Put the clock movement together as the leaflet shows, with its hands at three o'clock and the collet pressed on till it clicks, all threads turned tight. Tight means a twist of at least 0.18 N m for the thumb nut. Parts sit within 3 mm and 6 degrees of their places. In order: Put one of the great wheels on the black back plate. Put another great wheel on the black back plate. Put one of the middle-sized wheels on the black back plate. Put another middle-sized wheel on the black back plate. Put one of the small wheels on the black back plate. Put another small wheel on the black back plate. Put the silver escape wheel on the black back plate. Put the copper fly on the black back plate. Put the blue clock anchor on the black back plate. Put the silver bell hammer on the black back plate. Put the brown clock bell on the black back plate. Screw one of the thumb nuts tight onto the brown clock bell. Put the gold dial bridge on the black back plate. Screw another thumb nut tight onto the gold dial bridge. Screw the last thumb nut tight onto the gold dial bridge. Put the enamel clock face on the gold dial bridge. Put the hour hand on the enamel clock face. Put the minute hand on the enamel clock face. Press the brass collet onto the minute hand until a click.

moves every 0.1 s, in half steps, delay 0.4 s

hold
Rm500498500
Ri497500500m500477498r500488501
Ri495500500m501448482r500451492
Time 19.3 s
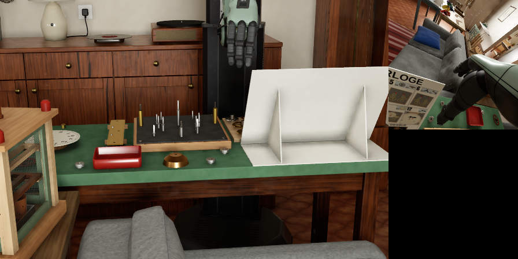C516 R536551617500600500480500402115t519487648i527625649m505626650r484626645e534545716

Ri493500499m502435455r502430465
Rm502453450r503440438
Rm502480464r504472445
hold
Rm500498492r500500491
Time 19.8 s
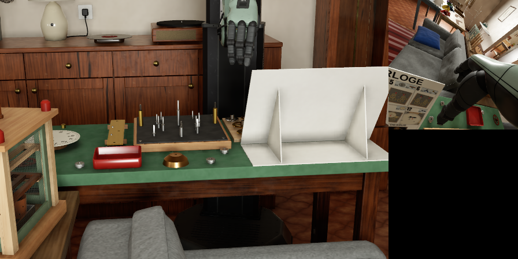C516 R536551617500600500480500402092t519487648i522623649m506573631r483576636e534545716

Ri500501500m500500494
R506510517500492500500t500503501i500497500m500500496
R515526542498478500500t500507501i500494500r500500499
R524542568498464500500t500510501i500491500
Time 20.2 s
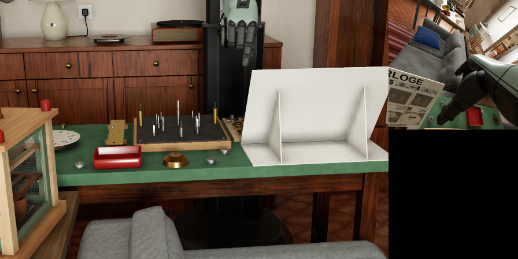C516 R536551617500600500480500402081t520487647i520621650m508553595r487548582e534545716

R530554588498456500500t500511500i500490500
R532560595498450498500t500510500i500494500
R534562597498448498500t500510500i500501500
R534562597500450498500t500510499i500504500
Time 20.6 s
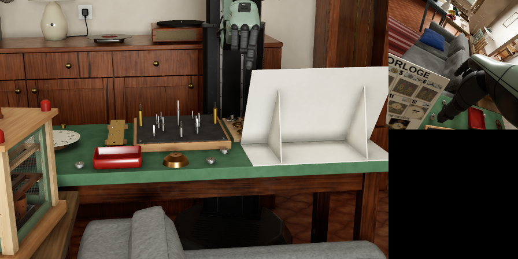C516 R539556626499600499496499400070t520494649i520615650m508553590r487548580e534551725

R536578603504448497500t500510495
R539594610508444500500t500511488
R542612616511442504500t501511484
R505504495500500500500t502504492i506467512m500501502 B500500500
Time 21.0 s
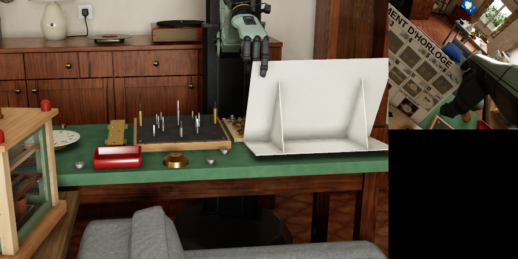C516 R546565645501600492532492405064t520507649i515628644m508551588r487548580e532560746

R499498464508514507500t501493507i507449518m500502502
R507514474509498512500t498484515i505454511m500503503
R500522502i504463505
R490520510i505463505m500505506
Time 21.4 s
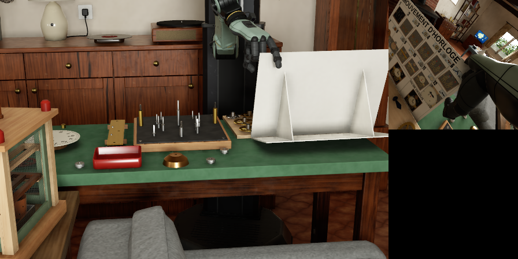C516 R549566657511598483546479414054t521520634i516638640m508549586r487548580e531563761

Ri505462504
R496524503t500499500i505462504m500507508
R500526498m500507509
R498524500m499508510
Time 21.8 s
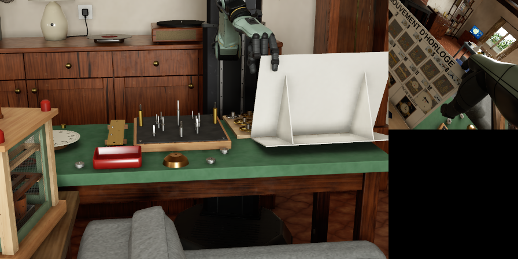C516 R550564653508598483546481413059t519504649i518618647m508548583r487548580e531563757

R497522505m499509511
R499520506m499510511
R499518504i505462502m500511512
R500518500m500512513
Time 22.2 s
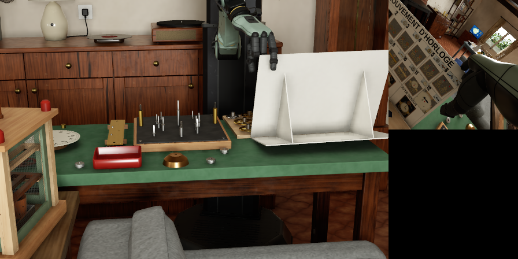C516 R550564653507598483546482413059t519504649i518617648m508547583r487548580e531563756

R498516500
R498514500i505462502m499513514
R498514498m498514514
R500514490m498514515
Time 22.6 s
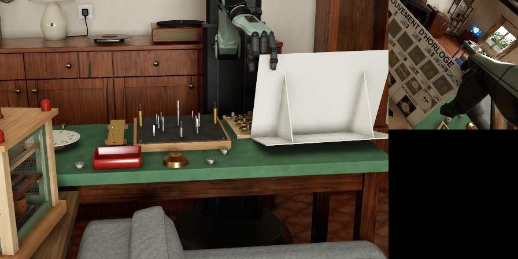C516 R551563653507598484545483413059t519504649i518616648m508547583r487548580e531563756

R502514479
R504514473
R506512470
R506508470i504462501
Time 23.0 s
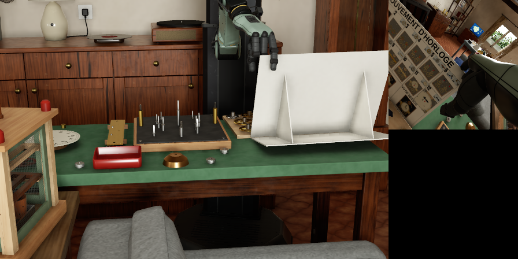C516 R551564652506599485545484412059t519504649i520616648m508548584r487548580e531562754

R506504470i504462501m500515514
R506504468
R504502469i503463501
R501490477i504464501
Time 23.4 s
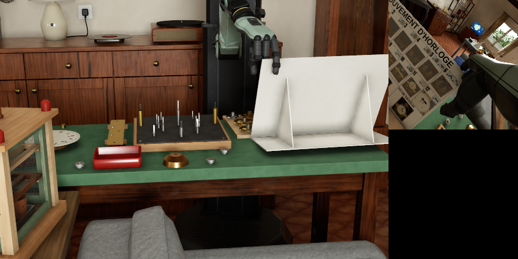C516 R552565646505599487545486412059t519504649i520615649m508547584r487548580e531561749

R501480485
R501474494
R500472498i504466501
R500474498m497514513
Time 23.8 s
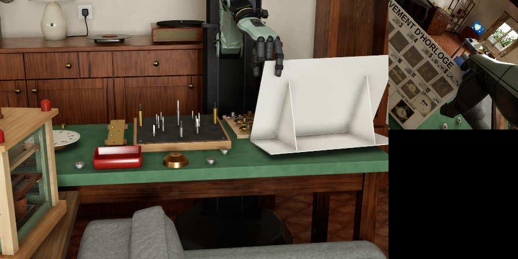C516 R553565640505599487545486412058t519504649i519613649m509549584r487548580e532560745

R499472496i502471501
R500470498
R498472500i498468500
R498478502i497466500m499509508
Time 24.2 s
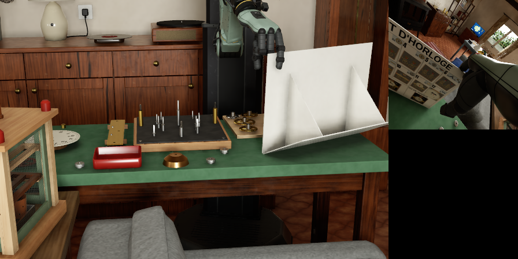C516 R553558639506599486546485413059t519504649i523610650m509553590r487548580e532558740

R500482500i497465499
hold
Ri499464499m498509507
Ri499464499m498508507
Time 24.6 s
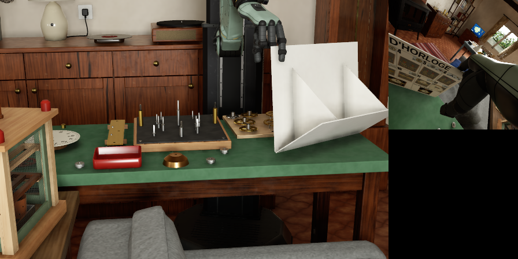C516 R553553639506599486547485413061t519504649i524613650m508554591r487548580e532557737

Ri498463498
Ri498463498m499508506
R498500502i498463498m499507506e498492498
Re499486504
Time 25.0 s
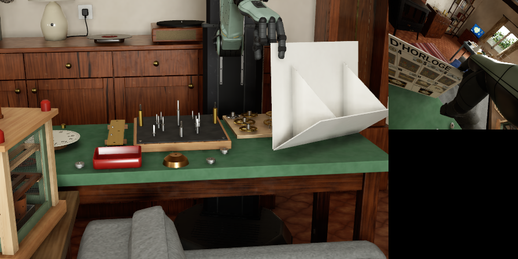C516 R553552638506599485547484413060t519504649i523612650m508554591r487548580e532556736

Ri498463497e498482509
R500500500e498478511
Re499472513
Rm498507507e499470516
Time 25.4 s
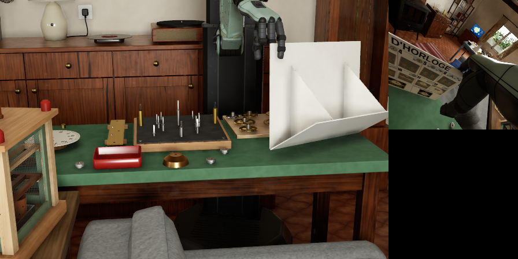C516 R553552639506599485546484413059t519504649i522610650m509553590r487548580e532555737

Re499470516
Ri498465497e499470513
Re498474511
R498498502e499480506
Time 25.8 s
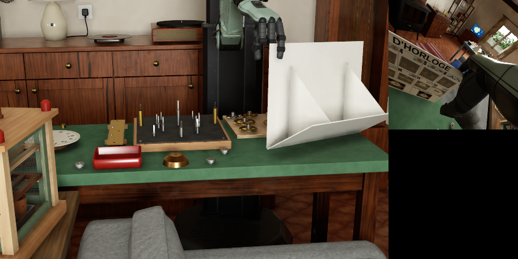C516 R553552638506599485546484413058t519504649i521609650m509553590r487548580e532550741

Ri499466498m497508507e498486502
Ri499467498
hold
Rm499509507
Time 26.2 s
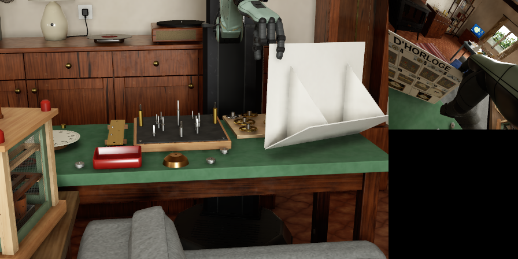C516 R553552639506599486547484413057t519504649i520608650m509552590r487548580e532544744

hold
Ri499468498
Rm499509508
R502498502500498502500m499509509
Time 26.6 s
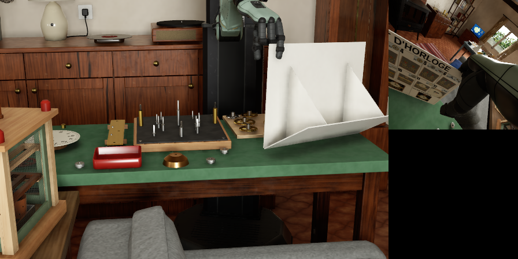C516 R553552639506599486547485413057t519504649i519607650m507552588r487548580e531544745

Ri499468499
R501498504503500504500i499469499m500509509
R499496506505502503500
R500496508505502503500
R498496509505504503500i500469499m500510509
R498496511507506503500
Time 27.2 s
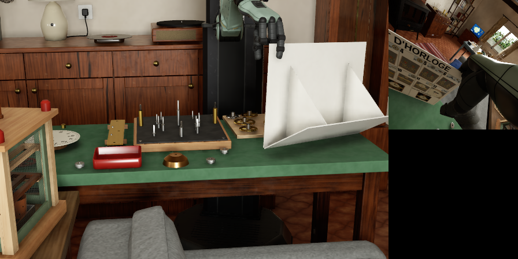C516 R553552639505599485546485413057t519504649i519608650m506552589r487548580e532544745

R498496511507506505500m500510510
R496496511507508505500i501469499
R496496511507508505500
R497496513509508504500
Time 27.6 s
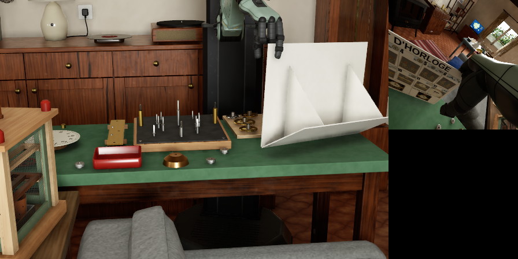C516 R553551640503599488542488410057t519504649i518608650m506552589r487548580e533544745

R497496513509510504500i501470499m500511509
R497498513509510504500
R497498513509510504500
R497498513509510504500i502470500m500511509
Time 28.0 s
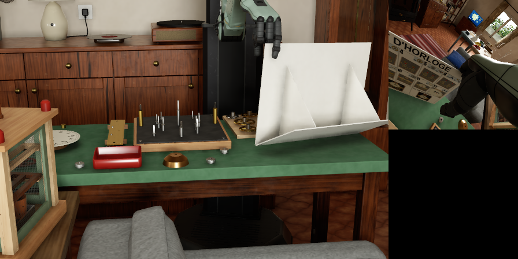C516 R552551643499600493535494406057t519504649i518608650m507552590r487548580e534544744

R497498513511510504500
R494498511511508504500
R494500511511508502500i503469499
R496500511511508502500i503468499m500510509
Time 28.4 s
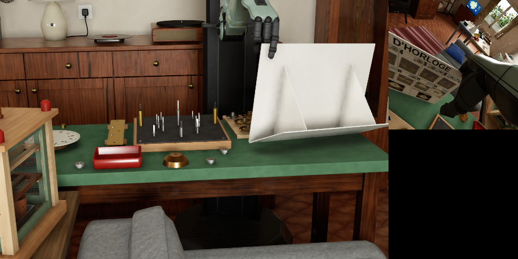C516 R551551646496600499525500403057t519504649i518608650m507552589r487548580e535543744

R496500511509508502500i503468499
R496500511509508502500
R496502511509506502500i503480499m499506506
R495502507506506501500i500516501m500495496
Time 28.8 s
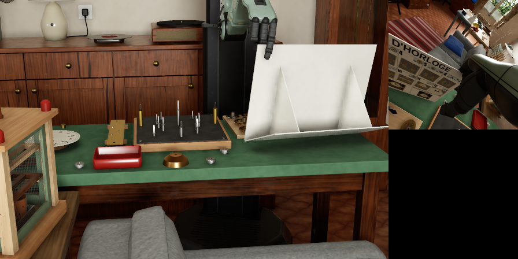C516 R550551649494600507516508402059t519504649i518610650m507553590r487548580e536543742

R495502507506508501500i499524501m500492494
R495500505506506501500i499525500m500493494
R497500505504504501500i499517499m500497497
R498500502502504502500i500511499m501497497
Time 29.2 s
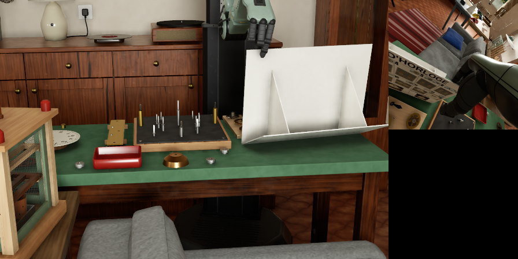C516 R549551651493599512510513401048t519504649i520580649m507562598r487548580e536542741

R498500502i500506499
Rm500499498
Ri500499500
Ri500497501
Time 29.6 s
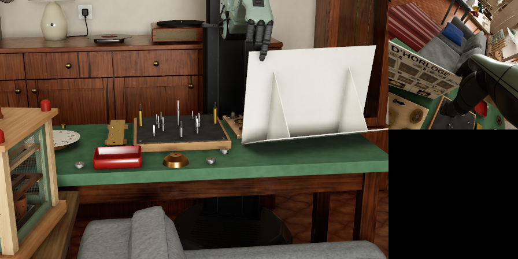C516 R548551653493598516505517402060t519504649i519611650m507554592r487548580e537542740

Ri500495501
Ri500495501
R502500500502500500500i500495500
R502500498i500496500
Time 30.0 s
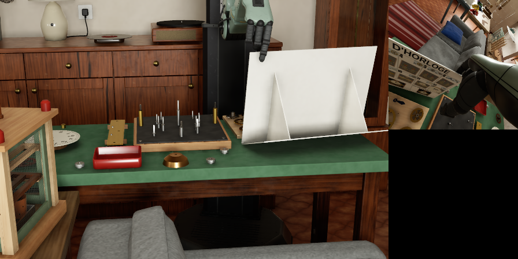C516 R548551653493598517505517402061t519503649i520614649m508553589r487548580e537542740

R502500491502500500500
R503500487504500501500i500498500
R505502483505500503500
R506500478507500503500
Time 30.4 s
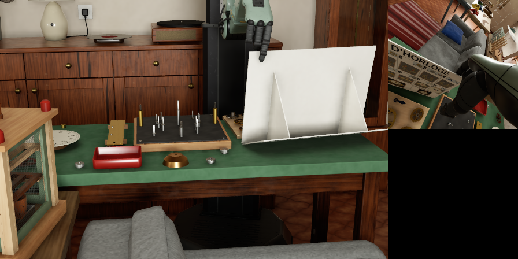C516 R548551653493598518505518402058t519503649i520609650m508553589r487548580e537542739

R507502476506500501500
R507502474507500503500
R508504472509500502500
R510504469509500502500
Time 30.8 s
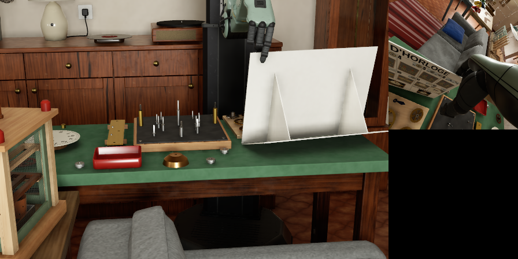C516 R549552649492597522504522403058t519503649i520608650m508553589r487548580e538540734

R508504470509500502500
R508504468509500502500
R510506467509500502500i499500501
R510508469509500502500
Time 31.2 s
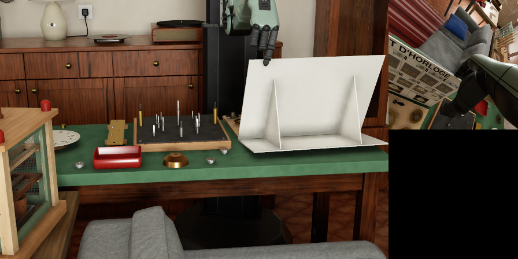C516 R551552644491596527504528404058t519503649i520608650m508553589r487548580e539537728

R508508472509500502500i500501500
R508508472509500502500
R507508474507500503500
R507508476507500503500
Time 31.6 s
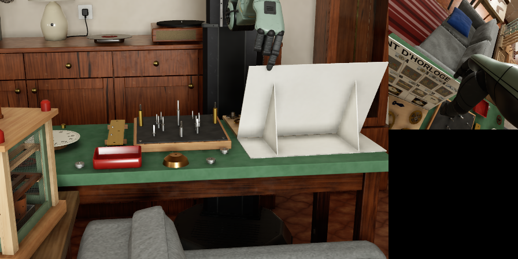C516 R553554636488593536503536407058t519503649i519608651m508553589r487548580e541530718

R506506480505500503500
R505504485504500501500
R503504487
R500504492502500500500
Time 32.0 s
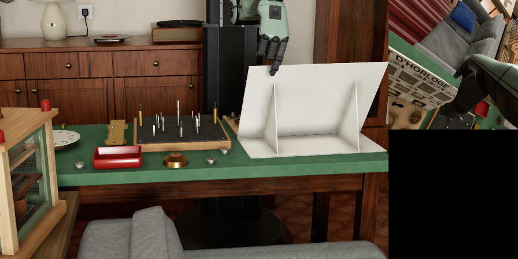C516 R554556630486590542502543410058t519503649i519609650m508553589r487548580e543525711

hold
R500500498
hold
hold
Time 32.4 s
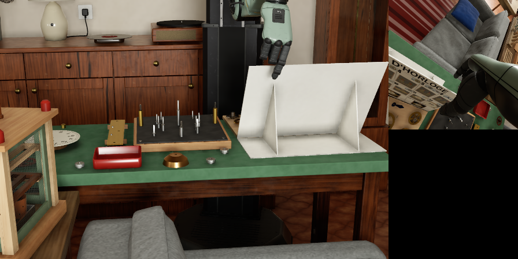C516 R555557628486588544502545411058t519503649i519609650m508553589r487548580e544522708

R500498502498498500500
R500488502489494496500
R499476504480490492500
R497468507475488489500
R497464507473486487500
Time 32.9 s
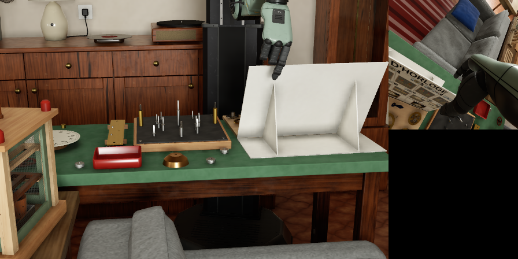C516 R555557627486588545502545411058t519503649i519609650m508553589r487548580e544522708

R497464507470484486500
R497468505470486486500
R499470504473486487500
R499472504477488488500
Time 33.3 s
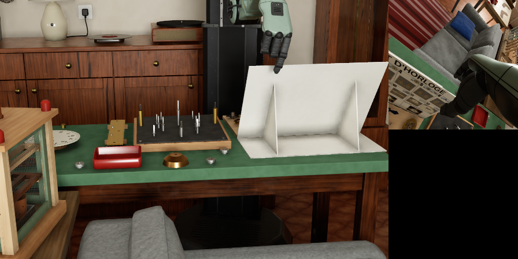C516 R555551628489595529512530405058t519503649i519609650m508553589r487548580e541528715

R499474504484492491500
R498478502491494494500
R498488500
hold
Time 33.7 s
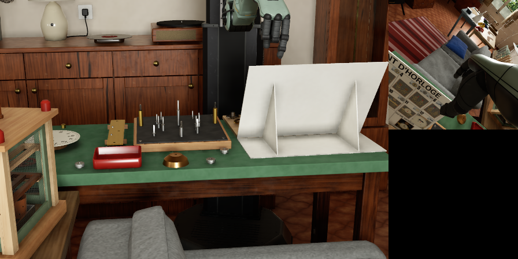C516 R555544628496600506525507403058t519503649i519609650m508553589r487548580e537534723

R500500500500500500500
hold
B499500500
B493500500
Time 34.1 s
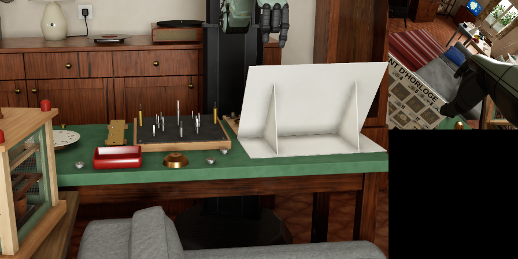C516 R555541628500600500528500404058t519503649i519609650m508553589r487548580e536534724

B480500500
B467500500
B457500500
B451500500
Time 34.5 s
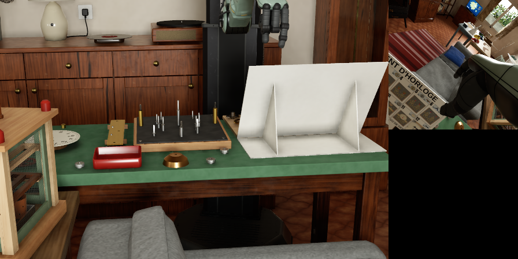C516 R555541628500600500528500404058t519503649i519609650m508553589r487548580e536534725

B450500500
B453500500
B461500500
B472500500
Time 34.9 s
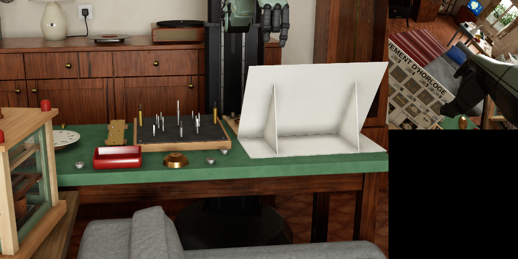C516 R558541644500600500528500404058t519503649i519609650m508553589r487548580e540534742

B485500500
hold
R498504492
hold
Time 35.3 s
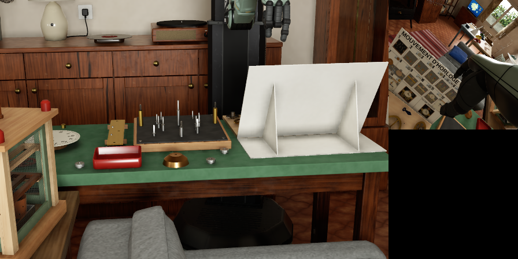C516 R562540663500600500528500404058t519503649i519609650m508553589r487548580e543535760

hold
hold
hold
hold
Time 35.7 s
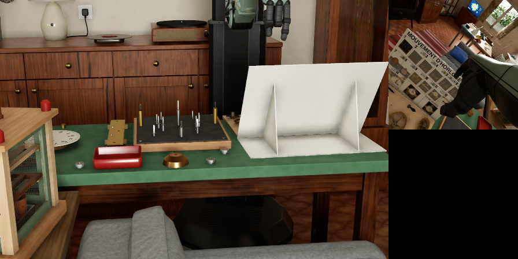C516 R562541664500600500528500404058t519503649i519609650m508553589r487548580e544535761

hold
R503522524500488500500
R507544554500472500500
R510560576500462500500
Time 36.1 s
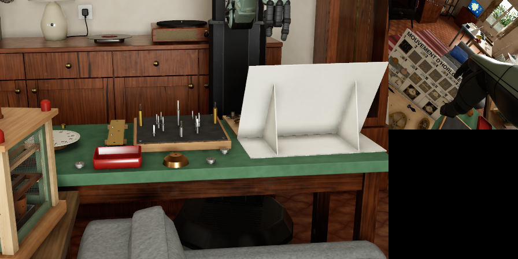C516 R563540665500600500528500404058t519503649i519609650m508553589r487548580e544534761

R510570588500456500500
R511576592502454500500
R512578589502452498500
R512578589502452498500
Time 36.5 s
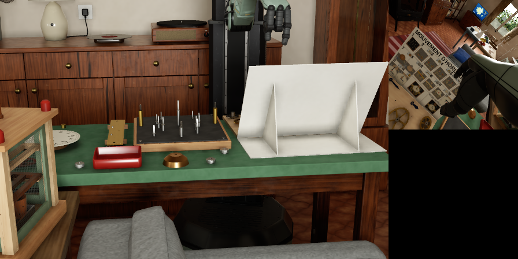C516 R564547672499600500542500409058t519503649i519609650m508553589r487548580e542540770

R511578592502452500500
R513578593502452500500
R513578593502454500500
R511578592502454500500
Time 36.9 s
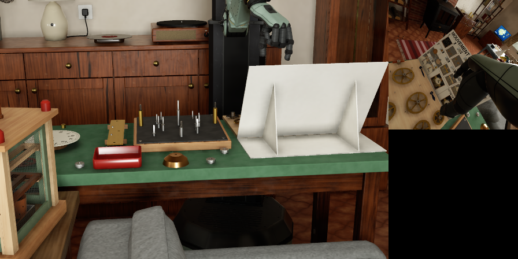C516 R566561690500600499567500426058t519503649i519609650m508553589r487548580e540545784

R511578592502452500500
R513576591502452500500
R512574589502454500500
R511568582502458500500
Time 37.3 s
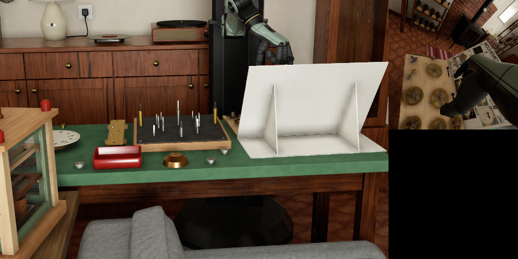C516 R569578710500600499589500455058t519503649i519609650m508553589r487548580e539548801

R509560572502462500500
R507548556502470500500
R506534540500480500500
R503516522500490500500
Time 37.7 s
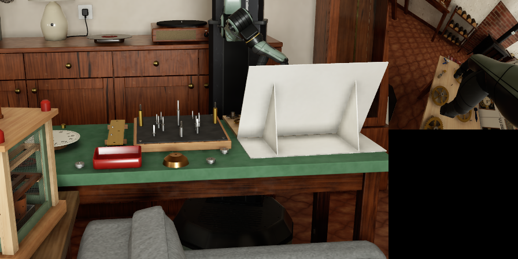C516 R572597732500600500600500494058t519503649i519609650m508553589r487548580e539549816

hold
hold
hold
R502518498
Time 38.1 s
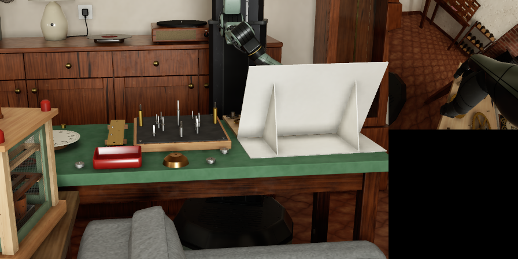C516 R573607744500600500599500514058t519503649i519609650m508553589r487548580e539548820

R502534498
R502544498
R501548496
R500546492
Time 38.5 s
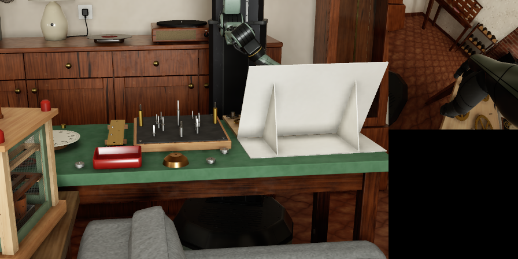C516 R573607744500600500599500514058t519503649i519609650m508553589r487548580e539548820

R501538487
R502522481
R503506477
R504500479
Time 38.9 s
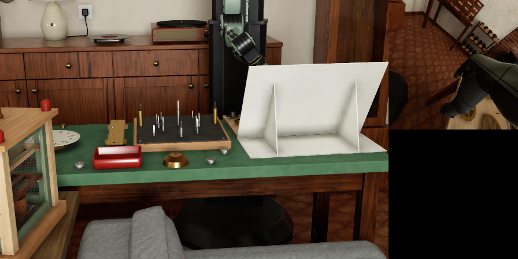C516 R574617743500600500599500514058t519503649i519609650m508553589r487548580e539549818

R502500481
R502500481
R502500479i500499500
R503500475t497504500i499495500m500500499r500500499
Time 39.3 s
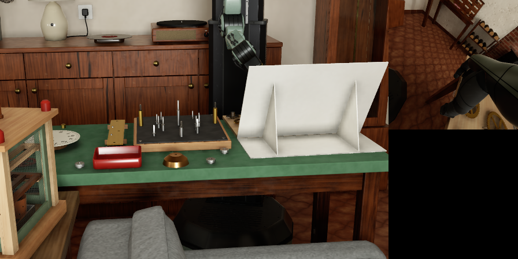C516 R574622739500600500599500514058t519503649i519609650m508553589r487548580e539549813

R504500473500500500500t497508500i499491500m500500496r500500496
R503500473t497509500i499491500
R503498475t497506500i499495500m500500496r500500496
R503498477t497501500i499500500m500500496r500500497
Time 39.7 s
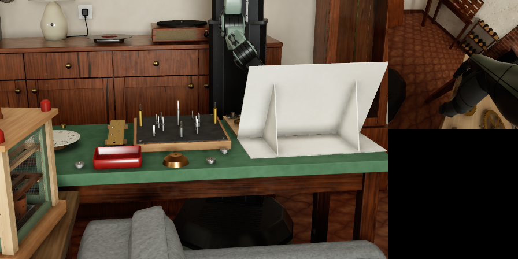C516 R575622735500600500599500514058t523504649i521608650m508553589r487548580e539549809

R503498477t496499500i499503500r500500497
R503498475t495498500i499504500m501500497r500501498
R503498473t493497500m501500500r500501500
R503498473i497505500m500500502r500501502
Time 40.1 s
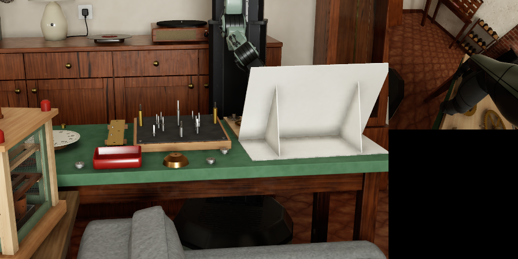C516 R575622731500600501599500514048t524509649i521601650m508553585r487548575e540548804

R505498474t491496499r500500503
Rt490495499m500500503
Ri495506499m500500503r500499502
Rr500499502
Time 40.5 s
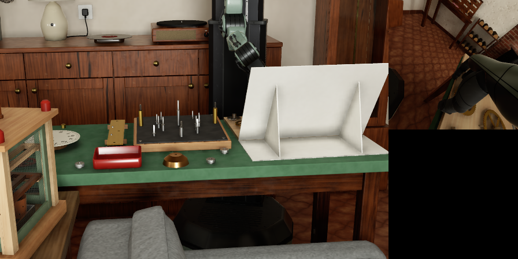C516 R575622730500600502599500515048t529510650i524602651m508553582r487549573e540548802

Rm500500502
R503498475r500500502
R503498473
R504496469
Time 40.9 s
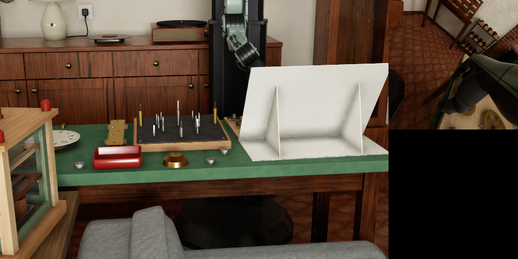C516 R576622730500600503599499515049t530509649i524601651m508553585r487549576e540548802

R504496462
R505496456
R506496452
R507496447
R507496445
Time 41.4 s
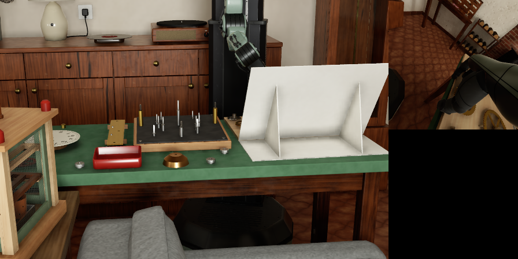C516 R576622729500600503599499515049t531509649i525602651m508553587r487549578e540548800

R509496443
R509496443
R509496443
hold
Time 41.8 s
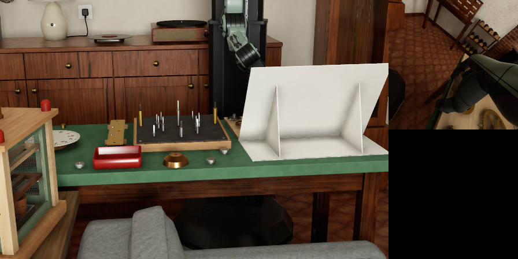C516 R576622728500600505599499516048t536510649i529602651m508553587r487549578e540548797

hold
R508496458
R506496470
R503496485
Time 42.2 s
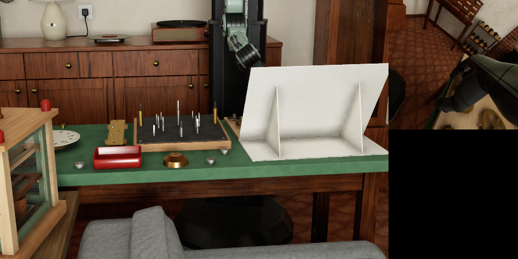C516 R576622727500600506599499517048t539510648i531602651m508553587r487549578e540547796

R500496498
R498496511
R498496519
R497494523
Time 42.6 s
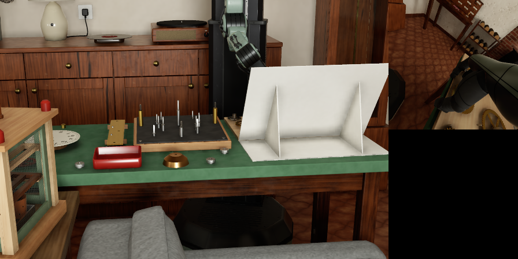C516 R576622728500600504599499517048t536510649i529602651m508553587r487549578e540548799

R497492523t495499500i499499500m500500502r500500501
R498484519t499498500i500501500
R498472511r500500501
R499460506
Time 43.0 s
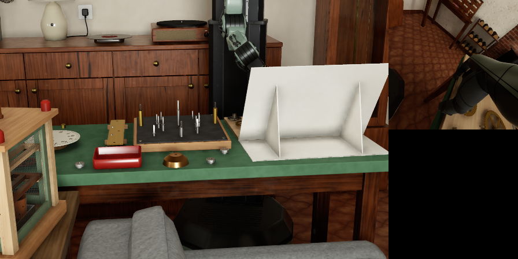C516 R575621732500600501599500514054t522507649i520607650m508553587r487549578e540549807

R500452502
R500452500
R500456498
R500468498
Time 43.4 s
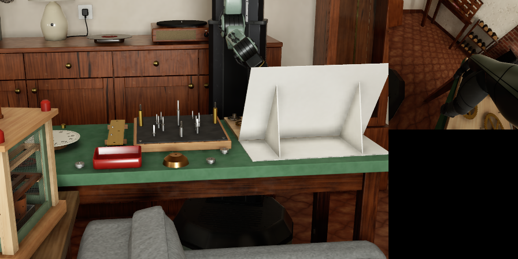C516 R575617735500600500599500514056t519505649i519608650m508553589r487549579e539549810

R500480500
hold
R500498500
hold
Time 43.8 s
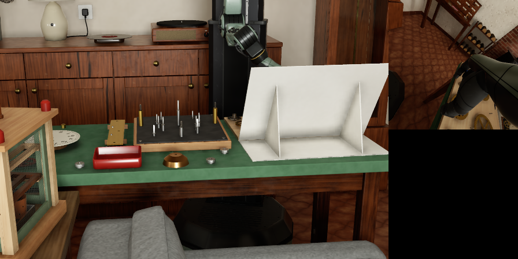C516 R575606735500600500599500514057t520504649i519608650m508553589r487549579e539549811

hold
R504500481500514498500
R510500461499530496500
R514500448501542494500
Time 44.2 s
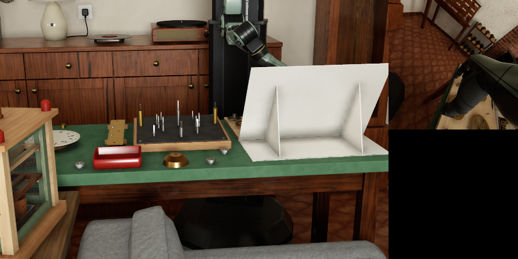C516 R575604735500600500599500514057t520504649i519608650m508553589r487549579e539549811

R516500439499550494500
R517500435497552495500
R517500435496552493500
R517500435496554493500
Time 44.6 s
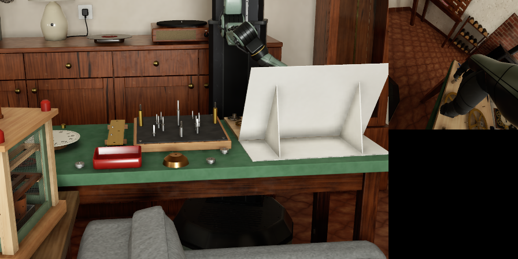C516 R577604728503600501600497494057t520504649i520608650m508553589r487549579e539549810

R518502437495554495500
R520500437493554495500
R520500437493554495500
R518500437491552496500
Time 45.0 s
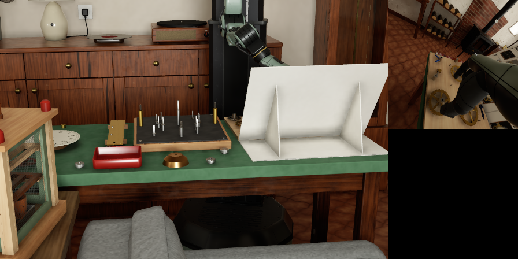C516 R581604714507600498589493456057t520504649i520608650m508553589r487549579e540549809

R518500439491550496500
R517500443491548496500
R516500448491544498500
R517500452494540499500
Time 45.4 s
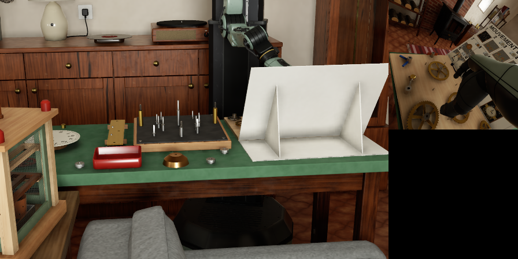C516 R585605699508599492564488424057t520504649i520608650m508553589r487549579e540549808

R517498452494540499500
R515498454492538500500
R513498463492530500500
R509500476494522499500
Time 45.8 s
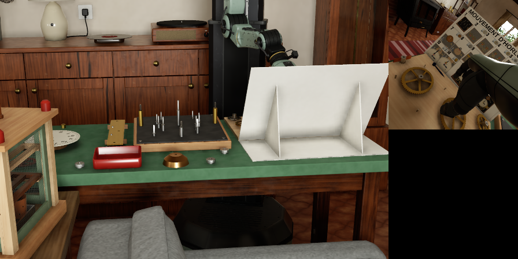C516 R588605687506599485535484408057t520504649i520608650m508553589r487549579e542548803

R504500489
R500500498
R500498500
hold
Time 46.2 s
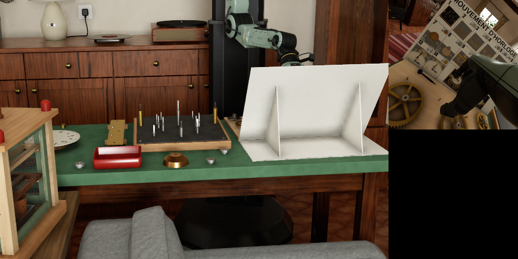C516 R591605678503598480513480403057t520504649i520608650m508553589r487549579e546547797

R502500498
R502504489
R500506482
R501508475
R503510473
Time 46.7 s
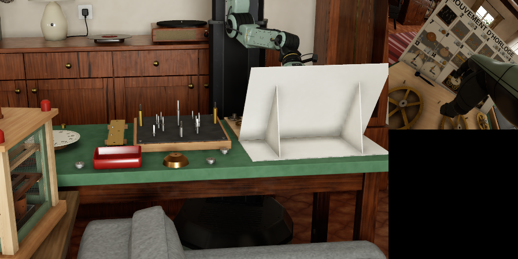C516 R591604678503598479512479403057t520504649i520608650m508553589r487549579e546547797

R504506473
R503504477
R502502479
R501502477
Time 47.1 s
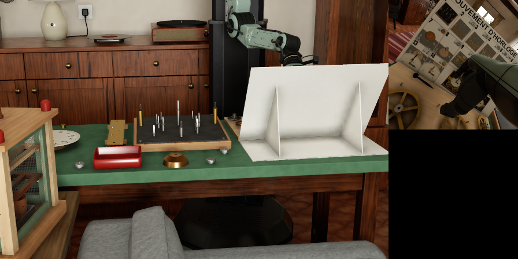C516 R591606674503598479512479403057t520504649i520608650m508553589r487549579e548546792

R503502477i500502500
R503502477
R502500479
R502500479i500502499
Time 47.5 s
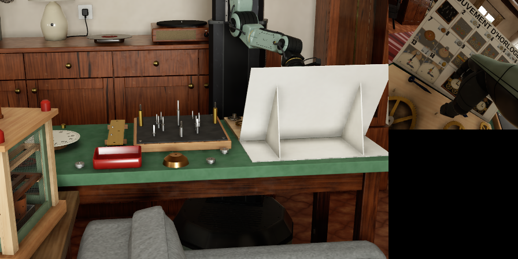C516 R592607669503598479512479403057t520504649i520607650m508553589r487549579e550545787

R502500481
R501500485
R501500487
R500500492
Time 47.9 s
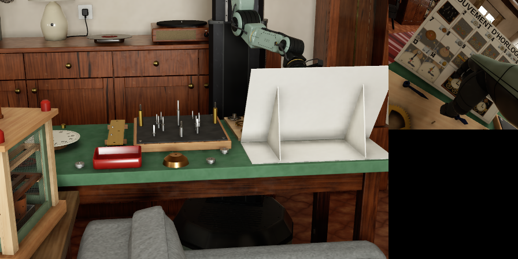C516 R592607664503598479512479403057t520504649i520608650m508553589r487549579e551544784

hold
hold
R479494525504502501500t500501500i500498500
R456486552509504502500t500504500i500494501
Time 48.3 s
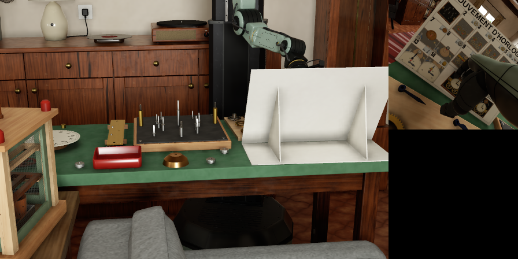C516 R593607661503598479512479403057t520504649i520609649m508553589r487549579e552543780

R438480576511506502500t500507499i500489495
R430476588510506500500t500509495i500488489
R432484586512506500500t501511487i502490484
R442496573513504501500t502511482i502491486
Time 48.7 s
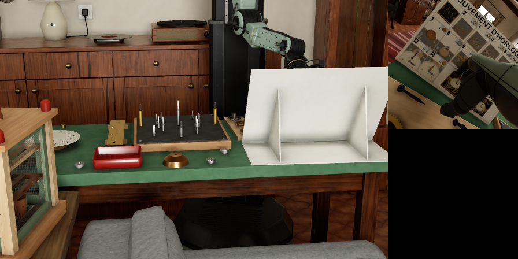C516 R589606664502598481511481402057t520504649i520608649m508553589r487549579e549545786

R462518545509504502500t502508485i502491491
R484534520506502501500t501508492i501490497
R493528508t501509497i501494499
Rt500510499i500495500
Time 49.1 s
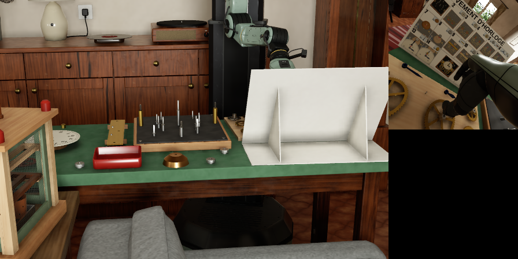C516 R577602680501599487507487401039t520515643i520593639m508553589r487549579e543548799

Ri500497500
Rt500496500i501496500
Rt501502499i502491497m500500497r500500498
Rt500497500i500499500m500500501r500500501
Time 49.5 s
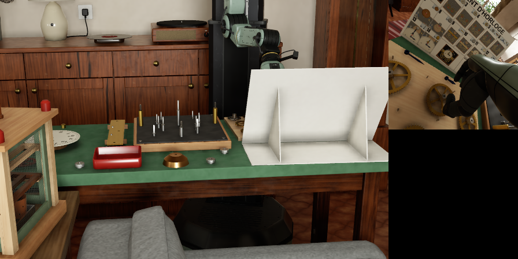C516 R571607687501600492506492401022t522527629i523582630m508553589r487549579e541548804

R500516502t500503500i499502500m500500501r500500501
R497534507i499505502
R498542509
R497542507498500500500t500501500
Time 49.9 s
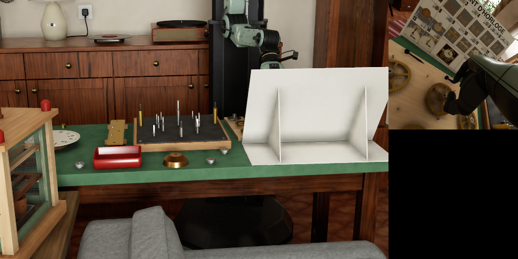C516 R571607687501600492506492400013t523531628i524575629m508553588r487549579e541548804

R498538502
R500530502
R500516500
hold
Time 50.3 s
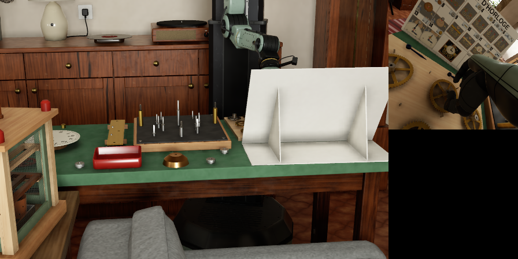C516 R571614688501600492506492400014t522533628i523579631m508553590r487549580e541548805

hold
Rt500501500i500499500
Rt500504500i501495500
Rt500505500
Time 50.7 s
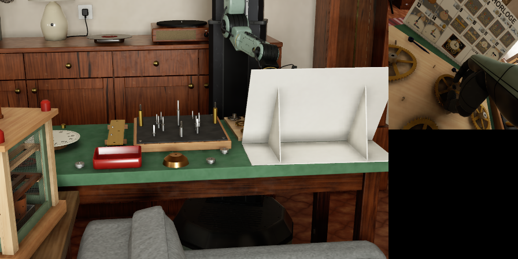C516 R571619689500600491506491401014t522533628i523579631m508553590r487549580e541548804

Ri501495500
Ri500495500
Ri500495500
Rt500502500i500495500
Rt500503500i501495500
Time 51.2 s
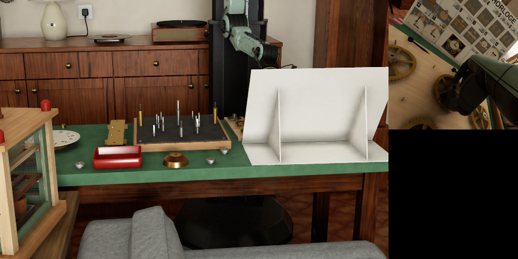C516 R571619689500600491506491401008t522537629i524575631m508553590r487549580e541548804

Rt500499500i501495500
Rt500501499i500498499r500500499
Rt500504498i500497497m500500497r500500497
Rt501508497i501495496m500499496r500500496
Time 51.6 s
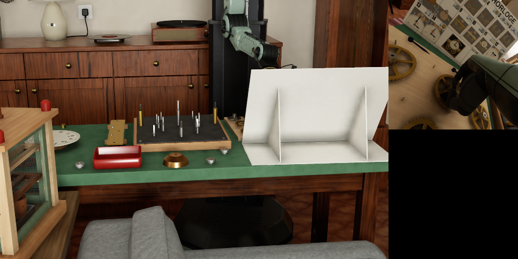C516 R571619689500600491506491401003t522539629i524569631m508553590r487549580e541548804

hold
Rt500508497i501493497m500500496r500500497
Rm500500496r500500497
Rm500500496r500500497
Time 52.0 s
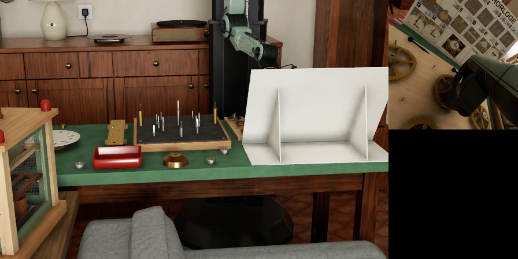C516 R571620689500600492506491401001t522539628i525567630m508553587r487549577e541548804

Rt501507497m500500496r500500497
R500498500m500500496r500501497
R500472500
R500440500500502500500m500500497r500501497
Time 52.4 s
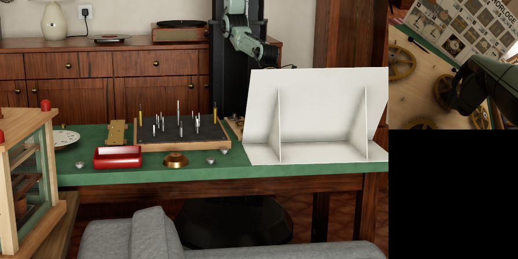C516 R571619689500600491506491401000t522540628i525567631m508552582r487549574e541548804

R490410500500504500500
R475394505500506502500m500501498r500501498
R447404509502506502500
R417428513502506500500m500502499r499502499
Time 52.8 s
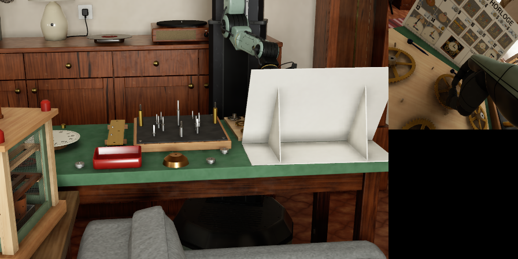C516 R571615689500600491506491401000t522540628i525567631m508552579r487550571e541548805

R393458516502506500500
R384486520500506500500
R380498521500506500500
R380500521500506502500
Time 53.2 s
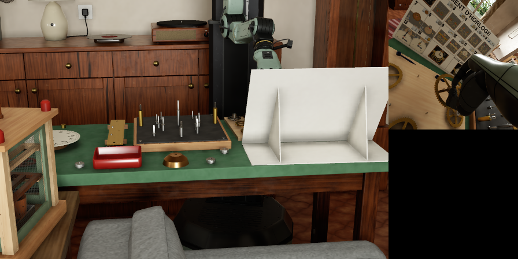C516 R562595690500600491502491400001t522540628i525567631m508553576r487551568e540549808

R379500519500508502500
R379500519500508502500
R379504519500506502500
R382512521500506502500
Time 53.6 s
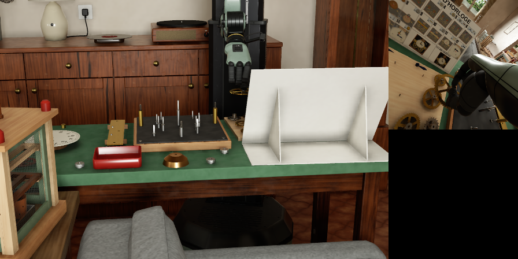C516 R534591695500600491497491400001t522540628i525567631m508554576r486552568e539549814

R401532516500508502500
R427554513
R457558507503504504500
R482552502
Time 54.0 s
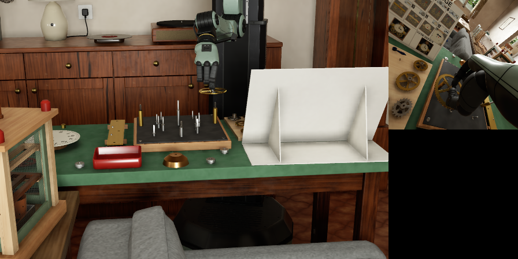C516 R507592699500600491492491401001t522540628i525567631m508554576r486552568e539549813

R498532500500502502500
R502512502
hold
hold
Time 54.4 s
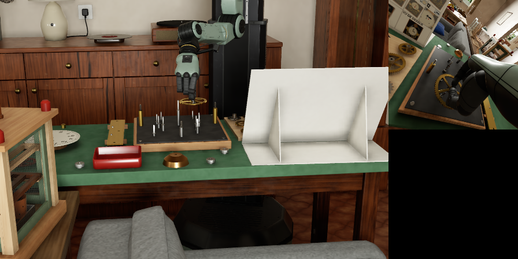C516 R497603701499600492489492401001t522540628i525567631m508554576r486552568e538549811

R500504498498500502500
R498510498
R498514500
R500514500
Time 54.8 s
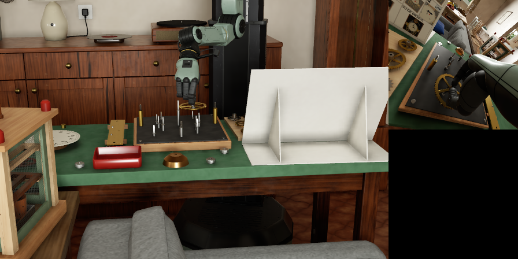C516 R497605701499600492489492401001t522540628i525567631m508554576r486552568e538549811

hold
hold
R500506500
hold
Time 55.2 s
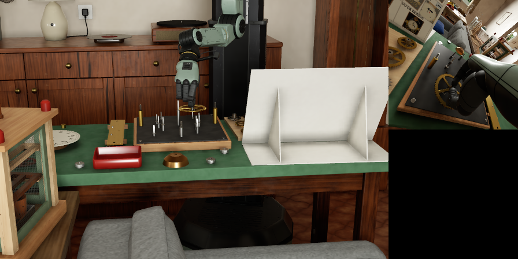C516 R496608701498600491489491401001t522540628i525567630m508554576r486552568e538549811

hold
R502500500
R502494500
R500494500
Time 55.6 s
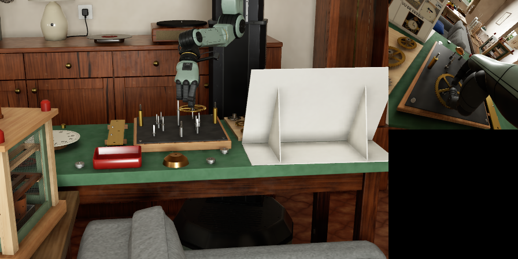C516 R496608701498600491489491401001t522540628i525567630m508554576r486552568e538549811

R498498498
R498504498
R500510500
hold
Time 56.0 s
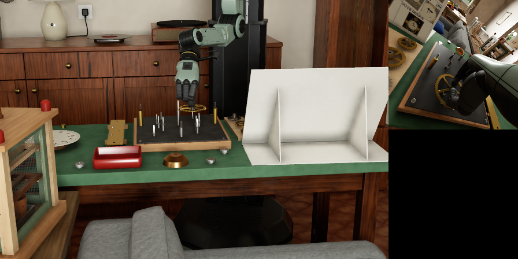C516 R496607701498600491489491401001t522540628i525567631m508554576r486552568e538549811

hold
R500500500
hold
R500500500
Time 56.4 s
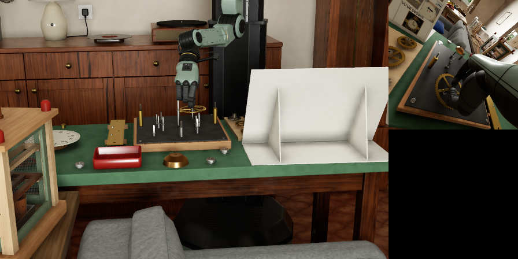C516 R496609700498600491489491401001t522540628i525567631m508554576r486552568e538549811

R500508500
R500516500
R500518500
R500518500
R500516500
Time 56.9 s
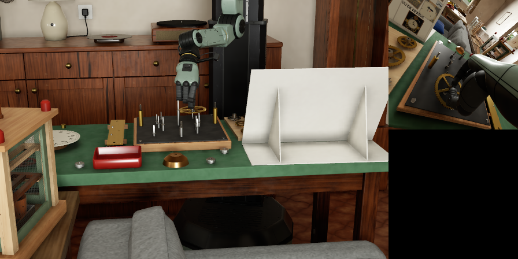C516 R496609700498600491489491401001t522540628i525567631m508554576r486552568e538549810

R500510500
R498504500
hold
hold
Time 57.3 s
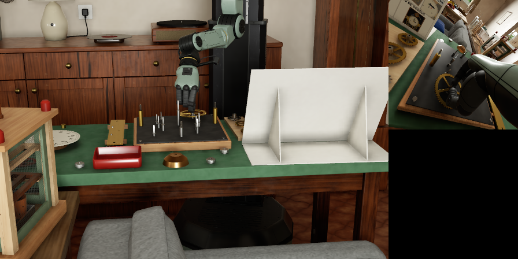C516 R496613700498600492489491401001t522540628i525567631m508554576r486552568e538549810

Rt501505498i501495498
Rt500502499i500498499
Rt500499500i500501500
hold
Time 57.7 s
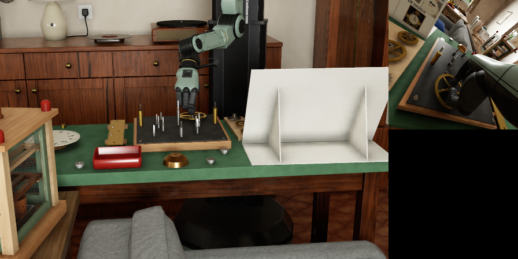C516 R496614700498600491489491401001t523540628i525567631m508554576r486552568e538549810

Rt500499500i500501500
R500502500t500499500i500501500
Rt500497500i500503500
Rt500493500i499509499m500499504r500498503
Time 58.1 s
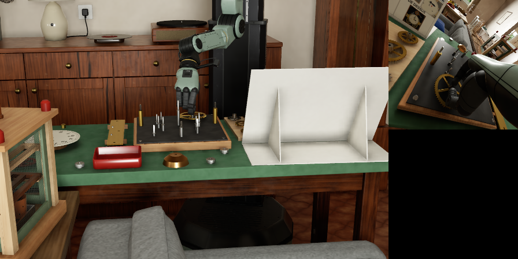C516 R496614700498600491489491401004t523539628i524569631m508554576r486552568e538549810

Rt500493500i499510499m500498508r501497507
Rt500496500i499507500m500498509r501497508
Rt499500500m500499508r500499507
Rt500502500m500500506r500500505
R500494502r500500503
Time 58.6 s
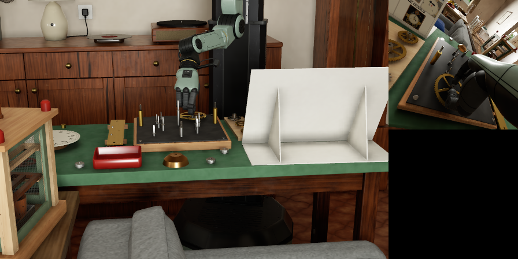C516 R496614700498600491489491401009t523535628i524572631m508554577r486552568e538549810

R502466502
R510436500r500500501
R536418497
R567418496500498500500
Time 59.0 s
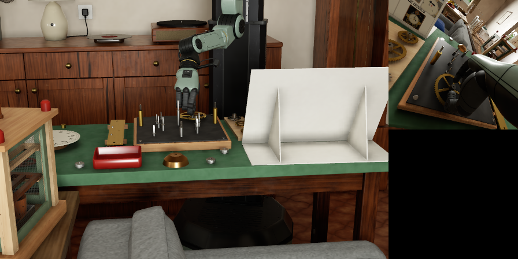C516 R496614700498600491489491401014t522533628i523579631m508552588r486549578e538549810

R595440495
R611466495502496498500
R617486494
R617496494
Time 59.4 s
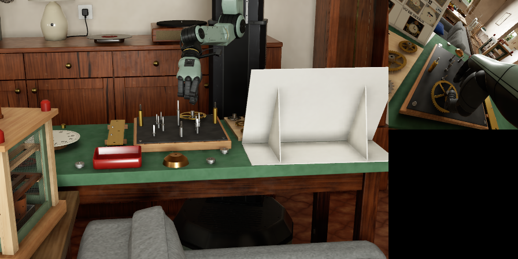C516 R502600700497600491489491401013t523533628i523579631m508552589r487549579e540549814

R617500494500496498500
R617500494
R617502494
R617502494500496498500
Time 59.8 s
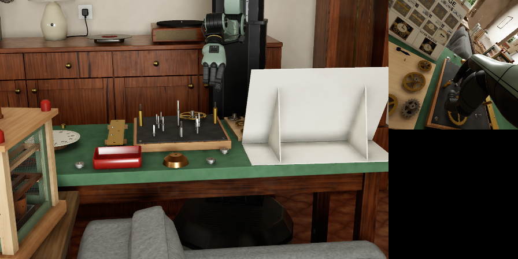C516 R523593699498600492491492401013t523533628i523579631m508552589r487549579e540549818

R617502494
R619500494
R622500495502496498500
R622500495
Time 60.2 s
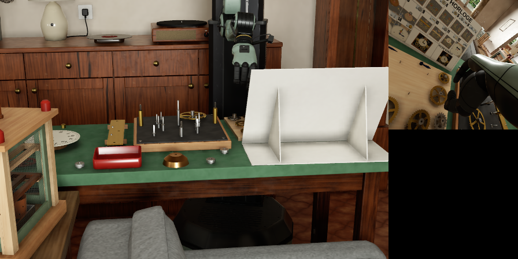C516 R552593698498600491492491401013t523533628i523579631m508552589r487549579e538549817

R621506493500496498500
R621514493
R605530496502496498500
R583548497
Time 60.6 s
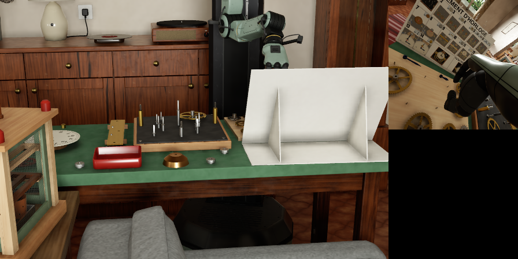C516 R578593697498600492494491401013t523533628i523579631m508552589r487549579e541549808

R551554498
R522552499
R504534501499498496500
R498514500
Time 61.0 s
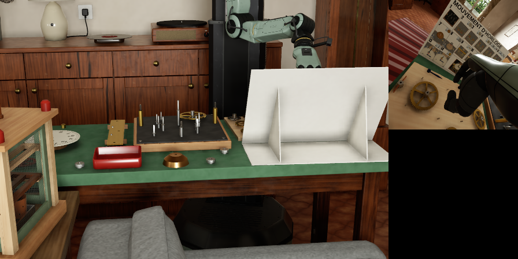C516 R603598696498600492496492400013t523533628i523579631m508552589r487549579e550547799

hold
R498500500500500500500
hold
R500510500500492500500
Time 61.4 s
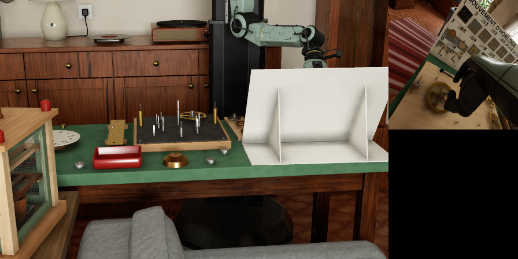C516 R608607695499600491497491400013t523533628i523579631m508552589r487549580e551547798

R500524502500480500500
R498536502500476500500
R500540500500480500500
R500540500500488500500
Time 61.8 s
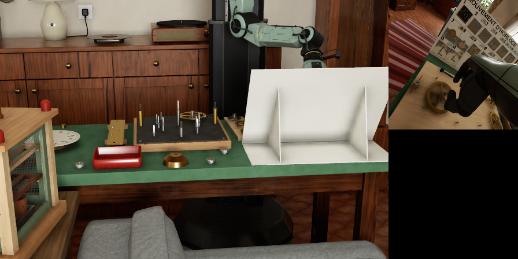C516 R608607695500600491498491400013t523533628i523579631m508552589r487549579e551547798

R500534500
R500522500500498498500
hold
hold
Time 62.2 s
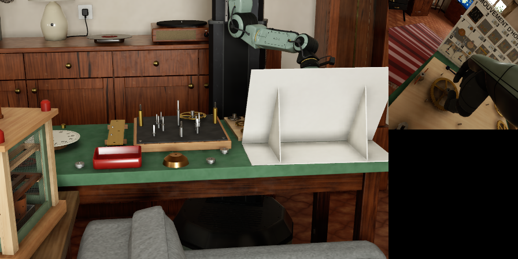C516 R608616696500600492513492401013t523533628i523579631m508552589r487549580e549547798

hold
R502500502i500499500
Rt499504500i500496500
Ri500495500
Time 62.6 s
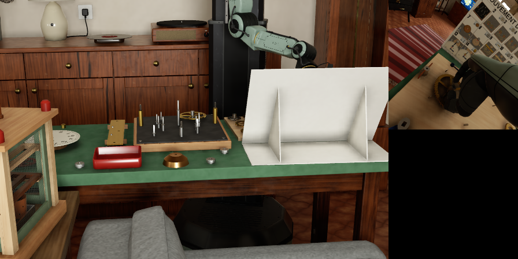C516 R608619696501600492515492401013t523533628i523579631m508552589r487549580e549547798

Rt500504500i501495500
Ri500495500
Rt500502500i500495500
Ri501495500
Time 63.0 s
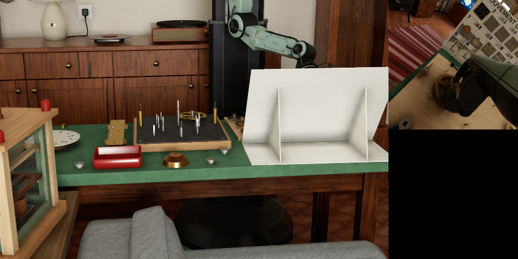C516 R608619696501600492515492401010t522535628i523577631m508552589r487549580e549547798

Rt500502500i501495500
Rt500498500i501495500
Rt500500499i500498499
Rt500504498i500497497m500500498r500500497
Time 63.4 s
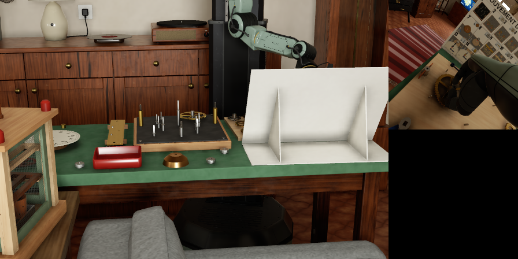C516 R608619696501600492515492401004t522538628i524571631m508552589r487549580e549547798

Rt501508497i501496496m500500496
Ri501495497r500500496
Rt501508498i501494498m500500496r500500497
Rt501507498m500500496r500500497
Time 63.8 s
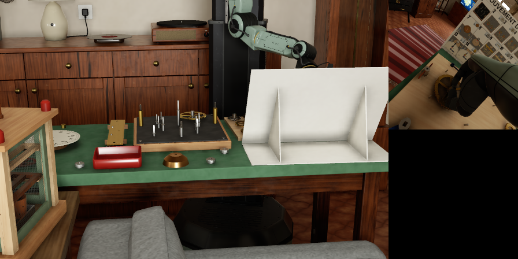C516 R608619696501600492515492401003t522537628i525568631m508552589r487549579e549547798

Rm500500496r500500497
R500494500t501505498i501495498m500500496r500501497
R498464500t501503499i500497499m500500496r500501497
R494430501r500501497
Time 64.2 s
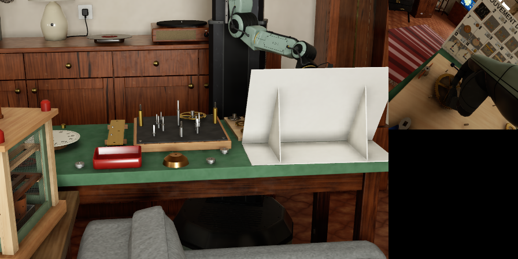C516 R608619696501600492515492401001t522540628i525567630m508552584r487549575e549547798

R476406501m500501498r500501498
R451400500500498502500t501504499i501496498r500501498
R420416500t501505498i501495497m500501499
R394440502500498500500t501506498i501494497m500501499r500501498
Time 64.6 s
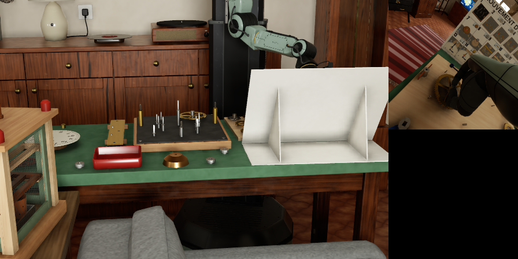C516 R608614696501600491515491401001t522540628i524568631m508553579r487550571e548548800

R380466502500498500500t502507497
R376482503i501493497m500500499
R378492501500498502500t502507497
R380498501t501508497
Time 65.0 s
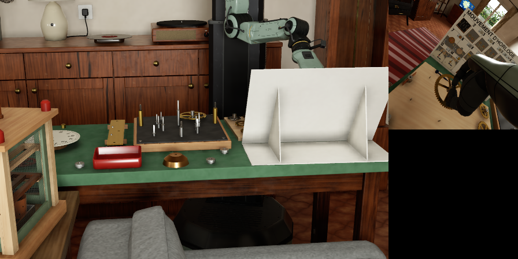C516 R595595696501600491516491402001t522540629i525567631m508554577r487551569e542549806

R382502502500498502500
R384500502
R384500502
R386500503500500502500
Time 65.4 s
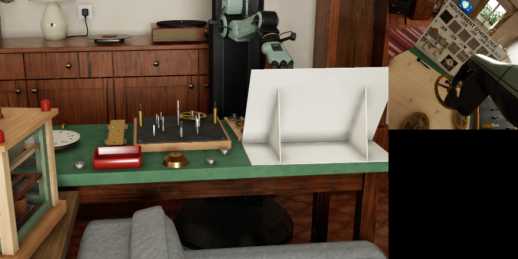C516 R571591696502600491517491402001t522540629i525567631m508554576r487552567e539549813

R386500501500498502500
R382500502
R380500501
R378500501502498502500
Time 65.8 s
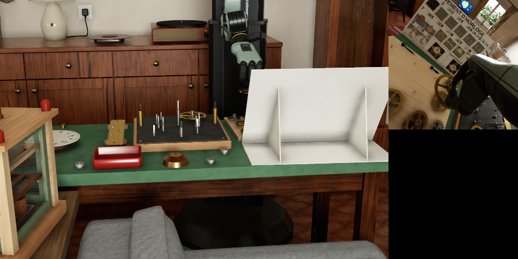C516 R545591697502600491519491402001t522540629i525567631m508554576r487552567e539549815

R376498501
R374498502
R374504502500498502500
R376510501
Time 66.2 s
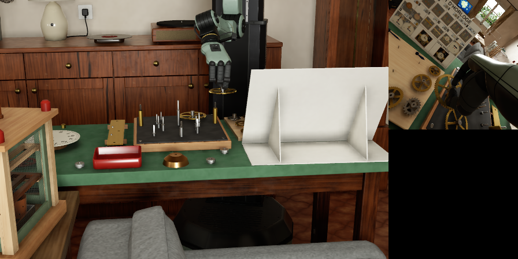C516 R516591697502600491520491403001t522540629i525567631m508554576r487552567e537549808

R386522501
R404540502
R433552502500498502500
R465554501
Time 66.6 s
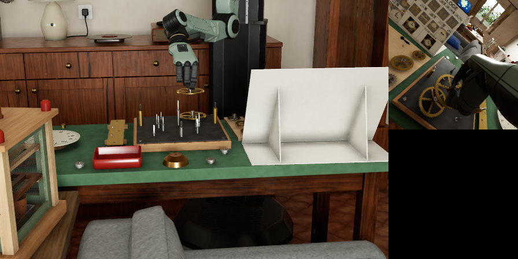C516 R492592698502600491522491403001t522540629i525567631m508554576r487552567e530547799

R490542500t503508496
R500520500
hold
hold
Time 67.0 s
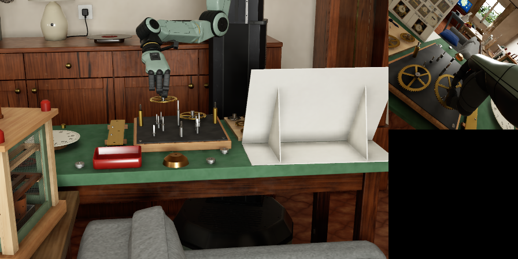C516 R470601698503600491524491403001t521540629i525567631m508554576r487552567e517544791

hold
R502506498502500502500
R504512497
R504514497
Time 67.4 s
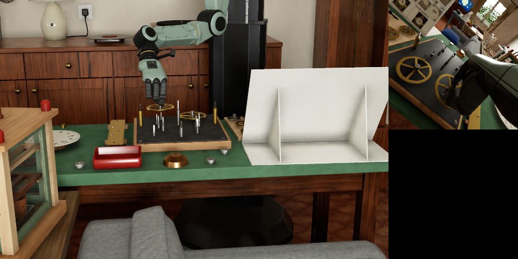C516 R469605698502600491523491403001t523540628i525567631m508554576r487552567e517544791

R500516500
R500510500
hold
hold
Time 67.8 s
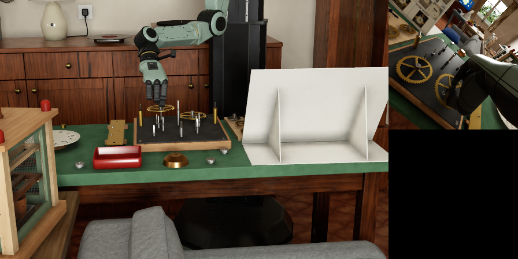C516 R469607698501600492524492403001t523540628i525567631m508554576r487552567e517544791

hold
R500508500
R500516500
R500518500
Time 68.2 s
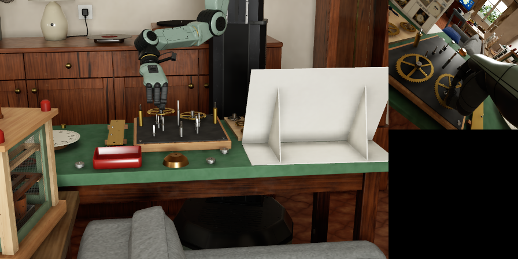C516 R469609697501600492524492403001t523540628i525567631m508554576r487552567e517544790

R500518500
R500514502
R500510502
hold
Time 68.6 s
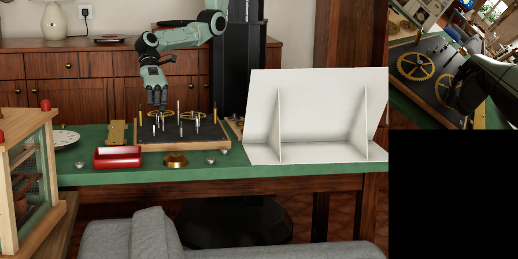C516 R469612697501600492524492403001t523540628i525567631m508554576r487552567e517544790

hold
R500504500t501506498i501494497
Rt500502499i500498499
Rt500499500i500500501
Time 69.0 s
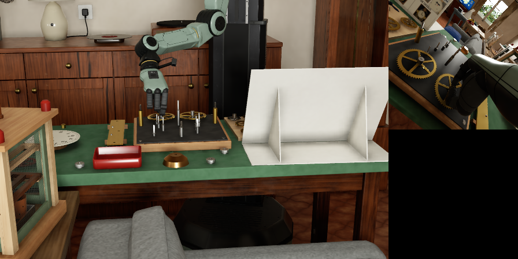C516 R469614698501600492524492403001t523541628i524567631m508554576r487552567e516544790

Ri500501500
Rt500499500i500501500
Rt500499500i500501499
Rt500497500i499503500
Rt500492501i499509499m500499504r500499503
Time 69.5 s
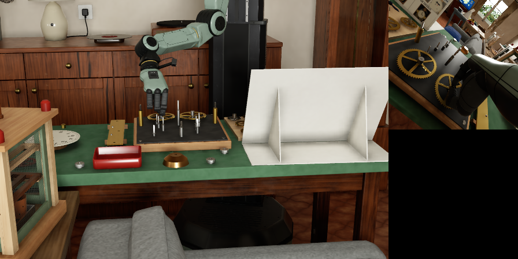C516 R469614697501600492524492403002t522540628i524568631m508554576r487552567e516544790

Rt500492501i499511499m500498508r500499506
Rt500496500i499507499m500498509r500499506
Rt500501500m499500507r500499507
Rm499501505r500499506
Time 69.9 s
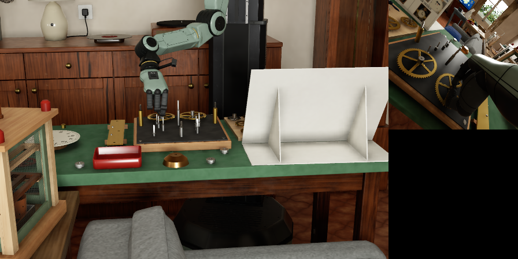C516 R469614698501600492524492403005t522538628i524570631m508554576r487552567e516544790

R500492500500502500500m500501504r500498505
R502464500500508500500
R508434500500516500500
R526424499500524500500
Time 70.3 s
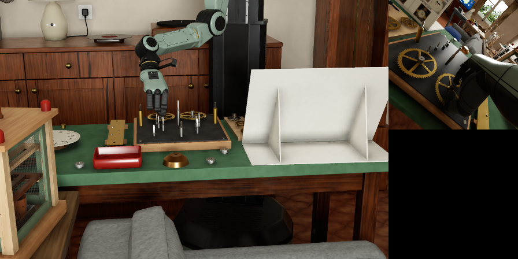C516 R469614698501600492524492403014t522532629i523580630m508552586r487550576e516544790

R546426497500530500500
R560438496500534500500
R578464494500534500500
R593484493500534498500
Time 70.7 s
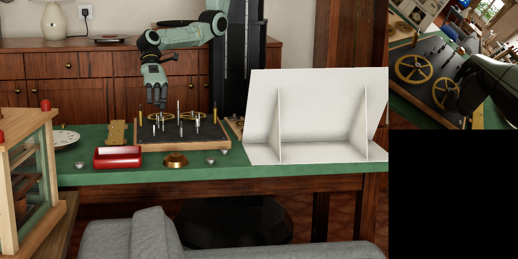C516 R471604697500600492515492401014t522533629i523580630m508553589r487548579e522546794

R594494493500532498500
R589498494500530500500
R587500494500530500500
R587502494498530500500
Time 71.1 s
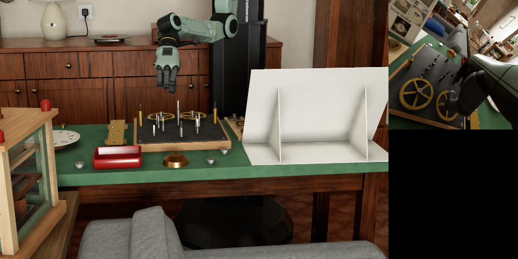C516 R483594697499600492493492401014t522533629i523580630m508553589r487548579e531548801

R584502493498530500500
R584500493500530498500
R585502495500530498500
R587506494500530498500
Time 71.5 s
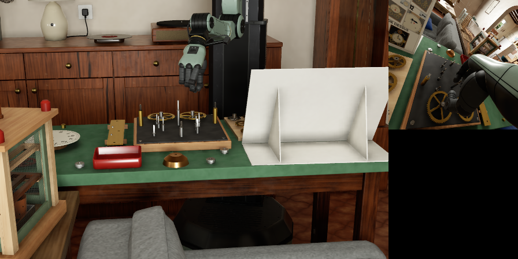C516 R505593695496600493466492406014t522533629i523580630m508553589r487548579e539549811

R586508492500530498500
R582526491500534500500
R574552495502534500500
R548560496502528498500
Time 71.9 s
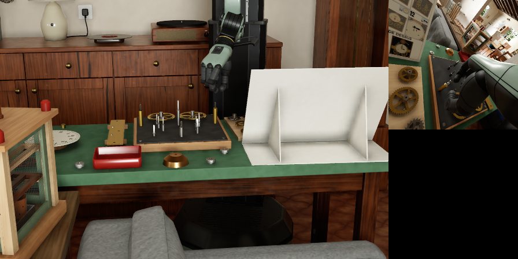C516 R521593694495600493447491415014t522533629i523580630m508553589r487548579e539549811

R520552498500518498500
R504532501500508498500
hold
hold
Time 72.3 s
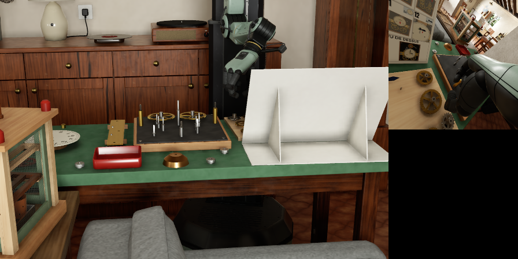C516 R541601693493600494426491433014t522533629i523580630m508553589r487548579e542548802

R500500500
R500502498
R500516500
R500534502502502500500
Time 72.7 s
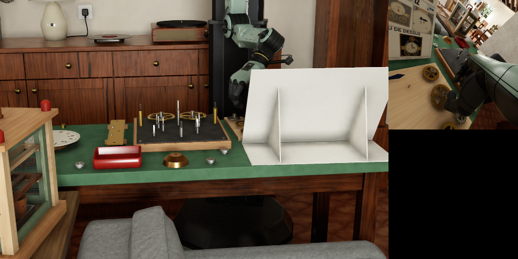C516 R542607693493600494422491438014t522533629i523580630m508553589r487548579e543548800

R500544502
R502542500500500500500
R502536500
R500528500
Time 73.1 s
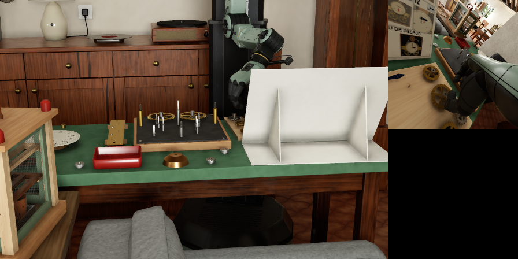C516 R542610693493600495422492438014t522533629i523580630m508553589r487548579e543548800

R498516502
R500504500
R500500500
hold
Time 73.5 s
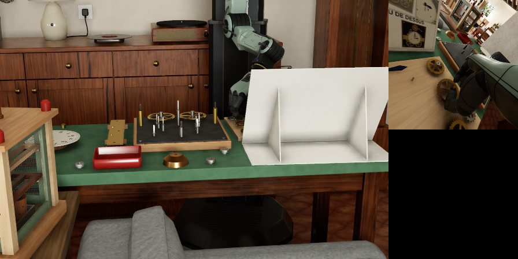C516 R542618693493600495422492438014t522533629i523580630m508553589r487548579e543548799

hold
Rt500504500i500496501
hold
Rt500504500i501495500
Ri501495500
Rt500502500i501495500
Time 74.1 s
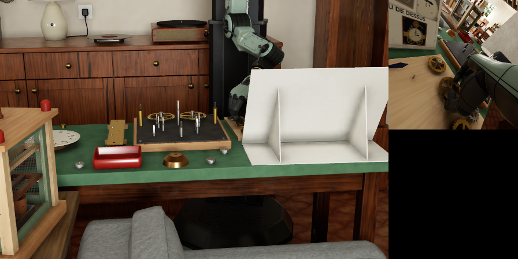C516 R542620693493600495422492438014t522533629i523580630m508553589r487548579e543548799

Ri501495500
Rt500502500i500495500
Rt500503500i500495500
Rt500499500i500499500
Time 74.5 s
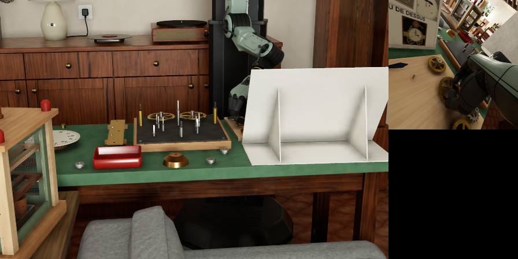C516 R542620693493600495422492438007t522537629i524574631m508553589r487548579e543548799

Rt500502498i501498498m500500499
Rt500505497i501495497m500500496r500500497
Rt501507496i501494496r500500496
Rt501506497m500500496
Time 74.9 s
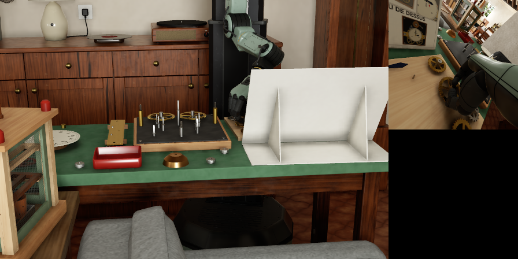C516 R542620693493600495422492438003t522539629i524569631m508553589r487548579e543548799

Rt501507497i501493497m500500496r500500497
Rt501507498m500500496r500500497
Rm500500496r500500497
R500498500m500500496r500501497
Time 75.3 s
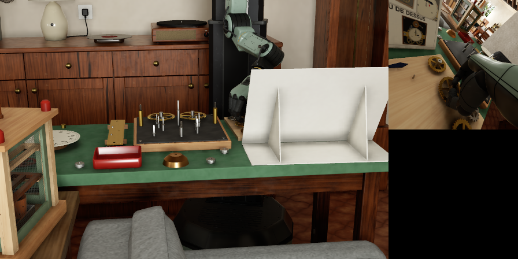C516 R542620693493600495422492438001t522540628i525567630m508553586r487548576e543548799

R500474500r500501497
R500444500m500500497r500501497
R498418498500502500500
R494400499m500501497r500501498
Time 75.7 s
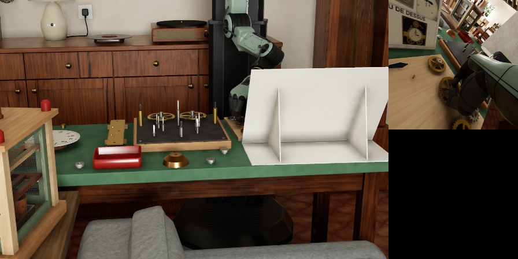C516 R542620693493600495422492438001t522540628i525567630m508553581r487548573e543548799

R484392499500504500500
R469396496
R439424492502504500500r500502499
R410458490502504502500
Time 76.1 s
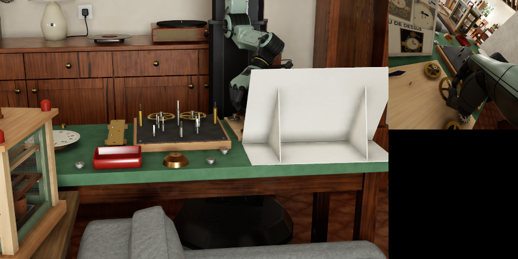C516 R542606693493600495421491439001t522540628i525567630m508553577r487549569e543548800

R394482489500504502500
R389496488500504500500
R394516489500504500500
R404538491498504502500
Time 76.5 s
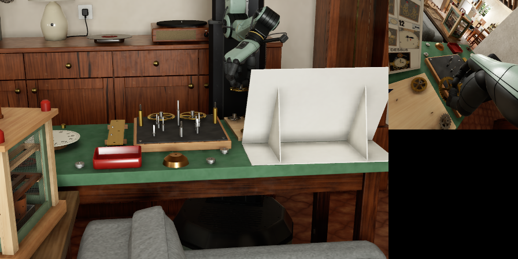C516 R532587692494600495420492441001t522540628i525567630m508554575r487551568e541548799

R436560495498504502500
R467574499498504502500
R488568500
R498552500498502502500
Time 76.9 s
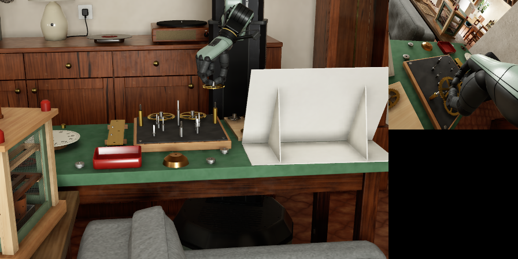C516 R509588689494600496418493443001t522540628i525567630m508554575r487552568e538548797

R500530500
R500512500
R500502502500500500500
hold
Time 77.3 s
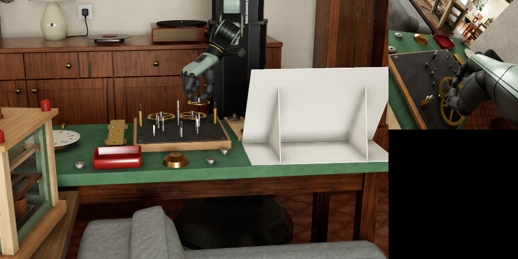C516 R502602689493600496417492445001t522540628i525567630m508554575r487552568e538548797

hold
R502502500
R502506500
R500510500
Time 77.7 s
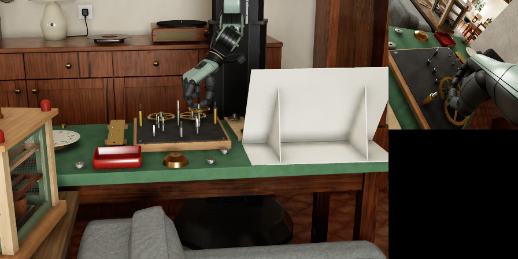C516 R502605689493600496417492445001t522540628i525567630m508554575r487552568e538548797

R500514500
R500510500
hold
hold
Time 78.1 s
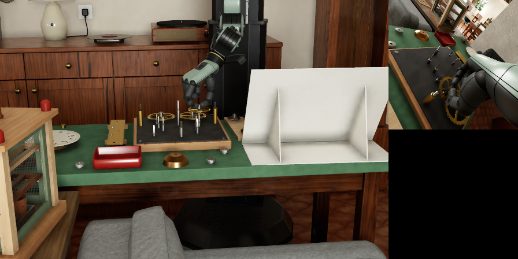C516 R502606689493600496417492445001t522540628i525567630m508554575r487552568e538548797

R500508500
R500516500
R500520500
R500518500
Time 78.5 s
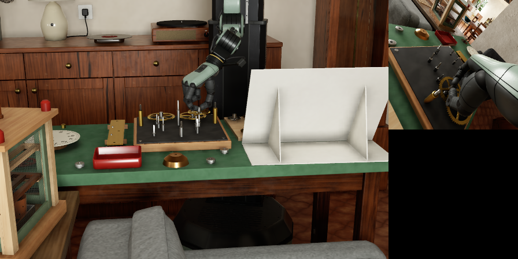C516 R502608689493600496417492445001t522540628i525567630m508554575r487552568e538548797

R500514502
R500510500
hold
hold
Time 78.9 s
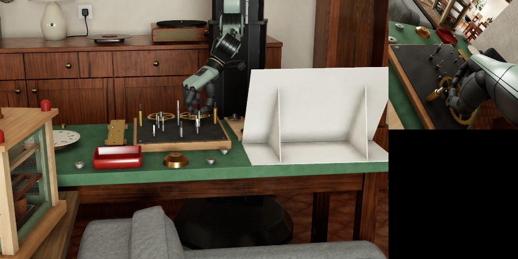C516 R502611689493600496417492445001t522540628i525567630m508554575r487552568e538547797

hold
R500502502t501504499i500497499
Rt500500501i500499500
Rt500499500i500501500
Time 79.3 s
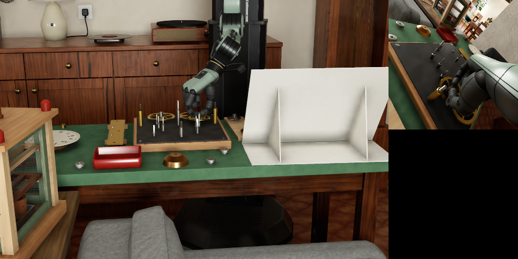C516 R502613689493600496417492445001t522540628i525567630m508554575r487552568e538547796

hold
R500502500t500499499i500501499
Rt500498500i500501500
Rt500494501i499505500m500500501r500500501
Rt500491502i498512500m500499506r500498505
Rt501495500i499510500m500498509r500499506
Ri499505500m500498509r500499506
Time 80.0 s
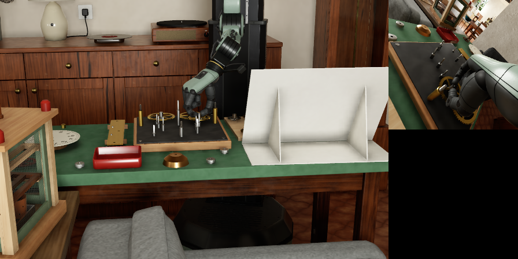C516 R502613689493600496417492445004t522539628i524569630m508554575r487552568e538547796

Rt501501499m499500507r500499506
Rt500502500m499501505r500498505
Rr500498504
Rm500500502
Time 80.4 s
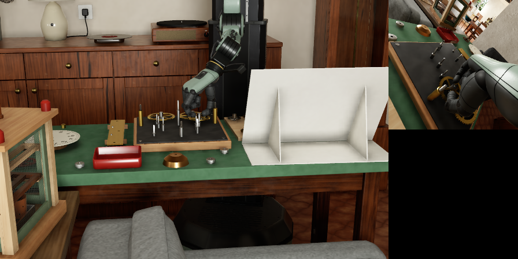C516 R502613689493600496417492445015t522531629i523580630m508552583r487551573e538547796

R502482502
R504450501r500500501
R524428509
R558426523
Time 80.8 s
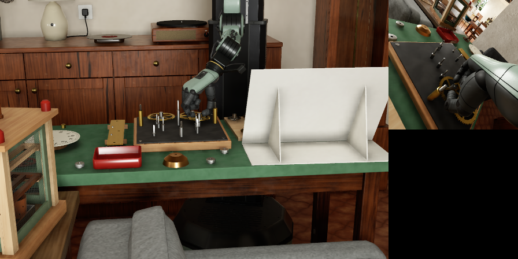C516 R502613689493600496417492445014t522533629i523580631m508553589r487548579e538547796

R587444535
R605468542
R611486544
R613494544
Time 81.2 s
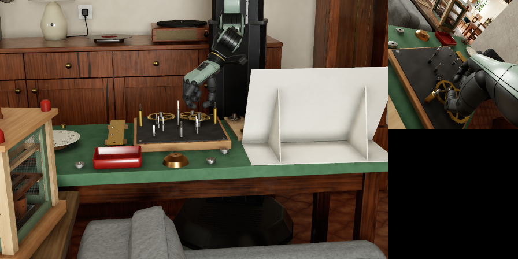C516 R506602691493600495417491445013t522534629i523580631m508552589r487548580e539548800

R613494544
R614494546
R616494545
R616496545
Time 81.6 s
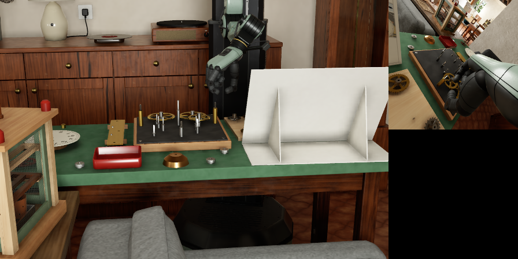C516 R529595700492600495417490445013t522534629i523580631m508552589r487548580e540549808

R609500543
R598508539
R573520528
R540534516
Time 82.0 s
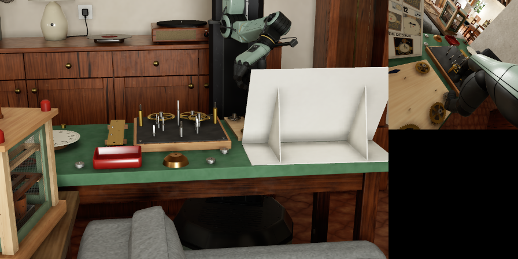C516 R553593710492600495417490445013t522534629i523580631m508552589r487548580e542549808

R518532507
hold
hold
R500500500
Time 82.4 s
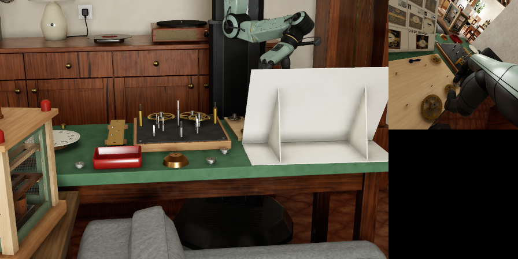C516 R571595717492600495417490445013t522534629i523580631m508552589r487548580e544548806

hold
R500512502
R502530502
R503546504
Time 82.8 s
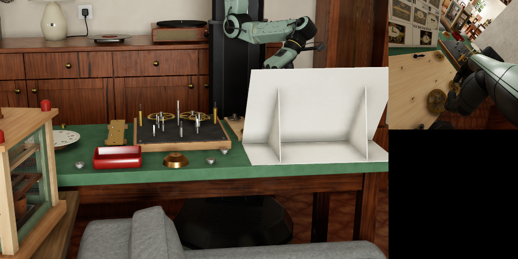C516 R573599718493600496417491445013t522534629i523580631m508552589r487548580e545548806

R503556505
R503556505
R503550504
R502542502
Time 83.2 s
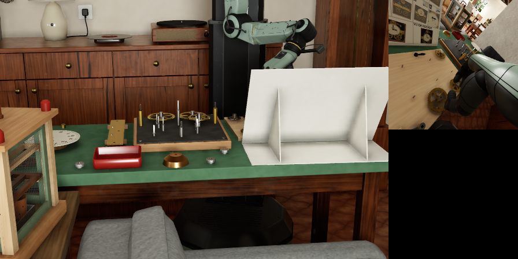C516 R573604718493600496417492445013t522534629i523580631m508552589r487548580e545548806

R500534502
R500522500
hold
hold
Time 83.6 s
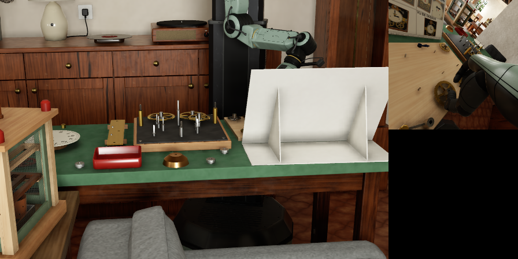C516 R574616719492600496417491445013t522534629i523580631m508552589r487548580e545548805

hold
Rt500503500i501496500
Rt500504500i501495500
Rt500504500i501495500
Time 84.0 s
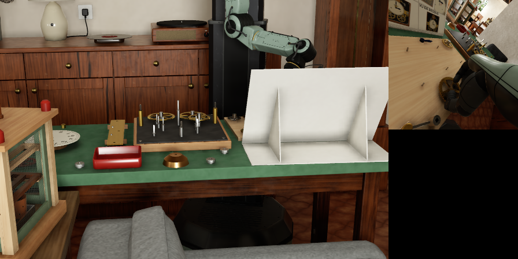C516 R574620719493600496417492445013t522534629i523580631m508552589r487548580e546548805

Ri500495500
Rt500502500i500495500
Ri500495500
Rt500502500i501495500
Rt500503500i501495500
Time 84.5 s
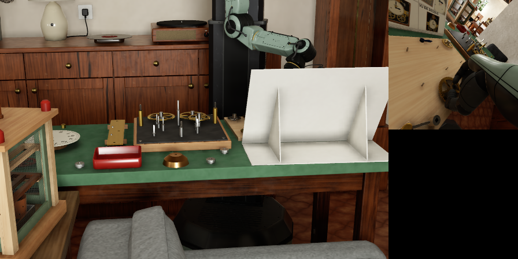C516 R574620719493600496417492445007t523537629i524575631m508552589r487548580e546548805

Rt499499500i500498500
Rt500502498i500498498r500500499
Rt501505497i501496497m500500497r500500497
Rt501508496i501494496m500500496r500500496
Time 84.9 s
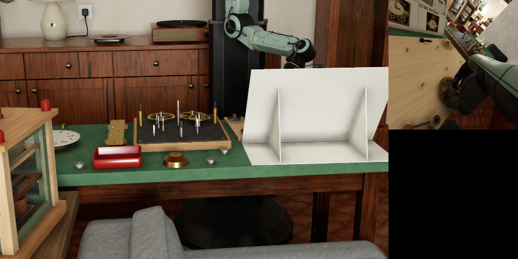C516 R574620719493600496417492445002t523539629i524569631m508552589r487548580e546548805

Rt501506497
Rt501507498i501493497m500500496r500500496
Rm500500496
Rm500500496r500500497
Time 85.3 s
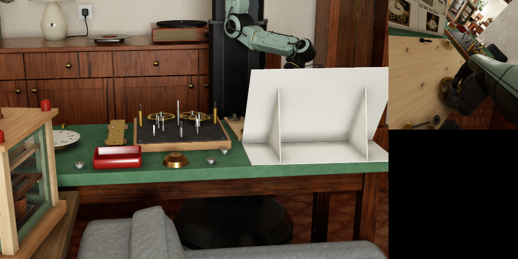C516 R574620719493600496417492445001t522540628i525568630m508552589r487548579e546548805

Rm500500496r500501497
R498480500
R498448500500504500500m500500496r500501497
R482420504500512500500
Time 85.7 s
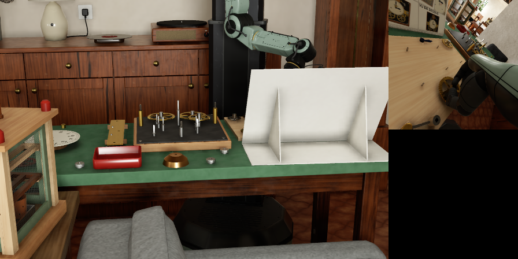C516 R574620719493600496417492445000t523541628i525568630m508552583r487548573e546548805

R455408507500522500500m500501497r500501497
R423420512500528500500
R397448517500530502500
R381474517500530502500m500501499r500502499
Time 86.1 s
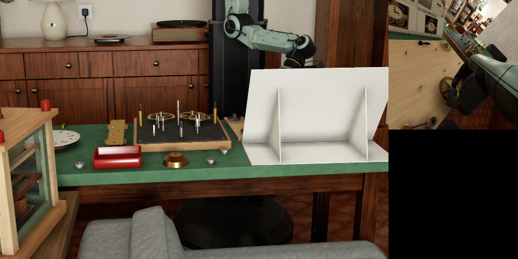C516 R573612719493600496416492447000t523541628i525568630m508552578r487550570e545548806

R375490510500530502500
R375498499500530502500
R377500489501528504500
R381500476501528504500
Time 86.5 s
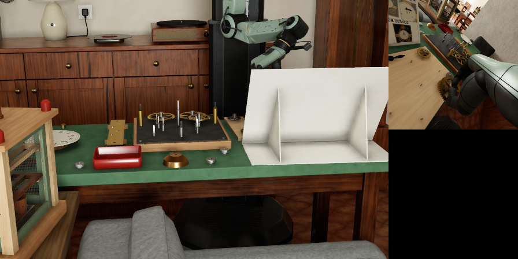C516 R555597722493600497406492465001t523541628i525568630m508553576r487550568e540549811

R382500463499530504500
R382500453499530504500
R385500446498530502500
R385500440498530502500
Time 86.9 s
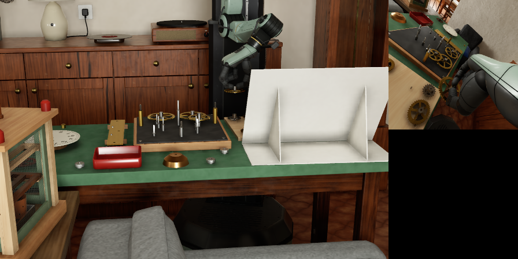C516 R528596721493600499401493486001t523541628i525568630m508554575r487552567e539549811

R389500435501530504500
R394498432501528504500
R400498431498526502500
R409500435498526502500
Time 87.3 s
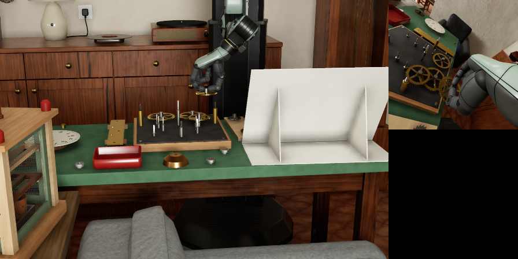C516 R503597711493600501401493509001t523541628i525568630m508554575r487552567e538547795

R425506446498522502500
R437512454498518502500
R452522465498516502500
R471534477498512502500
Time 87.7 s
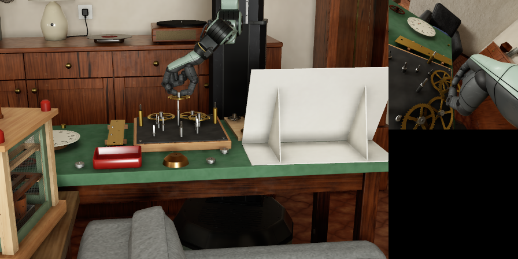C516 R480597696493600503405493530001t523541628i525568630m508554575r487552567e530540771

R486534491500508500500
R495518497
hold
hold
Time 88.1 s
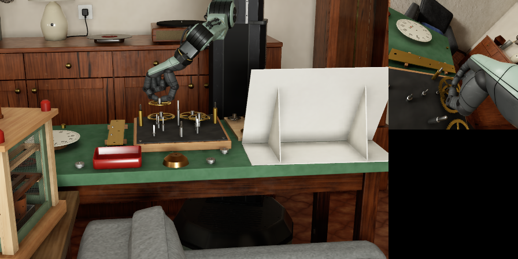C516 R468601687493600504410492542001t523541628i525568630m508554575r487552567e524531756

R502502500
R502508500
R502512500
R502514500
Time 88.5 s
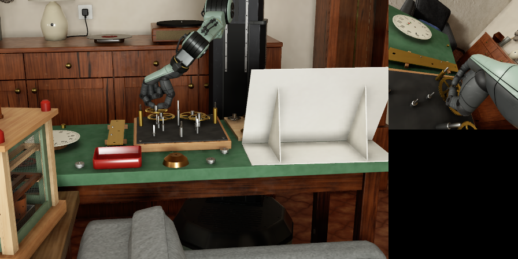C516 R467605686493600504411492545001t523541628i525568630m508554575r487552567e523529754

R500508500
hold
hold
R500500500
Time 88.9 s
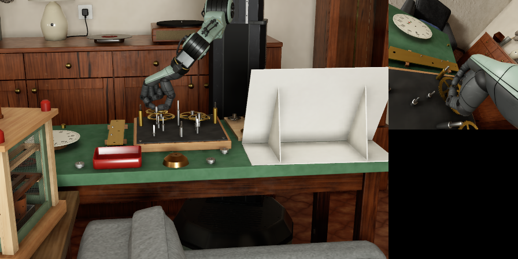C516 R467607686493600504411492544001t523541628i525568630m508554575r487552567e523528754

hold
R500508500
R500516500
R500518500
R500516500
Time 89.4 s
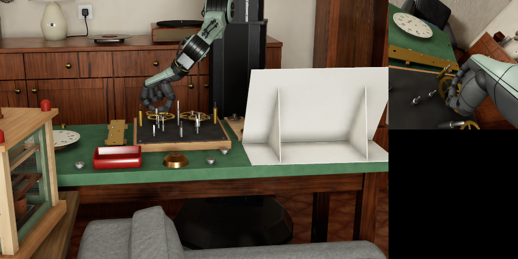C516 R467608686493600504411492544001t523541628i525568630m508554575r487552567e523528753

R500514500
R500512500
hold
hold
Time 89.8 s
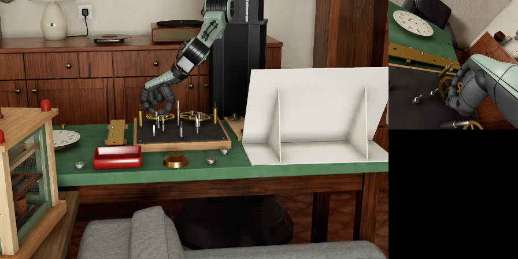C516 R467611686493600504411492544001t523541628i525568630m508554575r487552567e522527752

hold
hold
Rt501505498i501495498
Rt500502499i500498499
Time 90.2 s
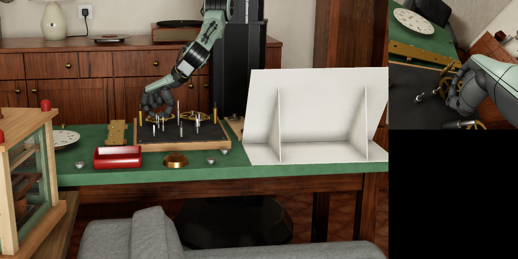C516 R467613686493600504411492544001t523541628i525568630m508554575r487552567e522526751

Rt500499500i500501500
hold
Rt500499500i500501500
Rt500499500i500501500
Rt500497500i499503500
Rt500493500i499509499m500499504r500498504
Rt500492502i499510500m500498508r500497507
Rt500496500i499507500m500499510r500497508
Rt500501500m500499508r500498507
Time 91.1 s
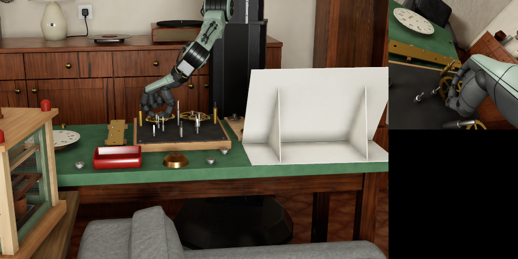C516 R467613686493600504411492544004t522539628i524570631m508554575r487552567e522526751

Rt500502499m500500506r500499505
R500496500r500500504
R502470500500498500500
R502444500500494500500m500500501
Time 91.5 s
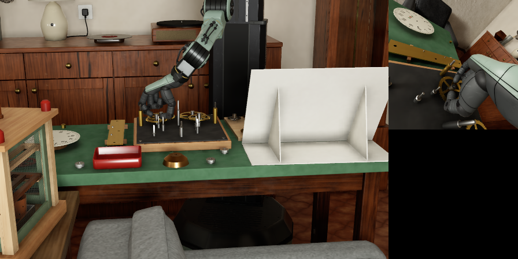C516 R467613686493600504411492544015t522532629i523579630m508552583r487549573e522526751

R510430500500492500500
R524426497500490500500
R531424493502488502500
R557434490502486502500
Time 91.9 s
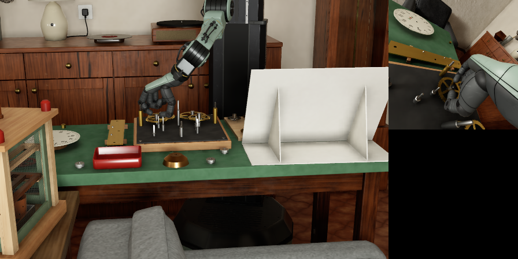C516 R467608686493600504410492543013t522534628i523580630m508552589r487548579e523529755

R590450483500484500500
R614472478500482500500
R624490478502482500500
R626500478502482500500
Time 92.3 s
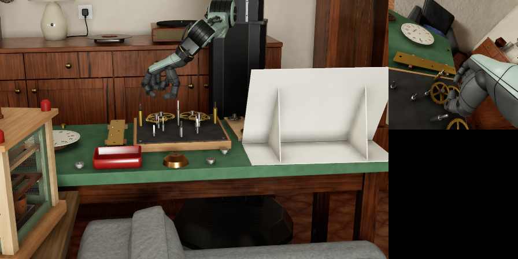C516 R473592685492600503407491536013t522534628i523580630m508552589r487549579e528534760

R624500476500482500500
R624502476500482498500
R626502476500480498500
R624512476500480498500
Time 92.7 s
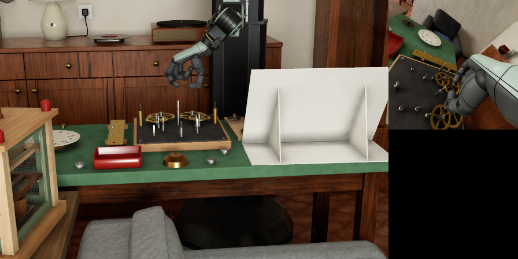C516 R498587681491600502403491523013t522534628i523580630m508552589r487549579e538536762

R618530478500482498500
R592554483500484498500
R559576488500484498500
R530578496500488498500
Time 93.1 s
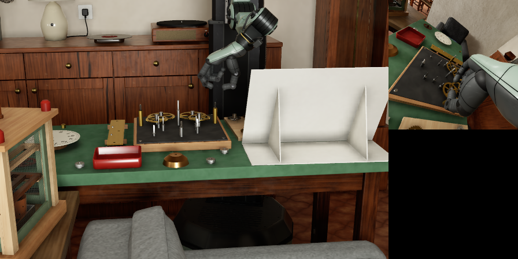C516 R525587675490600501401490509013t522534628i523580630m508552589r487549579e549534761

R510562500500492498500
R502538500
hold
hold
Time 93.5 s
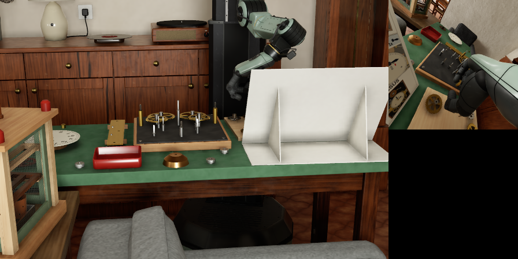C516 R543600672490600500401490497013t522534628i523580630m508552589r487549579e555532759

hold
R500520502500498498500
R500538502
R500544502
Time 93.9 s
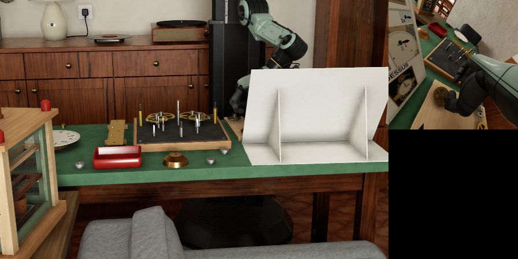C516 R543607672491600499401491494013t522534628i523580630m508552589r487549579e555532758

R502542500
R502536500
R500524500
R498512502
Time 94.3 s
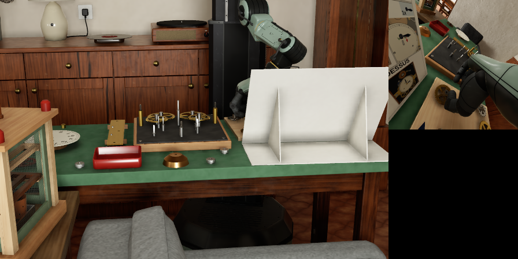C516 R543612672492600499401492493013t522534628i523580630m508552589r487549579e556531757

R500502500
hold
hold
Rt500503500i501497500
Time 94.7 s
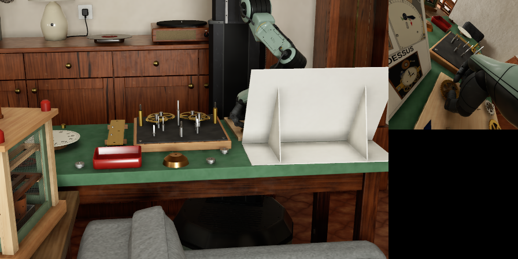C516 R544620672491600499401491493013t522534628i523580630m508552589r487549579e557528753

Rt500504500i501495500
Rt500504500
Ri500495500
Ri500495500
Rt500501500i500495500
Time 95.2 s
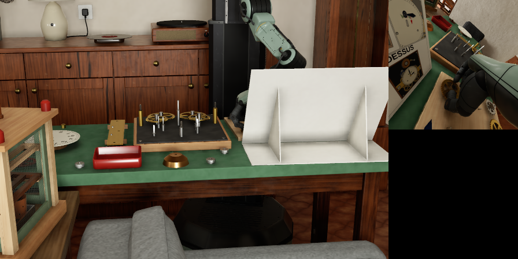C516 R544620672492600499401492493011t522535628i524578630m508552589r487549579e557528753

Rt500502500i501495500
Rt500503500i501495500
Rt500499500i501495500
Rt500501499i500498499
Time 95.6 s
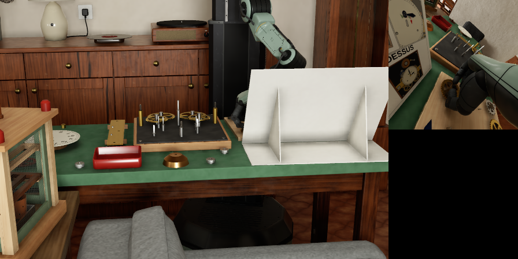C516 R544620672492600499401492493005t522538629i524572631m508552589r487549579e557528753

Rt500504498i500497497m500500497r500500497
Rt501508496i501495496m500500496r500500496
Rt501507497
Rt501508497i501494497m500500496r500500497
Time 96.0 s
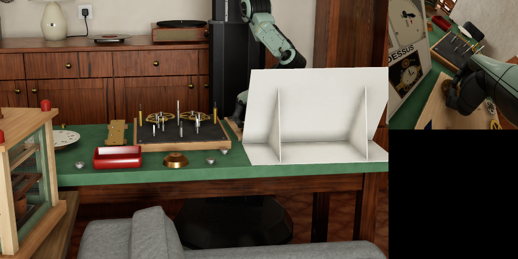C516 R544619672492600499401492493002t522539629i525568631m508552589r487549579e557528753

Rm500500496r500500497
Rm500500496r500500497
Rm500500496r500501497
R498484500m500500496r500501497
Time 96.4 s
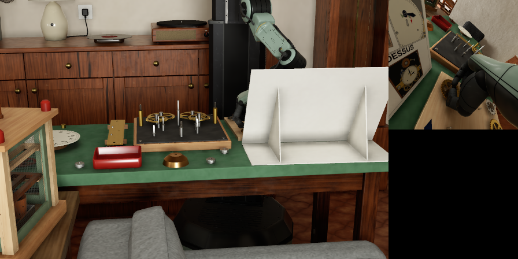C516 R544620672492600499401492493001t522540628i525567630m508552585r487549576e557528753

R496458501
R478442503m500501497r500501497
R445442509
R417450513
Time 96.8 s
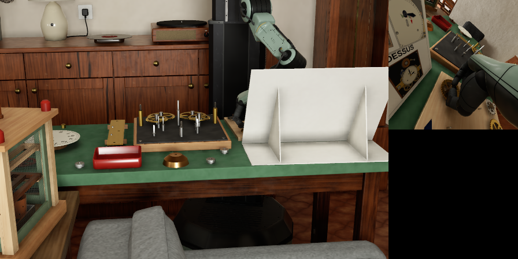C516 R544620672492600499401492493001t522540628i525567630m508552581r487549572e557528753

R403462514m500501499r500501498
R397468513
R397470515
R403474514
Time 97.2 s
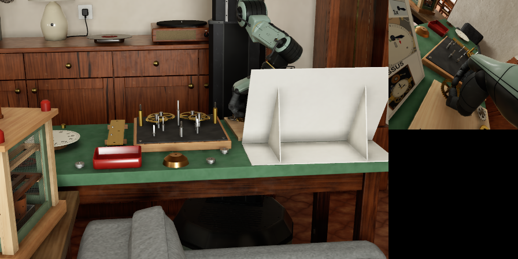C516 R536607673492600499401492493001t522540628i525567630m508553576r487550569e550535763

R415486514
R437504511
R466524505
R488528500
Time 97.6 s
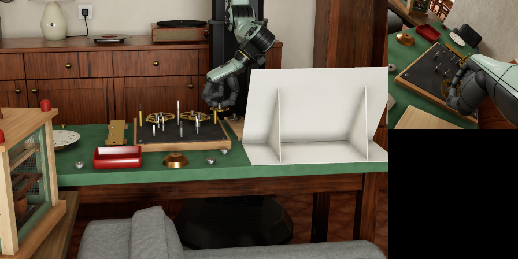C516 R513600676492600499401492493001t522540628i525567630m508554576r487551567e541539769

R498514498
R500502500
hold
hold
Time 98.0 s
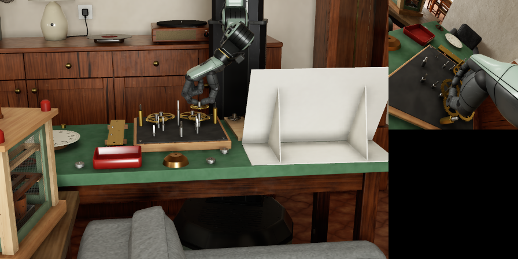C516 R502602678492600499401492493001t522540628i525567630m508554576r487551567e538540770

R502504500
R504508499
R502512500
R500514500
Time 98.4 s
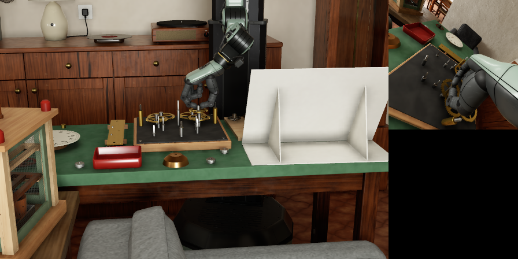C516 R501603678492600499401492493001t522540628i525567630m508554576r487551567e538540770

hold
R500502502
hold
hold
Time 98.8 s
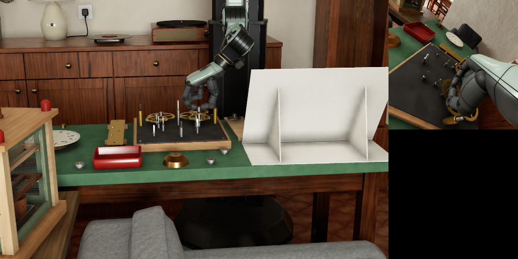C516 R502605678492600499401492493001t522540628i525567630m508554576r487551567e538540770

R500508500
R500516500
R500518500t502508497i501494498
R500518500
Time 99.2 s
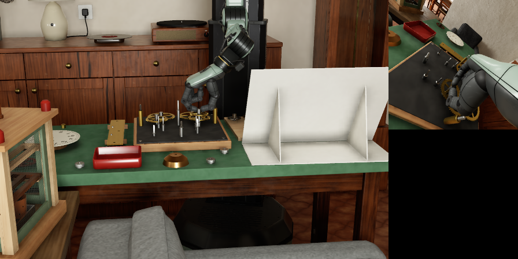C516 R502606678492600499401492493001t522540628i525567630m508554576r487551567e538540770

R500516500
R500512500
hold
hold
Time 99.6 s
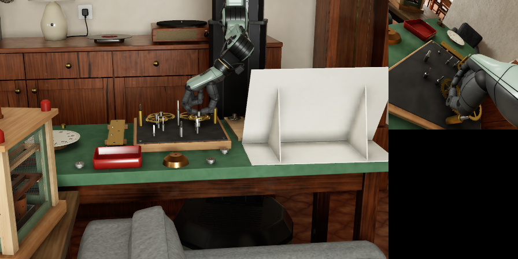C516 R502609678492600499401492493001t522540628i525567630m508554576r487551567e538539769

Rt502506498i501495498
Rt500502499i500498499
Rt500499500i500501500
hold
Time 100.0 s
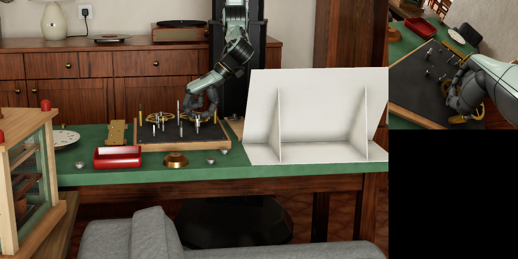C516 R502611678492600499401492493001t522541628i525568631m508554576r487551567e538539769

Rt500499500i500501500
Rt500499500i500501500
Rt500497500i499503500
Rt500492502i499509500m500499504r500499504
Rt500492501i499510500m500499507r500498506
Rt500496500i499507500m500500507r500499506
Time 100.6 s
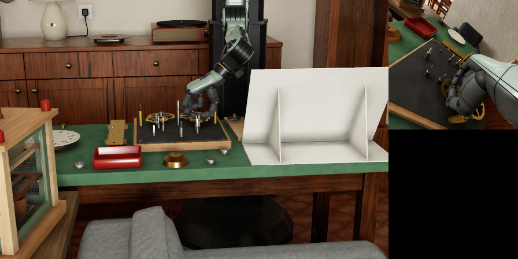C516 R502611678492600499401492493004t522539628i524569631m508554576r487551567e538539769

Rt500501499m500500507r500499507
Rm500500506r500499506
Rm500499505r500499505
Rm500499503
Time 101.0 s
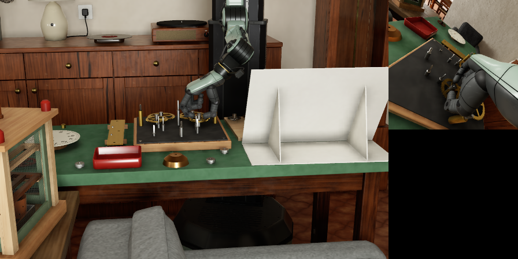C516 R502612678492600499401492493016t522531629i523579631m508553582r487550572e538539769

R500494500m500500502r500500502
R500468502500498500500r500500501
R508440507500492500500
R525434521500486500500
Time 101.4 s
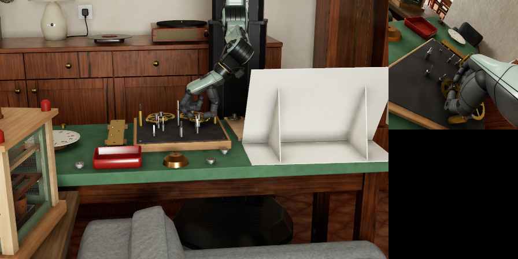C516 R502611678492600499401492493014t522533628i523580631m508552588r487549578e538539769

R544438536500482500500
R561454549500480500500
R580476561502476500500
R590492571502474500500
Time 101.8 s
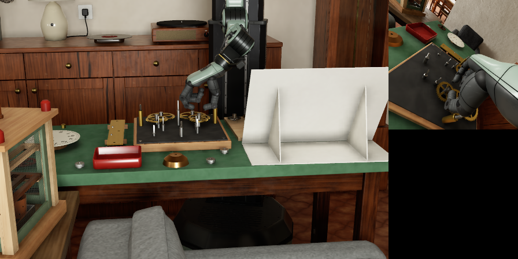C516 R504601680492600498401492488014t522533628i523580631m508553589r487549580e539542775

R594496577500476500500
R594496577502476500500
R595498574502474500500
R588502570502476498500
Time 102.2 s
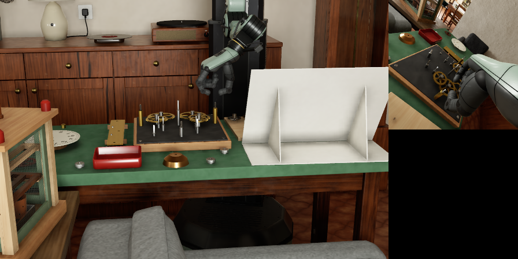C516 R518594691492600497404491473014t522533628i523580631m508553589r487549580e541546788

R579510563502478498500
R559522547502482498500
R532536526502488498500
R512534510502494498500
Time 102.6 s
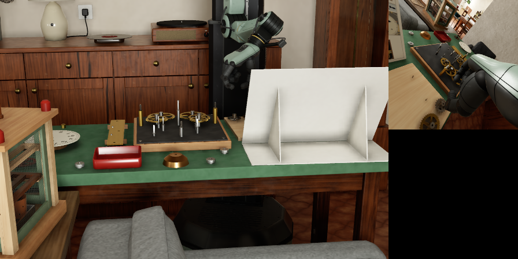C516 R541593709492600495412490454014t522533628i523580631m508553589r487549580e540549810

hold
hold
R500500500
hold
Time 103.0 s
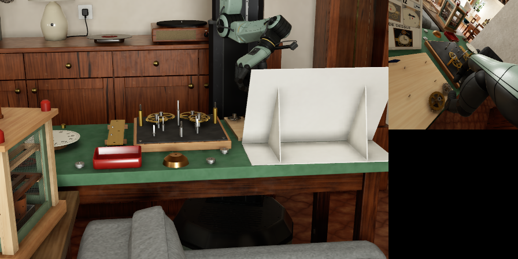C516 R549599716492600495417491445014t522533628i523580631m508553589r487549580e538549815

R500512502
R500530502
R498546502
R498556502500498500500
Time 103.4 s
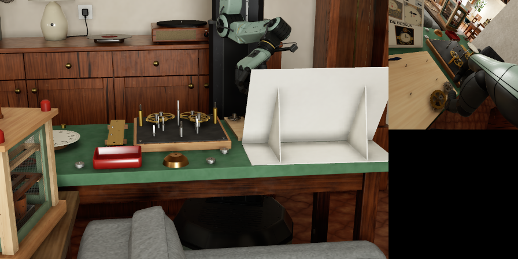C516 R549600716493600495417491445014t522533628i523580631m508553589r487549580e538549816

R499556504
R500550502500500500500
R500542502
R500532500
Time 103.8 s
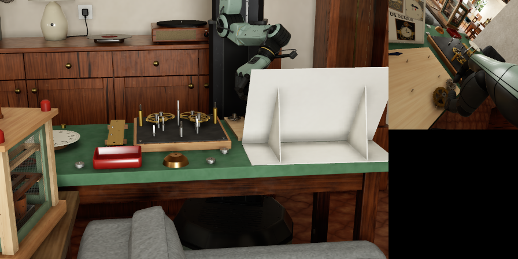C516 R549607716493600495417491445014t522533628i523580631m508553589r487549580e537549816

R500520500
R500508500
hold
hold
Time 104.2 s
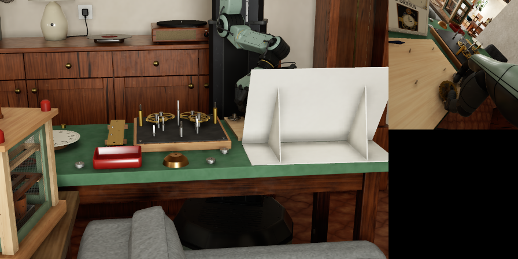C516 R549619717493600495417491445014t522533628i523580631m508553589r487549580e538549815

Rt500503500i500496500
Rt500505500i500495500
Ri501495500
Ri501495500
Ri501495500
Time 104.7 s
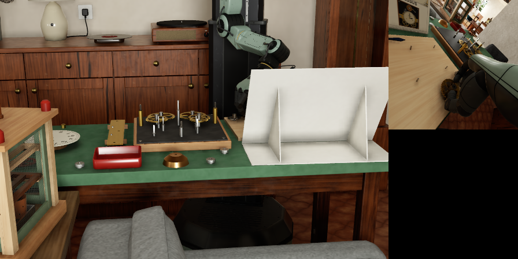C516 R549620717493600495417491445014t522533628i523580631m508553589r487549580e538549815

Rt500501500i500495500
Rt500502500i500495500
Rt500503500i500495500
Rt500499500i500497500
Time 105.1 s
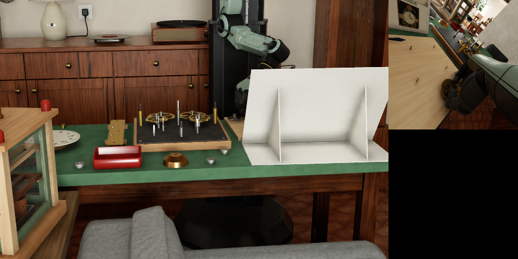C516 R549620717493600495417491445006t522538628i524573631m508553589r487549580e538549815

Rt501501499i501498498m500500499r500500499
Rt501505497i501495496m500500496r500500497
Rt501508497i501494496r500500496
Rm500500496
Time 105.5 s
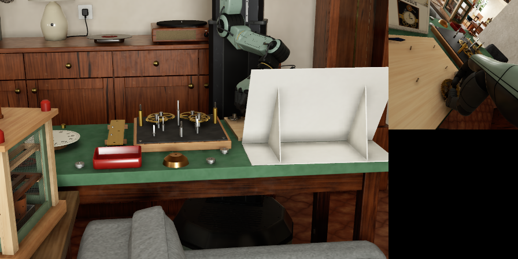C516 R549620717493600495417491445002t522539629i524568632m508553589r487549580e538549815

Rt501507498i501494498m500500496r500500497
Rm500500496r500500497
Ri501493497m500500496r500500497
Rt501507497m500500496r500501497
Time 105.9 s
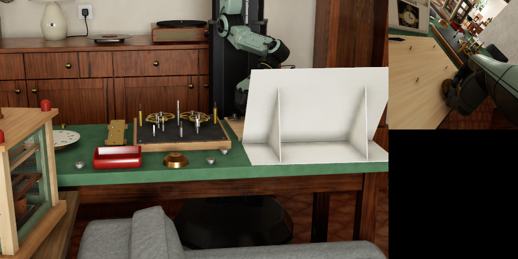C516 R549620717493600495417491445001t522540628i525567630m508553586r487549577e538549815

R500480500r500501497
R500448498500502500500m500500497r500501497
R492420491500508500500
R477402480500512500500m500501497r500501497
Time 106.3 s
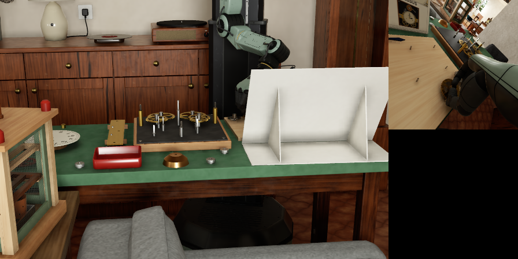C516 R549620717493600495417491445001t522540628i525567631m508553581r487549573e538549815

R457406460502514500500
R436426440502516500500
R423450426500518502500
R413474418500518502500
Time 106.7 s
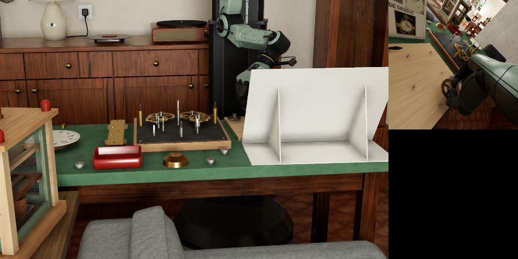C516 R548607715493600495415491448001t522540628i525567631m508553577r487550570e538549814

R409490417500516502500
R406496420498516502500
R403498424498518502500
R399498429498518502500
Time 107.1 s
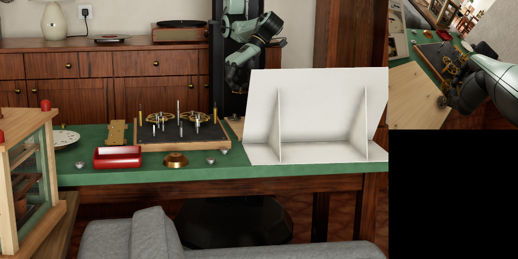C516 R533592702493600497409492459001t522540628i525567631m508554576r487551567e542548800

R393498438498516502500
R387500450498516502500
R382502465498516502500
R380504482498516500500
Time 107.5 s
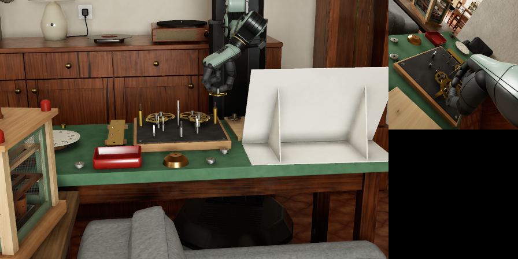C516 R515592687493600498405493469001t522540628i525567631m508554576r487551567e541545787

R389516495498516500500
R403532498498514502500
R432544498498512502500
R465548499498508502500
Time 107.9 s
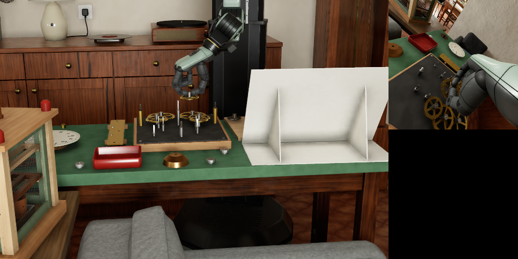C516 R487592675492600500402492483001t522540628i525567631m508554576r487551567e532539769

R490538500
R500518500
hold
hold
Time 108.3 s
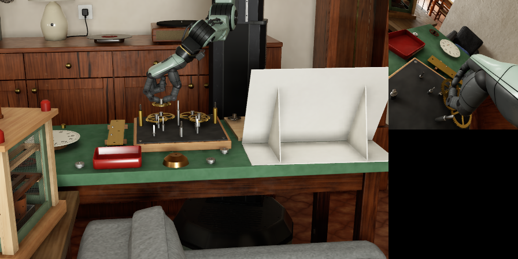C516 R470598675493600500401493492001t522540628i525567631m508554576r487551567e526536764

hold
R498504500498502500500
R498508502
R500512502498500500500
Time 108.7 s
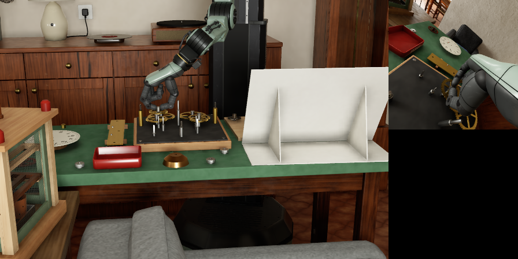C516 R469603675492600500401492493001t522540628i525567631m508554576r487551567e526535763

R500514500
R500510500
hold
hold
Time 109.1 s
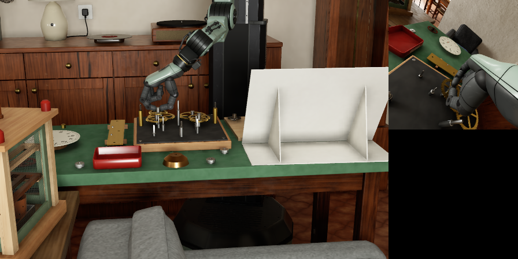C516 R469605675491600499401491494001t522540628i525567631m508554576r487551567e526535764

R500508500
R500516500
R500518500
R500518500
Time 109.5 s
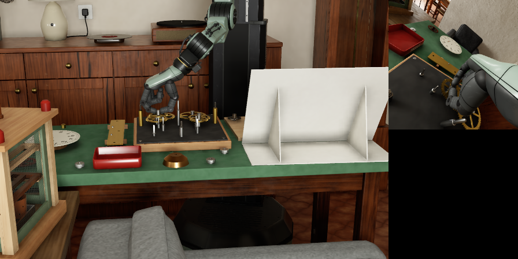C516 R469606675491600498401491494001t522540628i525567631m508554576r487551567e526535763

R500516500
R500510500
R500504500
hold
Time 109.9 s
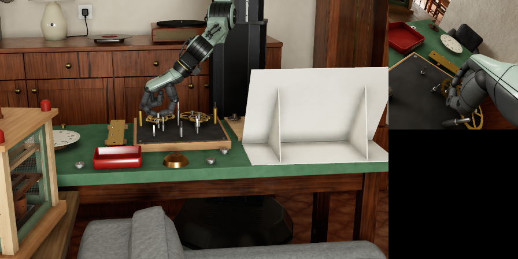C516 R469609675491600498401491494001t522540628i525567631m508554576r487551567e526535763

hold
Rt501504499i501497499r500501500
Rt500500501i500499500r500500499
Rt500499500i500501500r500499500
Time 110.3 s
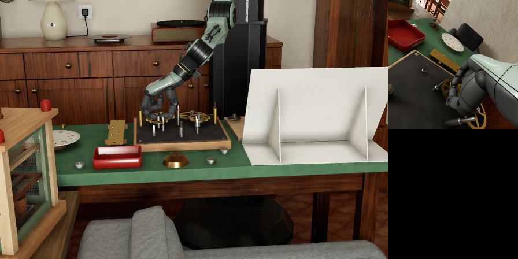C516 R469611675491600498401491494001t522540628i525567631m508554576r487551567e525534762

Rr500499500
Rt500499499i500501499
Rt500499500i500501500
Rt500494501i499505500m500500501r500500501
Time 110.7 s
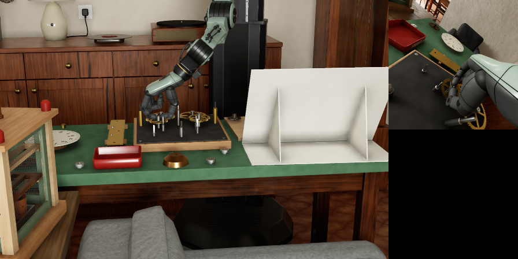C516 R469611675491600498401491494002t522540629i525568631m508554576r487551567e525534762

Rt500490502i498512500m500499506r500499506
R500500500t501493500i499510500m500498509r500498509
Rt500498500i499505500m500498509r500499509
Rm500500507r500500506
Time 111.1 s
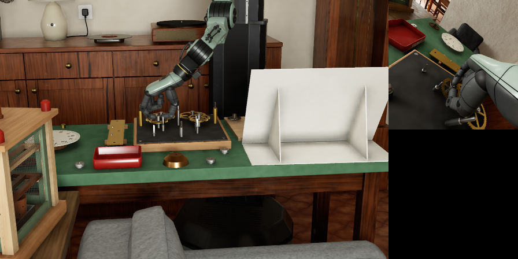C516 R469612675491600498401491494004t522539628i524569630m508554576r487550567e525534762

Rm500501505
Rr500500502
hold
R500482502
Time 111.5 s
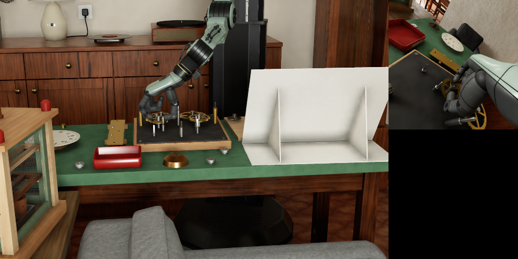C516 R469612675491600498401491494016t522531629i523580631m508552585r487548577e525534762

R502454502
R511430506t500501500
R528420517t500502500
R546426527
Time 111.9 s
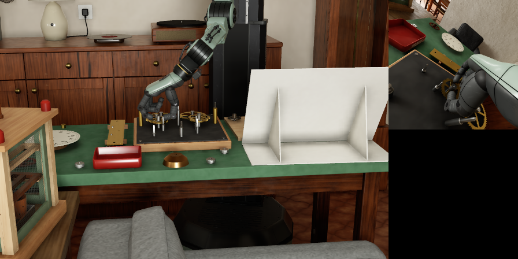C516 R469611675491600498401491494015t522532629i523579631m508553589r487549579e526535763

R572448540
R592472550
R600492557
R602500558
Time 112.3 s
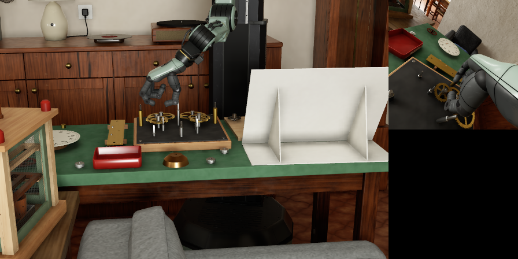C516 R473596677491600498401491494014t522533629i523579631m508553589r487549579e529539770

R602502558
R602502558
R602504558
R602506556504500497500
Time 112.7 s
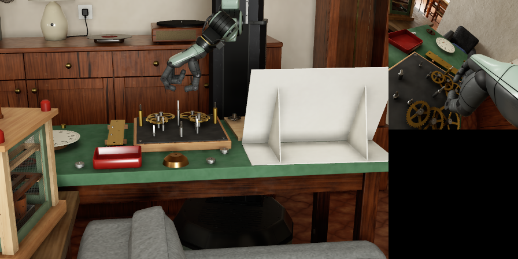C516 R493590689491600497401491494014t522533629i523579631m508553589r487549579e537544783

R599516555
R590534551
R567556537
R542568524
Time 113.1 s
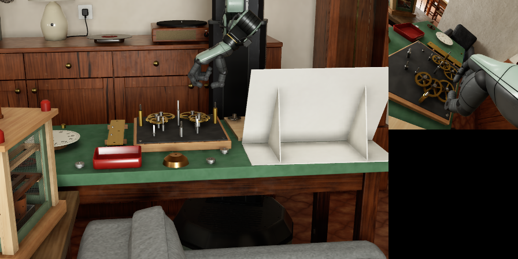C516 R515590702490600498401490494014t522533629i523579631m508553589r487549579e542547795

R519562512
R505546503
R500522500
hold
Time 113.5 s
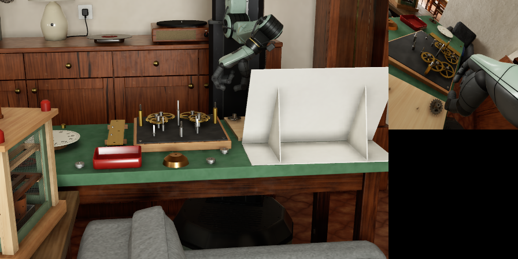C516 R532599711491600498401491494013t522533629i523579631m508553589r487549579e543548800

hold
hold
R500520502
R500538502
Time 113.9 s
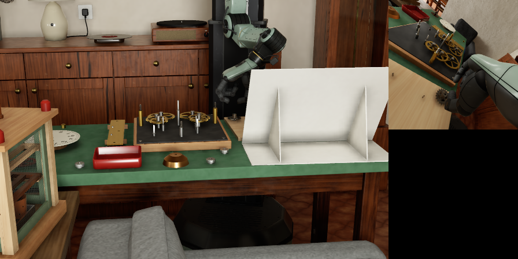C516 R533607712491600499401491494013t522533629i523579631m508553589r487549579e543548801

R500544502502500502500
R502542502
R502534502
R500524500
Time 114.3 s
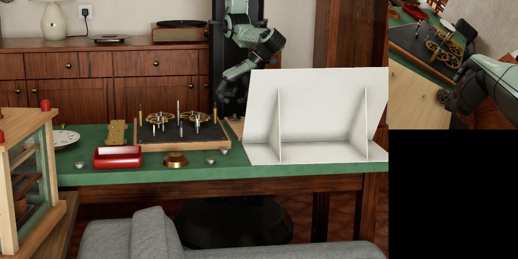C516 R534610712492600499401492494013t522533629i523579631m508553589r487549579e543548800

R498512500
hold
R500500500
hold
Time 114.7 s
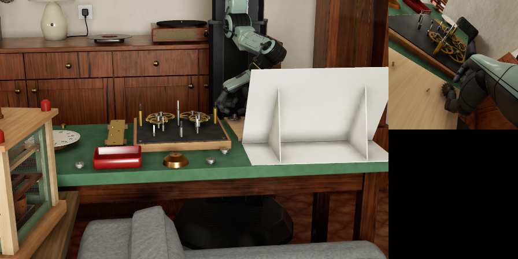C516 R534619713491600500401491494013t522533629i523579631m508553589r487549579e544548799

Rt500501500i500498500
Rt501504500i501495500
Ri501495500
Rt500504500i500495500
Ri501495500
Ri501495500
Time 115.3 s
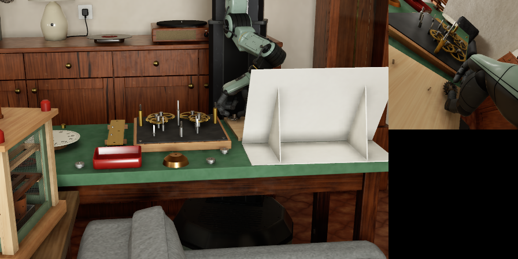C516 R534620713491600500401491494013t522534629i523579631m508553589r487549579e544548799

Rt500502500i501495500
Rt500503500i500495500
Rt500500499i500499499
Rt500502498i500497498m500500499r500500499
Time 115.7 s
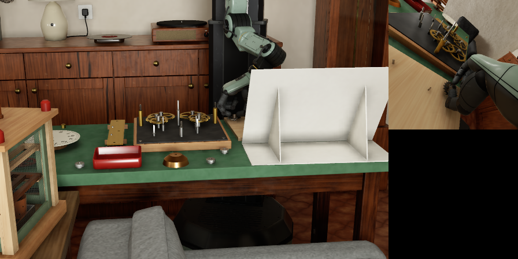C516 R534620713491600500401491494005t522538629i524572631m508553589r487549579e544548799

Rt501505496i501495496m500500496r500500496
Rt501507497i501494497
Rm500500496r500500496
Rt501507498i501493498m500500496r500500497
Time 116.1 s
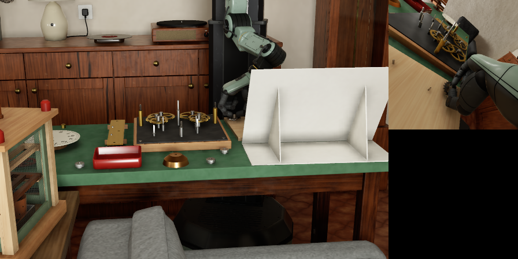C516 R534619713491600500401491494003t522539630i524569631m508553589r487549579e544548799

Rm500500496r500500497
Rt501507497i501493497m500500496r500501497
hold
R500494500t501508497m500500496r500501497
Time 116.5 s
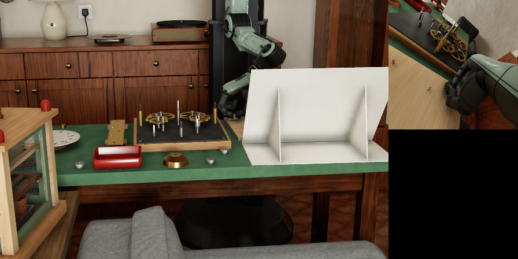C516 R534620713491600500401491494001t522540628i525568630m508553584r487549575e544548799

R500470500
R500442498500502500500m500501497r500501497
R495416495500506500500
R489402486500506500500
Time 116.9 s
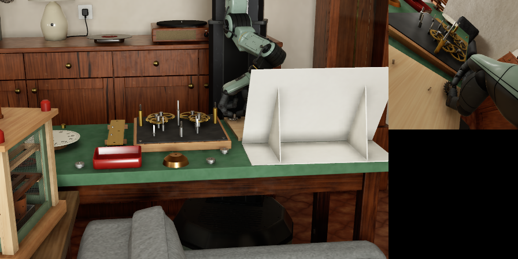C516 R534619713491600500401491494001t522540628i525567631m508553580r487550571e544548799

R474406465500506500500m500500499r500501499
R458424445502508500500
R442458428502508500500
R433486416500508502500
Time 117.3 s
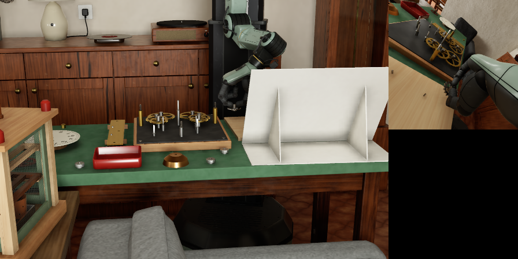C516 R533605712491600500400491496002t522540629i525567631m508554576r487551568e543548799

R431498412500508502500
R431500412500508500500
R431500412498506500500
R433504416498506502500
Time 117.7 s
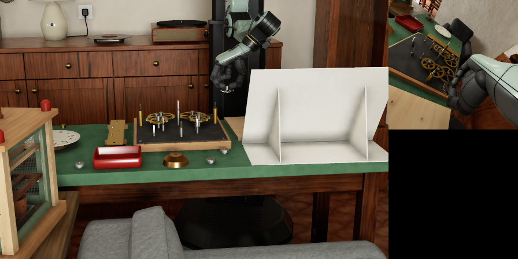C516 R523592699492600501400492502002t522540629i525567631m508554576r487552567e544545784

R444520428498506502500
R456534446496506501500
R475542470
R494540489498502500500
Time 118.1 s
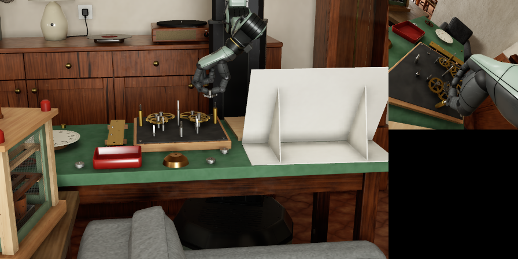C516 R507592679492600502401492507002t522540629i525567631m508554576r487552567e540536764

R500524500
hold
hold
R502502500
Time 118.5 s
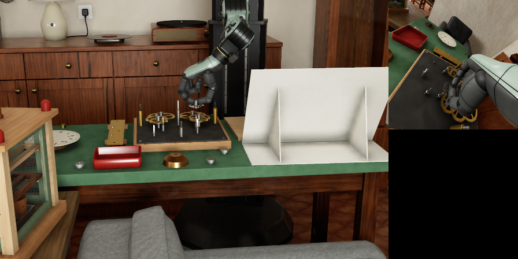C516 R499600669492600502401492511002t522540629i525567631m508554576r487552567e537530753

hold
hold
R500504500498500500500
R502508498
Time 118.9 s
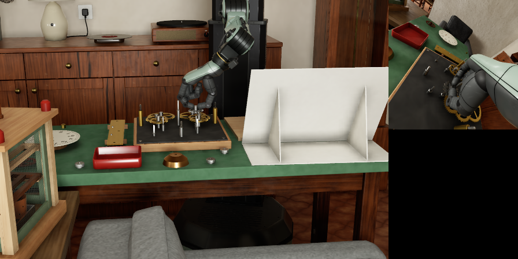C516 R499601669492600501401491512002t522540629i525567631m508554576r487552567e538530753

R502514500
R502514500
R500510500
hold
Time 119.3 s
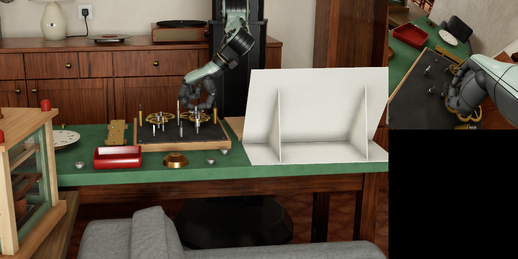C516 R500602669491600501401491512002t522540629i525567631m508554576r487552567e538530753

hold
hold
R500508500
R500516500
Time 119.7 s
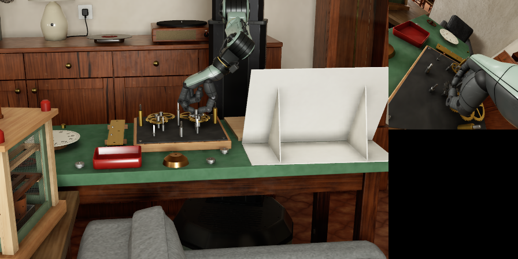C516 R500605669491600501401491512002t522540629i525567631m508554576r487552567e538529753

R500520500
R500518500
R500514500
R500510500
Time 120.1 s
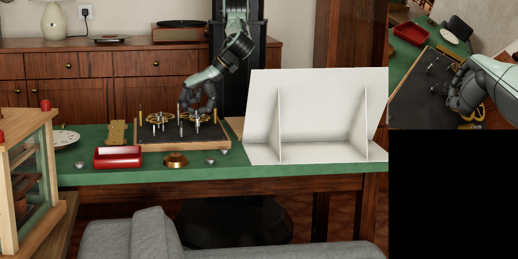C516 R500606669491600501401491512002t522540629i525567631m508554576r487552567e538529752

hold
hold
Rt501505498i501495497
Rt500502499i500498499
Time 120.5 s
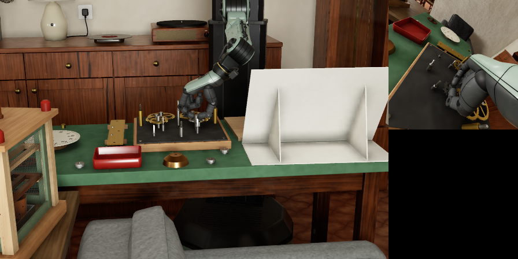C516 R500610669491600501401491512002t522540629i525567631m508554576r487552567e538528751

Rt500499500i500501500
hold
Rt500499500i500501500
Rt500499500i500501500
Rt500497500i499503500
Rt501493501i499509499m500499504r500499503
Rt501493500i499510500m500499507r500497507
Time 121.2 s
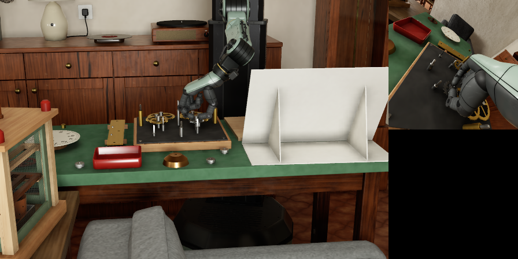C516 R500610669491600501401491512004t522538629i524569631m508554576r487552567e538528751

R500500500t500497500i499507500m500500507r500497508
Rt500501499m499500507r500498508
Rt500502500m499500507r500500505
R500496500500498500500r500500503
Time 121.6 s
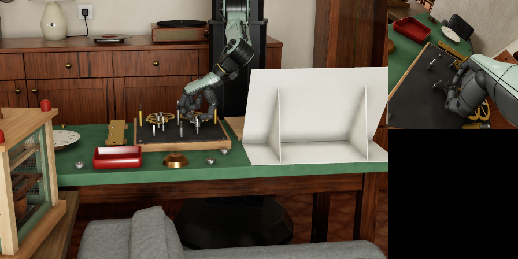C516 R500610669491600501401491512014t522532629i523577630m508553579r487550571e538528751

R504476501500490500500t500501500m500500503r500500502
R513456503500482500500
R535460509500470500500m500500501
R556474513500456500500
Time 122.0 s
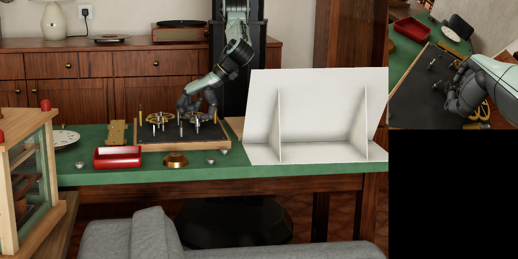C516 R500610669491600501401491511014t522533629i523580630m508553588r487548578e538528751

R569488516500448500500
R573496519500446500500
R573500519500446500500
R573500517500446500500
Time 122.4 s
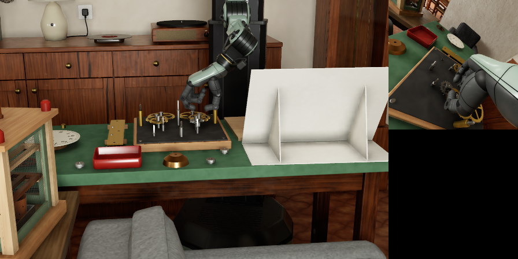C516 R507602670492600499401492488014t522533628i523580630m508552589r487548580e540537764

R575502517500446500500
R575502517500446498500
R575502517500446498500
R575500517500446498500
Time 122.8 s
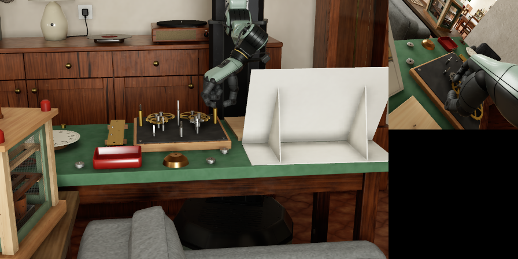C516 R521601674492600496411491454014t522533628i523580630m508552589r487548580e542542777

R575500517500446498500
R575502517500444498500
R573502517500444498500
R573500517500446498500
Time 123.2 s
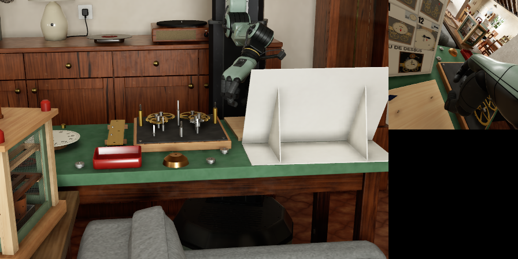C516 R539601678494600493441491420014t522533628i523580630m508552589r487548580e542547793

R575500517500446498500
R575502517500446498500
R575502517500446498500
R575500517502446498500
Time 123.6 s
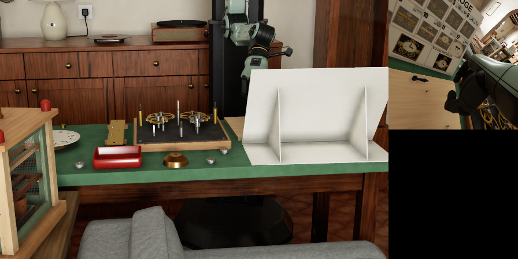C516 R553601681497600492473491404014t522533628i523580630m508552589r487548580e542548799

R573500517502446498500
R575500515501444496500
R575500515501444496500
R575500515500446498500
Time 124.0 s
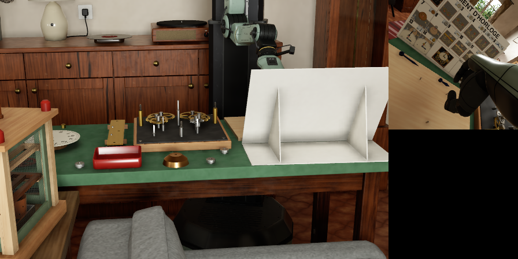C516 R572601686500600492519492402014t522533628i523580630m508552589r487548580e542548802

R575500517500446498500
R575500515502446498500
R575500515502446498500
R575498515502446498500
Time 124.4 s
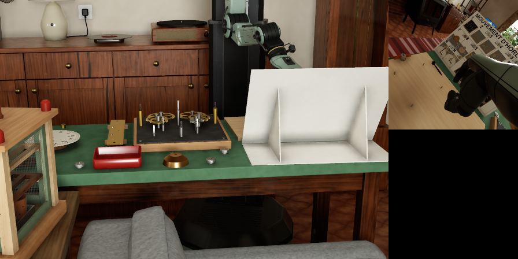C516 R586601689504600493553492415014t522533628i523580630m508552589r487548580e542548800

R575498517502444498500
R575500517502444498500
R575502515502446500500
R575502515502446500500
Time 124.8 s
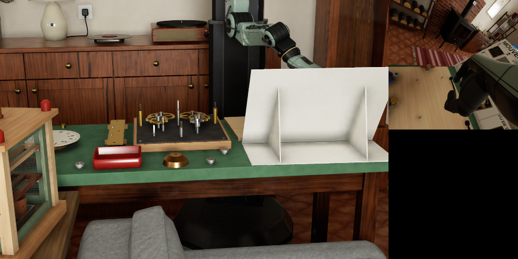C516 R605601693506600495585492448014t522533628i523580630m508552589r487548580e547546789

R568508514502450498500
R558516513502456498500
R539526508502466500500
R517530503502476500500
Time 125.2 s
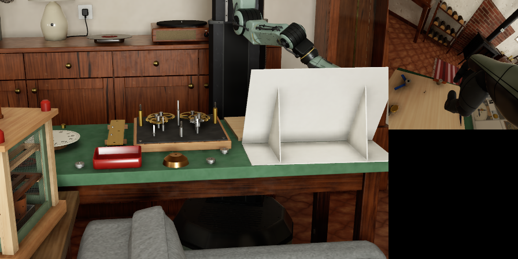C516 R621602697507600498599492487014t522533628i523580630m508552589r487548580e554541776

R505522503500488498500
hold
hold
R500500500500500500500
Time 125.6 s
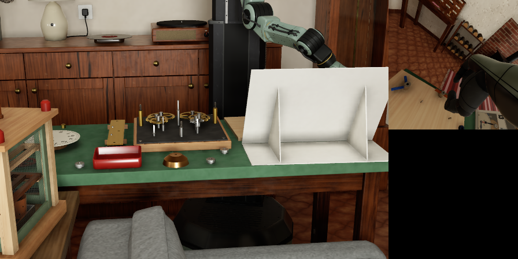C516 R630607698508600501599492513014t522533628i523580630m508552589r487548580e561534765

hold
hold
R502518500500504500500
R502536500500508500500
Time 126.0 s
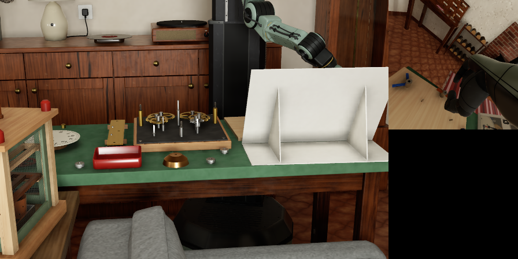C516 R630608699508600501599492515014t522533628i523580630m508552589r487548580e561534764

R502542502502508500500
R502538500500506500500
R500534500
R500526500
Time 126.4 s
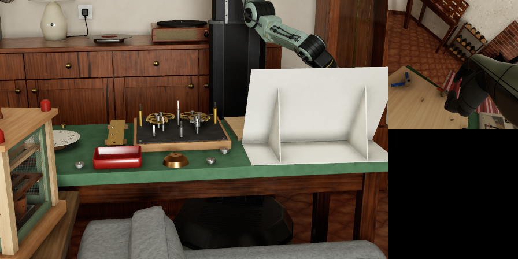C516 R630612699508600501599492512014t522533628i523580630m508552589r487548580e561534764

R500512500
hold
hold
R498500502t500503500i500497500
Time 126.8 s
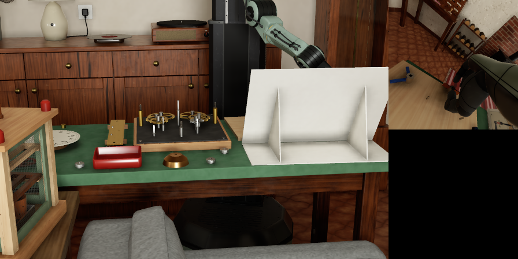C516 R631620699508600501599492509014t522533628i523580630m508552589r487548580e563532762

Rt500504500i501495500
Rt500504500
Ri501495500
Rt500502500i500495500
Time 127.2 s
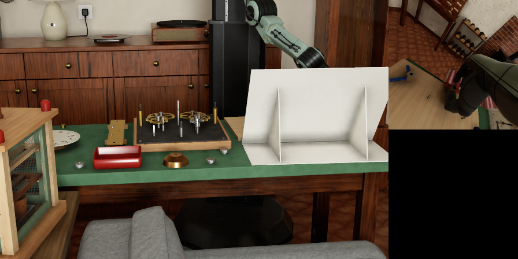C516 R631620699508600501599492509013t522534628i523579631m508552589r487548580e563532762

Ri500495500
Rt500502500i500495500
Rt500502500i501495500
Rt500500501i500499500
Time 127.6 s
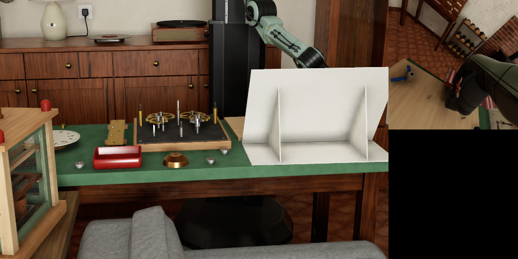C516 R630620699508600501599492509006t522538629i524573631m508552589r487548580e563532762

Rt500501499i500498498r500500499
Rt501504497i501496497m500500496r500500497
Rt501507496i502493496r500500496
Ri501494497m500500496
Rt500507498i501493498m500500496r500500496
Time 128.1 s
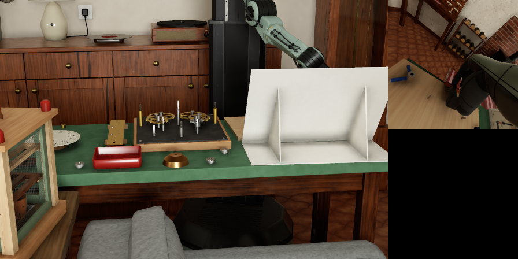C516 R631620699508600501599492509003t522539629i524569631m508552589r487548580e563532762

hold
Rm500500496r500500497
R500496500i501493496m500500496r500501497
R498472498500504500500
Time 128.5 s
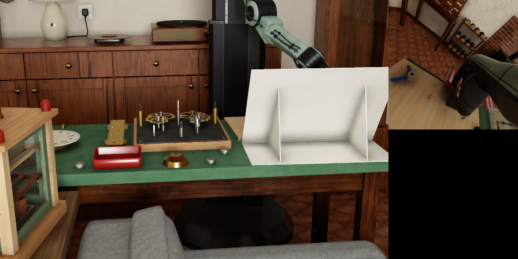C516 R630620699508600501599492509001t523540627i525568630m508553585r487548576e563532762

R496448499500510500500t501507497m500500497r500501497
R483440497500518500500m500501497r500501497
R460446494500528500500
R445452491502536500500
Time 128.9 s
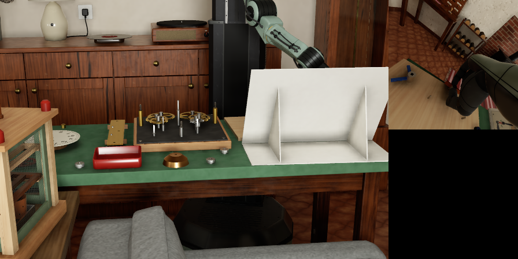C516 R630619699508600501599492509001t522540628i525568631m508553580r487549572e562533764

R428460486502542500500i501494497m500501499r500502499
R406472481500550500500
R391482478500554500500
R387490478500554502500
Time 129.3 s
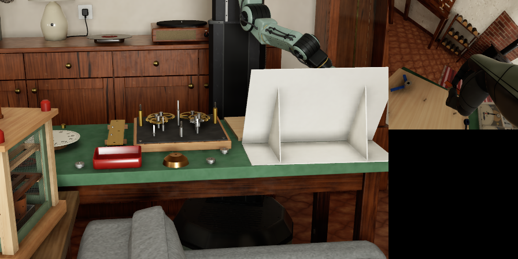C516 R625607697508600499599492492001t522540628i525568630m508554577r487550568e555540775

R387494478500556502500
R387496478500556502500
R387496477498556502500
R385496477498556502500
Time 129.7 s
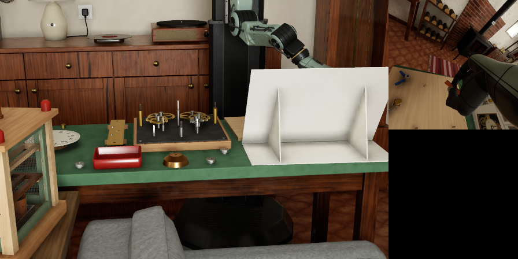C516 R604601693508600496589491456002t522540628i525568631m508555576r487552567e546546788

R385496477500556502500
R387496477500556502500
R387496477498556502500
R387496477499556504500
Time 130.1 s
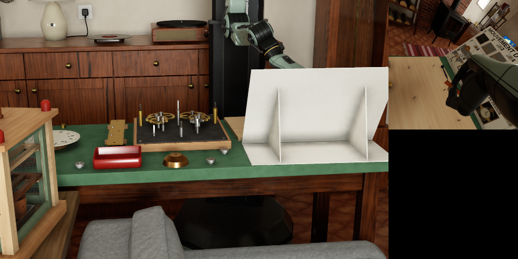C516 R582600689506600494567491426002t522540628i525568631m508555576r487552567e542547796

R387494477501556504500
R387496477500556502500
R386496475498556502500
R386496475499556504500
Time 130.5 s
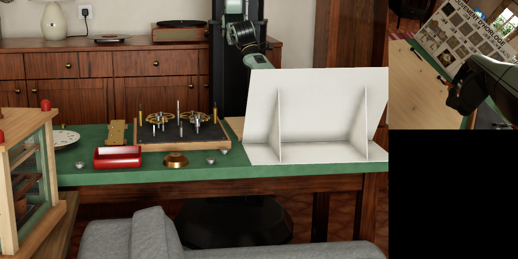C516 R554599683503600492526491404002t522540628i525568631m508555576r487552567e539548801

R387494477501556504500
R387494477500556502500
R384494475500556502500
R386494475501556504500
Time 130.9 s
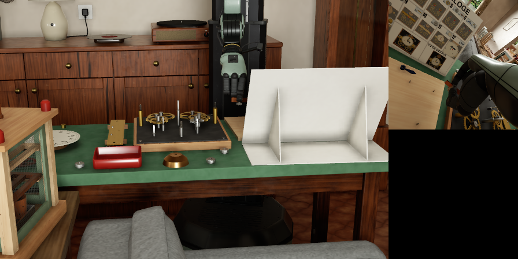C516 R529598678500600492484492402002t522540628i525568631m508555576r487552567e538548797

R386494475501556504500
R387494477501556504500
R393500477500552502500
R404508479500548502500
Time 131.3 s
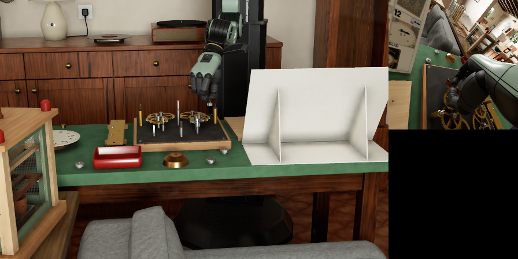C516 R504596673497600493445492417002t522540628i525568631m508555576r487552567e534545787

R428520486501538504500
R461532492501526504500
R485530497500516502500
hold
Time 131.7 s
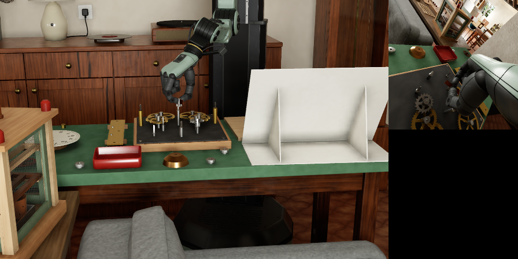C516 R480596668494600496417493445002t522540628i525568631m508555576r487552567e528540772

hold
hold
R498502500
R500506498500500502500
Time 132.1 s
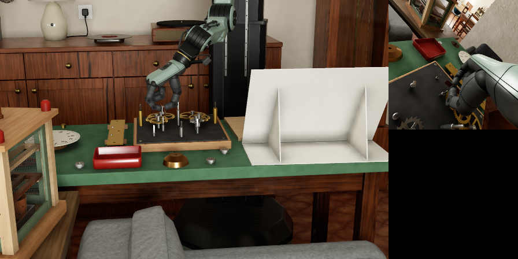C516 R472602666493600497409492460002t522540628i525568631m508555576r487552567e526537766

R500510498
R500514500502500502500
R500514500
R502510500
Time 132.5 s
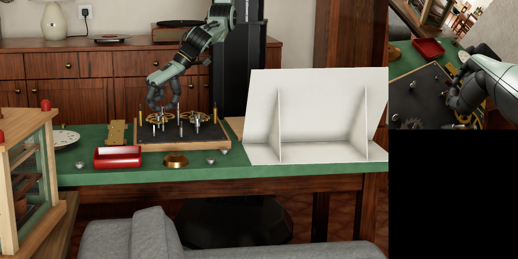C516 R472602666492600497409492460002t522540628i525568631m508555576r487552567e526536766

R500510502
hold
hold
R500502500
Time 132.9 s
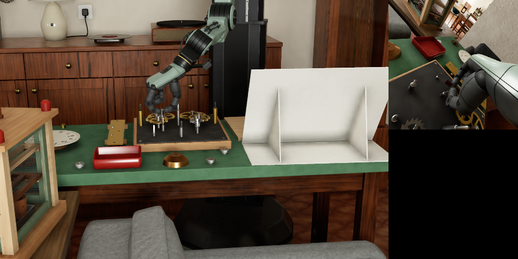C516 R472604666491600498409491460001t522541628i525568630m508555576r487552567e526536765

R500496502
R500496500
hold
R500506500
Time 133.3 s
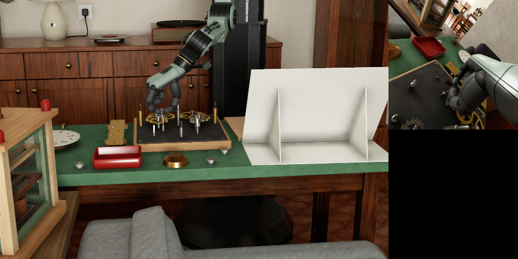C516 R472604666491600498409491460001t522541628i525568630m508555576r487552567e526536765

R500512502
hold
hold
hold
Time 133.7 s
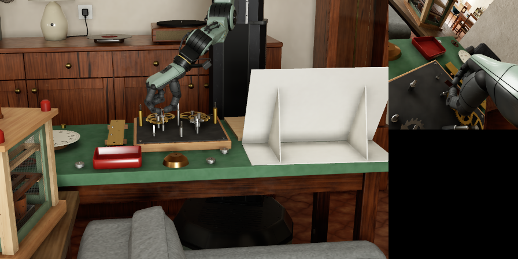C516 R472604666491600498409491460001t522541628i524568631m508555576r487552567e526536765

R500502502
R500496502
R502496500
hold
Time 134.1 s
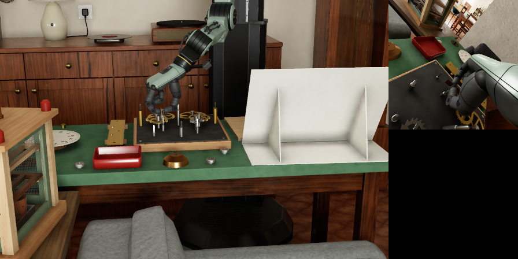C516 R472604666491600498409491460001t522541627i524568630m508555576r487552567e526536765

R502504500
R502512500
hold
hold
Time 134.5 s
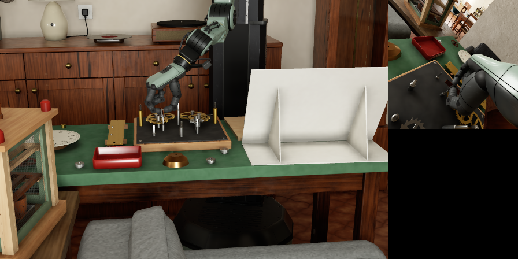C516 R472604666491600498409491460001t522541628i524568631m508555576r487552567e526536765

R500502502
R500496502
R498494500
R498496498
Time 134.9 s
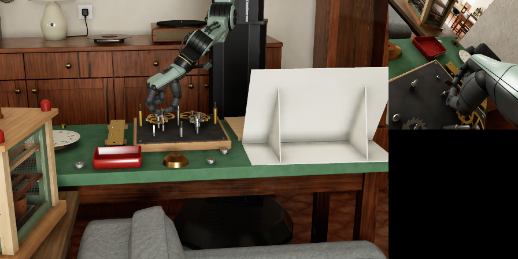C516 R473604666491600498409491460001t522541627i524568630m508555576r487552567e526536764

R498506498
R500512500
hold
hold
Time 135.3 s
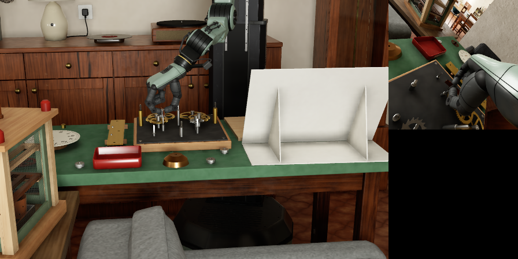C516 R472604666491600498409491460001t522541628i524568631m508555576r487552567e526536765

R500508500t501506499i501493497
hold
hold
R500502502
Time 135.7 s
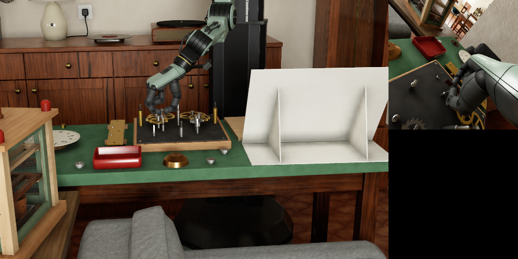C516 R472604666491600498409491460001t522541627i524568630m508555576r487552567e526536764

R500496502
R500496502
R501498504
R501504504
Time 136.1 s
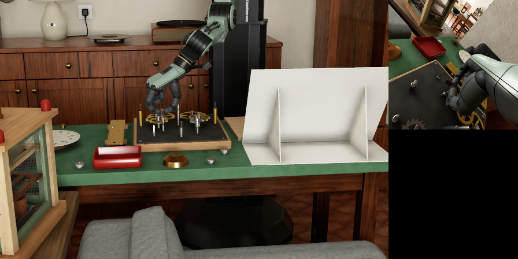C516 R472604665491600498409491460001t523541628i525568630m508555576r487552567e526536764

R500510502
R500510500
hold
hold
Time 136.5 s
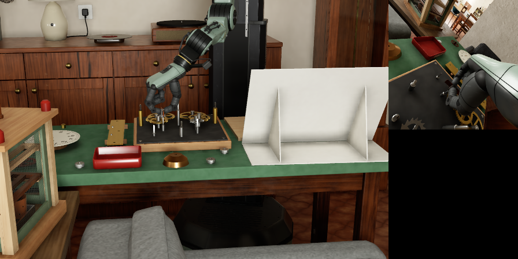C516 R472604666491600498409491460001t523541629i524568631m508555576r487552567e526536765

R500502500
R500496500
R498496500
R496498499
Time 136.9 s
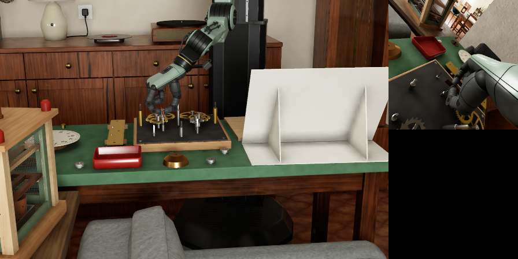C516 R472604666491600498409491460001t523541628i525568630m508555576r487552567e526536765

R498504500
R500510500
R500510500
hold
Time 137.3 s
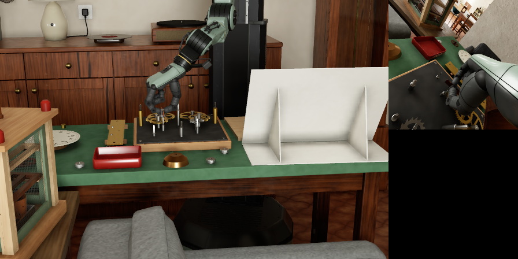C516 R472604666491600498409491460001t523541629i524568631m508554576r487552567e526536765

hold
R500502500
R500496502
R504496499
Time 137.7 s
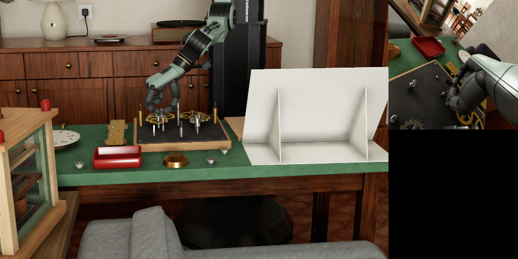C516 R472604666491600498409491460001t523541628i525568630m508554576r487552567e526536765

R508498498
R506504499
R502512500
hold
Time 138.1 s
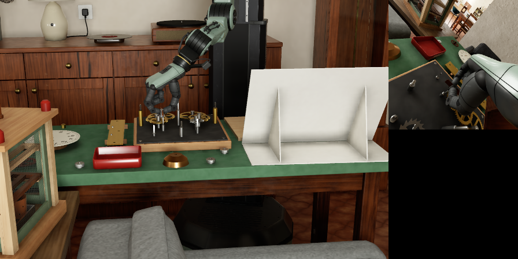C516 R472604666491600498409491460001t523541629i524568631m508554576r487552567e526536765

hold
hold
hold
R500508500
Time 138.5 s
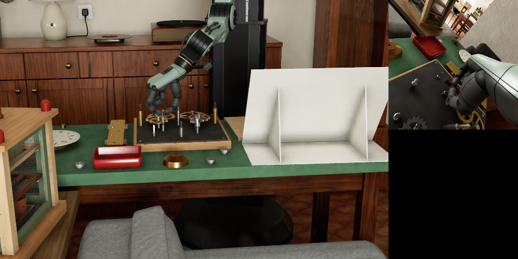C516 R473605666491600498409491460001t523541629i524568631m508554576r487552567e526536764

R500516500
R500520500
R500518500
R500514500
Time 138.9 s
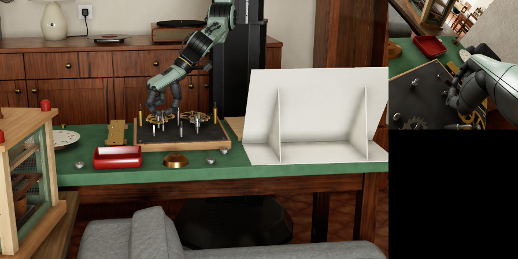C516 R473605666491600498409491460001t523541629i524568631m508554576r487552567e526536764

R502510500
R502506500
hold
hold
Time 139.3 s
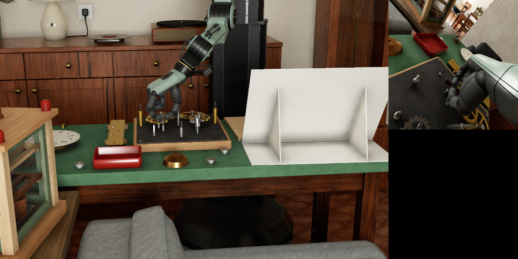C516 R473610666491600498409491460001t523541629i524568631m508554576r487552567e526535764

Rt501503498i501497498
Rt500500501i500499500
Rt500499500i500501500
Rt500499500
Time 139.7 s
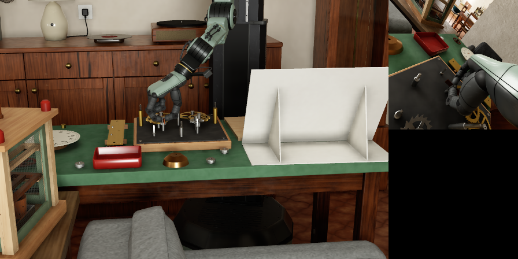C516 R473611666491600498409491460002t523540629i524569631m508555576r487552567e526535763

Rt500499500i500501500
Rt500499500i500501500
Rt500495500i499505500m500500501r500500501
Rt500491500i498511499m500499506r500498505
Rt500494500i499509500m500500507r500497508
Rt500498500m500500507r500497508
Rt500501500m500500506r500499506
Rm500499505r500500504
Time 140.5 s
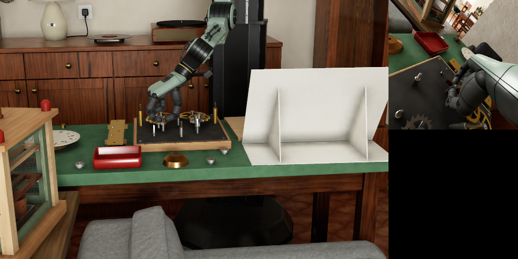C516 R473611666491600498409491460008t522536629i524573631m508554576r487552568e526535763

Rt500501500i500499500m500499505r500500503
Rm500499503
R502482502500496500500
R507450503500490500500
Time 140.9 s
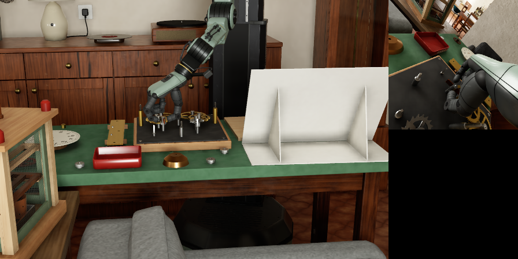C516 R473611666491600498409491460015t522533629i523580631m508554585r487548577e526535763

R525436511500482500500
R552446522500474500500
R571458528500470500500
R589470535500464500500
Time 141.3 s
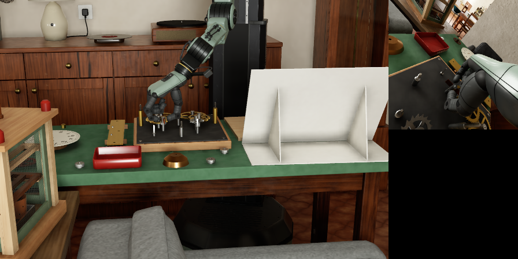C516 R473608666491600498410491458013t522533629i523579631m508552589r487548580e526537766

R606484539502460498500
R613496544502458498500
R614500546500458498500
R614504546500458498500
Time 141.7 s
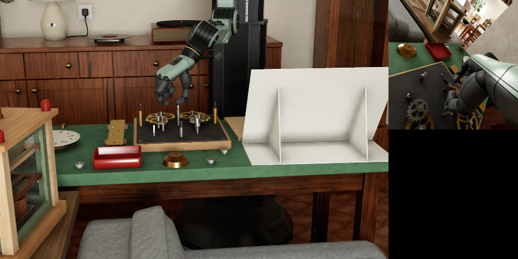C516 R483597670491600496418491444013t522533629i523579631m508552589r487548580e530542776

R615504543502456498500
R615504543502456498500
R613504544502458498500
R614502546502458498500
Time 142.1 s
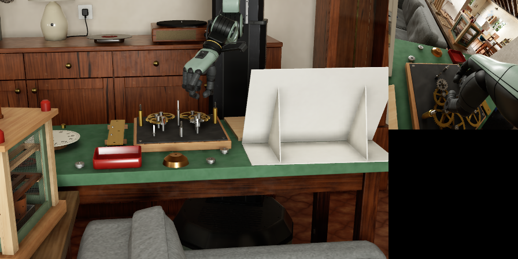C516 R510594680493600493442490419013t522533629i523579631m508552589r487548580e538548798

R616502545502458498500
R615504543502458498500
R615504543501456496500
R613502544501456496500
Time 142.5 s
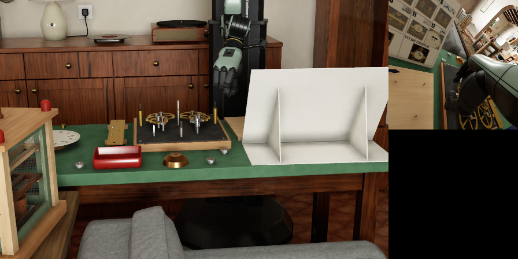C516 R535594689495600492471491405013t522533629i523579631m508552589r487548580e539549811

R613502544502458498500
R615504543502458498500
R616504545502456498500
R614502546502456498500
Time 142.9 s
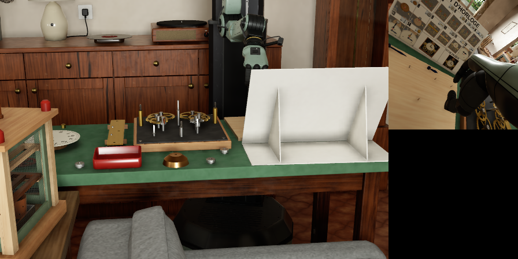C516 R560595699498600491503491400013t522533629i523579631m508552589r487548580e538549818

R615502543503458495500
R615508543503458495500
R611516542502458498500
R598530537502460498500
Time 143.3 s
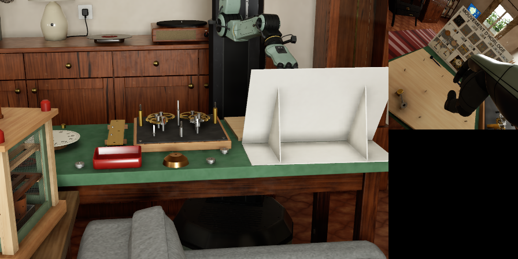C516 R585595709501600491534491406013t522533629i523579631m508552589r487548580e536549819

R580546530502464498500
R549552518502474498500
R522550510502482498500
R505532503
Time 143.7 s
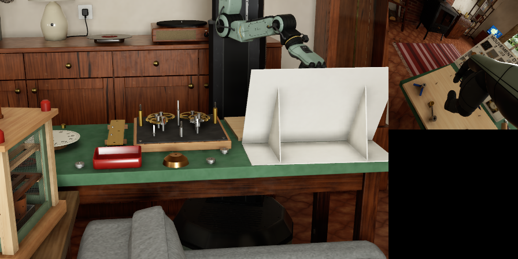C516 R610597718504600492562492422013t522533629i523579631m508552589r487548580e538549814

hold
hold
hold
R502520502
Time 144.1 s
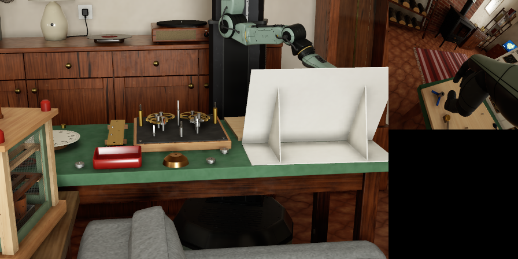C516 R619607722505600494575492434013t522533629i523579631m508552589r487548580e540549811

R504538501502498498500
R502542500
R500540500
R500534502
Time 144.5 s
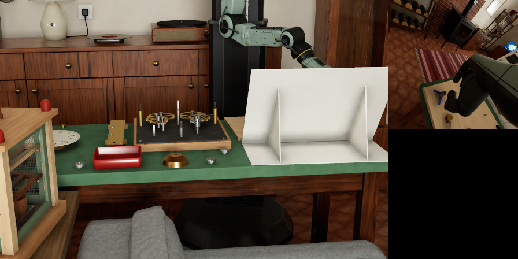C516 R619608721506600494574492434013t522533629i523579631m508552589r487548580e540549811

R500524502
R500512502
R500504500
hold
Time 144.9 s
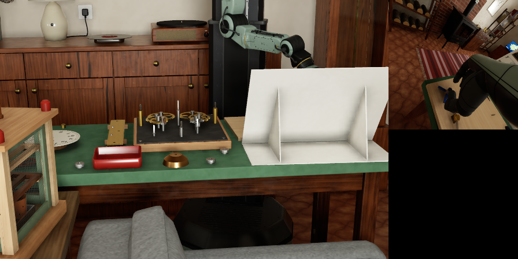C516 R619617722507600495575492434013t522533629i523579631m508552589r487548580e541549810

hold
R498500500t500501500i500498500
Rt500504500i501495500
Ri501495500
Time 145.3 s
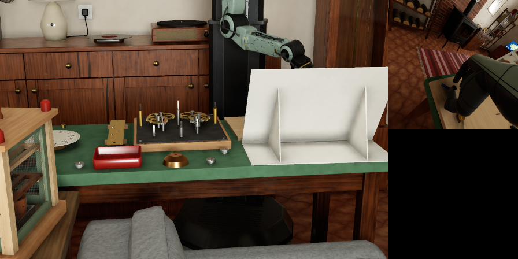C516 R620620722507600495575491434013t522533629i523579631m508552589r487548580e541549810

Rt500504500i501495500
Ri500495500
Rt500502500i500495500
Rt500497500i501495500
Ri501494500
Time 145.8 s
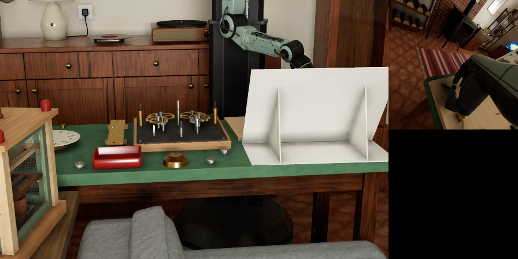C516 R619620722507600495575491434008t522537629i524575631m508552589r487548580e541549810

Rt500499499i500499499
Rt500503499i500498498m500500499r500500499
Rt500507498i500497497m500500496r500500496
Rt500508498i501494497
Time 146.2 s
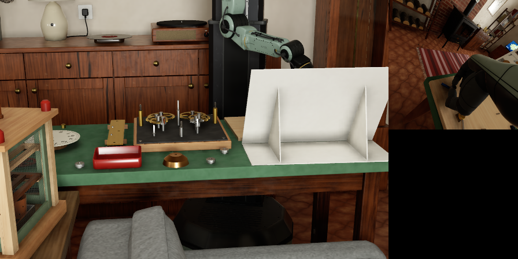C516 R619620722507600495575491434005t522537629i525569631m508552589r487548580e541549810

Rm500500496r500500496
Rt501507497i501493497m500500496r500500497
Rm500500496r500500497
Rm500500496r500500497
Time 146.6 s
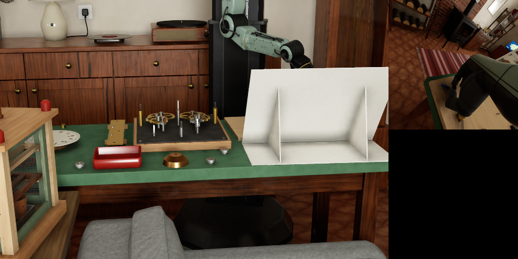C516 R619620722507600495575491434003t522538628i525567630m508553587r487549577e541549810

R498494498i501493497m500500496r500501497
R493468497
R484442491m500500497r500501497
R451444471500502500500
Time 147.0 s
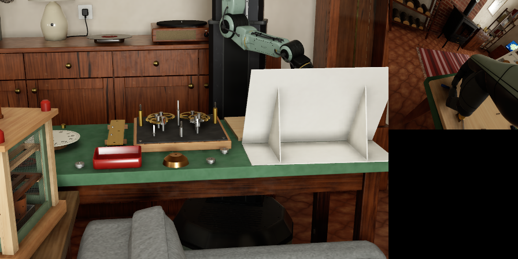C516 R619620722507600495575491434001t522539628i525567630m508553582r487549573e541549810

R415460452m500501498r500501498
R396474444
R394482440m500501499r499502499
R393486438500502502500
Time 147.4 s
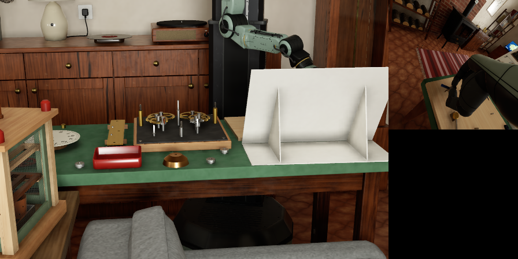C516 R616611720507600494575491434002t522539628i525567630m508553578r487550570e540549811

R393488438
R392488441500502502500
R391486439
R389488439
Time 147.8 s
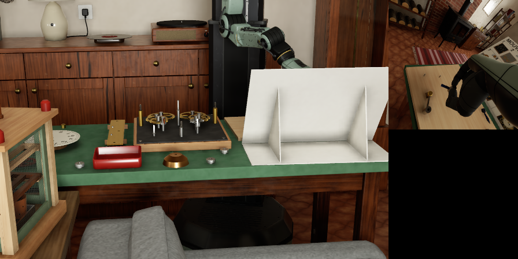C516 R597606710508600494574491434002t522539628i525567630m508554576r487551568e540549810

R391488439500502502500
R392486441
R392486441500502502500
R392486441
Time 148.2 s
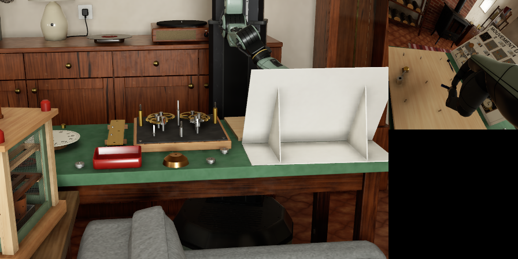C516 R571603695508600494574490433002t522539628i525567630m508554576r486552568e539548799

R394486440500502502500
R394486442
R394486442
R394486442500502502500
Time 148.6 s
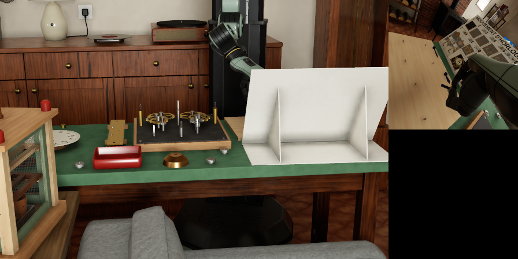C516 R547600682508600494573491432002t522539628i525567630m508554576r486552568e533544784

R396486442
R407492448
R420502457498502502500
R445518473
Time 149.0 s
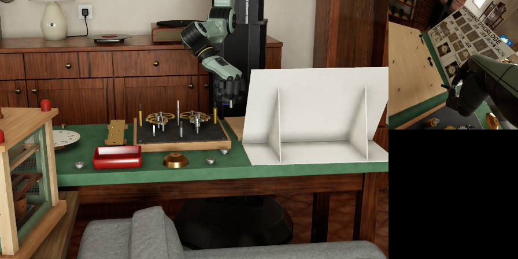C516 R526598670507600494573491432002t522539628i525567630m508554576r486552568e525539771

R472530483
R491526494
R498510498
hold
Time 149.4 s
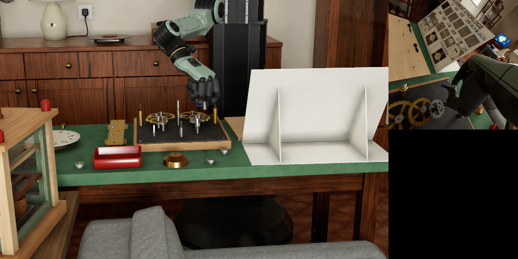C516 R505597659507600495572491431002t522539628i525567630m508554576r486552568e512527756

hold
R500500500500508502500
R500502500500514502500
R502504502500516500500
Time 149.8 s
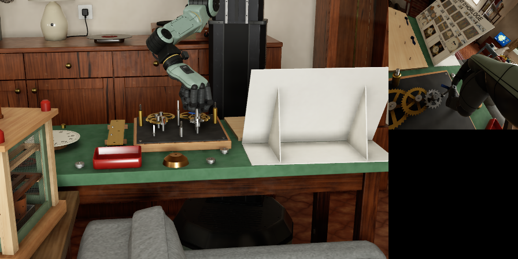C516 R501602657507600494572491431002t522539628i525567630m508554576r486552568e509523751

R502502500500516500500
R500508500500510500500
R498514500
hold
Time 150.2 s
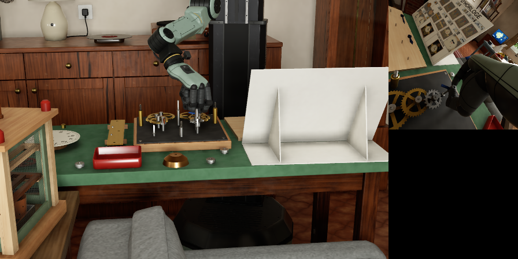C516 R501602657505600494567492426002t522539628i525567630m508554576r486552568e511526755

hold
R500500500
hold
hold
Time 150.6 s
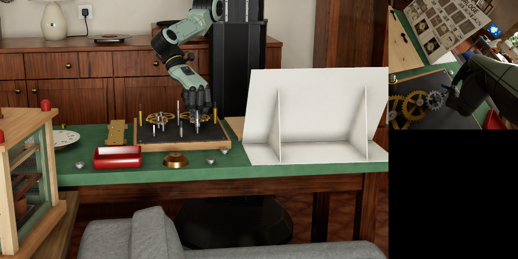C516 R501604657505600494562492422002t522539628i525567630m508554576r486552568e511527756

R500508500
R500518500
R500522500
R500520500
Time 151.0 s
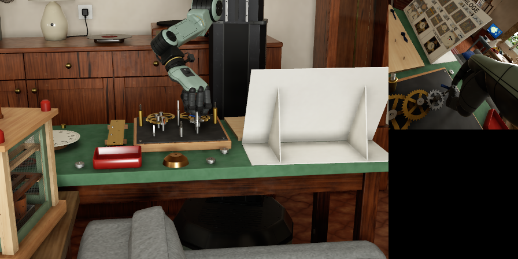C516 R501604657505600493562492422002t522539628i525567630m508554576r486552568e511527756

R500516502
R500512502
hold
hold
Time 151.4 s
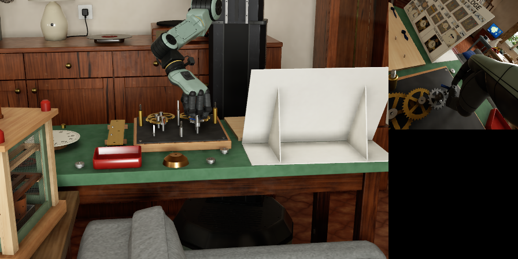C516 R501608657505600494562492422002t522539628i525567630m508554576r486552568e511525754

hold
hold
Rt501505498i501495497
Rt500502499i500498499
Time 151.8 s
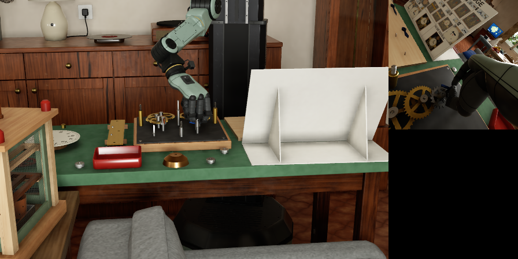C516 R501610657505600494562492422002t522539628i525567631m508554576r486552568e510525753

R500500500t500499500i500501500
hold
Rt500499500
Rt500499500i500501500
Rt500497500i499503500
Rt501493501i499509500m500499504r500499503
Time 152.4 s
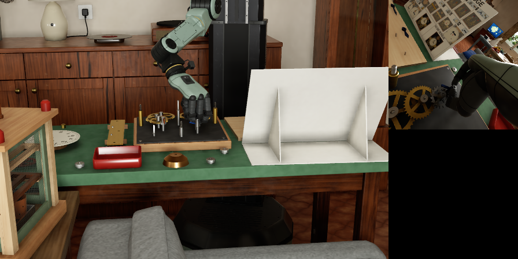C516 R501610657505600494562492422004t521538628i524568631m508554576r486552568e510525753

Rt501493500i499511499m500500507r500499506
Rt501496500i499508499m500500507r500499506
Rt500501500m500500507r500499506
Rt500503500m500499506r501498505
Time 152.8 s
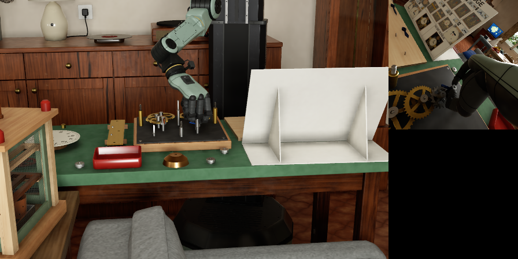C516 R501610657505600494562492422009t522534628i524572631m508554577r486552568e510525753

Rm500499505r501498505
hold
hold
Rm500500501
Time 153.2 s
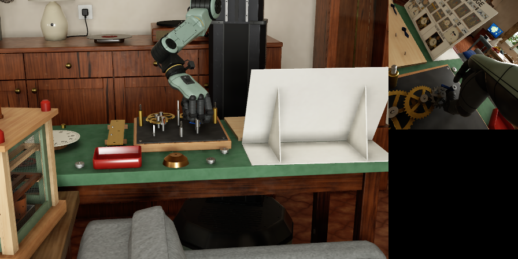C516 R501610657505600494562492422016t522531629i523580630m508553585r486550575e510525753

R500496500
R502476502500502500500
R507452505500506500500
R515448511500508500500
R529458523502510500500
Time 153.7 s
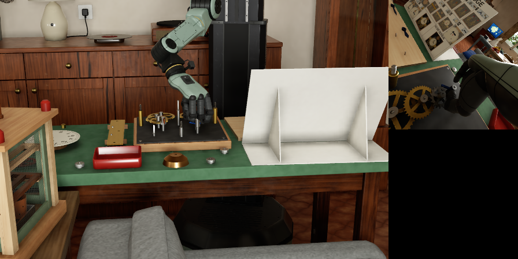C516 R501610657505600493562492422014t522533628i523580630m508552589r487548579e510525753

R541466530502510500500
R546468533500512500500
R556476542500514500500
R570486553500516498500
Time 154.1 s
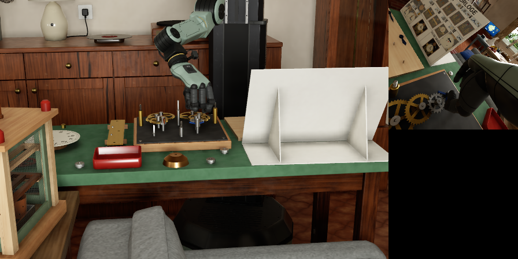C516 R504601659505600493558492419014t522533628i523580630m508552590r487548579e514530759

R582492563500518498500
R592498569502520500500
R597500572502520500500
R599502573500522500500
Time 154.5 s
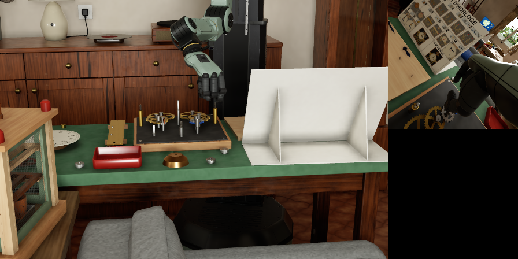C516 R515594667504600493550492414014t522533628i523580630m508552590r487548579e523539772

R599502573500522500500
R599502573500520498500
R594500570500520498500
R587502564500518500500
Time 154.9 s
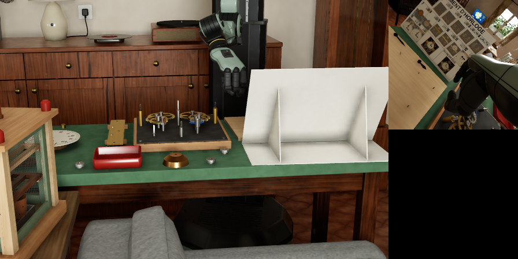C516 R535593682503600492536492407014t522533628i523580630m508552590r487548579e534547793

R580502559500516500500
R575502556502516498500
R570502553502516498500
R570502551500516498500
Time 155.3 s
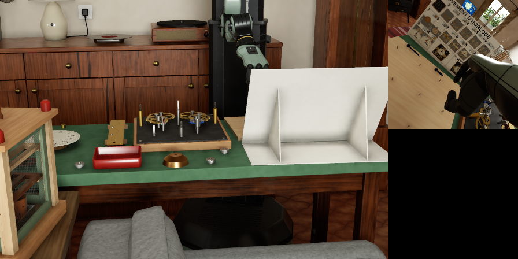C516 R556594698501600492520492402014t522533628i523580630m508552590r487548579e539549814

R570506551500514498500
R568512551502514500500
R565520548502514500500
R562538544502516498500
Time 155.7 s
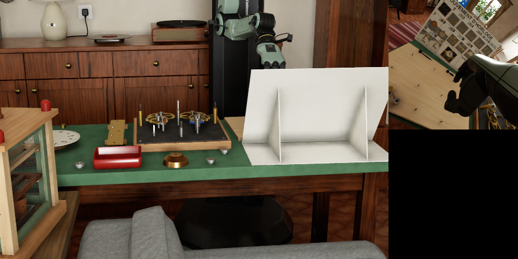C516 R574594711500600491506491401014t522533628i523580630m508552590r487548579e534548825

R553552538502516498500
R531554522502510500500
R510544508502506500500
R500522502
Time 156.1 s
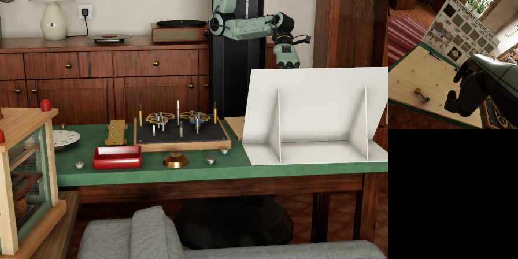C516 R589599722499600491494491401014t522533628i523580630m508552590r487548579e530548823

R500506500
R500500500
hold
R500504500
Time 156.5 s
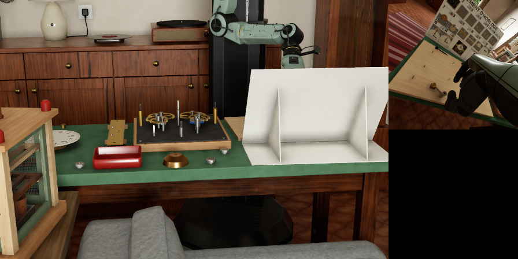C516 R593608725498600492488491401014t522533628i523580630m508552590r487548579e531548820

R500522500
R500538500
R502542500
R502540500
R500534500500500498500
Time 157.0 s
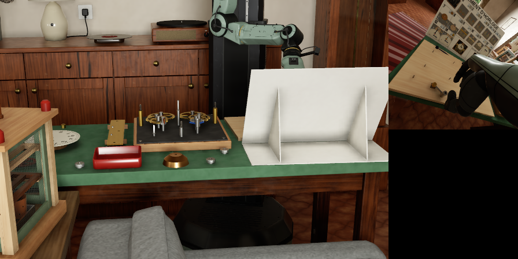C516 R593608725499600492489492401014t522533628i523580630m508552590r487548579e531548820

R498524500
hold
hold
hold
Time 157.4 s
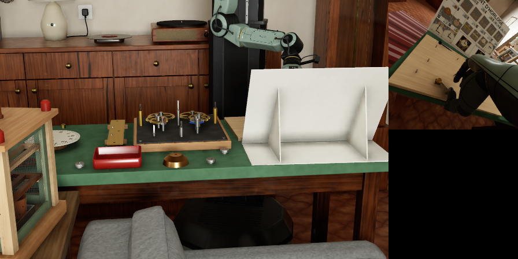C516 R593618725499600492489492401014t522533628i523580630m508552590r487548579e532548819

R498500498t500504500i500497500
Ri500496501
R500500500t500504500i501496500
Ri501495500
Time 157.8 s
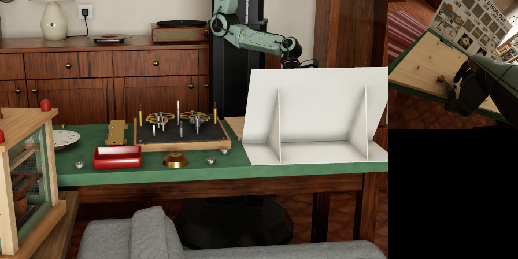C516 R593620725499600492489492401014t522533628i523580630m508552590r487548579e532548819

Ri501495500
Rt500501500i500495500
Rt500497500i500495500
Ri500495500
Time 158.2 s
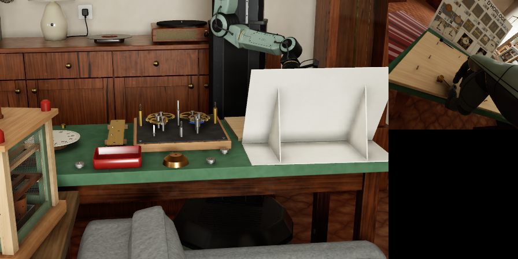C516 R593620725499600492489492401007t522537628i524575630m508552590r487548579e532548819

Ri501495500
Ri501495500
Ri501495500
Rt500501500i500499499
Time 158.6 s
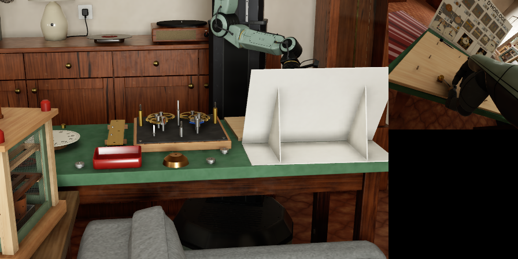C516 R593620725499600492489492401005t522537628i524570631m508552590r487548579e532548819

Rt500504499i500497498m500500498r500500498
Rt501507498i501495496m500499496r500500496
hold
R500494500t501507497i502492496m500500496r500500496
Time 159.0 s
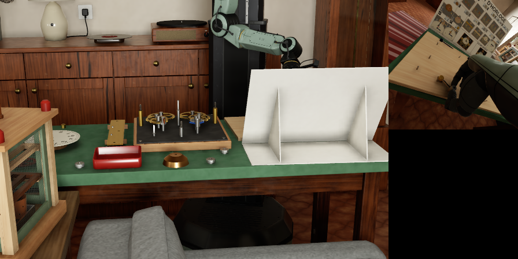C516 R593620725499600492489492401005t522535628i525565631m508552590r487548579e532548819

R500466500m500500496r500500497
R495434497m500500496r500500497
R479412488m500500496r500501497
R461404478
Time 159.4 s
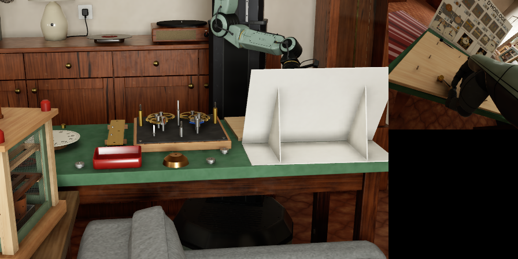C516 R593620725499600492489492401002t523538628i525566630m508551586r487548576e532548819

R439420464i500492496m500500496r500501497
R421442453500502500500
R411464447500502498500m500501497r500501497
R411478447
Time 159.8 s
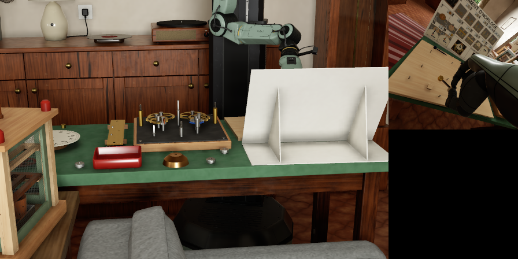C516 R590605723500600491489491401001t523538628i526565631m508552581r487549572e531548821

R409488445
R409496445m500501499r499501499
R407500446498502500500
R405500444
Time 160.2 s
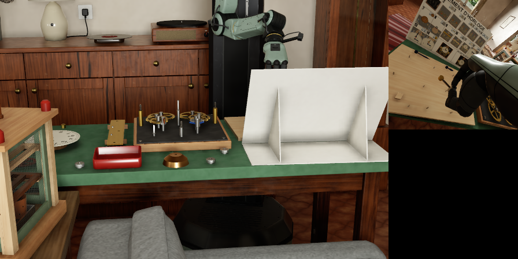C516 R570593712501600492488492401002t523538628i525565631m508553577r487550568e534548825

R400502443
R398500440498502500500
R397500438
R395500438500504500500
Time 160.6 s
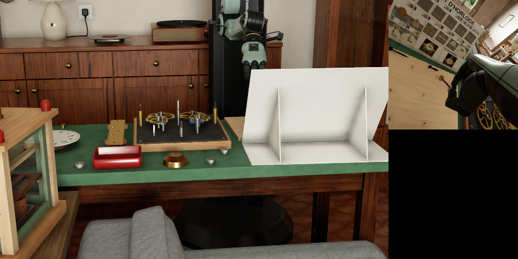C516 R549592700502600492488492401002t523538628i525565631m508554576r486551567e538548820

R395500438
R396500440
R396500440
R396498440498502500500
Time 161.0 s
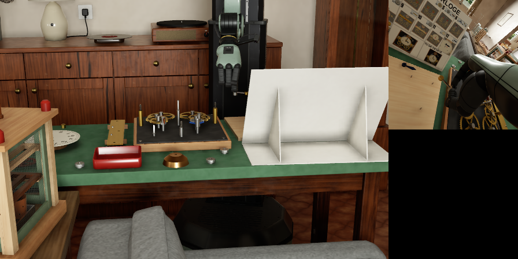C516 R527592686503600492487492401002t523538628i525565631m508554576r486551567e538549806

R398498440
R397500438
R400502439500502500500
R405506444
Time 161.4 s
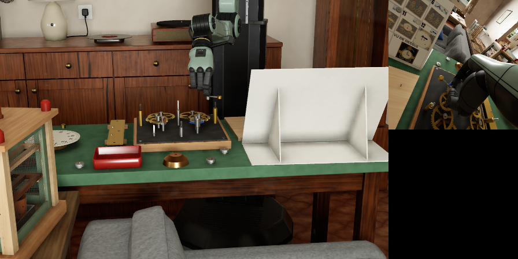C516 R506592675503600492486492401002t523538628i525565631m508554576r486551567e533547793

R411510447498502500500
R427522456
R444532467
R458540476
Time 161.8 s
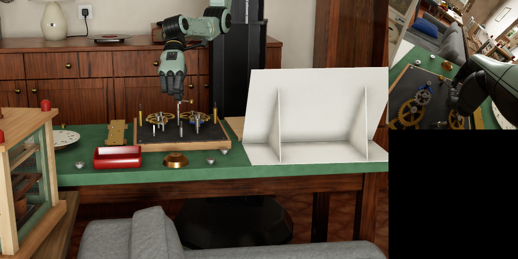C516 R481593660504600492485493401002t523538628i525565631m508554576r486551567e518538771

R477544486
R493540495
R502522500
R502506500
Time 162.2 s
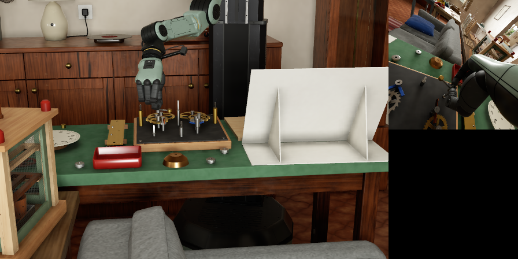C516 R468599652504600491485492401002t523538628i525565631m508554576r486551567e510530762

hold
R502500500
hold
Rt500506498
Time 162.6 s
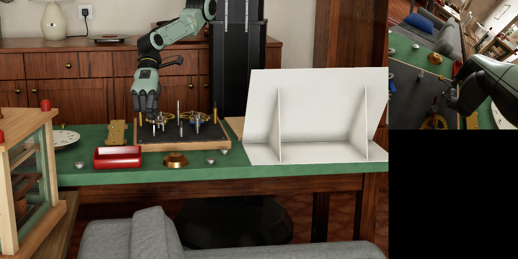C516 R466605651504600491485492402002t523538628i525565631m508554576r486551567e506526757

R502500498
hold
hold
hold
R500504502500506498500
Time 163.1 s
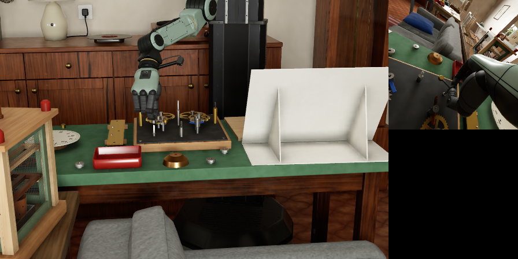C516 R466605651503600491485491402002t522538628i525565631m508554576r486551567e506526757

R500508502500508498500
R500512500
R500514500500502500500
hold
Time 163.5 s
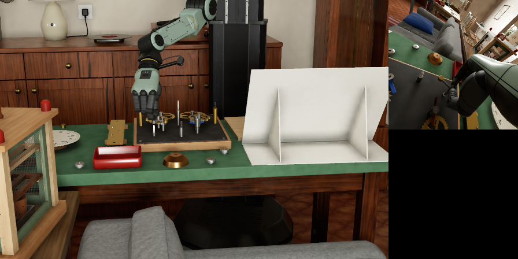C516 R466606651504599491483491402002t522538628i525565631m508554576r486551567e506526757

hold
hold
hold
R500508502
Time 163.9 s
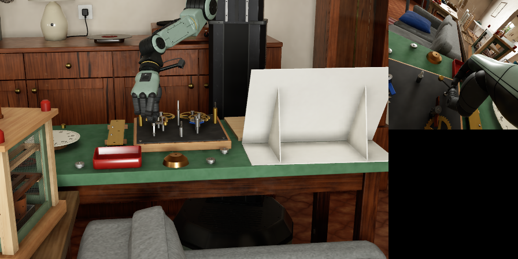C516 R466608651504599490480491402003t522538629i525566631m508554576r486551567e506526757

R500518502
R500522502
R500520502
R501516504
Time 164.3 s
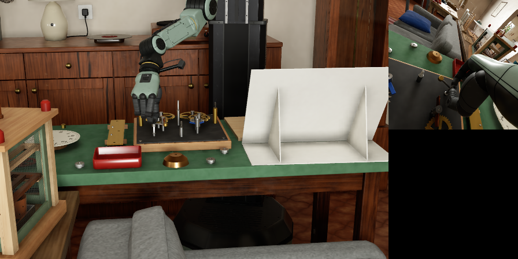C516 R466609651504599490480491402003t522538629i525566631m508554576r486551567e506525756

R501512504
hold
hold
hold
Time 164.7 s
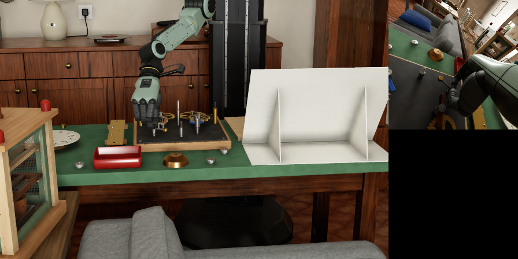C516 R466613651504599491480492402002t522538628i525566631m508554576r486551567e505523754

Rt500503499i501496498
Rt499500500i500499500
Rt500499500i500501500
R500502502
Rt501498500i500500499
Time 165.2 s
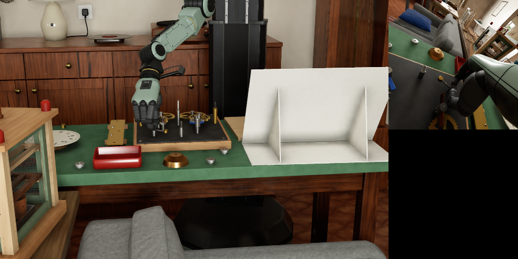C516 R466613651504599491480491402002t522538628i525566631m508554576r486551567e505523754

Ri500500499
Rt500495500i499505499m500500501r500500501
Rt500496500i499510499m500499506r500498506
Rt500498500i499511499m500500507r501497508
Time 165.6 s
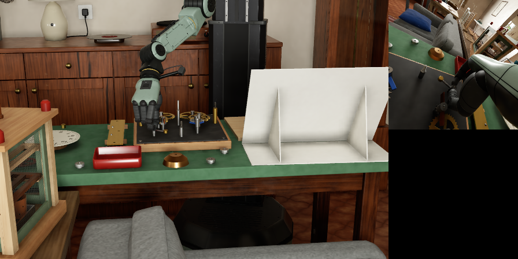C516 R467613651504599491480492402005t522537628i524568631m508554576r486551567e505523754

Rt500502500i499505500m500500507r501497508
Rt501503500i500500501m500500507r500499506
Rt500503500m500499506r500500504
R500486500
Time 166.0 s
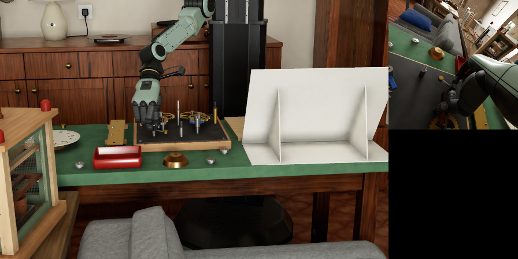C516 R467614651504599491480492402013t522532628i524577630m508553581r486549572e505523754

R500462500i500499500m500500502r500500502
R500438500t500501500
R500418500
R500410500
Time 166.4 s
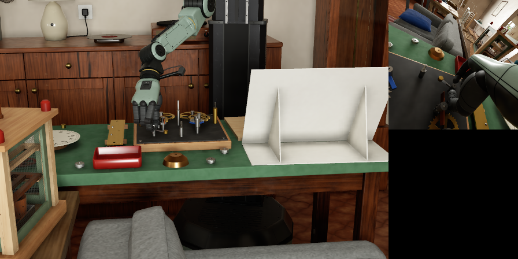C516 R466612651504599491481491402010t522536629i523577631m508552588r487548579e505524755

R500404500
R500402498
R498406498
R500412498
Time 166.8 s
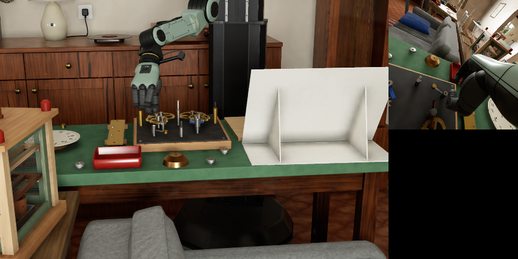C516 R466596651503599490480491402009t522537629i523576631m508553589r486548580e509529760

R500426498
R500448500
R500476500
R500494498
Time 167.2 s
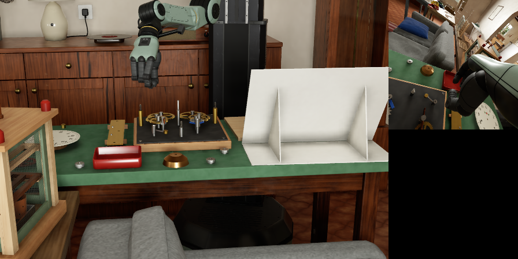C516 R466575651503599490480491402009t522537629i523576631m508553589r486548580e509529761

hold
hold
R500502500
R500510500e500510498
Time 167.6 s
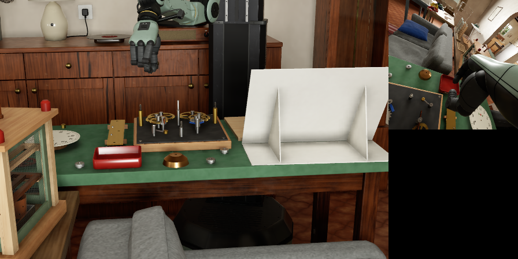C516 R466568651504599490480491402009t522537629i523576631m508553589r486548580e508529760

R500524500e500526500
R500538500e500538500
R500548500e500542500
R500550500e500542500
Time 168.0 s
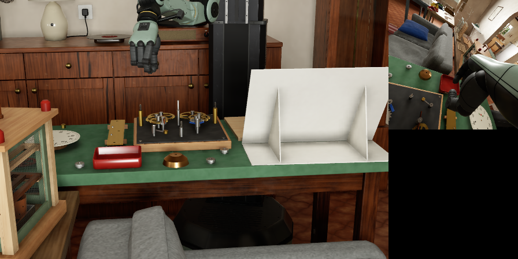C516 R466569651504599491480492402009t522537629i523576631m508553589r486548580e508529760

R500546500e500540500
R500538500e500538500
R500536500e500538500
R500538500e500540500
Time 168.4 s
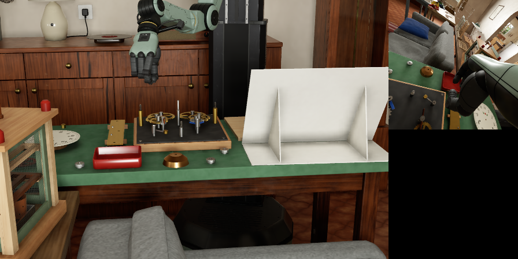C516 R466578651504599491481492402009t522537629i523576631m508553589r486548580e508536760

R500540500e500540500
R500538500e500540500
R500538500e500540500
R500538502e500540500
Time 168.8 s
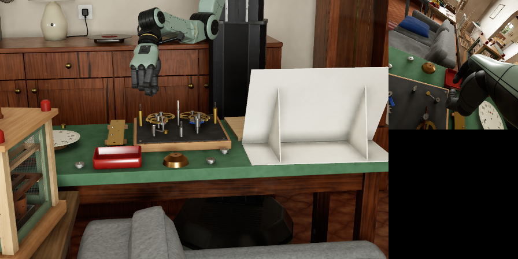C516 R466588651504599491480492402009t522537629i523576631m508553589r486548580e508547760

R500534500e500538498
R500522500e500534498
hold
R500500500
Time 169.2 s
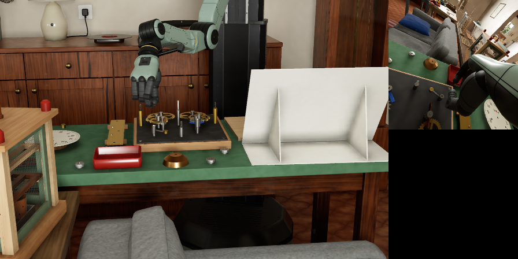C516 R466597651504599491481492402009t522537629i523576631m508553589r486548580e508556760

hold
hold
hold
B505500500
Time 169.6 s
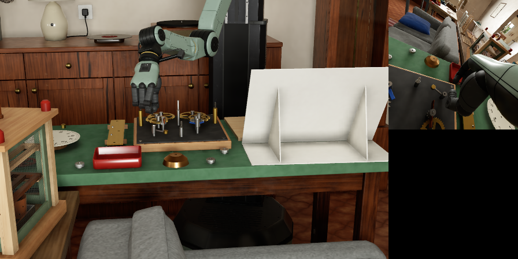C516 R466599651504599490480491402009t522537629i523576631m508553589r486548580e508560760

B516500500
B530500500
B540500500
B544500500
B540500500
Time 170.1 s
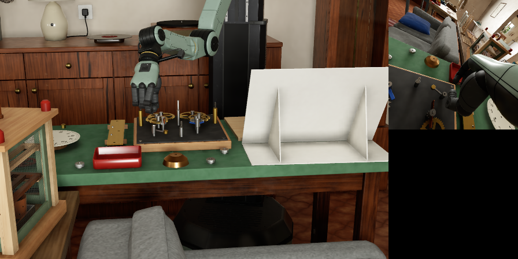C516 R466599650504599490480491402009t522537629i523576631m508553589r486548580e507560757

B530500500
B515500500
hold
hold
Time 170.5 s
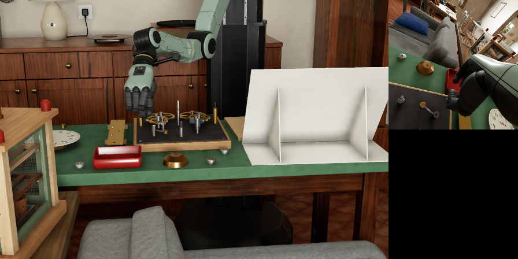C516 R462600632504599491480492402009t522537629i523576631m508553589r486548580e504560739

hold
hold
hold
hold
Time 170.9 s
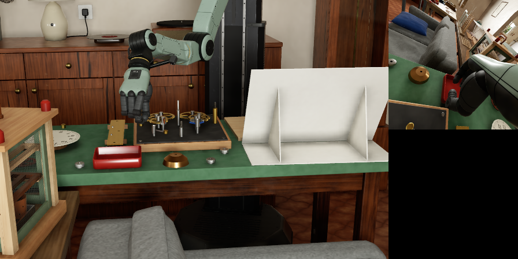C516 R461600626504600491480492402009t522537629i523576631m508553589r486548580e503560735

hold
hold
hold
R514502489502514500500
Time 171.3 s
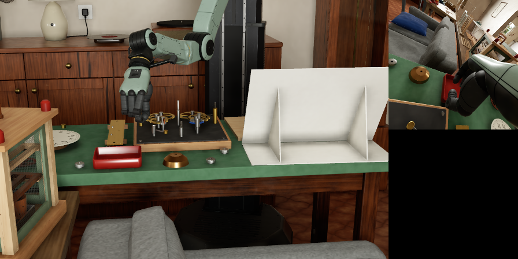C516 R461600627504599491480492402009t522537629i523576631m508553589r486548580e503560736

R530502479502528502500
R545502470505538503500
R552504465507546503500
R555504460506548501500
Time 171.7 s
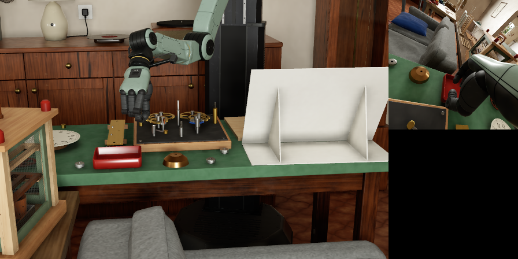C516 R461600627504599491479492403009t522537629i523576631m508553589r486548580e504560735

R553504460506550501500
R553504460506550501500
R551508463506548501500
R543516471504544501500
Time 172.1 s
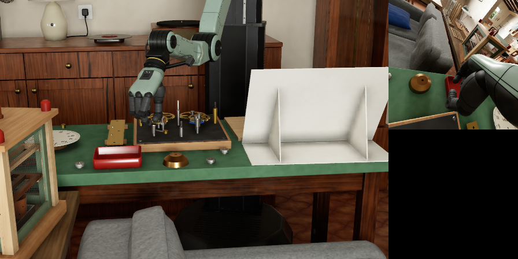C516 R471601620501600494450495413009t522537629i523576631m508553589r486548580e513559730

R532524479504538501500
R516530489504526499500
R505528495502514500500
R500518500500508500500
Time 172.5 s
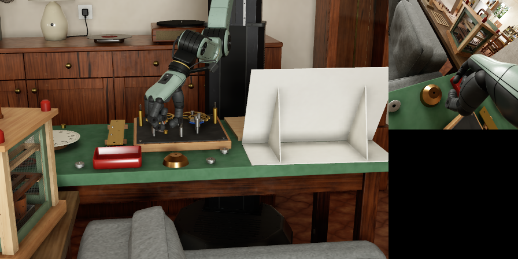C516 R481602613500600498425499434009t522537629i523576631m508553589r486548580e519553721

hold
hold
hold
hold
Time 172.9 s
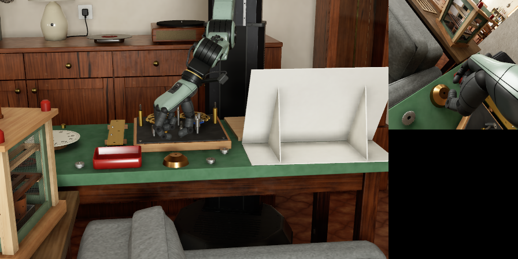C516 R485609610500600500412500452009t522537629i523576631m508553589r486548580e523546713

hold
hold
R498500502
hold
hold
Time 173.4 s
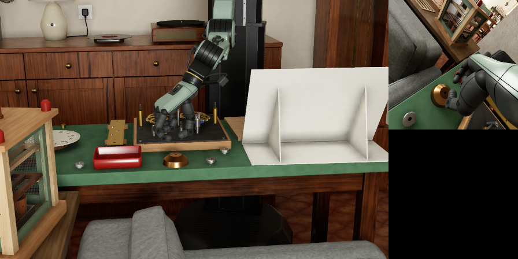C516 R485609610500600500412500453009t522537629i523576631m508553589r486548580e523546713

hold
Rt500499501i499501502
Rt501491510i498511512
Rt501475519i496529519
Rt498459518i497541515
Rt498464510i499534505
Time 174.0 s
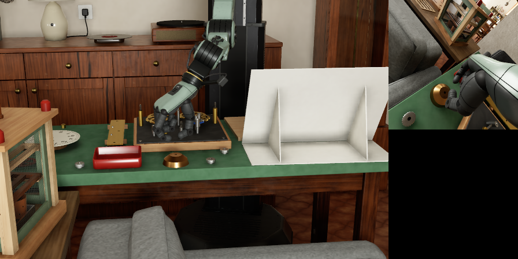C516 R485609610500600500412500453009t522536629i523577631m508553589r486548580e522546713

Rt498477501i501516499
Rt499490497i501506498
Ri500503499
Rt499497499
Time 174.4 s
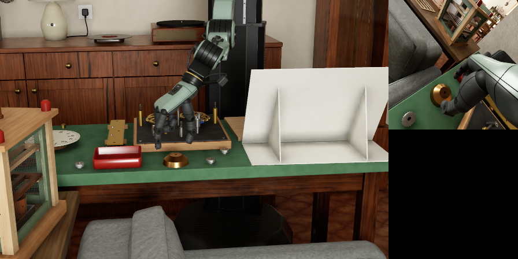C516 R485609610500600500412500453061t522504650i519614651m508553589r486548580e522546713

R500504500500498500500t499505501i499498500
R502520498500490500500t500510502i500493501
R504536497500486500500t500509501i500491500
R502542498500488500500t500506500i500495499
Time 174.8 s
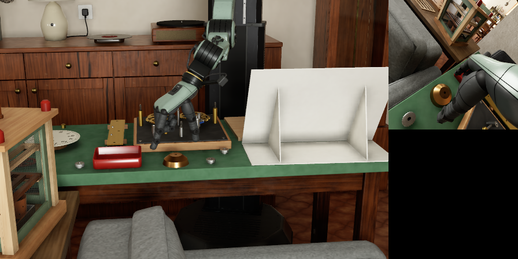C516 R485609610500600500412500453081t520488647i520623649m508553589r486548580e522546713

R500540498t500504499
R500534500500498500500t500504500i500501499
R500524500t500502500i500499500
R500512500t500501500i500499500
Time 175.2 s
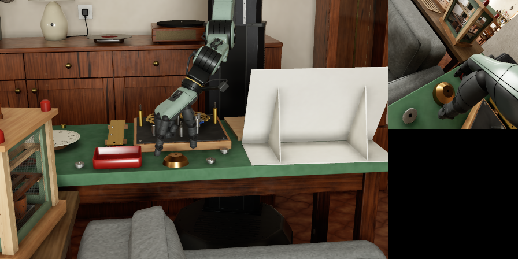C516 R485615610500600500416500446065t520498649i520611651m508553589r486548580e522547714

Ri500499500
hold
hold
Rt500503500i500498500
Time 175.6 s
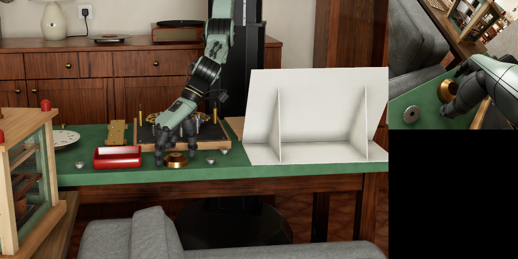C516 R485621609500600501417500445062t520501649i520611650m508553589r486548580e522545713

Rt500506500i500495500
Rt500506500i500495500
Rt500506500i500495500
Rt500506500i500495500
Rt500505500i500495500
Rt500505500i500495500
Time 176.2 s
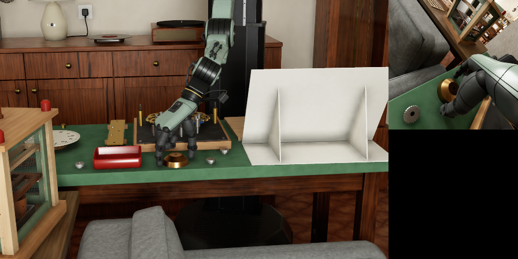C516 R485621609500600500417500445054t520506648i520606650m508553589r486548580e522545713

Rt500505500i500495500
Rt499500500i500495500
Ri500495500
Rt500506500i500494500r500500499
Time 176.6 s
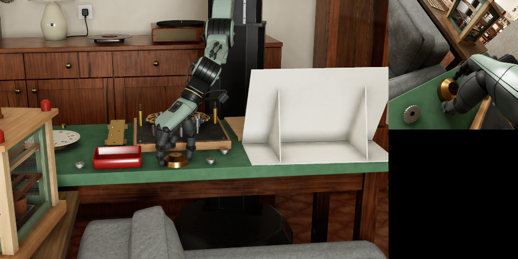C516 R485621609500600500417500445045t520512648i520600650m508553589r486548580e522545713

Rt501517499i501487499m500500497r500500497
Rt502527497i502479497m500500496r500500496
Ri503478497
Rt502527496i503475496m500500496r500500496
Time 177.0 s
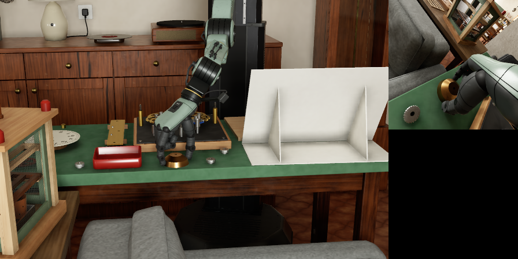C516 R485621609500600500417500445043t519512648i520596650m508553589r486548580e522545713

Rm500500496
Rm500500496r500500497
Rm500500496r500501497
hold
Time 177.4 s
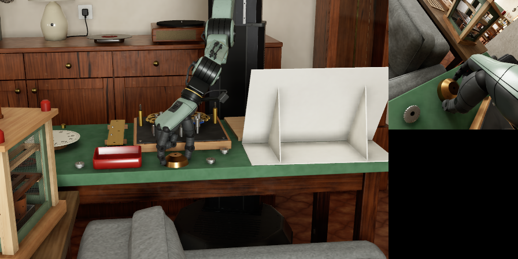C516 R485621609500600500417500445040t519516649i520596650m508553585r486548575e522545713

Rt503526496m500500497r500501497
R500498500m500500497r500501497
R500494500
R500488500m500501498r500501498
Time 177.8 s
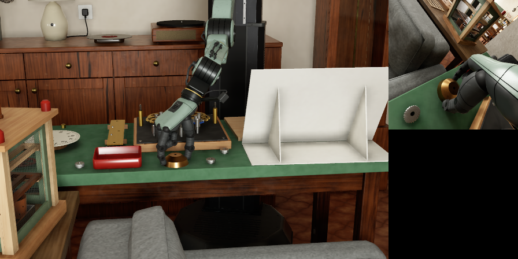C516 R485621609500600500416500445040t519516649i520596650m508553580r486549571e522545713

R500486500
hold
R500496500
hold
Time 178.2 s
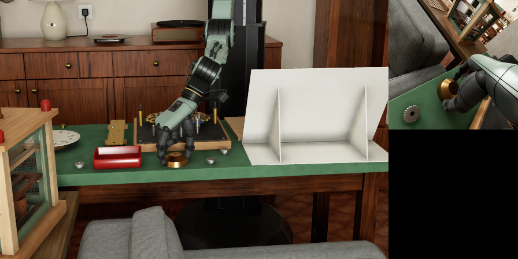C516 R485620609500600500417500445040t520516649i520596650m508553576r486550568e522546713

hold
R501476506500490500500
R501454514500480500500
R501452526500474500500
R504460538500470500500
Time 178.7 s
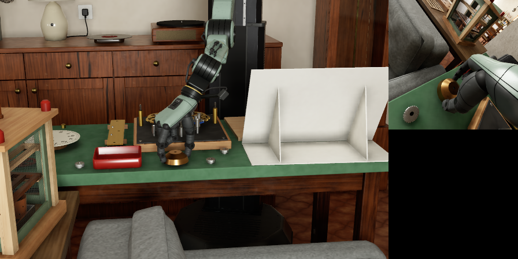C516 R485619610500600500417500445040t520516649i520596650m508554576r486551568e522546713

R505466546500468500500
R506468550500466500500
R506466560502462498500
R506462570502456498500
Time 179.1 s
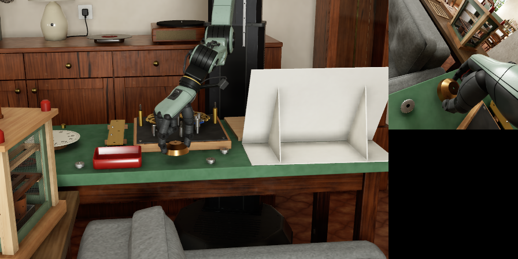C516 R485611613500600500424500435040t520516649i520596650m508554576r486551568e521553720

R508460578502452498500
R507458582502448500500
R506464580502450500500
R507476574502454498500
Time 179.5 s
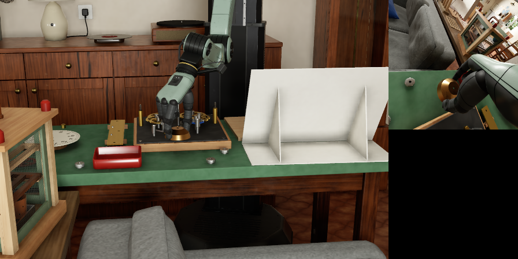C516 R487602626499600500448499415040t520516649i520596650m508554576r486551568e520565737

R507500552502464498500
R503524524504478497500
R500526508504490497500
hold
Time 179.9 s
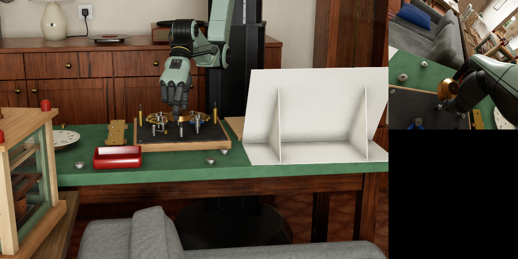C516 R489594643499600499482499402040t520516649i520596650m508554576r486551568e518571749

R500500500
hold
hold
hold
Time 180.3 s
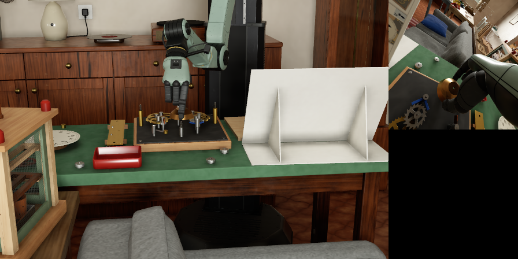C516 R489597649500600500497500400040t520516649i520596650m508554576r486551568e518572752

R500504500500498500500
R500510500
R498518500
R500524500
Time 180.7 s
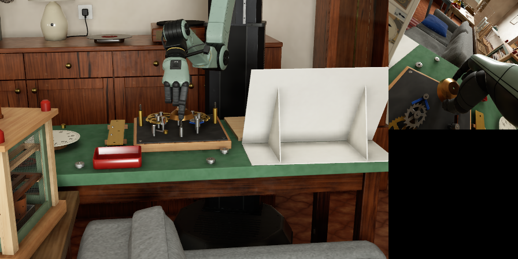C516 R489597649500600500497500400040t520516649i520596650m508554576r486551568e518572752

R500524500
R500524500
R500524500
R500522502t504526496i502475496r500501500
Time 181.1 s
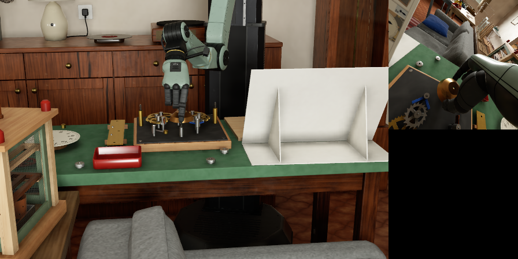C516 R489600649500600500498500400040t520516649i520596650m508554576r486551568e518572753

R500512502
R500504500
hold
hold
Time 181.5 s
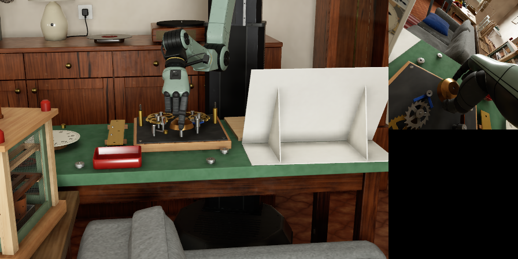C516 R489606649500600500498500400040t520516649i520596650m508554576r486551568e519573754

R500508500
R500516502
R500516502t501526496
R500510500
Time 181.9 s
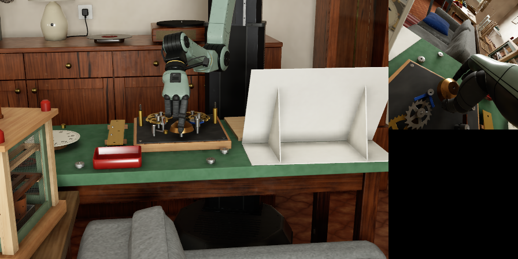C516 R489607649500600500498500400040t521516649i519596650m508554576r486551567e519573754

R500506500
hold
hold
Rt501513499i502487499
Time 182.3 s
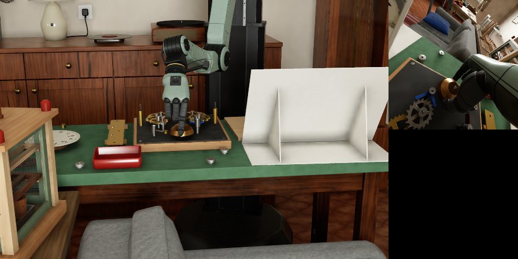C516 R489610649500600500498500400040t521516649i519596650m508554576r486551567e519573755

Rt501500500i500499500
Rt500499500i500501500
hold
Rt500499500i500501500
hold
Rt500495500i500504500m500500501r500500501
Rt499492500i500508500m500499506r500498505
Rt499491500i501510500m500500507r500499506
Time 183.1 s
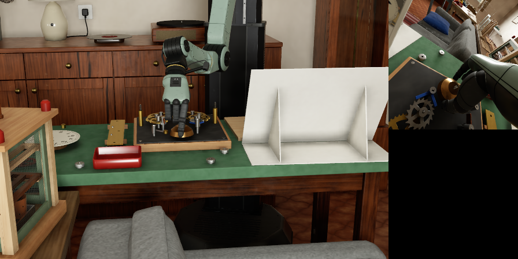C516 R489611649500600500498500400044t521513649i519599650m508554576r486551567e519573755

Rt499495500i501506500m500500507r500499506
Rm500500507r500499506
Ri500499500m500499506r500499505
Rr500499504
Rm500500502
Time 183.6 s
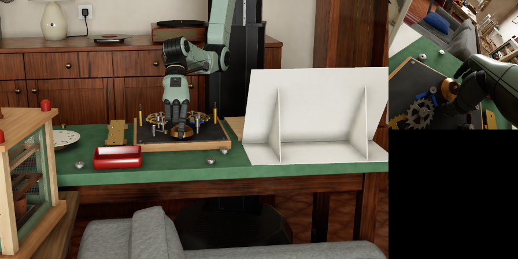C516 R489611649500600500498500400057t520505649i520608650m508553583r486550573e519573755

R500486500
R500460500r500500501
R500434500
R500418500
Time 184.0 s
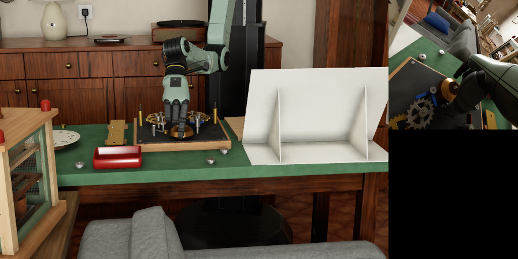C516 R489611649500600500498500400057t520504649i520608650m508552589r486549579e519573755

R500420500
R500430498
R502452500
R500478500
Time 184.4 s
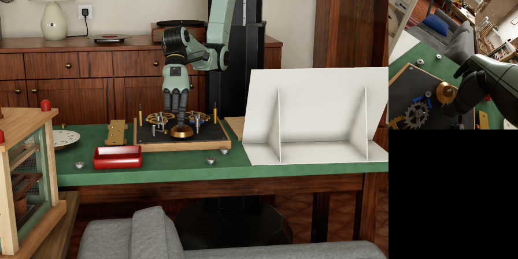C516 R489598649500600500498500400057t520504649i520607650m508553589r486549580e518572752

hold
hold
hold
Ri500501500
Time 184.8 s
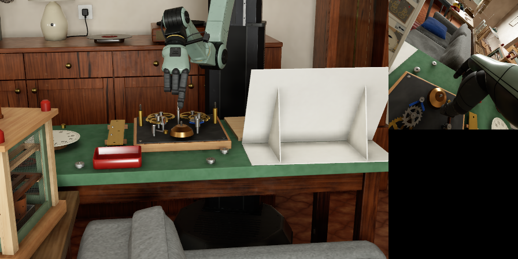C516 R489587649500600500498500400057t520504649i520607650m508553589r486549580e516570748

Rt500496500i500505500
Rt500490500i500512500
Rt500485499i500515499
Rt500487498i500511498
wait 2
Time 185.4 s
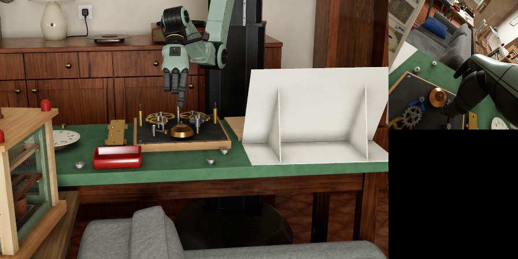C516 R489587649500600500498500400060t520502649i519611650m508553589r486549580e516570748

Rt500499500
hold
hold
R504500497500498500500t500503501i500501500
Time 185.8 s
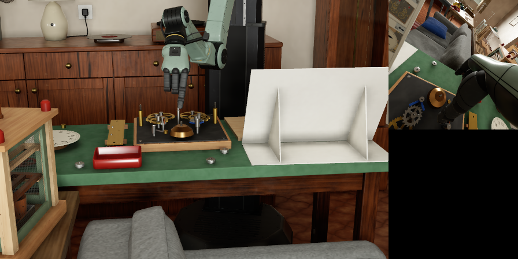C516 R489587649500600500498500400080t519488647i519622649m508553589r486549580e516570748

R512508491500486500500t500509501i500497500
R523516485500472500500t500512501i500493500
R532522477500462500500t500513500i500490500
R539524473500454500500t500511500i500490500
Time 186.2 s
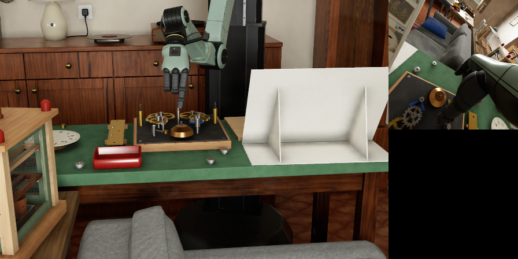C516 R489587649500600500498500400080t519487648i519621650m508553589r486549580e516570748

R541528473500450500500t500511500i500490500
R541528471500448498500t500509498i500490498
R543528471500448498500t500510492i500489492
R543526471500450498500t501511484i501490487
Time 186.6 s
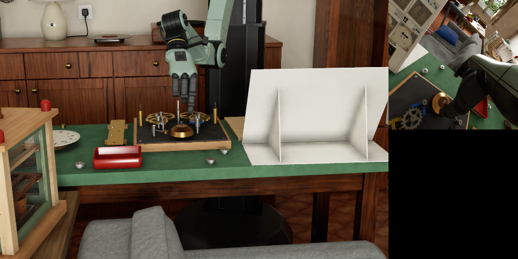C516 R495591645499600500521500402062t520501649i520612650m508553589r486549580e515569746

R543526471500450498500t502510482i502491483
R541526473498450498500t502506488i502491488
R541530473498450500500t501506495i501496494
R537532474500452500500t501505499i501496499
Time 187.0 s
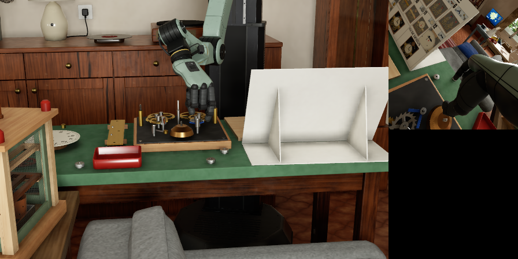C516 R504597638500600501558501418041t520515644i520597645m508553589r486549580e514564738

R528534480500456500500t500503499i500500499
R520534488500462498500t501505498i501496498m500500498r500500497
R511532494500472498500t500498500i500499500m500500501r500499500
R504528497498482500500t500499501i500500501m500500501r500500501
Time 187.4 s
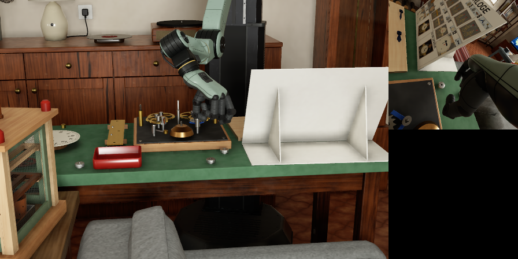C516 R514605631500600501587501450026t522525629i522587630m508553589r486549580e512553723

R500516500t500504500i500496500m500500499r500500499
Rt500501500i500500501m499500500r500500501
R500498500500500500500
Rm500500501r500500501
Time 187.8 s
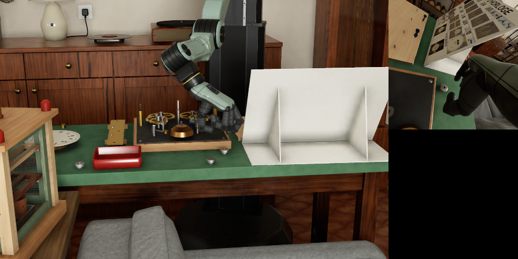C516 R517612629500600500596500471024t522526628i522586630m508553589r486548579e511545715

R500500500i500501500
R502504500
R513518501
R521532502
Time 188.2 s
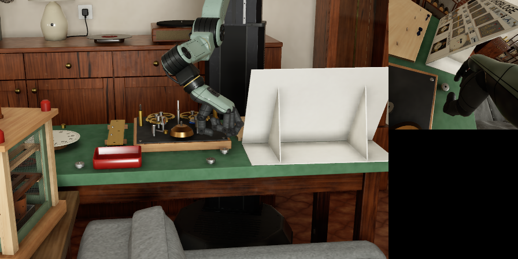C516 R517613629500600500596500472022t522528628i522585631m507553589r486548580e511545714

R521542502
R515544501
R506538501
R500526500
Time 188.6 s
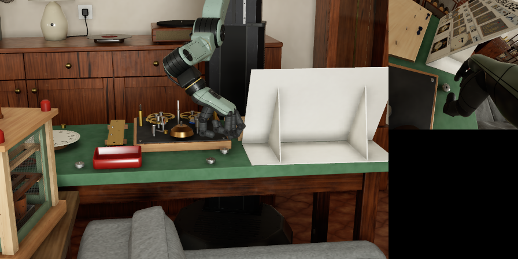C516 R520617630500600500596500472022t522527628i523586631m508553589r486548580e513545714

R500514500
hold
hold
hold
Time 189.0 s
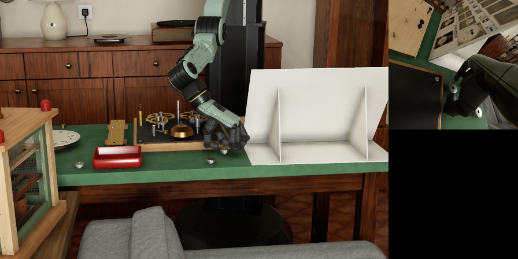C516 R522625630500600500596500472022t522527628i523586631m508553589r486548580e513544713

Rt500501500i500498500
Rt500505500i501495500
hold
Ri501495500
Ri500495500
Rt500501500i500495500
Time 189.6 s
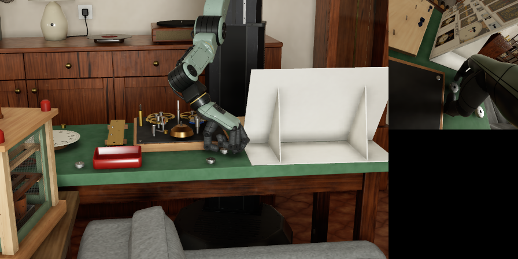C516 R522626630500600500596500472022t522528628i523585631m508553589r486548580e513543712

Rt500502500i500495500
Rt500503500i501495500
Rt500501500i500498500
Rt500503499i500497498m500500499r500500499
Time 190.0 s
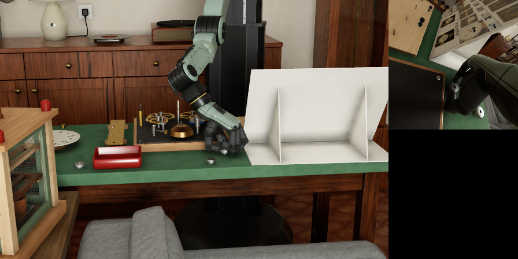C516 R522626630500600500596500472014t522532629i523578631m508553589r486548580e513543712

Rt500507497i501493496m500500496r500500496
Rt501510496i502490495
Rm500500496r500500496
Rt501510496i502489495m500500496r500500497
Rm500500496r500500497
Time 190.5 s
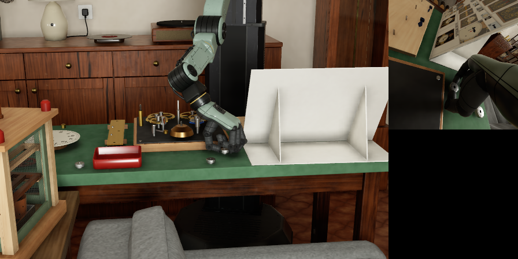C516 R522626630500600500596500472010t522534629i524575631m508553589r486548579e513543712

Rm500500496r500501497
Rm500500496r500501497
R498494500500502500500
R494472501m500500497r500501497
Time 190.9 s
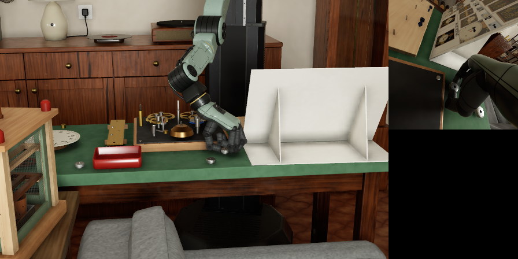C516 R522626630500600500596500472008t522536628i524574630m508553583r486548574e513543712

R489448506500504500500
R469436517500506500500m500501498r500501498
R440436535500508500500m500501498r500501498
R418438546500512500500
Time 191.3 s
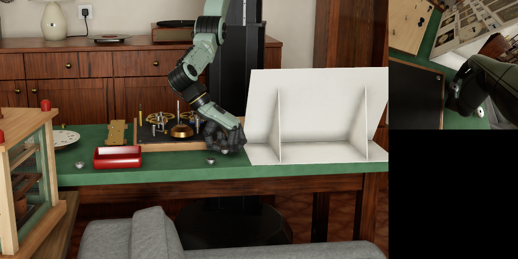C516 R522625630500600500596500471008t522536628i524574630m508553579r486549571e513544713

R406440550502514500500
R406444550502512500500
R412452547502510500500
R430476539504510499500
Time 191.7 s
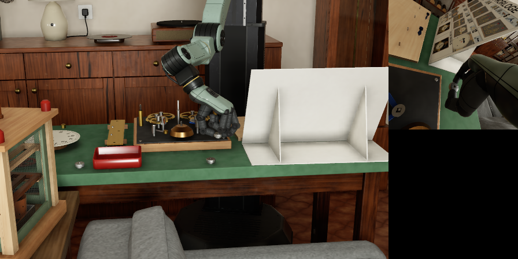C516 R515612634500600499594500467009t522536628i524574630m508554576r486551568e511551721

R456510523
R480526510502502500500
R495516503
R500504500
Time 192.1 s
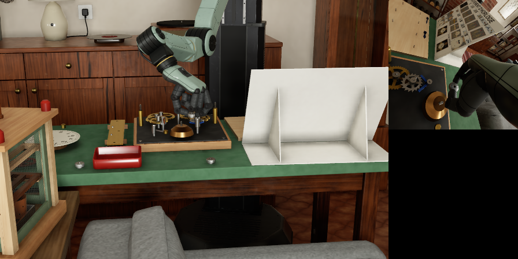C516 R493599645500600499590500457009t522536628i524574630m508554575r486551567e502555730

R500500500500500502500
hold
hold
R500502498
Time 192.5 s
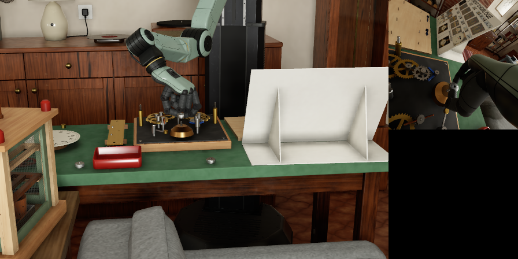C516 R489603648501600500590499456009t522536628i524574630m508554575r486551567e501556731

R500506498
R500510500
R500514500
R500510500
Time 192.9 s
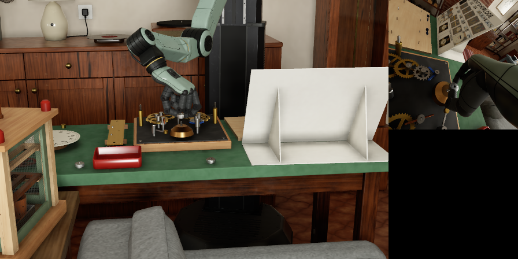C516 R489603648500600500590500455009t522536628i524574630m508554575r486551567e501556731

hold
hold
R500506500
R500512500
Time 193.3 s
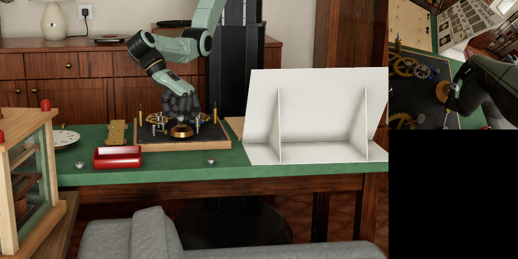C516 R489605648500600500590500456009t522536628i524574630m508554575r486551567e501556731

R500516502
R500518502
hold
hold
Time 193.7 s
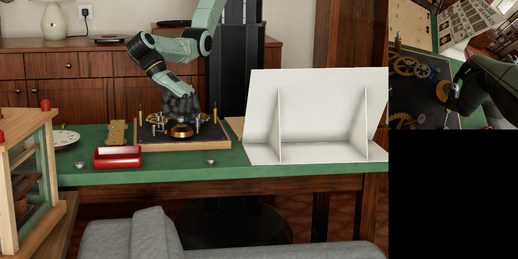C516 R489606647500600500590500455009t522536628i524574630m508554575r486551567e501555731

R504498499500502500500t500507498i501491497
R509496502t500502499i500497499
R517496511t500500499i500501500
R523498520t501500499
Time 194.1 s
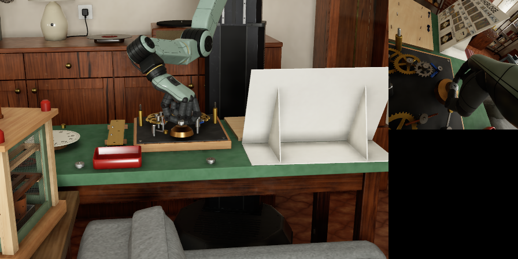C516 R489608648500600500590500456009t523536628i524574630m508554575r486551567e501556731

R509500525
R487498517
R470500482i500501500m500499503r500499503
R464500446t499501500m500498508r500499506
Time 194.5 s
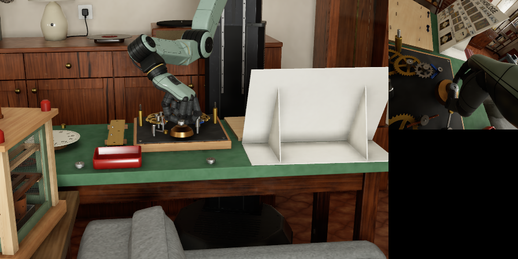C516 R489608649500600500589500455010t522535629i524575631m508554575r486551567e502557732

R478500443i499499500m500498508r500499506
R507502466i500497499m500500506r500499506
R528500508m500501504r500499505
R536496548m500501504r500499504
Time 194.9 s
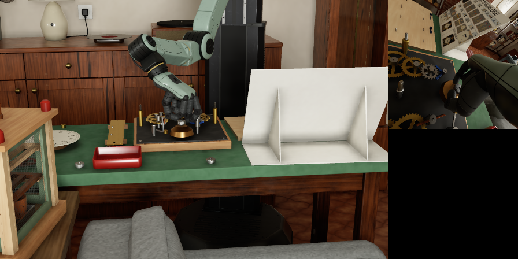C516 R488608649500600500589500455012t523535628i524579631m508553577r486550569e500554730

R525498560m500500504r500499503
R505504546
R483504506t503502499
R470502463t501501500r500500501
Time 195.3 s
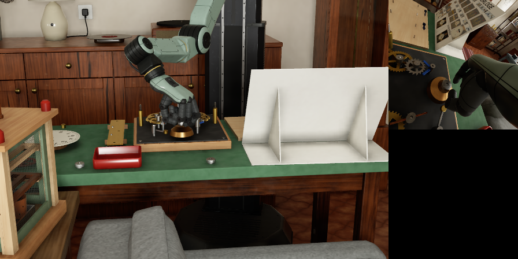C516 R488608644500600500589500455010t521536628i523576630m508552585r486549576e501553728

R468500443m500500501
R488500453t499500500
R517498482
R534498526
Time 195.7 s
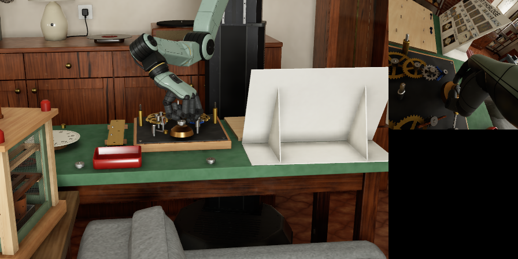C516 R489608651500600500589500455010t523536628i524578631m508552589r486548579e501556732

R536498556
R518502556
R495506534t506503498
R473504489
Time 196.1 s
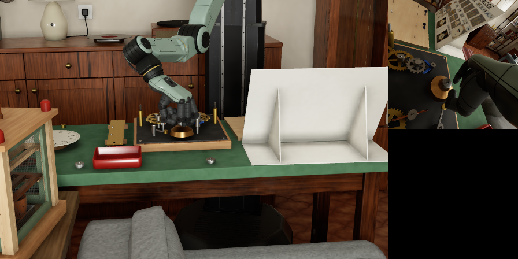C516 R488608643500600500589500455009t522536628i524576630m508552589r486548579e501554729

R465502450t501500500
R476498442i500499500
R500498461t499500501i500497499
R527500501
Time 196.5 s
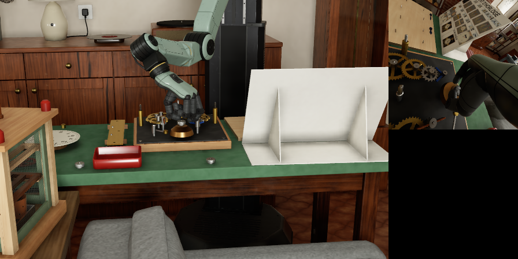C516 R489608652500600500589500455009t522536628i524576630m508552589r486548579e502558734

R537498541
R529498559
R508504547t505504498
R483504516t504504498
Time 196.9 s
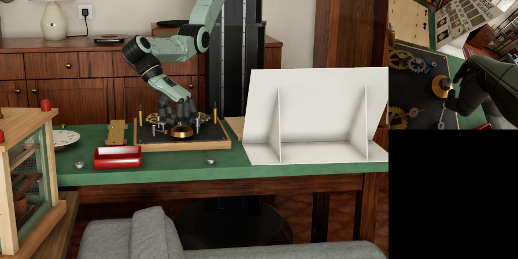C516 R487608643500600501589500455010t522536629i523577631m508552589r486548579e500553728

R468502472t501501499
R465500442
R483500446
R513500475i500497499
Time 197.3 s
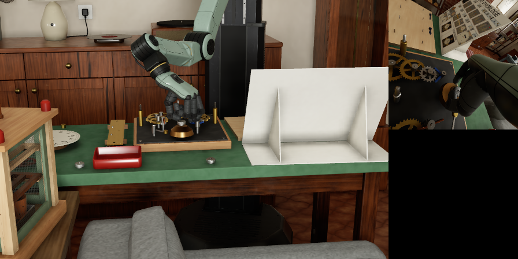C516 R490608652500600500589500455010t522536629i523577630m508552589r486548579e503559735

R532500518i500499500
R538496553
R522500559
R500506539t506503498
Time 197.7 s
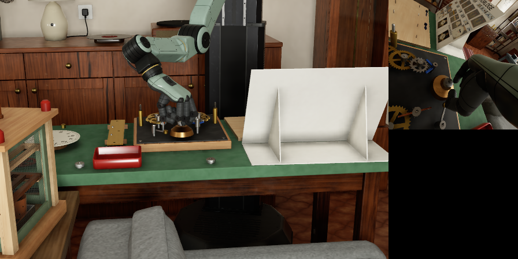C516 R486608643500600501589500455009t523536628i523577630m508552589r486548579e500552727

R477504497t502502499
R466502456
R472500443t499500501
R493498458
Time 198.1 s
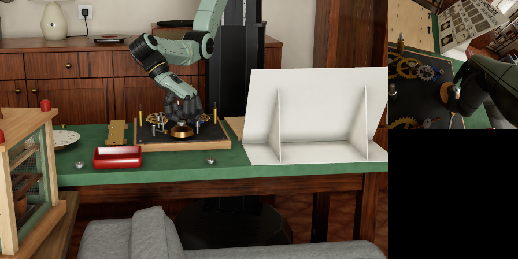C516 R491608652500600500589500455010t522535629i523576631m508552589r486548579e503560735

R523498491
R537498531
R533498559
R513504552t505503498
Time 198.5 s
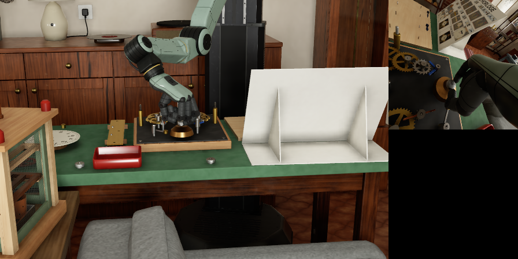C516 R486608644500600501589500455009t523536629i523577631m508552589r486548579e499551727

R489506525t505504498
R469502480t502501499
R464502446t501500500
R478500443t499499500
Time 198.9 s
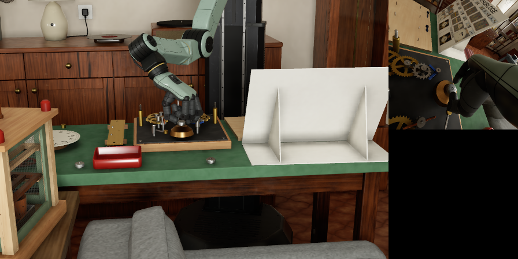C516 R491607651500600500589500455011t520534630i523576631m508552589r486548579e504560735

R507500466
R530498508
R536496548
R525500560
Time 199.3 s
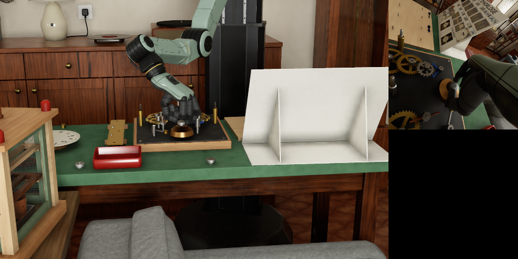C516 R486608645500600500589500455009t523536629i523578631m508552589r486548579e499552727

R503504546t506503498
R481504506t504503499
R468502462t501501500
R469500441
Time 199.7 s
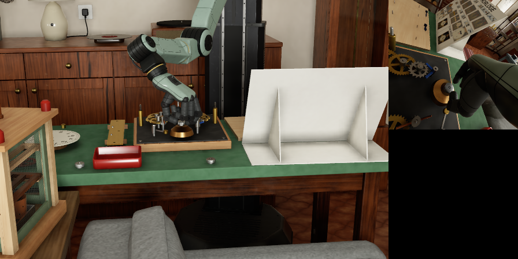C516 R490607647499600500589501455012t517533630i523576631m508552589r486548579e502556731

R488500453
R517500484
R534498526
R536498556
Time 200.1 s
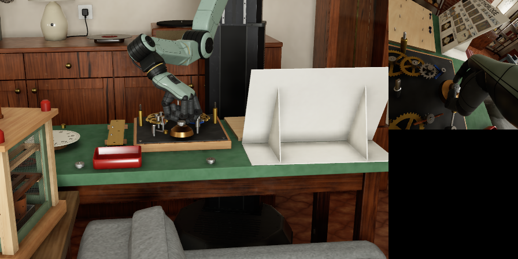C516 R488608649500600500589500455010t523536629i523579631m508552589r486548579e501556732

R518502556
R495506534t505504498
R471502488t501502499
R465502450
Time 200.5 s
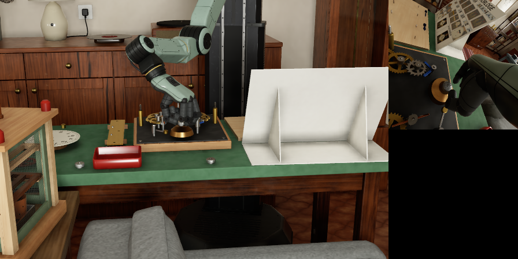C516 R489607646499600500589501455012t518533630i523576631m508552589r486548579e503557732

R476500444t499500500
R502500469
R518498500
R517498525
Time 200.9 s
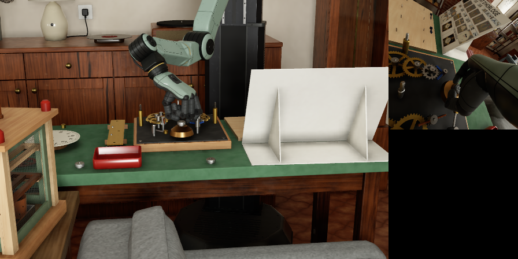C516 R488608650500600500589500455010t523537628i523579631m508552589r486548579e500555730

R508498527
R501500516
R501502504t502501500
Rt502501500
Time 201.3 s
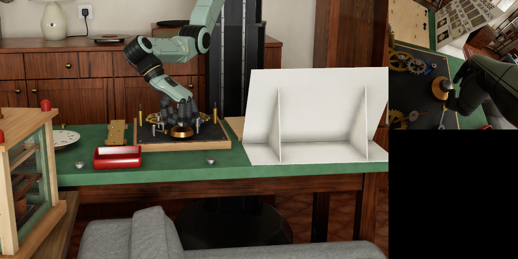C516 R488608645500600500589500455009t521536629i523576631m508552589r486548579e501555729

hold
R502502502
R507502503
R514502507
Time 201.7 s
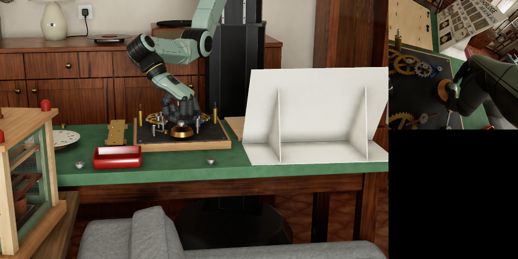C516 R489608648500600500589500455009t522536629i523576631m508552589r486548579e501556731

R522502516
R515502521
R496502521t501503499
R476500501t500501499
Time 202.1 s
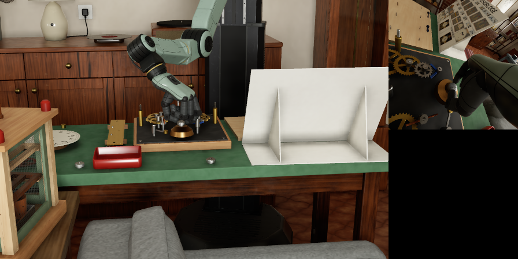C516 R489608648500600500589500455010t522535629i523576631m508552589r486548579e502557732

R466500464t499500500
R470500443
R492500453
R521500485
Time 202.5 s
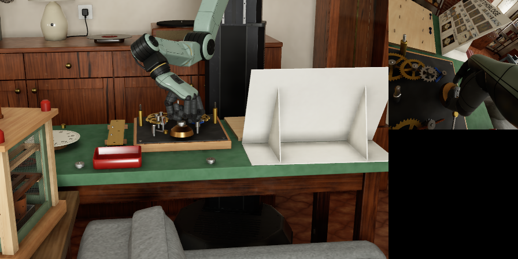C516 R490608652500600500589500455009t523537629i523576631m508552589r486548579e502559734

R535498530
R535498558
R515502554t505502499
R492506528t506503498
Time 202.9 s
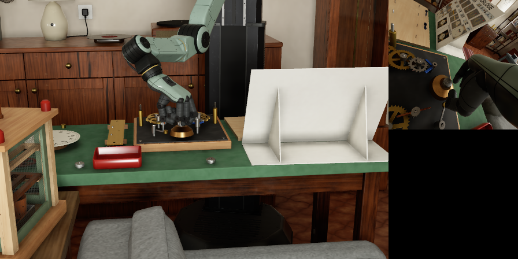C516 R487608643500600501589500455009t522536629i523577631m508552589r486548579e500552727

R472502483t502501499
R464500446t500500499
R476498444t499500500
R503500467
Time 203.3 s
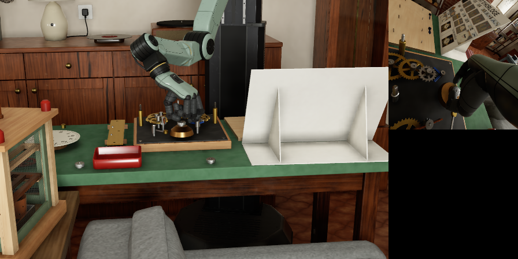C516 R491608652500600500589500455010t521535629i523576631m508552589r486548579e504559735

R527500504
R536498544
R524500556
R503504542
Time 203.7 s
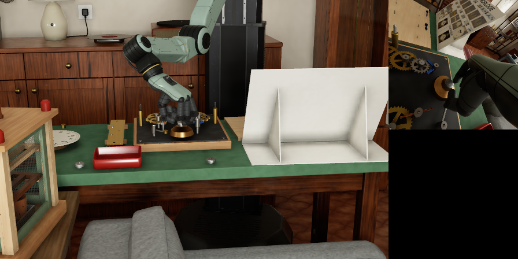C516 R486608644500600500589500455009t523536628i523577631m508552589r486548579e499552727

R480504502t503503499
R467502460t501501500
R476500446
R499500464
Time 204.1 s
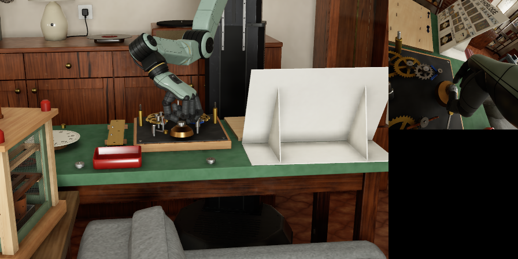C516 R491608651500600500589500455010t521535629i523576631m508552589r486548579e503559735

R522500499t499500500
R532498538
R521498551
R502502540t507502499
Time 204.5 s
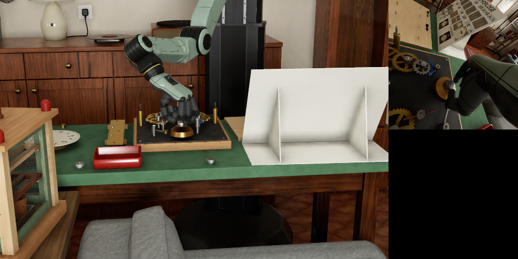C516 R486608644500600500589500455009t523536629i523577631m508552589r486548579e499552727

R484506503t506502499
R472502465t501500499
R478500453
R494500462t499500500
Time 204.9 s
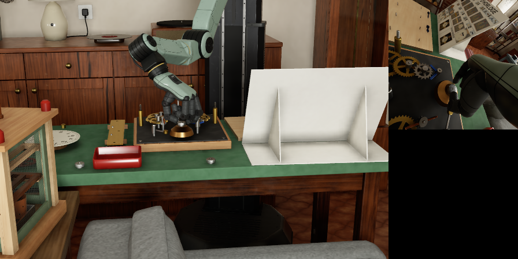C516 R490607649500600500589500455011t519535630i523576631m508552589r486548579e503558733

R518502498
R530498535
R522498547
R503502534
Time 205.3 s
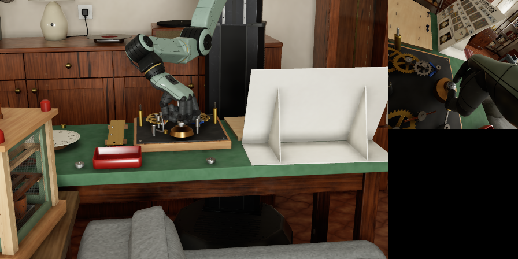C516 R487608645500600500589500455009t523536628i523577631m508552589r486548579e500553728

R482504500t503502499
R470502463t500501500
R480500455
R500498469t499500500
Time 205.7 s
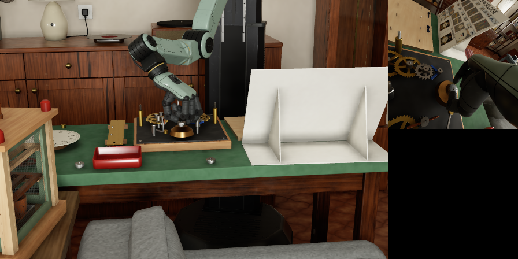C516 R491608651500600500589500455010t522535629i523576631m508552589r486548579e503559734

R520498500
R530498535
R520500547
R501502535t505503499
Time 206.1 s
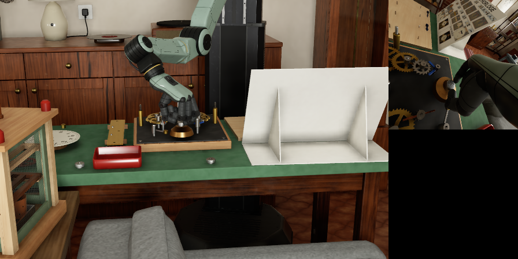C516 R487608645500600501589500455009t522536629i523577631m508552589r486548579e500553728

R484504501t504503499
R472502465t501501500
R480500455
R500498469
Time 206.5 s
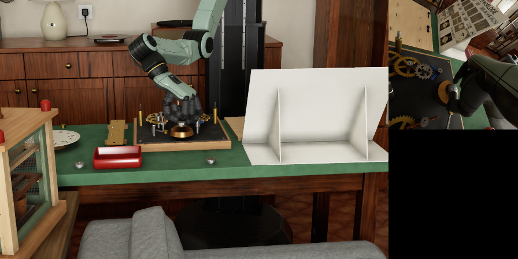C516 R490608651500600500589500455010t521535629i523576631m508552589r486548579e503559734

R518498500
R528498535
R520500545t501501499
R503502532
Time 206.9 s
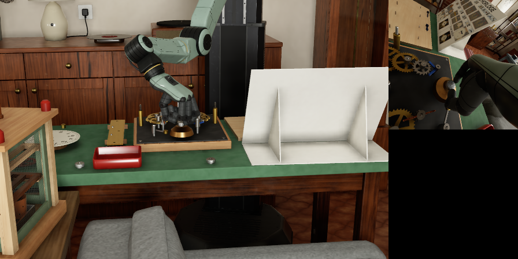C516 R487608645500600500589500455009t523537629i523577631m508552589r486548579e500553729

R484504499t502502499
R473502467
R479500457t500500501
R499498474t499500500
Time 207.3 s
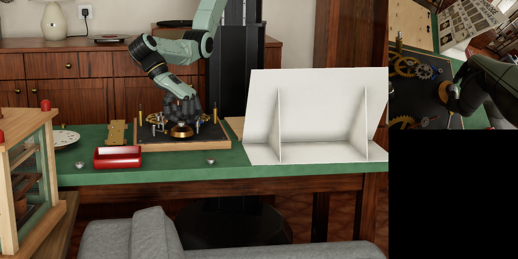C516 R490608651500600500589500455010t522535629i523576631m508552589r486548579e503559734

R514500499
R514502518
R506504521
Rt502501500
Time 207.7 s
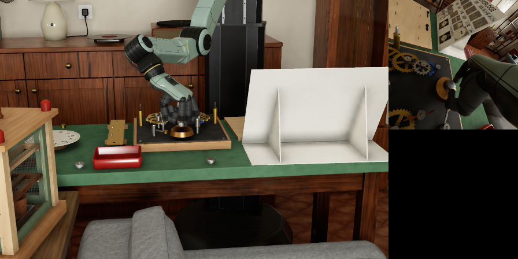C516 R487608645500600501589500455009t523536629i523577631m508552589r486548579e500553728

hold
hold
Rt501507497i501493497m500500499r500500499
Rt502515494i503486494m500500496r500500497
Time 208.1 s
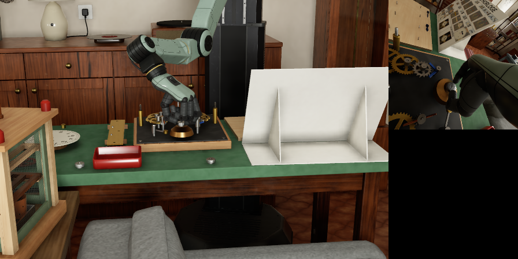C516 R489608648500600500589500455010t521535629i523577631m508552589r486548579e501556731

Rt503521490i504481490r500500496
Rm500500496
R500500502500508500500m500500496r500500497
R500500502500522500500m500500496r500500497
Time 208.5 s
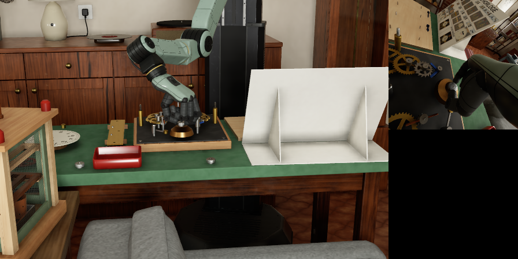C516 R489608648500600500589500455008t522536628i524575630m508552588r486548578e501556731

R500502502500532500500m500500496r500500497
R500502502500536500500m500500496r500501497
R500502502500536500500m500500496r500501497
R500502500500532500500
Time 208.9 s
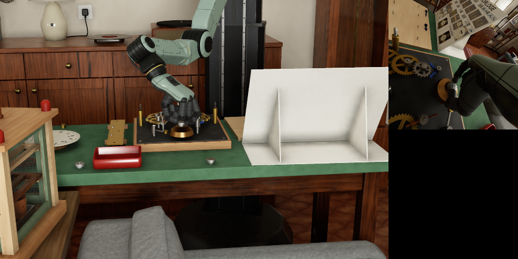C516 R488608647500600500587500450008t522537629i526575630m508552583r487548574e502556732

R500502500498522500500m500501497r500501497
R500502498498512500500
R500502498
Rt509520490m500501499r500502499
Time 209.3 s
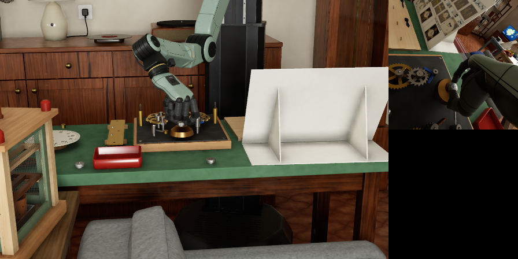C516 R488608648500600500571500430007t518537628i527575631m508552578r486549571e505562738

hold
R500502498500512500500
R498502498500530500500
R498502500500542500500
R500502502500548500500
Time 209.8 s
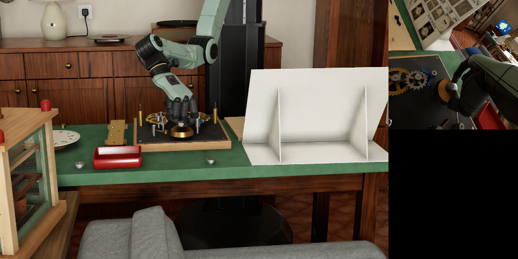C516 R488608648500600500566500425008t517537628i527575631m508554576r486551568e507564741

R502502502500538500500
R502502502500518500500t511521489
hold
hold
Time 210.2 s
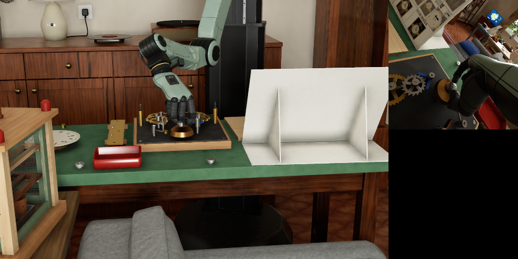C516 R488608648500600500552500414008t518537629i527574630m508554575r486552567e509567745

Rt506511495i500490495
Rt499500500i500499500
Rt500499500i500501500
hold
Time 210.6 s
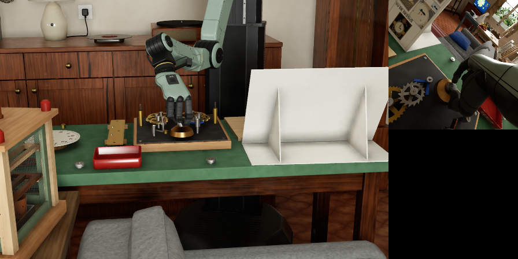C516 R488608648500600500537500407008t517537629i527574630m508554575r486552567e512569748

Rt501499500i500502500
Rt501498500i500502500
Rt501495501i500504500
hold
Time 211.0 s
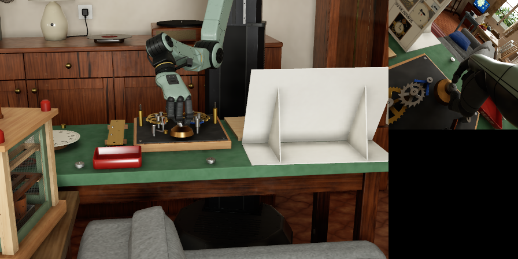C516 R488608648500600500537500407009t515536629i527575630m508554575r486552567e512569748

Rt501497500i500502500
Rt503500499i499501500m500499506r500498505
R500500500500482500500t504501499i497500500m500499507r500497508
R500500500500450500500t504502500m500500507r500497508
R502500498500428500500t503501500i498500500m500500507r500499506
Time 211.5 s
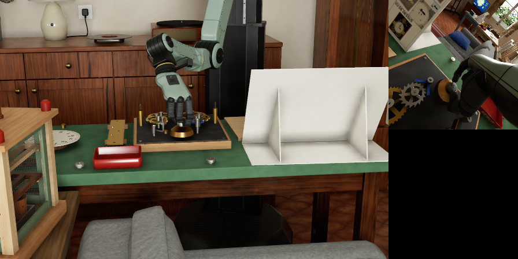C516 R488608648500600500537500407016t516532629i527579630m508554575r486552567e512569748

R501500496500420500500m500500506r500500504
R502498498500420500500m500499505r500500503
R502496500500444498500m500499503
hold
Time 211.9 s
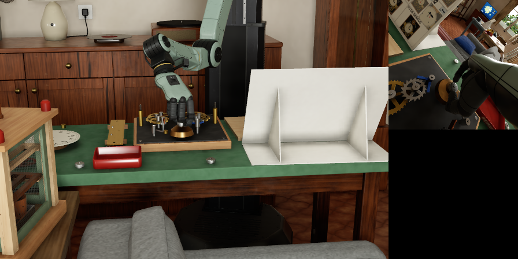C516 R488609648500600500558500419014t520533629i524579630m508553583r487549576e507565741

R502498500502496500500i499500500
R500498500
hold
Rt500501500i500499500
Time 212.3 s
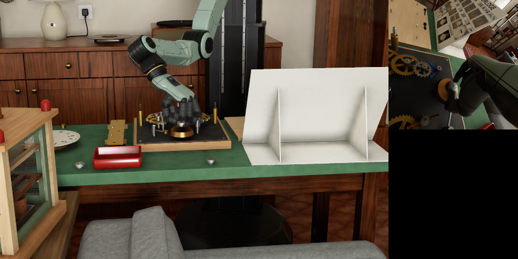C516 R489609648500600499589500454014t522533629i524579630m508552589r487549579e502557732

Rt500504500i500496500
Rt501505500i501495500
Ri501495500
Rt500501499i500498499
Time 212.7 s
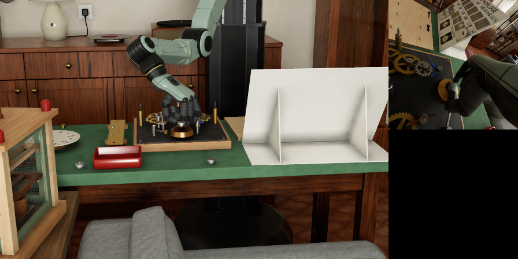C516 R489609648500600500589500455013t522533629i523579630m508552589r487549579e501556731

Rt501508496i501492496m500500498r500500498
Rt502516492i503485491m500500496r500500496
Rt502519491i503482490
R500500500500502500500i503483491m500500496r500500497
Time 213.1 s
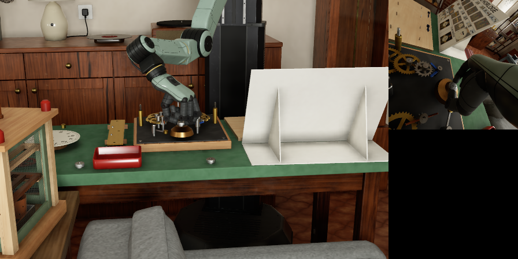C516 R489608648500600500589500455009t522536628i524575630m508552589r487549579e501556731

R500500500500512500500t503519491i504481491m500500496r500500497
R500500500500526500500m500500496r500500497
R500502500500536500500t503519491m500500496r500501497
R501502504500536500500t502520490m500500496r500501497
R501502504500534500500
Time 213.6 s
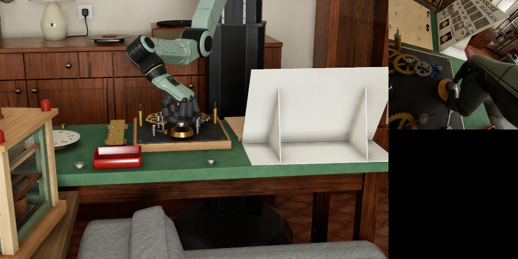C516 R488608648500600500589500454008t522537628i524575630m508552584r487549575e501556731

R501502504500530500500t505520490i499482489m500501497r500501497
R500504502500518500500
hold
Rm500501499r500502498
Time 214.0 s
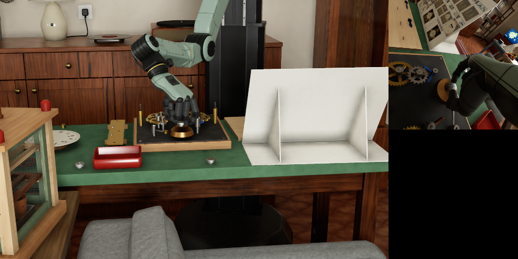C516 R488608648500600500572500431007t519537629i529574631m508552579r487550571e505562738

hold
R500504500500504500500
R500504500500518500500t509520490
R498504500500536500500
R498504500500546500500
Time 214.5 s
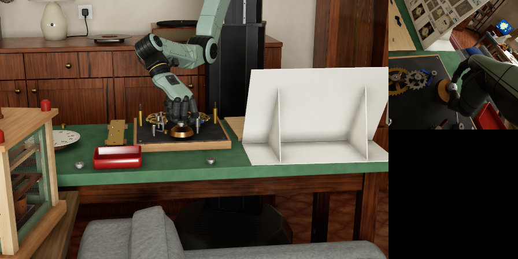C516 R488608648500600500567500426008t518537629i528574631m508554576r486552568e506564740

R498504502500546500500t511520490
R500504502500532500500
R502504502
hold
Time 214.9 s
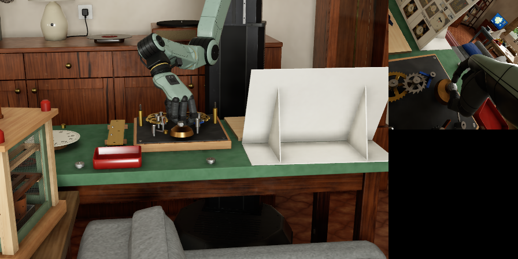C516 R488608648500600500553500415008t517537629i528574631m508554576r486552567e510567745

hold
Rt508513494i500488494
R502504502500502500500t501502499i499498499
Rt500499500i500501500
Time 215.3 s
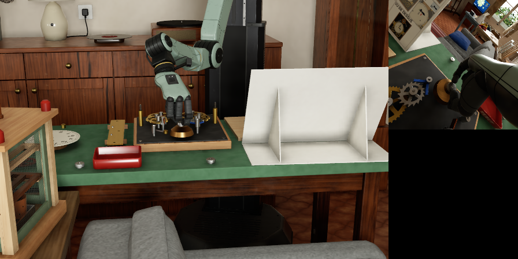C516 R487608648500600500537500407008t517537629i527574630m508554576r486552567e512569748

hold
R502504502t501499500i501502500
Rt501498500
Rt501495501i500504500
Rt501495501i500504500
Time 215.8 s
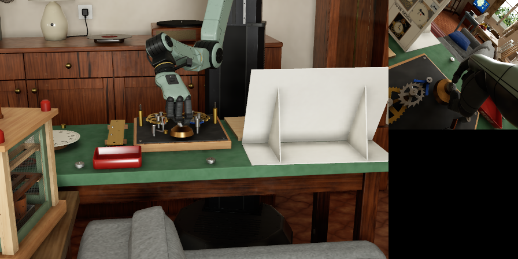C516 R488608648500600500537500407009t516536629i527575630m508554576r486552567e512569748

Rt501496500i500503500
Rt502500499i498501500m500499505r500498505
R500500500500488500500t503502499i497500500m500500507r500498506
R500500500500456500500t503502500m500500507r500499506
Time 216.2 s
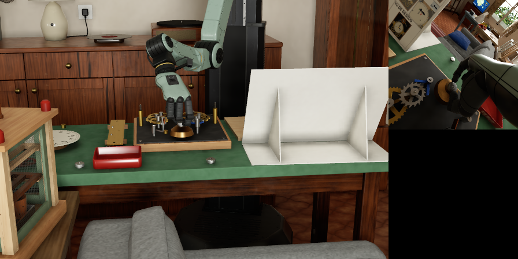C516 R488609648500600500536500407015t517532629i527578630m508554576r486552567e512569748

R502498498500430500500t503501500i498500500m500500507r500499507
R501498496500420500500m500499506r500499506
R502498498500418500500i499500500m500499505r500498505
R502496500500438498500
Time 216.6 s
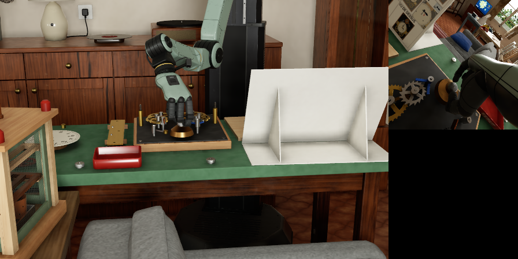C516 R488609648500600500550500413015t520532629i525579630m508554583r487550573e510567745

R502496500500472498500
hold
hold
hold
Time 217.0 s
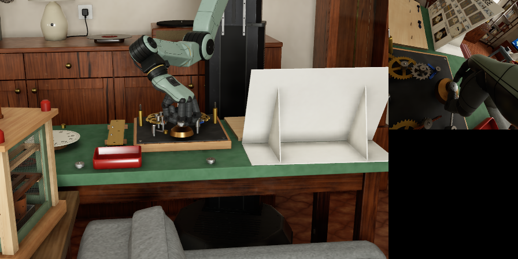C516 R488609648500600499588500453014t522533629i523579630m508552589r487548579e502557732

Rt500504500i500497500
Rt500505500i500496500
Ri500495500
Rt500498500i500495500
Rt501503498i501496498
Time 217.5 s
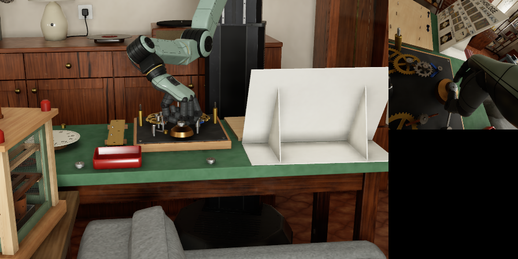C516 R489608648500600499589499455014t522533629i523579630m508552589r487548579e501556731

Rt502511495i502490495m500500497r500501497
Rt502519491i503484491m500500496r500500496
Rt502519491i503484491
R500500502500510500500t502520491i503482491m500500496r500500497
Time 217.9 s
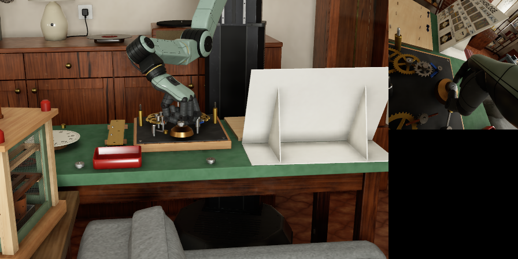C516 R489608648500600499589499455010t522535629i523576631m508552589r487548579e501556731

R500500502500524502500m500500496r500500497
R500500500500534500500m500500496r500500497
R498502500500536500500m500500496r500501497
R498502500500534500500t505520490i504482490m500500496r500501497
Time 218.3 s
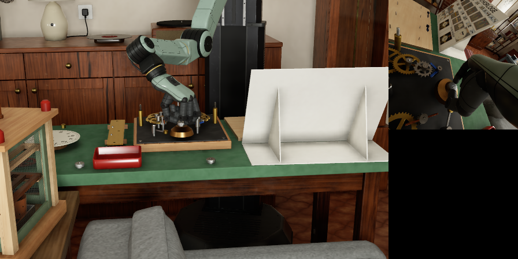C516 R489608648500600500589499455008t522536628i524575630m508553586r487548576e501556731

R498502500500530500500
R498502498500522500500t507520490m500501497r500501497
hold
hold
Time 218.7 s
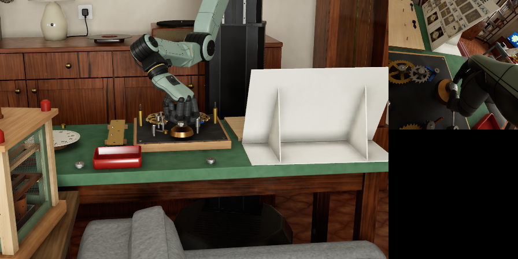C516 R489608648500600500577500436008t519537629i524575630m508553581r487549572e504561737

Rt507520490m500501499r500502499
hold
R500502502500514500500
R500504502500532500500
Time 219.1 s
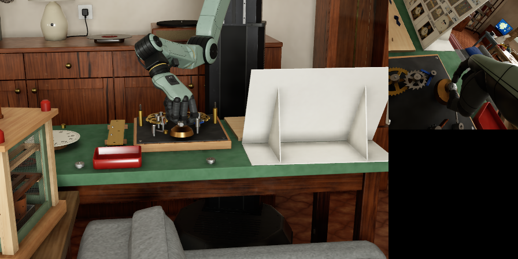C516 R488608648500600500566500425008t519537629i527574630m508553577r486550569e506564741

R500504502500542500500
R498504502500546500500t510520490
R498504500500536500500
hold
hold
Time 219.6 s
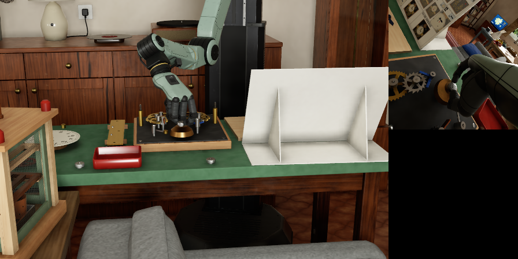C516 R488608648500600500554500416008t517537629i527575631m508554576r486552568e510567745

hold
R504504501502502500500t506510496i500491496
Rt500499500i500499500
Ri500501500
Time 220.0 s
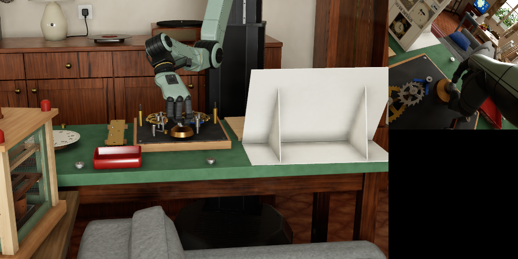C516 R487608648500600499537499407008t517537629i527574630m508554576r486552568e512569748

hold
Rt501499500i500502500
Rt501498500i500502500
R500502502t502493501i500506500m500500501r500499501
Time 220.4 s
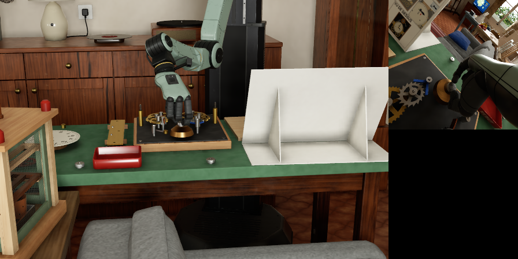C516 R488608648500600500537500407009t516537629i527574630m508554576r486552568e512569748

Rt504490501i497509500m500499506r500498505
Rt506492500i497507500m500498509r500497508
Rt504498499i497503500m500498509r500497508
Ri498500500m500500507r500499506
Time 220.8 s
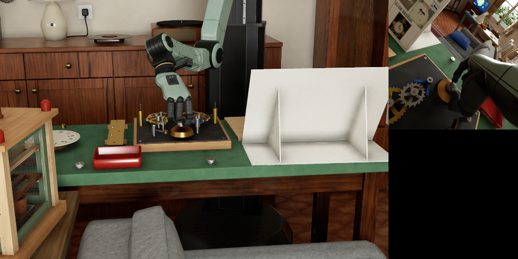C516 R488609648500600500537500407011t516535628i527576630m508554576r486552568e512569748

Rt501502500m500500505r500500504
Ri499500500
Rr500500502
R500484500
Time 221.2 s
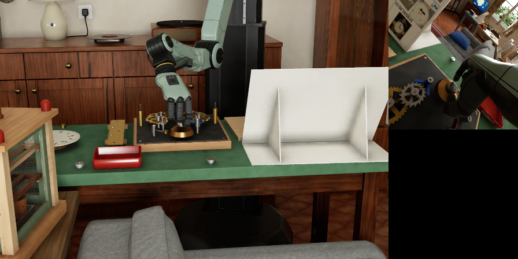C516 R488609648500600500536500407022t522527628i524584630m508552586r487548577e512569748

R500460500
R500438500
R500426500
R500426500500500500500
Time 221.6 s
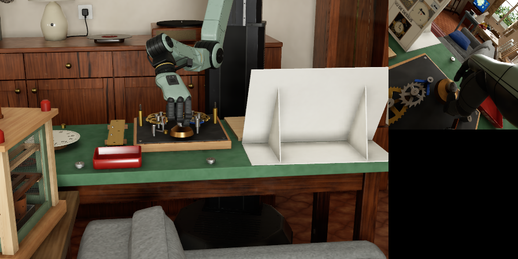C516 R488607648500600500536500407020t522528629i523584630m508552589r487549580e512569748

R500436500
R500458500
hold
hold
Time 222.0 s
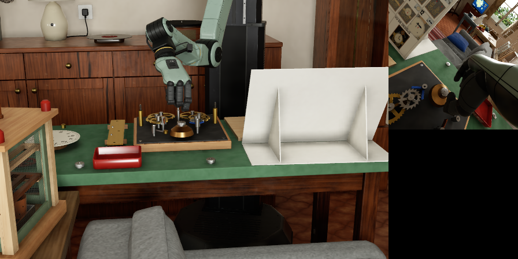C516 R488592648500600500536500407020t522528629i523584630m508552589r487549580e510567745

hold
R500500500
Ri500501501
Rt500497506i499506508m499500507
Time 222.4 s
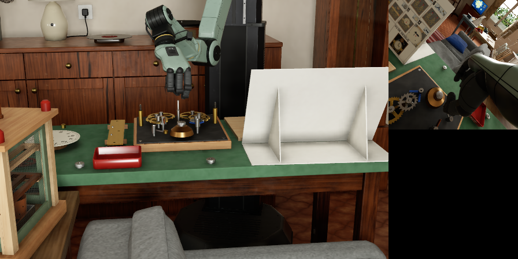C516 R488587648500600500536500407020t522528629i523584630m508552589r487549580e509566743

Rt500486516i501519518m498505527
Rt500471519i503532518m498531551
Rt499467513i505529510m500560552
Rt499474504i506516502m502567531
Rt498487499i506508498m501538508
Rt498494498m501519499
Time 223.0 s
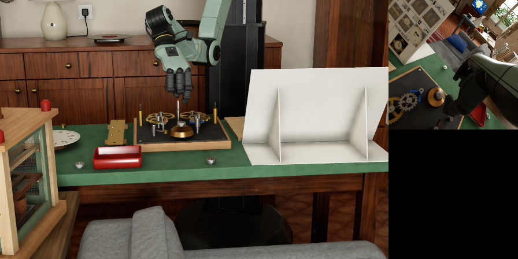C516 R488587648500600500536500407048t522514645i523605649m506558619r487549580e509566743

hold
R496500501500504500500t499502501i500501500m500498500
R484498510500516500500t500507501i500498499m500491500
R467498519500532500500t500510501i500494499m500488500
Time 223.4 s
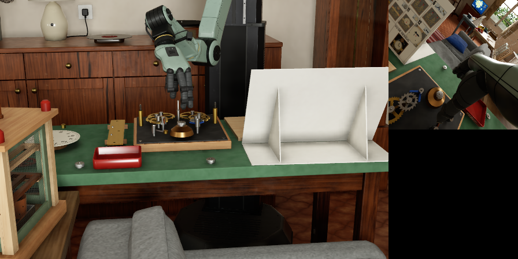C516 R488587648500600500536500407113t520489648i530621651m508620650r487549580e509566743

R452498524500544500500t500511500i500491499m500489500
R446498527500550500500i500491499m500489500
R445500530500554502500t500506499i500490500m500489500
R443500530500556502500t500504498i500490500m500489500
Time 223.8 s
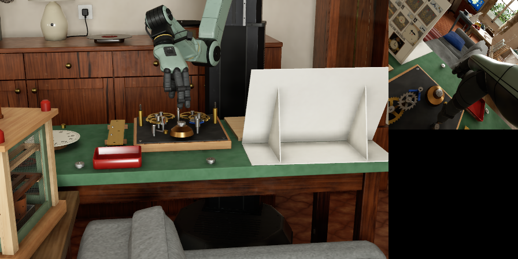C516 R485587649500600500528500404108t520491648i530618651m508617650r487549580e509567744

R443498530500554502500t500507500i500494500m500495500
R443498530500554502500t500509500i500495500m500497500
R441498531500554502500t500505500i500496500
R441498531500554502500t500504500
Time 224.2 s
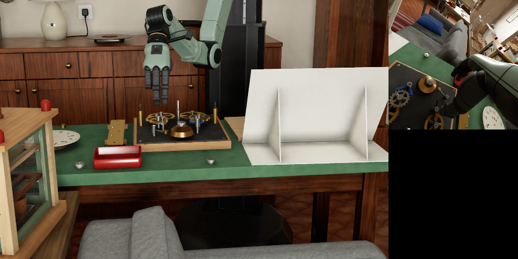C516 R473587656500600500489500401083t520502649i530606650m508603650r487549580e511570750

R443498530500554500500t500504500
R443498530502554500500t500504500i500498500m500497500r500500499
R443498530502556502500t500511500i500494500m500494499r500500497
R443500528500556502500t500501500i501500500m501500500r500499500
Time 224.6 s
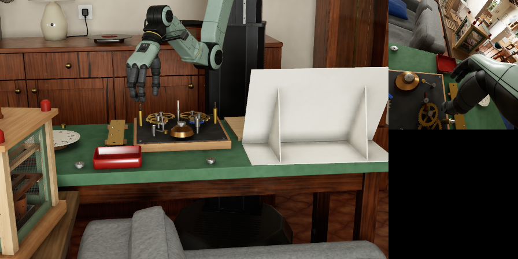C516 R459586663500600499445500416069t520511649i530598650m508599650r487549580e512572754

R443502528500554502500i500502500m500502500r500500501
R445504528502552502500i500503500
R452512524502550502500m500501500
R461520520502544502500
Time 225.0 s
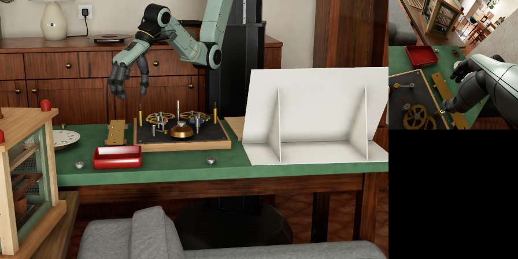C516 R446586670501600499416500446057t520518649i531595650m508595649r487548578e510571753

R478528511502530502500
R493528504500518502500
R498518500500508502500
hold
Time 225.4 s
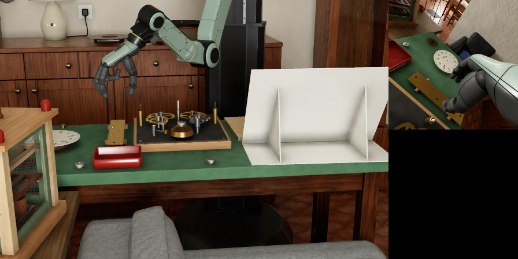C516 R435589676501600500402500481064t520515649i531598650m508598650r487549580e508569750

hold
R502502500500500500500
R502520500
R500540502500502500500
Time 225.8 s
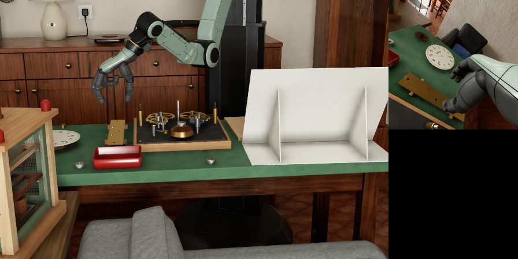C516 R434593676500600500401500489064t520515649i531598650m508598650r487549580e508569750

R498552502
R498558500
R500562500
R500562500500500500500
R500556500
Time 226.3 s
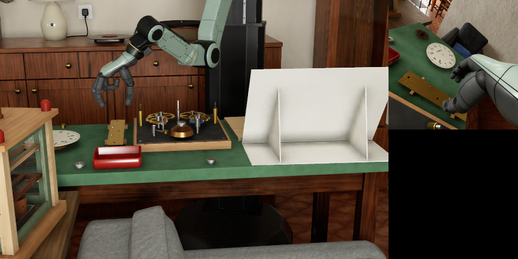C516 R434599676500600500400500490064t520515649i531598650m508598650r487549580e509570751

R500546500
R500536500
R500526500
R500514502
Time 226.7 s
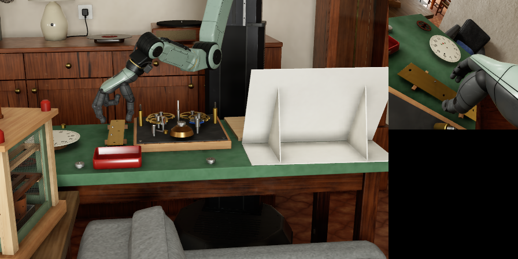C516 R434611676500600500400500490064t520515649i531598650m508598650r487549580e511571753

hold
R500500500
hold
Rt500502500i500498500m500498500
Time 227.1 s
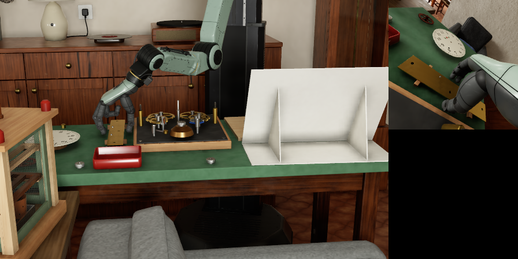C516 R434620676500600500400500490064t520515649i531598650m508598650r487549580e511572754

Rt500506500i500495500m500495500
hold
Ri500495500m500495500
Rt500504500i500495500m500495500
Ri500495500m500495500
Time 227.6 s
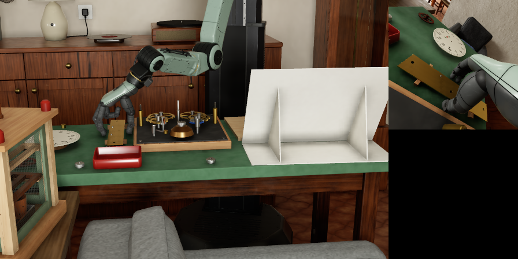C516 R434620676500600500400500490060t520516649i531596650m508596650r487549580e511572755

Rt500504500i500495500m500495500
Rt500499500i500495500m500499500
Rt500508499i500497500m500496499r500500499
Rt501518496i499493498m500492497r500500496
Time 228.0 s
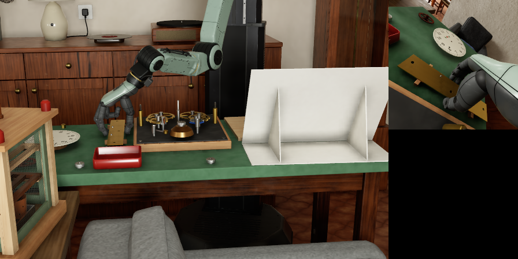C516 R434620676500600500400500490049t520521649i530589650m508589650r487549580e511572755

Rt502527494i499489497m499488496
Rr500500496
Ri499487498m499487497r500500497
Rr500500497
Rr500501497
hold
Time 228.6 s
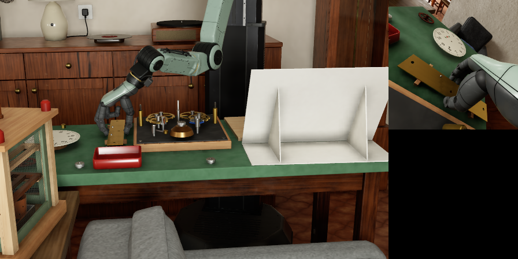C516 R434620676500600500400500490044t520524648i531587650m508588649r487549576e511572755

R500492500t502526494r500501497e500492500
R500480500e500480500
R500464500r500501497e500466500
R500450500e500458500
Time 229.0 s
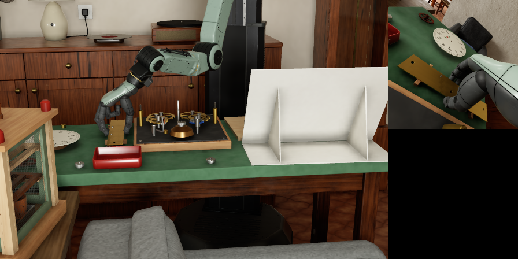C516 R434620676500600500400500490044t520524648i531587650m508587650r487549572e511572755

R500438500e500456498
R500444500r500501499e500458498
R500454500e500460500
R500460500e500460500
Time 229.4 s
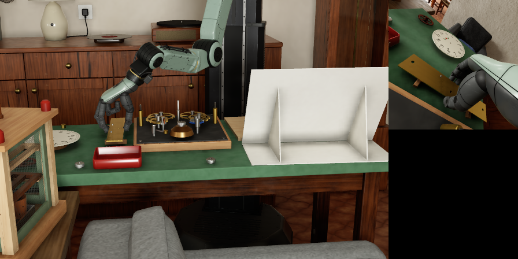C516 R434615676500600500400500490044t520524649i531587650m508587650r487550569e511565755

R500458500e500460500
R500456502e500460500
R502456502e500460500
R502458500e500460500
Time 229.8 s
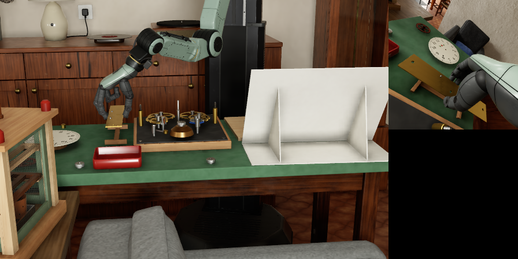C516 R434604676500600500400500490044t520524649i531587650m508587650r486551568e511556754

R500458500e500460498
R500460500e500460500
R500470500e500460500
R500484500e500474500
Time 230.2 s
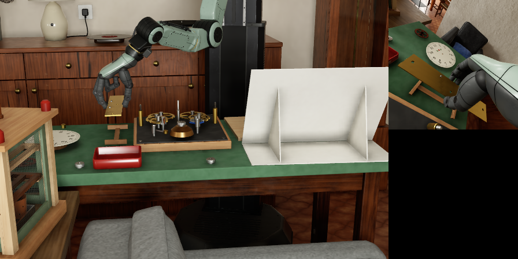C516 R434595676500600500400500490044t520524649i531587650m508587650r486552568e511547754

hold
hold
hold
hold
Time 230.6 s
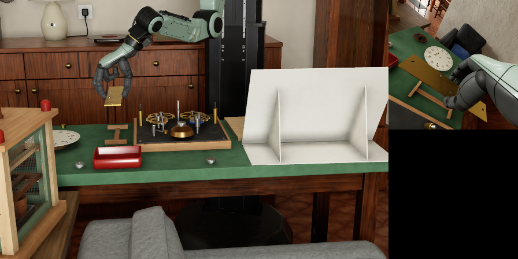C516 R434588676500600500400500490044t520524649i531587650m508587650r486552568e511539754

B498500500
B489500500
B476500500
B464500501
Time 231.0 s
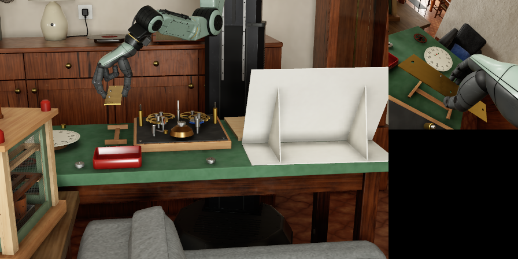C516 R434588676500600500400500490044t520524649i531587650m508587650r486552568e511540754

B457500501
B457500501
B464500501
B477500501
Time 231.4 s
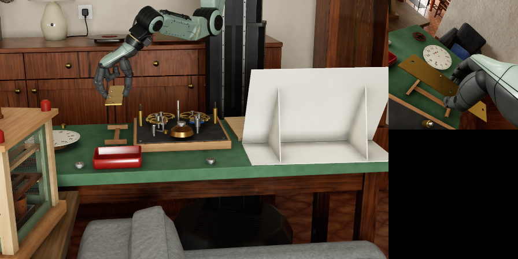C516 R435589682500600501400500490044t520524649i531587650m508587650r486552568e513540764

hold
hold
hold
hold
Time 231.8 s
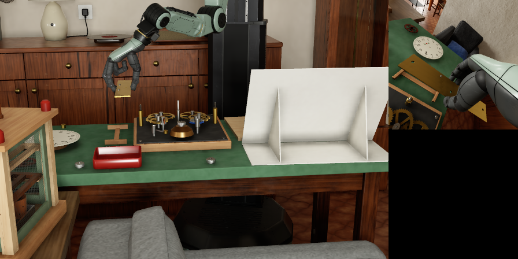C516 R439587700500600500401500490044t520524649i531587650m508587650r486552568e516540777

hold
hold
hold
hold
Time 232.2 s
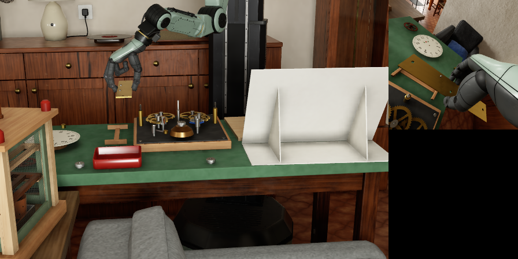C516 R439588700500600500401500490044t520524649i531587650m508587650r486552568e517540779

R523492491500512500500
R548484484500526500500
R572486475500538498500
R587492468500546498500
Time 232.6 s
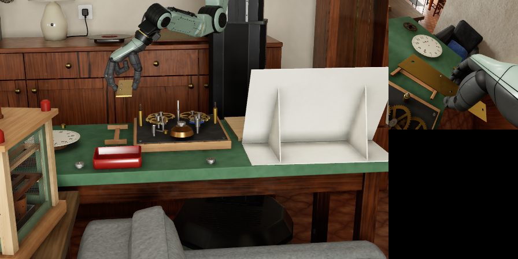C516 R439588700500600500401500490044t520524649i531587650m508587650r486552568e517540779

R593496464502548498500
R595498464502548498500
R593496464499548496500
R591496467499548496500
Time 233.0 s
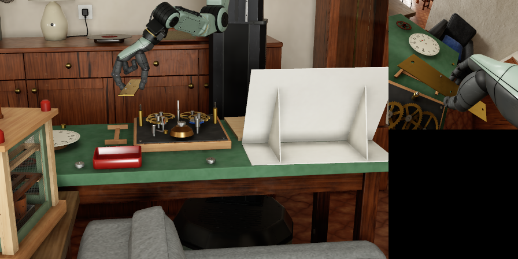C516 R451586696501600499401501512044t520524648i531587650m508587650r486552568e520538772

R584498470502542498500
R570504475502536498500
R550512484499528496500
R529516490499522496500
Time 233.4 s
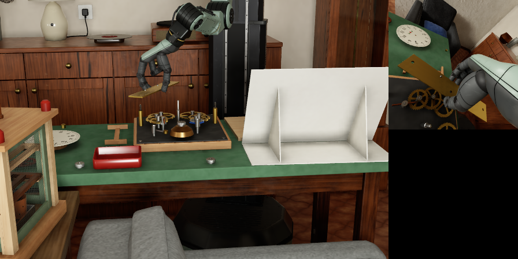C516 R471586688501600498412502547044t520524648i531587650m508587650r486552568e525532760

R513510495500520498500
R504504499500520498500
R500500502500524498500
R500500502500528500500
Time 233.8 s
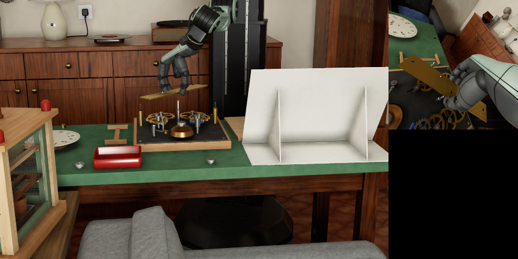C516 R484588684502600498425503566044t520524649i531587650m508587650r486552568e527527752

R500500500500530500500
R500500500502532500500
R500500500500532500500
R500498500500532498500
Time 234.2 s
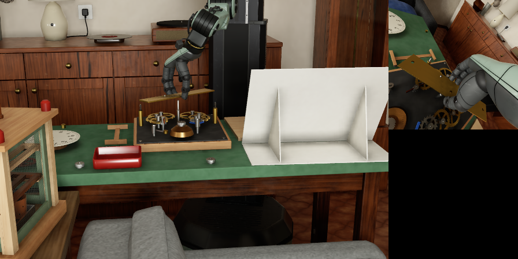C516 R486591684502600497440503580044t520524648i531587650m508587650r486552568e525522746

R500498502500530498500
R500496500500530500500
R500498502500528500500
R500496500500524498500
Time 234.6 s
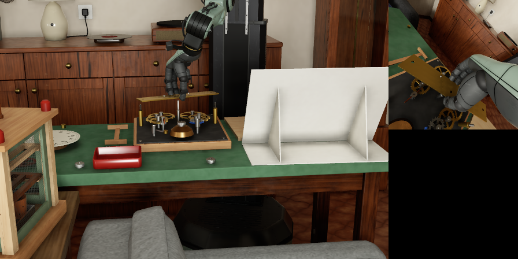C516 R486592683501600497461503592044t520524648i531587650m508587650r486552568e521514739

R500498500500518498500
R500496500500512500500
R500496502500506500500
hold
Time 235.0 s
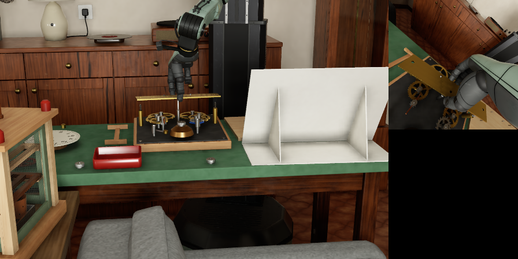C516 R486592684500600497482503598044t520524648i531587650m508587650r486552568e517507734

R500496500
hold
hold
R498500498499500496500
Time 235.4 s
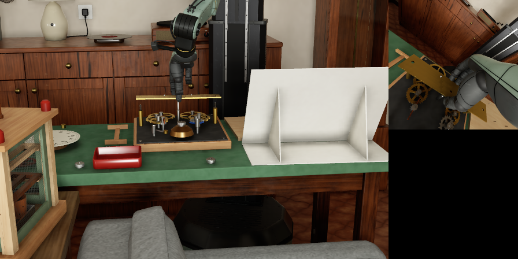C516 R486592683500600497490503599044t520524649i531587650m508587650r486552568e516505733

R498504498497500495500
hold
hold
hold
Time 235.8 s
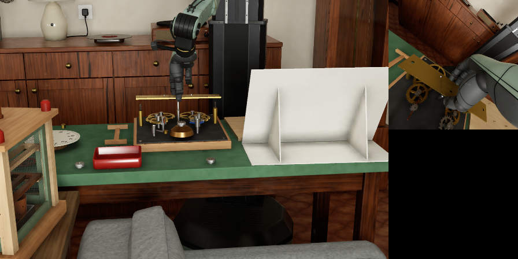C516 R486592683501600497490503599044t520524649i531587650m508587650r486552568e515504732

R500496500
R500498500
R498506500e499504496
R500516500e500516498
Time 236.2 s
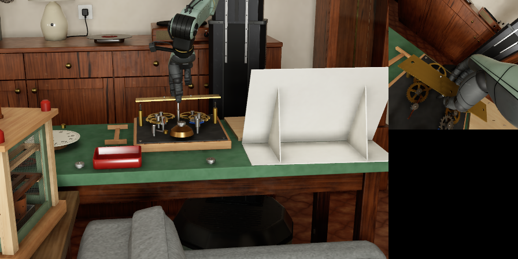C516 R485593683503600495490505599044t520524648i531587650m508587650r486552568e515505733

R500522500e500526500
R500514500t501525495i498487497m500487496e499520496
Re500508498
hold
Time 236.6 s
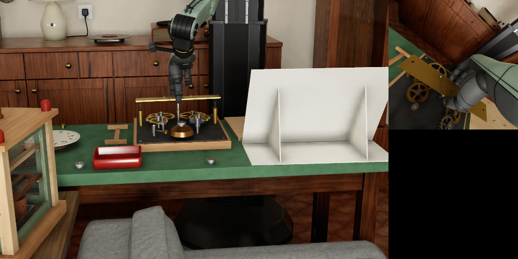C516 R485594683503600495490505599044t520524648i531587650m508587650r486552568e515506733

hold
hold
hold
R500502500e500506500
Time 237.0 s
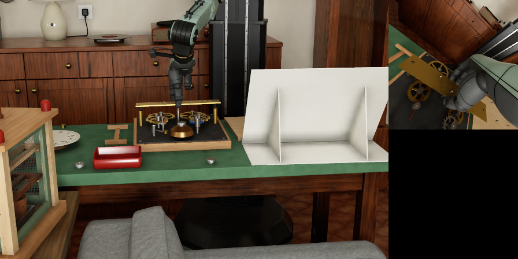C516 R485597683503600495490505599044t520524649i530587650m508587650r486552568e515508733

R500514500e500518500
R500524500e500530500
R500522500e500530500
R500510498e499516496
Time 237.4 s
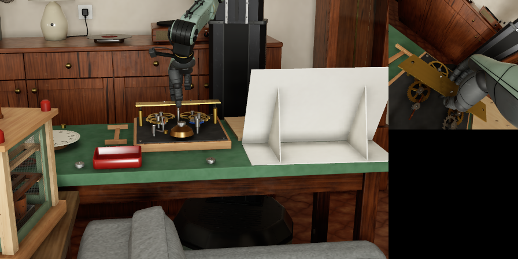C516 R485597683503600495490505599044t519524649i530587650m508587650r486552568e515508733

hold
hold
hold
hold
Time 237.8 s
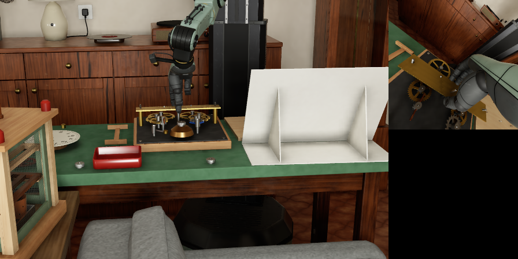C516 R485602683503600495490505599044t519524649i530587650m508587650r486552568e515513733

R502502502t501516497i500492498m500492497
Rt500503500i500499500m500499500
Rt500499500i500501500m500501500
R500502500
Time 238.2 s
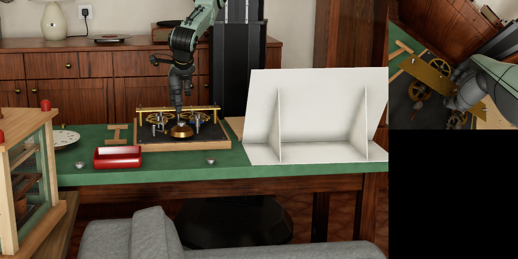C516 R485602683503600496490505599044t519524649i530587650m508587650r486552568e515513732

Ri500501500m500501500
Rt499500500i500501500m500501500
Rt500497500i500505500m500504500
Rt500493500i500508500m500508500r500498505
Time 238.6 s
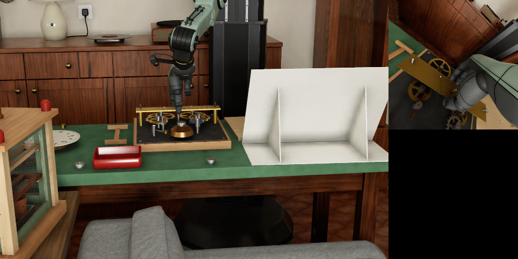C516 R485602683503600495490505599048t520521649i530588650m508588650r486552568e515514732

Rt500492499i500508500m500509500r500499506
Rt500495500m500506500r500499506
Rt500499500m500502500r500499506
Ri501501500r500499505
Rr500499504
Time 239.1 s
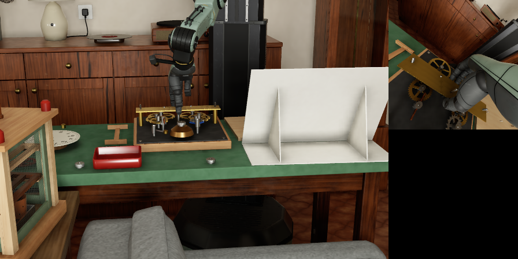C516 R485603683503600495490505599059t519517649i530594650m508594650r487550570e515514732

hold
Rr500499501
Rr500500501
hold
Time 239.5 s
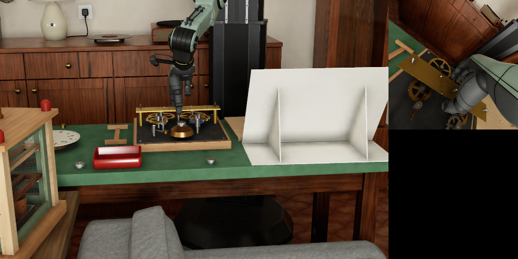C516 R485603683503600495490505599065t519514649i530598650m508598650r487549577e515514732

R500496500
R500484500e500482498
R500468500e499462496
R500458500e500454498
R500462502e500458500
R500470502e500468498
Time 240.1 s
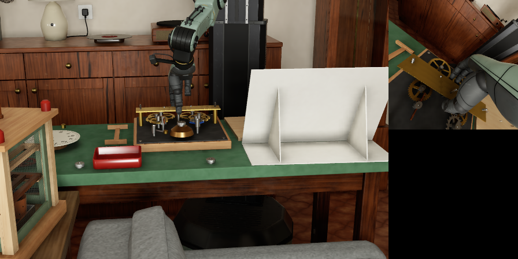C516 R485601683503600496490505599065t519514649i531598650m508598650r487549580e515513733

Re500486498
hold
hold
hold
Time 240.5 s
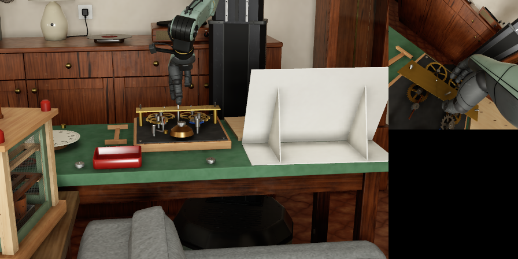C516 R485593683503600495490505599065t519514649i531598650m508598650r487549580e515504732

hold
R500498500500486500500
R500498500500470500500
R502500500500460500500
R500500500500454500500
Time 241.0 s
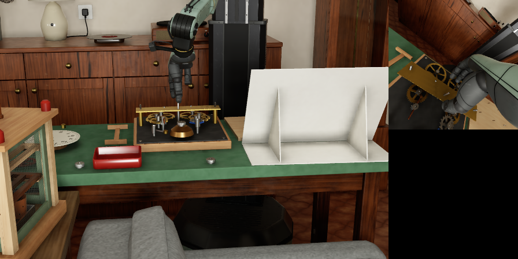C516 R485593683503600495490505599065t519514649i531598650m508598650r487549580e515503732

R500498500500450502500
R500496500500448502500
R500494500500448500500
R500494500500448500500
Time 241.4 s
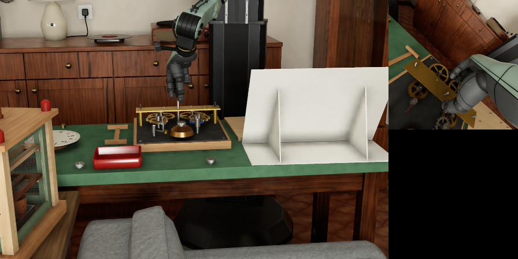C516 R485592683504600496467505594065t519514649i531598650m508598650r487549580e520513739

R500490500498450502500
R500486500498452502500
R502486500500458500500
R502488500500464500500
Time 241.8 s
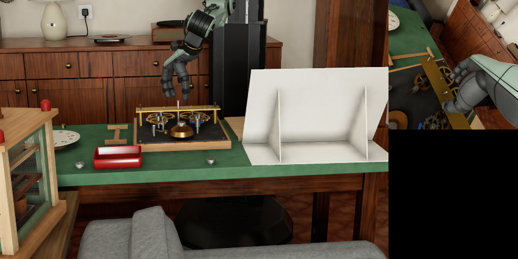C516 R485591683506600498433505574065t519514649i531598650m508598650r487549580e525524749

R500492500500480500500
R500498500500494500500
hold
hold
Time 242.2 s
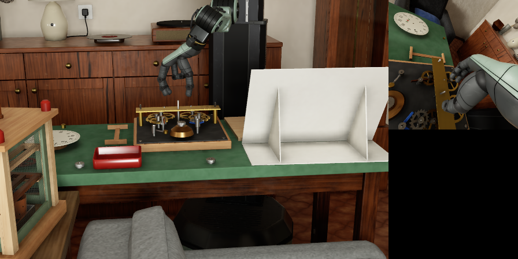C516 R485588683506600500413505549065t519514649i531598650m508598650r487549580e528530756

R500466502492496502500
R500432502487492505500
R501418506483488506500
R501416506479484506500
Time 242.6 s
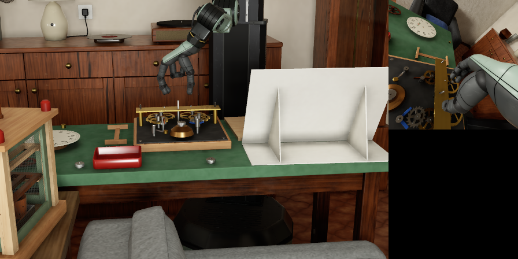C516 R485587683505600500409505541065t519514649i531598650m508598650r487549580e529531759

R501412504475482507500
R501404504471482508500
R499400506471480508500
R499410506475482509500
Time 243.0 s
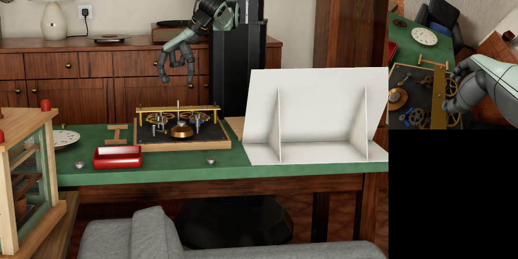C516 R485573683502599490406506533065t519514649i531598650m508598650r487549580e530536766

R499430504481486506500
R500462500488492502500
hold
hold
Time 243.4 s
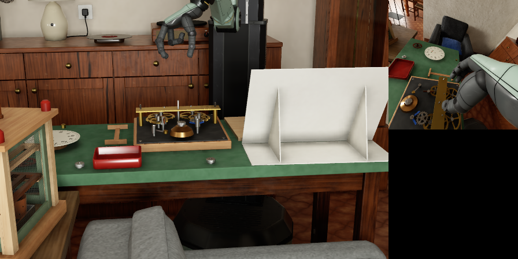C516 R485552684499595469402505518065t519514649i531598650m508598650r487549580e531539774

hold
R500500500
R500508500e500510498
R500520500e500522500
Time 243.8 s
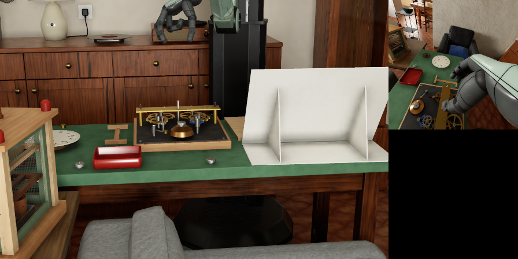C516 R485545684499593463401504512065t519514649i531598650m508598650r487549580e531540775

R500534500e500534500
R500546500e501542504
R500552500e501544506
R500546500e500542502
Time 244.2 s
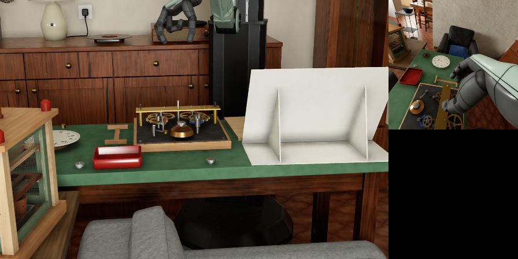C516 R485546684499593463401504513065t519514649i531598650m508598650r487549580e531542775

R500542500e500542502
R500540500e500540500
R500540500e500540500
R500538500e500540500
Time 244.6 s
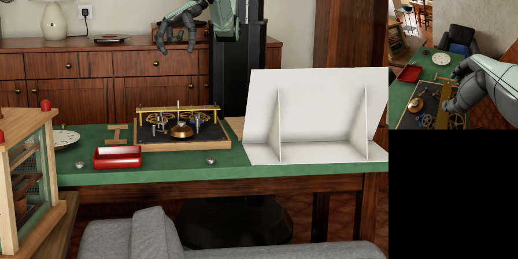C516 R485557684499593463401504513065t519514649i531598650m508598650r487549580e532551776

R500540500e500540500
R500538500e500540500
R500538500e500540500
R500536500e500540498
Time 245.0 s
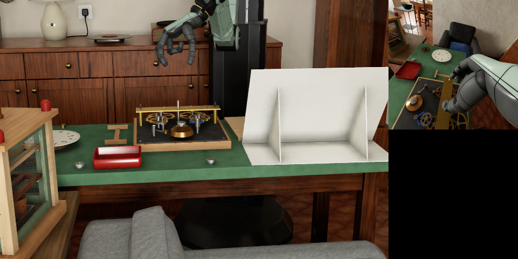C516 R485566684499593463401504513065t519514649i531598650m508598650r487549580e532560776

R500530500e499540494
R500518500e499528494
hold
hold
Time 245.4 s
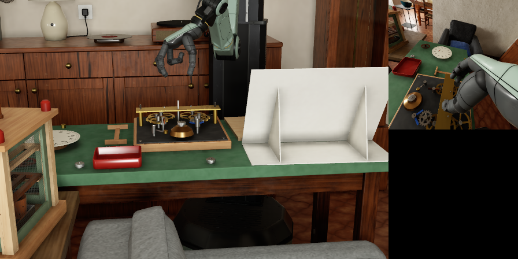C516 R485574684499593463401504513065t519514649i531598650m508598650r487549580e531569776

hold
hold
R500500500
B501500502
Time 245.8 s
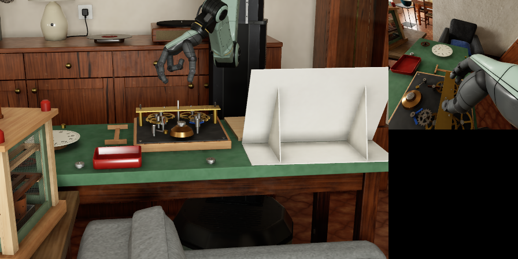C516 R485577683499593462401504513065t519514649i531598650m508598650r487549580e531573775

B503500509
B506500520
R502502498 B509500531
R504502497 B513500540
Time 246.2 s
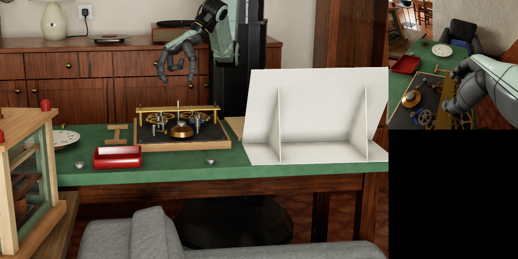C516 R486577683499593463401504512065t519514649i531598650m508598650r487549580e531573775

B516501548
B518501554
R502500500 B519501558
R502500500 B520501561
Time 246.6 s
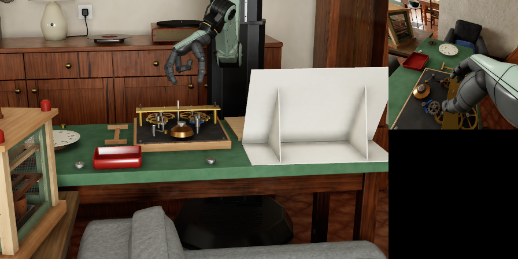C516 R498577675503593462400504504065t519514649i531598650m508598650r487549580e536573770

B520501562
B519501560
B518501557
B517501551
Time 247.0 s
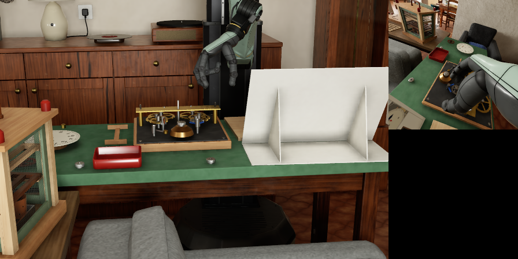C516 R526577661509593464401504486065t519514649i531598650m508598650r487549580e546573761

B515501544
B512501536
R498500500 B508500526
B505500515
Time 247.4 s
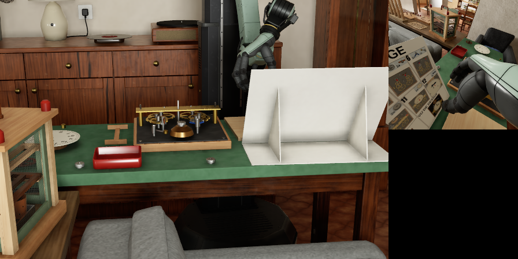C516 R555578653515593466405504469065t519514649i531598650m508598650r487549580e558573755

R495498503
hold
hold
hold
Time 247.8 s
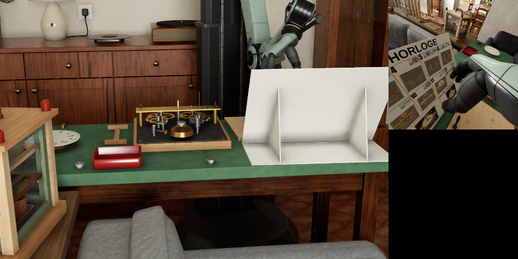C516 R570578650518593467408504461065t519514649i531598650m508598650r487549580e564573752

hold
hold
Rt500496500i498506501m499492497
Rt500487501i495515501m498470481
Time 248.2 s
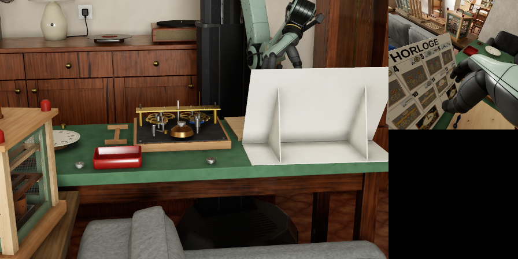C516 R569577651518593467408504461065t519514649i531598650m508598650r487549580e563573752

Rt500479500i493521500m499458459
Rt500478498i492516498m500467450
Ri493512497m502485461
Rt500493498m501496481
Rm500499493
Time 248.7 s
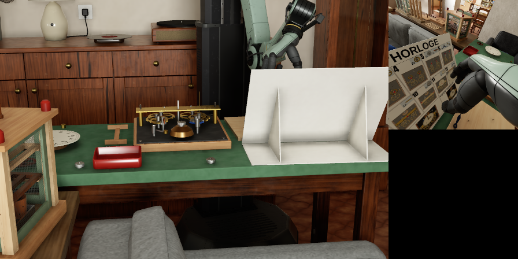C516 R569578651518593467408504461068t519506650i528609651m507577638r487549580e563573752

Rm500500497
hold
hold
hold
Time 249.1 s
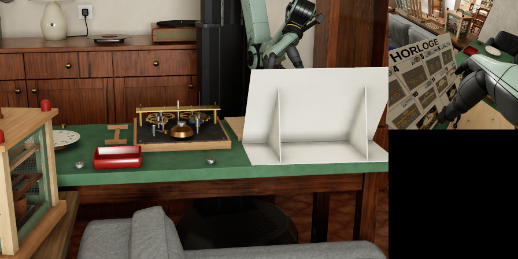C516 R569578651518593467408504461081t519488648i520624648m508553592r487549580e563573752

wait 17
R467502501502488502500t500508502i500492502
R433504500507476505500t500511502i500488502
R404506489509468506500t500514501i500486501
R391508476509462506500t500512500i500489500
R391508459508458509500t500510500i500490500
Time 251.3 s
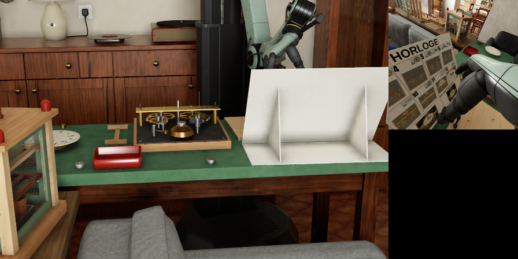C516 R567578651519593469409504458080t519488647i519623649m508553589r487549580e562573753

R397508446506458511500t500509499i500490496
R404508432506458511500t500509495i500489490
R410506423506458511500t501510488i501490485
R417504415504460511500t502511483i502491485
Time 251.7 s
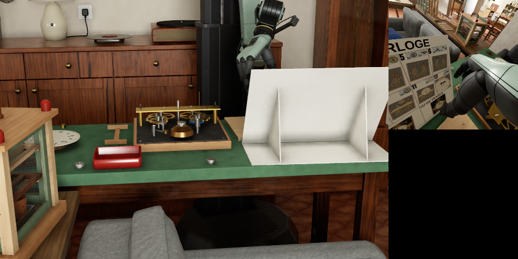C516 R545579646521596481425504434056t519505649i520607650m508553589r487549580e552573751

R424506412502460512500t501506487i502491490
R438514417500462512500t501505491i501496495
R450524425500466512500t501506496i501497499
R462546436499466513500t501504498
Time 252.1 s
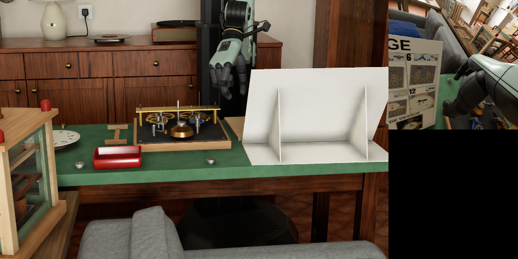C516 R525581630517598494449503414034t521518638i521591635m508553589r487549580e541565736

R472576453499464513500
R484596471499464513500t500501500
R492596483496466511500i500499500
R499584494496472509500t500503499i500497499m500500498r500500498
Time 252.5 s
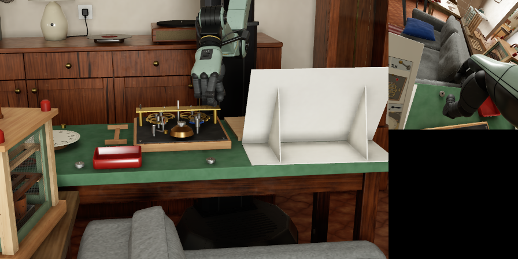C516 R514586615511599500472503404026t522525629i522586630m508553589r487549580e534556726

R502564498495480507500t500501500i499500500m500500501r500499500
R504542499497488505500m500500501
R504520501m500500501r500500501
hold
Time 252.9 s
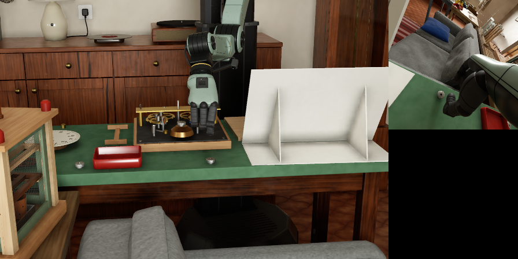C516 R509607609502600501501501400023t522527629i523585630m508553589r487549579e529551721

hold
hold
R500500500
R500502500
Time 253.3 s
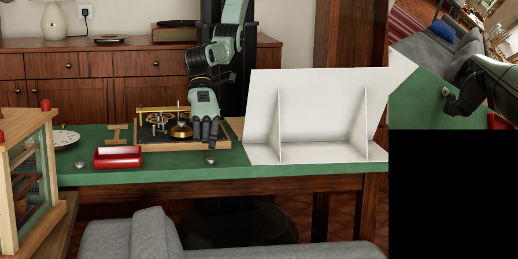C516 R510613609500600500506500400022t522527629i522585630m508553590r487548580e529551721

R500516498
R499534496
R500544498
R500544498
R500536500
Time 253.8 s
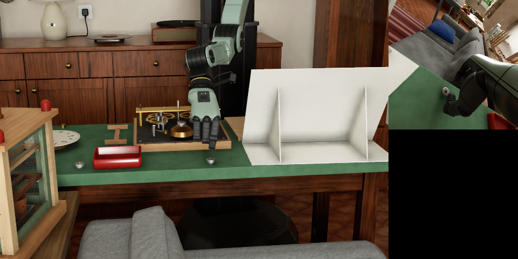C516 R510614609500600500506500400022t522527629i522585630m508553590r487548580e529551721

R500524500
R502514502
hold
hold
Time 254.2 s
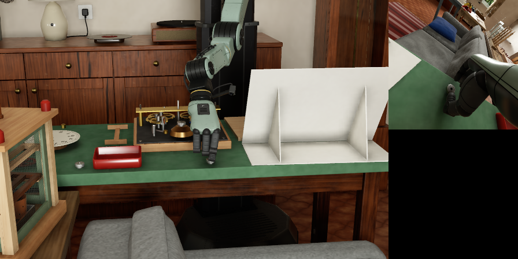C516 R510624609500600500506500400022t522527629i522585630m508553590r487548580e529548718

hold
R500500500
hold
Rt500503500i500497500
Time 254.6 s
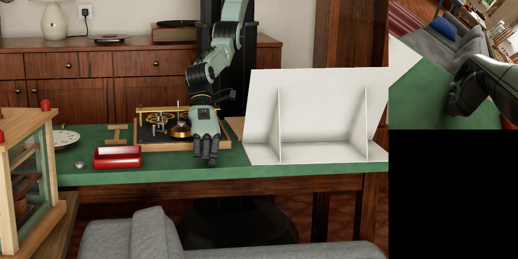C516 R510625609500600500506500400022t522527629i522585630m508553590r487548580e529548718

Rt500505500i500495500
hold
Ri500495500
Ri500495500
Rt500501500i501495500
Rt500502500i501495500
Rt500504500i500495500
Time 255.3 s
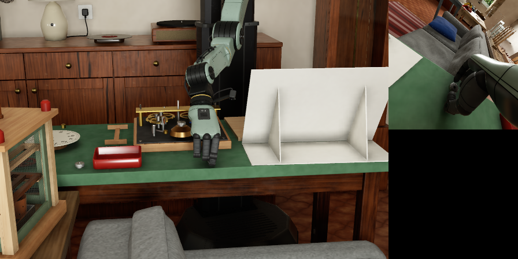C516 R510625609500600500506500400016t522532629i523581631m508553590r487548580e529548718

Rt500500499i500499499
Rt501504498i501496498m500500498r500500498
Rt501507497i501493496m500499496r500500496
Rt501509497i501491496
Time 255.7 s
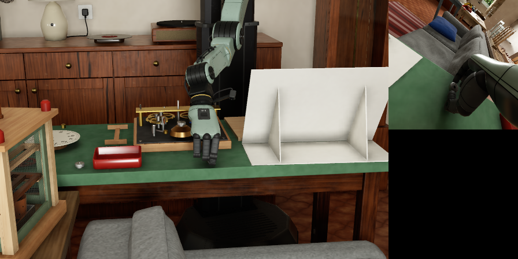C516 R510625609500600500506500400012t522533629i524576631m508553590r487548580e529548718

Rt501510497i502490496m500500496r500500496
Ri502489496m500500496r500500497
Ri502489495m500500496r500500497
Rt501510496m500500496r500501497
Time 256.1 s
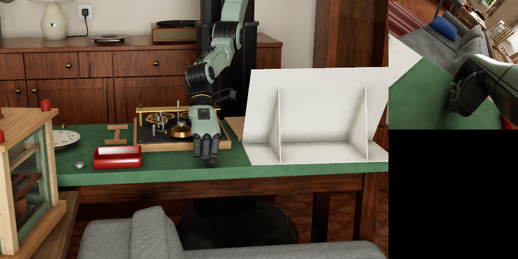C516 R510626609500600500506500400009t522535628i524575630m508552587r487549577e529548718

Rm500500496r500501497
R499488504m500500496r500501497
R500460510i502488494r500501497
R501444524m500501498
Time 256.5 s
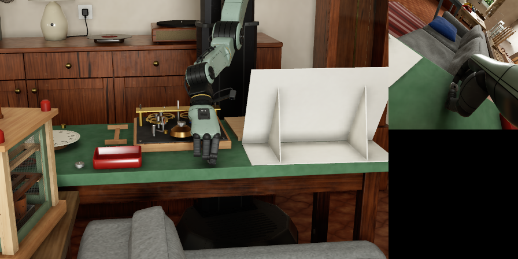C516 R510625609500600500506500400009t523535629i524574631m508552583r487549573e529548718

R503450544
R504464558m500502498r500502499
R505470562
R504472571
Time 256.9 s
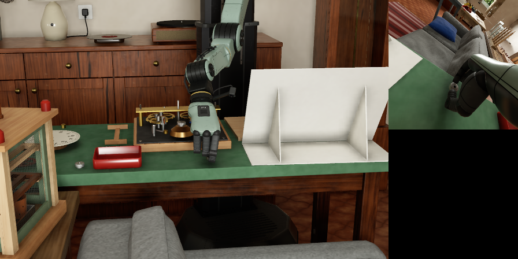C516 R510622610500600500506500400008t523536628i524574631m508552578r487550570e529551721

R505470583
R507468591
R508466596
R507466603
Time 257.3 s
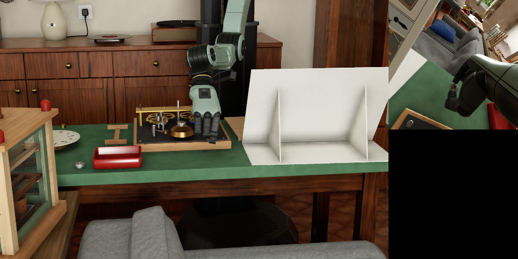C516 R511611623499600499506499400009t523536628i524574631m508554576r486552568e533564736

R506464609
R508462615
R508460617
R508462615
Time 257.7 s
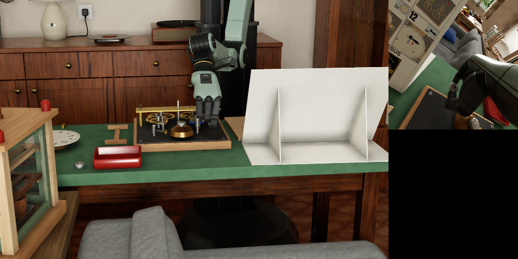C516 R512604643499600499506499400009t523536628i524574631m508554575r487552568e537573753

R507470605
R507484591
R504510560
R500528531
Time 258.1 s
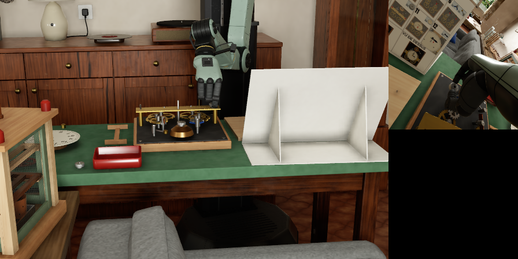C516 R514595668499600498506498400009t523536628i524574631m508554575r487552568e542578770

R500524512
hold
hold
hold
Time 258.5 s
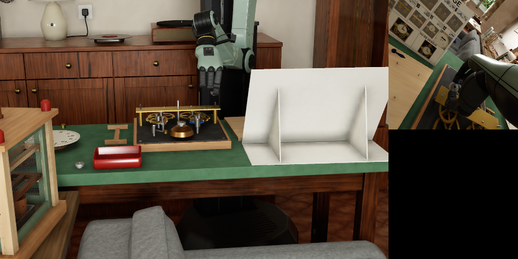C516 R515593684499600499506499400009t523536628i524574631m508554575r487552568e545580779

R500502502t500509497
R502506502
R502512502
R500516502
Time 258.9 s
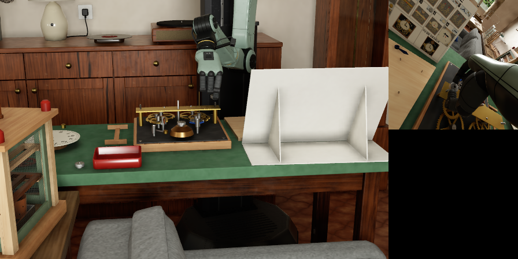C516 R515596686500600500506500400009t523536628i524574631m508554575r487552568e547580781

hold
R500502500500500498500
hold
hold
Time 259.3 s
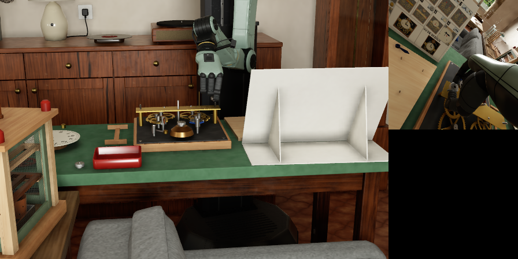C516 R516599686500600500506500400009t522536628i524574631m508554575r487552568e547580783

R500506500
R500514500
R500516500
R500514500
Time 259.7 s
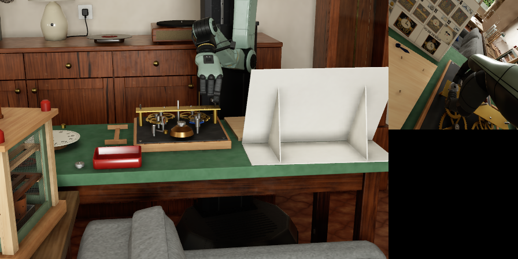C516 R516599686501600500506500400009t522536628i524574631m508554575r487552568e547580783

hold
hold
hold
R502500498t500505498i501494497
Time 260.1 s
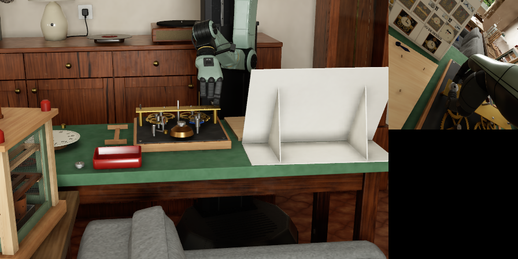C516 R516602686501600500506500400009t522536629i524574631m508554575r487552568e548580783

R507500494t500501500i500499500
R518498490t500499500i500501500
R527500490
R522500506
R506500521
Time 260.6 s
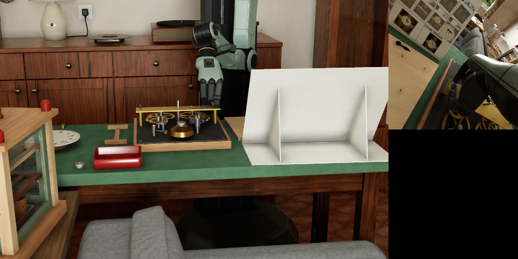C516 R516602686500600500506500400010t522535629i524574631m508554575r487552568e548580784

R465500518t500501500i500502500m500499504r500498503
R433500502t500502500m500498508r500497507
R443500483m500498509r500497507
R485500475i500496499r500499505
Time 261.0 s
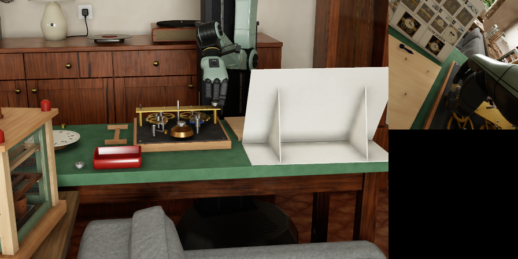C516 R520602687500600500506500400011t522534629i524575630m508554575r487552568e550580787

R538498484m500500504r500500504
R570498502500500502500m500501504r500500504
R557500519
R519500521t505505497m500500502
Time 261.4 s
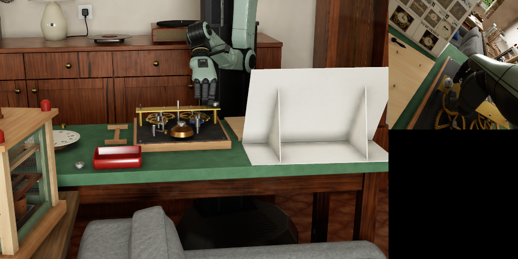C516 R511603685501600500506500400009t522536629i524577631m508552585r487549575e546580781

R466502513t501502499m500500501
R431502500m500500501
R442502486i500498499
R485500477i500497499
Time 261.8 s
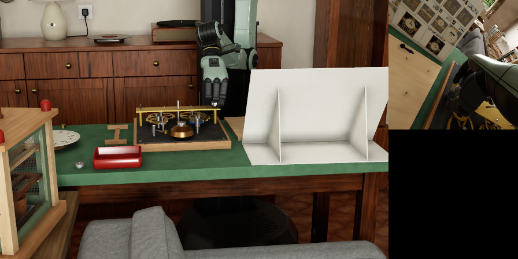C516 R520602688500600500506500400009t522536629i523576631m508553588r487549579e550580787

R538498484t500499500
R569498500r500500501
R559500516
R523502520t506504498
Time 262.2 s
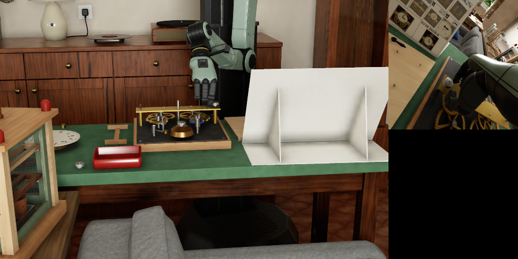C516 R511603685501600500506500400009t522537629i523577631m508552589r487549579e546580781

R466502513
R431500500t500501500
R442500486t499500500
R485500477
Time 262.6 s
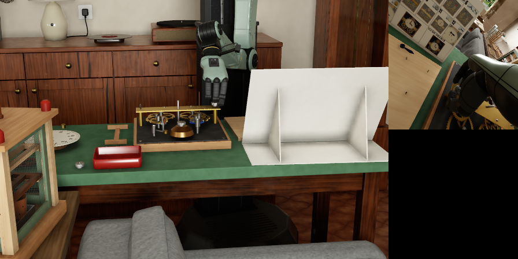C516 R521602687500600500506500400010t522535629i523577631m508552589r487549580e549580785

R538500484
R571500499
R559502516
R521502520t508504498
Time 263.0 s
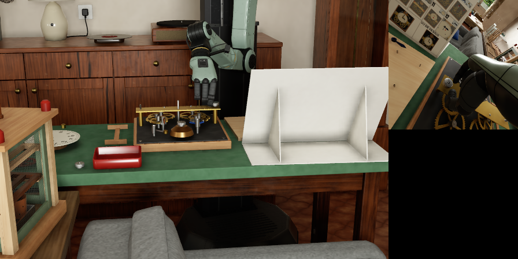C516 R511602685501600500506500400009t522537629i523577631m508553589r487549580e546580781

R466502513t502501500
R431502500
R442502486t499500500
R485500477
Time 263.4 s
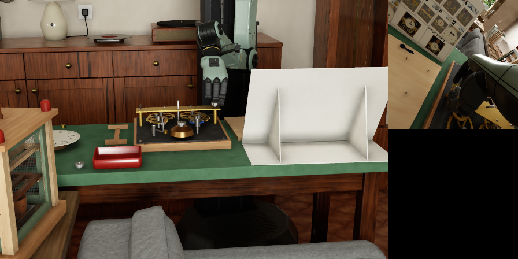C516 R521602687500600500506500400010t521536629i523577631m508553589r487549580e549580785

R539498484
R571498499
R559500518
R521504522t508504498
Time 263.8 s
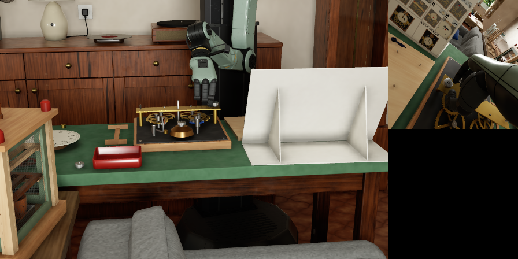C516 R511603685501600500506500400009t522536629i523577631m508553589r487549580e546580781

R466504513t502502499
R431500500
R442500486t499500500
R483500477
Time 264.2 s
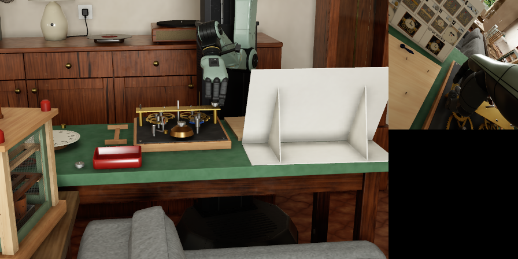C516 R521602688500600500506500400010t522536629i523577631m508553589r487549580e550580787

R537498482
R571498499
R559502518
R523504522t507504499
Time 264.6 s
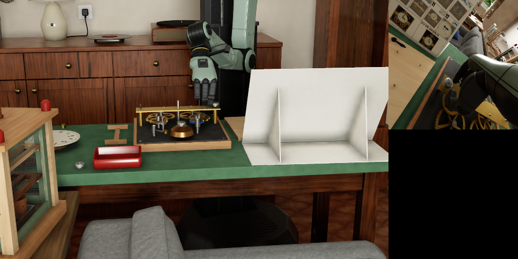C516 R511603686501600500506500400009t523537628i523577631m508553589r487549580e547580782

R468504513
R431500500t501500500
R440500486t499500500
R483500477
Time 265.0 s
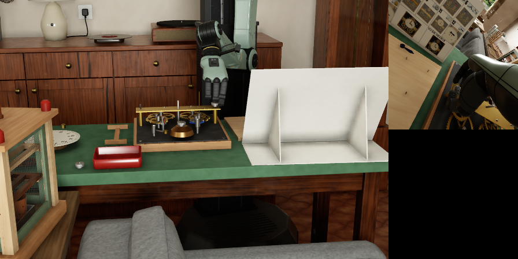C516 R521602687500600500506500400010t522536629i523577631m508553589r487549580e549580785

R539498482
R571498499
R559502518
R521504522t508504498
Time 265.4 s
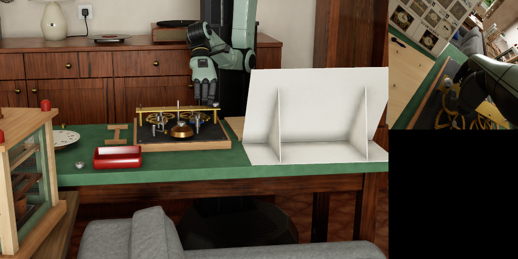C516 R511602685501600500506500400009t522536629i523577631m508553589r487549580e546580781

R466504513t503501499
R431500500t501500500
R442500486t499500500
R485500477
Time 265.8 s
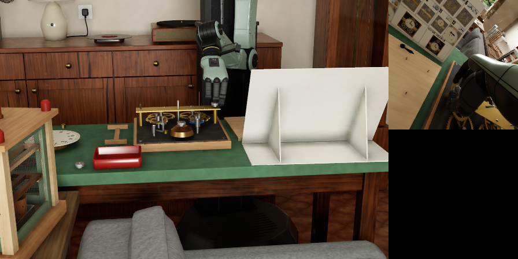C516 R521602688500600500506500400009t522536629i523577631m508553589r487549580e550580787

R538500484
R569500500
R559500516t505502500
R521502520t507504499
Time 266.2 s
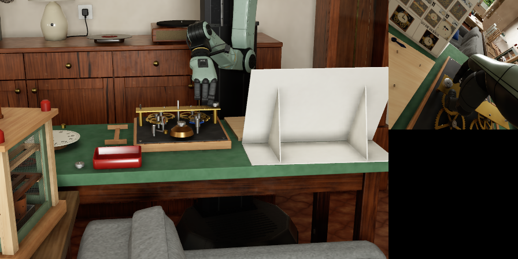C516 R511602685501600500506500400009t522536629i523577631m508553589r487549580e546580781

R466504513t502501499
R431502502
R447500489t499500500
R488500480
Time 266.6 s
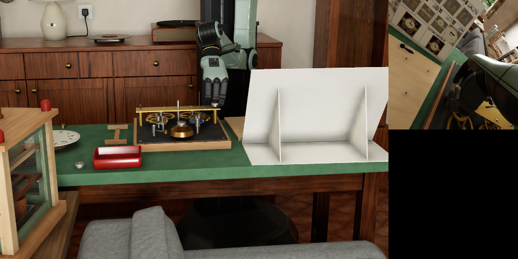C516 R520602688500600500506500400009t522536629i523577631m508553589r487549580e550580786

R520498490
R532498506
R524500509
Rt502501499
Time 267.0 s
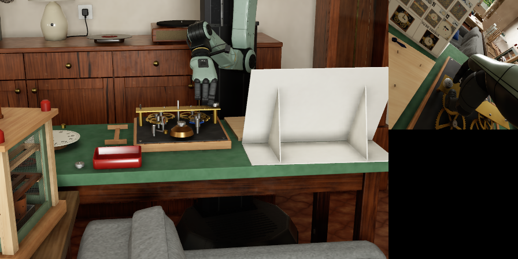C516 R511603686501600500506500400009t523536629i523577631m508553589r487549580e547580782

Rt502502499
hold
hold
R504500497
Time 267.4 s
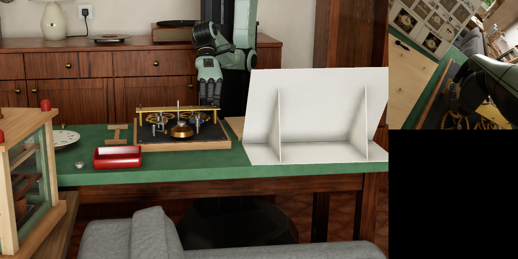C516 R516602687500600500506500400010t521535629i523577631m508553589r487549580e548580784

R509500494
R518500490
R527500492t502503499
R522502506t502504499
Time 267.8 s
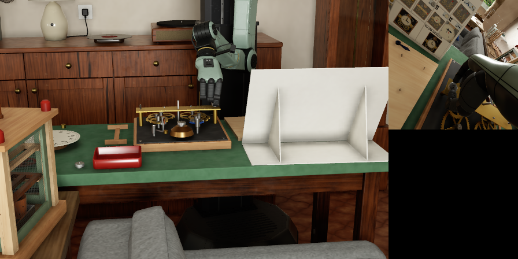C516 R516602686500600500506500400010t522535629i523577631m508553589r487549580e548580784

R504502520t501504499
R465500518t499500500
R433498504
R444500485
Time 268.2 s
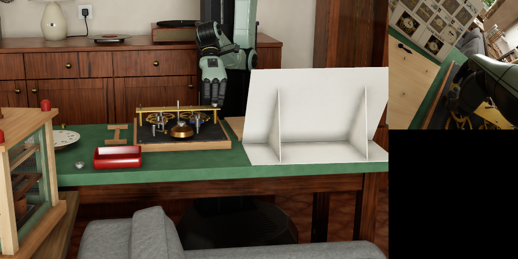C516 R520602686500600500506500400009t523537628i523577631m508553589r487549580e549580785

R485502475
R537500482t500499500
R571498499
R561500518
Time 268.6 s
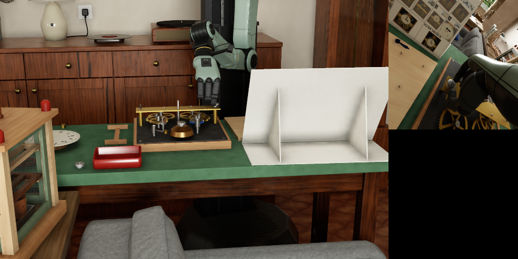C516 R512602687500600500506500400009t523537628i523578631m508553589r487549580e548580784

R523504522t508503499
R468504513
R430500498t500501500
R439500484t499500500
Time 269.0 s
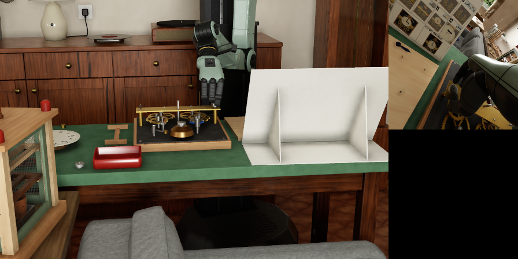C516 R520602687500600500506500400011t521535629i523577631m508553589r487549580e549580785

R483500477
R536500484
R566500501
R555502517
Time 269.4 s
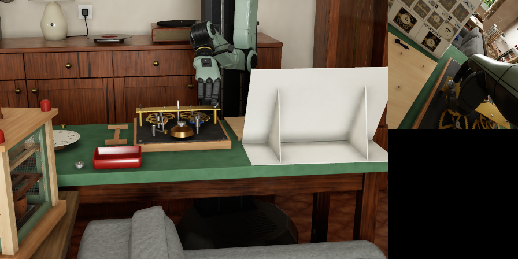C516 R512602687500600500506500400010t523536629i523578631m508553589r487549580e548580784

R519504521t507504499
R472502512t502502499
R441500500
R450500488t499500500
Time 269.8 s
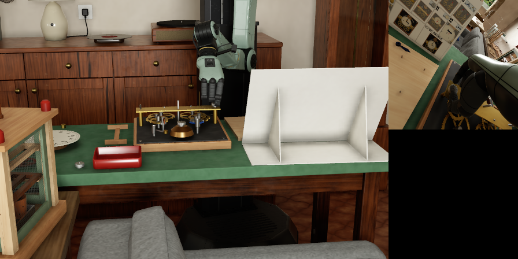C516 R519602687500600500506500400011t521535629i523577631m508553589r487549580e549580785

R486500480
R530500486
R557500500
R546500515
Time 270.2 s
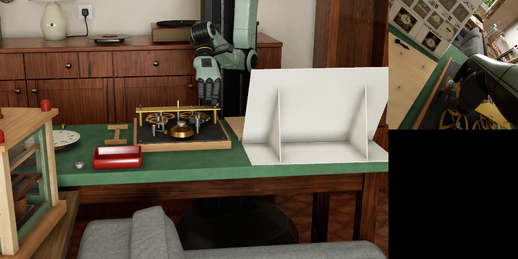C516 R512602686501600500506500400009t523537629i523577631m508553589r487549580e547580782

R514502518t505503499
R475502509
R449500500t500500499
R459502490
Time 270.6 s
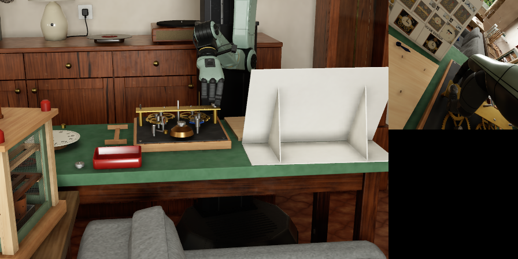C516 R518602686500600500506500400011t520534630i523577631m508553589r487549580e548580783

R490502482t499500500
R528498486
R551498500
R541500512t504503499
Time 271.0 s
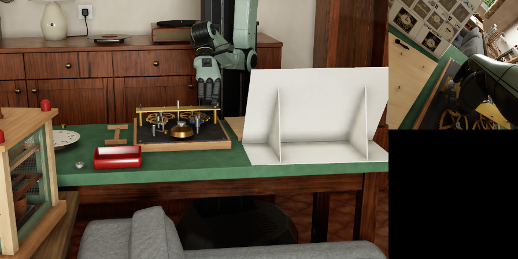C516 R513602687500600500506500400010t523536629i523578631m508553589r487549580e548580784

R513502516
R475502509
R449500500
R459500490
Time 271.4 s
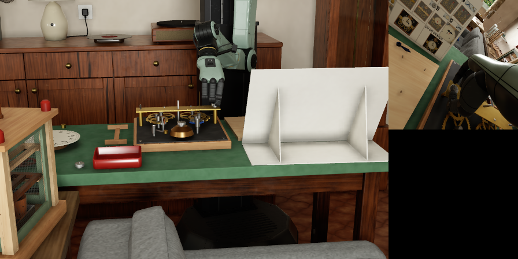C516 R519602687500600500506500400010t521535629i523577631m508553589r487549580e549580785

R490502482t499500500
R528500486
R551498500
R543500511t504502499
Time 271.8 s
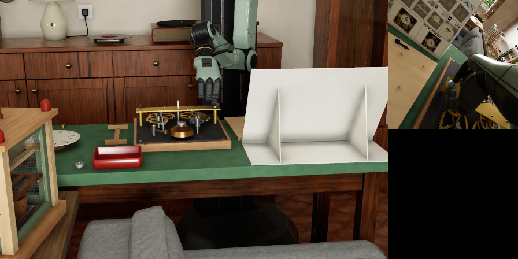C516 R513602687500600500506500400009t523537629i523577631m508553589r487549580e548580784

R516502517t506503498
R478504511
R449500500t500501500
R455500489
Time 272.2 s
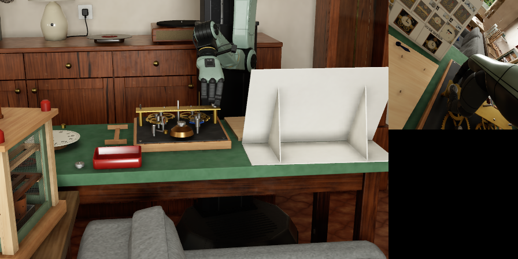C516 R519602687500600500506500400011t521535629i523577631m508553589r487549580e549580785

R488500482
R528498488
R553498499
R543500511t505502499
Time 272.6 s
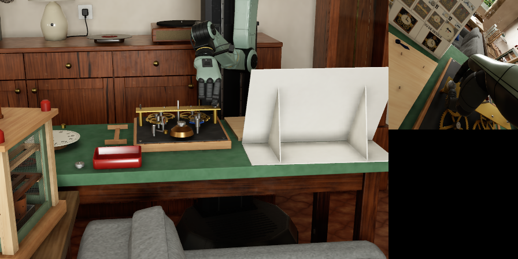C516 R513602687500600500506500400010t523536628i523578631m508553589r487549580e548580784

R518502517t508503499
R478506511
R451502500t501500500
R459500490t499499500
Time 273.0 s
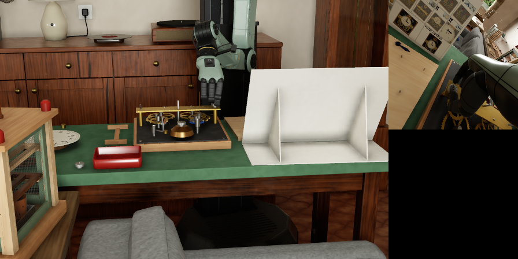C516 R519602687500600500506500400010t520535629i523577631m508553589r487549580e549580785

R489500486
R515502493
R523504503
R516502507t501501500
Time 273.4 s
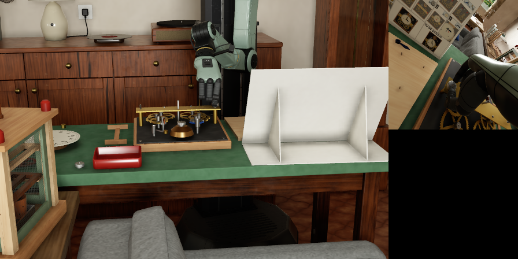C516 R513603686500600500506500400009t523536629i523577631m508553589r487549580e547580783

R507502503
Rt501502500
hold
Rt501504499i501497499
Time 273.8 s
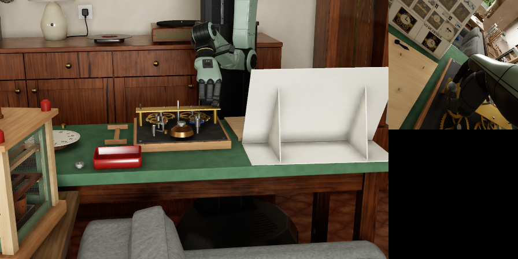C516 R516603687500600500506500400011t522535629i523577631m508553589r487549580e548580784

Rt501511495i502489495m500500497r500500497
Rt502518492i503483491m500500496r500500496
Rt503520490i504482490
R500500500500502500500t503520491i504482490m500500496r500500497
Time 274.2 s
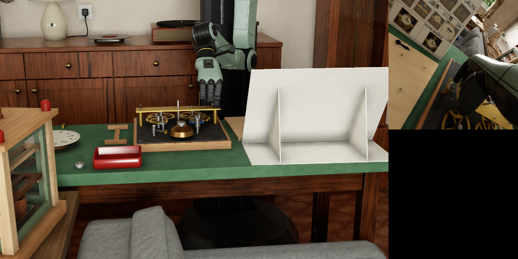C516 R516603687500600500506500400010t522535629i523577631m508553589r487549580e548580784

R502500500500516500500m500500496r500500497
R504500499500530500500i501481490m500500496r500500497
R504500499500534500500m500500496r500500497
R502500500500536500500m500500496r500501497
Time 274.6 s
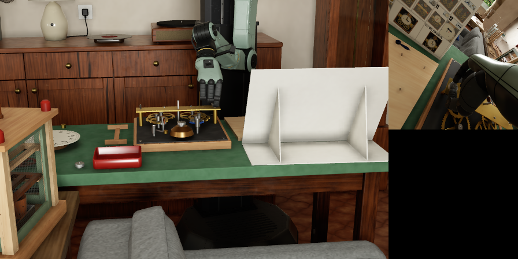C516 R515603687500600500505500400008t523537628i527575630m508553585r487549576e548580784

R502502500500534500500
R500502500500528502500t507519490m500501497r500501497
R500502500500516502500
hold
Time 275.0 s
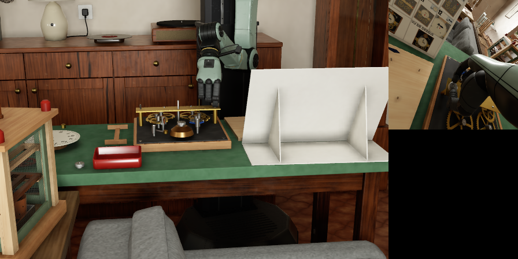C516 R516603687501600500481500402007t519537629i527575631m508553579r487549572e550580788

R500502498500502500500r500501498
hold
R500502500500504500500t509520490m500500499r500501499
R500502500500520500500
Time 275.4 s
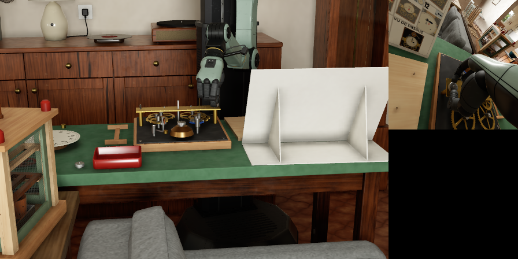C516 R516603687500600500469500405008t518537628i528575631m508554577r487550569e551580789

R500502500500538500500
R500502500500546500500
R502502500500544500500
R502500500500528502500
Rt510520490
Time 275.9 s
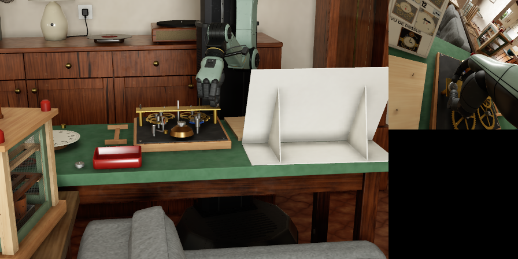C516 R516603687500600500463500407008t518537628i528575631m508554576r487551567e551580790

hold
hold
Rt506510496i499490495
Rt499500500i500499500
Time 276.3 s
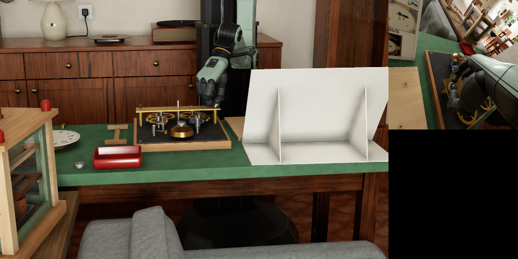C516 R516603687500600500439500421008t518538628i528575631m508554575r487551567e551580790

Rt499499500i500501500
R500502500
Rt500499500i500501500
Rt500498500i500501500
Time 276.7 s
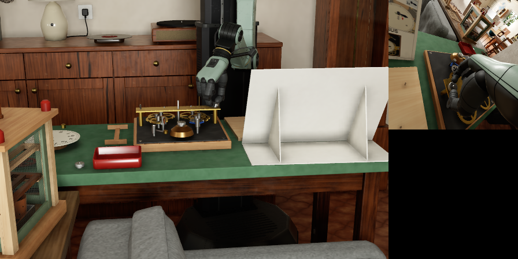C516 R516603687500600500439500421008t519537628i527575631m508554575r487551567e551580790

Rt501496500i501503500
hold
Ri500502500m500500501r500500501
Rt502500500i497501499m500499506r500498506
R500500500500486500500t503501500m500498509r500499506
R500500498500460498500i497500500m500498509r500499506
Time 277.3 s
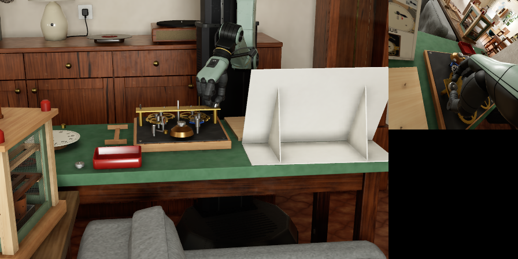C516 R516603687500600500438500421013t518534628i528578631m508554575r487551567e551580790

R500500498500442498500i498500500m500500507r500499506
R500498498500436500500i498500500m500501505r500499505
R499498496500436500500r500499504
R499500496500436500500
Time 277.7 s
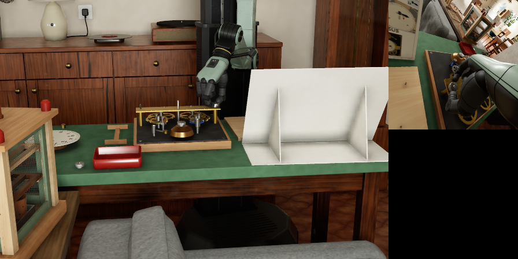C516 R516603687500600500445500416014t521533628i526580630m508552583r487550573e551580790

R500500498500452498500t501500501m500500501
R500500500500478498500
hold
hold
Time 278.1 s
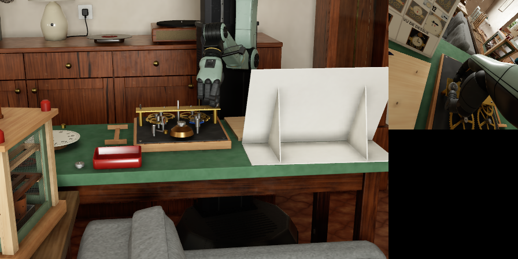C516 R516603687500600500484500401014t521533628i523580630m508552589r487549578e550580787

R500500500
hold
Rt500504500i500496500
Rt500505500i500495500
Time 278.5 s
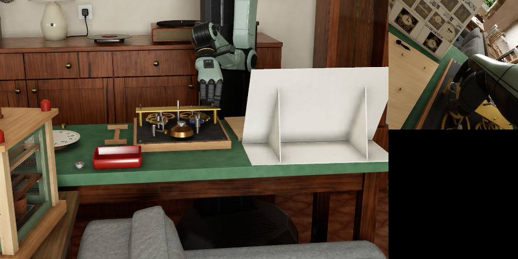C516 R516603686500600500507500400014t522533629i523580630m508552589r487548579e548580784

Rt500500499
Rt500499499
Rt500506497i501493497m500500498r500500499
Rt502515494i503486493m500499496r500500496
Rt502520491i504482490
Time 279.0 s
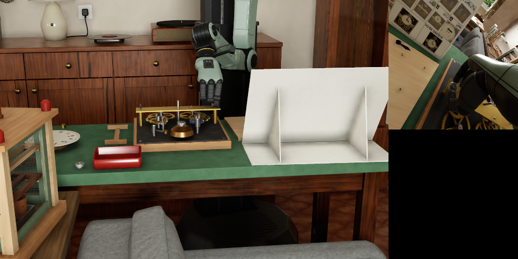C516 R516603687500600500507500400010t522535629i523577631m508552589r487548579e548580784

Rm500500496r500500496
R502500500500510500500t502520491i503481490m500500496r500500497
R502500502500524500500m500500496r500500497
R502500502500532500500m500500496r500501497
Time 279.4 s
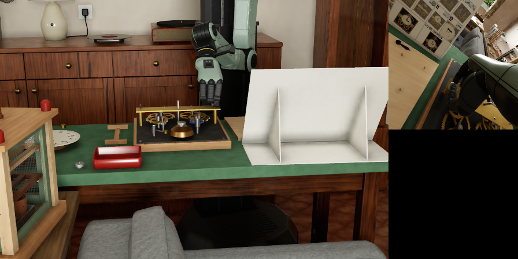C516 R516603686500600500506500400008t523536628i524575630m508552587r487549577e548580784

R504500501500536500500m500500496r500501497
R502500502500534500500
R502502502500530500500m500501497r500501497
R500502500500522502500
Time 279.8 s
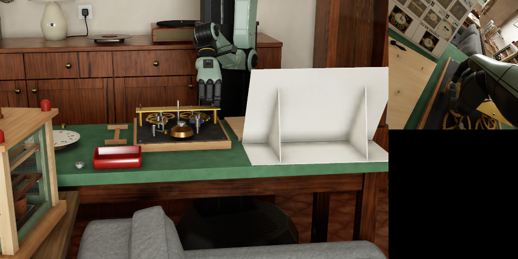C516 R515603687501600500494500400007t522537629i528575631m508552582r487549573e550580786

R500502500t507519490m500501498r500501498
hold
Rt509520490i499481488m500501499r500501499
hold
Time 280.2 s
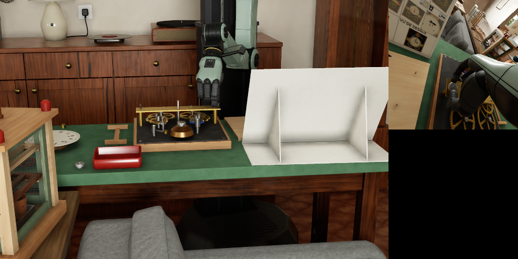C516 R516603687500600500471500404007t518537629i528575631m508553578r487550569e551580789

R498502500500514500500
R496502503500534500500
R496500503500544500500
R496500503502548500500t510520490i503481489
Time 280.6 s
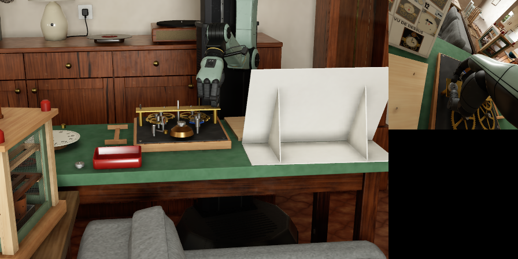C516 R516603687500600500469500405008t518537628i526575631m508554576r487551568e551580789

R497500505500538500500
hold
Rt507520490i496481488
R507500496
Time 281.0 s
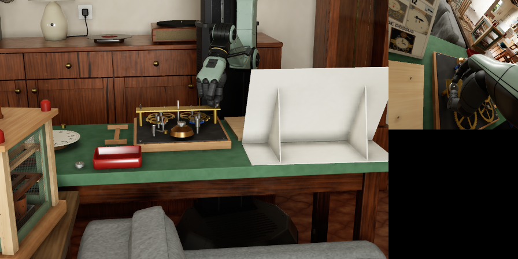C516 R516603687500600500448500414008t518537628i525575631m508554576r487551567e551580790

Rt508519491
Rt506509496i502489495
R500502502t503500500i507499500
Ri507500500
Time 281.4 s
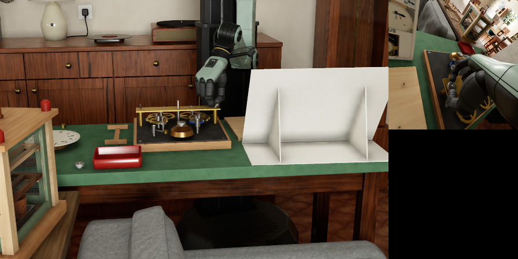C516 R515603688500600499438500421008t521537629i532574631m508554576r487551567e551580790

R502502500t501499500i503501500
Rt501498500i501501500
Rt501497500i499502500m500500501r500499501
Rt502496501i499504500m500499504r500499503
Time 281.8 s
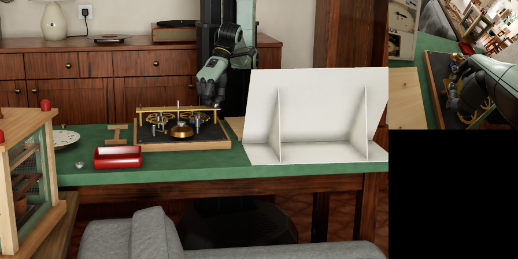C516 R515603687500600500438500421009t520536629i530575631m508554576r487551567e551580790

Rt501497500i498504500
Rt501499500i497502500m500499505r500499504
Rt500501500i496501500m500499506r500499506
R500500500500484500500i496500500m500500507r500499506
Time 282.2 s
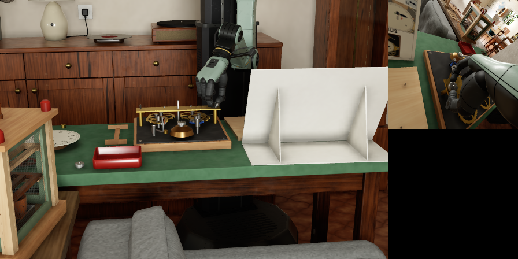C516 R516603687500600500438500421012t521534629i531577631m508554576r487551568e551580790

R500500498502458500500i496500500m500500506r500499506
R500500498500440500500m500500504r500499504
R500498498498436500500i498500499m500500503
R500500498500436500500
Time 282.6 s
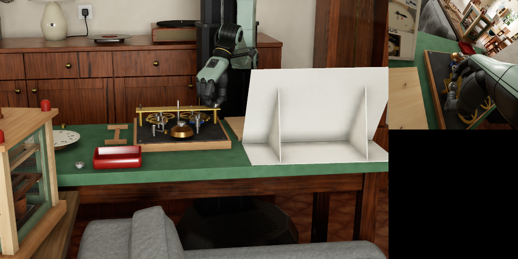C516 R516603687500600500439500420015t522532629i527580631m508552583r487549574e551580790

R500500498500436498500r500500501
R500498498500454498500
hold
R500500500
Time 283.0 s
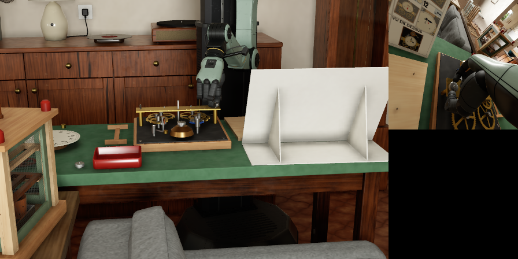C516 R516603687500600500479500402014t522533629i524580631m508552589r487548579e550580787

R500500500500500500500
hold
hold
Rt501504499i500496500
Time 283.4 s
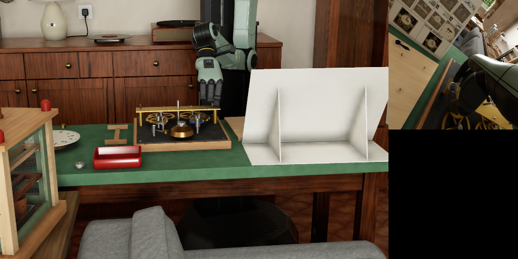C516 R516603686500600500506500400014t522533629i523580630m508552590r487548580e548580784

Rt501505499i500495500
hold
Rt500499500
Rt501504498i501495498m500500499r500500499
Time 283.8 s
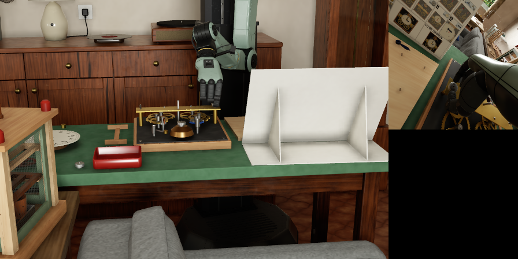C516 R516603686500600500506500400014t522533629i523580630m508552590r487548580e548580784

Rt501512495i502488494m500500496r500500497
Rt502519491i503483490r500500496
Ri503483491m500500496
R500500500500510500500t503520491i504481490m500500496r500500497
R500500502500526500500m500500496r500500497
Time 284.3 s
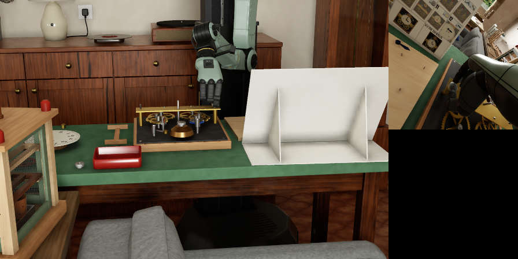C516 R516603686500600500506500400009t522536628i524575630m508552588r487548579e548580784

R500500502500536500500m500500496r500500497
R504502501500536500500m500500496r500501497
R504502501500534500500m500500496r500501497
R502502502500530500500
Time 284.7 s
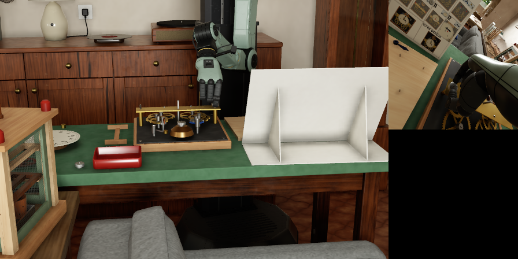C516 R515603686500600500500500400008t522537628i525575630m508552583r487548575e549580785

R502502500500520500500m500501497r500501497
hold
Rt509519490m500501498r500501498
hold
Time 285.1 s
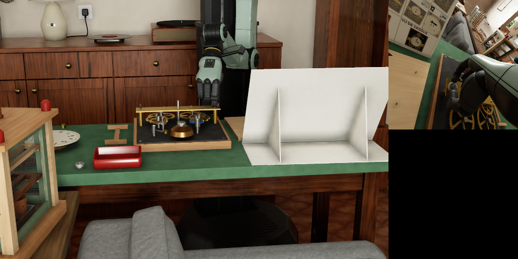C516 R516603687500600500472500404007t518537628i528575631m508552578r487549571e551580789

R500502500500502500500r500502499
R500502500500516500500
R500502502502534500500
R502502502502544502500t510519490
R502502502500546502500
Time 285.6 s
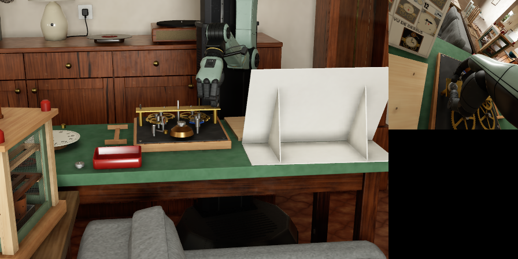C516 R516603687500600500469500405008t518537628i528575631m508554575r487551568e551580789

R500502502500534500500
Rt513519491i499481489
hold
hold
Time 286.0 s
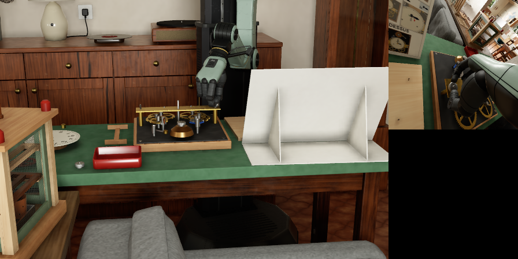C516 R516603687500600500443500418007t516538628i529575631m508554575r487552567e551580790

R505502497t509518492i494481488
Rt504508497i494489494
Rt499500500i499500500
Rt502499500i502500500
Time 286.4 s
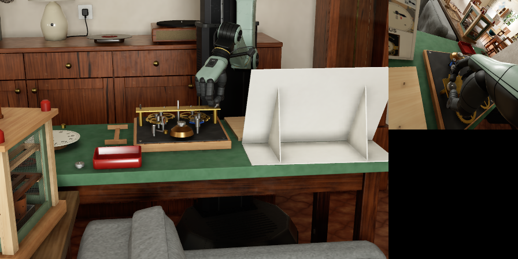C516 R515603688501600500438500421007t520537628i535573630m508554575r487552567e551580790

Rt502498500i502501500
Ri501501500
Rt501497500i499503500m500499502r500499502
Rt502493501i495507500m500499507r500498506
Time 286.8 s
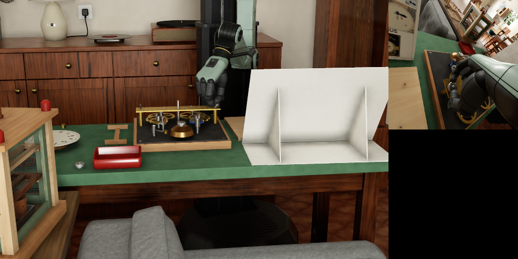C516 R516603687501600500438500421007t517537628i532574631m508554575r487552567e551580789

Rt504491501i493509500m500498509
Rt503495500i493506499m500499509r500499506
Rm500500507r500499506
Rt500501500i497501500r500499505
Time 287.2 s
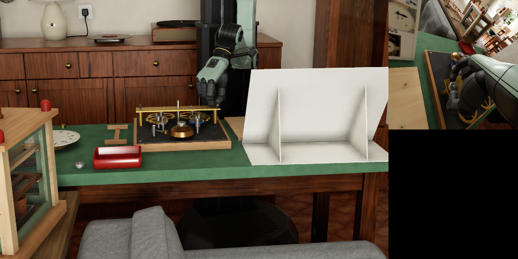C516 R516603687500600500438500422013t519533628i532578631m508553578r487551570e551580789

Rt500501500i497500500m500501503r500499504
hold
hold
R500480500
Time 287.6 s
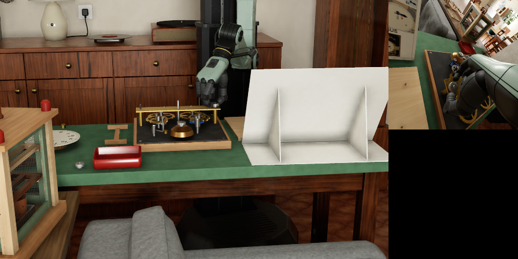C516 R516603687500600500438500422021t522528629i525584630m508552588r487549578e551580789

R500454500
R500442500
R500442498
R500458500
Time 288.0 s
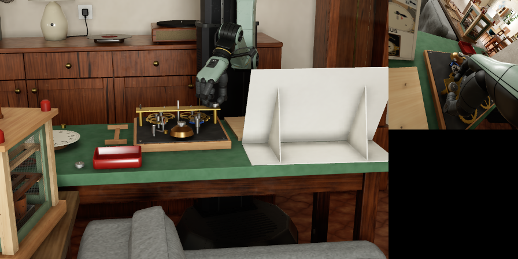C516 R516603687500600500438501422021t522528629i523584630m508553589r487549580e551580789

hold
R500498500
hold
hold
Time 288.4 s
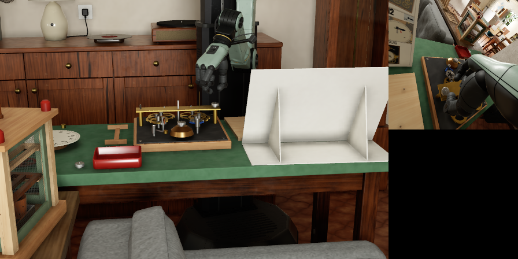C516 R516590687500600500438500422021t522528629i523584630m508553590r487549580e549580783

B500500499
B500500495
B500500490
B500500484
B500500480
R498500500 B500500475
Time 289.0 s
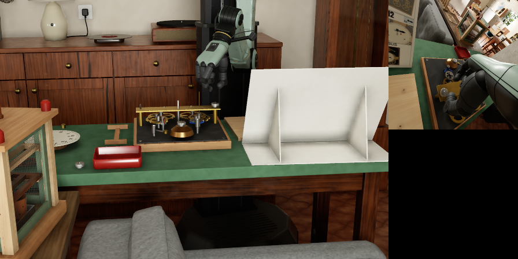C516 R516590687500600500438500422021t522528629i523584630m508553590r487549580e549580782

B500500471
B500500467
B500500463
B500500458
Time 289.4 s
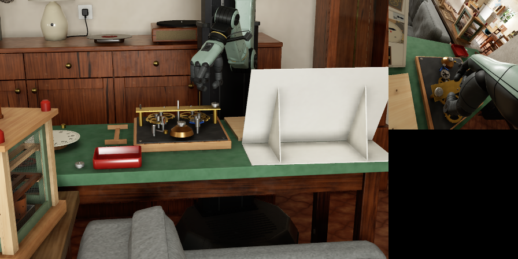C516 R510590689500600500435500424021t522528629i523584630m508553590r487549580e548580782

B500500454
B500500451
B500500448
B500500445
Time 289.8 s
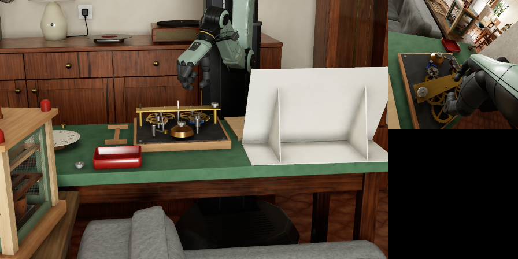C516 R497590693500600500426500433021t522528629i523584630m508553590r487549580e545580782

R498500500 B500500442
B500500439
B500500437
B500500435
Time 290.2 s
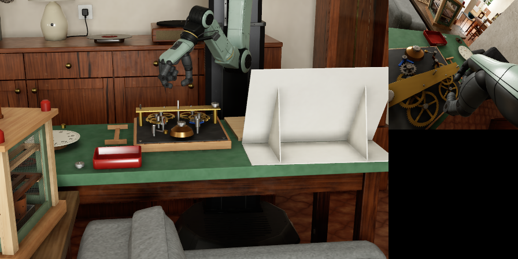C516 R482590701500600500418500443021t522528629i523584630m508553590r487549580e542580782

B500500433
B500500432
B500500431
B500500430
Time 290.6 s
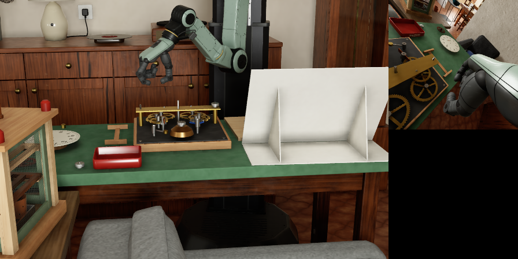C516 R460590717501600500408500462021t522528629i523584630m508553590r487549580e535580783

B500500430
B499500430
B499500430
B500500431
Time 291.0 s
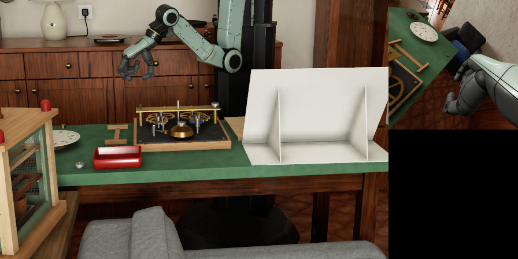C516 R443590736501600500402500482021t522528629i523584630m508553590r487549580e530580786

B500500432
B500500434
B500500435
B500500437
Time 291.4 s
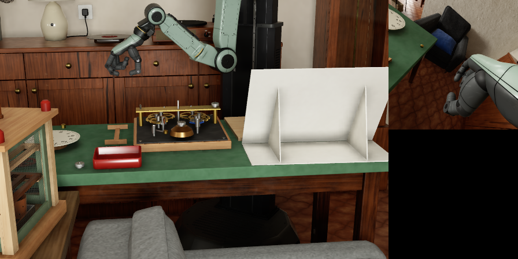C516 R430590760500600500400500503021t522528629i523584630m508553590r487549580e526580790

B500500439
B500500442
B500500445
B500500448
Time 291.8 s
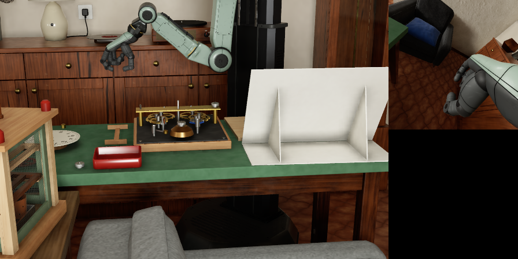C516 R423590784500600500403500524021t522528629i523584630m508553590r487549580e523580794

B500500452
B500500455
B500500459
B500500462
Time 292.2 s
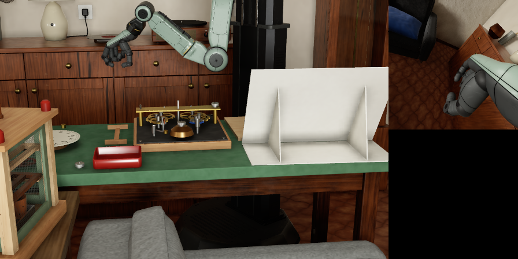C516 R420590804500600500408500539021t522528629i523584630m508553590r487549580e521580797

B500500467
R502500498 B500500471
B500500476
B500500480
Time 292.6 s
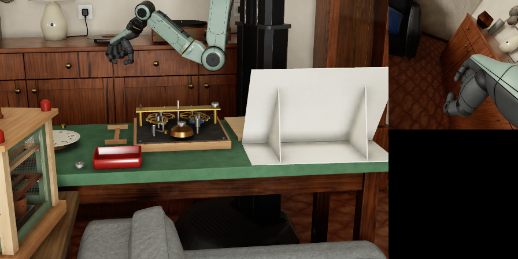C516 R421590823500600499415500552021t522528629i523584630m508553590r487549580e519580801

B500500485
R500500498 B500500490
B500500495
B503500499
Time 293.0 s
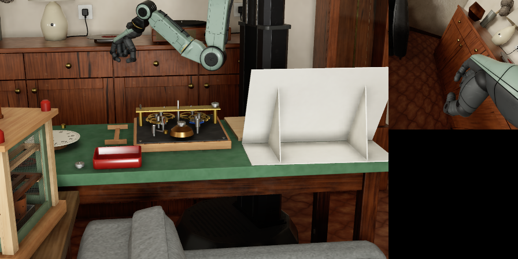C516 R423590832500600499419500559021t522528629i523584630m508553590r487549580e519580802

B511500500
R498500500 B524500500
B536500500
B544500501
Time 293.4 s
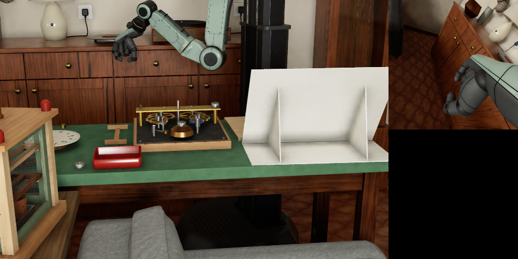C516 R424590836500600499421500561021t522528629i523584630m508553590r487549580e519580803

B550500501
B554500500
B553500499
B550500499
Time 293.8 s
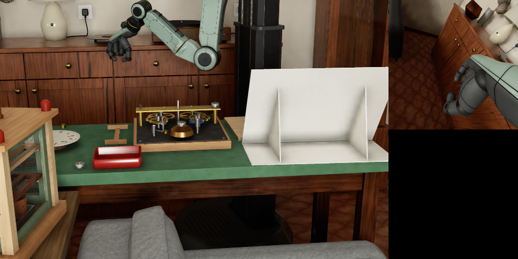C516 R413589833500600499421500562021t522528629i523584630m508553590r487549580e505580799

B544500500
B534500500
B523500500
B511500500
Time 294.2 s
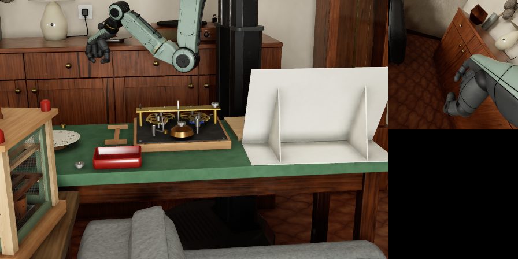C516 R390590825500600500421500562021t522528629i523584630m508553590r487549580e483580791

hold
hold
R508502468500492500500t500499500i500501500 B500500500
R512506428500482500500
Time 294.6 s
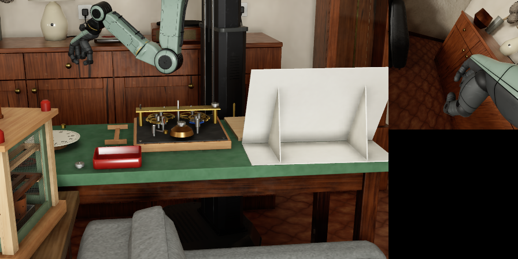C516 R378590821501600500421501562021t522528629i523584630m508553590r487549580e473580788

R516508401500474500500
R520508388500470500500i500501500
R523508383500468500500
R522508381498468500500
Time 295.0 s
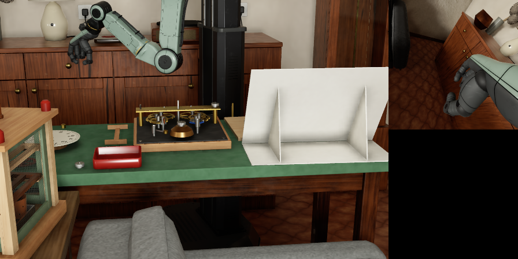C516 R379590816500600500419500558021t522528629i522584630m508553590r487549580e476580786

R522510381496468499500
R520510379496468499500
R522510379498468500500
R522508381498466500500
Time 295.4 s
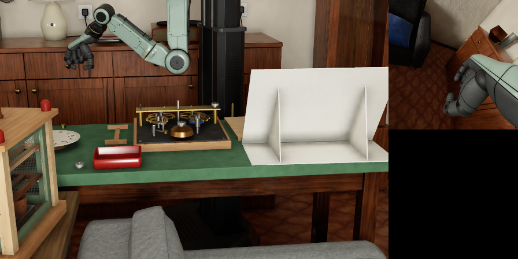C516 R383592791500600501408500539022t522527629i522586630m508553590r487549580e486580786

R522508381498466498500
R520510379496468499500
R520510379496468499500
R522510379498468498500
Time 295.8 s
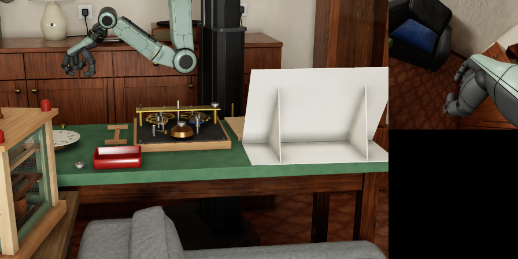C516 R388594765500600501401499516022t522527629i522586630m508553590r487549580e488580789

R522508379498468498500
R522508379498468498500
R520508379498466498500
R522508379496466499500
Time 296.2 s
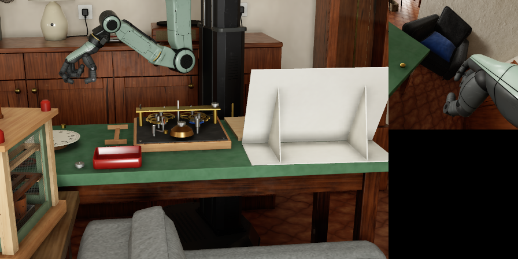C516 R392595742500600501400500494022t522527629i522586630m508553590r487549580e484580789

R522508379496468499500
R522508381498468500500
R522508379498468500500
R520508379498468498500
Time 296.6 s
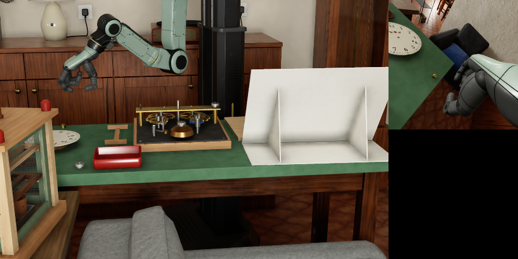C516 R397598713500600501405500467022t522527629i522586630m508553590r487549580e475580780

R520506379498468498500
R520506381496468501500
R522508379496468501500
R522508379498468498500
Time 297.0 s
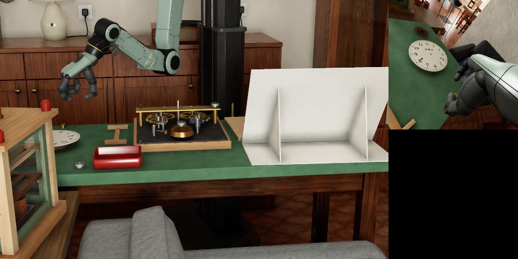C516 R402600686500600502416501446022t522527629i522586630m508553590r487549580e468578768

R522506379498468498500
R520506379496468501500
R520506381496468501500
R521506383496468499500
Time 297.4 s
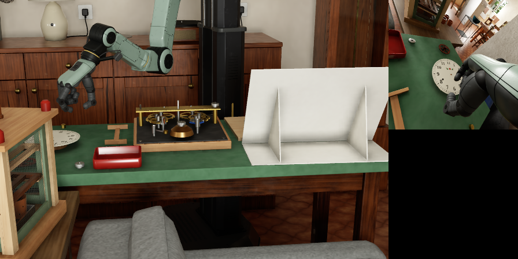C516 R407602660500600501431501427022t522527629i522586630m508553590r487549580e462573753

R520506390496470499500
R518504398498474500500
R514506411498476500500
R513510426496480501500
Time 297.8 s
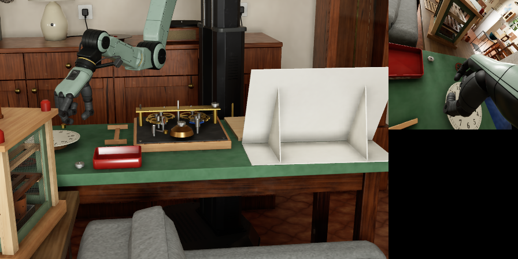C516 R411603637500600501448501414022t522527629i522586630m508553590r487549580e458567740

R511516434496482501500
R508524451496484501500
R504534469496488499500
R501530485498494498500
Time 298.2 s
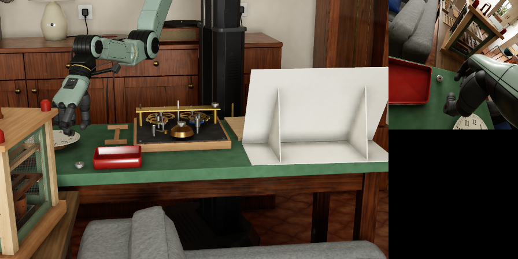C516 R415606613500600502469502405022t522527629i522586630m508553590r487549580e453552720

R497512496498498500500
hold
hold
hold
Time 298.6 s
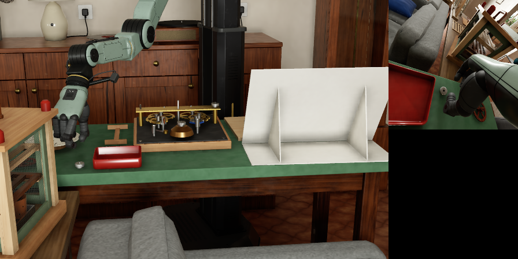C516 R417612604500600501479501402022t522527629i522586630m508553590r487549580e450543713

hold
R502518498500508500500
R501538496500514500500
R504546497500512500500
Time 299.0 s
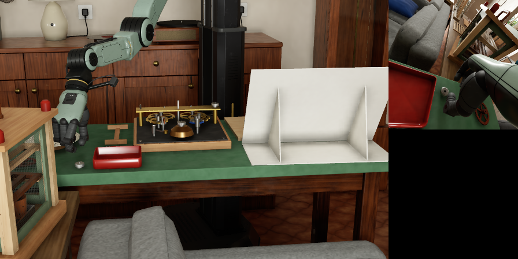C516 R417613603500600500480500402022t522527629i522586630m508553590r487549580e450544713

R502544498500508500500
R500536498
R500526500
R500512500
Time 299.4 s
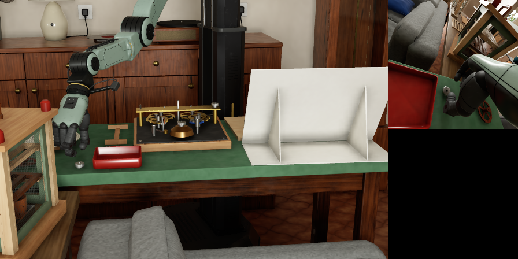C516 R417618603500600500474500404022t522527629i522586630m508553590r487549580e451542711

hold
hold
hold
Rt500502500i500498500
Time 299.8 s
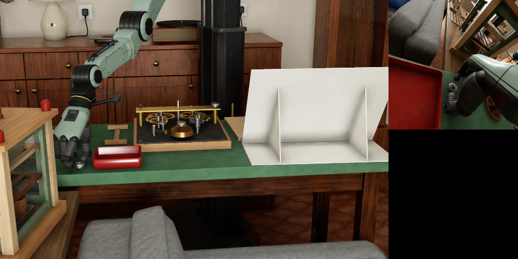C516 R417625603500600500471501404022t522527629i522586630m508553590r487549580e450537708

Rt500505500i500495500
hold
Ri500495500
Ri500495500
Rt500501500i500495500
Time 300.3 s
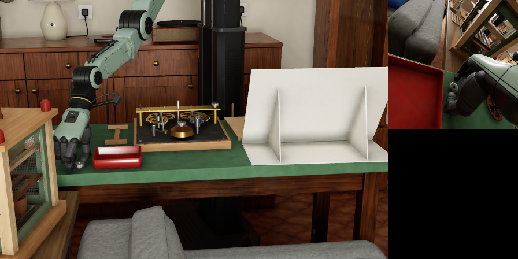C516 R417625603500600500471500404021t522528629i522585630m508553590r487549580e450538708

Rt500502500i500495500
Rt500503500i500495500
Rt500499500i500499500
Rt501503498i501497498m500500499r500500499
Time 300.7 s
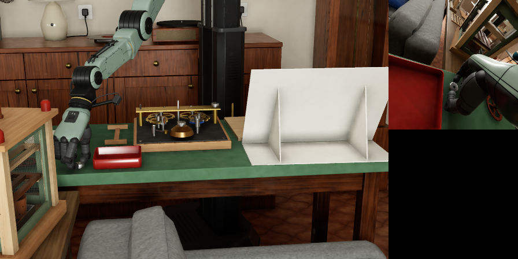C516 R417625603500600500471500404014t522532629i523578630m508553590r487549580e450538708

Rt501507497i501493496m500499496r500500496
Rt501511496i502490495
Rm500500496r500500496
Rt501510497i502489496m500500496r500500497
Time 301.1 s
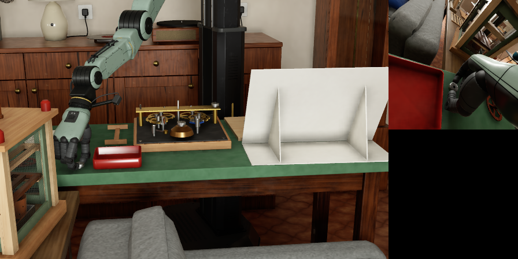C516 R417625603500600500471500404012t522533629i524575631m508553589r487549580e450538708

R500500500m500500496r500500497
Ri502489495m500500496r500500497
Rm500500496r500501497
R500498502
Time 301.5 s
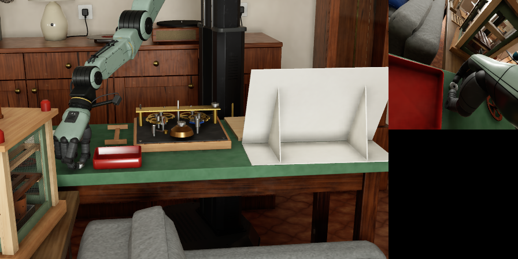C516 R417625603500600500471500404009t523536628i524575630m508552584r487549574e450538708

R503484504t500510496m500500497r500501497
R504468507
R504460509m500501498r500501497
R508464519
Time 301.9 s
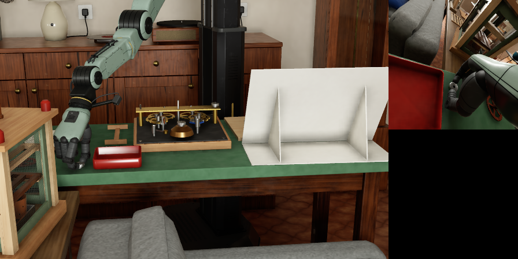C516 R417625603500600500471500404009t523536629i524574631m508552579r487550571e450538708

R515472532
R519478541m500501499r500501500
R519478543
R520478545
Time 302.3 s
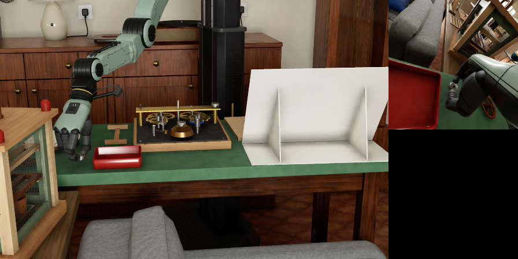C516 R418618605500600500471500404009t522536628i524574631m508553577r487551568e453547715

R524478554
R528478564
R531476571
R537474580
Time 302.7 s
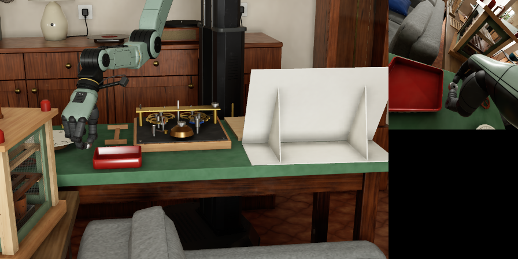C516 R422613613500600500471499404009t522536628i524574631m508554576r487552568e456555723

R538472586
R541470591
R543468597
R545466601
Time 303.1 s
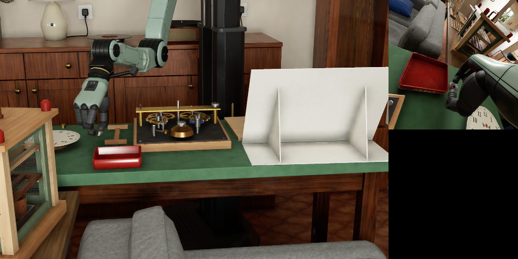C516 R430607630500600499471499404009t522536628i524574631m508554576r487552568e463568740

R545466601
R545466601
R543468599
R540478592
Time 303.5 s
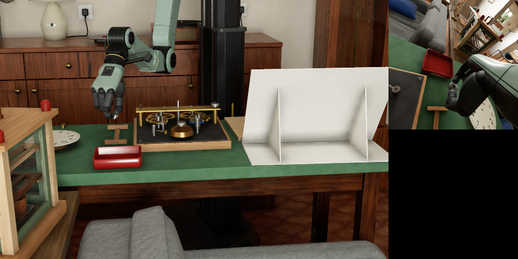C516 R439599651499600499471499404009t522536628i524574631m508554576r487552568e470576757

R535490581
R523512552
R512530526
R504526507
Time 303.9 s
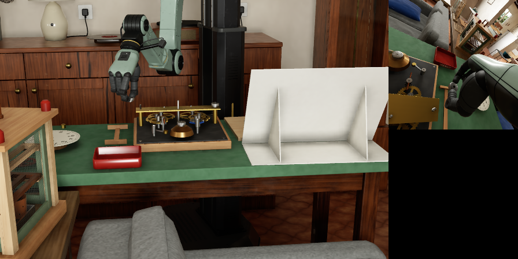C516 R449592673499600499471499404009t522536628i524574631m508554576r487552568e476580774

hold
hold
hold
R506504501
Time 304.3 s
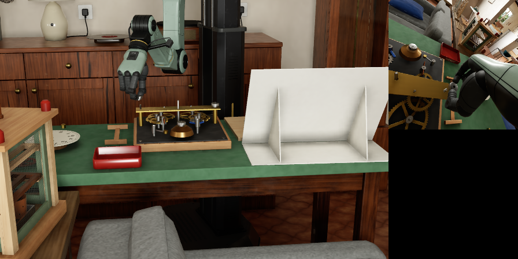C516 R452596681500600500471500404009t522536628i524574631m508554576r487552568e479580783

R510508500
R506512499
R502514500
hold
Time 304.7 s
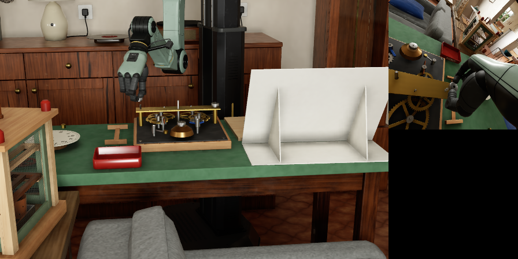C516 R453597681500600500471500404009t522536628i524574631m508554576r487552568e479580783

R500502500
hold
hold
R500508500
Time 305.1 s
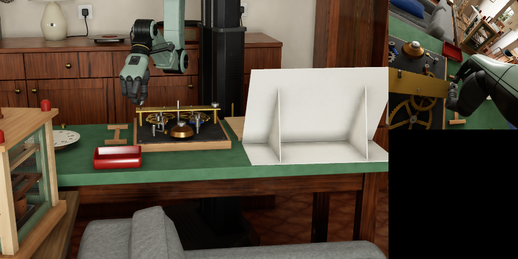C516 R453599681500600500471500404009t522536628i524574631m508554576r487552568e479580784

R500514500
R500516502
R500512502
R500506500
hold
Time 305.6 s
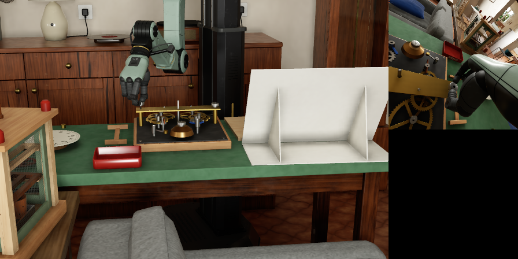C516 R453601681500600500471500404009t522536628i524574631m508554576r487552568e480580785

hold
R504502497t501505498i501494497
R507502492t500500501i500499500
R515502485500500500500t500499500i500501500
R525502481
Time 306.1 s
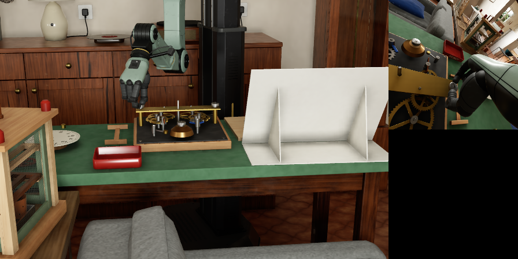C516 R453602681500600500471500404009t522536628i524575631m508554576r487552568e480580786

R526502497
R512500518
R472498530t500501500i500501500m500499504r500498504
R438498527m500498508r500497507
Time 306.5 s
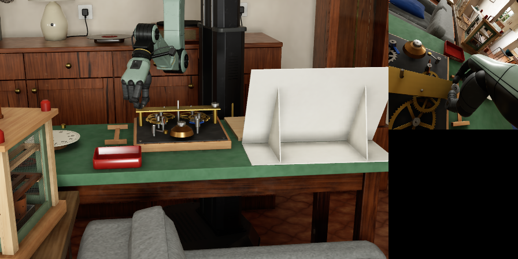C516 R456602679500600500471500404011t522534629i524575631m508554576r487552568e479580785

R444502504t500501500m500498508r500498507
R477502480t500501500i500495498m500500506r500499505
R528500470i500499499m500501504r500500503
R565500476m500501504r500500503
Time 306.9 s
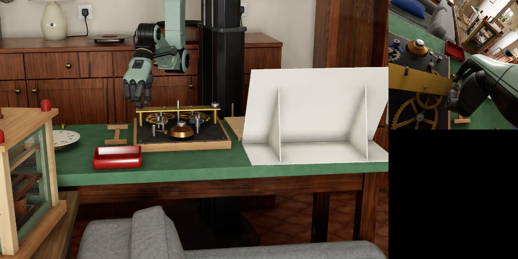C516 R454602682500600499471499404013t522535629i524581632m508553578r487550570e480580788

R558498496
R523498514t505505498r500500502
R471502527t502502499
R434500526t500501500m500500501
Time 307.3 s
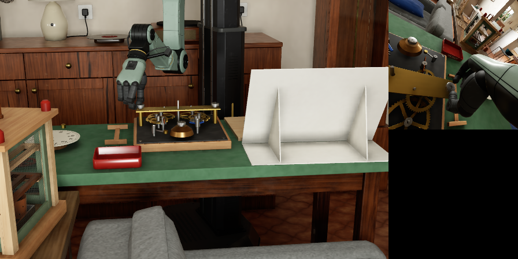C516 R455603679500600500471500404013t519532630i524576630m508553587r487549577e479580785

R444500506t499499500r500500501
R480500482t499499500
R530500469i500499500
R564500474
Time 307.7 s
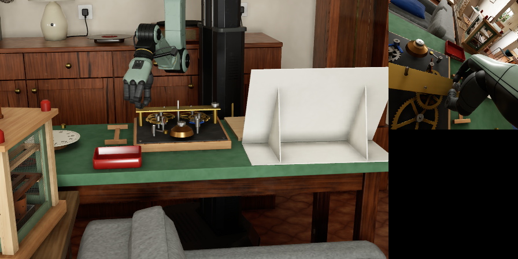C516 R452602683500600500471500404010t523537628i524580631m508553588r487549579e480580787

R558500496
R525500511t505504498
R473502526
R434500526t501500500
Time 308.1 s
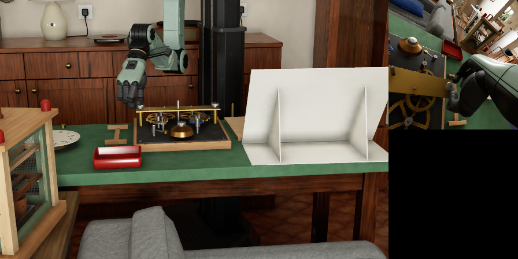C516 R455603679500600500471501404012t518533630i524576630m508553589r487549580e479580785

R442500504
R478500482t499499500i500496499
R531498471i500499500
R566500474
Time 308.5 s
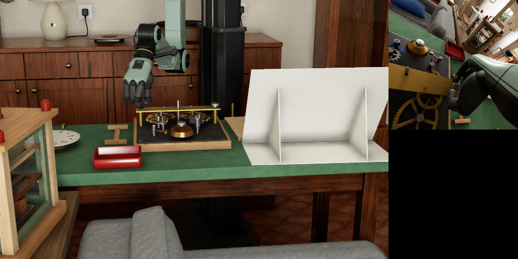C516 R454602682500600500471500404011t523537628i524580632m508553589r487549580e480580788

R558500494t505502500
R525500511t506504498
R473502526t502502499
R434500526t500501500
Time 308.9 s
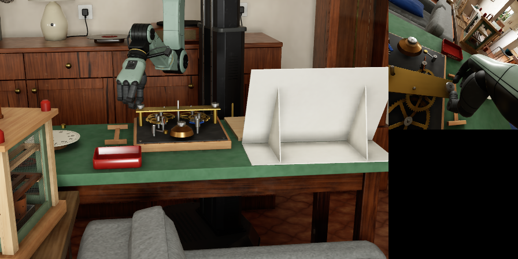C516 R455602679500600501471501404012t518533630i524576630m508553589r487549580e479580785

R442502508t499500500
R478500484
R530500469
R566500472
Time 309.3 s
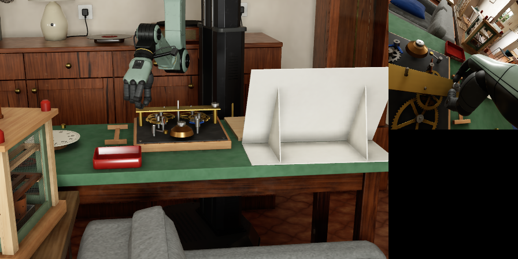C516 R454602682500600500471500404011t523537628i523580632m508553589r487549580e480580788

R558500494
R523500514t506504498
R473502526t502501500
R436500526t500501500
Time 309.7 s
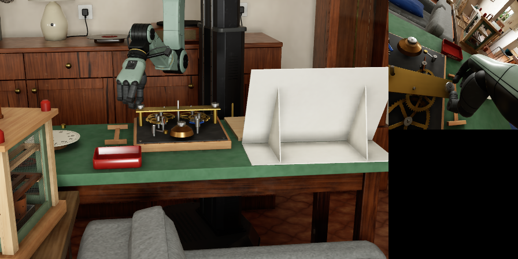C516 R455602679500600501471501404013t518533630i524576631m508553589r487549580e479580784

R442502506t499500500
R478502482
R530500469
R566500474
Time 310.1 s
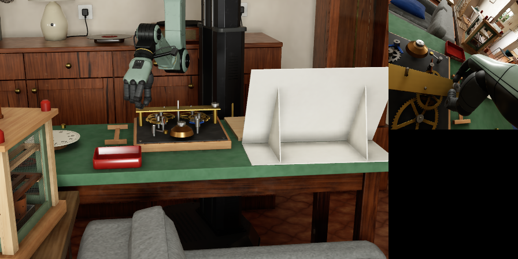C516 R452602682500600500471500404011t523536629i523580632m508553589r487549580e480580787

R558500496
R523500514t506504498
R473502526t502502499
R436500526t500501500
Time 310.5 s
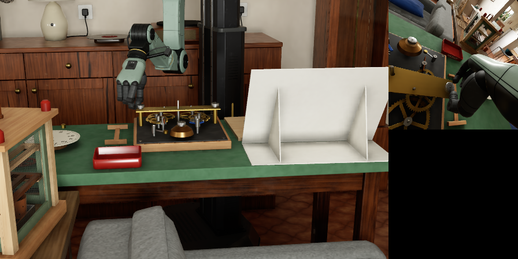C516 R455603679500600501471501404013t518532630i524576631m508553589r487549580e479580785

R442500506t499500500
R478500482
R528500470
R564500474
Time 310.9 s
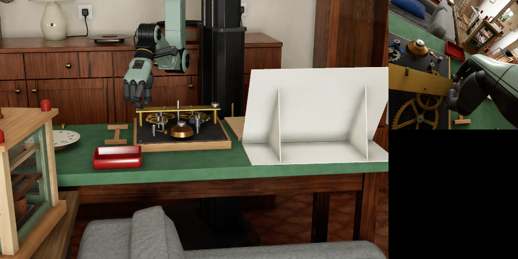C516 R452602682500600500471500404011t523537628i523580632m508553589r487549580e480580787

R558500496
R525502513t506504498
R473502526
R436500526t500501500
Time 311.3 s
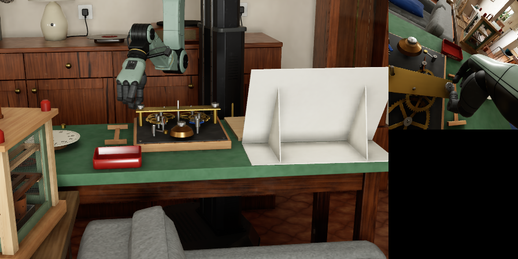C516 R455602679500600501471501404013t518533630i524576631m508553589r487549580e479580784

R442500506t499500500
R478500482
R528500470
R564500474
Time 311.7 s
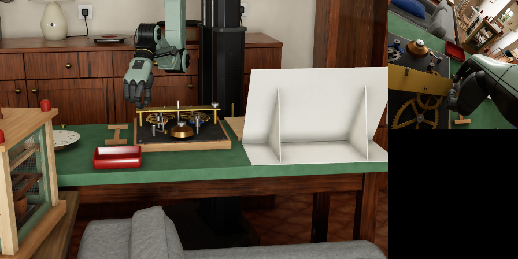C516 R452602682500600500471500404011t523536628i523580632m508553589r487549580e480580787

R558500496
R525502513t507504499
R473502526t502501500
R436500526
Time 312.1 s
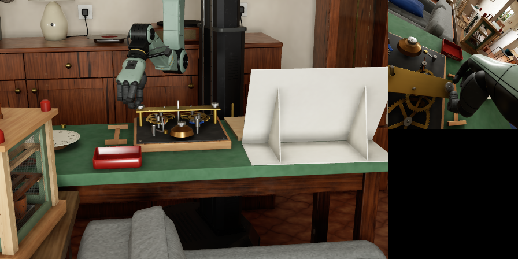C516 R455602679500600500471501404013t517533630i524576631m508553589r487549580e479580784

R446502507t499500500
R483502485
R515500483
R531500493
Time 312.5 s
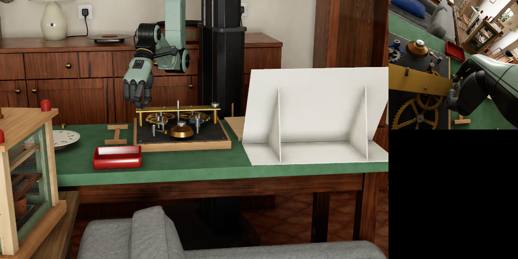C516 R452602682500600500471500404011t523536629i523580632m508553589r487549580e480580787

R523500501
hold
R502500500
Rt502502499
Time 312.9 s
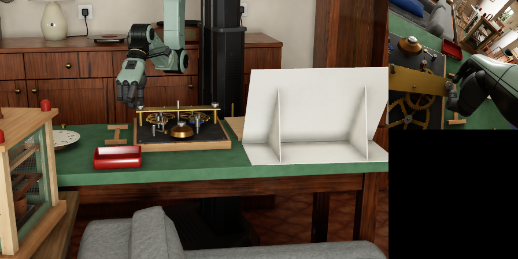C516 R452603680500600500471500404011t520535629i524576631m508553589r487549580e479580785

hold
R503500495
R506500491
R515500485t501503499
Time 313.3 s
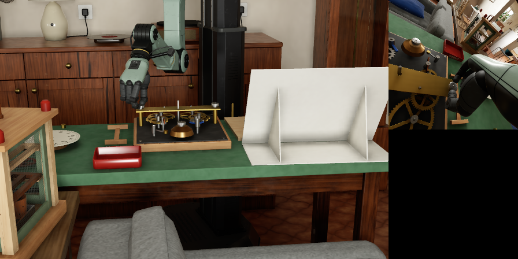C516 R453603681500600500471500404011t522535629i524577631m508553589r487549580e480580786

R523500483
R522500497t501504499
R510500520
R472500530t499500500
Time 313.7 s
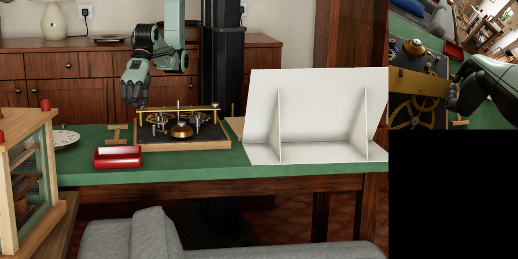C516 R455602680500600500471500404011t522534629i524576631m508553589r487549580e480580785

R438500525t499499501
R444502506t499498501
R478502482
R526500470t500499500
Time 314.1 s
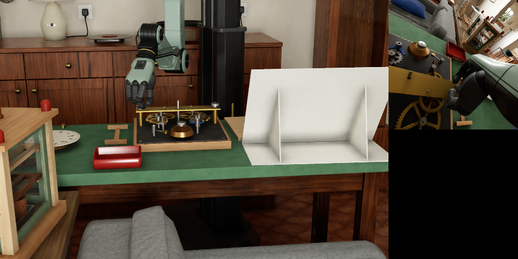C516 R457603681500600500471500404008t523538628i524577631m508553589r487549580e480580787

R564500474
R558500496
R525500513t505504498
R473502526
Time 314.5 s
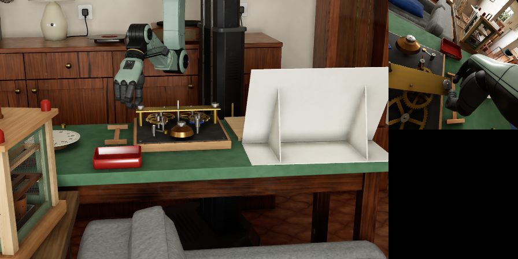C516 R451603680500600500471500404011t518534630i524576631m508553589r487549580e479580784

R434500524t500501500
R442500506
R478500484t499499500
R527500472
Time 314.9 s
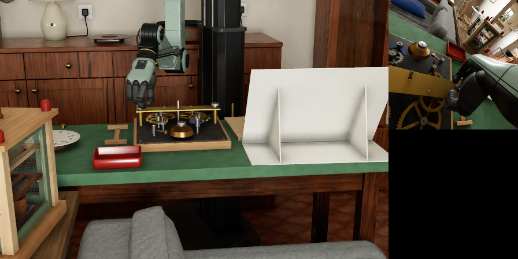C516 R456602681500600500471500404010t523536629i524579632m508553589r487549580e480580788

R561500477
R552500495t504502500
R521502512t505504499
R476502523
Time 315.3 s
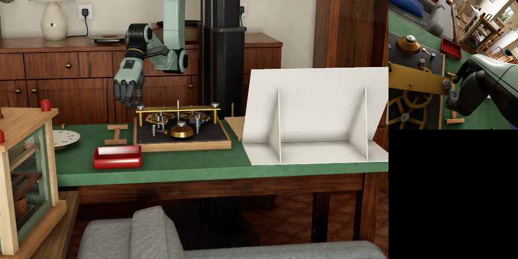C516 R451602680500600500471500404011t518534629i524576631m508553589r487549580e479580784

R445500522t500501500
R450502506t499500500
R481502486
R523500475
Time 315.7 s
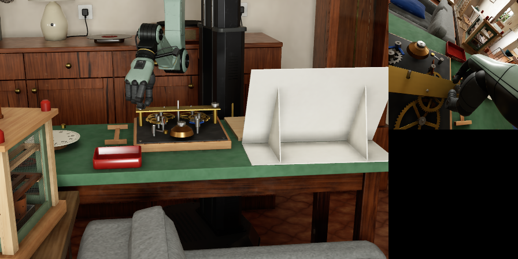C516 R456602681500600500472500404010t523536629i524579631m508553589r487549580e480580787

R551500481
R546500497t504502499
R519500510t505503498
R480502521t502502499
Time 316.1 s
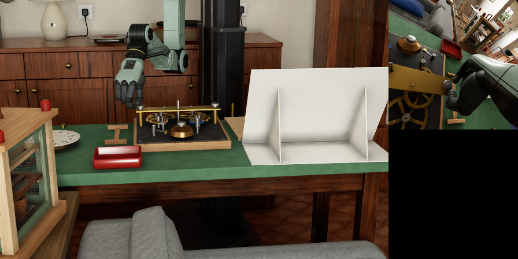C516 R451602680500600500471500404011t518534629i524576631m508553589r487549580e479580784

R453500518t500501500
R456502505t499500500
R483502487
R522500479
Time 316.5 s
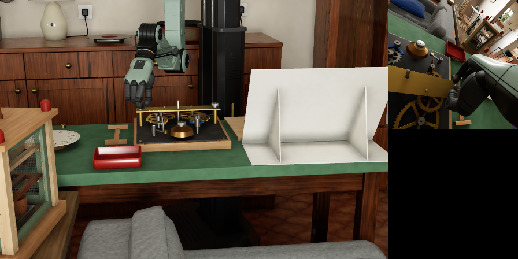C516 R456602681500600500471500404010t523536628i524579631m508553589r487549580e480580787

R547500482
R542500495
R517500511t503503499
R480500521
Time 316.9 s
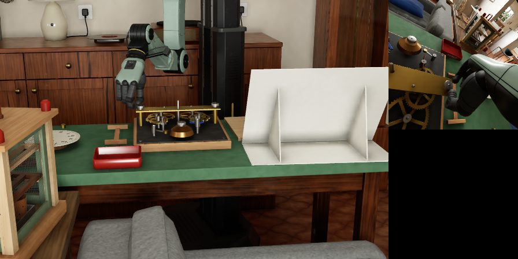C516 R451603680500600500471500404011t521535629i524576631m508553589r487549580e480580785

R453500518
R454502505
R483502487
R520500477
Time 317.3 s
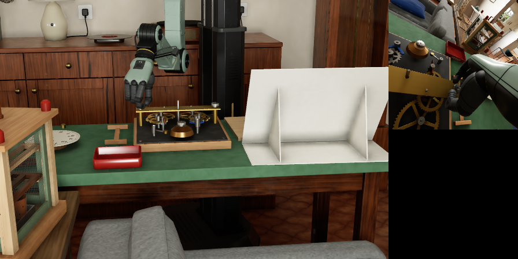C516 R457602681500600500471500404010t522536628i524577631m508553589r487549580e480580787

R547500482
R542500495
R519500510
R480502521
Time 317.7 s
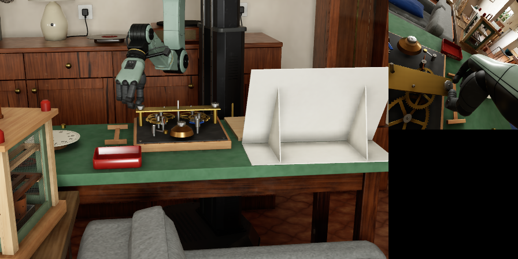C516 R450602680500600500471500404011t521535629i524576631m508553589r487549580e480580785

R453500518
R452500506
R481502488
R520500477
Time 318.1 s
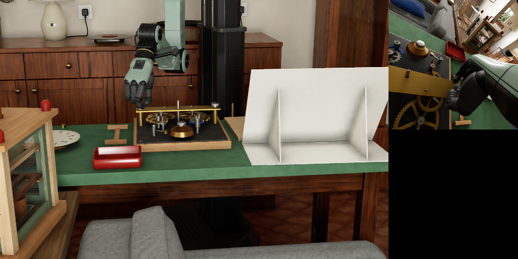C516 R456602681500600500472500404010t523536628i524578631m508553589r487549580e480580787

R549500482
R544500497
R519502510
R479502519
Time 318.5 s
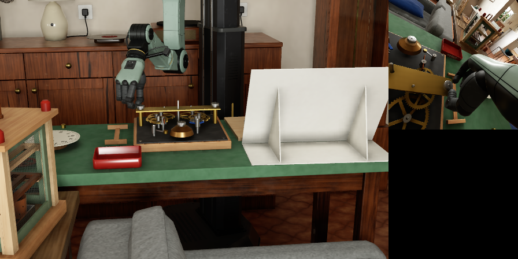C516 R450602680500600500471500404010t521535629i524576631m508553589r487549580e480580785

R453500518
R458500505
R488502490
R512502487
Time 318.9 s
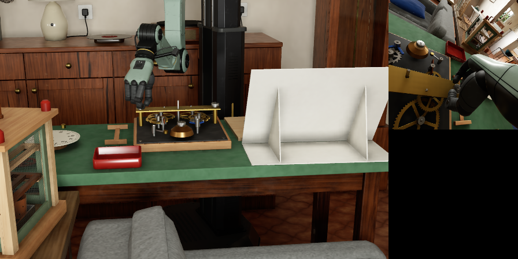C516 R456602681500600500472500404010t523536628i524578631m508553589r487549580e480580787

R522504496
R516504501t501501500
hold
hold
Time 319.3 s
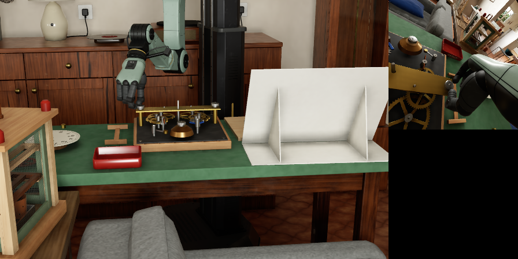C516 R451603681500600500471500404010t521535629i524576631m508553589r487549580e480580785

Rt501502500
Rt501504499i500497499
Rt502511495i502489495m500500497r500500497
Rt502518491i503483491m500500496
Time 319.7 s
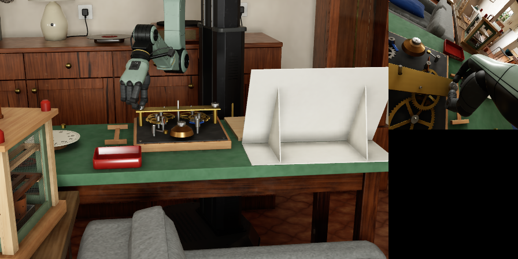C516 R453603681500600500471500404010t522535629i524577631m508553589r487549580e480580786

Rt503520491i504481490r500500496
R502500500500502500500m500500496r500500497
R502500500500516500500m500500496r500500497
R502500500500530500500t502519491m500500496r500500497
R504500499500536500500m500500496r500500497
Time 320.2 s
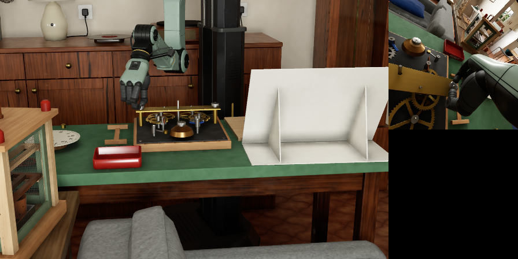C516 R453603681500600500471500404008t522537628i524576630m508553586r487549576e480580786

R502502500500536500500m500500496r500501497
R502502500500532500500r500501497
R500502500500528500500m500501497r500501497
R500502500500518500500
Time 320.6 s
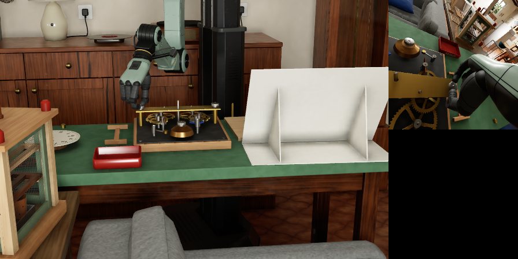C516 R454603681500600500454500411008t520538628i526576631m508553581r487549572e480580787

Rt508519490m500501498r500501498
hold
hold
R500502500502520500500
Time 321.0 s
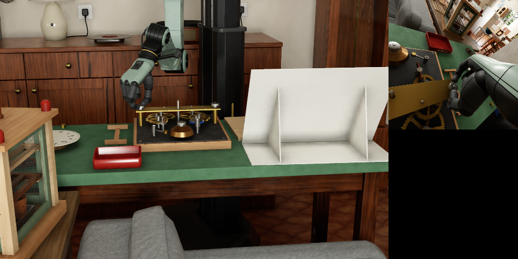C516 R454603681500600499438500422008t518538628i527576631m508554577r487550569e480580786

R500502500502540500500
R500502500500546502500
R502500500500544502500
R502500500500528500500t510519491r500501500
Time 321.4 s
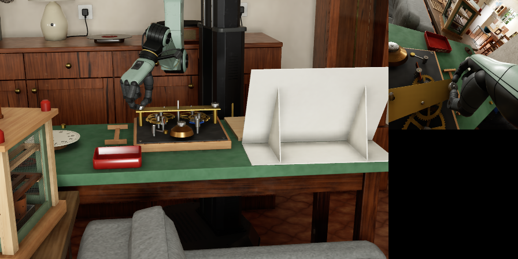C516 R454603681500600500433500426008t518538628i527576631m508554576r487551568e480580785

hold
hold
Rt507515494i500484492
Rt502505498i499495498
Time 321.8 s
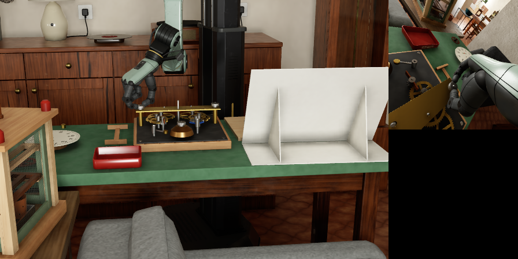C516 R454603681500600499415499447008t518538628i527575631m508554576r487551568e480580780

Rt499500500i501500500
Rt500499500i501501500
Rt500499500
Rt500499500i500501500
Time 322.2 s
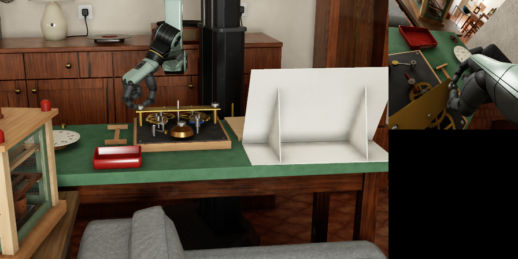C516 R454603681500600499415500447008t519538628i526576631m508554576r487552568e480580780

Rt500497501i500502500
Ri500502499
Rt500497500
Rt502499500i499501500m500499505r500498504
R500500500500496500500t503500500i497501500m500498508r500497507
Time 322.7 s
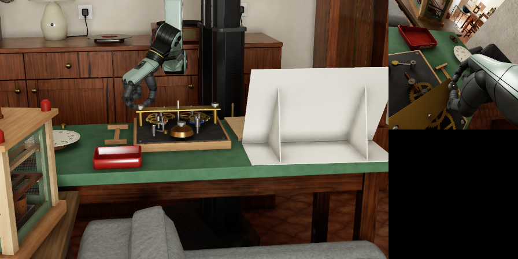C516 R454603681500600500415500448010t518536628i527577631m508554576r487552568e480580780

R500500498500470500500t503500500m500498509r500497508
R498500498500442500500i498500500m500500507r500499507
R498500498500432500500t502500500m500500506r500500505
R498500498500434500500i499500500
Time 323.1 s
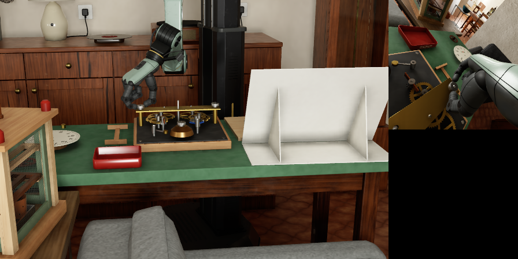C516 R454603681500600500415500448014t518533629i527579631m508554577r487551568e480580780

R500498498498436498500
R500498498498446498500r500500501
R498498498498472500500
hold
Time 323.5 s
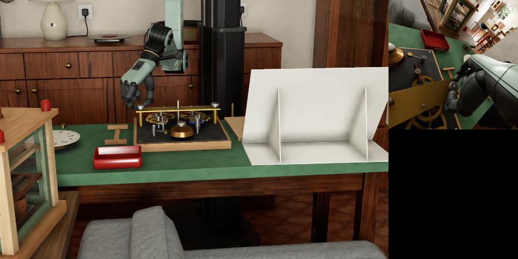C516 R454603681500600501438500421014t521533629i524580631m508552587r487549578e480580785

hold
Rt500501500i500499500
R500500500500500500500t500504500i501495500
Rt500505500
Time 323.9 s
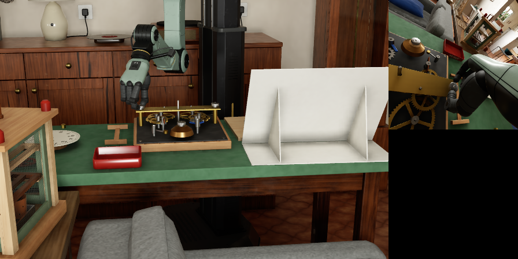C516 R454603681500600500471500404014t522533629i523580631m508552589r487549580e480580786

Rt500499500i501495500
Rt500501499i500498499
Rt501509496i501491495m500500498r500500498
Rt502517492i503485491m500500496r500500496
Rt502520491i503482490
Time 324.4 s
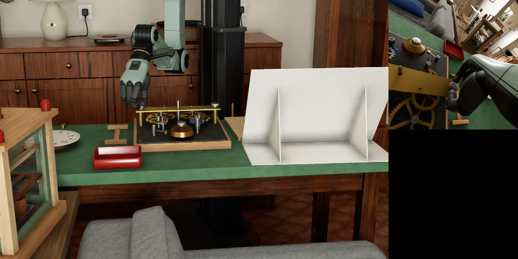C516 R454603681500600500471500404010t522535629i524576631m508552589r487549580e480580786

Ri503483491m500500496r500500496
R500500500500512500500t502520491i504482491m500500496r500500497
R500500500500528500500m500500496r500500497
R500500502500534500500m500500496r500501497
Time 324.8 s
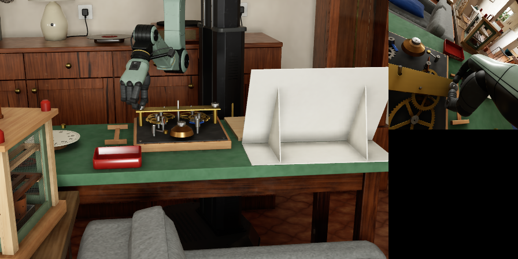C516 R454603681500600500471500404008t523536628i524575630m508552586r487549577e480580786

R502500502500536500500
R504500499500534500500i500482490m500500496r500501497
R502500500500528500500
R502502500500518500500t506519491m500501497r500501497
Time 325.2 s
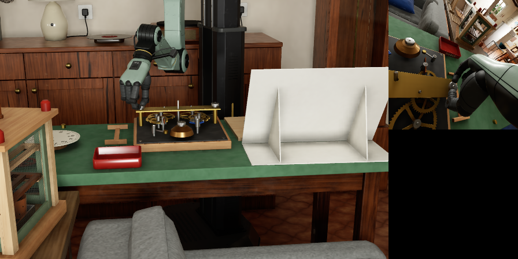C516 R453603681500600500455500411007t522537628i528575630m508552581r487549572e480580787

R502502500
hold
Rt508519490i498481489m500501499r500501499
hold
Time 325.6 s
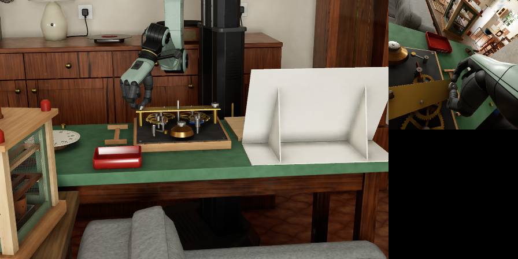C516 R454603681499600499438499422007t519537628i529575631m508552577r487550569e480580786

R500502500502516500500
R499502504502536500500
R499502504500546500500
R499502504500546500500
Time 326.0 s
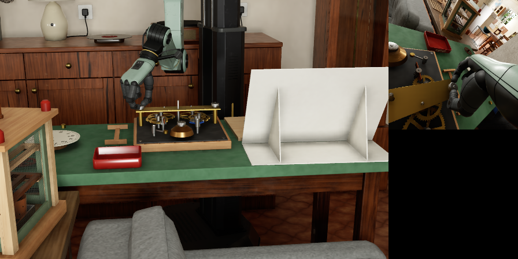C516 R454603681499600499438499422008t519537628i525575631m508554575r487551568e480580786

R499500504502532500500
Rt510520491i502481490
hold
R497502507500504500500
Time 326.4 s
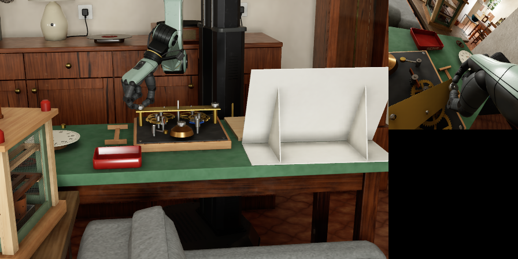C516 R454603681499600499418499443009t518537628i525575631m508554575r487552567e480580781

hold
hold
Rt507517492i503484492
Rt503507497i501493497
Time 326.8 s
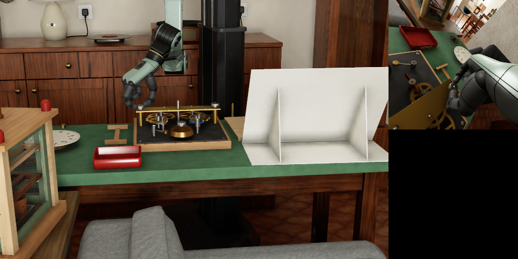C516 R454603681499600499415499447008t521537628i523575631m508554575r487552567e480580780

Rt500499500i500500501
Ri500501500
Rt500499500
Rt501499500i500501499
Rt501497501i500502500
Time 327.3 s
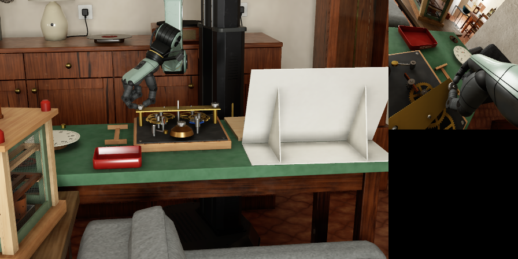C516 R454603681500600500415499448010t520536628i524576631m508554575r487552567e480580780

Rt501496501i500503500
Rt500497500i499502500
Rt500500499i499502500m500499503r500499502
R500498500500498500500t501501500m500498508r500498506
R500500500500476500500i500500499m500498509r500499506
R500500498500446500500t501501500m500499508r500499507
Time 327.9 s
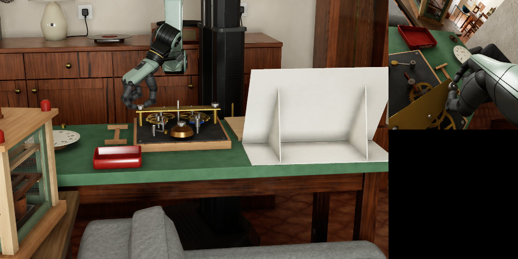C516 R454603681500600500414499448015t521532629i523579631m508554575r487552567e480580780

R498498498500432500500m499501506r500499506
R498498498500432498500m499501504r500499505
R500500498498436498500m500501503r500499503
R500500498498444500500
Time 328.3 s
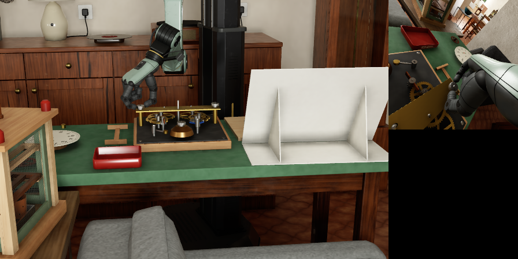C516 R454603681500600500419500442014t522533629i523580631m508552582r487550572e480580781

R498498498498466500500m500500501
hold
hold
hold
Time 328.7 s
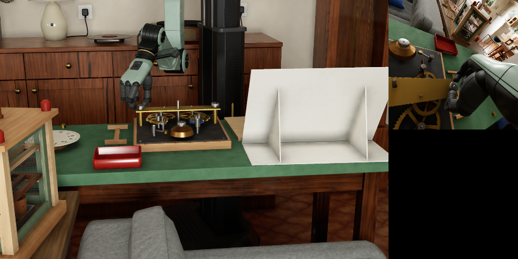C516 R454604681500600500462500408014t522533629i523580630m508553589r487548579e480580787

Rt500503500i500497500
Rt500505500i500496500
Rt500504500i500496500
Rt500498500i500495500
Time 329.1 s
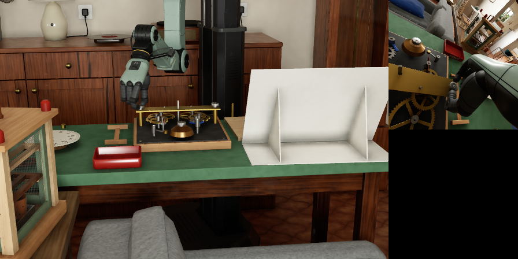C516 R454603681500600500471500404014t522533629i523580630m508553589r487548579e480580787

Rt501502498i501497498
Rt501510495i502490495m500500497r500501497
Rt502519491i503484491m500500496r500500496
Rt502519492i503484492
R500498500500510500500t502520491i503482491m500500496r500500497
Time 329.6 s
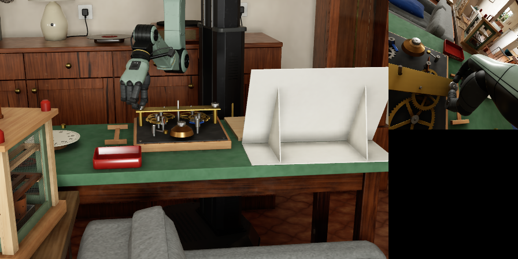C516 R453603681500600500471499404011t522534629i524576631m508552589r487548579e480580787

R500500500500524500500m500500496r500500497
R500500502500534500500m500500496r500500497
R500500502500536500500m500500496r500501497
R498500502500534500500t505519491m500500496r500501497
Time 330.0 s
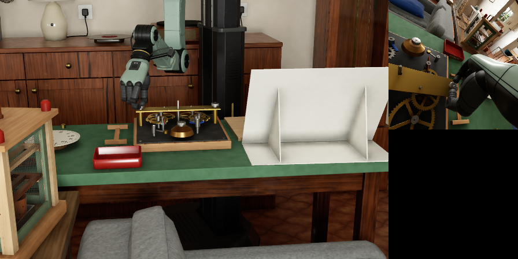C516 R454603681500600500468500405008t522537628i524575630m508553585r487548575e480580787

R498500502502530500500
R500500502502522500500t507519491m500501497r500501497
hold
hold
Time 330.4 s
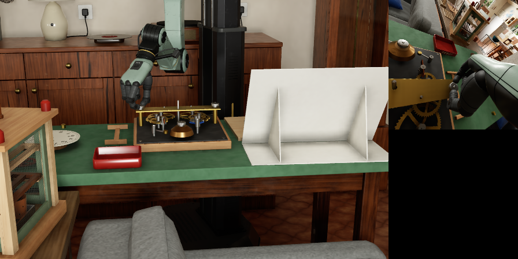C516 R454603681500600499445499416008t518537628i524575630m508553579r487549571e480580787

R500500502500504500500m500501499r499501499
R500502502500520500500
R500502502500538500500
R502500502500546500500
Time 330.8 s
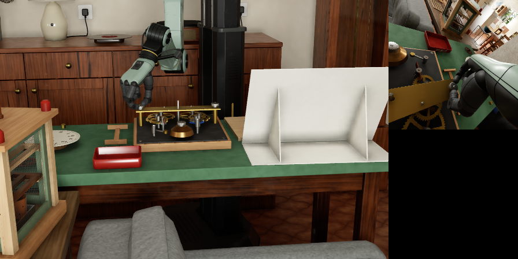C516 R454603681500600500438500422008t518537628i524575630m508554577r487550568e480580785

R504500499500544500500t509519491
R504500499500528500500
hold
hold
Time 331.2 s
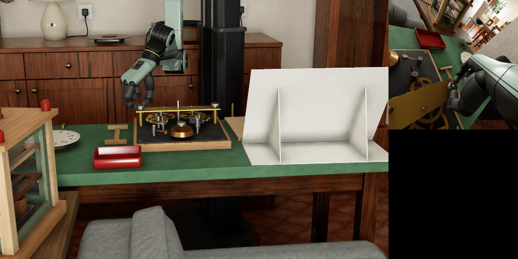C516 R453603682500600500421500438008t517537628i524575630m508554576r486551568e479580782

Rt508515493i503487494
Rt503505498i501495498
Rt500499500i500500501
Ri499501500
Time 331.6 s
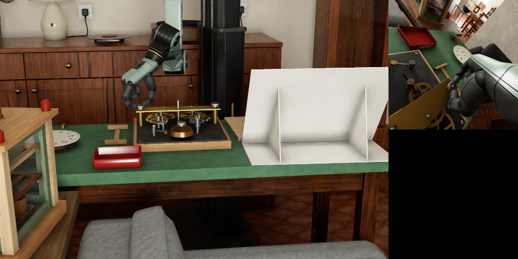C516 R453603682500600500415500448008t517538628i524575630m508554576r486551568e480580780

Rt500499500
Rt501499500i500501499
Rt500497500i500502499
Rt500497501
Rt500498500
hold
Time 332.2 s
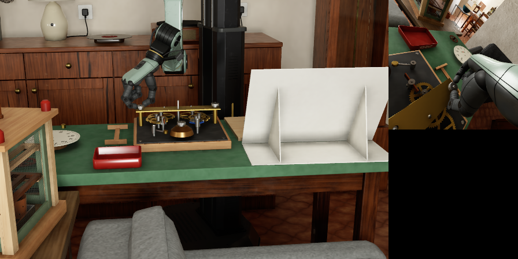C516 R454603681500600500415500448010t517536628i523577630m508554576r486551568e480580780

R500500500t500501499
Rt500501500
Rt502500500m500499504r500499504
Rt504497501i500503501m500500507r500499506
Rt504496500i499504501m500500507r501499506
Rt503497500m500500507r501499506
Rm500499506r501499506
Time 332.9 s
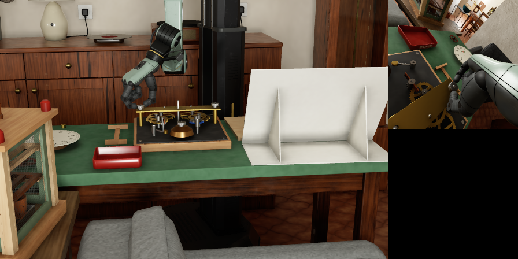C516 R454603681500600500414500448013t517534628i523579629m508554576r486551568e480580780

R500500500500496500500t501500500m500499505r500499505
R500500500500470500500m500499503
R498500498500442500500t501500500
R498500498500432500500
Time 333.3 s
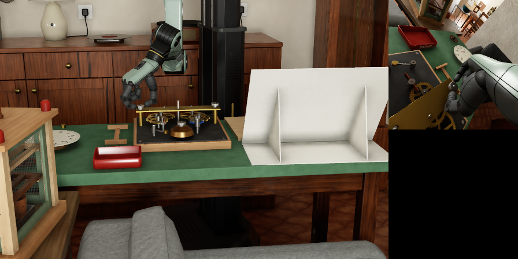C516 R454603681500600500414500448018t521530628i523582630m508554585r487549576e480580780

R498500498498434500500
R500498498498436500500
R500498498498446500500
R500498498498472500500
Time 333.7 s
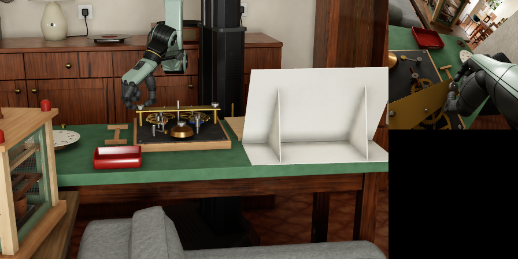C516 R454603681500600501433501426018t522530628i523583630m508552589r487549580e480580785

hold
hold
R498500500500500498500t500501500i500499500
Rt500504500i501495500
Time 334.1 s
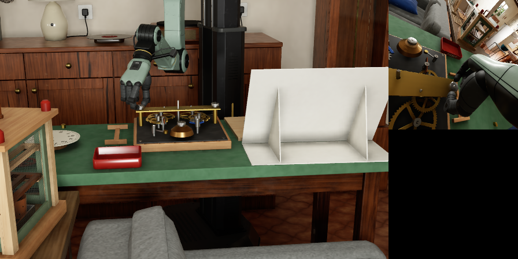C516 R454603681499600500470500405018t522530628i523583630m508552589r487549580e480580787

R500500500500500500500t500505500
Ri501495500
Ri500495500
Rt500499500i500495500
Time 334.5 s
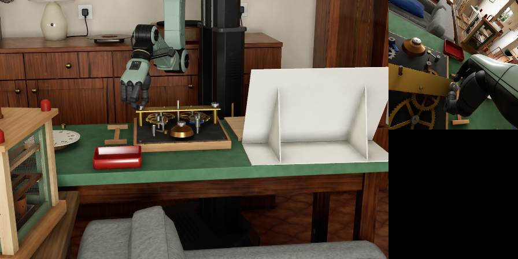C516 R454603681500600500471500404017t522531628i523582630m508552589r487549580e480580786

Ri500498499
Rt501507497i502492496m500500498r500500498
Rt502515493i503485491m500500496r500500496
Rt502518492i503483490
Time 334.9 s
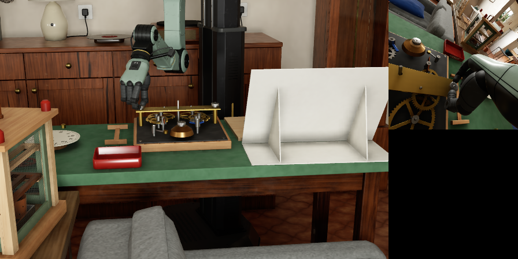C516 R454603681500600500471500404011t522535629i523576631m508552589r487549580e480580787

Rm500500496r500500497
R500500502500512500500t502519492i504480490m500500496r500500497
R500500502500528500500m500500496r500500497
R498500502500536500500m500500496r500500497
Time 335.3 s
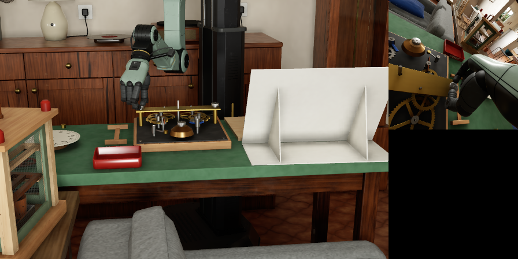C516 R454603681500600500471500404009t522536628i524575630m508552586r487549577e480580786

R500500502500536500500m500500496r500501497
R499502504500534500500
R499502504500530500500t506518491m500501497r500501497
R499502504502520500500
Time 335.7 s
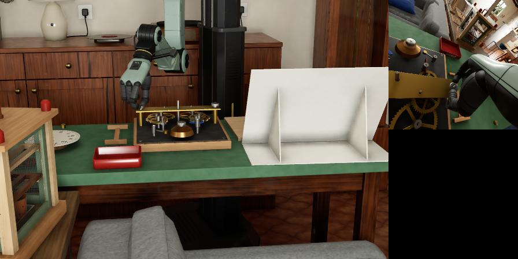C516 R454603681500600500459500409008t520536628i525575631m508553581r487549573e480580787

Rt508518491m500501498r500501497
hold
hold
R501502504500520500500
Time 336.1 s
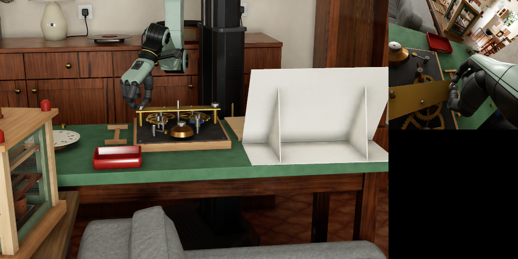C516 R454603681500600499438500421008t518537628i525575631m508553577r487550569e480580786

R501502504500540500500
R501502504502548500500
R502500502502544500500
R504500501500528500500t509518491r500501500
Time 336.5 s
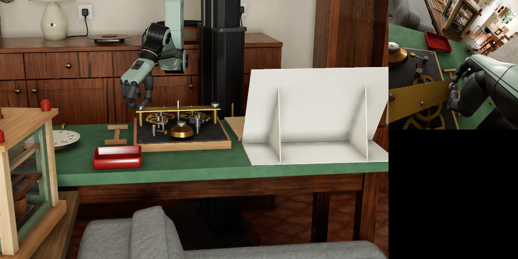C516 R454603681500600499434500425008t518537628i525575631m508554576r487551567e480580785

hold
hold
Rt508514494i501485492
Rt503505498i500495498
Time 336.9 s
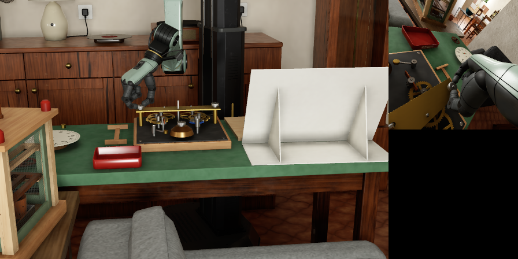C516 R453603681500600500416500446008t517537628i525574631m508554576r487551567e479580781

Rt500499500i501500500
Ri501501500
R502502500t500498500
Rt500498500i500500499
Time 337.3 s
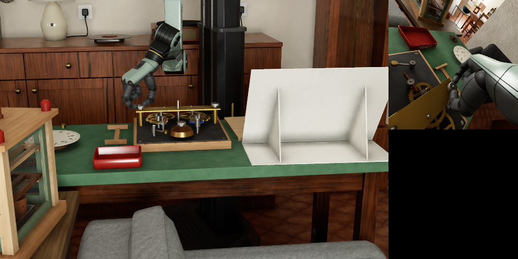C516 R453603681500600499415500448008t517537628i524575631m508554576r487552567e480580780

Rt500496500i500502500
Rt502493500i499508499m500499504r500498503
Rt503494501i498510500m500500507r500497507
Rt504497501i498506500m500500507r500497508
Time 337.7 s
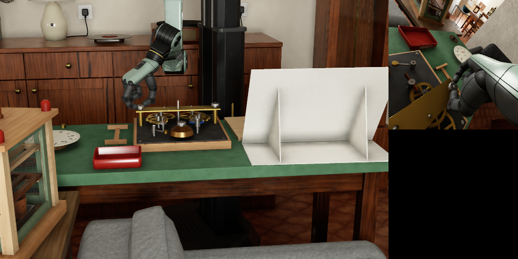C516 R454603681500600499415500448011t517535628i525577631m508554576r487552567e480580780

Ri498501500m500500507r500499507
Rt502500500m500499506r500500505
R500494500m500499505r500500504
R500472500i500499500m500500503
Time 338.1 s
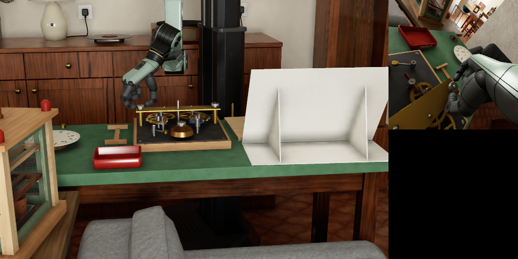C516 R454603681500600500415500448022t520529629i524586631m508553582r487549574e480580780

R500450500m500500502
R500440500
R500444500
R500466500
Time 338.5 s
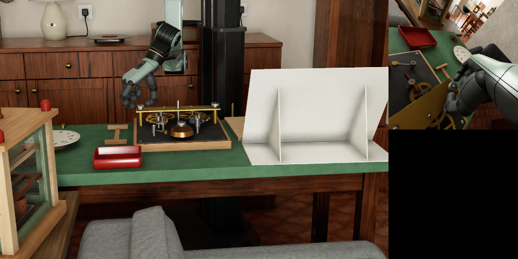C516 R454601681500600499415500448021t522529629i522585631m508552589r487548579e480580779

hold
hold
hold
hold
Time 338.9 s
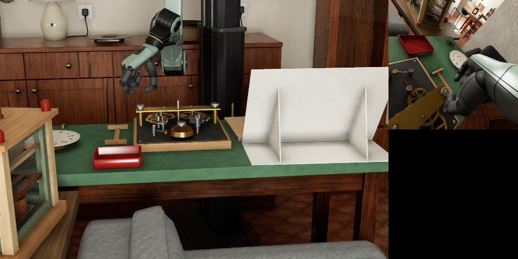C516 R454590681500600499415500448020t522529629i523584631m508552590r487548579e479580773

B499500503
B497500509
B494500517
B492500524
B490500530
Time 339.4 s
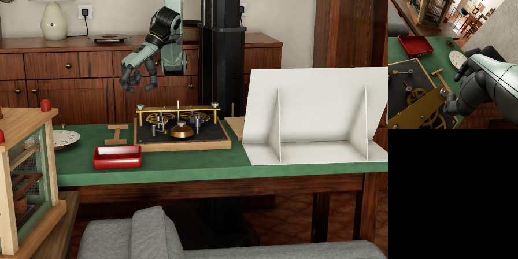C516 R454590681500600500415500448020t522529629i523584631m508552590r487548579e479580773

R502500500 B488500536
B486499541
B484499547
B483499550
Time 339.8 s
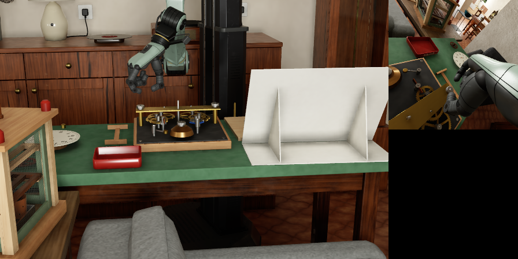C516 R463590680500600500418500443020t522529629i523584631m508552590r487548579e484580773

B481499554
B480499559
B479499562
R502498502 B478499564
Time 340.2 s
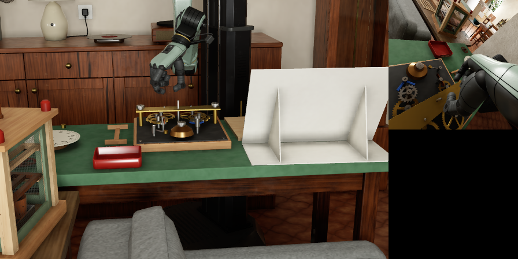C516 R484590679500600500426500433020t522529629i523584631m508552590r487548579e493580774

B477499566
B476498568
R500500500 B476498569
B477498567
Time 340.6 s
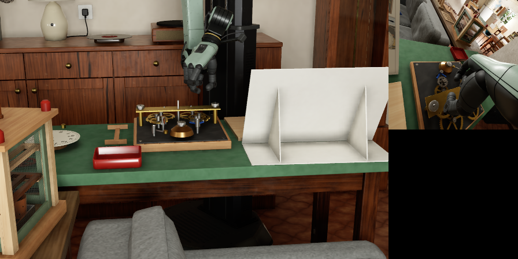C516 R514590682500600500439500420020t522529629i523584631m508552590r487548579e505580777

B478498565
B478498563
R498500500 B478499561
B479499559
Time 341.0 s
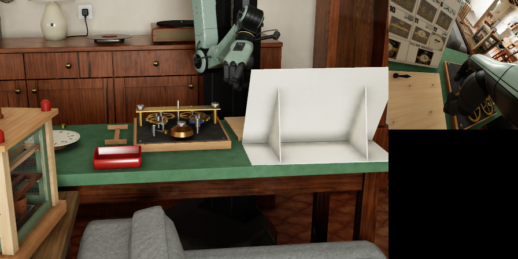C516 R543590690500600500455500411020t522529629i523584631m508552590r487548579e515580781

B481499557
B482499553
B484499547
B486499542
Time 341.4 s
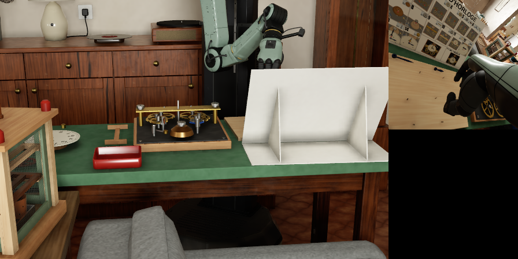C516 R571590705500600500474500404020t522529629i523584631m508552590r487548579e526580789

B487499537
B489499531
R498500498 B492499524
B494499518
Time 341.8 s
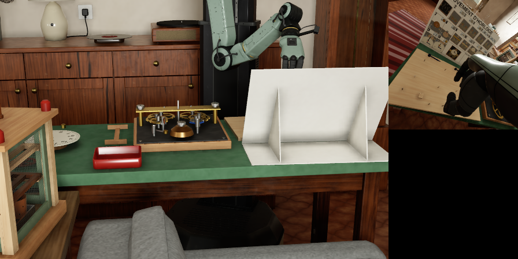C516 R593590723500600500491500400020t522529629i523584631m508552590r487548579e535580798

B496499512
hold
hold
hold
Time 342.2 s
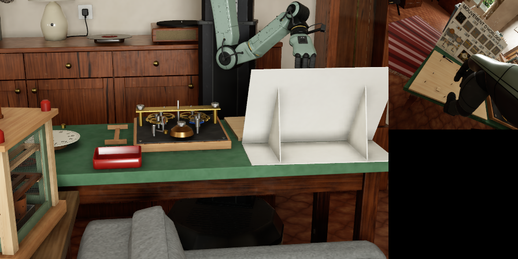C516 R603590733500600500500500400020t522529629i523584631m508552590r487548579e538580802

R500490500 B500500500
R500480500
hold
R500496500
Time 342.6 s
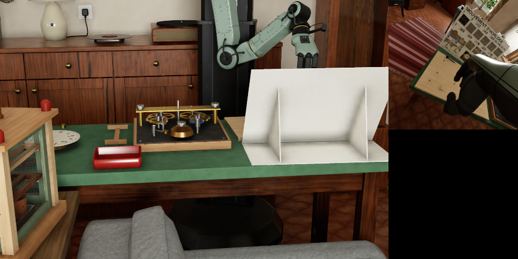C516 R604590735500600500502500400020t522529629i523584631m508552590r487548579e538580803

hold
hold
Rt501505504i503494503m499495501r500496501
Rt501516503m500500506r499501508
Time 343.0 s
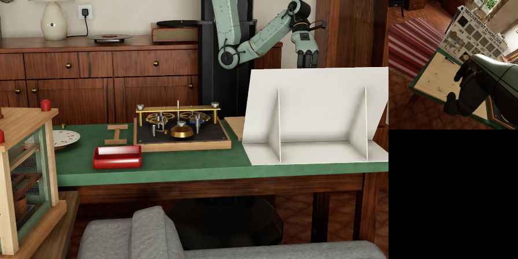C516 R604587735501600500502500400020t522529629i523584631m508552590r487548579e539579802

Rt501517502i503494502m499503508r499501508
Rt501518501i503494502m499503509r498502508
Rt501514500i502496502m499504508r499502508
Rt500509501i501498502m500504508r499503508
Rt500503504i500501503m500505508r500503508
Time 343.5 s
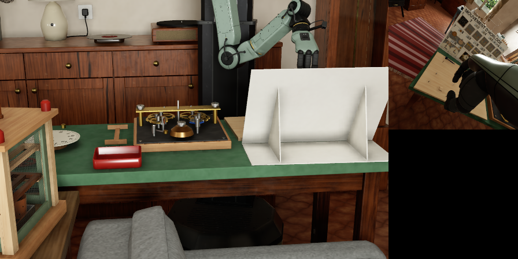C516 R604587735500600500502500400005t523541632i526578633m508552595r486548586e539579802

Rt499499505i500502503m500505508r500504508
Rt499497506i500502503m500506508r500505508
Rt499497505i500503503m500506508r500505508
Rt499497505i500503503m500507508r500506508
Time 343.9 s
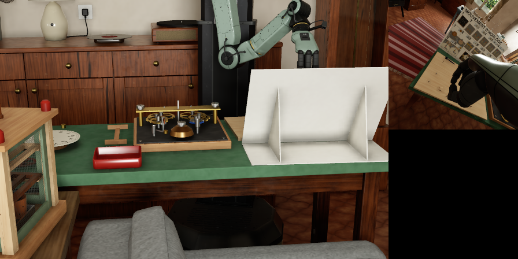C516 R604587735500600500502500400000t523554634i527575636m507557606r485551596e539579802

Rt499497504i499503503m501507507r500506508
R494500499500502500500t499497503i500503502m499508507r500507507
R465502491501512496500t499498503i500504503m499507506r500507507
R432502479504524491500t499497502m499505505r500508507
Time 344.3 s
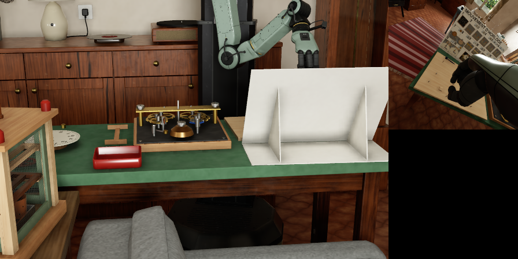C516 R604587735500600500502500400002t522550641i528579641m507564616r485557606e539579802

R402504471505534487500t499496503i500504502m500503505r500508507
R385504467507540484500t499494503i500504502m500502504r500507506
R383506467507542486500t499495503i500504502m500502504r500505505
R387506468505542487500i500503502m500502504r500503504
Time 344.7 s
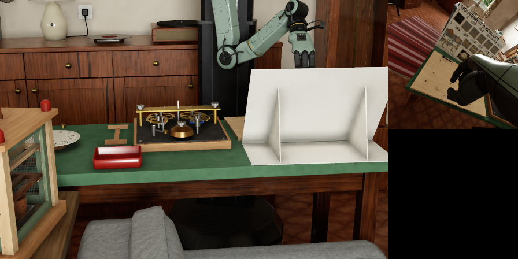C516 R597587733504600501492501400012t521547645i527584644m506573624r485566616e536580803

R394506471503540487500i500503502m500502504r500502504
R396504473504538489500i500503502m500502504r500502504
R398504472504538489500i500504502m500502504r500502504
R398504472502540489500i500504502m500502504r500502504
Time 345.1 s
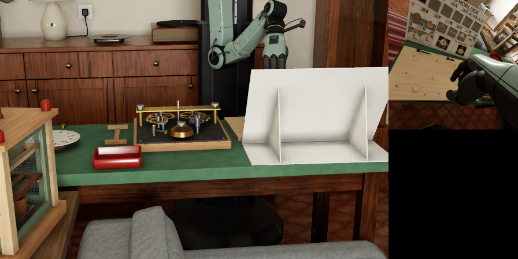C516 R575588726516599504467509406021t519541648i527588646m506575629r485573622e529580807

R398506472502540489500i500504501m500502504r500502504
R400506472501540487500m500502504r500503504
R400504472501540487500m500502504r500503504
R396504473504540489500m500503504r500503503
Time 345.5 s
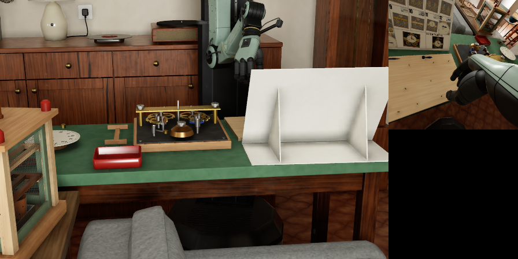C516 R550589719528596500440518422026t519540649i527593649m506578635r485576628e526580811

R394506473503542487500m500503504r499503503
R390506470501546485500m500503503r499503503
R383506469501548487500m500504503r500503503
R381506470501550487500m500504503r500503503
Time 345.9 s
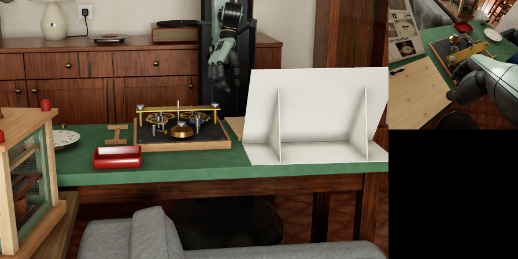C516 R528590713538592492422527444029t519540649i527595650m506581641r485579633e527580808

R381506470501552485500m499503503r500503503
R381506468499552486500m499503503r500503503
R381506468499552486500m500503503r500503503
R381506470499552486500m500503503r500504503
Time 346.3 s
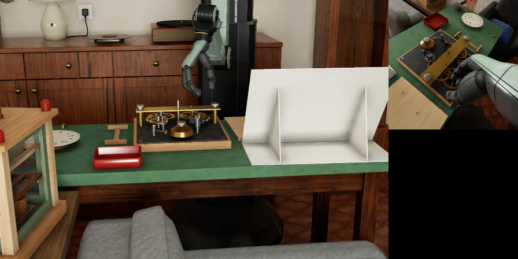C516 R507591707544588481412537470031t519540649i527596650m506585644r484583637e525580801

R381506470499552486500m500502502r500504503
R383506469499552486500r500504502
R385504469499554486500r500504502
R387504468499554486500r500504502
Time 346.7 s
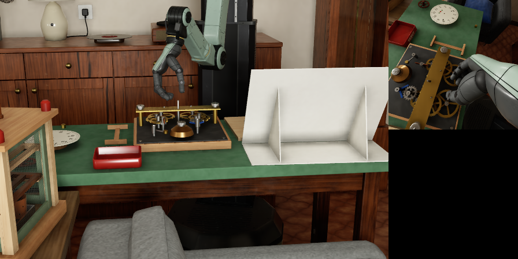C516 R477593699543581461414550509033t519540649i527596650m505590649r484588641e515577787

R389504468497554486500
R390506470497554486500r500502501
R390504470497554486500
R392504469497552486500
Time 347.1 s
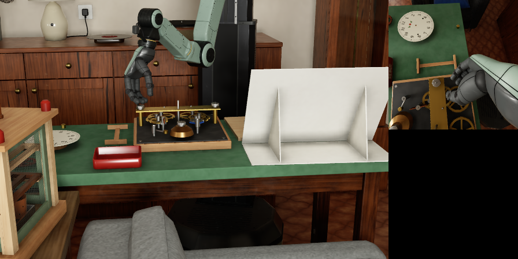C516 R452594691535576445431561540034t519540649i527596650m505591650r484593644e502571775

R393504469497552486500
R400504470496552489500
R408502472496548489500
R417502474498544490500
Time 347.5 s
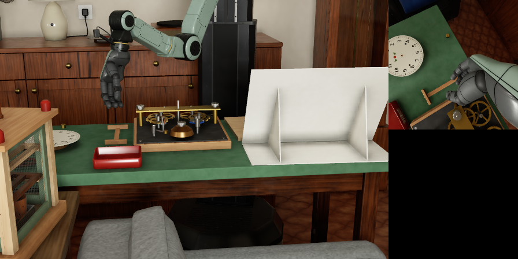C516 R427595684519571432460569561034t519540649i527596650m505591650r484595645e487562766

R428506478498538492500
R441512482496532493500
R450516484496530493500
R465526487499524494500
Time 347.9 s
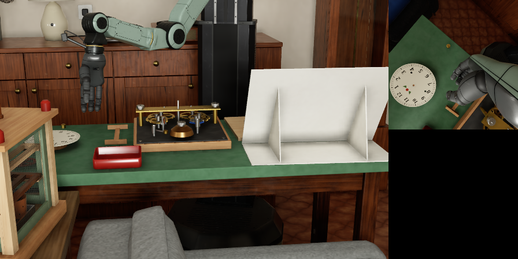C516 R405596678500568427491573568034t519540649i527596650m505591650r484595645e474549758

R482534492499518496500
R495524495500510498500
R500506498500504500500
hold
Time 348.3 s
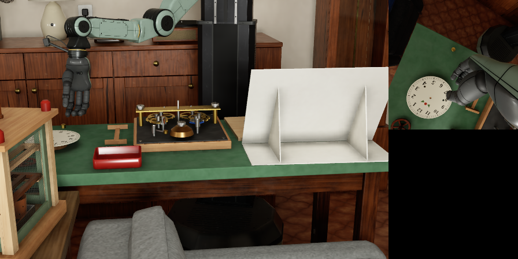C516 R393600675488567427510574566034t519540649i527596650m505591650r484595645e465537753

R502500500
hold
hold
hold
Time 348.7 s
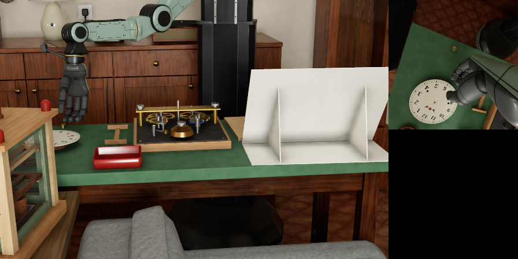C516 R392603674485567427514575565034t519540649i527596650m505591650r484595645e464535752

R502500498
hold
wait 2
R504520499502510500500
R505540497504518499500
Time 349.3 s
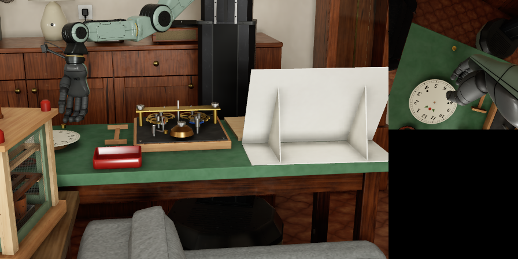C516 R392604674485567427514574565034t519540649i527596650m505591650r484595645e464535752

R503542495506512499500
R499532496
R498524498
R500518500502500500500
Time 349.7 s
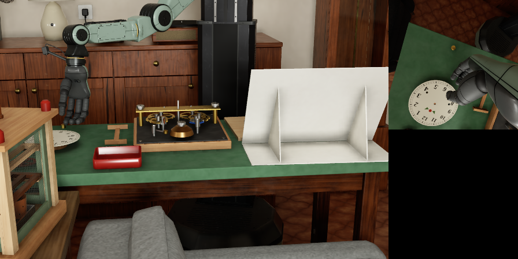C516 R393608674480568429519573565034t519540649i527596650m505591650r484595645e465534751

R500508498
R499502496
hold
hold
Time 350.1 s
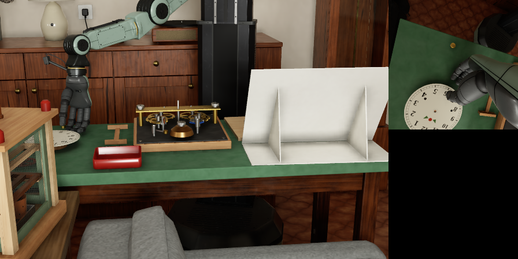C516 R392614673480569431520572566034t519540649i527596650m505591650r484595645e462526747

R502500502
hold
hold
hold
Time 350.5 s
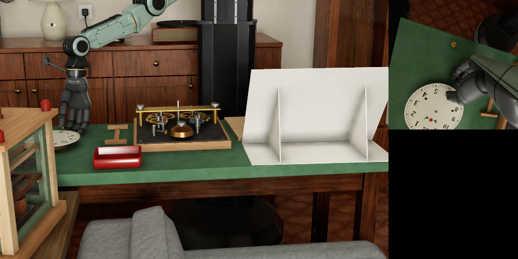C516 R392615672480569431520572567034t519540649i527596650m505591650r484595645e460520745

hold
R498492500
R500482502498502500500
R503476505
R508476507496500503500
R503468504496500503500
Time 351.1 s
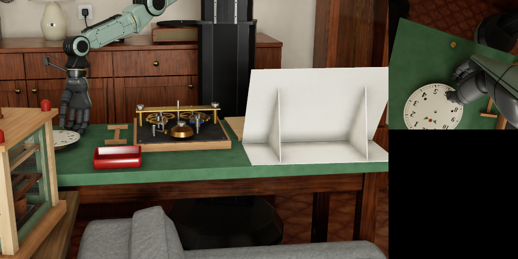C516 R392614672480570431520572567034t519540649i527596650m505591650r484595645e460521745

R503462504496500501500
R500466502496500501500
R500484502
hold
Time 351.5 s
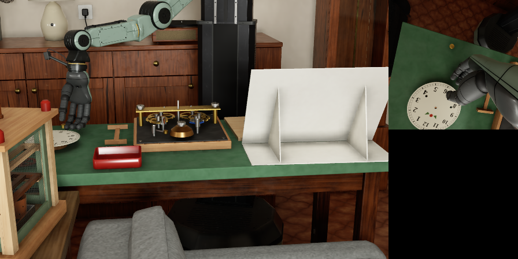C516 R393608673478568430520573565034t519540649i527596650m505591650r484595645e465534750

hold
hold
hold
Re500510500
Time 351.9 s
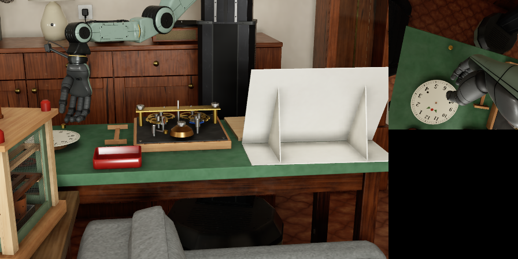C516 R393603674478567429519574564034t519540649i527596650m505591650r484595645e466537752

R500498498e500520500
Re500526500
Re500528500
Re500530500
Re500534500
Re500536500
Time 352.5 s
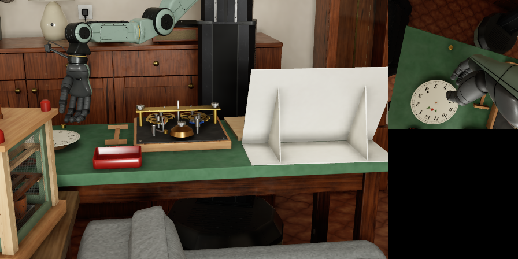C516 R393603674478567429519574564034t519540649i527596650m505591650r484595645e466539752

Re498536498
Re498536498
Re498534498
Re497532496
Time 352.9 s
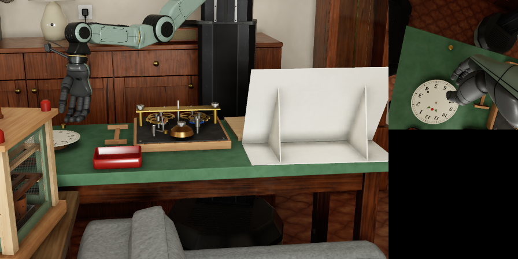C516 R393603674478567429519574564034t519540649i527596650m505591650r484595645e466548752

Re497528496
Re498526498
R500500500e498520498
Re498516498
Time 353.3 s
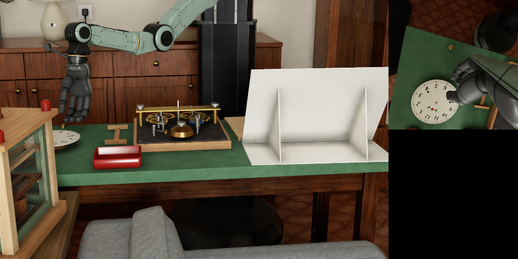C516 R393603673478567429519574564034t519540649i527596650m505591650r484595645e466556751

R500502500
Re500508500
hold
hold
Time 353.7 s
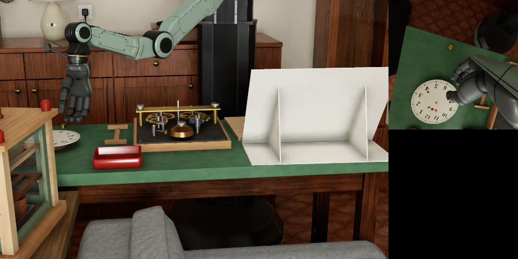C516 R393603673478567429519574564034t519540649i527596650m505591650r484595645e465560751

hold
hold
R500522500502500500500
R498542500504498497500
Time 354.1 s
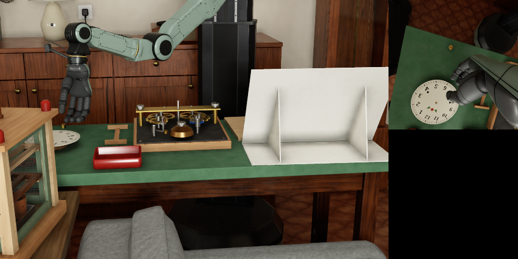C516 R393603673478567429519574564034t519540649i527596650m505591650r484595645e465561750

R498544500504498497500
R498534498504500499500
R502526498
R502518498
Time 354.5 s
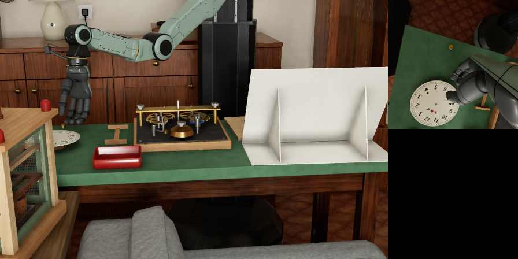C516 R393608673479568430520573565034t519540649i527596650m505591650r484595645e465561750

R500510498
R496502493
R495498485
R496500478
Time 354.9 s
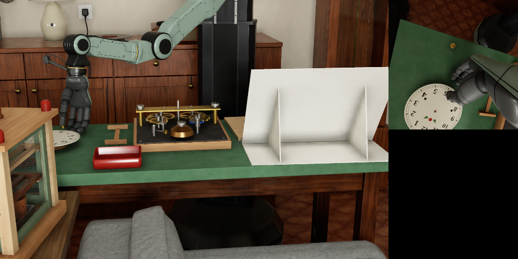C516 R393614673480569431520572566034t519540649i527596650m505591650r484595645e464560750

R494500473
R492498473
R493498477498500500500
R494498483496500501500
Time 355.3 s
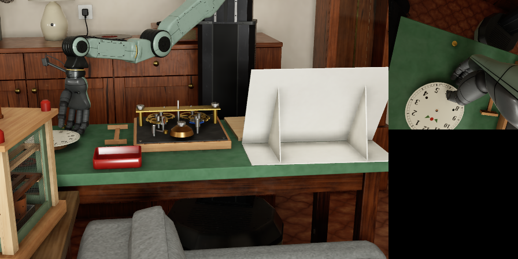C516 R392615670480569431520572566034t519540649i527596650m505591650r484595645e463556747

R499500494491500504500
R500498502483500506500
R501500506479500506500
R501498504475500507500m500501500
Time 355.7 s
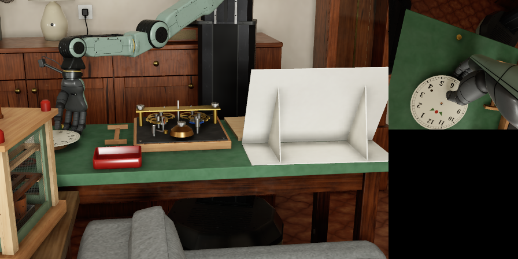C516 R390615665479569430520573566034t519540649i527596650m505591650r484595645e461549744

R503500504475500507500
R500500500485500505500
R499500494494500501500m500502500
hold
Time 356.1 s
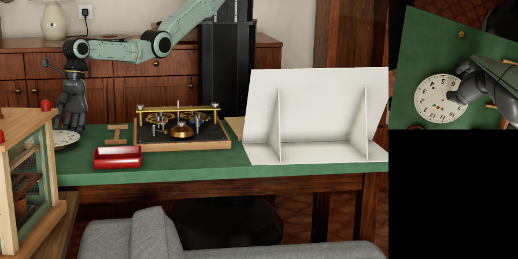C516 R390613665476556421516583554033t519540649i527596650m505591650r484595645e465562751

Rm501502501
R500502500
hold
Rt501511498i500491500m500502500r500497500
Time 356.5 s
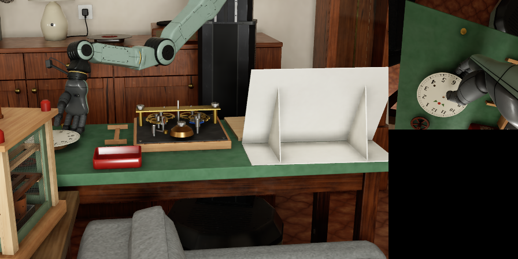C516 R390613664475550417514586548034t519540649i527596650m505591650r484595645e467566753

Rt506531487
Rt506532486i500491500m499495499
Rt506528485i500492501m499492499
Rt503514491i500493501m499490499
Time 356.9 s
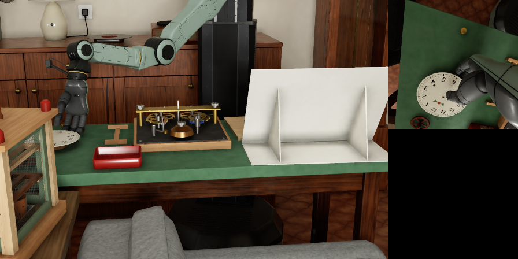C516 R390613664475550417515586548031t520542648i527594650m506592650r484595645e467566753

Rt503513491i500493501m500497500
Rt504518485i499488498m501499500
Rt505523479i499486497m502502500
Rt505523478m502502499
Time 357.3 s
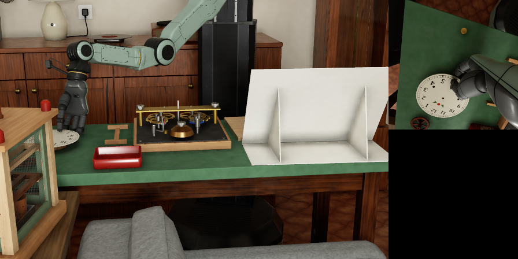C516 R390613664475550417515586548000t525573636i528587651m504586650r484592645e467566753

Rt505521480i499485497m502502499
Rt504518483i499483497m501500498
hold
hold
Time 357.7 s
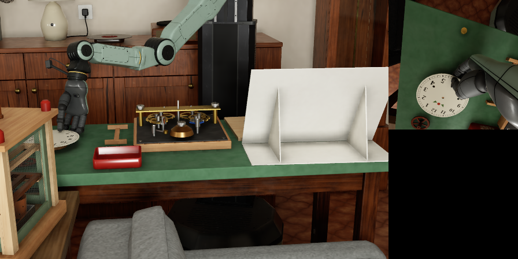C516 R390613664475550417514587548000t527578632i527589651m506590650r484592645e467566753

R500496502495500503500
R501490506487500505500
R501482506483500506500
R501476506483500506500
R503472504487500505500
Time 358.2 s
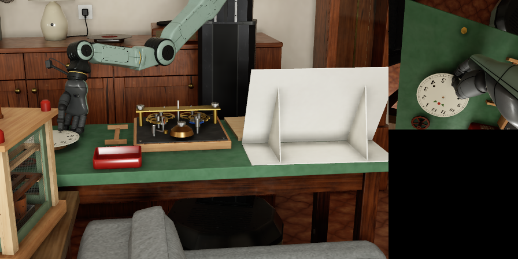C516 R390613664475548416514588546000t527579631i527589651m507591649r484593645e467568754

R501470504488498502500
R500472502490498502500
R500478502
R502486500496500501500
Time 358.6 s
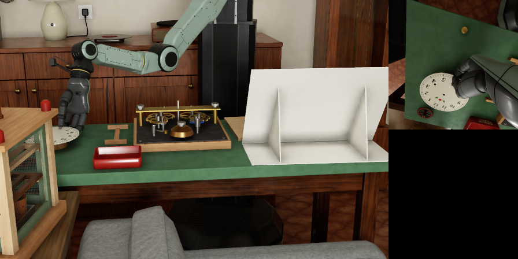C516 R390608665473537411511593536000t527580630i527590651m507592649r484593645e470574759

hold
R500500500
hold
hold
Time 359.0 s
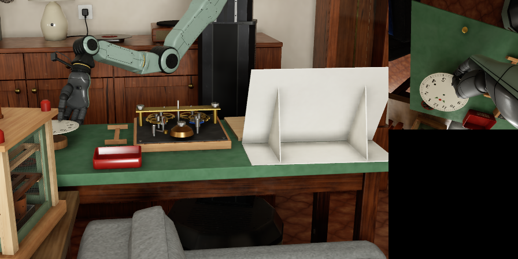C516 R391603665473533409510594532000t527580630i527590651m507592649r484593645e470575761

hold
R500496502
hold
hold
hold
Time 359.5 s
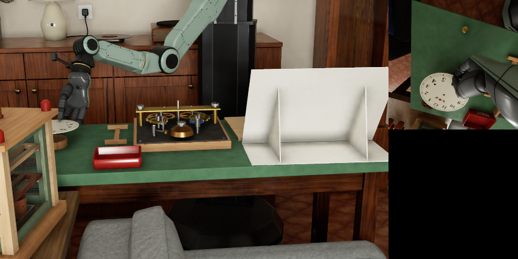C516 R390603665473533409510595531000t527580630i527590651m507592649r484593645e470575761

R502496500
R502484500e502486500
R500470500e502470500
R500456500e500460500
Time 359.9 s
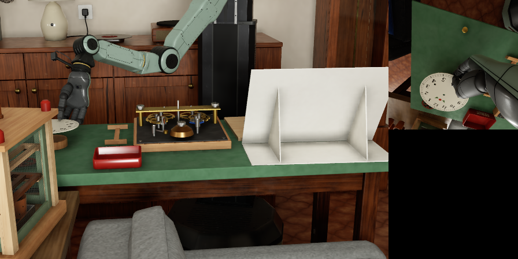C516 R390603666473533409510595531000t527580630i527590651m507592649r484593645e470575761

R500448502e500458500
R500448500e500458500
R500458500e500460500
R502462500e502462500
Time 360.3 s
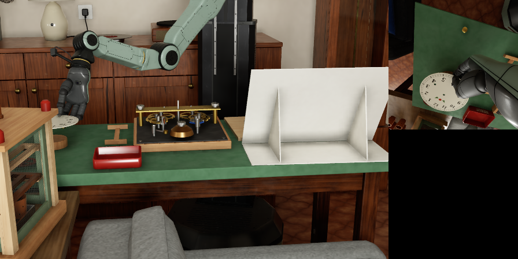C516 R390597666473533409510595531000t527580630i527590651m507592649r484593645e470570761

R500460500e502462500
R500460502e502462502
R500460502e502462502
R500460500e502462500
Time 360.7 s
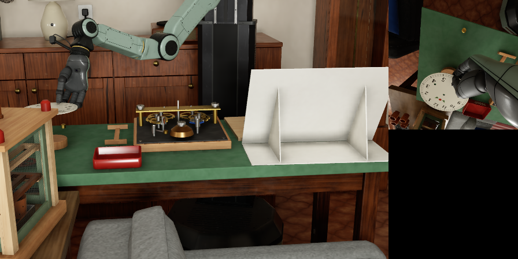C516 R390587666473533409510595531000t527580630i527590651m507592649r484593645e470561760

R500464500e502464500
R502476500e504466501
hold
hold
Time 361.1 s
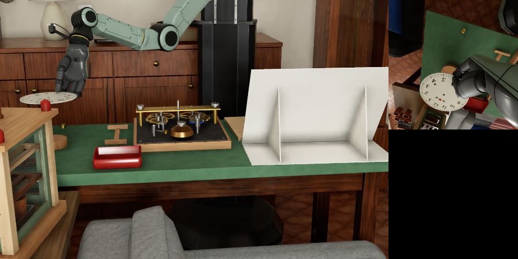C516 R390579666473533409509595531000t527580630i527590651m507592649r484593645e470554761

hold
hold
hold
R531498512500498500500
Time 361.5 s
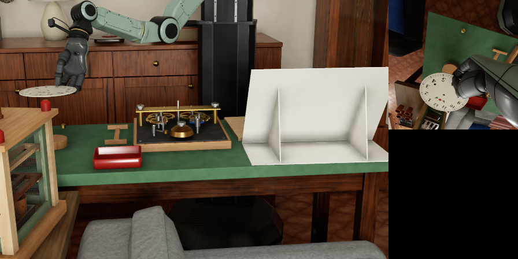C516 R391575666473533409510594531000t527580630i527590651m507592649r484593645e470548761

R564498521500496502500
R590502530500492502500
R605502535498490500500
R612504536500490500500
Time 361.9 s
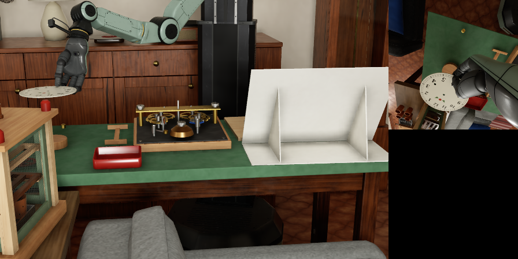C516 R391575666473533409509594531000t527580630i527590651m507592649r484593645e470548761

R612502536500490500500
R612504536500490500500
R614504536500490500500
R614504538500488500500
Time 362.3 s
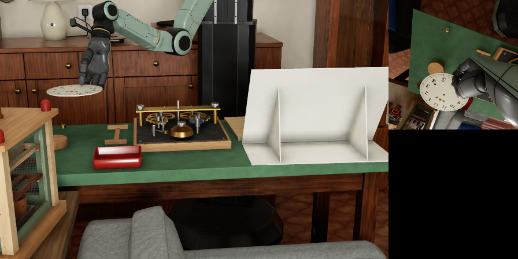C516 R415576674479534408507594533000t527580630i527590651m507592649r484593645e486562769

R614504538500488500500
R614504536500490500500
R614504536500490500500
R614504538500488500500
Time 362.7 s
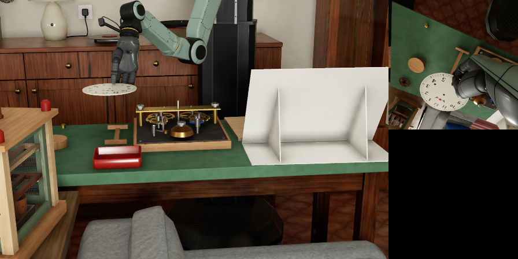C516 R440576682485534407504594534000t527580630i527590651m507592649r484593645e500572779

R610504536500488500500
R599510533500490498500
R585520527500492498500
R555532517500492500500
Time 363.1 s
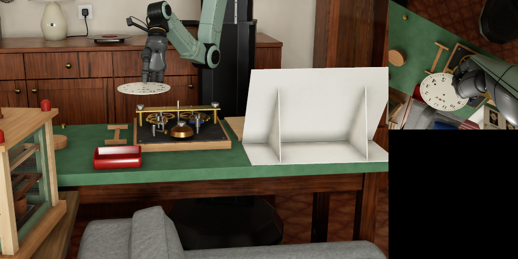C516 R462577689491535407502594535000t527580630i527590651m507592649r484593645e511576787

R524538509
R507526505
hold
hold
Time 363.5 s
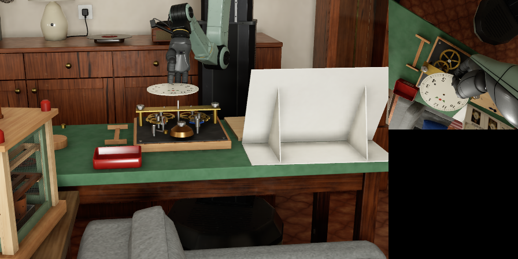C516 R483582696497536407499593536000t527580630i527590651m507592649r484593645e523580801

hold
R502510500498498498500
R504520499
R502520502
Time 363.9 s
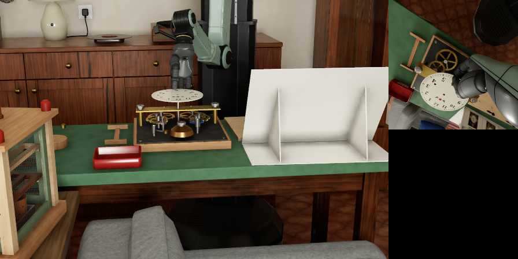C516 R484585696498536407499593536000t527580630i527590651m507592649r484593645e524580804

R502512500498500500500
R500512500
R500514500
hold
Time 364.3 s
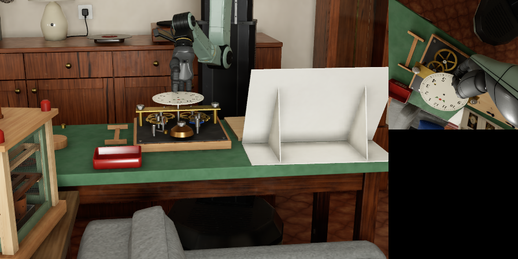C516 R485588696499535406499594535000t527580630i527590651m507592649r484593645e525580806

hold
hold
hold
R500498500
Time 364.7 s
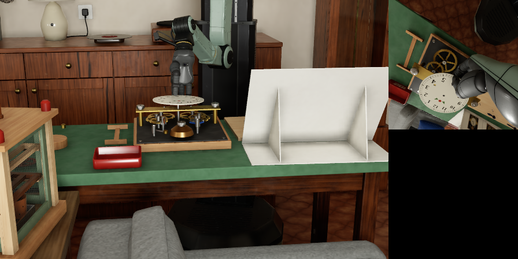C516 R485591696499534406499594534000t527580630i527590651m507592649r484593646e526580807

R500504500
R500512500
R500516500
R500516500
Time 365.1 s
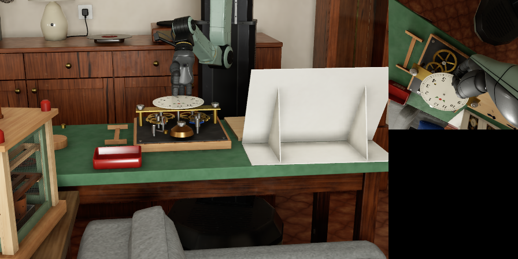C516 R485591696499535406499594535000t527580630i527590652m507592649r484593645e526580807

R500516500
R500514500
R502508500
hold
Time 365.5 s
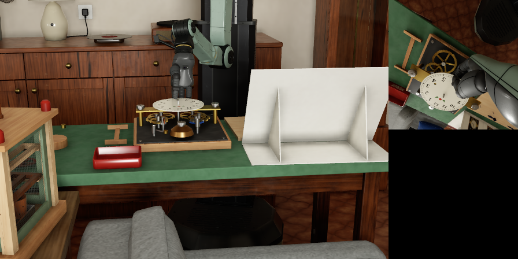C516 R485594696499534406499594534000t527580630i527590652m507592649r484593645e527580809

hold
hold
Rt494474516i500506499m497498502r499500500
Rt497471516m495497502
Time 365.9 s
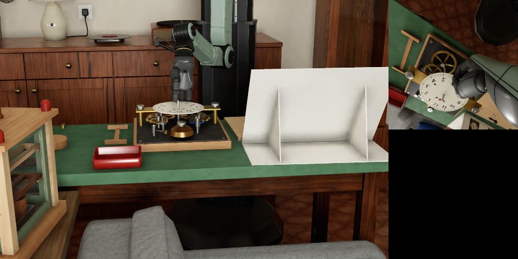C516 R485596696499534406499594534000t527580630i527590651m507592649r484593646e527580809

Rt498467517i500506499m496496502
Rt498475508i500501499m499498500
Rt497482502i500497499m502500499r501500500
Rt497492500i500496500m505502498
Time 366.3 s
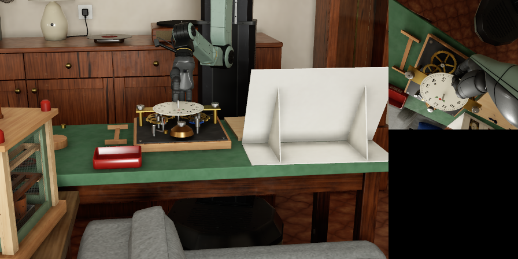C516 R485596696499534406499594534009t524564641i527593651m504591651r483593646e527580809

Rt498499498i500497500m505504498
Rt499503499m505504497
Rm502503498
Ri500499500m498500501
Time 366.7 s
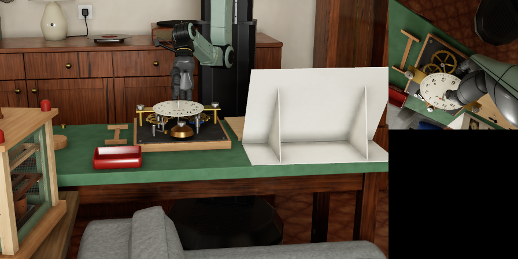C516 R485596696499534406499594534034t521539647i527593650m505590650r484593646e527580809

Rm496498502
Ri500498500m497497502
R498500502
R500500518i501498500
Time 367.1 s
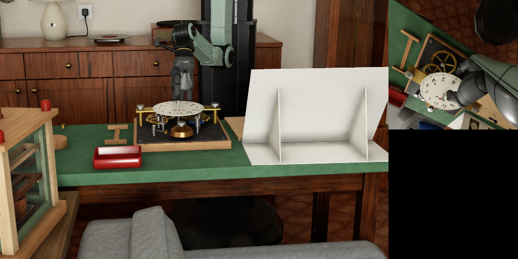C516 R485596696499534406499594534032t521542646i527592650m508594648r484593646e527580810

R499500535i501499500
R501500545i501500500
R501502545i499501500
R499502535i499501500
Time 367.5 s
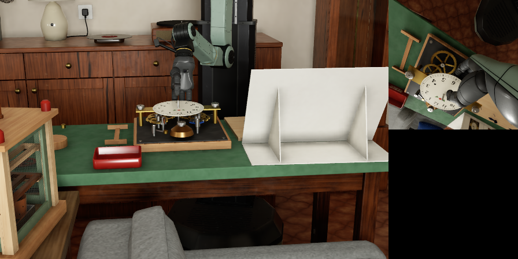C516 R485596697499534406499594534030t521542646i527590650m506592650r484593646e527580810

R499500525t499497501
R500500512t499495502
Rt499494502
R500500500
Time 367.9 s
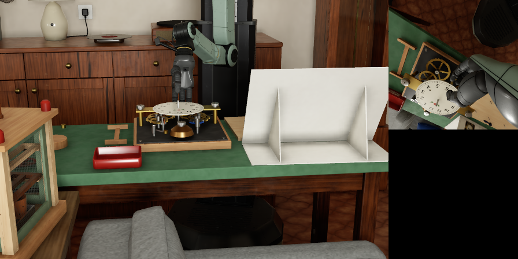C516 R485596707499534406499594534030t521542646i527590650m506591650r484593646e532580818

hold
hold
Rt500499500
R500490500
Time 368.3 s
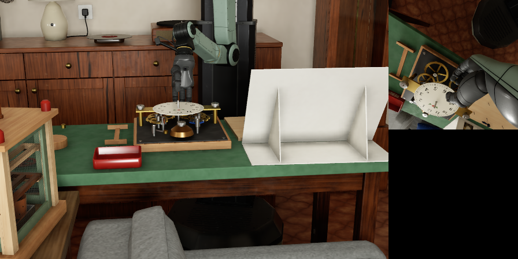C516 R485596709499534406499594534036t519536649i527591650m506591650r484593646e533579819

R500474500
R500464500
R500464500
R500472500
R500486500
hold
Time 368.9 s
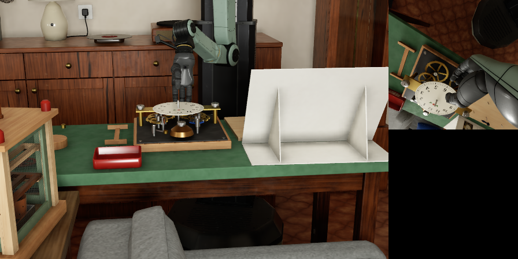C516 R485593709499534406499594534037t519535649i527591650m506591650r484593646e532580817

hold
Rt500475500i493512500m500478486r500476489
Rt500473500i494516500m502460448r502454451
Rt500472500i494517500m502466447r503462441
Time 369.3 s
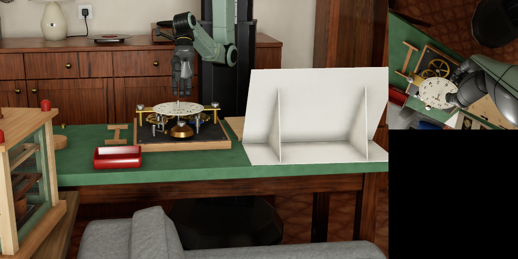C516 R485588709499534406499594534037t519535649i527591650m506591650r484593646e531580816

Rt500483500i497513500m502487460r502482455
Rt500486500i498509500m501498489
Rt500488500i499510500m500500494r500499492
Rt501492500m500500497r500501494
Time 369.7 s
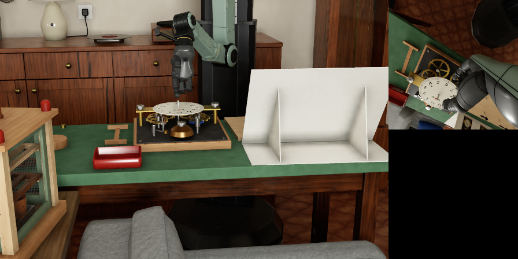C516 R485588709499534406499594534051t519509649i521606650m507553605r486549601e531580816

Rt501491498i501507499r500501496
Ri501506499
Rt500496499
hold
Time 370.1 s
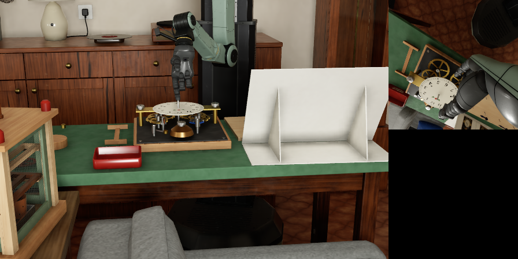C516 R485588709499534406499594534072t519494649i519618650m508552591r486547582e531580816

hold
hold
hold
R500480482502494508500t500501501i500498501
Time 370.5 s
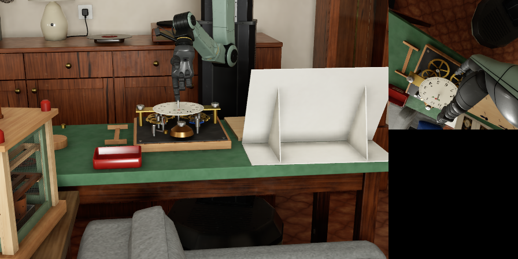C516 R485588709499534406499594534082t520487647i520624649m508552590r486548580e531580816

R502460459501486516500t500505501i500495501
R507450433503474526500t500508501i500491501
R517450415505466536500t500511501i500490500
R532450408506462540500t500510501i500490500
R549452412506460538500t500507500i500490500
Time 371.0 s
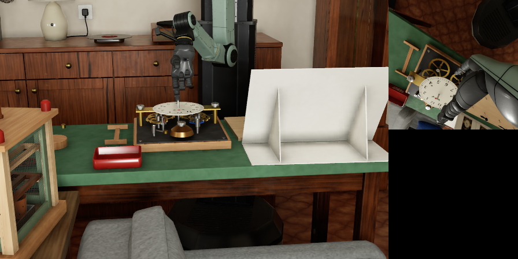C516 R485586707500534406496594534081t520487648i520623649m508552590r486548580e530580814

R567462421508460537500t499504498i499490498
R581474430509460535500t499503498i499489492
R594490444513458532500t500506500i501490487
R605508454517458531500t500508500i502491484
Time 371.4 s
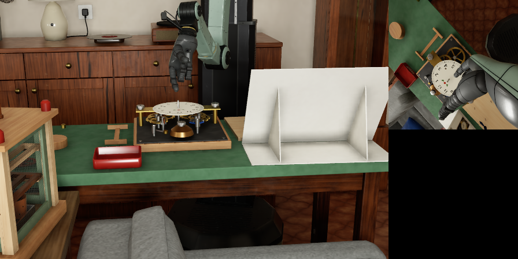C516 R491574688515541410461586532061t520501651i520609650m508552590r486548580e521578792

R609526463519460531500t500509496i502491488
R611538473523462530500t501510489i502491494
R608550480525462530500t502511482i502490498
R605556482527462529500t502510484i501494500
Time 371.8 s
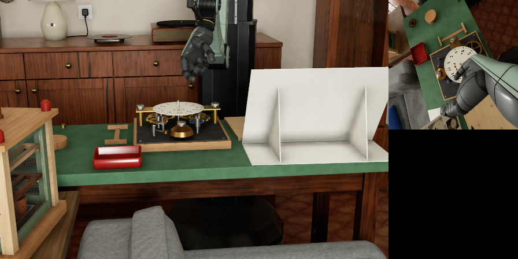C516 R510571674529554421431569522048t519506649i520594640m508552590r486548580e525575779

R598558488528464529500t501510490i500496500
R594558491530466528500t501510497
R591556493531466530500t500508499
R589552498529466533500t499497502i500497499
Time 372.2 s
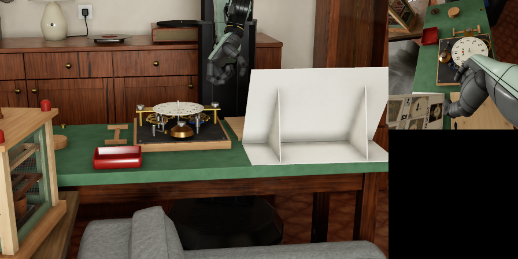C516 R532579669534572440414550511031t521518639i523584631m508552590r486548580e532574774

R584546501529468533500t500502498i501492497m500500497r500500497
R580540504529470531500t500500499i500500499m500501500r500501500
R571532508525472530500i500501501m500500501r500500501
R559526510522474526500t500502501i499504502
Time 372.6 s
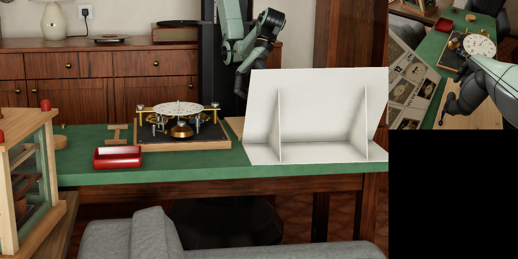C516 R555595668525592471403524493016t522531629i523580631m508552590r486548580e545568765

R539530508513484516500
R517532505506494507500
R502522502502498502500
hold
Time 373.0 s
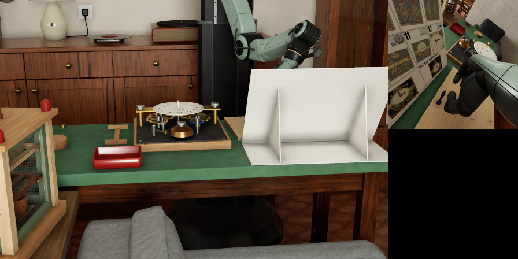C516 R570603670508599493403506476015t522531628i523578630m508553589r486549579e554563760

hold
hold
R500520498
R501538496
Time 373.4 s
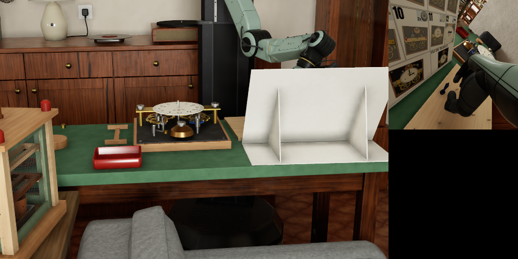C516 R575609672499600500405500469014t522533629i523579631m508552590r486548580e558561758

R499544496
R499542496
R500536498
R500526500
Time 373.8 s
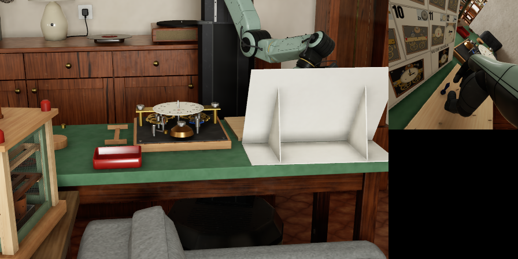C516 R575612671500600500405500469014t522533629i523579631m508552590r486548580e558561758

R500514502
hold
hold
hold
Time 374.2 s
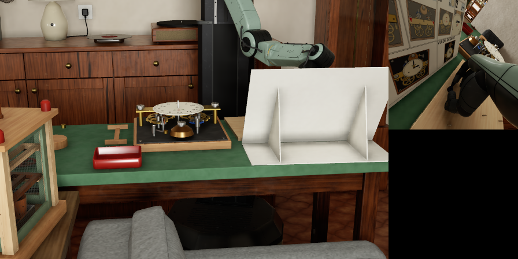C516 R575621671500600500405500469014t522533629i523579631m508552590r486548580e558560758

Rt500504500i500496500
Rt501506500i501495500
Ri501495500
Ri501494500
Ri501495500
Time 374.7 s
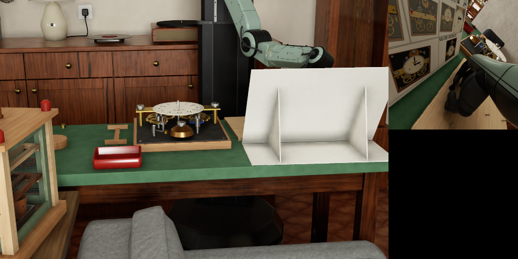C516 R575622671500600500405500469013t522533629i523579631m508552590r486548580e558560758

Ri500495500
Rt499502500i500495500
Rt499504500i500495500
Rt500505499i501494499
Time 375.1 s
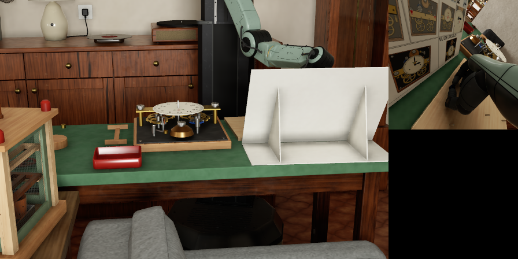C516 R575622671500600500405500469004t523539629i524571631m508552590r486548580e558560758

Rt500501498i500498498r500500499
Rt501503498i501496497m500500497r500500497
Rt501503498m500499496r500500496
Rt501505498i501495498
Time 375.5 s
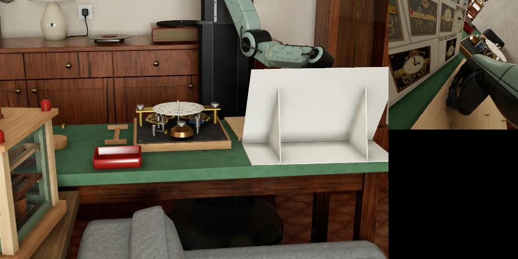C516 R575622671500600500405500469000t522540630i524568632m508552590r486548580e558560758

Rt501506498m500500496r500500496
Ri501494497m500500496
Rm500500496r500500497
Rm500500496r500501497
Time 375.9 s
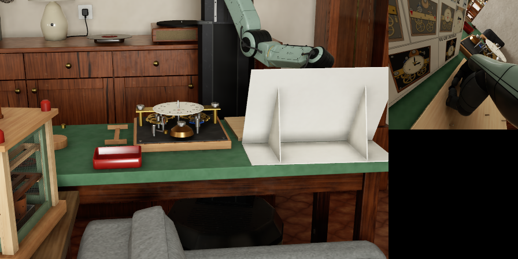C516 R575622671500600500405500469000t522540629i525567631m508551586r487548576e558560758

hold
R498496500m500500496r500501497
R496468499
R486438501m500501497r500501497
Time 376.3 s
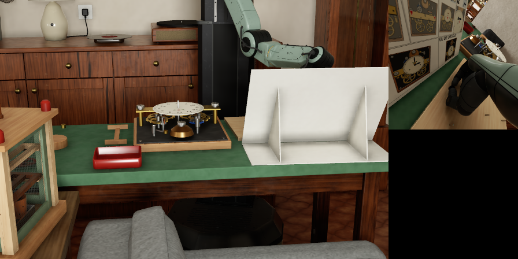C516 R575622671500600500405500469000t522540629i525567631m508552581r487549572e558560758

R448432507
R410444510
R388456513500502500500m500502499r500502499
R382464514
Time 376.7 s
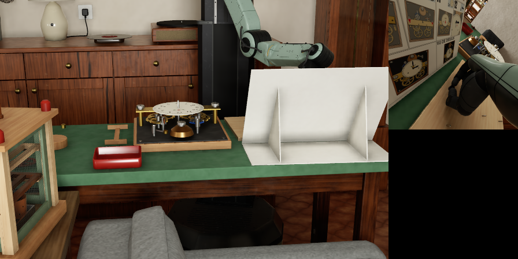C516 R574617671500600500405500469000t523540629i525567631m508552578r486550570e558561758

R380468515
R380470515500502502500
R382470514
R382468514500502502500
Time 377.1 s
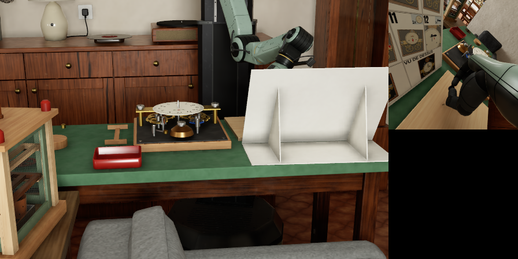C516 R551604673501600499405501469001t523540629i525567631m508554576r486552567e546567764

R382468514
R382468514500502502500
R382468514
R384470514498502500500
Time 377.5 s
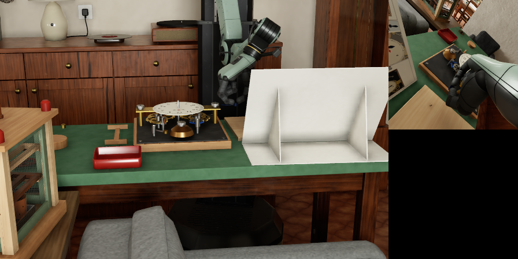C516 R528598676501600499405501470001t523540629i525567631m508555576r486552567e538570768

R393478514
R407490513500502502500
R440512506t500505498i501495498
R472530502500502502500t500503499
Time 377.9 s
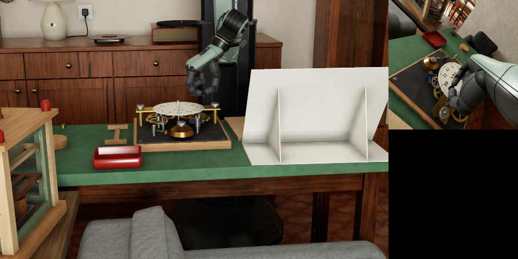C516 R499590680501600499404501471001t523540629i525567631m508555576r486552567e527572770

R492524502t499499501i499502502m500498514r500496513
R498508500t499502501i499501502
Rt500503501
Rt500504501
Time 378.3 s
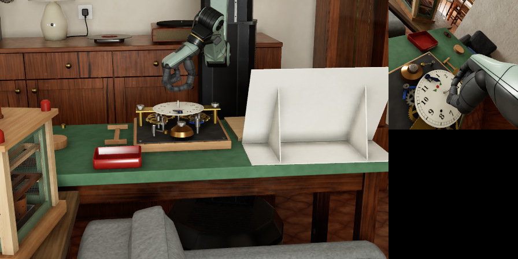C516 R485592682501600499404501472000t523545627i526562629m508555576r486552567e522572771

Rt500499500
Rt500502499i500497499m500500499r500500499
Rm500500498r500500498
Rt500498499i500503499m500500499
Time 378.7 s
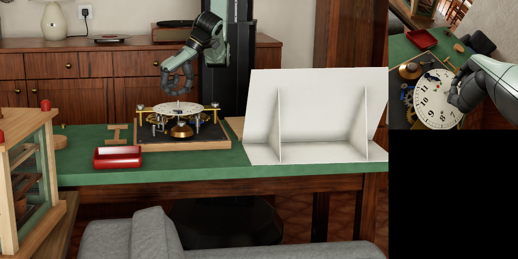C516 R484593682501600499404500472000t522547629i525564631m508552589r486548580e522573771

Rt500491502i499512500m500500501r500501500
Rt500487501i498516500r500500501
Rt500488501i498513500
Rt500493500
Rt500498499
hold
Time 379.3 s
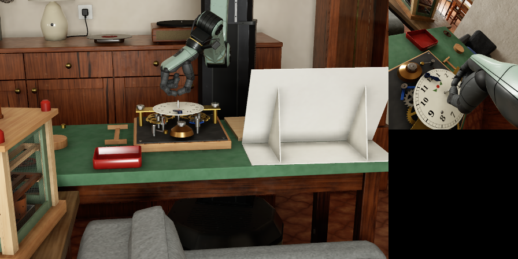C516 R485593682501600499404500472000t522542629i525570630m508552589r486549579e522573771

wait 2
R500496500
R500486500
R500480500
R500486500
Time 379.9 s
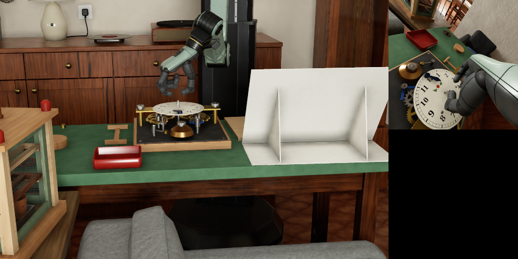C516 R485593682501600499404500472013t522533629i523580630m508552589r487548579e522573771

hold
hold
hold
R500496500
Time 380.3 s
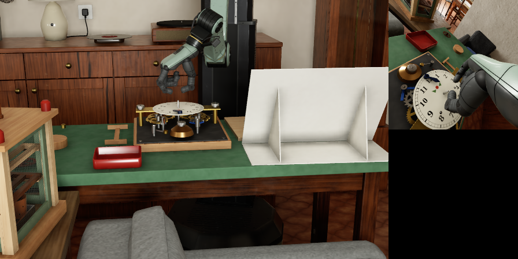C516 R485591682501600499404500472013t522533629i523580630m508552589r487548579e522572771

R500486500e500486500
R500472500e500470502
R500458500e500460500
R500450502e499458496
R500450500e499458496
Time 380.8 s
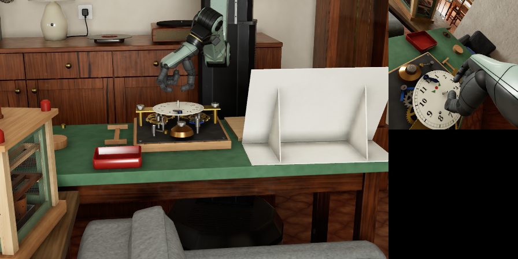C516 R485589682501600499404500472013t522533629i523580630m508552589r487548579e522571770

R500458500e500460498
R500462500e500460500
R500464500e500460502
R500460500e500458500
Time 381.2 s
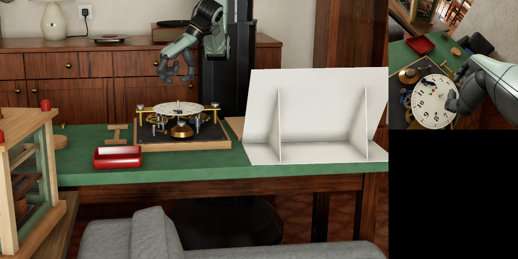C516 R485579682501600499404500472013t522533629i523580630m508552589r487548579e522562769

R500458500e500458500
R500458500e500458500
R500460500e500460500
R500462500e500460500
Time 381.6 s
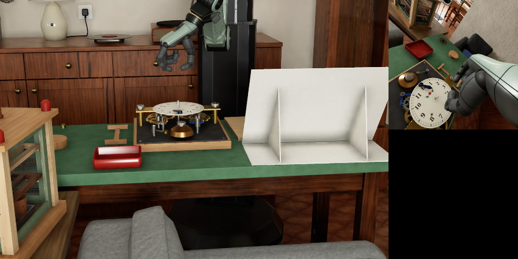C516 R485572682501600499404500472013t522533629i523580630m508552589r487548579e522555769

R500468500e501462504
R500482500e501470506
hold
hold
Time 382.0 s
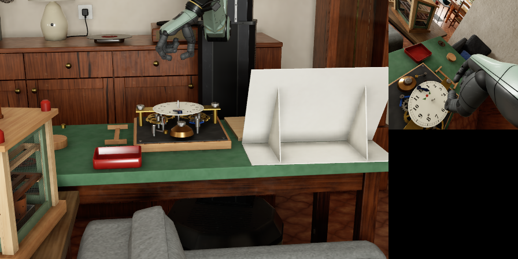C516 R485561682501600499404500472013t522533629i523580630m508552589r487548579e522544769

hold
hold
hold
B500500498
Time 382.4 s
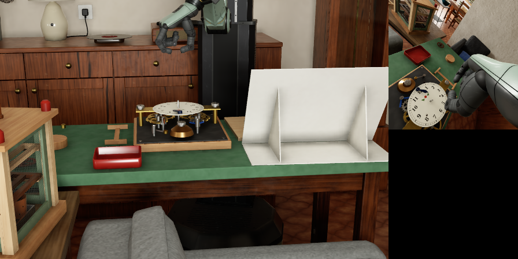C516 R485558682501600499404500472013t522533629i523580630m508552589r487548579e522540770

B500500493
B500500485
B500500476
R496500503 B500500468
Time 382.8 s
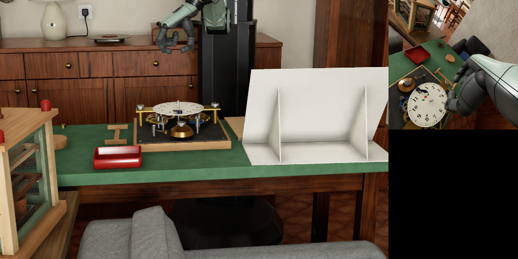C516 R484558682501600499404500473013t522533629i523580630m508552589r487548579e522540770

B500500461
B500500454
B500500448
R498498500 B500500444
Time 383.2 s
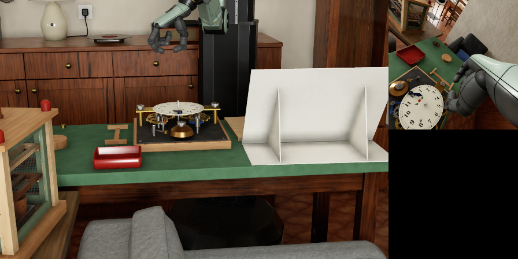C516 R474558685500600499402500479013t522533629i523580630m508552589r487548579e518540771

B500500440
B500500437
B500500435
B500500435
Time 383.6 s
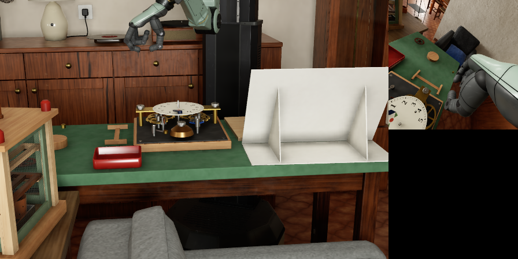C516 R453558696500600499400500495013t522533629i523580630m508552589r487548579e509540774

B500500435
B500500437
B500500439
B500500443
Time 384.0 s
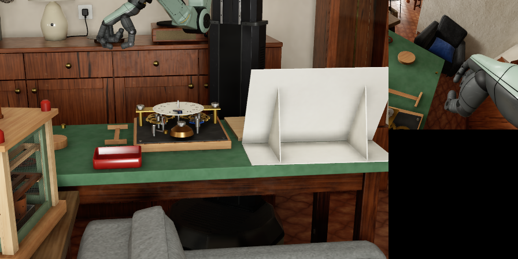C516 R431558712500600499401500512013t522533629i523580630m508552589r487548579e501540778

B500500447
B500500453
B500500459
R502500498 B500500467
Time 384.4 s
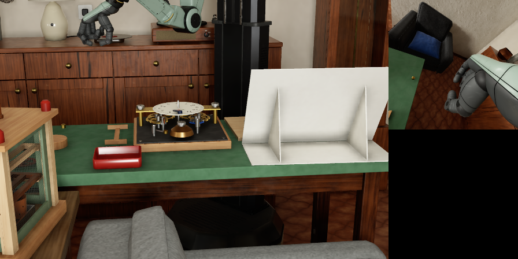C516 R410558733500600499405500531013t522533629i523580630m508552589r487548579e492540785

B500500474
B500500482
R502500498 B500500491
B502500498
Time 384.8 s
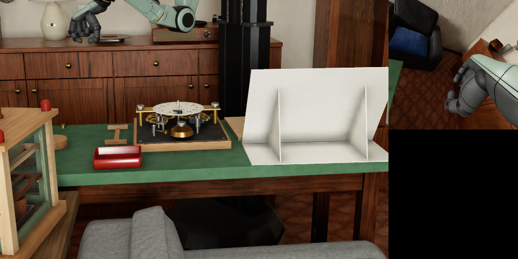C516 R398558751500600499410501544013t522533629i523580630m508552589r487548579e485540791

B509500500
B518500501
B527500501
B535500500
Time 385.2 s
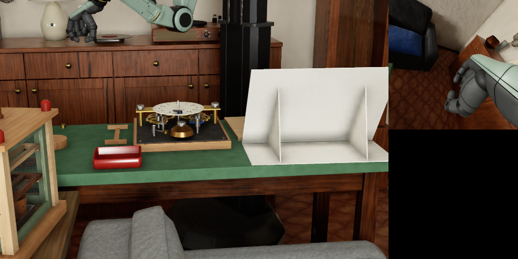C516 R394558756500600499412500548013t522533629i523580630m508552589r487548579e483540793

B543500500
B549500500
B554500500
B557500500
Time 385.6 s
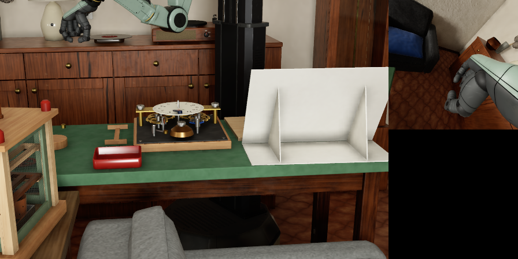C516 R387558751500600499412500548013t522533629i523580630m508552589r487548579e478540789

B559500500
B560500500
B559500500
B557500500
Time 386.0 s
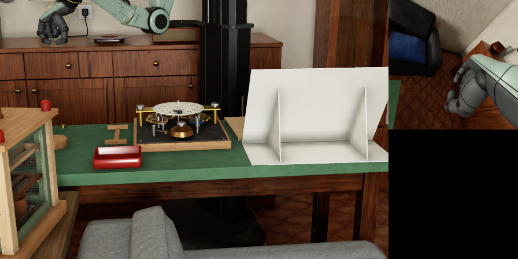C516 R366558737500600499412500548013t522533629i523580630m508552589r487548579e455540774

B553500500
B547500500
B540500500
B533500500
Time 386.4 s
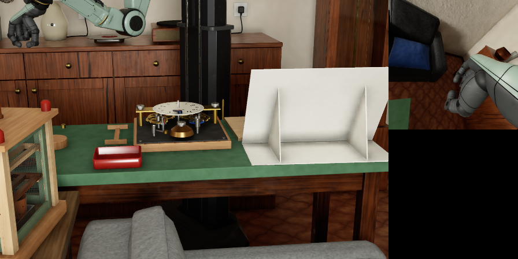C516 R344558722500600499412500548013t522533629i523580630m508552589r487548579e433540759

B525500500
B515500500
hold
hold
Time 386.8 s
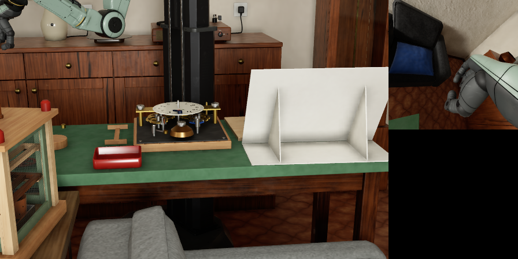C516 R329558711500600499412500548013t522533629i523580630m508552589r487548579e418540749

hold
hold
hold
hold
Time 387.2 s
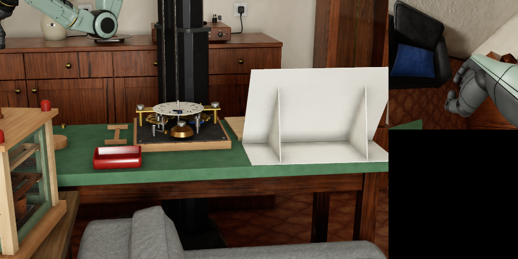C516 R326558709500600499412500548013t522533629i523580630m508552589r487548579e415540747

hold
hold
R523502495500484500500
R544508485502468500500
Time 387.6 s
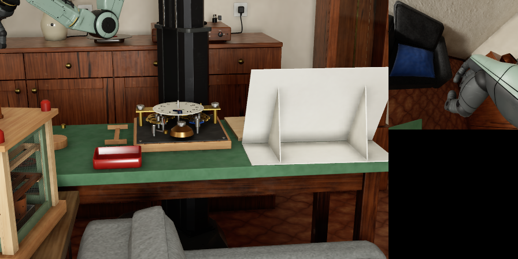C516 R326558709500600499412500548013t522533629i523580630m508552589r487548579e415540747

R561512479502456500500
R571512477500448500500
R575512478500446500500
R575514478502446500500
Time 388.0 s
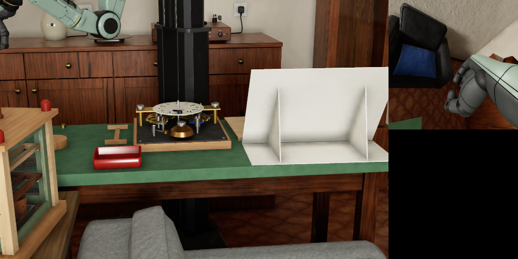C516 R329559709500600499408500540013t522533629i523580630m508552589r487548579e417541748

R575514476502444498500
R574514474502444498500
R574514474500446500500
R575514476500446500500
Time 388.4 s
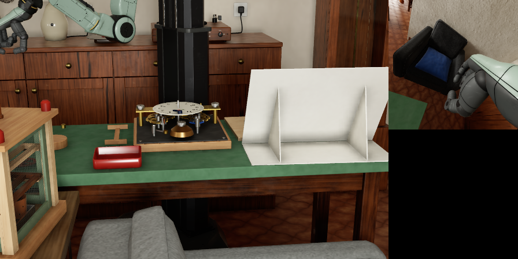C516 R347562703499600502400499497013t522533629i523580630m508552589r487548579e432546758

R577514478500446498500
R575514476500446498500
R575514476500444500500
R575514476500444500500
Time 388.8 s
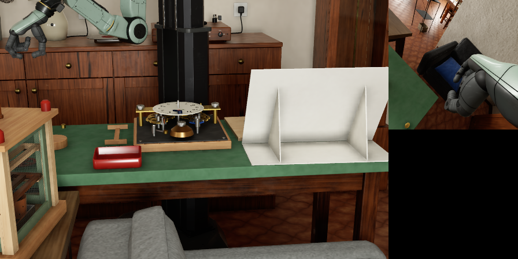C516 R363564698498600503410500456013t522533629i523580630m508552589r487548579e442548767

R575514476500446500500
R575516476502446500500
R575514476500444500500
R575514476500444498500
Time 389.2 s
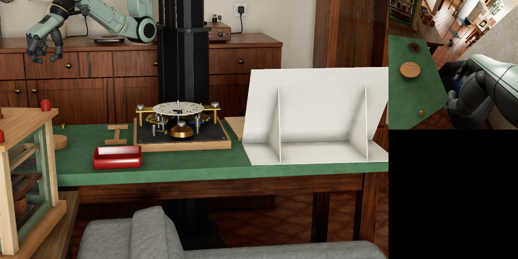C516 R378567693497600503432500427013t522533629i523580630m508552589r487548579e448548773

R575514476500446498500
R575514476500446500500
R575514476500444500500
R575514476500444498500
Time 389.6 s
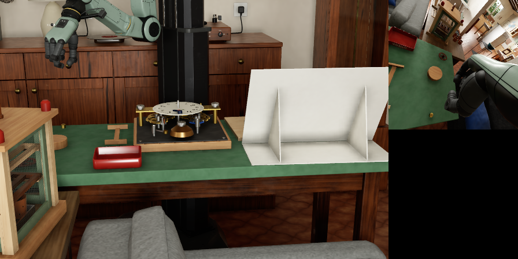C516 R394570688494600502468500405013t522533629i523580630m508552589r487548579e451548778

R575514476500446498500
R575514476500446500500
R575514476500444500500
R575514476500444498500
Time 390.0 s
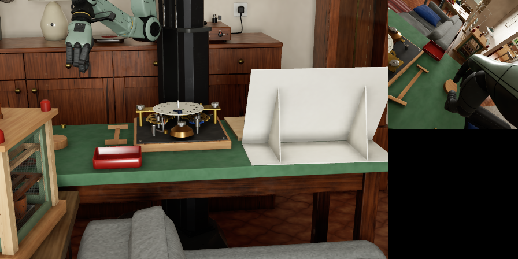C516 R413573682492600500515501401013t522533629i523580630m508552589r487548579e451548779

R575514476498444498500
R575512476498446498500
R575512476500446498500
R575512476500444500500
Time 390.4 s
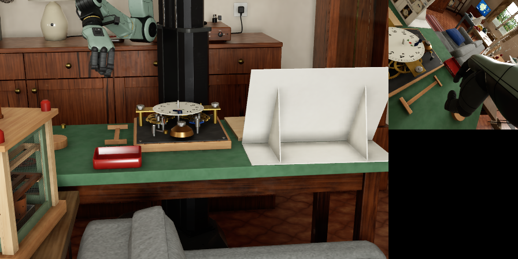C516 R429576677492600496554501416013t522533629i523580630m508552589r487548579e448548775

R573514477500444500500
R573514477500446498500
R575512476498446498500
R575512476498444498500
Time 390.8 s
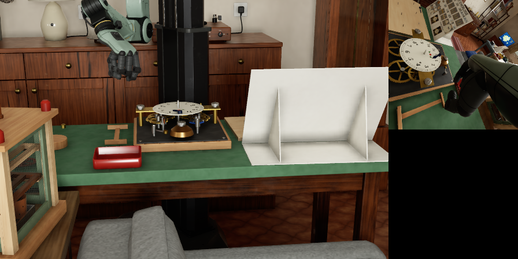C516 R446579672493599492583502445013t522533629i523580630m508552589r487548579e445548767

R573512477500444498500
R573512477500446498500
R575514476500446498500
R573512477500446498500
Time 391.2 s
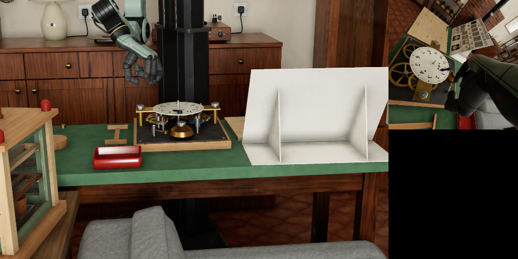C516 R462582667496599489599502484013t522533629i523580630m508552589r487548579e444547755

R567510478498450498500
R559508480498456498500
R548506484500464498500
R534504489500474498500
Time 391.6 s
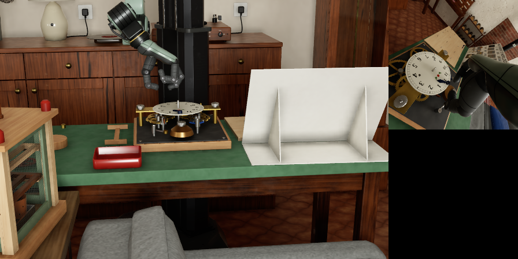C516 R479585662502599488597502525013t522533629i523580630m508552589r487548579e447543740

R517502494500486498500
R506500499
hold
hold
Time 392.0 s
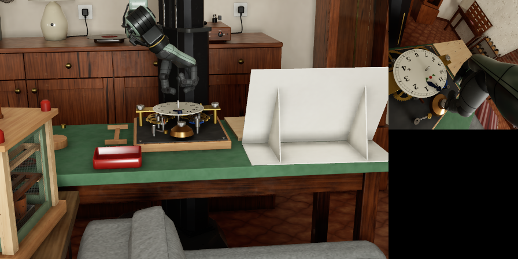C516 R489587658505599488587501550013t522533629i523580630m508552589r487548579e451539731

hold
hold
R500502500500502498500
R500502502502502498500
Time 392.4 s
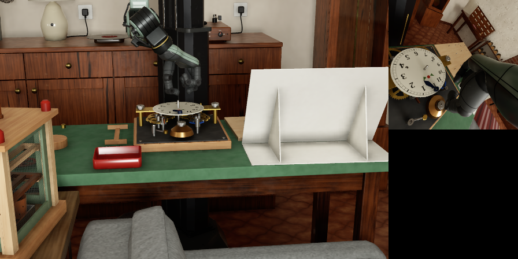C516 R491587658506599488585501553013t522533629i523580630m508552589r487548579e452538728

hold
hold
hold
R496520509500502500500
R491542516
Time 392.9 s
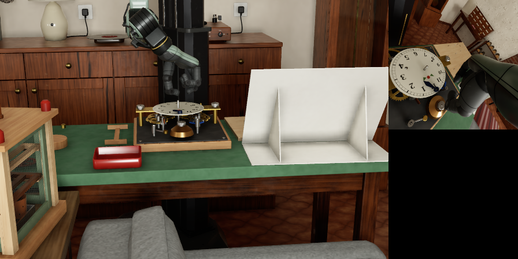C516 R491587658507599489585500552013t522533629i523580630m508552589r487548579e452538728

R488550519
R489548517
R494542511
R499532504
R500516500
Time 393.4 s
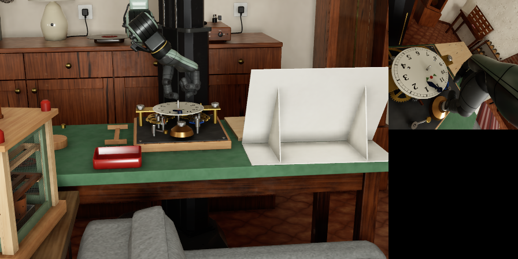C516 R490592660507599489586499552013t522533629i523580630m508552589r487548579e451539731

hold
hold
hold
Rt500502500i500499500
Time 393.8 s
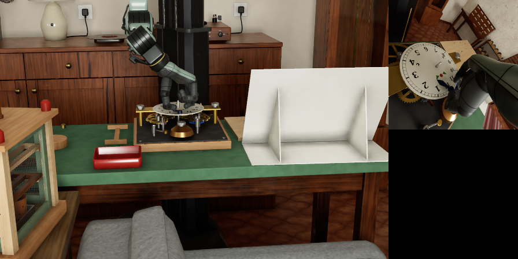C516 R488601662507599489586499552013t522533629i523580630m508552589r487548579e450541733

Rt500505500i500495500
hold
Ri500495500
Ri500495500
Rt500501500i500495500
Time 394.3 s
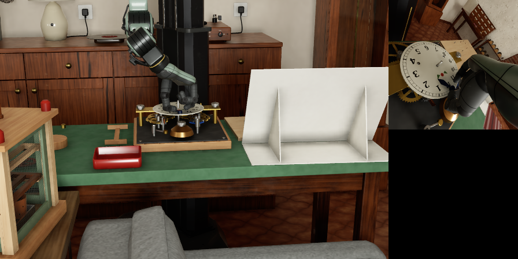C516 R488601662507599489586500552012t522534629i523579630m508552589r487548579e450541733

Rt500501500i501495500
Rt500502500i500495500
Rt500503500i500495500
Rt500504500i500495500
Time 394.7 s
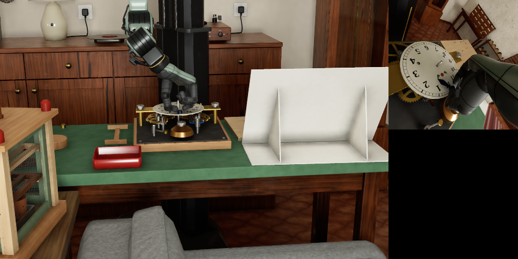C516 R488601662507599489586500552005t522538629i524574631m508552589r487548579e450541733

Rt500501499i500499499
Rt501503498i501497497m500500499r500500499
Rt501505497i501495496m500500496r500500496
hold
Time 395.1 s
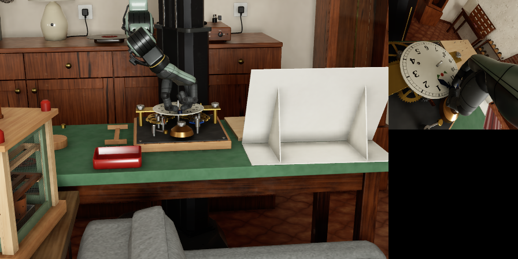C516 R488601662507599489586500552001t522540629i524568631m508552589r487548579e450541733

Rt501506498i501494498m500500496r500500496
Rm500500496r500500497
Rm500500496r500500497
Rm500500496r500501497
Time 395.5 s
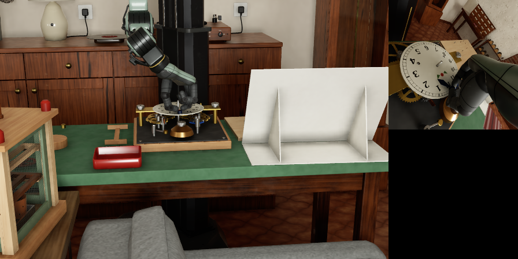C516 R488601662507599489586500552001t522540629i525568631m508552588r487548578e450541733

hold
R500498500t500506497m500500496r500501497
R500482500
R500466500m500501497r500501497
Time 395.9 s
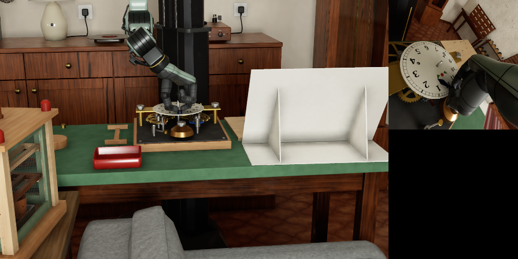C516 R488601662507599489586500552001t522540629i525567631m508552582r487548573e450541733

R500454500
R500450502
R500452500t501506497m500501499r500502499
R500460500
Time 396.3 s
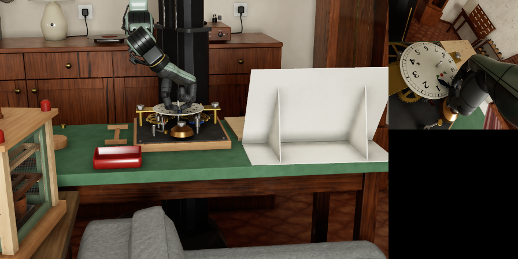C516 R488599662507599489586500552001t522540629i525567631m508553577r486550570e450541733

R500468500
R500476500
R500486500
hold
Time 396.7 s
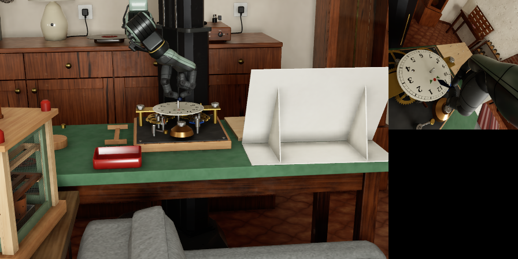C516 R488588662507599488586500552002t522540629i525567632m508554576r486551568e450540733

hold
hold
R492500500510514500500
R484500501520528500500
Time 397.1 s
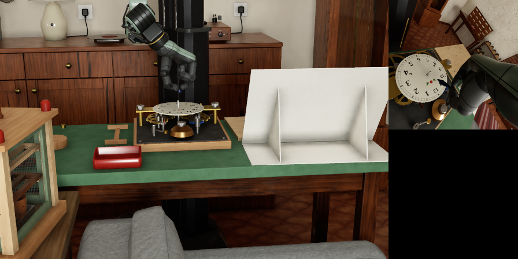C516 R488584662507599489586500552002t522540629i525567632m508554576r486552567e451540732

R478500504527536501500
R475500505531540500500
R470500504533542499500
R470500504533542499500
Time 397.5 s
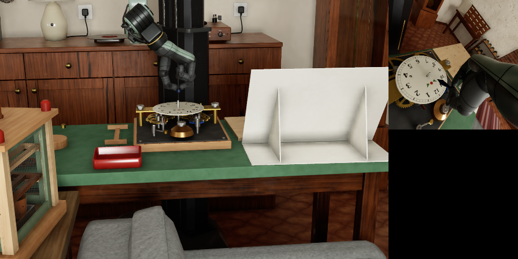C516 R487584663506600496591496542002t522540629i525567632m508554576r486552567e450540732

R473502506535542501500
R473502506535542499500
R471502506535542499500
R469502507535542499500
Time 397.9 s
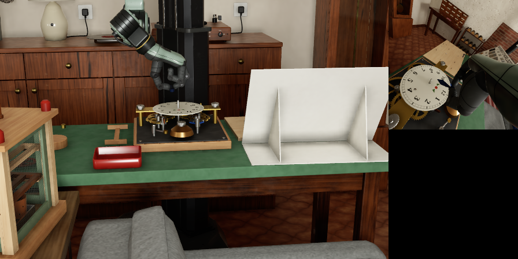C516 R481584664509598518599489510002t522540629i525567632m508554576r486552567e446540731

R469504507534540497500
R469504507536540497500
R469504507538540496500
R469504508538538496500
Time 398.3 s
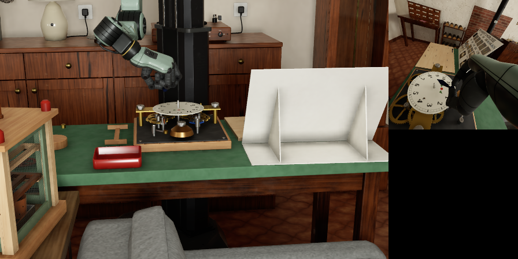C516 R475584667519590539596491475002t522540629i525567632m508554576r486552567e442540733

R467504509538538494500
R467504509538538494500
R467506509538536494500
R468506511537536492500
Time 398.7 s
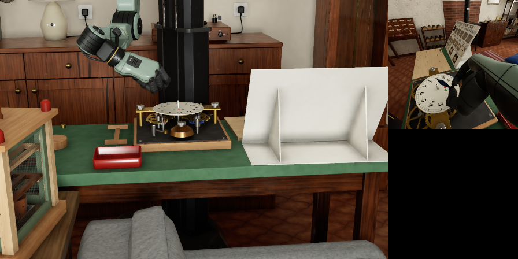C516 R469584669536575555584500445002t522540629i525567632m508554576r486552567e438541734

R468504511539536490500
R470506512539536490500
R468506513539534490500
R468506513540534488500
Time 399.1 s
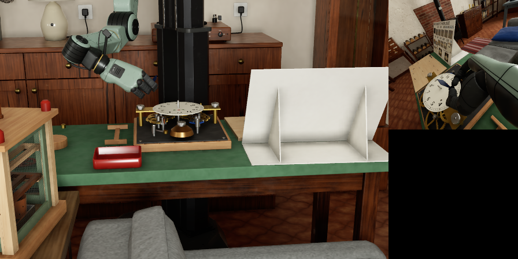C516 R462584671557555561565515425002t522540629i525567632m508554576r486552567e435542738

R468506513540534488500
R470506514540532486500
R471506516540532486500
R469506517539532484500
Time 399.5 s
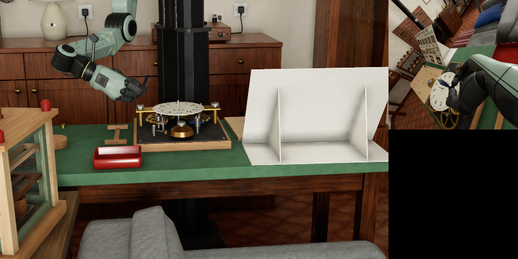C516 R457584673575534557548532418002t522540629i525567632m508554576r486552567e433543742

R471506516539530482500
R471506516541530481500
R471506518541528479500
R473506518540528477500
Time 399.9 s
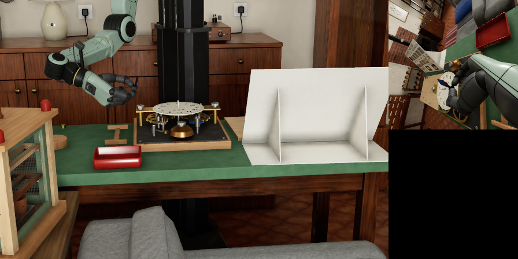C516 R450585676592506539530555422002t522540629i525567632m508554576r486552567e431544749

R473504518540528477500
R473506518540528475500
R475504517537526474500
R475504517537526474500
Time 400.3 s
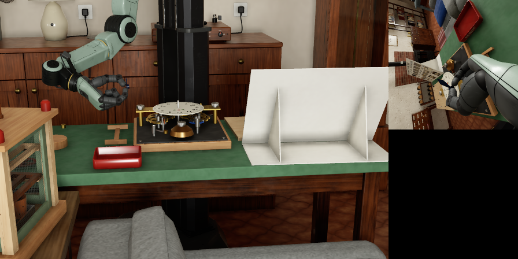C516 R443585679597482515524573436002t522540629i525567632m508554576r486552567e432546754

R475504517539526471500
R475504519539524470500
R477502519536524468500
R477502517536524468500
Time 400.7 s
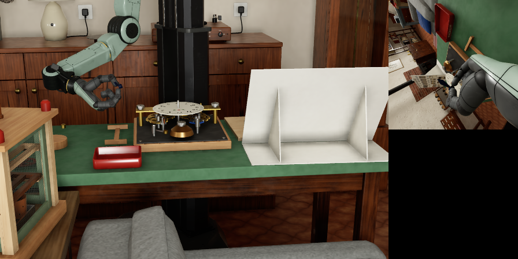C516 R437585681592463486528585455002t522540629i525567632m508554576r486552567e434547760

R477502517534522466500
R477502517533522464500
R477500517533520462500
R479500517533520462500
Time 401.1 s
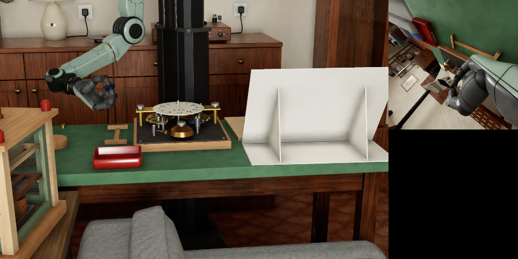C516 R431585684576451457542587474002t522540629i525567632m508554576r486552567e439548766

R479500517531520461500
R479498517530520459500
R477498515528518457500
R479498515528516457500
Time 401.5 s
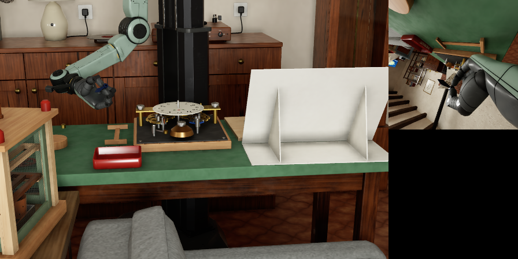C516 R425585687552448433562578487002t522540629i525567632m508554576r486552567e443548770

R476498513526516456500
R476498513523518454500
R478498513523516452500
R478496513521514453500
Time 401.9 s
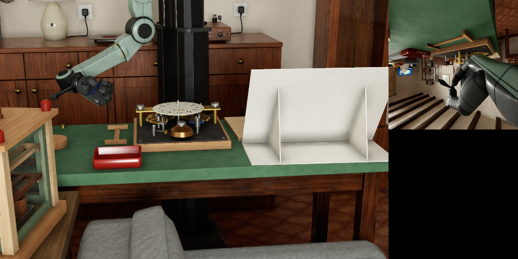C516 R419585690525453415582557493002t522540629i525567632m508554576r486552567e449548772

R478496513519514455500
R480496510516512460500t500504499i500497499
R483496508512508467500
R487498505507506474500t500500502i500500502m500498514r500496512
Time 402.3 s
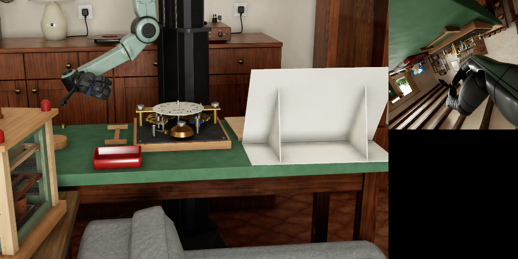C516 R412585692499465406596526490000t523544627i525563630m508554576r486552567e453548774

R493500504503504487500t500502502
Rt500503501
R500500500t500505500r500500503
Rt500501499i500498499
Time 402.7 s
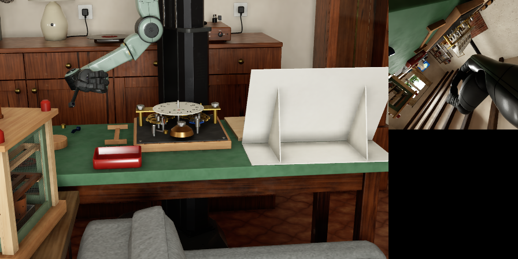C516 R408585694485477404599501484000t523546627i525562630m508553578r487551570e456547774

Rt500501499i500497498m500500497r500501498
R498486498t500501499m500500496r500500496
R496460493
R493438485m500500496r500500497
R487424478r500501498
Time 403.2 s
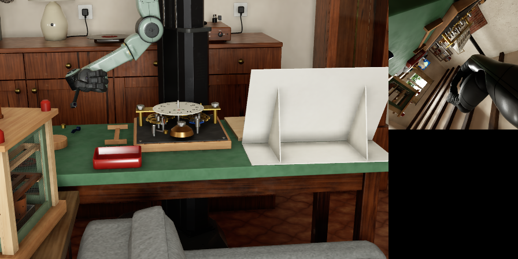C516 R407585694484478404599500484000t522547629i525563631m508552589r487548579e456547774

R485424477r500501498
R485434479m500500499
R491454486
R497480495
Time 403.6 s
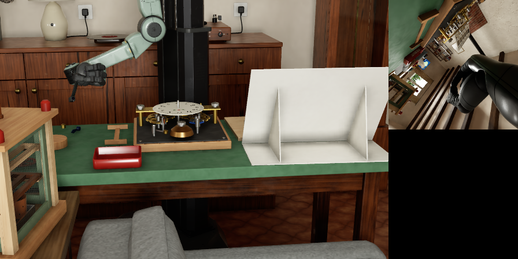C516 R406575692484478404599500484000t522547629i525562631m508552584r487549575e460547775

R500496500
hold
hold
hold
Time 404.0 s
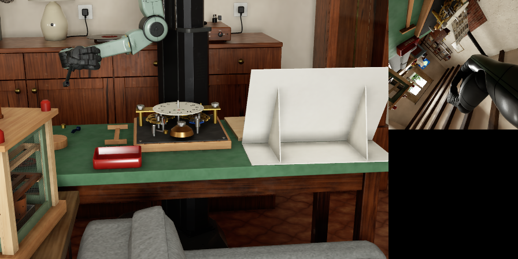C516 R403563688484478404599500484000t522547629i525562631m508552583r487549573e460547776

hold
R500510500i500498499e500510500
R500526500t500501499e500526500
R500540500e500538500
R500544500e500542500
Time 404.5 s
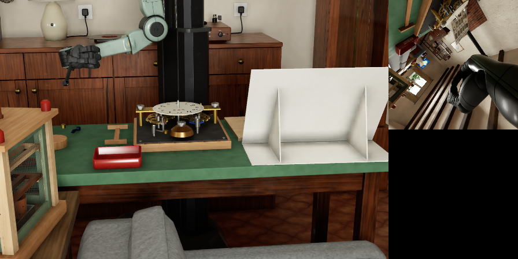C516 R403563688484478404599500484000t522547629i525562631m508552583r487549573e460547776

R500542500e500542500
R500532500e502540500
R500516500i500499499e502524500
hold
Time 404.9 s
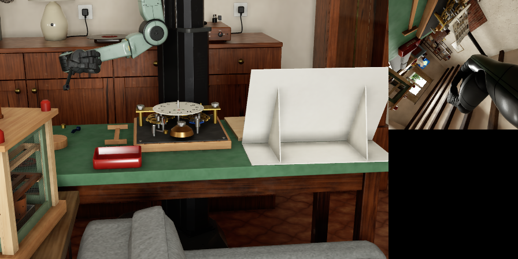C516 R404569688484478404599500484000t522547628i525562631m508552583r487549573e460554776

hold
hold
hold
hold
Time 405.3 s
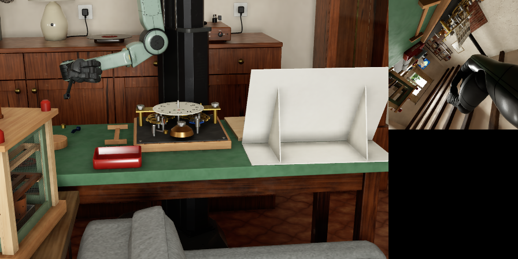C516 R403575688484477404599500484000t522547628i525562631m509552583r487549573e460560776

B500500495
B500500484
B500500471
B500500460
R498500502 B500500452
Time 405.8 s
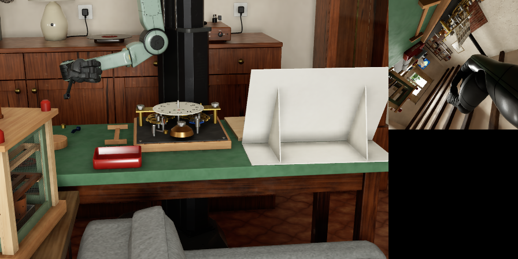C516 R403575688484478404599500484000t522547628i525562630m508552583r487549573e460559776

B500500445
B500500442
B500500443
B500500447
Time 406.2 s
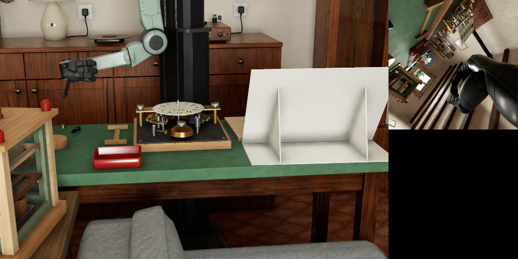C516 R395575694475478406597500474000t522547628i525562630m508552583r487549573e459559776

B500500453
Rt500502499i500498499 B500500461
B500500472
R500500498 B500500485
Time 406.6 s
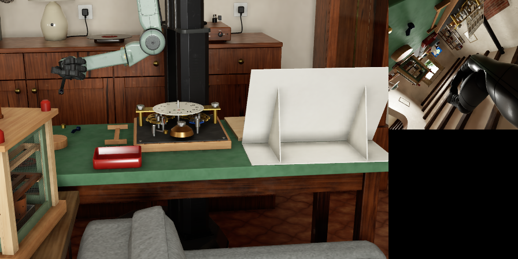C516 R380575707459478412591500458000t522547628i525562630m508552583r487549573e458560777

B498500496
B491500501
R502500500 B481500501
R506498501 B471500500
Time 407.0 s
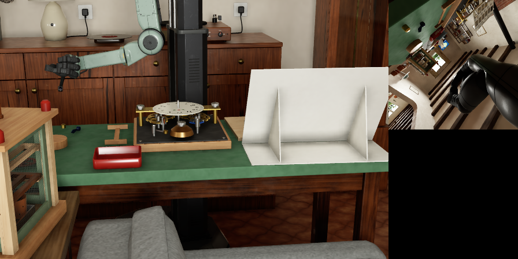C516 R373575717450478416586500448000t522547628i525562630m509552583r487549573e458560777

B462500499
B454500499
B449500499
B445500499
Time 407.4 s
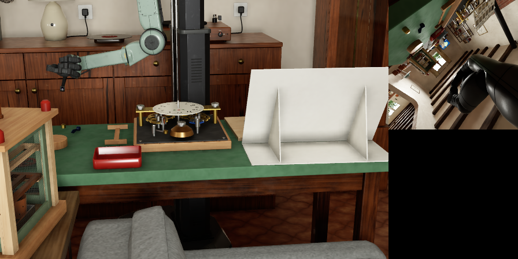C516 R377575718450478417586500448000t522547628i525562630m508552583r487549573e465560779

B442500499
B441500499
B443500498
B446500498
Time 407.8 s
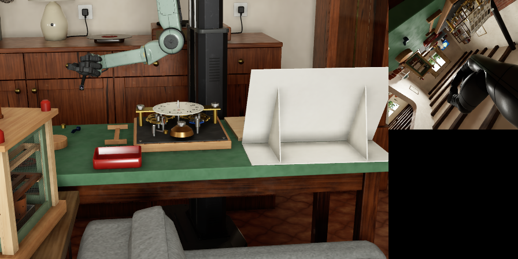C516 R395575722449478417585500448000t522547628i525562630m509552583r487549573e481560783

B451500499
B457500499
B465500499
B474500499
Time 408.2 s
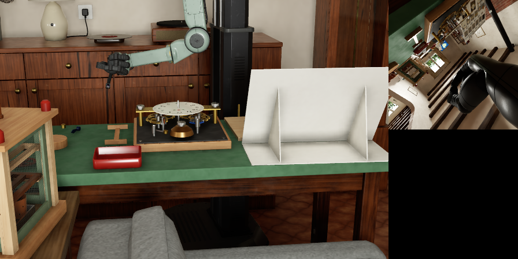C516 R423575728449477417585500448000t522547628i525562630m509552583r487549573e511559789

B483500500
hold
hold
hold
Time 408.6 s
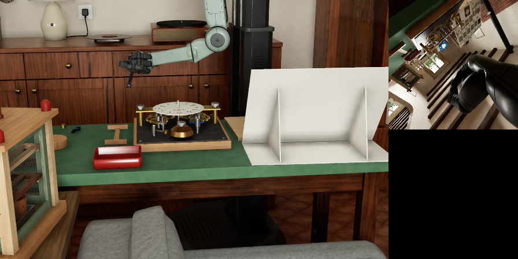C516 R440575732449477417585500447000t522547628i525562630m509552583r487549573e527559793

hold
hold
hold
hold
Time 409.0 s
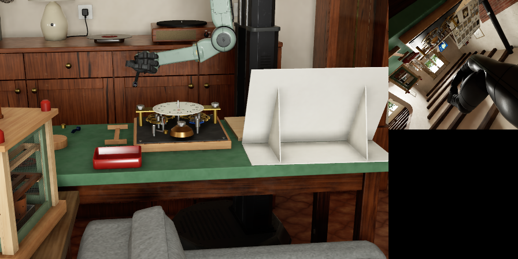C516 R443575733449478417585500447000t522547628i525562630m508552583r487549573e529559793

hold
R493506495507498513500t500501500i500499500
R490510490512496530500t500494507i498507507m500500501r500500501
R485514487517496541500t498480516i496525517m499500503r500499504
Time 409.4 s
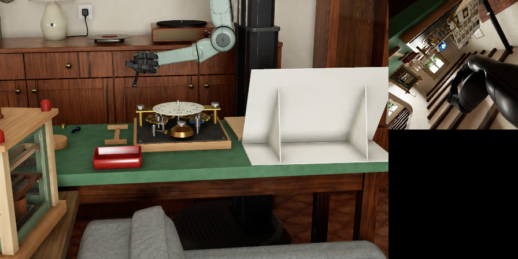C516 R443575733449477417585500447000t522547628i525562630m509552583r487549573e529559793

R481518486520494545500t498467518i495539517m499502504r500499506
R478518484520490549500t501469513m500501504
R480518484518488549500t500481505i499517503m500500504
R481516486516488550500t500492502
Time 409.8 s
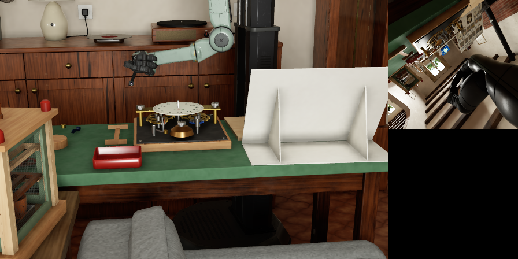C516 R441576731454475415585516449000t522544632i524566635m508552583r487549574e525560793

R481516486516488550500t498498500i500501500
R478516484516484548500
R478516484516482548500
R478514484514482548500
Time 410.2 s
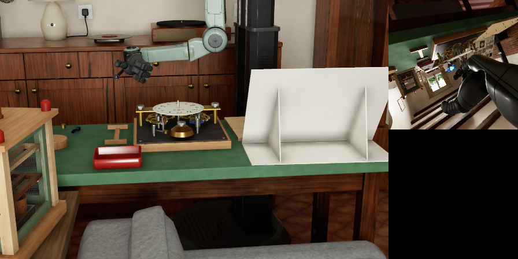C516 R438580727471472408575553460048t521510649i520603650m508553589r487548579e518560794

R478512484514480548500
R481512486514478546500
R481512486512478547500
R480512484512476547500
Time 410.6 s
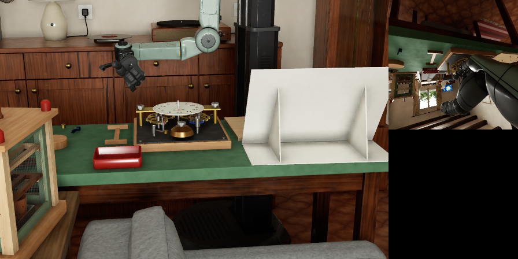C516 R434584724493476403552582476049t520509649i520603650m508553589r487548579e510560793

R480512482511474545500
R480512482511474545500
R480510484511472545500
R480508484511470543500
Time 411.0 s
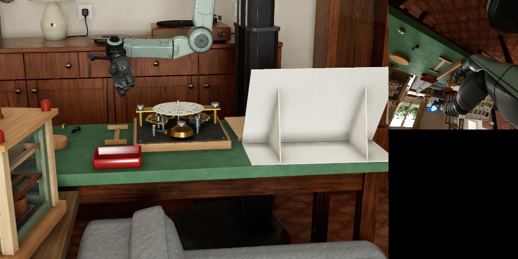C516 R431587720517486402522597490050t520509649i520603650m508553589r487548579e502560792

R482510481511470543500
R482510481511470543500
R484508481511468543500
R484510481511466541500
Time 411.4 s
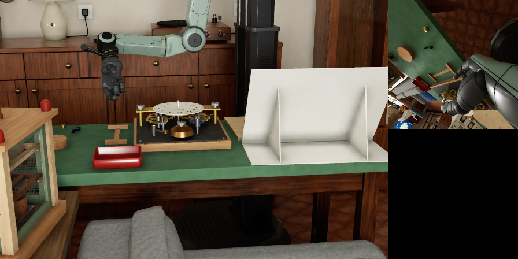C516 R428590717537501407492600498050t520509649i520603650m508553589r487548579e497559790

R483508479510466539500
R484508481510466539500
R486508480510464539500
R488508480510464539500
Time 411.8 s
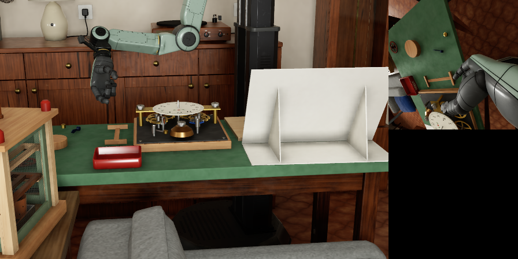C516 R424594713557526422457590499050t520509649i520603650m508553589r487548579e489557786

R487508478512464538500
R487510478514464536500
R487510478512462536500
R488510480514462536500
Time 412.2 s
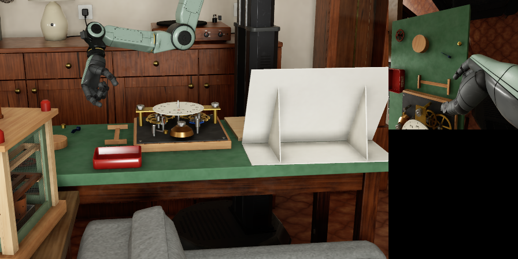C516 R421597710564547439436577492050t520509649i520603650m508553589r487548579e485556783

R490510480514462536500
R492508479513460534500
R492510479515460534500
R492512479517462533500
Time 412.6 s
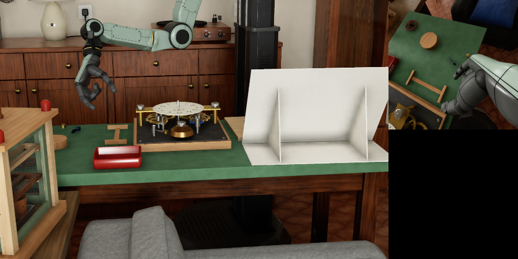C516 R418600706561572466421555474050t520509649i520603650m508553589r487548579e482554776

R494512479517462531500
R494510481514464530500
R494510483514468528500
R495508487513474522500
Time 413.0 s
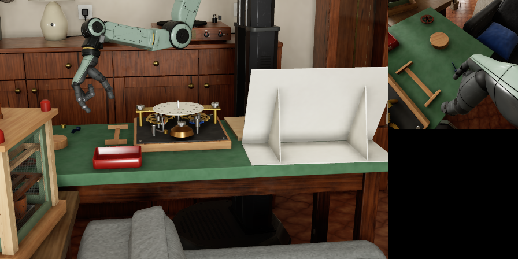C516 R415603703546589493419538455050t520509649i520603650m508553589r487548579e482553772

R496506491509482514500
R497504496504490507500
hold
R500500500500500500500
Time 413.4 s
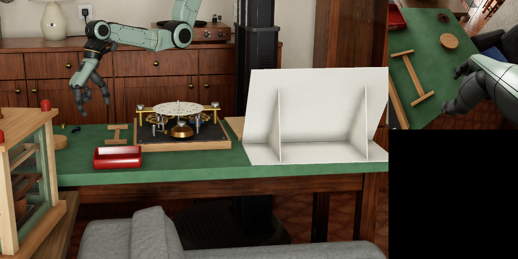C516 R413606699525596513426528438050t520509649i520603650m508553589r487548579e483553768

hold
hold
R499506494
R496514491
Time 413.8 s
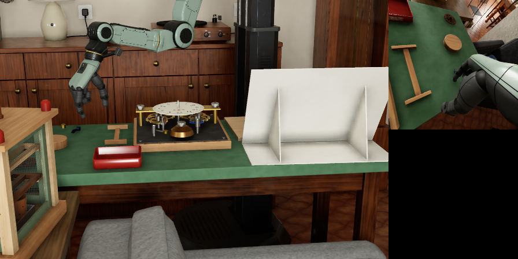C516 R412607699519597517429526434050t520509649i520603650m508553589r487548579e484553768

R496524493
R500530498500500502500
R500528500
R500526500
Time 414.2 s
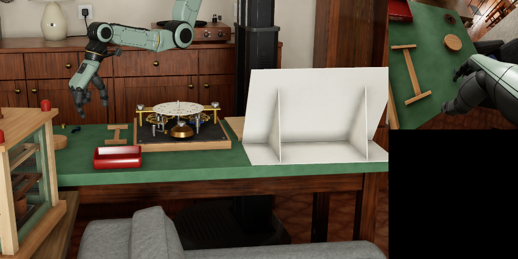C516 R412607698519597518429526434050t520509649i520603650m508553589r487548579e483552767

R498522502
R496514503
R495508503
R492502502
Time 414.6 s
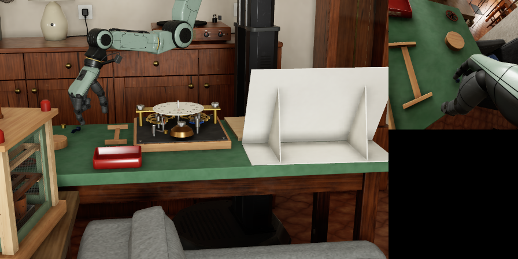C516 R411614697519597518429526434050t520509649i520603650m508553589r487548579e483552767

R490496502
R492494502
R493494504
R493494504
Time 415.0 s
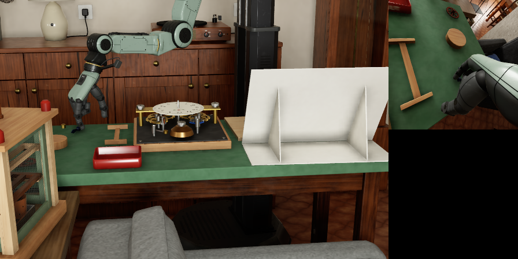C516 R410617698519597518429526434050t520509649i520603650m508553589r487548579e483552767

R492494502
R492494502
R493496504
R493494504
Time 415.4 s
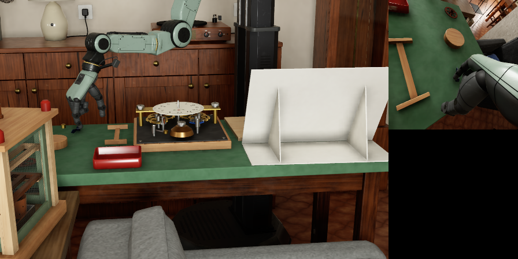C516 R409616698519597518429526434050t520509649i520603650m508553589r487548579e482552767

R496486503
R498476500
R500468500
R500464500
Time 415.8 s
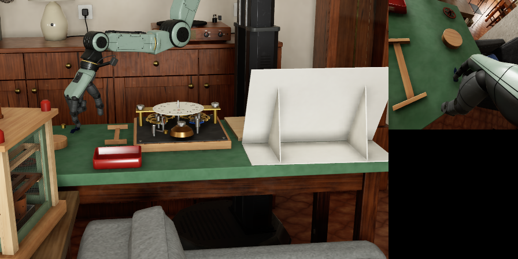C516 R407615699519597518429526434050t520509649i520603650m508553589r487548579e481551767

R502476500
hold
R500500500
hold
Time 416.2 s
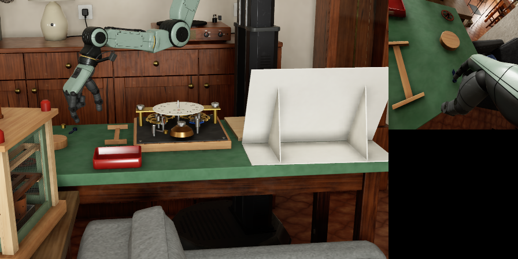C516 R406609699518597518429525434050t520509649i520603650m508553589r487548579e480551766

R498500498500498500500t500501499i500497497
R485502495496488503500t500505494i500493491
R472502492491474506500t501510486i501491486
R461504488488462509500t502511481i502491484
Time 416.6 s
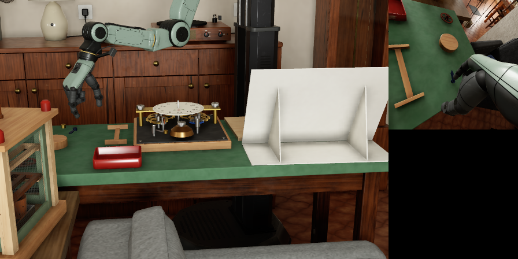C516 R407607699519597518429526434050t520509649i520603650m508553589r487548579e480551766

R452506485486456511500t502509486i502491490
R454508487484456510500t501508493i501491495
R463512489485462507500t500506498i501491499
R478518494487472505500t500507500i501495500
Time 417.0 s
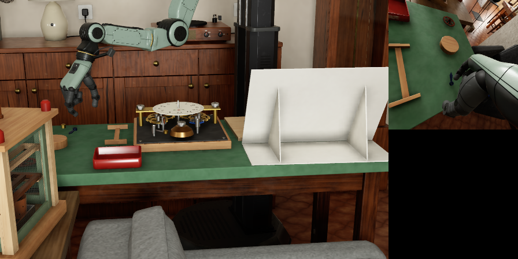C516 R402607697513598516439521424036t520518639i521593638m508553589r487548579e477549766

R491518498491480504500t500500502i500499500
R498512500494488501500t501500500i501496499m500500499r500500499
Ri500498500m500500501r500500501
R500500500t500504499
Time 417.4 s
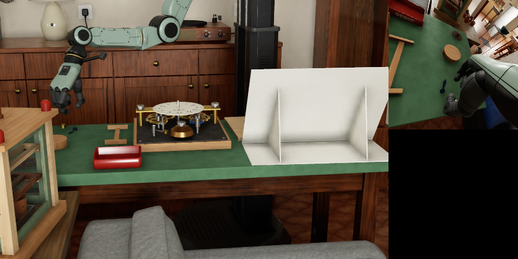C516 R393610694503600508464509407021t522527629i523582630m508553589r487548579e469546766

Rt500502499i500499500m500500501r500500501
Rt500504499i500497499m500500497r500500497
Rt500501500i500501500m500500499r500500499
R504510499500500502500i500500499
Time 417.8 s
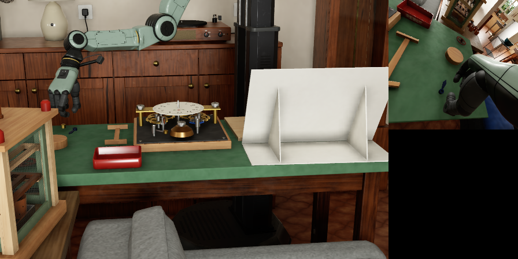C516 R392612694502600505471505404018t522528629i523579630m508553589r487548579e468545766

R510528498t500501501i500502501m500500502r500500502
R514540497t500501500r500500501
R510544498500500502500
R506540499
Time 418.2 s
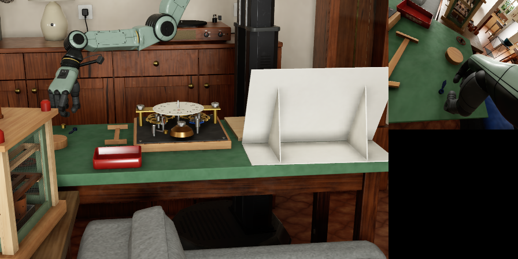C516 R392612694502600505471505404014t522532628i523579630m508553588r487548578e468546766

R502532502
R500520502
hold
hold
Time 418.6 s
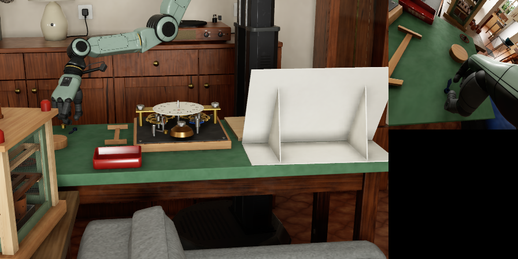C516 R394621693501600505471505404014t522533629i523580631m508553590r487548580e469546766

hold
hold
Rt500503500i500496500
R502500498t500505500i501494500
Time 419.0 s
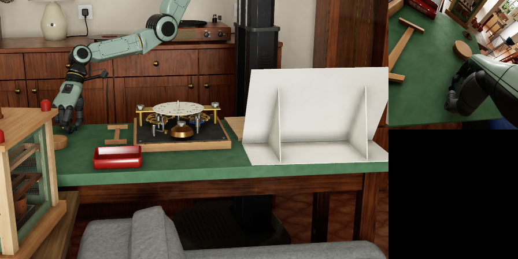C516 R394625694500600505471505404014t522533629i523580631m508553590r487548580e469546765

hold
Ri501494500
Ri500494500
Rt500501500i500495500
Rt500502500i501494500
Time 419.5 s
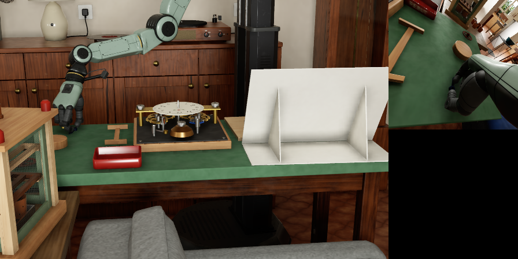C516 R395625693500600505471505404009t522536629i524575631m508553590r487548580e469546765

Rt500503500i501494500
Rt500504500i501494500
Rt500501499i500499499
Rt500504497i500497497m500500498r500500498
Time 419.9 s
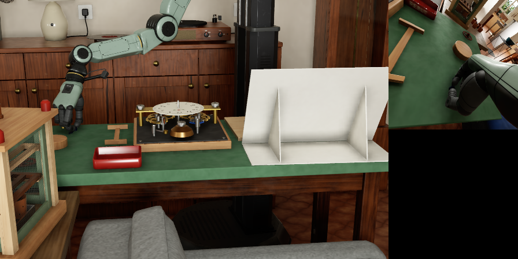C516 R395625693500600505471505404003t522539629i525568631m508553590r487548580e469546765

Rt501506496i501495496m500499496r500500496
Ri501495497
Rt501507497i501494497m500500496r500500496
Rm500500496r500500497
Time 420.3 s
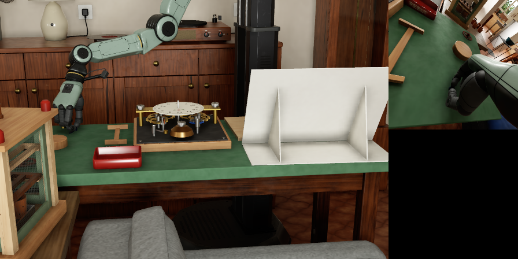C516 R395625693500600505471505404002t522539629i525566631m508553589r487548579e469546765

Rm500500496r500500497
R500494500500502500500m500500496r500501497
R502466502500504500500
R510438500500508500500m500500496r500501497
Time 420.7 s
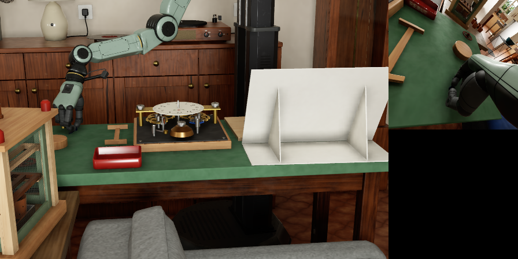C516 R395625693500600505471505404001t522539629i525567631m508552584r487548574e469546765

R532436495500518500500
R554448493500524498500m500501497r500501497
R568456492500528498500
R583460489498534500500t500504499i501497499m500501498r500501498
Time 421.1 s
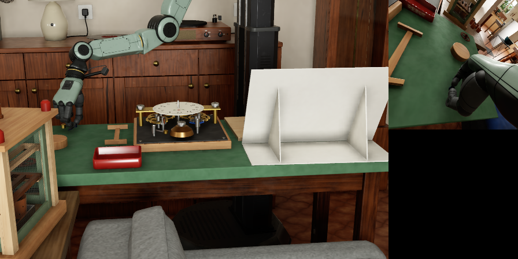C516 R395618693500600505468505406001t522539629i525567631m508552580r487550571e472548767

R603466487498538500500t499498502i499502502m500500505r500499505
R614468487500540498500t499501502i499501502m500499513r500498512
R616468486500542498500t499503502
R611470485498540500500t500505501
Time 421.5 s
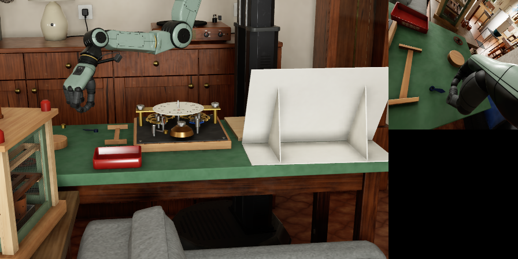C516 R410607691501600503448503415000t523545626i526561629m508553577r487551568e487555772

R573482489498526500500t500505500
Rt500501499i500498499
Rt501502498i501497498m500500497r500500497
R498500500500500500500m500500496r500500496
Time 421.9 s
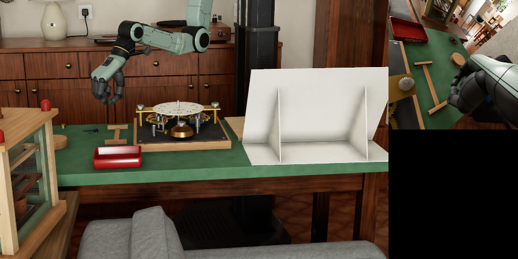C516 R434600688502600501424502435000t522547629i525563631m508552589r487549580e503559779

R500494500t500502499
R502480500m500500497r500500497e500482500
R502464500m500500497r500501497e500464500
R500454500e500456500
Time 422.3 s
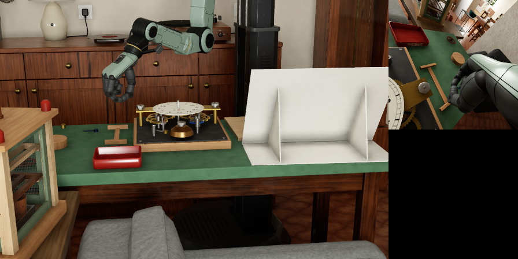C516 R437599688502600501421502438000t522547628i525563630m508552587r487549577e504559780

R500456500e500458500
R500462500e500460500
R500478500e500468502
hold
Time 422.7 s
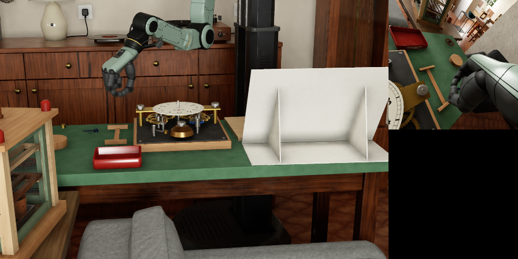C516 R438592688501600500421501438000t522548628i526563630m508552583r487549574e504553780

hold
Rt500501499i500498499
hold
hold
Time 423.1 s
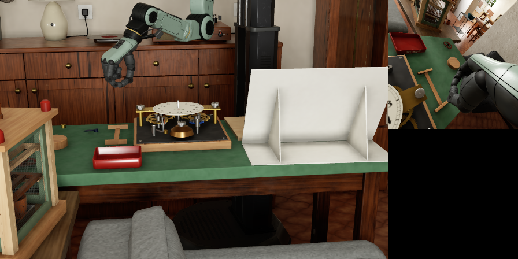C516 R438587688501600500421501438000t522548628i526563630m508552583r487550573e504546780

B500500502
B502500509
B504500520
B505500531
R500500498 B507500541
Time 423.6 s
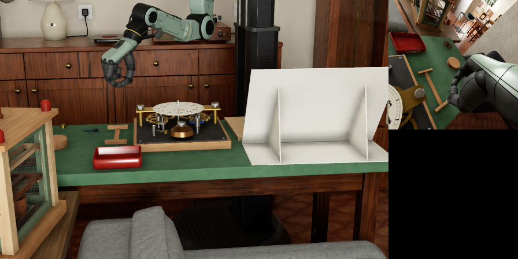C516 R438587688501600500421501438000t522547628i525563630m508552583r487550573e504547780

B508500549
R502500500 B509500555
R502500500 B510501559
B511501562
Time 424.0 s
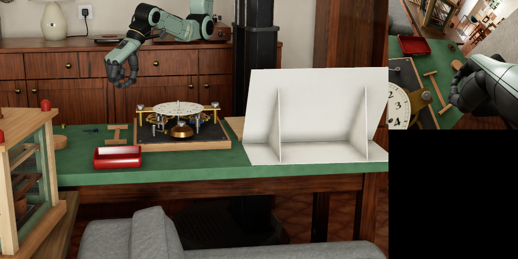C516 R444587681501600500426501433000t522547628i525563630m508552583r487550573e504547777

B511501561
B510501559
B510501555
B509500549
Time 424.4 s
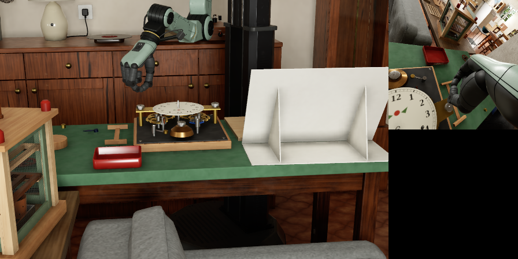C516 R462587666501600501439501421000t522547628i525563630m508552583r487550573e504547770

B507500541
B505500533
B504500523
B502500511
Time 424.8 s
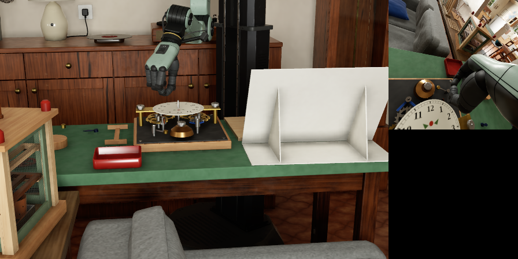C516 R482587654501600501454501411000t522547628i525563630m508552583r487550573e505547764

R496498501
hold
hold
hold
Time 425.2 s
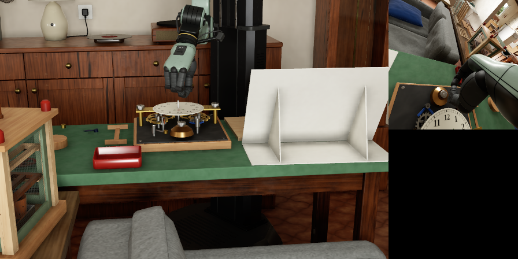C516 R493587649501600501462501408000t522547628i525563630m508552583r487550573e506547762

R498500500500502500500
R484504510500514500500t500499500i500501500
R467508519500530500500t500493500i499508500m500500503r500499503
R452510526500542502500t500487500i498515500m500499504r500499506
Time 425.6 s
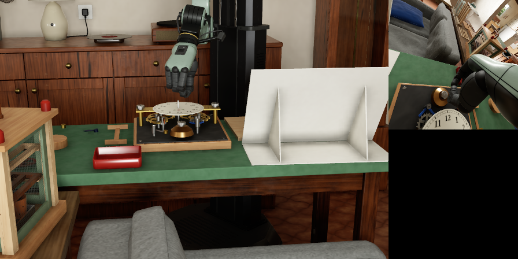C516 R492586649501600501462501408000t522547628i525563630m508552583r487550573e506547762

R443512532502550502500t500487501i498516500m500499504r500499506
R441514533502554502500m500500503
R441514533502554502500t500497500m500501503
R441514533502554502500i500501500
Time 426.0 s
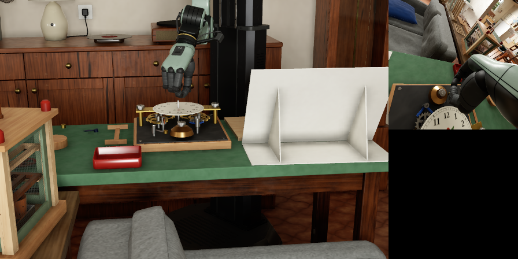C516 R487588652501600501448501415000t522543628i525567630m508552584r487549575e506547764

R441512533502554502500i500499500
R439512533502554502500
R439514533502554502500
R441514533502554502500
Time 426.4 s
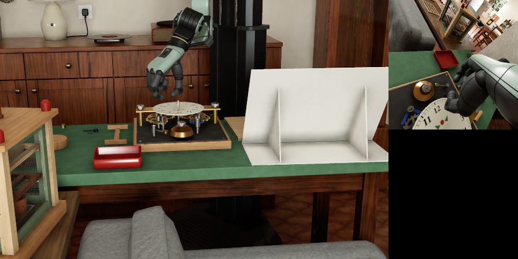C516 R475591659502600501418502442014t522533629i523580630m508552589r487548580e505547764

R441512533502554502500
R439514533504556501500
R439514531504554501500
R439512533502554502500
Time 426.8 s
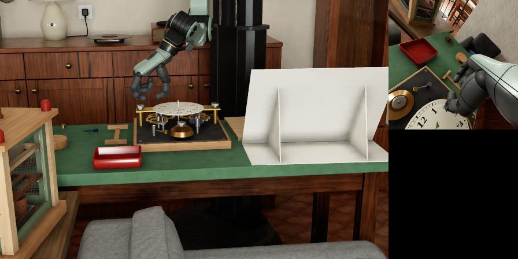C516 R463593666502600501403503475014t522533628i523580630m508552589r487548580e504546761

R439512533502554500500
R441512533502554500500
R441512533502554500500
R441514533502554500500
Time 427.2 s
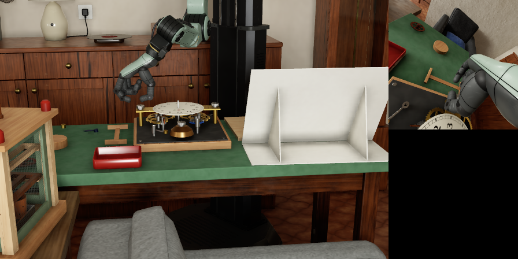C516 R450596673503600502401502516014t522533628i523579630m508552589r487548580e501545754

R441516533504554499500
R441520533502554500500
R445524530502552500500
R456530525502548500500
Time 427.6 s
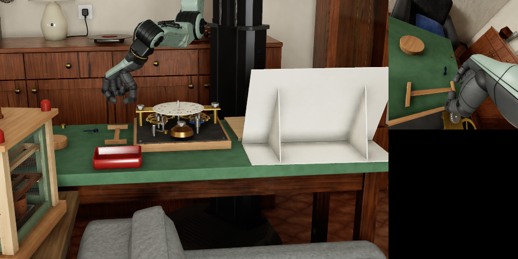C516 R435599681504600500419503559014t522533628i523579630m508552589r487548580e492541744

R467536519500542500500
R482536512500530500500
R495532503500518500500
R500518500500508500500
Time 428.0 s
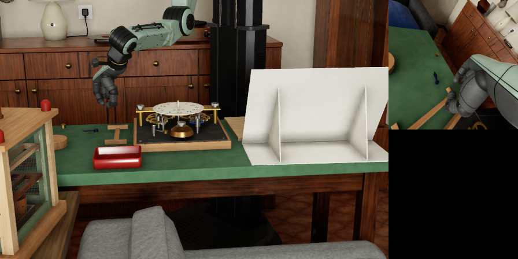C516 R424604687505600500446503584014t522533628i523579630m508552589r487548580e484536738

hold
R500498500500500500500
hold
R500500500500502500500
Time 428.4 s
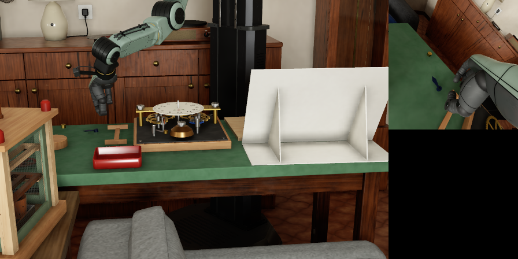C516 R420612690505600499468503595014t522533628i523579630m508552589r487548580e476531732

R500494498500512502500
R498488498501522504500
R498482500503528504500
R500480500503530504500
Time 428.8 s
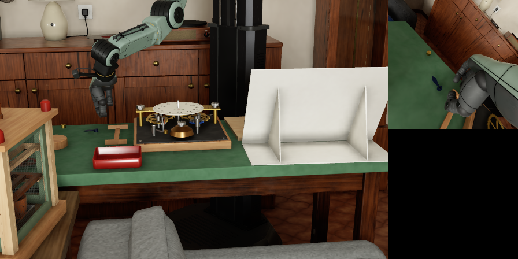C516 R420612690505600499469503595014t522533628i523579630m508552589r487548580e476531731

R500482500503530504500
R498484498501528504500
R498480498500518502500
R500478498500508500500
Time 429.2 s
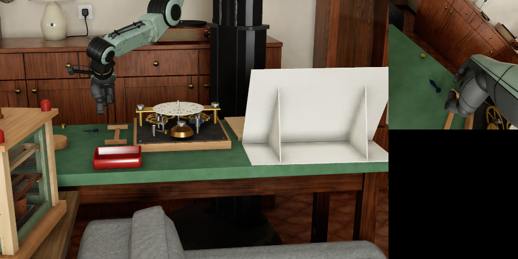C516 R419609690502600500489501599014t522533628i523579630m508552589r487548580e472527728

R500486500
hold
hold
hold
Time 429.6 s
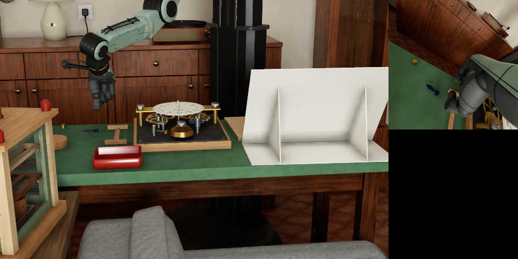C516 R419605689500600500504500600014t522533628i523579630m508552589r487548580e470525726

R500504500
R500516500e500518500
R500534500e500536500
R500546500e500542498
R500550500e499538496
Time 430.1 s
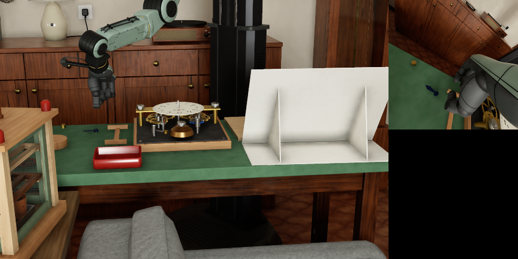C516 R419604689500600500504500600014t522533628i523579630m508552589r487548580e470525726

R500546500e500538498
R500534500e502542502
R500516500e503536504
hold
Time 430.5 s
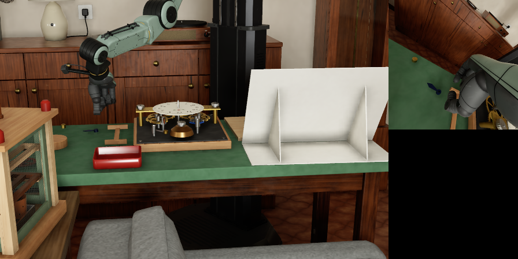C516 R419612689500600500504500600014t522533628i523579630m508552589r487548580e470533726

R500500500
hold
hold
R488514500
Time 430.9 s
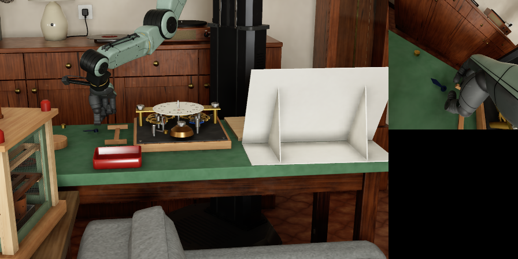C516 R419619689500600500504500600014t522533628i523579630m508552589r487548580e470540726

R480528500
R484530501
R492524500
R498514500
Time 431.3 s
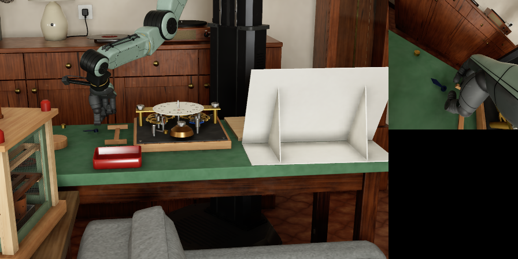C516 R419619689500600500503500600014t522533628i523579630m508552589r487548580e469538725

R500504500
R500500500
hold
Rt500501500i500498500
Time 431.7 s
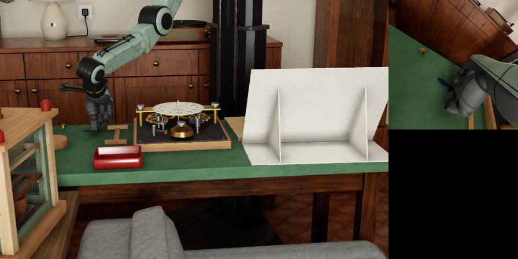C516 R415625689500600500504500600014t522533628i523579630m508552589r487548580e466534722

Rt500505500i500495500
hold
Ri500495500
Ri501495500
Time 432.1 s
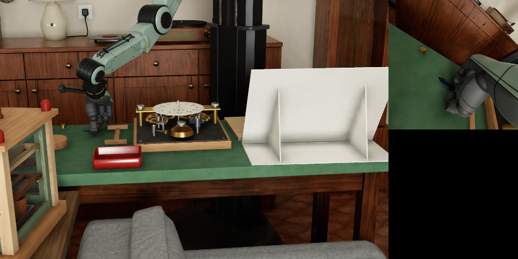C516 R415625689500600500504500600014t522533628i523579630m508552589r487548580e466534722

Rt500501500i500495500
Rt500502500i500495500
Rt500503500i500495500
Rt501503500i501495500
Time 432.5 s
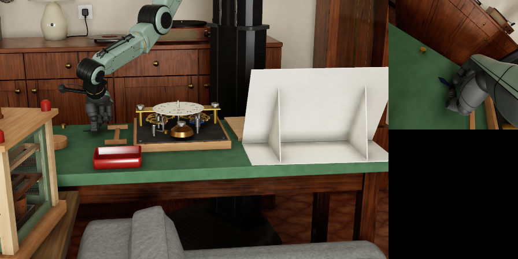C516 R416625689500600500504500600006t522538628i524574631m508552589r487548580e466534722

Rt501500500i500499500
Rt501502499i501498498m500500499r500500499
Rt500503498i500497497m500500496r500500496
Rt500504498i501496498
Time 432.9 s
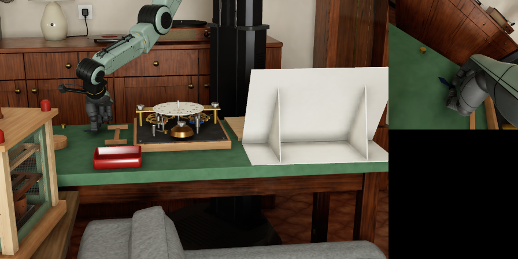C516 R416625689500600500504500600002t522539629i524568631m508552589r487548580e466534722

Rm500500496r500500496
Rt500504499m500500496r500500497
Rt500503499i500498499m500500496r500500497
Rr500501498
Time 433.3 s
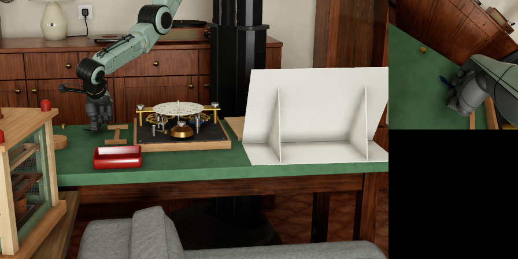C516 R416625689500600500504500600001t522540628i525567630m508552587r487548577e466534722

hold
R500496500
R500490500
R500486500
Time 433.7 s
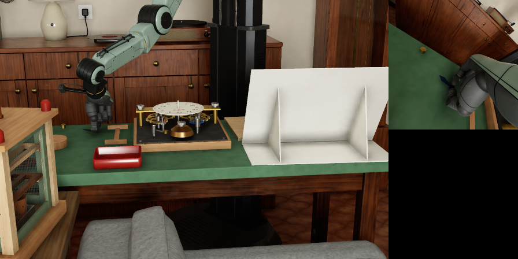C516 R416625689500600500504500600001t522540628i525567631m508552582r487548573e466534722

R500486502
R500484500
R500482500
R500486500
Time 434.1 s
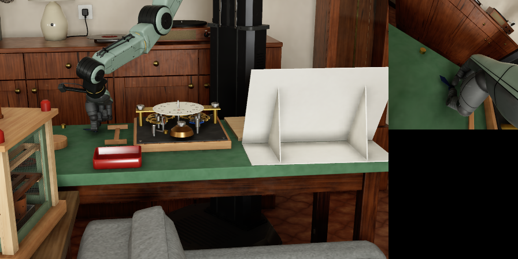C516 R415624689500600500503500600001t522540628i525567631m508552581r487549573e466535723

R500490500
hold
hold
hold
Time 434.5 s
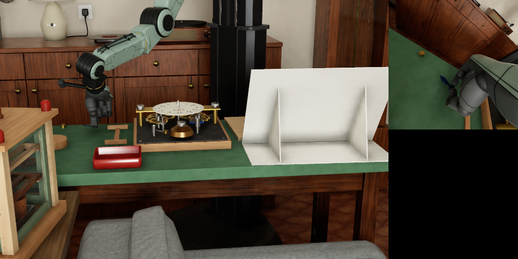C516 R415620689500600500504500600001t522540628i525567631m508552581r487549573e467537725

R498498502491506496500
R497498505480514490500
R497496507475518487500i500497499
R498496509475518487500
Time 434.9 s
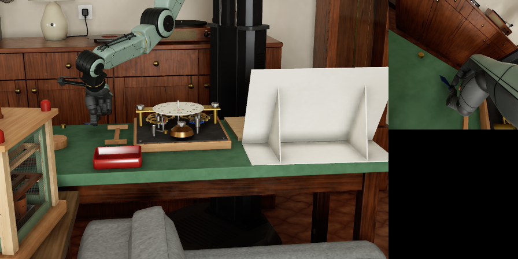C516 R415619689500600500504500600001t522540628i525567631m508552581r487549573e467537725

R497496507475518487500r500501499
R497498507475518487500m500501499
R497496505475516487500
R497496507475516487500
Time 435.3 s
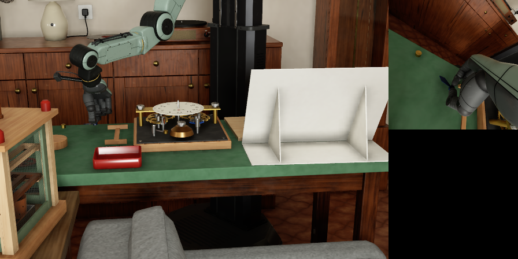C516 R415618690507598483516516597001t522540628i525567631m508552581r487549573e466541732

R495494507475518489500
R497494507475518489500m500500501
R497494507475518487500
R497494507475518487500r500499501
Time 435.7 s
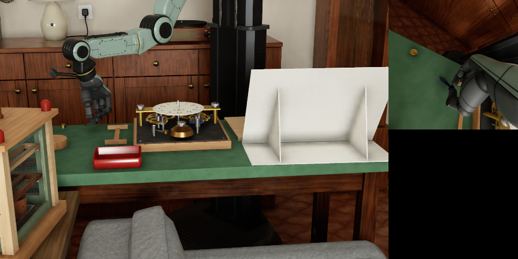C516 R415617690513592463531532590001t522540628i525567631m508553581r487550572e465545740

R497494507475516487500
R497494507473516487500
R497494507473518487500
R497492507475518489500
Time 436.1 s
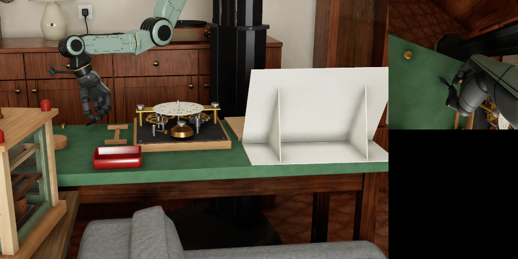C516 R414615691514582445546544577001t522540628i525567631m508553581r487550572e465548748

R499494506475518489500t500502499
R499494504475516487500
R499492506475516487500
R497492507475518489500
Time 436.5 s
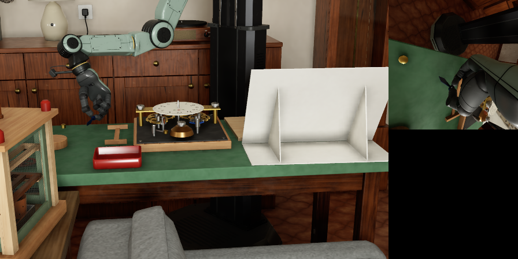C516 R414613691512568428560553560001t522540628i525567631m508553581r487549573e466551755

R499492506475518489500
R501492504473518487500t500503499
R499492504473518487500
R497492507475516489500
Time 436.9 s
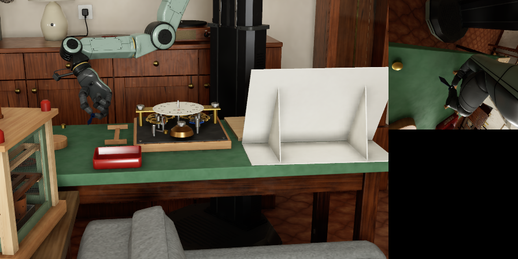C516 R413611692507552415572556541001t522540628i525567631m508553581r487549573e468553761

R499492504475516489500t500502499
R499492504475518487500
R501492504475518487500t500503499
R501490504473518489500i501497498r500501499
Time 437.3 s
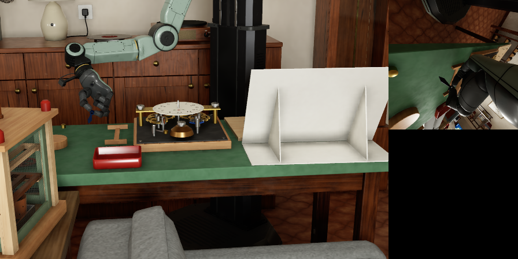C516 R413608693500535406581555520001t522540629i525567631m508553581r487549573e470555766

R499490504473518489500t500504499i501496498m500500499r500501498
R499490504475518489500t500504498m500500497r500501497
R500490502475518489500
R500490502475518487500m500500497r500501498
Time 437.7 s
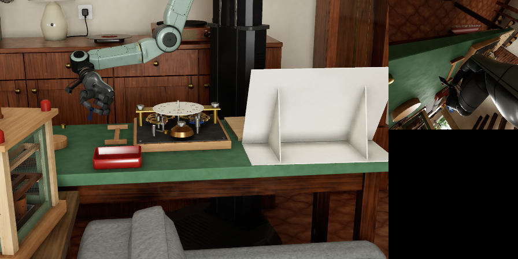C516 R412605693489516402588548498001t522540629i525567631m508553581r487550573e474556770

R500490502475516487500t500505498r500501498
R498490502473516489500t500503499i500497499
R498498502473518489500t500502499i500498499m500500501r500499501
R498508502475518489500t500503499i500497498m500500502r500499502
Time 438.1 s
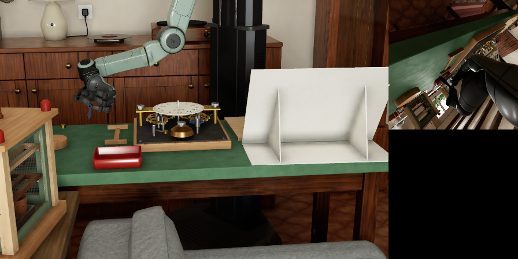C516 R411602694476500403590537477001t522540629i525567631m508553578r487551570e478558773

R500520502477516488500
R502528502480516490500t501504498i501496498
R502536500m500500499r500501499
R500542500t501505498i501495498m500501498r500501498
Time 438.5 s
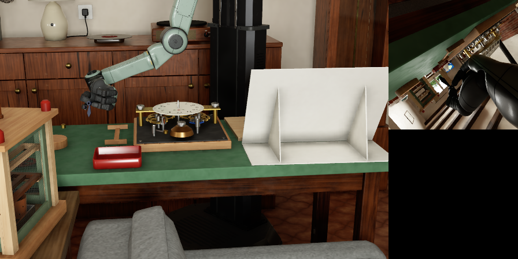C516 R410601694463484409589523460001t522540629i525567631m508553578r487551569e480558774

R498536500500500500500i501495497m500501497
R500526500t500506497i501494497
R500512498t500505498i501495498r500500499
R502504500
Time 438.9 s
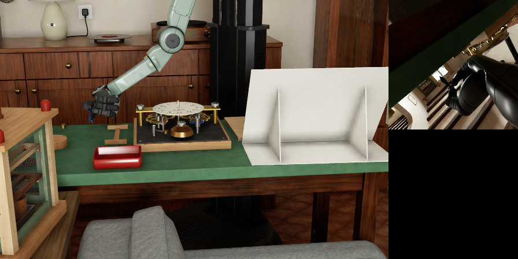C516 R410607694456477413586515452001t522540629i525567631m508553579r487551570e476558773

Rt500503499i500497499m500499501r500500501
R500500500i500497498m500499503r500499503
Ri500498499r500499502
Rt500501500i500499500m500501500r500500499
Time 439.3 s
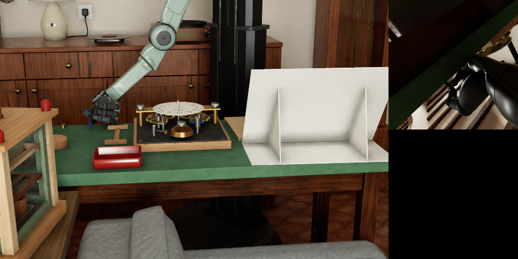C516 R410612694456477413586515452001t522540629i525567631m508554576r487551568e469555771

Rt500499500i501500500m500501498
Ri500501500
Rt500498500i500502500
Rt500497500i499507500m500499505r500499504
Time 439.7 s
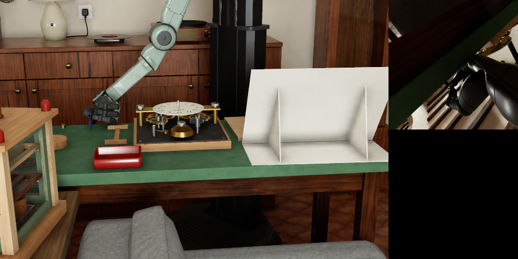C516 R410612694456477413586515452001t522540629i525567631m508553579r487551570e469555771

Rt500494499i499509499m500498508r500499506
Rt500491500i498511499m500498509r500499506
Rt500490500i498511499m499500507r500499506
Rt500490500i499511500m499500505r500499505
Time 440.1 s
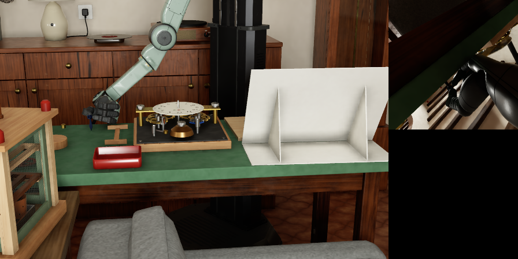C516 R410612694456477413586515452004t522538629i525570631m508554578r487551569e469555771

Rt499489506i499510501r500499504
Rt498489511i498510506
Rt496492512i498506507
Rt497497506i498505507r500500501
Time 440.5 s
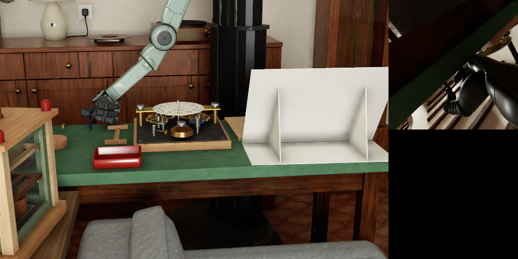C516 R410612694456477413586515452022t522527629i523584630m508552588r487549577e469555771

Rt498499501i499503504
Rt500500498
hold
Rt502500499
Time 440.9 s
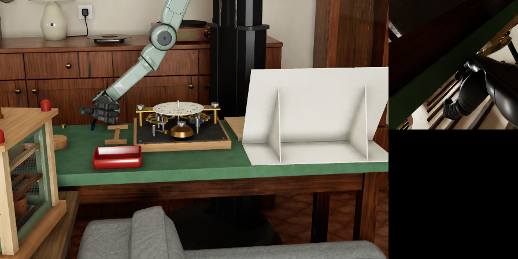C516 R410612694456477413586515452037t518516641i520594638m507552589r487549579e469555771

hold
hold
R500484500
R500464500
R502452500
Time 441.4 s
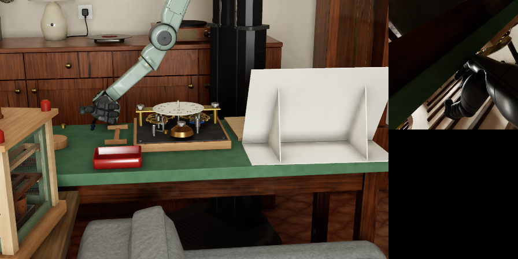C516 R410612694456477413586515452038t520516639i520596640m507552589r487549580e469555771

R502448500
R500452500
R500458500
R500468500
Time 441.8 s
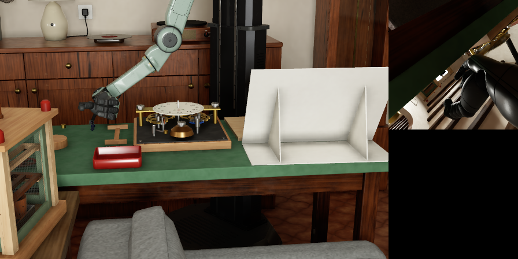C516 R410606694456478413586515452038t520517639i520596640m507552589r487549580e477558773

R500476502
R500486500
hold
hold
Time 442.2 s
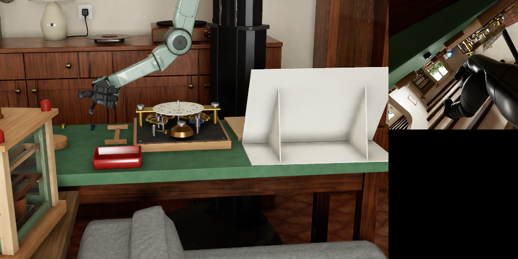C516 R410596694456478413586515452038t520517639i520596640m507552589r487549580e484560774

hold
R498504502503498514500t500502497i500498497
R497506505508496531500t502505491i502495491
R495508507513494542500t502508490i502492491
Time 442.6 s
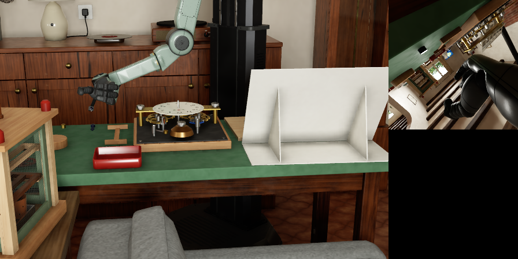C516 R410595694456477413586515452038t520517639i520596640m507552589r487549580e485560775

R495508507514494548500t502510493i502491494
R495508507514492550500t501510498i502490499
R495510507514490550500t501508500i501495500
R495508505514488550500t500505500i500495500
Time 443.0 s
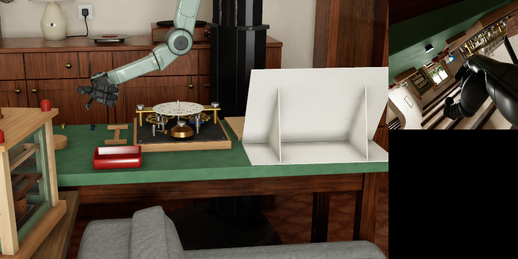C516 R410596695463474411583535456030t521522631i522590632m507552589r487549580e484560775

R495508505513488551500t500495499i500496499
R493508506512488549500t500497499i501494499m500500498r500500497
R493508508512486549500t500499500i500499500m500500501r500499500
R493506506512484549500t500503500r500500501
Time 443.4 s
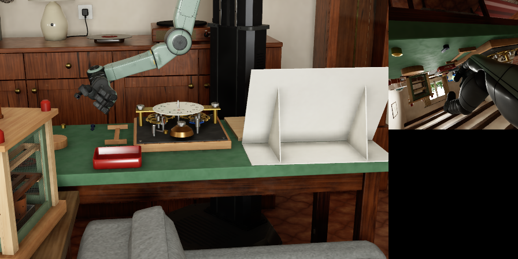C516 R410598697481472406565568467015t522532629i523582631m507552589r487549580e483560775

R495506505512482549500
R495504505510482549500i500499499m500501499r500501500
R495504505510482549500t500502500i500501500m500501500
R495506505512480547500
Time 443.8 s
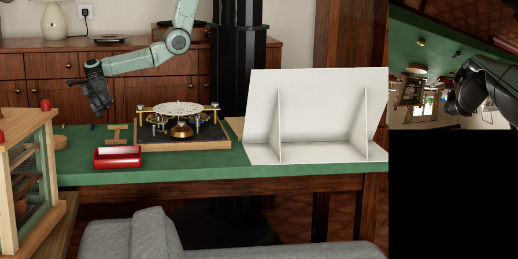C516 R409600698499476403541588478016t522530629i523578630m508552589r487548579e483559775

R495504503512478547500r500499500
R495502503512478547500
R495502503512478547500
R496504503511476545500
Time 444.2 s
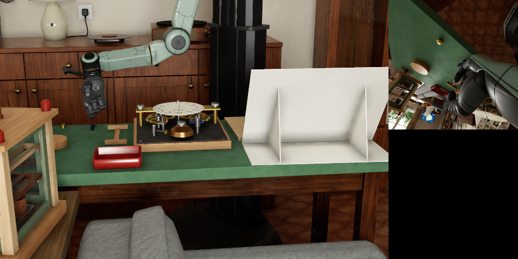C516 R409601699520488403507599489014t522532628i523579630m508553589r487549579e482559774

R496504503511474545500
R496502503511474545500
R496502503511474545500
R498502502513474544500
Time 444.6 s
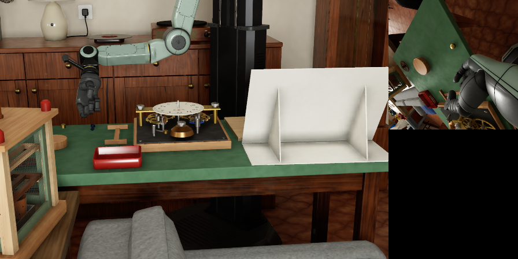C516 R409603700538507408473596496014t522533628i523580630m508553590r487548580e482559774

R498502500513472544500
R498502500515472542500
R498500500515472542500
R502502500515470542500
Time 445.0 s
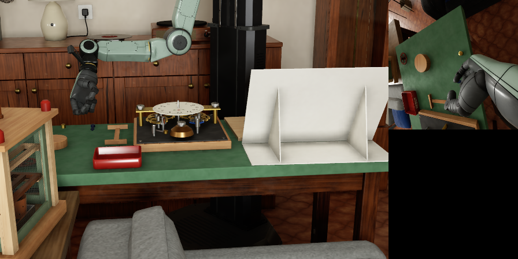C516 R408605702551534421439579495014t522533628i523580630m508553590r487548579e484559773

R502502500517470541500
R502502500516470539500
R502504500516470539500
R504504499518470539500
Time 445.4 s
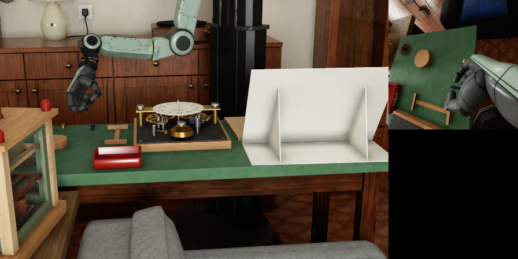C516 R408606702551559438419556486014t522533628i523580630m508553590r487548579e486560772

R504504497520470539500
R504506497520470539500
R505506497520470539500
R505506497522470538500
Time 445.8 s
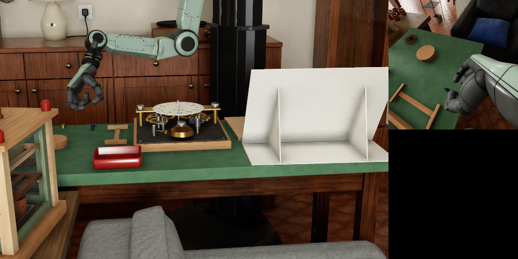C516 R408608703542581459410533472014t522533628i523580630m508553590r487548579e490561772

R505508497522470536500
R505508497521474532500
R505508497518478529500
R504510497515482521500
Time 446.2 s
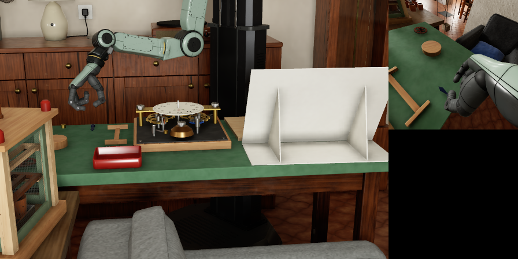C516 R408610704522596481412512454014t522533628i523580630m508553590r487548579e495562773

R504514499509488512500
R502512500506494507500
hold
hold
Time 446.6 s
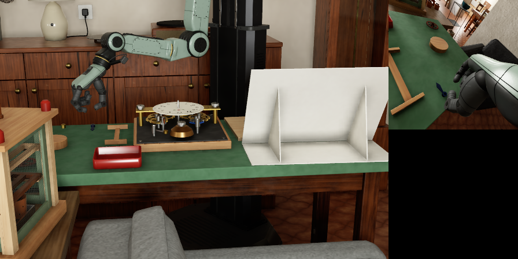C516 R408612704503600498420501440014t522533628i523580630m508553590r487548579e499562774

hold
R498518500502494500500
R498536498506488501500
R498542498506490501500
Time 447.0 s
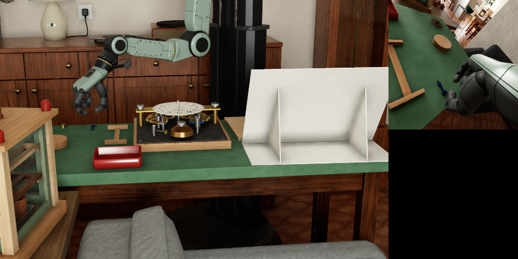C516 R408614704500600500422500438014t522533628i523580630m508553590r487548579e500562774

R500542500504494501500
R500534502500496500500
R500524502
R500512500
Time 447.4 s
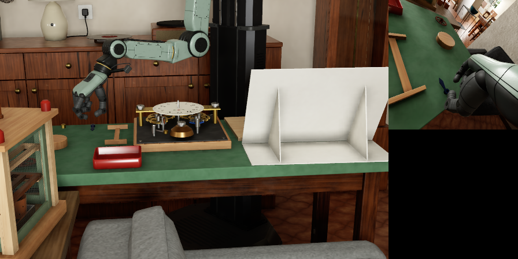C516 R408620704499600504426502433014t522533628i523580630m508553590r487548579e499562773

hold
R500500500
hold
Rt500501500i500498500
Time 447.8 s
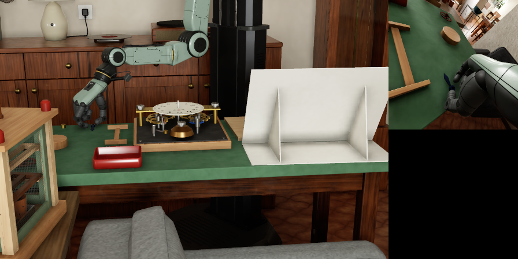C516 R408625704500600504427502432014t522533628i523580630m508553590r487548579e498562773

Rt500504500i501495500
hold
Rt500504500i501495500
Ri500495500
Ri500495500
Rt500502500i500495500
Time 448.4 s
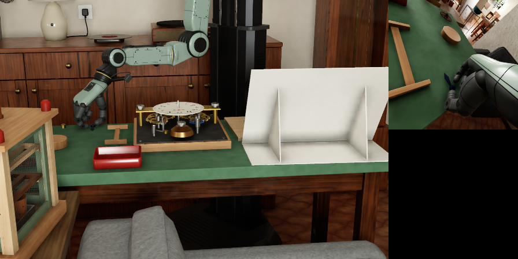C516 R408626704499600504427502432010t522535628i524577630m508553590r487548579e498562773

Rt500502500i501495500
Rt500503500i501495500
Rt500500499i500499499
Rt500502498i500498498m500500497r500501498
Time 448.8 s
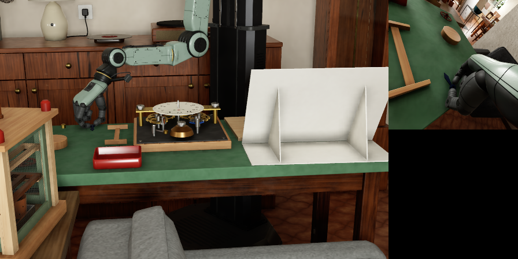C516 R408626704499600504427502432005t523538629i524572631m508553590r487548579e498562773

Rt500504497i500497497m500500496r500500496
Rt501504498
Rt501505499i501496499m500500496r500500496
Rm500500496r500500497
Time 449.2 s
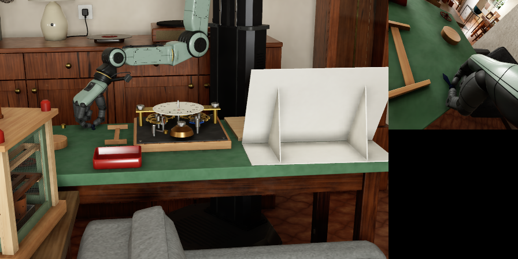C516 R408625704499600504427502432003t522539629i525569631m508553590r487548579e498562773

Rr500500497
Ri500495498m500500496r500501497
Rr500501497
R500496500m500500496r500501497
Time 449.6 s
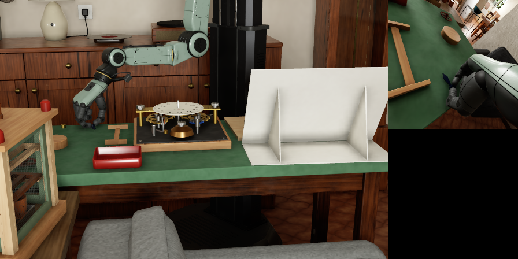C516 R408625704499600504427502432001t522540628i525568630m508553584r487548575e498562773

R500490500
R500484500m500500497r500501498
R500482500
R500480500m500501498r500501498
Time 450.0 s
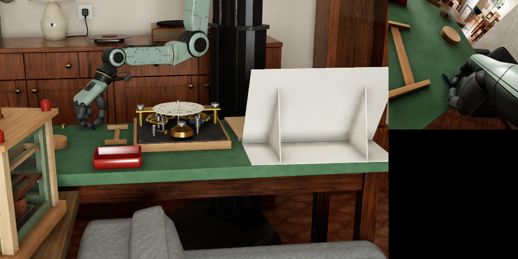C516 R408625704499600504427502432001t522540628i524568631m508553580r487549571e498562773

R500480500
R500488500
R500496500
hold
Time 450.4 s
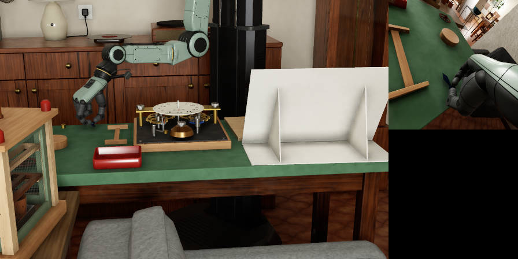C516 R408622704499600504427502432001t523540629i524568631m508553577r487550568e499562773

hold
R500464500
R500430500
R500420500
R500428500
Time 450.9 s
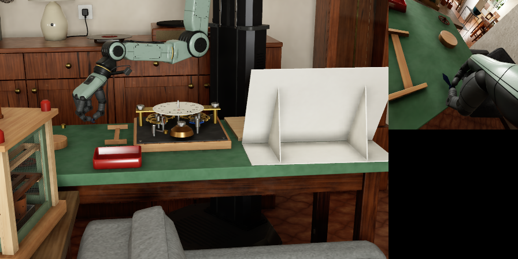C516 R408620704499600504427502432002t523540629i524568631m508554576r487551567e499562773

R498454500
hold
hold
hold
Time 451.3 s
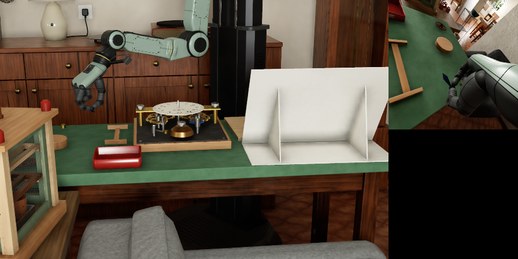C516 R408606704499600504427502432002t523540629i524568631m508554576r487551567e498562773

R502498500
R502488500e500490500
R500474500e500474500
R500460500e500462498
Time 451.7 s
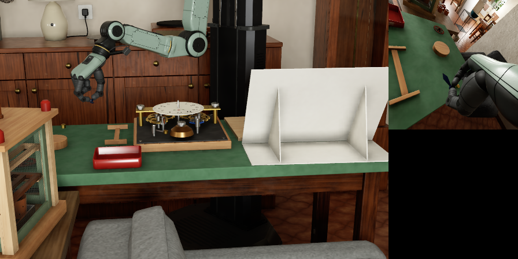C516 R408602704499600504427502432002t523540629i524568631m508554576r487551567e497562772

R500452500e498458498
R500450500e498458498
R500458500e500460500
R500474500e502462502
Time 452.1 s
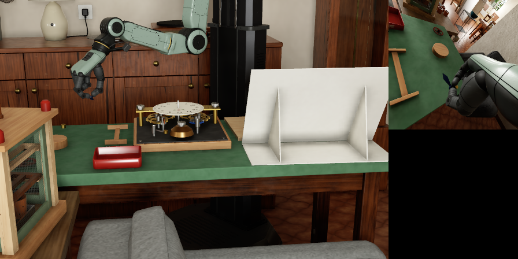C516 R408597704499600504427502432002t523540629i524568631m508554576r487551567e497557772

hold
R500500500
R500500500
hold
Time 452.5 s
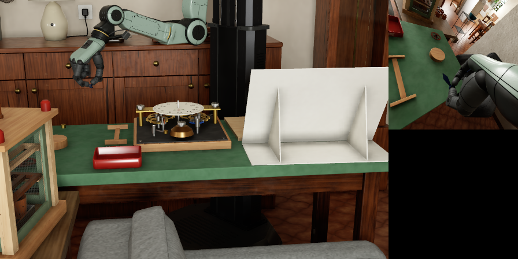C516 R408588704499600504427502432002t523540629i524568631m508554576r487551567e497550772

hold
B500500501
B498500506
B494500514
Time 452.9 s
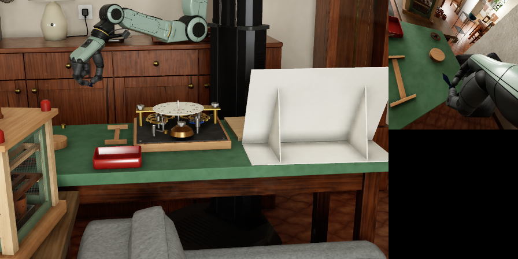C516 R408588704499600504427502432002t523540629i524568631m508554576r487551567e497547772

B490500522
B487500530
R504498499 B483499537
B480499544
B478499548
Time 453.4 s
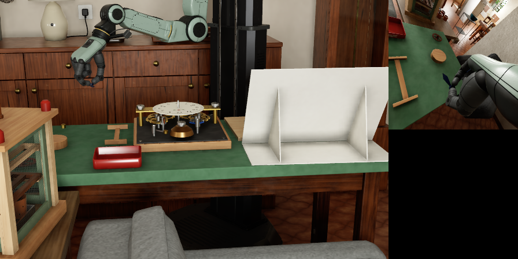C516 R411588702499600504429502430002t523540629i524568631m508554576r487551567e500547773

B476499554
B474499559
B472498562
B471498565
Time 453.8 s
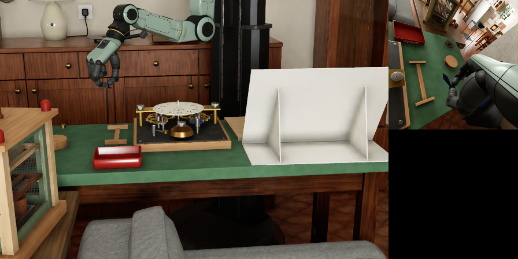C516 R429588694499600504438502422002t523540629i524568631m508554576r487551567e508547776

R502498502 B471498564
B471498564
B471498563
B472498561
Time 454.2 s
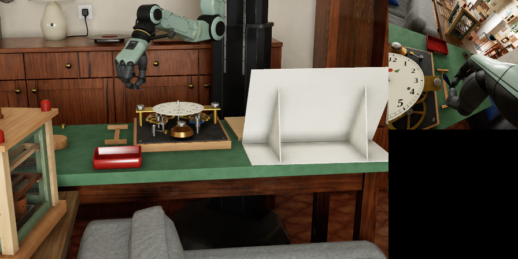C516 R453588688498600504451502413002t523540629i524568631m508554576r487551567e517547781

B474498558
B475499554
B478499548
B480499544
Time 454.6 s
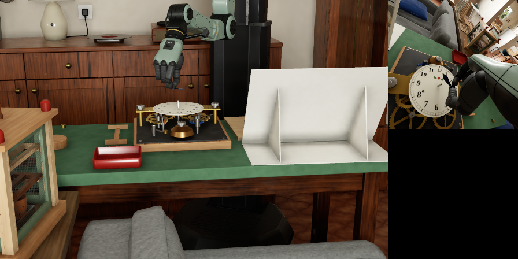C516 R488587686497600503472502404002t523540629i524568631m508554576r487551567e531547792

R498502498 B483499538
B487499531
B491499523
R498500498 B494500514
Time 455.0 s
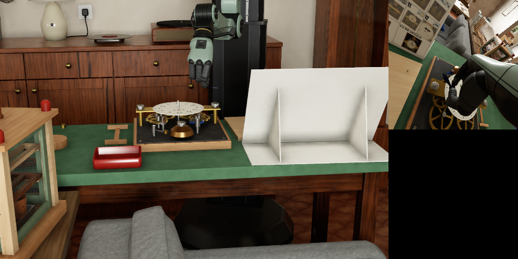C516 R513587690497600503488502401002t523540629i524568631m508554576r487551567e538547800

B497500506
hold
hold
R491500498500514500500
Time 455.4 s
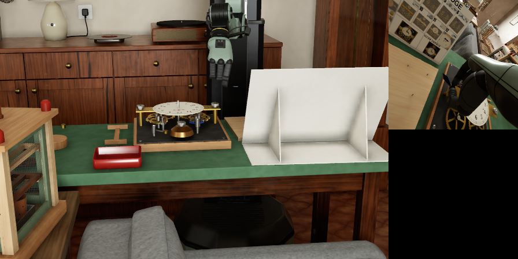C516 R526588693497600502496502400002t523540629i524568631m508554576r487551567e540547805

R483500495500530500500
R478498492502542500500
R474498491502550500500
R469500490502552502500
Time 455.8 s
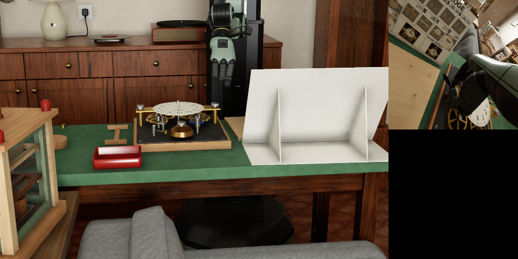C516 R526588693497600502495502400002t523540629i524568631m508554576r487551567e540547805

R469498490502552502500
R469498490502552500500
R472498492502552500500
R470498492502552500500
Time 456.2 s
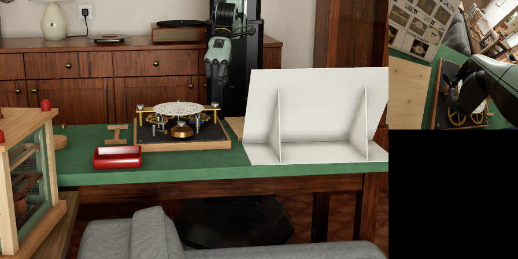C516 R521588692499600504462504407002t523540629i524568631m508554576r487551567e541547801

R469500490502552500500
R469500490504552499500
R470498492504552499500
R470498492502552500500
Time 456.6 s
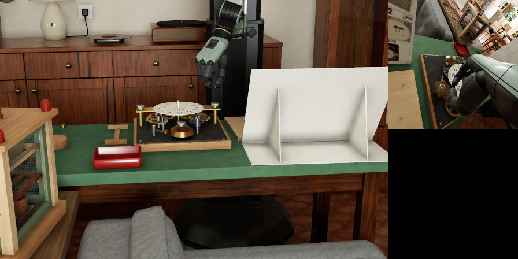C516 R515587690501600506433505426002t523540629i524568631m508554576r487551567e540546796

R470498492502552500500
R470498492502552500500
R469498490502552500500
R469498490502552500500
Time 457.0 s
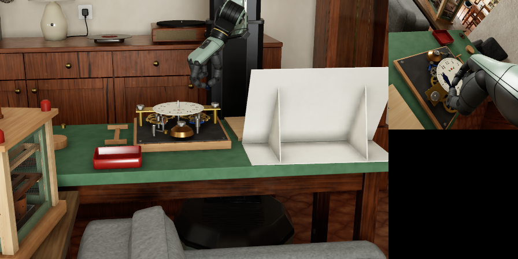C516 R507587688506600506407507463002t523540629i524568631m508554576r487551567e539542783

R470498492500552498500
R472500492500552498500
R470500494502550498500
R470500492502550498500
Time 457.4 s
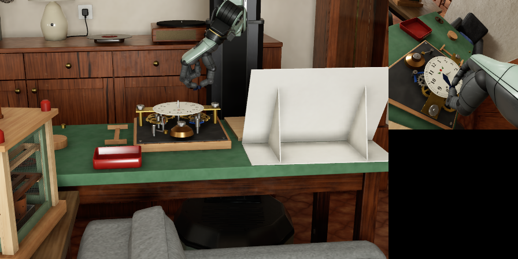C516 R501587686508600504400508503002t523540629i524568631m508554576r487551567e537537770

R472502492500552500500
R472506494500552500500
R474510495500552498500
R481514496500548498500
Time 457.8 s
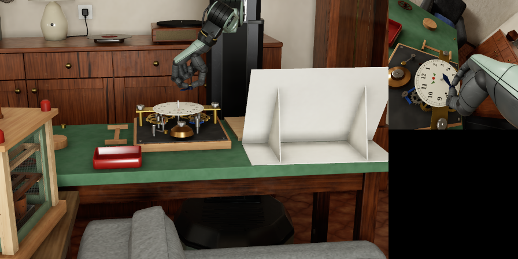C516 R494587684511599500410510542002t523540629i524568631m508554576r487551567e532529758

R487518497498540498500
R494520499498528498500t501506498i501495498r500501500
R500520500500518500500
R500512500500508500500
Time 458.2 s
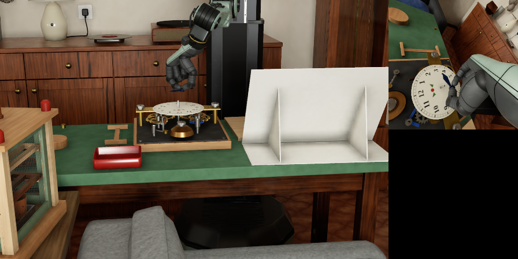C516 R488589682511599495433511574001t523540629i524568631m508554576r487551567e526519747

hold
hold
hold
hold
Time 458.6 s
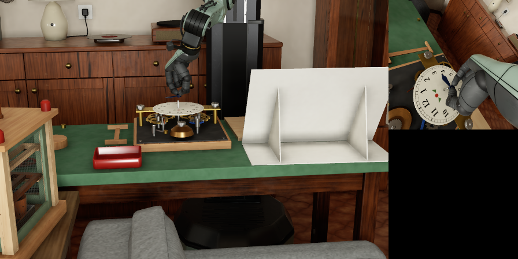C516 R487593682510599493448511585001t523540629i525568631m508554576r487551567e523515743

hold
R500500500
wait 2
R496504501502500508500
R496510501505498515500
R500514500
R500516500
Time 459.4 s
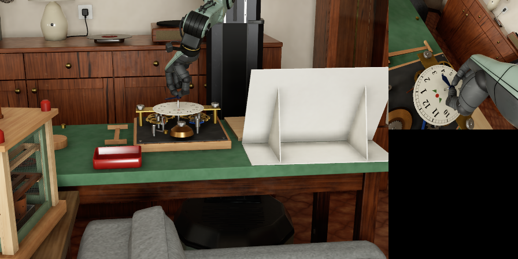C516 R487594682510599492449512585001t523540629i525568631m508554576r487552567e523514743

hold
hold
R498500500
hold
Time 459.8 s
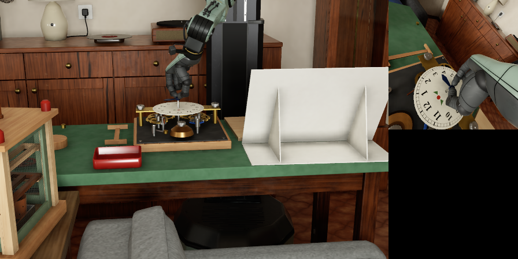C516 R486596682503600495448506585001t523540629i525567631m508554576r487552567e524512741

hold
R498508500
R498516500
R498520500
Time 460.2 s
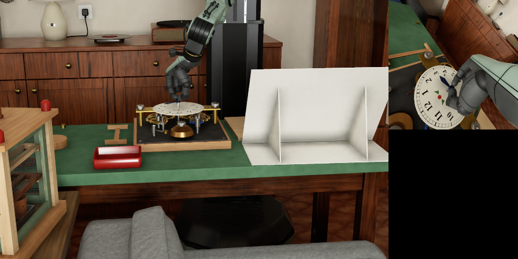C516 R486597682504600495447506585001t523540629i525567631m508554576r487552567e524512741

R498520500
R498516500
R498512500
hold
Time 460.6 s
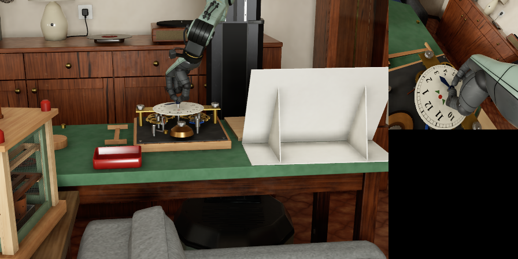C516 R486599682503600495447506585001t522540629i525567631m508554576r487552567e524511740

hold
hold
R500504500500508500500
R500504502500512500500e488444464
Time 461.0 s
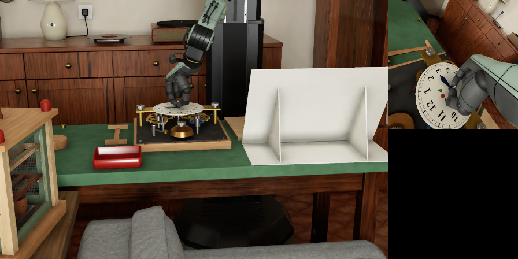C516 R486602682503600495448506585001t522540629i525567631m508554576r487552567e523507737

hold
hold
hold
R500504502496506501500e502532518
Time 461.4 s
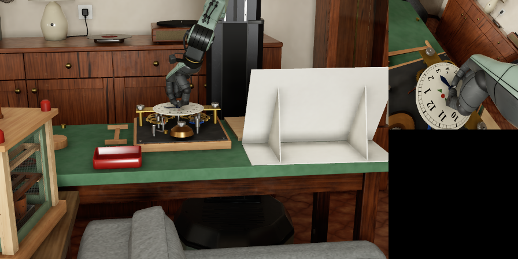C516 R486602682503600494451506587001t522540629i525567631m508554576r487552567e522501733

R500502502494512501500e505554536
R503502504492514502500
R501502504494510501500
R500502502
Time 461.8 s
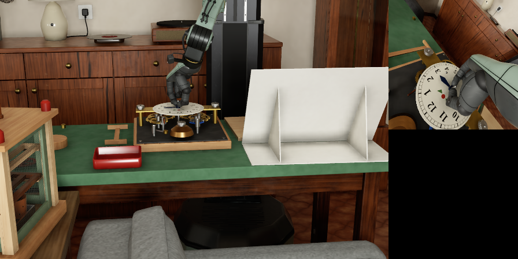C516 R486602682503600494452506588001t522540629i525567631m508554576r487552567e521499732

hold
hold
Rt501505498i500497499
Rt500501500i500499500
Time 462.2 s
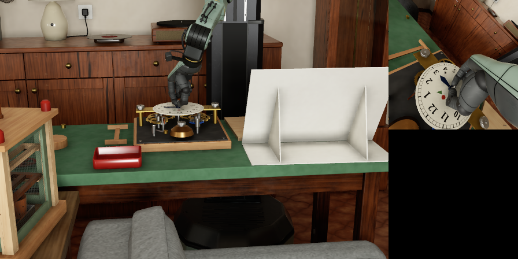C516 R486602682501599489460510591001t522540629i525567631m508554576r487552567e523509739

Rt500499500i500501500
hold
Rt500498500i500502500
Ri500502500
Rt500496500i499504500
Rt500492501i499509500m500499505r500498504
Rt500491501i499510500m500499507r500499506
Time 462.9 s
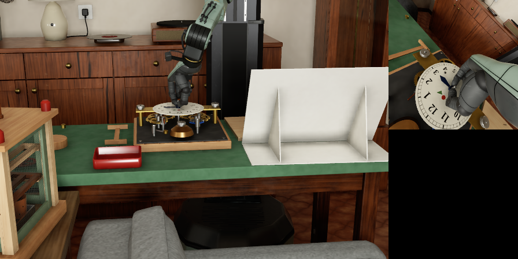C516 R486602682501599489460510591003t522539629i525568631m508554576r487552567e522509739

Rt500497500m500500507r500499508
Rt500501499m500500507r500499507
Rt500503499m500500506r500499506
Rm500499505r500499504
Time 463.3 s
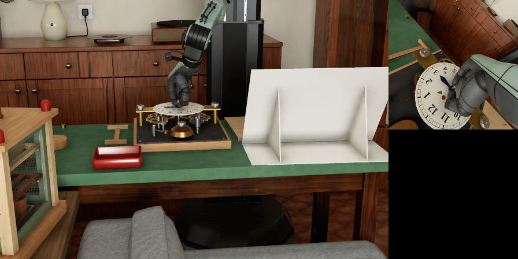C516 R486603682501599489460510591014t522531630i524576631m508553580r487550571e522509739

Rr500499502
R500494500m500500502
R500476500
R500460500
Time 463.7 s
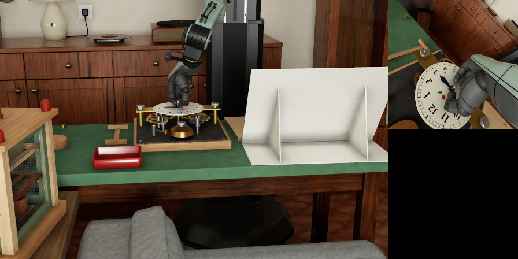C516 R486603682501599489460510591014t522532629i523579631m508553588r487549579e522509739

R500454502
R500460502
R500478502
hold
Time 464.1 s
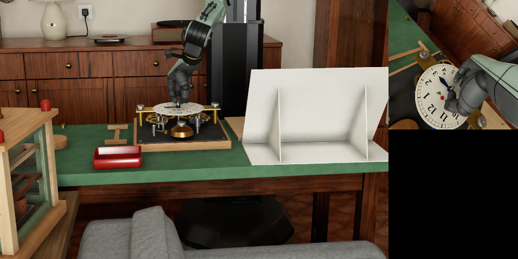C516 R486598682501599489460510591014t522533629i523580631m508553590r487548579e523513742

hold
hold
R530502498500486500500
R564504495502470500500
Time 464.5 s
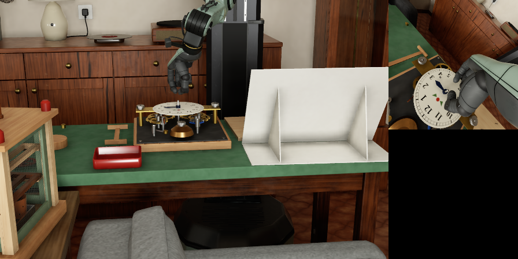C516 R486592683501599489460510591014t522533629i523580631m508553590r487548579e524515744

R591508495502458500500
R605508493502452502500
R611512493502448502500
R613512491502448502500
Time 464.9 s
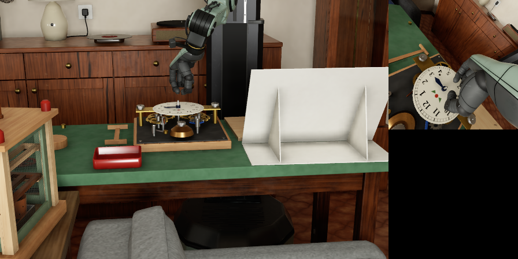C516 R493593682502599490450510586014t522533629i523580631m508553590r487548579e528519746

R611510493502448502500
R611508493502448500500
R613510491502448500500
R613510491500448502500
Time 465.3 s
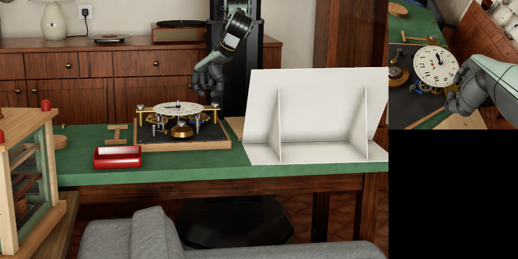C516 R517595680504600493421508561014t522533629i523580631m508553590r487548579e542527754

R613510493500446502500
R611510493500448500500
R611508493500448500500
R613508493500448500500
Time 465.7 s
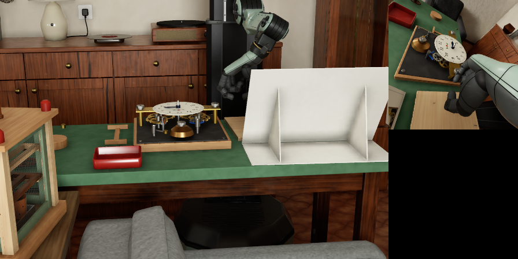C516 R539596679505600497405506530014t522533629i523580631m508553590r487548579e551530759

R613510493500448500500
R613510491500448502500
R611510493498448502500
R611508491498448500500
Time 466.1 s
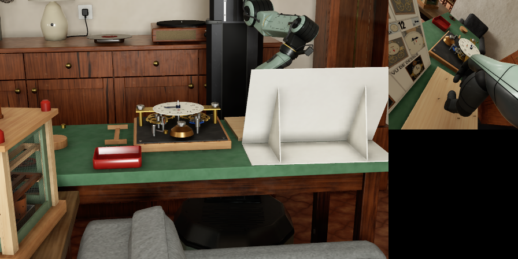C516 R567599677504600500401504485014t522533629i523580631m508553590r487548579e563533766

R611510493498448498500
R611510491498448498500
R599516494498452500500
R580524494498460500500
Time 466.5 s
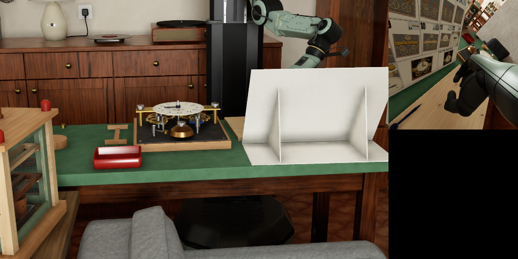C516 R588601676501600501413502451014t522533629i523580631m508553590r487548579e569532768

R550534496500470498500
R522536497500482498500
R504524499499492496500
hold
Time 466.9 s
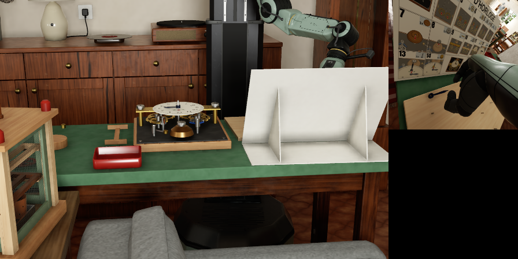C516 R613605674499600501440500420014t522533629i523580631m508553590r487548579e579529768

R498500498498500498500
hold
hold
hold
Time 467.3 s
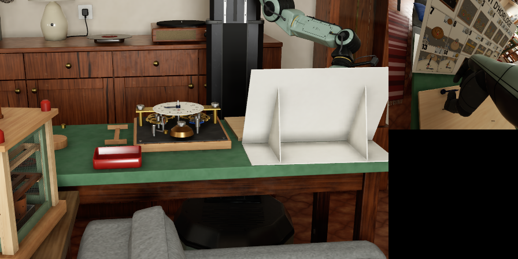C516 R616610674500600501447501415014t522533629i523580631m508553590r487548579e579528768

hold
hold
R498500498
hold
hold
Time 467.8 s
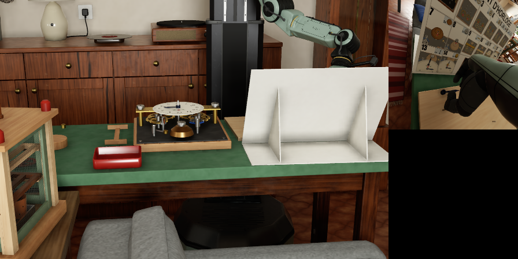C516 R616610674500600500447500415014t522533629i523580631m508553590r487548579e579529768

hold
R504518499500492500500t500503500i500496500
R506538499500486500500t500502499i500498499m500500499
R504544499500488500500t500504498i500496498m500500497r500500497
R504542497500492500500t500501500i500499500m500499500r500500501
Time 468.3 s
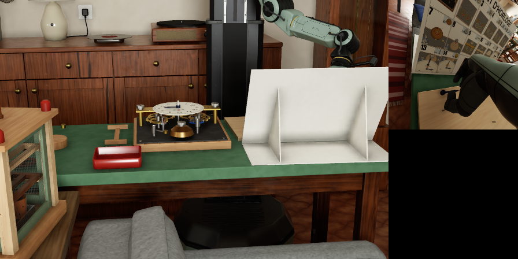C516 R616610674500600500447500415014t522533629i523580631m508553590r487548579e579529768

R502536498t500499500i500499500m500500501r500500501
R500526500t500501500i500497500m500500499r500500499
R500512500t500501500i500500501m500501501r500500501
Ri500499500m500500501r500501500
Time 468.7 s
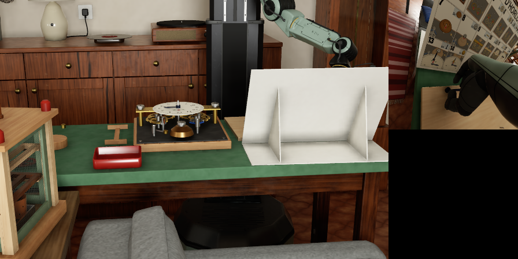C516 R617618673500600500454500411009t522536628i524576629m508553588r487548578e580527767

Ri500501501r500500501
Ri500501500
hold
hold
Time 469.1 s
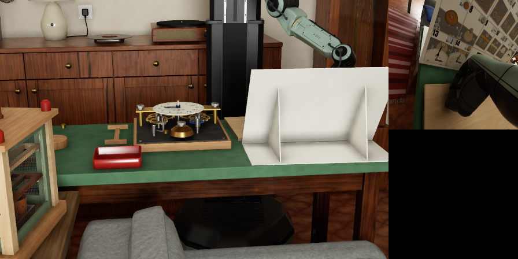C516 R617622673500600500455500411008t522537628i524575631m508552589r487548579e582524763

R500500502
hold
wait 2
Rt500503500i500496500
Rt500504500i501495500
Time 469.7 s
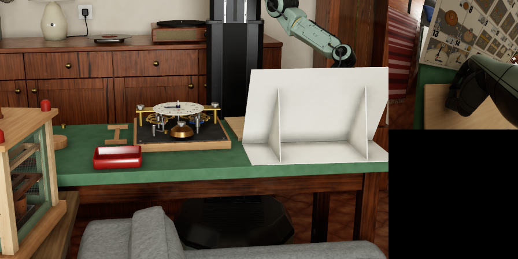C516 R617622674500600500455500411008t522537628i524576631m508552590r487548579e582524763

Ri501495500
Ri501495500
Rt500501500i500495500
Rt500502500i500495500
Rt500500499i500499499
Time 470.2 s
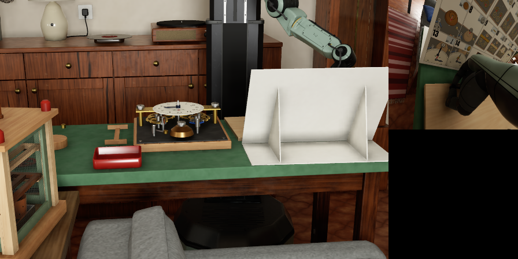C516 R617622674500600500455500411003t522540628i524572631m508552590r487548579e582524763

Rt500502498i500498497m500500497r500500498
Ri501497497m500500496r500500496
Ri500498499
Rt500503499i500497499m500500496r500500496
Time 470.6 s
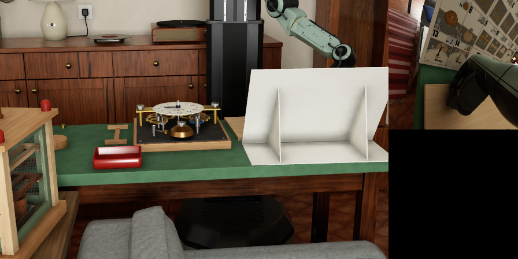C516 R617622673500600500455500411001t522540629i524569632m508552590r487548579e582524763

Rm500500496r500500497
Rm500500496r500501497
Rt501504499i501496498m500500496r500501497
hold
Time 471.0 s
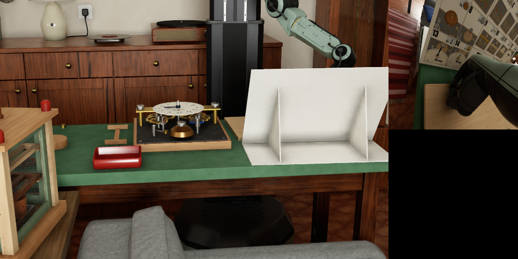C516 R617622673500600500455500411001t522541627i524569630m508552585r487548575e582524763

R500498500t501505499i501495498m500500496r500501497
R500492500
R500486500
R500484500m500501498r500501498
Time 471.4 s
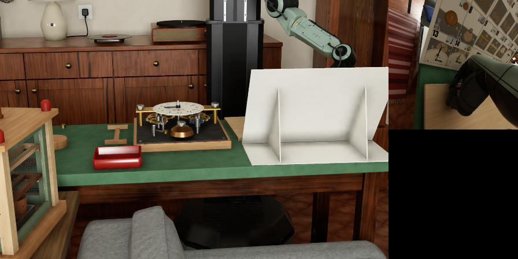C516 R617622674500600500455500411001t522541628i525569630m508553580r487549572e582524763

R500482500
R500478500
R500482500
hold
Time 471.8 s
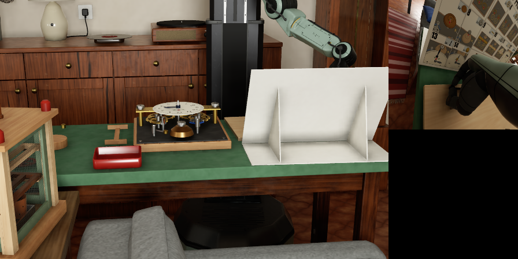C516 R617620674500600500455500411000t523541628i525568631m508553577r487550569e581526765

hold
hold
R473494499500490500500
R447488501500482500500
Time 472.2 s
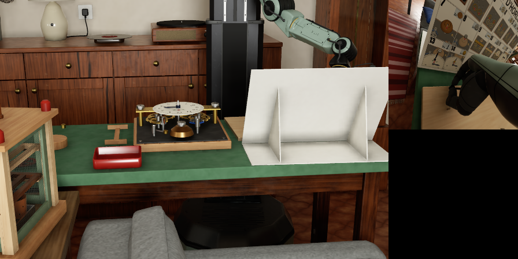C516 R617617674500600500455500411001t523541628i525568631m508554576r487551568e579528767

R429484504500478500500
R421480504500474502500
R415482505500470502500
R413482504500468500500
R407480505500468500500
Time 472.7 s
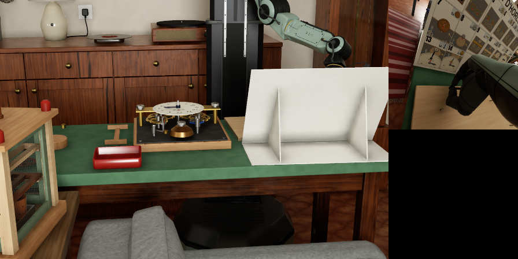C516 R610615674500600500463500407001t523541628i525568631m508554576r487551568e570535774

R403478506500468502500
R403478506500466502500
R405480503500466502500
R405480503500468502500
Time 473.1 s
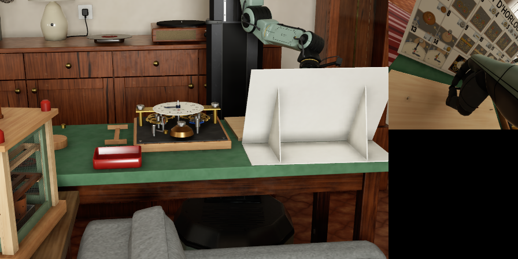C516 R591610675499600501485500401001t523541629i525568631m508554576r487551568e556542784

R405480505500468502500
R405478503500468502500
R401478504500466502500
R395476506500464502500
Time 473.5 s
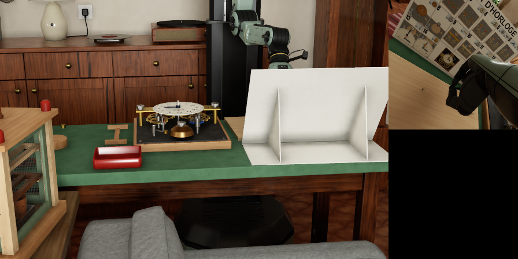C516 R570605676498600500511500401001t523541629i525568631m508554576r487551568e547545790

R389476507500462502500
R382474504500460502500
R378474505500458502500
R376472505500456502500
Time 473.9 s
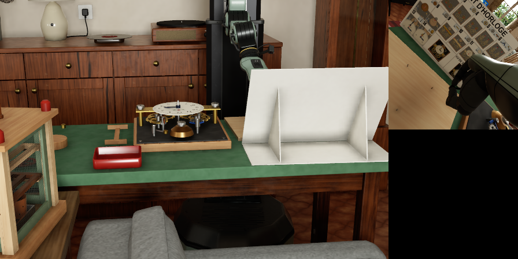C516 R551601677497600499532500405001t523541629i525568631m508554576r487551568e542545790

R377472507500458502500
R377472507502458502500
R381476506502458502500
R391482504500462502500
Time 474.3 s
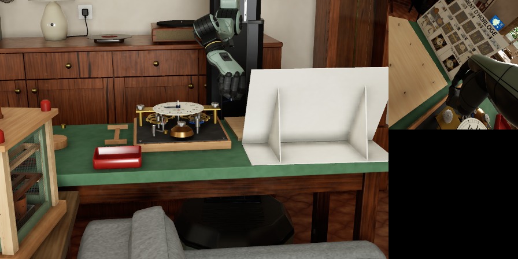C516 R522594678497600496563499422001t523541629i525568631m508554576r487551568e528540780

R415502505500470502500
R451524502502480502500
R482528500503488504500
R498514500
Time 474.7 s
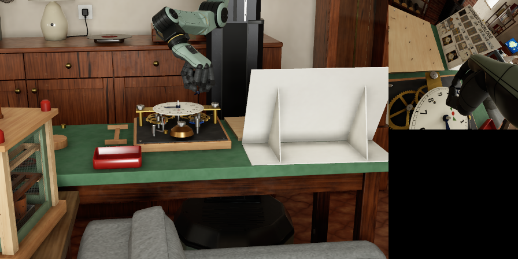C516 R499589679497600495582499443001t523541629i525568631m508554576r487551568e515533770

hold
hold
hold
R498508500500502500500
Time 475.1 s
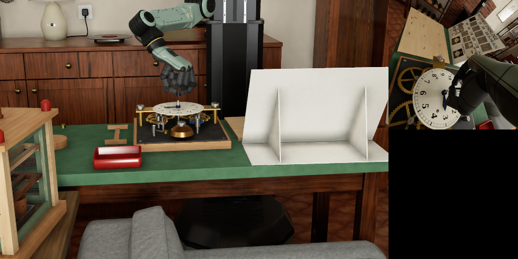C516 R486593680498600495591500458001t523541629i525568631m508554576r487551568e505524761

R496516501500504500500
R498518500
R500514500t500506497i501495498m500501500r500501500
R500508500
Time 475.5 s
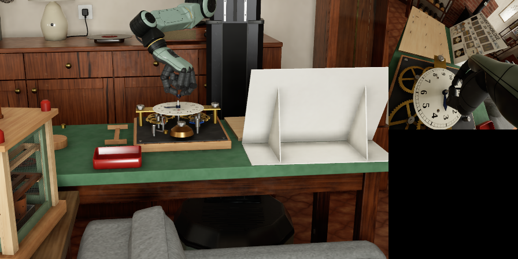C516 R486593680497600495591501458001t523541629i525568631m508554576r487551568e505524762

hold
hold
hold
R500508500
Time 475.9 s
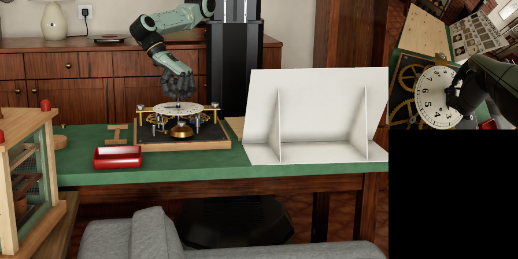C516 R486596680497600495590500457001t522541629i525568631m508554576r487551568e505524761

R500516500
R500516502
R500512502
hold
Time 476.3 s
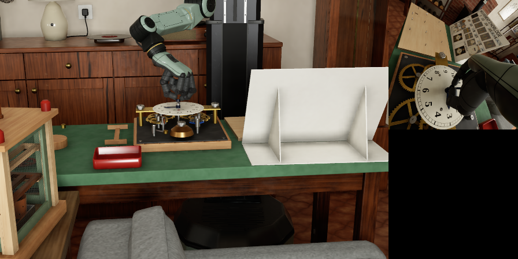C516 R486597680497600495590501457001t522541628i525568631m508554576r487552568e505523761

R500504502
hold
hold
Rt500503499i500497499
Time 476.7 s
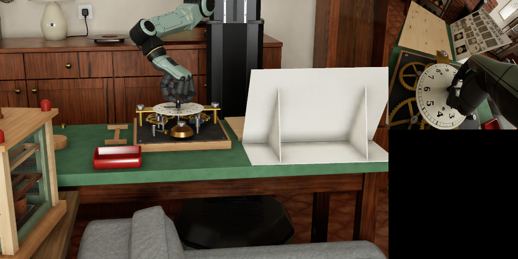C516 R486600680497600495590500457001t522541628i525568631m508554576r487552568e505523761

Rt499500500i500499500
Rt500499500i500501500
hold
Rt501498500i500502500
Ri500502500
Rt500494501i499506500m500500501r500500501
Rt500491502i499509500m500499506r500498505
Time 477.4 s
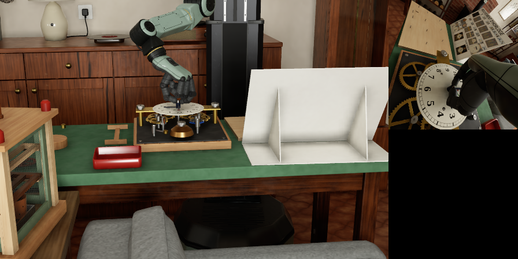C516 R486600680497600495590501457002t521541628i525569631m508554576r487552568e505523761

Rt500494501m500500507r500497508
Rt500498500m500500507r500497508
Rm500500507r500499506
Rm500499506r500500504
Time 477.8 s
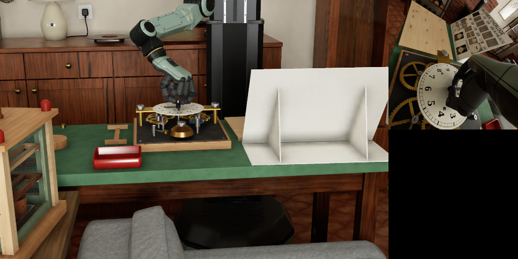C516 R486600680497600495590501457006t522538628i524572631m508554576r487552568e505523761

hold
Rm500499502
R498486498
R492464500
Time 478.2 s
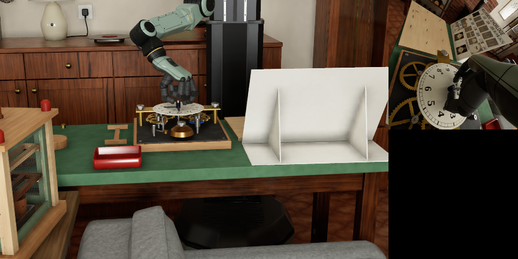C516 R486600680497600495590501457014t522533629i524579631m508554586r487549578e505523761

R482454502500500498500
R472454502
R473466499500500500500
R485486499
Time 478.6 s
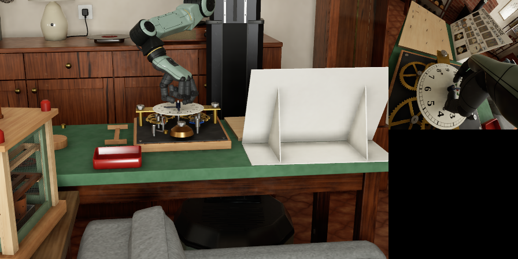C516 R485598680497600495590501457014t522533629i524579631m508552589r487549579e505523761

hold
hold
hold
hold
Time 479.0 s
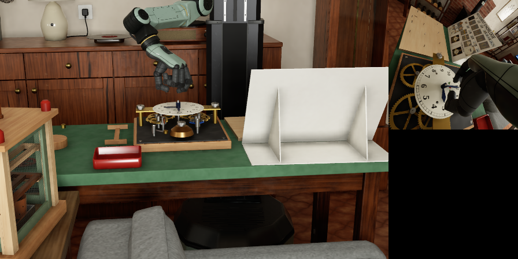C516 R480590680497600494590500456014t522533629i524579631m508552589r487549579e502521761

R500488500
R500478500
R500484500
hold
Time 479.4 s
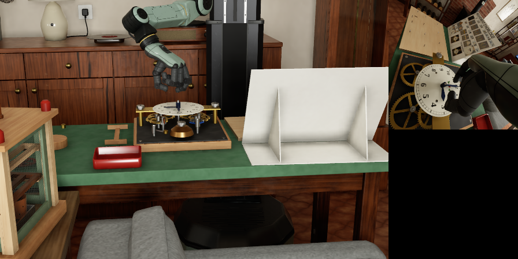C516 R480590680497600494590500457014t522533629i524579631m508552589r487549579e502521761

hold
B500500499
B502500494
B507500485
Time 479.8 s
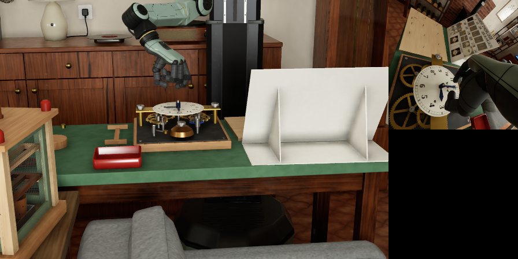C516 R480587680497600494590500457014t522533629i524579631m508552589r487549579e502522761

B513500474
B518499463
R497502496 B522499455
B525499449
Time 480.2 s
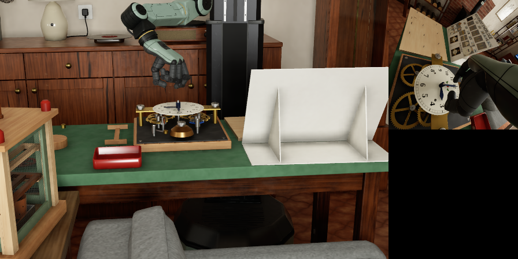C516 R477586680497600494589500455014t522533629i524579631m508552589r487549579e500522761

R498500502 B527499444
R498500502 B529498439
B530498438
B530498439
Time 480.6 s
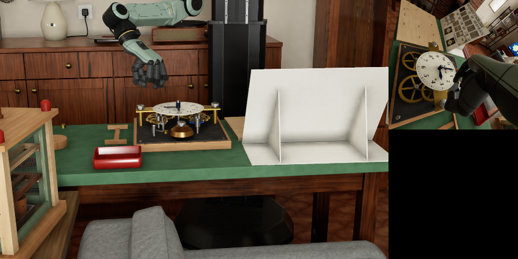C516 R456587681496600495582500443014t522533629i524579631m508552589r487549579e490522758

B529498442
B526499446
B523499453
B520499459
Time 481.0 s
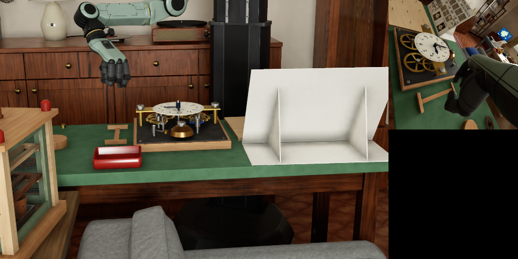C516 R425587688495600496570500429014t522533629i524579631m508552589r487549579e473521757

R502498502 B516499467
B511499478
R504500499 B505500490
R504498497
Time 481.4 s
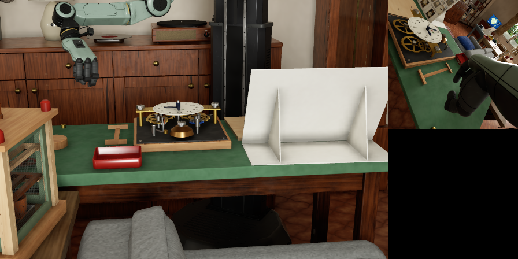C516 R403587697495600496559500419014t522533629i524579631m508552589r487549579e461521758

hold
hold
R500500500
hold
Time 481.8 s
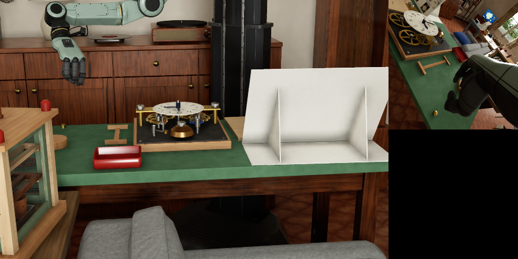C516 R397587700495600497555500417014t522533629i524579631m508552589r487549579e457522758

hold
hold
R500500500500502500500
R494510501500512500500t500499500i499502500
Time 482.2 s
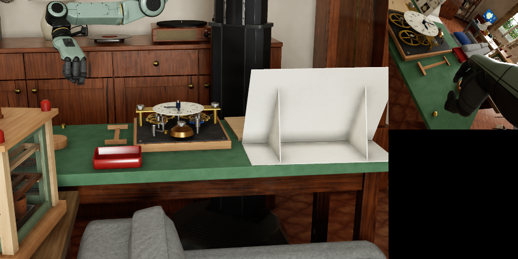C516 R398586700495600497555500417014t522533629i524579631m508552589r487549579e458522758

R486520503500526498500
R478530503502538498500
R474536503502546498500
R475538505500548498500
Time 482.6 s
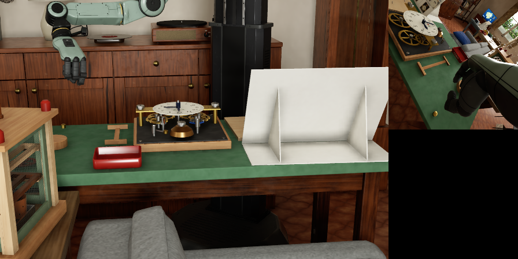C516 R397587700495600497552500415014t522533629i523580631m508552589r487549579e458522758

R475536505500548500500
R475538505500550500500
R474538503500550498500
R475540505500550498500
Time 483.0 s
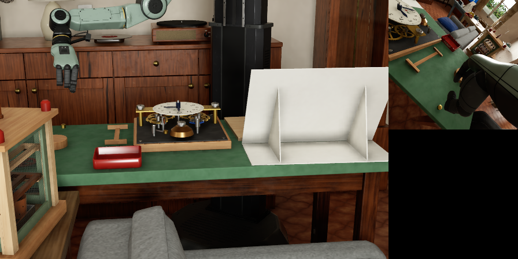C516 R393594700497600499526500404015t522532629i523581631m508552589r487549579e460524760

R477538505500548500500
R482536502498542500500
R490534500498536500500
R496530501500528502500
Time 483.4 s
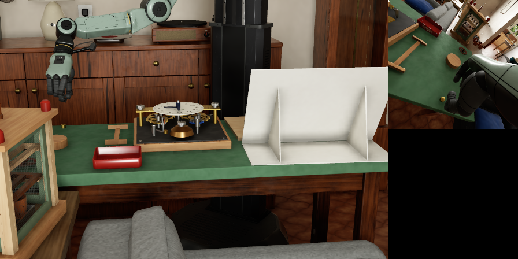C516 R386603702499600500484500401016t522532629i523581631m508552589r487549579e464528763

R498526500500516502500
R500516500500508502500
hold
hold
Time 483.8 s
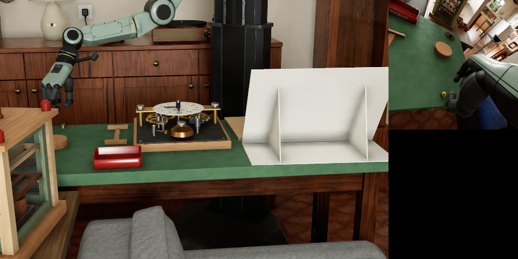C516 R383611702500600500458500409016t522532629i523581631m508552589r487549579e468531763

hold
hold
R500500500
hold
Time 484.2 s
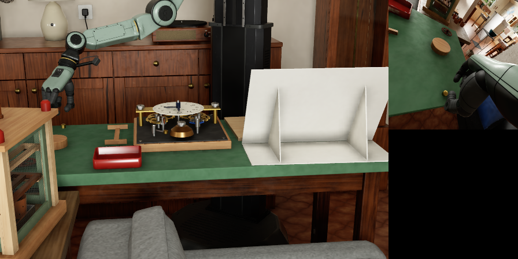C516 R383613702500600500455500411016t522532629i523581631m508552589r487549579e469531763

hold
R500518500
R498538500500500498500
R498546500
R496542501
R500536502
R500524502
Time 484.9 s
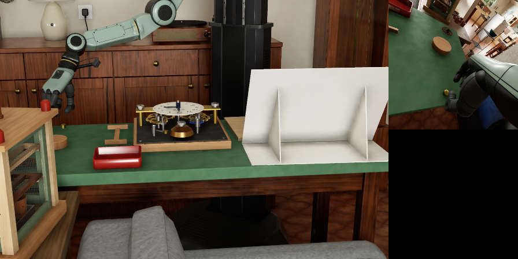C516 R383617702500600500455500411016t522532629i523581631m508552589r487549579e466529762

R500512500
hold
hold
hold
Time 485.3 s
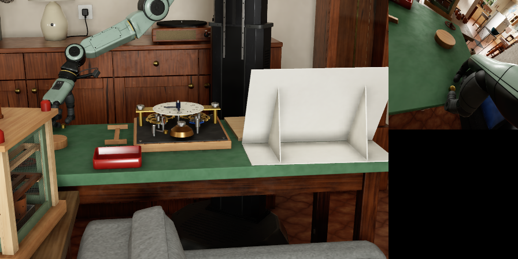C516 R383625702501600500455500411016t522532629i523581631m508552589r487549579e461525760

Rt500502500i500498500
Rt500505500i501494500
hold
Ri501494500
Ri500494500
Ri500494500
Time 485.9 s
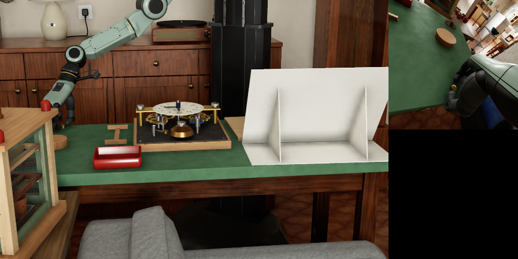C516 R383625702500600500455500411013t522534629i523579631m508552589r487549579e460524760

Rt500502499i500494499
Rt500503499i501494499
Rt500499499i500499499
Rt501501499i501497499m500500499
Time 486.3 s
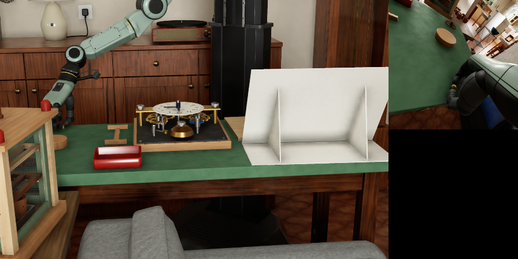C516 R383625702500600500455500411006t522537629i524572631m508552589r487549579e460524760

Rt501505498i501495497m500500496r500500496
Rt501507497i501494496
Ri501494497m500500496
Rt500508498i501493497m500500496r500500497
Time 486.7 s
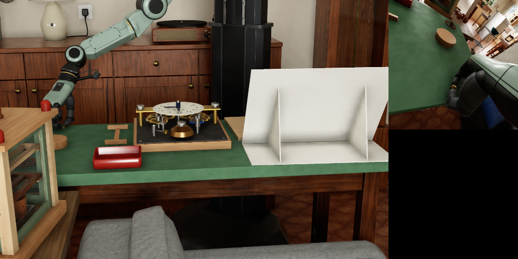C516 R383625702500600500455500411004t522537628i524569631m508552589r487549579e460524760

Rm500500496r500500497
Rt501505499i501495498m500500496r500500497
Rt501502499i501496498m500500496r500501497
Rr500501497
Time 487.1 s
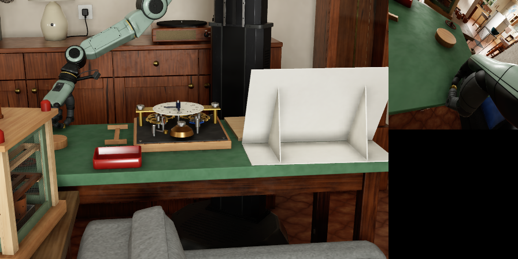C516 R383625702500600500455500411003t522539628i525568630m508552584r487549575e460524760

R500494500m500501498
R500486500t500503499r500501499
R502482500
R502482502
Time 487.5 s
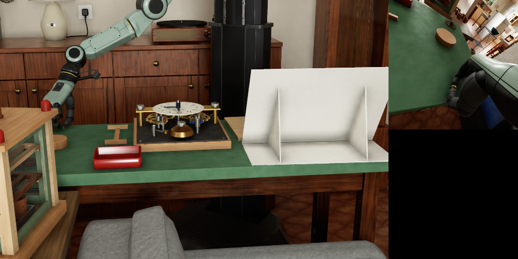C516 R383625702500600500455500411003t522539628i525568631m508553579r487550571e460524760

R500488500
hold
hold
R508480498500502500500
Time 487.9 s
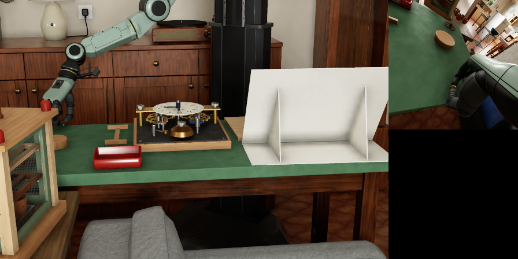C516 R383622702500600500455500411003t522538629i525568631m508553578r487551570e463527761

R516458497500504500500
R523450495500504500500t501504499
R537456492500504500500t501505498i501495497m500500499r500500499
R551464489500506500500i501494497r500501498
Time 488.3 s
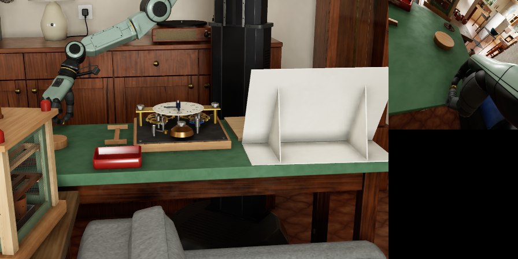C516 R383620702500600500454500411003t522538629i525568631m508553578r487551570e466529762

R557466488500506500500t501506498
R570466483500506500500t501507497i501493496m500500499
R592470479500508498500i501492496
R609474475500510498500t501508497
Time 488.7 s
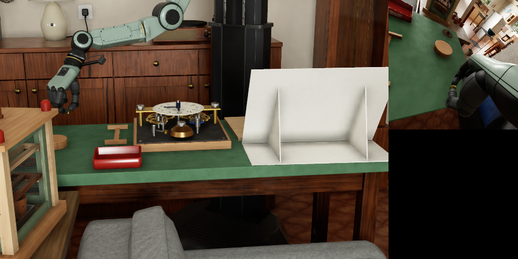C516 R390611701500600500451500413003t522538628i525568631m508554577r487551569e474535764

R616474476502510498500
R616476476502510498500
R615478474500510500500
R615478474500510500500
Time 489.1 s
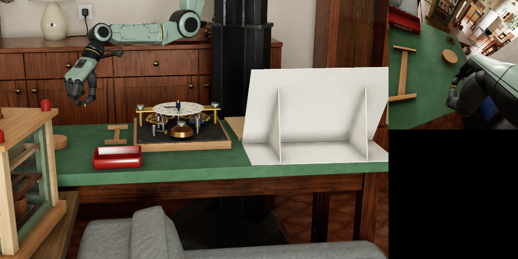C516 R410603696500600499445499416003t522539628i524568631m508554576r487552568e496544770

R617476474500510498500
R617476474500510498500
R616476476500508498500
R616478476500508498500
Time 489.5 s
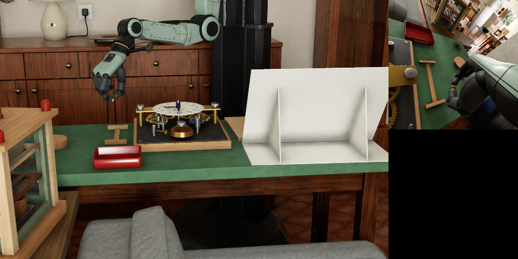C516 R435597691499600500439499421003t522539628i524568631m508553576r487552568e512548777

R611478475500510498500
R607482476502510498500
R599490477502508498500
R578506482500506498500
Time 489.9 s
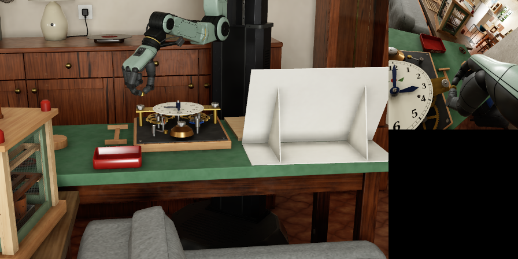C516 R461592686499600500433499426003t522539628i524568631m508553576r487552568e521548785

R547526488
R522530496
R506518499500500498500t501506498m500501499
Ri501493496
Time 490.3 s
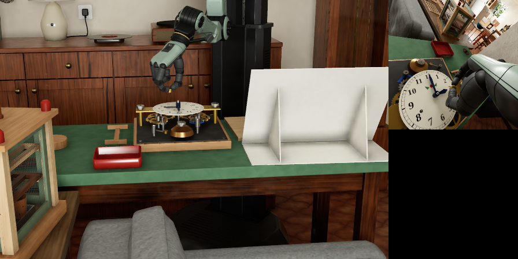C516 R482590681499600500428499431003t522539628i524568631m508553576r487552568e522548788

R500500500500500498500t500503499i501495497
Rm500499501r500500501
Rm500499502r500499501
R500502500m500499503r500499502
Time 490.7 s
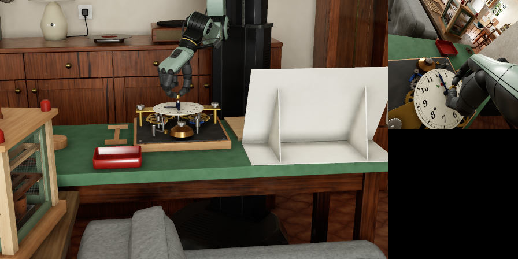C516 R484594681500600500427499431003t522539628i524568631m508554576r487552568e522548788

R500506502502500500500
R501510504
R500514502
R500514500
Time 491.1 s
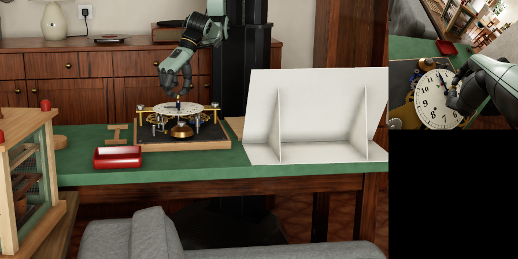C516 R485594681500600499427500431003t522538629i524568631m508553577r487551569e522548788

hold
hold
hold
R498502502t501505499i501494497m500500501
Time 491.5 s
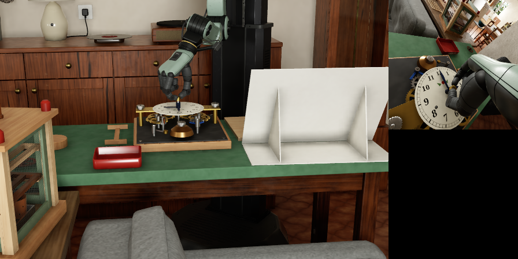C516 R485597681500600501427501431003t522538629i524568631m508553578r487551570e522548788

Rt501508497i502492495
R500504500t501510496i502490494m500500499r500500499
R500506500m500501498
R500508500m500501497r500501498
R500514502500502500500t501512495i502488493
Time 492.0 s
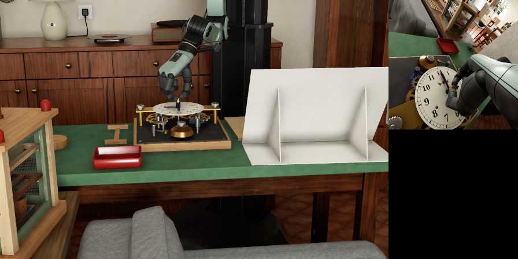C516 R485597681500600500427501431003t522538629i524568631m508553579r487551570e522548788

R500518502t502514494i503486492
R500520502t502516493i503484491
Rt502519492i503483490
R500518500t502521491i503481489
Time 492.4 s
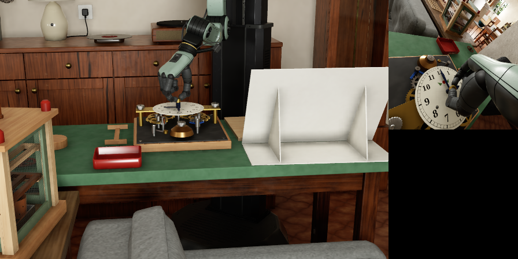C516 R485598681500600500427500431003t522538628i525568631m508554577r487551568e522548788

Rt502522490i502480488
hold
hold
R498510500
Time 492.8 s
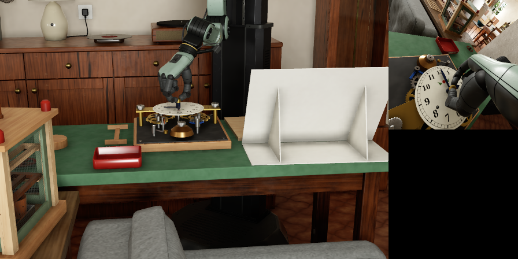C516 R484598681500600499427500432003t523538628i527567630m508554576r487552568e522548788

R498502500
R498496500
R500494502
R500494502
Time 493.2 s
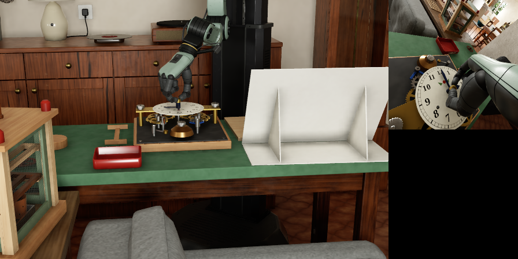C516 R485598681500600499427500432003t522539628i525568630m508554576r487552568e522548788

hold
hold
R498498500t501511495i501489494
R498500500t500499500i500499500
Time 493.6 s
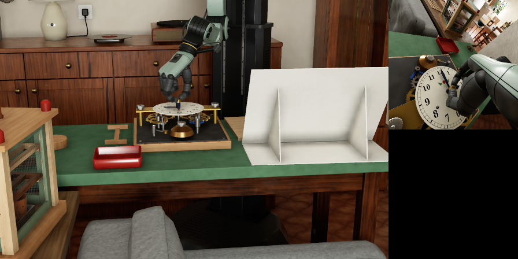C516 R485597681500600500427500432002t522539629i525567632m508554576r487552568e522548788

Ri500501500
hold
Rt500499500i500501500
Ri500502500
R500502500t500495500i500506500m500500501r500500501
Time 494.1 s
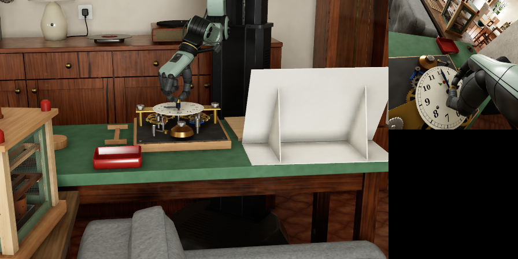C516 R485597681500600500427500432003t522538629i524568632m508554576r487552568e522548788

Rt500492499i499511498m500499506r500498505
Rt500499500i499503499m500498508r500498506
Rt500500499i499502499m500499509r500499506
Rt500499500i499503500m500500507r500499506
Rt500493500i499507499r500499505
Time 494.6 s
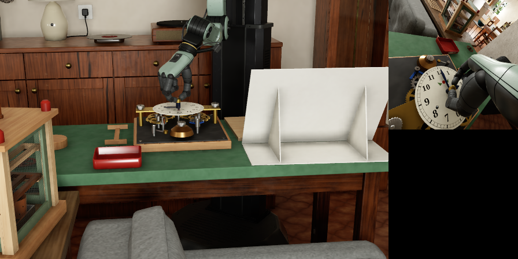C516 R485598681500600500427500432010t522534629i525573632m508554577r487552568e522548788

Rt500491500i499510499m500500503r500499504
hold
Rt500497500
Rt501501500
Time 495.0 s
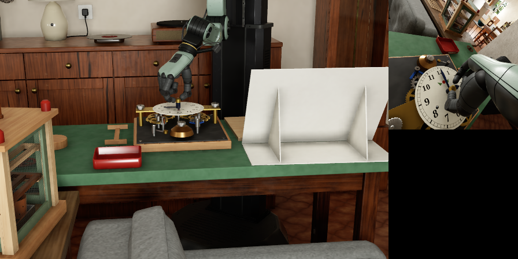C516 R485598681500600500427500432015t522532629i523578631m508553587r487549576e522548788

hold
Rt500501500
hold
hold
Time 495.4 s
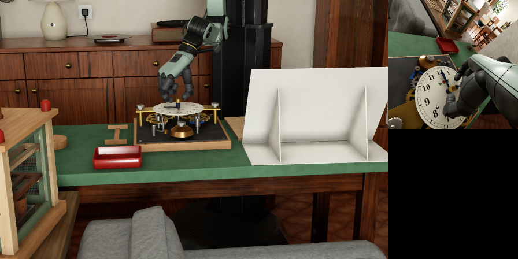C516 R485598681500600500427500432025t523526629i522587630m508552589r487549579e522548788

R500474500t500498500i500502500
R500444500t498494505i498506505
R500426500t496493509i498506508
R500422500i498504507
R500428498i499503505
R500436498t499499502
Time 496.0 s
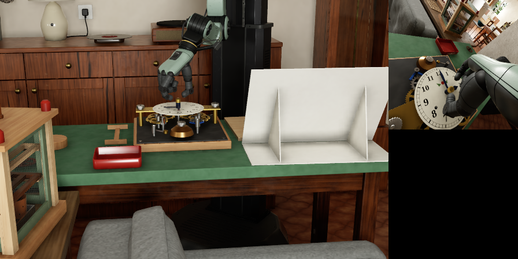C516 R485594681500600500427500432026t522525629i522588630m508552589r487549579e522548788

R500450500t500499501
R500462498t501499501
R500480498t502499500
R500494500t501499500
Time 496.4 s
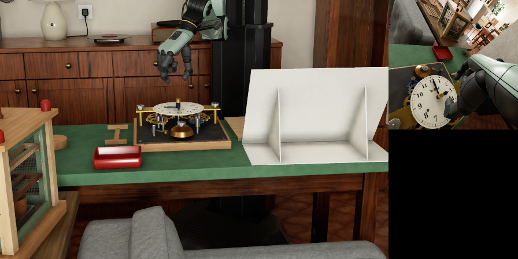C516 R485576681500600500427500432037t518518638i520595640m508552589r487549579e521548784

hold
hold
hold
hold
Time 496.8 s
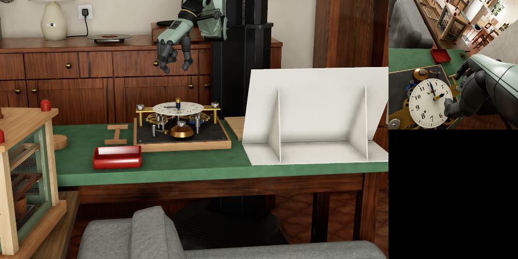C516 R485571681500600500427500432038t520517639i520595640m508552589r487549579e520548781

hold
hold
hold
hold
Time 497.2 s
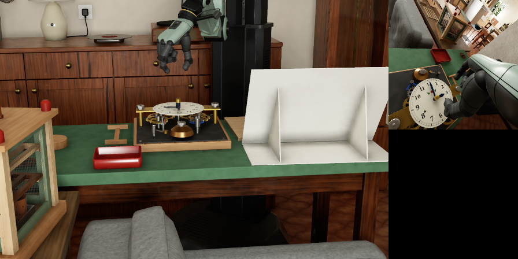C516 R485571681500600500427500432038t520516639i520595640m508552589r487549579e520548781

hold
hold
hold
hold
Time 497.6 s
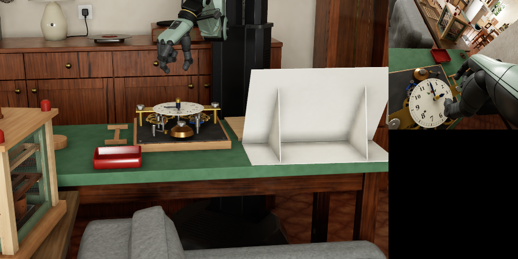C516 R485571681500600500427500432038t520516639i520595640m508552589r487549579e520548781

done
